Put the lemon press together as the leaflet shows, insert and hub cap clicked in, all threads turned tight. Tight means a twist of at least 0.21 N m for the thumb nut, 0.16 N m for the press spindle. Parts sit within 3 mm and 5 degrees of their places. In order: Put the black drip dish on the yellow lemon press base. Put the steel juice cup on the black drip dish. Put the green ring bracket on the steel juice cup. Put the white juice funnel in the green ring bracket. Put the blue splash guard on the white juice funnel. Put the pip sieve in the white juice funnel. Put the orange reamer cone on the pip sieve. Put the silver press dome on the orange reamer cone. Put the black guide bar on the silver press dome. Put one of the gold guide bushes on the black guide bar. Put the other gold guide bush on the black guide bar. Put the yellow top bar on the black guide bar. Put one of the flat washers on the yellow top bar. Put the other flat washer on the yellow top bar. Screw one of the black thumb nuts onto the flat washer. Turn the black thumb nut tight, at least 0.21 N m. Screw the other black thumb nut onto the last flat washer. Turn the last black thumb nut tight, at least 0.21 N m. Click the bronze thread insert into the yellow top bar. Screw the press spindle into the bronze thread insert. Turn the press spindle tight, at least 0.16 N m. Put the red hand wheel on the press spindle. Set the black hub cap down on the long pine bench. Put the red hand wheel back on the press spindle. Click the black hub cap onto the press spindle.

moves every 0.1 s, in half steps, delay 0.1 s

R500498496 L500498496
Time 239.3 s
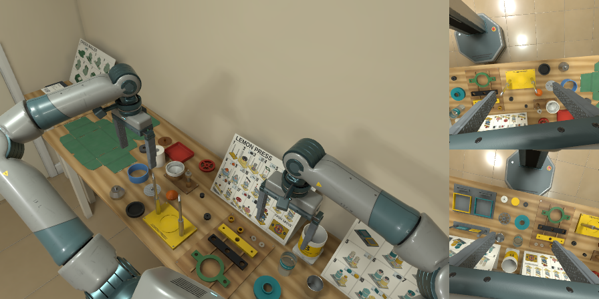C542 R551673366500600500422500563128e609622306 L443667425500600500423500563128e375622379

R500494496 L500492496
R500482496e500484502 L500480496e502482502
R500464498e500466502 L500462498e502464502
R500446498e498450502 L500446496e502448502
R500434496e496446502 L500436496e506442500
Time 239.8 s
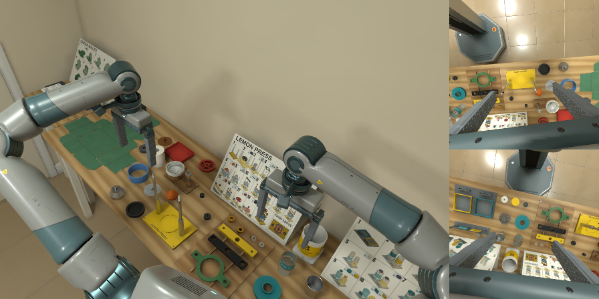C542 R551670366500600500422500563128e609617306 L443663426500600500422500563128e375617379

R500438496e498448502 L500438496e506444502
R500444496e500450502 L500444496e504446502
R500448496e500450504 L500446498e502448504
R500448498e500450502 L500446498e502448504
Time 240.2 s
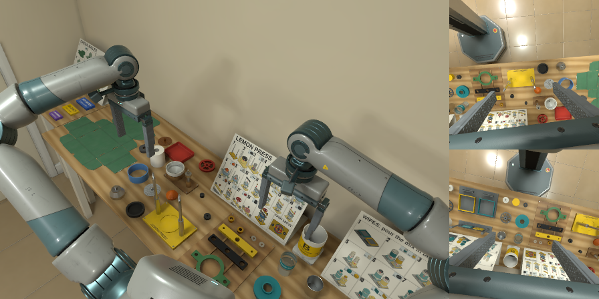C542 R550659366500600500422500563128e609608306 L443653425500600500422500563128e376607379

R500450496e500452502 L500448498e502450504
R500460496e504456504 L502460496e498456506
Re504472504
hold
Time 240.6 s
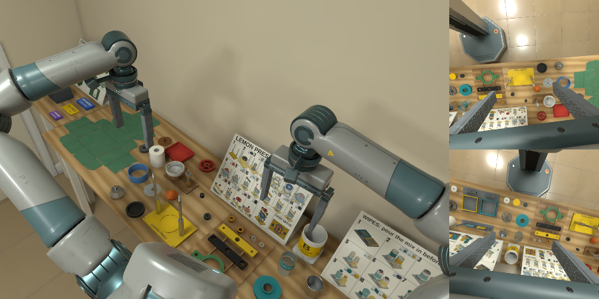C542 R550651366500600500422500563128e609600306 L443645426500600500422500563128e375599379

L500498496
hold
hold
R500496496
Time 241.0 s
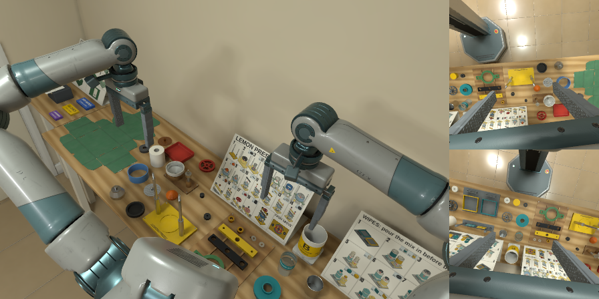C542 R550651366500600500422500563128e609599306 L443644426500600500422500563128e375599380

hold
hold
L500498500502500498500
L502498500502498496500
L502498502504498494500
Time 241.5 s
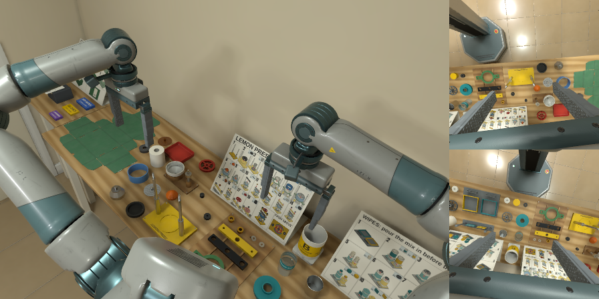C542 R550651366500600500422500563128e609599306 L443644426500600500422500563128e375599379

L504496504504496492500
L506496506506496490500e490520508
L510496510506496488500
L510498512508496486500
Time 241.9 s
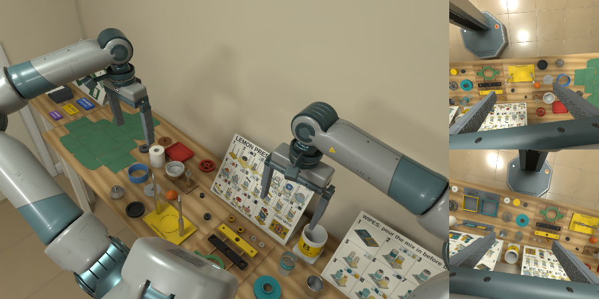C542 R550651366500600500422500563128e609599306 L444644427504600502421502562128e373601380

L512496514508494484500e480534512
L512494516510494480500e478542514
L516492518510492478500e478546516
L518492520510492476500e478550516
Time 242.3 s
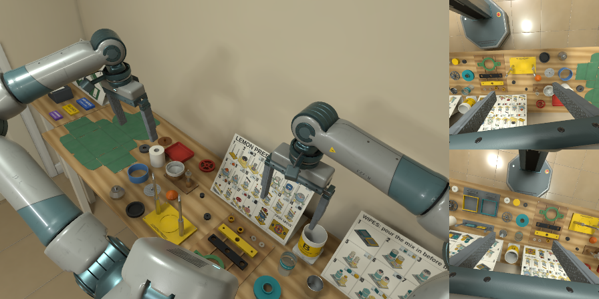C542 R550651366500600500422500563128e609599306 L446644430514599507420507559128e370607381

L522488520510490474500e478554518
L524486522512490470500e478558520
L526482524512490468500e478564520
L528478526514490466500e480570524
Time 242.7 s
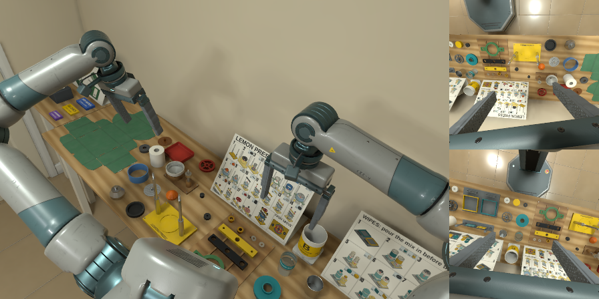C542 R550651366500600500422500563128e609599306 L449643434528595515418516555128e365617384

L532472528514490462500
L538466532516490460500
L542458536518490456500
L546452540522492456500
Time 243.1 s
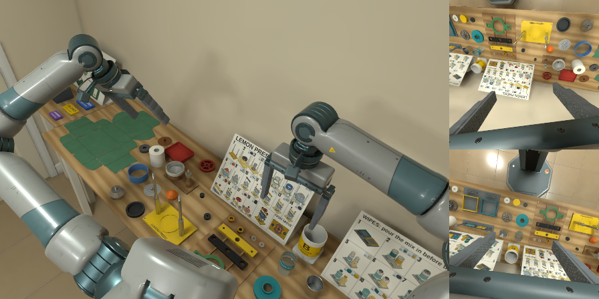C542 R550651366500600500422500563128e609599306 L455638441550583526421531552128e362632389

L546446542526494458500e496566524
L546446544532496462500e498550516
L544446544540496468500e494536504
L540448544546498476500e492522496
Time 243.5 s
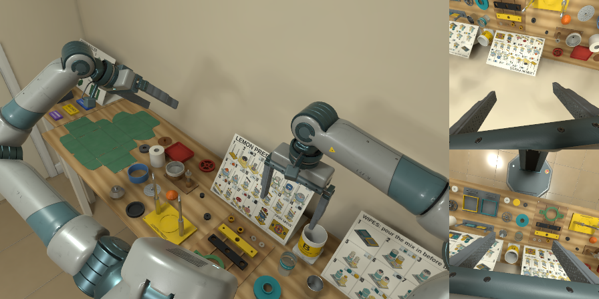C542 R550651366500600500422500563128e609599306 L462630448565566538427541554128e361640392

L534452542552500486500e488512488
L526456536556502492500e484502478
L520462530558502496500e480498470
L516466520560504500500e476498464
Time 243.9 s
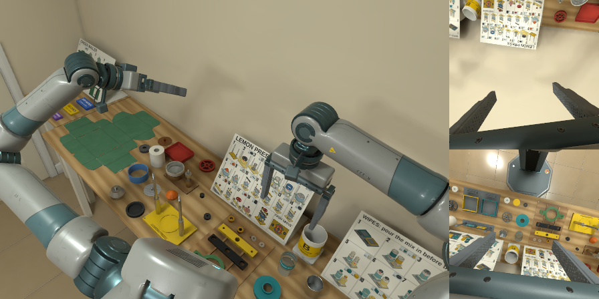C542 R551651366500600500422500563128e609599306 L468622456571545554431531565128e359642390

L512470510560506502500e476500462
L510472498560508502500e476500458
L510474488560510502500e474504456
L508478474560514504500e474508454
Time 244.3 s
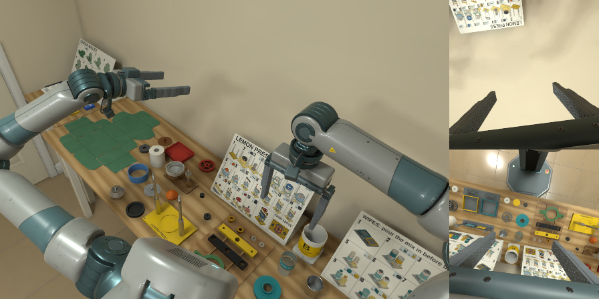C542 R550651366500600500422500563128e609599306 L471617459573521565434502575128e354642381

L508480464562516504500e474516456
L506480454564516502500e476520456
L508478446566518500500e478530464
L508472440568520498500
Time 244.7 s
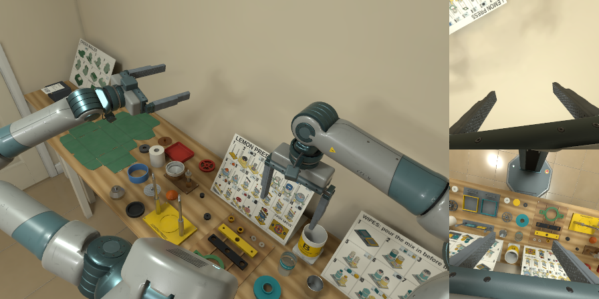C542 R550651366500600500422500563128e609599306 L472613453579498561441471575128e349645373

L510466440572522496500
L510462440572522496500
L514466442570520498500
L518474444568520500500e508544528
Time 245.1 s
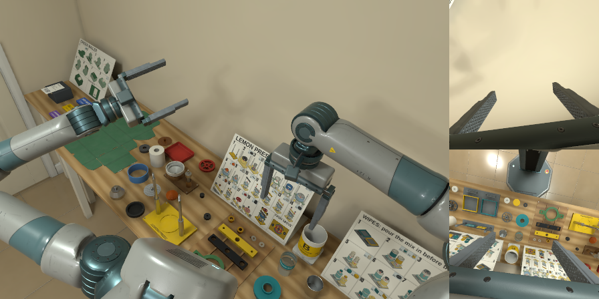C542 R550651366500600500422500563128e609599306 L474608445585476547448445566128e347651371

L524484444566520502500e514548540
L530498444564522506500e518542546
L534512444562522510500e520536548
L538528444560522514500e522528548
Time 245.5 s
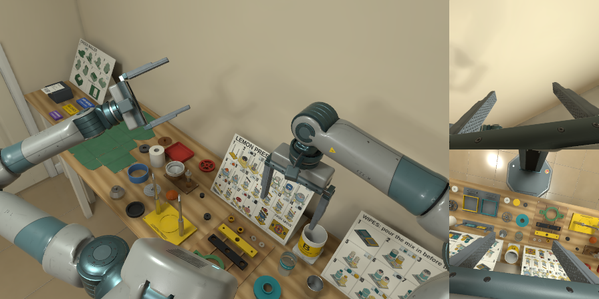C542 R550651366500600500422500563128e609599306 L478606434590463520457419541128e350660378

L540544446560520518500e524524548
Re498504502 L542560448558520524500e526520546
Re500502502 L544574450558522528500e528516548
Re500500506 L544590454556524532500e532512550
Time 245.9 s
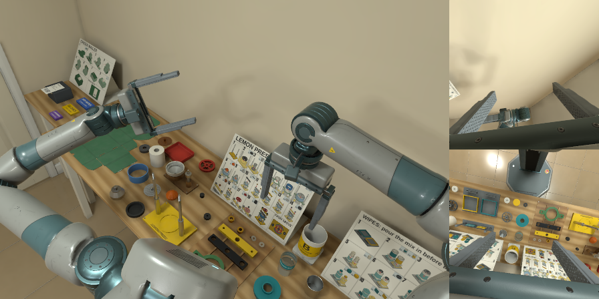C542 R550651366500600500422500563128e609600306 L484613426595468499469406517128e353663384

L544604456554526536500e536506550
Re502504504 L542616458550526542500e536500552
L536620462546526544500e538492550
L528618464542528546500e538488550
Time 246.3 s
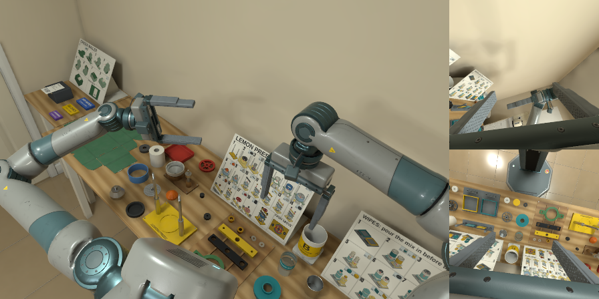C542 R550651366500600500422500563128e609600306 L492630419597492478489401488128e358665392

L520614468536526546500
L512606470532526546500
L504598474528524546500
L496590480526522546500e536472538
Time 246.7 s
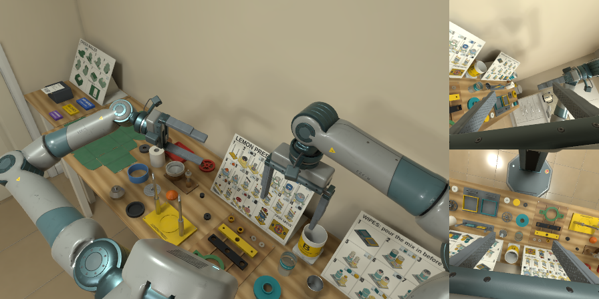C542 R550651366500600500422500563128e609600306 L496653413589529463514408463128e366662402

L488582486526518544500e534472534
Re500496504 L480574492524516544500e528460526
L472570498524514544500e526458522
L464566506524512546500e526452520
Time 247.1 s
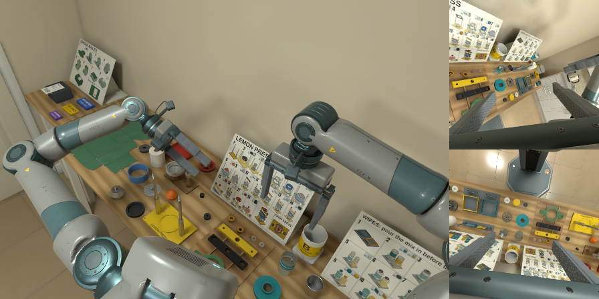C542 R551651366500600500422500563128e609599306 L495666412576552460529419450128e370658406

L454568516528510552500e530440520
L444568524530508556500e526438516
L442556530528504554500e522440512
L444540530526502546500e518450508
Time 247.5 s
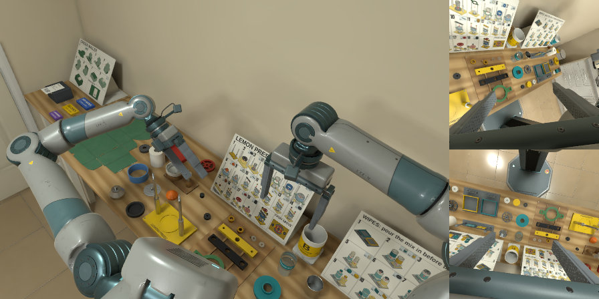C542 R551651366500600500422500563128e609600306 L488677414555576466547438437128e374649409

L446528528522500538500e518458506
L446520530520500536500e516458504
L448514532520498534500e514458502
L448508532520496532500e512462500
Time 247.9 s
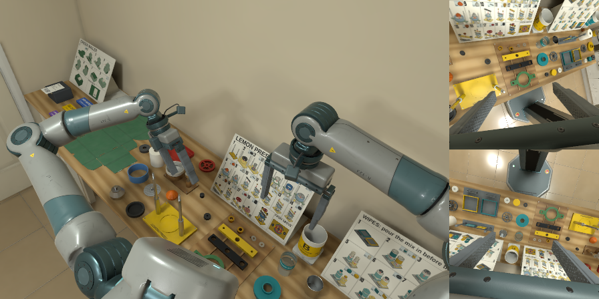C542 R550651366500600500422500563128e609599306 L479682419538589475558456431128e376644409

L450504530518496530500e510462498
L450500528516496528500e508464496
L454498526514494526500e508466496
L456494524514494524500e506470496
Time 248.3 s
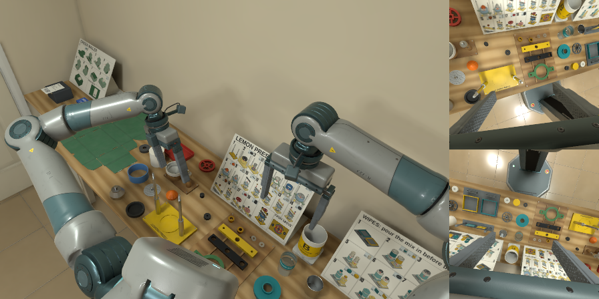C542 R550651366500600500422500563128e609599306 L470684425521597486566475429128e377638409

L460492520514494520500e506476496
L464490518512496518500e504478496
L468492516510496516500e504478496
L472492512508496514500e504480496
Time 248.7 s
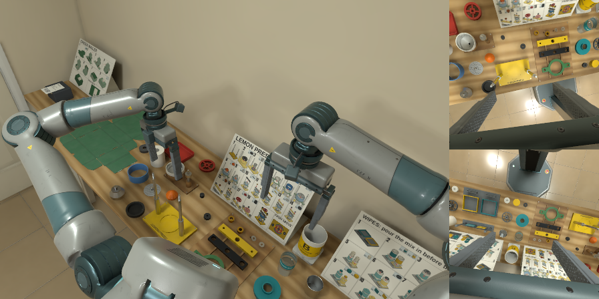C542 R550651366500600500422500563128e609600306 L463683430509599494570490430128e378634408

L476492510508496512500e504482496
L482492506506496510500
L488494504
L492494502502498504500
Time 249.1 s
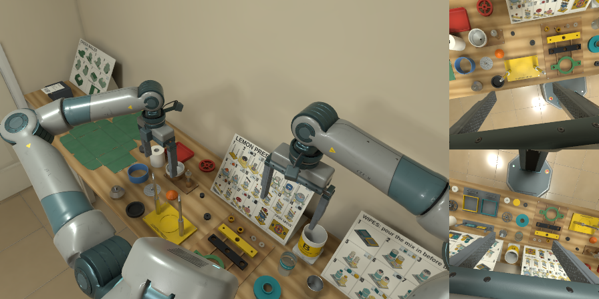C542 R550651366500600500422500563128e609600306 L458682432502600499572498431128e378631407

L496496500502500502500
hold
L500498496
hold
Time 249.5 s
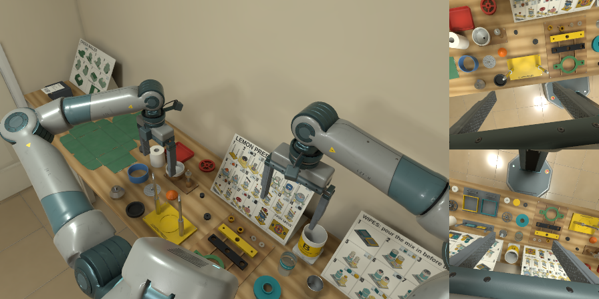C542 R550651366500600500422500563128e609600306 L457682433500600500573500431128e378631407

hold
hold
hold
L500496494
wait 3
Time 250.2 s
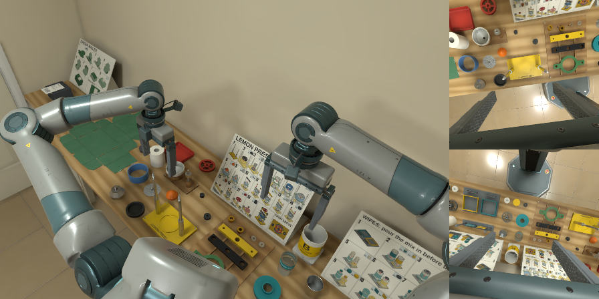C542 R550651366500600500422500563128e609600306 L457682432500600500573500431128e378631407

L480508508500486500472e488530502
L454520520500470500500e476572504
L422536536500450500500e464614502
L402548548500438500500e456632492
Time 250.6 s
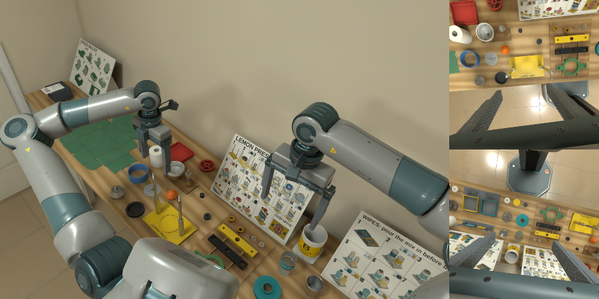C542 R551651366500600500422500563128e609600306 L453684435500600500580500439100e376636407

L390558555500432500500
L388566555500430502500
L394584551502432502500e458598462
L404606544502440502500e460584456
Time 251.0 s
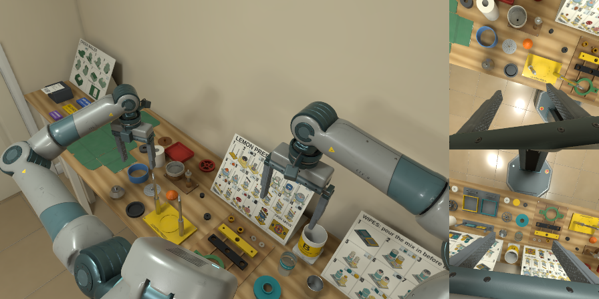C542 R550651366500600500422500563128e609599306 L432696446501600499598499481100e367663403

L426632534502454502500e466578454
L448648524502468502500
L472658512502482502500
L490662504e484536472
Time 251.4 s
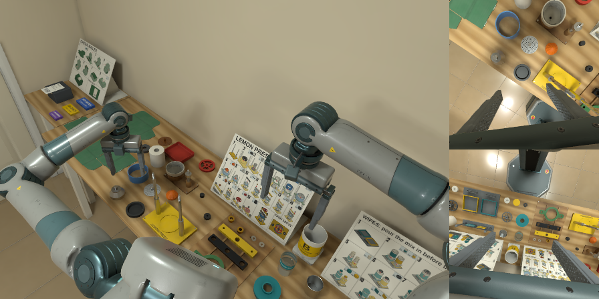C542 R550651366500600500422500563128e609599306 L421721451501600499600499504100e361675395

L498662498e490524482
L502656498e496512492
L502640498e500484504
L502620498e504468512
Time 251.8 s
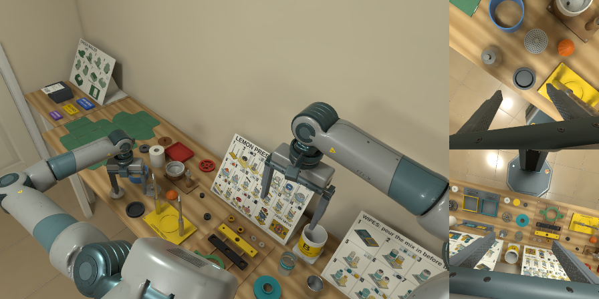C542 R551651366500600500422500563128e609600306 L421746451500600499600500505100e360678392

L502592498e508462518
L502566496e510470518
L502536498
hold
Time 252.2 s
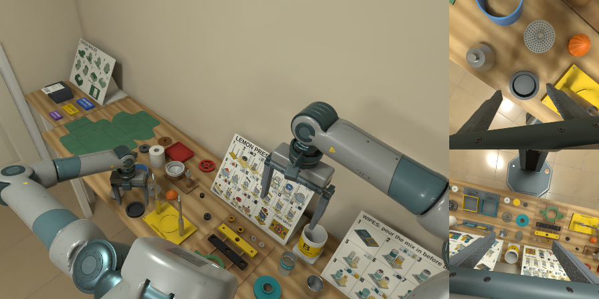C542 R550651366500600500422500563128e609599306 L421762451500600500600500505100e361672395

L502500498
hold
hold
L500512498
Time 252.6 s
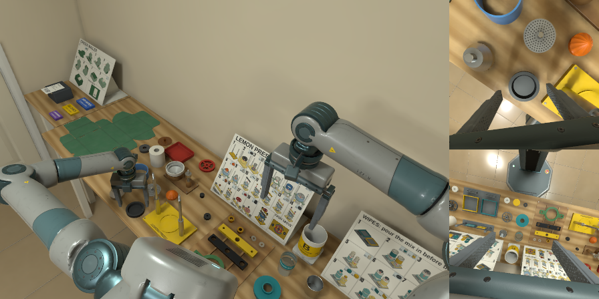C542 R550651366500600500422500563128e609599306 L421763451500600500600500504100e361672395

L500526498
L500536498e514480524
L500536498
L500530498
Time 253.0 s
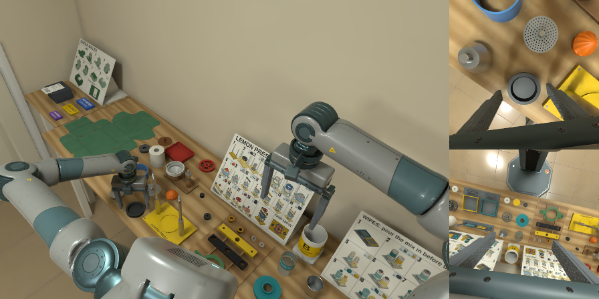C542 R550651366500600500422500563128e609600306 L421767451500600500600500504100e362670397

L502522498
hold
hold
hold
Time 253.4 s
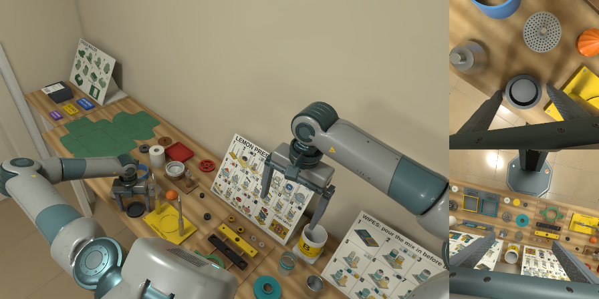C542 R550651366500600500422500563128e609600306 L421772451500600500600500504100e364669399

L500498498
hold
L500498498500500500460
L500498498500500500460
L500498498500500500460
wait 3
L500496496500500500460
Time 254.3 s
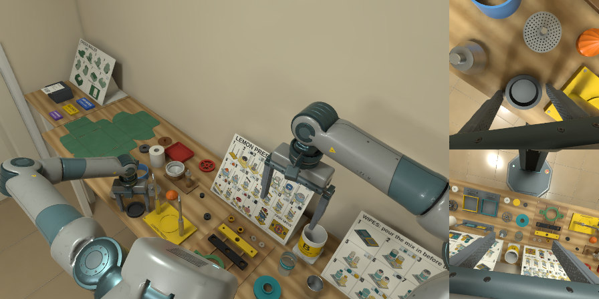C542 R550651366500600500422500563128e609600306 L421772451500600500600500504078e364669399

L500496496500500500490
L500494498500500500490
L500480498500500500490
L500460498e492494496
L500426496
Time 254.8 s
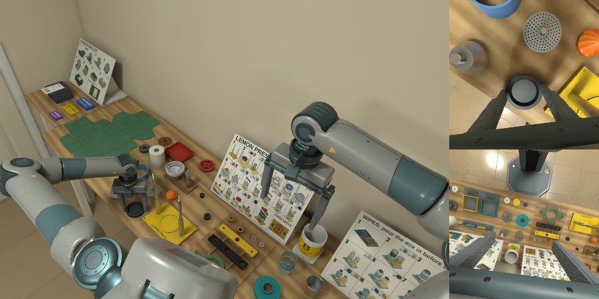C542 R550651366500600500422500563128e609600306 L421771451500600500600500504078e363669399

L500394496
L500366498
L502350498
L502344498
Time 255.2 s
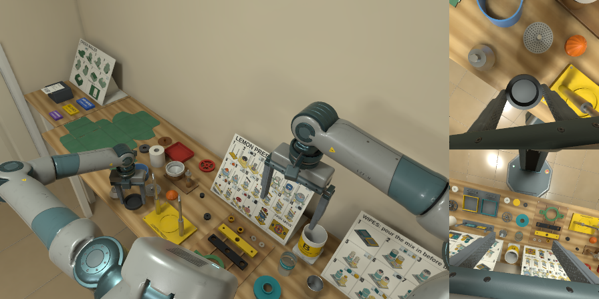C542 R550651366500600500422500563128e609600306 L421755451501600500600499504078e360668394

L502342498
L504342496e510496512
L510342492
L532350482
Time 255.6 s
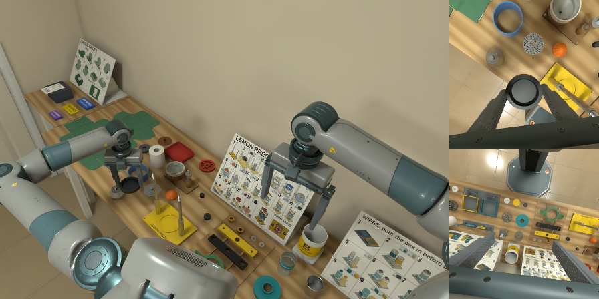C542 R551651366500600500422500563128e609600306 L422725451501600500600499504078e360668394

L558364470
L592392456500502502500
L618424447
L634462439
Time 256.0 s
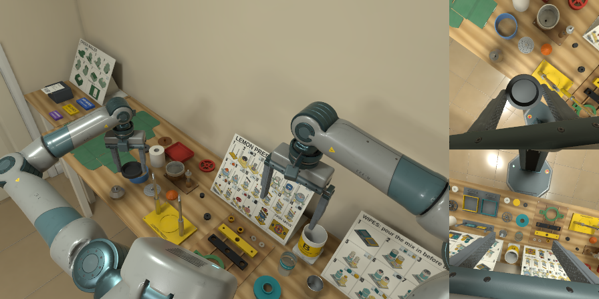C542 R550651366500600500422500563128e609600306 L432703446500600501600500504078e367661402

L636498437
L620544443
L598586452e548488540
L562622466e526506522
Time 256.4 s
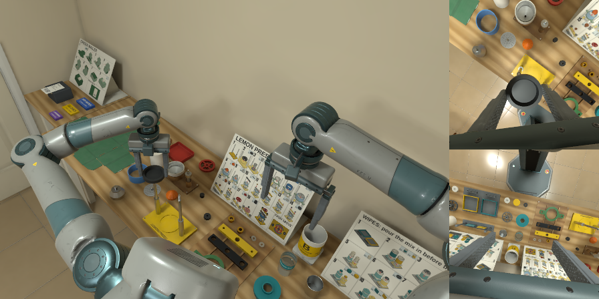C542 R551651366500600500422500563128e609599306 L452702438499600501600501504078e375656411

L534642480e510518510
L512652490e504526504
L504654496
L500652498
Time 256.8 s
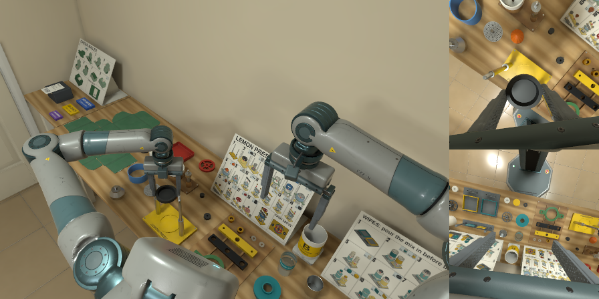C542 R550651366500600500422500563128e609599306 L461726434499600500600501504078e379658414

L500648498
L498632498
L498614498
L498586498
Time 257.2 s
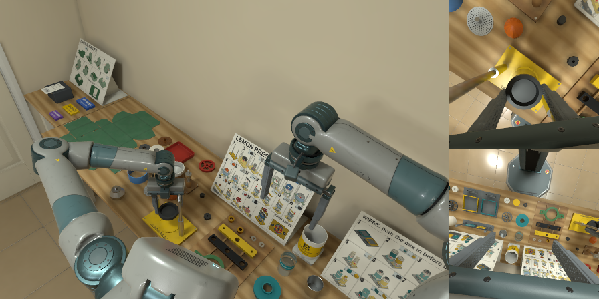C542 R551651366500600500422500563128e609599306 L461751434500600500600500504078e381663416

L500560498e518508514
L500532498
hold
hold
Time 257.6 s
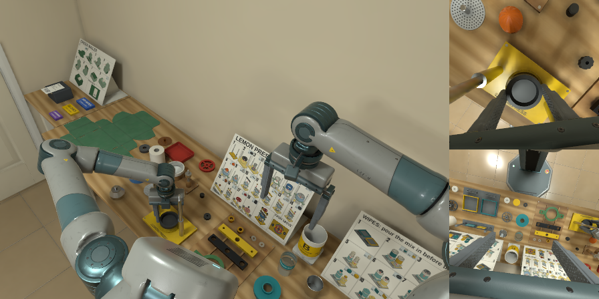C542 R550651366500600500422500563128e609599306 L461764434500600500600500504078e383665417

L500498498
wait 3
L500500498
L500504500
L502508500
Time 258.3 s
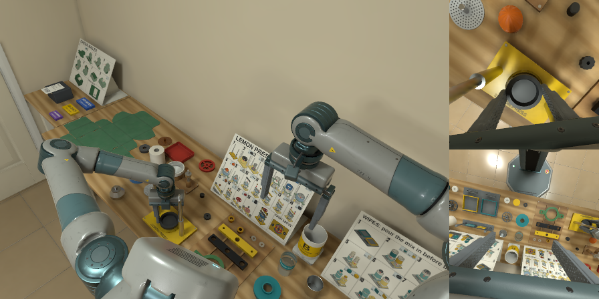C542 R550651366500600500422500563128e609599306 L461765434500600500600500504078e383665418

L502510500
L500510498
L500508498
L500506498
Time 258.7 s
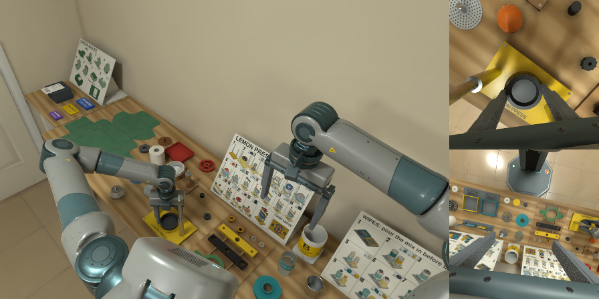C542 R551651366500600500422500563128e609600306 L461767434500600500600500504078e384666418

hold
L500500496
hold
hold
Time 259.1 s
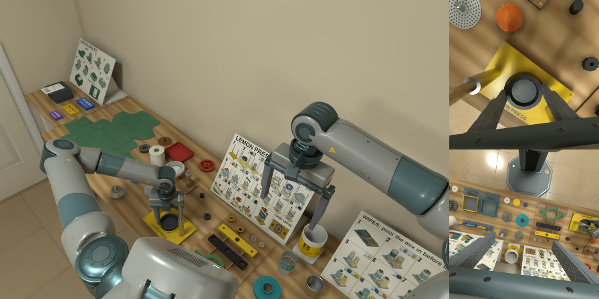C542 R550651366500600500422500563128e609599306 L461768434500600500600500504078e384666418

L500498498500500500510
hold
hold
L500498498
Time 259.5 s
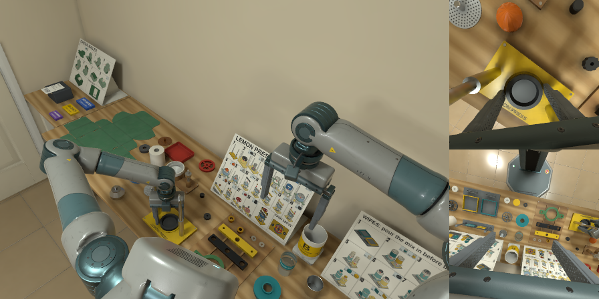C542 R550651366500600500422500563128e609600306 L461768434500600500600500504088e384666418

L500486498
L500462498
L500428498
L500392498
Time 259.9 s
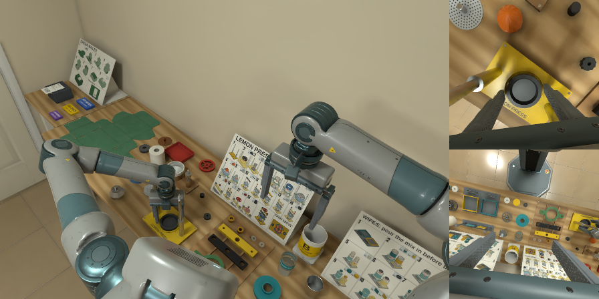C542 R550651366500600500422500563128e609600306 L461764434500600500600500504088e384665418

L504366498
L512352500500504500500
L528350506500512500500e516460508
L552358516500524502500e542450530
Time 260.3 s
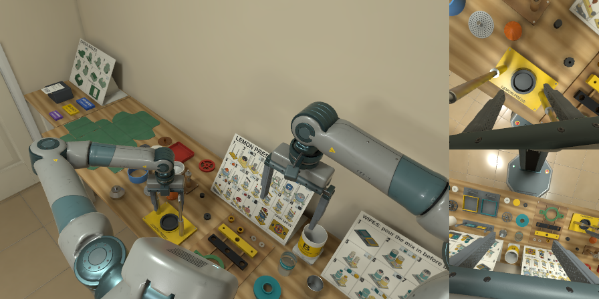C542 R550651366500600500422500563128e609600306 L462739435501600501600499501088e380661415

L578372526498536502500e578446550
L604394533498546502500e600444560
L622412539500554502472
L630426543500558500500
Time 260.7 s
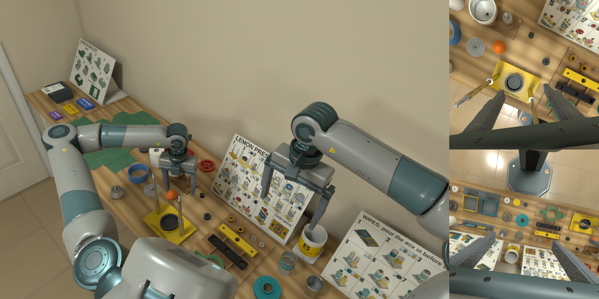C542 R551651366500600500422500563128e609600306 L478719440500600500597500476076e395651424

L634434545500560500500
L636440545500562500500
L638442545502562500500
L638442545502562498500e644460527
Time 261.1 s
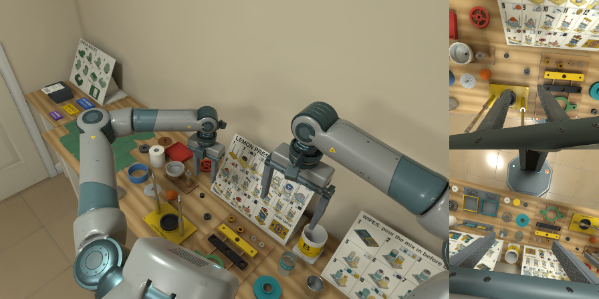C542 R550651366500600500422500563128e609599306 L502708449499600499582500442060e419643433

L636442545502560498500e644466519
L634440545502560498500e646470511
L624444541502556498500e638476503
L610452537502550498500
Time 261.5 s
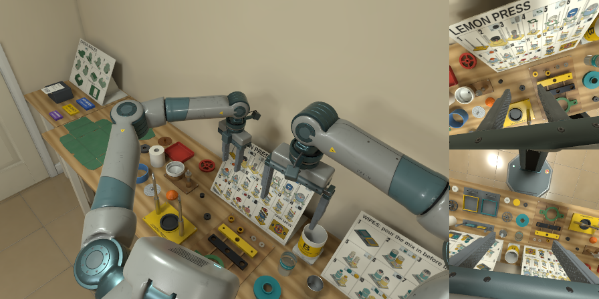C542 R551651366500600500422500563128e609599306 L523700456500600499559499419060e438639435

L588460530502540498500
L566470522504530498500
L542480514504520500500
hold
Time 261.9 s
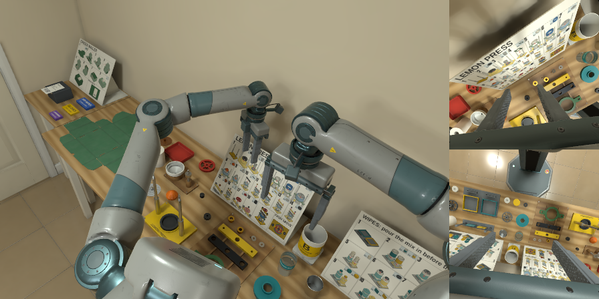C542 R551651366500600500422500563128e609599306 L539693462500600499537500407060e459635434

hold
hold
hold
hold
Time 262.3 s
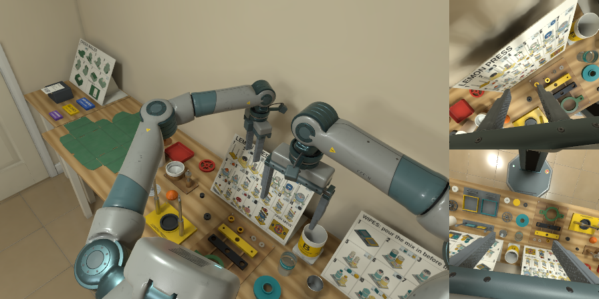C542 R550651366500600500422500563128e609599306 L540693462500600500536500407060e460635433

hold
B499504500
B498512499
B496521498
B494530497
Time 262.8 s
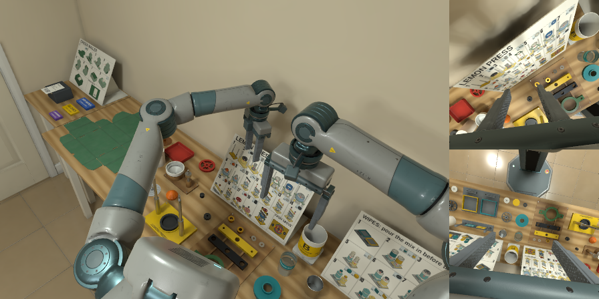C542 R549651366500600500423500563128e605599308 L538692463499600501535501407060e456635436

B493539497
L494498500 B492547496
B490553496
B489558495
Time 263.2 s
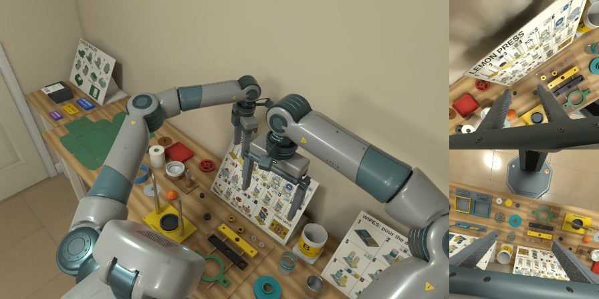C542 R536651373500600500423500564128e594599313 L526692470500600501535501406060e446635442

B488563494
B488567494
B487570494
B487571494
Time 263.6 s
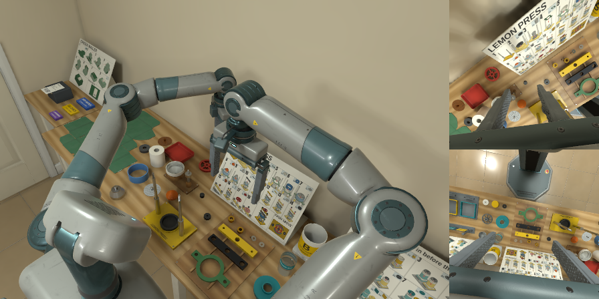C542 R514651385500600500424500565128e571599324 L506693482500600500533501406060e425635455

B487571494
B488569495
B488566495
B489562495
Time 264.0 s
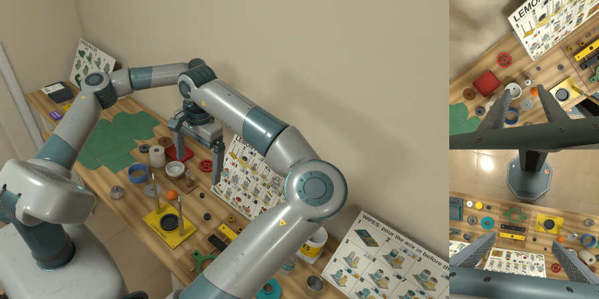C542 R489651400500600500425500566128e545599337 L483693496500600500532500405060e402635471

L502496494500500500500 B490558495
B491552495
B491545496
L502498496 B493536497
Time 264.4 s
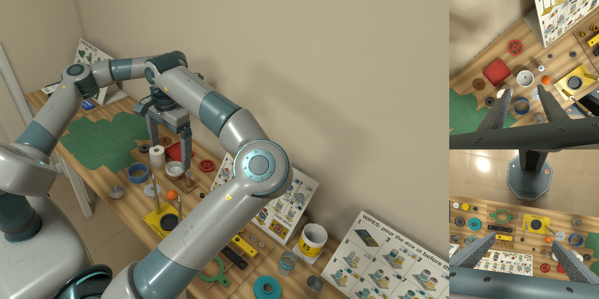C542 R467651413500600500426500568128e520599351 L462693510500600500530500405060e380635487

B495528498
B497519498
B498510499
hold
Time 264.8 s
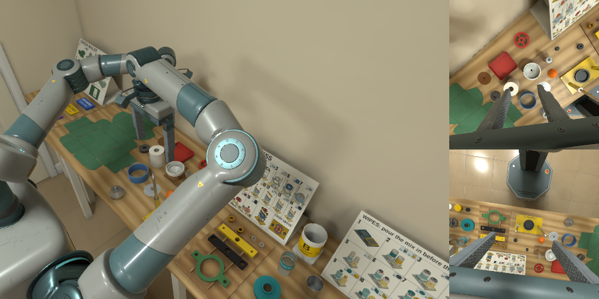C542 R459651418500600500427500568128e513599354 L454693515500600500529500404060e373635492

hold
hold
hold
hold
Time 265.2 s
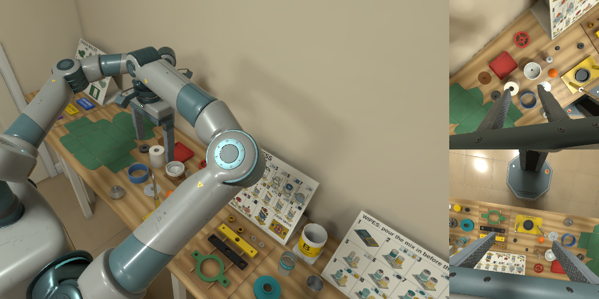C542 R459651418500600500427500568128e513599355 L455693515500600500529500404060e373635492

hold
hold
hold
R522512488498510502460
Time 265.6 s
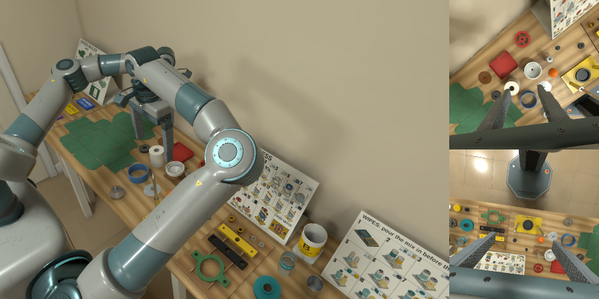C542 R458651418500600500427500568128e513599355 L454693515500600500529500404060e373635492

R544526478496520504460
R578548466494534506464
R604562457494544508500e572550430
R620572451494552510500e578560416
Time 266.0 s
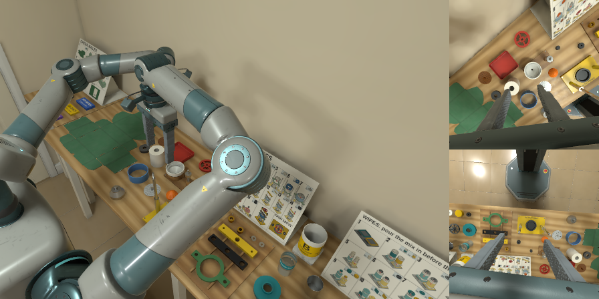C542 R467656415497600497437500577077e521605348 L454693515500600500529500404060e373635492

R624576447494554512500e576566408
R624576449494556514500e572572406
R624576451494556514500e564572404
R624576451496556512500e556572404
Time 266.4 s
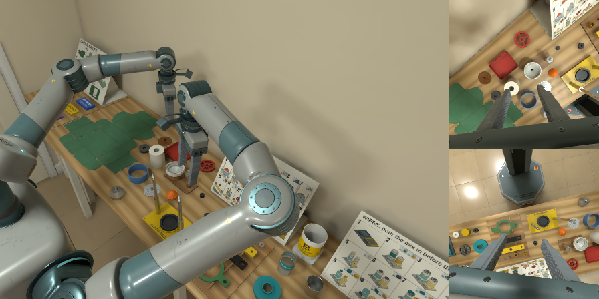C542 R489670407488599496465500594077e534616331 L454693515500600500529500404060e373635492

R624576453498556512500e546570404
R626576453498556512500
R626576453500556512500
R626576455500556512500
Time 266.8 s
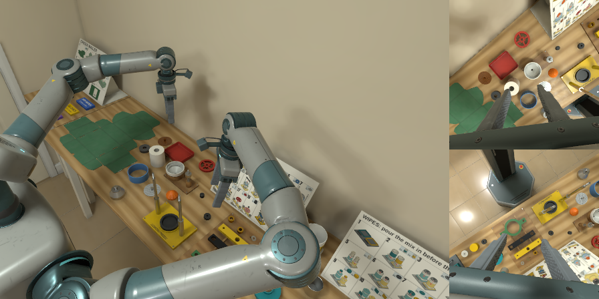C542 R508682400480598499495500600077e540626317 L454693515500600500529500404060e373635492

R624576455502556512500e518564416
R624576457504556512500e512560422
R626576457506556512500e508558426
R628576459506556510500e504556432
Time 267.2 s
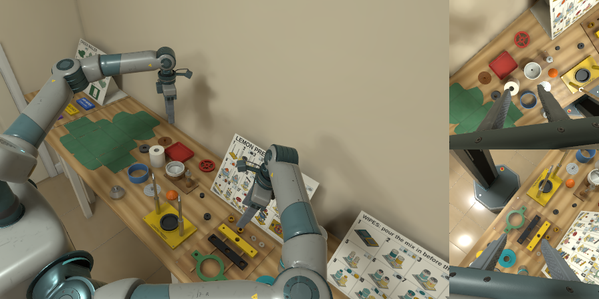C542 R533697391472596509533500595077e544640298 L454693515500600500529500404060e373635492

R628576459506556510500
R628574459508556510500
R628574459508556510500
R630576459510556508500
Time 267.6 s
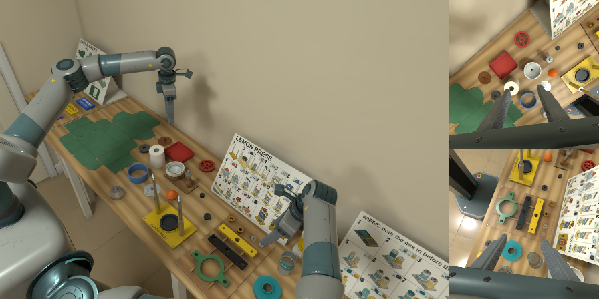C542 R553709385470593521559500581077e544647290 L455693515500600500529500404060e373635492

R630576461510556506500
R630576461512556506500e498538480
R628576463512556504500
R616588465512550504500
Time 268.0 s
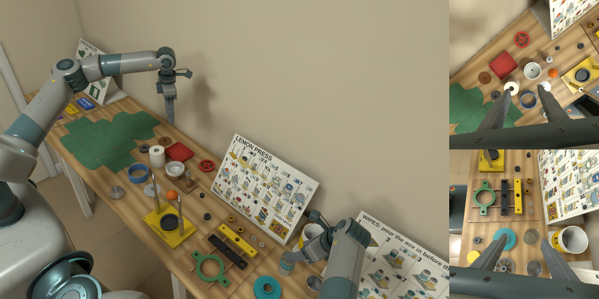C542 R580725377475589538585501553077e544657283 L455692515500600500529500404060e373635492

R598600472510542502500
R568606482506528500500
R538600492504518498500
R514582498
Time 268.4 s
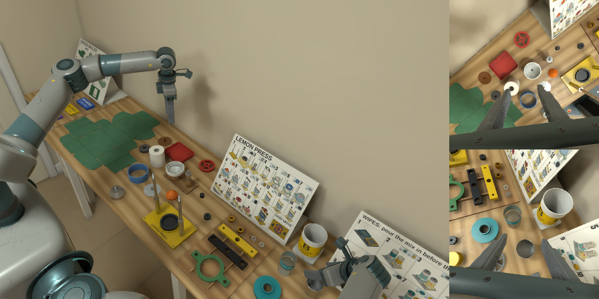C542 R595740372483587547594501533077e544664284 L455693515500600500529500404060e373635492

R502558500
R498530502
R496512502
hold
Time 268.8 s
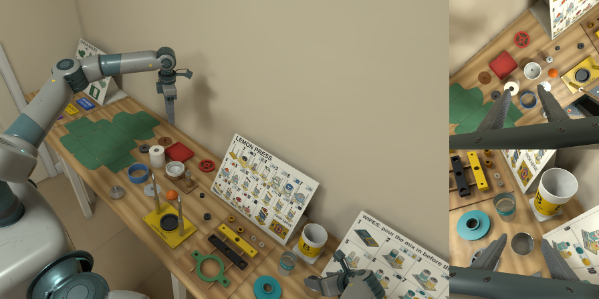C542 R598753371485586548596500529077e545670286 L455693515500600500529500404060e373635492

hold
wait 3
R494494502
hold
hold
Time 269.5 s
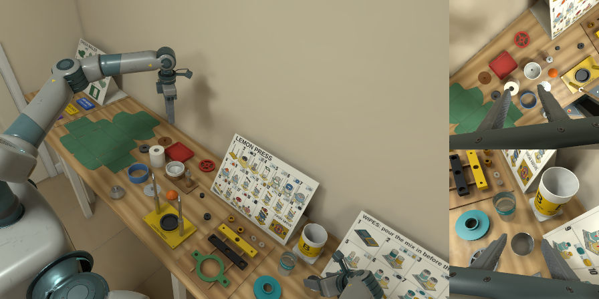C542 R597753372485586548596500529077e545670286 L455693515500600500529500404060e373635492

R496494500
hold
hold
R498514500
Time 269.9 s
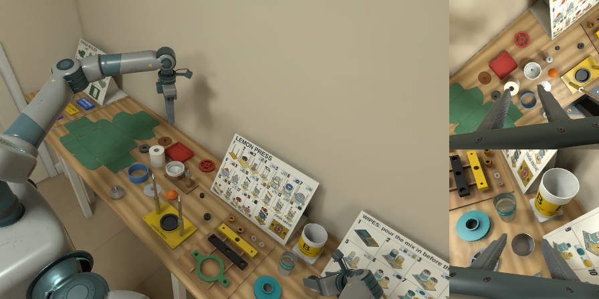C542 R597752372485586548596500530077e545669285 L455693515500600500529500404060e373635492

R498530500
R496544500
R498544500
R498538500
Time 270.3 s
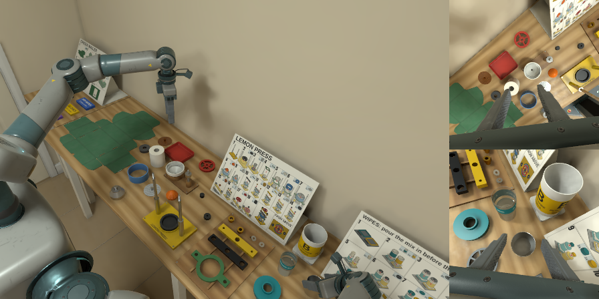C542 R597758372485586548596500530077e545673287 L455693515500600500529500404060e373635492

R496526500e504510520
R496514500
hold
hold
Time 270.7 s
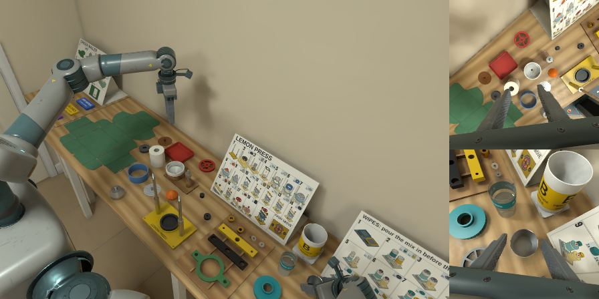C542 R597763372485586548596500530077e545673289 L455693515500600500529500404060e373635492

hold
R498496500500500500460
R498496500500500500460
R496496500500500500460
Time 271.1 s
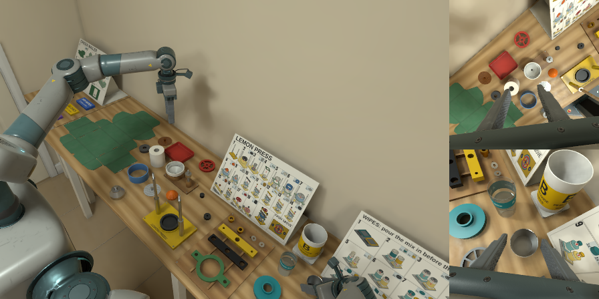C542 R597763372485586548596500529062e545673289 L455693515500600500529500404060e373635492

R496496500500500500490
R496494500500500500490
R498478500500500500490
R496456500500498500500
R488418504500496500500
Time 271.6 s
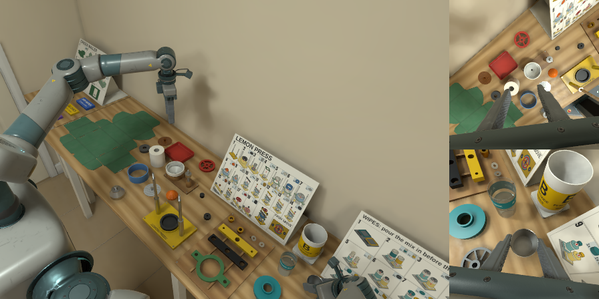C542 R597762372485586548596500529056e545673289 L455693515500600500529500404060e373635492

R474386510500490500500
R450368522500480500500
R422370534500468500500
R394388545500456500500
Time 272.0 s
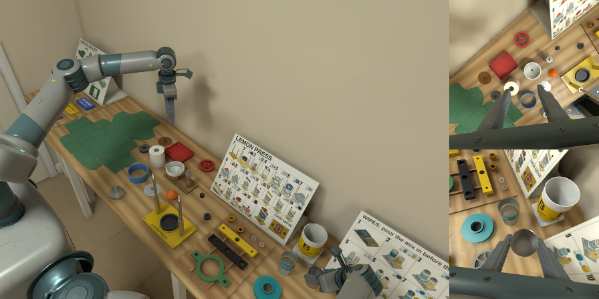C542 R592743374482586547593500537056e544664284 L455692515500600500529500404060e373635492

R372408553500448500500e504462520
R360424559500442502500e508464540
R354432563500440502500
R354436563500438502500
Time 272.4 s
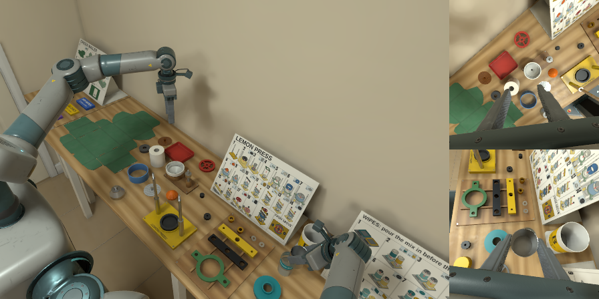C542 R571727384469587539578499563056e545657287 L455693515500600500529500404060e373635492

R354436563500438502500
R354438561500438502500
R354438561500438502500e506470588
R356438559500438500500e504466600
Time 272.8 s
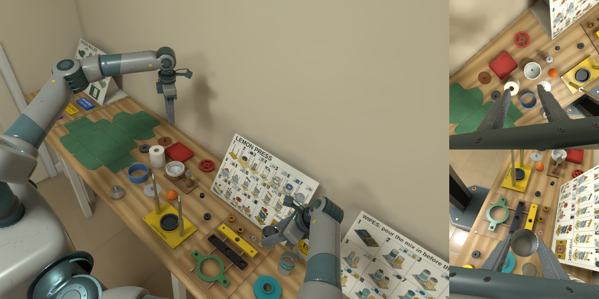C542 R546717394457587525550500587056e546653299 L455693515500600500529500404060e373635492

R358436559500440500500e499466608
R358436559500440502500e493464616
R358438559500440502500
R360438559500440502500
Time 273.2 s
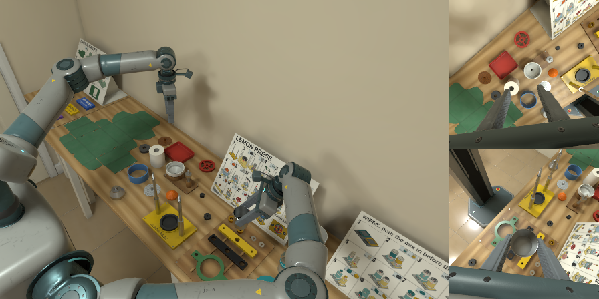C542 R524707404451587510519500598056e546648312 L455693515500600500529500404060e373635492

R362438557500440500500
R362438557500440500500e459464646
R364438557500440500500e447460648
R364438559500440502500e435464652
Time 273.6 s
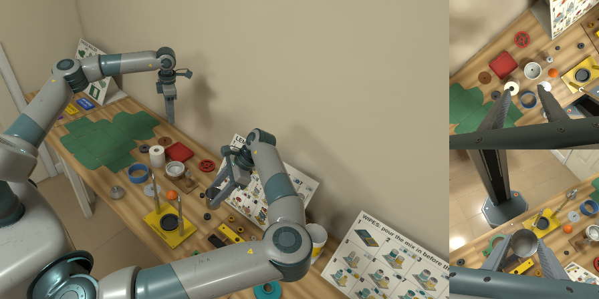C542 R497695415452587489478500598056e539639341 L454693515500600500529500404060e373635492

R366440557500440502500e425470650
R364452559500438502500e411476652
R368476557502440500500
R386530549502448500500
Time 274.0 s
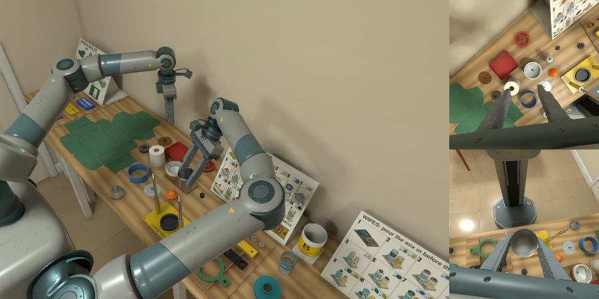C542 R477687425457586473448500585056e529635361 L454693515500600500529500404060e372635492

R414584538502462500500
R450630520500478500500e470576562
R478652506e494588532
R496660498e504594518
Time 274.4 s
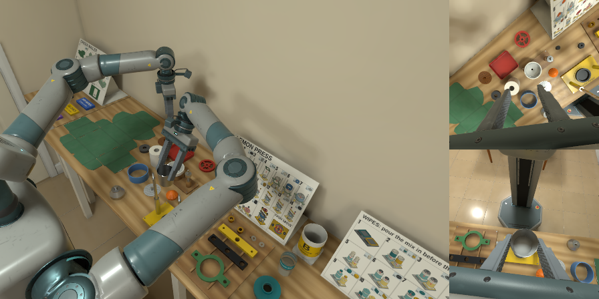C542 R459701433466586463427501568056e517644380 L454693515500600500529500404060e373635492

R500660496e506594510
R500658496502500500500e500594512
R498654498e496594510 Le508506500
R500640498e494588508
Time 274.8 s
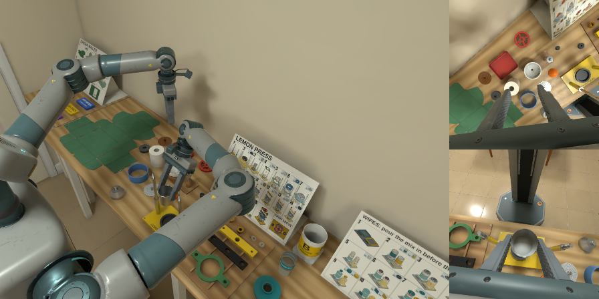C542 R459726433466586463427500568056e518657381 L454693515500600500529500404060e373635492

R500620498e490574508
R502590498
R500564498
R500536496
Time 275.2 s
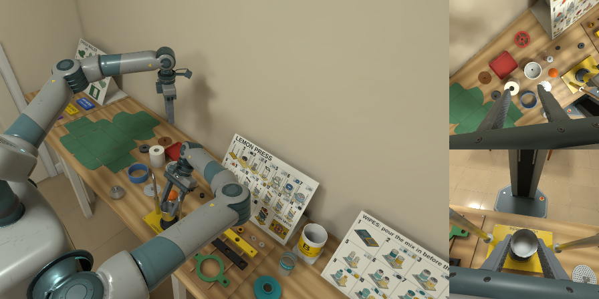C542 R459748433466586463427500568056e517670383 L454693515500600500529500404060e372635492

hold
hold
hold
hold
hold
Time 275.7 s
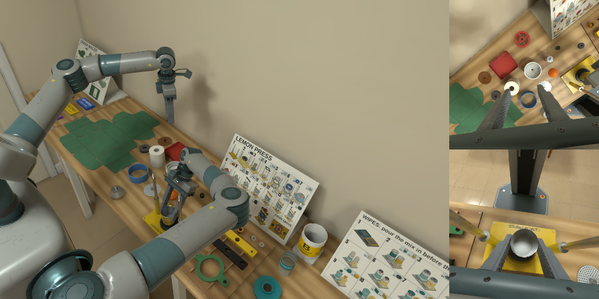C542 R459753433466587463427500568056e517673383 L454693515500600500529500404060e372635492

R502498496
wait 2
R502498496
hold
R500498496
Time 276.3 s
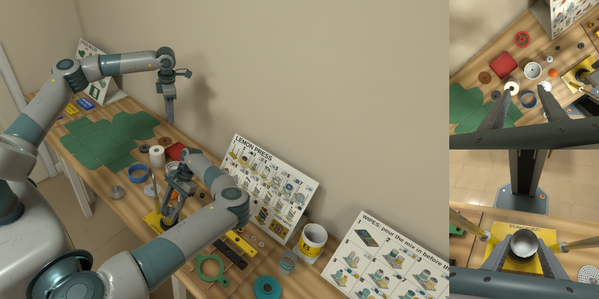C542 R460753433466587463427500568056e517673382 L454693515500600500529500404060e372635492

hold
R500500498
R500504498
R500510498
R500512498
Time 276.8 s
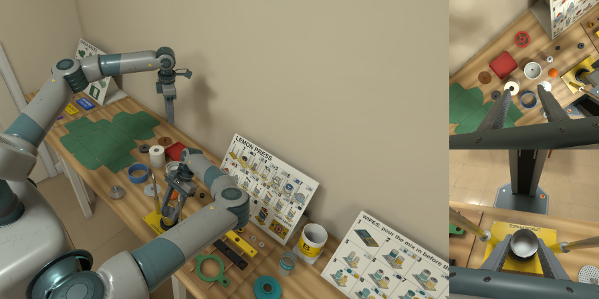C542 R460754433466587463427500568056e517673382 L454693515500600500529500404060e372635492

R500512498
R500510498
R500510498
R500510498
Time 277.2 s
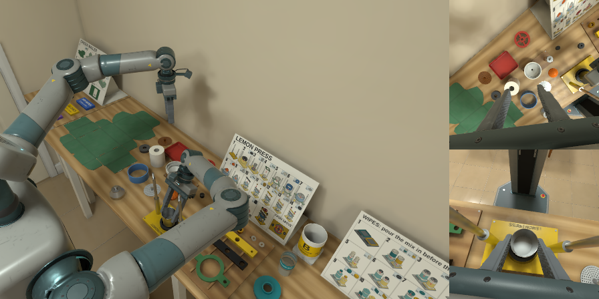C542 R460756433466587463427500568056e517675383 L454693515500600500529500404060e372635492

R500510496
hold
hold
R500500498500500500510
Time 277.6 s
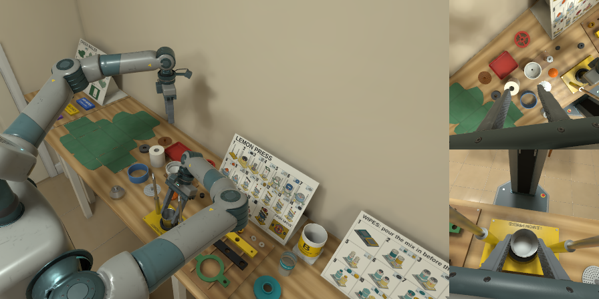C542 R460758433466587463427500568056e516676383 L454693515500600500529500404060e372635492

R500500498500500500509
hold
hold
hold
R500478496
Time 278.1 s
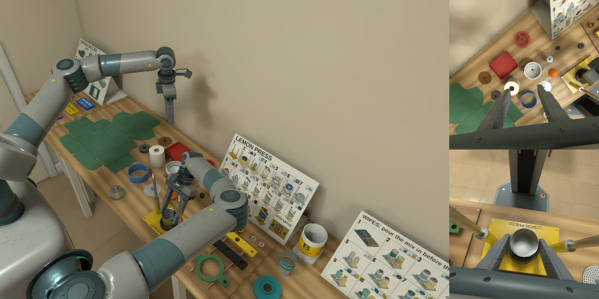C542 R460758433466586463427500568065e516676383 L454693515500600500529500404060e372635492

R500450496
R500408498
R500374498e510426496
R500348498e506410498 Le508504498
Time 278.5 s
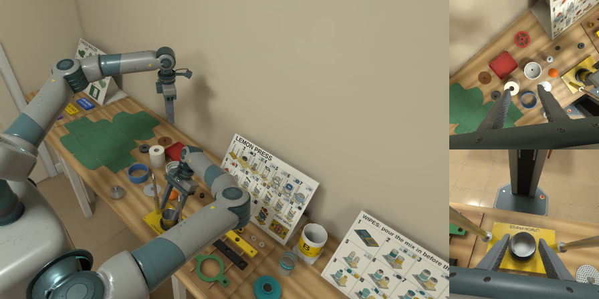C542 R460748433466587463427500568065e517672382 L454693515500600500529500404060e372635492

R500338496e504408496
R498334496e498408496
R500334496e494410496
R508348488500508498500e504412478
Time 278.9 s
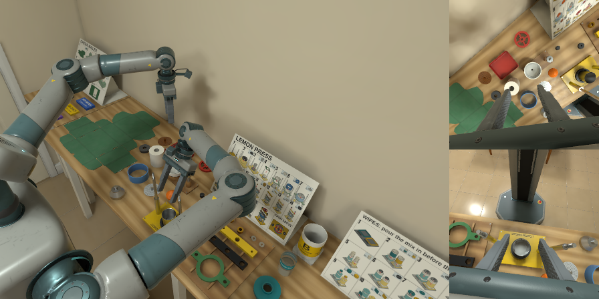C542 R460720433466587464427500568065e519655381 L454693515500600500529500404060e372635492

R520370474504522496500
R536412456508540490500
R552458442510556486540
R562494434510564482540
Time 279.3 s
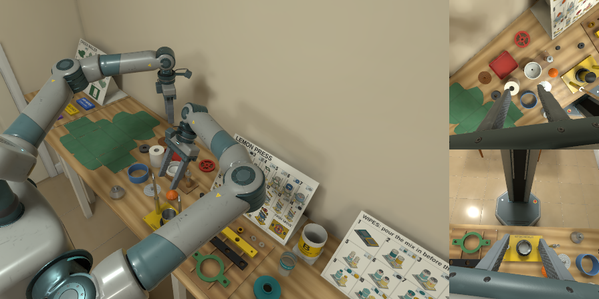C542 R465699427465590474442500581080e526638367 L454693515500600500529500404060e373635492

R566514430510568482535e565470370
R564518430508568480500
R566520430506568480500
R566520428504568478500
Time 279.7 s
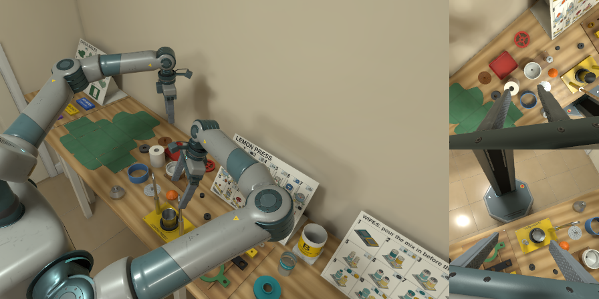C542 R475702417468595492475500597115e535634350 L454693515500600500529500404060e373635492

R568520428502568478500
R568518426498568476500e514472404
R570518426496566478500e508474412
R570520424494566478500e502476424
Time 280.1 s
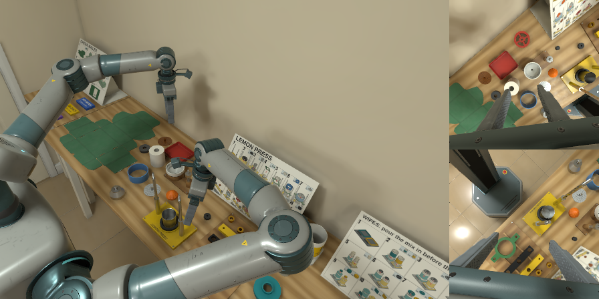C542 R487706405481598503516500599115e540629330 L454693515500600500529500404060e373635492

R570522422492568478500
R568538422488566480500
R564562424488564482500
R548598442490548486500e512536486
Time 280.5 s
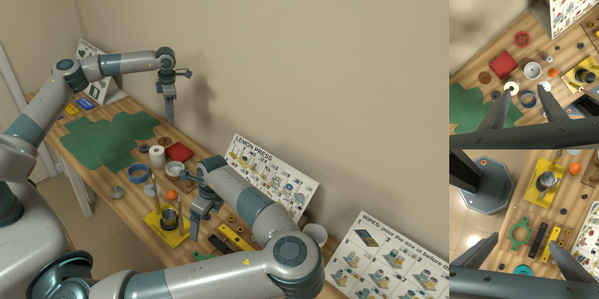C542 R500711391494600504554500584115e541626316 L454693515500600500529500404060e373635492

R528630466494528490500e518556512
R510650486e518572538
R500658496498502498500e520588546
R498646498e516586542
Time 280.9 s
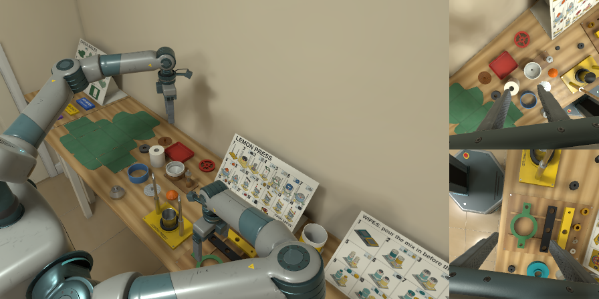C542 R505734386500600500568500574115e543635315 L454693515500600500529500404060e373635492

R498630498500500500500e512580536
R498600498e506562530
R498574498
R498544498
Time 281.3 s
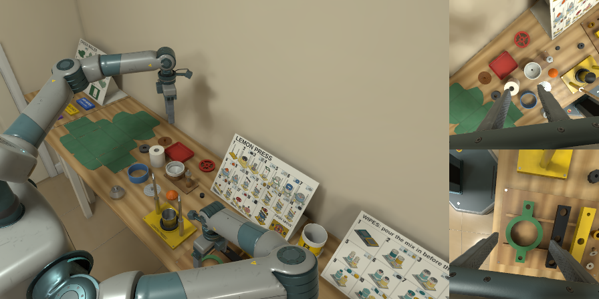C542 R505756386500600499568501573115e545648322 L454693515500600500529500404060e373635492

hold
hold
hold
hold
hold
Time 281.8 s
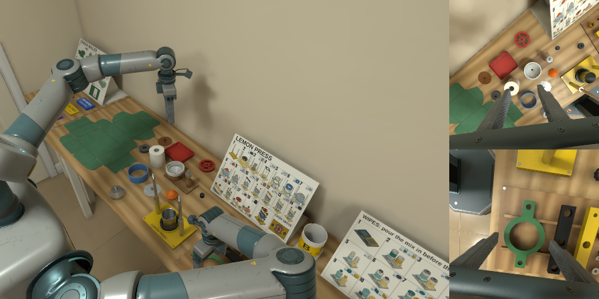C542 R505760386500600500568500574115e546652323 L454693515500600500529500404060e373635492

R498498500
hold
hold
R498498500
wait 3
R498514498
R498528498
R498538498
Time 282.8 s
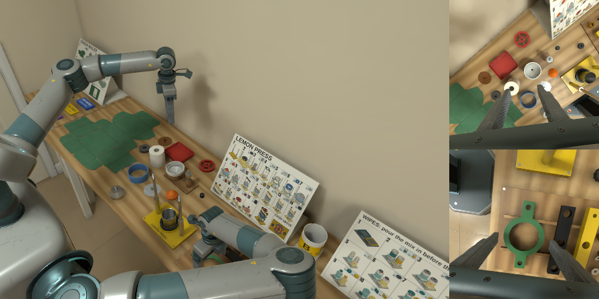C542 R505761386500600500568500574115e546654324 L454693515500600500529500404060e373635492

R500536500
R498530498
R498522498e502530498
R498512498e502522496
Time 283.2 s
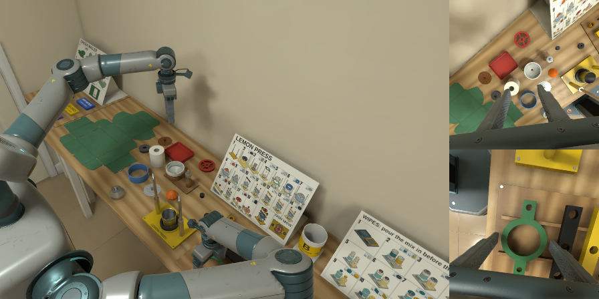C542 R505767386500600500568500574115e546657325 L454693515500600500529500404060e373635492

hold
hold
hold
R498500498500500500460
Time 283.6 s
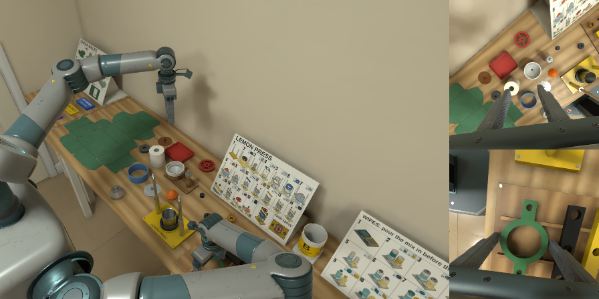C542 R505769386500600500568500574115e546660324 L454693515500600500529500404060e373635492

R498500498500500500460
R498500498500500500460
R498498498500500500490
R498496498500500500490
R498480498500500500490
R500458500
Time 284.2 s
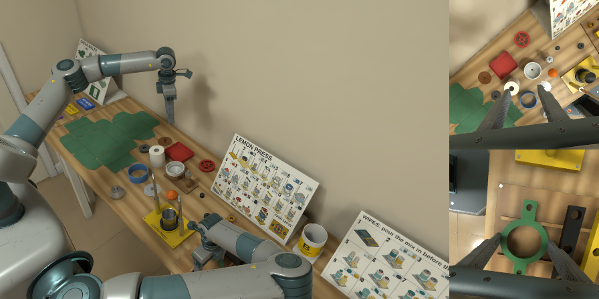C542 R505769386500600500568500574103e546660324 L454693515500600500529500404060e373635492

R500418500
R498384498e496428478
R496354500e494410470
R496342498e488404470
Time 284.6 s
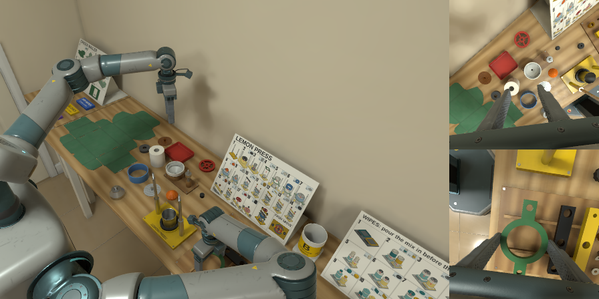C542 R505754386500600500568500574103e546648320 L455693515500600500529500404060e373635492

R498336500e484406470
R494336504e480408476
R482338518e474410500
R464346536e470414526
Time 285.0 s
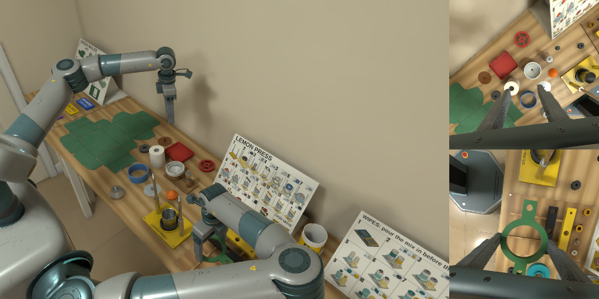C542 R505730386500600500568500574103e544636315 L454693515500600500529500404060e373635492

R440366562e464418568
R420392584e458426600
R403420604e449438630
R395442611e441450640
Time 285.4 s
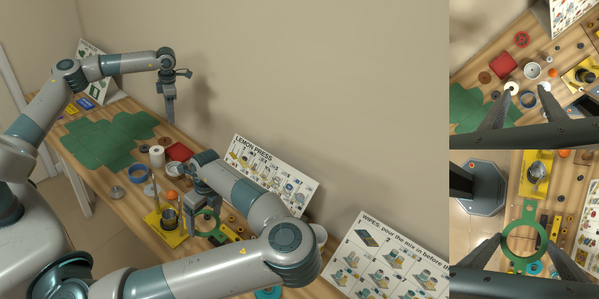C542 R494704397500600500568500573103e535618329 L454692515500600500529500404060e373635492

R391454615e433460644
R391460615e425468638
R391466615e419478634
R395480609e419490626
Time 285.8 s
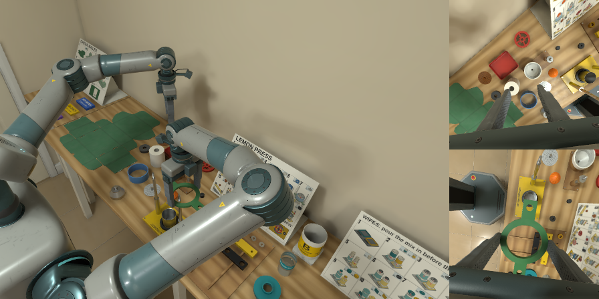C542 R475696418500600499568501573103e522611354 L454693515500600500529500404060e373635492

R416514588e437510606
R440548562e460528582
R470564532e484538554
R490556512e498534530
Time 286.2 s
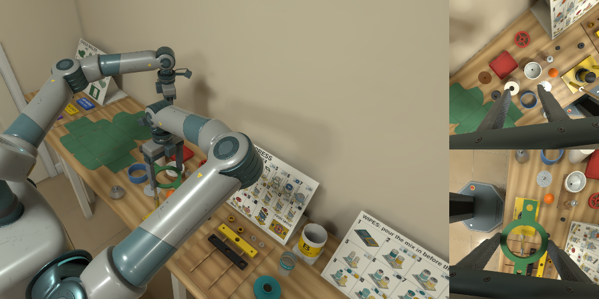C542 R462698432501600499568500574103e514612367 L454693515500600500529500404060e373635492

R500536500
hold
hold
hold
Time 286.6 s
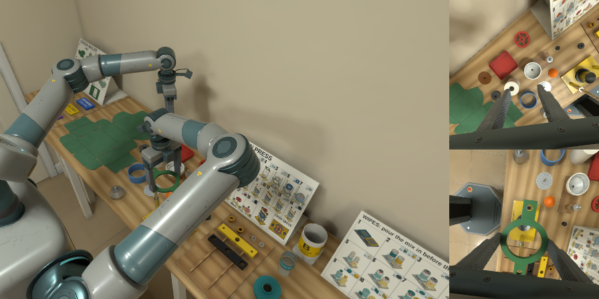C542 R461706434500600500568500574103e513616371 L454693515500600500529500404060e373635492

hold
hold
hold
hold
R502498494
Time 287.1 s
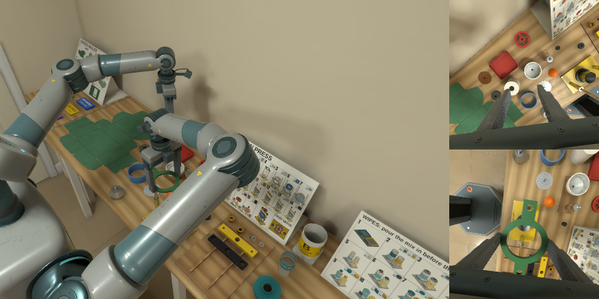C542 R461706434500600500568500574103e513616371 L454693515500600500529500404060e373635492

hold
hold
hold
hold
R500506498
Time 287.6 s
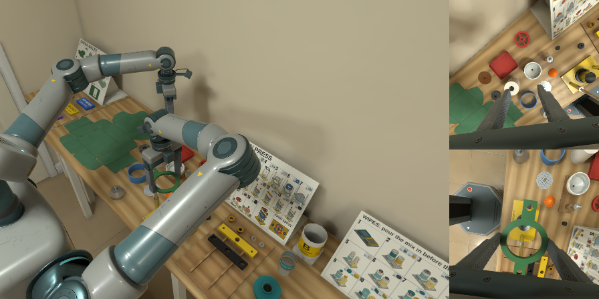C542 R461706434500600500568500574103e514616371 L454693515500600500529500404060e373635492

R500516498
R500526498
R500532498
R500534498
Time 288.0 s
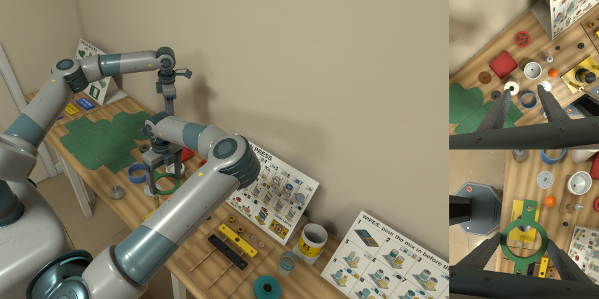C542 R461709434500600500568500574103e514617372 L454693515500600500529500404060e373635492

R500536496
R500538496
R500544496
R500554496
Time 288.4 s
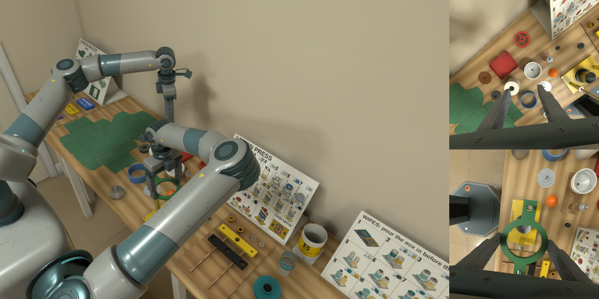C542 R461717434500600500568500574103e515622374 L454693515500600500529500404060e373635492

R500566496e502538520
R500574496e502540520
R500576498
R500576496
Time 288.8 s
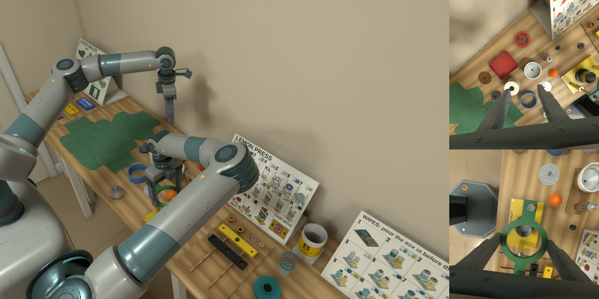C542 R461730434500600500568500574103e515629377 L454693515500600500529500404060e373635492

R500574496
R500564496
R500550498
R500532498
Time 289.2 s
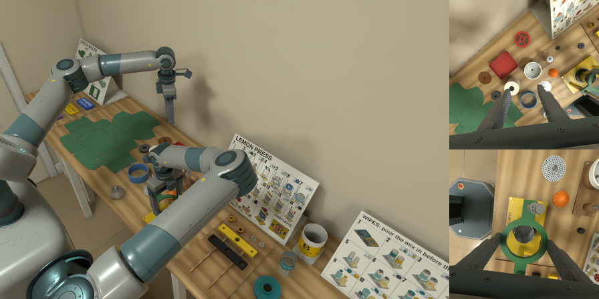C542 R461741434500600500568500574103e515635380 L454693515500600500529500404060e373635492

R500520496
R500510496
hold
hold
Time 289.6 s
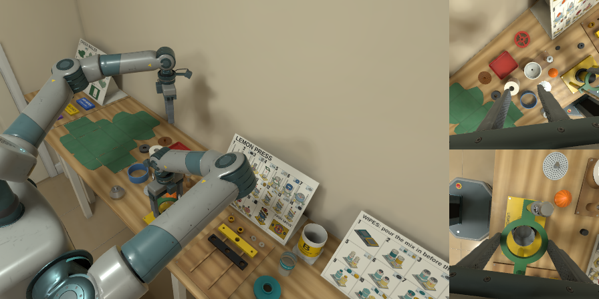C542 R461745434500600500568500574103e515638381 L454693515500600500529500404060e373635492

R500500496500500500510
R500500496500500500509
hold
hold
R498494498 L500502496500502500540
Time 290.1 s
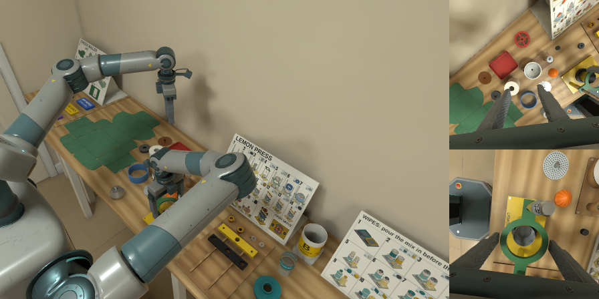C542 R461745434500600500568500573112e515638381 L454693515500600500529500404060e373635492

R498472498 L502522490500510500540
R500444498 L504550482500520500540
R502404498e498442478 L508590472500532500515
R502374498 L510620466500544500500
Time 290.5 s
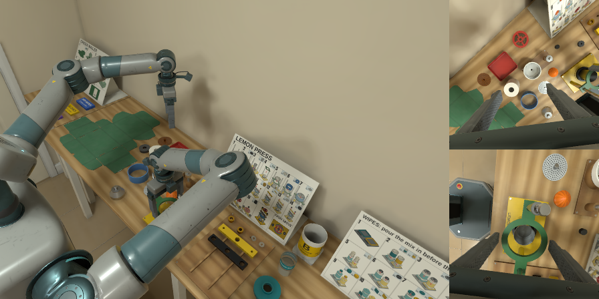C542 R461739434500600500568500574112e515633379 L455698514500600500522500403108e372639493

R502352498 L510642462500550500500
R506346492 L510648460500552500500
R528356476 L510650464500546500500
R554378456e528442420 L510646470500538500500e516574504
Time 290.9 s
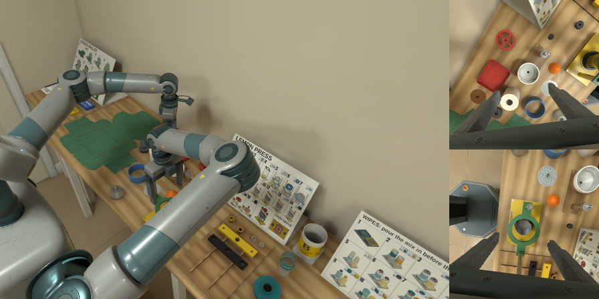C542 R461718434500600500568499574112e515622373 L456720509499600500497500400108e373649495

R588428432e552470402 L508632480500524498500e516566500
R608478419498500500460e569500392 L504612486500514498500
R620520409498500500460e577528388 L502584494
R620542411498500500460e575542388 L500560496
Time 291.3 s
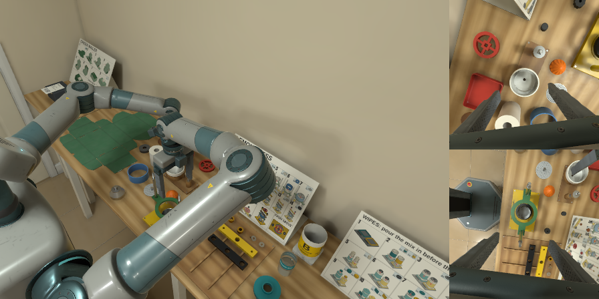C542 R474702424500600501568500574097e523615357 L458744505500600500479500402108e375661495

R620550411500500500480e569548386 L500532500
R620552411e561550386 L498514498
R620552411
R618552411
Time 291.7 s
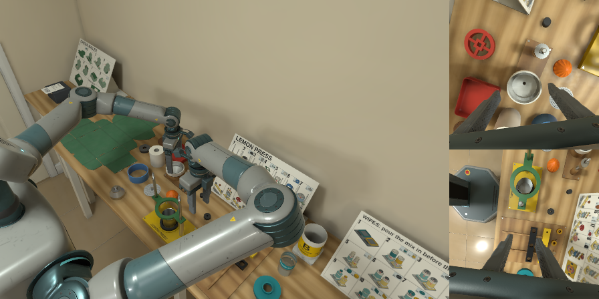C542 R495710409499600501568500574052e535622336 L458752505500600500478500402108e375665495

R616552413
R612550417e527550396
R596554428
R572558444
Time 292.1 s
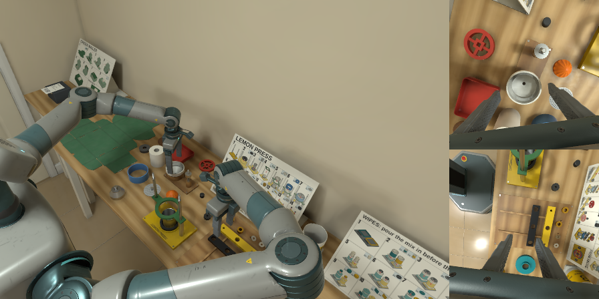C542 R519721392499600501568500574052e543634311 L458752504500600500478500402108e375665495

R542558466
R520548484
R506530494
hold
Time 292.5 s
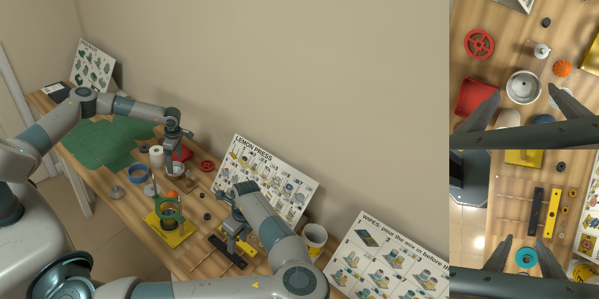C542 R527731387499600500568500574052e545640306 L458752504500600500478500402108e375665495

hold
L498496498
hold
hold
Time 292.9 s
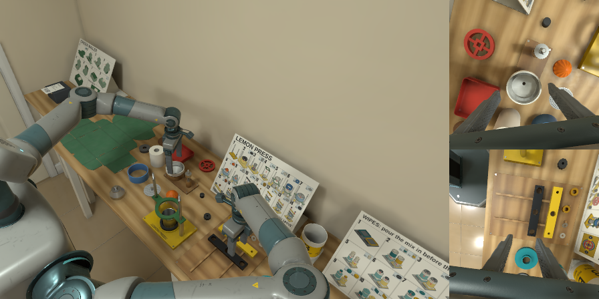C542 R527732387500600500568500574052e545640307 L458752504500600500478500402108e375665495

hold
R496498502 L498498500
L496498502
R496498502
hold
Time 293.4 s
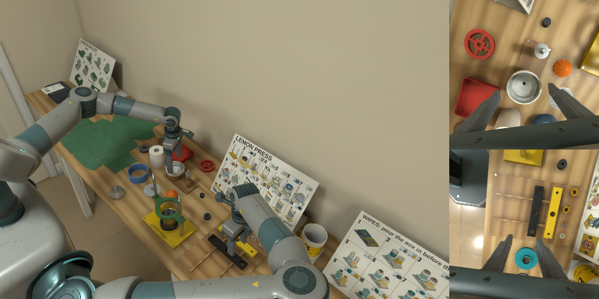C542 R526732387500600500568500574052e545640307 L458752505500600500478500402108e375665495

hold
hold
L498514498
L500528496
L500540496
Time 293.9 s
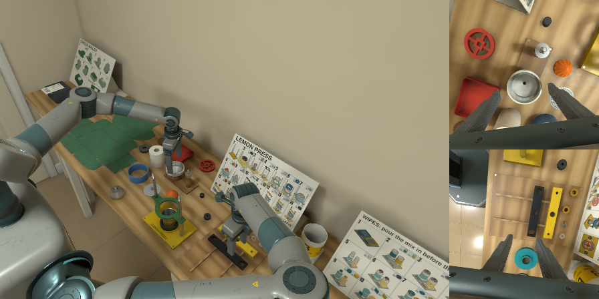C542 R526732387500600500568500574052e545640307 L458754505500600500478500402108e375666495

L500538498
L498532498
L498522498
L498512498
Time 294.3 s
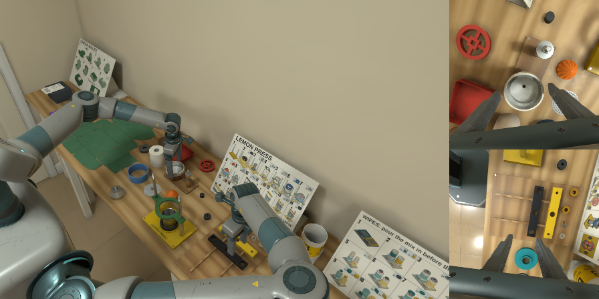C542 R526732387500600500568500574052e545640307 L458760505500600500478500402108e376670495

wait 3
L498498500500500500460
L498498500500500500460
L498498498500500500460
hold
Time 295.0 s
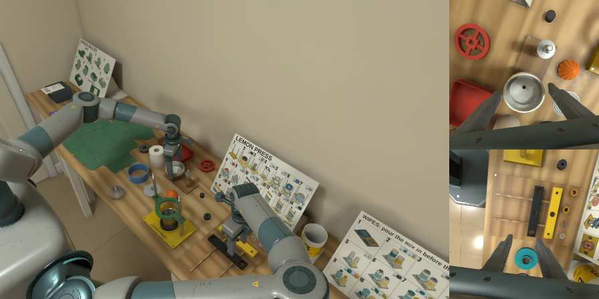C542 R526732387500600500568500574052e545640307 L458761505500600500478500402108e376670495

hold
L498498500500500500460
L498494500500500500490
L498480500500500500490
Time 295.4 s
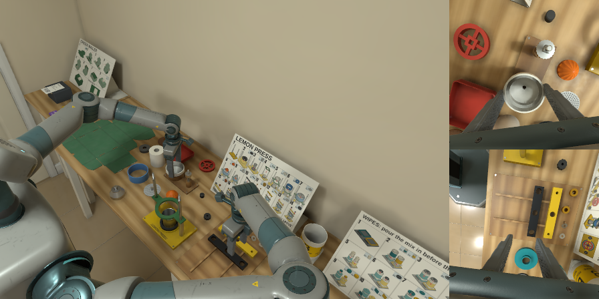C542 R526732387500600500568500574052e545640307 L458761504500600500478500402087e376670495

L500458498500500500490
L500422498
L500388498
L498360496
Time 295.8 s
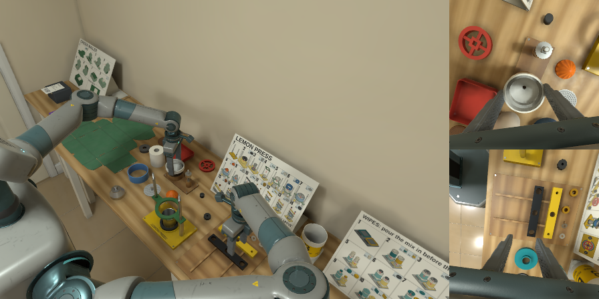C542 R526732387500600500568500574052e545640307 L458755504500600500478500402087e375667495

L498346488500502500500
L498346468500504500500e498420496
L500354442500506500500e502420492
L502376410500510502500
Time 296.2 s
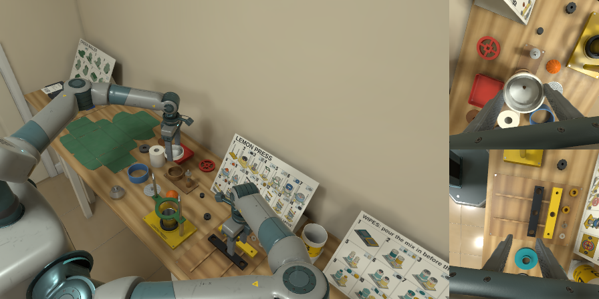C542 R526732387500600500568500574052e545639307 L458727502501600500477500403087e372650495

L503398382500512502500
L503424360500514502500
L503440350498516502500
L503452344498516500500
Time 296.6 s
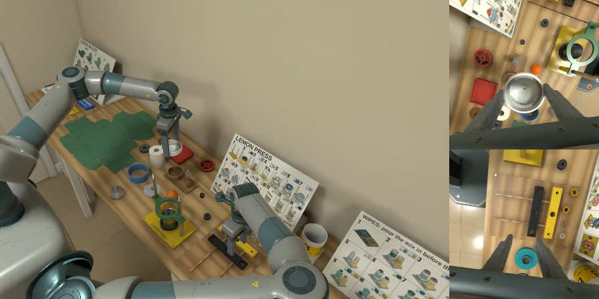C542 R526732387500600500568500574052e545640307 L459711485500600501471501404087e374643493

L505456342498516500500e550462478
L505464342498516500500e558462474
L505478342498518502500e568468470
L503520356498516502500
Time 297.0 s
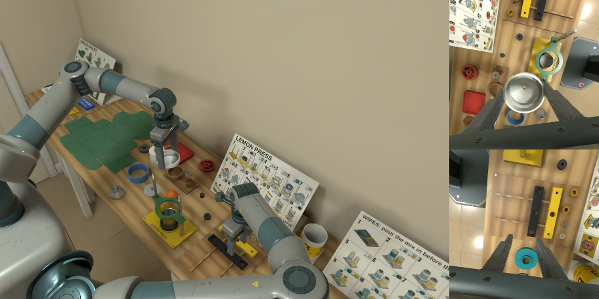C542 R526732387500600500568500574052e545640307 L460702455500600501460501408087e384634488

L503566376498514500500
L500610418
L498634454
L496632482
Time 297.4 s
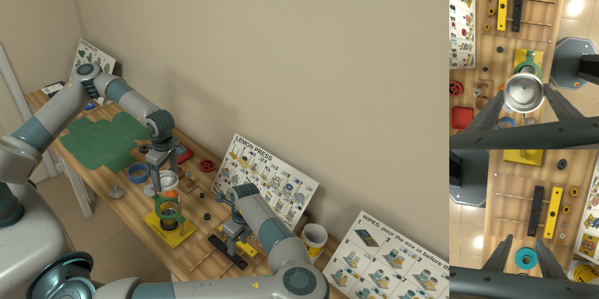C542 R527732387500600500568500574052e545640307 L461711436500600502454501411087e393637486

L496616494e516572506
L498588498e510554504
L498562498e510538500
L498534500
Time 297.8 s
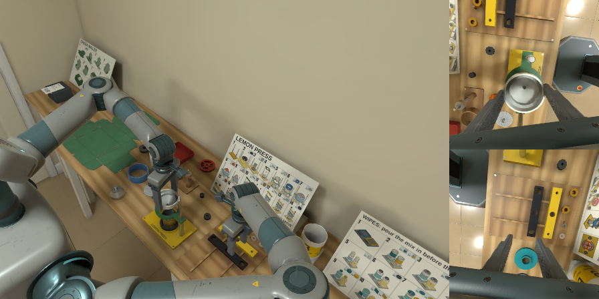C542 R526732387500600500568500574052e545640307 L461733434500600500454500411087e397650487

hold
hold
hold
hold
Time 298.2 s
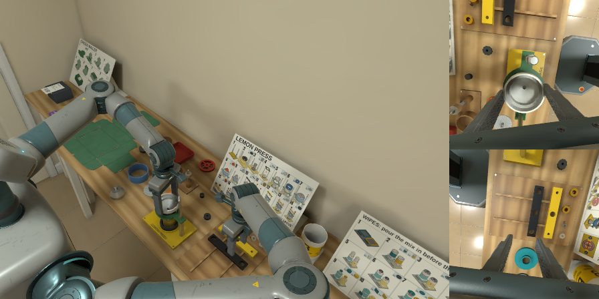C542 R526732387500600500568500574052e545640307 L461737434500600500454500411087e397653487

L498500500
L498506500
L498510500502502500500
L498512500
L496512500
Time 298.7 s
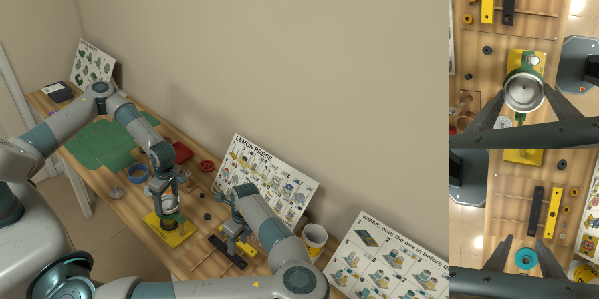C542 R526732387500600500568500574052e545640307 L461739434500600501453501412087e398654487

L496512498
L496512498500500498500
L498512500
L498512500
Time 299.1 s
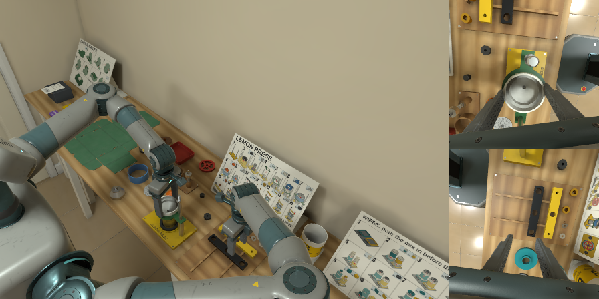C542 R526732387500600500568500574052e545640307 L461741434500600501453501412087e398655487

hold
hold
L498502500500500500510
L498502500500500500509
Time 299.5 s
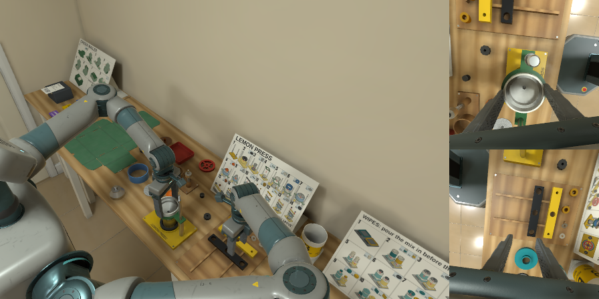C542 R526732387500600500568500574052e545640307 L461742434501600501453501412087e398656487

hold
L498484500
L498460500
L498420500
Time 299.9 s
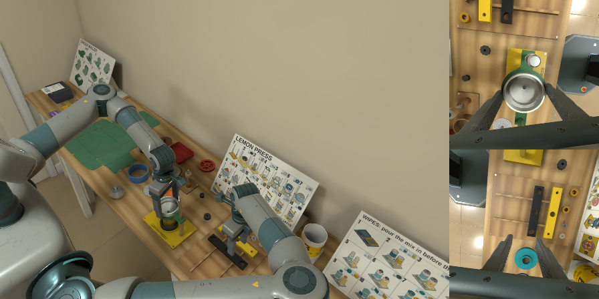C542 R526732387500600500568500574052e545640307 L461740434500600501453501412096e397655487

L496384498
L496356500e484412492
L496346500e482404488
L486348516500498500500
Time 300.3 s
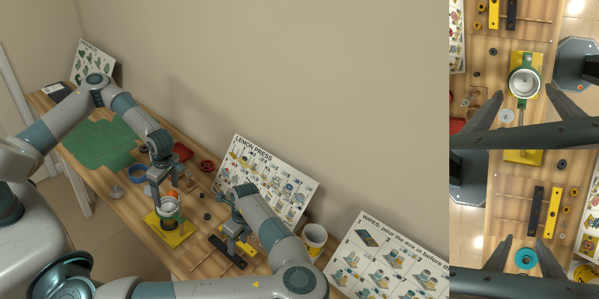C542 R526732387500600500568500574052e545640307 L461718434501600501453502412096e394641486

L472360536500494500500
L450398568500492502500
L430450598498490502519
L417504616498488502500e380524539
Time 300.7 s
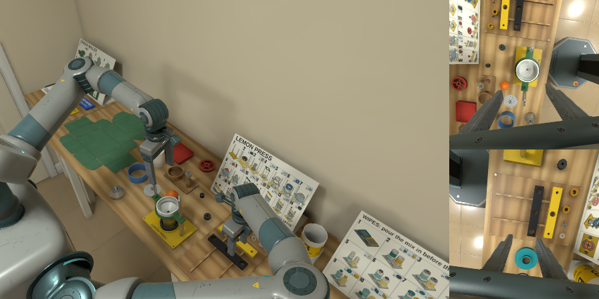C542 R526732387500600500568500574052e545640307 L456699441501600502456502410097e386631487

L413536624500486500500e374542539
L413552622500486500500e380548531
L413556620500486502500e382552525
L415558620500486502500e388552517
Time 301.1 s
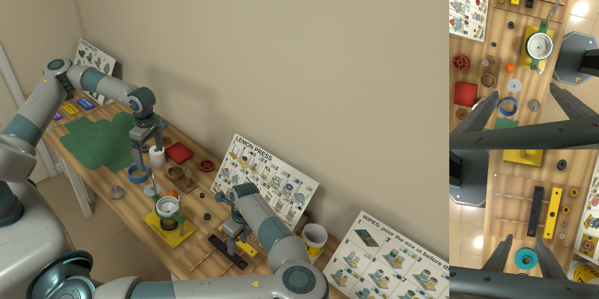C542 R526732387500600500568500574052e545640307 L441705463501600500463500407115e364637493

L415556620500486500500e394552509
L417560618502488500500e402548504
L417564616502488500500e408550500
L423580608502488500500e426552498
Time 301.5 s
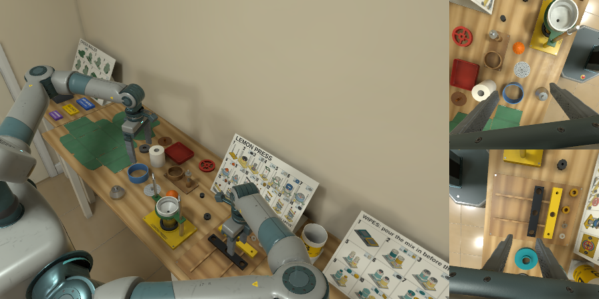C542 R526732387500600500568500574052e545640307 L427715484500600500471500404115e344646496

L432598596500488500500e436552496
L448618574
L464632552502494500500
L480628528
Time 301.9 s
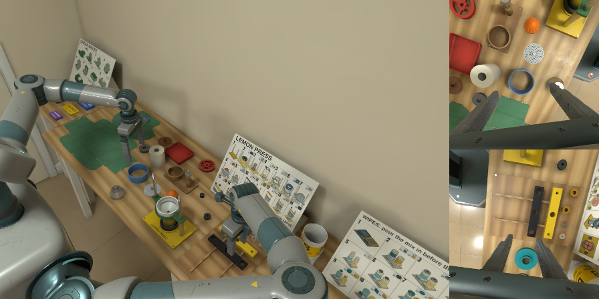C542 R526732387500600500568500574052e545640307 L415736501500600499477499403115e331657495

L488618510
L496594502
L500570498
L500544498
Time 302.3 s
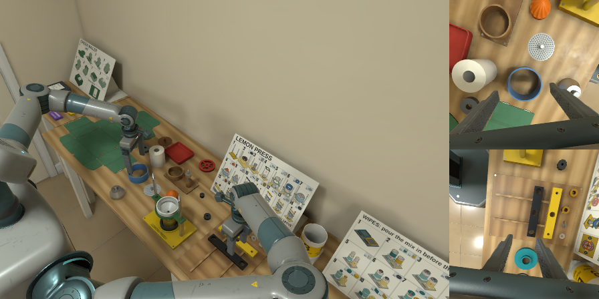C542 R526732387500600500568500574052e545640307 L414753503500600500478500403115e331664495

L500520498500500500500
hold
hold
hold
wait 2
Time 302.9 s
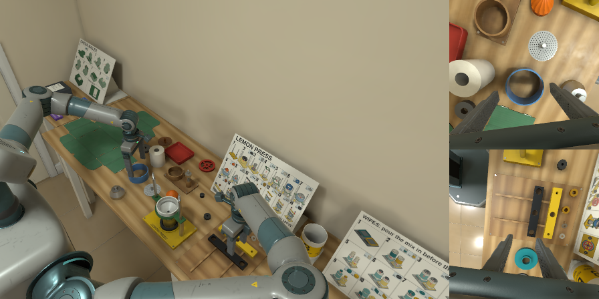C542 R526732387500600500568500574052e545640307 L414758503500600500478500403115e332667495

L500498496e510492502
Le510492502
Re500494506
L500498498
hold
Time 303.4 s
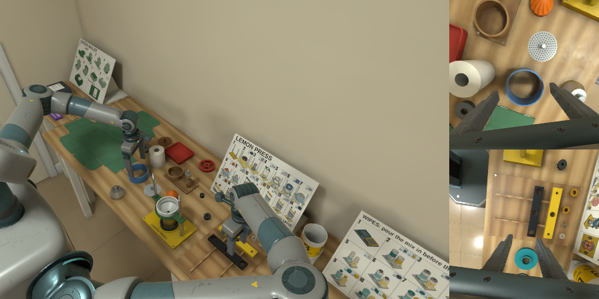C542 R526732387500600500568500574052e545639307 L414757502500600500478500403115e332665496

hold
L498514498
L498530498
L498542498
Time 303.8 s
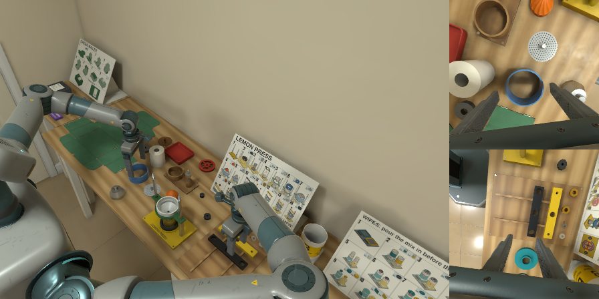C542 R526732387500600500568500574052e545639307 L414758502500600500478500403115e333665496

L500542498
L498536498
L498526498
L498514498
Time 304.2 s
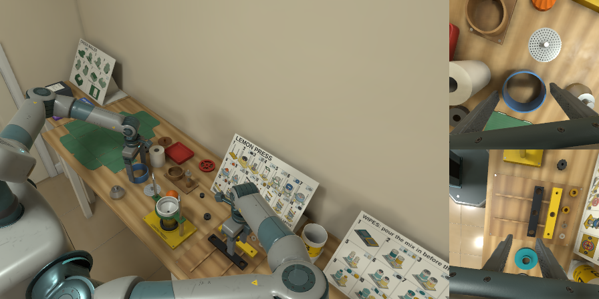C542 R526732387500600500568500574052e545639307 L414766502500600500478500403115e334669496

hold
hold
hold
L500498498500500500460
L500498498500500500460
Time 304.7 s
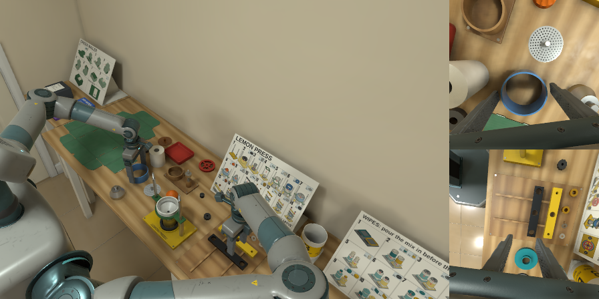C542 R526732387500600500568500574052e545639307 L414768502500600500478500403115e334670496

L500498498500500500460
L498498498500500500490
L498488498500500500490
L498472500500500500490
L500440500
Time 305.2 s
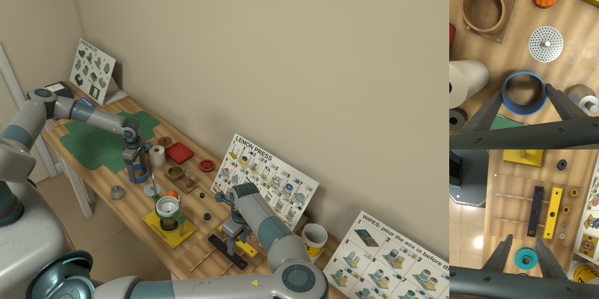C542 R526732387500600500568500574052e545639307 L414767502500600500478500403096e334669496

L500406498
R498498498 L500374498
L500352498
L502342494
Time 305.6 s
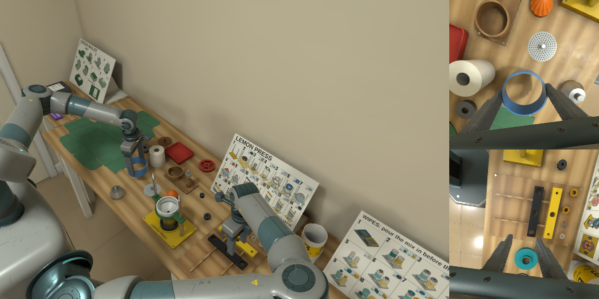C542 R526732387500600500568500574052e545639307 L414754502500600500478500403096e331664495

L504340488e498432496
L516346472
L530354452
L550372424
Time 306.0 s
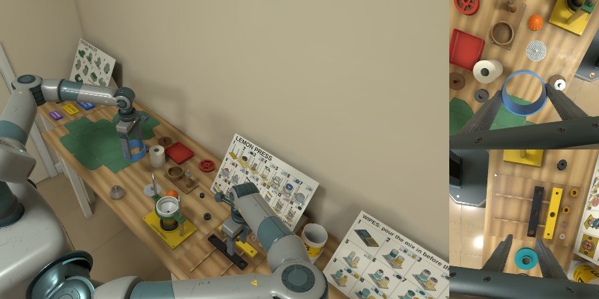C542 R526732387500600500568500574052e545639307 L415727501501600500478500403096e330653495

L564396402
L577418386e592442502
L581436378
L583444374
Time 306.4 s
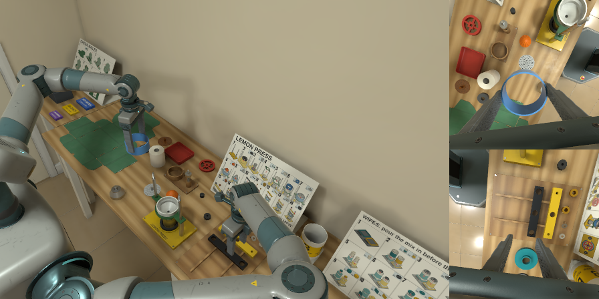C542 R526732387500600500568500574052e545639307 L425707486500600500478500403096e341643495

L585450372
L585448372e622450481
L585450372e624446471
L585458370
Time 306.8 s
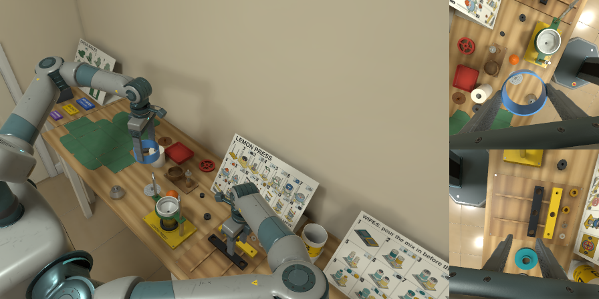C542 R526732387500600500568500574052e545639308 L442697462499600500478500403096e366631492

L585474370
L577512382
L562564404
L542610436e580550488
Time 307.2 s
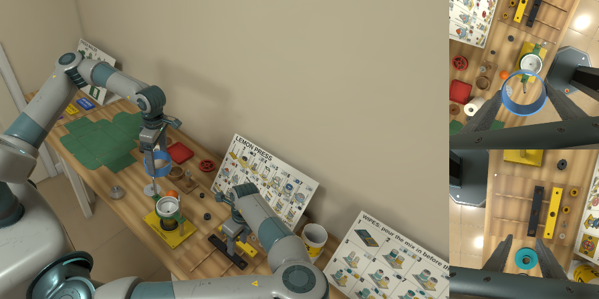C542 R526732387500600500568500574052e545639307 L455693442499600500478500403096e383627486

L520638466
L504640488
L496630498
L494604502
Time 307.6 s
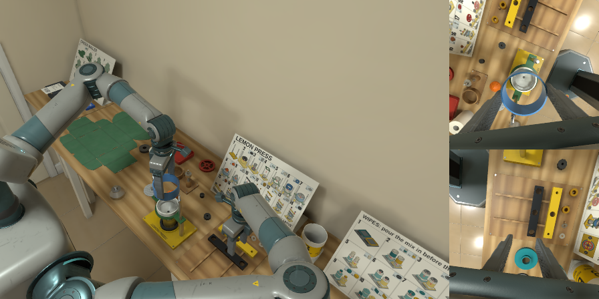C542 R526732387500600500568500574052e545639308 L461717434499600500478500403096e395640486

L496576500
L498546500
L498524500
hold
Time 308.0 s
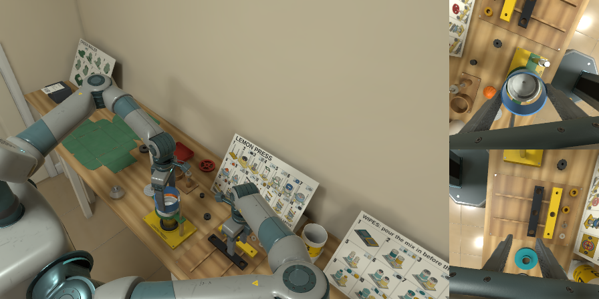C542 R526732387500600500568500574052e545639307 L461730434500600500478499403096e396647487

hold
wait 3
L496498500
L496498502
hold
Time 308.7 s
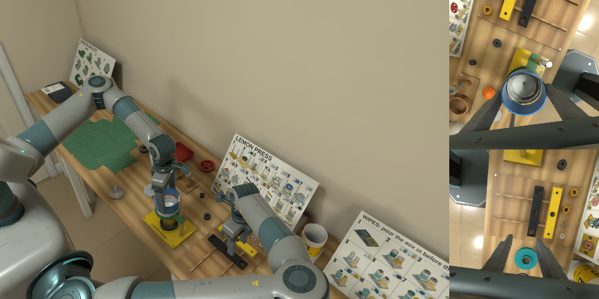C542 R526732387500600500568500574052e545639307 L461731434500600500478500403096e396648487

hold
L496498500
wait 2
L498500500
L498504498
L496510498
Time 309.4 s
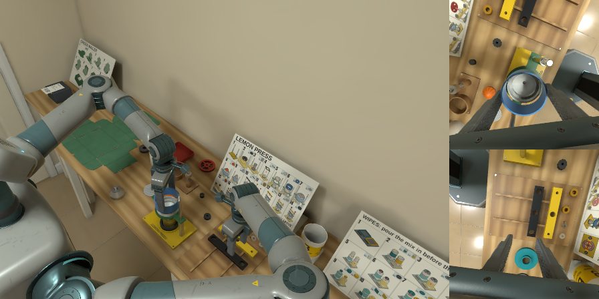C542 R526732387500600500568500574052e545639307 L461731434500600500478500403096e396648487

L496512498
L496512500
L498512500
L498514500
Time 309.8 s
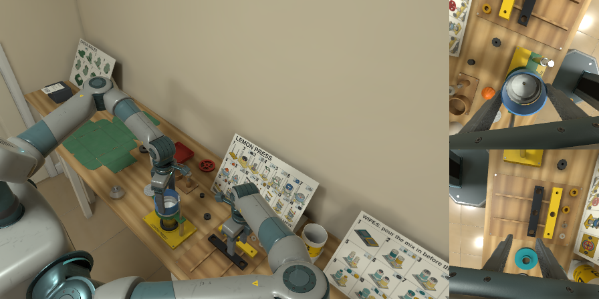C542 R526732387500600500568500574052e545639307 L460733434500600500478500403096e396649487

L498498500500500500500
hold
hold
hold
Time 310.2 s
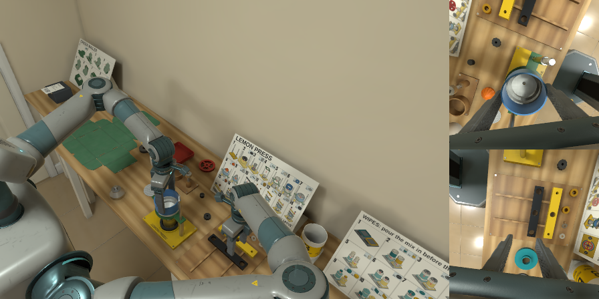C542 R526732387500600500568500574052e545639307 L461733434500600499478499403096e396649487

hold
hold
L496490500
L496484500
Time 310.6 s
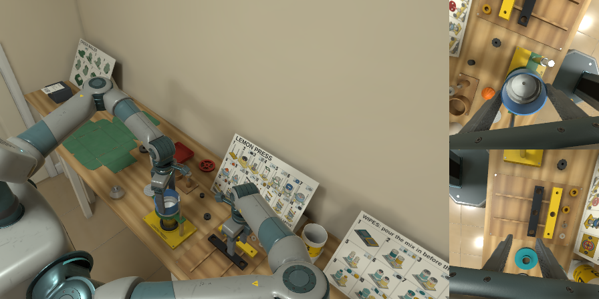C542 R526732387500600500568500574052e545639307 L461733434500600499478499403096e396649487

L498484500
hold
hold
hold
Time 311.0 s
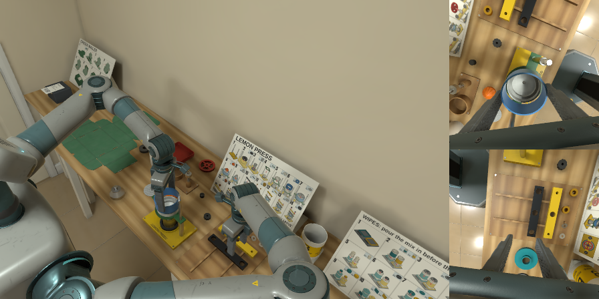C542 R526732387500600500568500574052e545639307 L461731434500600499478499403096e396648487

L496498500502500502500
L498502500502500506500
L498506498502500508500
L500510498502500508500
L498512498
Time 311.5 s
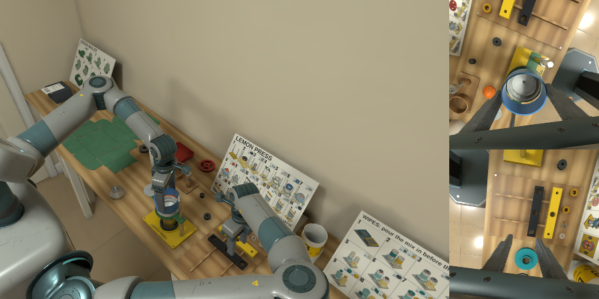C542 R526732387500600500568500574052e545639307 L461731434497600500478500403096e398648486

L498512500
L496512500
L496512500
L496514500
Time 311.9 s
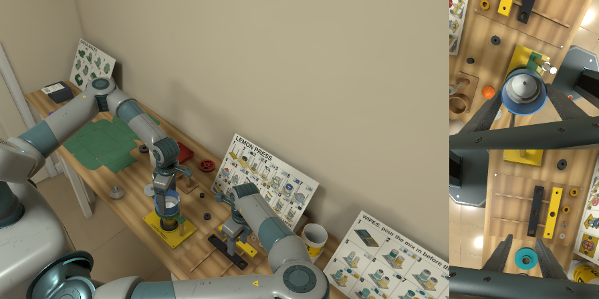C542 R526732387500600500568500574052e545639307 L461734434495600501478500403096e399649486

L496516500
L498498500500500500500
hold
hold
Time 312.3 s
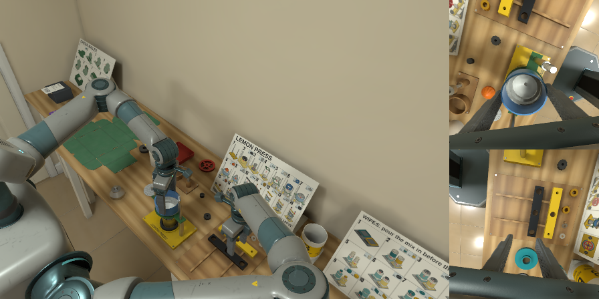C542 R526732387500600500568500574052e545639307 L461734434496600502478501403096e399649486

hold
hold
hold
L496486500500500502500
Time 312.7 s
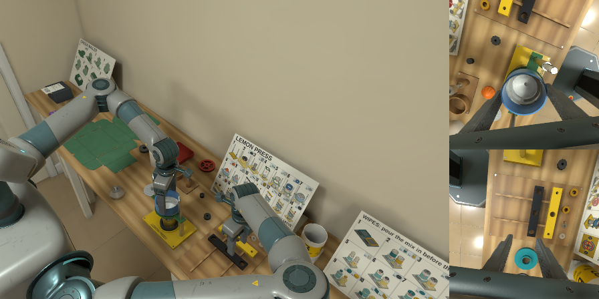C542 R526732387500600500568500574052e545639307 L461734434496600501478500403096e399649486

L496474500
L496474500
hold
hold
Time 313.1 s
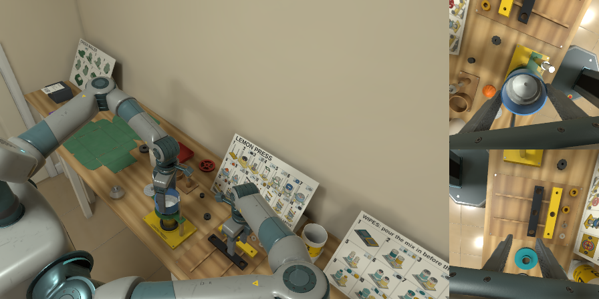C542 R526732387500600500568500574052e545639307 L461731434495600501478500403096e399647485

hold
L498500500
L498504498
L498508498
L498510500
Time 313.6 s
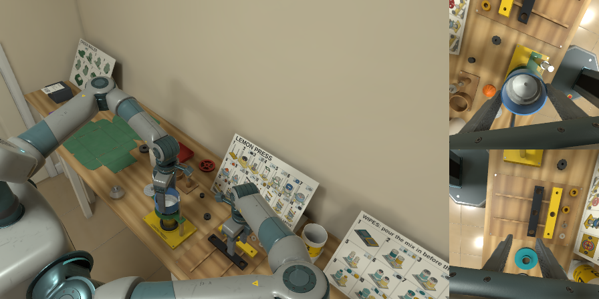C542 R526732387500600500568500574052e545639307 L461732434495600501478500403096e399648485

L496512500
L496512500
L496512500
L498512500
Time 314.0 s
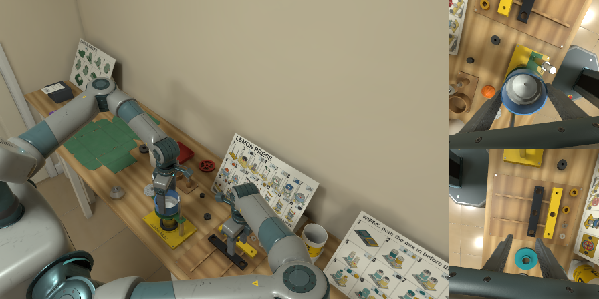C542 R526732387500600500568500574052e545639307 L461733434495600501478500403096e400649485

L498518500
L498498500
hold
hold
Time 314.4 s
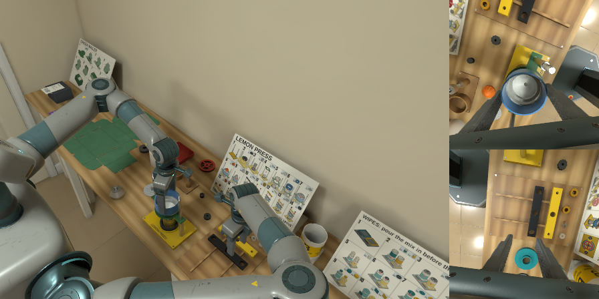C542 R526732387500600500568500574052e545639308 L461733434495600501478500403096e400649485

hold
L496498500
hold
L496492500
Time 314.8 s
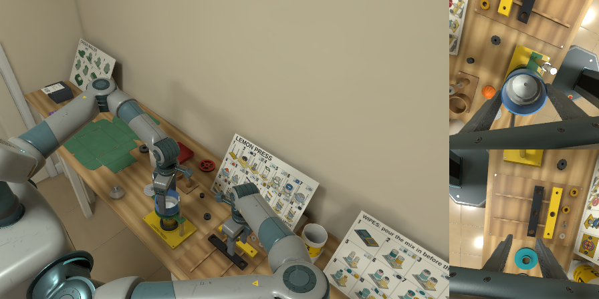C542 R526732387500600500568500574052e545639307 L461733434495600501478500403096e399649486

L496484500
L496480500
hold
hold
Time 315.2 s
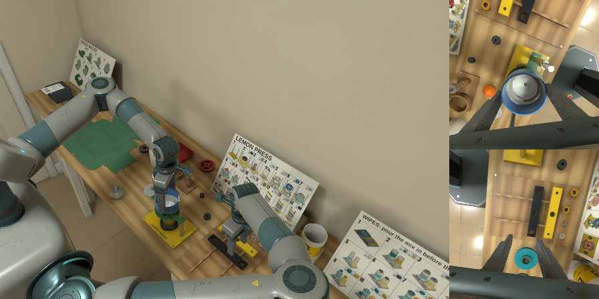C542 R526732387500600500568500574052e545639307 L461731434495600501478500403096e399648486

L498496500
hold
hold
hold
L498502498
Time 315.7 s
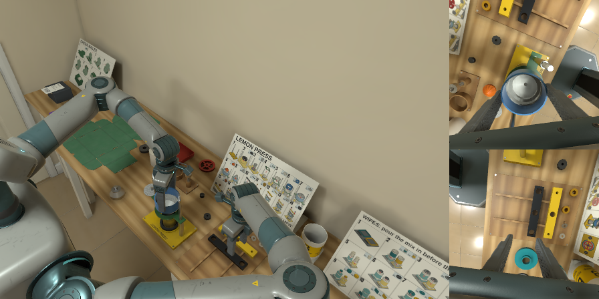C542 R526732387500600500568500574052e545639307 L461731434495600501478500403096e399648485

L498506500
L498510500
L498512500
L496512500
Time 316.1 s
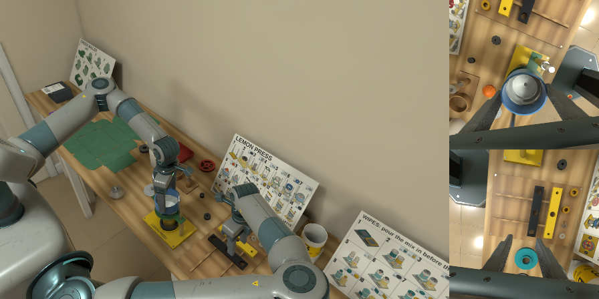C542 R526732387500600500568500574052e545639307 L461732434495600501478500403096e399648485

L496512500
L496510500
L496514500
L498498500500500500500
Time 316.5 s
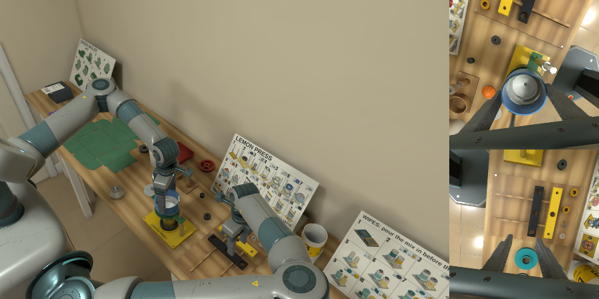C542 R526732387500600500568500574052e545639307 L461733434495600502478501403096e399650486

hold
hold
hold
hold
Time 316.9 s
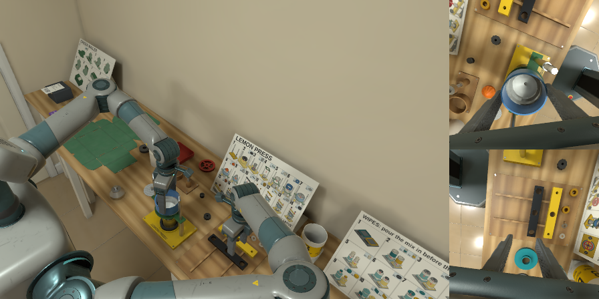C542 R526732387500600500568500574052e545639307 L461734434495600501478500403096e399650486

hold
hold
L496488500498500500500
L496480500
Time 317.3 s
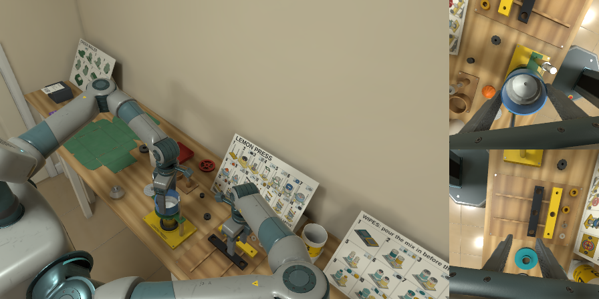C542 R526732387500600500568500574052e545639307 L461733434495600502478500403096e399650486

L496480500
hold
hold
hold
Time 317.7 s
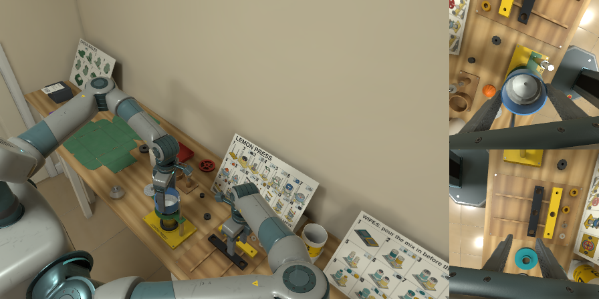C542 R526732387500600500568500574052e545639307 L461731434495600501478500403096e399648486

L498498500500518500500
L498500500500536500500
L498500500500552500500
L496500500500560500500
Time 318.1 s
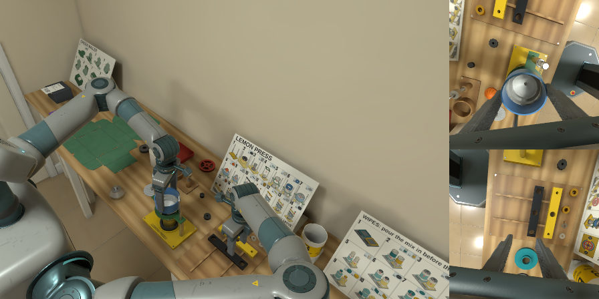C542 R526732387500600500568500574052e545639307 L461731434495600501465500406096e399649486

L496498500500562500500
L496498500500564500500
L498498500500564500500e504500498
L498498500500564500500
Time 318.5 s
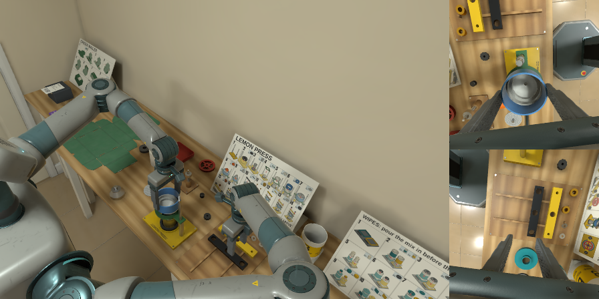C542 R526732387500600500568500574052e545639307 L461731434496600503433499426096e399650486

L498498498500564500500
L496500498500564500500
L496500500500564498500
L498500500500564498500
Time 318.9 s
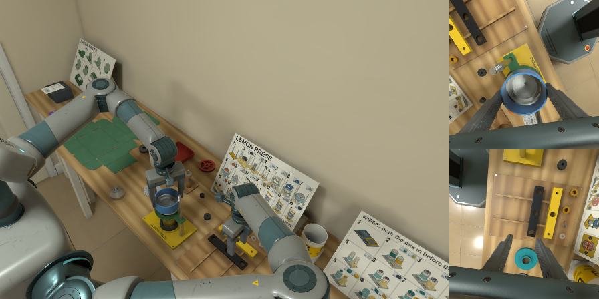C542 R526732387500600500568500574052e545639307 L461731434498600505408500462096e399650486

L498498500500562500500
L498498498500562500500
L498498498500554500500e496498502
L498500500500544500500
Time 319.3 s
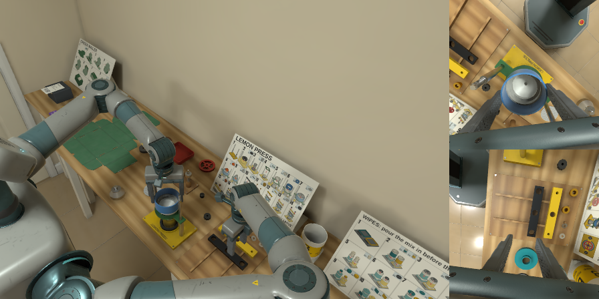C542 R526732387500600500568500574052e545639307 L461731434500600505400500494096e399651486

L498498500500526500500
hold
hold
L496498500
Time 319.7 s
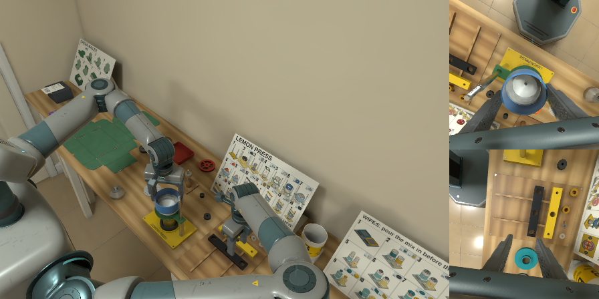C542 R526732387500600500568500574052e545639307 L461731434500600505400500510096e398650486

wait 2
L498504500502500500500
L498508500
L498510500504500500500
L498508500
L496506498
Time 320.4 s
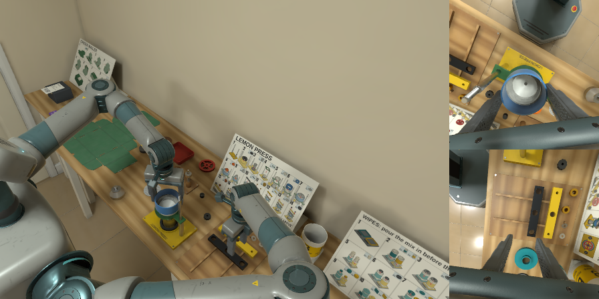C542 R526732387500600500568500574052e545639307 L461733434500600506400500510096e399651486

L496510500
L496512500
L498516500
L498518500
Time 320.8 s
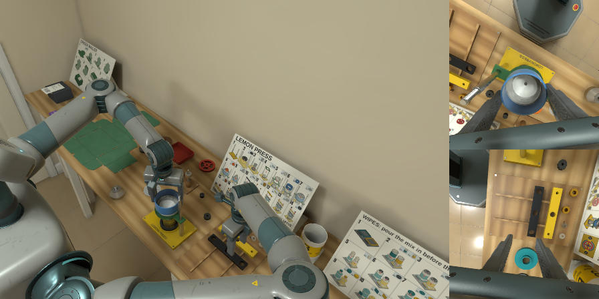C542 R526732387500600500568500574052e545639308 L461733434501600507400501510096e399651486

L498498500500500500500
hold
hold
hold
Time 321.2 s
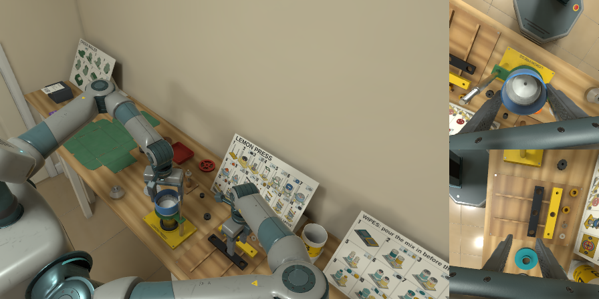C542 R526732387500600500568500574052e545639308 L461733434501600506400500510096e398651486

hold
hold
L498500500500500502500
L498502500
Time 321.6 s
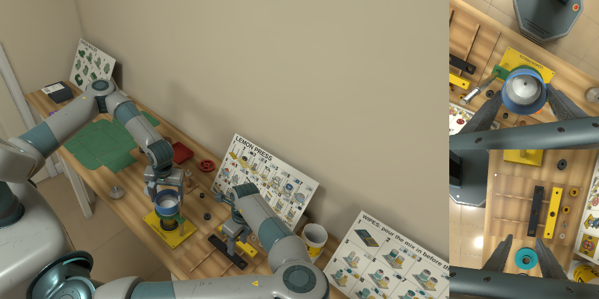C542 R526732387500600500568500574052e545639307 L461733434501600507400501510096e399651486

L498504500
L496508500
L496510500
L496512500
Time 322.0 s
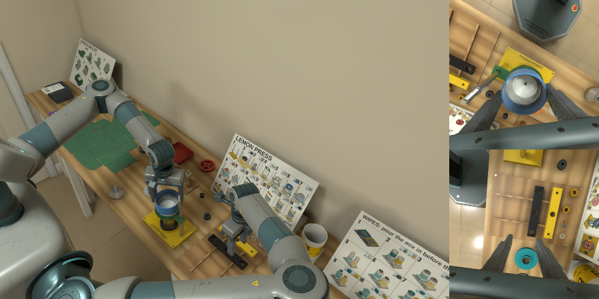C542 R526732387500600500568500574052e545639307 L461733434501600506400500510096e399651486

L496514500
L496518500
L498520500
L498520500502500502500
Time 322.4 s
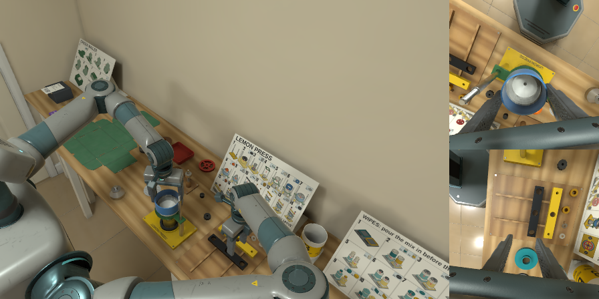C542 R526732387500600500568500574052e545639308 L461733434501600506400501510096e398652486

L498522498
L496516498
L496516496
hold
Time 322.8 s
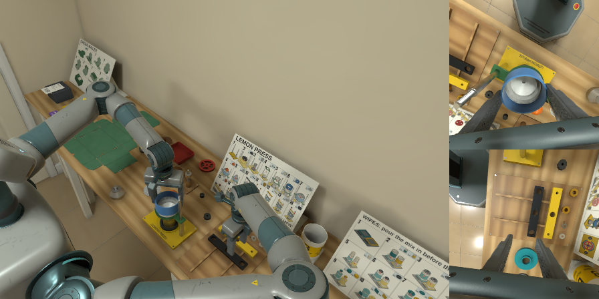C542 R526732387500600500568500574052e545639308 L461736434501600507400500510096e400653486

hold
hold
hold
L498504500502500498500
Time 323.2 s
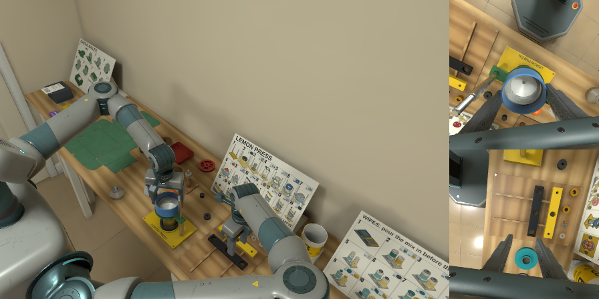C542 R526732387500600500568500574052e545639307 L461736434500600508400499510096e400653486

L498504500504500498500
L498504500508500498500
L498504502508502498500
L498502502508502498500
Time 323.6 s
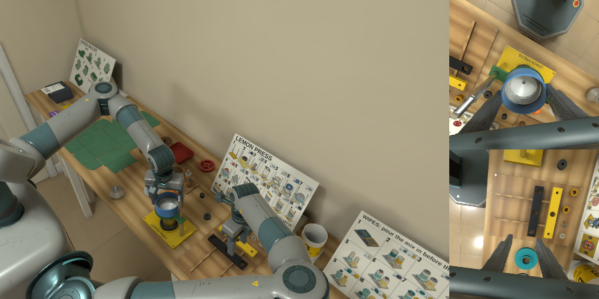C542 R526732387500600500568500574052e545639307 L461737434500599511400499510096e401652485

L498502502508500498500
hold
L496500500
hold
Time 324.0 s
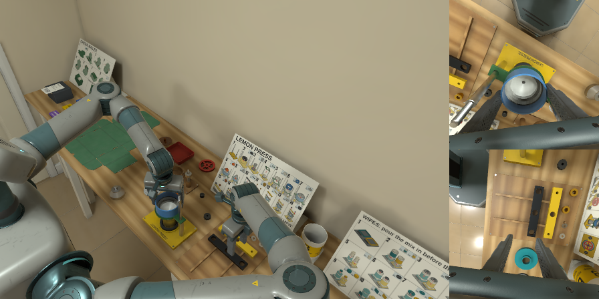C542 R526732387500600500568500574052e545639308 L461737434501599516400499510096e404652484

hold
L496500500500500500510
L498500500500500500509
hold
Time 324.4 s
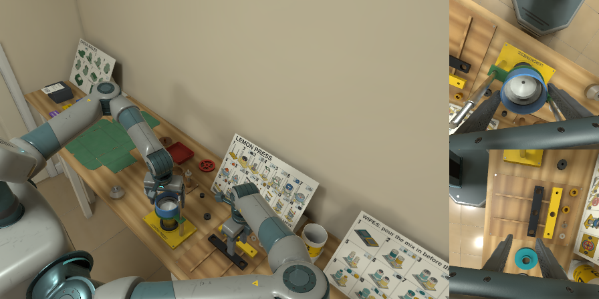C542 R526732387500600500568500574052e545639307 L461737434501599516400499510106e403652484

hold
L496484498
L496458498
L496418500
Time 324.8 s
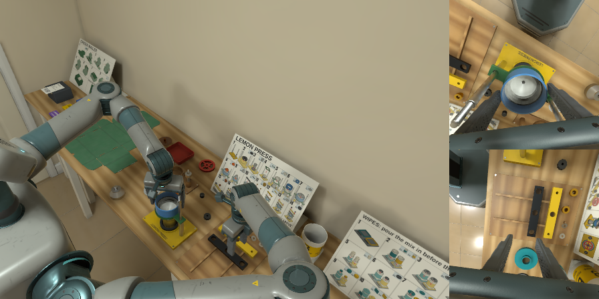C542 R526732387500600500568500574052e545639307 L461736434501599516400499510105e404651484

L498380500
L496354506e472404494
L490342514e462402494
L474362540496496500500
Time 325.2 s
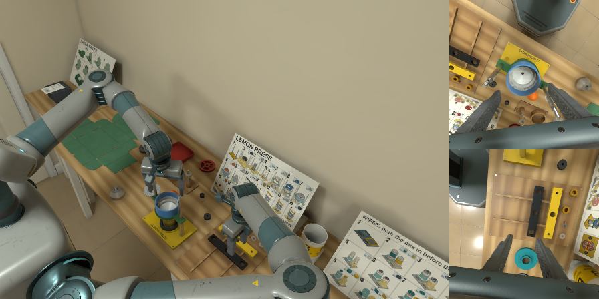C542 R526732387500600500568500574052e545639307 L461716435501599516400500510105e401640483

L452402576492494500500
L433458612488490502500
L421508630488490502500
L421542632488488502460e366556549
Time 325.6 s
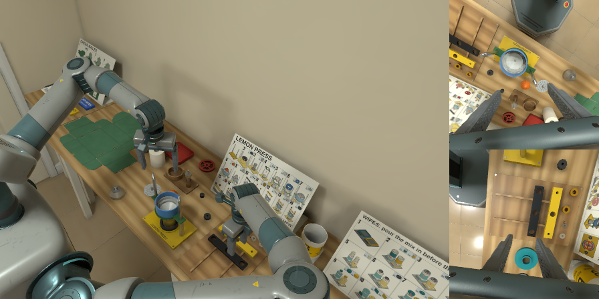C542 R526732387500600500568500574052e545639308 L451701451500600510400500505105e379634490

L423560630488488500460e370562539
L429574620490490500460e384566529
L435594608492490500500e402572522
L448618588494492500500e426578516
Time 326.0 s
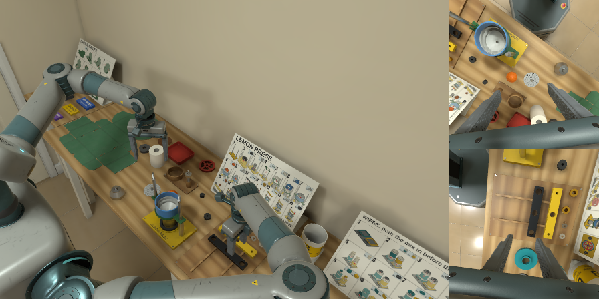C542 R526732387500600500568500574052e545639307 L439713473500600502400500499081e358645496

L462638564496494500460e450580512
L476650538498498500467e474580508
L488656518e496582506
L496648504e508576502
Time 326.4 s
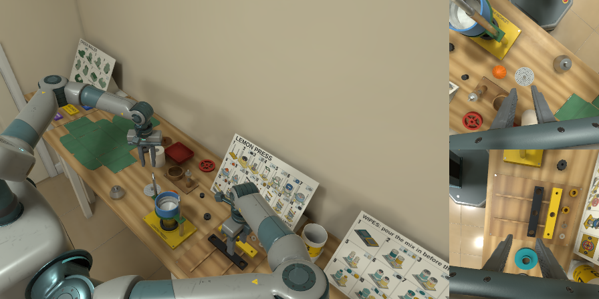C542 R526732387500600500568500574052e545639308 L434739482499600500400499496032e351659497

L500632498
L498606498
L498578498
L498548498
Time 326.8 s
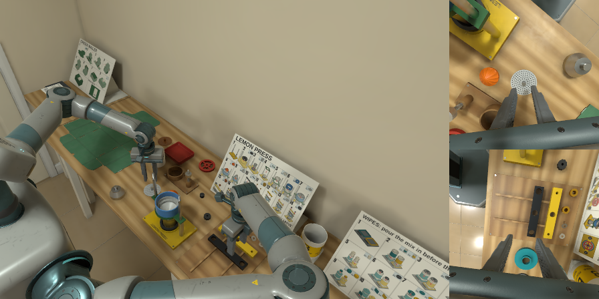C542 R526732387500600500568500574052e545639307 L433758482499600500400499497032e353668497

L500524498
hold
hold
hold
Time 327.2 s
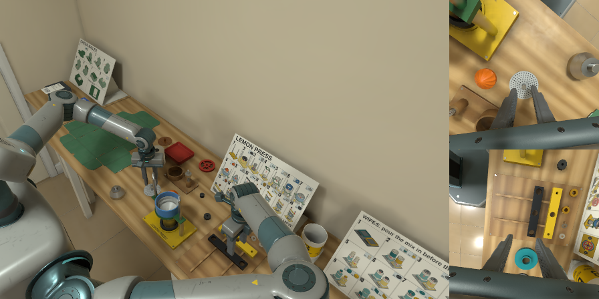C542 R526732387500600500568500574052e545639307 L434763482500600500400500497032e353671497

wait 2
L498512498
L498528498
L498540498
L498540498
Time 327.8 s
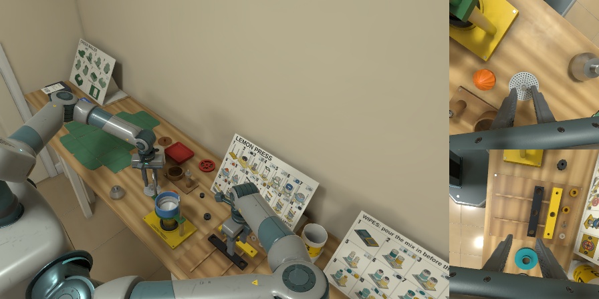C542 R526732387500600500568500574052e545639307 L434767482500600500400500497032e354674497

L498532498
L498524498
hold
hold
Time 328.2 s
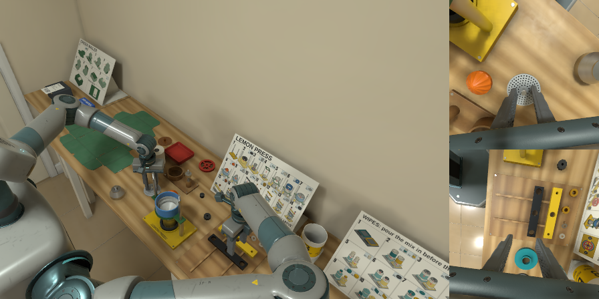C542 R526732387500600500568500574052e545639307 L433772482500600500400500497032e355676497

hold
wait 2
L498500500500500500468
hold
hold
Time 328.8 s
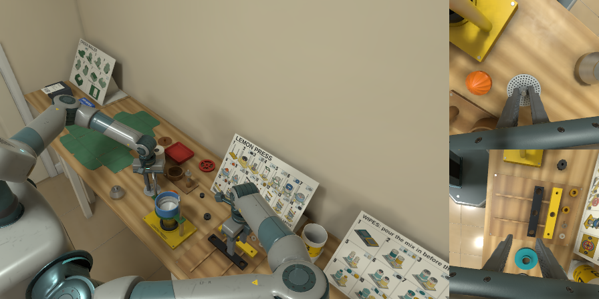C542 R526732387500600500568500574052e545639307 L433772482500600500400500497011e355676497

hold
L498496498
L498482498
L498462498
L500426500e496460504
L500394500e488440506
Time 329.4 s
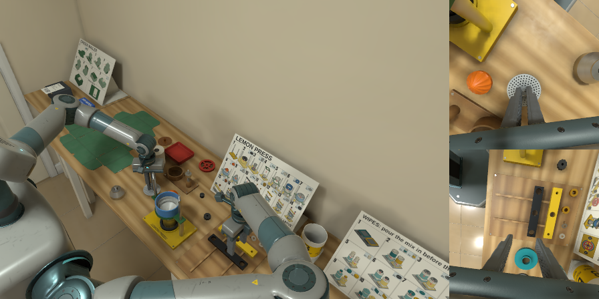C542 R526732387500600500568500574052e545639307 L433770482500600500400500497011e354675497

Re500504506 L500366498e488428504
Re500504506 L498352498e488426502
L500344498e492426500
L498344498e492426498
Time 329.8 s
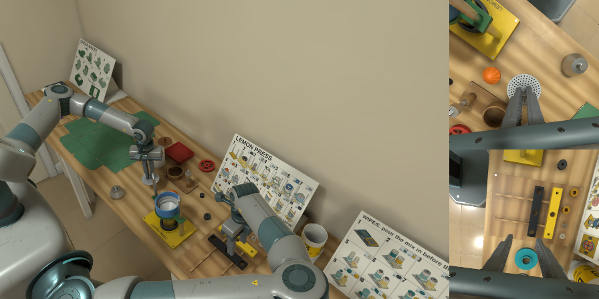C542 R526732387500600500568500574052e545639307 L433749482500600501400500497011e351664497

L500344494498498500500e496428496
L504344488500496500500e508422492
L516352468500490500500
L530364444500484502500
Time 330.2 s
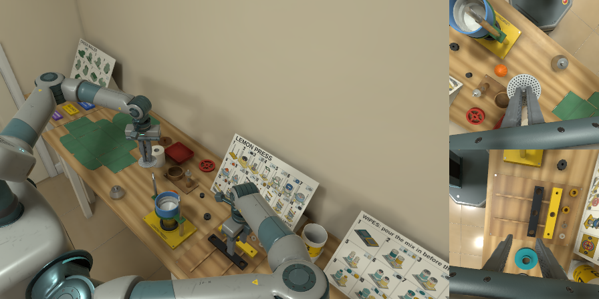C542 R526732387500600500568500574052e545639308 L434722481501600500400501496011e350651497

L546390414500474502500
L559416394500468502500
L567444376500462500500e606444477
L571464370498460500500e614448469
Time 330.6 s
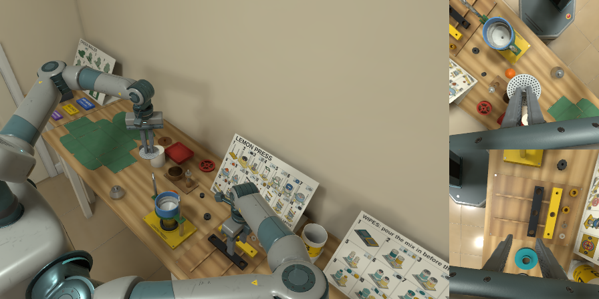C542 R526732387500600500568500574052e545639307 L442700466500600501402500479011e365636493

L573486366498458500500e620458465
L571510370498460500500e622476461
L561552388500466498500e610506469
L548592412500472498500e592534478
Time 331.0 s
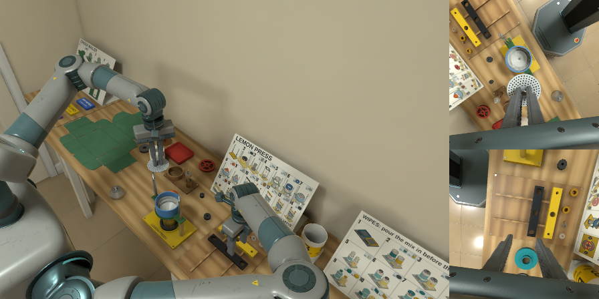C542 R526732387500600500568500574052e545639308 L455699444499600501410499456011e386630487

L528624446498482498500e568566492
L512636472e542578504
L500628492
L496610498
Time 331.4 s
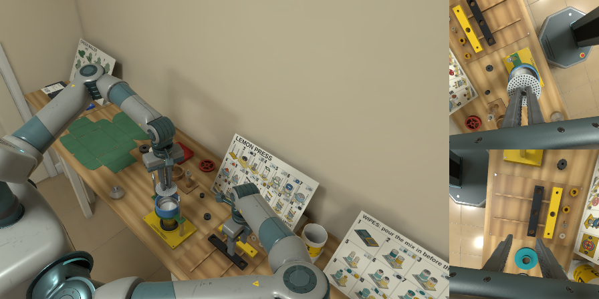C542 R526732387500600500568500574052e545639308 L461720434499600500415499447011e396641486

L496582500
L498560500
L498532500
hold
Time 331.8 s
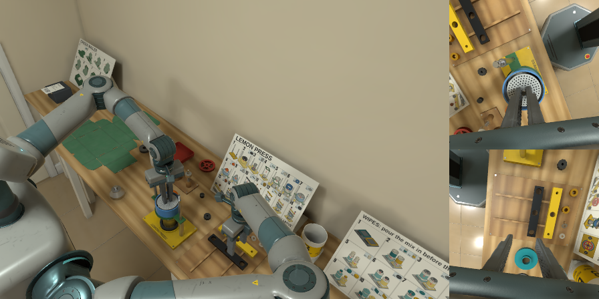C542 R526732387500600500568500574052e545639307 L461733434499600500415499447011e397648487

hold
hold
L498500500
L498504500
L498508500
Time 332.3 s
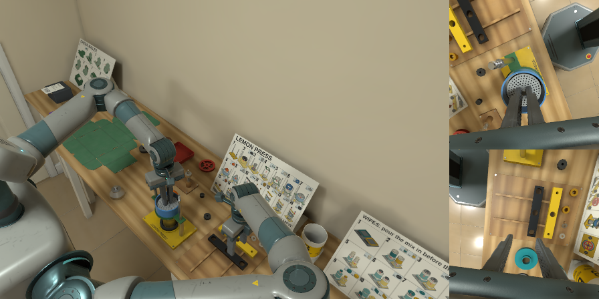C542 R526732387500600500568500574052e545639307 L461735434500600500415500447011e397650487

L498510500
L498510500
L498510500
L498510500
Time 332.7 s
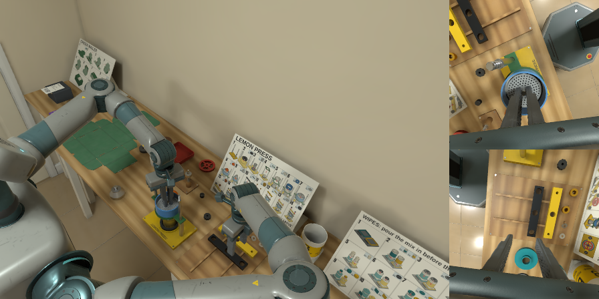C542 R526732387500600500568500574052e545639307 L461737434499600500415500447011e397651487

L498510500
L498510500
L496510500
L496510500
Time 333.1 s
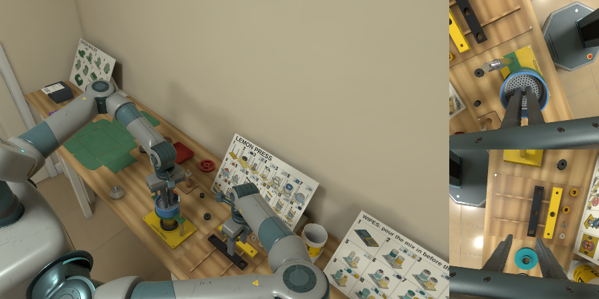C542 R526732387500600500568500574052e545639307 L461739434499600500415499447011e397653487

hold
L498502498
hold
hold
hold
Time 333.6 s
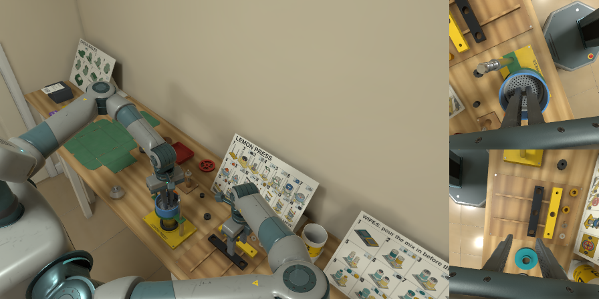C542 R526732387500600500568500574052e545639307 L461740434500600500415500447011e398653487

L498500500500500500510
hold
hold
hold
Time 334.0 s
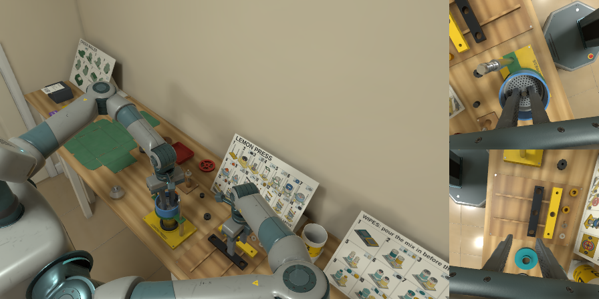C542 R526732387500600500568500574052e545639307 L461741434500600500415500447021e398653487

L496488500
L496464500
L496434502500498500500e492456498
L498404506500492500500
L496396516500478500500
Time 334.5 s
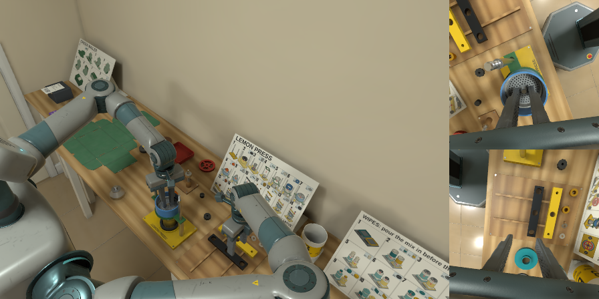C542 R526732387500600500568500574052e545639307 L461734434499600500416500446021e396647487

L494414534500460500500
L492446550500444500500
L492478560500434500500
L492500562500430500540e466496512
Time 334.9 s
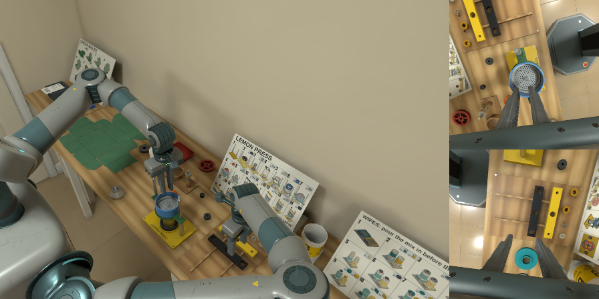C542 R526732387500600500568500574052e545639307 L460720440500600500431500427021e390640488

L494514562500430500540
L494522562500430500536
L494524562502430498500
L492528562502430498500
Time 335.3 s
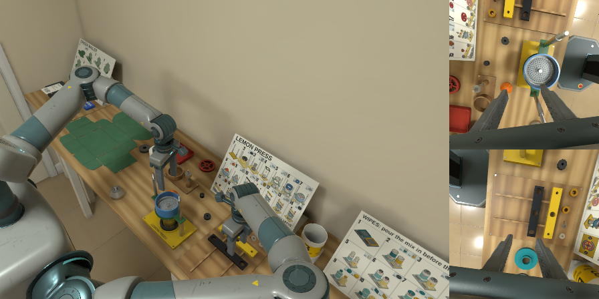C542 R526732387500600500568500574052e545639307 L459723451499600499468499405074e384642490

L492532562502430498500
L492540562500430500500
L492550562500430500500e482526510
L494566560500432500500
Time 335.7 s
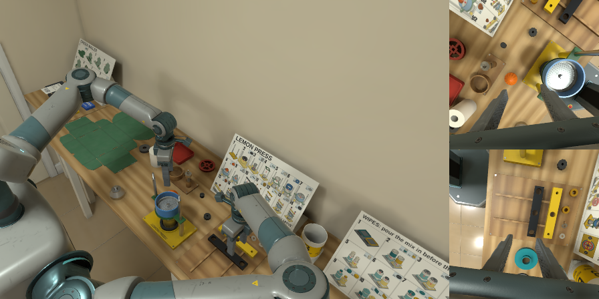C542 R526732387500600500568500574052e545639307 L458729462500600500511500401074e380646492

L494586558502434500500
L494604552502442500500
L494608536502460498500
L496600520502476498500
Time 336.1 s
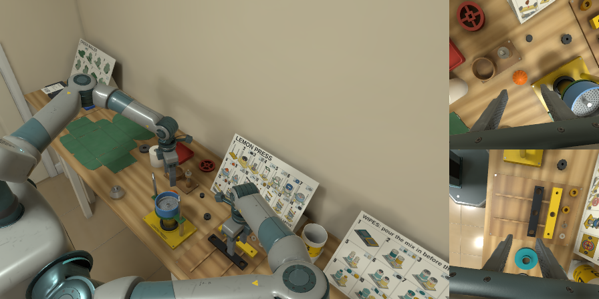C542 R526732387500600500568500574052e545639307 L458745472499600500547500412074e379655494

L498578508
L498554502
hold
L498508498
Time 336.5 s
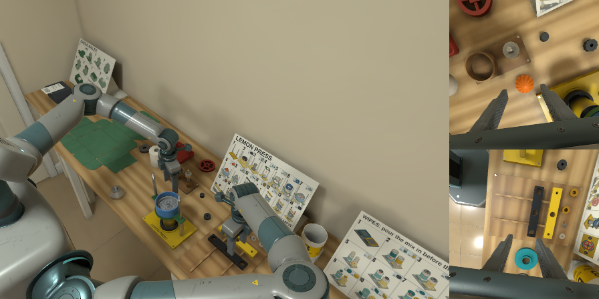C542 R526732387500600500568500574052e545639307 L457757474500600500553500416074e380661494

L498500498
hold
hold
L498518500e508508498
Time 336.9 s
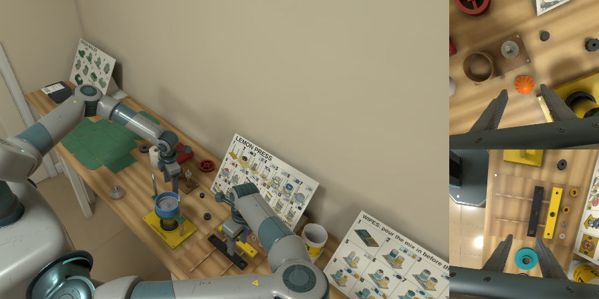C542 R526732387500600500568500574052e545639307 L457759474500600500553500415074e380662494

L498538498e508520498
L498554498e512534496
L498556498e512534496
L498546500
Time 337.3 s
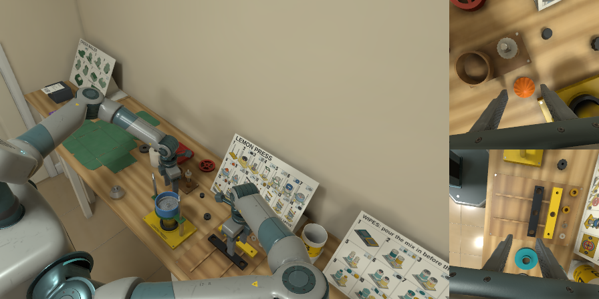C542 R526731387500600500568500574052e545639307 L458767474500600500553500415074e381666493

L498536498
L498518500
hold
hold
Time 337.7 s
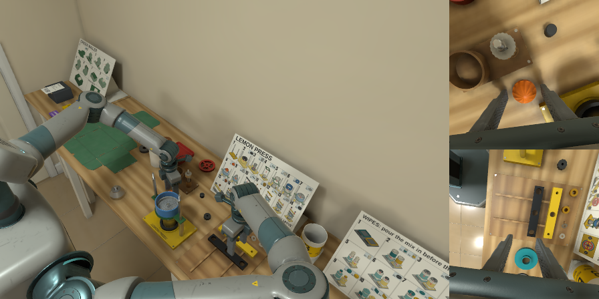C542 R526732387500600500568500574052e545639307 L457771474500600500553500415074e382668493

L498500498
hold
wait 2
L498498498500500500460
L498498498500500500460
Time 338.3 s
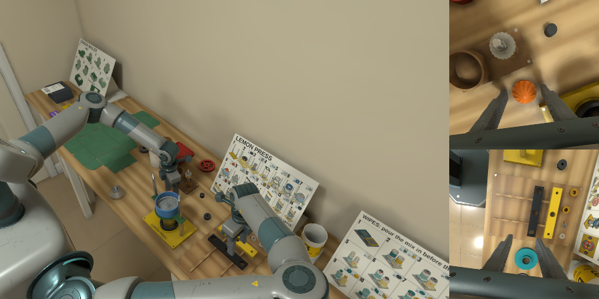C542 R526732387500600500568500574052e545639307 L457772474500600501553500415073e382669493

L498498500500500500460
L498498500500500500490
L498488500500500500490
L498474498500500500490
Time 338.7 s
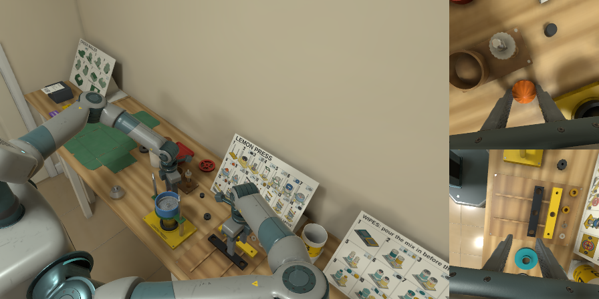C542 R526732387500600500568500574052e545639307 L457772474500600500553500415051e382669493

L498446500
L498414500
L498384498500502500500
L498364492498506500500e484424502
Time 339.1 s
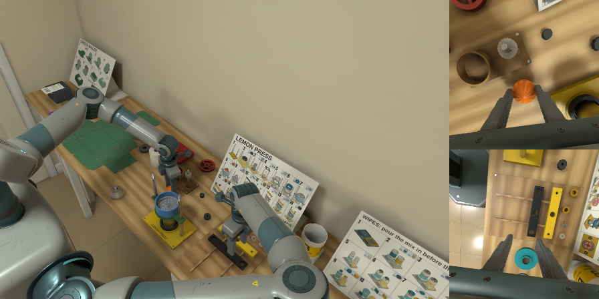C542 R526732387500600500568500574052e545639307 L457762474500600501553500415051e381664494

L500358478498516500500e490422498
L502360456500530500500e502420492
L502378436500546502500e514432488
L504400422500558502500
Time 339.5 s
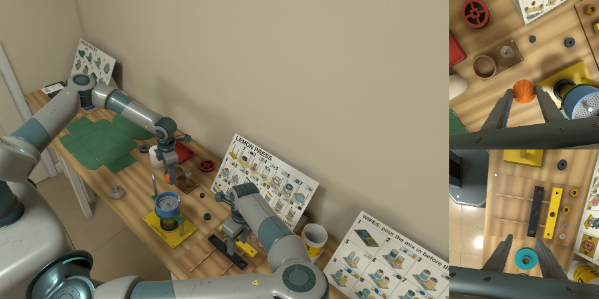C542 R526732387500600500568500574052e545639307 L458738469501600500543500410051e378651494

L504424416500564502500
L504442412500564500500
L504456412500564500500
L504462412500566500500
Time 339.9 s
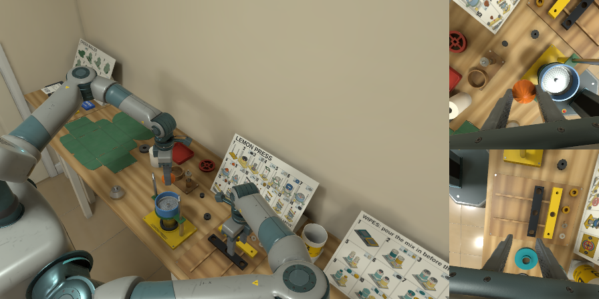C542 R526732387500600500568500574052e545639307 L459724453501600501501501400051e384641490

L504476412500566502500
L504494412498566500500e552496478
L504522422498556500500
L502552444498540500500
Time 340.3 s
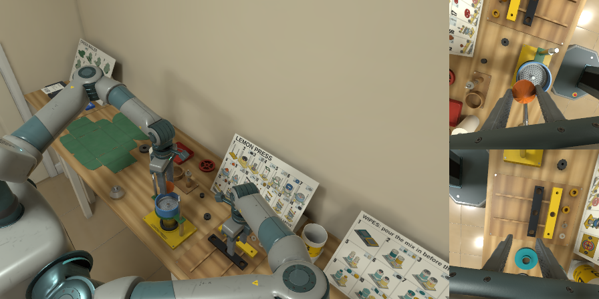C542 R526732387500600500568500574052e545639307 L460722438500600501463501407051e393639487

L500566468500524500500
L498562486
L498542496
hold
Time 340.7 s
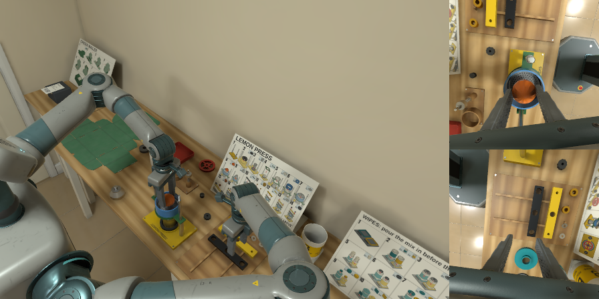C542 R526732387500600500568500574052e545639307 L461732434500600501453501412051e397645486

L496506500
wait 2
L498498500
L498500500
L498504500
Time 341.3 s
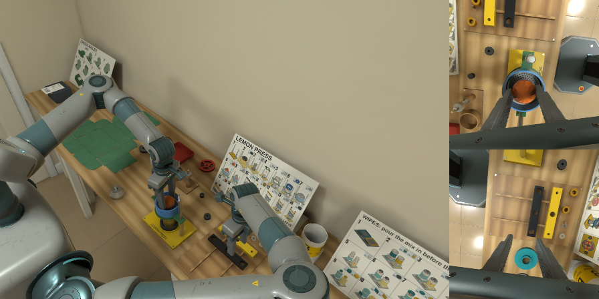C542 R526732387500600500568500574052e545639307 L461734434500600501453501412051e397647486

L498508500
L498512500
L498512500
L498512500
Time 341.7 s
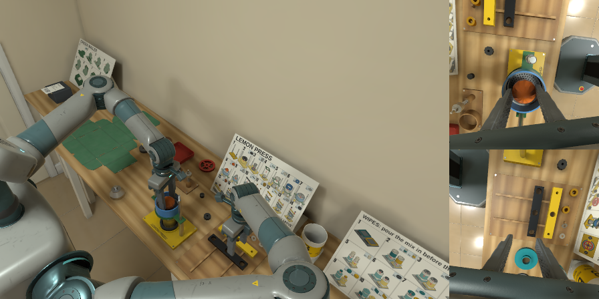C542 R526732387500600500568500574052e545639307 L461735434500600501453501412051e397648486

L498510498
L498510498
L498508498
L498504500
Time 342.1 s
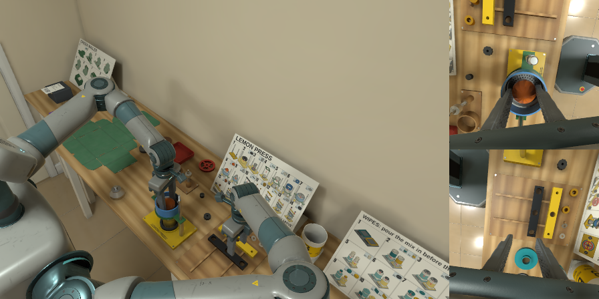C542 R526732387500600500568500574052e545639307 L461737434500600501453501412051e398649486

hold
hold
L496498500500500498510
L496498500500500500507
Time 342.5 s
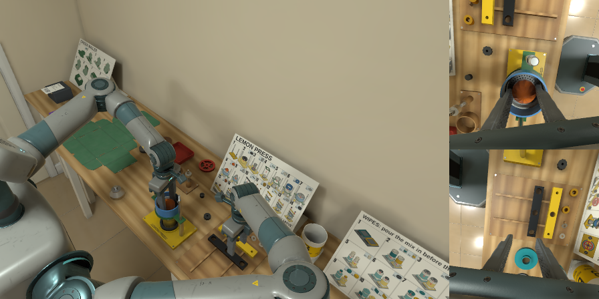C542 R526732387500600500568500574052e545639307 L461738434500600501453501412054e398650487

hold
L498478500500500500500
L498452500
L498412500e488444496
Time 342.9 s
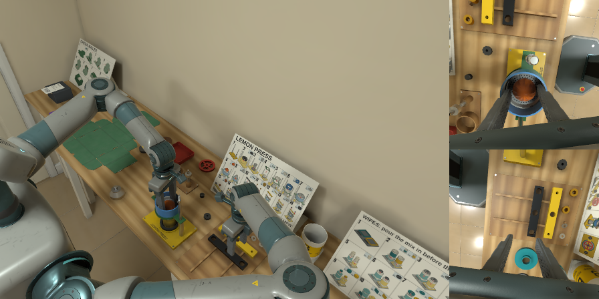C542 R526732387500600500568500574052e545639307 L461737434500600501453501412058e397649487

L496380498e484424492
L492356502
L484348506
L458368524
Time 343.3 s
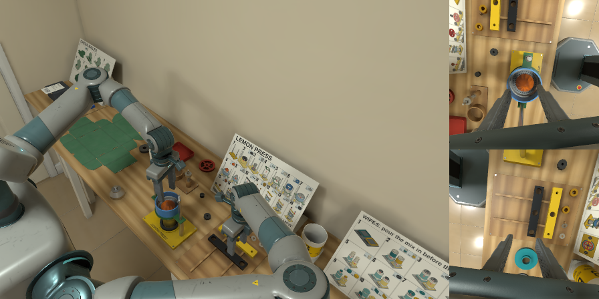C542 R526732387500600500568500574052e545639307 L461719434501600501453501412058e394637486

L426396544
L394448561e378484531
L376494571500500502480e364510537
L368532575e358536537
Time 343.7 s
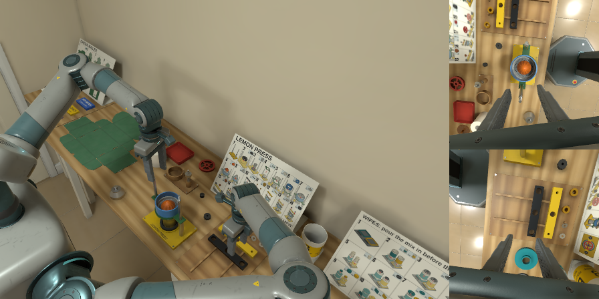C542 R526732387500600500568500574052e545639308 L451700440501600501453501412058e380628488

L370548575e354552533
L370552573e350558523
L372552573e344560513
L372556571e344562501
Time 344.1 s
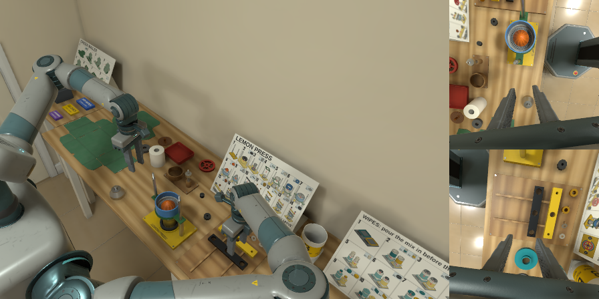C542 R526732387500600500568500574052e545639307 L425708455501600501453501412038e346638494

L376564571500500502500e348564491
L386580565e364568483
L402598558e388566479
L426620542500500502500
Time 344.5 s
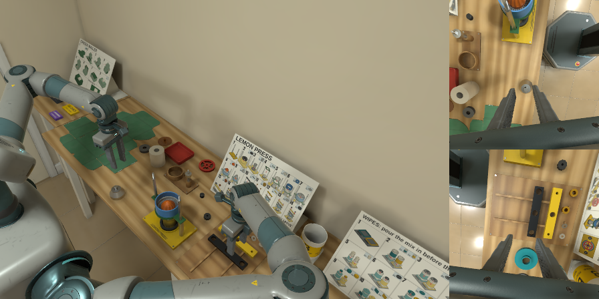C542 R526731387500600500568500574052e545639307 L407718466501600500453501412038e326646493

L450632528
L472628514
L488614504
L496588500
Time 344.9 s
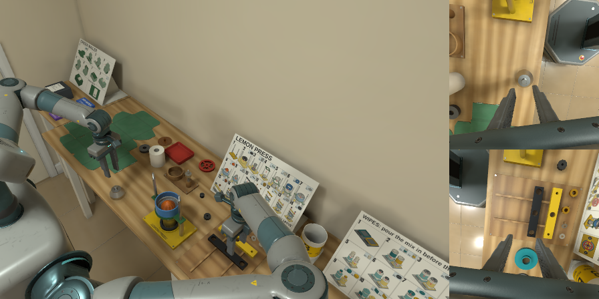C542 R526732387500600500568500574052e545639307 L396742473500600500453499412038e315660491

L500564498e514522506
L500536498
hold
hold
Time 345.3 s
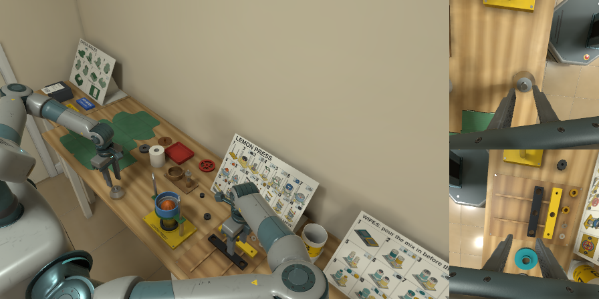C542 R526732387500600500568500574052e545639308 L396754473500600500453500412038e316663491

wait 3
L500498498
L502498496
hold
hold
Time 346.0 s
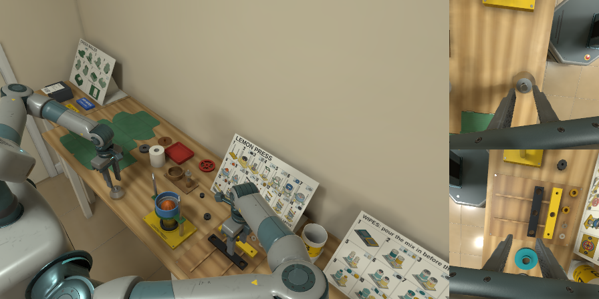C542 R526732387500600500568500574052e545639308 L396754472500600500453500412038e316663491

hold
L498512498
L498528498
L498538498
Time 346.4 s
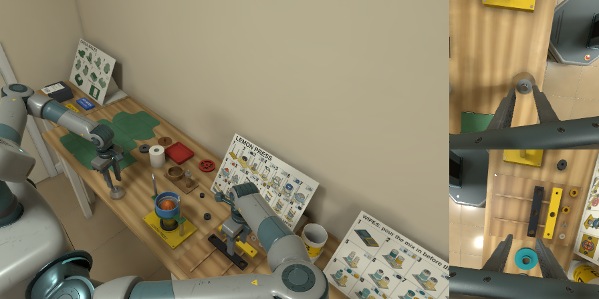C542 R526732387500600500568500574052e545639308 L396756472500600500453500412038e317664491

L500538500
L500530500
L498524498
hold
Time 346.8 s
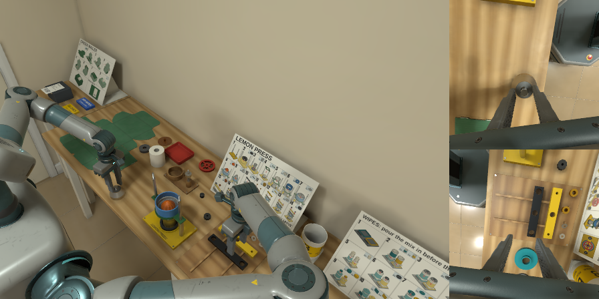C542 R526732387500600500568500574052e545639308 L396762473500600500453500412038e318667492

hold
L500500498
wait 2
L500498500500500500462
hold
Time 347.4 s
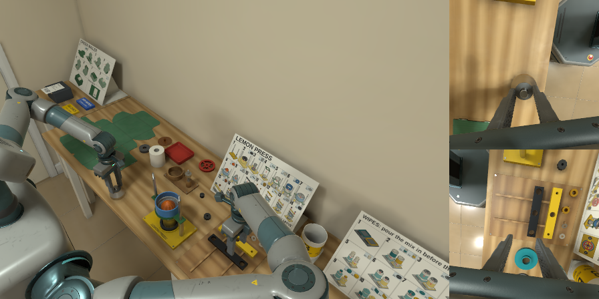C542 R526732387500600500568500574052e545639308 L396763472500600500453500412036e318667492

hold
hold
L498490498
L498474498
L498444498
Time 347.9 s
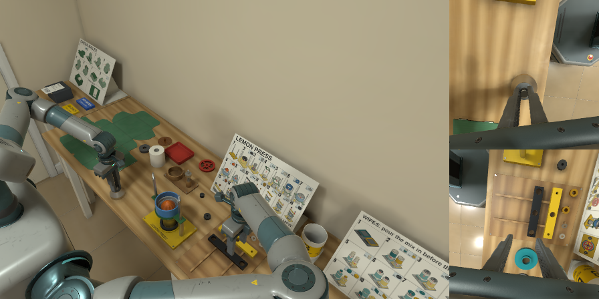C542 R526732387500600500568500574052e545639308 L396762473500600500453500412017e318667492

Re500502506 L500410498e488460496
L500380498e482448496
Re500502504 L500360498e486442494
L500350498e486442494
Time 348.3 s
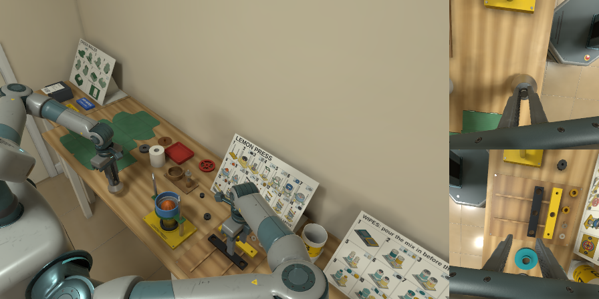C542 R526732387500600500568500574052e545639308 L396749473500600500453500412017e315662491

L498348498e492442492
L506344494e504438496
L516348486e522434500
L540356474e556428508
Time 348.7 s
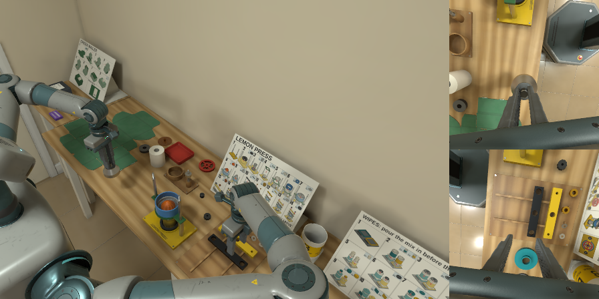C542 R526732387500600500568500574052e545639308 L396720472501600500453500412017e314649489

L564372458e586424514
L590398444e618422517
L610424433e640426515
L622446425e654434509
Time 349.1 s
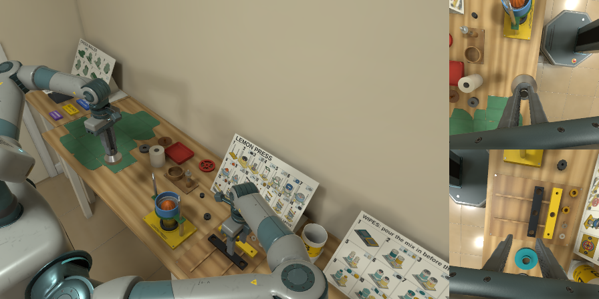C542 R526731387500600500568500574052e545639308 L406701467500600500453500412017e325638491

L626458421e658440499
L626464421e658448489
L628466421e656454479
L628472421e654460469
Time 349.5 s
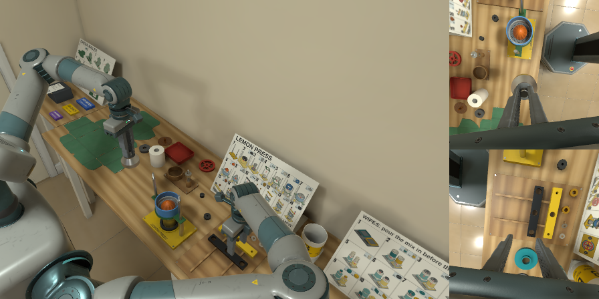C542 R526732387500600500568500574052e545639308 L428692454499600500453500412017e352627491

L628482421e650470463
L618512425e640490463
L604554437e626518471
L574596454
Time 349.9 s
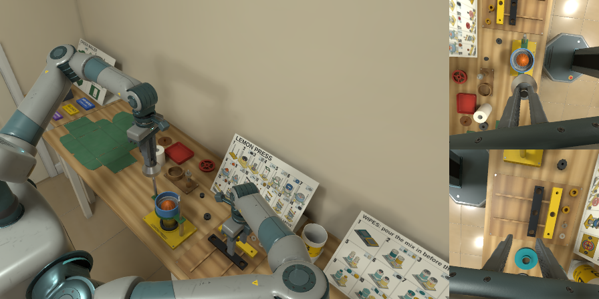C542 R526732387500600500568500574052e545639308 L450689440499600500453500412017e379620485

L544626474
L516630490
L502620498
L496596500
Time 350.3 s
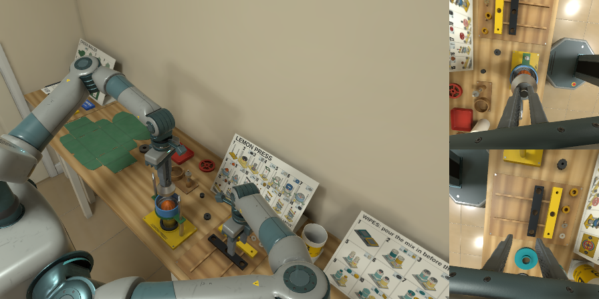C542 R526732387500600500568500574052e545639308 L461708434499600500453500412017e394630484

L496572500e512542506
L496546500
hold
hold
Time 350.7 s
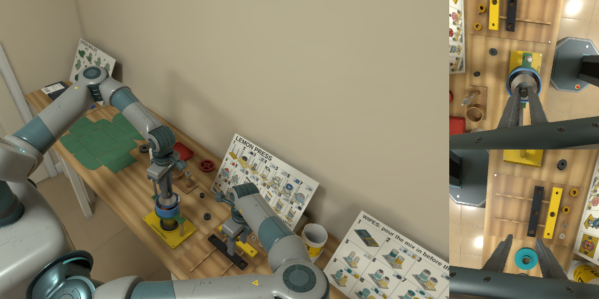C542 R526732387500600500568500574052e545639307 L461723434500600500453500412017e396638485

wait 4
L496498500
hold
hold
L496502500
L498506500
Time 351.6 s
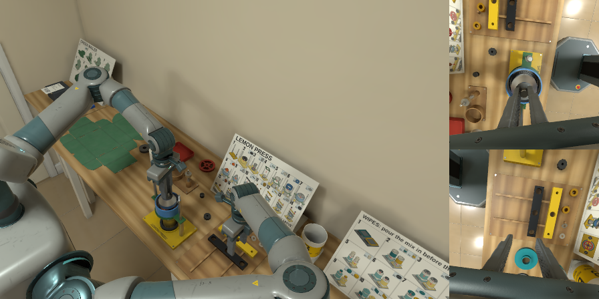C542 R526732387500600500568500574052e545639307 L461724434500600500453500412017e396639485

L498510500
L498510500
L498510500
L498510500
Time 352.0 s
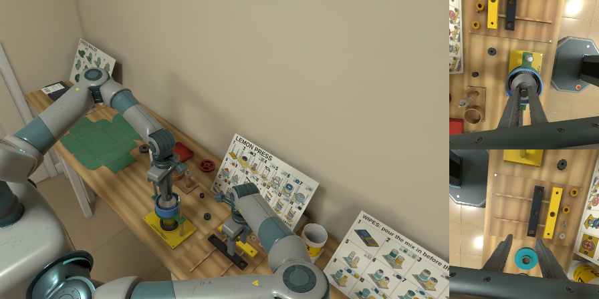C542 R526732387500600500568500574052e545639307 L461726434500600500453500412017e396640485

L498510498
L498510498
L496510498
L496510500
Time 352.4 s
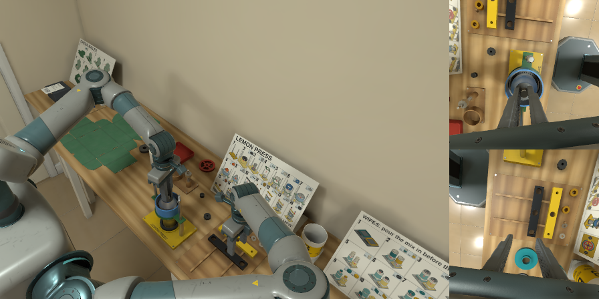C542 R526732387500600500568500574052e545639307 L461728434500600500453500412017e396641486

L496510500
L498510500
L498510500
hold
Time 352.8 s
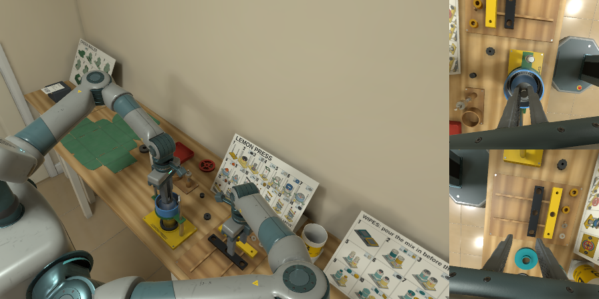C542 R526732387500600500568500574052e545639307 L461730434500600500453500412017e397643486

hold
hold
L498500500500500500510
L498500500500500500509
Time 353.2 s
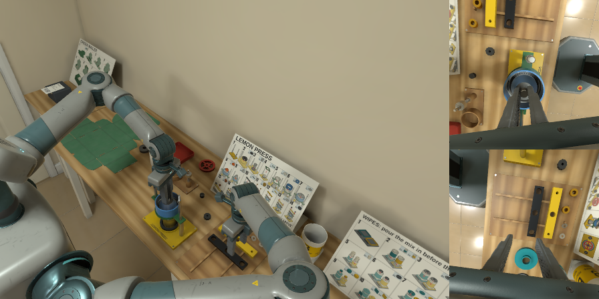C542 R526732387500600500568500574052e545639307 L461731434500600500453500412017e397643486

hold
hold
R494502506 L496488500
R488510520 L496464500
R482524542 L496430504
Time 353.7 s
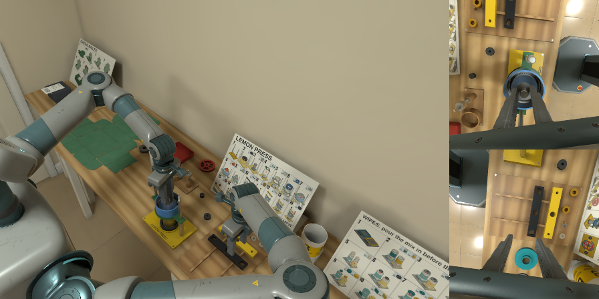C542 R526732387500600500568500574052e545639308 L461731434500600500453500412026e397643486

R474540566 L496396518
R470560578 L494386544e456438502
R470580568 L492408586
R478592548e496548578 L487450620
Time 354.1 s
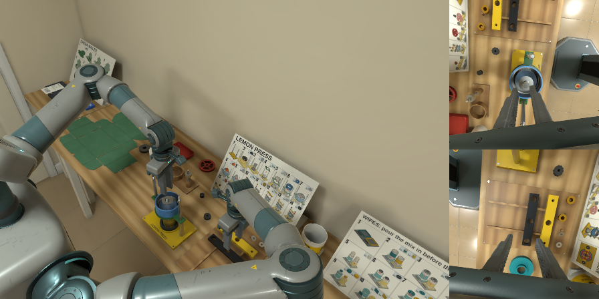C542 R522740399500600500568500574052e544644324 L461713439500600500453500412026e389632486

R488590524 L485496642
R494578510 L485528648500500500524
R496558502 L485546650
R498540498 L487552650
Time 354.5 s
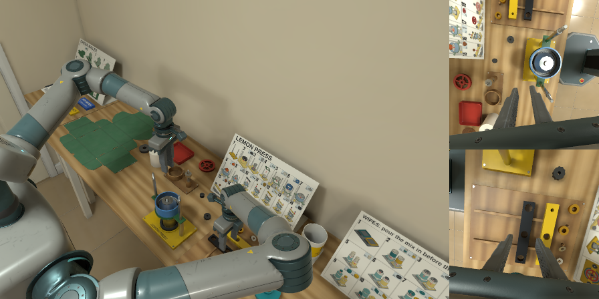C542 R520754403500600500568501574052e544650330 L459712459500600499453499412028e380636490

L487554648
L487554648e474544514
L487552646e486540510
L487550640e496534506
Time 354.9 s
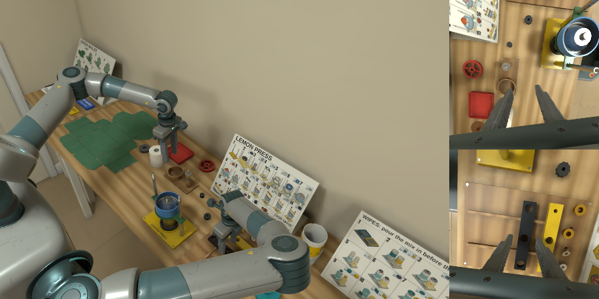C542 R520759403500600500568500574052e544653331 L457721486500600499453499412050e372644494

L489544624e502536504
L491536602e510532502
L494526576
L496516550
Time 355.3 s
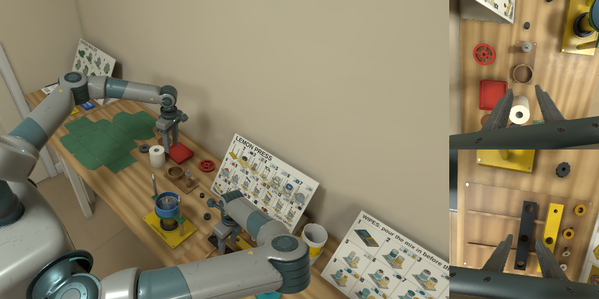C542 R520759403500600500568500574052e544653331 L455729508500600499453499412050e371650495

L498508524
L500502508
hold
hold
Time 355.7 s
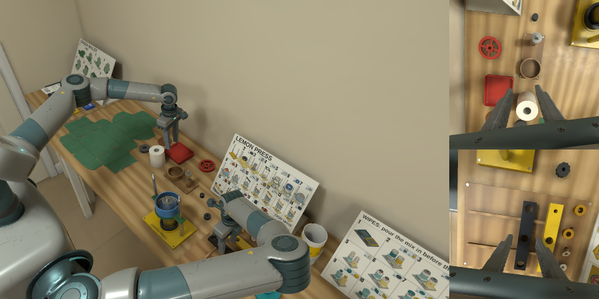C542 R520759403500600500568500574052e544653331 L454732515500600500453500412050e372652495

hold
hold
R500500498
L500496496
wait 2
L500498498
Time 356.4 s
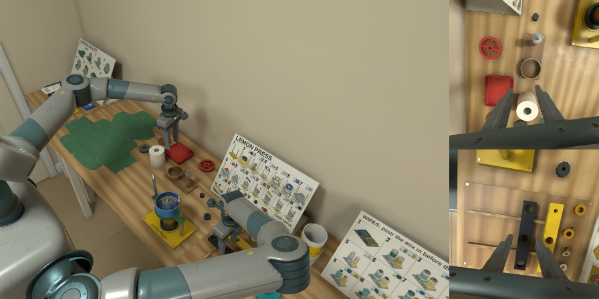C542 R520759403500600500568500574052e544653331 L455732515500600500453500412050e372652495

hold
hold
R500512498
R500526498
R500538498
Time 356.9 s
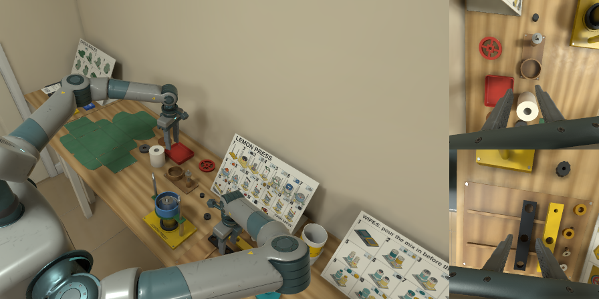C542 R520761403500600500568500574052e545654331 L455732515500600500453500412050e372652495

R500536500
R500530500
R500522498
R498512498
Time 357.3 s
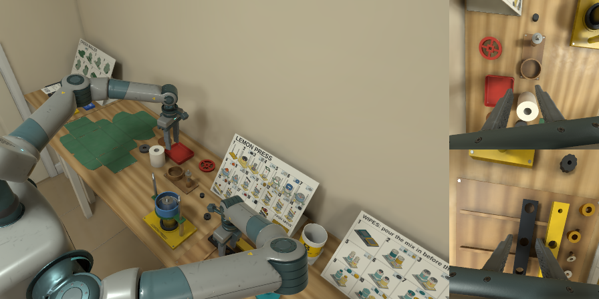C542 R520767403500600500568500574052e544657332 L455732515500600500453500412050e372652495

hold
hold
hold
R500498498500500500460
R500498498500500500460
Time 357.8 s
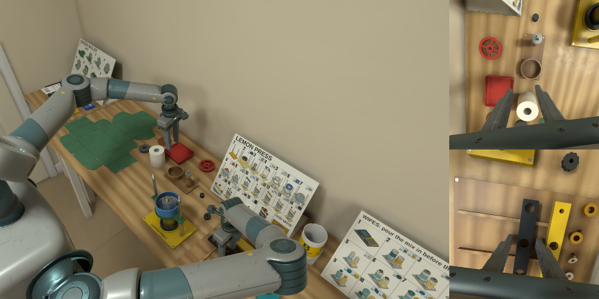C542 R520768403500600500568500574052e544659333 L455732515500600500453500412050e372652495

R500498498500500500460
hold
R498496498
R498480498
R498458498
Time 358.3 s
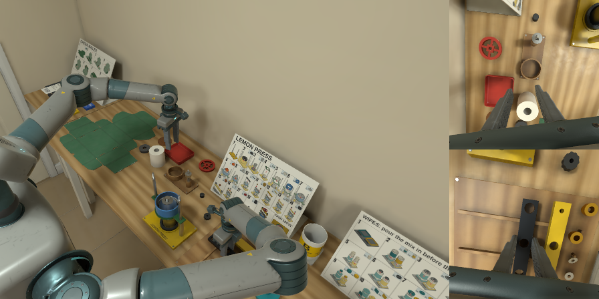C542 R520768403500600500568500574032e545658332 L455732515500600500453500412050e372652495

R500420500e498452492
R500386500e496432486
R498358500e494416478
R496344498
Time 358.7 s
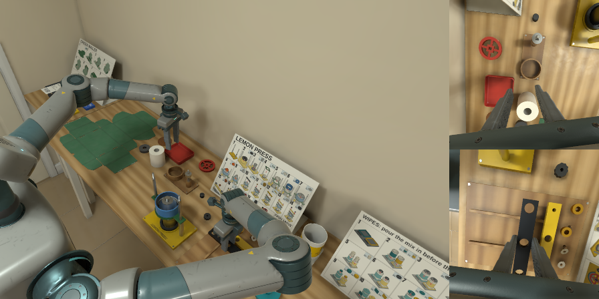C542 R521751403500600501568500574032e544648329 L455732515500600500453500412050e372652495

R492338500
R482340506
R460348518e476420512
R434360532e470420534
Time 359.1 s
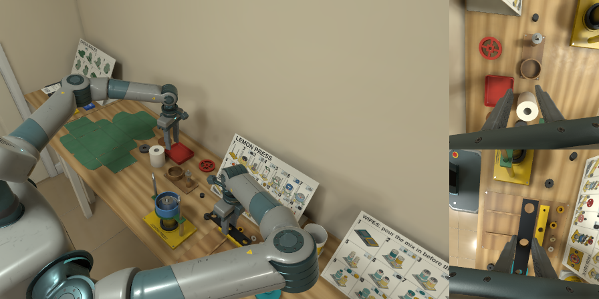C542 R519727404500600501568500574032e543637325 L455732515500600500453500412050e372652495

R406382548e462426564
R386406557e456436586
R372426563e450444598
R366438567e441450606
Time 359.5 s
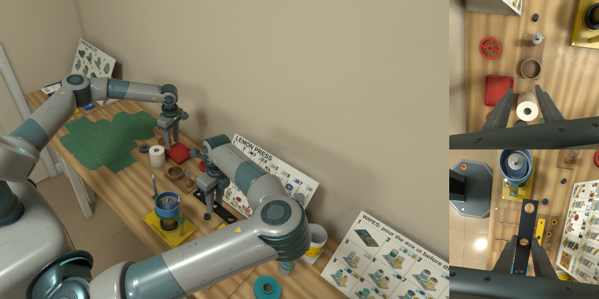C542 R503707412500600500568500574032e537623333 L455732515500600500453500412050e372652495

R364444567e433454608
R364446567
R364452567
R368466563
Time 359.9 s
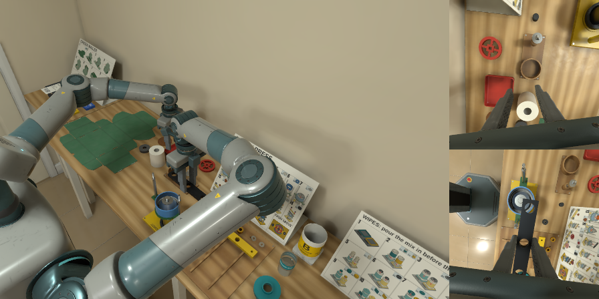C542 R476696426500600500568500574032e522612356 L455732515500600500453500412050e372652495

R394504549
R424540536e458514570
R460558518
R484552506
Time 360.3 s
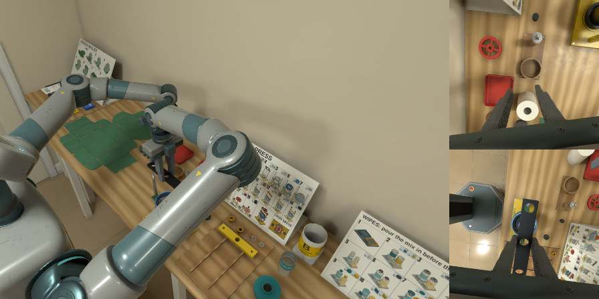C542 R461699433500600500568500574032e514611367 L454732515500600500453500412050e372652495

R496532498
hold
hold
hold
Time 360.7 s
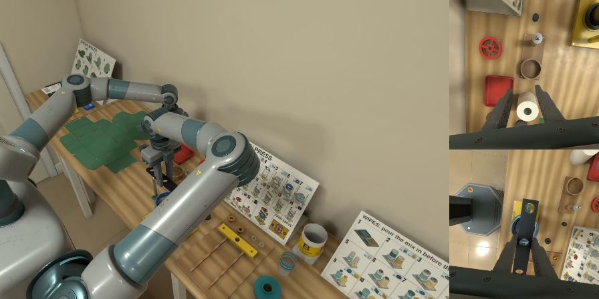C542 R460705434500600500568500574032e513614371 L455732515500600500453500412050e372652495

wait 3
R502498496
hold
R502498496
hold
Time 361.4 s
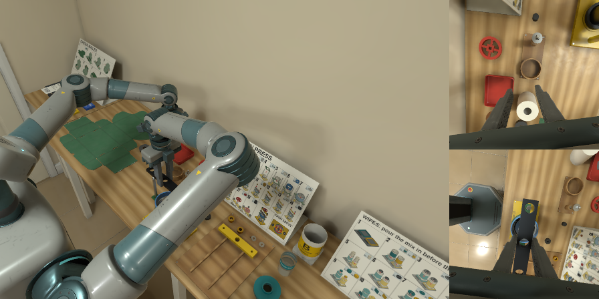C542 R460705434500600500568500574032e513615371 L455732515500600500453500412050e372652495

hold
R500506496
R500516496
R500532496
R500544498
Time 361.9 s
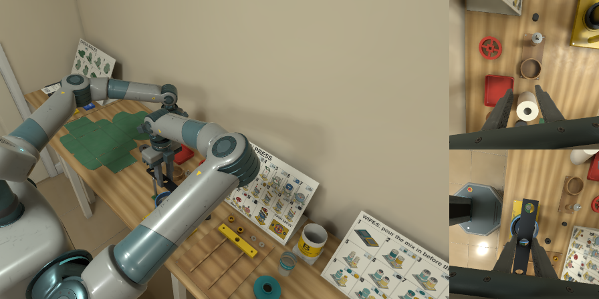C542 R461706434500600500568500574032e513615371 L455732515500600500453500412050e372652495

R500556498
R500564498
R500566496
R500562496e502534518
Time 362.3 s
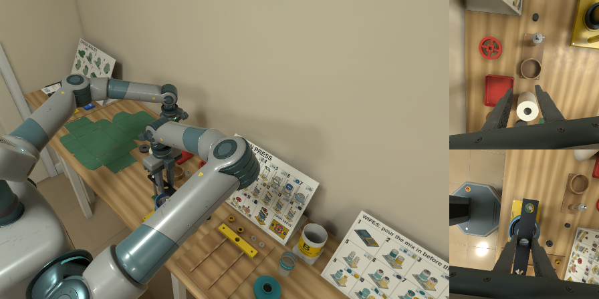C542 R461717434500600500568500574032e514622374 L455732515500600500453500412050e372652495

R500548496
R500534496
R498522498
R500518498
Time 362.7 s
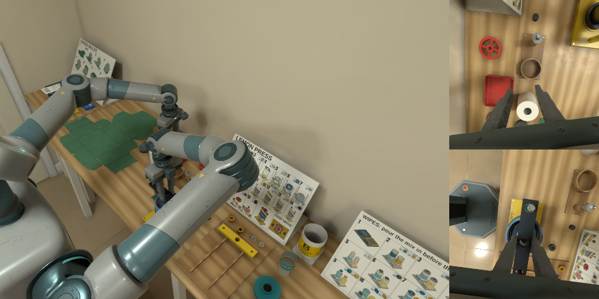C542 R461725434500600500568500574032e514625376 L455732515500600500453500412050e372652495

R500516498
R500514498
R500514496
R500512496
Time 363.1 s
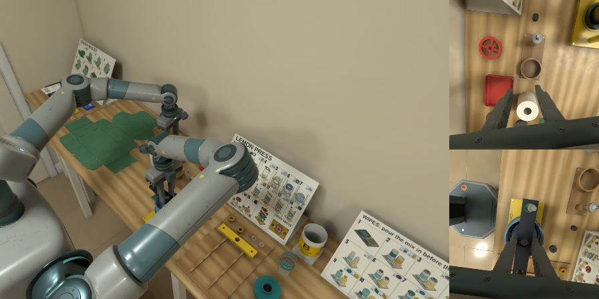C542 R461729434500600500568500574032e514627377 L455732515500600500453500412050e372652495

hold
R500502498
hold
hold
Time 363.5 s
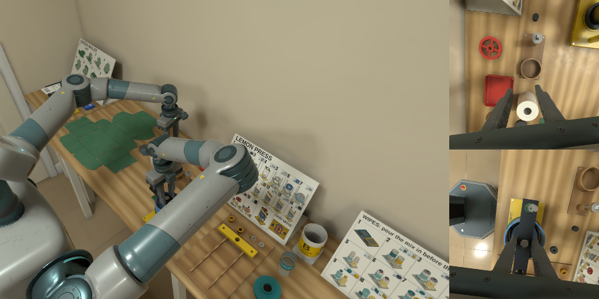C542 R461731434500600500568500574032e515628378 L455732515500600500453500412050e372652495

hold
R500498496500500500510
R500498496500500500508
hold
hold
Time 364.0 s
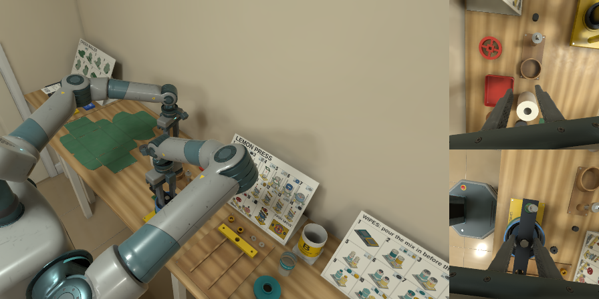C542 R461731434500600500568500574040e515628378 L455732515500600500453500412050e372652495

R500486498
R500462498
R512432498
R534406500
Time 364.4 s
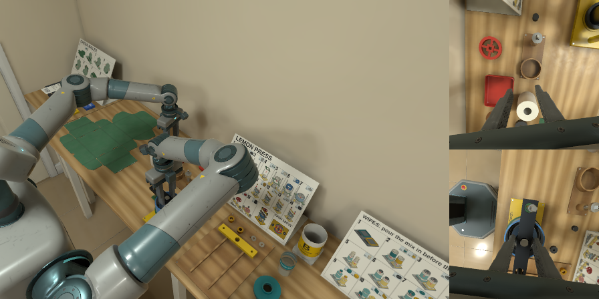C542 R461729434500600500568500574040e515627377 L455732515500600500453500412050e372652495

R570422504
R606468509e540504452
R630522511500500500503e548536458
R640554511e550554464
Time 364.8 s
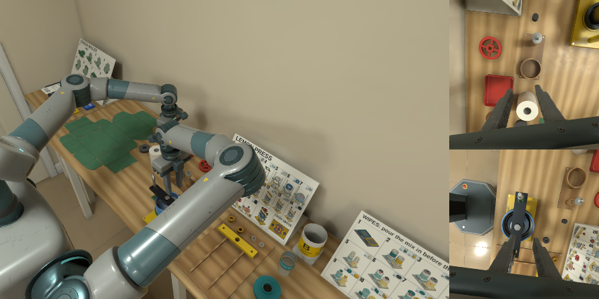C542 R473717435500600500568500574040e521624367 L455731515500600500453500412050e372652495

R640564513e546562470
R640566511
R640566511
R638568511
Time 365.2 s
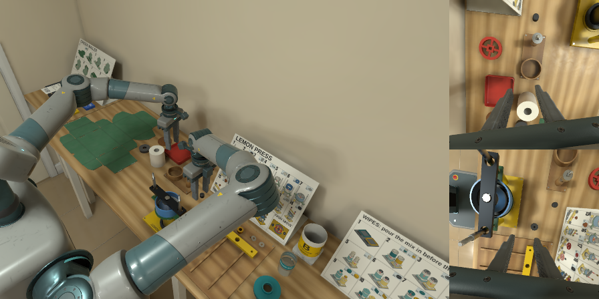C542 R498728438499600500568501574043e529635362 L455732515500600500453500412050e372652495

R630576511
R614592509
R586602506
R552604504e500568518
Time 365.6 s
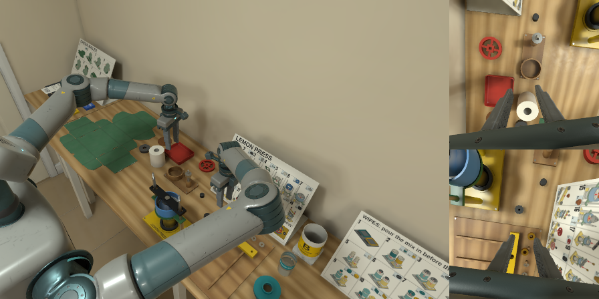C542 R520742440499600500568501574043e533648360 L455732515500600500453500412050e372652495

R524588502e496556520
R506568500
R500544500
hold
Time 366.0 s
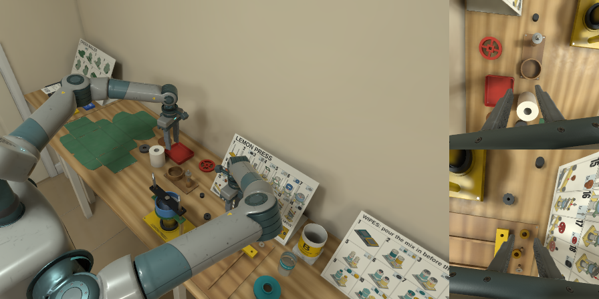C542 R525756441499600500568501574043e533654362 L455732515500600500453500412050e372652495

hold
hold
hold
hold
hold
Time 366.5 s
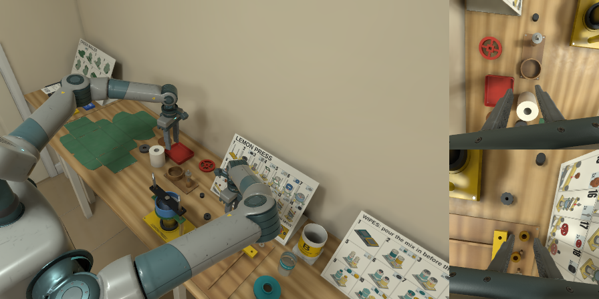C542 R525759441500600500568500574043e532656363 L455732515500600500453500412050e372652495

R498498498
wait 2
R498512500
R498526500
R498538498
R498536498
R498530498
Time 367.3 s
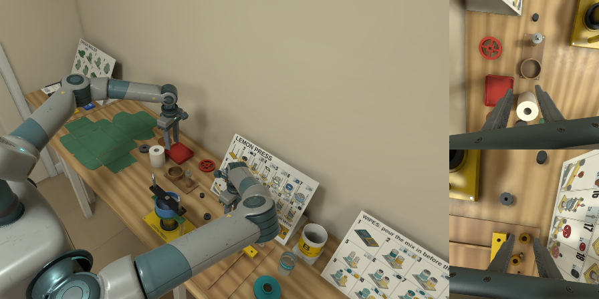C542 R525763441500600500568500574043e532659363 L455732515500600500453500412050e372652495

R498522498
R500512498
hold
hold
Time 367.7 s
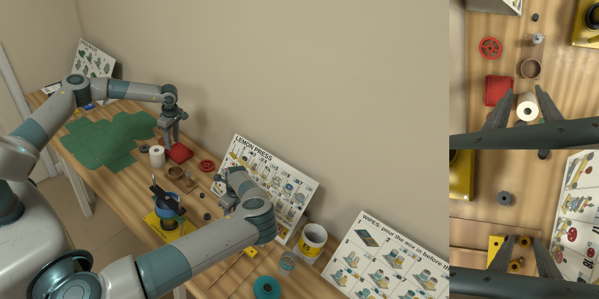C542 R525768441500600500568500574043e532662364 L455732515500600500453500412050e372652495

hold
R498498498500500500460
R498498498500500500460
R498498498500500500462
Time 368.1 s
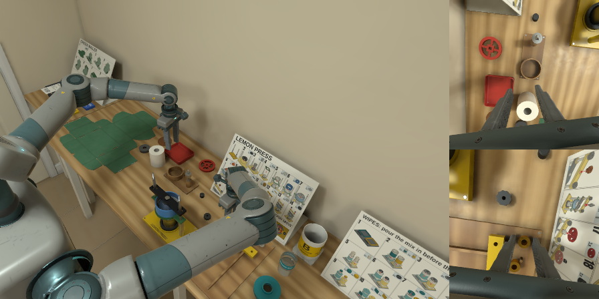C542 R525768441500600500568500574026e532662364 L455732515500600500453500412050e372652495

hold
R500494498
R500480498
R496460498
R482426500
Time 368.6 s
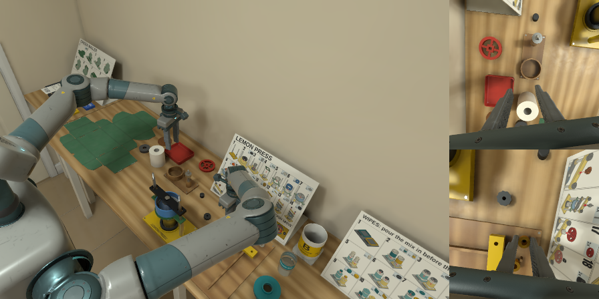C542 R525765441500600500568500574026e532661364 L455732515500600500453500412050e372652495

R460400500
R428388504
R398390503e478424520
R380394507
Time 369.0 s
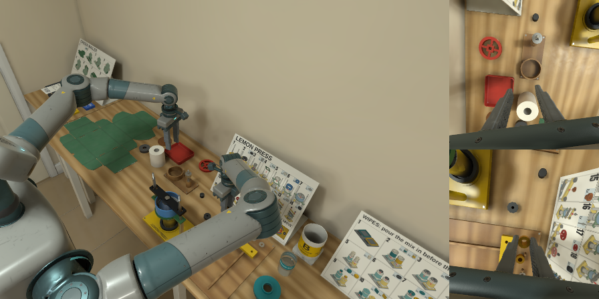C542 R517750442500600501568499574026e532652363 L455732515500600500453500412050e372652495

R374396507
R374398507
R372398505
R372398505
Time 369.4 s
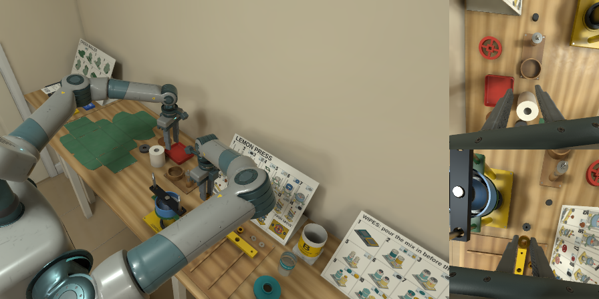C542 R495732443501600500568499574026e526638367 L455732515500600500453500412050e372652495

R372398505e444432538
R372398505
R374398505
R376400505
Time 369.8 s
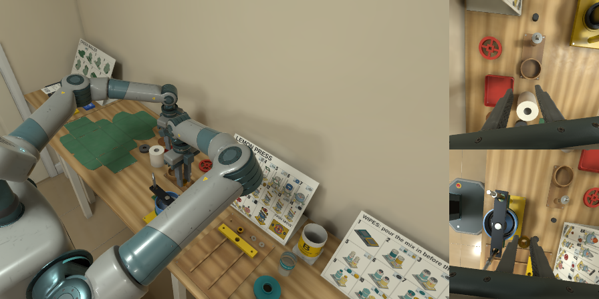C542 R473715445500600500568499574026e517625374 L455732515500600500453500412050e372652495

R380406505
R392428503
R408454504
R440492502
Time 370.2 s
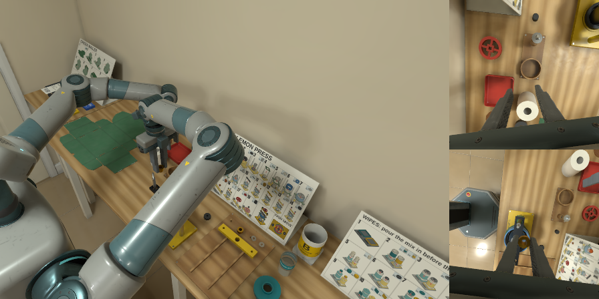C542 R452700446500600500568500574026e505615380 L455732515500600500453500412050e372652495

R470518500e482506518
R492524498e496510510
hold
hold
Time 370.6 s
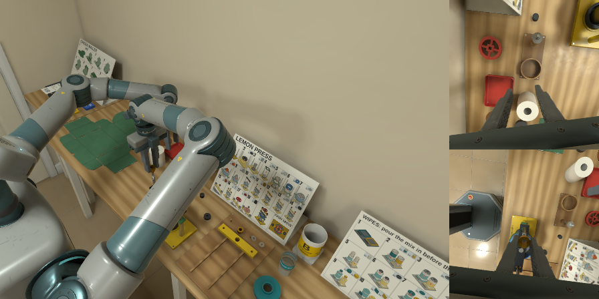C542 R447702447500600500568500574026e500614383 L455732515500600500453500412050e372652495

hold
hold
R500508498
R500518498
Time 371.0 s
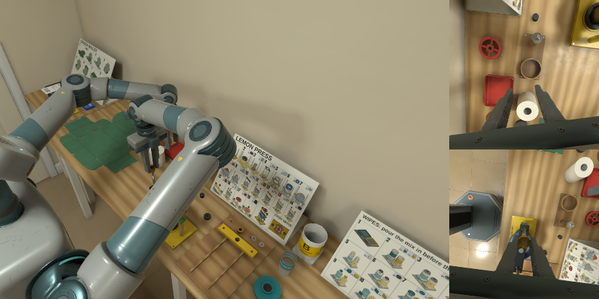C542 R447702447500600500568500574026e500614383 L455732515500600500453500412050e372652495

R500528496
R500534496
R498536496
R498536496
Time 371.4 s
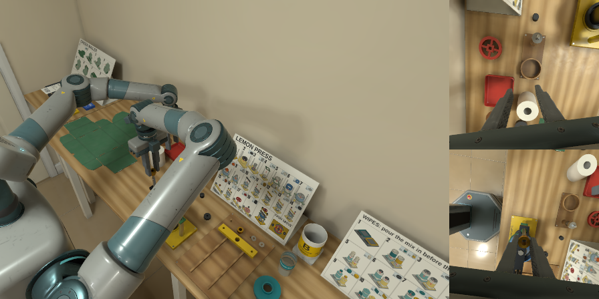C542 R447708447500600500568500574026e501617385 L455732515500600500453500412050e372652495

R500540498
R500546498
R500558496
R500564498
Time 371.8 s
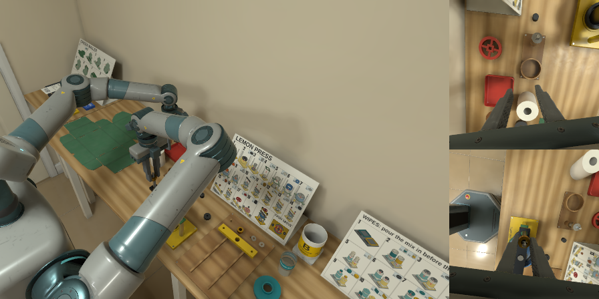C542 R447715447500600500568500574026e501621386 L455732515500600500453500412050e372652495

R500558496
R500546498
R500532496
R500524496
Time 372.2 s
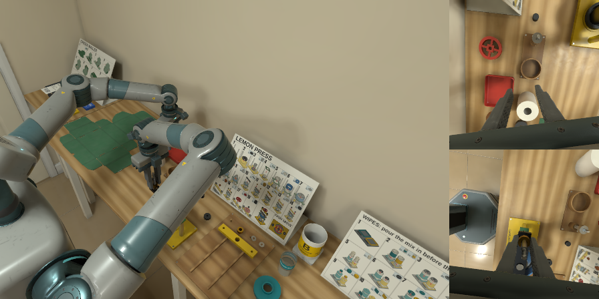C542 R447725447500600500568500574026e501626389 L455732515500600500453500412050e372652495

R500514496
hold
hold
hold
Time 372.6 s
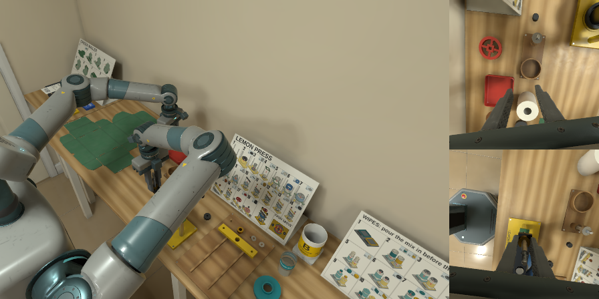C542 R447728447500600500568500574026e502628389 L455732515500600500453500412050e372652495

hold
hold
R500498498500500500510
R500498498500500500509
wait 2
R498484496
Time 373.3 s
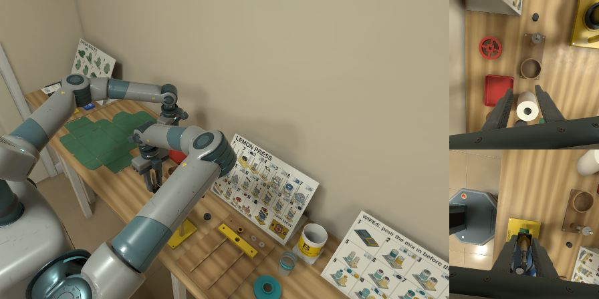C542 R447728447500600500568500574035e502629390 L455732515500600500453500412050e372652495

R498462496
R500426496e496460484
R500392498e494442476
R516376494500506500500
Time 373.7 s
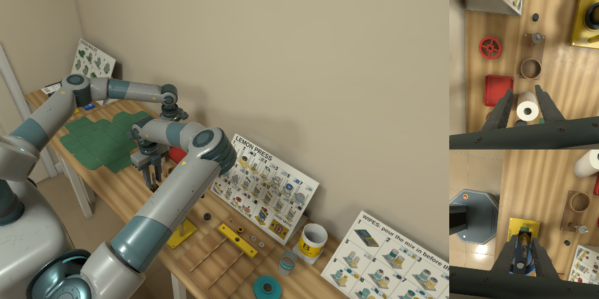C542 R447720447500600500568500574035e501625388 L455732515500600500453500412050e372652495

R538384488500518500500
R572428480500532500500
R604490475500544500500
R622542471500552500508
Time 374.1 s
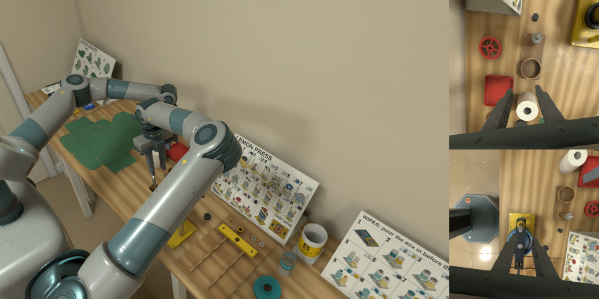C542 R454703445500600500576500565035e504615380 L455732515500600500453500412050e372652495

R630568469500554500500e566532450
R630574469500556500500e562532450
R628574469500556500500
R628572469500556500500
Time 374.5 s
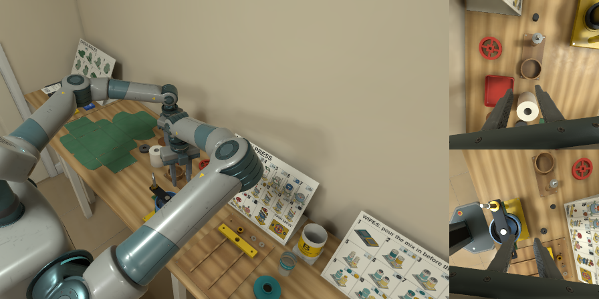C542 R477714440500600500593500536043e515618371 L455732515500600500453500412050e372652495

R630572469500556498500
R630574469500556498500
R630574469500556498500
R628574469500554500500
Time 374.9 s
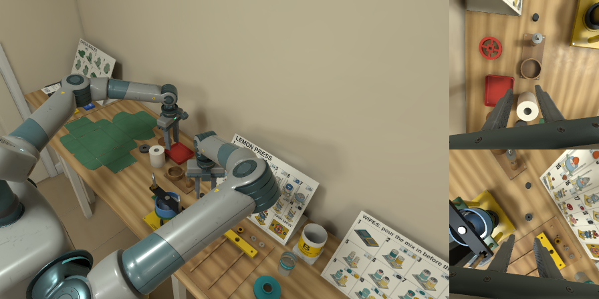C542 R499727435500600500600500503043e525625362 L455732515500600500453500412050e372652495

R630572469500554500500e538552464
R626574469500554498500e538564464
R622576471502552498500e538576466
R600580474500544498500e530580478
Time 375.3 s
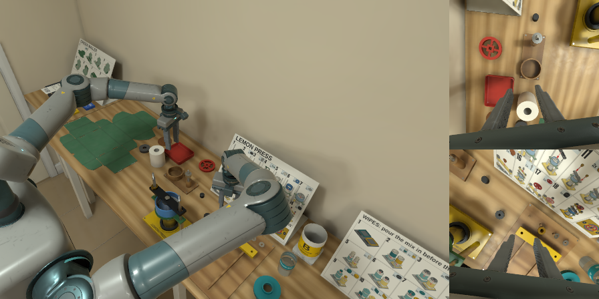C542 R522741430499600500595501470043e533634355 L455732515500600500453500412050e372652495

R570584482500530498500
R536578490500516498500
R514564496
R502540498
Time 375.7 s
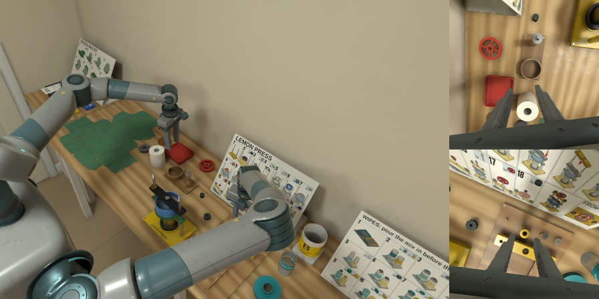C542 R534755427499600499589500454043e537647352 L455732515500600500453500412050e372652495

R498520498
hold
hold
hold
R498512498
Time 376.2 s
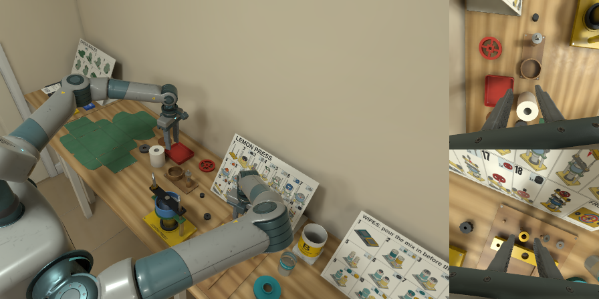C542 R534759428500600500589500453043e537650352 L455732515500600500453500412050e372652495

R498526500
R498538498
R500538500
R500530498
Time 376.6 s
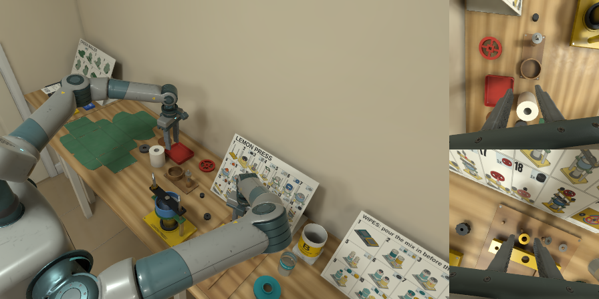C542 R534764428500600500589500454043e537653353 L455732515500600500453500412050e372652495

R498522498
R498512498e500524504
hold
hold
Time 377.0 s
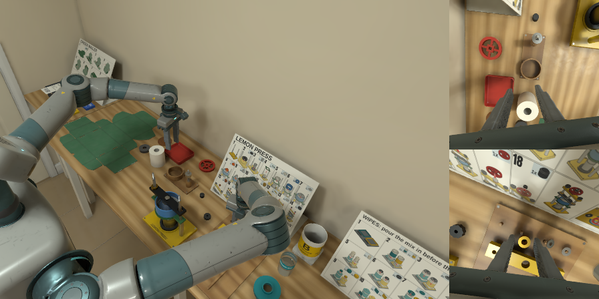C542 R534768428500600500589500454043e537657354 L455732515500600500453500412050e372652495

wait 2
R498498498502500500460
R498498498502500500460
R498498498500500500460
R500498498500500500490
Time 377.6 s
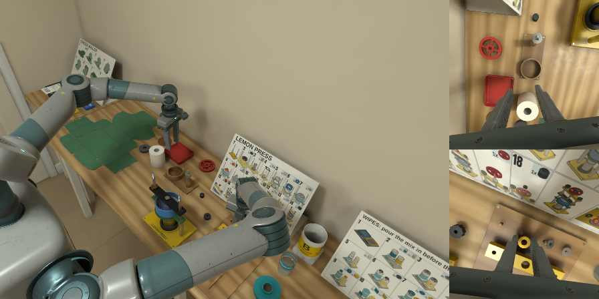C542 R534768428500600500589500454024e537657354 L455732515500600500453500412050e372652495

R500496498500500500490
R500482498500500500490
R498460498
R492426498
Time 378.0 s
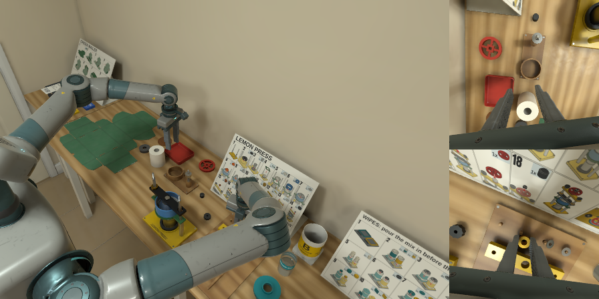C542 R534768428500600500589500454024e537657353 L455732515500600500453500412050e372652495

R482396496
R462376494
R440368490e490414488
R418372490
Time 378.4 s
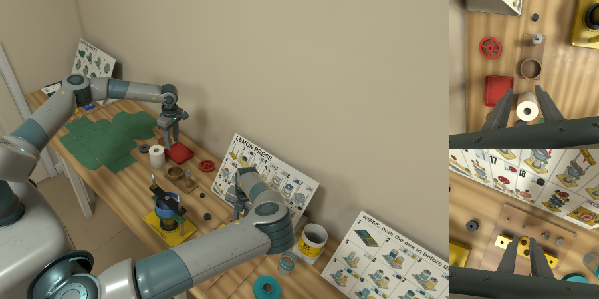C542 R530749427500600501589500454024e537643349 L455732515500600500453500412050e372652495

R404380488
R394386485
R392388485
R392388485
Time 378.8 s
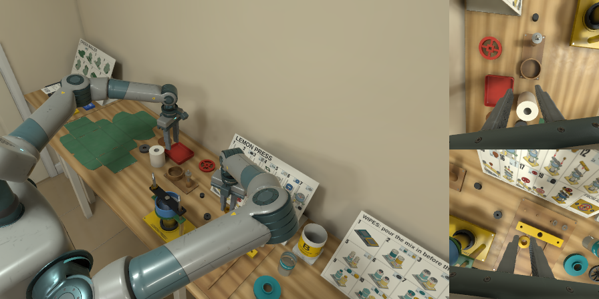C542 R516731426501600501589500454024e535631348 L455732515500600500453500412050e372652495

R390388485e462424510
R390388485e458422512
R390388485
R390392485
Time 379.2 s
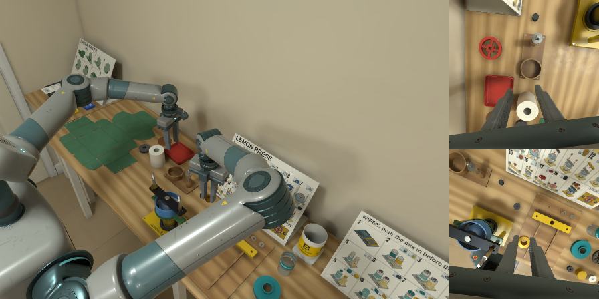C542 R495709423501600501589500454024e527614349 L455732515500600500453500412050e372652495

R394404485
R410452488
R430502490
R458538494
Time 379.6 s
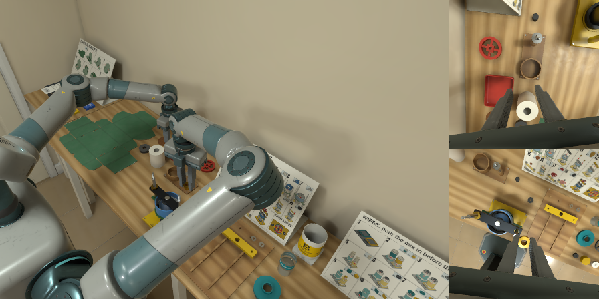C542 R478695421501600500589499454024e520605352 L455731515500600500453500412050e372652495

R480544496
R494530498
hold
hold
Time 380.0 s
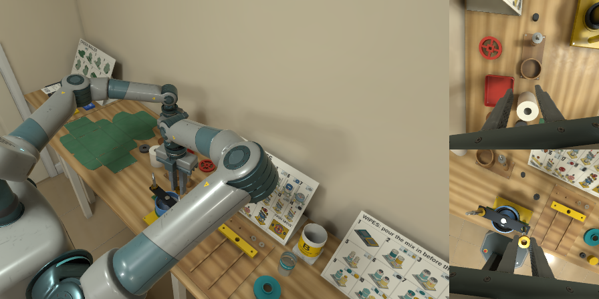C542 R474702421500600500589500454024e520608354 L455732515500600500453500412050e372652495

hold
hold
R500506498
R500514498
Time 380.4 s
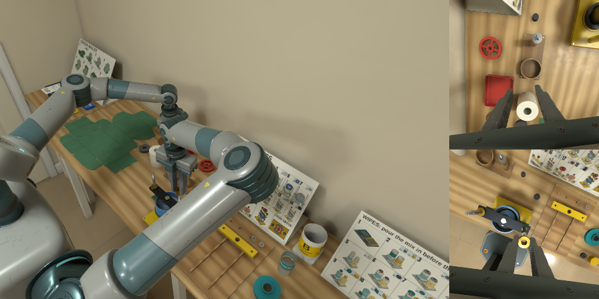C542 R474702421500600500589500454024e520608354 L455732515500600500453500412050e372652495

R500522496
R500526496e500512512
R500532496
R500534498
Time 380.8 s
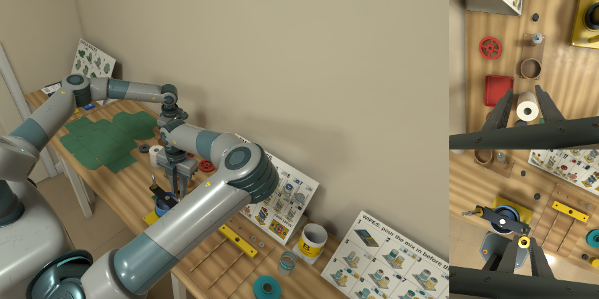C542 R474706421500600500589500454024e520609355 L455732515500600500453500412050e372652495

R498532498
R498530498
R500538496
R500550496
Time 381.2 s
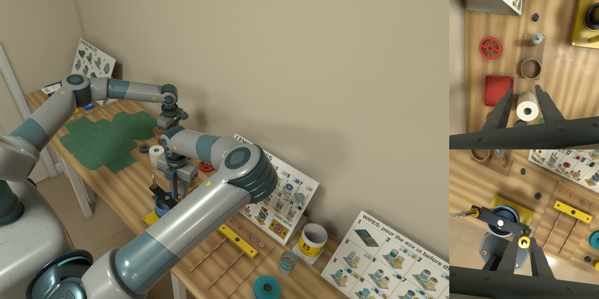C542 R474713421500600500589500454024e521612358 L455732515500600500453500412050e372652495

R500560496
R500560498
R498548498
R500534498
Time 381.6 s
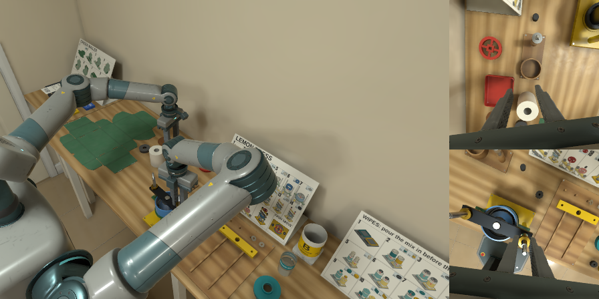C542 R474724421500600500589500454024e522618362 L455732515500600500453500412050e372652495

R498524498
R500520496
hold
R500504498
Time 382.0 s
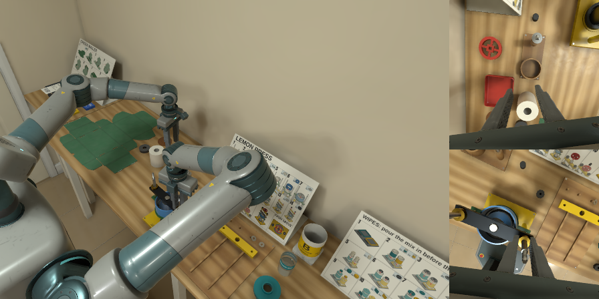C542 R474728421500600500589500454024e522620363 L455732515500600500453500412050e372652495

hold
hold
R500498496500500500511
Re496498504
hold
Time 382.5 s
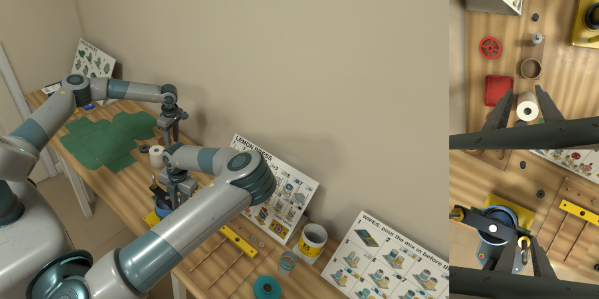C542 R474728421500600500589500454035e522620363 L455732515500600500453500412050e372652495

hold
R498484498
R498460498
R500424498
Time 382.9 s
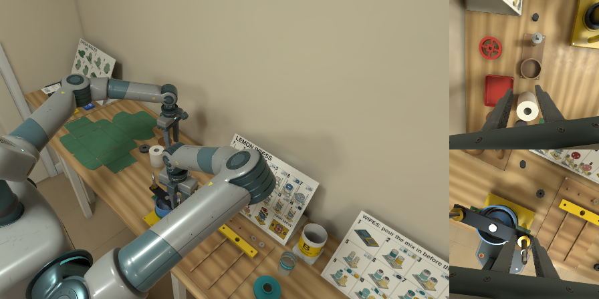C542 R474727421500600500589500454035e522618362 L455732515500600500453500412050e372652495

R500388498
R508368496500496500500
R522366494500486500500
R546404490500470500500
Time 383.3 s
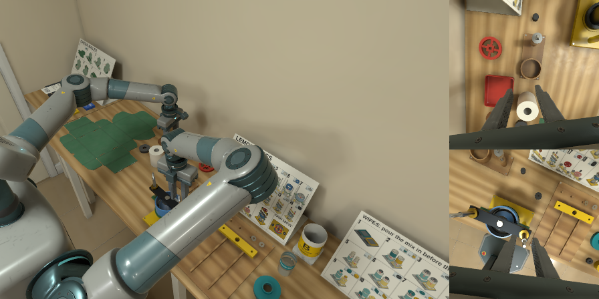C542 R475708421500600500589500455035e521609354 L455732515500600500453500412050e372652495

R572462488500452500500e534518454
R592524486498438500517e548552462
R602566487498432500500
R604586487500432500500
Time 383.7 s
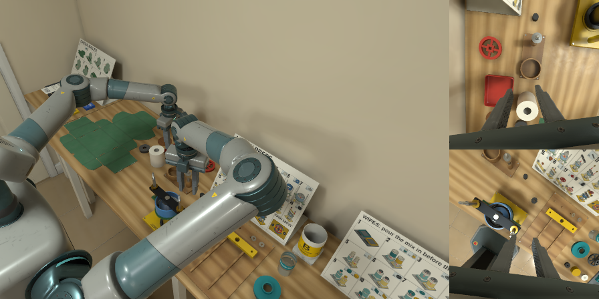C542 R485701420500600500597500477050e526611348 L455732515500600500453500412050e372652495

R604590487500432500500
R602592485502432498500
R602592485500430498500
R602592487502430498500e534576472
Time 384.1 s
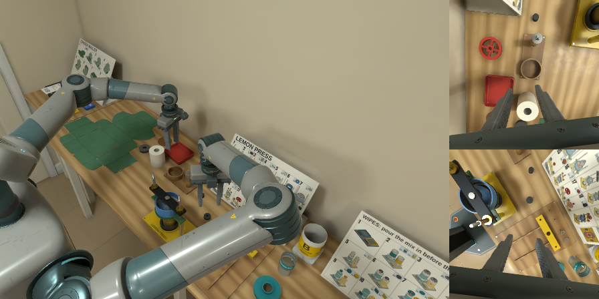C542 R503716418499600500598501519052e535627342 L455732515500600500453500412050e372652495

R602594487500430500500e528572476
R596602488502436500500
R584614488502442498500
R564618490502456498500
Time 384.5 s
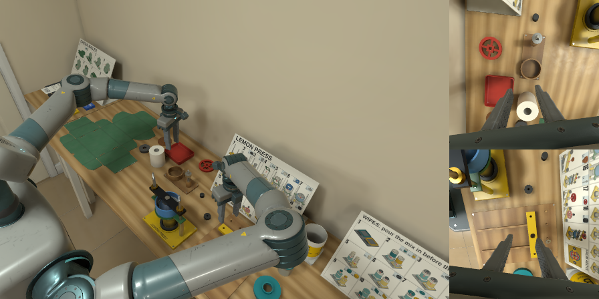C542 R521733416499600500582501557052e541640337 L455732515500600500453500412050e372652495

R540612494500472498500
R520594496500486498500
R506572498
R500546498e498526514
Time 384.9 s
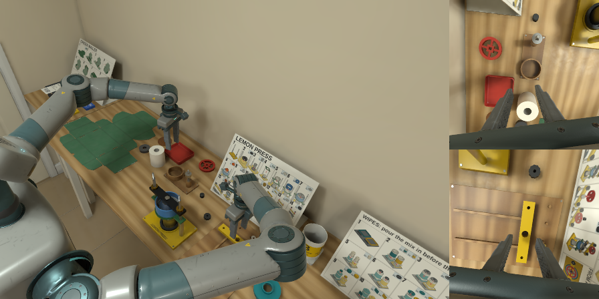C542 R530755415500600499568501573052e543655338 L455732515500600500453500412050e372652495

R498522500e498512510
Re498504508
R498498500
hold
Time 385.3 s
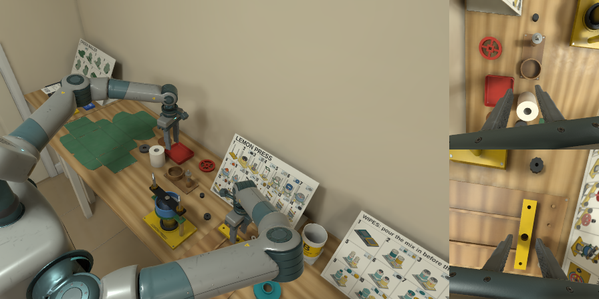C542 R531759415500600500568500573052e543656338 L455731515500600500453500412050e372652495

hold
R500512500
R500526500
R498538500
R498536498
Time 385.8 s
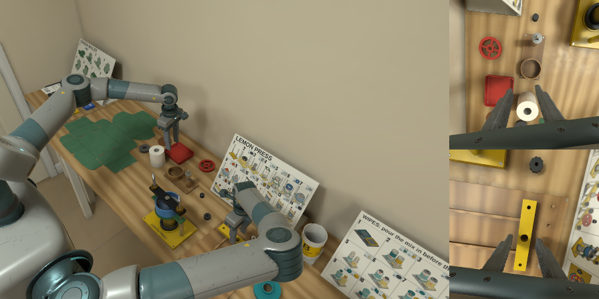C542 R531761415500600500568500573052e543657339 L455732515500600500453500412050e372652495

R498530498
R500522498
hold
R498506498
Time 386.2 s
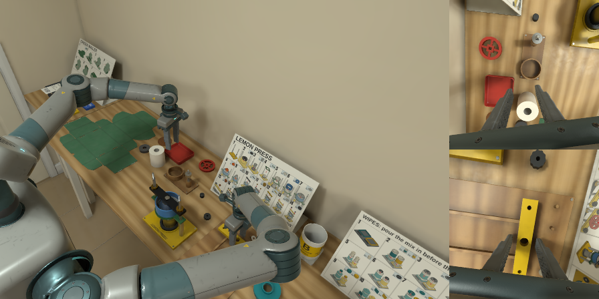C542 R531767415500600500568500573052e543661340 L455732515500600500453500412050e372652495

hold
hold
hold
R500498498500500500460
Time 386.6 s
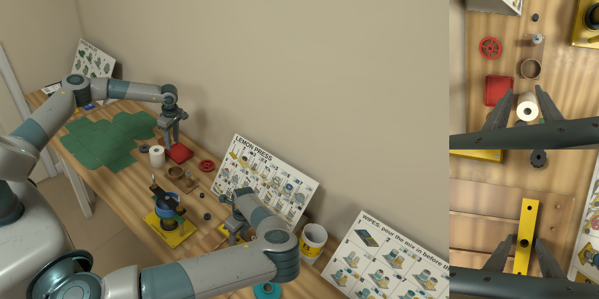C542 R530768415500600500568500573052e542661340 L455732515500600500453500412050e372652495

R500498498500500500460
R500498498500500500460
R498498498500500500490
R498494498500500500490
R498480498500500500490
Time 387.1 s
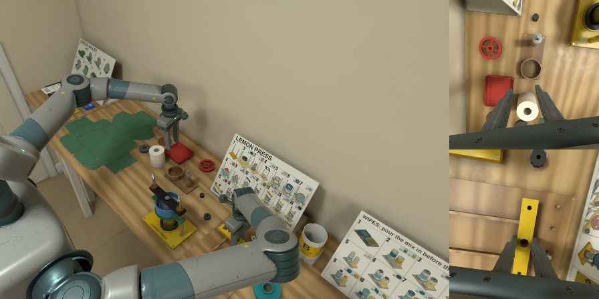C542 R531768415500600500568500573032e542661340 L455732515500600500453500412050e372652495

R500460498
R500424500e500454492
R498390500
R492362502
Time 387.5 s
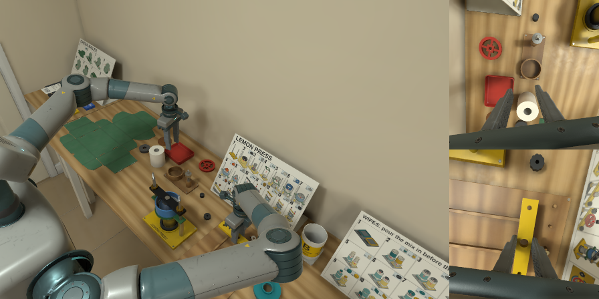C542 R531758415500600500568500573032e543654338 L455732515500600500453500412050e372652495

R482350502
R462350508
R440356514e482422510
R414372522e476426526
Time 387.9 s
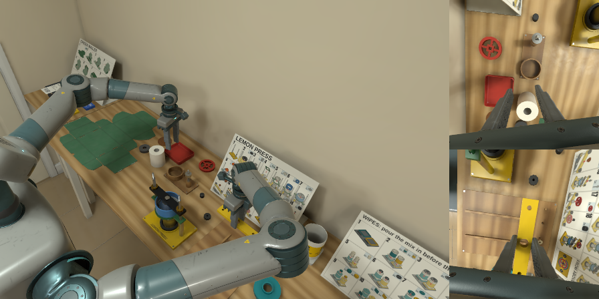C542 R525732417500600500568500573032e541641336 L455732515500600500453500412050e372652495

R394388525e470430542
R378406529e464438556
R370416533e458442564
R366422533e452446570
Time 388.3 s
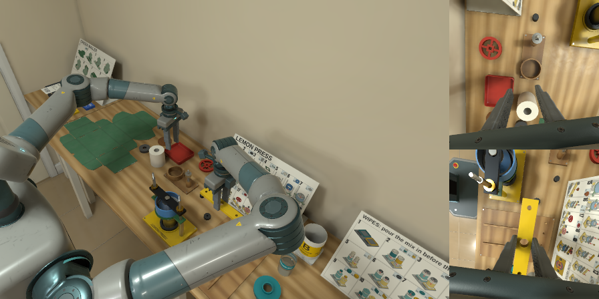C542 R506715422501600500568500573032e535628344 L455732515500600500453500412050e372652495

R364424533e448446570
R366424533e442446572
R366424533e436448574
R366432533e432452574
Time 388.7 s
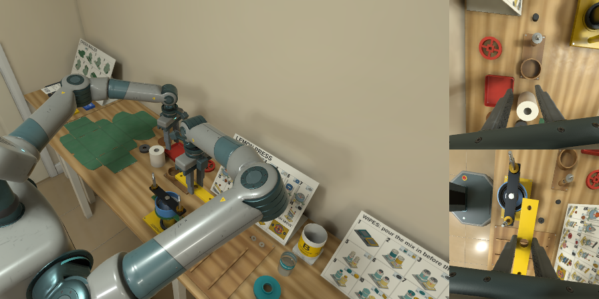C542 R482702428500600500568500573032e525618356 L455732515500600500453500412050e372652495

R370446531e430460572
R392488525
R422528518
R458550508
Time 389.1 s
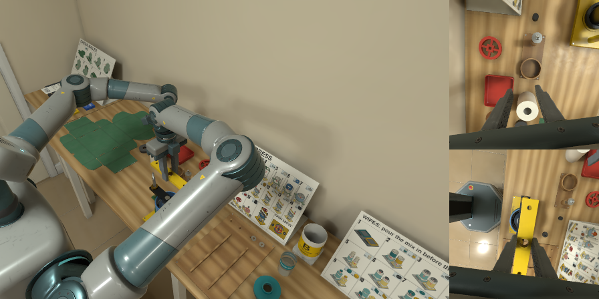C542 R464697433501600499568500573032e516613366 L454732515500600500453500412050e372652495

R484550500
R496530498
hold
hold
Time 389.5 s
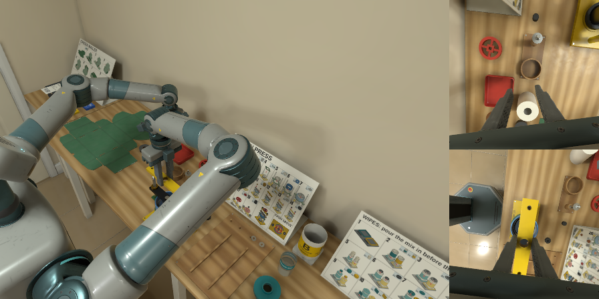C542 R461705434500600500568500573032e514617371 L455732515500600500453500412050e372652495

hold
hold
hold
hold
R502498496
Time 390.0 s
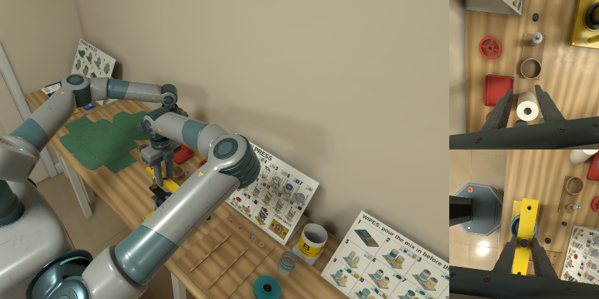C542 R460705434500600500568500573032e514617371 L455732515500600500453500412050e372652495

R502498494
hold
hold
hold
hold
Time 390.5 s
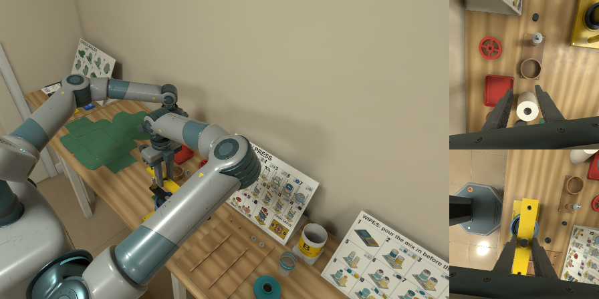C542 R461705434500600500568500573032e514617371 L455732515500600500453500412050e372652495

R500502498
R500506498
R500510498
R500510498
R500510496502500500500
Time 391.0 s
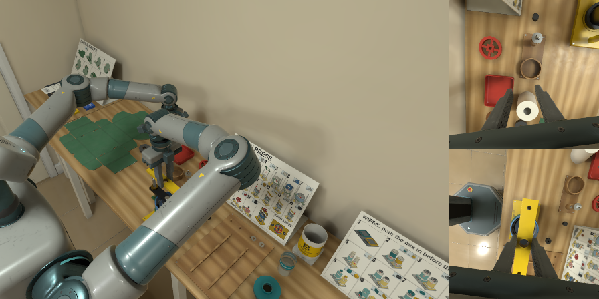C542 R461706434500600500568500573032e514617371 L455732515500600500453500412050e372652495

R500510496
R502510496
R500510498
R500510498
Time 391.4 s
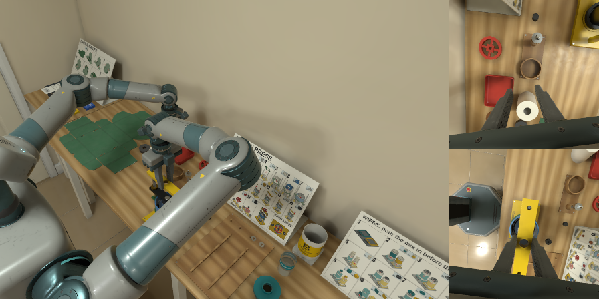C542 R461709434500600500568500573032e515619372 L455732515500600500453500412050e372652495

R500510496
R500510496
R500510496
R500510498
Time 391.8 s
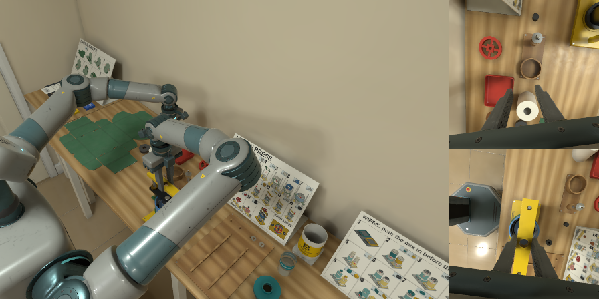C542 R461711434500600500568500573032e515620372 L455732515500600500453500412050e372652495

R500510496
R500508496
R500508496
R500506498
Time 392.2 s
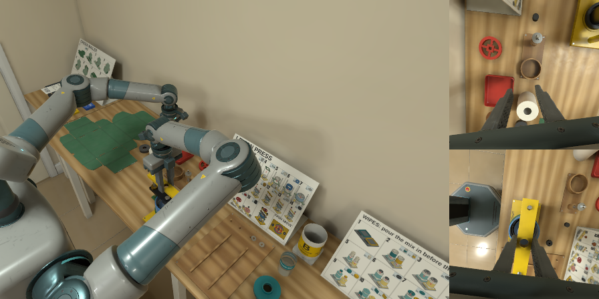C542 R461713434500600500568500573032e515621373 L455732515500600500453500412050e372652495

hold
hold
hold
R500500496500500500510
R500500496500500500508
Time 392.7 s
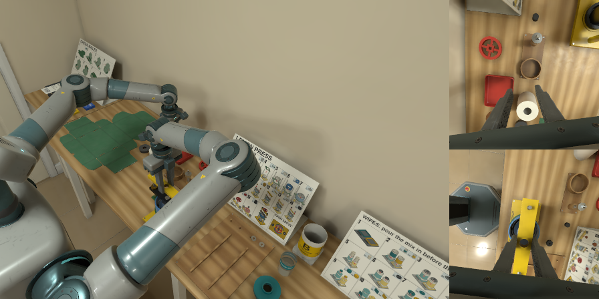C542 R461714434500600500568500573032e515622373 L455732515500600500453500412050e372652495

hold
hold
R500490498
R500466498e498482492
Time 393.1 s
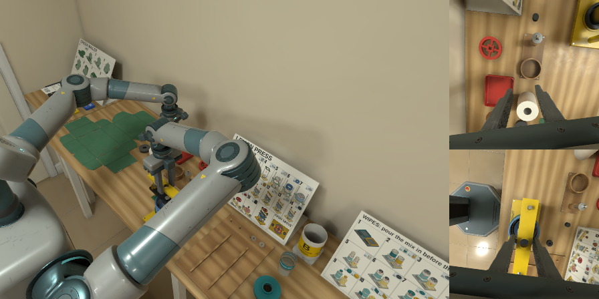C542 R461714434500600500568500573040e515622373 L455732515500600500453500412050e372652495

R508438496e500468480
R528410490e508458460
R558414482
R596454474
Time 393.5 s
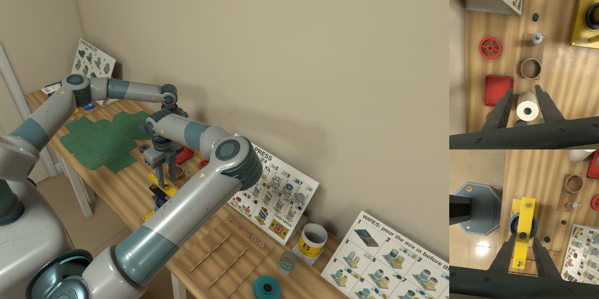C542 R463703433500600500568500573040e515617370 L455732515500600500453500412050e372652495

R624506469500500500494
R640542467
R640556467e564552432
R638558467e556552436
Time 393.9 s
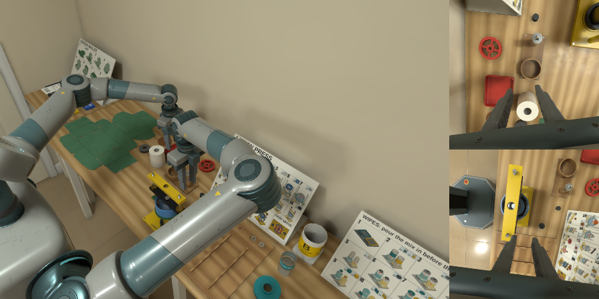C542 R488705428500600500568500573034e528621354 L455732515500600500453500412050e372652495

R636558465e550552438
R636558465e546554438
R636558465e540554444
R638558467e536556448
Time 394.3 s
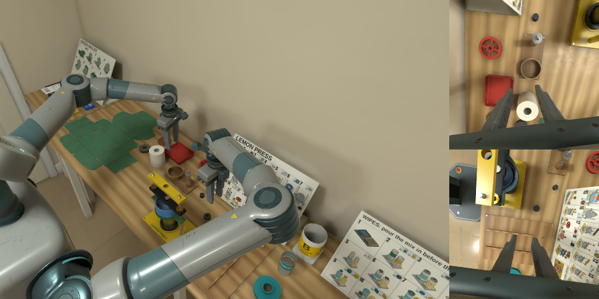C542 R512716422500600500568500573034e536630342 L455732515500600500453500412050e372652495

R638558467e530552454
R638560467
R632564469
R624576471
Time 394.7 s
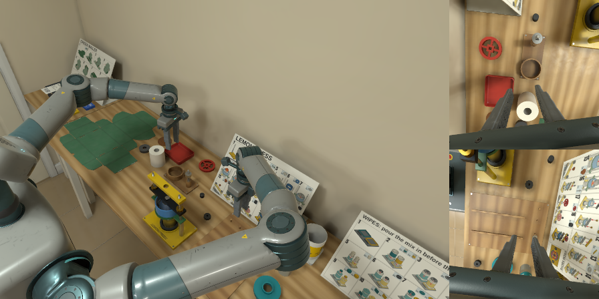C542 R533725418499600500568500573034e541637335 L455732515500600500453500412050e372652495

R610592473
R588610476
R564618484
R536612490e502562520
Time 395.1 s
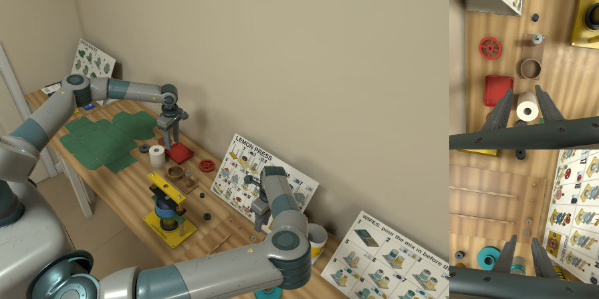C542 R552742413499600500568501573034e544648331 L455732515500600500453500412050e372652495

R516596496
R504572500
R500548500
R498524500
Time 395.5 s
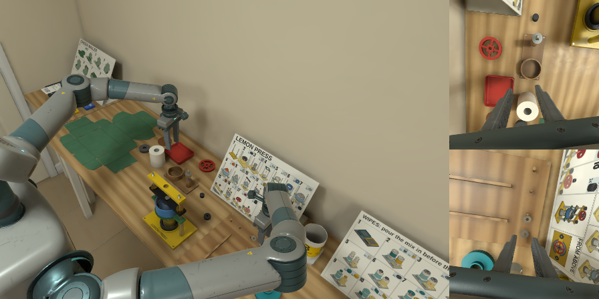C542 R556759413500600500568500573034e544659334 L455732515500600500453500412050e372652495

hold
R498500498500500500500
hold
hold
R498512500
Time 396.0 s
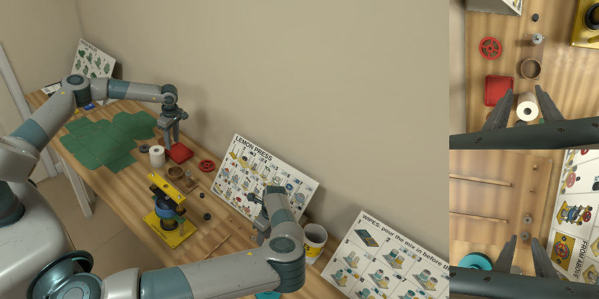C542 R555761412500600500568500573034e544660334 L455732515500600500453500412050e372652495

R500526500
R500536500
R500536500
R498530500
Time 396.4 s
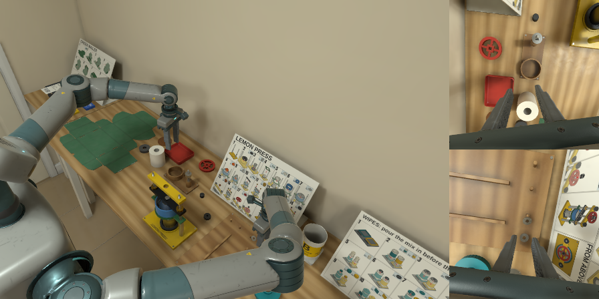C542 R556766413500600500568500573034e544663336 L455732515500600500453500412050e372652495

R498522500
R498512498
hold
hold
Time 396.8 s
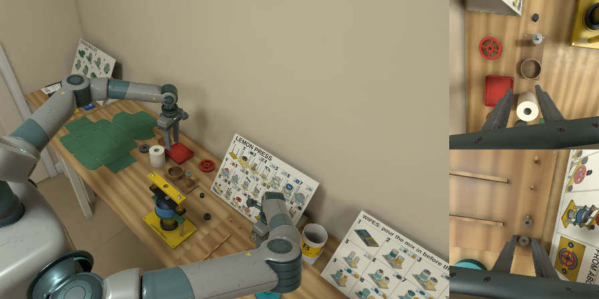C542 R556769413500600500568500573034e544665336 L455732515500600500453500412050e372652495

hold
hold
R498498500
R496496502
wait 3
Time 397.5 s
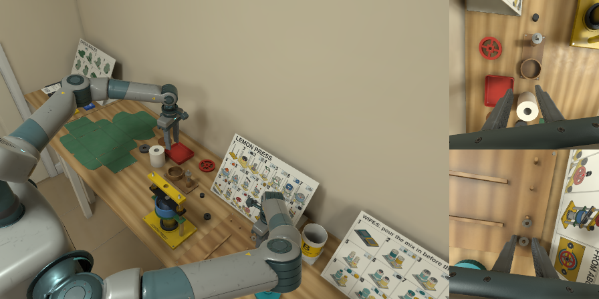C542 R555769413500600500568500573034e544665336 L455732515500600500453500412050e372652495

hold
R498498498500500500466
hold
hold
hold
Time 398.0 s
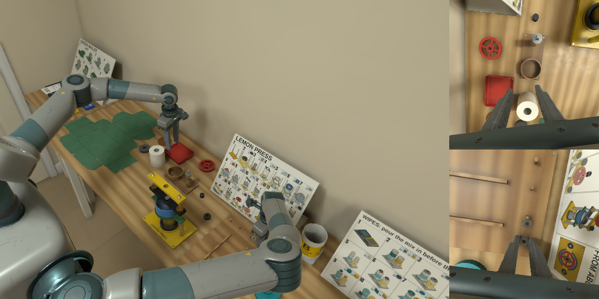C542 R555769413500600500568500573021e544665336 L455732515500600500453500412050e372652495

R498490498
R498476498
R496446500
R494414498
R476392500
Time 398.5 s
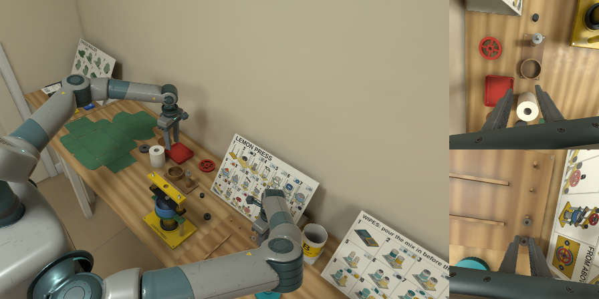C542 R555764413500600500568500573021e544663336 L455732515500600500453500412050e372652495

R448380504e498432490
R416386508e494430498
R394398509e490432510
R380410509e486438520
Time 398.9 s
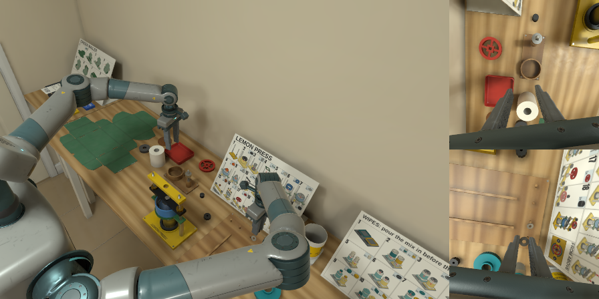C542 R546744414500600501568499573021e544651332 L455731515500600500453500412050e372652495

R374416511
R372416511
R372418511
R370418511
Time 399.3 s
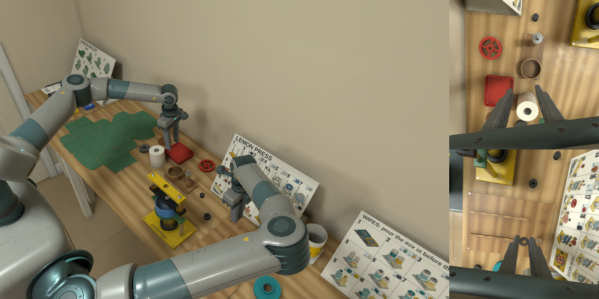C542 R524729416501600500568499573021e541640335 L455732515500600500453500412050e372652495

R370416509
R372416511e464440550
R372416511e460438552
R374418511e456438552
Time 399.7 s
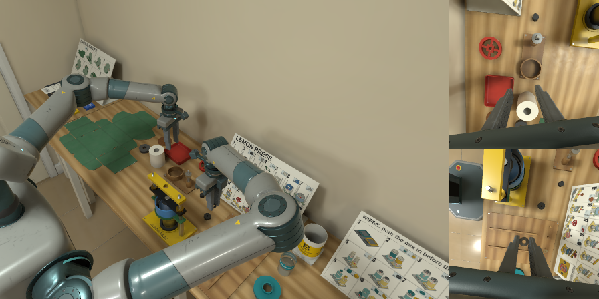C542 R502715419501600500568499573021e537630341 L455732515500600500453500412050e372652495

R376420509e452442554
R388436507e454452550
R402462506
R430494504
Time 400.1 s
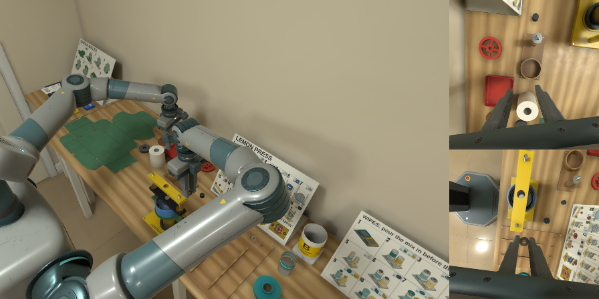C542 R481702421501600500568500573021e528618350 L455732515500600500453500412050e372652495

R460518502
R484526500
hold
hold
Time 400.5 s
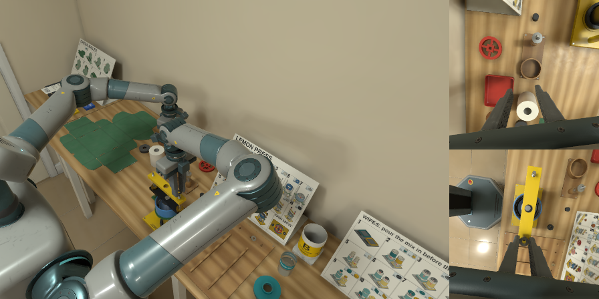C542 R474705422500600500568500573021e525617356 L455732515500600500453500412050e372652495

hold
hold
hold
hold
hold
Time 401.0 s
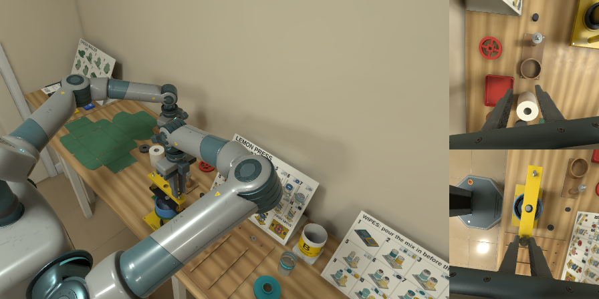C542 R474705421500600500568500573021e525618356 L455732515500600500453500412050e372652495

R502500496
hold
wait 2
R500500498
R500504498
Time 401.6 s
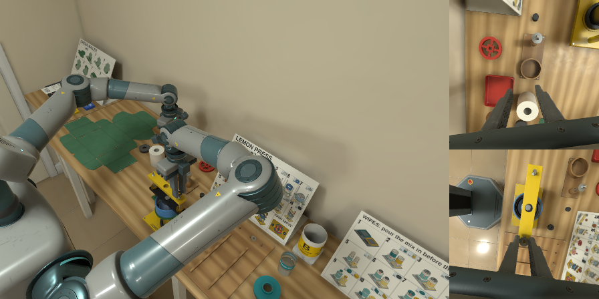C542 R474705421500600500568500573021e525618356 L455732515500600500453500412050e372652495

R500508498
R498510496
R498510496
R500510498
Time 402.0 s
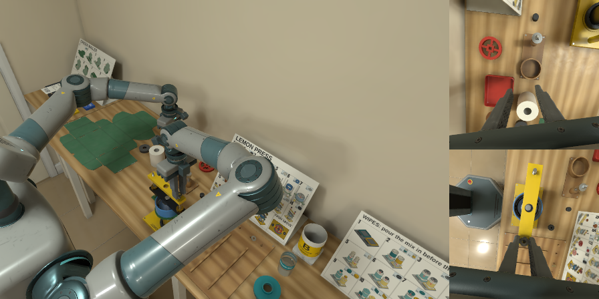C542 R474707421500600500568500573021e525619356 L455732515500600500453500412050e372652495

R500510498
R500512498
R500510496
R500510496
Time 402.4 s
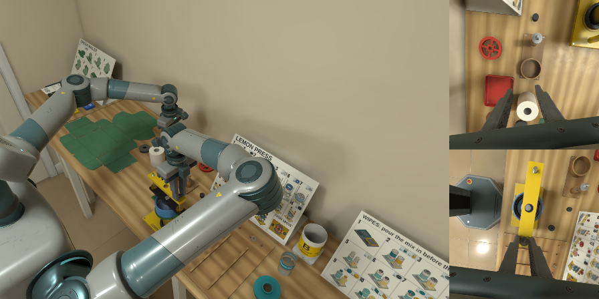C542 R474709421500600500568500573021e526620357 L455732515500600500453500412050e372652495

R500510498
hold
hold
hold
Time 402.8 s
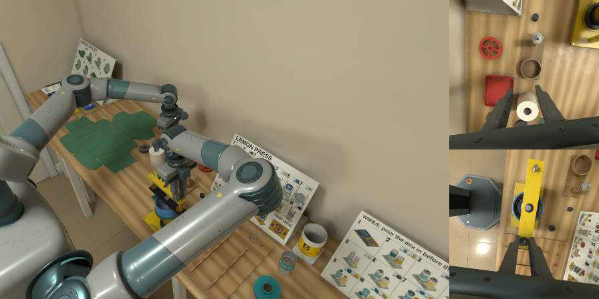C542 R474711421500600500568500573021e526621357 L455732515500600500453500412050e372652495

R498500498500500500510
R498500498500500500509
hold
hold
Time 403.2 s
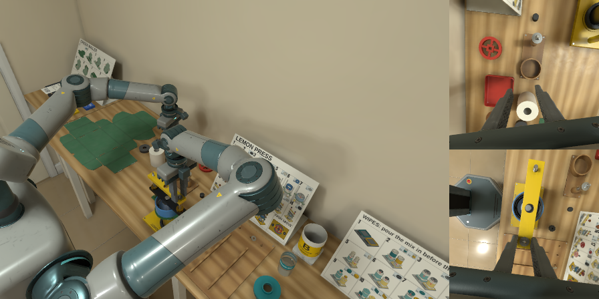C542 R474711421500600500568500573030e526621357 L455732515500600500453500412050e372652495

R500488496
R500464496
R516448498502498502500
R546450498506496506500e524494450
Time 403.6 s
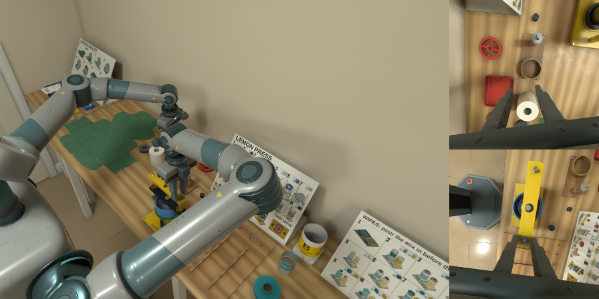C542 R475706421500600500568500573030e526619356 L455732515500600500453500412050e372652495

R582480496510492510500e546524430
R610522497512490514500e562558418
R624558497514488516500e566586418
R630576499514488516500
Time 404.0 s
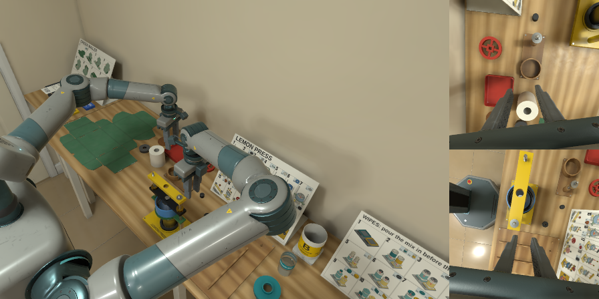C542 R488706421493600505564500576030e532622346 L455731515500600500453500412050e372652495

R628580497514488516500
R628580497514488516500
R626578497514488516500
R628578497512488516500
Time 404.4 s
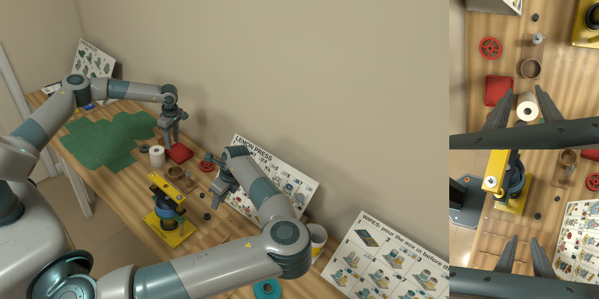C542 R514722421480597513558501582030e543643330 L455732515500600500453500412050e372652495

R628578497512488516500
R628580497512488516500e510580488
R618586499512488514500e504576504
R600598498510490512500
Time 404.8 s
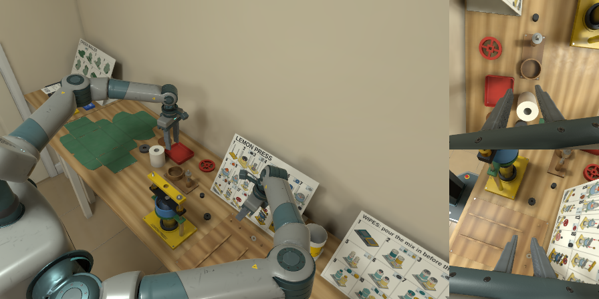C542 R534734421470594517552501585030e546654326 L455732515500600500453500412050e372652495

R572606498508494508500
R542606500
R516594502
R502572502
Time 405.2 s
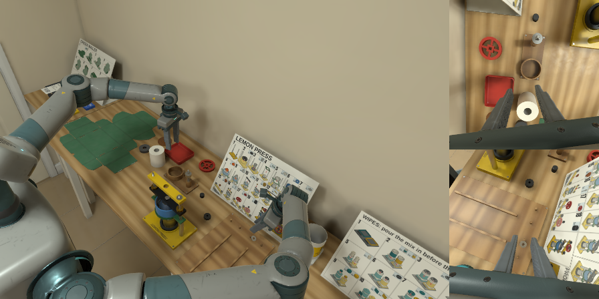C542 R547753421464591519549501587030e545668328 L455732515500600500453500412050e372652495

R498548500
hold
hold
R498500500
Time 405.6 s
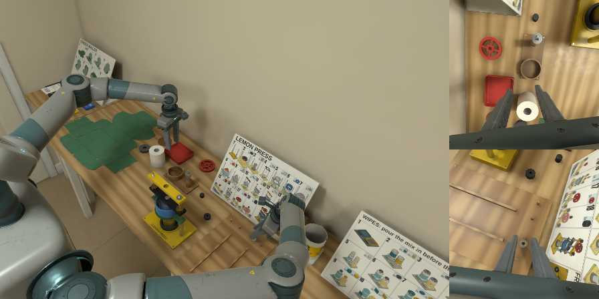C542 R547761421465592520549500587030e545674330 L455732515500600500453500412050e372652495

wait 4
R496496500
hold
R496496500
hold
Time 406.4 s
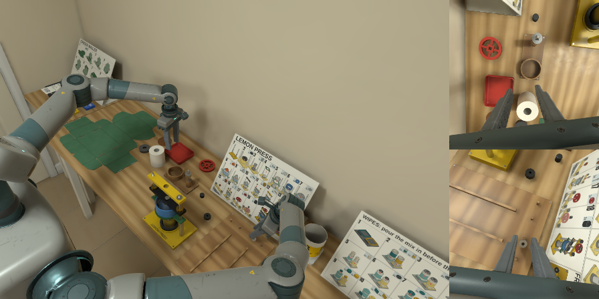C542 R546761421465592520549500587030e545674330 L455732515500600500453500412050e372652495

hold
hold
R498512500502498502500
R498526500
R498536498
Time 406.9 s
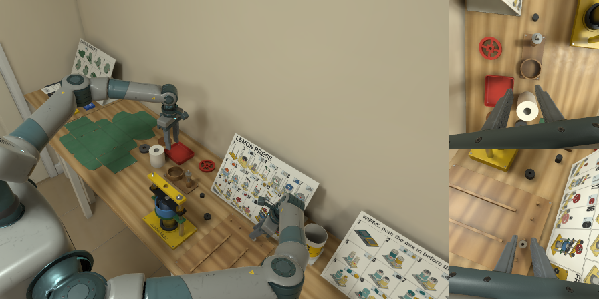C542 R546762421464591520548500588030e545674330 L455732515500600500453500412050e372652495

R500536498
R498530498
R498522498
R498512498
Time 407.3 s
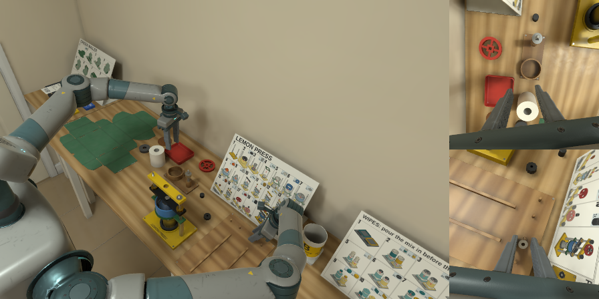C542 R546768421464591520548500588030e544678331 L455732515500600500453500412050e372652495

hold
hold
hold
R498498498500500500470
hold
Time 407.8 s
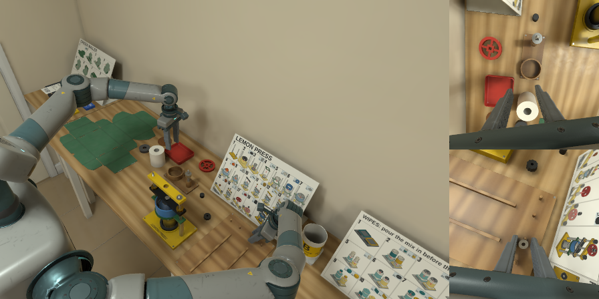C542 R546770421464591520548500588029e544679331 L455732515500600500453500412050e372652495

hold
hold
R498488498
R498470498
R492438500e506462502
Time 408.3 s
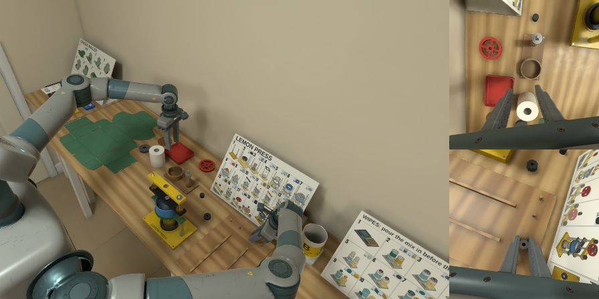C542 R546769421464591520548500588019e544679331 L455732515500600500453500412050e372652495

R482402504498500498500e506442494
R456382510496500496500e506424496
R426378518494498492500
R396392525494498490500
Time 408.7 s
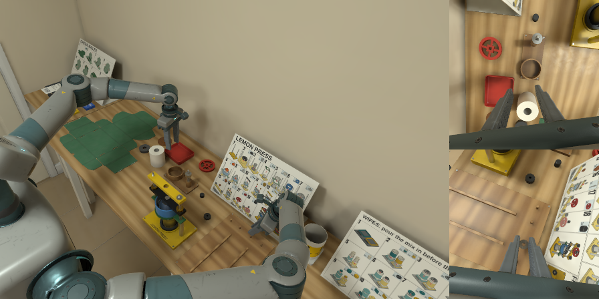C542 R542753422466592519548500588019e545666329 L455731515500600500453500412050e372652495

R378404531492498488500
R366414531492500488500
R364416533492500488500
R364418531492500488500e472426572
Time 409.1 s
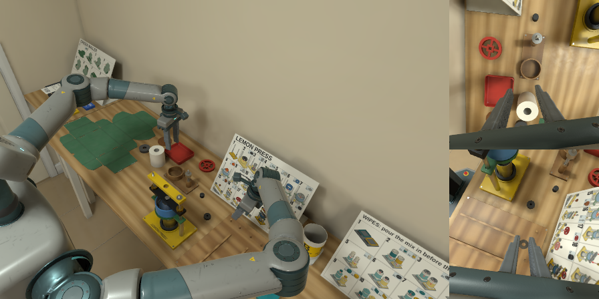C542 R524738427472595516548500588019e544656333 L455732515500600500453500412050e372652495

R364416533492498488500
R364418533492498486500
R364418533492498486500
R364418531492498486500
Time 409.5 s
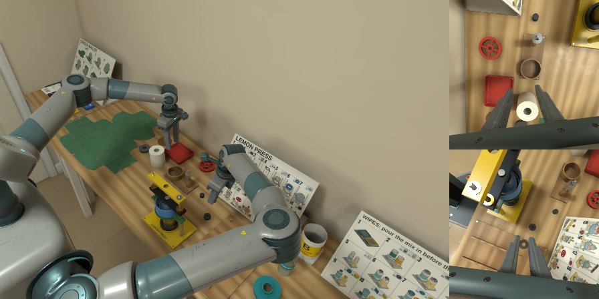C542 R498722434481598510547500588019e536639350 L455732515500600500453500412050e372652495

R364418531492500488500e426422598
R364418531494500488500
R366418531494500486500
R366420531492498486500
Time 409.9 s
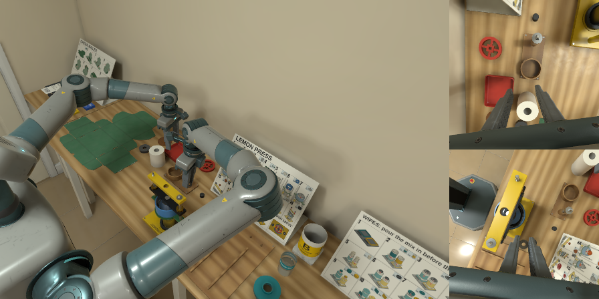C542 R474708440489599506547500588019e522625366 L455732515500600500453500412050e372652495

R364424533492498486500
R378454529494500488500e394456583
R400500524496500490500e414482572
R436538512e446510554
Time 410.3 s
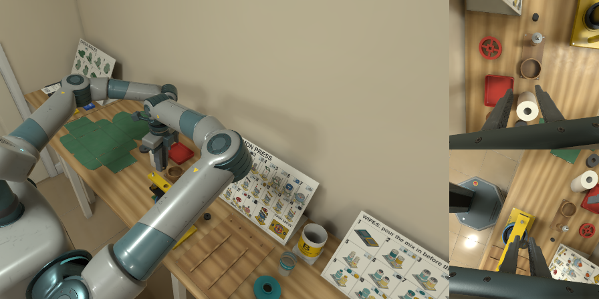C542 R451697446498600501547500588019e503616381 L455732515500600500453500412050e372652495

R468552506
R490542500500500500500
R498524498
hold
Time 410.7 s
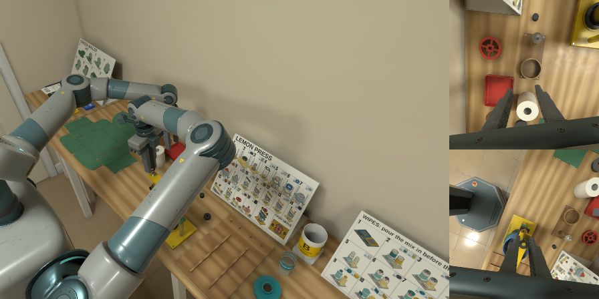C542 R445704448500600500547500588019e500618385 L455732515500600500453500412050e372652495

R498500496
hold
hold
hold
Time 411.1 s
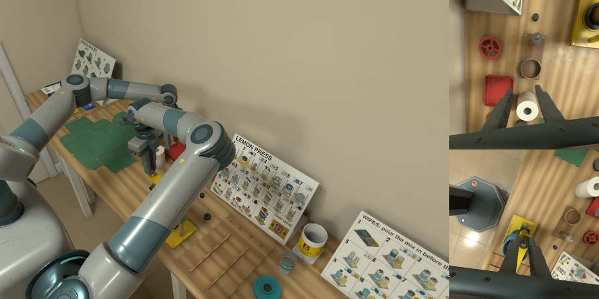C542 R445706448500600500547500588019e500619386 L455732515500600500453500412050e372652495

hold
R502498496
R502498494
hold
hold
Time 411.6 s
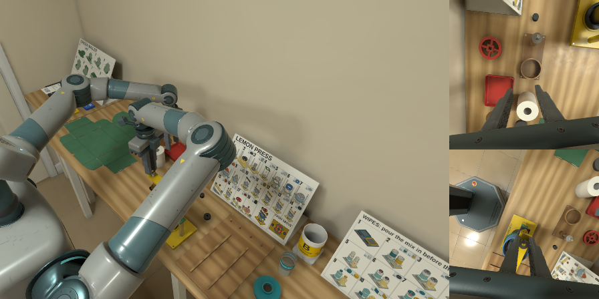C542 R445706447500600500547500588019e501619385 L455732515500600500453500412050e372652495

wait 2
R500502498
R500506498
R500510498
R500512498
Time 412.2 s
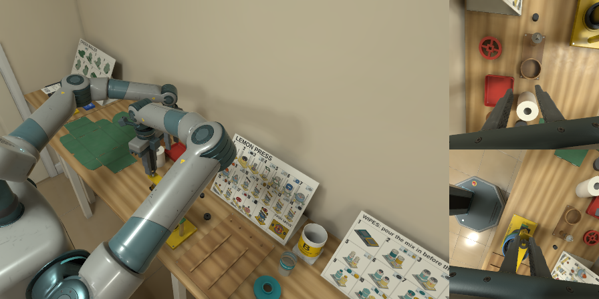C542 R445706447500600500547500588019e501619385 L455732515500600500453500412050e372652495

R500512496
R500512496
R500512496
R500512496
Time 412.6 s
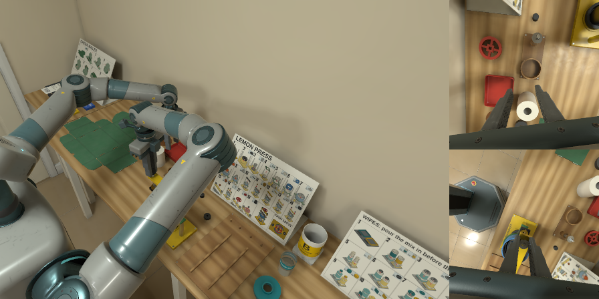C542 R445709447500600500547500588019e501620386 L455732515500600500453500412050e372652495

R500510496
R500506498
hold
hold
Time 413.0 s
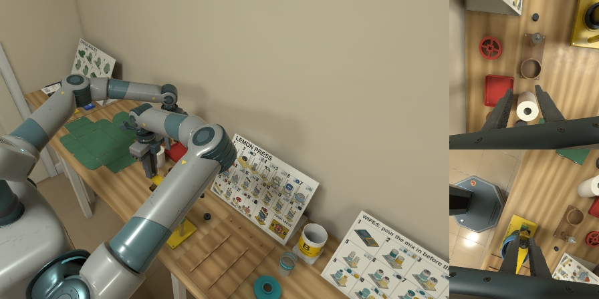C542 R445711447500600500547500588019e501622386 L455732515500600500453500412050e372652495

R500500496500500500511
hold
hold
hold
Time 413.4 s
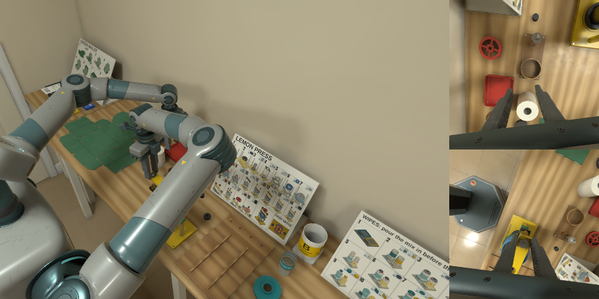C542 R445711447500600500547500588030e501622386 L455732515500600500453500412050e372652495

R500498496
R500482496
R502458496
R518426496502498500500
R540406496502494500500
R574436494500490500500e536484458
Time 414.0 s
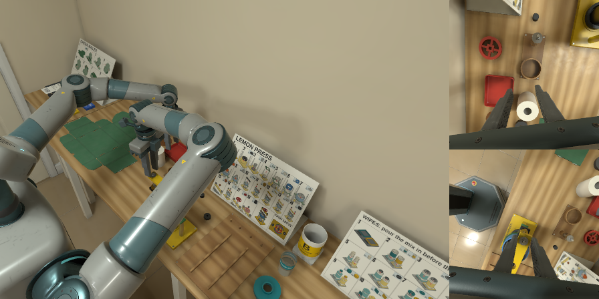C542 R446705447500600500546500589030e501619385 L455732515500600500453500412050e372652495

R606490493500486500517e556516458
R628542491498482500500e570546460
R634568493500482500500e574562462
R634578493500482500500e568568464
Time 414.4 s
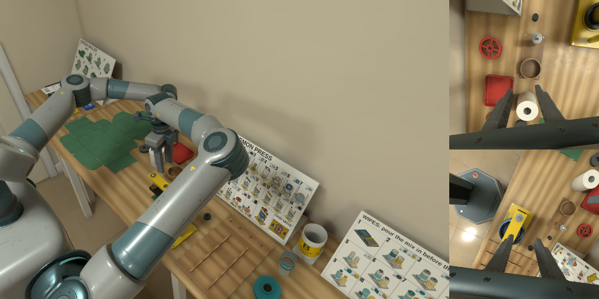C542 R465701447500600500538500593047e513622375 L455732515500600500453500412050e372652495

R628580491500482500500
R620588491500482498500
R608600493500484498500
R590618492500488498500
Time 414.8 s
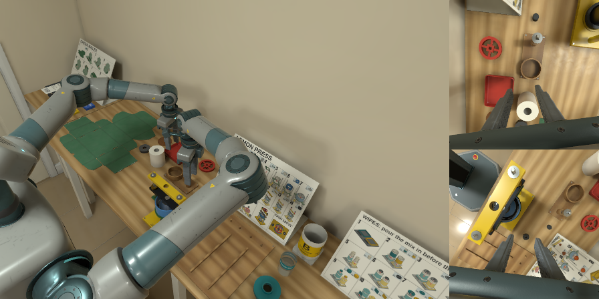C542 R487716446499600500527500596047e524634369 L455732515500600500453500412050e372652495

R570632494500492498500
R544640496502494498500e516588506
R522640496e506584514
R508630496e498578520
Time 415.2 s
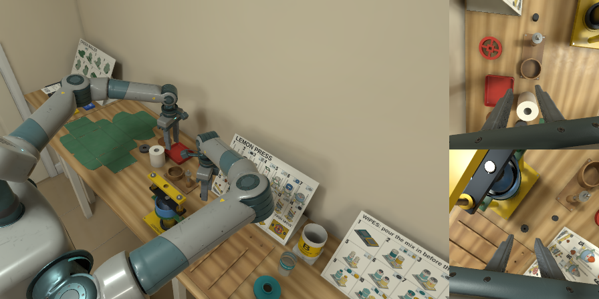C542 R498737445500600499523501597047e527645369 L455732515500600500453500412050e372652495

R502614498e496570516
R500588498
R500564498
R500538498
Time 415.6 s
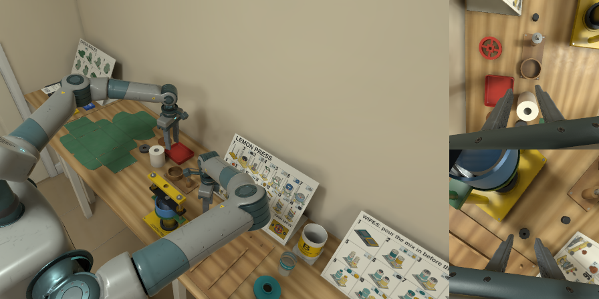C542 R499759445500600500522500598047e527659372 L455732515500600500453500412050e372652495

hold
hold
hold
hold
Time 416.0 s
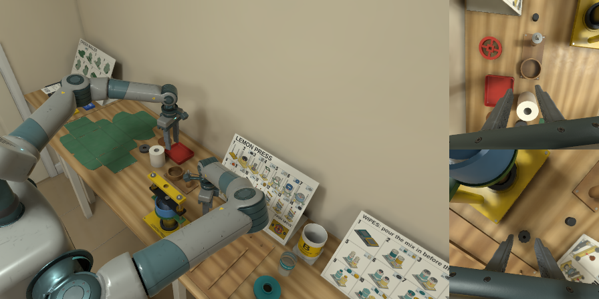C542 R499763445500600500522500598047e527661372 L455732515500600500453500412050e372652495

hold
hold
hold
R498498500
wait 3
R500512496
R500526496
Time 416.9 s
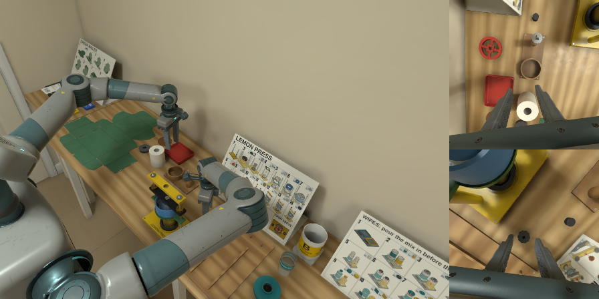C542 R499763445500600500522500598047e526661372 L455732515500600500453500412050e372652495

R500536496
R500536498
R500530498
R500522498
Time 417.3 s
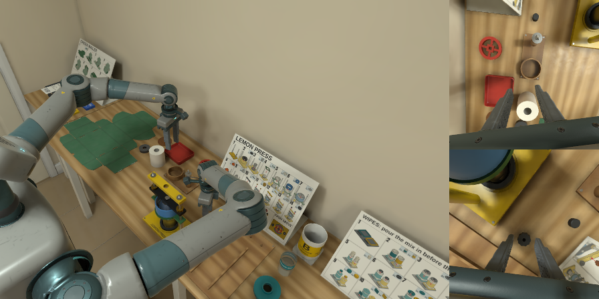C542 R499769445500600500522500597047e526665373 L455732515500600500453500412050e372652495

R500512498
hold
hold
hold
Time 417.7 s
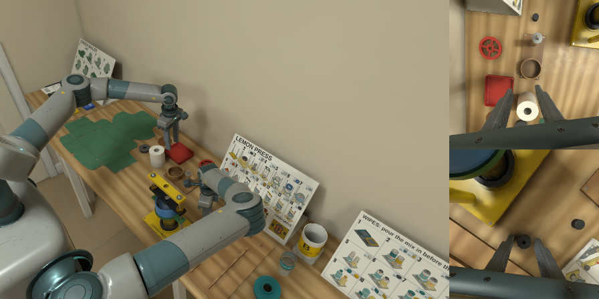C542 R499771445500600500522500598047e526666373 L455732515500600500453500412050e372652495

R498498498500500500460
R498498498500500500460
R498498498500500500460
R500498498500500500490
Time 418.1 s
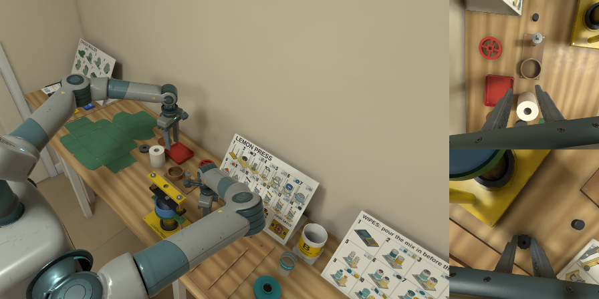C542 R499772445500600500522500598029e526666373 L455732515500600500453500412050e372652495

R500496498500500500490
R500480498500500500490
R500456498
R498418496
R494384496500496500500
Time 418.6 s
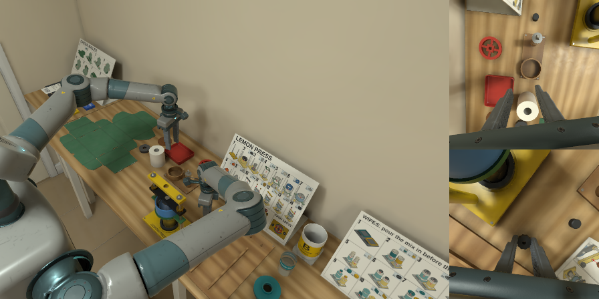C542 R499765445500600500522500598029e526663372 L455732515500600500453500412050e372652495

R482358498500486500500e502416490
R466346498500476500500e494406494
R444348498498462500500
R426356500498448502500
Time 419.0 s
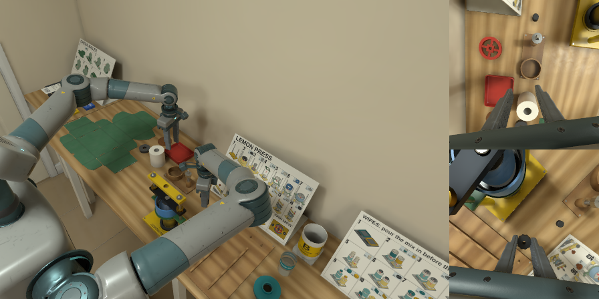C542 R496743446501600501513499599029e527651370 L455732515500600500453500412050e372652495

R412372500498438502500
R406386500498432500500
R400396500500430500500
R400400500500428500500
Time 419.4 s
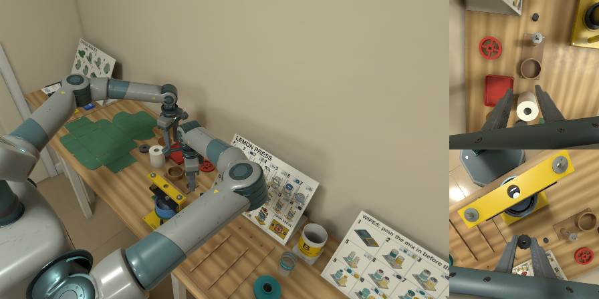C542 R478719446501600500471500596029e521635374 L455732515500600500453500412050e372652495

R398402499500428500500e454452532
R400404500500428500500e450454534
R400406500500428500500e446458536
R402416500500430502500e448468536
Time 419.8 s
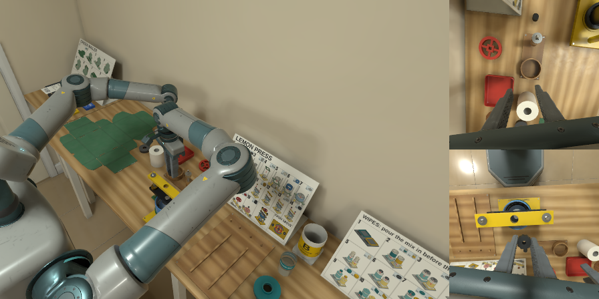C542 R461702447501600501432500574029e512626379 L455732515500600500453500412050e372652495

R414458500498438502500
R430504500500450500500
R456538498500468500500
R478544498
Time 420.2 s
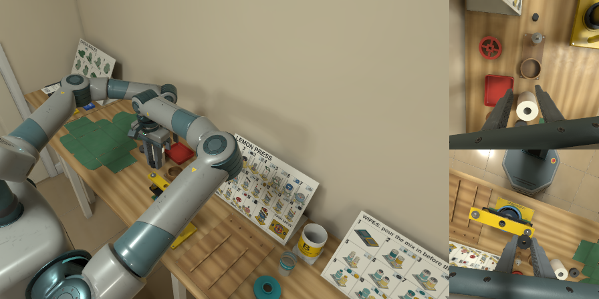C542 R448698447500600500413500550029e506625384 L455732515500600500453500412050e372652495

R494530496
R500516496
hold
hold
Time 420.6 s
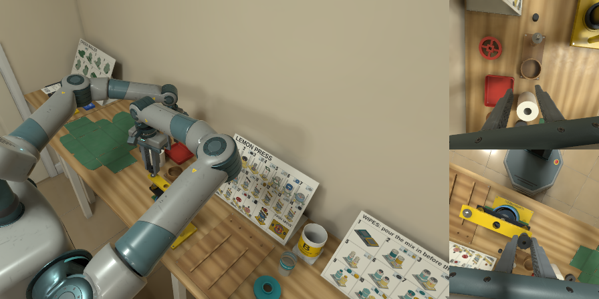C542 R447704447500600500412500547029e506629386 L455732515500600500453500412050e372652495

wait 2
R500502496
R500506496
R500510496
R500510496
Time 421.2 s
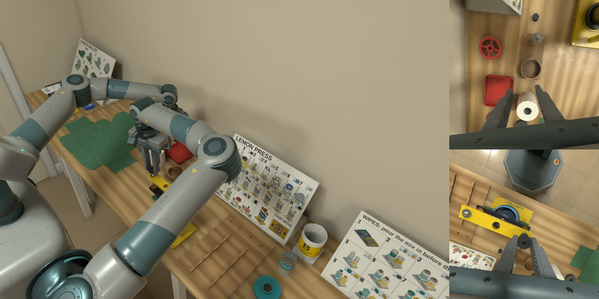C542 R447705447500600500412500547029e506629386 L455732515500600500453500412050e372652495

R500510496
R500510498
R500510498
R500508498
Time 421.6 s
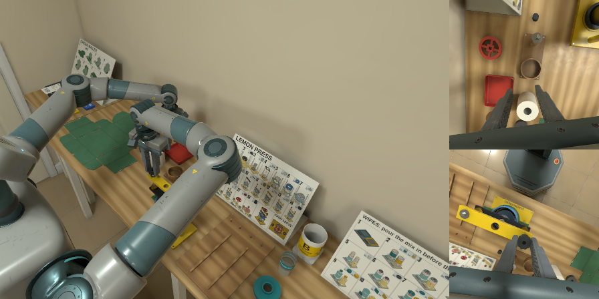C542 R447706447500600500412500547029e506630386 L455732515500600500453500412050e372652495

R500504496
hold
hold
hold
R500500498500548500500
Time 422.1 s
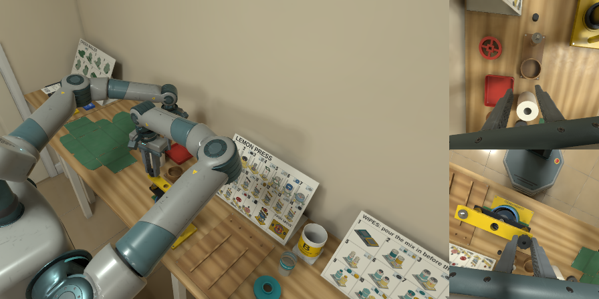C542 R447708447500600500412500547029e506631386 L455732515500600500453500412050e372652495

R500500498500596500500e490476498
R500500498500630500500
R500500498500638500500
R500500498500640500500
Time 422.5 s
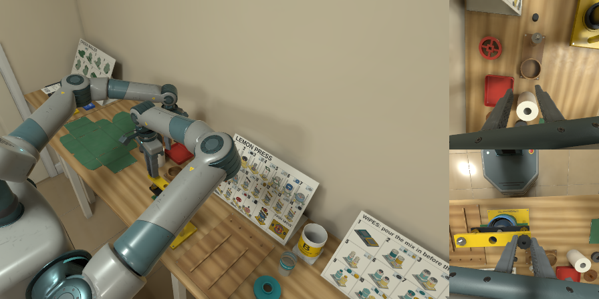C542 R447708447500600500458500591029e504626386 L455732515500600500453500412050e372652495

R498500498500642500500e480460496
R498500498500642500500
R498500498500642500500
R498500498500642500500
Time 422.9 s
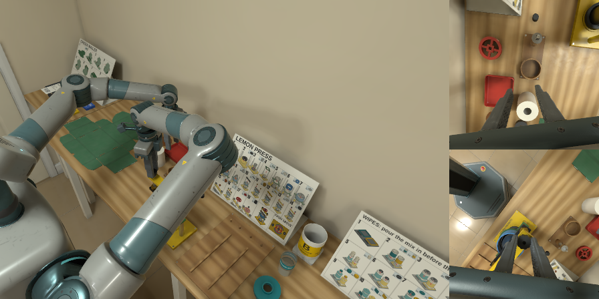C542 R447708447500600500542500591029e501618385 L455732515500600500453500412050e372652495

R498500498500642500500e470458496
R498500498500642500500
R498500498500642500500
R498500498500642500500
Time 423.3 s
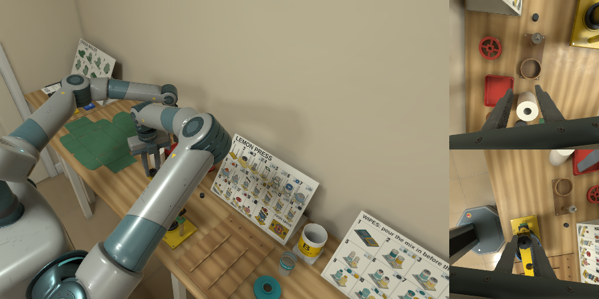C542 R447708447500600499593500538029e497612384 L455732515500600500453500412050e372652495

R498500498500642500500e454452498
R498500498500642500500
R498500498500642498500
R498500498500642498500
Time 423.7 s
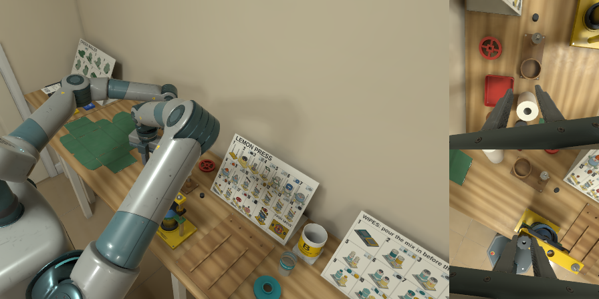C542 R447708447500600500584500445029e487601383 L455732515500600500453500412050e372652495

R500500498500642500500
R500500498500640500500
R500500498500640500500
R500500498500642500500
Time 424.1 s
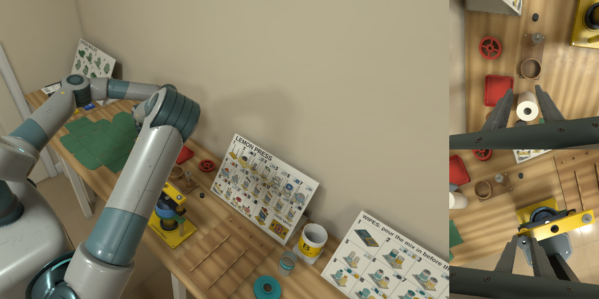C542 R447708447499600500524500403029e479595382 L455732515500600500453500412050e372652495

R500500498500634500500
R500500498500594500500
R500500498498548500500
hold
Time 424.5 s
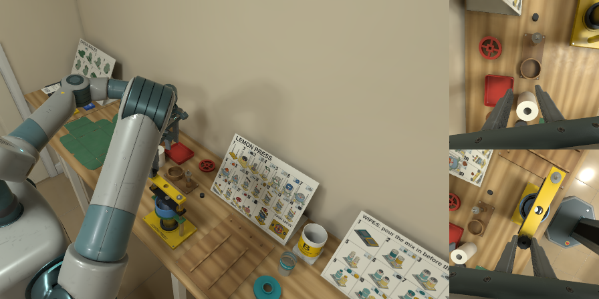C542 R447708447499600501453500412029e466588381 L455732515500600500453500412050e372652495

hold
hold
R500498498500500500500
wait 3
R500498496500500500500
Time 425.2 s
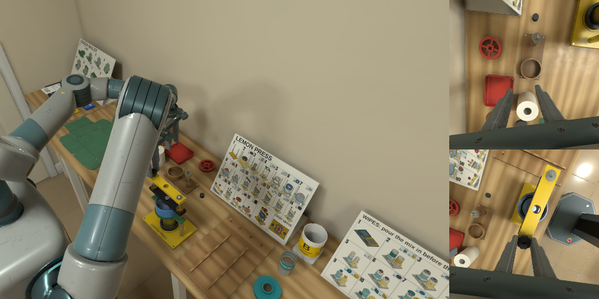C542 R447708447499600500451500413029e465588381 L455732515500600500453500412050e372652495

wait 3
R500498498500500500510
hold
hold
R498498496500468500500e538520506
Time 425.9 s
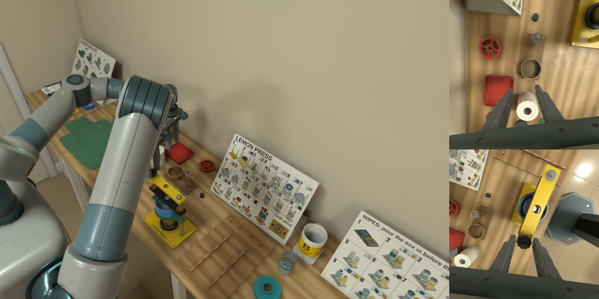C542 R447708447499600500451500413039e465588381 L455732515500600500453500412050e372652495

R498498496500420500500e592548508
R500498496500380500500
R504500498500362500500
R502500498502358500500
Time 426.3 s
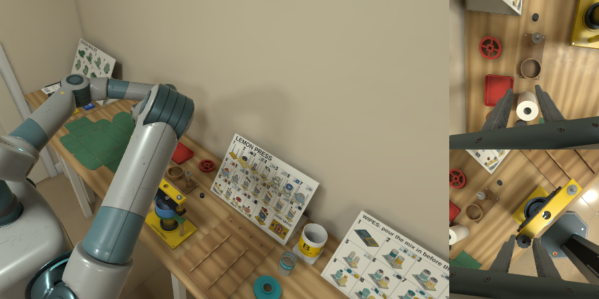C542 R447708447500600500508500400039e480595382 L455732515500600500453500412050e372652495

R498498498502358500500
R498498496502358500500
R500498496500358498500
R502500498500358500500
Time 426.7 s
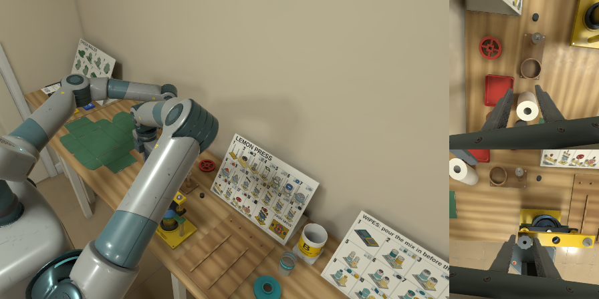C542 R447708447500600500581500442039e491605383 L455732515500600500453500412050e372652495

R500498498500356500500
R500498498500356500500
R500498496500356500500
R500500496500358500500e530552508
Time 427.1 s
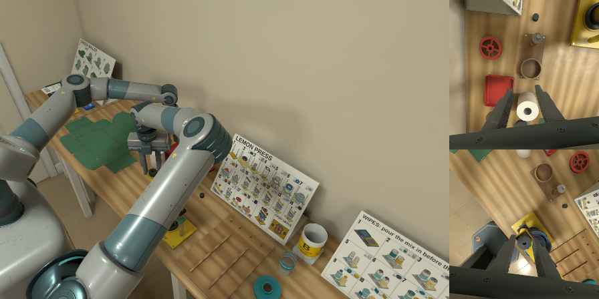C542 R447708447500600500599500514039e497612384 L455732515500600500453500412050e372652495

R500500496500358500500
R500500496500358500500
R500498498500356500500
R500498498500356500500e518544508
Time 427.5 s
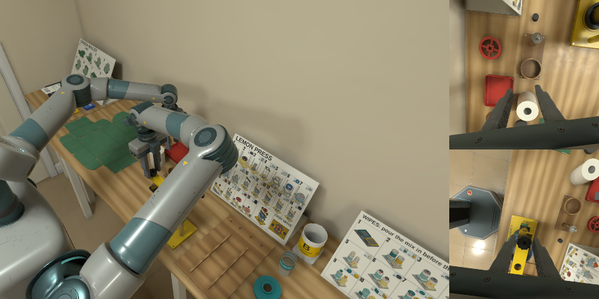C542 R447708447500600500554500584039e502621385 L455732515500600500453500412050e372652495

R500498498500356500500
R500498496500358500500
R500498496500358500500
R500498496500358500500e510540508
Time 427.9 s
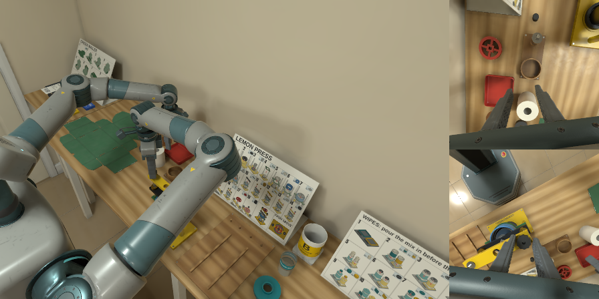C542 R447708447500600500470500595039e505628386 L455732515500600500453500412050e372652495

R500498498500356500500
R500498496500356500500
R498500498500356500500
R500500496500358498500e504528506
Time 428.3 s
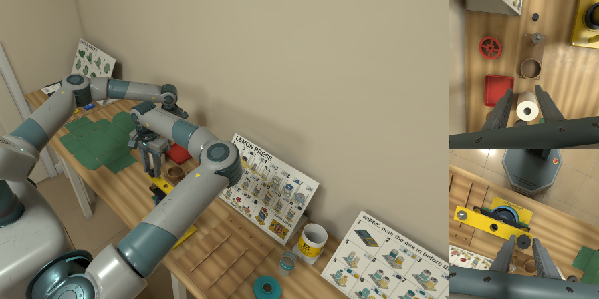C542 R447708447500600500408500538039e507635387 L455732515500600500453500412050e372652495

R500500496500358498500
R500498498500386500500
R500498496500432500500
hold
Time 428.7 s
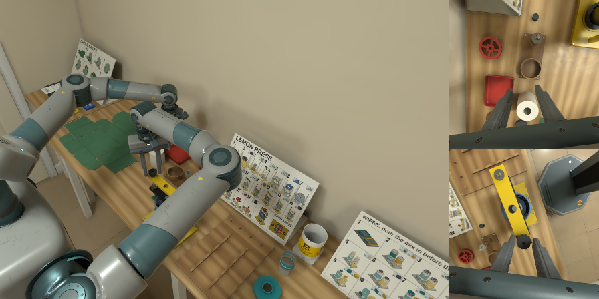C542 R447708447500600500407500462039e508639388 L455732515500600500453500412050e372652495

hold
hold
R500498498500502500461
hold
hold
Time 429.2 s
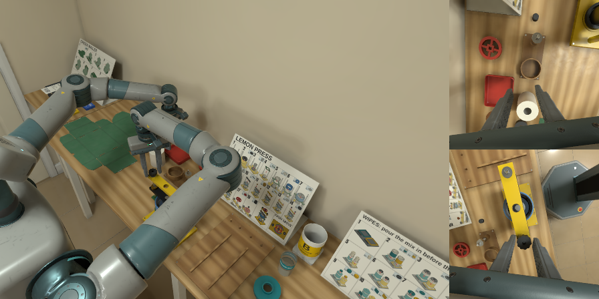C542 R447708447500600500410500457030e508640388 L455732515500600500453500412050e372652495

hold
hold
R500498498500530500500
R500498498500576500500
R500498498500618500500
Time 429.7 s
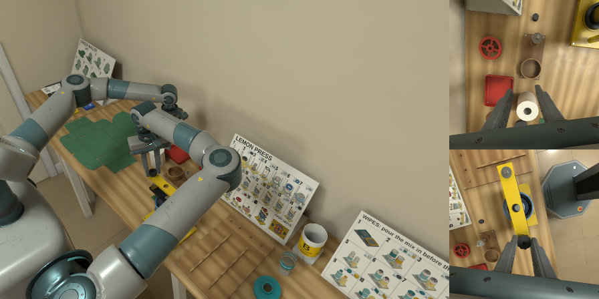C542 R447708447500600500406500466030e508639388 L455732515500600500453500412050e372652495

R500498498500638500500e494472496
R500498498500644500500
R498498498502644500500
R498498498502642500500
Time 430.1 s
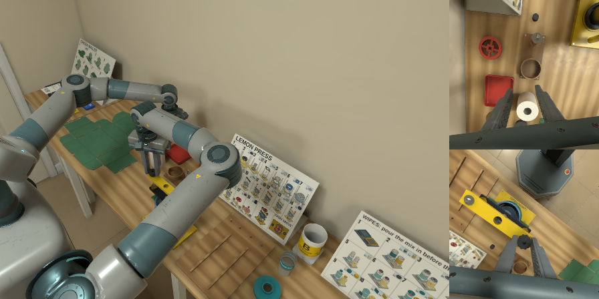C542 R447708447500600500411500545030e507634387 L455732515500600500453500412050e372652495

R498498498500642500500e490466496
R498498498500642500500
R498498498500644500500
R498498498500644500500
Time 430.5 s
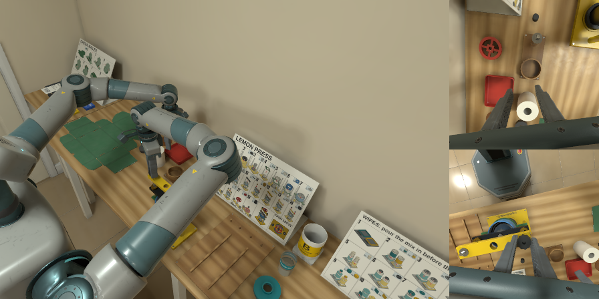C542 R447708447500600500466500594030e506629386 L455732515500600500453500412050e372652495

R498498498500644500500e482462496
R498498498500644500500
R498498498500644500500
R498498498500644500500
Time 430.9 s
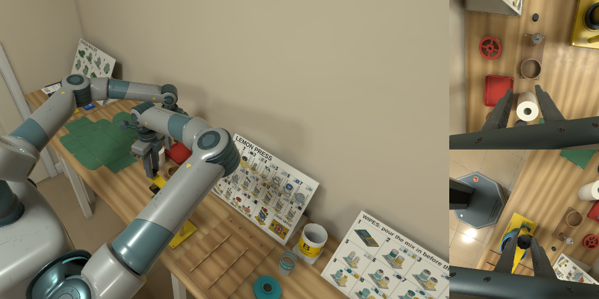C542 R447708447500600500559500581030e502621385 L455732515500600500453500412050e372652495

R498498498500644500500e472456496
R498498498500644500500
R498498498500642500500
R498498498500642500500
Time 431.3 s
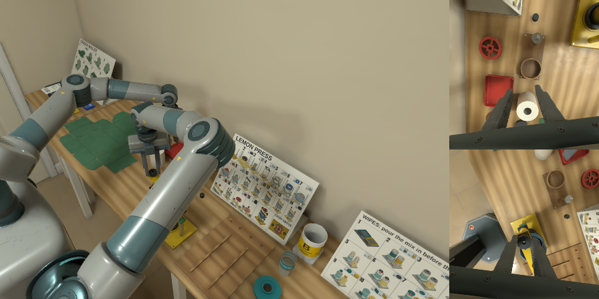C542 R447708447500600500599500517030e498614384 L455732515500600500453500412050e372652495

R498498498500644500500e458452496
R498498498500644500500
R498498498500644500500
R498498498502642500500
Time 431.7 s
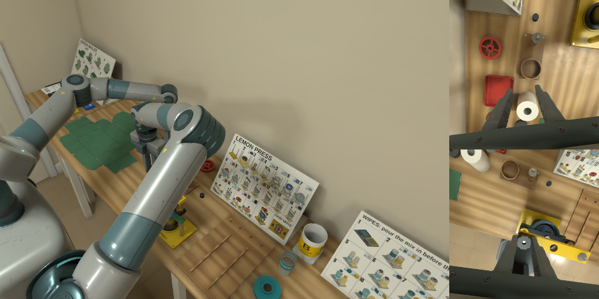C542 R447708447500600500569500428030e489603383 L455732515500600500453500412050e372652495

R498498498500642500500
R498498498500644500500
R498498498500644498500
R500498498500614498500
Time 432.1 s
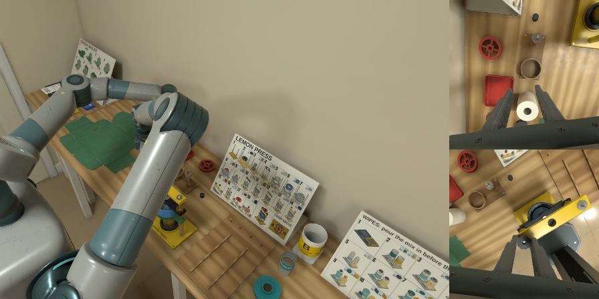C542 R447708447499600500490500401029e479595382 L455732515500600500453500412050e372652495

R500498498500566498500
hold
hold
hold
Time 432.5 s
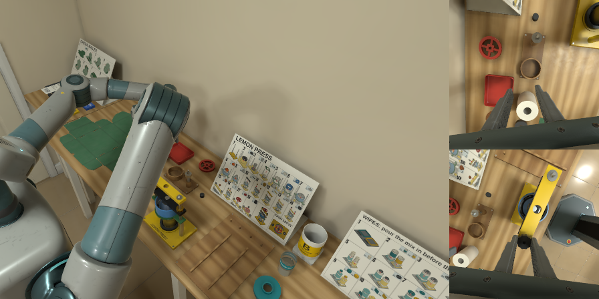C542 R447708447500600500452500412029e474592382 L455732515500600500453500412050e372652495

R500498498500500500510
hold
hold
hold
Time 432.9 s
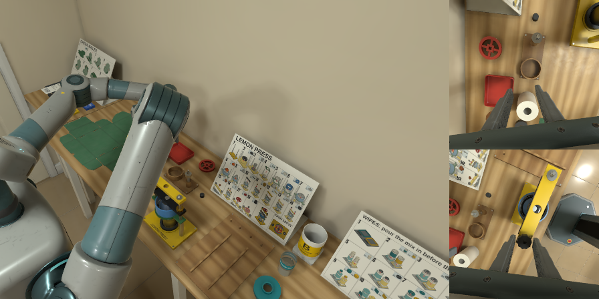C542 R447708447500600500452500413039e474592382 L455732515500600500453500412050e372652495

hold
R500498496500470500500
R500498496500422500500
R500498496500382500500
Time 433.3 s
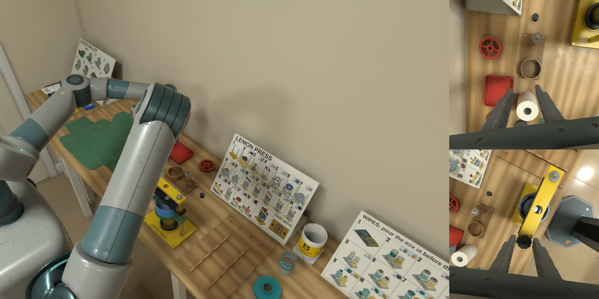C542 R447708447500600500460500408039e474592382 L455732515500600500453500412050e372652495

R502498496500362500500
R502498496500358500500
R500498496500358500500e558554510
R500500498500358500500
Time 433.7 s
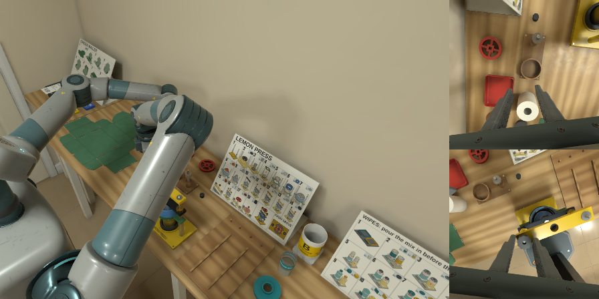C542 R447708447500600500539500408039e486600382 L455732515500600500453500412050e372652495

R500500498502358500500
R500500498500356500500
R500498496500356500500
R500498496500356500500e536554508
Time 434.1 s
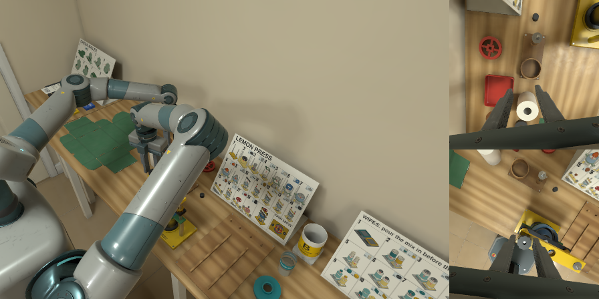C542 R447708447500600500596500471039e495609384 L455732515500600500453500412050e372652495

R500498496500358500500
R500498498500358500500
R500498498500358500500
R500500498500356500500e524550508
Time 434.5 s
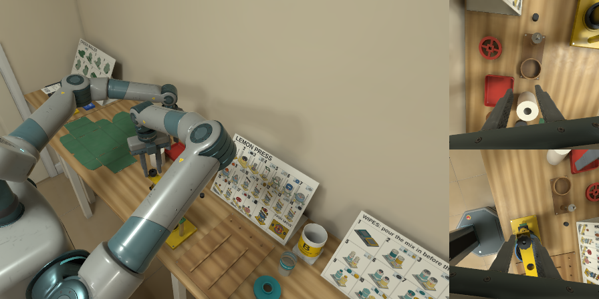C542 R447708447500600500578500563039e502620385 L455732515500600500453500412050e372652495

R500500496500356500500
R500500496500356500500
R500498496500358500500
R500498496500358500500e512544510
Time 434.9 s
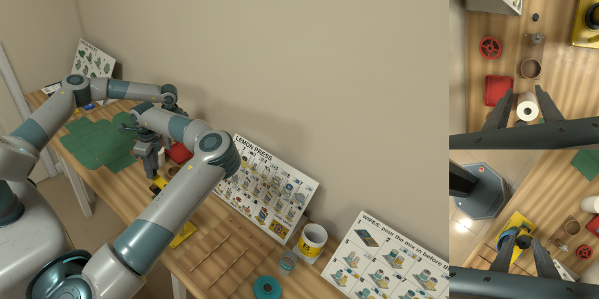C542 R447708447500600500502500600039e505628386 L455732515500600500453500412050e372652495

R500498498500358500500
R500498498500356500500e506532508
R498500498500356500500
R500498496500356498500
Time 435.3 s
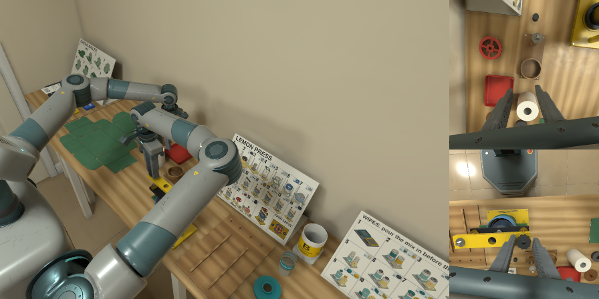C542 R447708447500600500425500566039e507633387 L455732515500600500453500412050e372652495

R500498496500356498500
R500498496500358498500
R500500496500358500500
R500498498500388500500e502520504
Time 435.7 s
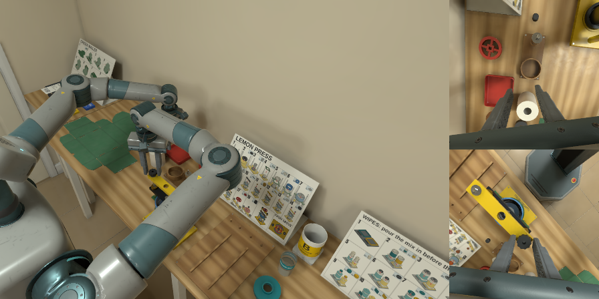C542 R447708447500600500400500496039e508638388 L455732515500600500453500412050e372652495

R500498496500434500500
hold
R498498496500494500500
R500498498
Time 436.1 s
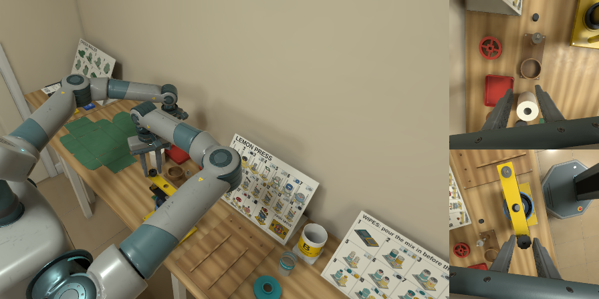C542 R447708447500600500409500458039e508640388 L455732515500600500453500412050e372652495

hold
R500498498500500500461
hold
R500498496
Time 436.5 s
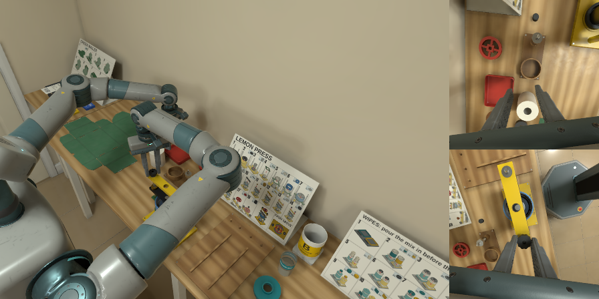C542 R447708447500600500410500457030e508640388 L455732515500600500453500412050e372652495

hold
hold
R500498496500530500500
R500498496500578500500
R500498496500618500500
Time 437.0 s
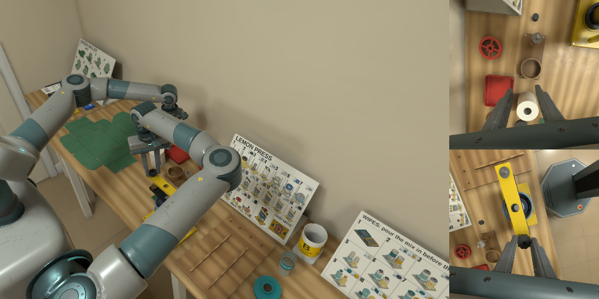C542 R447708447500600500406500466030e508640388 L455732515500600500453500412050e372652495

R500498496500638500500
R500498496500642500500e492472498
R500498496500644500500
R498498496500644500500
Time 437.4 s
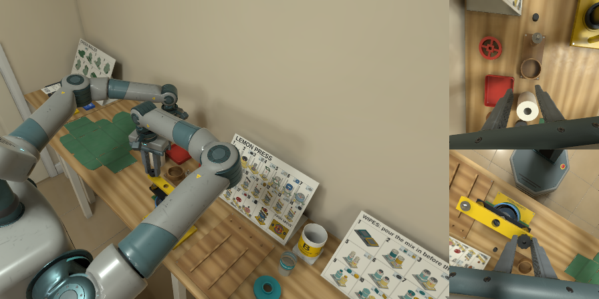C542 R447708447500600500411500545030e508636387 L455732515500600500453500412050e372652495

R498498496500644500500
R498498496500642500500e488468498
R498498496500642500500
R498498498500642500500
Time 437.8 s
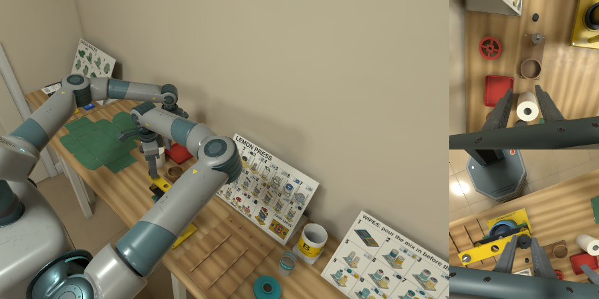C542 R447708447500600500477500597030e506630386 L455732515500600500453500412050e372652495

R498498498500644500500e482464498
R498498498500644500500
R498498498500644500500
R498498498500644500500e476460496
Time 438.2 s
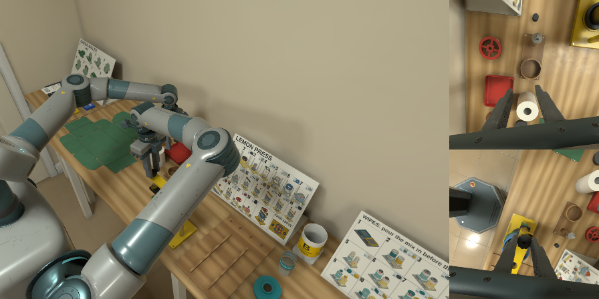C542 R447708447500600500559500581030e504623385 L455732515500600500453500412050e372652495

R498498500500644500500
R498498500500644500500
R498498500500644500500
R498498500502642500500e466452496
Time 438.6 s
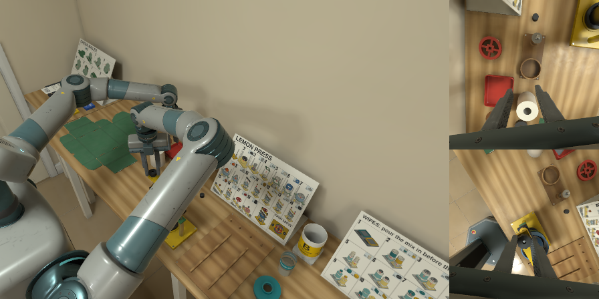C542 R447708446500600499600500507030e499616385 L455732515500600500453500412050e372652495

R500498500502642500500
R500498500502644500500
R500498500502644500500
R500498500502644498500e444450496
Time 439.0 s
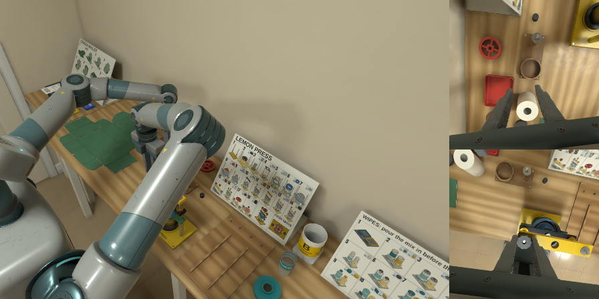C542 R447708447500600500561500421030e491605383 L455732515500600500453500412050e372652495

R500498500500642498500
R500498498500644498500
R500498498500642498500
R500498498500614498500
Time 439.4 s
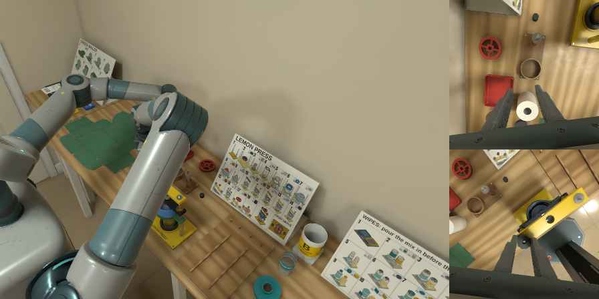C542 R447708447499600500490500401030e483598382 L455732515500600500453500412050e372652495

R500498498500566498500
hold
hold
hold
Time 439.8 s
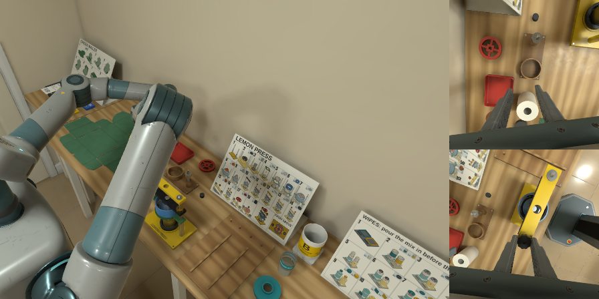C542 R447708447500600500452500412030e475593382 L455732515500600500453500412050e372652495

R500498498500500500510
R500498498500500500509
hold
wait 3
R500498496500488500500
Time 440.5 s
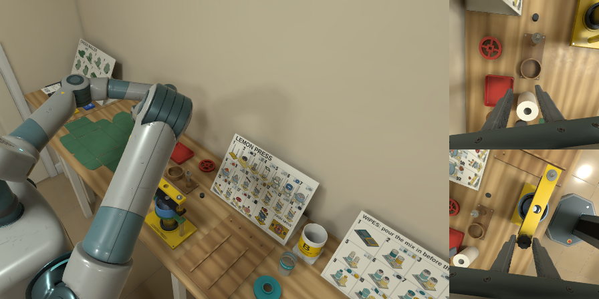C542 R447708447500600500452500412039e475593382 L455732515500600500453500412050e372652495

R500498494500446500500
R502498494500402500500
R502500496500370500500
R502500498500360500500
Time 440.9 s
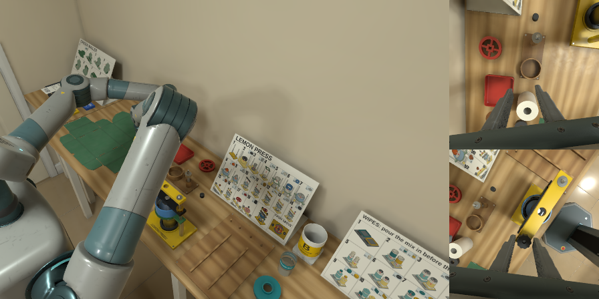C542 R446708447500600500477500403039e479595382 L455732515500600500453500412050e372652495

R500500498500358500500
R498498498500358500500e556556508
R500498496500356500500
R500498496500356500500
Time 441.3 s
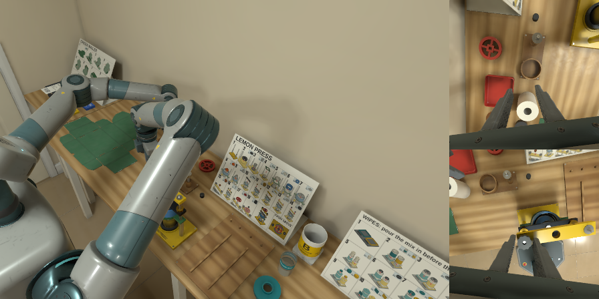C542 R447708447500600500567500425039e492606383 L455732515500600500453500412050e372652495

R500500496500358500500
R500500498500358500500e536554508
R500500498500358500500
R500498498500356500500
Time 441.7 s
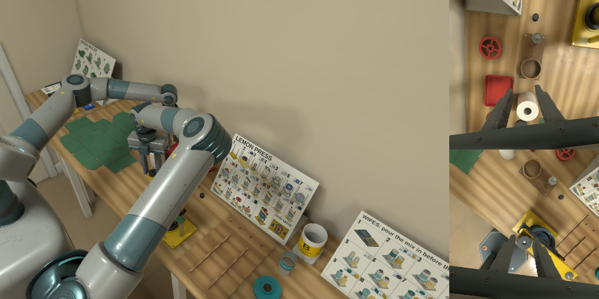C542 R447708447500600500600500492039e498613384 L455732515500600500453500412050e372652495

R500498496500356500500
R500498496500356500500e524548508
R500498496500358500500
R500498496500358500500
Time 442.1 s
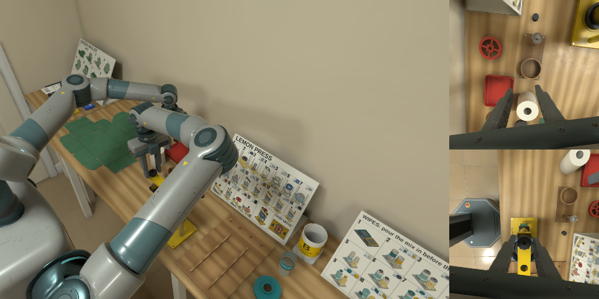C542 R447708447500600500570500571039e503622385 L455732515500600500453500412050e372652495

R500498498500358500500
R500500498498356500500e512542508
R500500498500356500500
R500498496500356500500
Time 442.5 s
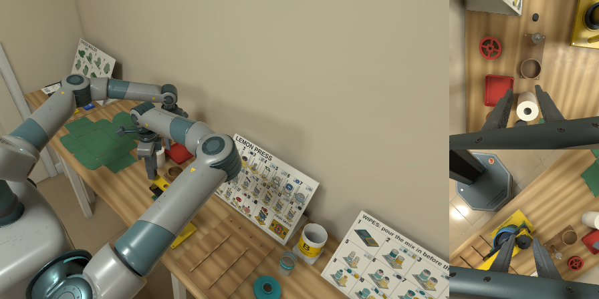C542 R447708447500600500491500600039e506629386 L455732515500600500453500412050e372652495

R500498496500358500500
R500498496500358498500e506534508
R500500498500356498500
R498498498500356500500
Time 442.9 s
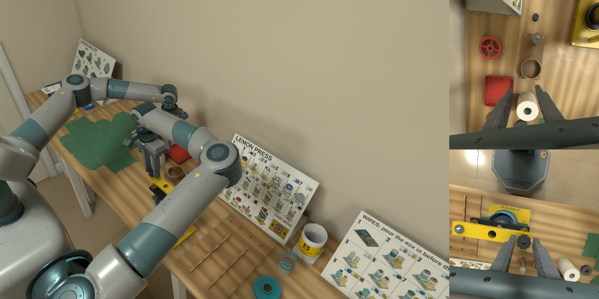C542 R447708447500600500418500558039e508635387 L455732515500600500453500412050e372652495

R500498496500356500500
R500498496500368500500e504526504
R502500496500410500500
R500498498
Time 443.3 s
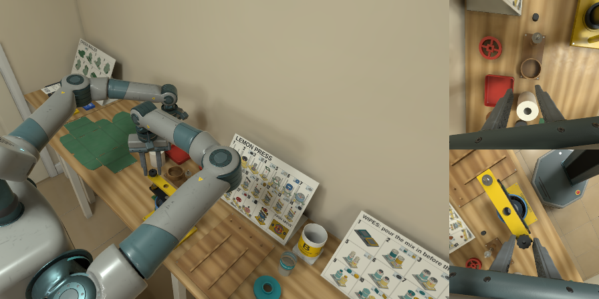C542 R447708447500600500405500468039e509641388 L455732515500600500453500412050e372652495

R500498498500488500500
hold
R500498496
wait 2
R500498496
R500498494
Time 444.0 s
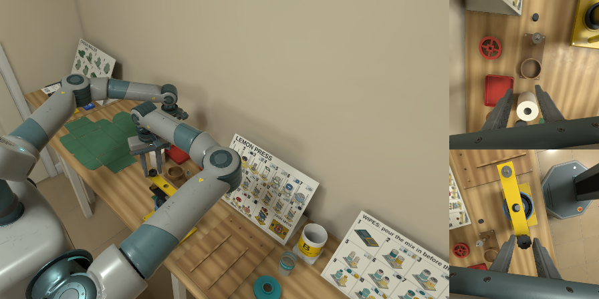C542 R447708447500600500409500458039e508641388 L455732515500600500453500412050e372652495

hold
hold
hold
R500498498502500500461
hold
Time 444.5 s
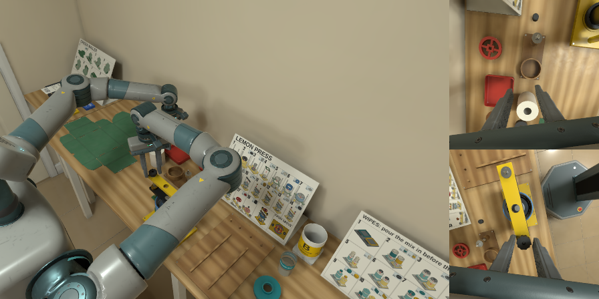C542 R447708446500600500409500458039e509641388 L455732515500600500453500412050e372652495

hold
R498498496500500500500
R498498496500510500500
R498498496500552500500
R498498498500598500500
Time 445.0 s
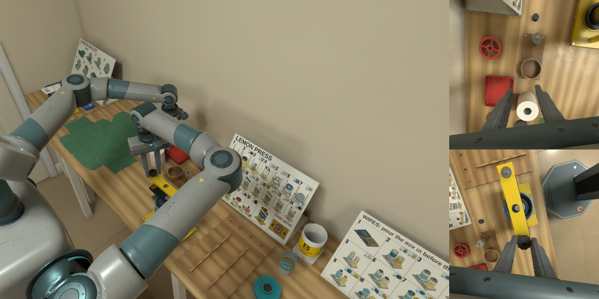C542 R447708447500600500409500459031e509641388 L455732515500600500453500412050e372652495

R498498498500630500500e494476498
R498498498500640500500
R500498498500644500500
R500498498500644500500
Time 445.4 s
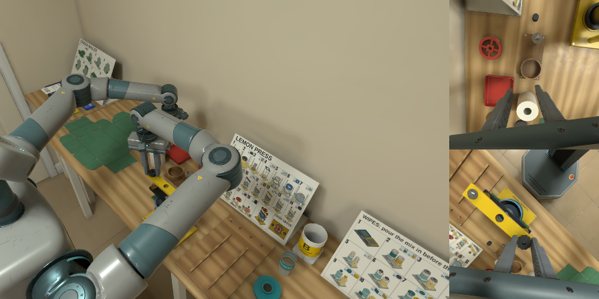C542 R447708447500600500406500535031e508636387 L455732515500600500453500412050e372652495

R500498498500644500500e490472498
R500498496500644500500
R500498496500644500500
R500498496500644500500e486464496
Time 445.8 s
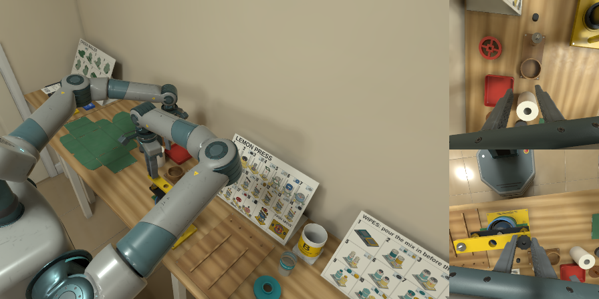C542 R447708447500600500466500594031e506631387 L455732515500600500453500412050e372652495

R500498496500642500500
R500498496500642500500
R500498496500644500500e482462496
R500498496500644500500
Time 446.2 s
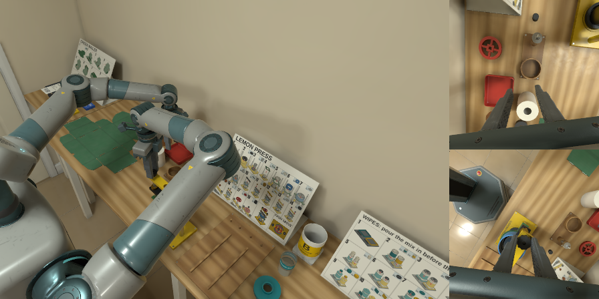C542 R447709447500600500540500592031e504625386 L455732515500600500453500412050e372652495

R500498496500644500500
R500498496500644500500
R500498494500644500500e472456496
R500498494500644500500
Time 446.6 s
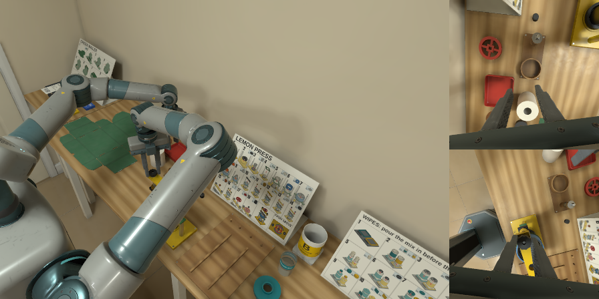C542 R447709447500600500598500517031e499616384 L455732515500600500453500412050e372652495

R498498494500642500500
R498498494500642500500
R498498494500642500500e454450496
R498498494500644500500
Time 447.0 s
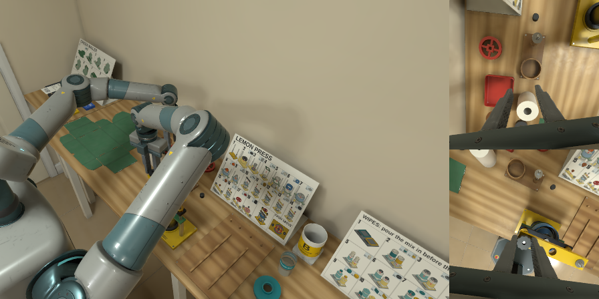C542 R447709447500600500583500445031e495609384 L455732515500600500453500412050e372652495

R498498494500644500500
R498498496500644500500
R498498496500644500500
R498498496500632500500
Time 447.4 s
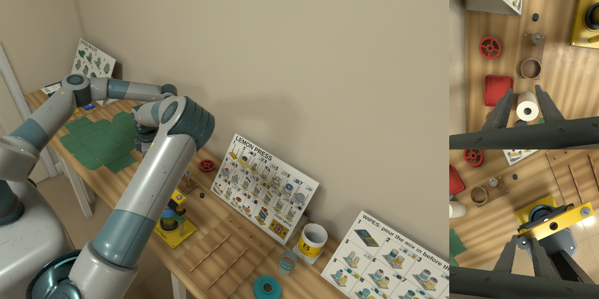C542 R447709447500600500511500401031e485600382 L455732515500600500453500412050e372652495

R498498496500590500500
R498498496500544498500
hold
hold
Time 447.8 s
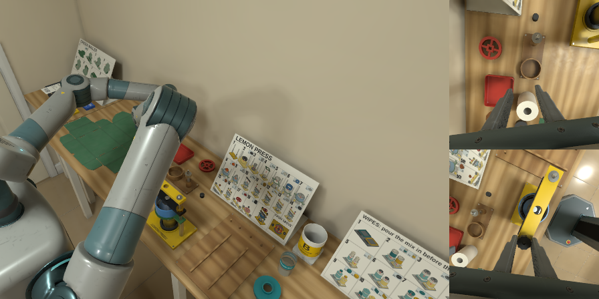C542 R447709447500600500452500412031e477594382 L455732515500600500453500412050e372652495

hold
R498498496500498500510
R498498496500498500508
hold
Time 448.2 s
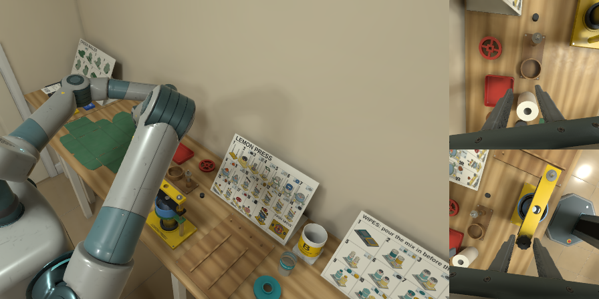C542 R447709447500600500452500412039e476594382 L455732515500600500453500412050e372652495

hold
R500498498500490500500
R500498498500446500500
R500498498500400500500
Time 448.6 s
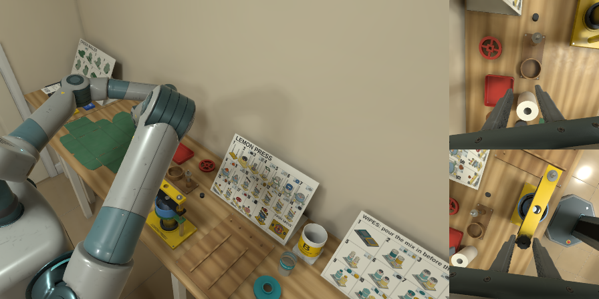C542 R447709447500600499460500408039e478594382 L455732515500600500453500412050e372652495

R500500496502368500500
R502498496502358500500
R500498496500356500500
R500498498500356500500
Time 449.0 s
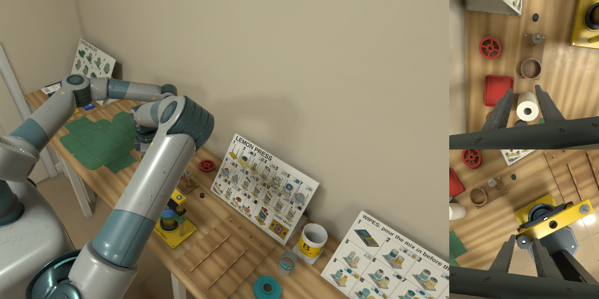C542 R447709446500600500540500409039e489603383 L455732515500600500453500412050e372652495

R500498498500356500500
R500500498500356500500e544556510
R500498498500356500500
R500498496500356500500
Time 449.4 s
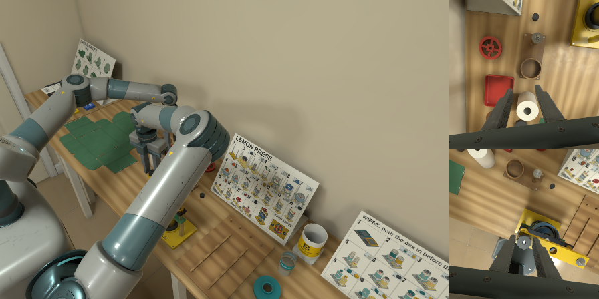C542 R447709447500600500593500462039e496610384 L455732515500600500453500412050e372652495

R500498498500356500500
R500500496500354500500e528554508
R500500498500354500500
R498498496500354500500
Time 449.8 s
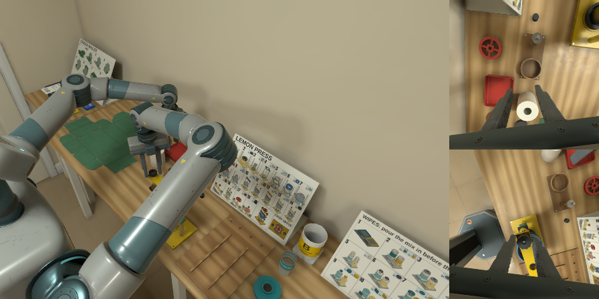C542 R447709447500600500588500547039e501619385 L455732515500600500453500412050e372652495

R500498498500356500500
R500498496500356500500e516544508
R500500496498356500500
R500498496500356500500
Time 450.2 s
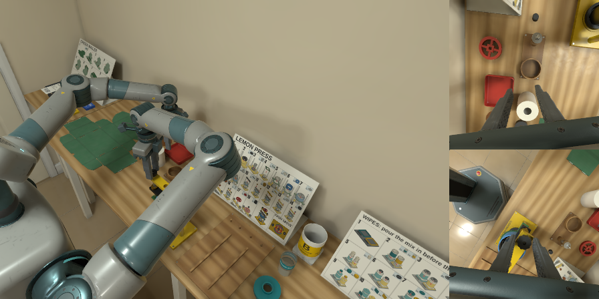C542 R447709447500600500520500598039e505627386 L455732515500600500453500412050e372652495

R498498496500356500500e510540508
R500498498500366500500
R500498498500408500500
R500500498500454500500
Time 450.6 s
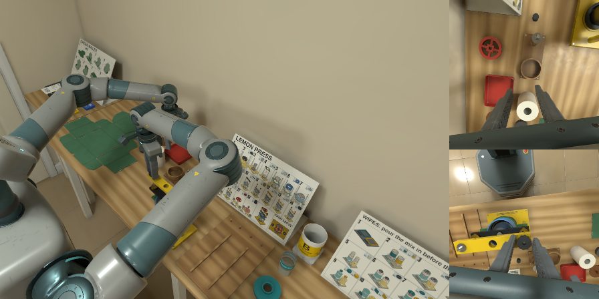C542 R447709447500600500440500580039e507633387 L455732515500600500453500412050e372652495

hold
hold
R500498496
R500498496500502500461
hold
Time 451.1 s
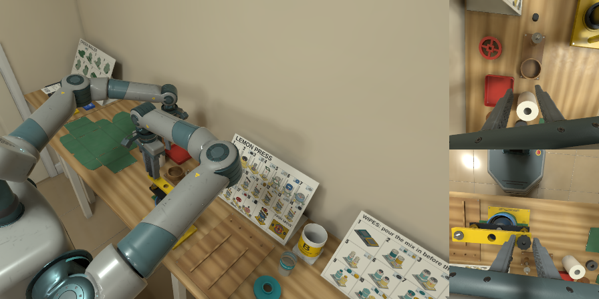C542 R447709447500600500431500573039e507635387 L455732515500600500453500412050e372652495

hold
hold
R500498498500510500500
R500498498500550500500
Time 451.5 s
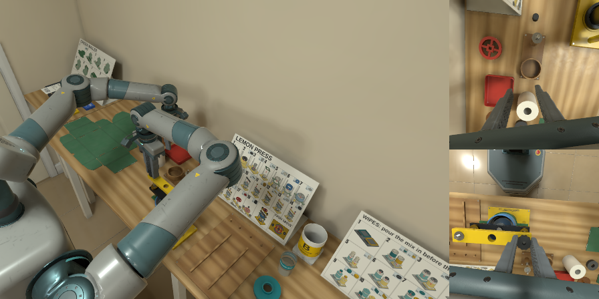C542 R447709447500600500432500573029e507635387 L455732515500600500453500412050e372652495

R500498498500592500500e492476498
R500498498500622500500
R500498496500632500500
R500498496500636500500
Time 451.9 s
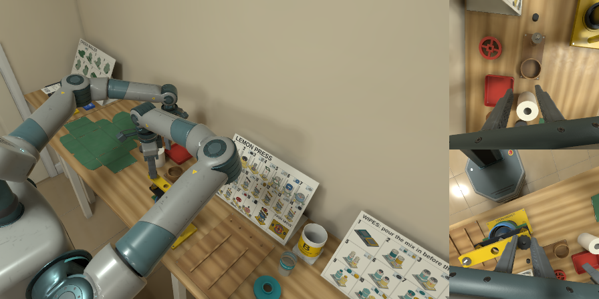C542 R447709447500600500489500599029e506630387 L455732515500600500453500412050e372652495

R500498496500636500500
R500498496500636500500e484464496
R500498496500634500500
R500498496500636500500
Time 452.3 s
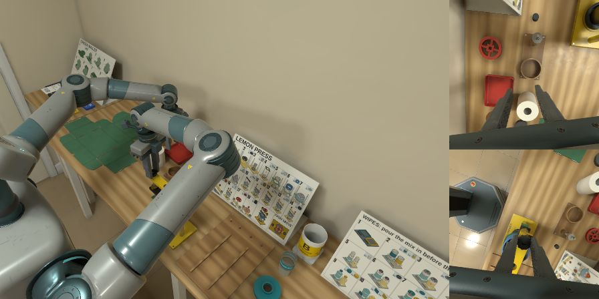C542 R447709447500600500566500575029e503623386 L455732515500600500453500412050e372652495

R500498496500636500500
R500498494500636500500
R500498494500634500500e472456496
R500498494500634500500
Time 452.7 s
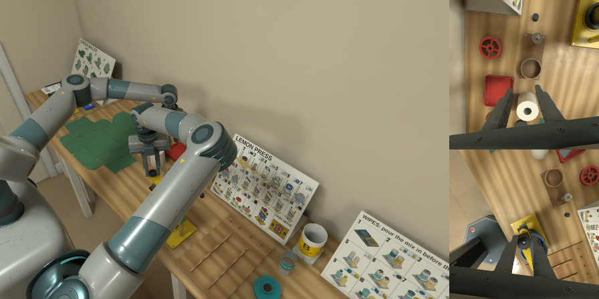C542 R447709447500600500599500513029e501618385 L455732515500600500453500412050e372652495

R500498494500636500500
R498498494500636500500
R498498494500636500500
R498498494500636500500
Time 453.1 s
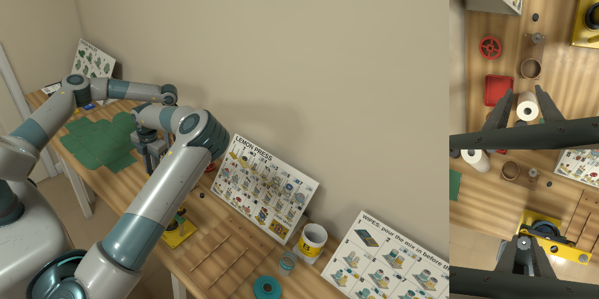C542 R447709447500600500577500437029e495610383 L455732515500600500453500412050e372652495

R498498494500626500500
R498498496500594500500
R498498496500560500500
R498498496500538500500e480488504
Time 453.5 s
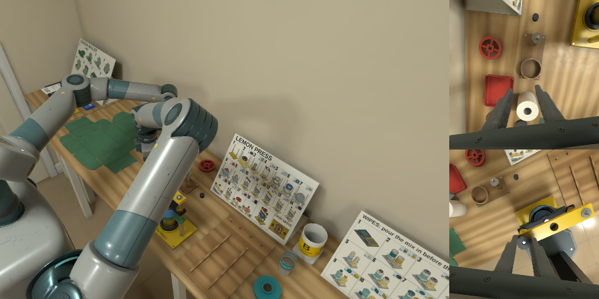C542 R447709447500600500520500402029e488602383 L455732515500600500453500412050e372652495

R498498496500530500500
R498498496500528500500
R498498496500526500500
hold
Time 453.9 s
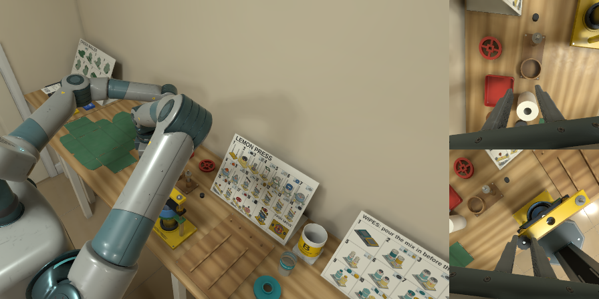C542 R447709447500600500502500400029e485599382 L455732515500600500453500412050e372652495

hold
hold
R498498496500502500511
hold
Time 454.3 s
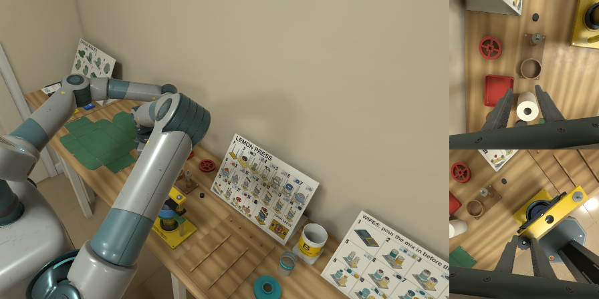C542 R447709447500600500497500400039e484599382 L455732515500600500453500412050e372652495

hold
R500482496
R500458496
R506422490500498500500
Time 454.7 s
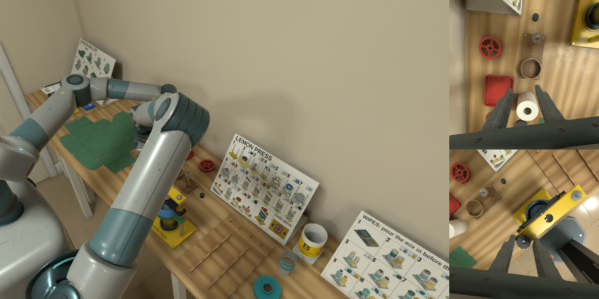C542 R447708446500600500496500400040e484598382 L455732515500600500453500412050e372652495

R516392480500492500500
R538396454500480500500
R566426424500466502500
R588476400498454502500
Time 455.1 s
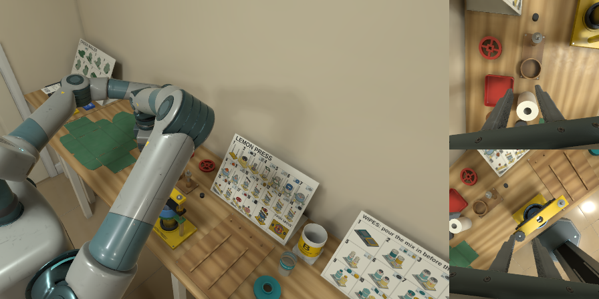C542 R451691442501600501503501400040e487592374 L455732515500600500453500412050e372652495

R599516392498450500508
R599544390498448500500
R595556390500450500500
R593558390500450500500
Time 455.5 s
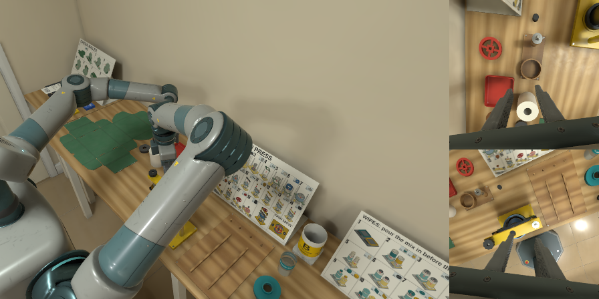C542 R468694424500600500533500405048e504592358 L455732515500600500453500412050e372652495

R595558388500450498500e590548404
R597558388498448498500e584552400
R597558390498448498500e581558394
R597558390498450500500e577566388
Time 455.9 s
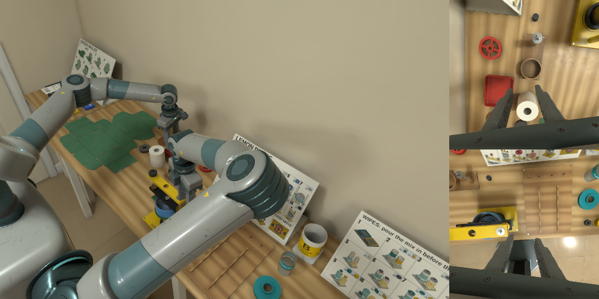C542 R484704405500600501560501420048e521600340 L455732515500600500453500412050e372652495

R595558390498450500500e573574380
R595558390500450500500e571598372
R595558392500450498500e565608364
R595558392500450498500e555624356
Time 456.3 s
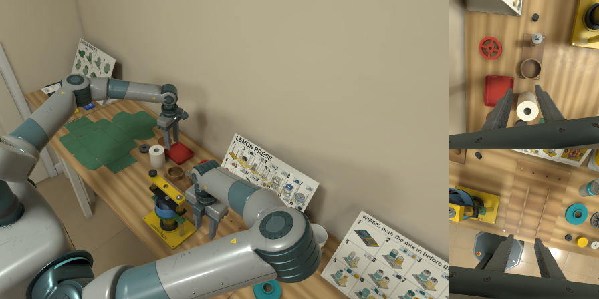C542 R501715387499600501582501442048e535613318 L455732515500600500453500412050e372652495

R595558392498450498500e537616358
R595558392498450498500e521618356
R595558392498450498500
R593566396500452498500
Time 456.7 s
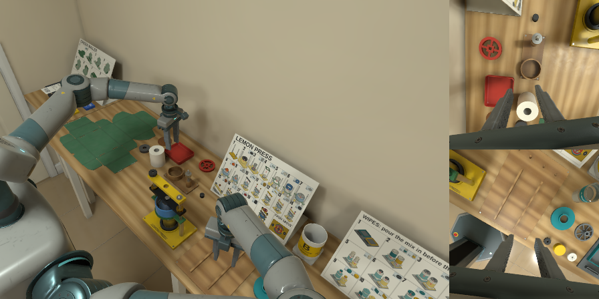C542 R518725368499600500595501470048e542634292 L455731515500600500453500412050e372652495

R586578402500454498500e483590388
R572596416500460498500
R558614434498468498500
R538618456498478498500
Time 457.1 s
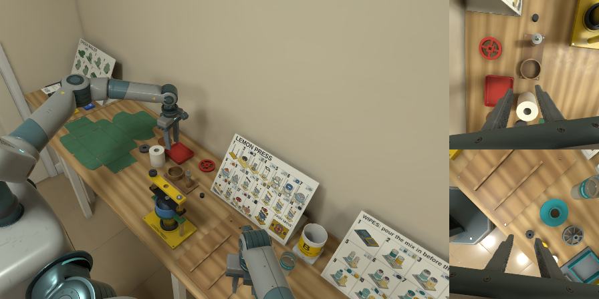C542 R533740352499600501600501496048e539651270 L455731515500600500453500412050e372652495

R522610474e504548502
R510588488500494498500e506542508
R502566496e508530516
R498540500
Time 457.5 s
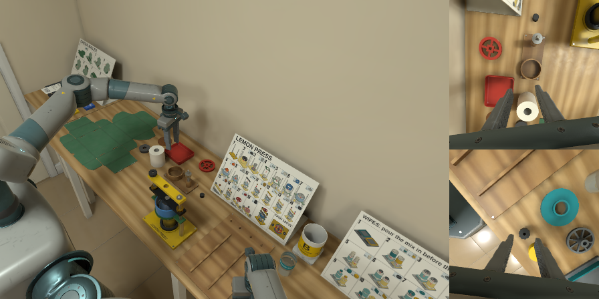C542 R537759347500600499600500504048e539659268 L455732515500600500453500412050e372652495

R496520500
hold
hold
hold
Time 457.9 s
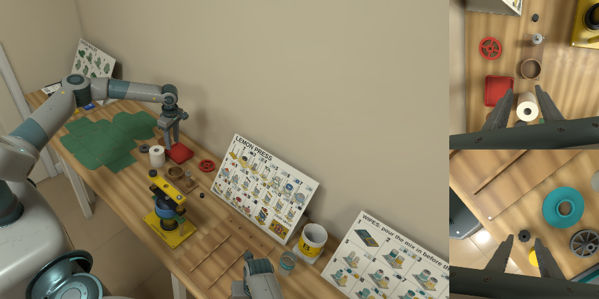C542 R537763347500600500600500504048e540661269 L455732515500600500453500412050e372652495

hold
hold
R498496502
R496496504
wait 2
R498498500
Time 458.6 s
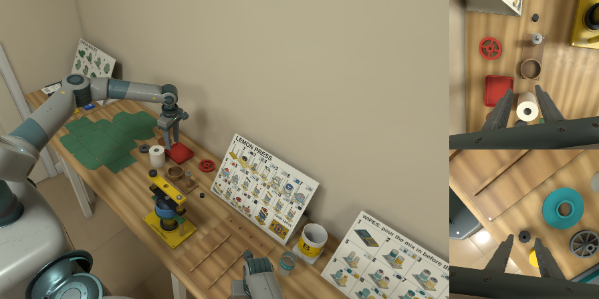C542 R537763348500600500600500504048e540661269 L455732515500600500453500412050e372652495

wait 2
R500512500
R500526500
R500536500
R498536500
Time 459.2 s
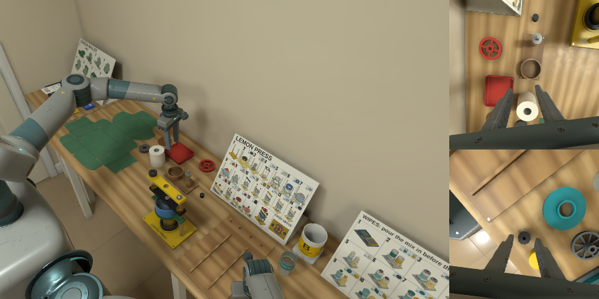C542 R537766348500600500600500504048e540662270 L455731515500600500453500412050e372652495

R498530498
R498522500
R498512498
hold
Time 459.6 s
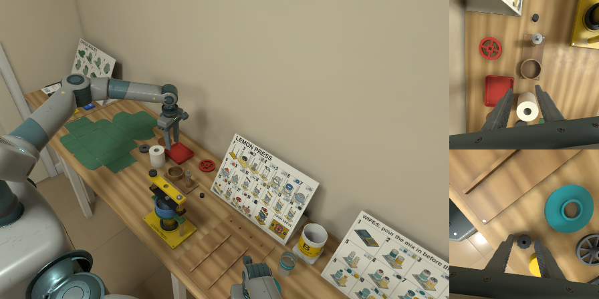C542 R537771348500600500600500504048e541664272 L455732515500600500453500412050e372652495

hold
R498498500
hold
R498498500500500500460
R498498500500500500460
R498498500500500500460
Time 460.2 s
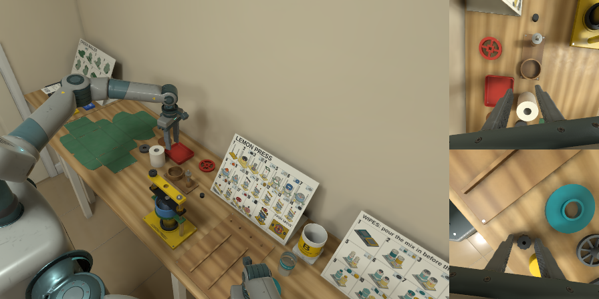C542 R537772348500600500600500504032e541664272 L455732515500600500453500412050e372652495

R498498500500500500490
R498494500500500500490
R498482500500500500490
R496462502
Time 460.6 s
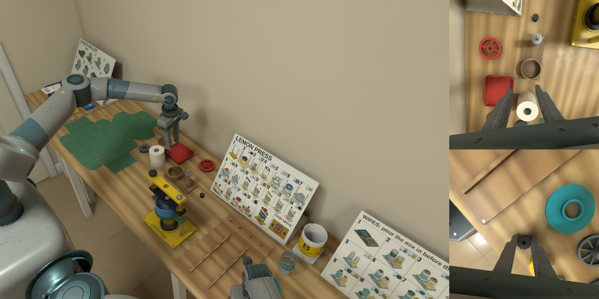C542 R537771348500600500600500504031e541664272 L455732515500600500453500412050e372652495

R486434514500490500500e500474500 Le506502498
R472412530500478500500e506466516
R452404554500460500500e514458544 Le508508500
R434406574500446500500
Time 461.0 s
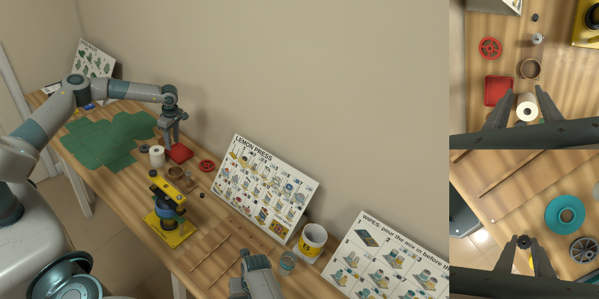C542 R534760351500600500599500512031e541661271 L455732515500600500453500412050e373652495

R422414588500438500500
R420414594498434500500
R418416594498434500500e519446618
R418416592500434500500e511444620
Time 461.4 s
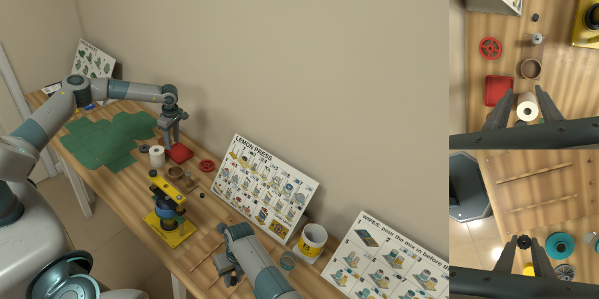C542 R522745366500600500588500547031e544654285 L455732515500600500453500412050e372653495

R420416592500434500500e503442622
R420416592500434502500e495440622
R420416592500434502500e487440622
R418416592500434502500e481442620
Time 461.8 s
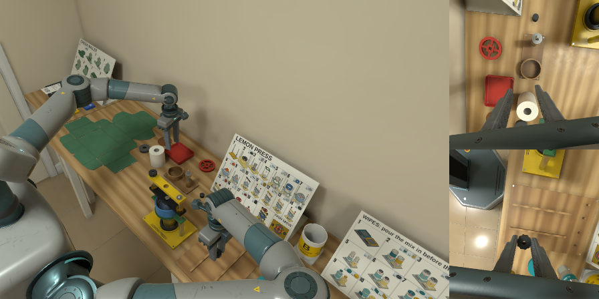C542 R508730382501600500562500578031e545643306 L455732515500600500453500412050e372653495

R418416592500434500500e475446618
R418416592500434500500e469450616
R420416592500434500500e463452612
R420416590500434502500e457456608
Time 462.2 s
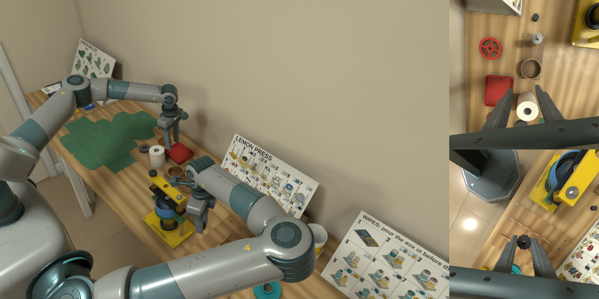C542 R494716399501600499526500596031e541633327 L455732515500600500453500412050e372653495

R422418588500436502500e453460604
R424424586502438500500e452468598
R432446578502444500500e454482592
R442474564502454500500e462498578
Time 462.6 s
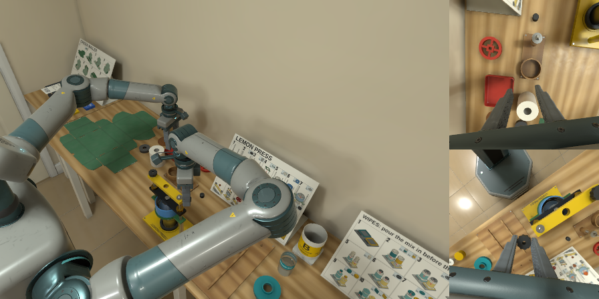C542 R480702414500600500488500599031e533625346 L455732515500600500453500412050e372652495

R464506540500470500500e478512554
R482524518
R496524502
hold
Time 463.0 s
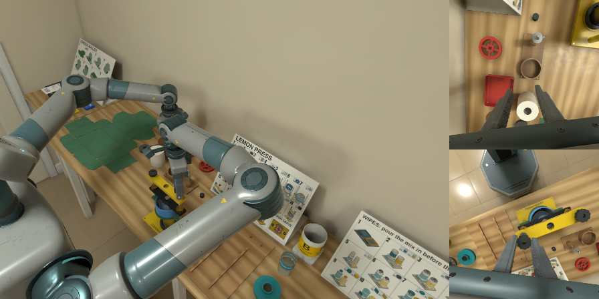C542 R474703422501600499471501596031e528625357 L455732515500600500453500412050e372653495

R500502496502500500500
hold
hold
hold
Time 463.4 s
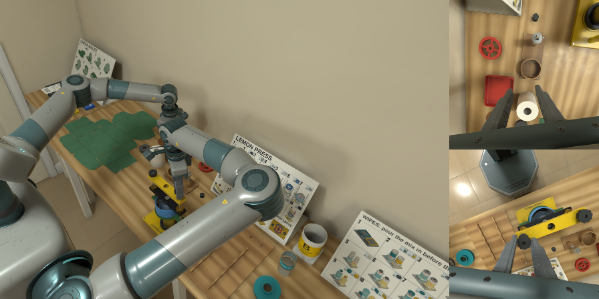C542 R474704422501600500471500596031e528626357 L455732515500600500453500412050e372653495

hold
R502500496
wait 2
R500498496
hold
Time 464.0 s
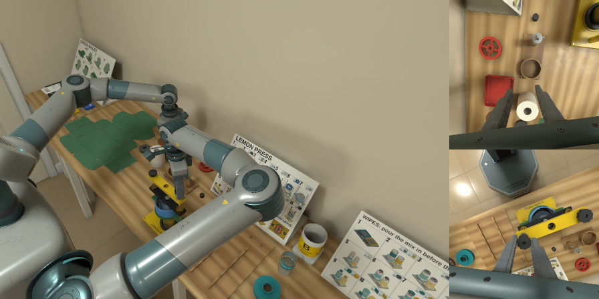C542 R474704421501600500471500596031e528626357 L455732515500600500453500412050e372653495

hold
R500502496
R498506496
R498510496
R498510496
R500510498
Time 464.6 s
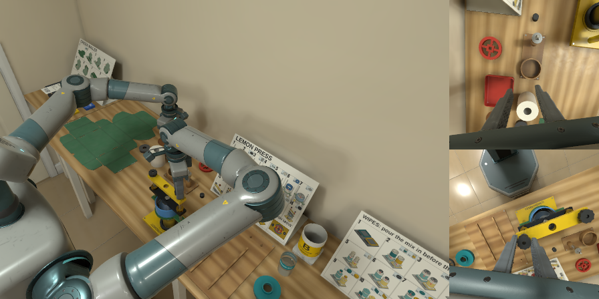C542 R474705421501600500471500596031e529626357 L455732515500600500453500412050e372653495

R500508498
R500508498
R500510498
R500508496
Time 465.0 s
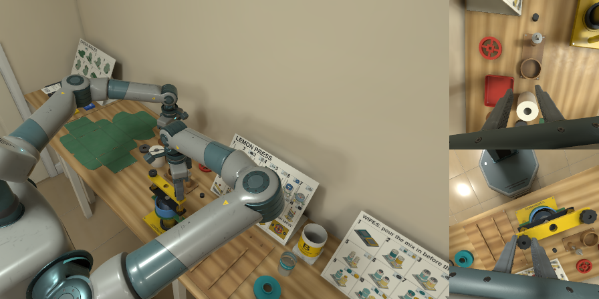C542 R474707421500600500471500596031e529627357 L455732515500600500453500412050e372653495

hold
hold
R500502496500544500500
R500502496500590500500e494482500
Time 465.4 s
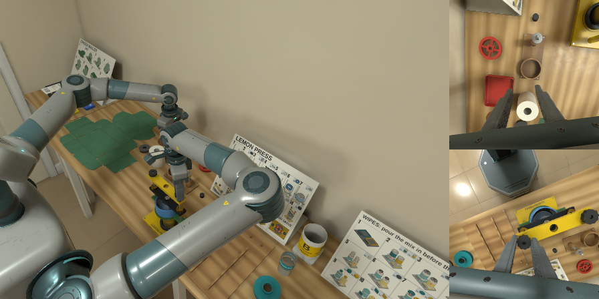C542 R474708421501600500471500596031e529628357 L455732515500600500453500412050e372653495

R500502496500624500500
R500502496500632500500e486468500
R500502496500632500500
R500502496500634500500
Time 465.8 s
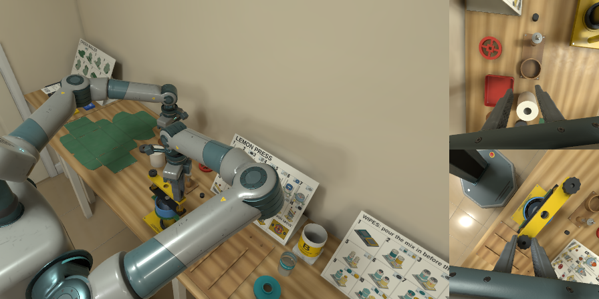C542 R474708421500600500540500592031e527622357 L455732515500600500453500412050e372653495

R500502496502634500500e484466498
R500502496502634500500
R500502496500634500500
R500502496500634500500e476462502
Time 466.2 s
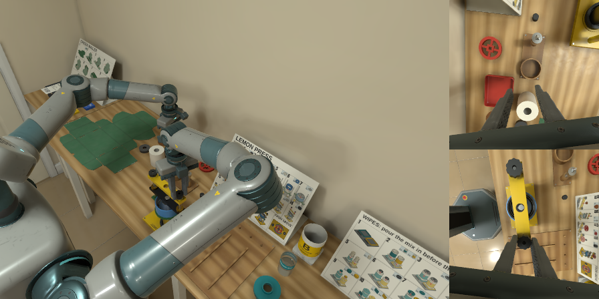C542 R474708421500600500594500535031e524616356 L455732515500600500453500412050e372653495

R500502496500634500500
R500502496500634500500
R500502496500634500500e470458504
R500502496500634500500
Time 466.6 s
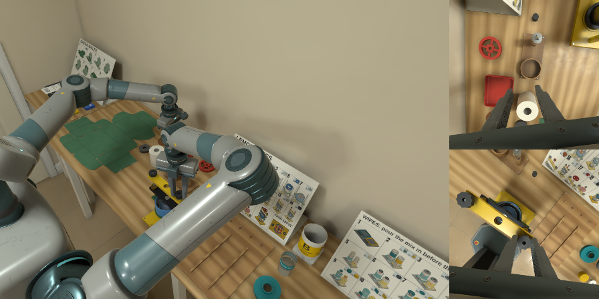C542 R474708421500600500590500456031e519608356 L455732515500600500453500412050e372653495

R500502496500634500500
R500502496500634500500
R500502496500634500500e454452508
R500502496500632500500
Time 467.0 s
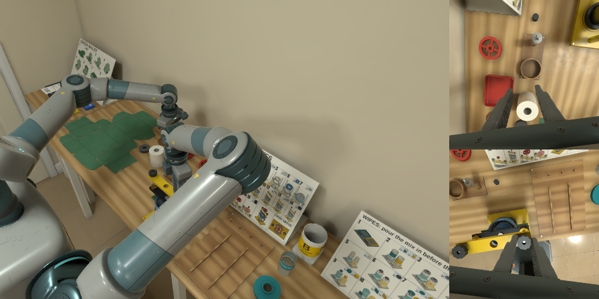C542 R474708421500600500530500405031e512599356 L455732515500600500453500412050e372653495

R500502496500632500500
R500502496500626500500
R500502496500590500500
hold
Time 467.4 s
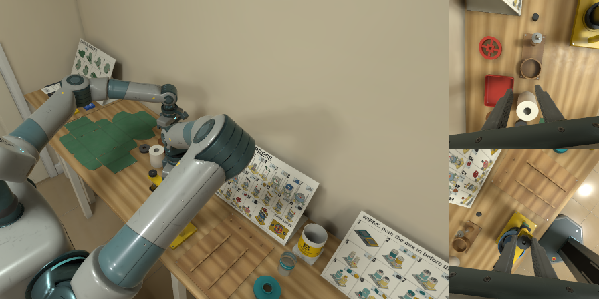C542 R474708421500600500462500407031e505593357 L455732515500600500453500412050e372653495

hold
hold
hold
R500498496
hold
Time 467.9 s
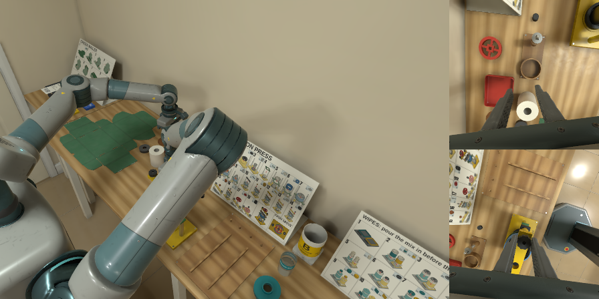C542 R474708421500600500444500417031e502590357 L455732515500600500453500412050e372653495

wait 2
R500498496500500500510
R500498496500500500508
hold
R500498498
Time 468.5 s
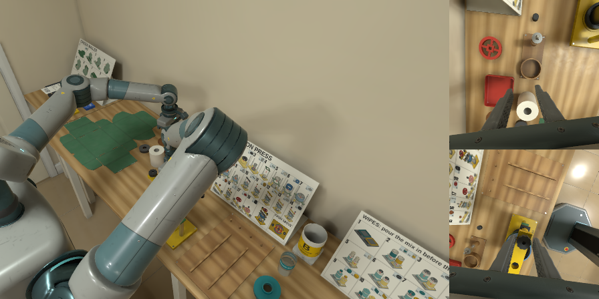C542 R474708421500600500444500417039e502590357 L455732515500600500453500412050e372653495

R500498498500482500500
R500500498500438500500
R500500498500394500500
R500500498500366500500
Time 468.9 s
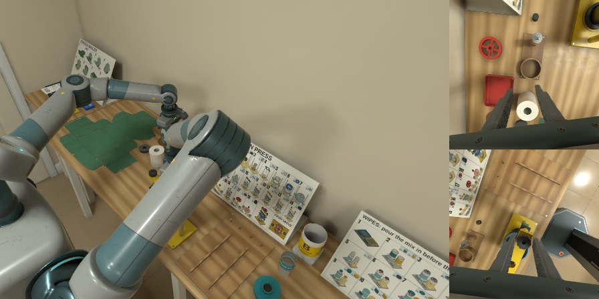C542 R474708421500600500463500407039e504592357 L455732515500600500453500412050e372653495

R500498498500358500500
R500498496500356500500
R500498496502358500500e544556500
R500498496502358500500
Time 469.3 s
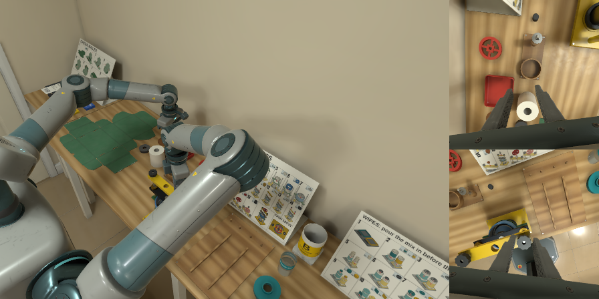C542 R474708421500600500555500416039e516604356 L455732515500600500453500412050e372653495

R498498498502358500500
R498500498500356500500
R500500498500356500500e530552504
R500500498500356500500
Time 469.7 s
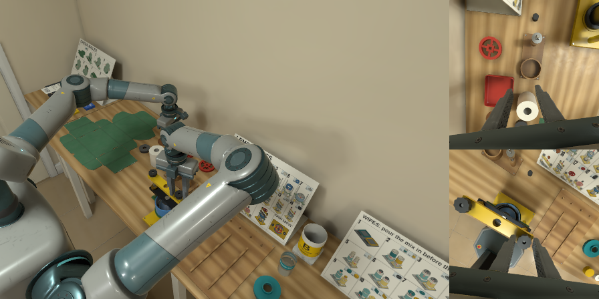C542 R474708421500600500597500477039e521610356 L455732515500600500453500412050e372653495

R500498498500358500500
R498498496500358500500e522546504
R500500496500358500500
R500500496500356500500
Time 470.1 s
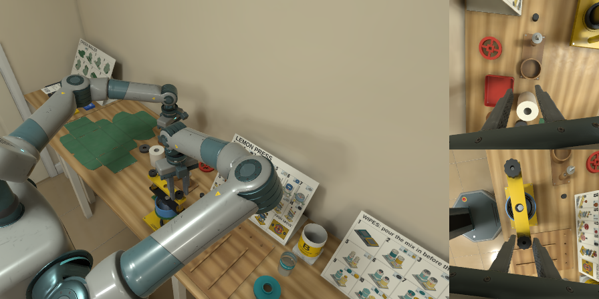C542 R474708421500600500580500559039e525618356 L455732515500600500453500412050e372653495

R500500498500356500500e518542504
R500498498500356500500
R498498498500358500500
R498498498500358500500e512538506
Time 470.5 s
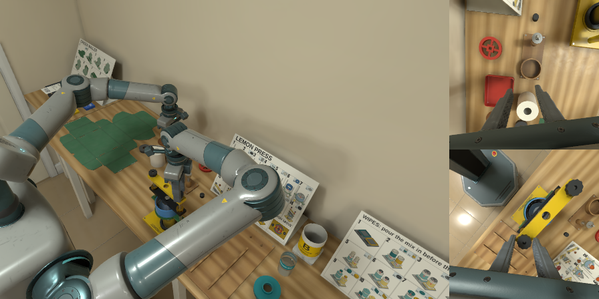C542 R474708421500600500495500600039e529627357 L455732515500600500453500412050e372653495

R500500498500356500500
R500500496500356500500
R500500498500356500500e508534506
R500498496500358498500
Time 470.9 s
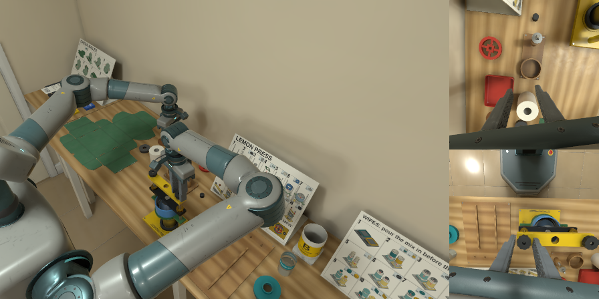C542 R474708421500600500428500569039e530632357 L455732515500600500453500412050e372653495

R500498498500358498500
R498498496500356498500e506530506
R500500498500374500500
R500498498500418500500
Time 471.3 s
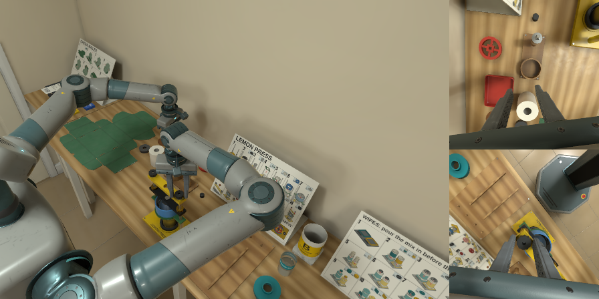C542 R474708421500600500402500481039e532638358 L455732515500600500453500412050e372652495

hold
hold
hold
hold
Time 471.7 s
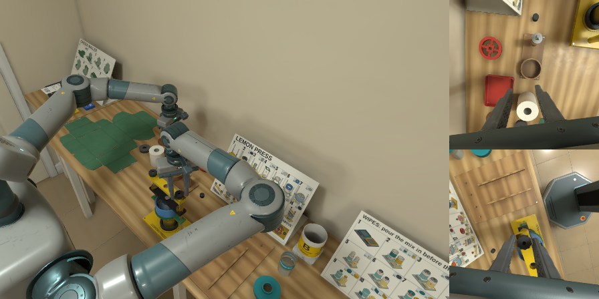C542 R474708421500600500406500465039e532639359 L455732515500600500453500412050e372653495

R500498498500500500461
hold
hold
hold
R500498498500518500500
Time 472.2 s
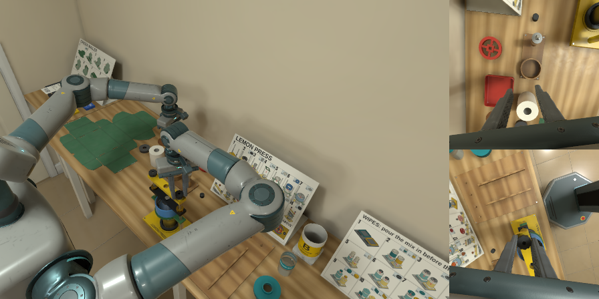C542 R474708421500600500406500465030e532639359 L455732515500600500453500412050e372653495

R500498496500564500500
R500498496500608500500e496482498
R500498496500634500500
R500498498500640500500e492470498
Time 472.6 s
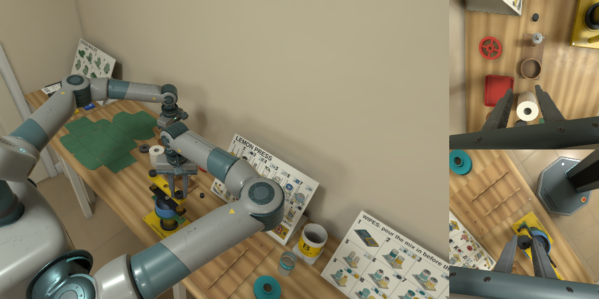C542 R474708421500600500401500516030e531636358 L455732515500600500453500412050e372652495

R500498498500642500500
R500498498500644500500
R500498498500644500500e490470498
R500498496500644500500
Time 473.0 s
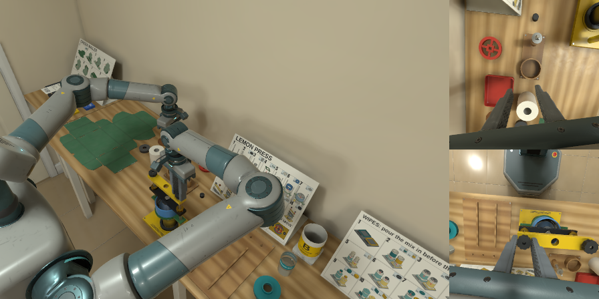C542 R474708421500600500439500580030e530632358 L455732515500600500453500412050e372653495

R500498496500644500500
R500498496500644500500e488466498
R500498496500644500500
R500498496500642500500
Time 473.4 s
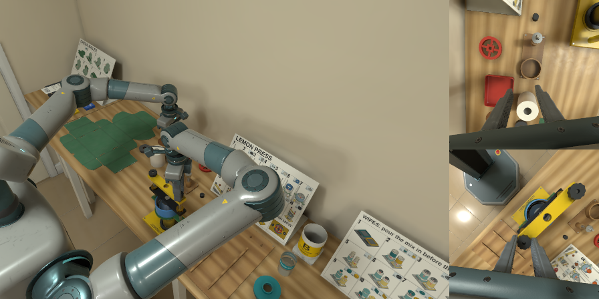C542 R474708421500600500522500598030e529626357 L455732515500600500453500412050e372653495

R500498496500642500500e482462500
R500498496500644500500
R500498496500644500500
R500498496500644500500e476460502
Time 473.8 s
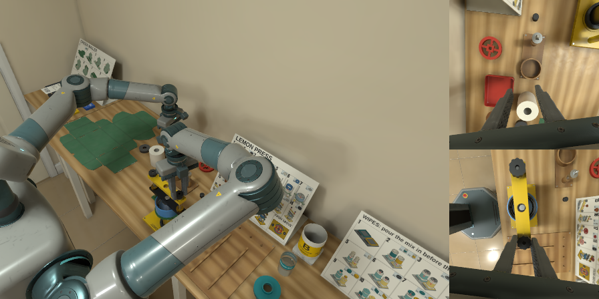C542 R474708421500600500589500546030e526619356 L455732515500600500453500412050e372652495

R500498496500644500500
R500498496500644500500
R500498496500644500500e470456502
R500498496500642500500
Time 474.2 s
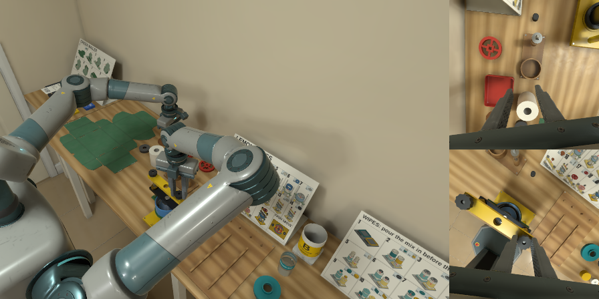C542 R474708421500600500588500452030e520609356 L455732515500600500453500412050e372653495

R498498496500642500500
R498498496500644500500e458452506
R498498496500644500500
R498498496500644500500
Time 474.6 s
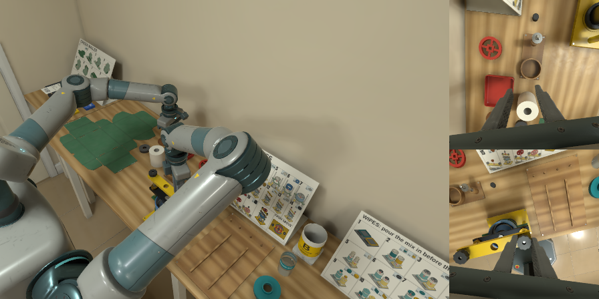C542 R474708421500600500531500405030e515603356 L455732515500600500453500412050e372653495

R498498496500642500500
R498498496500624500500
R498498496500580500500
R498498496500538500500
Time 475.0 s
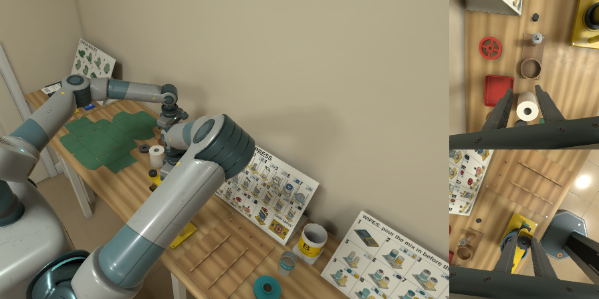C542 R474708421500600500452500412030e506594357 L455732515500600500453500412050e372653495

hold
hold
hold
R498498496500498500510
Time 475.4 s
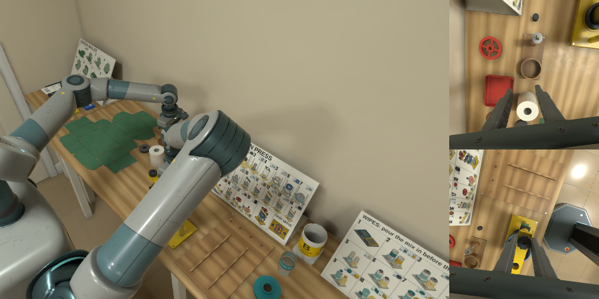C542 R474708421500600500444500417030e504592357 L455732515500600500453500412050e372653495

R498498496500498500509
R500498498
hold
R502500498500482500500
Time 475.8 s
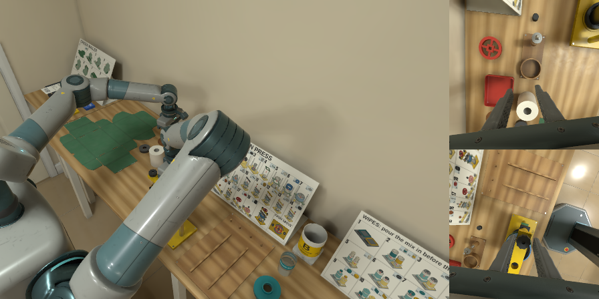C542 R474708421500600500444500417039e504592357 L455732515500600500453500412050e372653495

R500498498500438500500e528526500
R500498496500394500500
R500498496500366500500
R502500496500358500500
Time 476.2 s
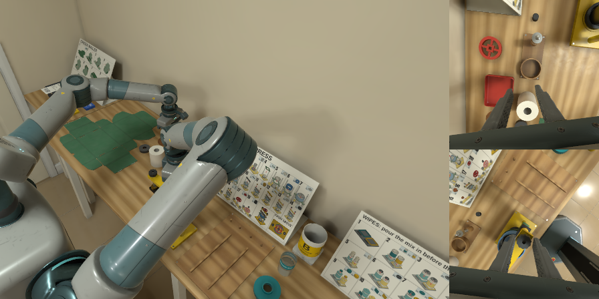C542 R474708421500600500482500402039e507595357 L455732515500600500453500412050e372653495

R500500498500358500500e550558500
R500500498500358500500
R498498498500358500500
R498498496500356500500e538554500
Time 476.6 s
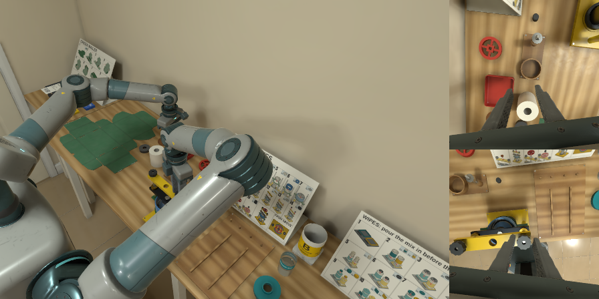C542 R474708421500600500563500422039e516604356 L455732515500600500453500412050e372653495

R500498498500356500500
R500500498500356500500
R500500498500358500500e528550502
R500500498500358500500
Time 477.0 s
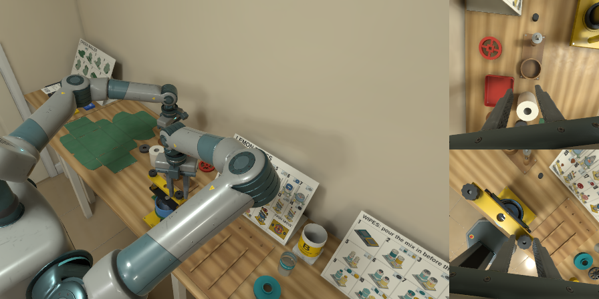C542 R474708421501600500600499499039e522613357 L455732515500600500453500412050e372653495

R500498496500356500500e522544502
R500498496500356500500
R500498496500356500500e518542504
R500500498500358500500
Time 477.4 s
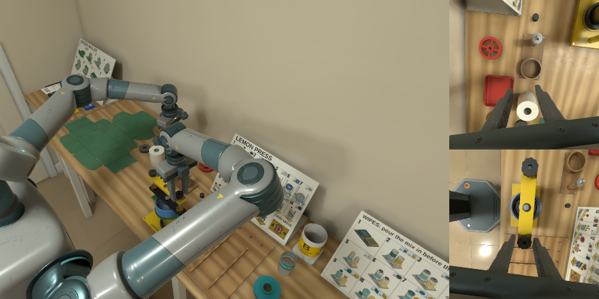C542 R474708421500600500565499576039e526621357 L455732515500600500453500412050e372653495

R498498498498358500500
R498500498498358500500e512540508
R500498498500356500500
R500498498500356500500
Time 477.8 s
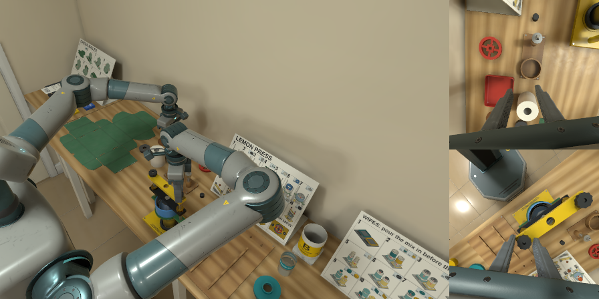C542 R474708421500600500485500599039e529628357 L455732515500600500453500412050e372653495

R500498496500356500500e510534504
R500498496500356500500
R500500498500356500500
R500500498500358500500e506532506
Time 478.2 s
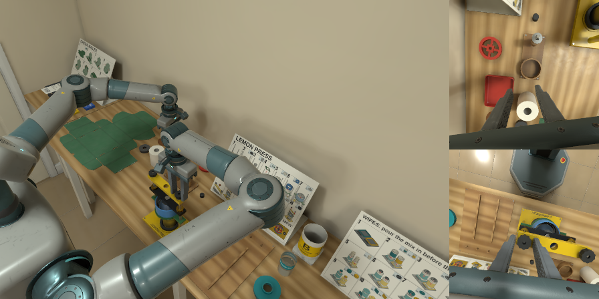C542 R474708421500600500414500552039e531634358 L455732515500600500453500412050e372652495

R500500498500358500500
R500498498500376498500
R498498496500418498500
hold
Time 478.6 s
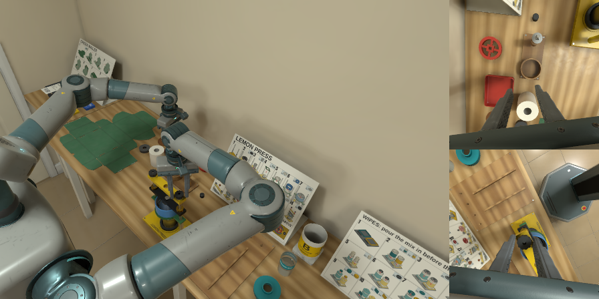C542 R474708421500600500405500469039e532640359 L455732515500600500453500412050e372653495

hold
hold
hold
R500498498500500500460
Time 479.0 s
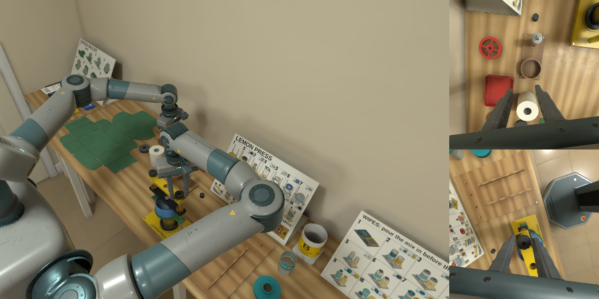C542 R474708421500600500406500465039e532640359 L455732515500600500453500412050e372653495

hold
hold
hold
R498498498500518500500
R500498498502564500500e498490498
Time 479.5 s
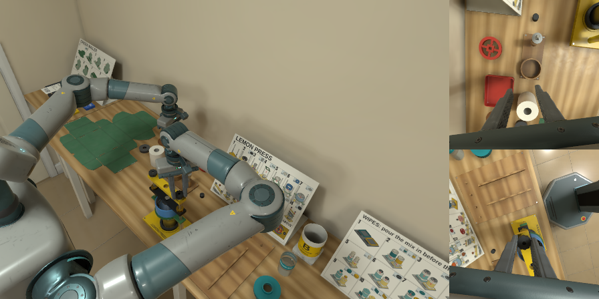C542 R474708421500600500406500465029e532640359 L455732515500600500453500412050e372653495

R500498498502608500500
R500498498502634500500e496474494
R500498498500640500500
R500498498500642502500e492468496
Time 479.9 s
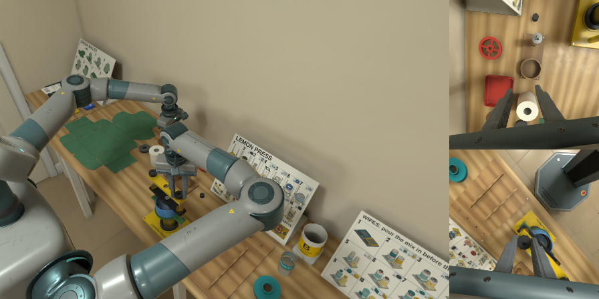C542 R474708421500600500404500527029e531635358 L455732515500600500453500412050e372653495

R500498498502644500500
R500498498502644500500
R500498498502644500500e492472496
R500498498502644500500
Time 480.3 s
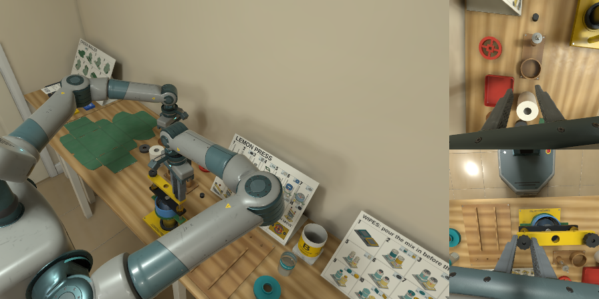C542 R474708421500600500448500586029e530631358 L455732515500600500453500412050e372653495

R500498498502644500500e488466496
R500498498502644500500
R500498496500642500500
R500498496500642500500e484462498
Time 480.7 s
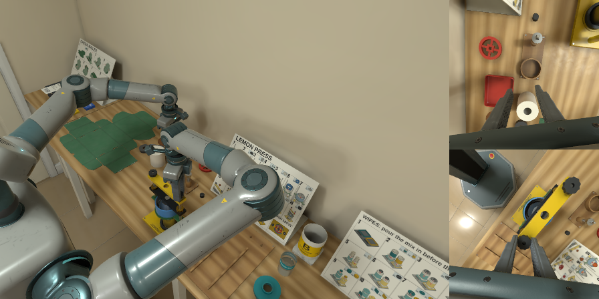C542 R474708421500600500543500590029e527624357 L455732515500600500453500412050e372653495

R500498496500644498500
R500498496500644498500
R500498496500644500500
R500498496500642500500e476458502
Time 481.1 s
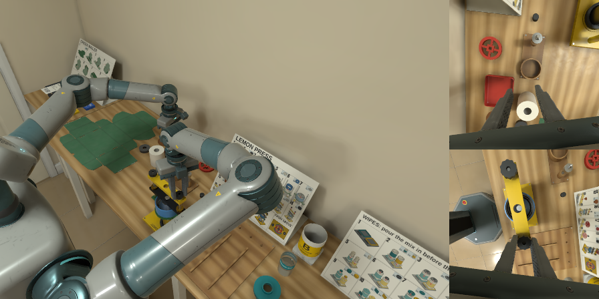C542 R474708421500600500597500526029e524617356 L455732515500600500453500412050e372653495

R500498496500644498500
R500498496500644498500
R500498496500644500500
R498498496500642500500e462454506
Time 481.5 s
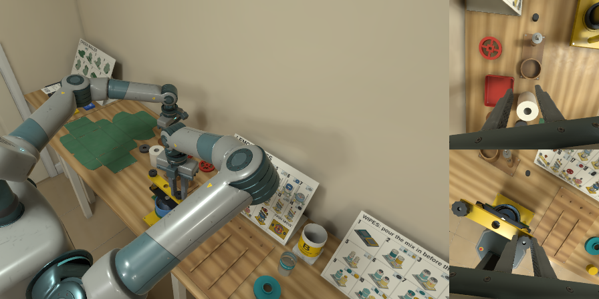C542 R474708421500600500588500452029e521610356 L455732515500600500453500412050e372652495

R498498496500642500500
R498498496500644500500
R498498496500644500500
R498498496500644500500e444448512
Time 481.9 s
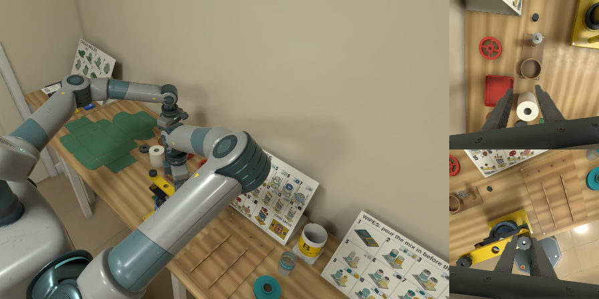C542 R475708421500600500520500402029e514601356 L455732515500600500453500412050e372653495

R498498496500626500500
R498498496500580500500
R500498496500536500500
hold
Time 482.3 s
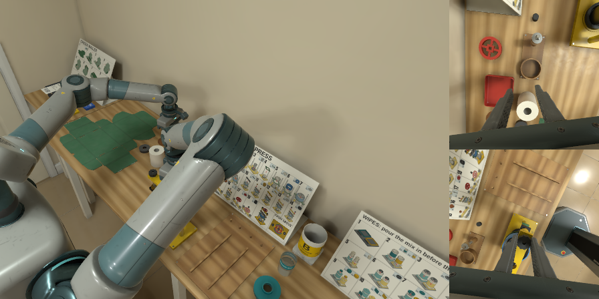C542 R474708421500600500448500415029e505593357 L455732515500600500453500412050e372653495

hold
hold
R500498496500500500510
hold
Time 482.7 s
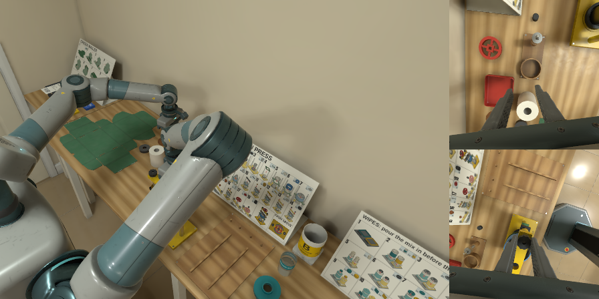C542 R474708421500600500445500417031e505592357 L455732515500600500453500412050e372653495

hold
hold
R498498498500482500500
R498500498500438500500
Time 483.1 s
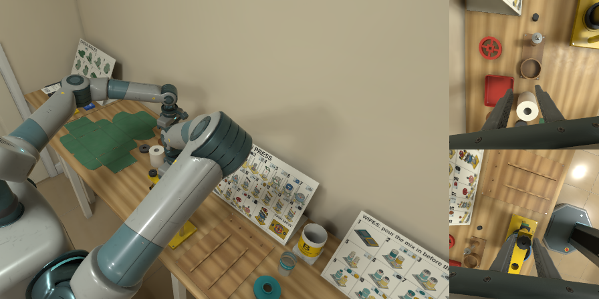C542 R474708421500600500446500416039e505592357 L455732515500600500453500412050e372653495

R500500498500394500500
R502500498500366500500
R502498498500358500500
R500498498500356500500e548558500
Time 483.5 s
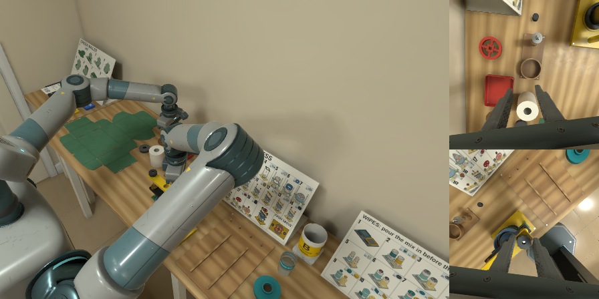C542 R474708421500600500514500401039e513601357 L455732515500600500453500412050e372653495

R498498498500358500500
R500498498500358500500
R500500496500358500500e536554500
R500500496500356500500
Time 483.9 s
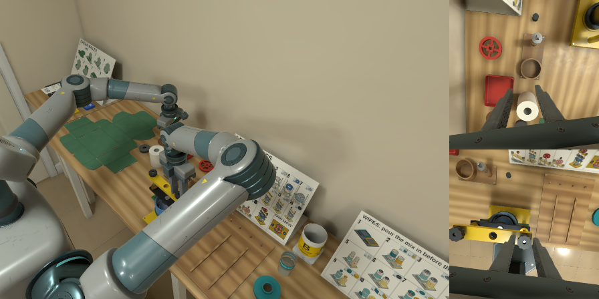C542 R474708421500600500578500438039e519608357 L455732515500600500453500412050e372652495

R500500496500356500500
R500498498500356500500e526548502
R500498498500358500500
R500498498500358500500
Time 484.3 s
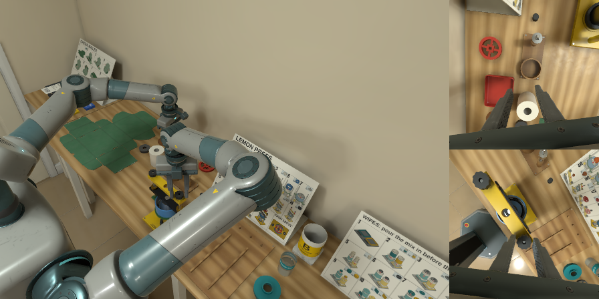C542 R474708421500600500598500520039e524616357 L455732515500600500453500412050e372653495

R498500498500358500500e520544504
R500500496500356500500
R500500496500356500500
R500498496500356500500e514540504
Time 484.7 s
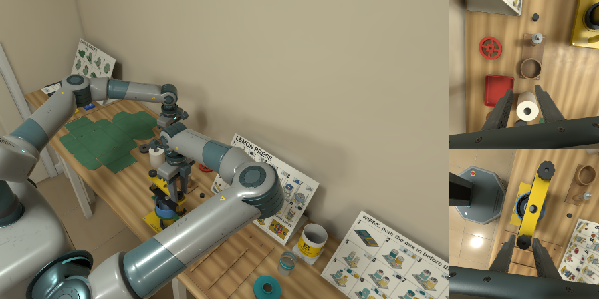C542 R474708421500600500548500588039e527623357 L455732515500600500453500412050e372653495

R500498498500356500500
R498498498500356500500
R498498498500358500500e508536508
R500500498500358500500
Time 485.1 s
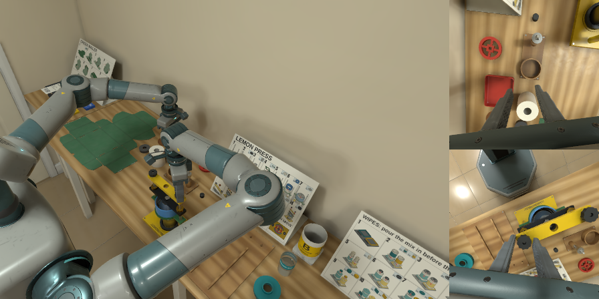C542 R474708421500600500463500593039e530630357 L455732515500600500453500412050e372653495

R500500498500358498500e506532508
R500500496500356500500
R500498496500356498500e504530508
R500498498500356500500
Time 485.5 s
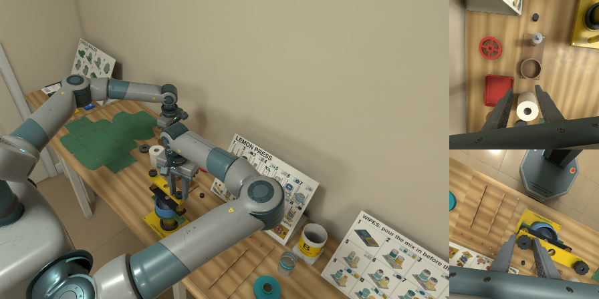C542 R474708421500600500402500522039e532637358 L455732515500600500453500412050e372653495

R500498498500374498500
R498500498500420500500e502516504
R500498496500464500500
hold
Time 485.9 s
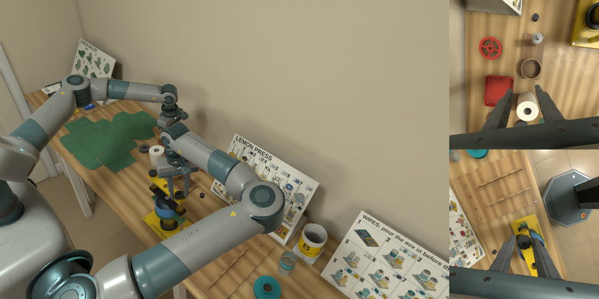C542 R474709421500600500406500466039e532640359 L455732515500600500453500412050e372653495

hold
hold
R500498498500500500461
hold
hold
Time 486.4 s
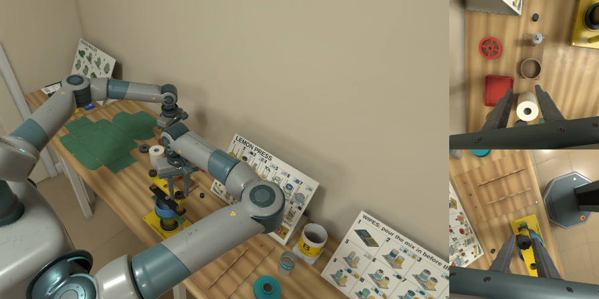C542 R475708421500600500406500465034e532640358 L455732515500600500453500412050e372653495

hold
R498498498500518498500
R498498498500562498500
R498500498500606500500
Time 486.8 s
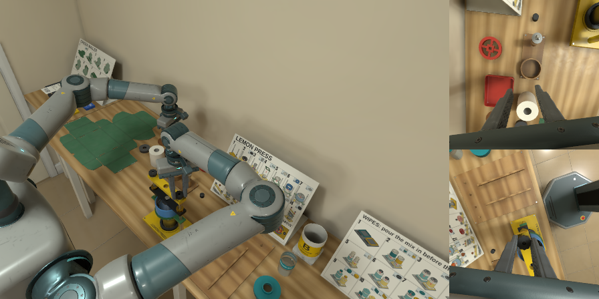C542 R474708421500600500406500467029e532640359 L455732515500600500453500412050e372653495

R498500498502634500500e496476496
R500500498502642500500
R500498498500644500500
R500498498500644500500e492472498
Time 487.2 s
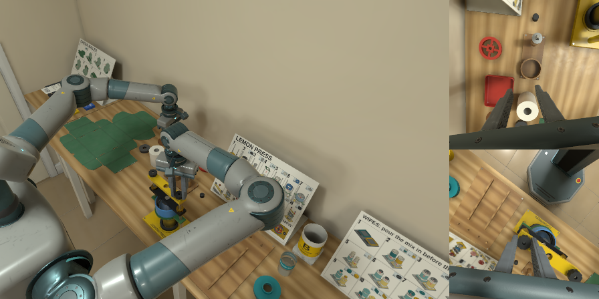C542 R474708421500600500407500537029e531636358 L455732515500600500453500412050e372652495

R500498498500644500500
R500498498500644500500
R500498498500644500500e488466498
R500498498500644500500
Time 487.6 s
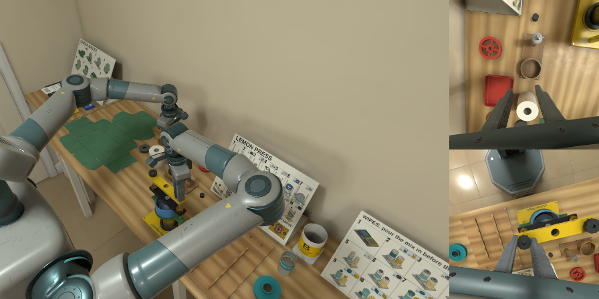C542 R474708421500600500479500598029e529629357 L455732515500600500453500412050e372653495

R500498498500642500500
R500498496500642498500
R500498496500644498500e484464500
R500498496500644498500
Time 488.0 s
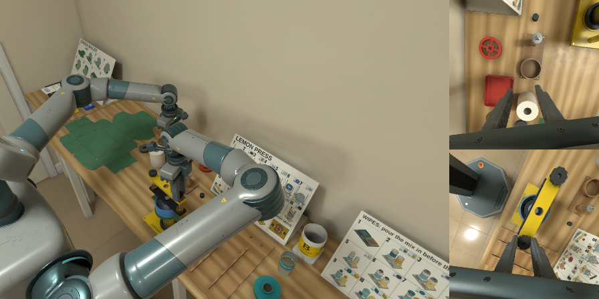C542 R474709421500600500561500580029e527623357 L455732515500600500453500412050e372653495

R500498496500644500500e480458500
R500498496500644500500
R500498496500644500500
R500498496500642500500e474458502
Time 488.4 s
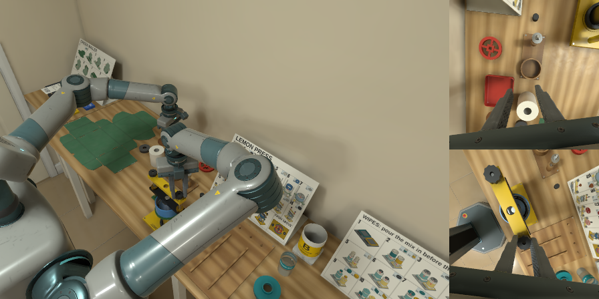C542 R474709421500600500599500515029e525617356 L455732515500600500453500412050e372652495

R500498496500642500500
R498498496500644500500
R498500496500644500500e464454504
R498498496500644500500
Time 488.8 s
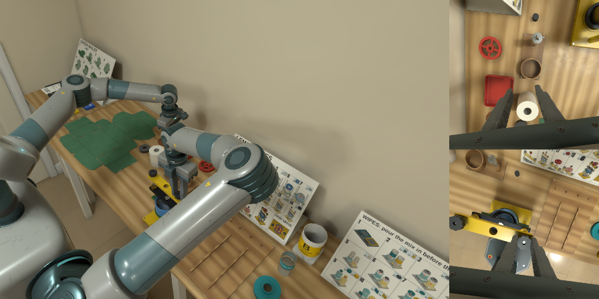C542 R474709421500600500576500435029e520609356 L455732515500600500453500412050e372652495

R498498496500644500500
R498498496500644500500
R498498496500642500500
R498498496500624500500e452456512
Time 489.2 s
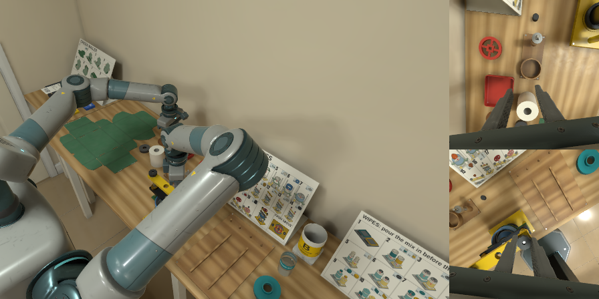C542 R475709421500600500498500400029e512600357 L455732515500600500453500412050e372653495

R498498498500580500500
R498498498500538500500
hold
hold
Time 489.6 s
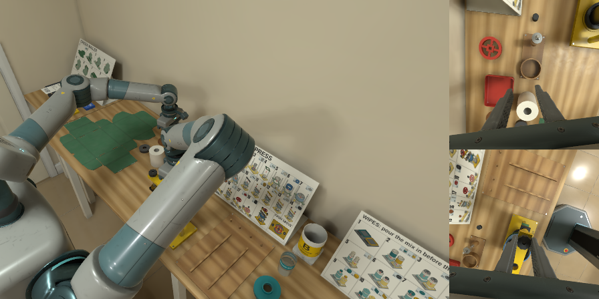C542 R475709421500600500444500417029e506593358 L455732515500600500453500412050e372653495

hold
R498498498500498500510
hold
hold
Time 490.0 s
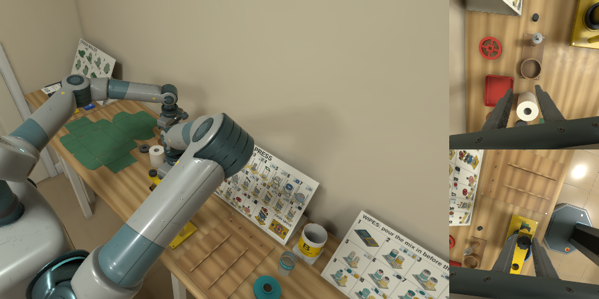C542 R474709421500600500444500417039e505593358 L455732515500600500453500412050e372652495

hold
R500500496500482500500
R500500496500440500500
R500498496500398500500
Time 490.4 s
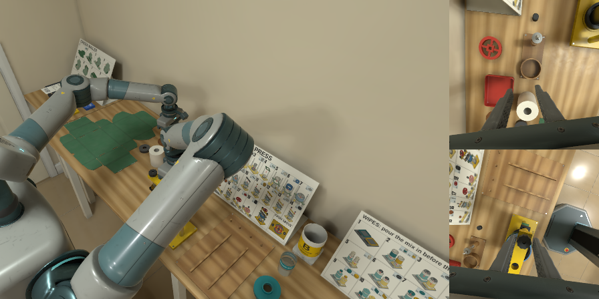C542 R474709421500600500446500416039e506594358 L455732515500600500453500412050e372652495

R502498496500372500500
R502498496500364500500
R500500496500362500500
R500500498500362500500e540554500
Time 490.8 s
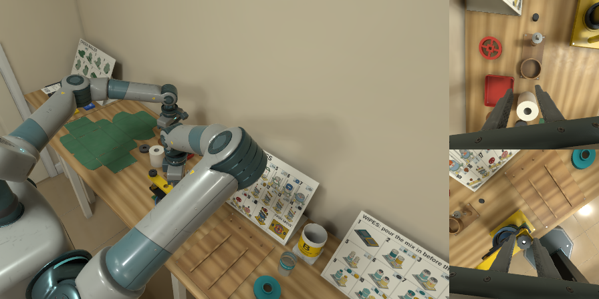C542 R474709421500600500522500402039e516604356 L455732515500600500453500412050e372653495

R498500498500362500500
R500498498500362500500
R500498496500362500500
R500498496500362500500e526548504
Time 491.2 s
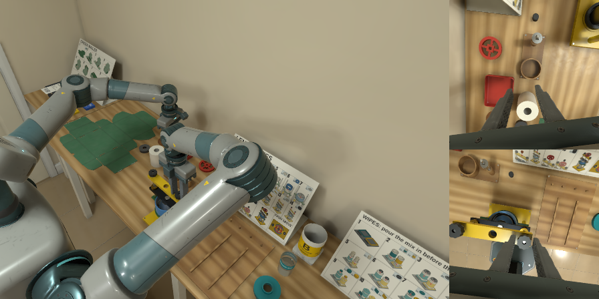C542 R474709421500600500582500442039e520610356 L455732515500600500453500412050e372653495

R500500498500364500500
R500498498500364500500
R500500498500362500500e520544504
R500498498500362500500
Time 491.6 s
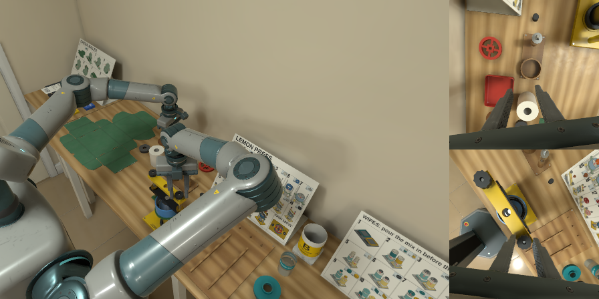C542 R474709421500600500598500522039e525618357 L455732515500600500453500412050e372653495

R500498498500362500500
R498498496500362500500e514540506
R498500496500362500500
R500500496500362500500
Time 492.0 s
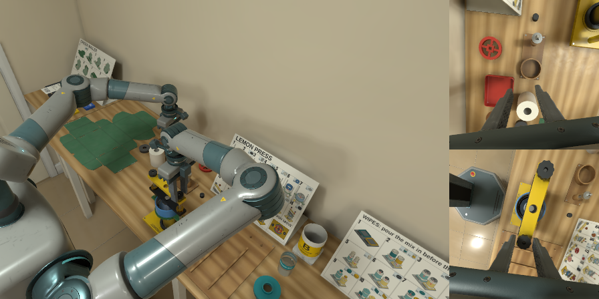C542 R474709421500600500540500592039e529626357 L455732515500600500453500412050e372653495

R500500498500362500500e510536506
R500498498500362500500
R500498498500362498500
R498498498500362500500e508532506
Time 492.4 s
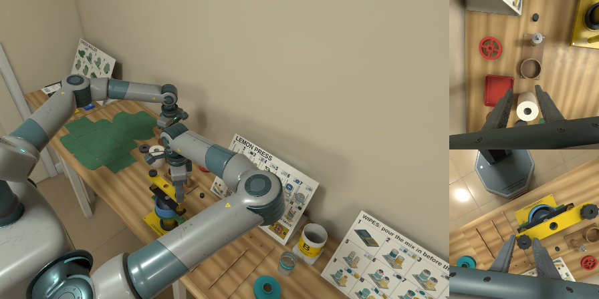C542 R474709421500600500458500591039e530632358 L455732515500600500453500412050e372653495

R500500496500362500500
R500498498500380500500
R500500496500422498500
hold
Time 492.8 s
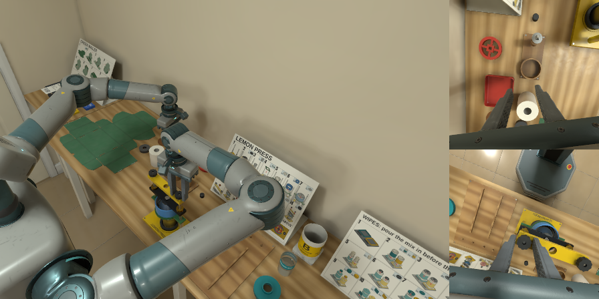C542 R474709421500600500406499535039e532637358 L455732515500600500453500412050e372652495

hold
hold
hold
R500498498500500500461
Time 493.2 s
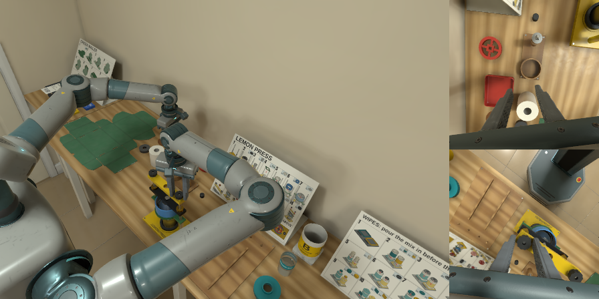C542 R474709421500600500404500527039e531637358 L455732515500600500453500412050e372652495

hold
hold
hold
R500498498500518500500
R500498498500564500500e496488500
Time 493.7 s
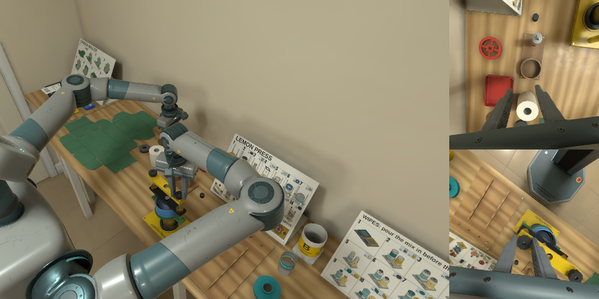C542 R474709421500600500404500527031e531637358 L455732515500600500453500412050e372652495

R500498498500608500500
R500498498500636500500e494472496
R500498498500642500500
R500498498500644500500e492468496
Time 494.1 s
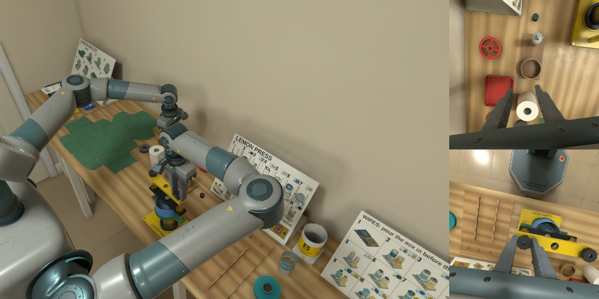C542 R474709421500600500430500571031e531634358 L455732515500600500453500412050e372653495

R500498498500646500500
R500498498502646500500
R500498498502646500500e488466496
R500498498502644500500
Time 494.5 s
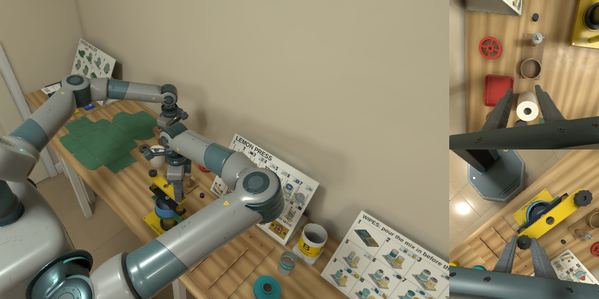C542 R474709421500600500510500599031e529628358 L455732515500600500453500412050e372653495

R500498496502644500500
R500498496502644500500e484464498
R500498496502646500500
R500498496500646500500
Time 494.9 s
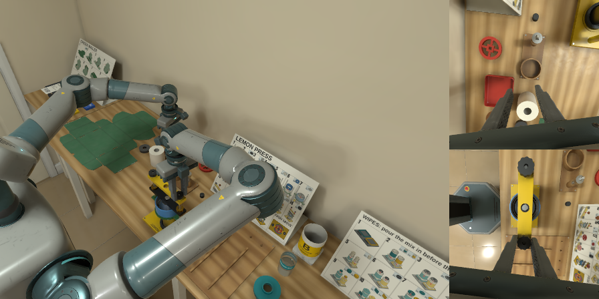C542 R474709421500600500583500556031e527622357 L455732515500600500453500412050e372653495

R500498496500646498500e478458502
R500498496500644498500
R500498496500644500500e470452502
R498498496500644500500
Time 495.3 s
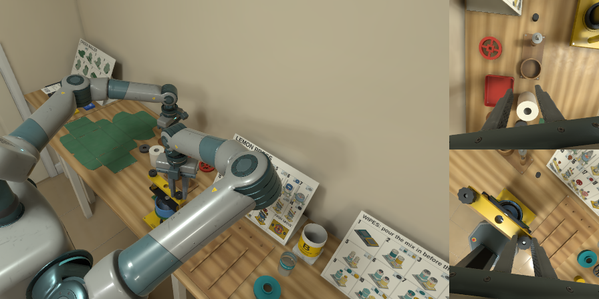C542 R474709421500600500592500461031e522612356 L455732515500600500453500412050e372652495

R498498496500646500500
R498498496500646500500
R498498496500630500500e462456508
R498498496500594500500
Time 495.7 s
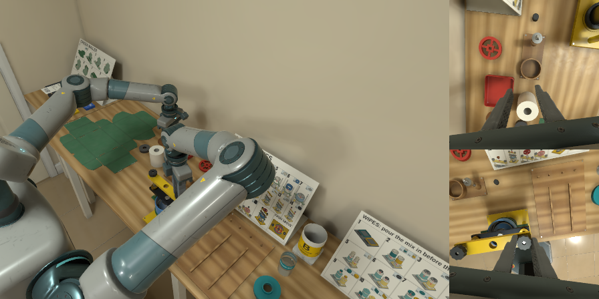C542 R475709421500600500529500404031e515603356 L455732515500600500453500412050e372653495

R498498496500558500500
R498498496500536500500
R498498496500526500500
R500498498500520500500
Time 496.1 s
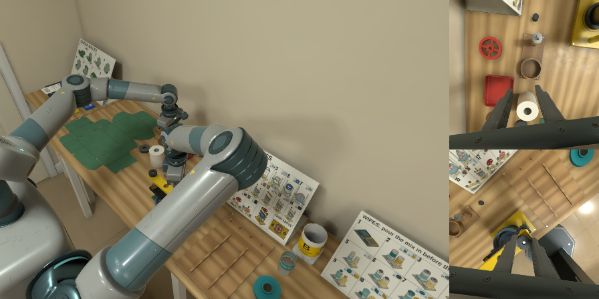C542 R474709421500600500495500400031e513600357 L455732515500600500453500412050e372652495

R500498498500514500500
R500498498500512500500
R500498496500510500500
R500498496500510500500
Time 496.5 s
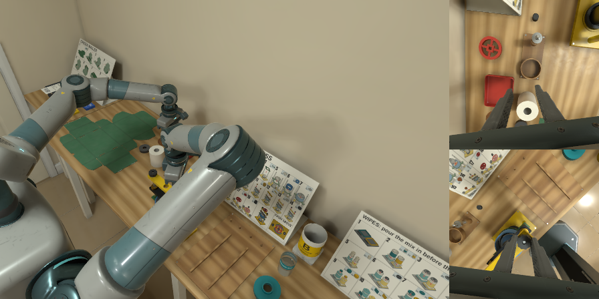C542 R474709421500600500486500401030e512599357 L455732515500600500453500412050e372652495

R500498496500510500500
hold
hold
hold
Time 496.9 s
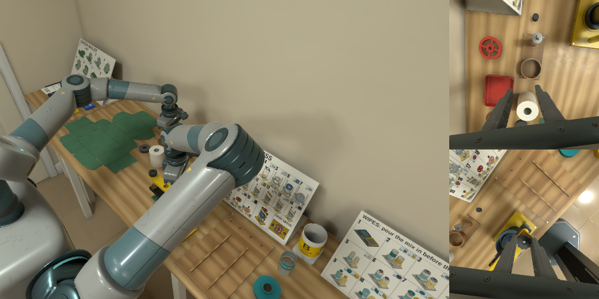C542 R474709421500600500481500402030e511599357 L455732515500600500453500412050e372652495

R500498496500502500500
R500498496500506500500
R500498496500518500500
R500498496500530500500
R500498496500538500500
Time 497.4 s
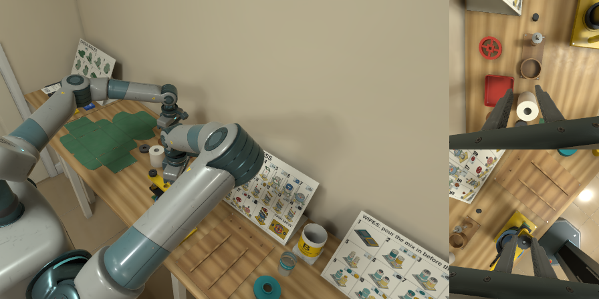C542 R474709421500600500477500403030e511598357 L455732515500600500453500412050e372652495

R500498496500538500500
R500498496500526500500
hold
hold
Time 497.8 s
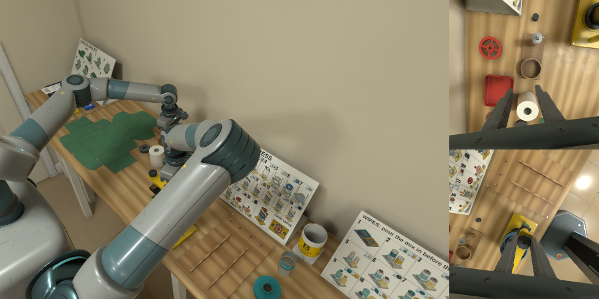C542 R474709421500600500458500409029e509596357 L455732515500600500453500412050e372652495

hold
R500498496500504500511
hold
R500494498 L500494496
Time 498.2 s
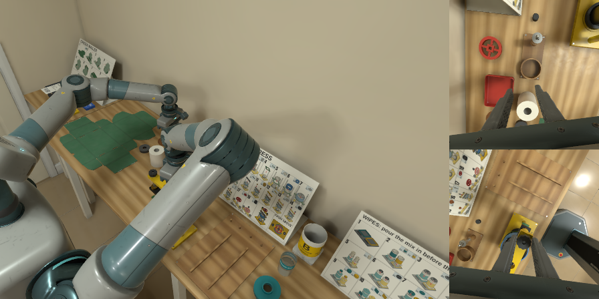C542 R474709421500600500456500410040e509596357 L455732515500600500453500412050e372652495

R500472498 L500474498
R504446498500498500500 L496446500
R520412488500492500500 L480410506
R544394476500486500500 L456390514
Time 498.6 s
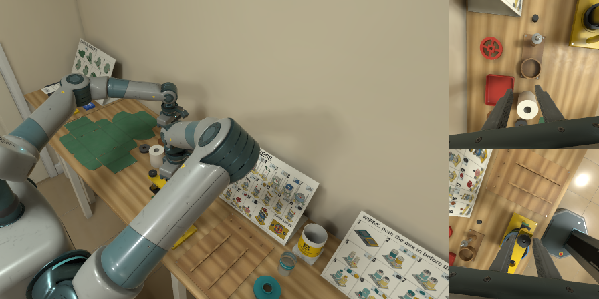C542 R475704421500600500456500410040e509593353 L454727515500600500453500412050e371649495

R580410458500474500500 L424396530
R612444445500464500520 L394418543500500500510
R634480435500456500500 L374444555
R642496433500452500500 L368458559e398488499
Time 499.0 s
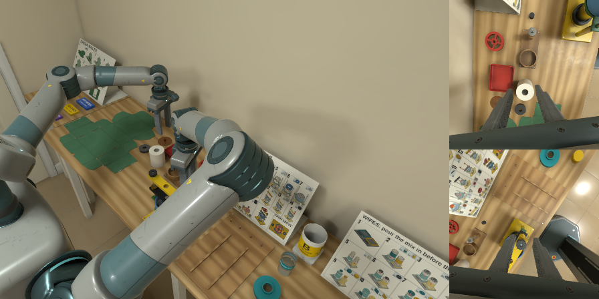C542 R486690416500600500468500405045e515593341 L443711520501600500453501412052e361644495

R644502431500452500500e566556404 L364464561
R642502431498452498500 L364464559
R642502431498452498500 L362464559
R642504431500452498500 L362464559
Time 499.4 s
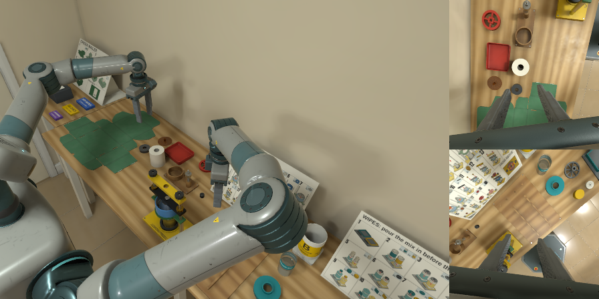C542 R511690405499600501497501400060e528603322 L420705531501600500453500412060e342642495

R644504433500452498500 L362464561
R646504433500452498500e530552434 L364464561
R644502431498454498500 L366464559
R642502431500454498500 L370466555
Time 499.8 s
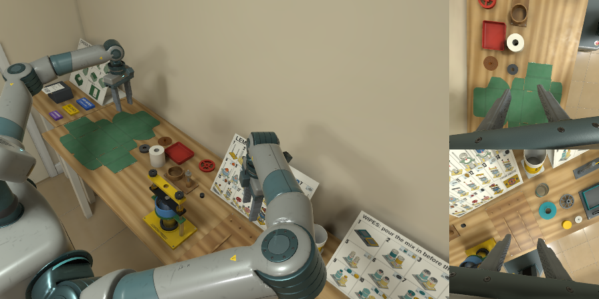C542 R536690393499600501526501403060e535613308 L396698542501600500453500412060e327643492

R642502433500452498500 L384470549
R644504433500452498500 L400474542
R642504435500452496500e512534484 L426480532
R638504437500456496500e510528494 L446484522e494492498
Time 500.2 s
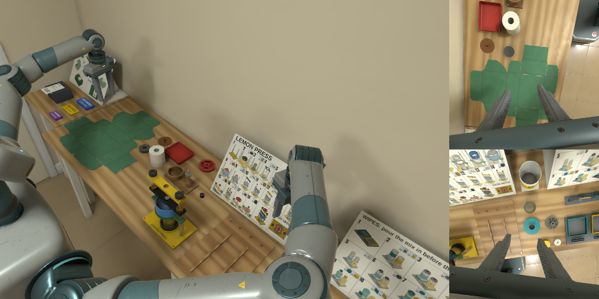C542 R564691380499600500555501417060e539623298 L373693552501600499453500412060e317644490

R622500443500460496500e508522504 L470490512e500490500
R604500451500466498500e510520512
R578500462500472498500
R556500472500480498500
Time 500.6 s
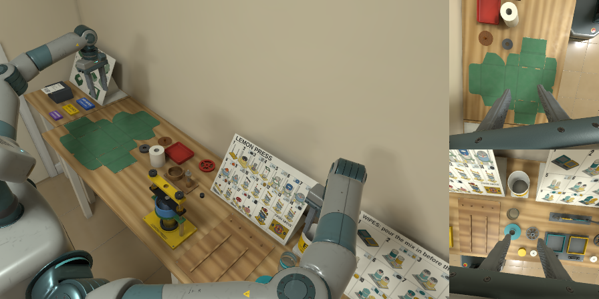C542 R583691371499600500572501431060e540626297 L368692555501600500453500412060e316642489

R532500484
hold
hold
hold
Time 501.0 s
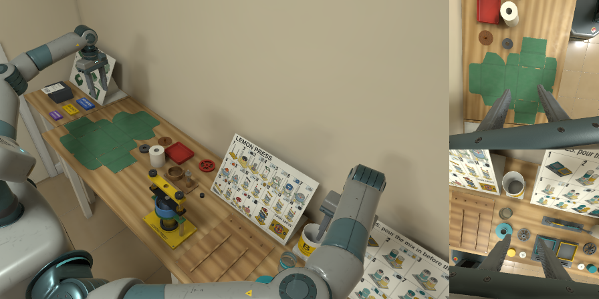C542 R591692368499600500578501437060e541628298 L368692555500600500453500412060e316642489

hold
hold
R500498500
R498498500
hold
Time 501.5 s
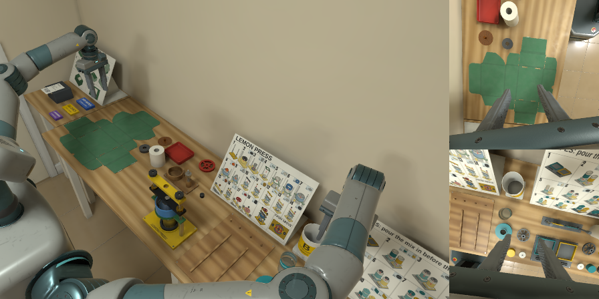C542 R591692368500600500578500437060e541628298 L368692555500600500453500412060e316642489

hold
hold
hold
B500495500
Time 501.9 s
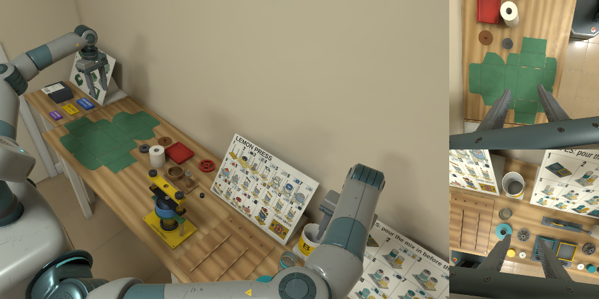C542 R591692368500600500578500437060e541628298 L368692555500600500453500412060e316642489

B501487500
B503478500
B504469500
B504460500
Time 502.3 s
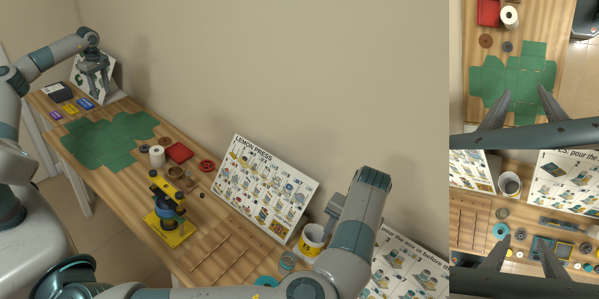C542 R595691365500600500578500437060e545628295 L372692551501600500453500412060e320642486

B505452500
B506445500
B506440501
B506435501
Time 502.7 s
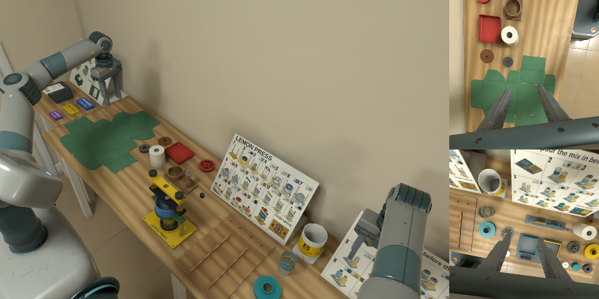C542 R612691352500600500578500437060e560628284 L390692538500600500453500412060e336642475

B507432500
B507430500
B507429500
B507429500
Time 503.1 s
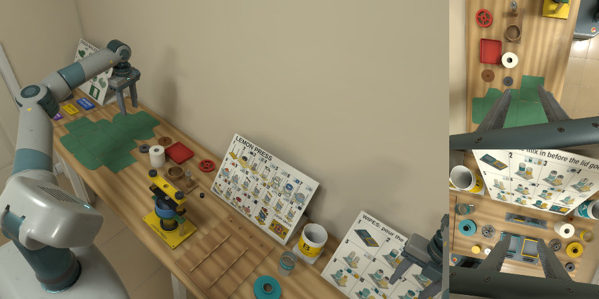C542 R636692335500600500578500437060e583628267 L413692521500600500453500412060e358642457

B507430500
B507434501
B507438501
B506444500
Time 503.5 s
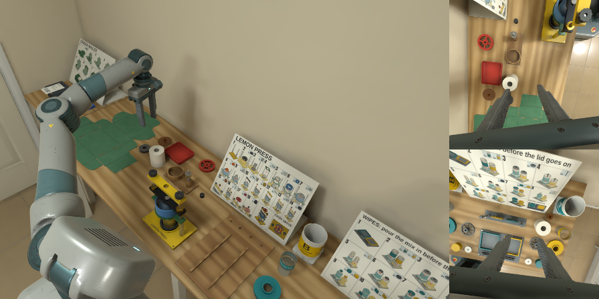C542 R662692315500600500578501437060e612628246 L438691501500600500453500411060e386642436

B505450500
B504457500
B503465500
B503474500
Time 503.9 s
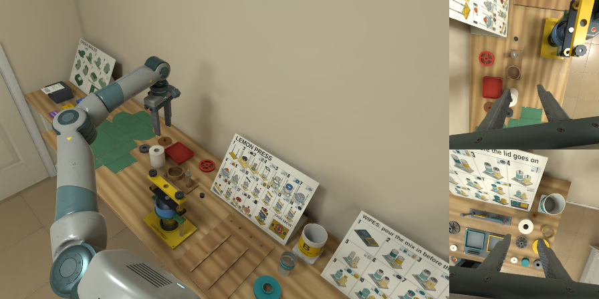C542 R677692304500600501578501437060e627628234 L453691490500600500453500411060e401642424

B502483500
hold
hold
hold
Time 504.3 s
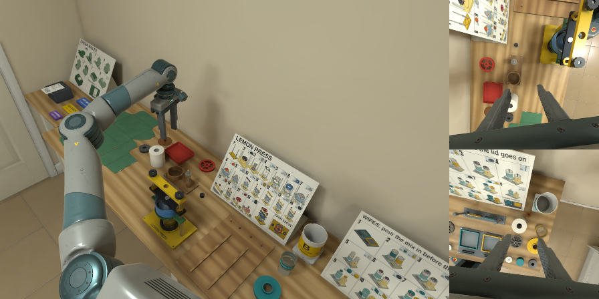C542 R680692301500600501578501437060e630628231 L457691487500600500453500412060e405642421

hold
hold
hold
hold
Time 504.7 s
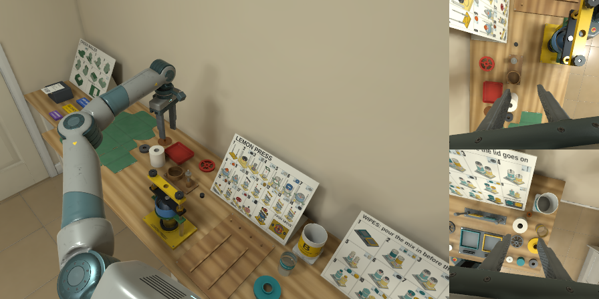C542 R680692302500600500578500437060e630628232 L456692488500600500453500412060e405642422

hold
hold
R502522500500514500478
R508548502500532500500
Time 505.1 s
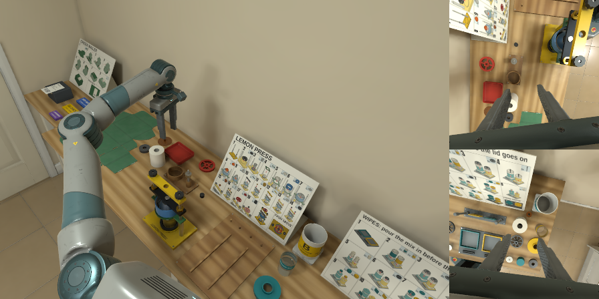C542 R680692302500600500577500436058e630628232 L456692488500600500453500412060e405642422

R516578504500548500500
R518594506500560500500e516552516
R520602506500564500500
R518604506500566500500
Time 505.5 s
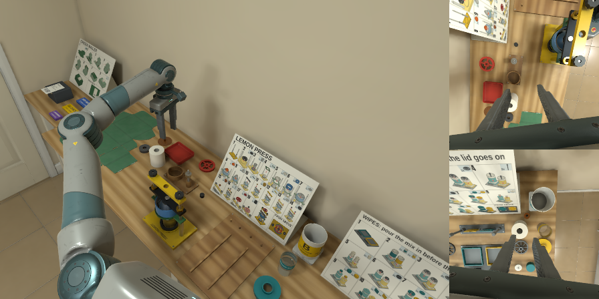C542 R682705303500600500556500417038e632632233 L456692488500600500453500411060e405642422

R520604506500566498500
R520604506500566498500
R520608506500566498500
R518614506500566500500
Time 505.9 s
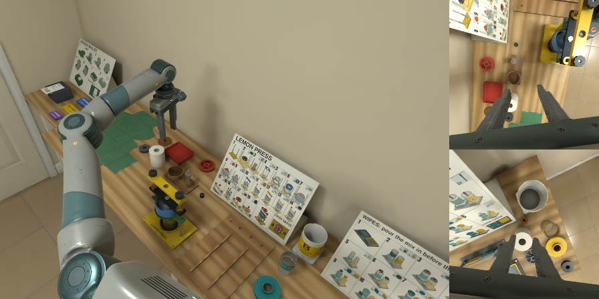C542 R687726305500600499514500401038e635643238 L456692487500600500453500411060e405642422

R516624506502560500500
R514630504502550498500
R510622502500534498500e506574534
R506606500500520498500
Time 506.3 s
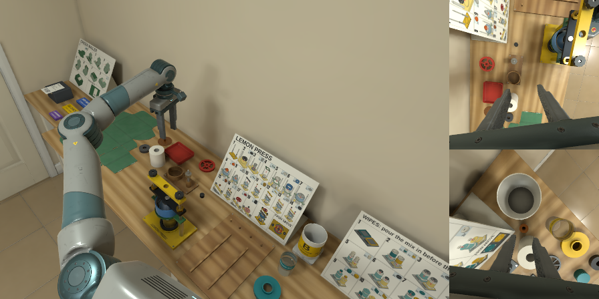C542 R689748306499600500482499402038e636655244 L456692488500600500453500412060e405642422

R502580500
R500558498
R498530500
R498512498
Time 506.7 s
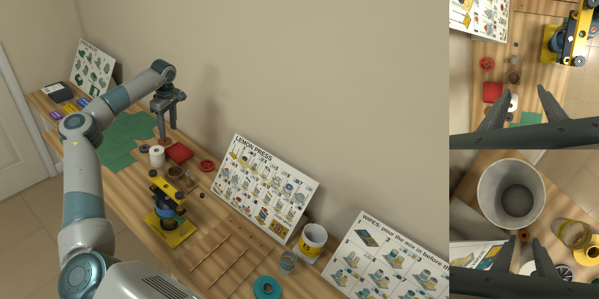C542 R690760306500600499478499402038e636661246 L456692488500600500453500412060e405642422

hold
hold
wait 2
R500512498
R500528498
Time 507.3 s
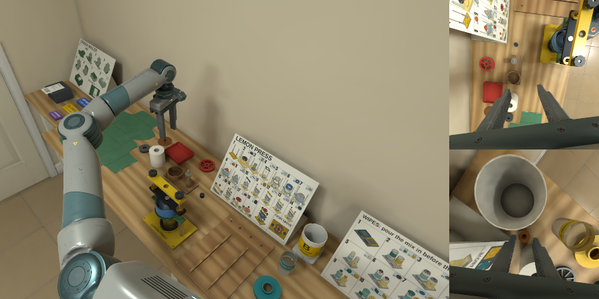C542 R690761306500600500478500402038e636662246 L456692488500600500453500411060e405642422

R500538498
R500538498
R498530496
R498522496
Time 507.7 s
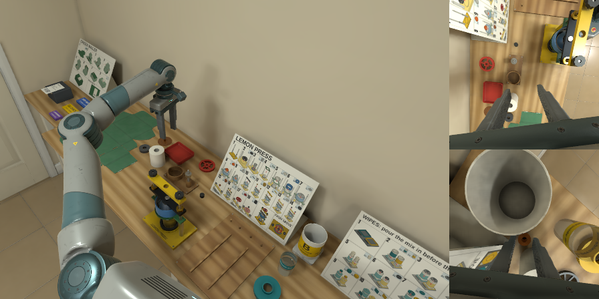C542 R690767306500600500478500402038e636666248 L456692488500600500453500411060e405642422

R498512498
hold
hold
hold
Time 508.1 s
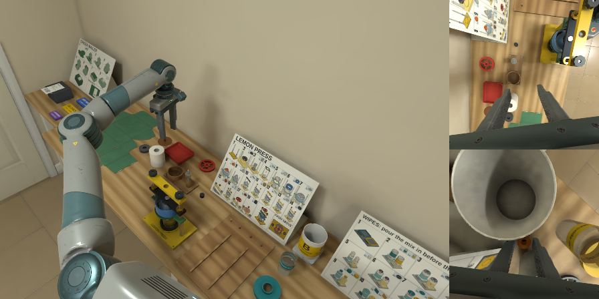C542 R690770306500600500478500402038e636667249 L456692488500600500453500411060e405642422

R500498498500500500462
hold
hold
hold
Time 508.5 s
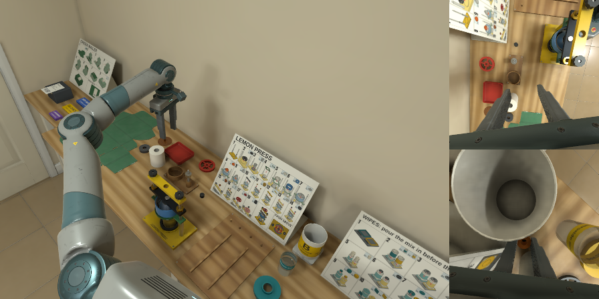C542 R690770306500600500478500402029e636668249 L456692488500600500453500411060e405642422

R498494498
R498480498
R498458498
R496422498
R492390500
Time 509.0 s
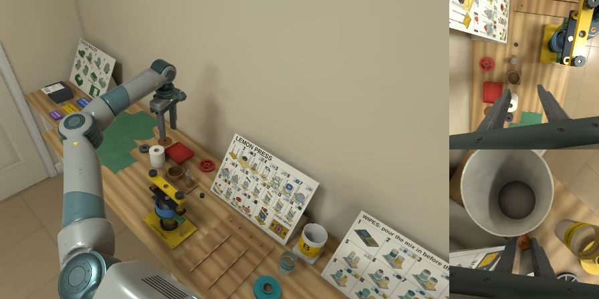C542 R690764306500600500478500402029e636664247 L456692488500600500453500412060e405642422

R476364506500496500500
R454358516500490500500
R424370526500484502500e492422472
R398388537500478502500
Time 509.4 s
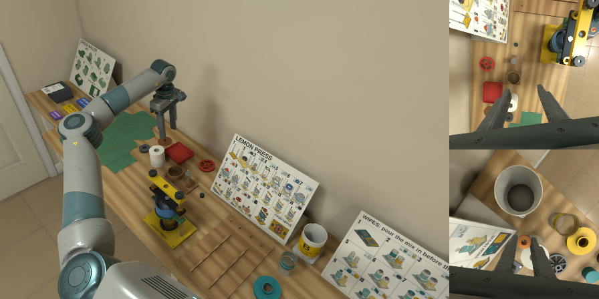C542 R685743308501600500482500402029e636654242 L456692487500600500453500411060e405642422

R376412545500472502500
R364430549500468502500
R358444553500466502500
R356448553500466502500e492458524
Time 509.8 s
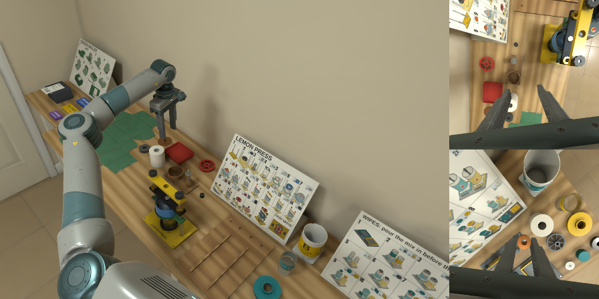C542 R661727317501600500501500400029e634641237 L456692488500600500453500411060e405642422

R354450555498468502500e492460536
R354448555500468502500e490458544
R354450553500468502500e490462552
R354450553500466502500e488462558
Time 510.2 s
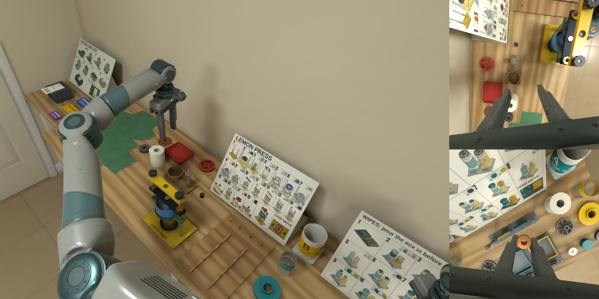C542 R639719326501600500518500402029e633636241 L456692488500600500453500411060e405642422

R354450553500466502500e484460570
R354450553498466504500e480458578
R356448555500468504500
R356448555500468502500
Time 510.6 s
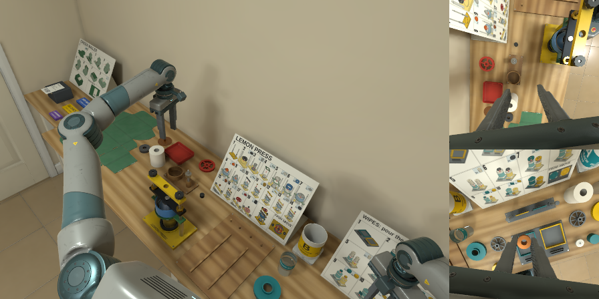C542 R611710336501600500539499408029e629626255 L456692488500600500453500411060e405642422

R356450553500468502500
R354450553500466502500e458456598
R356450553500466502500
R356448553500466502500
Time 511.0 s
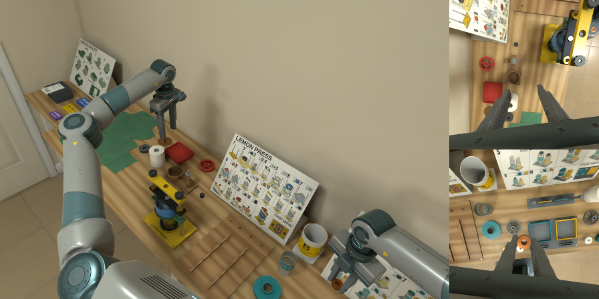C542 R586701346501600500557499418029e622618271 L456692488500600500453500411060e405642422

R358448551500468502500
R364450549502470502500
R378456543502472502500
R396462535500476502500e442474574
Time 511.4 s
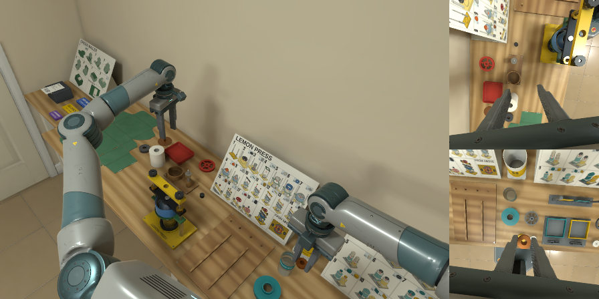C542 R564693355501600500570499429029e614612284 L456692488500600500453500411060e405642422

R420470528500482500500
R444478518500486500500
R468488510
hold
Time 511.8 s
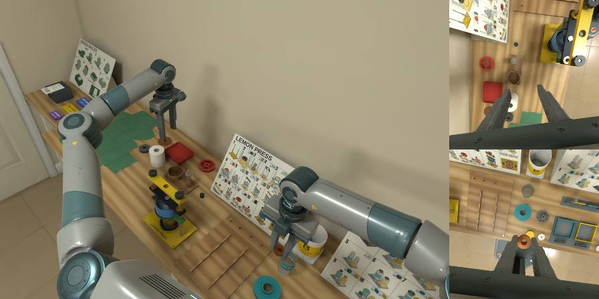C542 R551689360501600499578499437029e605608295 L456692488500600500453500411060e405642422

hold
R500498496
hold
hold
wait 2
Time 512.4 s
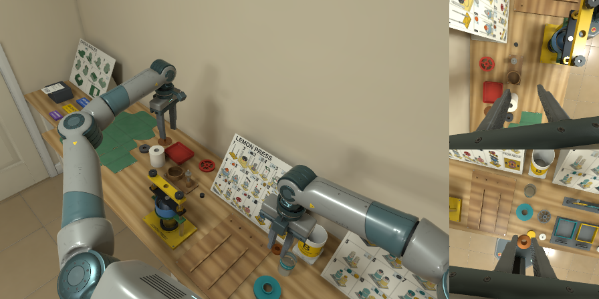C542 R550688360501600500578499437029e604608296 L456692488500600500453500412060e405642422

R502498494
hold
hold
hold
hold
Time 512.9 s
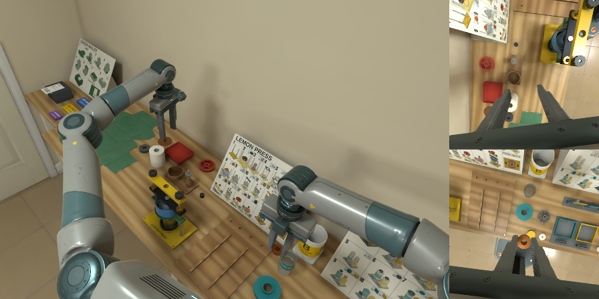C542 R550688360501600500578499437029e604608295 L456692488500600500453500411060e405642422

B500502500
B500508500
B500516500
B500525500
B500534500
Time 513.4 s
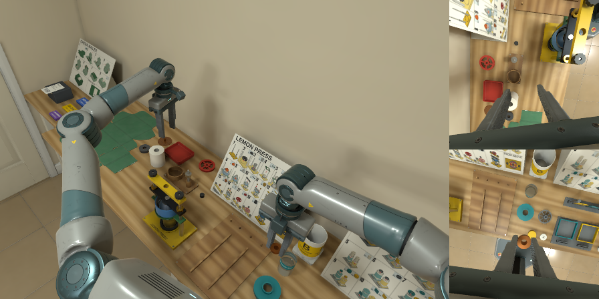C542 R548688361500600500578500437029e602608298 L455691489500600500453500412060e402642424

B500542500
B500548500
B500554500
B500559500
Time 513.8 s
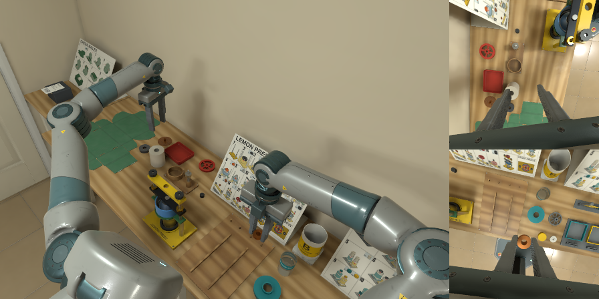C542 R536688373500600500578499437029e589608309 L442692501500600500453500411060e390642435

B500562500
B500564500
B500565500
B500565500
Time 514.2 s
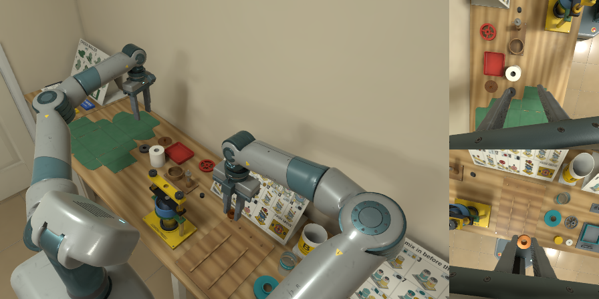C542 R516688391501600500578499437029e570608327 L423692519500600500453500411060e371642453

B500563501
B500560501
B500556500
B500551500
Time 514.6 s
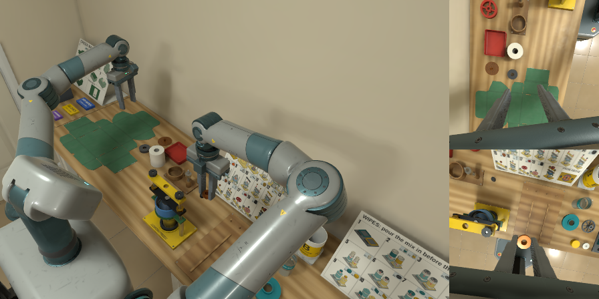C542 R495688411501600499578499438029e547608348 L401692539500600500454500411060e347642474

B500544500
B500537500
B500530500
B500521500
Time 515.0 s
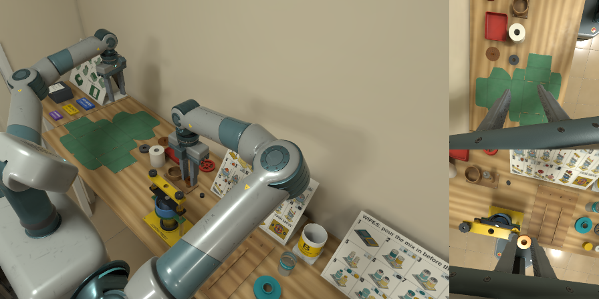C542 R483688422501600499578499438029e537608357 L389692550500600500454500411060e337642484

B500512500
hold
hold
hold
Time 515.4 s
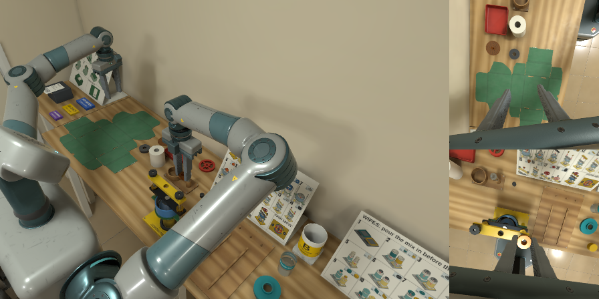C542 R478688426501600499578499438029e533608361 L384692554500600500454500411060e333642488

hold
hold
hold
hold
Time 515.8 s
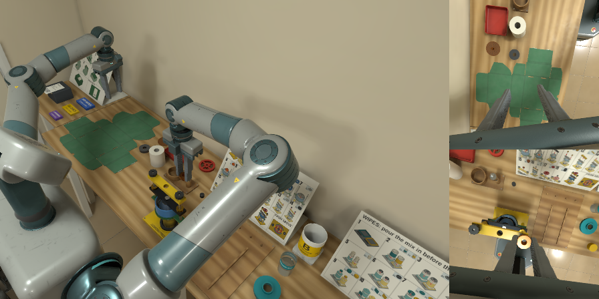C542 R479688426501600500578499437029e532608362 L385692554500600500453500411060e333642488

hold
R478500506500502500500
R452506518500506500500
R420520532500508500500
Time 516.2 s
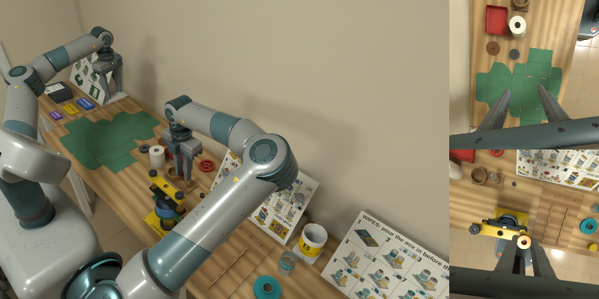C542 R478688426500600500578499437029e532608362 L385692554500600500454500411060e333642488

R404536540502510500500
R420558532502508502500
R450574518
R482572504
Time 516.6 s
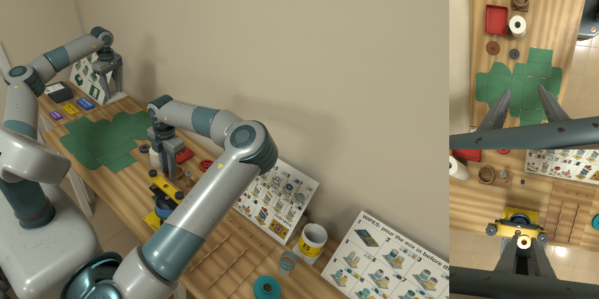C542 R463694433501600499575499433029e522608374 L384692554500600500454500411060e333642488

R496556498
R500532496
L498498496
hold
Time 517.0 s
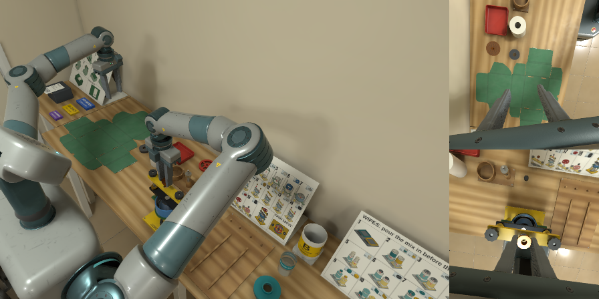C542 R461705434500600500574500433029e522614379 L385692554500600500453500411060e333642488

hold
hold
hold
R502502498502502498500
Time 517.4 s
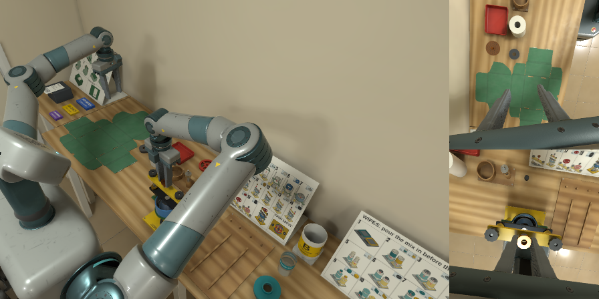C542 R461706434500600500574500433029e522614379 L384692554500600500454500411060e333642488

R500506498504502496500
R500510498
R500512498
R502512498
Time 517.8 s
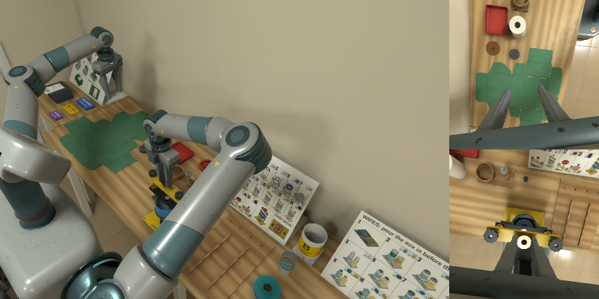C542 R461707434501600501573500432029e521613379 L384692554500600500454500411060e333642488

R502512498
R500510496
R500510496
R500508496
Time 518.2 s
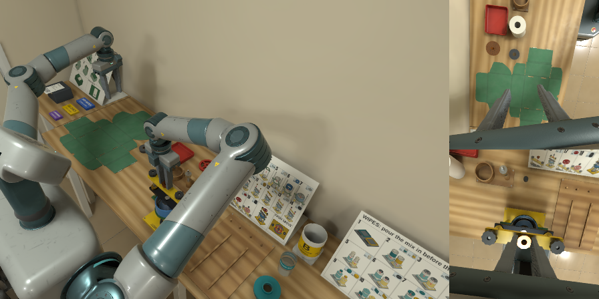C542 R461709434502600501573500432029e521615380 L384692554500600500454500411060e333642488

hold
hold
hold
R500504496
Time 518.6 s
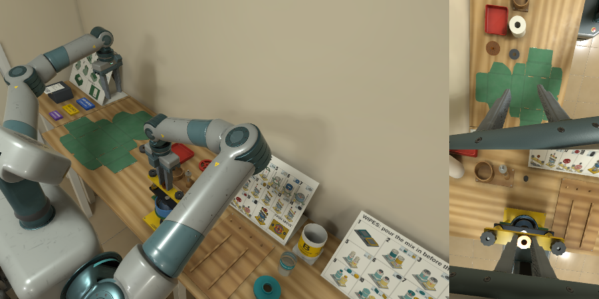C542 R461710434502600501573500432029e521615380 L384692554500600500454500411060e333642488

R500508498
R500512496
R500516496
R500516496
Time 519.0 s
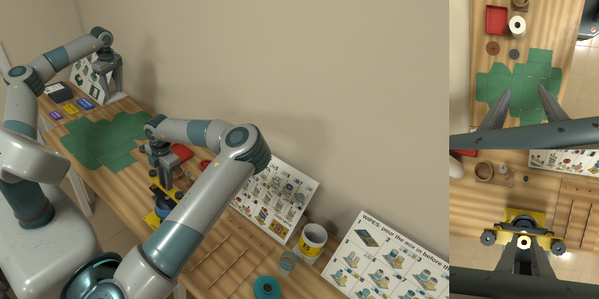C542 R461711434502600502573500432028e521615380 L384692554500600500454500411060e333642488

R500514496
R500510496
R500506496
R500500496
R500496496
hold
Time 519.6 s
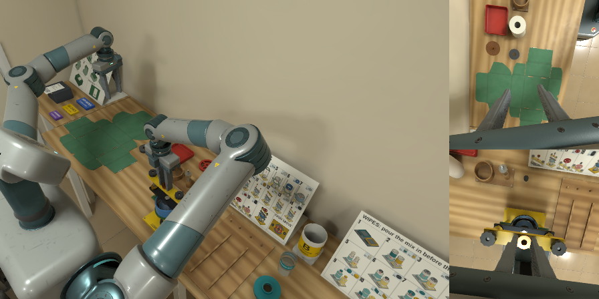C542 R461711434501600501573500432028e521616380 L384692554500600500454500411060e333642488

hold
hold
hold
R500500498
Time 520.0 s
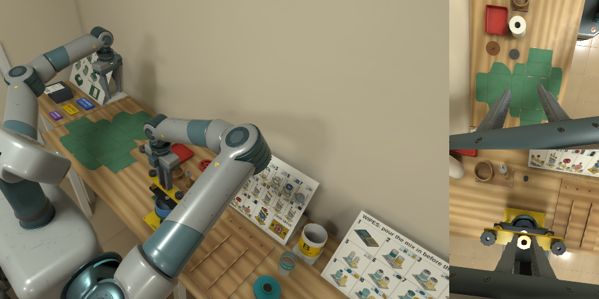C542 R461710434502600501573500432028e521615380 L384692554500600500454500411060e333642488

R500504498
R500508498
R500512496
R500516496
R500520496
hold
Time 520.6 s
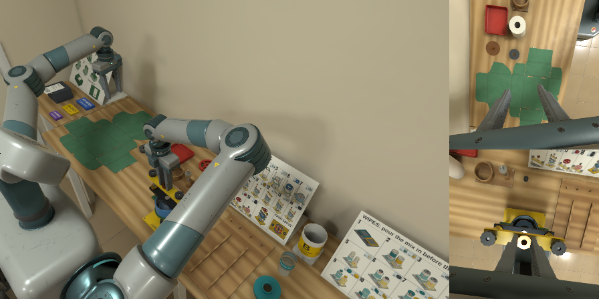C542 R461711434501600502573500432028e521616380 L384692554500600500454500411060e333642488

R500518496
R500514496
R500508496
R500502496
R500496496
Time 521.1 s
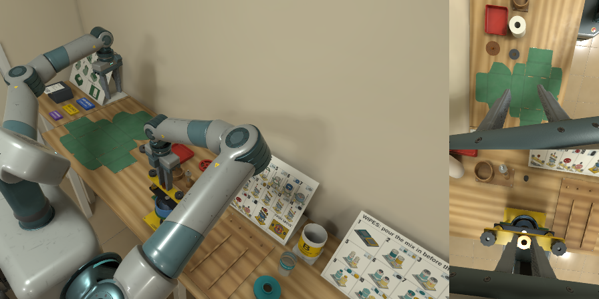C542 R461711434501600501573500432028e521616380 L384692554500600500454500411060e333642488

hold
hold
hold
R500490496e496492500
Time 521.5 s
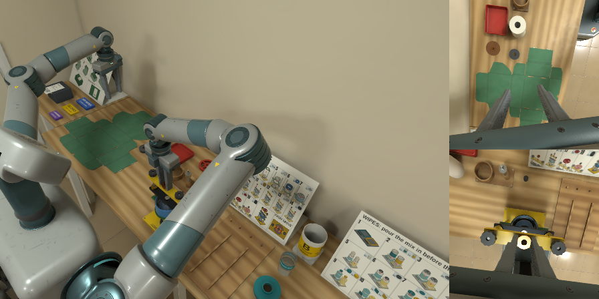C542 R461710434502600501573500432028e521615380 L384692554500600500454500411060e333642488

R500480498
R500472496
R500476496
R500488496
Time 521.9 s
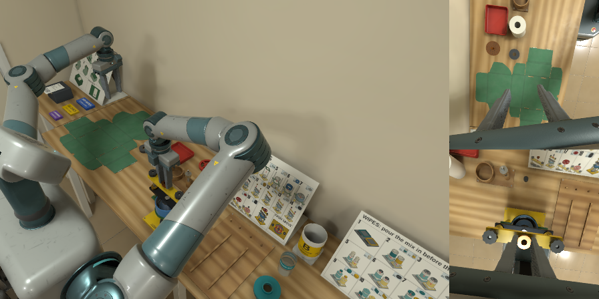C542 R461707434501600501573500432028e521613379 L384692554500600500454500411060e333642488

R500502498
R500512498
R500514498
R500514496
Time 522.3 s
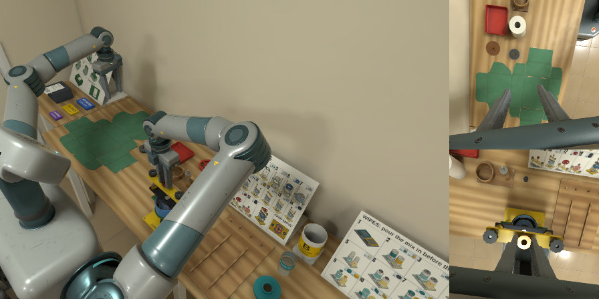C542 R461708434502600501573500432028e521614380 L384692554500600500454500411060e333642488

R500512496
R500508496
hold
hold
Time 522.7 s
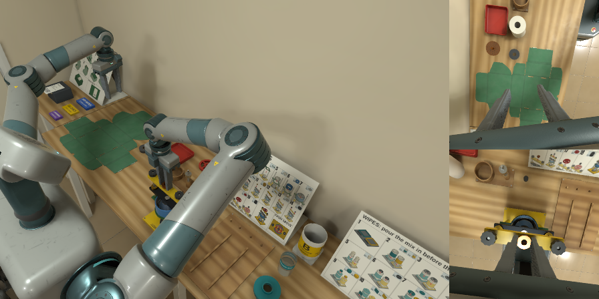C542 R461710434502600501573500432028e521614380 L384692554500600500454500411060e333642488

hold
R500504498
R500508498
R500510498
R500514498
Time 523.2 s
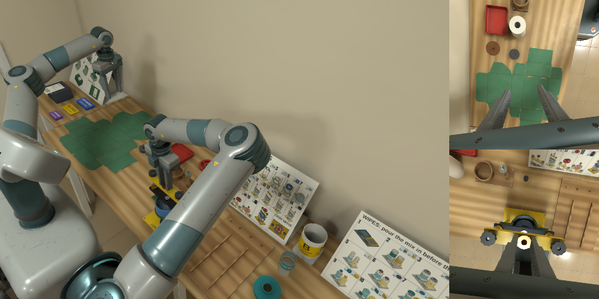C542 R461710434502600502573500432028e521615380 L384692554500600500454500411060e333642488

R500518498
R500522496
R500522496
R500520496
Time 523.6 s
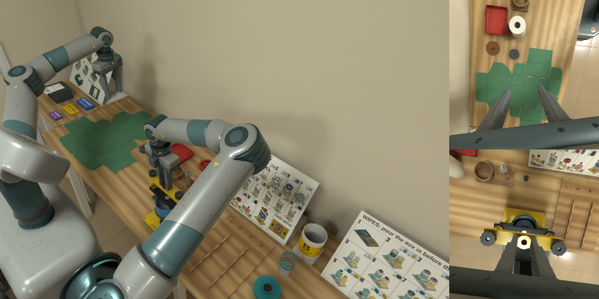C542 R461711434501600501573500432028e521615381 L384692553500600500454500411060e333642488

R500516496
R500508496
R500502496
R500496496
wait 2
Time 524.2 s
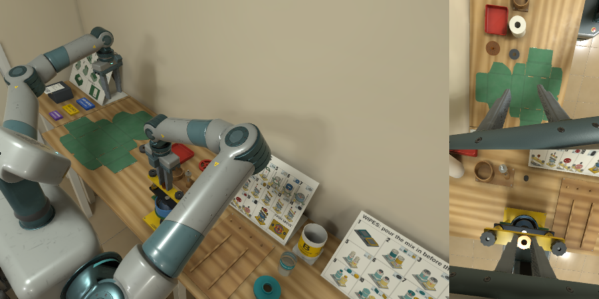C542 R461711434501600501573500432028e521615380 L384692554500600500454500411060e333642488

R500496496
hold
hold
R500488498
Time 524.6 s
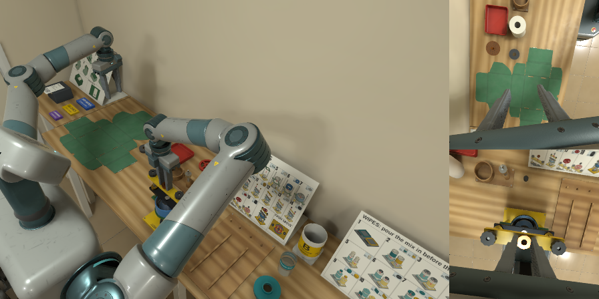C542 R461710434502600501573500432028e521615380 L384692554500600500454500411060e333642488

R500480496
R500474496
R500476496
R500488498
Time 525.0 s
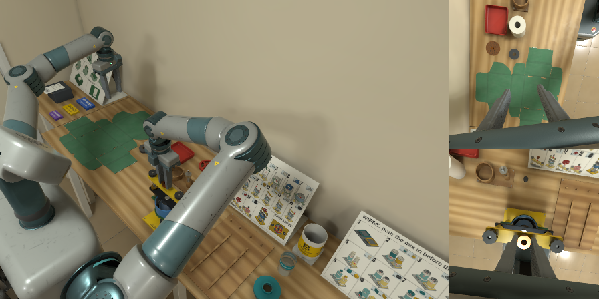C542 R461707434501600501573500432028e521614379 L384692554500600500454500411060e333642488

R500502498
R500512498
R500514496
R500514496
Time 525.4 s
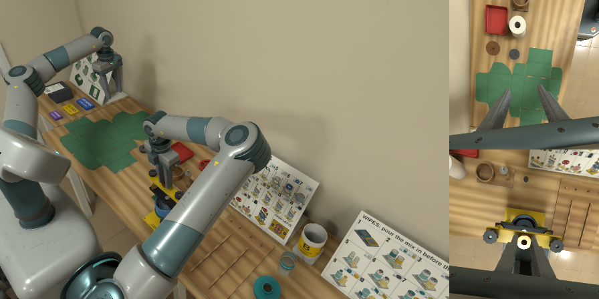C542 R461708434502600501573500432028e521614380 L384692554500600500454500411060e333642488

R500514496
hold
hold
hold
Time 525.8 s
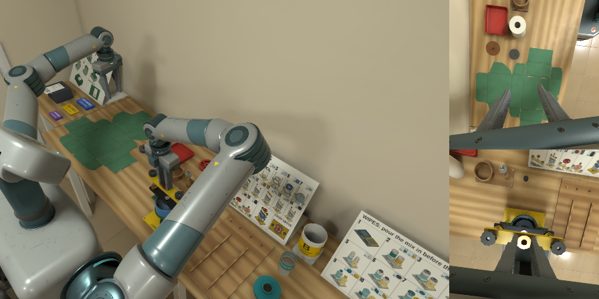C542 R461710434502600501573500432028e521615380 L384692554500600500454500411060e333642488

hold
R500504496
R500508498
R500512498
R500516498
R500522498
R500526498
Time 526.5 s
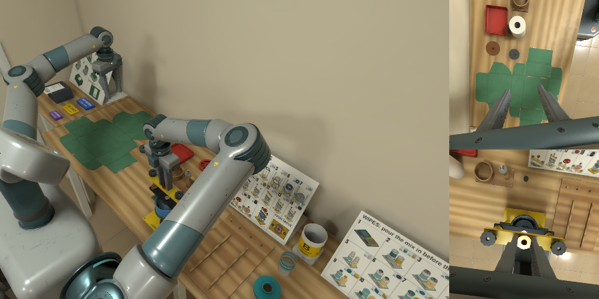C542 R461711434502600502573500432028e521615381 L384692553500600500454500411060e333642488

hold
R500524496
R500518496
R500510496
R500502496
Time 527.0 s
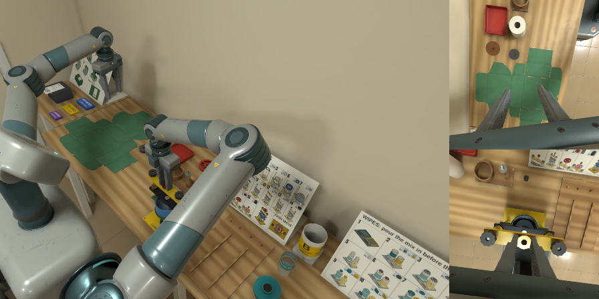C542 R461711434501600501573500432028e521616381 L384692553500600500454500411060e333642488

R500496496
hold
hold
hold
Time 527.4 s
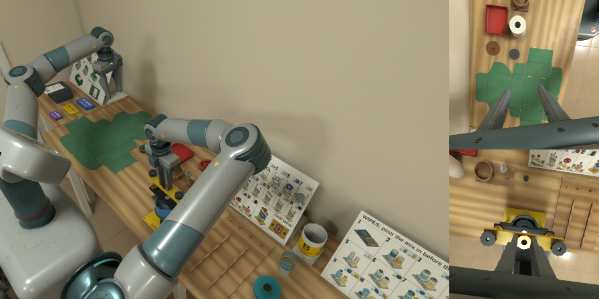C542 R461711434501600501573500432028e521615380 L384692554500600500454500411060e333642488

R500496496
hold
hold
hold
R500500498500500500510
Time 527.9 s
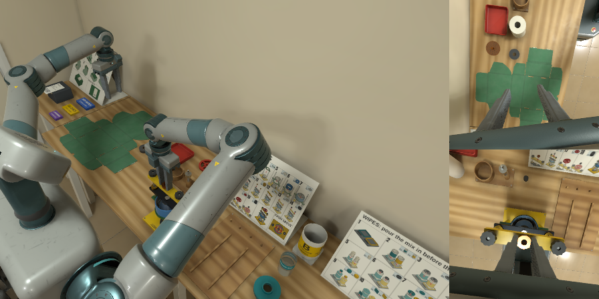C542 R461710434502600501573500432028e521615380 L384692554500600500454500411060e333642488

R500500498500500500508
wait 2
R500498496
R500496496500500502500
R500494496498500502464
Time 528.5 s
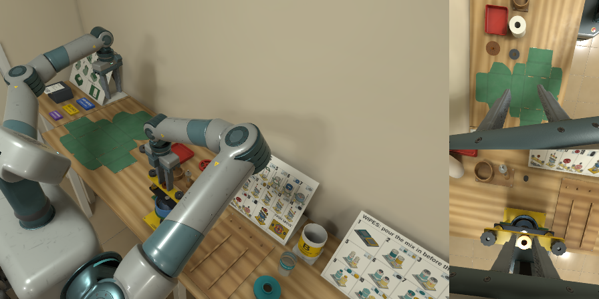C542 R461710434502600501573500432036e521615380 L384692554500600500454500411060e333642488

hold
R500496496498500502500
R500498496
hold
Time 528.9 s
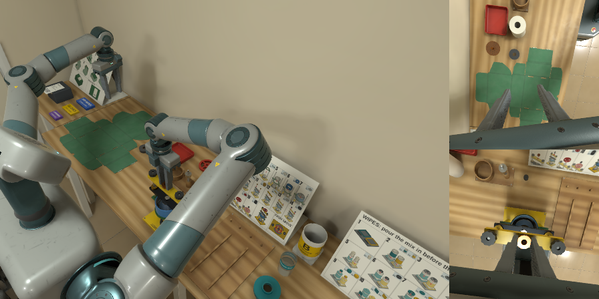C542 R461710434500600500573500432028e521616380 L384692554500600500454500411060e333642488

hold
R500504498
R500508498
R500512496
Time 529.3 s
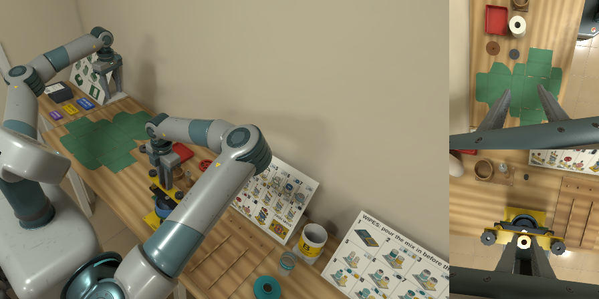C542 R461710434500600500573500432028e522616380 L384692554500600500454500411060e333642488

R500514496
hold
hold
R500508496
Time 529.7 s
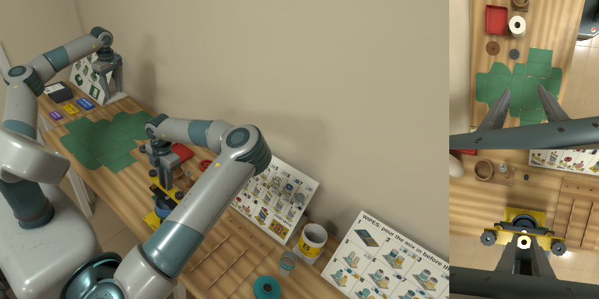C542 R461711434500600500573500432028e522616380 L384692554500600500454500411060e333642488

R500502496
R500496496
R500492496
hold
hold
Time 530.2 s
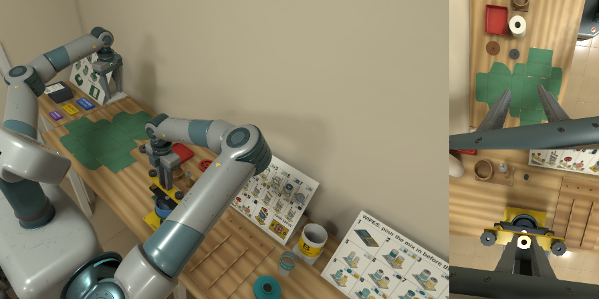C542 R461711434500600500573500432028e522616380 L384692554500600500454500411060e333642488

hold
R500498496
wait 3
R500498496500500500511
hold
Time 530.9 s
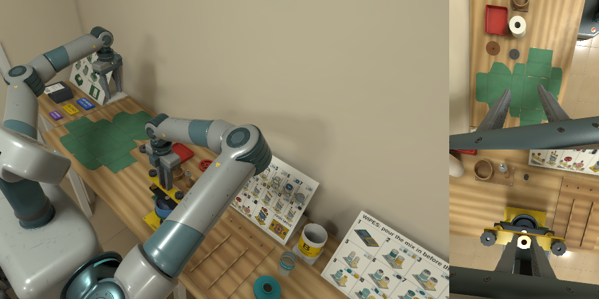C542 R461711434500600500573500432028e522616380 L384692554500600500454500411060e333642488

hold
hold
R500488496 L508500492500500500490
R502460496 L526506478500498500500
R512430488500498500500 L552512458500496500500
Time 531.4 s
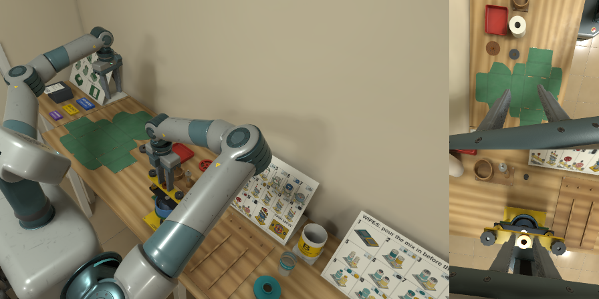C542 R461710434500600500573500432039e522616380 L385692554500600500454500411050e333642488

R538412468 L582520436500492500500
R568424442500498500500 L606528421500490500500
R598466418500498500500 L620534411500490500500
R616508407500496500521 L626536407500490500500e546500514
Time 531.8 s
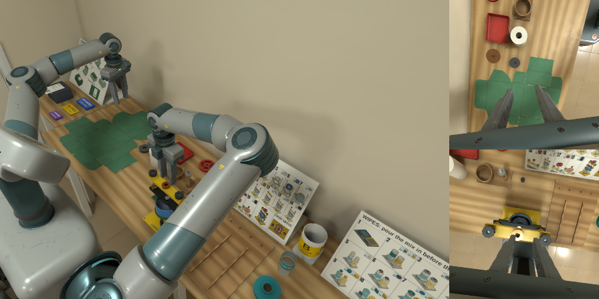C542 R466697430500600500574500433039e526610372 L397696545500600500457500410050e334643488

R624536403 L626536407500490498500e556496516
R624544401498496500500 L626536407500490498500e566492516
R622544401498496500500 L624536407498490498500
R621544399e575546372 L624536407498490498500
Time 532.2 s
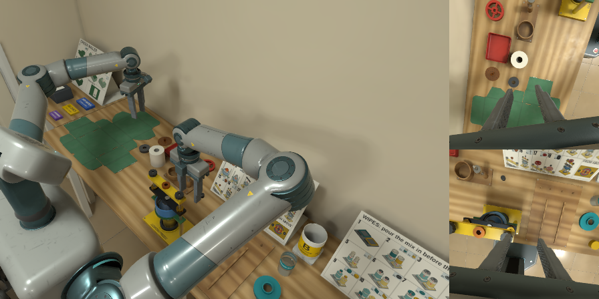C542 R487701414500600501575501434060e543614352 L419702529500600501463501407050e343643491

R620544401500496498500e567548366 L624536407498490498500
R616542405500496498500e555548368 L624538407500490498500
R604536415e543548380 L624536407500490500500
R586530430e528540402 L624538407500490500500
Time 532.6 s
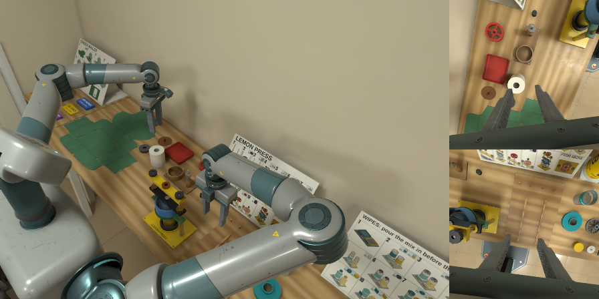C542 R508709397500600501577501436060e555622328 L441709513500600500468500405050e358642494

R562522448498498498500 L624536407500490498500
R542514464 L618546411500490498500
R520506480 L608562421500490498500
L588582434
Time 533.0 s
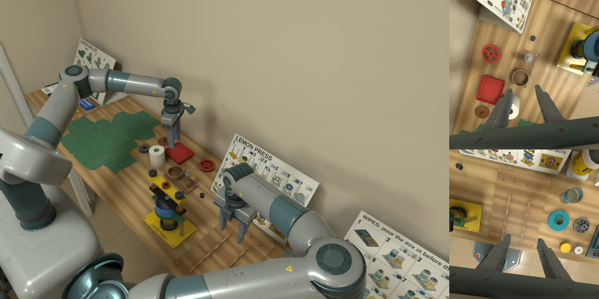C542 R522714386500600500578500437060e559629311 L465718496499600501475500403050e383644494

R500500498500500500500 L558592456500496498500
L530590476e542544498
L510574492
L500552498
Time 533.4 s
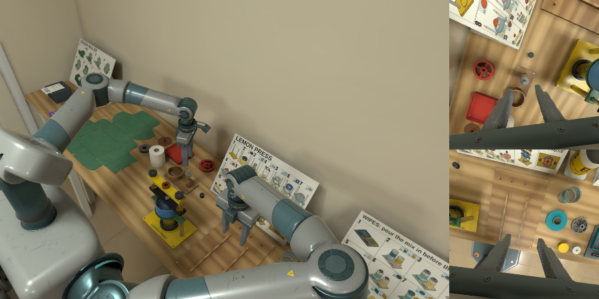C542 R523714386500600500578500437060e560629311 L476733488499600500478500402050e392651493

L498526498
L498510498
hold
hold
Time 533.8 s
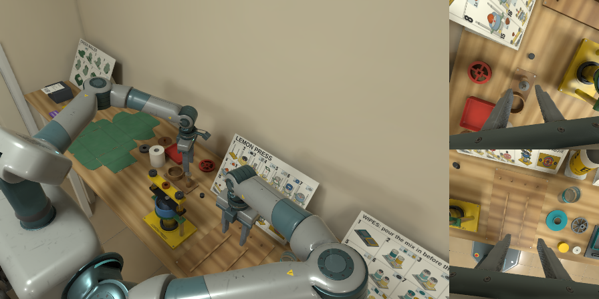C542 R522714386500600500578500437060e560629311 L476738488500600500478500403050e392653493

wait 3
R496498500 L498498500
R496498502
hold
L498498500
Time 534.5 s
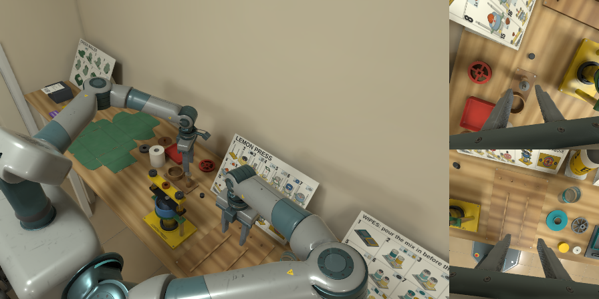C542 R522714386500600500578500437060e559629312 L476738488500600500478500403050e392653493

hold
hold
L496520498
L494542500498498500500
L494562500
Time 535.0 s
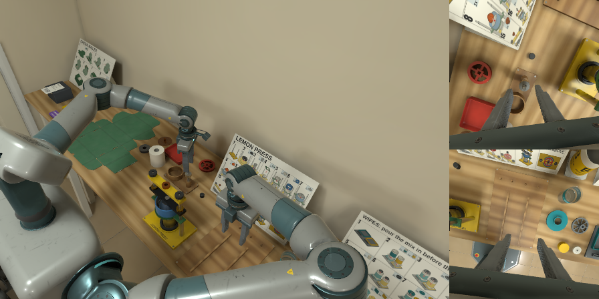C542 R522714386500600500578500437060e559628312 L476740488500600500478500403050e392653493

L496566500
L498556498
L498540498
L500520498
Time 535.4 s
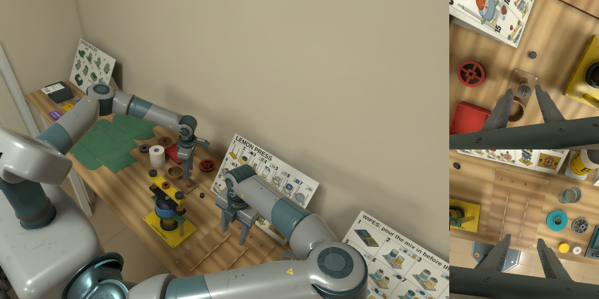C542 R522714386500600500578500437060e559629312 L475751489500600499479499402050e393660494

hold
hold
hold
L498498500502500500460
L498498500500500500460
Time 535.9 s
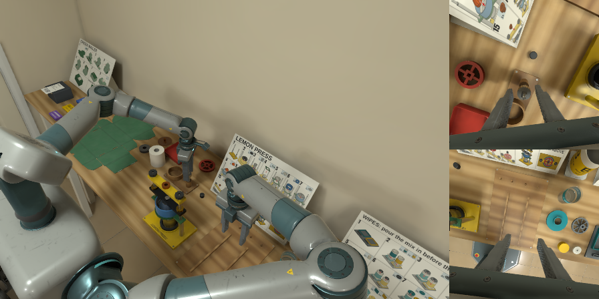C542 R522714386500600500578500437060e559629312 L475753488500600500479500402050e393661494

L498498498500500500462
hold
L498496498
L498482498
L498462498
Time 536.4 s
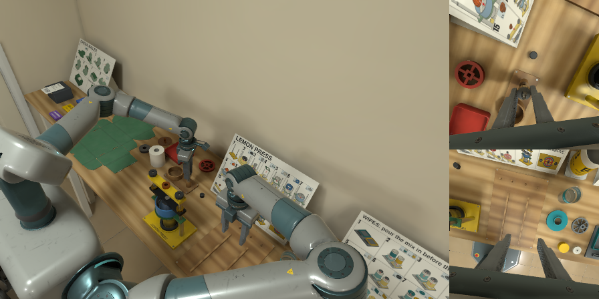C542 R522714386500600500578500437060e559629312 L475753488500600500479500402029e393661494

L498426496500498500500
L496398490500492500500e494442498
L492382470500476500500
L484384448500460500500
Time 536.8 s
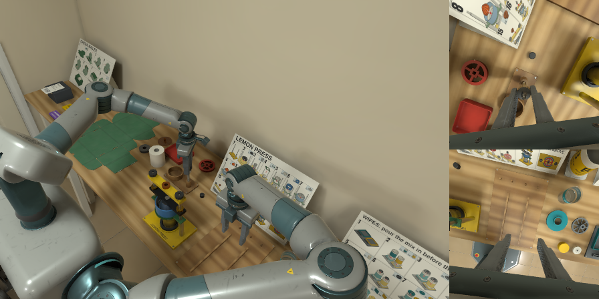C542 R522714386500600500578500437060e559629312 L475743488500600500480500402029e392656494

L480396430500444500500
L478406424500438500500
L476416420498434502500
L476418418498434502500e500442488
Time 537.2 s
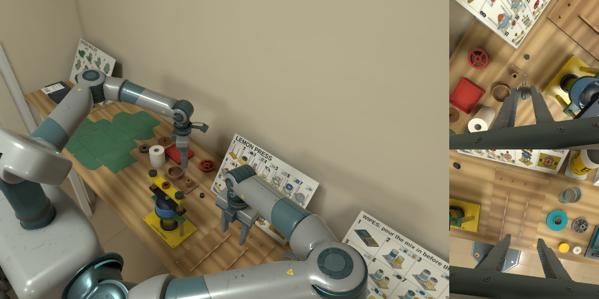C542 R522714386500600500578500437060e559629312 L472723476501600501514500401029e389642492

L476420418498432502500e500438486
L478418418500432500500e502436482
L476420418500432500500e504438480
L476418418498434500500e504436478
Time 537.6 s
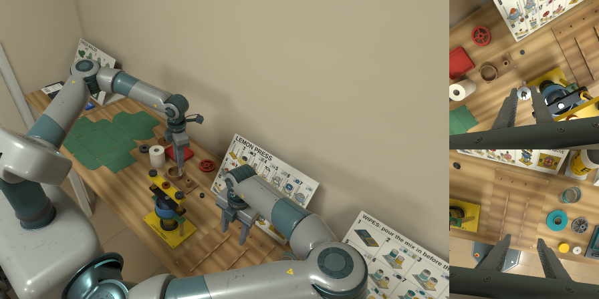C542 R522714386500600500578500437060e559629312 L469711464500600500548500412029e388633491

L476418420498434500500
L478418420498434500500
L478420418500432500500
L476422418500434502500
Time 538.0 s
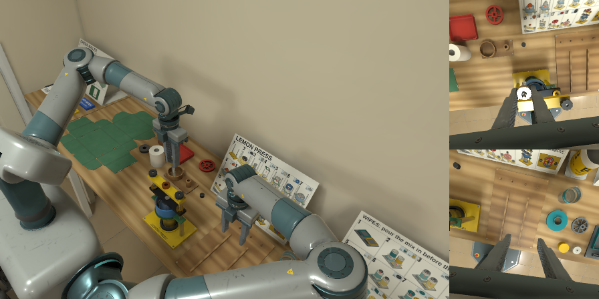C542 R522714386500600500578500437060e559629312 L464695448501600500582499442029e388618485

L478440422500436500500
L480462432498444500500e508448468
L486496454498460500500e508472480
L492518476
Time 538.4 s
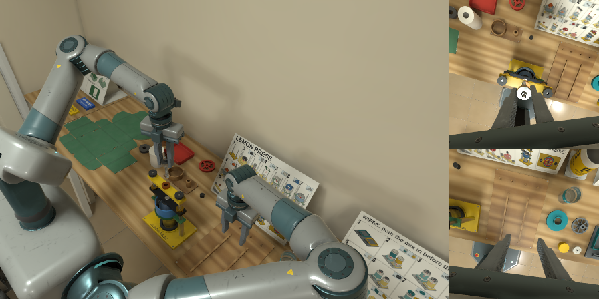C542 R522714386500600500578500437060e559629312 L461686435501600501597499476029e389608479

L494522492
hold
hold
hold
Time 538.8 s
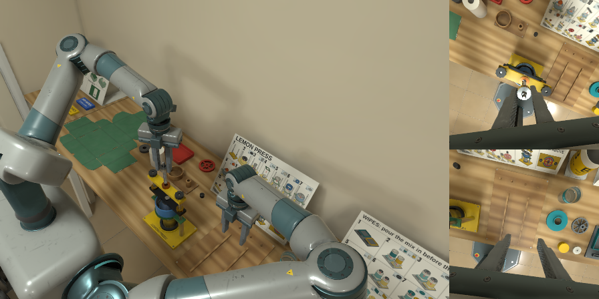C542 R522714386500600500578500437060e559629312 L461689434500600500598500481029e390609479

hold
hold
L500502500
L502508500500502500500
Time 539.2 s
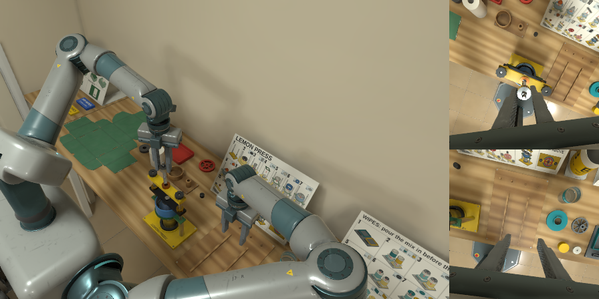C542 R522714386500600500578500437060e559629312 L461689434500600500598500481029e390609479

L502512498
L500512498
L498510498
L496510498
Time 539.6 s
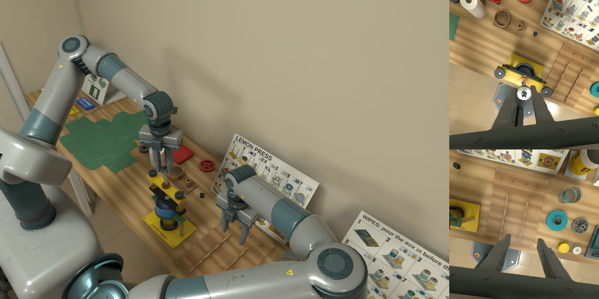C542 R522714386500600500578500437060e559629312 L461691434500600500598500480029e391610480

L496510498
L498510500
L498510500
L498510500
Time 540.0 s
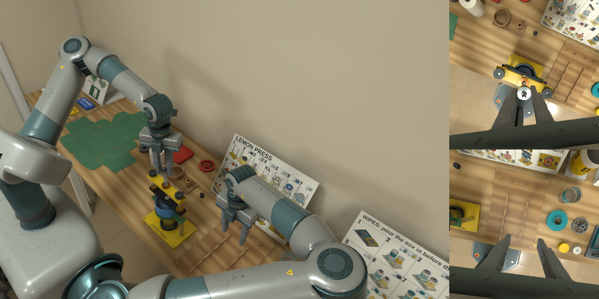C542 R522714386500600500578500437060e559629312 L461693434500600500598500480029e391611480

L498512498
L498512498
L498508498
hold
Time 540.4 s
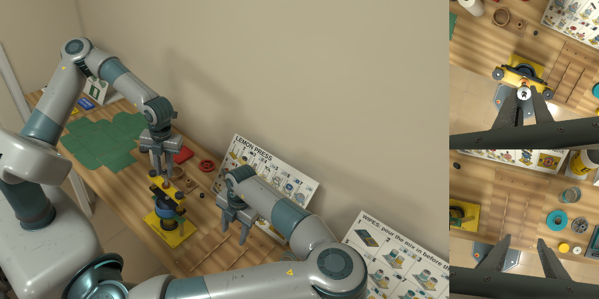C542 R522714386500600500578500437060e559629312 L461696434500600500598500480029e392612481

hold
hold
L498498498500500500510
L498498498500500500507
hold
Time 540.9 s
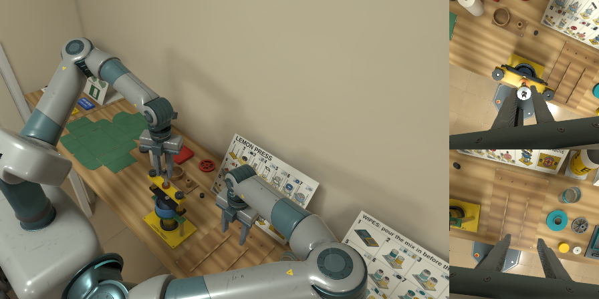C542 R522714386500600500578500437060e559629312 L461696434500600500598500480039e392612481

L498500500
L498500500500494498500
L498498500500478500500
L496498500500468500500
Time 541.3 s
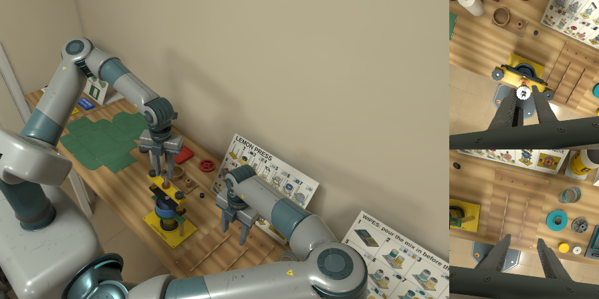C542 R522714386500600500578500437060e559629312 L461696434500600500598500481036e392612481

L498498500500472500500
hold
hold
hold
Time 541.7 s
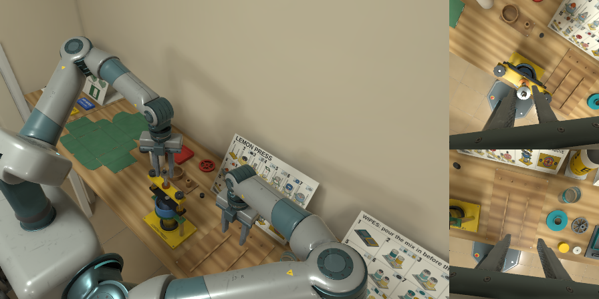C542 R522714386500600500578500437060e559629312 L461696434500600500600500496036e392611480

L496498500500500500497
L496498500500500500496
hold
L498498498500500500497
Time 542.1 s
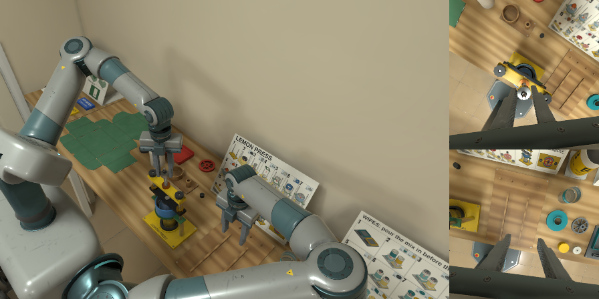C542 R522714386500600500578500437060e559629312 L461696434500600500600500497032e392611480

hold
hold
L498498498500502500500
L498498498500534500500
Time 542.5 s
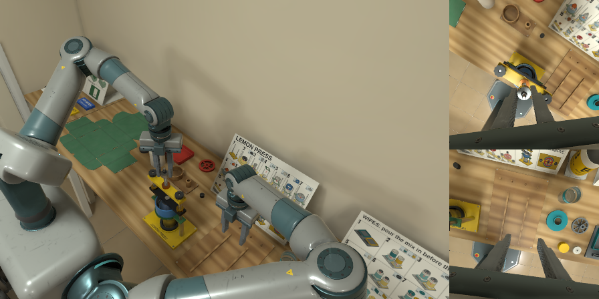C542 R522714386500600500578500437060e559629312 L461696434500600500600500496030e392611480

L498500498500580500500e506526514
L498500498500618500500
L498502498500634500500
L498502498500638500500e508546520
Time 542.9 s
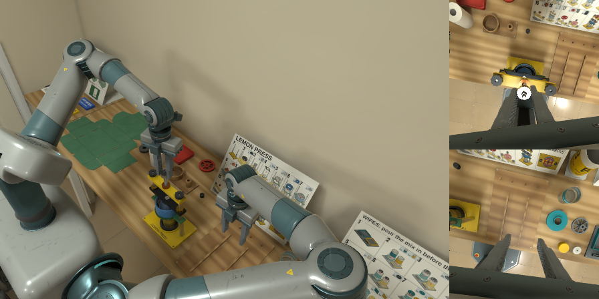C542 R522714386500600500578500437060e559629312 L461696434500600500581500442030e393616483

L498502498500640500500
L498502498500640500500
L498502498500640500500e508546518
L498502498498638500500
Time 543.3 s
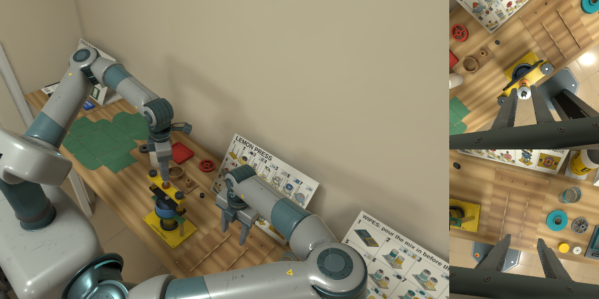C542 R522714386500600500578500437060e559629312 L461696434500600501521501402030e394622485

L498504498498638500500
L498504498498638500500e508544514
L498504498500640500500
L498504498500640500500
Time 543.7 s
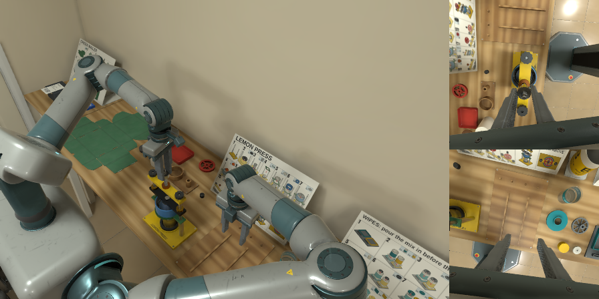C542 R522714386500600500578500437060e559629312 L461697434500600500441500419030e395629488

L498504498500640500500e510538508
L498504498500640500500
L498504498500640500500
L498504498500638500500
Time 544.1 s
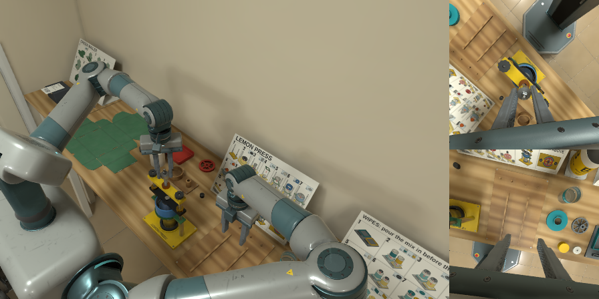C542 R522714386500600500578500437060e559629312 L461697434500600500400500491030e397635489

L498502498500638502500e512536506
L498502498500640500500
L498502498500640500500
L498504498500640500500e510536504
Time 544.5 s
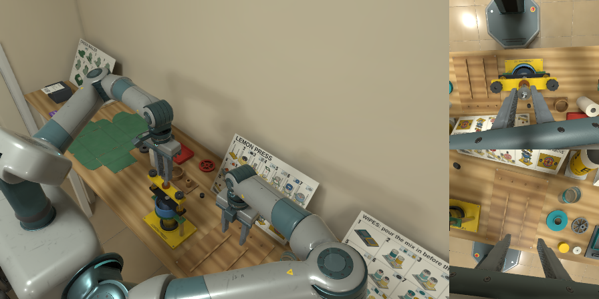C542 R522714386500600500578500437060e559629312 L461698434500600500427500568030e399642490

L498504498500638500500
L498504498500638500500
L498504498500638500500
L498502498500606500500e510528500
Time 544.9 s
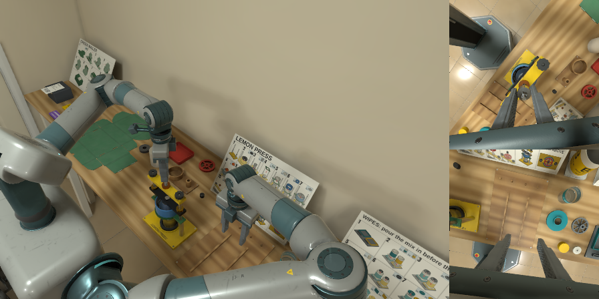C542 R522714386500600500578500437060e559629312 L461698434500600500512500599030e401649491

L498502498500560500500
L498500498500522500500
hold
hold
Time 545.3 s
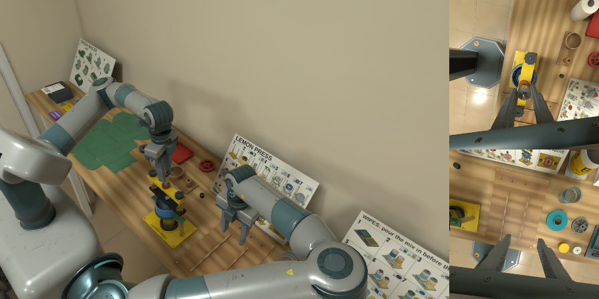C542 R522714386500600500578500437060e559629312 L461699434500600500538500592030e402651491

L498500498500500500506
hold
hold
hold
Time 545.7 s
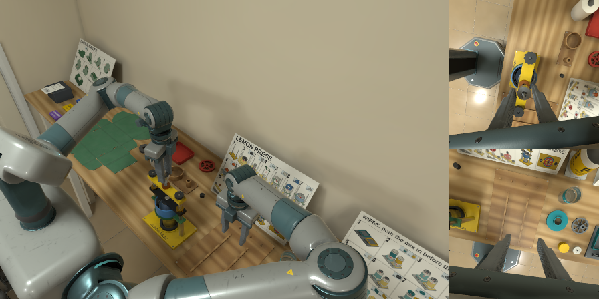C542 R522714386500600500578500437060e559629312 L461699434500600500538500592036e402651491

L498498498500498500500
L498496500500466500500
L498494500500418500500
L498494500500378500500e488470500
L498496498500362498500
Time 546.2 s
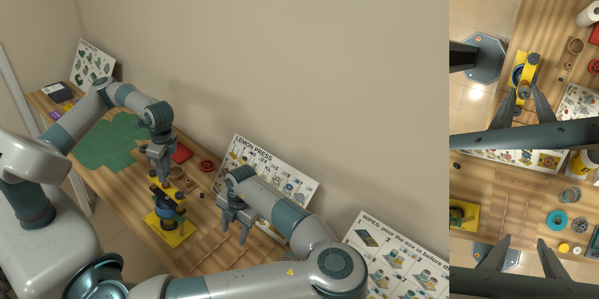C542 R522714386500600500578500437060e559629312 L461698434500600500520500598036e401650491

L498498498500358498500
L498498498500356500500e488466498
L496498500500356500500
L498498500500356500500
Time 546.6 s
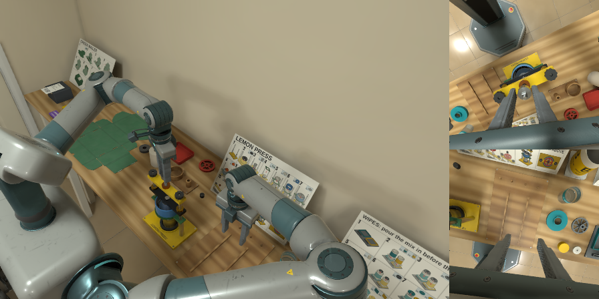C542 R522714386500600500578500437060e559629312 L461698434500600500440500580036e399644490

L498498498500356500500
L498498498500356500500e490468496
L498498500500358500500
L498498500500358498500
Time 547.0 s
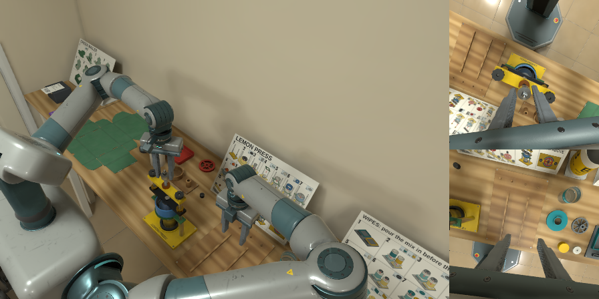C542 R522714386500600500578500437060e559629312 L461698434499600500400499494036e397636489

L498498498500358498500e490468494
L496498498500356498500
L498498498500356500500
L498498498500356500500e492464490
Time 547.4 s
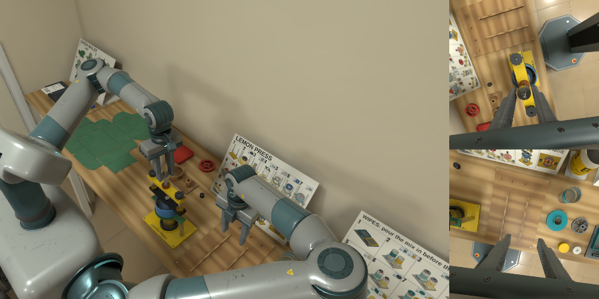C542 R522714386500600500578500437060e559629312 L461698434500600500431500427036e396631488

L498498500500356500500
L498498500500356498500
L498498500500358500500e494462486
L498498500500358500500
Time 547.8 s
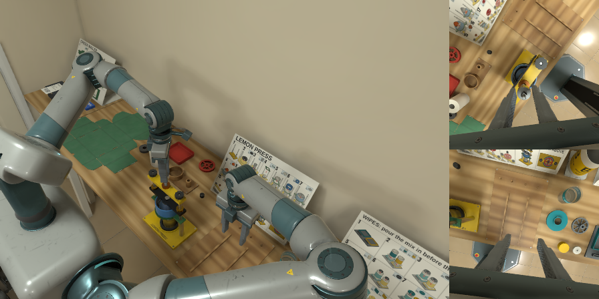C542 R522714386500600500578500437060e559629312 L461698434500600500522500403036e394623486

L498498498500358500500
L498498498502356500500
L496498498502356500500e496456480
L498498500500356500500
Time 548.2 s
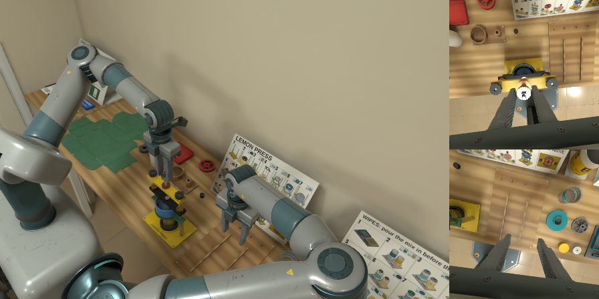C542 R522714386500600500578500437060e559629312 L461698434500600500583500444036e393618484

L498498500500356498500
L498498500500358500500e496454476
L496498500500392500500
L498498498500438500500
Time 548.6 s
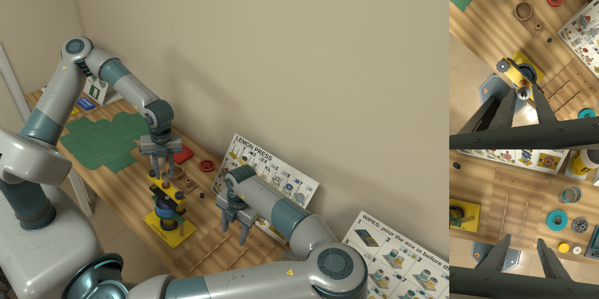C542 R522714386500600500578500437060e559629312 L461698434500600500593500537036e392608478

hold
hold
hold
L498498500500502500497
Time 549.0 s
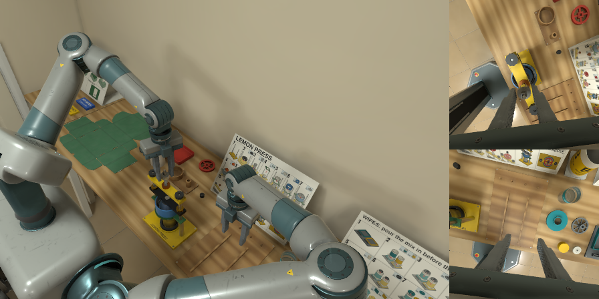C542 R522714386500600500578500437060e559629312 L461698434500600500585500553036e392607478

hold
L498498500500500500497
hold
L496498500500500500497
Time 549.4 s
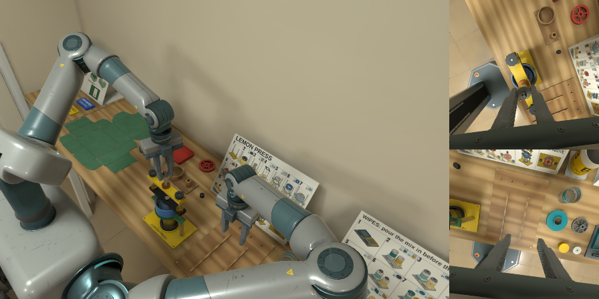C542 R522714386500600500578500437060e559629312 L461698434500600500585500552030e392607478

hold
hold
L498500500502534500496
L498500500500582500509
L498502500500622500500
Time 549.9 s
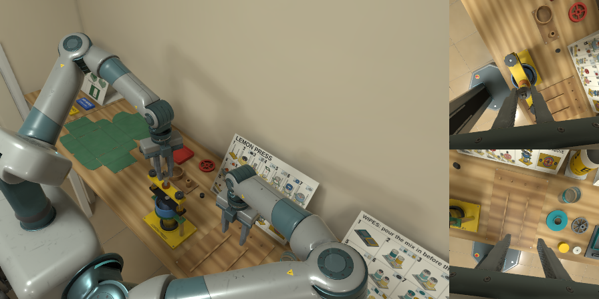C542 R522714386500600500578500437060e559629312 L461698434500600500593500536029e393609479

L498502500500638500500e506548526
L498502500500642498500
L498502498500644498500
L498502498500644500509e508548520
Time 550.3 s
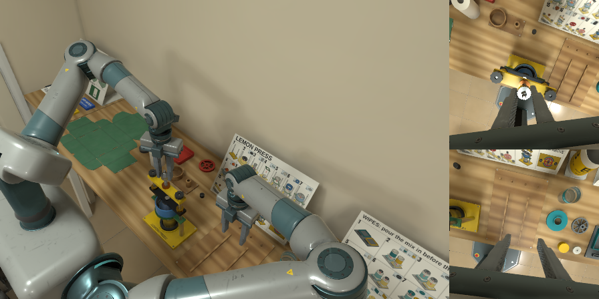C542 R522714386500600500578500437060e559629312 L461699434500600500593500464030e393615482

L498502498500644500500
L498504498500642500500
L498504498500644500500e508544516
L498504498498644500500
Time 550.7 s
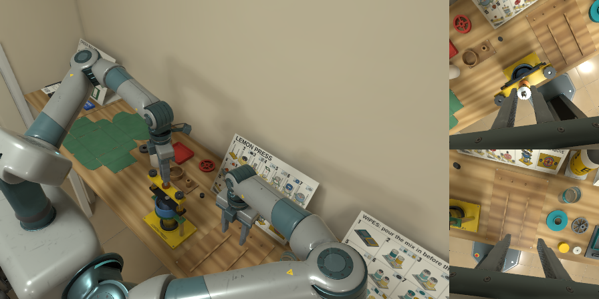C542 R522714386500600500578500437060e559629312 L461699434500600501522501402030e395625486

L498504498498644500500
L498504498498644500500e508542512
L498504498500644500500
L498504498500644500500
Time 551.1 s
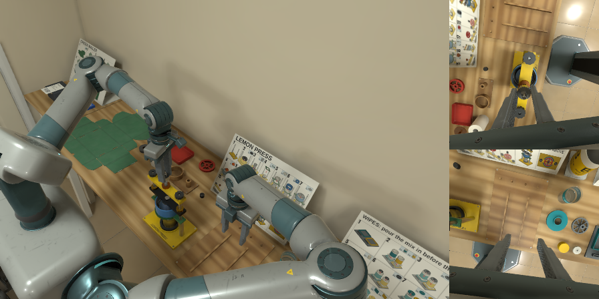C542 R522714386500600500578500437060e559629312 L461699434500600500448500414030e395630488

L498504498500644500500
L498504498500642500500e510538506
L498504498500642500500
L498504498500644500500
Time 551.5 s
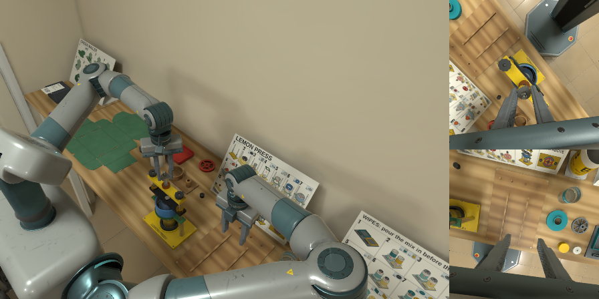C542 R522714386500600500578500437060e559629312 L461700434500600500401500484030e397637489

L498504498500644500500e512538504
L498504498500644502500
L498504498500644500500
L498504498500644500500e512534502
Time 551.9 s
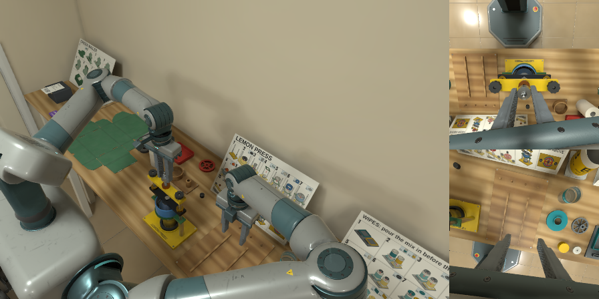C542 R522714386500600500578500437060e559629312 L461700434500600500424500565030e398642490

L498506498500644500500
L498506498502644500500
L498506498500642500500e510536502
L498504498500610500500
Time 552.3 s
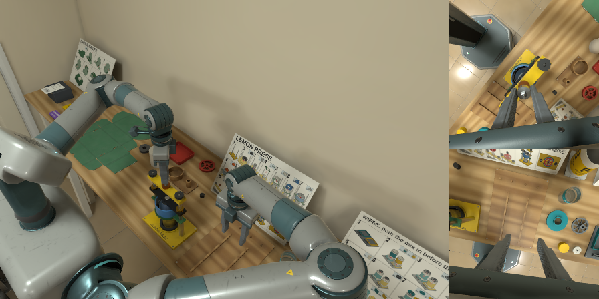C542 R522714386500600500578500437060e559629312 L461701434500600500512500599030e401650491

L498502498500562500500
hold
hold
hold
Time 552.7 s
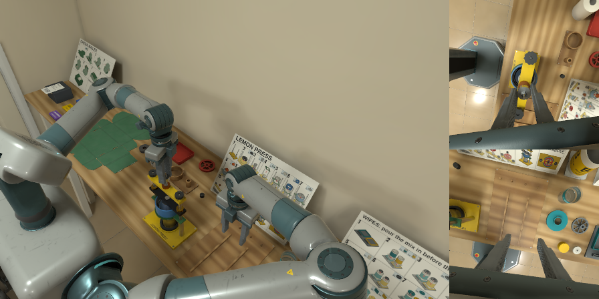C542 R522714386500600500578500437060e559629312 L461701434500600500538500593030e401651491

L498502498500500500510
L498502498500500500506
L498500498500498500500
L498496498500466500500
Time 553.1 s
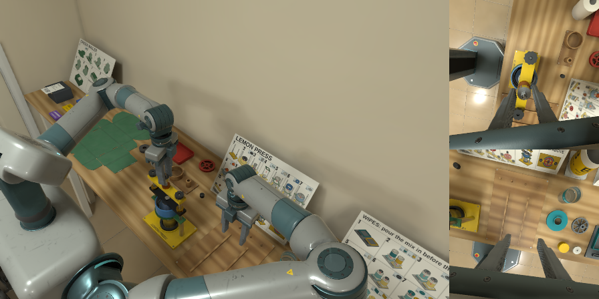C542 R522714386500600500578500437060e559629312 L461701434500600500538500593036e401651491

L496494498500418500500
L496494500500380500500e492472498
L496494500500362500500
L498496500500358498500
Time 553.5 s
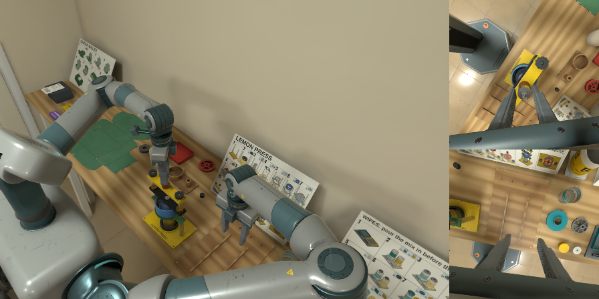C542 R522714386500600500578500437060e559629312 L461701434500600500479500598036e400647491

L498498498500356500500e490468498
L498498498500356500500
L498498498500356500500
L498498500500356498500
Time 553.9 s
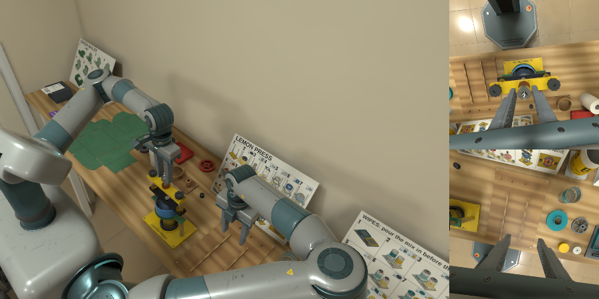C542 R522714386500600500578500437060e559629312 L461701434500600500412499547036e399641490

L498498500500356498500e490470496
L498498500500356498500
L498498498500358500500
L498498498500358500500e492468494
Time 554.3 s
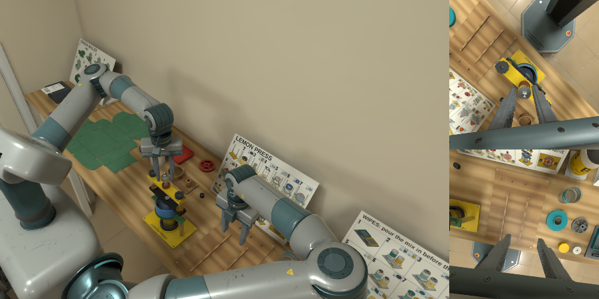C542 R522714386500600500578500437060e559629312 L461701434500600500407500463036e397636489

L498498498500358500500
L498498500500356498500
L498498498500356498500e492466492
L496498498500356498500
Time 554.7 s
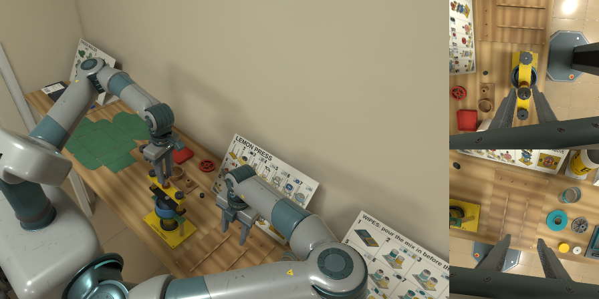C542 R522714386500600500578500437060e559629312 L461701434500600500469500405036e396630488

L498498498500356500500
L498500498500358500500e494464488
L498498500500358500500
L498498500500356498500
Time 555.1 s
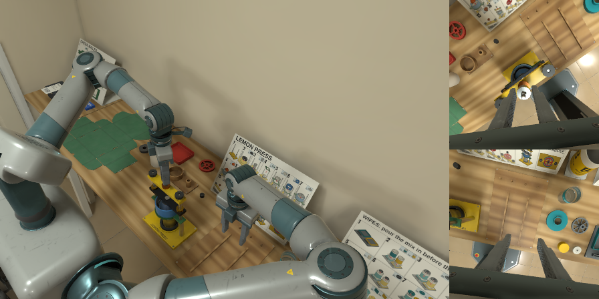C542 R522714386500600500578500437060e559629312 L461701434500600500543500409036e395625486

L498498500500356498500e494462484
L496498500500356500500
L498498500500358500500
L498498498500356500500e500458480
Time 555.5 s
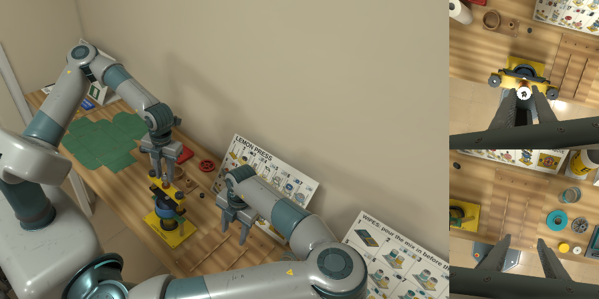C542 R522714386500600500578500437060e559629312 L461701434500600500597500474036e394618483

L498498498500358500500
L498498498500392500500
L498498500500438500500
hold
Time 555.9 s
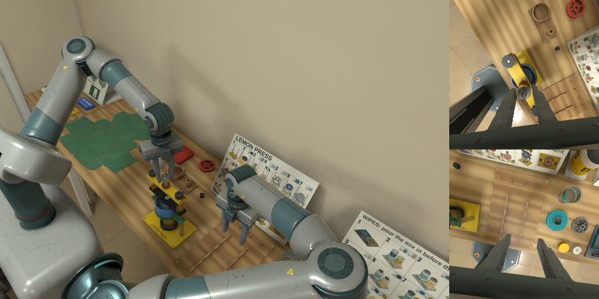C542 R522714386500600500578500437060e559628312 L461701434500600500588500548036e393611480

hold
hold
L496498498500502500497
hold
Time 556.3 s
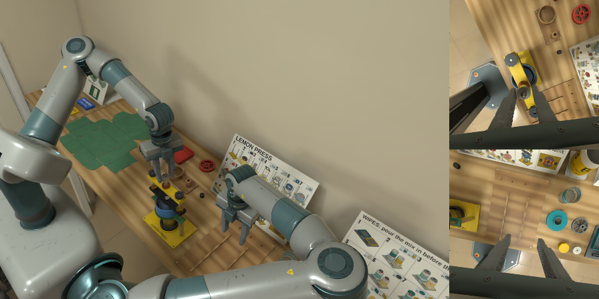C542 R522714386500600500578500437060e559629312 L461701434500600500585500553033e393610480

L496498498500500500497
hold
L498498500500500500497
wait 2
L498500500500534500496
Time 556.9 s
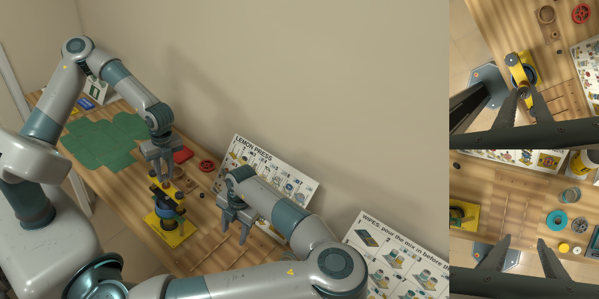C542 R522714386500600500578500437060e559629312 L461701434500600500585500552029e393610480

L496502500500582500509
L496502500500622500500e506540518
L498502500500638500500
L498504498500642500500
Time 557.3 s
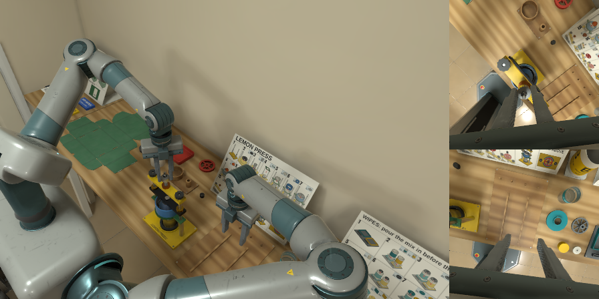C542 R522714386500600500578500437060e559629312 L461701434500600500600500506030e394615482

L498504498500644498500e506546520
L498504498500644498500
L498504498500644500500
L498504498500644500500
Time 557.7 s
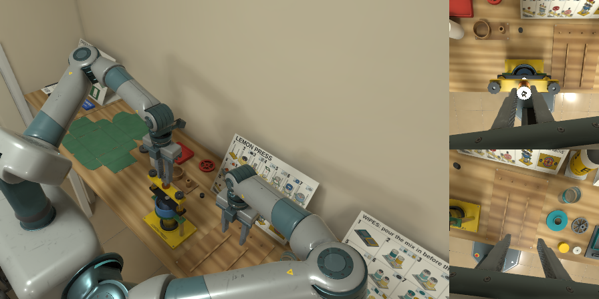C542 R522714386500600500578500437060e559629312 L461701434500600500577500436030e394621485

L498504498500644500500e506544514
L498504498498644500500
L498504498498642500500
L498504498498642502500e508540512
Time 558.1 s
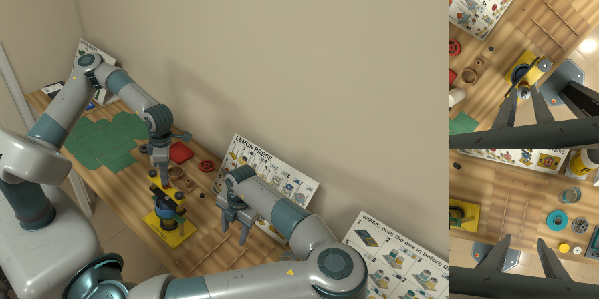C542 R522714386500600500578500437060e559629312 L461702434500600501489501401030e396630488

L498504498500644500500
L498504498500644500500
L498504498500644500500e508538508
L498504498500644502500
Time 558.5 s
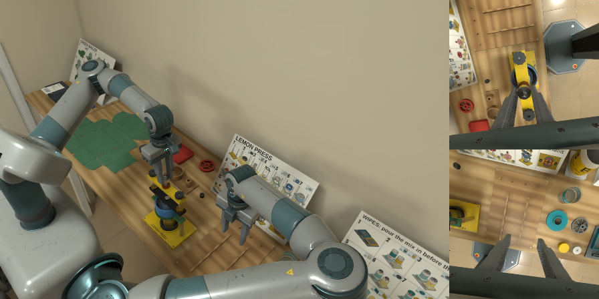C542 R522714386500600500578500437060e559629312 L461702434500600501424501435030e396634489

L498504498500644500500
L498504498500644500500e508536506
L498504498500644500500
L498506498500644502500
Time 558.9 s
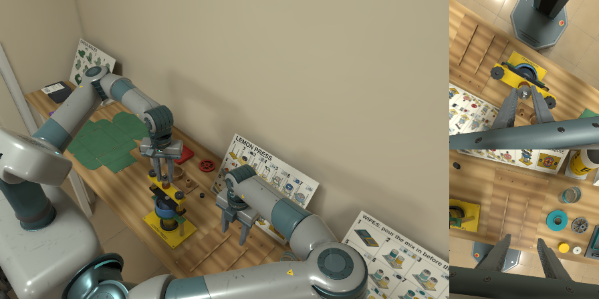C542 R522714386500600500578500437060e559629312 L461703434500600500401500517030e398640490

L498506498500644502500e510536504
L498506498500644502500
L498504498500642500500
L498504498500642500500e508532502
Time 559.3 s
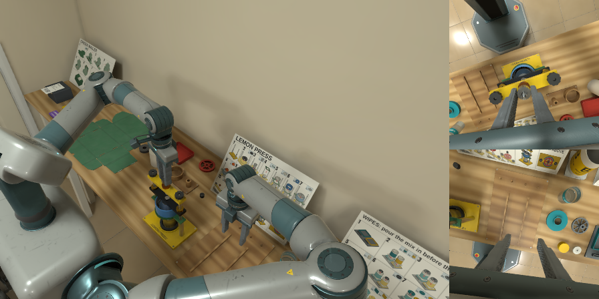C542 R522714386500600500578500437060e559629312 L461703434500600500459500591030e400647491

L498504498500642500500
L498504498500610500500
L498504498500562500500
hold
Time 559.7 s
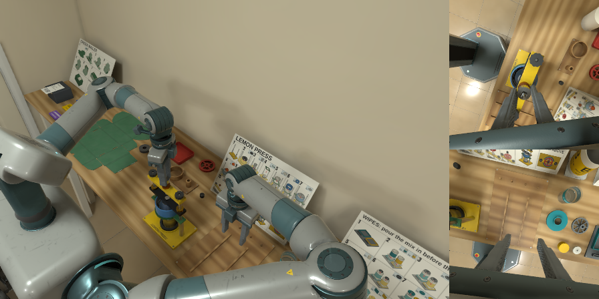C542 R522714386500600500578500437060e559629312 L461704434500600500529500596030e400651491

hold
hold
L498498500500500500500
hold
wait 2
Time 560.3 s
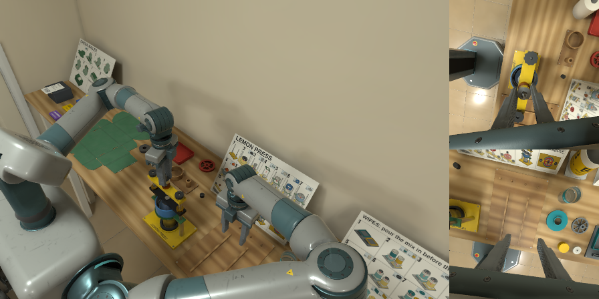C542 R522714386500600500578500437060e559629312 L461704434500600500538500592030e401652491

hold
L498498498500500500510
L498498498500500500506
hold
hold
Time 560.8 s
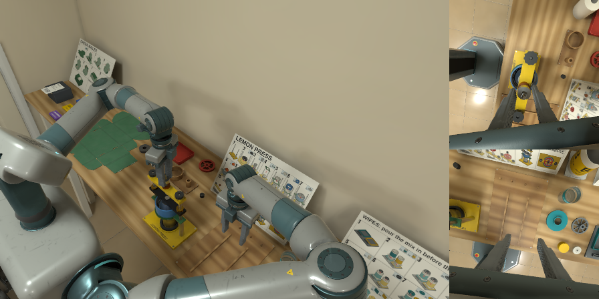C542 R522714386500600500578500437060e559629312 L461704434500600500538500592036e401652491

L498498500500474500500
L496498498500428500500
L496496498500386500500
L496496498500364500500e490472500
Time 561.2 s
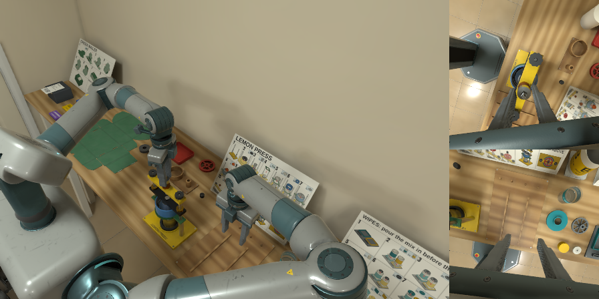C542 R522714386500600500578500437060e559629312 L461704434500600500505500600036e400650491

L498496500500358500500
L498498500500356498500
L498500500500356498500
L498498498500356500500e492472498
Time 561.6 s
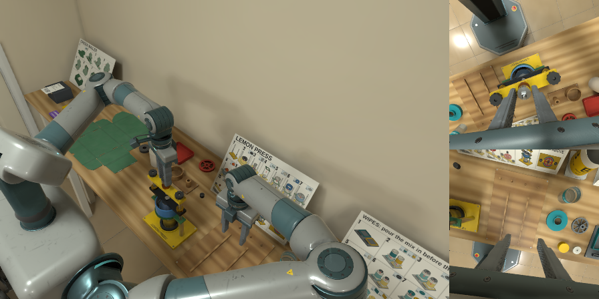C542 R522714386500600500578500437060e559629312 L461703434500600500435500576036e399646491

L498498498500356500500
L498498498500356500500
L498498498500358500500e492470496
L498498500500358498500
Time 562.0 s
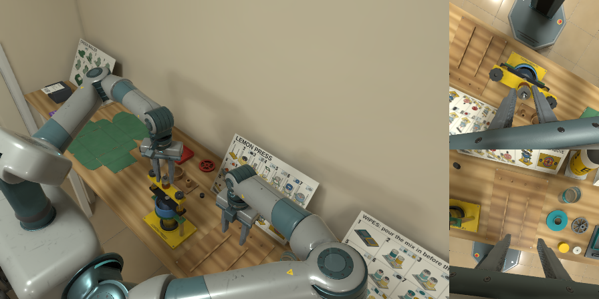C542 R522714386500600500578500437060e559629312 L461703434500600500401500488036e398640490

L498498500500356498500
L498498498500356498500e492470494
L498498498500356500500
L498498500500358500500
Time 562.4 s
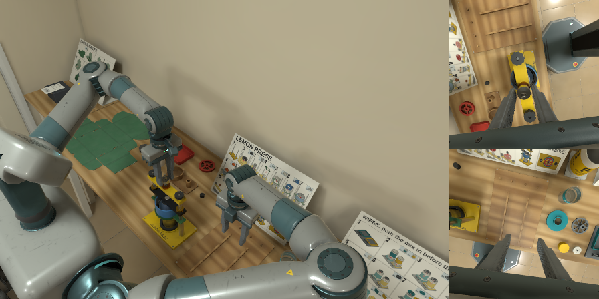C542 R522714386500600500578500437060e559629312 L461703434500600500436500423036e397635489

L498498500500358500500e494468492
L498498500500356498500
L498498498500356498500
L496498498500356500500e496466490
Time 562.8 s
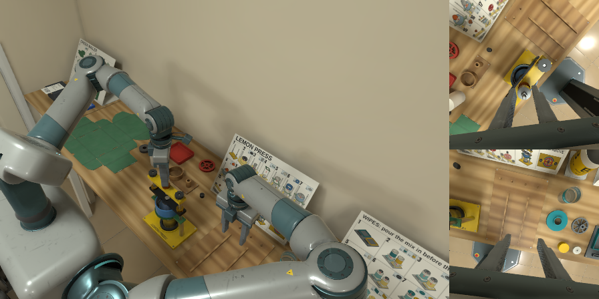C542 R522714386500600500578500437060e559629312 L461703434500600500529500404036e395628487

L498498498500358500500
L498498500500356500500
L498500500500356500500e498464484
L498498500500356500500
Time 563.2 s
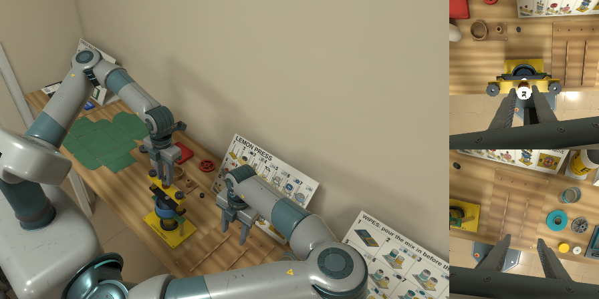C542 R522714386500600500578500437060e559629312 L461703434500600500587500450036e395623486

L498498500500358500500
L498496498500358500500
L498498498502382500500
L498498498502428500500
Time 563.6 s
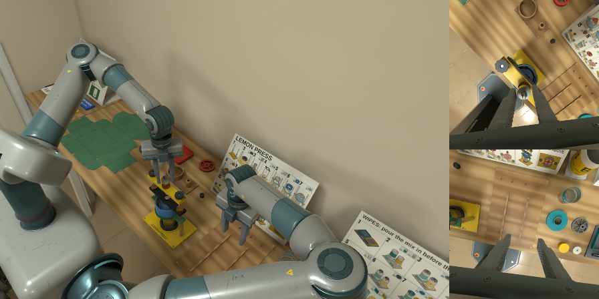C542 R522714386500600500578500437060e559629312 L461703434500600500594500534036e394616483

hold
hold
L496500500
hold
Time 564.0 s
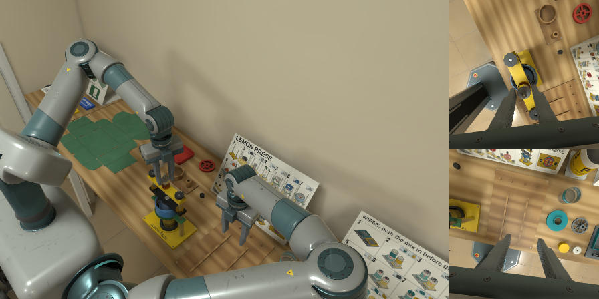C542 R522714386500600500578500437060e559629312 L461703434500600500585500553036e394614481

L496498500500500500497
L498498500500500500496
hold
L498498498500500500497
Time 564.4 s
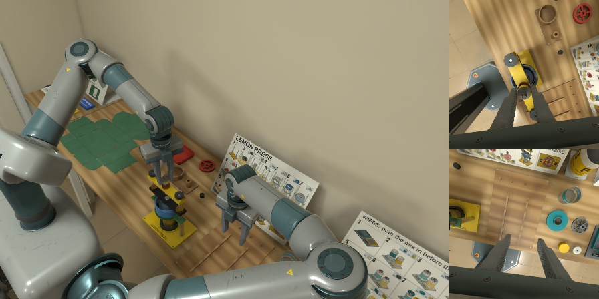C542 R522714386500600500578500437060e559629312 L461703434500600500585500553032e394614481

hold
hold
L498500498500526500500
L498502498500572500500e500522512
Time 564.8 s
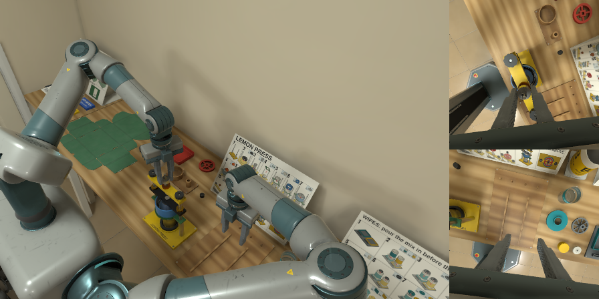C542 R522714386500600500578500437060e559629312 L461703434500600501587500550030e394614481

L498502498498614500500
L498502500498636500500
L498502500500642500500e504544520
L498504500500644498500
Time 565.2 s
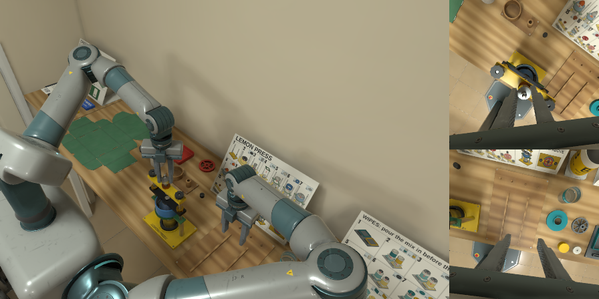C542 R522714386500600500578500437060e559629312 L461704434500600500598500479030e395620484

L498504500500644500500
L498504500500644500500e504542516
L498504500500644500500
L498504498500644500500
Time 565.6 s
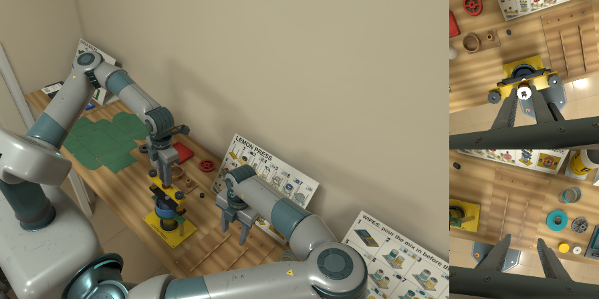C542 R522714386500600500578500437060e559629312 L461704434500600500546500411030e395627487

L498504498500644500500e506538512
L498504498500644500500
L498504498498644500500
L498504498498644500500e506538508
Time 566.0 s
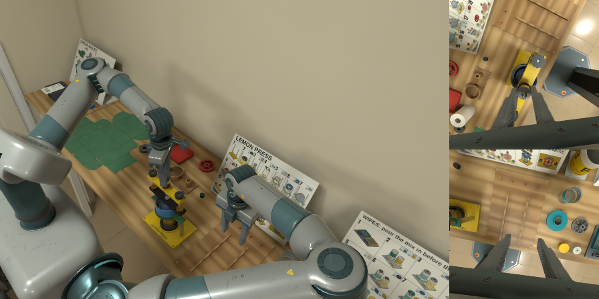C542 R522714386500600500578500437060e559629312 L461705434500600501472501404030e396631488

L498504498500644500500
L498504498500642500500
L498504498500642500500
L498504498500644502500e508534506
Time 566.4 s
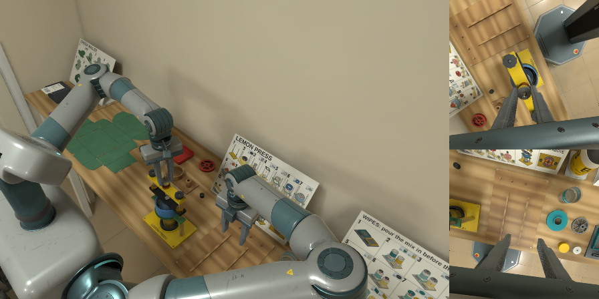C542 R522714386500600500578500437060e559629312 L461705434500600500405500469030e397639490

L498504498500644502500
L498504498500644500500
L498504498500644500500e506532504
L498504498500644500500
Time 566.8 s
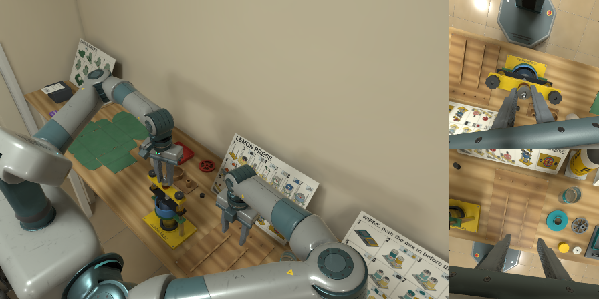C542 R522714386500600500578500437060e559629312 L461706434500600500410500543030e398643490

L498504498500644500500
L498504498500644502500e506530504
L498504498500644500500
L498504498500644500500
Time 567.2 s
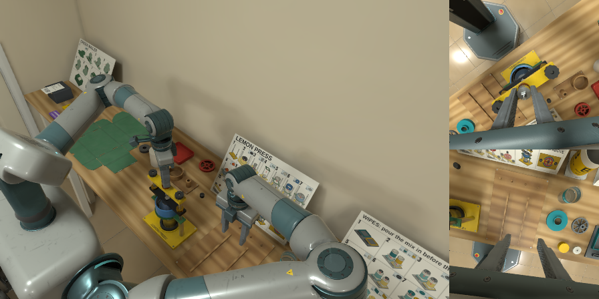C542 R522714386500600500578500437060e559629312 L461706434500600500486500599030e399649491

L498504498500618500500
L498502498500570500500
L498502498500528500500
hold
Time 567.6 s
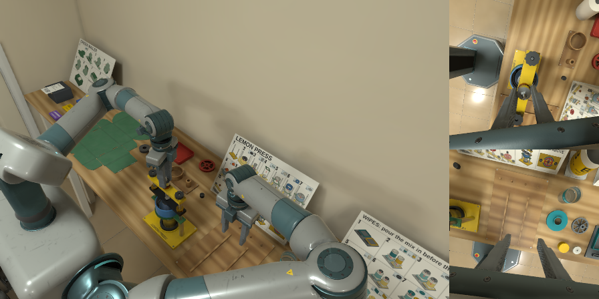C542 R522714386500600500578500437060e559629312 L461706434500600500538500593030e400653491

hold
hold
L498502498500500500506
hold
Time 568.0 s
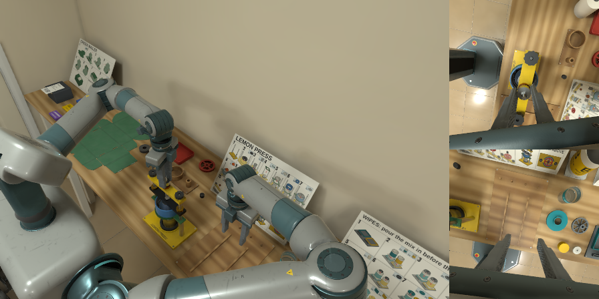C542 R522714386500600500578500437060e559629312 L461707434500600500538500592036e400653491

hold
hold
L496496500500474500500
L496494500500428500500e494482500
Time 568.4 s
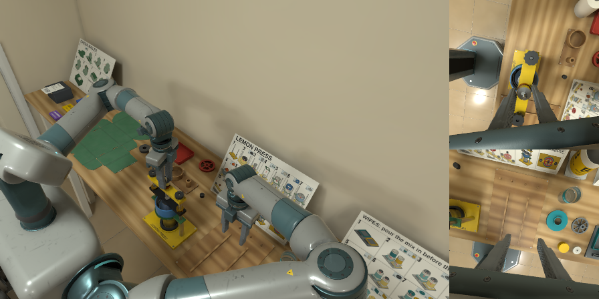C542 R522714386500600500578500437060e559629312 L461707434500600500535500593036e400653491

L498492500500386500500
L498494498500364500500
L498496498500360500500e494472498
L498498500500358500500
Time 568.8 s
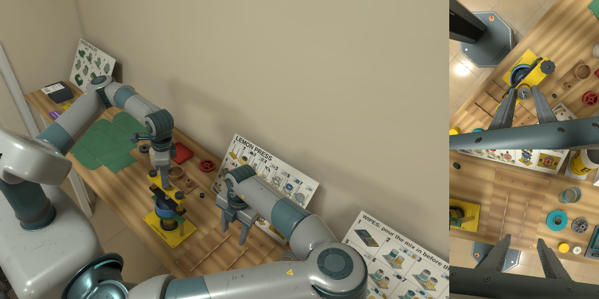C542 R522714386500600500578500437060e559629312 L461706434500600500463500593036e399648491

L498498500500358500500
L498498498500358500500
L498498498500360498500e492474498
L498498498500360498500
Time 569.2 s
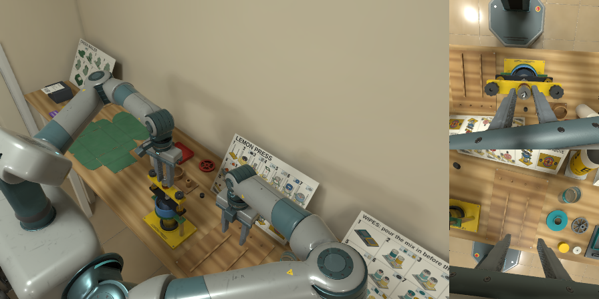C542 R522714386500600500578500437060e559629312 L461706434500600500406500533036e398643490

L498498500500358498500
L498500500500358500500e494474496
L498498500500358500500
L498498498500358500500
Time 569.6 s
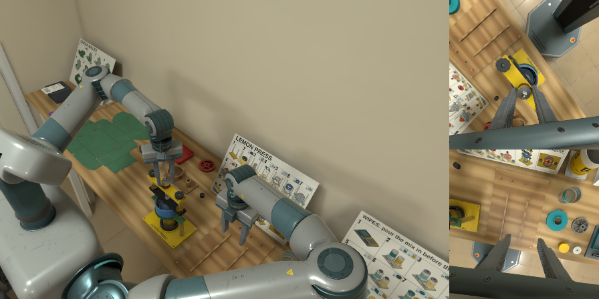C542 R522714386500600500578500437060e559629312 L461706434500600500409500460036e397640490

L498498498500358498500e494472494
L498498498500360498500
L498498500500360500500
L496498500500358500500e496470492
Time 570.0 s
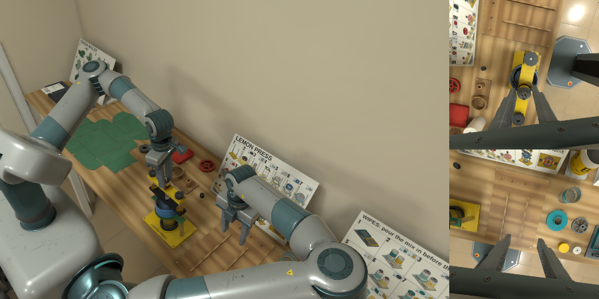C542 R522714386500600500578500437060e559629312 L461706434500600500481500402036e396633488

L498498500500358500500
L498498498500358498500
L498498498500384498500
L496498498500430500500
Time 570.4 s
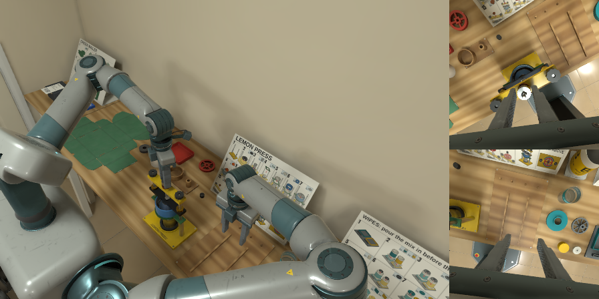C542 R522714386500600500578500437060e559629312 L461706434500600500553500415036e396629487

hold
L498500500
hold
hold
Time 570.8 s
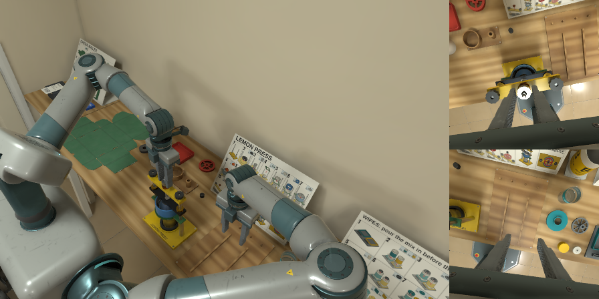C542 R522714386500600500578500437060e559629312 L461706434500600500569500428036e396627487

hold
L498498498500500500493
hold
L498498498500500500493
hold
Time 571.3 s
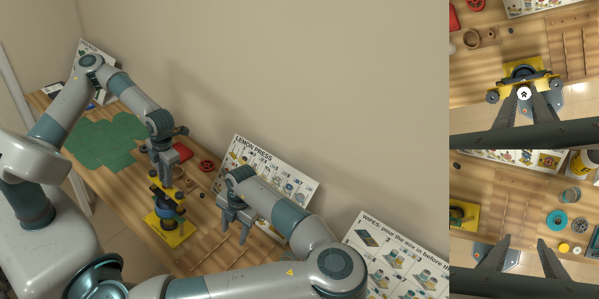C542 R522714386500600500578500437060e559629312 L461706434500600500569500428029e396627487

L498498498500508498500
L496500498500544500500e500508504
L496500500500586500500
L496502500500618500500
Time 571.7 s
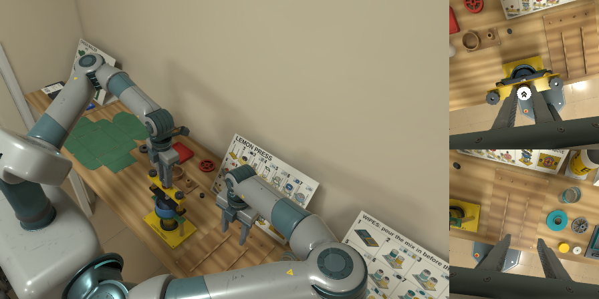C542 R522714386500600500578500437060e559629312 L461706434500600500564500423029e396628487

L496502498500628500500e504532510
L496502498500632500500
L496502498500632500500
L496502498500632500500e504534508
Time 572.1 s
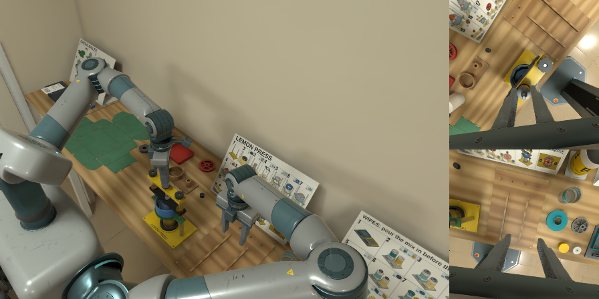C542 R522714386500600500578500437060e559629312 L461706434500600500495500400029e396632488

L496502498500632500500
L496502500500632500500
L496502500500632500500e504530506
L496502500500632500500
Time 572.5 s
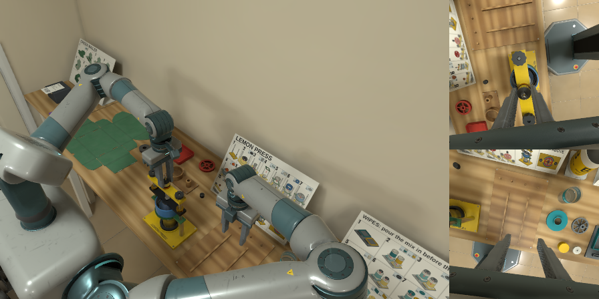C542 R522714386500600500578500437060e559629312 L461707434500600500425500434029e397638490

L496502500500632500500
L496502500500632500500e504530504
L496504500500632502500
L496504498500632502500
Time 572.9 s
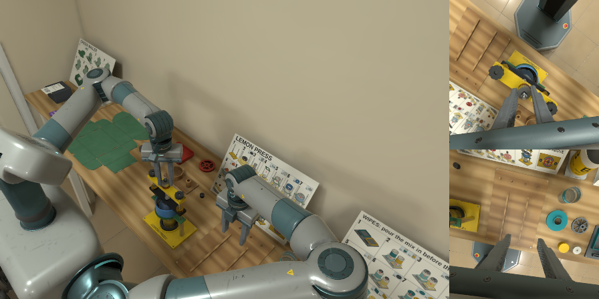C542 R522714386500600500578500437060e559629312 L461707434500600500400500508029e398643491

L496504498500632500500e506526502
L496504498500632500500
L496504500500626500500
L496504500500600502500
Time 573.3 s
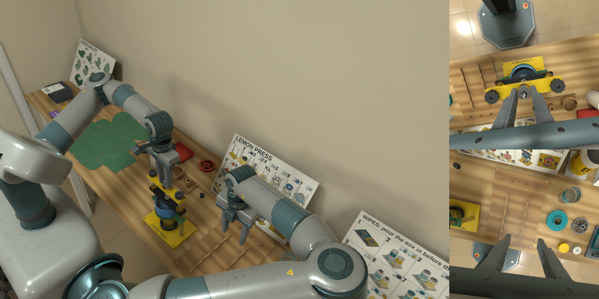C542 R522714386500600500578500437060e559629312 L461708434501600500444500583029e399648491

L496502500500570500500
L496502500500550500500
L498502500500542500504e502506500
L498502500500540500500
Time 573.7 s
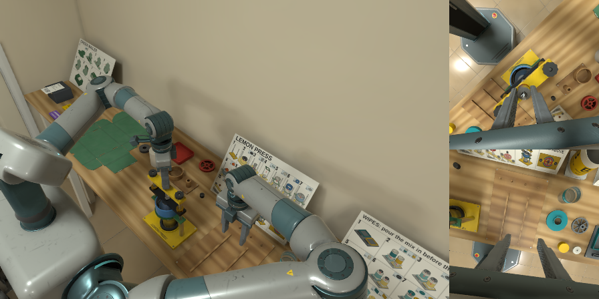C542 R522714386500600500578500437060e559629312 L461708434500600500484500599029e399650491

L498502500502538500500
L498502500502528500500
hold
L498502498500506500500
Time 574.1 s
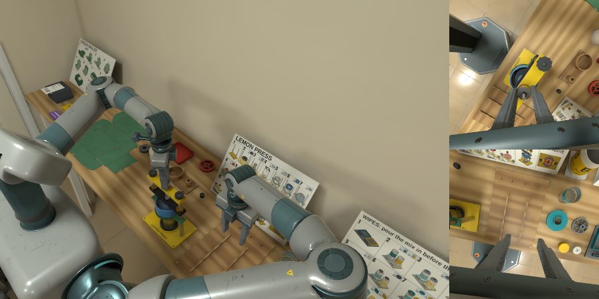C542 R522714386500600500578500437060e559629312 L461708434500600500503500600029e399651491

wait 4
L498498500500500500500
hold
hold
hold
L498498500500500500510
L498498500500500500509
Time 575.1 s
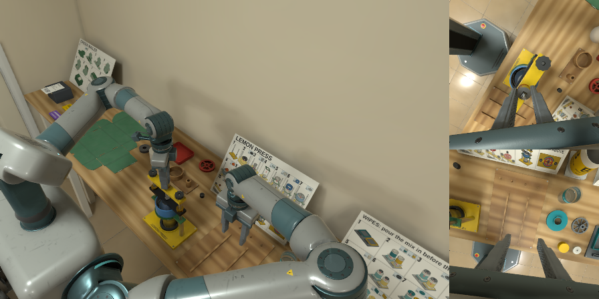C542 R522714386500600500578500437060e559629312 L461708434500600500504500600029e399651491

hold
hold
L498490498
L498466498500502500500
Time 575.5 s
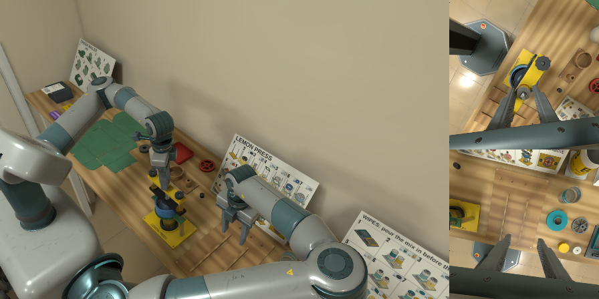C542 R522714386500600500578500437060e559629312 L461708434500600500504500600039e399650491

L500434502500500500500
L502396512500496498500
L512394534500484498500
L528440572500466496500e472470502
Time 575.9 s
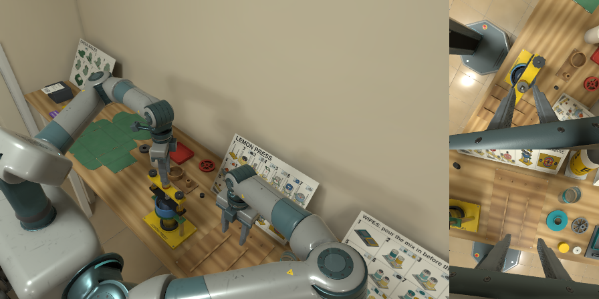C542 R522714386500600500578500437060e559629312 L462693436501600500501500600038e398642490

L541502608500450494500
L547552628502444492500
L547576632502442492540
L547588630504442492540
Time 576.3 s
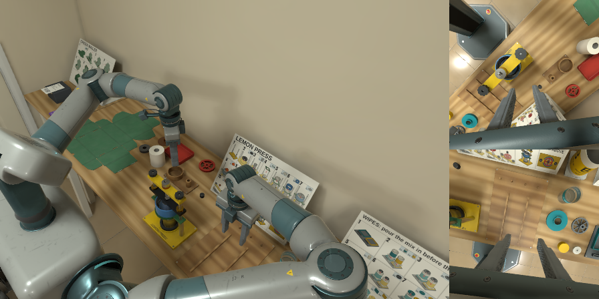C542 R522714386500600500578500437060e559629312 L469696453503600500475501597038e394643492

L547588628506442492540
L547590628506444492533e496550506
L547590628506444494500
L545590630506444494500
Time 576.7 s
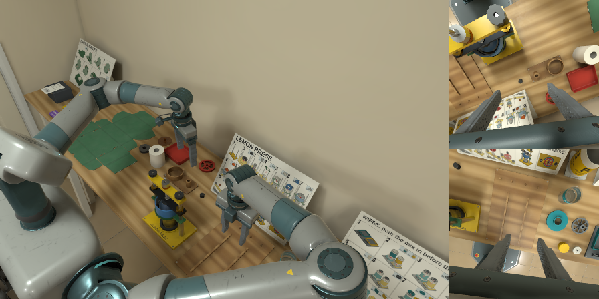C542 R522714386500600500578500437060e559629312 L478713479506600504440501580104e391655494

L547590628508442494500
L547588630510442494500
L547590628510444494500
L545588628510444494500
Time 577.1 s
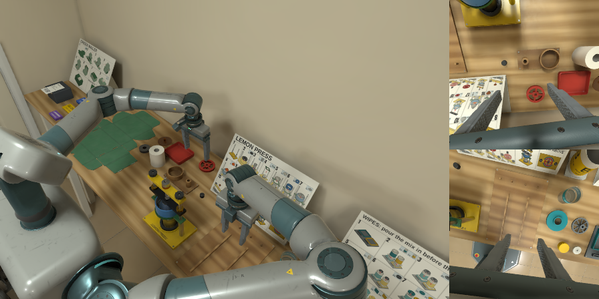C542 R522714386500600500578500437060e559629312 L486726498506599509419500558104e395661493

L543596622510446494500
L537606610510452496500
L530616586508462496500
L518614556506474498500
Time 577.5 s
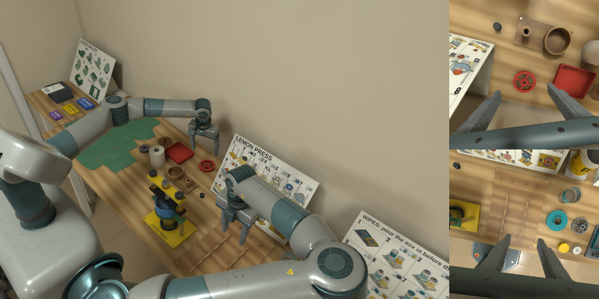C542 R522714386500600500578500437060e559629312 L494746521504599515404500528104e409672488

L508604530506486498500
L502580512
L500556502
L500530500
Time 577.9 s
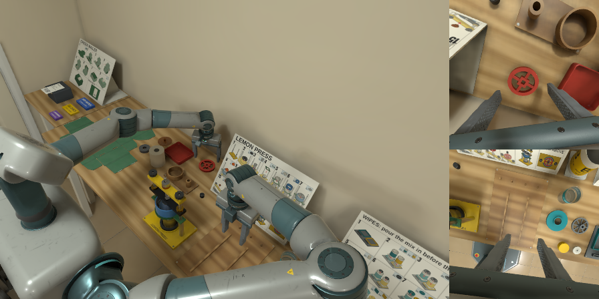C542 R522714386500600500578500437060e559629312 L495762525503599517402500522104e413680485

hold
hold
L498498498
hold
L498502498
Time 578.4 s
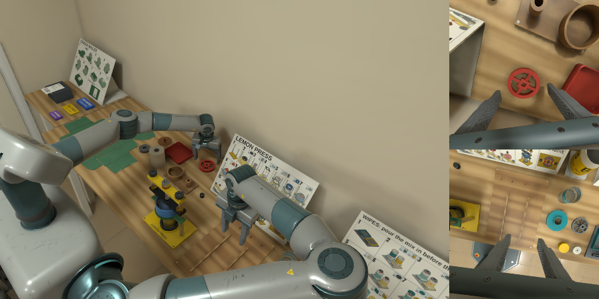C542 R522714386500600500578500437060e559629312 L495763525504598517403500522104e413681485

L498516498
L498530496
L498538498
L498534498
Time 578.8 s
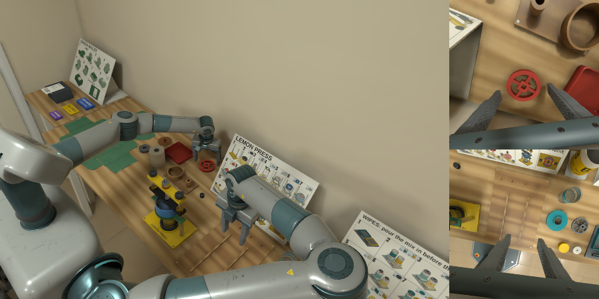C542 R522714386500600500578500437060e559629312 L495767525504598517403500522104e414683485

L498528498
L496520498
hold
hold
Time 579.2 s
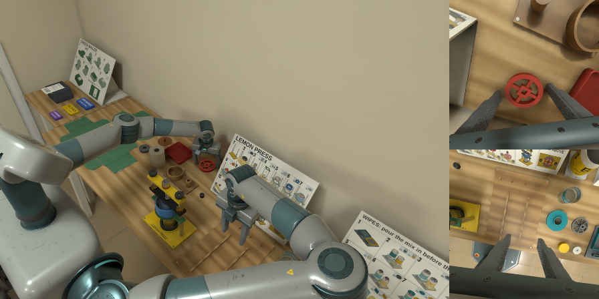C542 R522714386500600500578500437060e559629312 L495772525504598517403500522104e415686483

hold
L498498498500500500460
L498498498500500500460
L498498498500500500460
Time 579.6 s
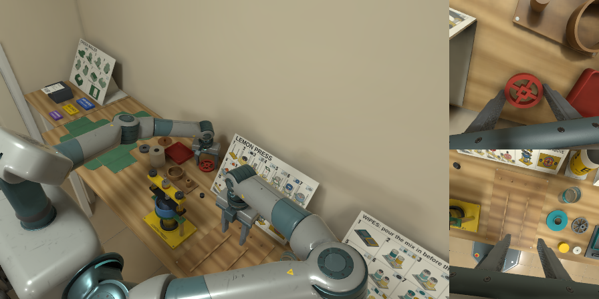C542 R522714386500600500578500437060e559629312 L495772525504598517403500522082e415686483

L498496498500500500490
L498496498500500500490
L498482498500500500490
L498464498
L494428492
L490398478498498500500
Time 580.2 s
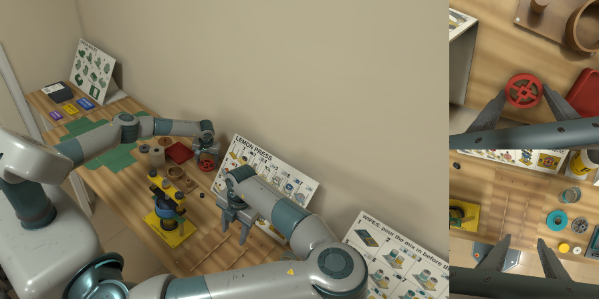C542 R522714386500600500578500437060e559629312 L495770525504598517403500522081e414685484

L480378452
L470376426498496500500
L460384402500494500500
L455392388498492500500
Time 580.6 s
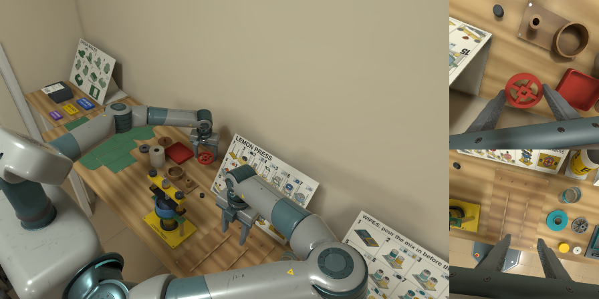C542 R522714386500600500578500437060e559629312 L493751518504598518402500521081e407675489

L451398380498492502500
L451400378
L451402378498494502500
L451402378498492502500
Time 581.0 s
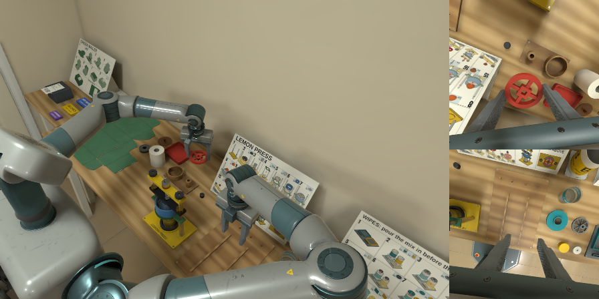C542 R522714386500600500578500437060e559629312 L485733498504598518401501517081e398666492

L451402378498492502500
L451400378498492502500e504442496
L451400378498494502500e510432492
L451402376498494502500e512408486
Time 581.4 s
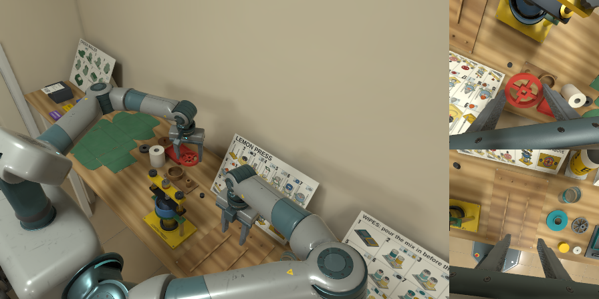C542 R522714386500600500578500437060e559629312 L476714475503598519401501512081e395653493

L453402376498492502500e518406482
L453402376498492502500e520394474
L451404376498492502500e520390468
L451410378498494502500e522394462
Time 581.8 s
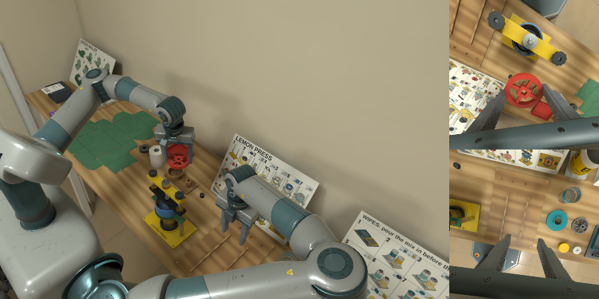C542 R522714386500600500578500437060e559629312 L468697454502598519400501508081e398635489

L457452394498494502500e526432470
L466502416e530478482
L478540446496496502500e528512494
L488550472
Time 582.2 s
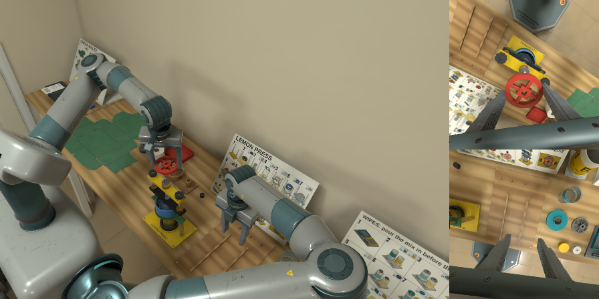C542 R522714386500600500578500437060e559629312 L461691436501598519400500505081e402627485

L494536490
hold
hold
hold
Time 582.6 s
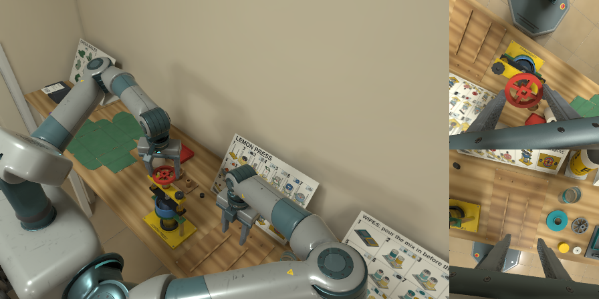C542 R522714386500600500578500437060e559629312 L461697434500598517400500504081e403629485

hold
hold
L500502500
L500506502
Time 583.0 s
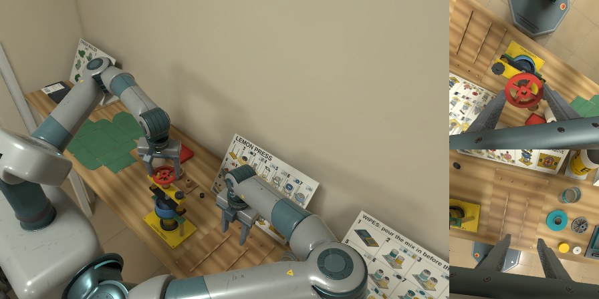C542 R522714386500600500578500437060e559629312 L461697434501599517400500504081e403630485

L500510502502502500500
L500512500
L498512498
L498512498
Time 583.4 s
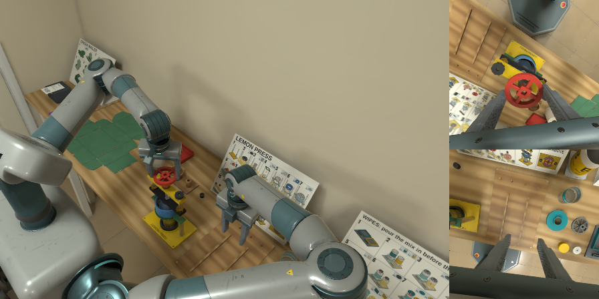C542 R522714386500600500578500437060e559629312 L461698435501598518400500505081e404631485

L496512500
L496512500
L496510500
L498510500
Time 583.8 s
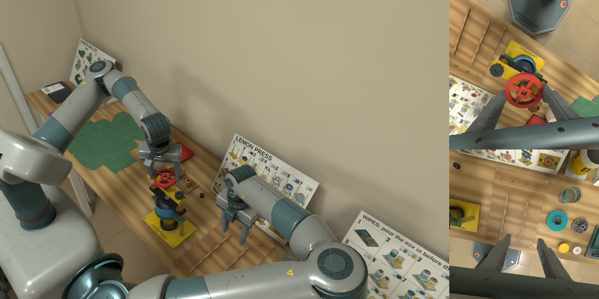C542 R522714386500600500578500437060e559629312 L461701435501598518400500505081e404632486

L498510500
L498512498
L498512498
L498512498
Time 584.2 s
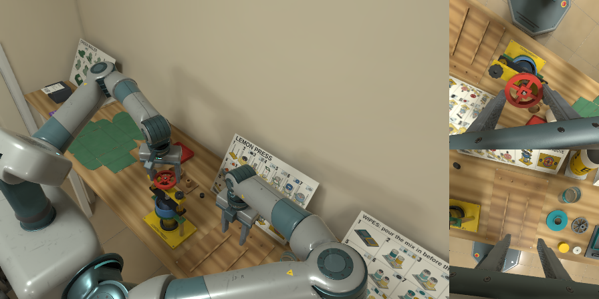C542 R522714386500600500578500437060e559629312 L461703435501598518400500505081e405634486

L498508500
hold
hold
L498500500500500500510
hold
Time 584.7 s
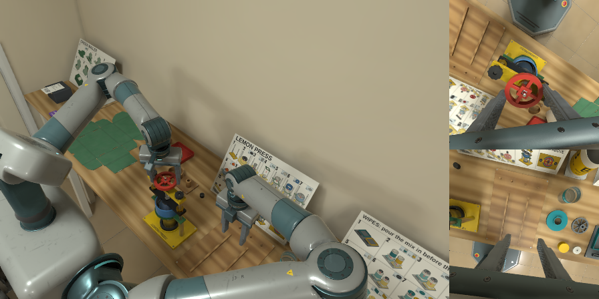C542 R522714386500600500578500437060e559629312 L461704435501598518400500505081e405635486

hold
hold
L496492498
L496470498
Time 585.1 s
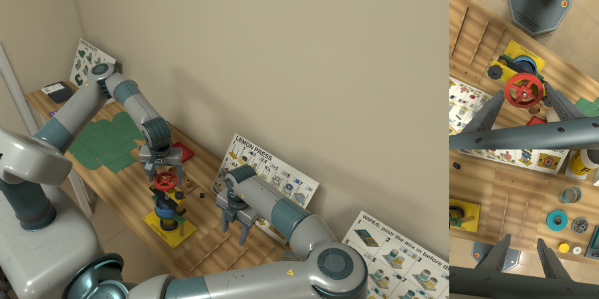C542 R522714386500600500578500437060e559629312 L461705435501598518400500505091e405635486

L500442502
L512414518498498500500e480456494
L528412538494496500500e476464496
L548462564490496500500e480504508
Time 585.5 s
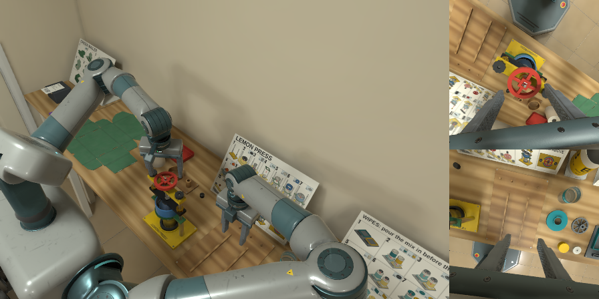C542 R522714386500600500578500437060e559629312 L462694436501598517400500504091e404630485

L564524584488496500460
L572576598488494500460
L574594600490494500460
L572600598490494498487
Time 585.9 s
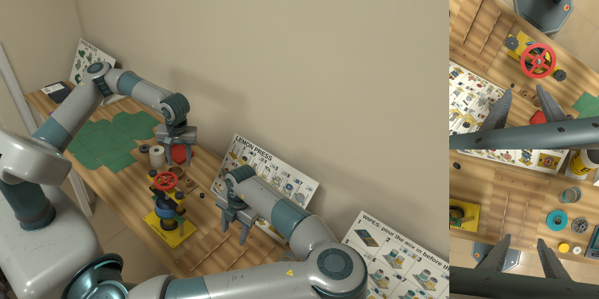C542 R522714386500600500578500437060e559629312 L474698451499600510400499501046e401635487

L570602592490494498500
L564612586490494498500e524578504
L558624576492496498500
L548636562496496498500
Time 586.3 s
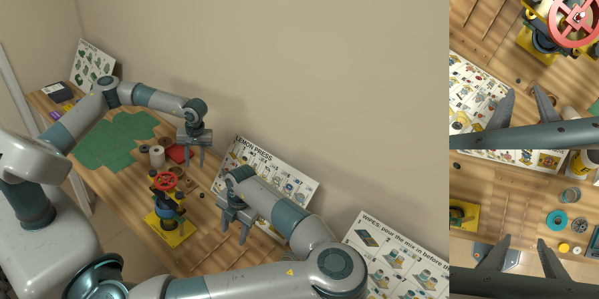C542 R522714386500600500578500437060e559629312 L486716467499600502400499498042e404649489

L534646546498498498500
L520652526
L508650514500500496500
L502636504
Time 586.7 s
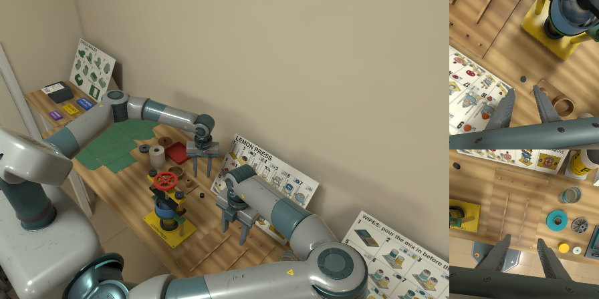C542 R522714386500600500578500437060e559629312 L492744475499600500400499496042e409667489

L500614500
L498586498
L500560498
L498532498
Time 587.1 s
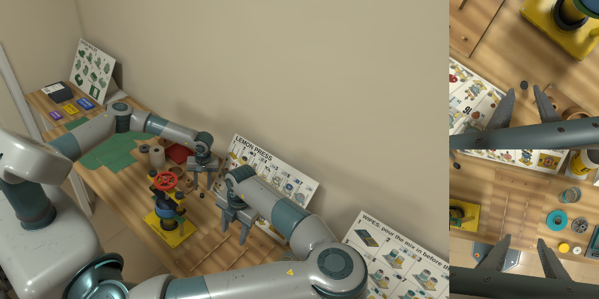C542 R522714386500600500578500437060e559629312 L492761475500600500400500496042e409677488

L498514498
hold
hold
hold
L498512500
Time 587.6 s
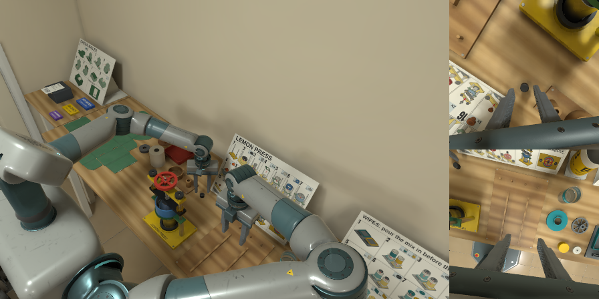C542 R522714386500600500578500437060e559629312 L492763475500600500400500496042e409678487

L496528500
L496538500
L496538500
L498528500
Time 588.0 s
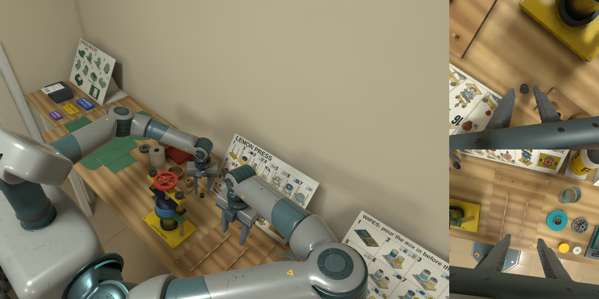C542 R522714386500600500578500437060e559629312 L492767475500600500400500496042e410680487

L498522500
hold
hold
hold
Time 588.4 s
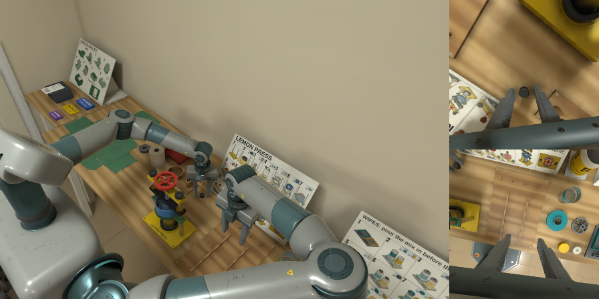C542 R522714386500600500578500437060e559629312 L492772475500600500400500496042e410683486

hold
L498498500500500500460
L498498500500500500460
L498498500500500500463
hold
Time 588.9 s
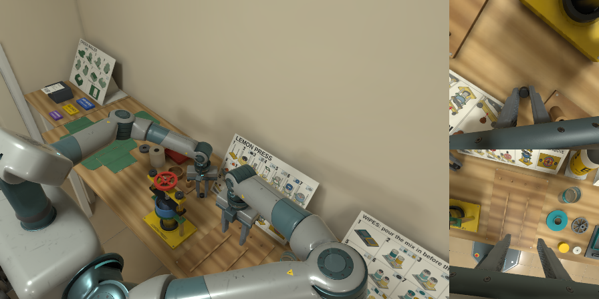C542 R522714386500600500578500437060e559629312 L492772475500600500400500496021e410683486

L498488498
L498470498
L498438498e502462506
L498402500
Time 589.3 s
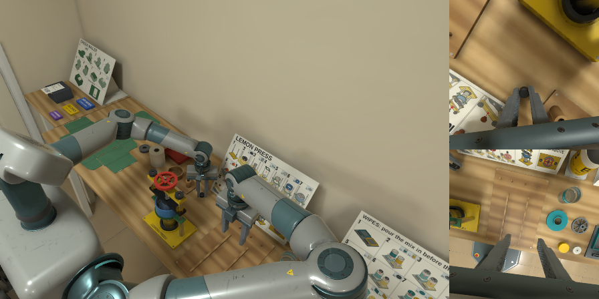C542 R522714386500600500578500437060e559629312 L492770475500600500400500496020e410680487

L498368500
L496348498
L490340488
L482338478
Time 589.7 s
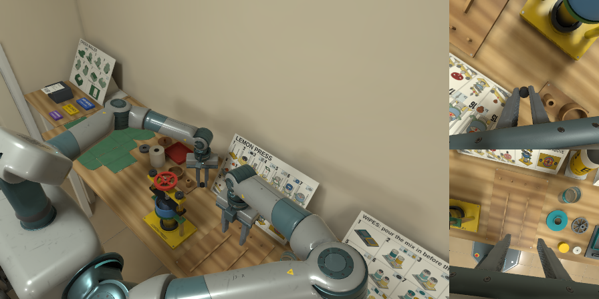C542 R522714386500600500578500437060e559629312 L492751475501600500400501496020e408670489

L470344462
L456352446
L444364428e474420502
L432376414
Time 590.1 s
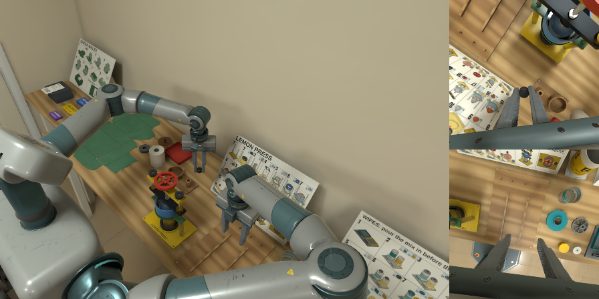C542 R522714386500600500578500437060e559629312 L487720468501600501400501496020e403652490

L426384404
L422390400
L421396398
L419400398e482430488
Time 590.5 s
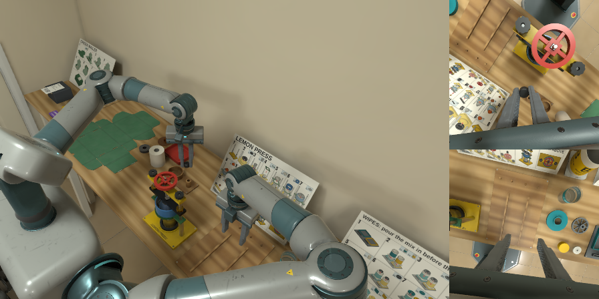C542 R522714386500600500578500437060e559629312 L476702454501600501400501496020e399642490

L426430404e488442488
L438478420
L456524442
L474546468
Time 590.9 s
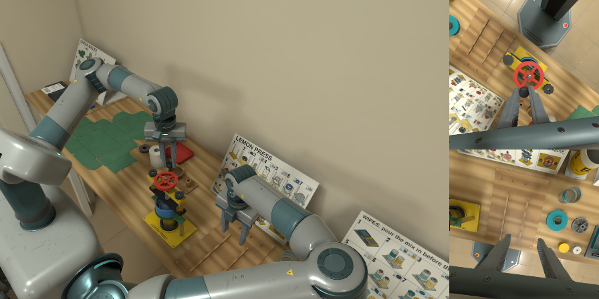C542 R522714386500600500578500437060e559629312 L464689438501600501400501496020e396631488

L488542488
L496524496
L498508498
hold
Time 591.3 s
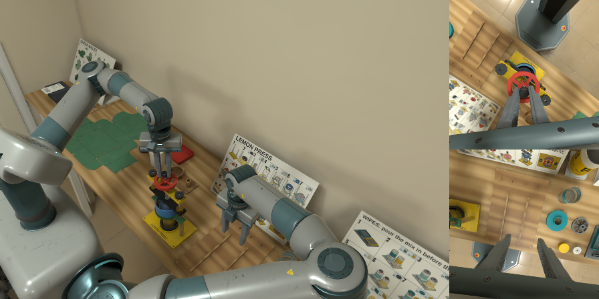C542 R522714386500600500578500437060e559629312 L461696434500600500400500496020e397635489

hold
hold
L498500500
L500506502
L500508502
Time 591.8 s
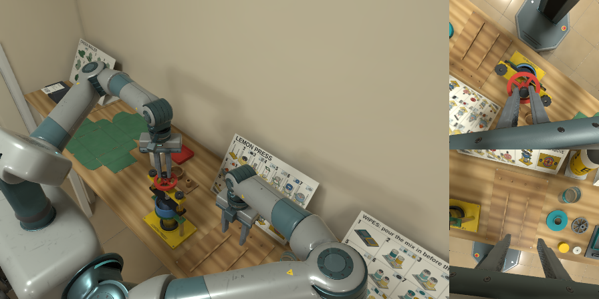C542 R522714386500600500578500437060e559629312 L461697434500600500400500496020e397635489

L500510500
L500510500
L498512498
L498512498
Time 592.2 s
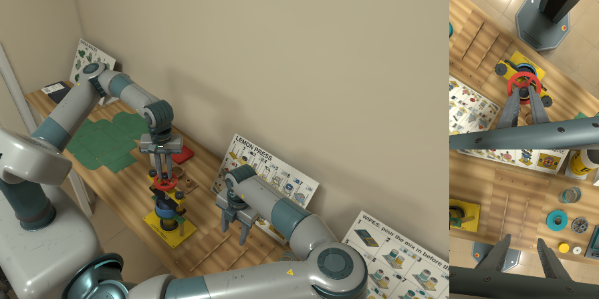C542 R522714386500600500578500437060e559629312 L461698434500600500400500496020e397637489

L498512498
L498510500
hold
hold
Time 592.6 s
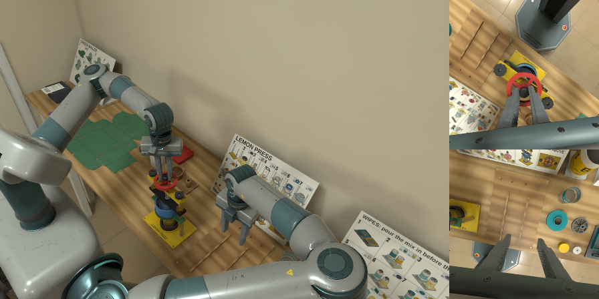C542 R522714386500600500578500437060e559629312 L461701434500600500400500496020e397638490

hold
L498502500
L498506500
L498508500
L498510500
hold
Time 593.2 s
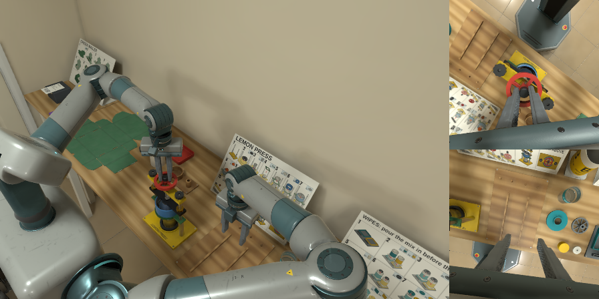C542 R522714386500600500578500437060e559629312 L461701434500600500400500496020e397638490

hold
L500502500
L500496500
L500494500
hold
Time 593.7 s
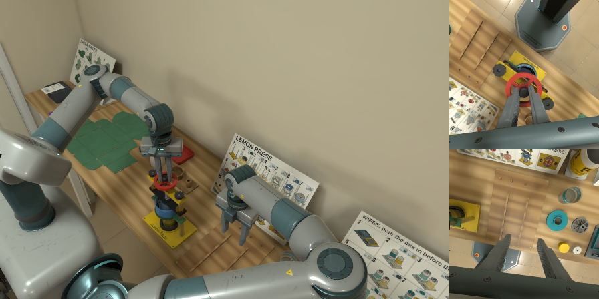C542 R522714386500600500578500437060e559629312 L461701434500600500400500496020e397639490

hold
hold
L498502498
L498508500
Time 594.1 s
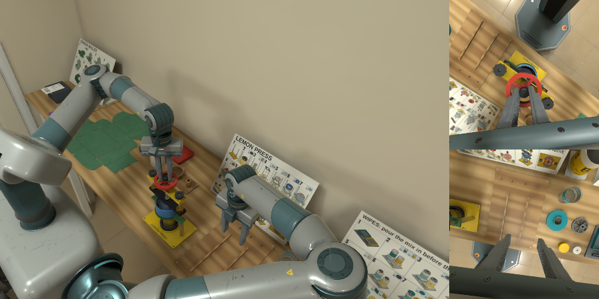C542 R522714386500600500578500437060e559629312 L461701434500600500400500496020e397638490

L498512500
L498516500
hold
hold
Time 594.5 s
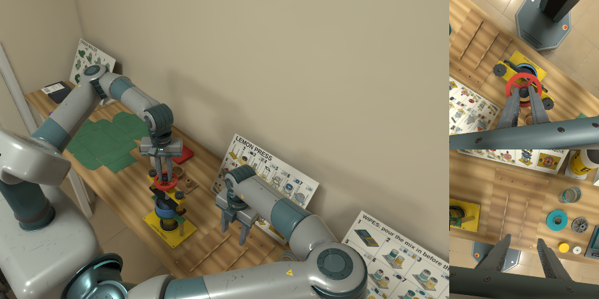C542 R522714386500600500578500437060e559629312 L461701434501600500400501496020e397639490

L498508500
L498504500
L498498500
L498494500
hold
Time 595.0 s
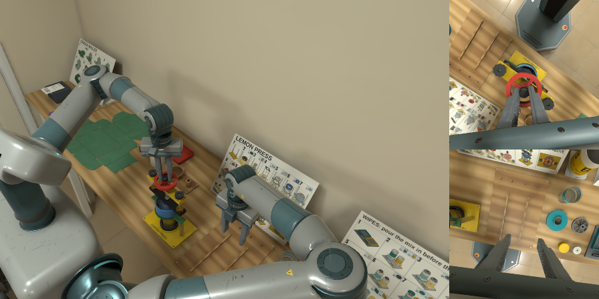C542 R522714386500600500578500437060e559629312 L461701434500600500400500496020e397639490

hold
L498486498
L498478498
L498474498e498482496
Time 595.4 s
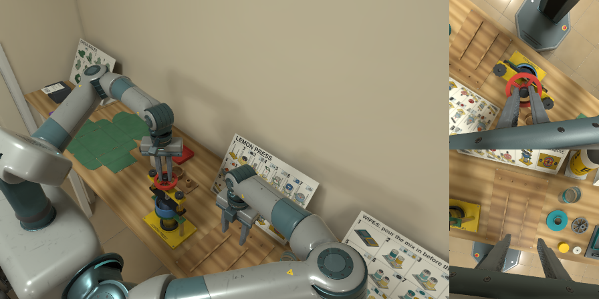C542 R522714386500600500578500437060e559629312 L461701434500600500400500496020e397638490

L498476498e496480496
L498488498e498490498
L498500500
L498508500
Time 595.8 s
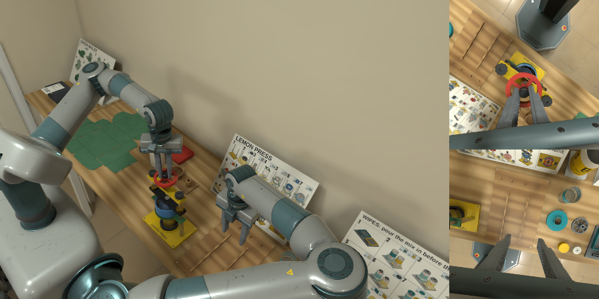C542 R522714386500600500578500437060e559629312 L461697434500600500400500496020e397635489

L498512500
L498512500
L498512500
hold
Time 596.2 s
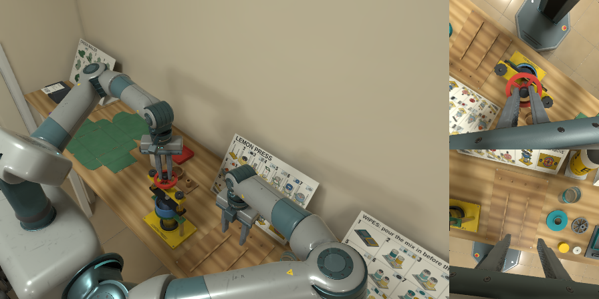C542 R522714386500600500578500437060e559629312 L461700434500600500400500496020e397637489

hold
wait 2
L498498498
L498500498
L498506498
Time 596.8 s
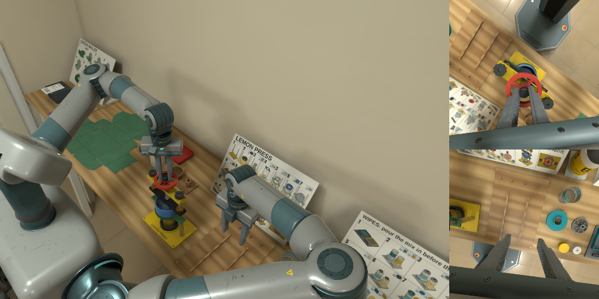C542 R522714386500600500578500437060e559629312 L461701434500600500400500496020e397638490

L498510500
L498514500
L498516500
hold
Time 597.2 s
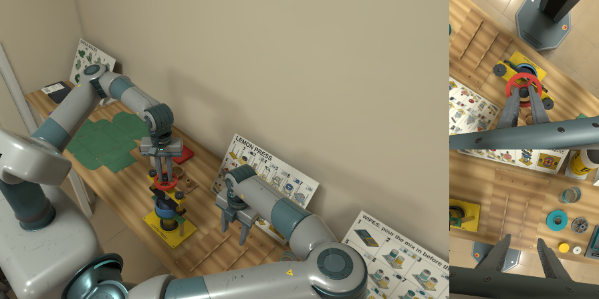C542 R522714386500600500578500437060e559629312 L461701434500600500400500496020e397638490

L498510500
L498506500
L498500500
L498494500
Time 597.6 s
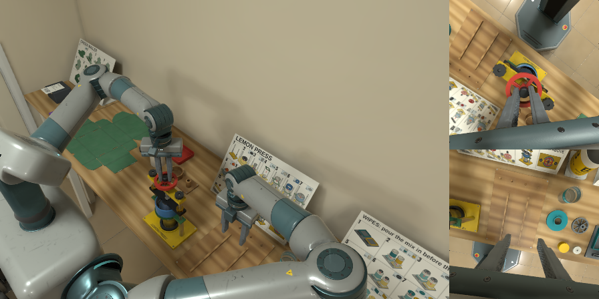C542 R522714386500600500578500437060e559629312 L461701434500600500400500496020e397638490

L498492500
hold
hold
hold
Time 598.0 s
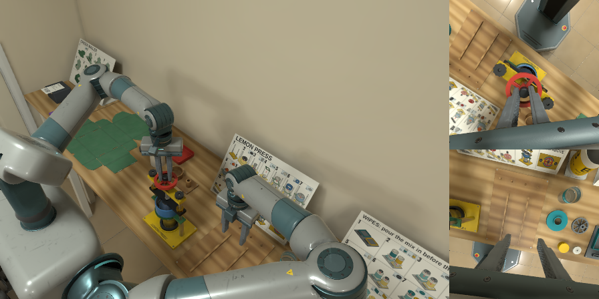C542 R522714386500600500578500437060e559629312 L461701434500600500400500496020e397638490

hold
L498488498
L498480498
L498474498
L498476498
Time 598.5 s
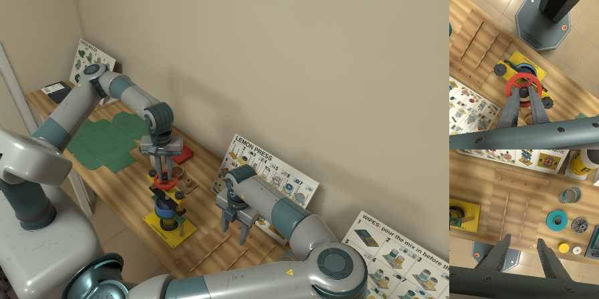C542 R522714386500600500578500437060e559629312 L461700434500600500400500496020e397637489

L498488500
L498500500
L498510500
L498512498
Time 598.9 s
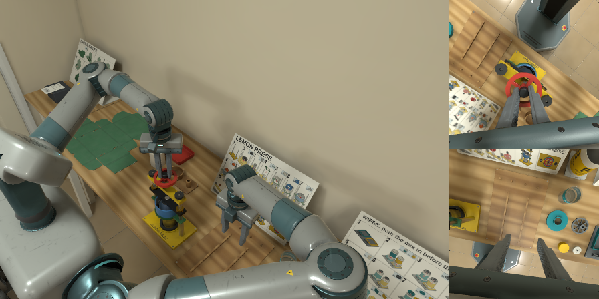C542 R522714386500600500578500437060e559629312 L461698434500600500400500496020e397636489

L498512498
L498512498
hold
hold
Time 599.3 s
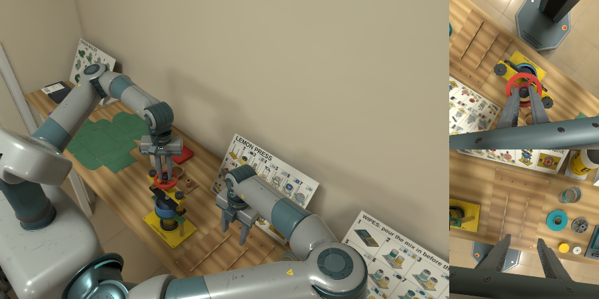C542 R522714386500600500578500437060e559629312 L461700434500600500400500496020e397638490

hold
hold
L498502500
L498506500
L498510500
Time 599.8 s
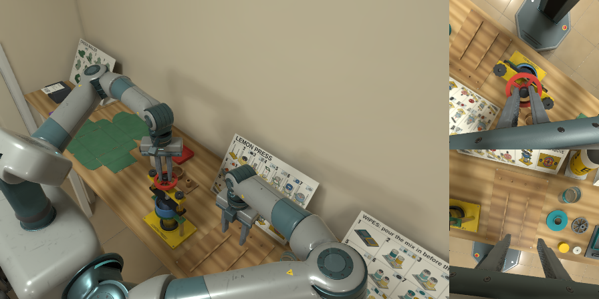C542 R522714386500600500578500437060e559629312 L461701434500600500400500496020e397638490

L498512500
L498516500
L498518500
L498518500
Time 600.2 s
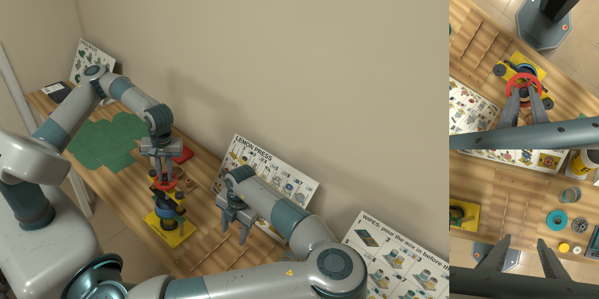C542 R522714386500600500578500437060e559629312 L461702434500600500400500496020e397639490

hold
L498510500
L498504500
L498498500
L498492500
hold
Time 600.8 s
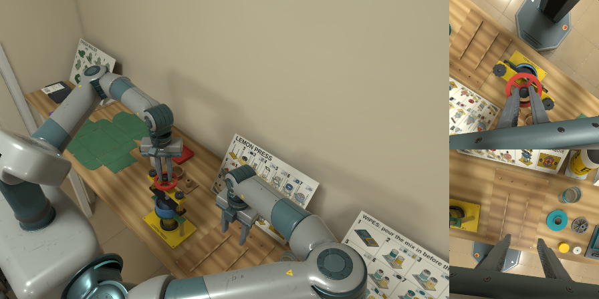C542 R522714386500600500578500437060e559629312 L461702434500600500400500496020e397639490

L498492498
hold
hold
hold
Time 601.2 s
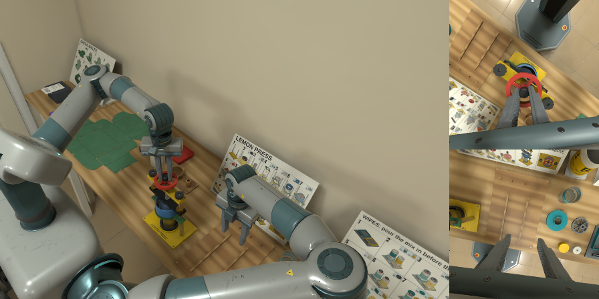C542 R522714386500600500578500437060e559629312 L461701434500600500400500496020e397639490

R486492516508480494540 L498498500
R472486532516462490540 L498500500
R458482548524446486523
R454480552526442486500
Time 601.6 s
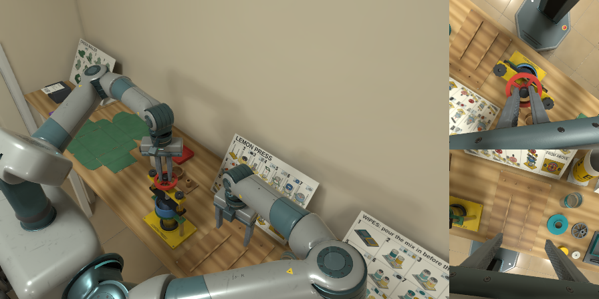C542 R521713388502600504584500445100e559628313 L461701434500600500400500496020e397639490

R450480554530438488500e498498516
R450478556530438492500
R448478556532438496500
R446478556532438498500
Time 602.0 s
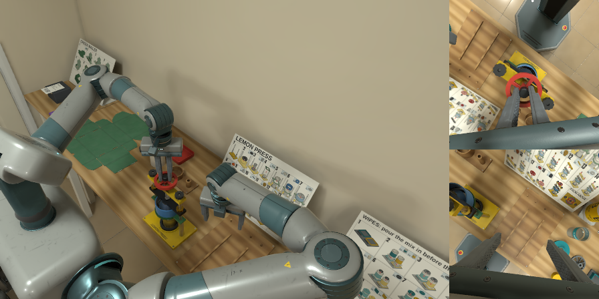C542 R512710398505597522598500479104e559627316 L461701434500600500400500496020e397639490

R444478554532438500500
R442476554532438504500e510530490
R442476552532438508500e510534488 Le500496498
R442476552532438510500
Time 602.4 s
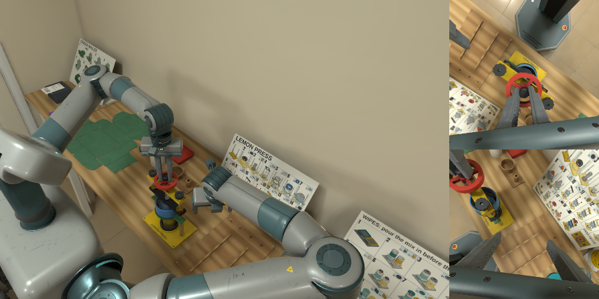C542 R503706408494592540599500517104e560631316 L461701434500600500400500496020e397639490

R440476550530438512500
R440474548528438516500
R438474548528438518500
R438474546526438520500
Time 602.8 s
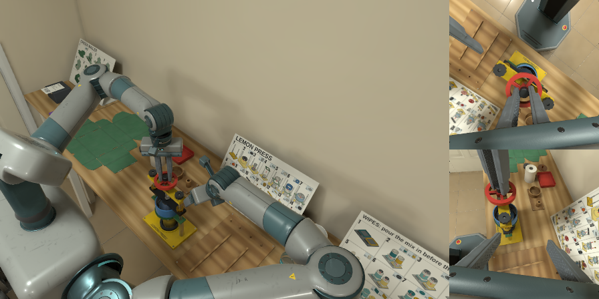C542 R492702418467581548583500556104e562641316 L461701434500600500400500496020e397638490

R436474542524438524500
R436474540522438526500
R434480540520440526500
R432486538516444524500
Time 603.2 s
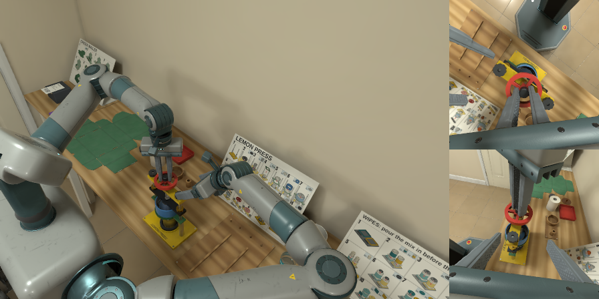C542 R482698424443570543560501580104e563651322 L461701434500600500400500496020e397638490

R432500534512456520500
R434510528508470514500e482552574
R440524522504484508500
R446530518
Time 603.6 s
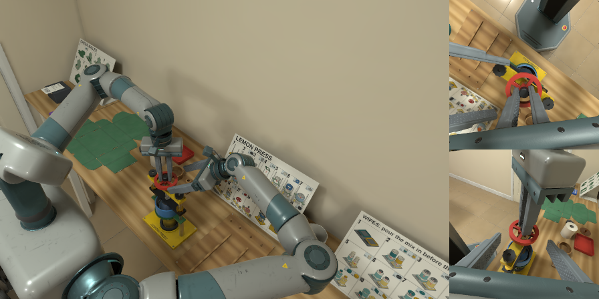C542 R471697431424559528535500594104e561664336 L461701434500600500400500496020e397638490

R452532514
R460528512
R468522508
R474516506
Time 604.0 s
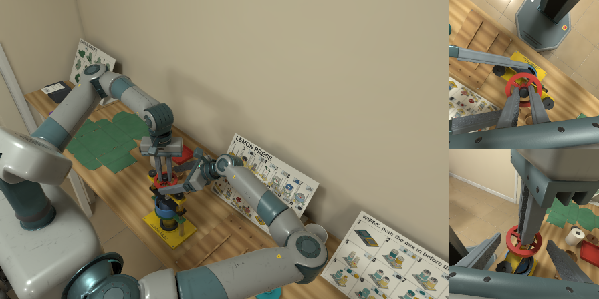C542 R462703434422557526532500595104e559667344 L461701434500600500400500496020e397638490

R484510502
hold
R496500500
hold
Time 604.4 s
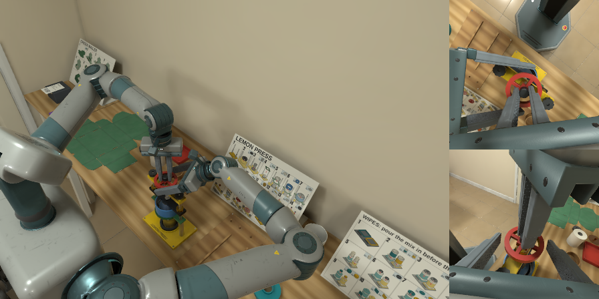C542 R459705435422557526532500595104e558668346 L461701434500600500400500496020e397638490

hold
hold
R500498498500500500460
R500498498500500500460
R500498498500500500460
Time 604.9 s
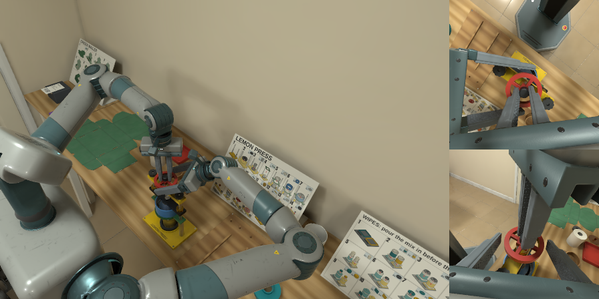C542 R459705435422557526532500595086e558668346 L461701434500600500400500496020e397638490

R498498500500500500490
R498498500500500500490
R498498500500500500490
hold
R498504500
R496508500
hold
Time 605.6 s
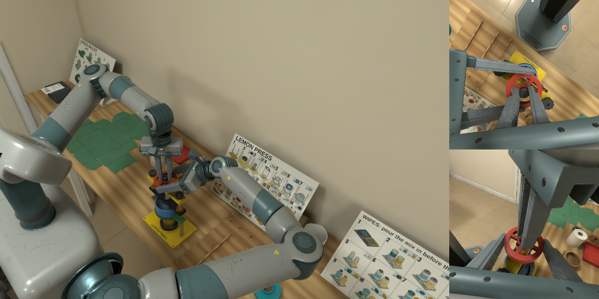C542 R459705435422557526532500595082e558668346 L461701434500600500400500496020e397638490

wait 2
L498494498
L498488498
L498484498
L500478498
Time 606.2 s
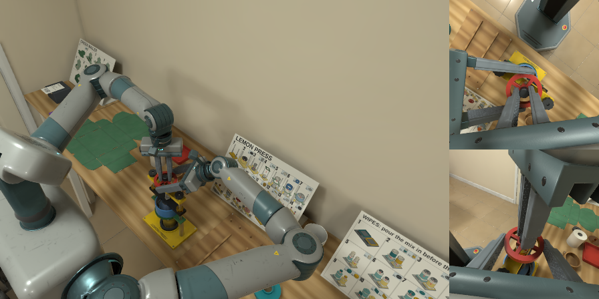C542 R459705435422557526532500595082e558669346 L461701434500600500400500496020e397638490

L500474498
L500470498
L498482498
L498486500
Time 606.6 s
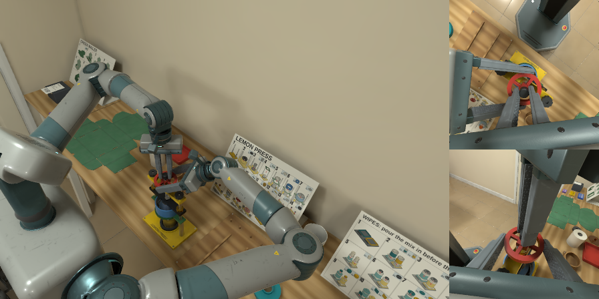C542 R459705435422557527532500595082e558669346 L461698434500600500400500496020e397636489

L498486500
L498484500
L498484500
L498486500
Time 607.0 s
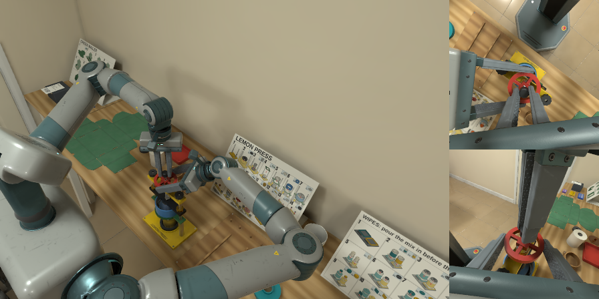C542 R459705435422557526532500595082e558669346 L461695434500600500400500496020e397634489

R496508498500500498500
hold
hold
L496472502
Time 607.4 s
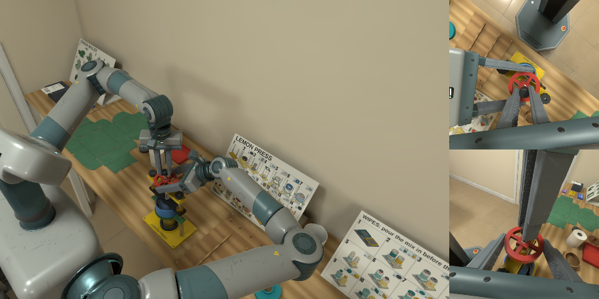C542 R459705435422557527532500595082e558669346 L461694434500600500400500496020e397634489

L490450508
L468456536
L442488566e412512522
L424536592e384544531
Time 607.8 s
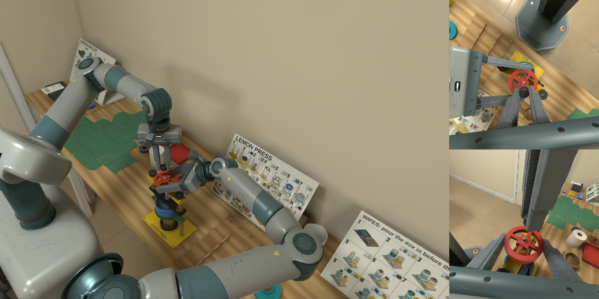C542 R459705435422557527532500595082e558669346 L460688436501600500400501497020e394631489

R496508500 L416570600
L416592600
L418598598
L422604594
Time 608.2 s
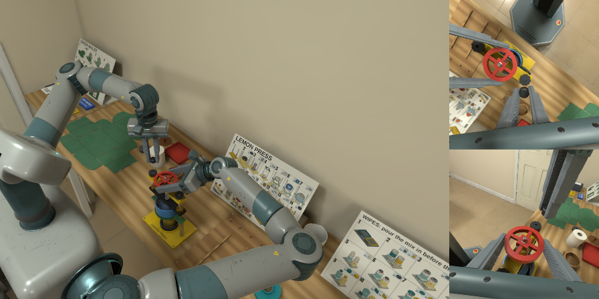C542 R459705435422557527532500595082e558669346 L444700455501600499400501496020e367645495

L428612586e390570499
R498502498 L438624574
R500496498 L448636560
R500488498 L464646542
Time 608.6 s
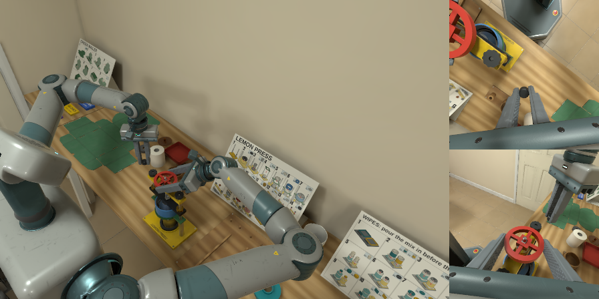C542 R459705435422557527532500595082e558669346 L433717468500600499400500497020e352654495

R500480498 L478652526
R500472496 L490654510e496572496
R502468496 L496652502e506564498
R504460494 L500638498
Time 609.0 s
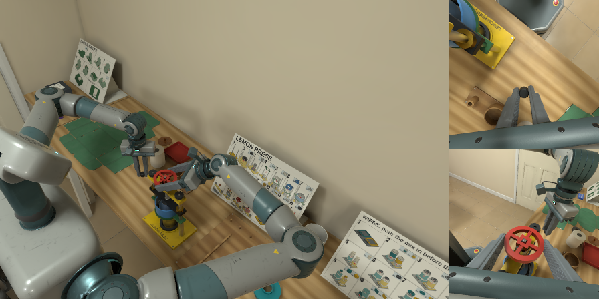C542 R459703435423558526532500595082e558667346 L428744475500600499400500496020e346668493

R510456490e504474494 L502620496
R534462476 L502590496
R562478460 L500564496
R586490446 L500540496
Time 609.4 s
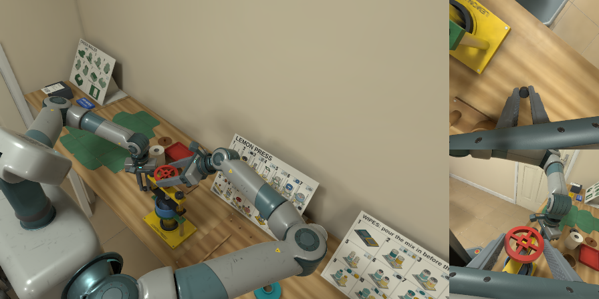C542 R462696433423558526532500595082e560662341 L428768475500600500400500497020e348678493

R594496440 L502524496
R594498442
R588500446
R574500456e510506438
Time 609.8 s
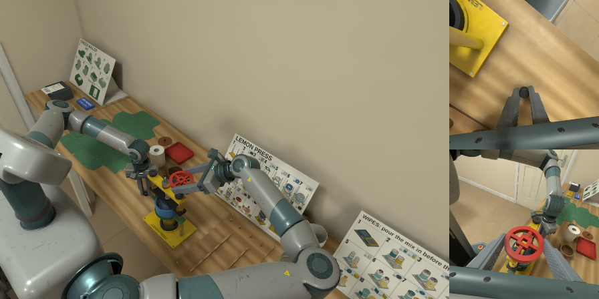C542 R477695425423557527533500595082e563665329 L428772474500600500400500496020e348680493

R554500464
R530500478
hold
hold
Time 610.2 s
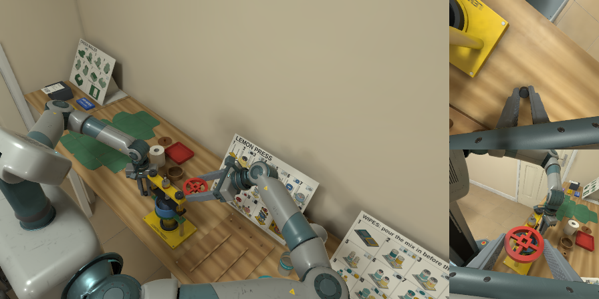C542 R488695418422557527532500595082e564666319 L428772474500600500400500496020e348680493

R500498500
hold
L500500498500500500518
hold
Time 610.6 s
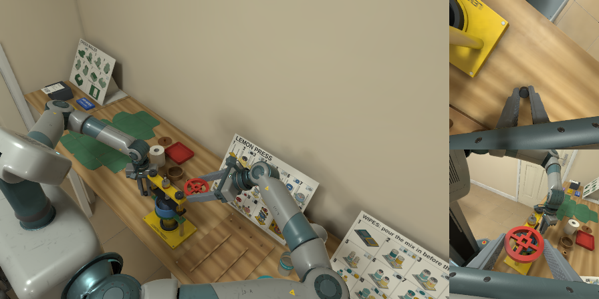C542 R488695418423557526532500595082e564666319 L428772474500600500400500496020e349680493

hold
hold
L498494500
L498472500
L500444500
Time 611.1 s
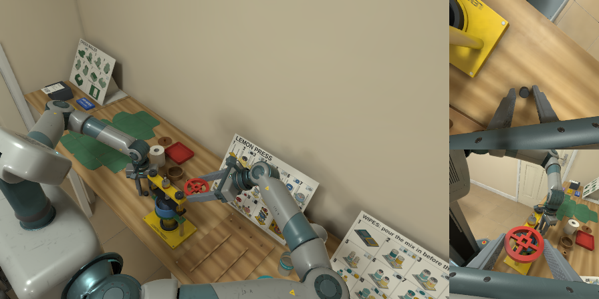C542 R488695418423557526532500595082e564666319 L428772474500600500400500496038e348680493

L500404498
L500376496
L498354498e492434504
L498346498e494428504
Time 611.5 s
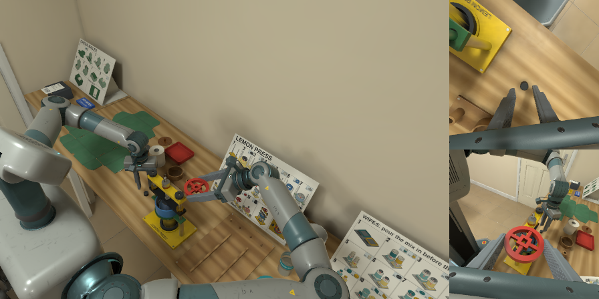C542 R488695418423557526532500595082e564666319 L428755474501600500400501496038e346671493

L498342498e498426504
Re500500504 L500342494e502430502
L510344484e520428502
L522352468
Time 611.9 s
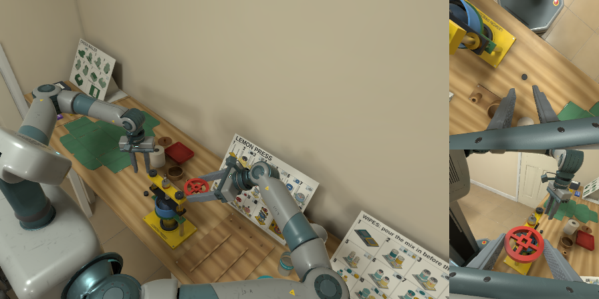C542 R488695418423557526532500595082e564666319 L428728474501600500400501496038e345658493

L546374442
L566396416
L581416396
L587426388e642436499
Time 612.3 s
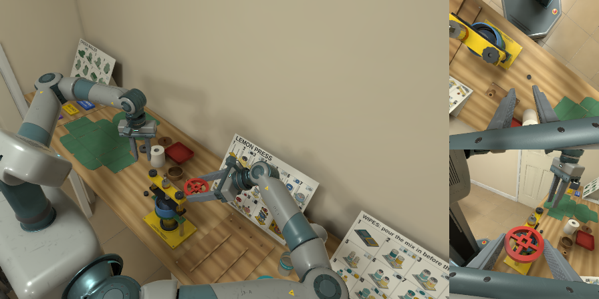C542 R488695418423558526532500595082e564666319 L435709466501600500400501496038e355650494

L589430386
R498498496 L587434388
L583452392
L576478402e624466469
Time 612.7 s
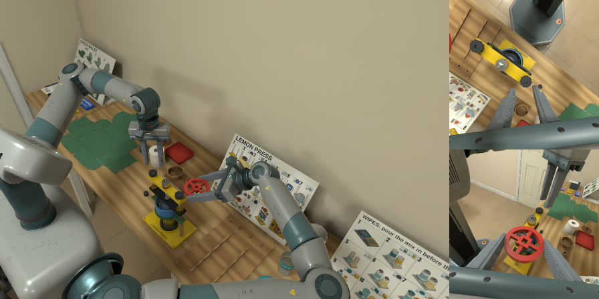C542 R488695418422557526532500595082e564665319 L452695445500600501400500496038e386636492

L552524432
L526562464
L504578490
L496570500
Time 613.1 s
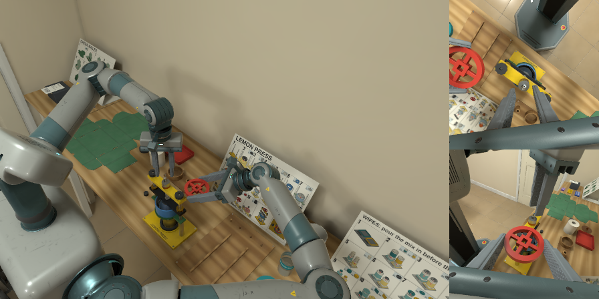C542 R488695418422557526532500595082e564665319 L461698434499600501400500496038e397636489

L496554500
L498538498
L498522498
L498508498
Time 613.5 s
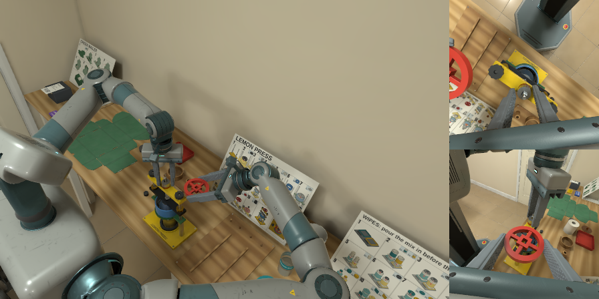C542 R488695418423557526532500595082e564665319 L461709434500600500400500496038e398644491

hold
hold
hold
L498500500500500500462
hold
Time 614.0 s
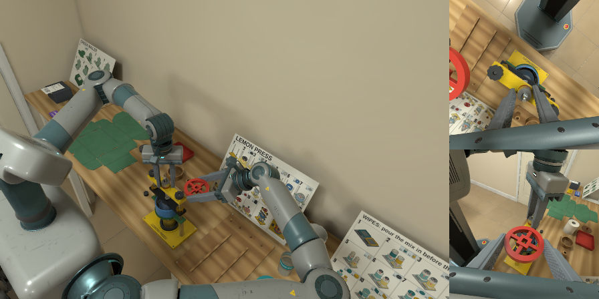C542 R488695418423557526532500595082e564665319 L461710434500600500400500496033e398644491

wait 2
L498498500
L498488500
L498476500
L498466500
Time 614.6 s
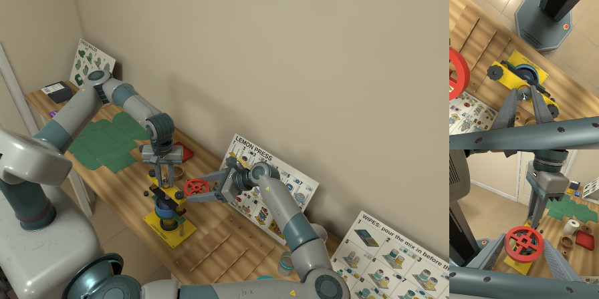C542 R488695418423557526532500595082e564665319 L461710434500600500400500496029e398644491

L498466498e496472496
Le500482496
L498492498
L498506498
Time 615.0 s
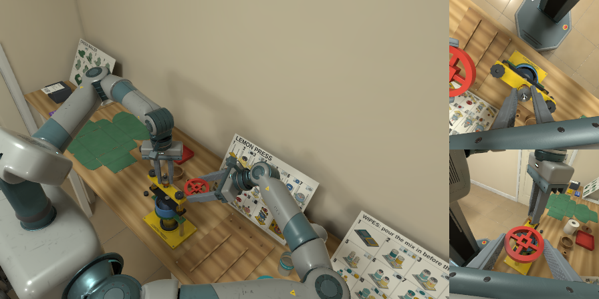C542 R488695418423557526532500595082e564665319 L461705434500600500400500496029e397640490

L498512500
L498514500
L498514498
L498512498
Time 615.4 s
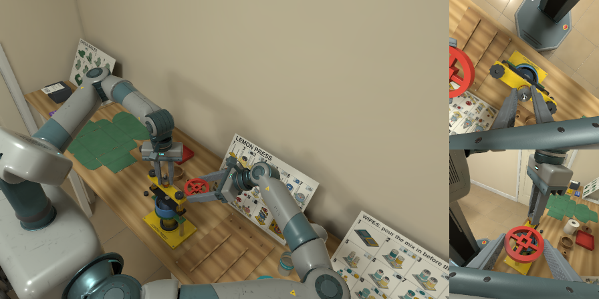C542 R488695418423557526532500595082e564665319 L461707434500600500400500496029e398642490

L498514498
L498514500
L498514500
L498514500
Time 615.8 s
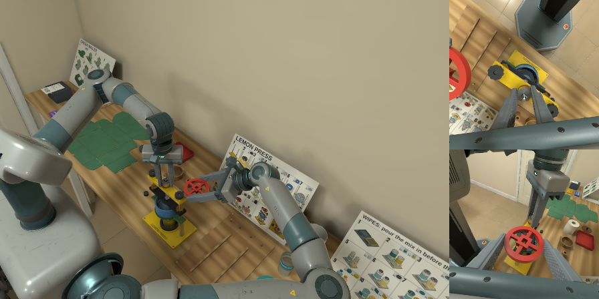C542 R488695418423557526532500595082e564665319 L461710434500600500400500496029e398644491

L498516500
hold
hold
L498510500
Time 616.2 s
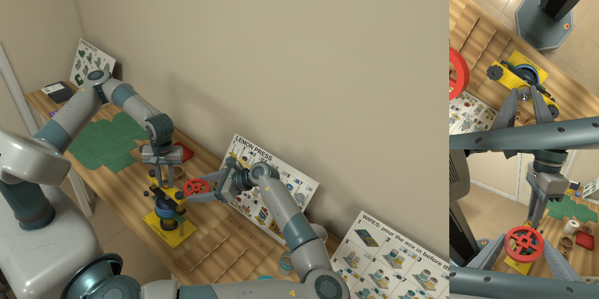C542 R488695418423557527532500595082e564665319 L461710434500600500400500496029e398644491

L498504500
L498500500
L498496500
L498494500
hold
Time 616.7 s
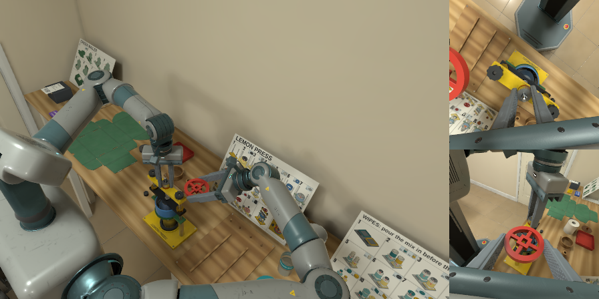C542 R488695418422557526532500595082e564665319 L461710434500600500400500496029e398644491

hold
hold
hold
L498502500
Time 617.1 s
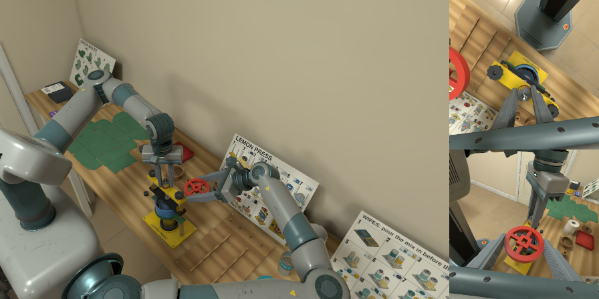C542 R488695418423557526532500595082e564665319 L461710434500600500400500496029e398644491

L498506500
L498510500
L498514500
L498518500
L498522500
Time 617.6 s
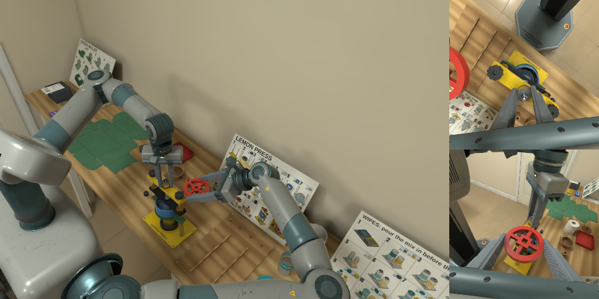C542 R488695418423557527532500595082e564665319 L461710434500600500400500496029e398644491

hold
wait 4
L498514500
L498508500
L498500500
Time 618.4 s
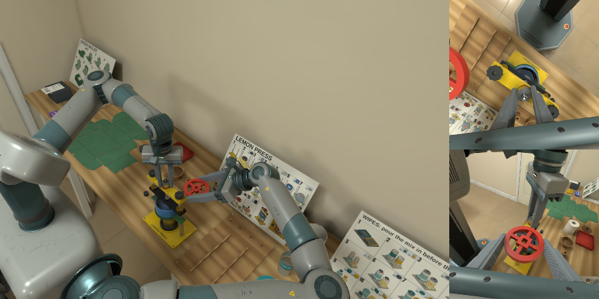C542 R488695418423557526532500595082e564666319 L461710434500600500400500496029e398645491

L498494500
hold
hold
hold
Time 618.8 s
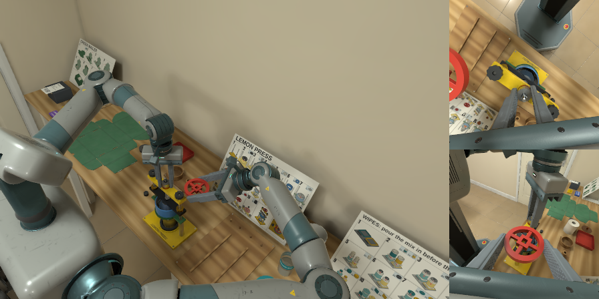C542 R488695418422557526532500595082e564665319 L461710434500600500400500496029e398644491

L498496498
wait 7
L498498498500500500510
L498498498500500500509
hold
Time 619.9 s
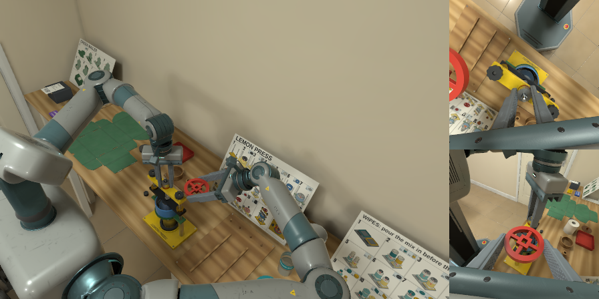C542 R488695418423557526532500595082e564665319 L461710434500600500400500496031e398644491

hold
L498494500
L498470500
L498440502
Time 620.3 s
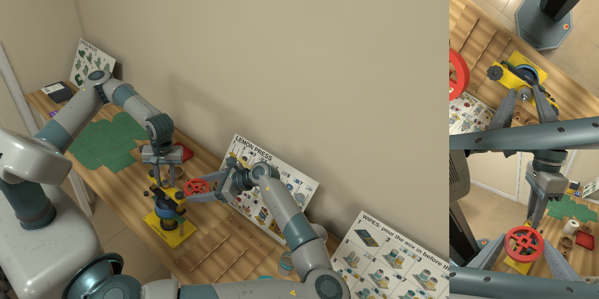C542 R488695418423557526532500595082e564665319 L461710434500600500400500496038e398644491

L496402504
L486386512500502500500
L462406540500508500500e440458504
L438452570500514500500e406494518
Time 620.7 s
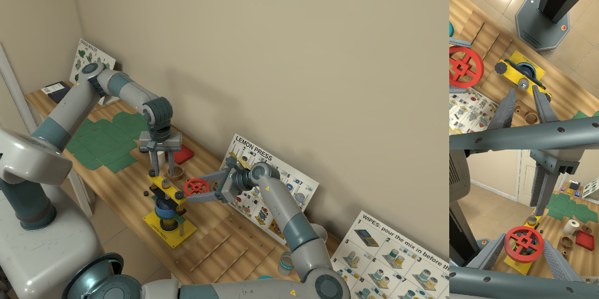C542 R488695418422557526532500595082e564665319 L460694435500600500400500497038e396636490

L422510594500516500500e384536527
R492498504 L416552600500518500504e378564527
R478500512 L416576600500518502500e376576523
R460500522 L418584598502518502500e380572513
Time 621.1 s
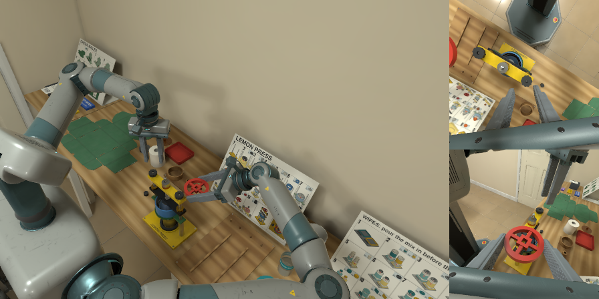C542 R487695419423557527532500595082e564665320 L445697453501600499400501509042e372643494

R440500532 L422590594502518502500
R430500538 L426600586502516500500
R424498540 L438614572502514500500
R424500540502502500500 L450628558502510500500
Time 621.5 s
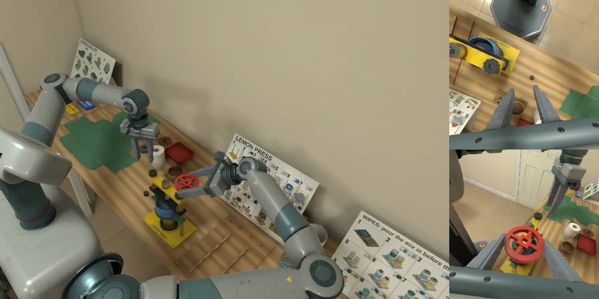C542 R478695424423558526532500595082e563665327 L434712467500600499402500518042e356652495

R424500540 L466638538502508500500
R428500538e484488566 L480644522e476566494
R438500534 L490644508e492560496
R450502526 L496640502e502556498
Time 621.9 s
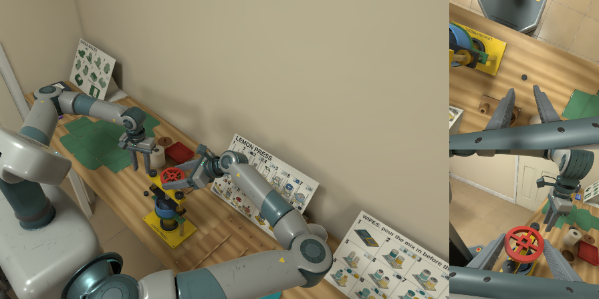C542 R463696432423558527533500595082e559663342 L428740475500600500402500522042e346667493

R466508516 L500624498
R480510508 L502604496
R494508500 L502576496
L500554496
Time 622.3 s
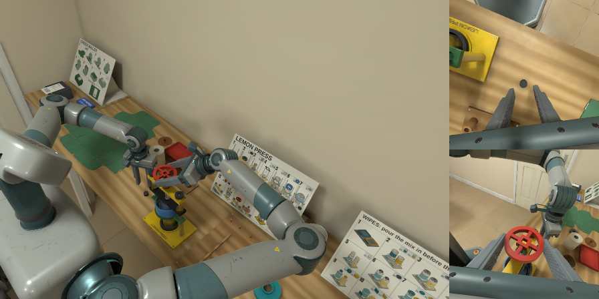C542 R459698435423557527533500594082e558663346 L428760474500600500402500522042e347676493

R500500496 L500528498
hold
hold
L500498498
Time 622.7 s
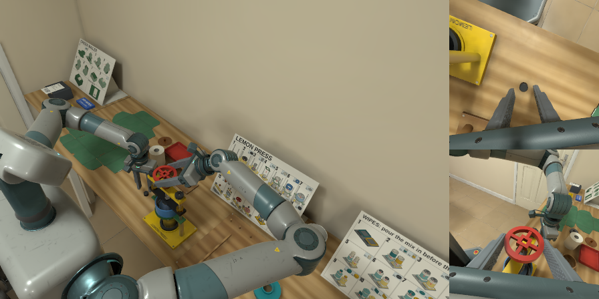C542 R459698435423557527533499594082e558663346 L428764475500600500402500522042e347678493

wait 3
R500498496
R502498496 L502498496
hold
hold
R500498496
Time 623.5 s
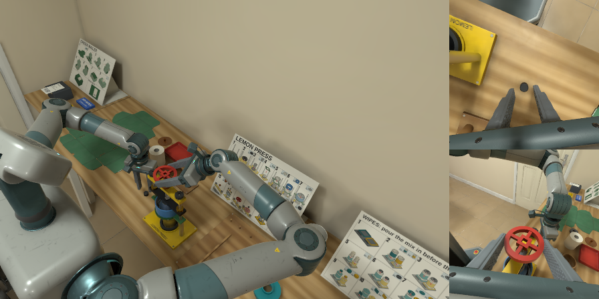C542 R459698435423557527533499594082e558663346 L428764474500600500402500522042e347678493

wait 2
R500502496
R498506496
R498510496502498498500
R498512496
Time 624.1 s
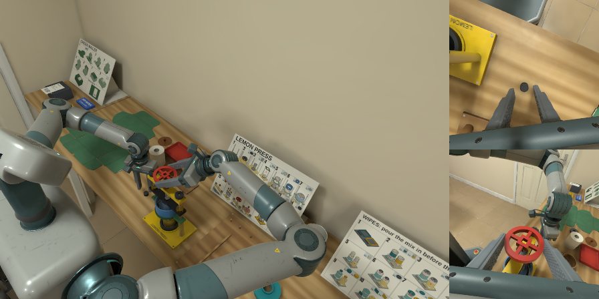C542 R459699435423558527533499595082e558664346 L428764474500600500402500522042e347678493

R498512496
R498512496500500500500
R500512496
R500512498
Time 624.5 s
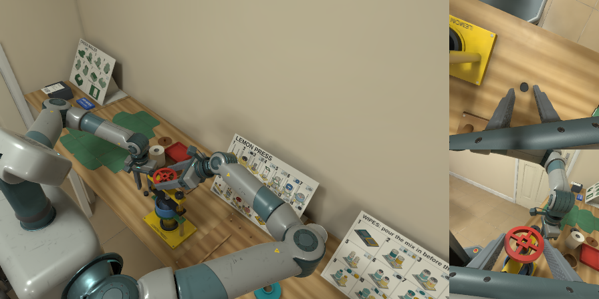C542 R459701435423558527532499595082e558665346 L428764474500600500402500522042e347678493

R500510498
R500510498
R500510496
R500510496
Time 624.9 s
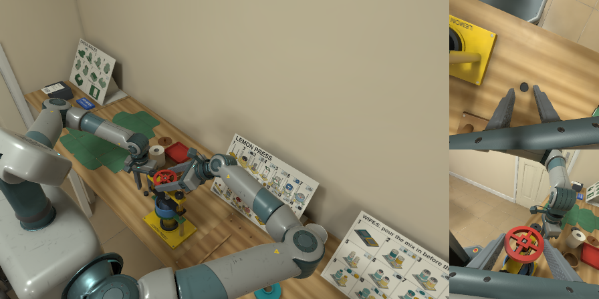C542 R459703435423558527532499595082e558666346 L428764474500600500402500522042e347678493

R500508496
R500508498
R500506498
hold
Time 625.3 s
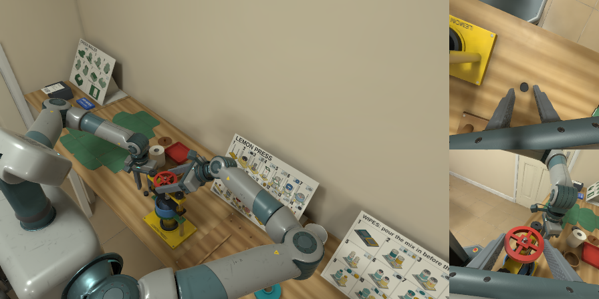C542 R459705435423558527532499595082e558667346 L428764474500600500402500522042e347678493

hold
R500500496500500500518 L500500498
L500512498
R502498496 L500526498
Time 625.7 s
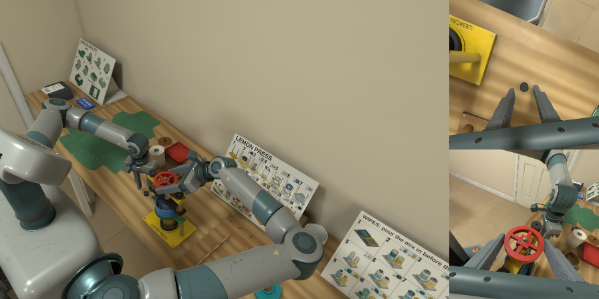C542 R459706435423558527532499595100e558668346 L428764474500600500402500522042e347678493

R518486490 L498534496
R536472484 L500534496
R552460478e514486460 L500528498
R562456470e516484450 L500522498
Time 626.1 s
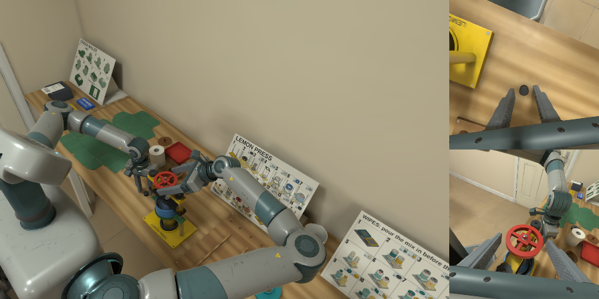C542 R463703433423558527532499595100e559667343 L428770474500600500402500522042e348681492

R574460458e518484438
R584466442 L500506496
R600476424
R608476413
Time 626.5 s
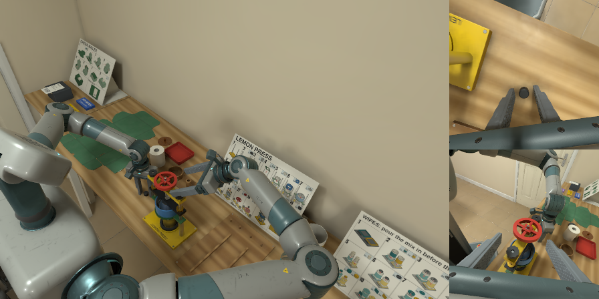C542 R478696424423558527532498595100e563665327 L428772474500600500402500522042e348682492

R606482413 L500496498
R592486422e508500404
R570490440
R548492456
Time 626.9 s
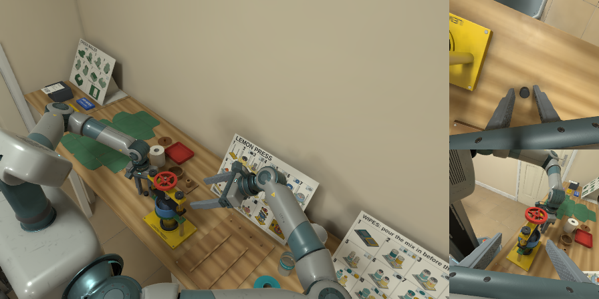C542 R494694412423558528533498595100e565666313 L428772474500600500402500522042e348682492

R526494476
R510498488
hold
hold
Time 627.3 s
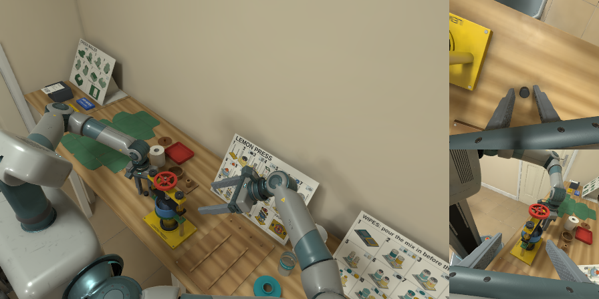C542 R499693408423558527532499595100e565665306 L428772474500600500402500522042e348683492

hold
hold
hold
R498498500
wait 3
L498498498500500500460
L498498498500500500460
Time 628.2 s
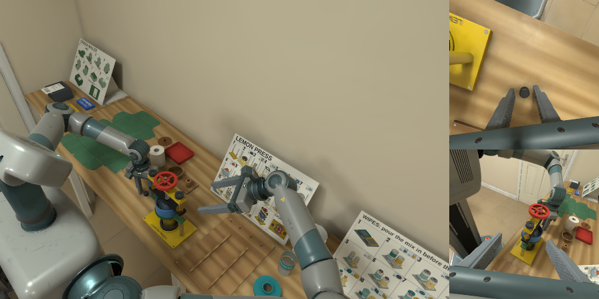C542 R499693408423558527532499595100e565665306 L428772474500600500402500522039e348683492

L498498498500500500476
hold
L500496500
L500482500
L500462500
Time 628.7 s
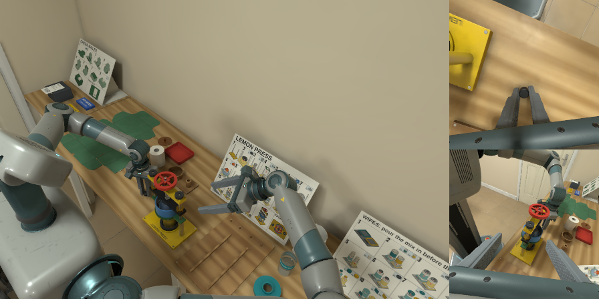C542 R499693408423558527532499595100e565665306 L428772474500600500402500522021e348683492

L500428498
L498398498
L500370498
L498356498
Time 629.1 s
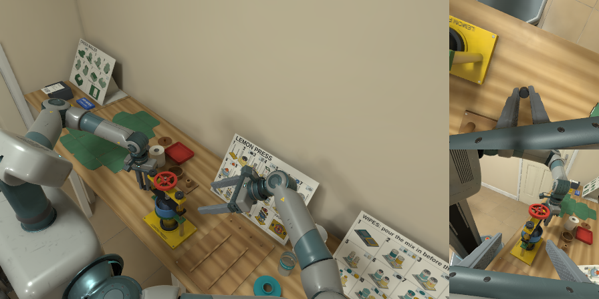C542 R499693408423558527532499595100e565665306 L428756474501600500402500522021e346676493

L502350494e504430506
Re500502506 L506348490e512428506
L514350478e530428506
L526354466e548432508
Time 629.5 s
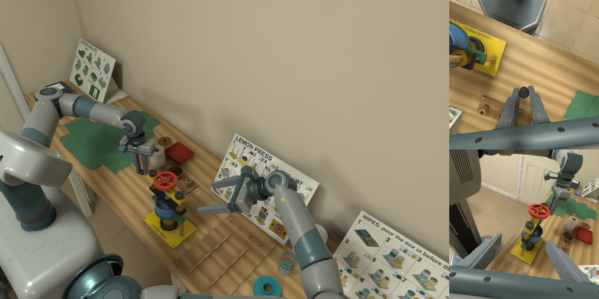C542 R499693408423558527532499595100e565665306 L429733473501600500402501522021e346667493

L540364448e568436510
R500498498 L554374432e590430508
L564390416
L572400408
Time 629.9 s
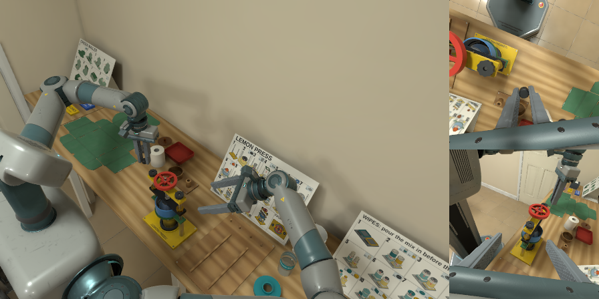C542 R499693408423558527532499595100e565665306 L436710464500600501402500522021e355655495

L576408402
L578412400
L578420400e626430473
L574434404e618436467
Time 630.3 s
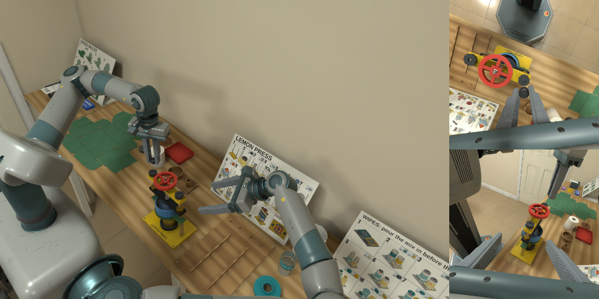C542 R499693408423558527532499595100e565665306 L452692446500600501402500522021e383639492

L560478420
L544524440
L524550468
L508548488
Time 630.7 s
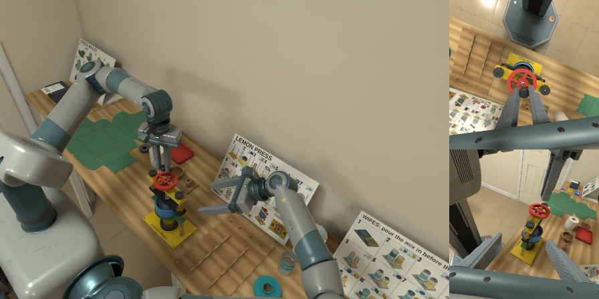C542 R499693407423558527532499595100e565665306 L461691435499600501402499522021e396635489

L500530496
hold
hold
hold
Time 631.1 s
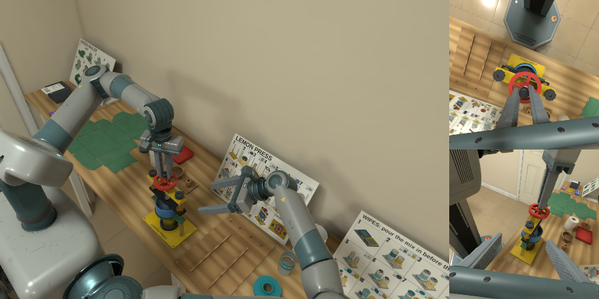C542 R499693408423558527532499595100e565665306 L461697434500600500402500522021e398638489

hold
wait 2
L494500502
hold
hold
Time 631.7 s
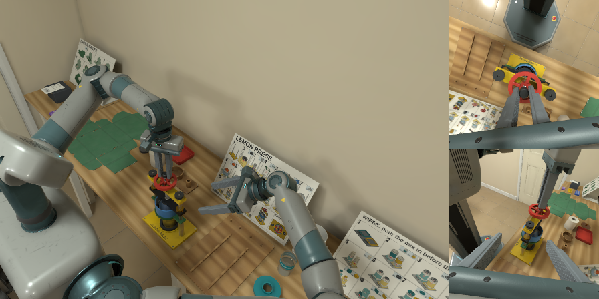C542 R499693408423558527532499595100e565665306 L461697434500600500402500522021e398639489

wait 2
L496500500
L496504498
L496510498
L496512498
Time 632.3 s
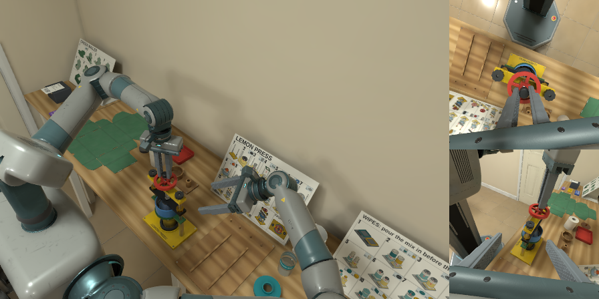C542 R499693408423558527532499595100e565665306 L461698434500600500402500522021e398639490

L498512498
L498510500
L498510500
L498510500
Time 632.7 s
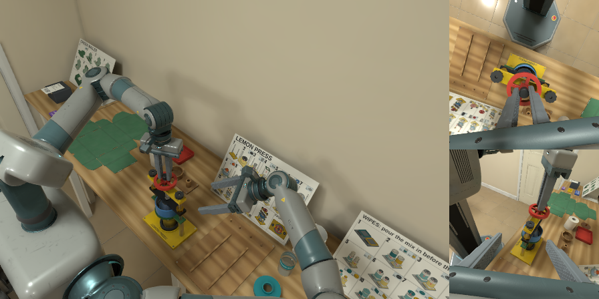C542 R499693408423558527532499595100e565665306 L461700434500600500402500522021e398640490

L498508498
hold
hold
hold
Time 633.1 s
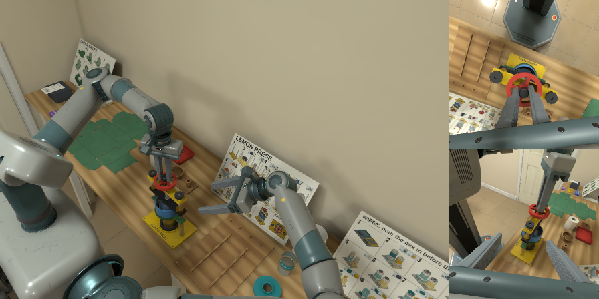C542 R499693408423558527532499595100e565665306 L461701434500600500402500522021e398642490

L496498500500500500510
L496498500500500500509
hold
hold
hold
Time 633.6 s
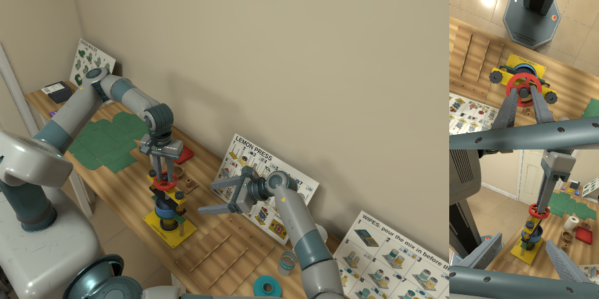C542 R499693408423558527532499595100e565665306 L461701434500600500402500522030e398642490

L498492498
L498484500
L498478500
L498476500
L498482500
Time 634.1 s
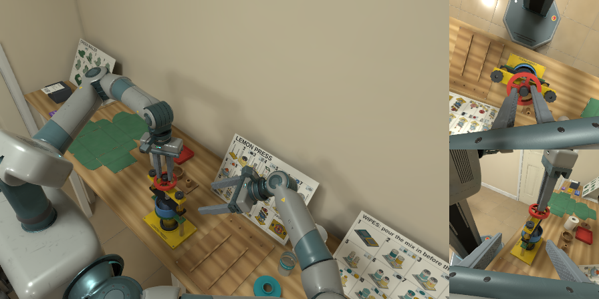C542 R499693408423558527532499595100e565665306 L461698434500600500402500522030e398640490

hold
hold
L498498500500500500470
hold
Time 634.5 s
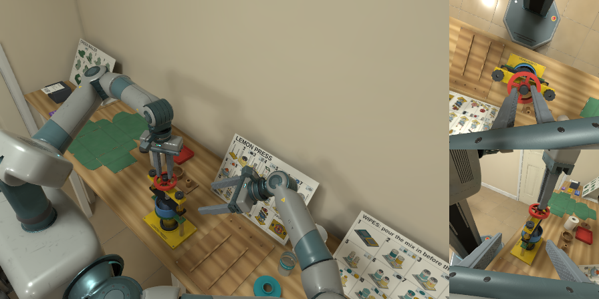C542 R499693408423558527532499595100e565665306 L461697434500600500402500522030e398639490

hold
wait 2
L496502498
L496506498
L496510500
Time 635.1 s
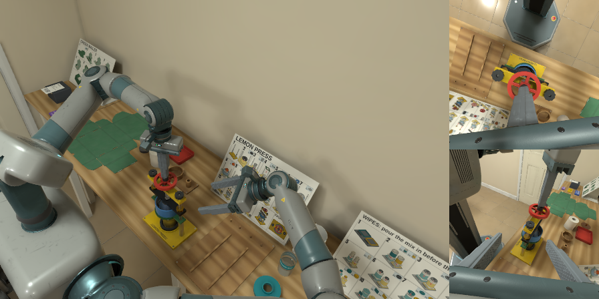C542 R499693408423558527532499595100e565665306 L461697434500600500402500522000e398640490

L498510500
L498512500
L498514500e500506502
L498516500
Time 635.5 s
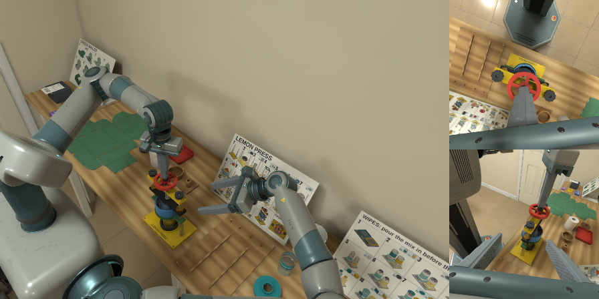C542 R499693408423558527532499595100e565665306 L461698434500600500402500522000e398640490

hold
hold
L498502500
L498490500
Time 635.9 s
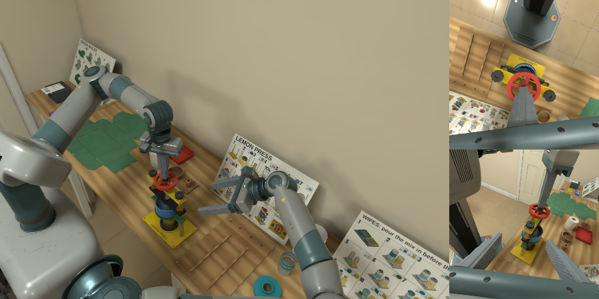C542 R499693408423558527532499595100e565665306 L461698434500600500402500522000e398639490

L498472500
L496452500
L488432508
L478422524500500498540
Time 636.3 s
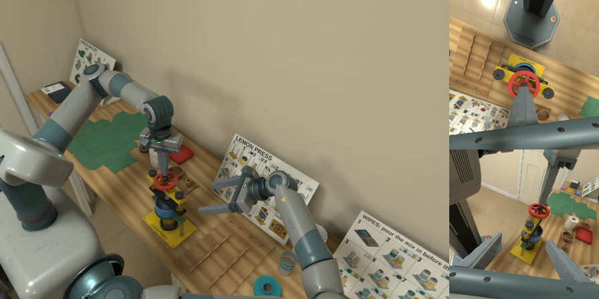C542 R499693408423558527532499595100e565665306 L461693434500600500402500522000e397637489

L454428558500500498540e424476510
L428442590500500500540e390492517
L409454614500500500520e362488513
L405460618e360496509
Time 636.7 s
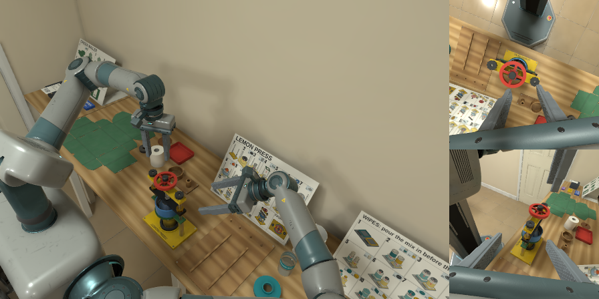C542 R499693408423558527532499595100e565665306 L451681448501600500402501522060e380633491

L413464608e376496501
L426470590e398490493
L444478568e426486490
L462482548
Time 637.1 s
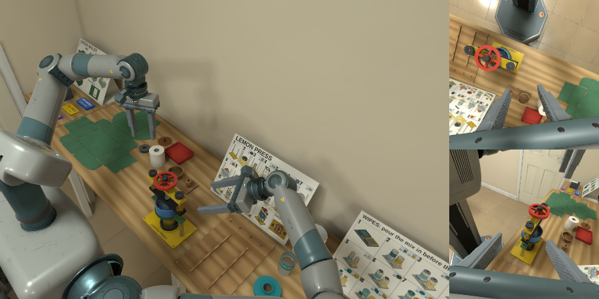C542 R499693408423558527532499595100e565665306 L438676464501600499402501522060e363632491

L478490526
L490494512
hold
hold
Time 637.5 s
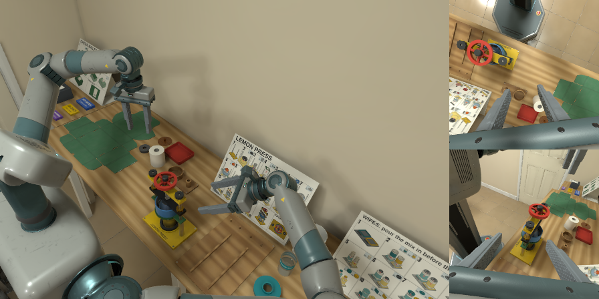C542 R499693408423558527532499595100e565665306 L434674468501600500402501522060e356631490

hold
hold
hold
L500498496
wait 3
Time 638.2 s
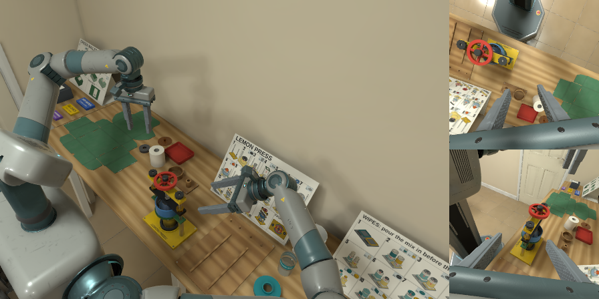C542 R499693408423558527532499595100e565665306 L435674468500600500402500522060e356631490

hold
hold
hold
hold
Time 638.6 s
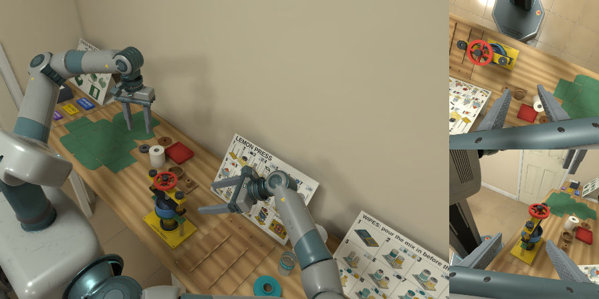C542 R499693408423558527532499595100e565665306 L435674468500600500402500522060e356631490

hold
hold
hold
hold
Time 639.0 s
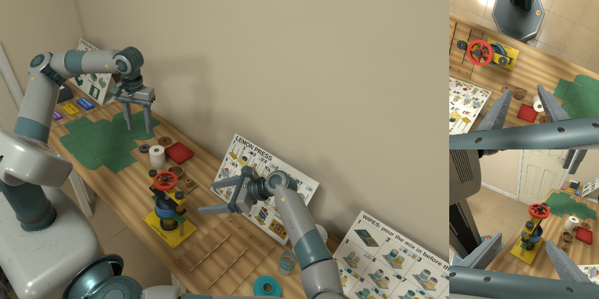C542 R499693408423558527532499595100e565665306 L435674468500600500402500522060e356631490

done
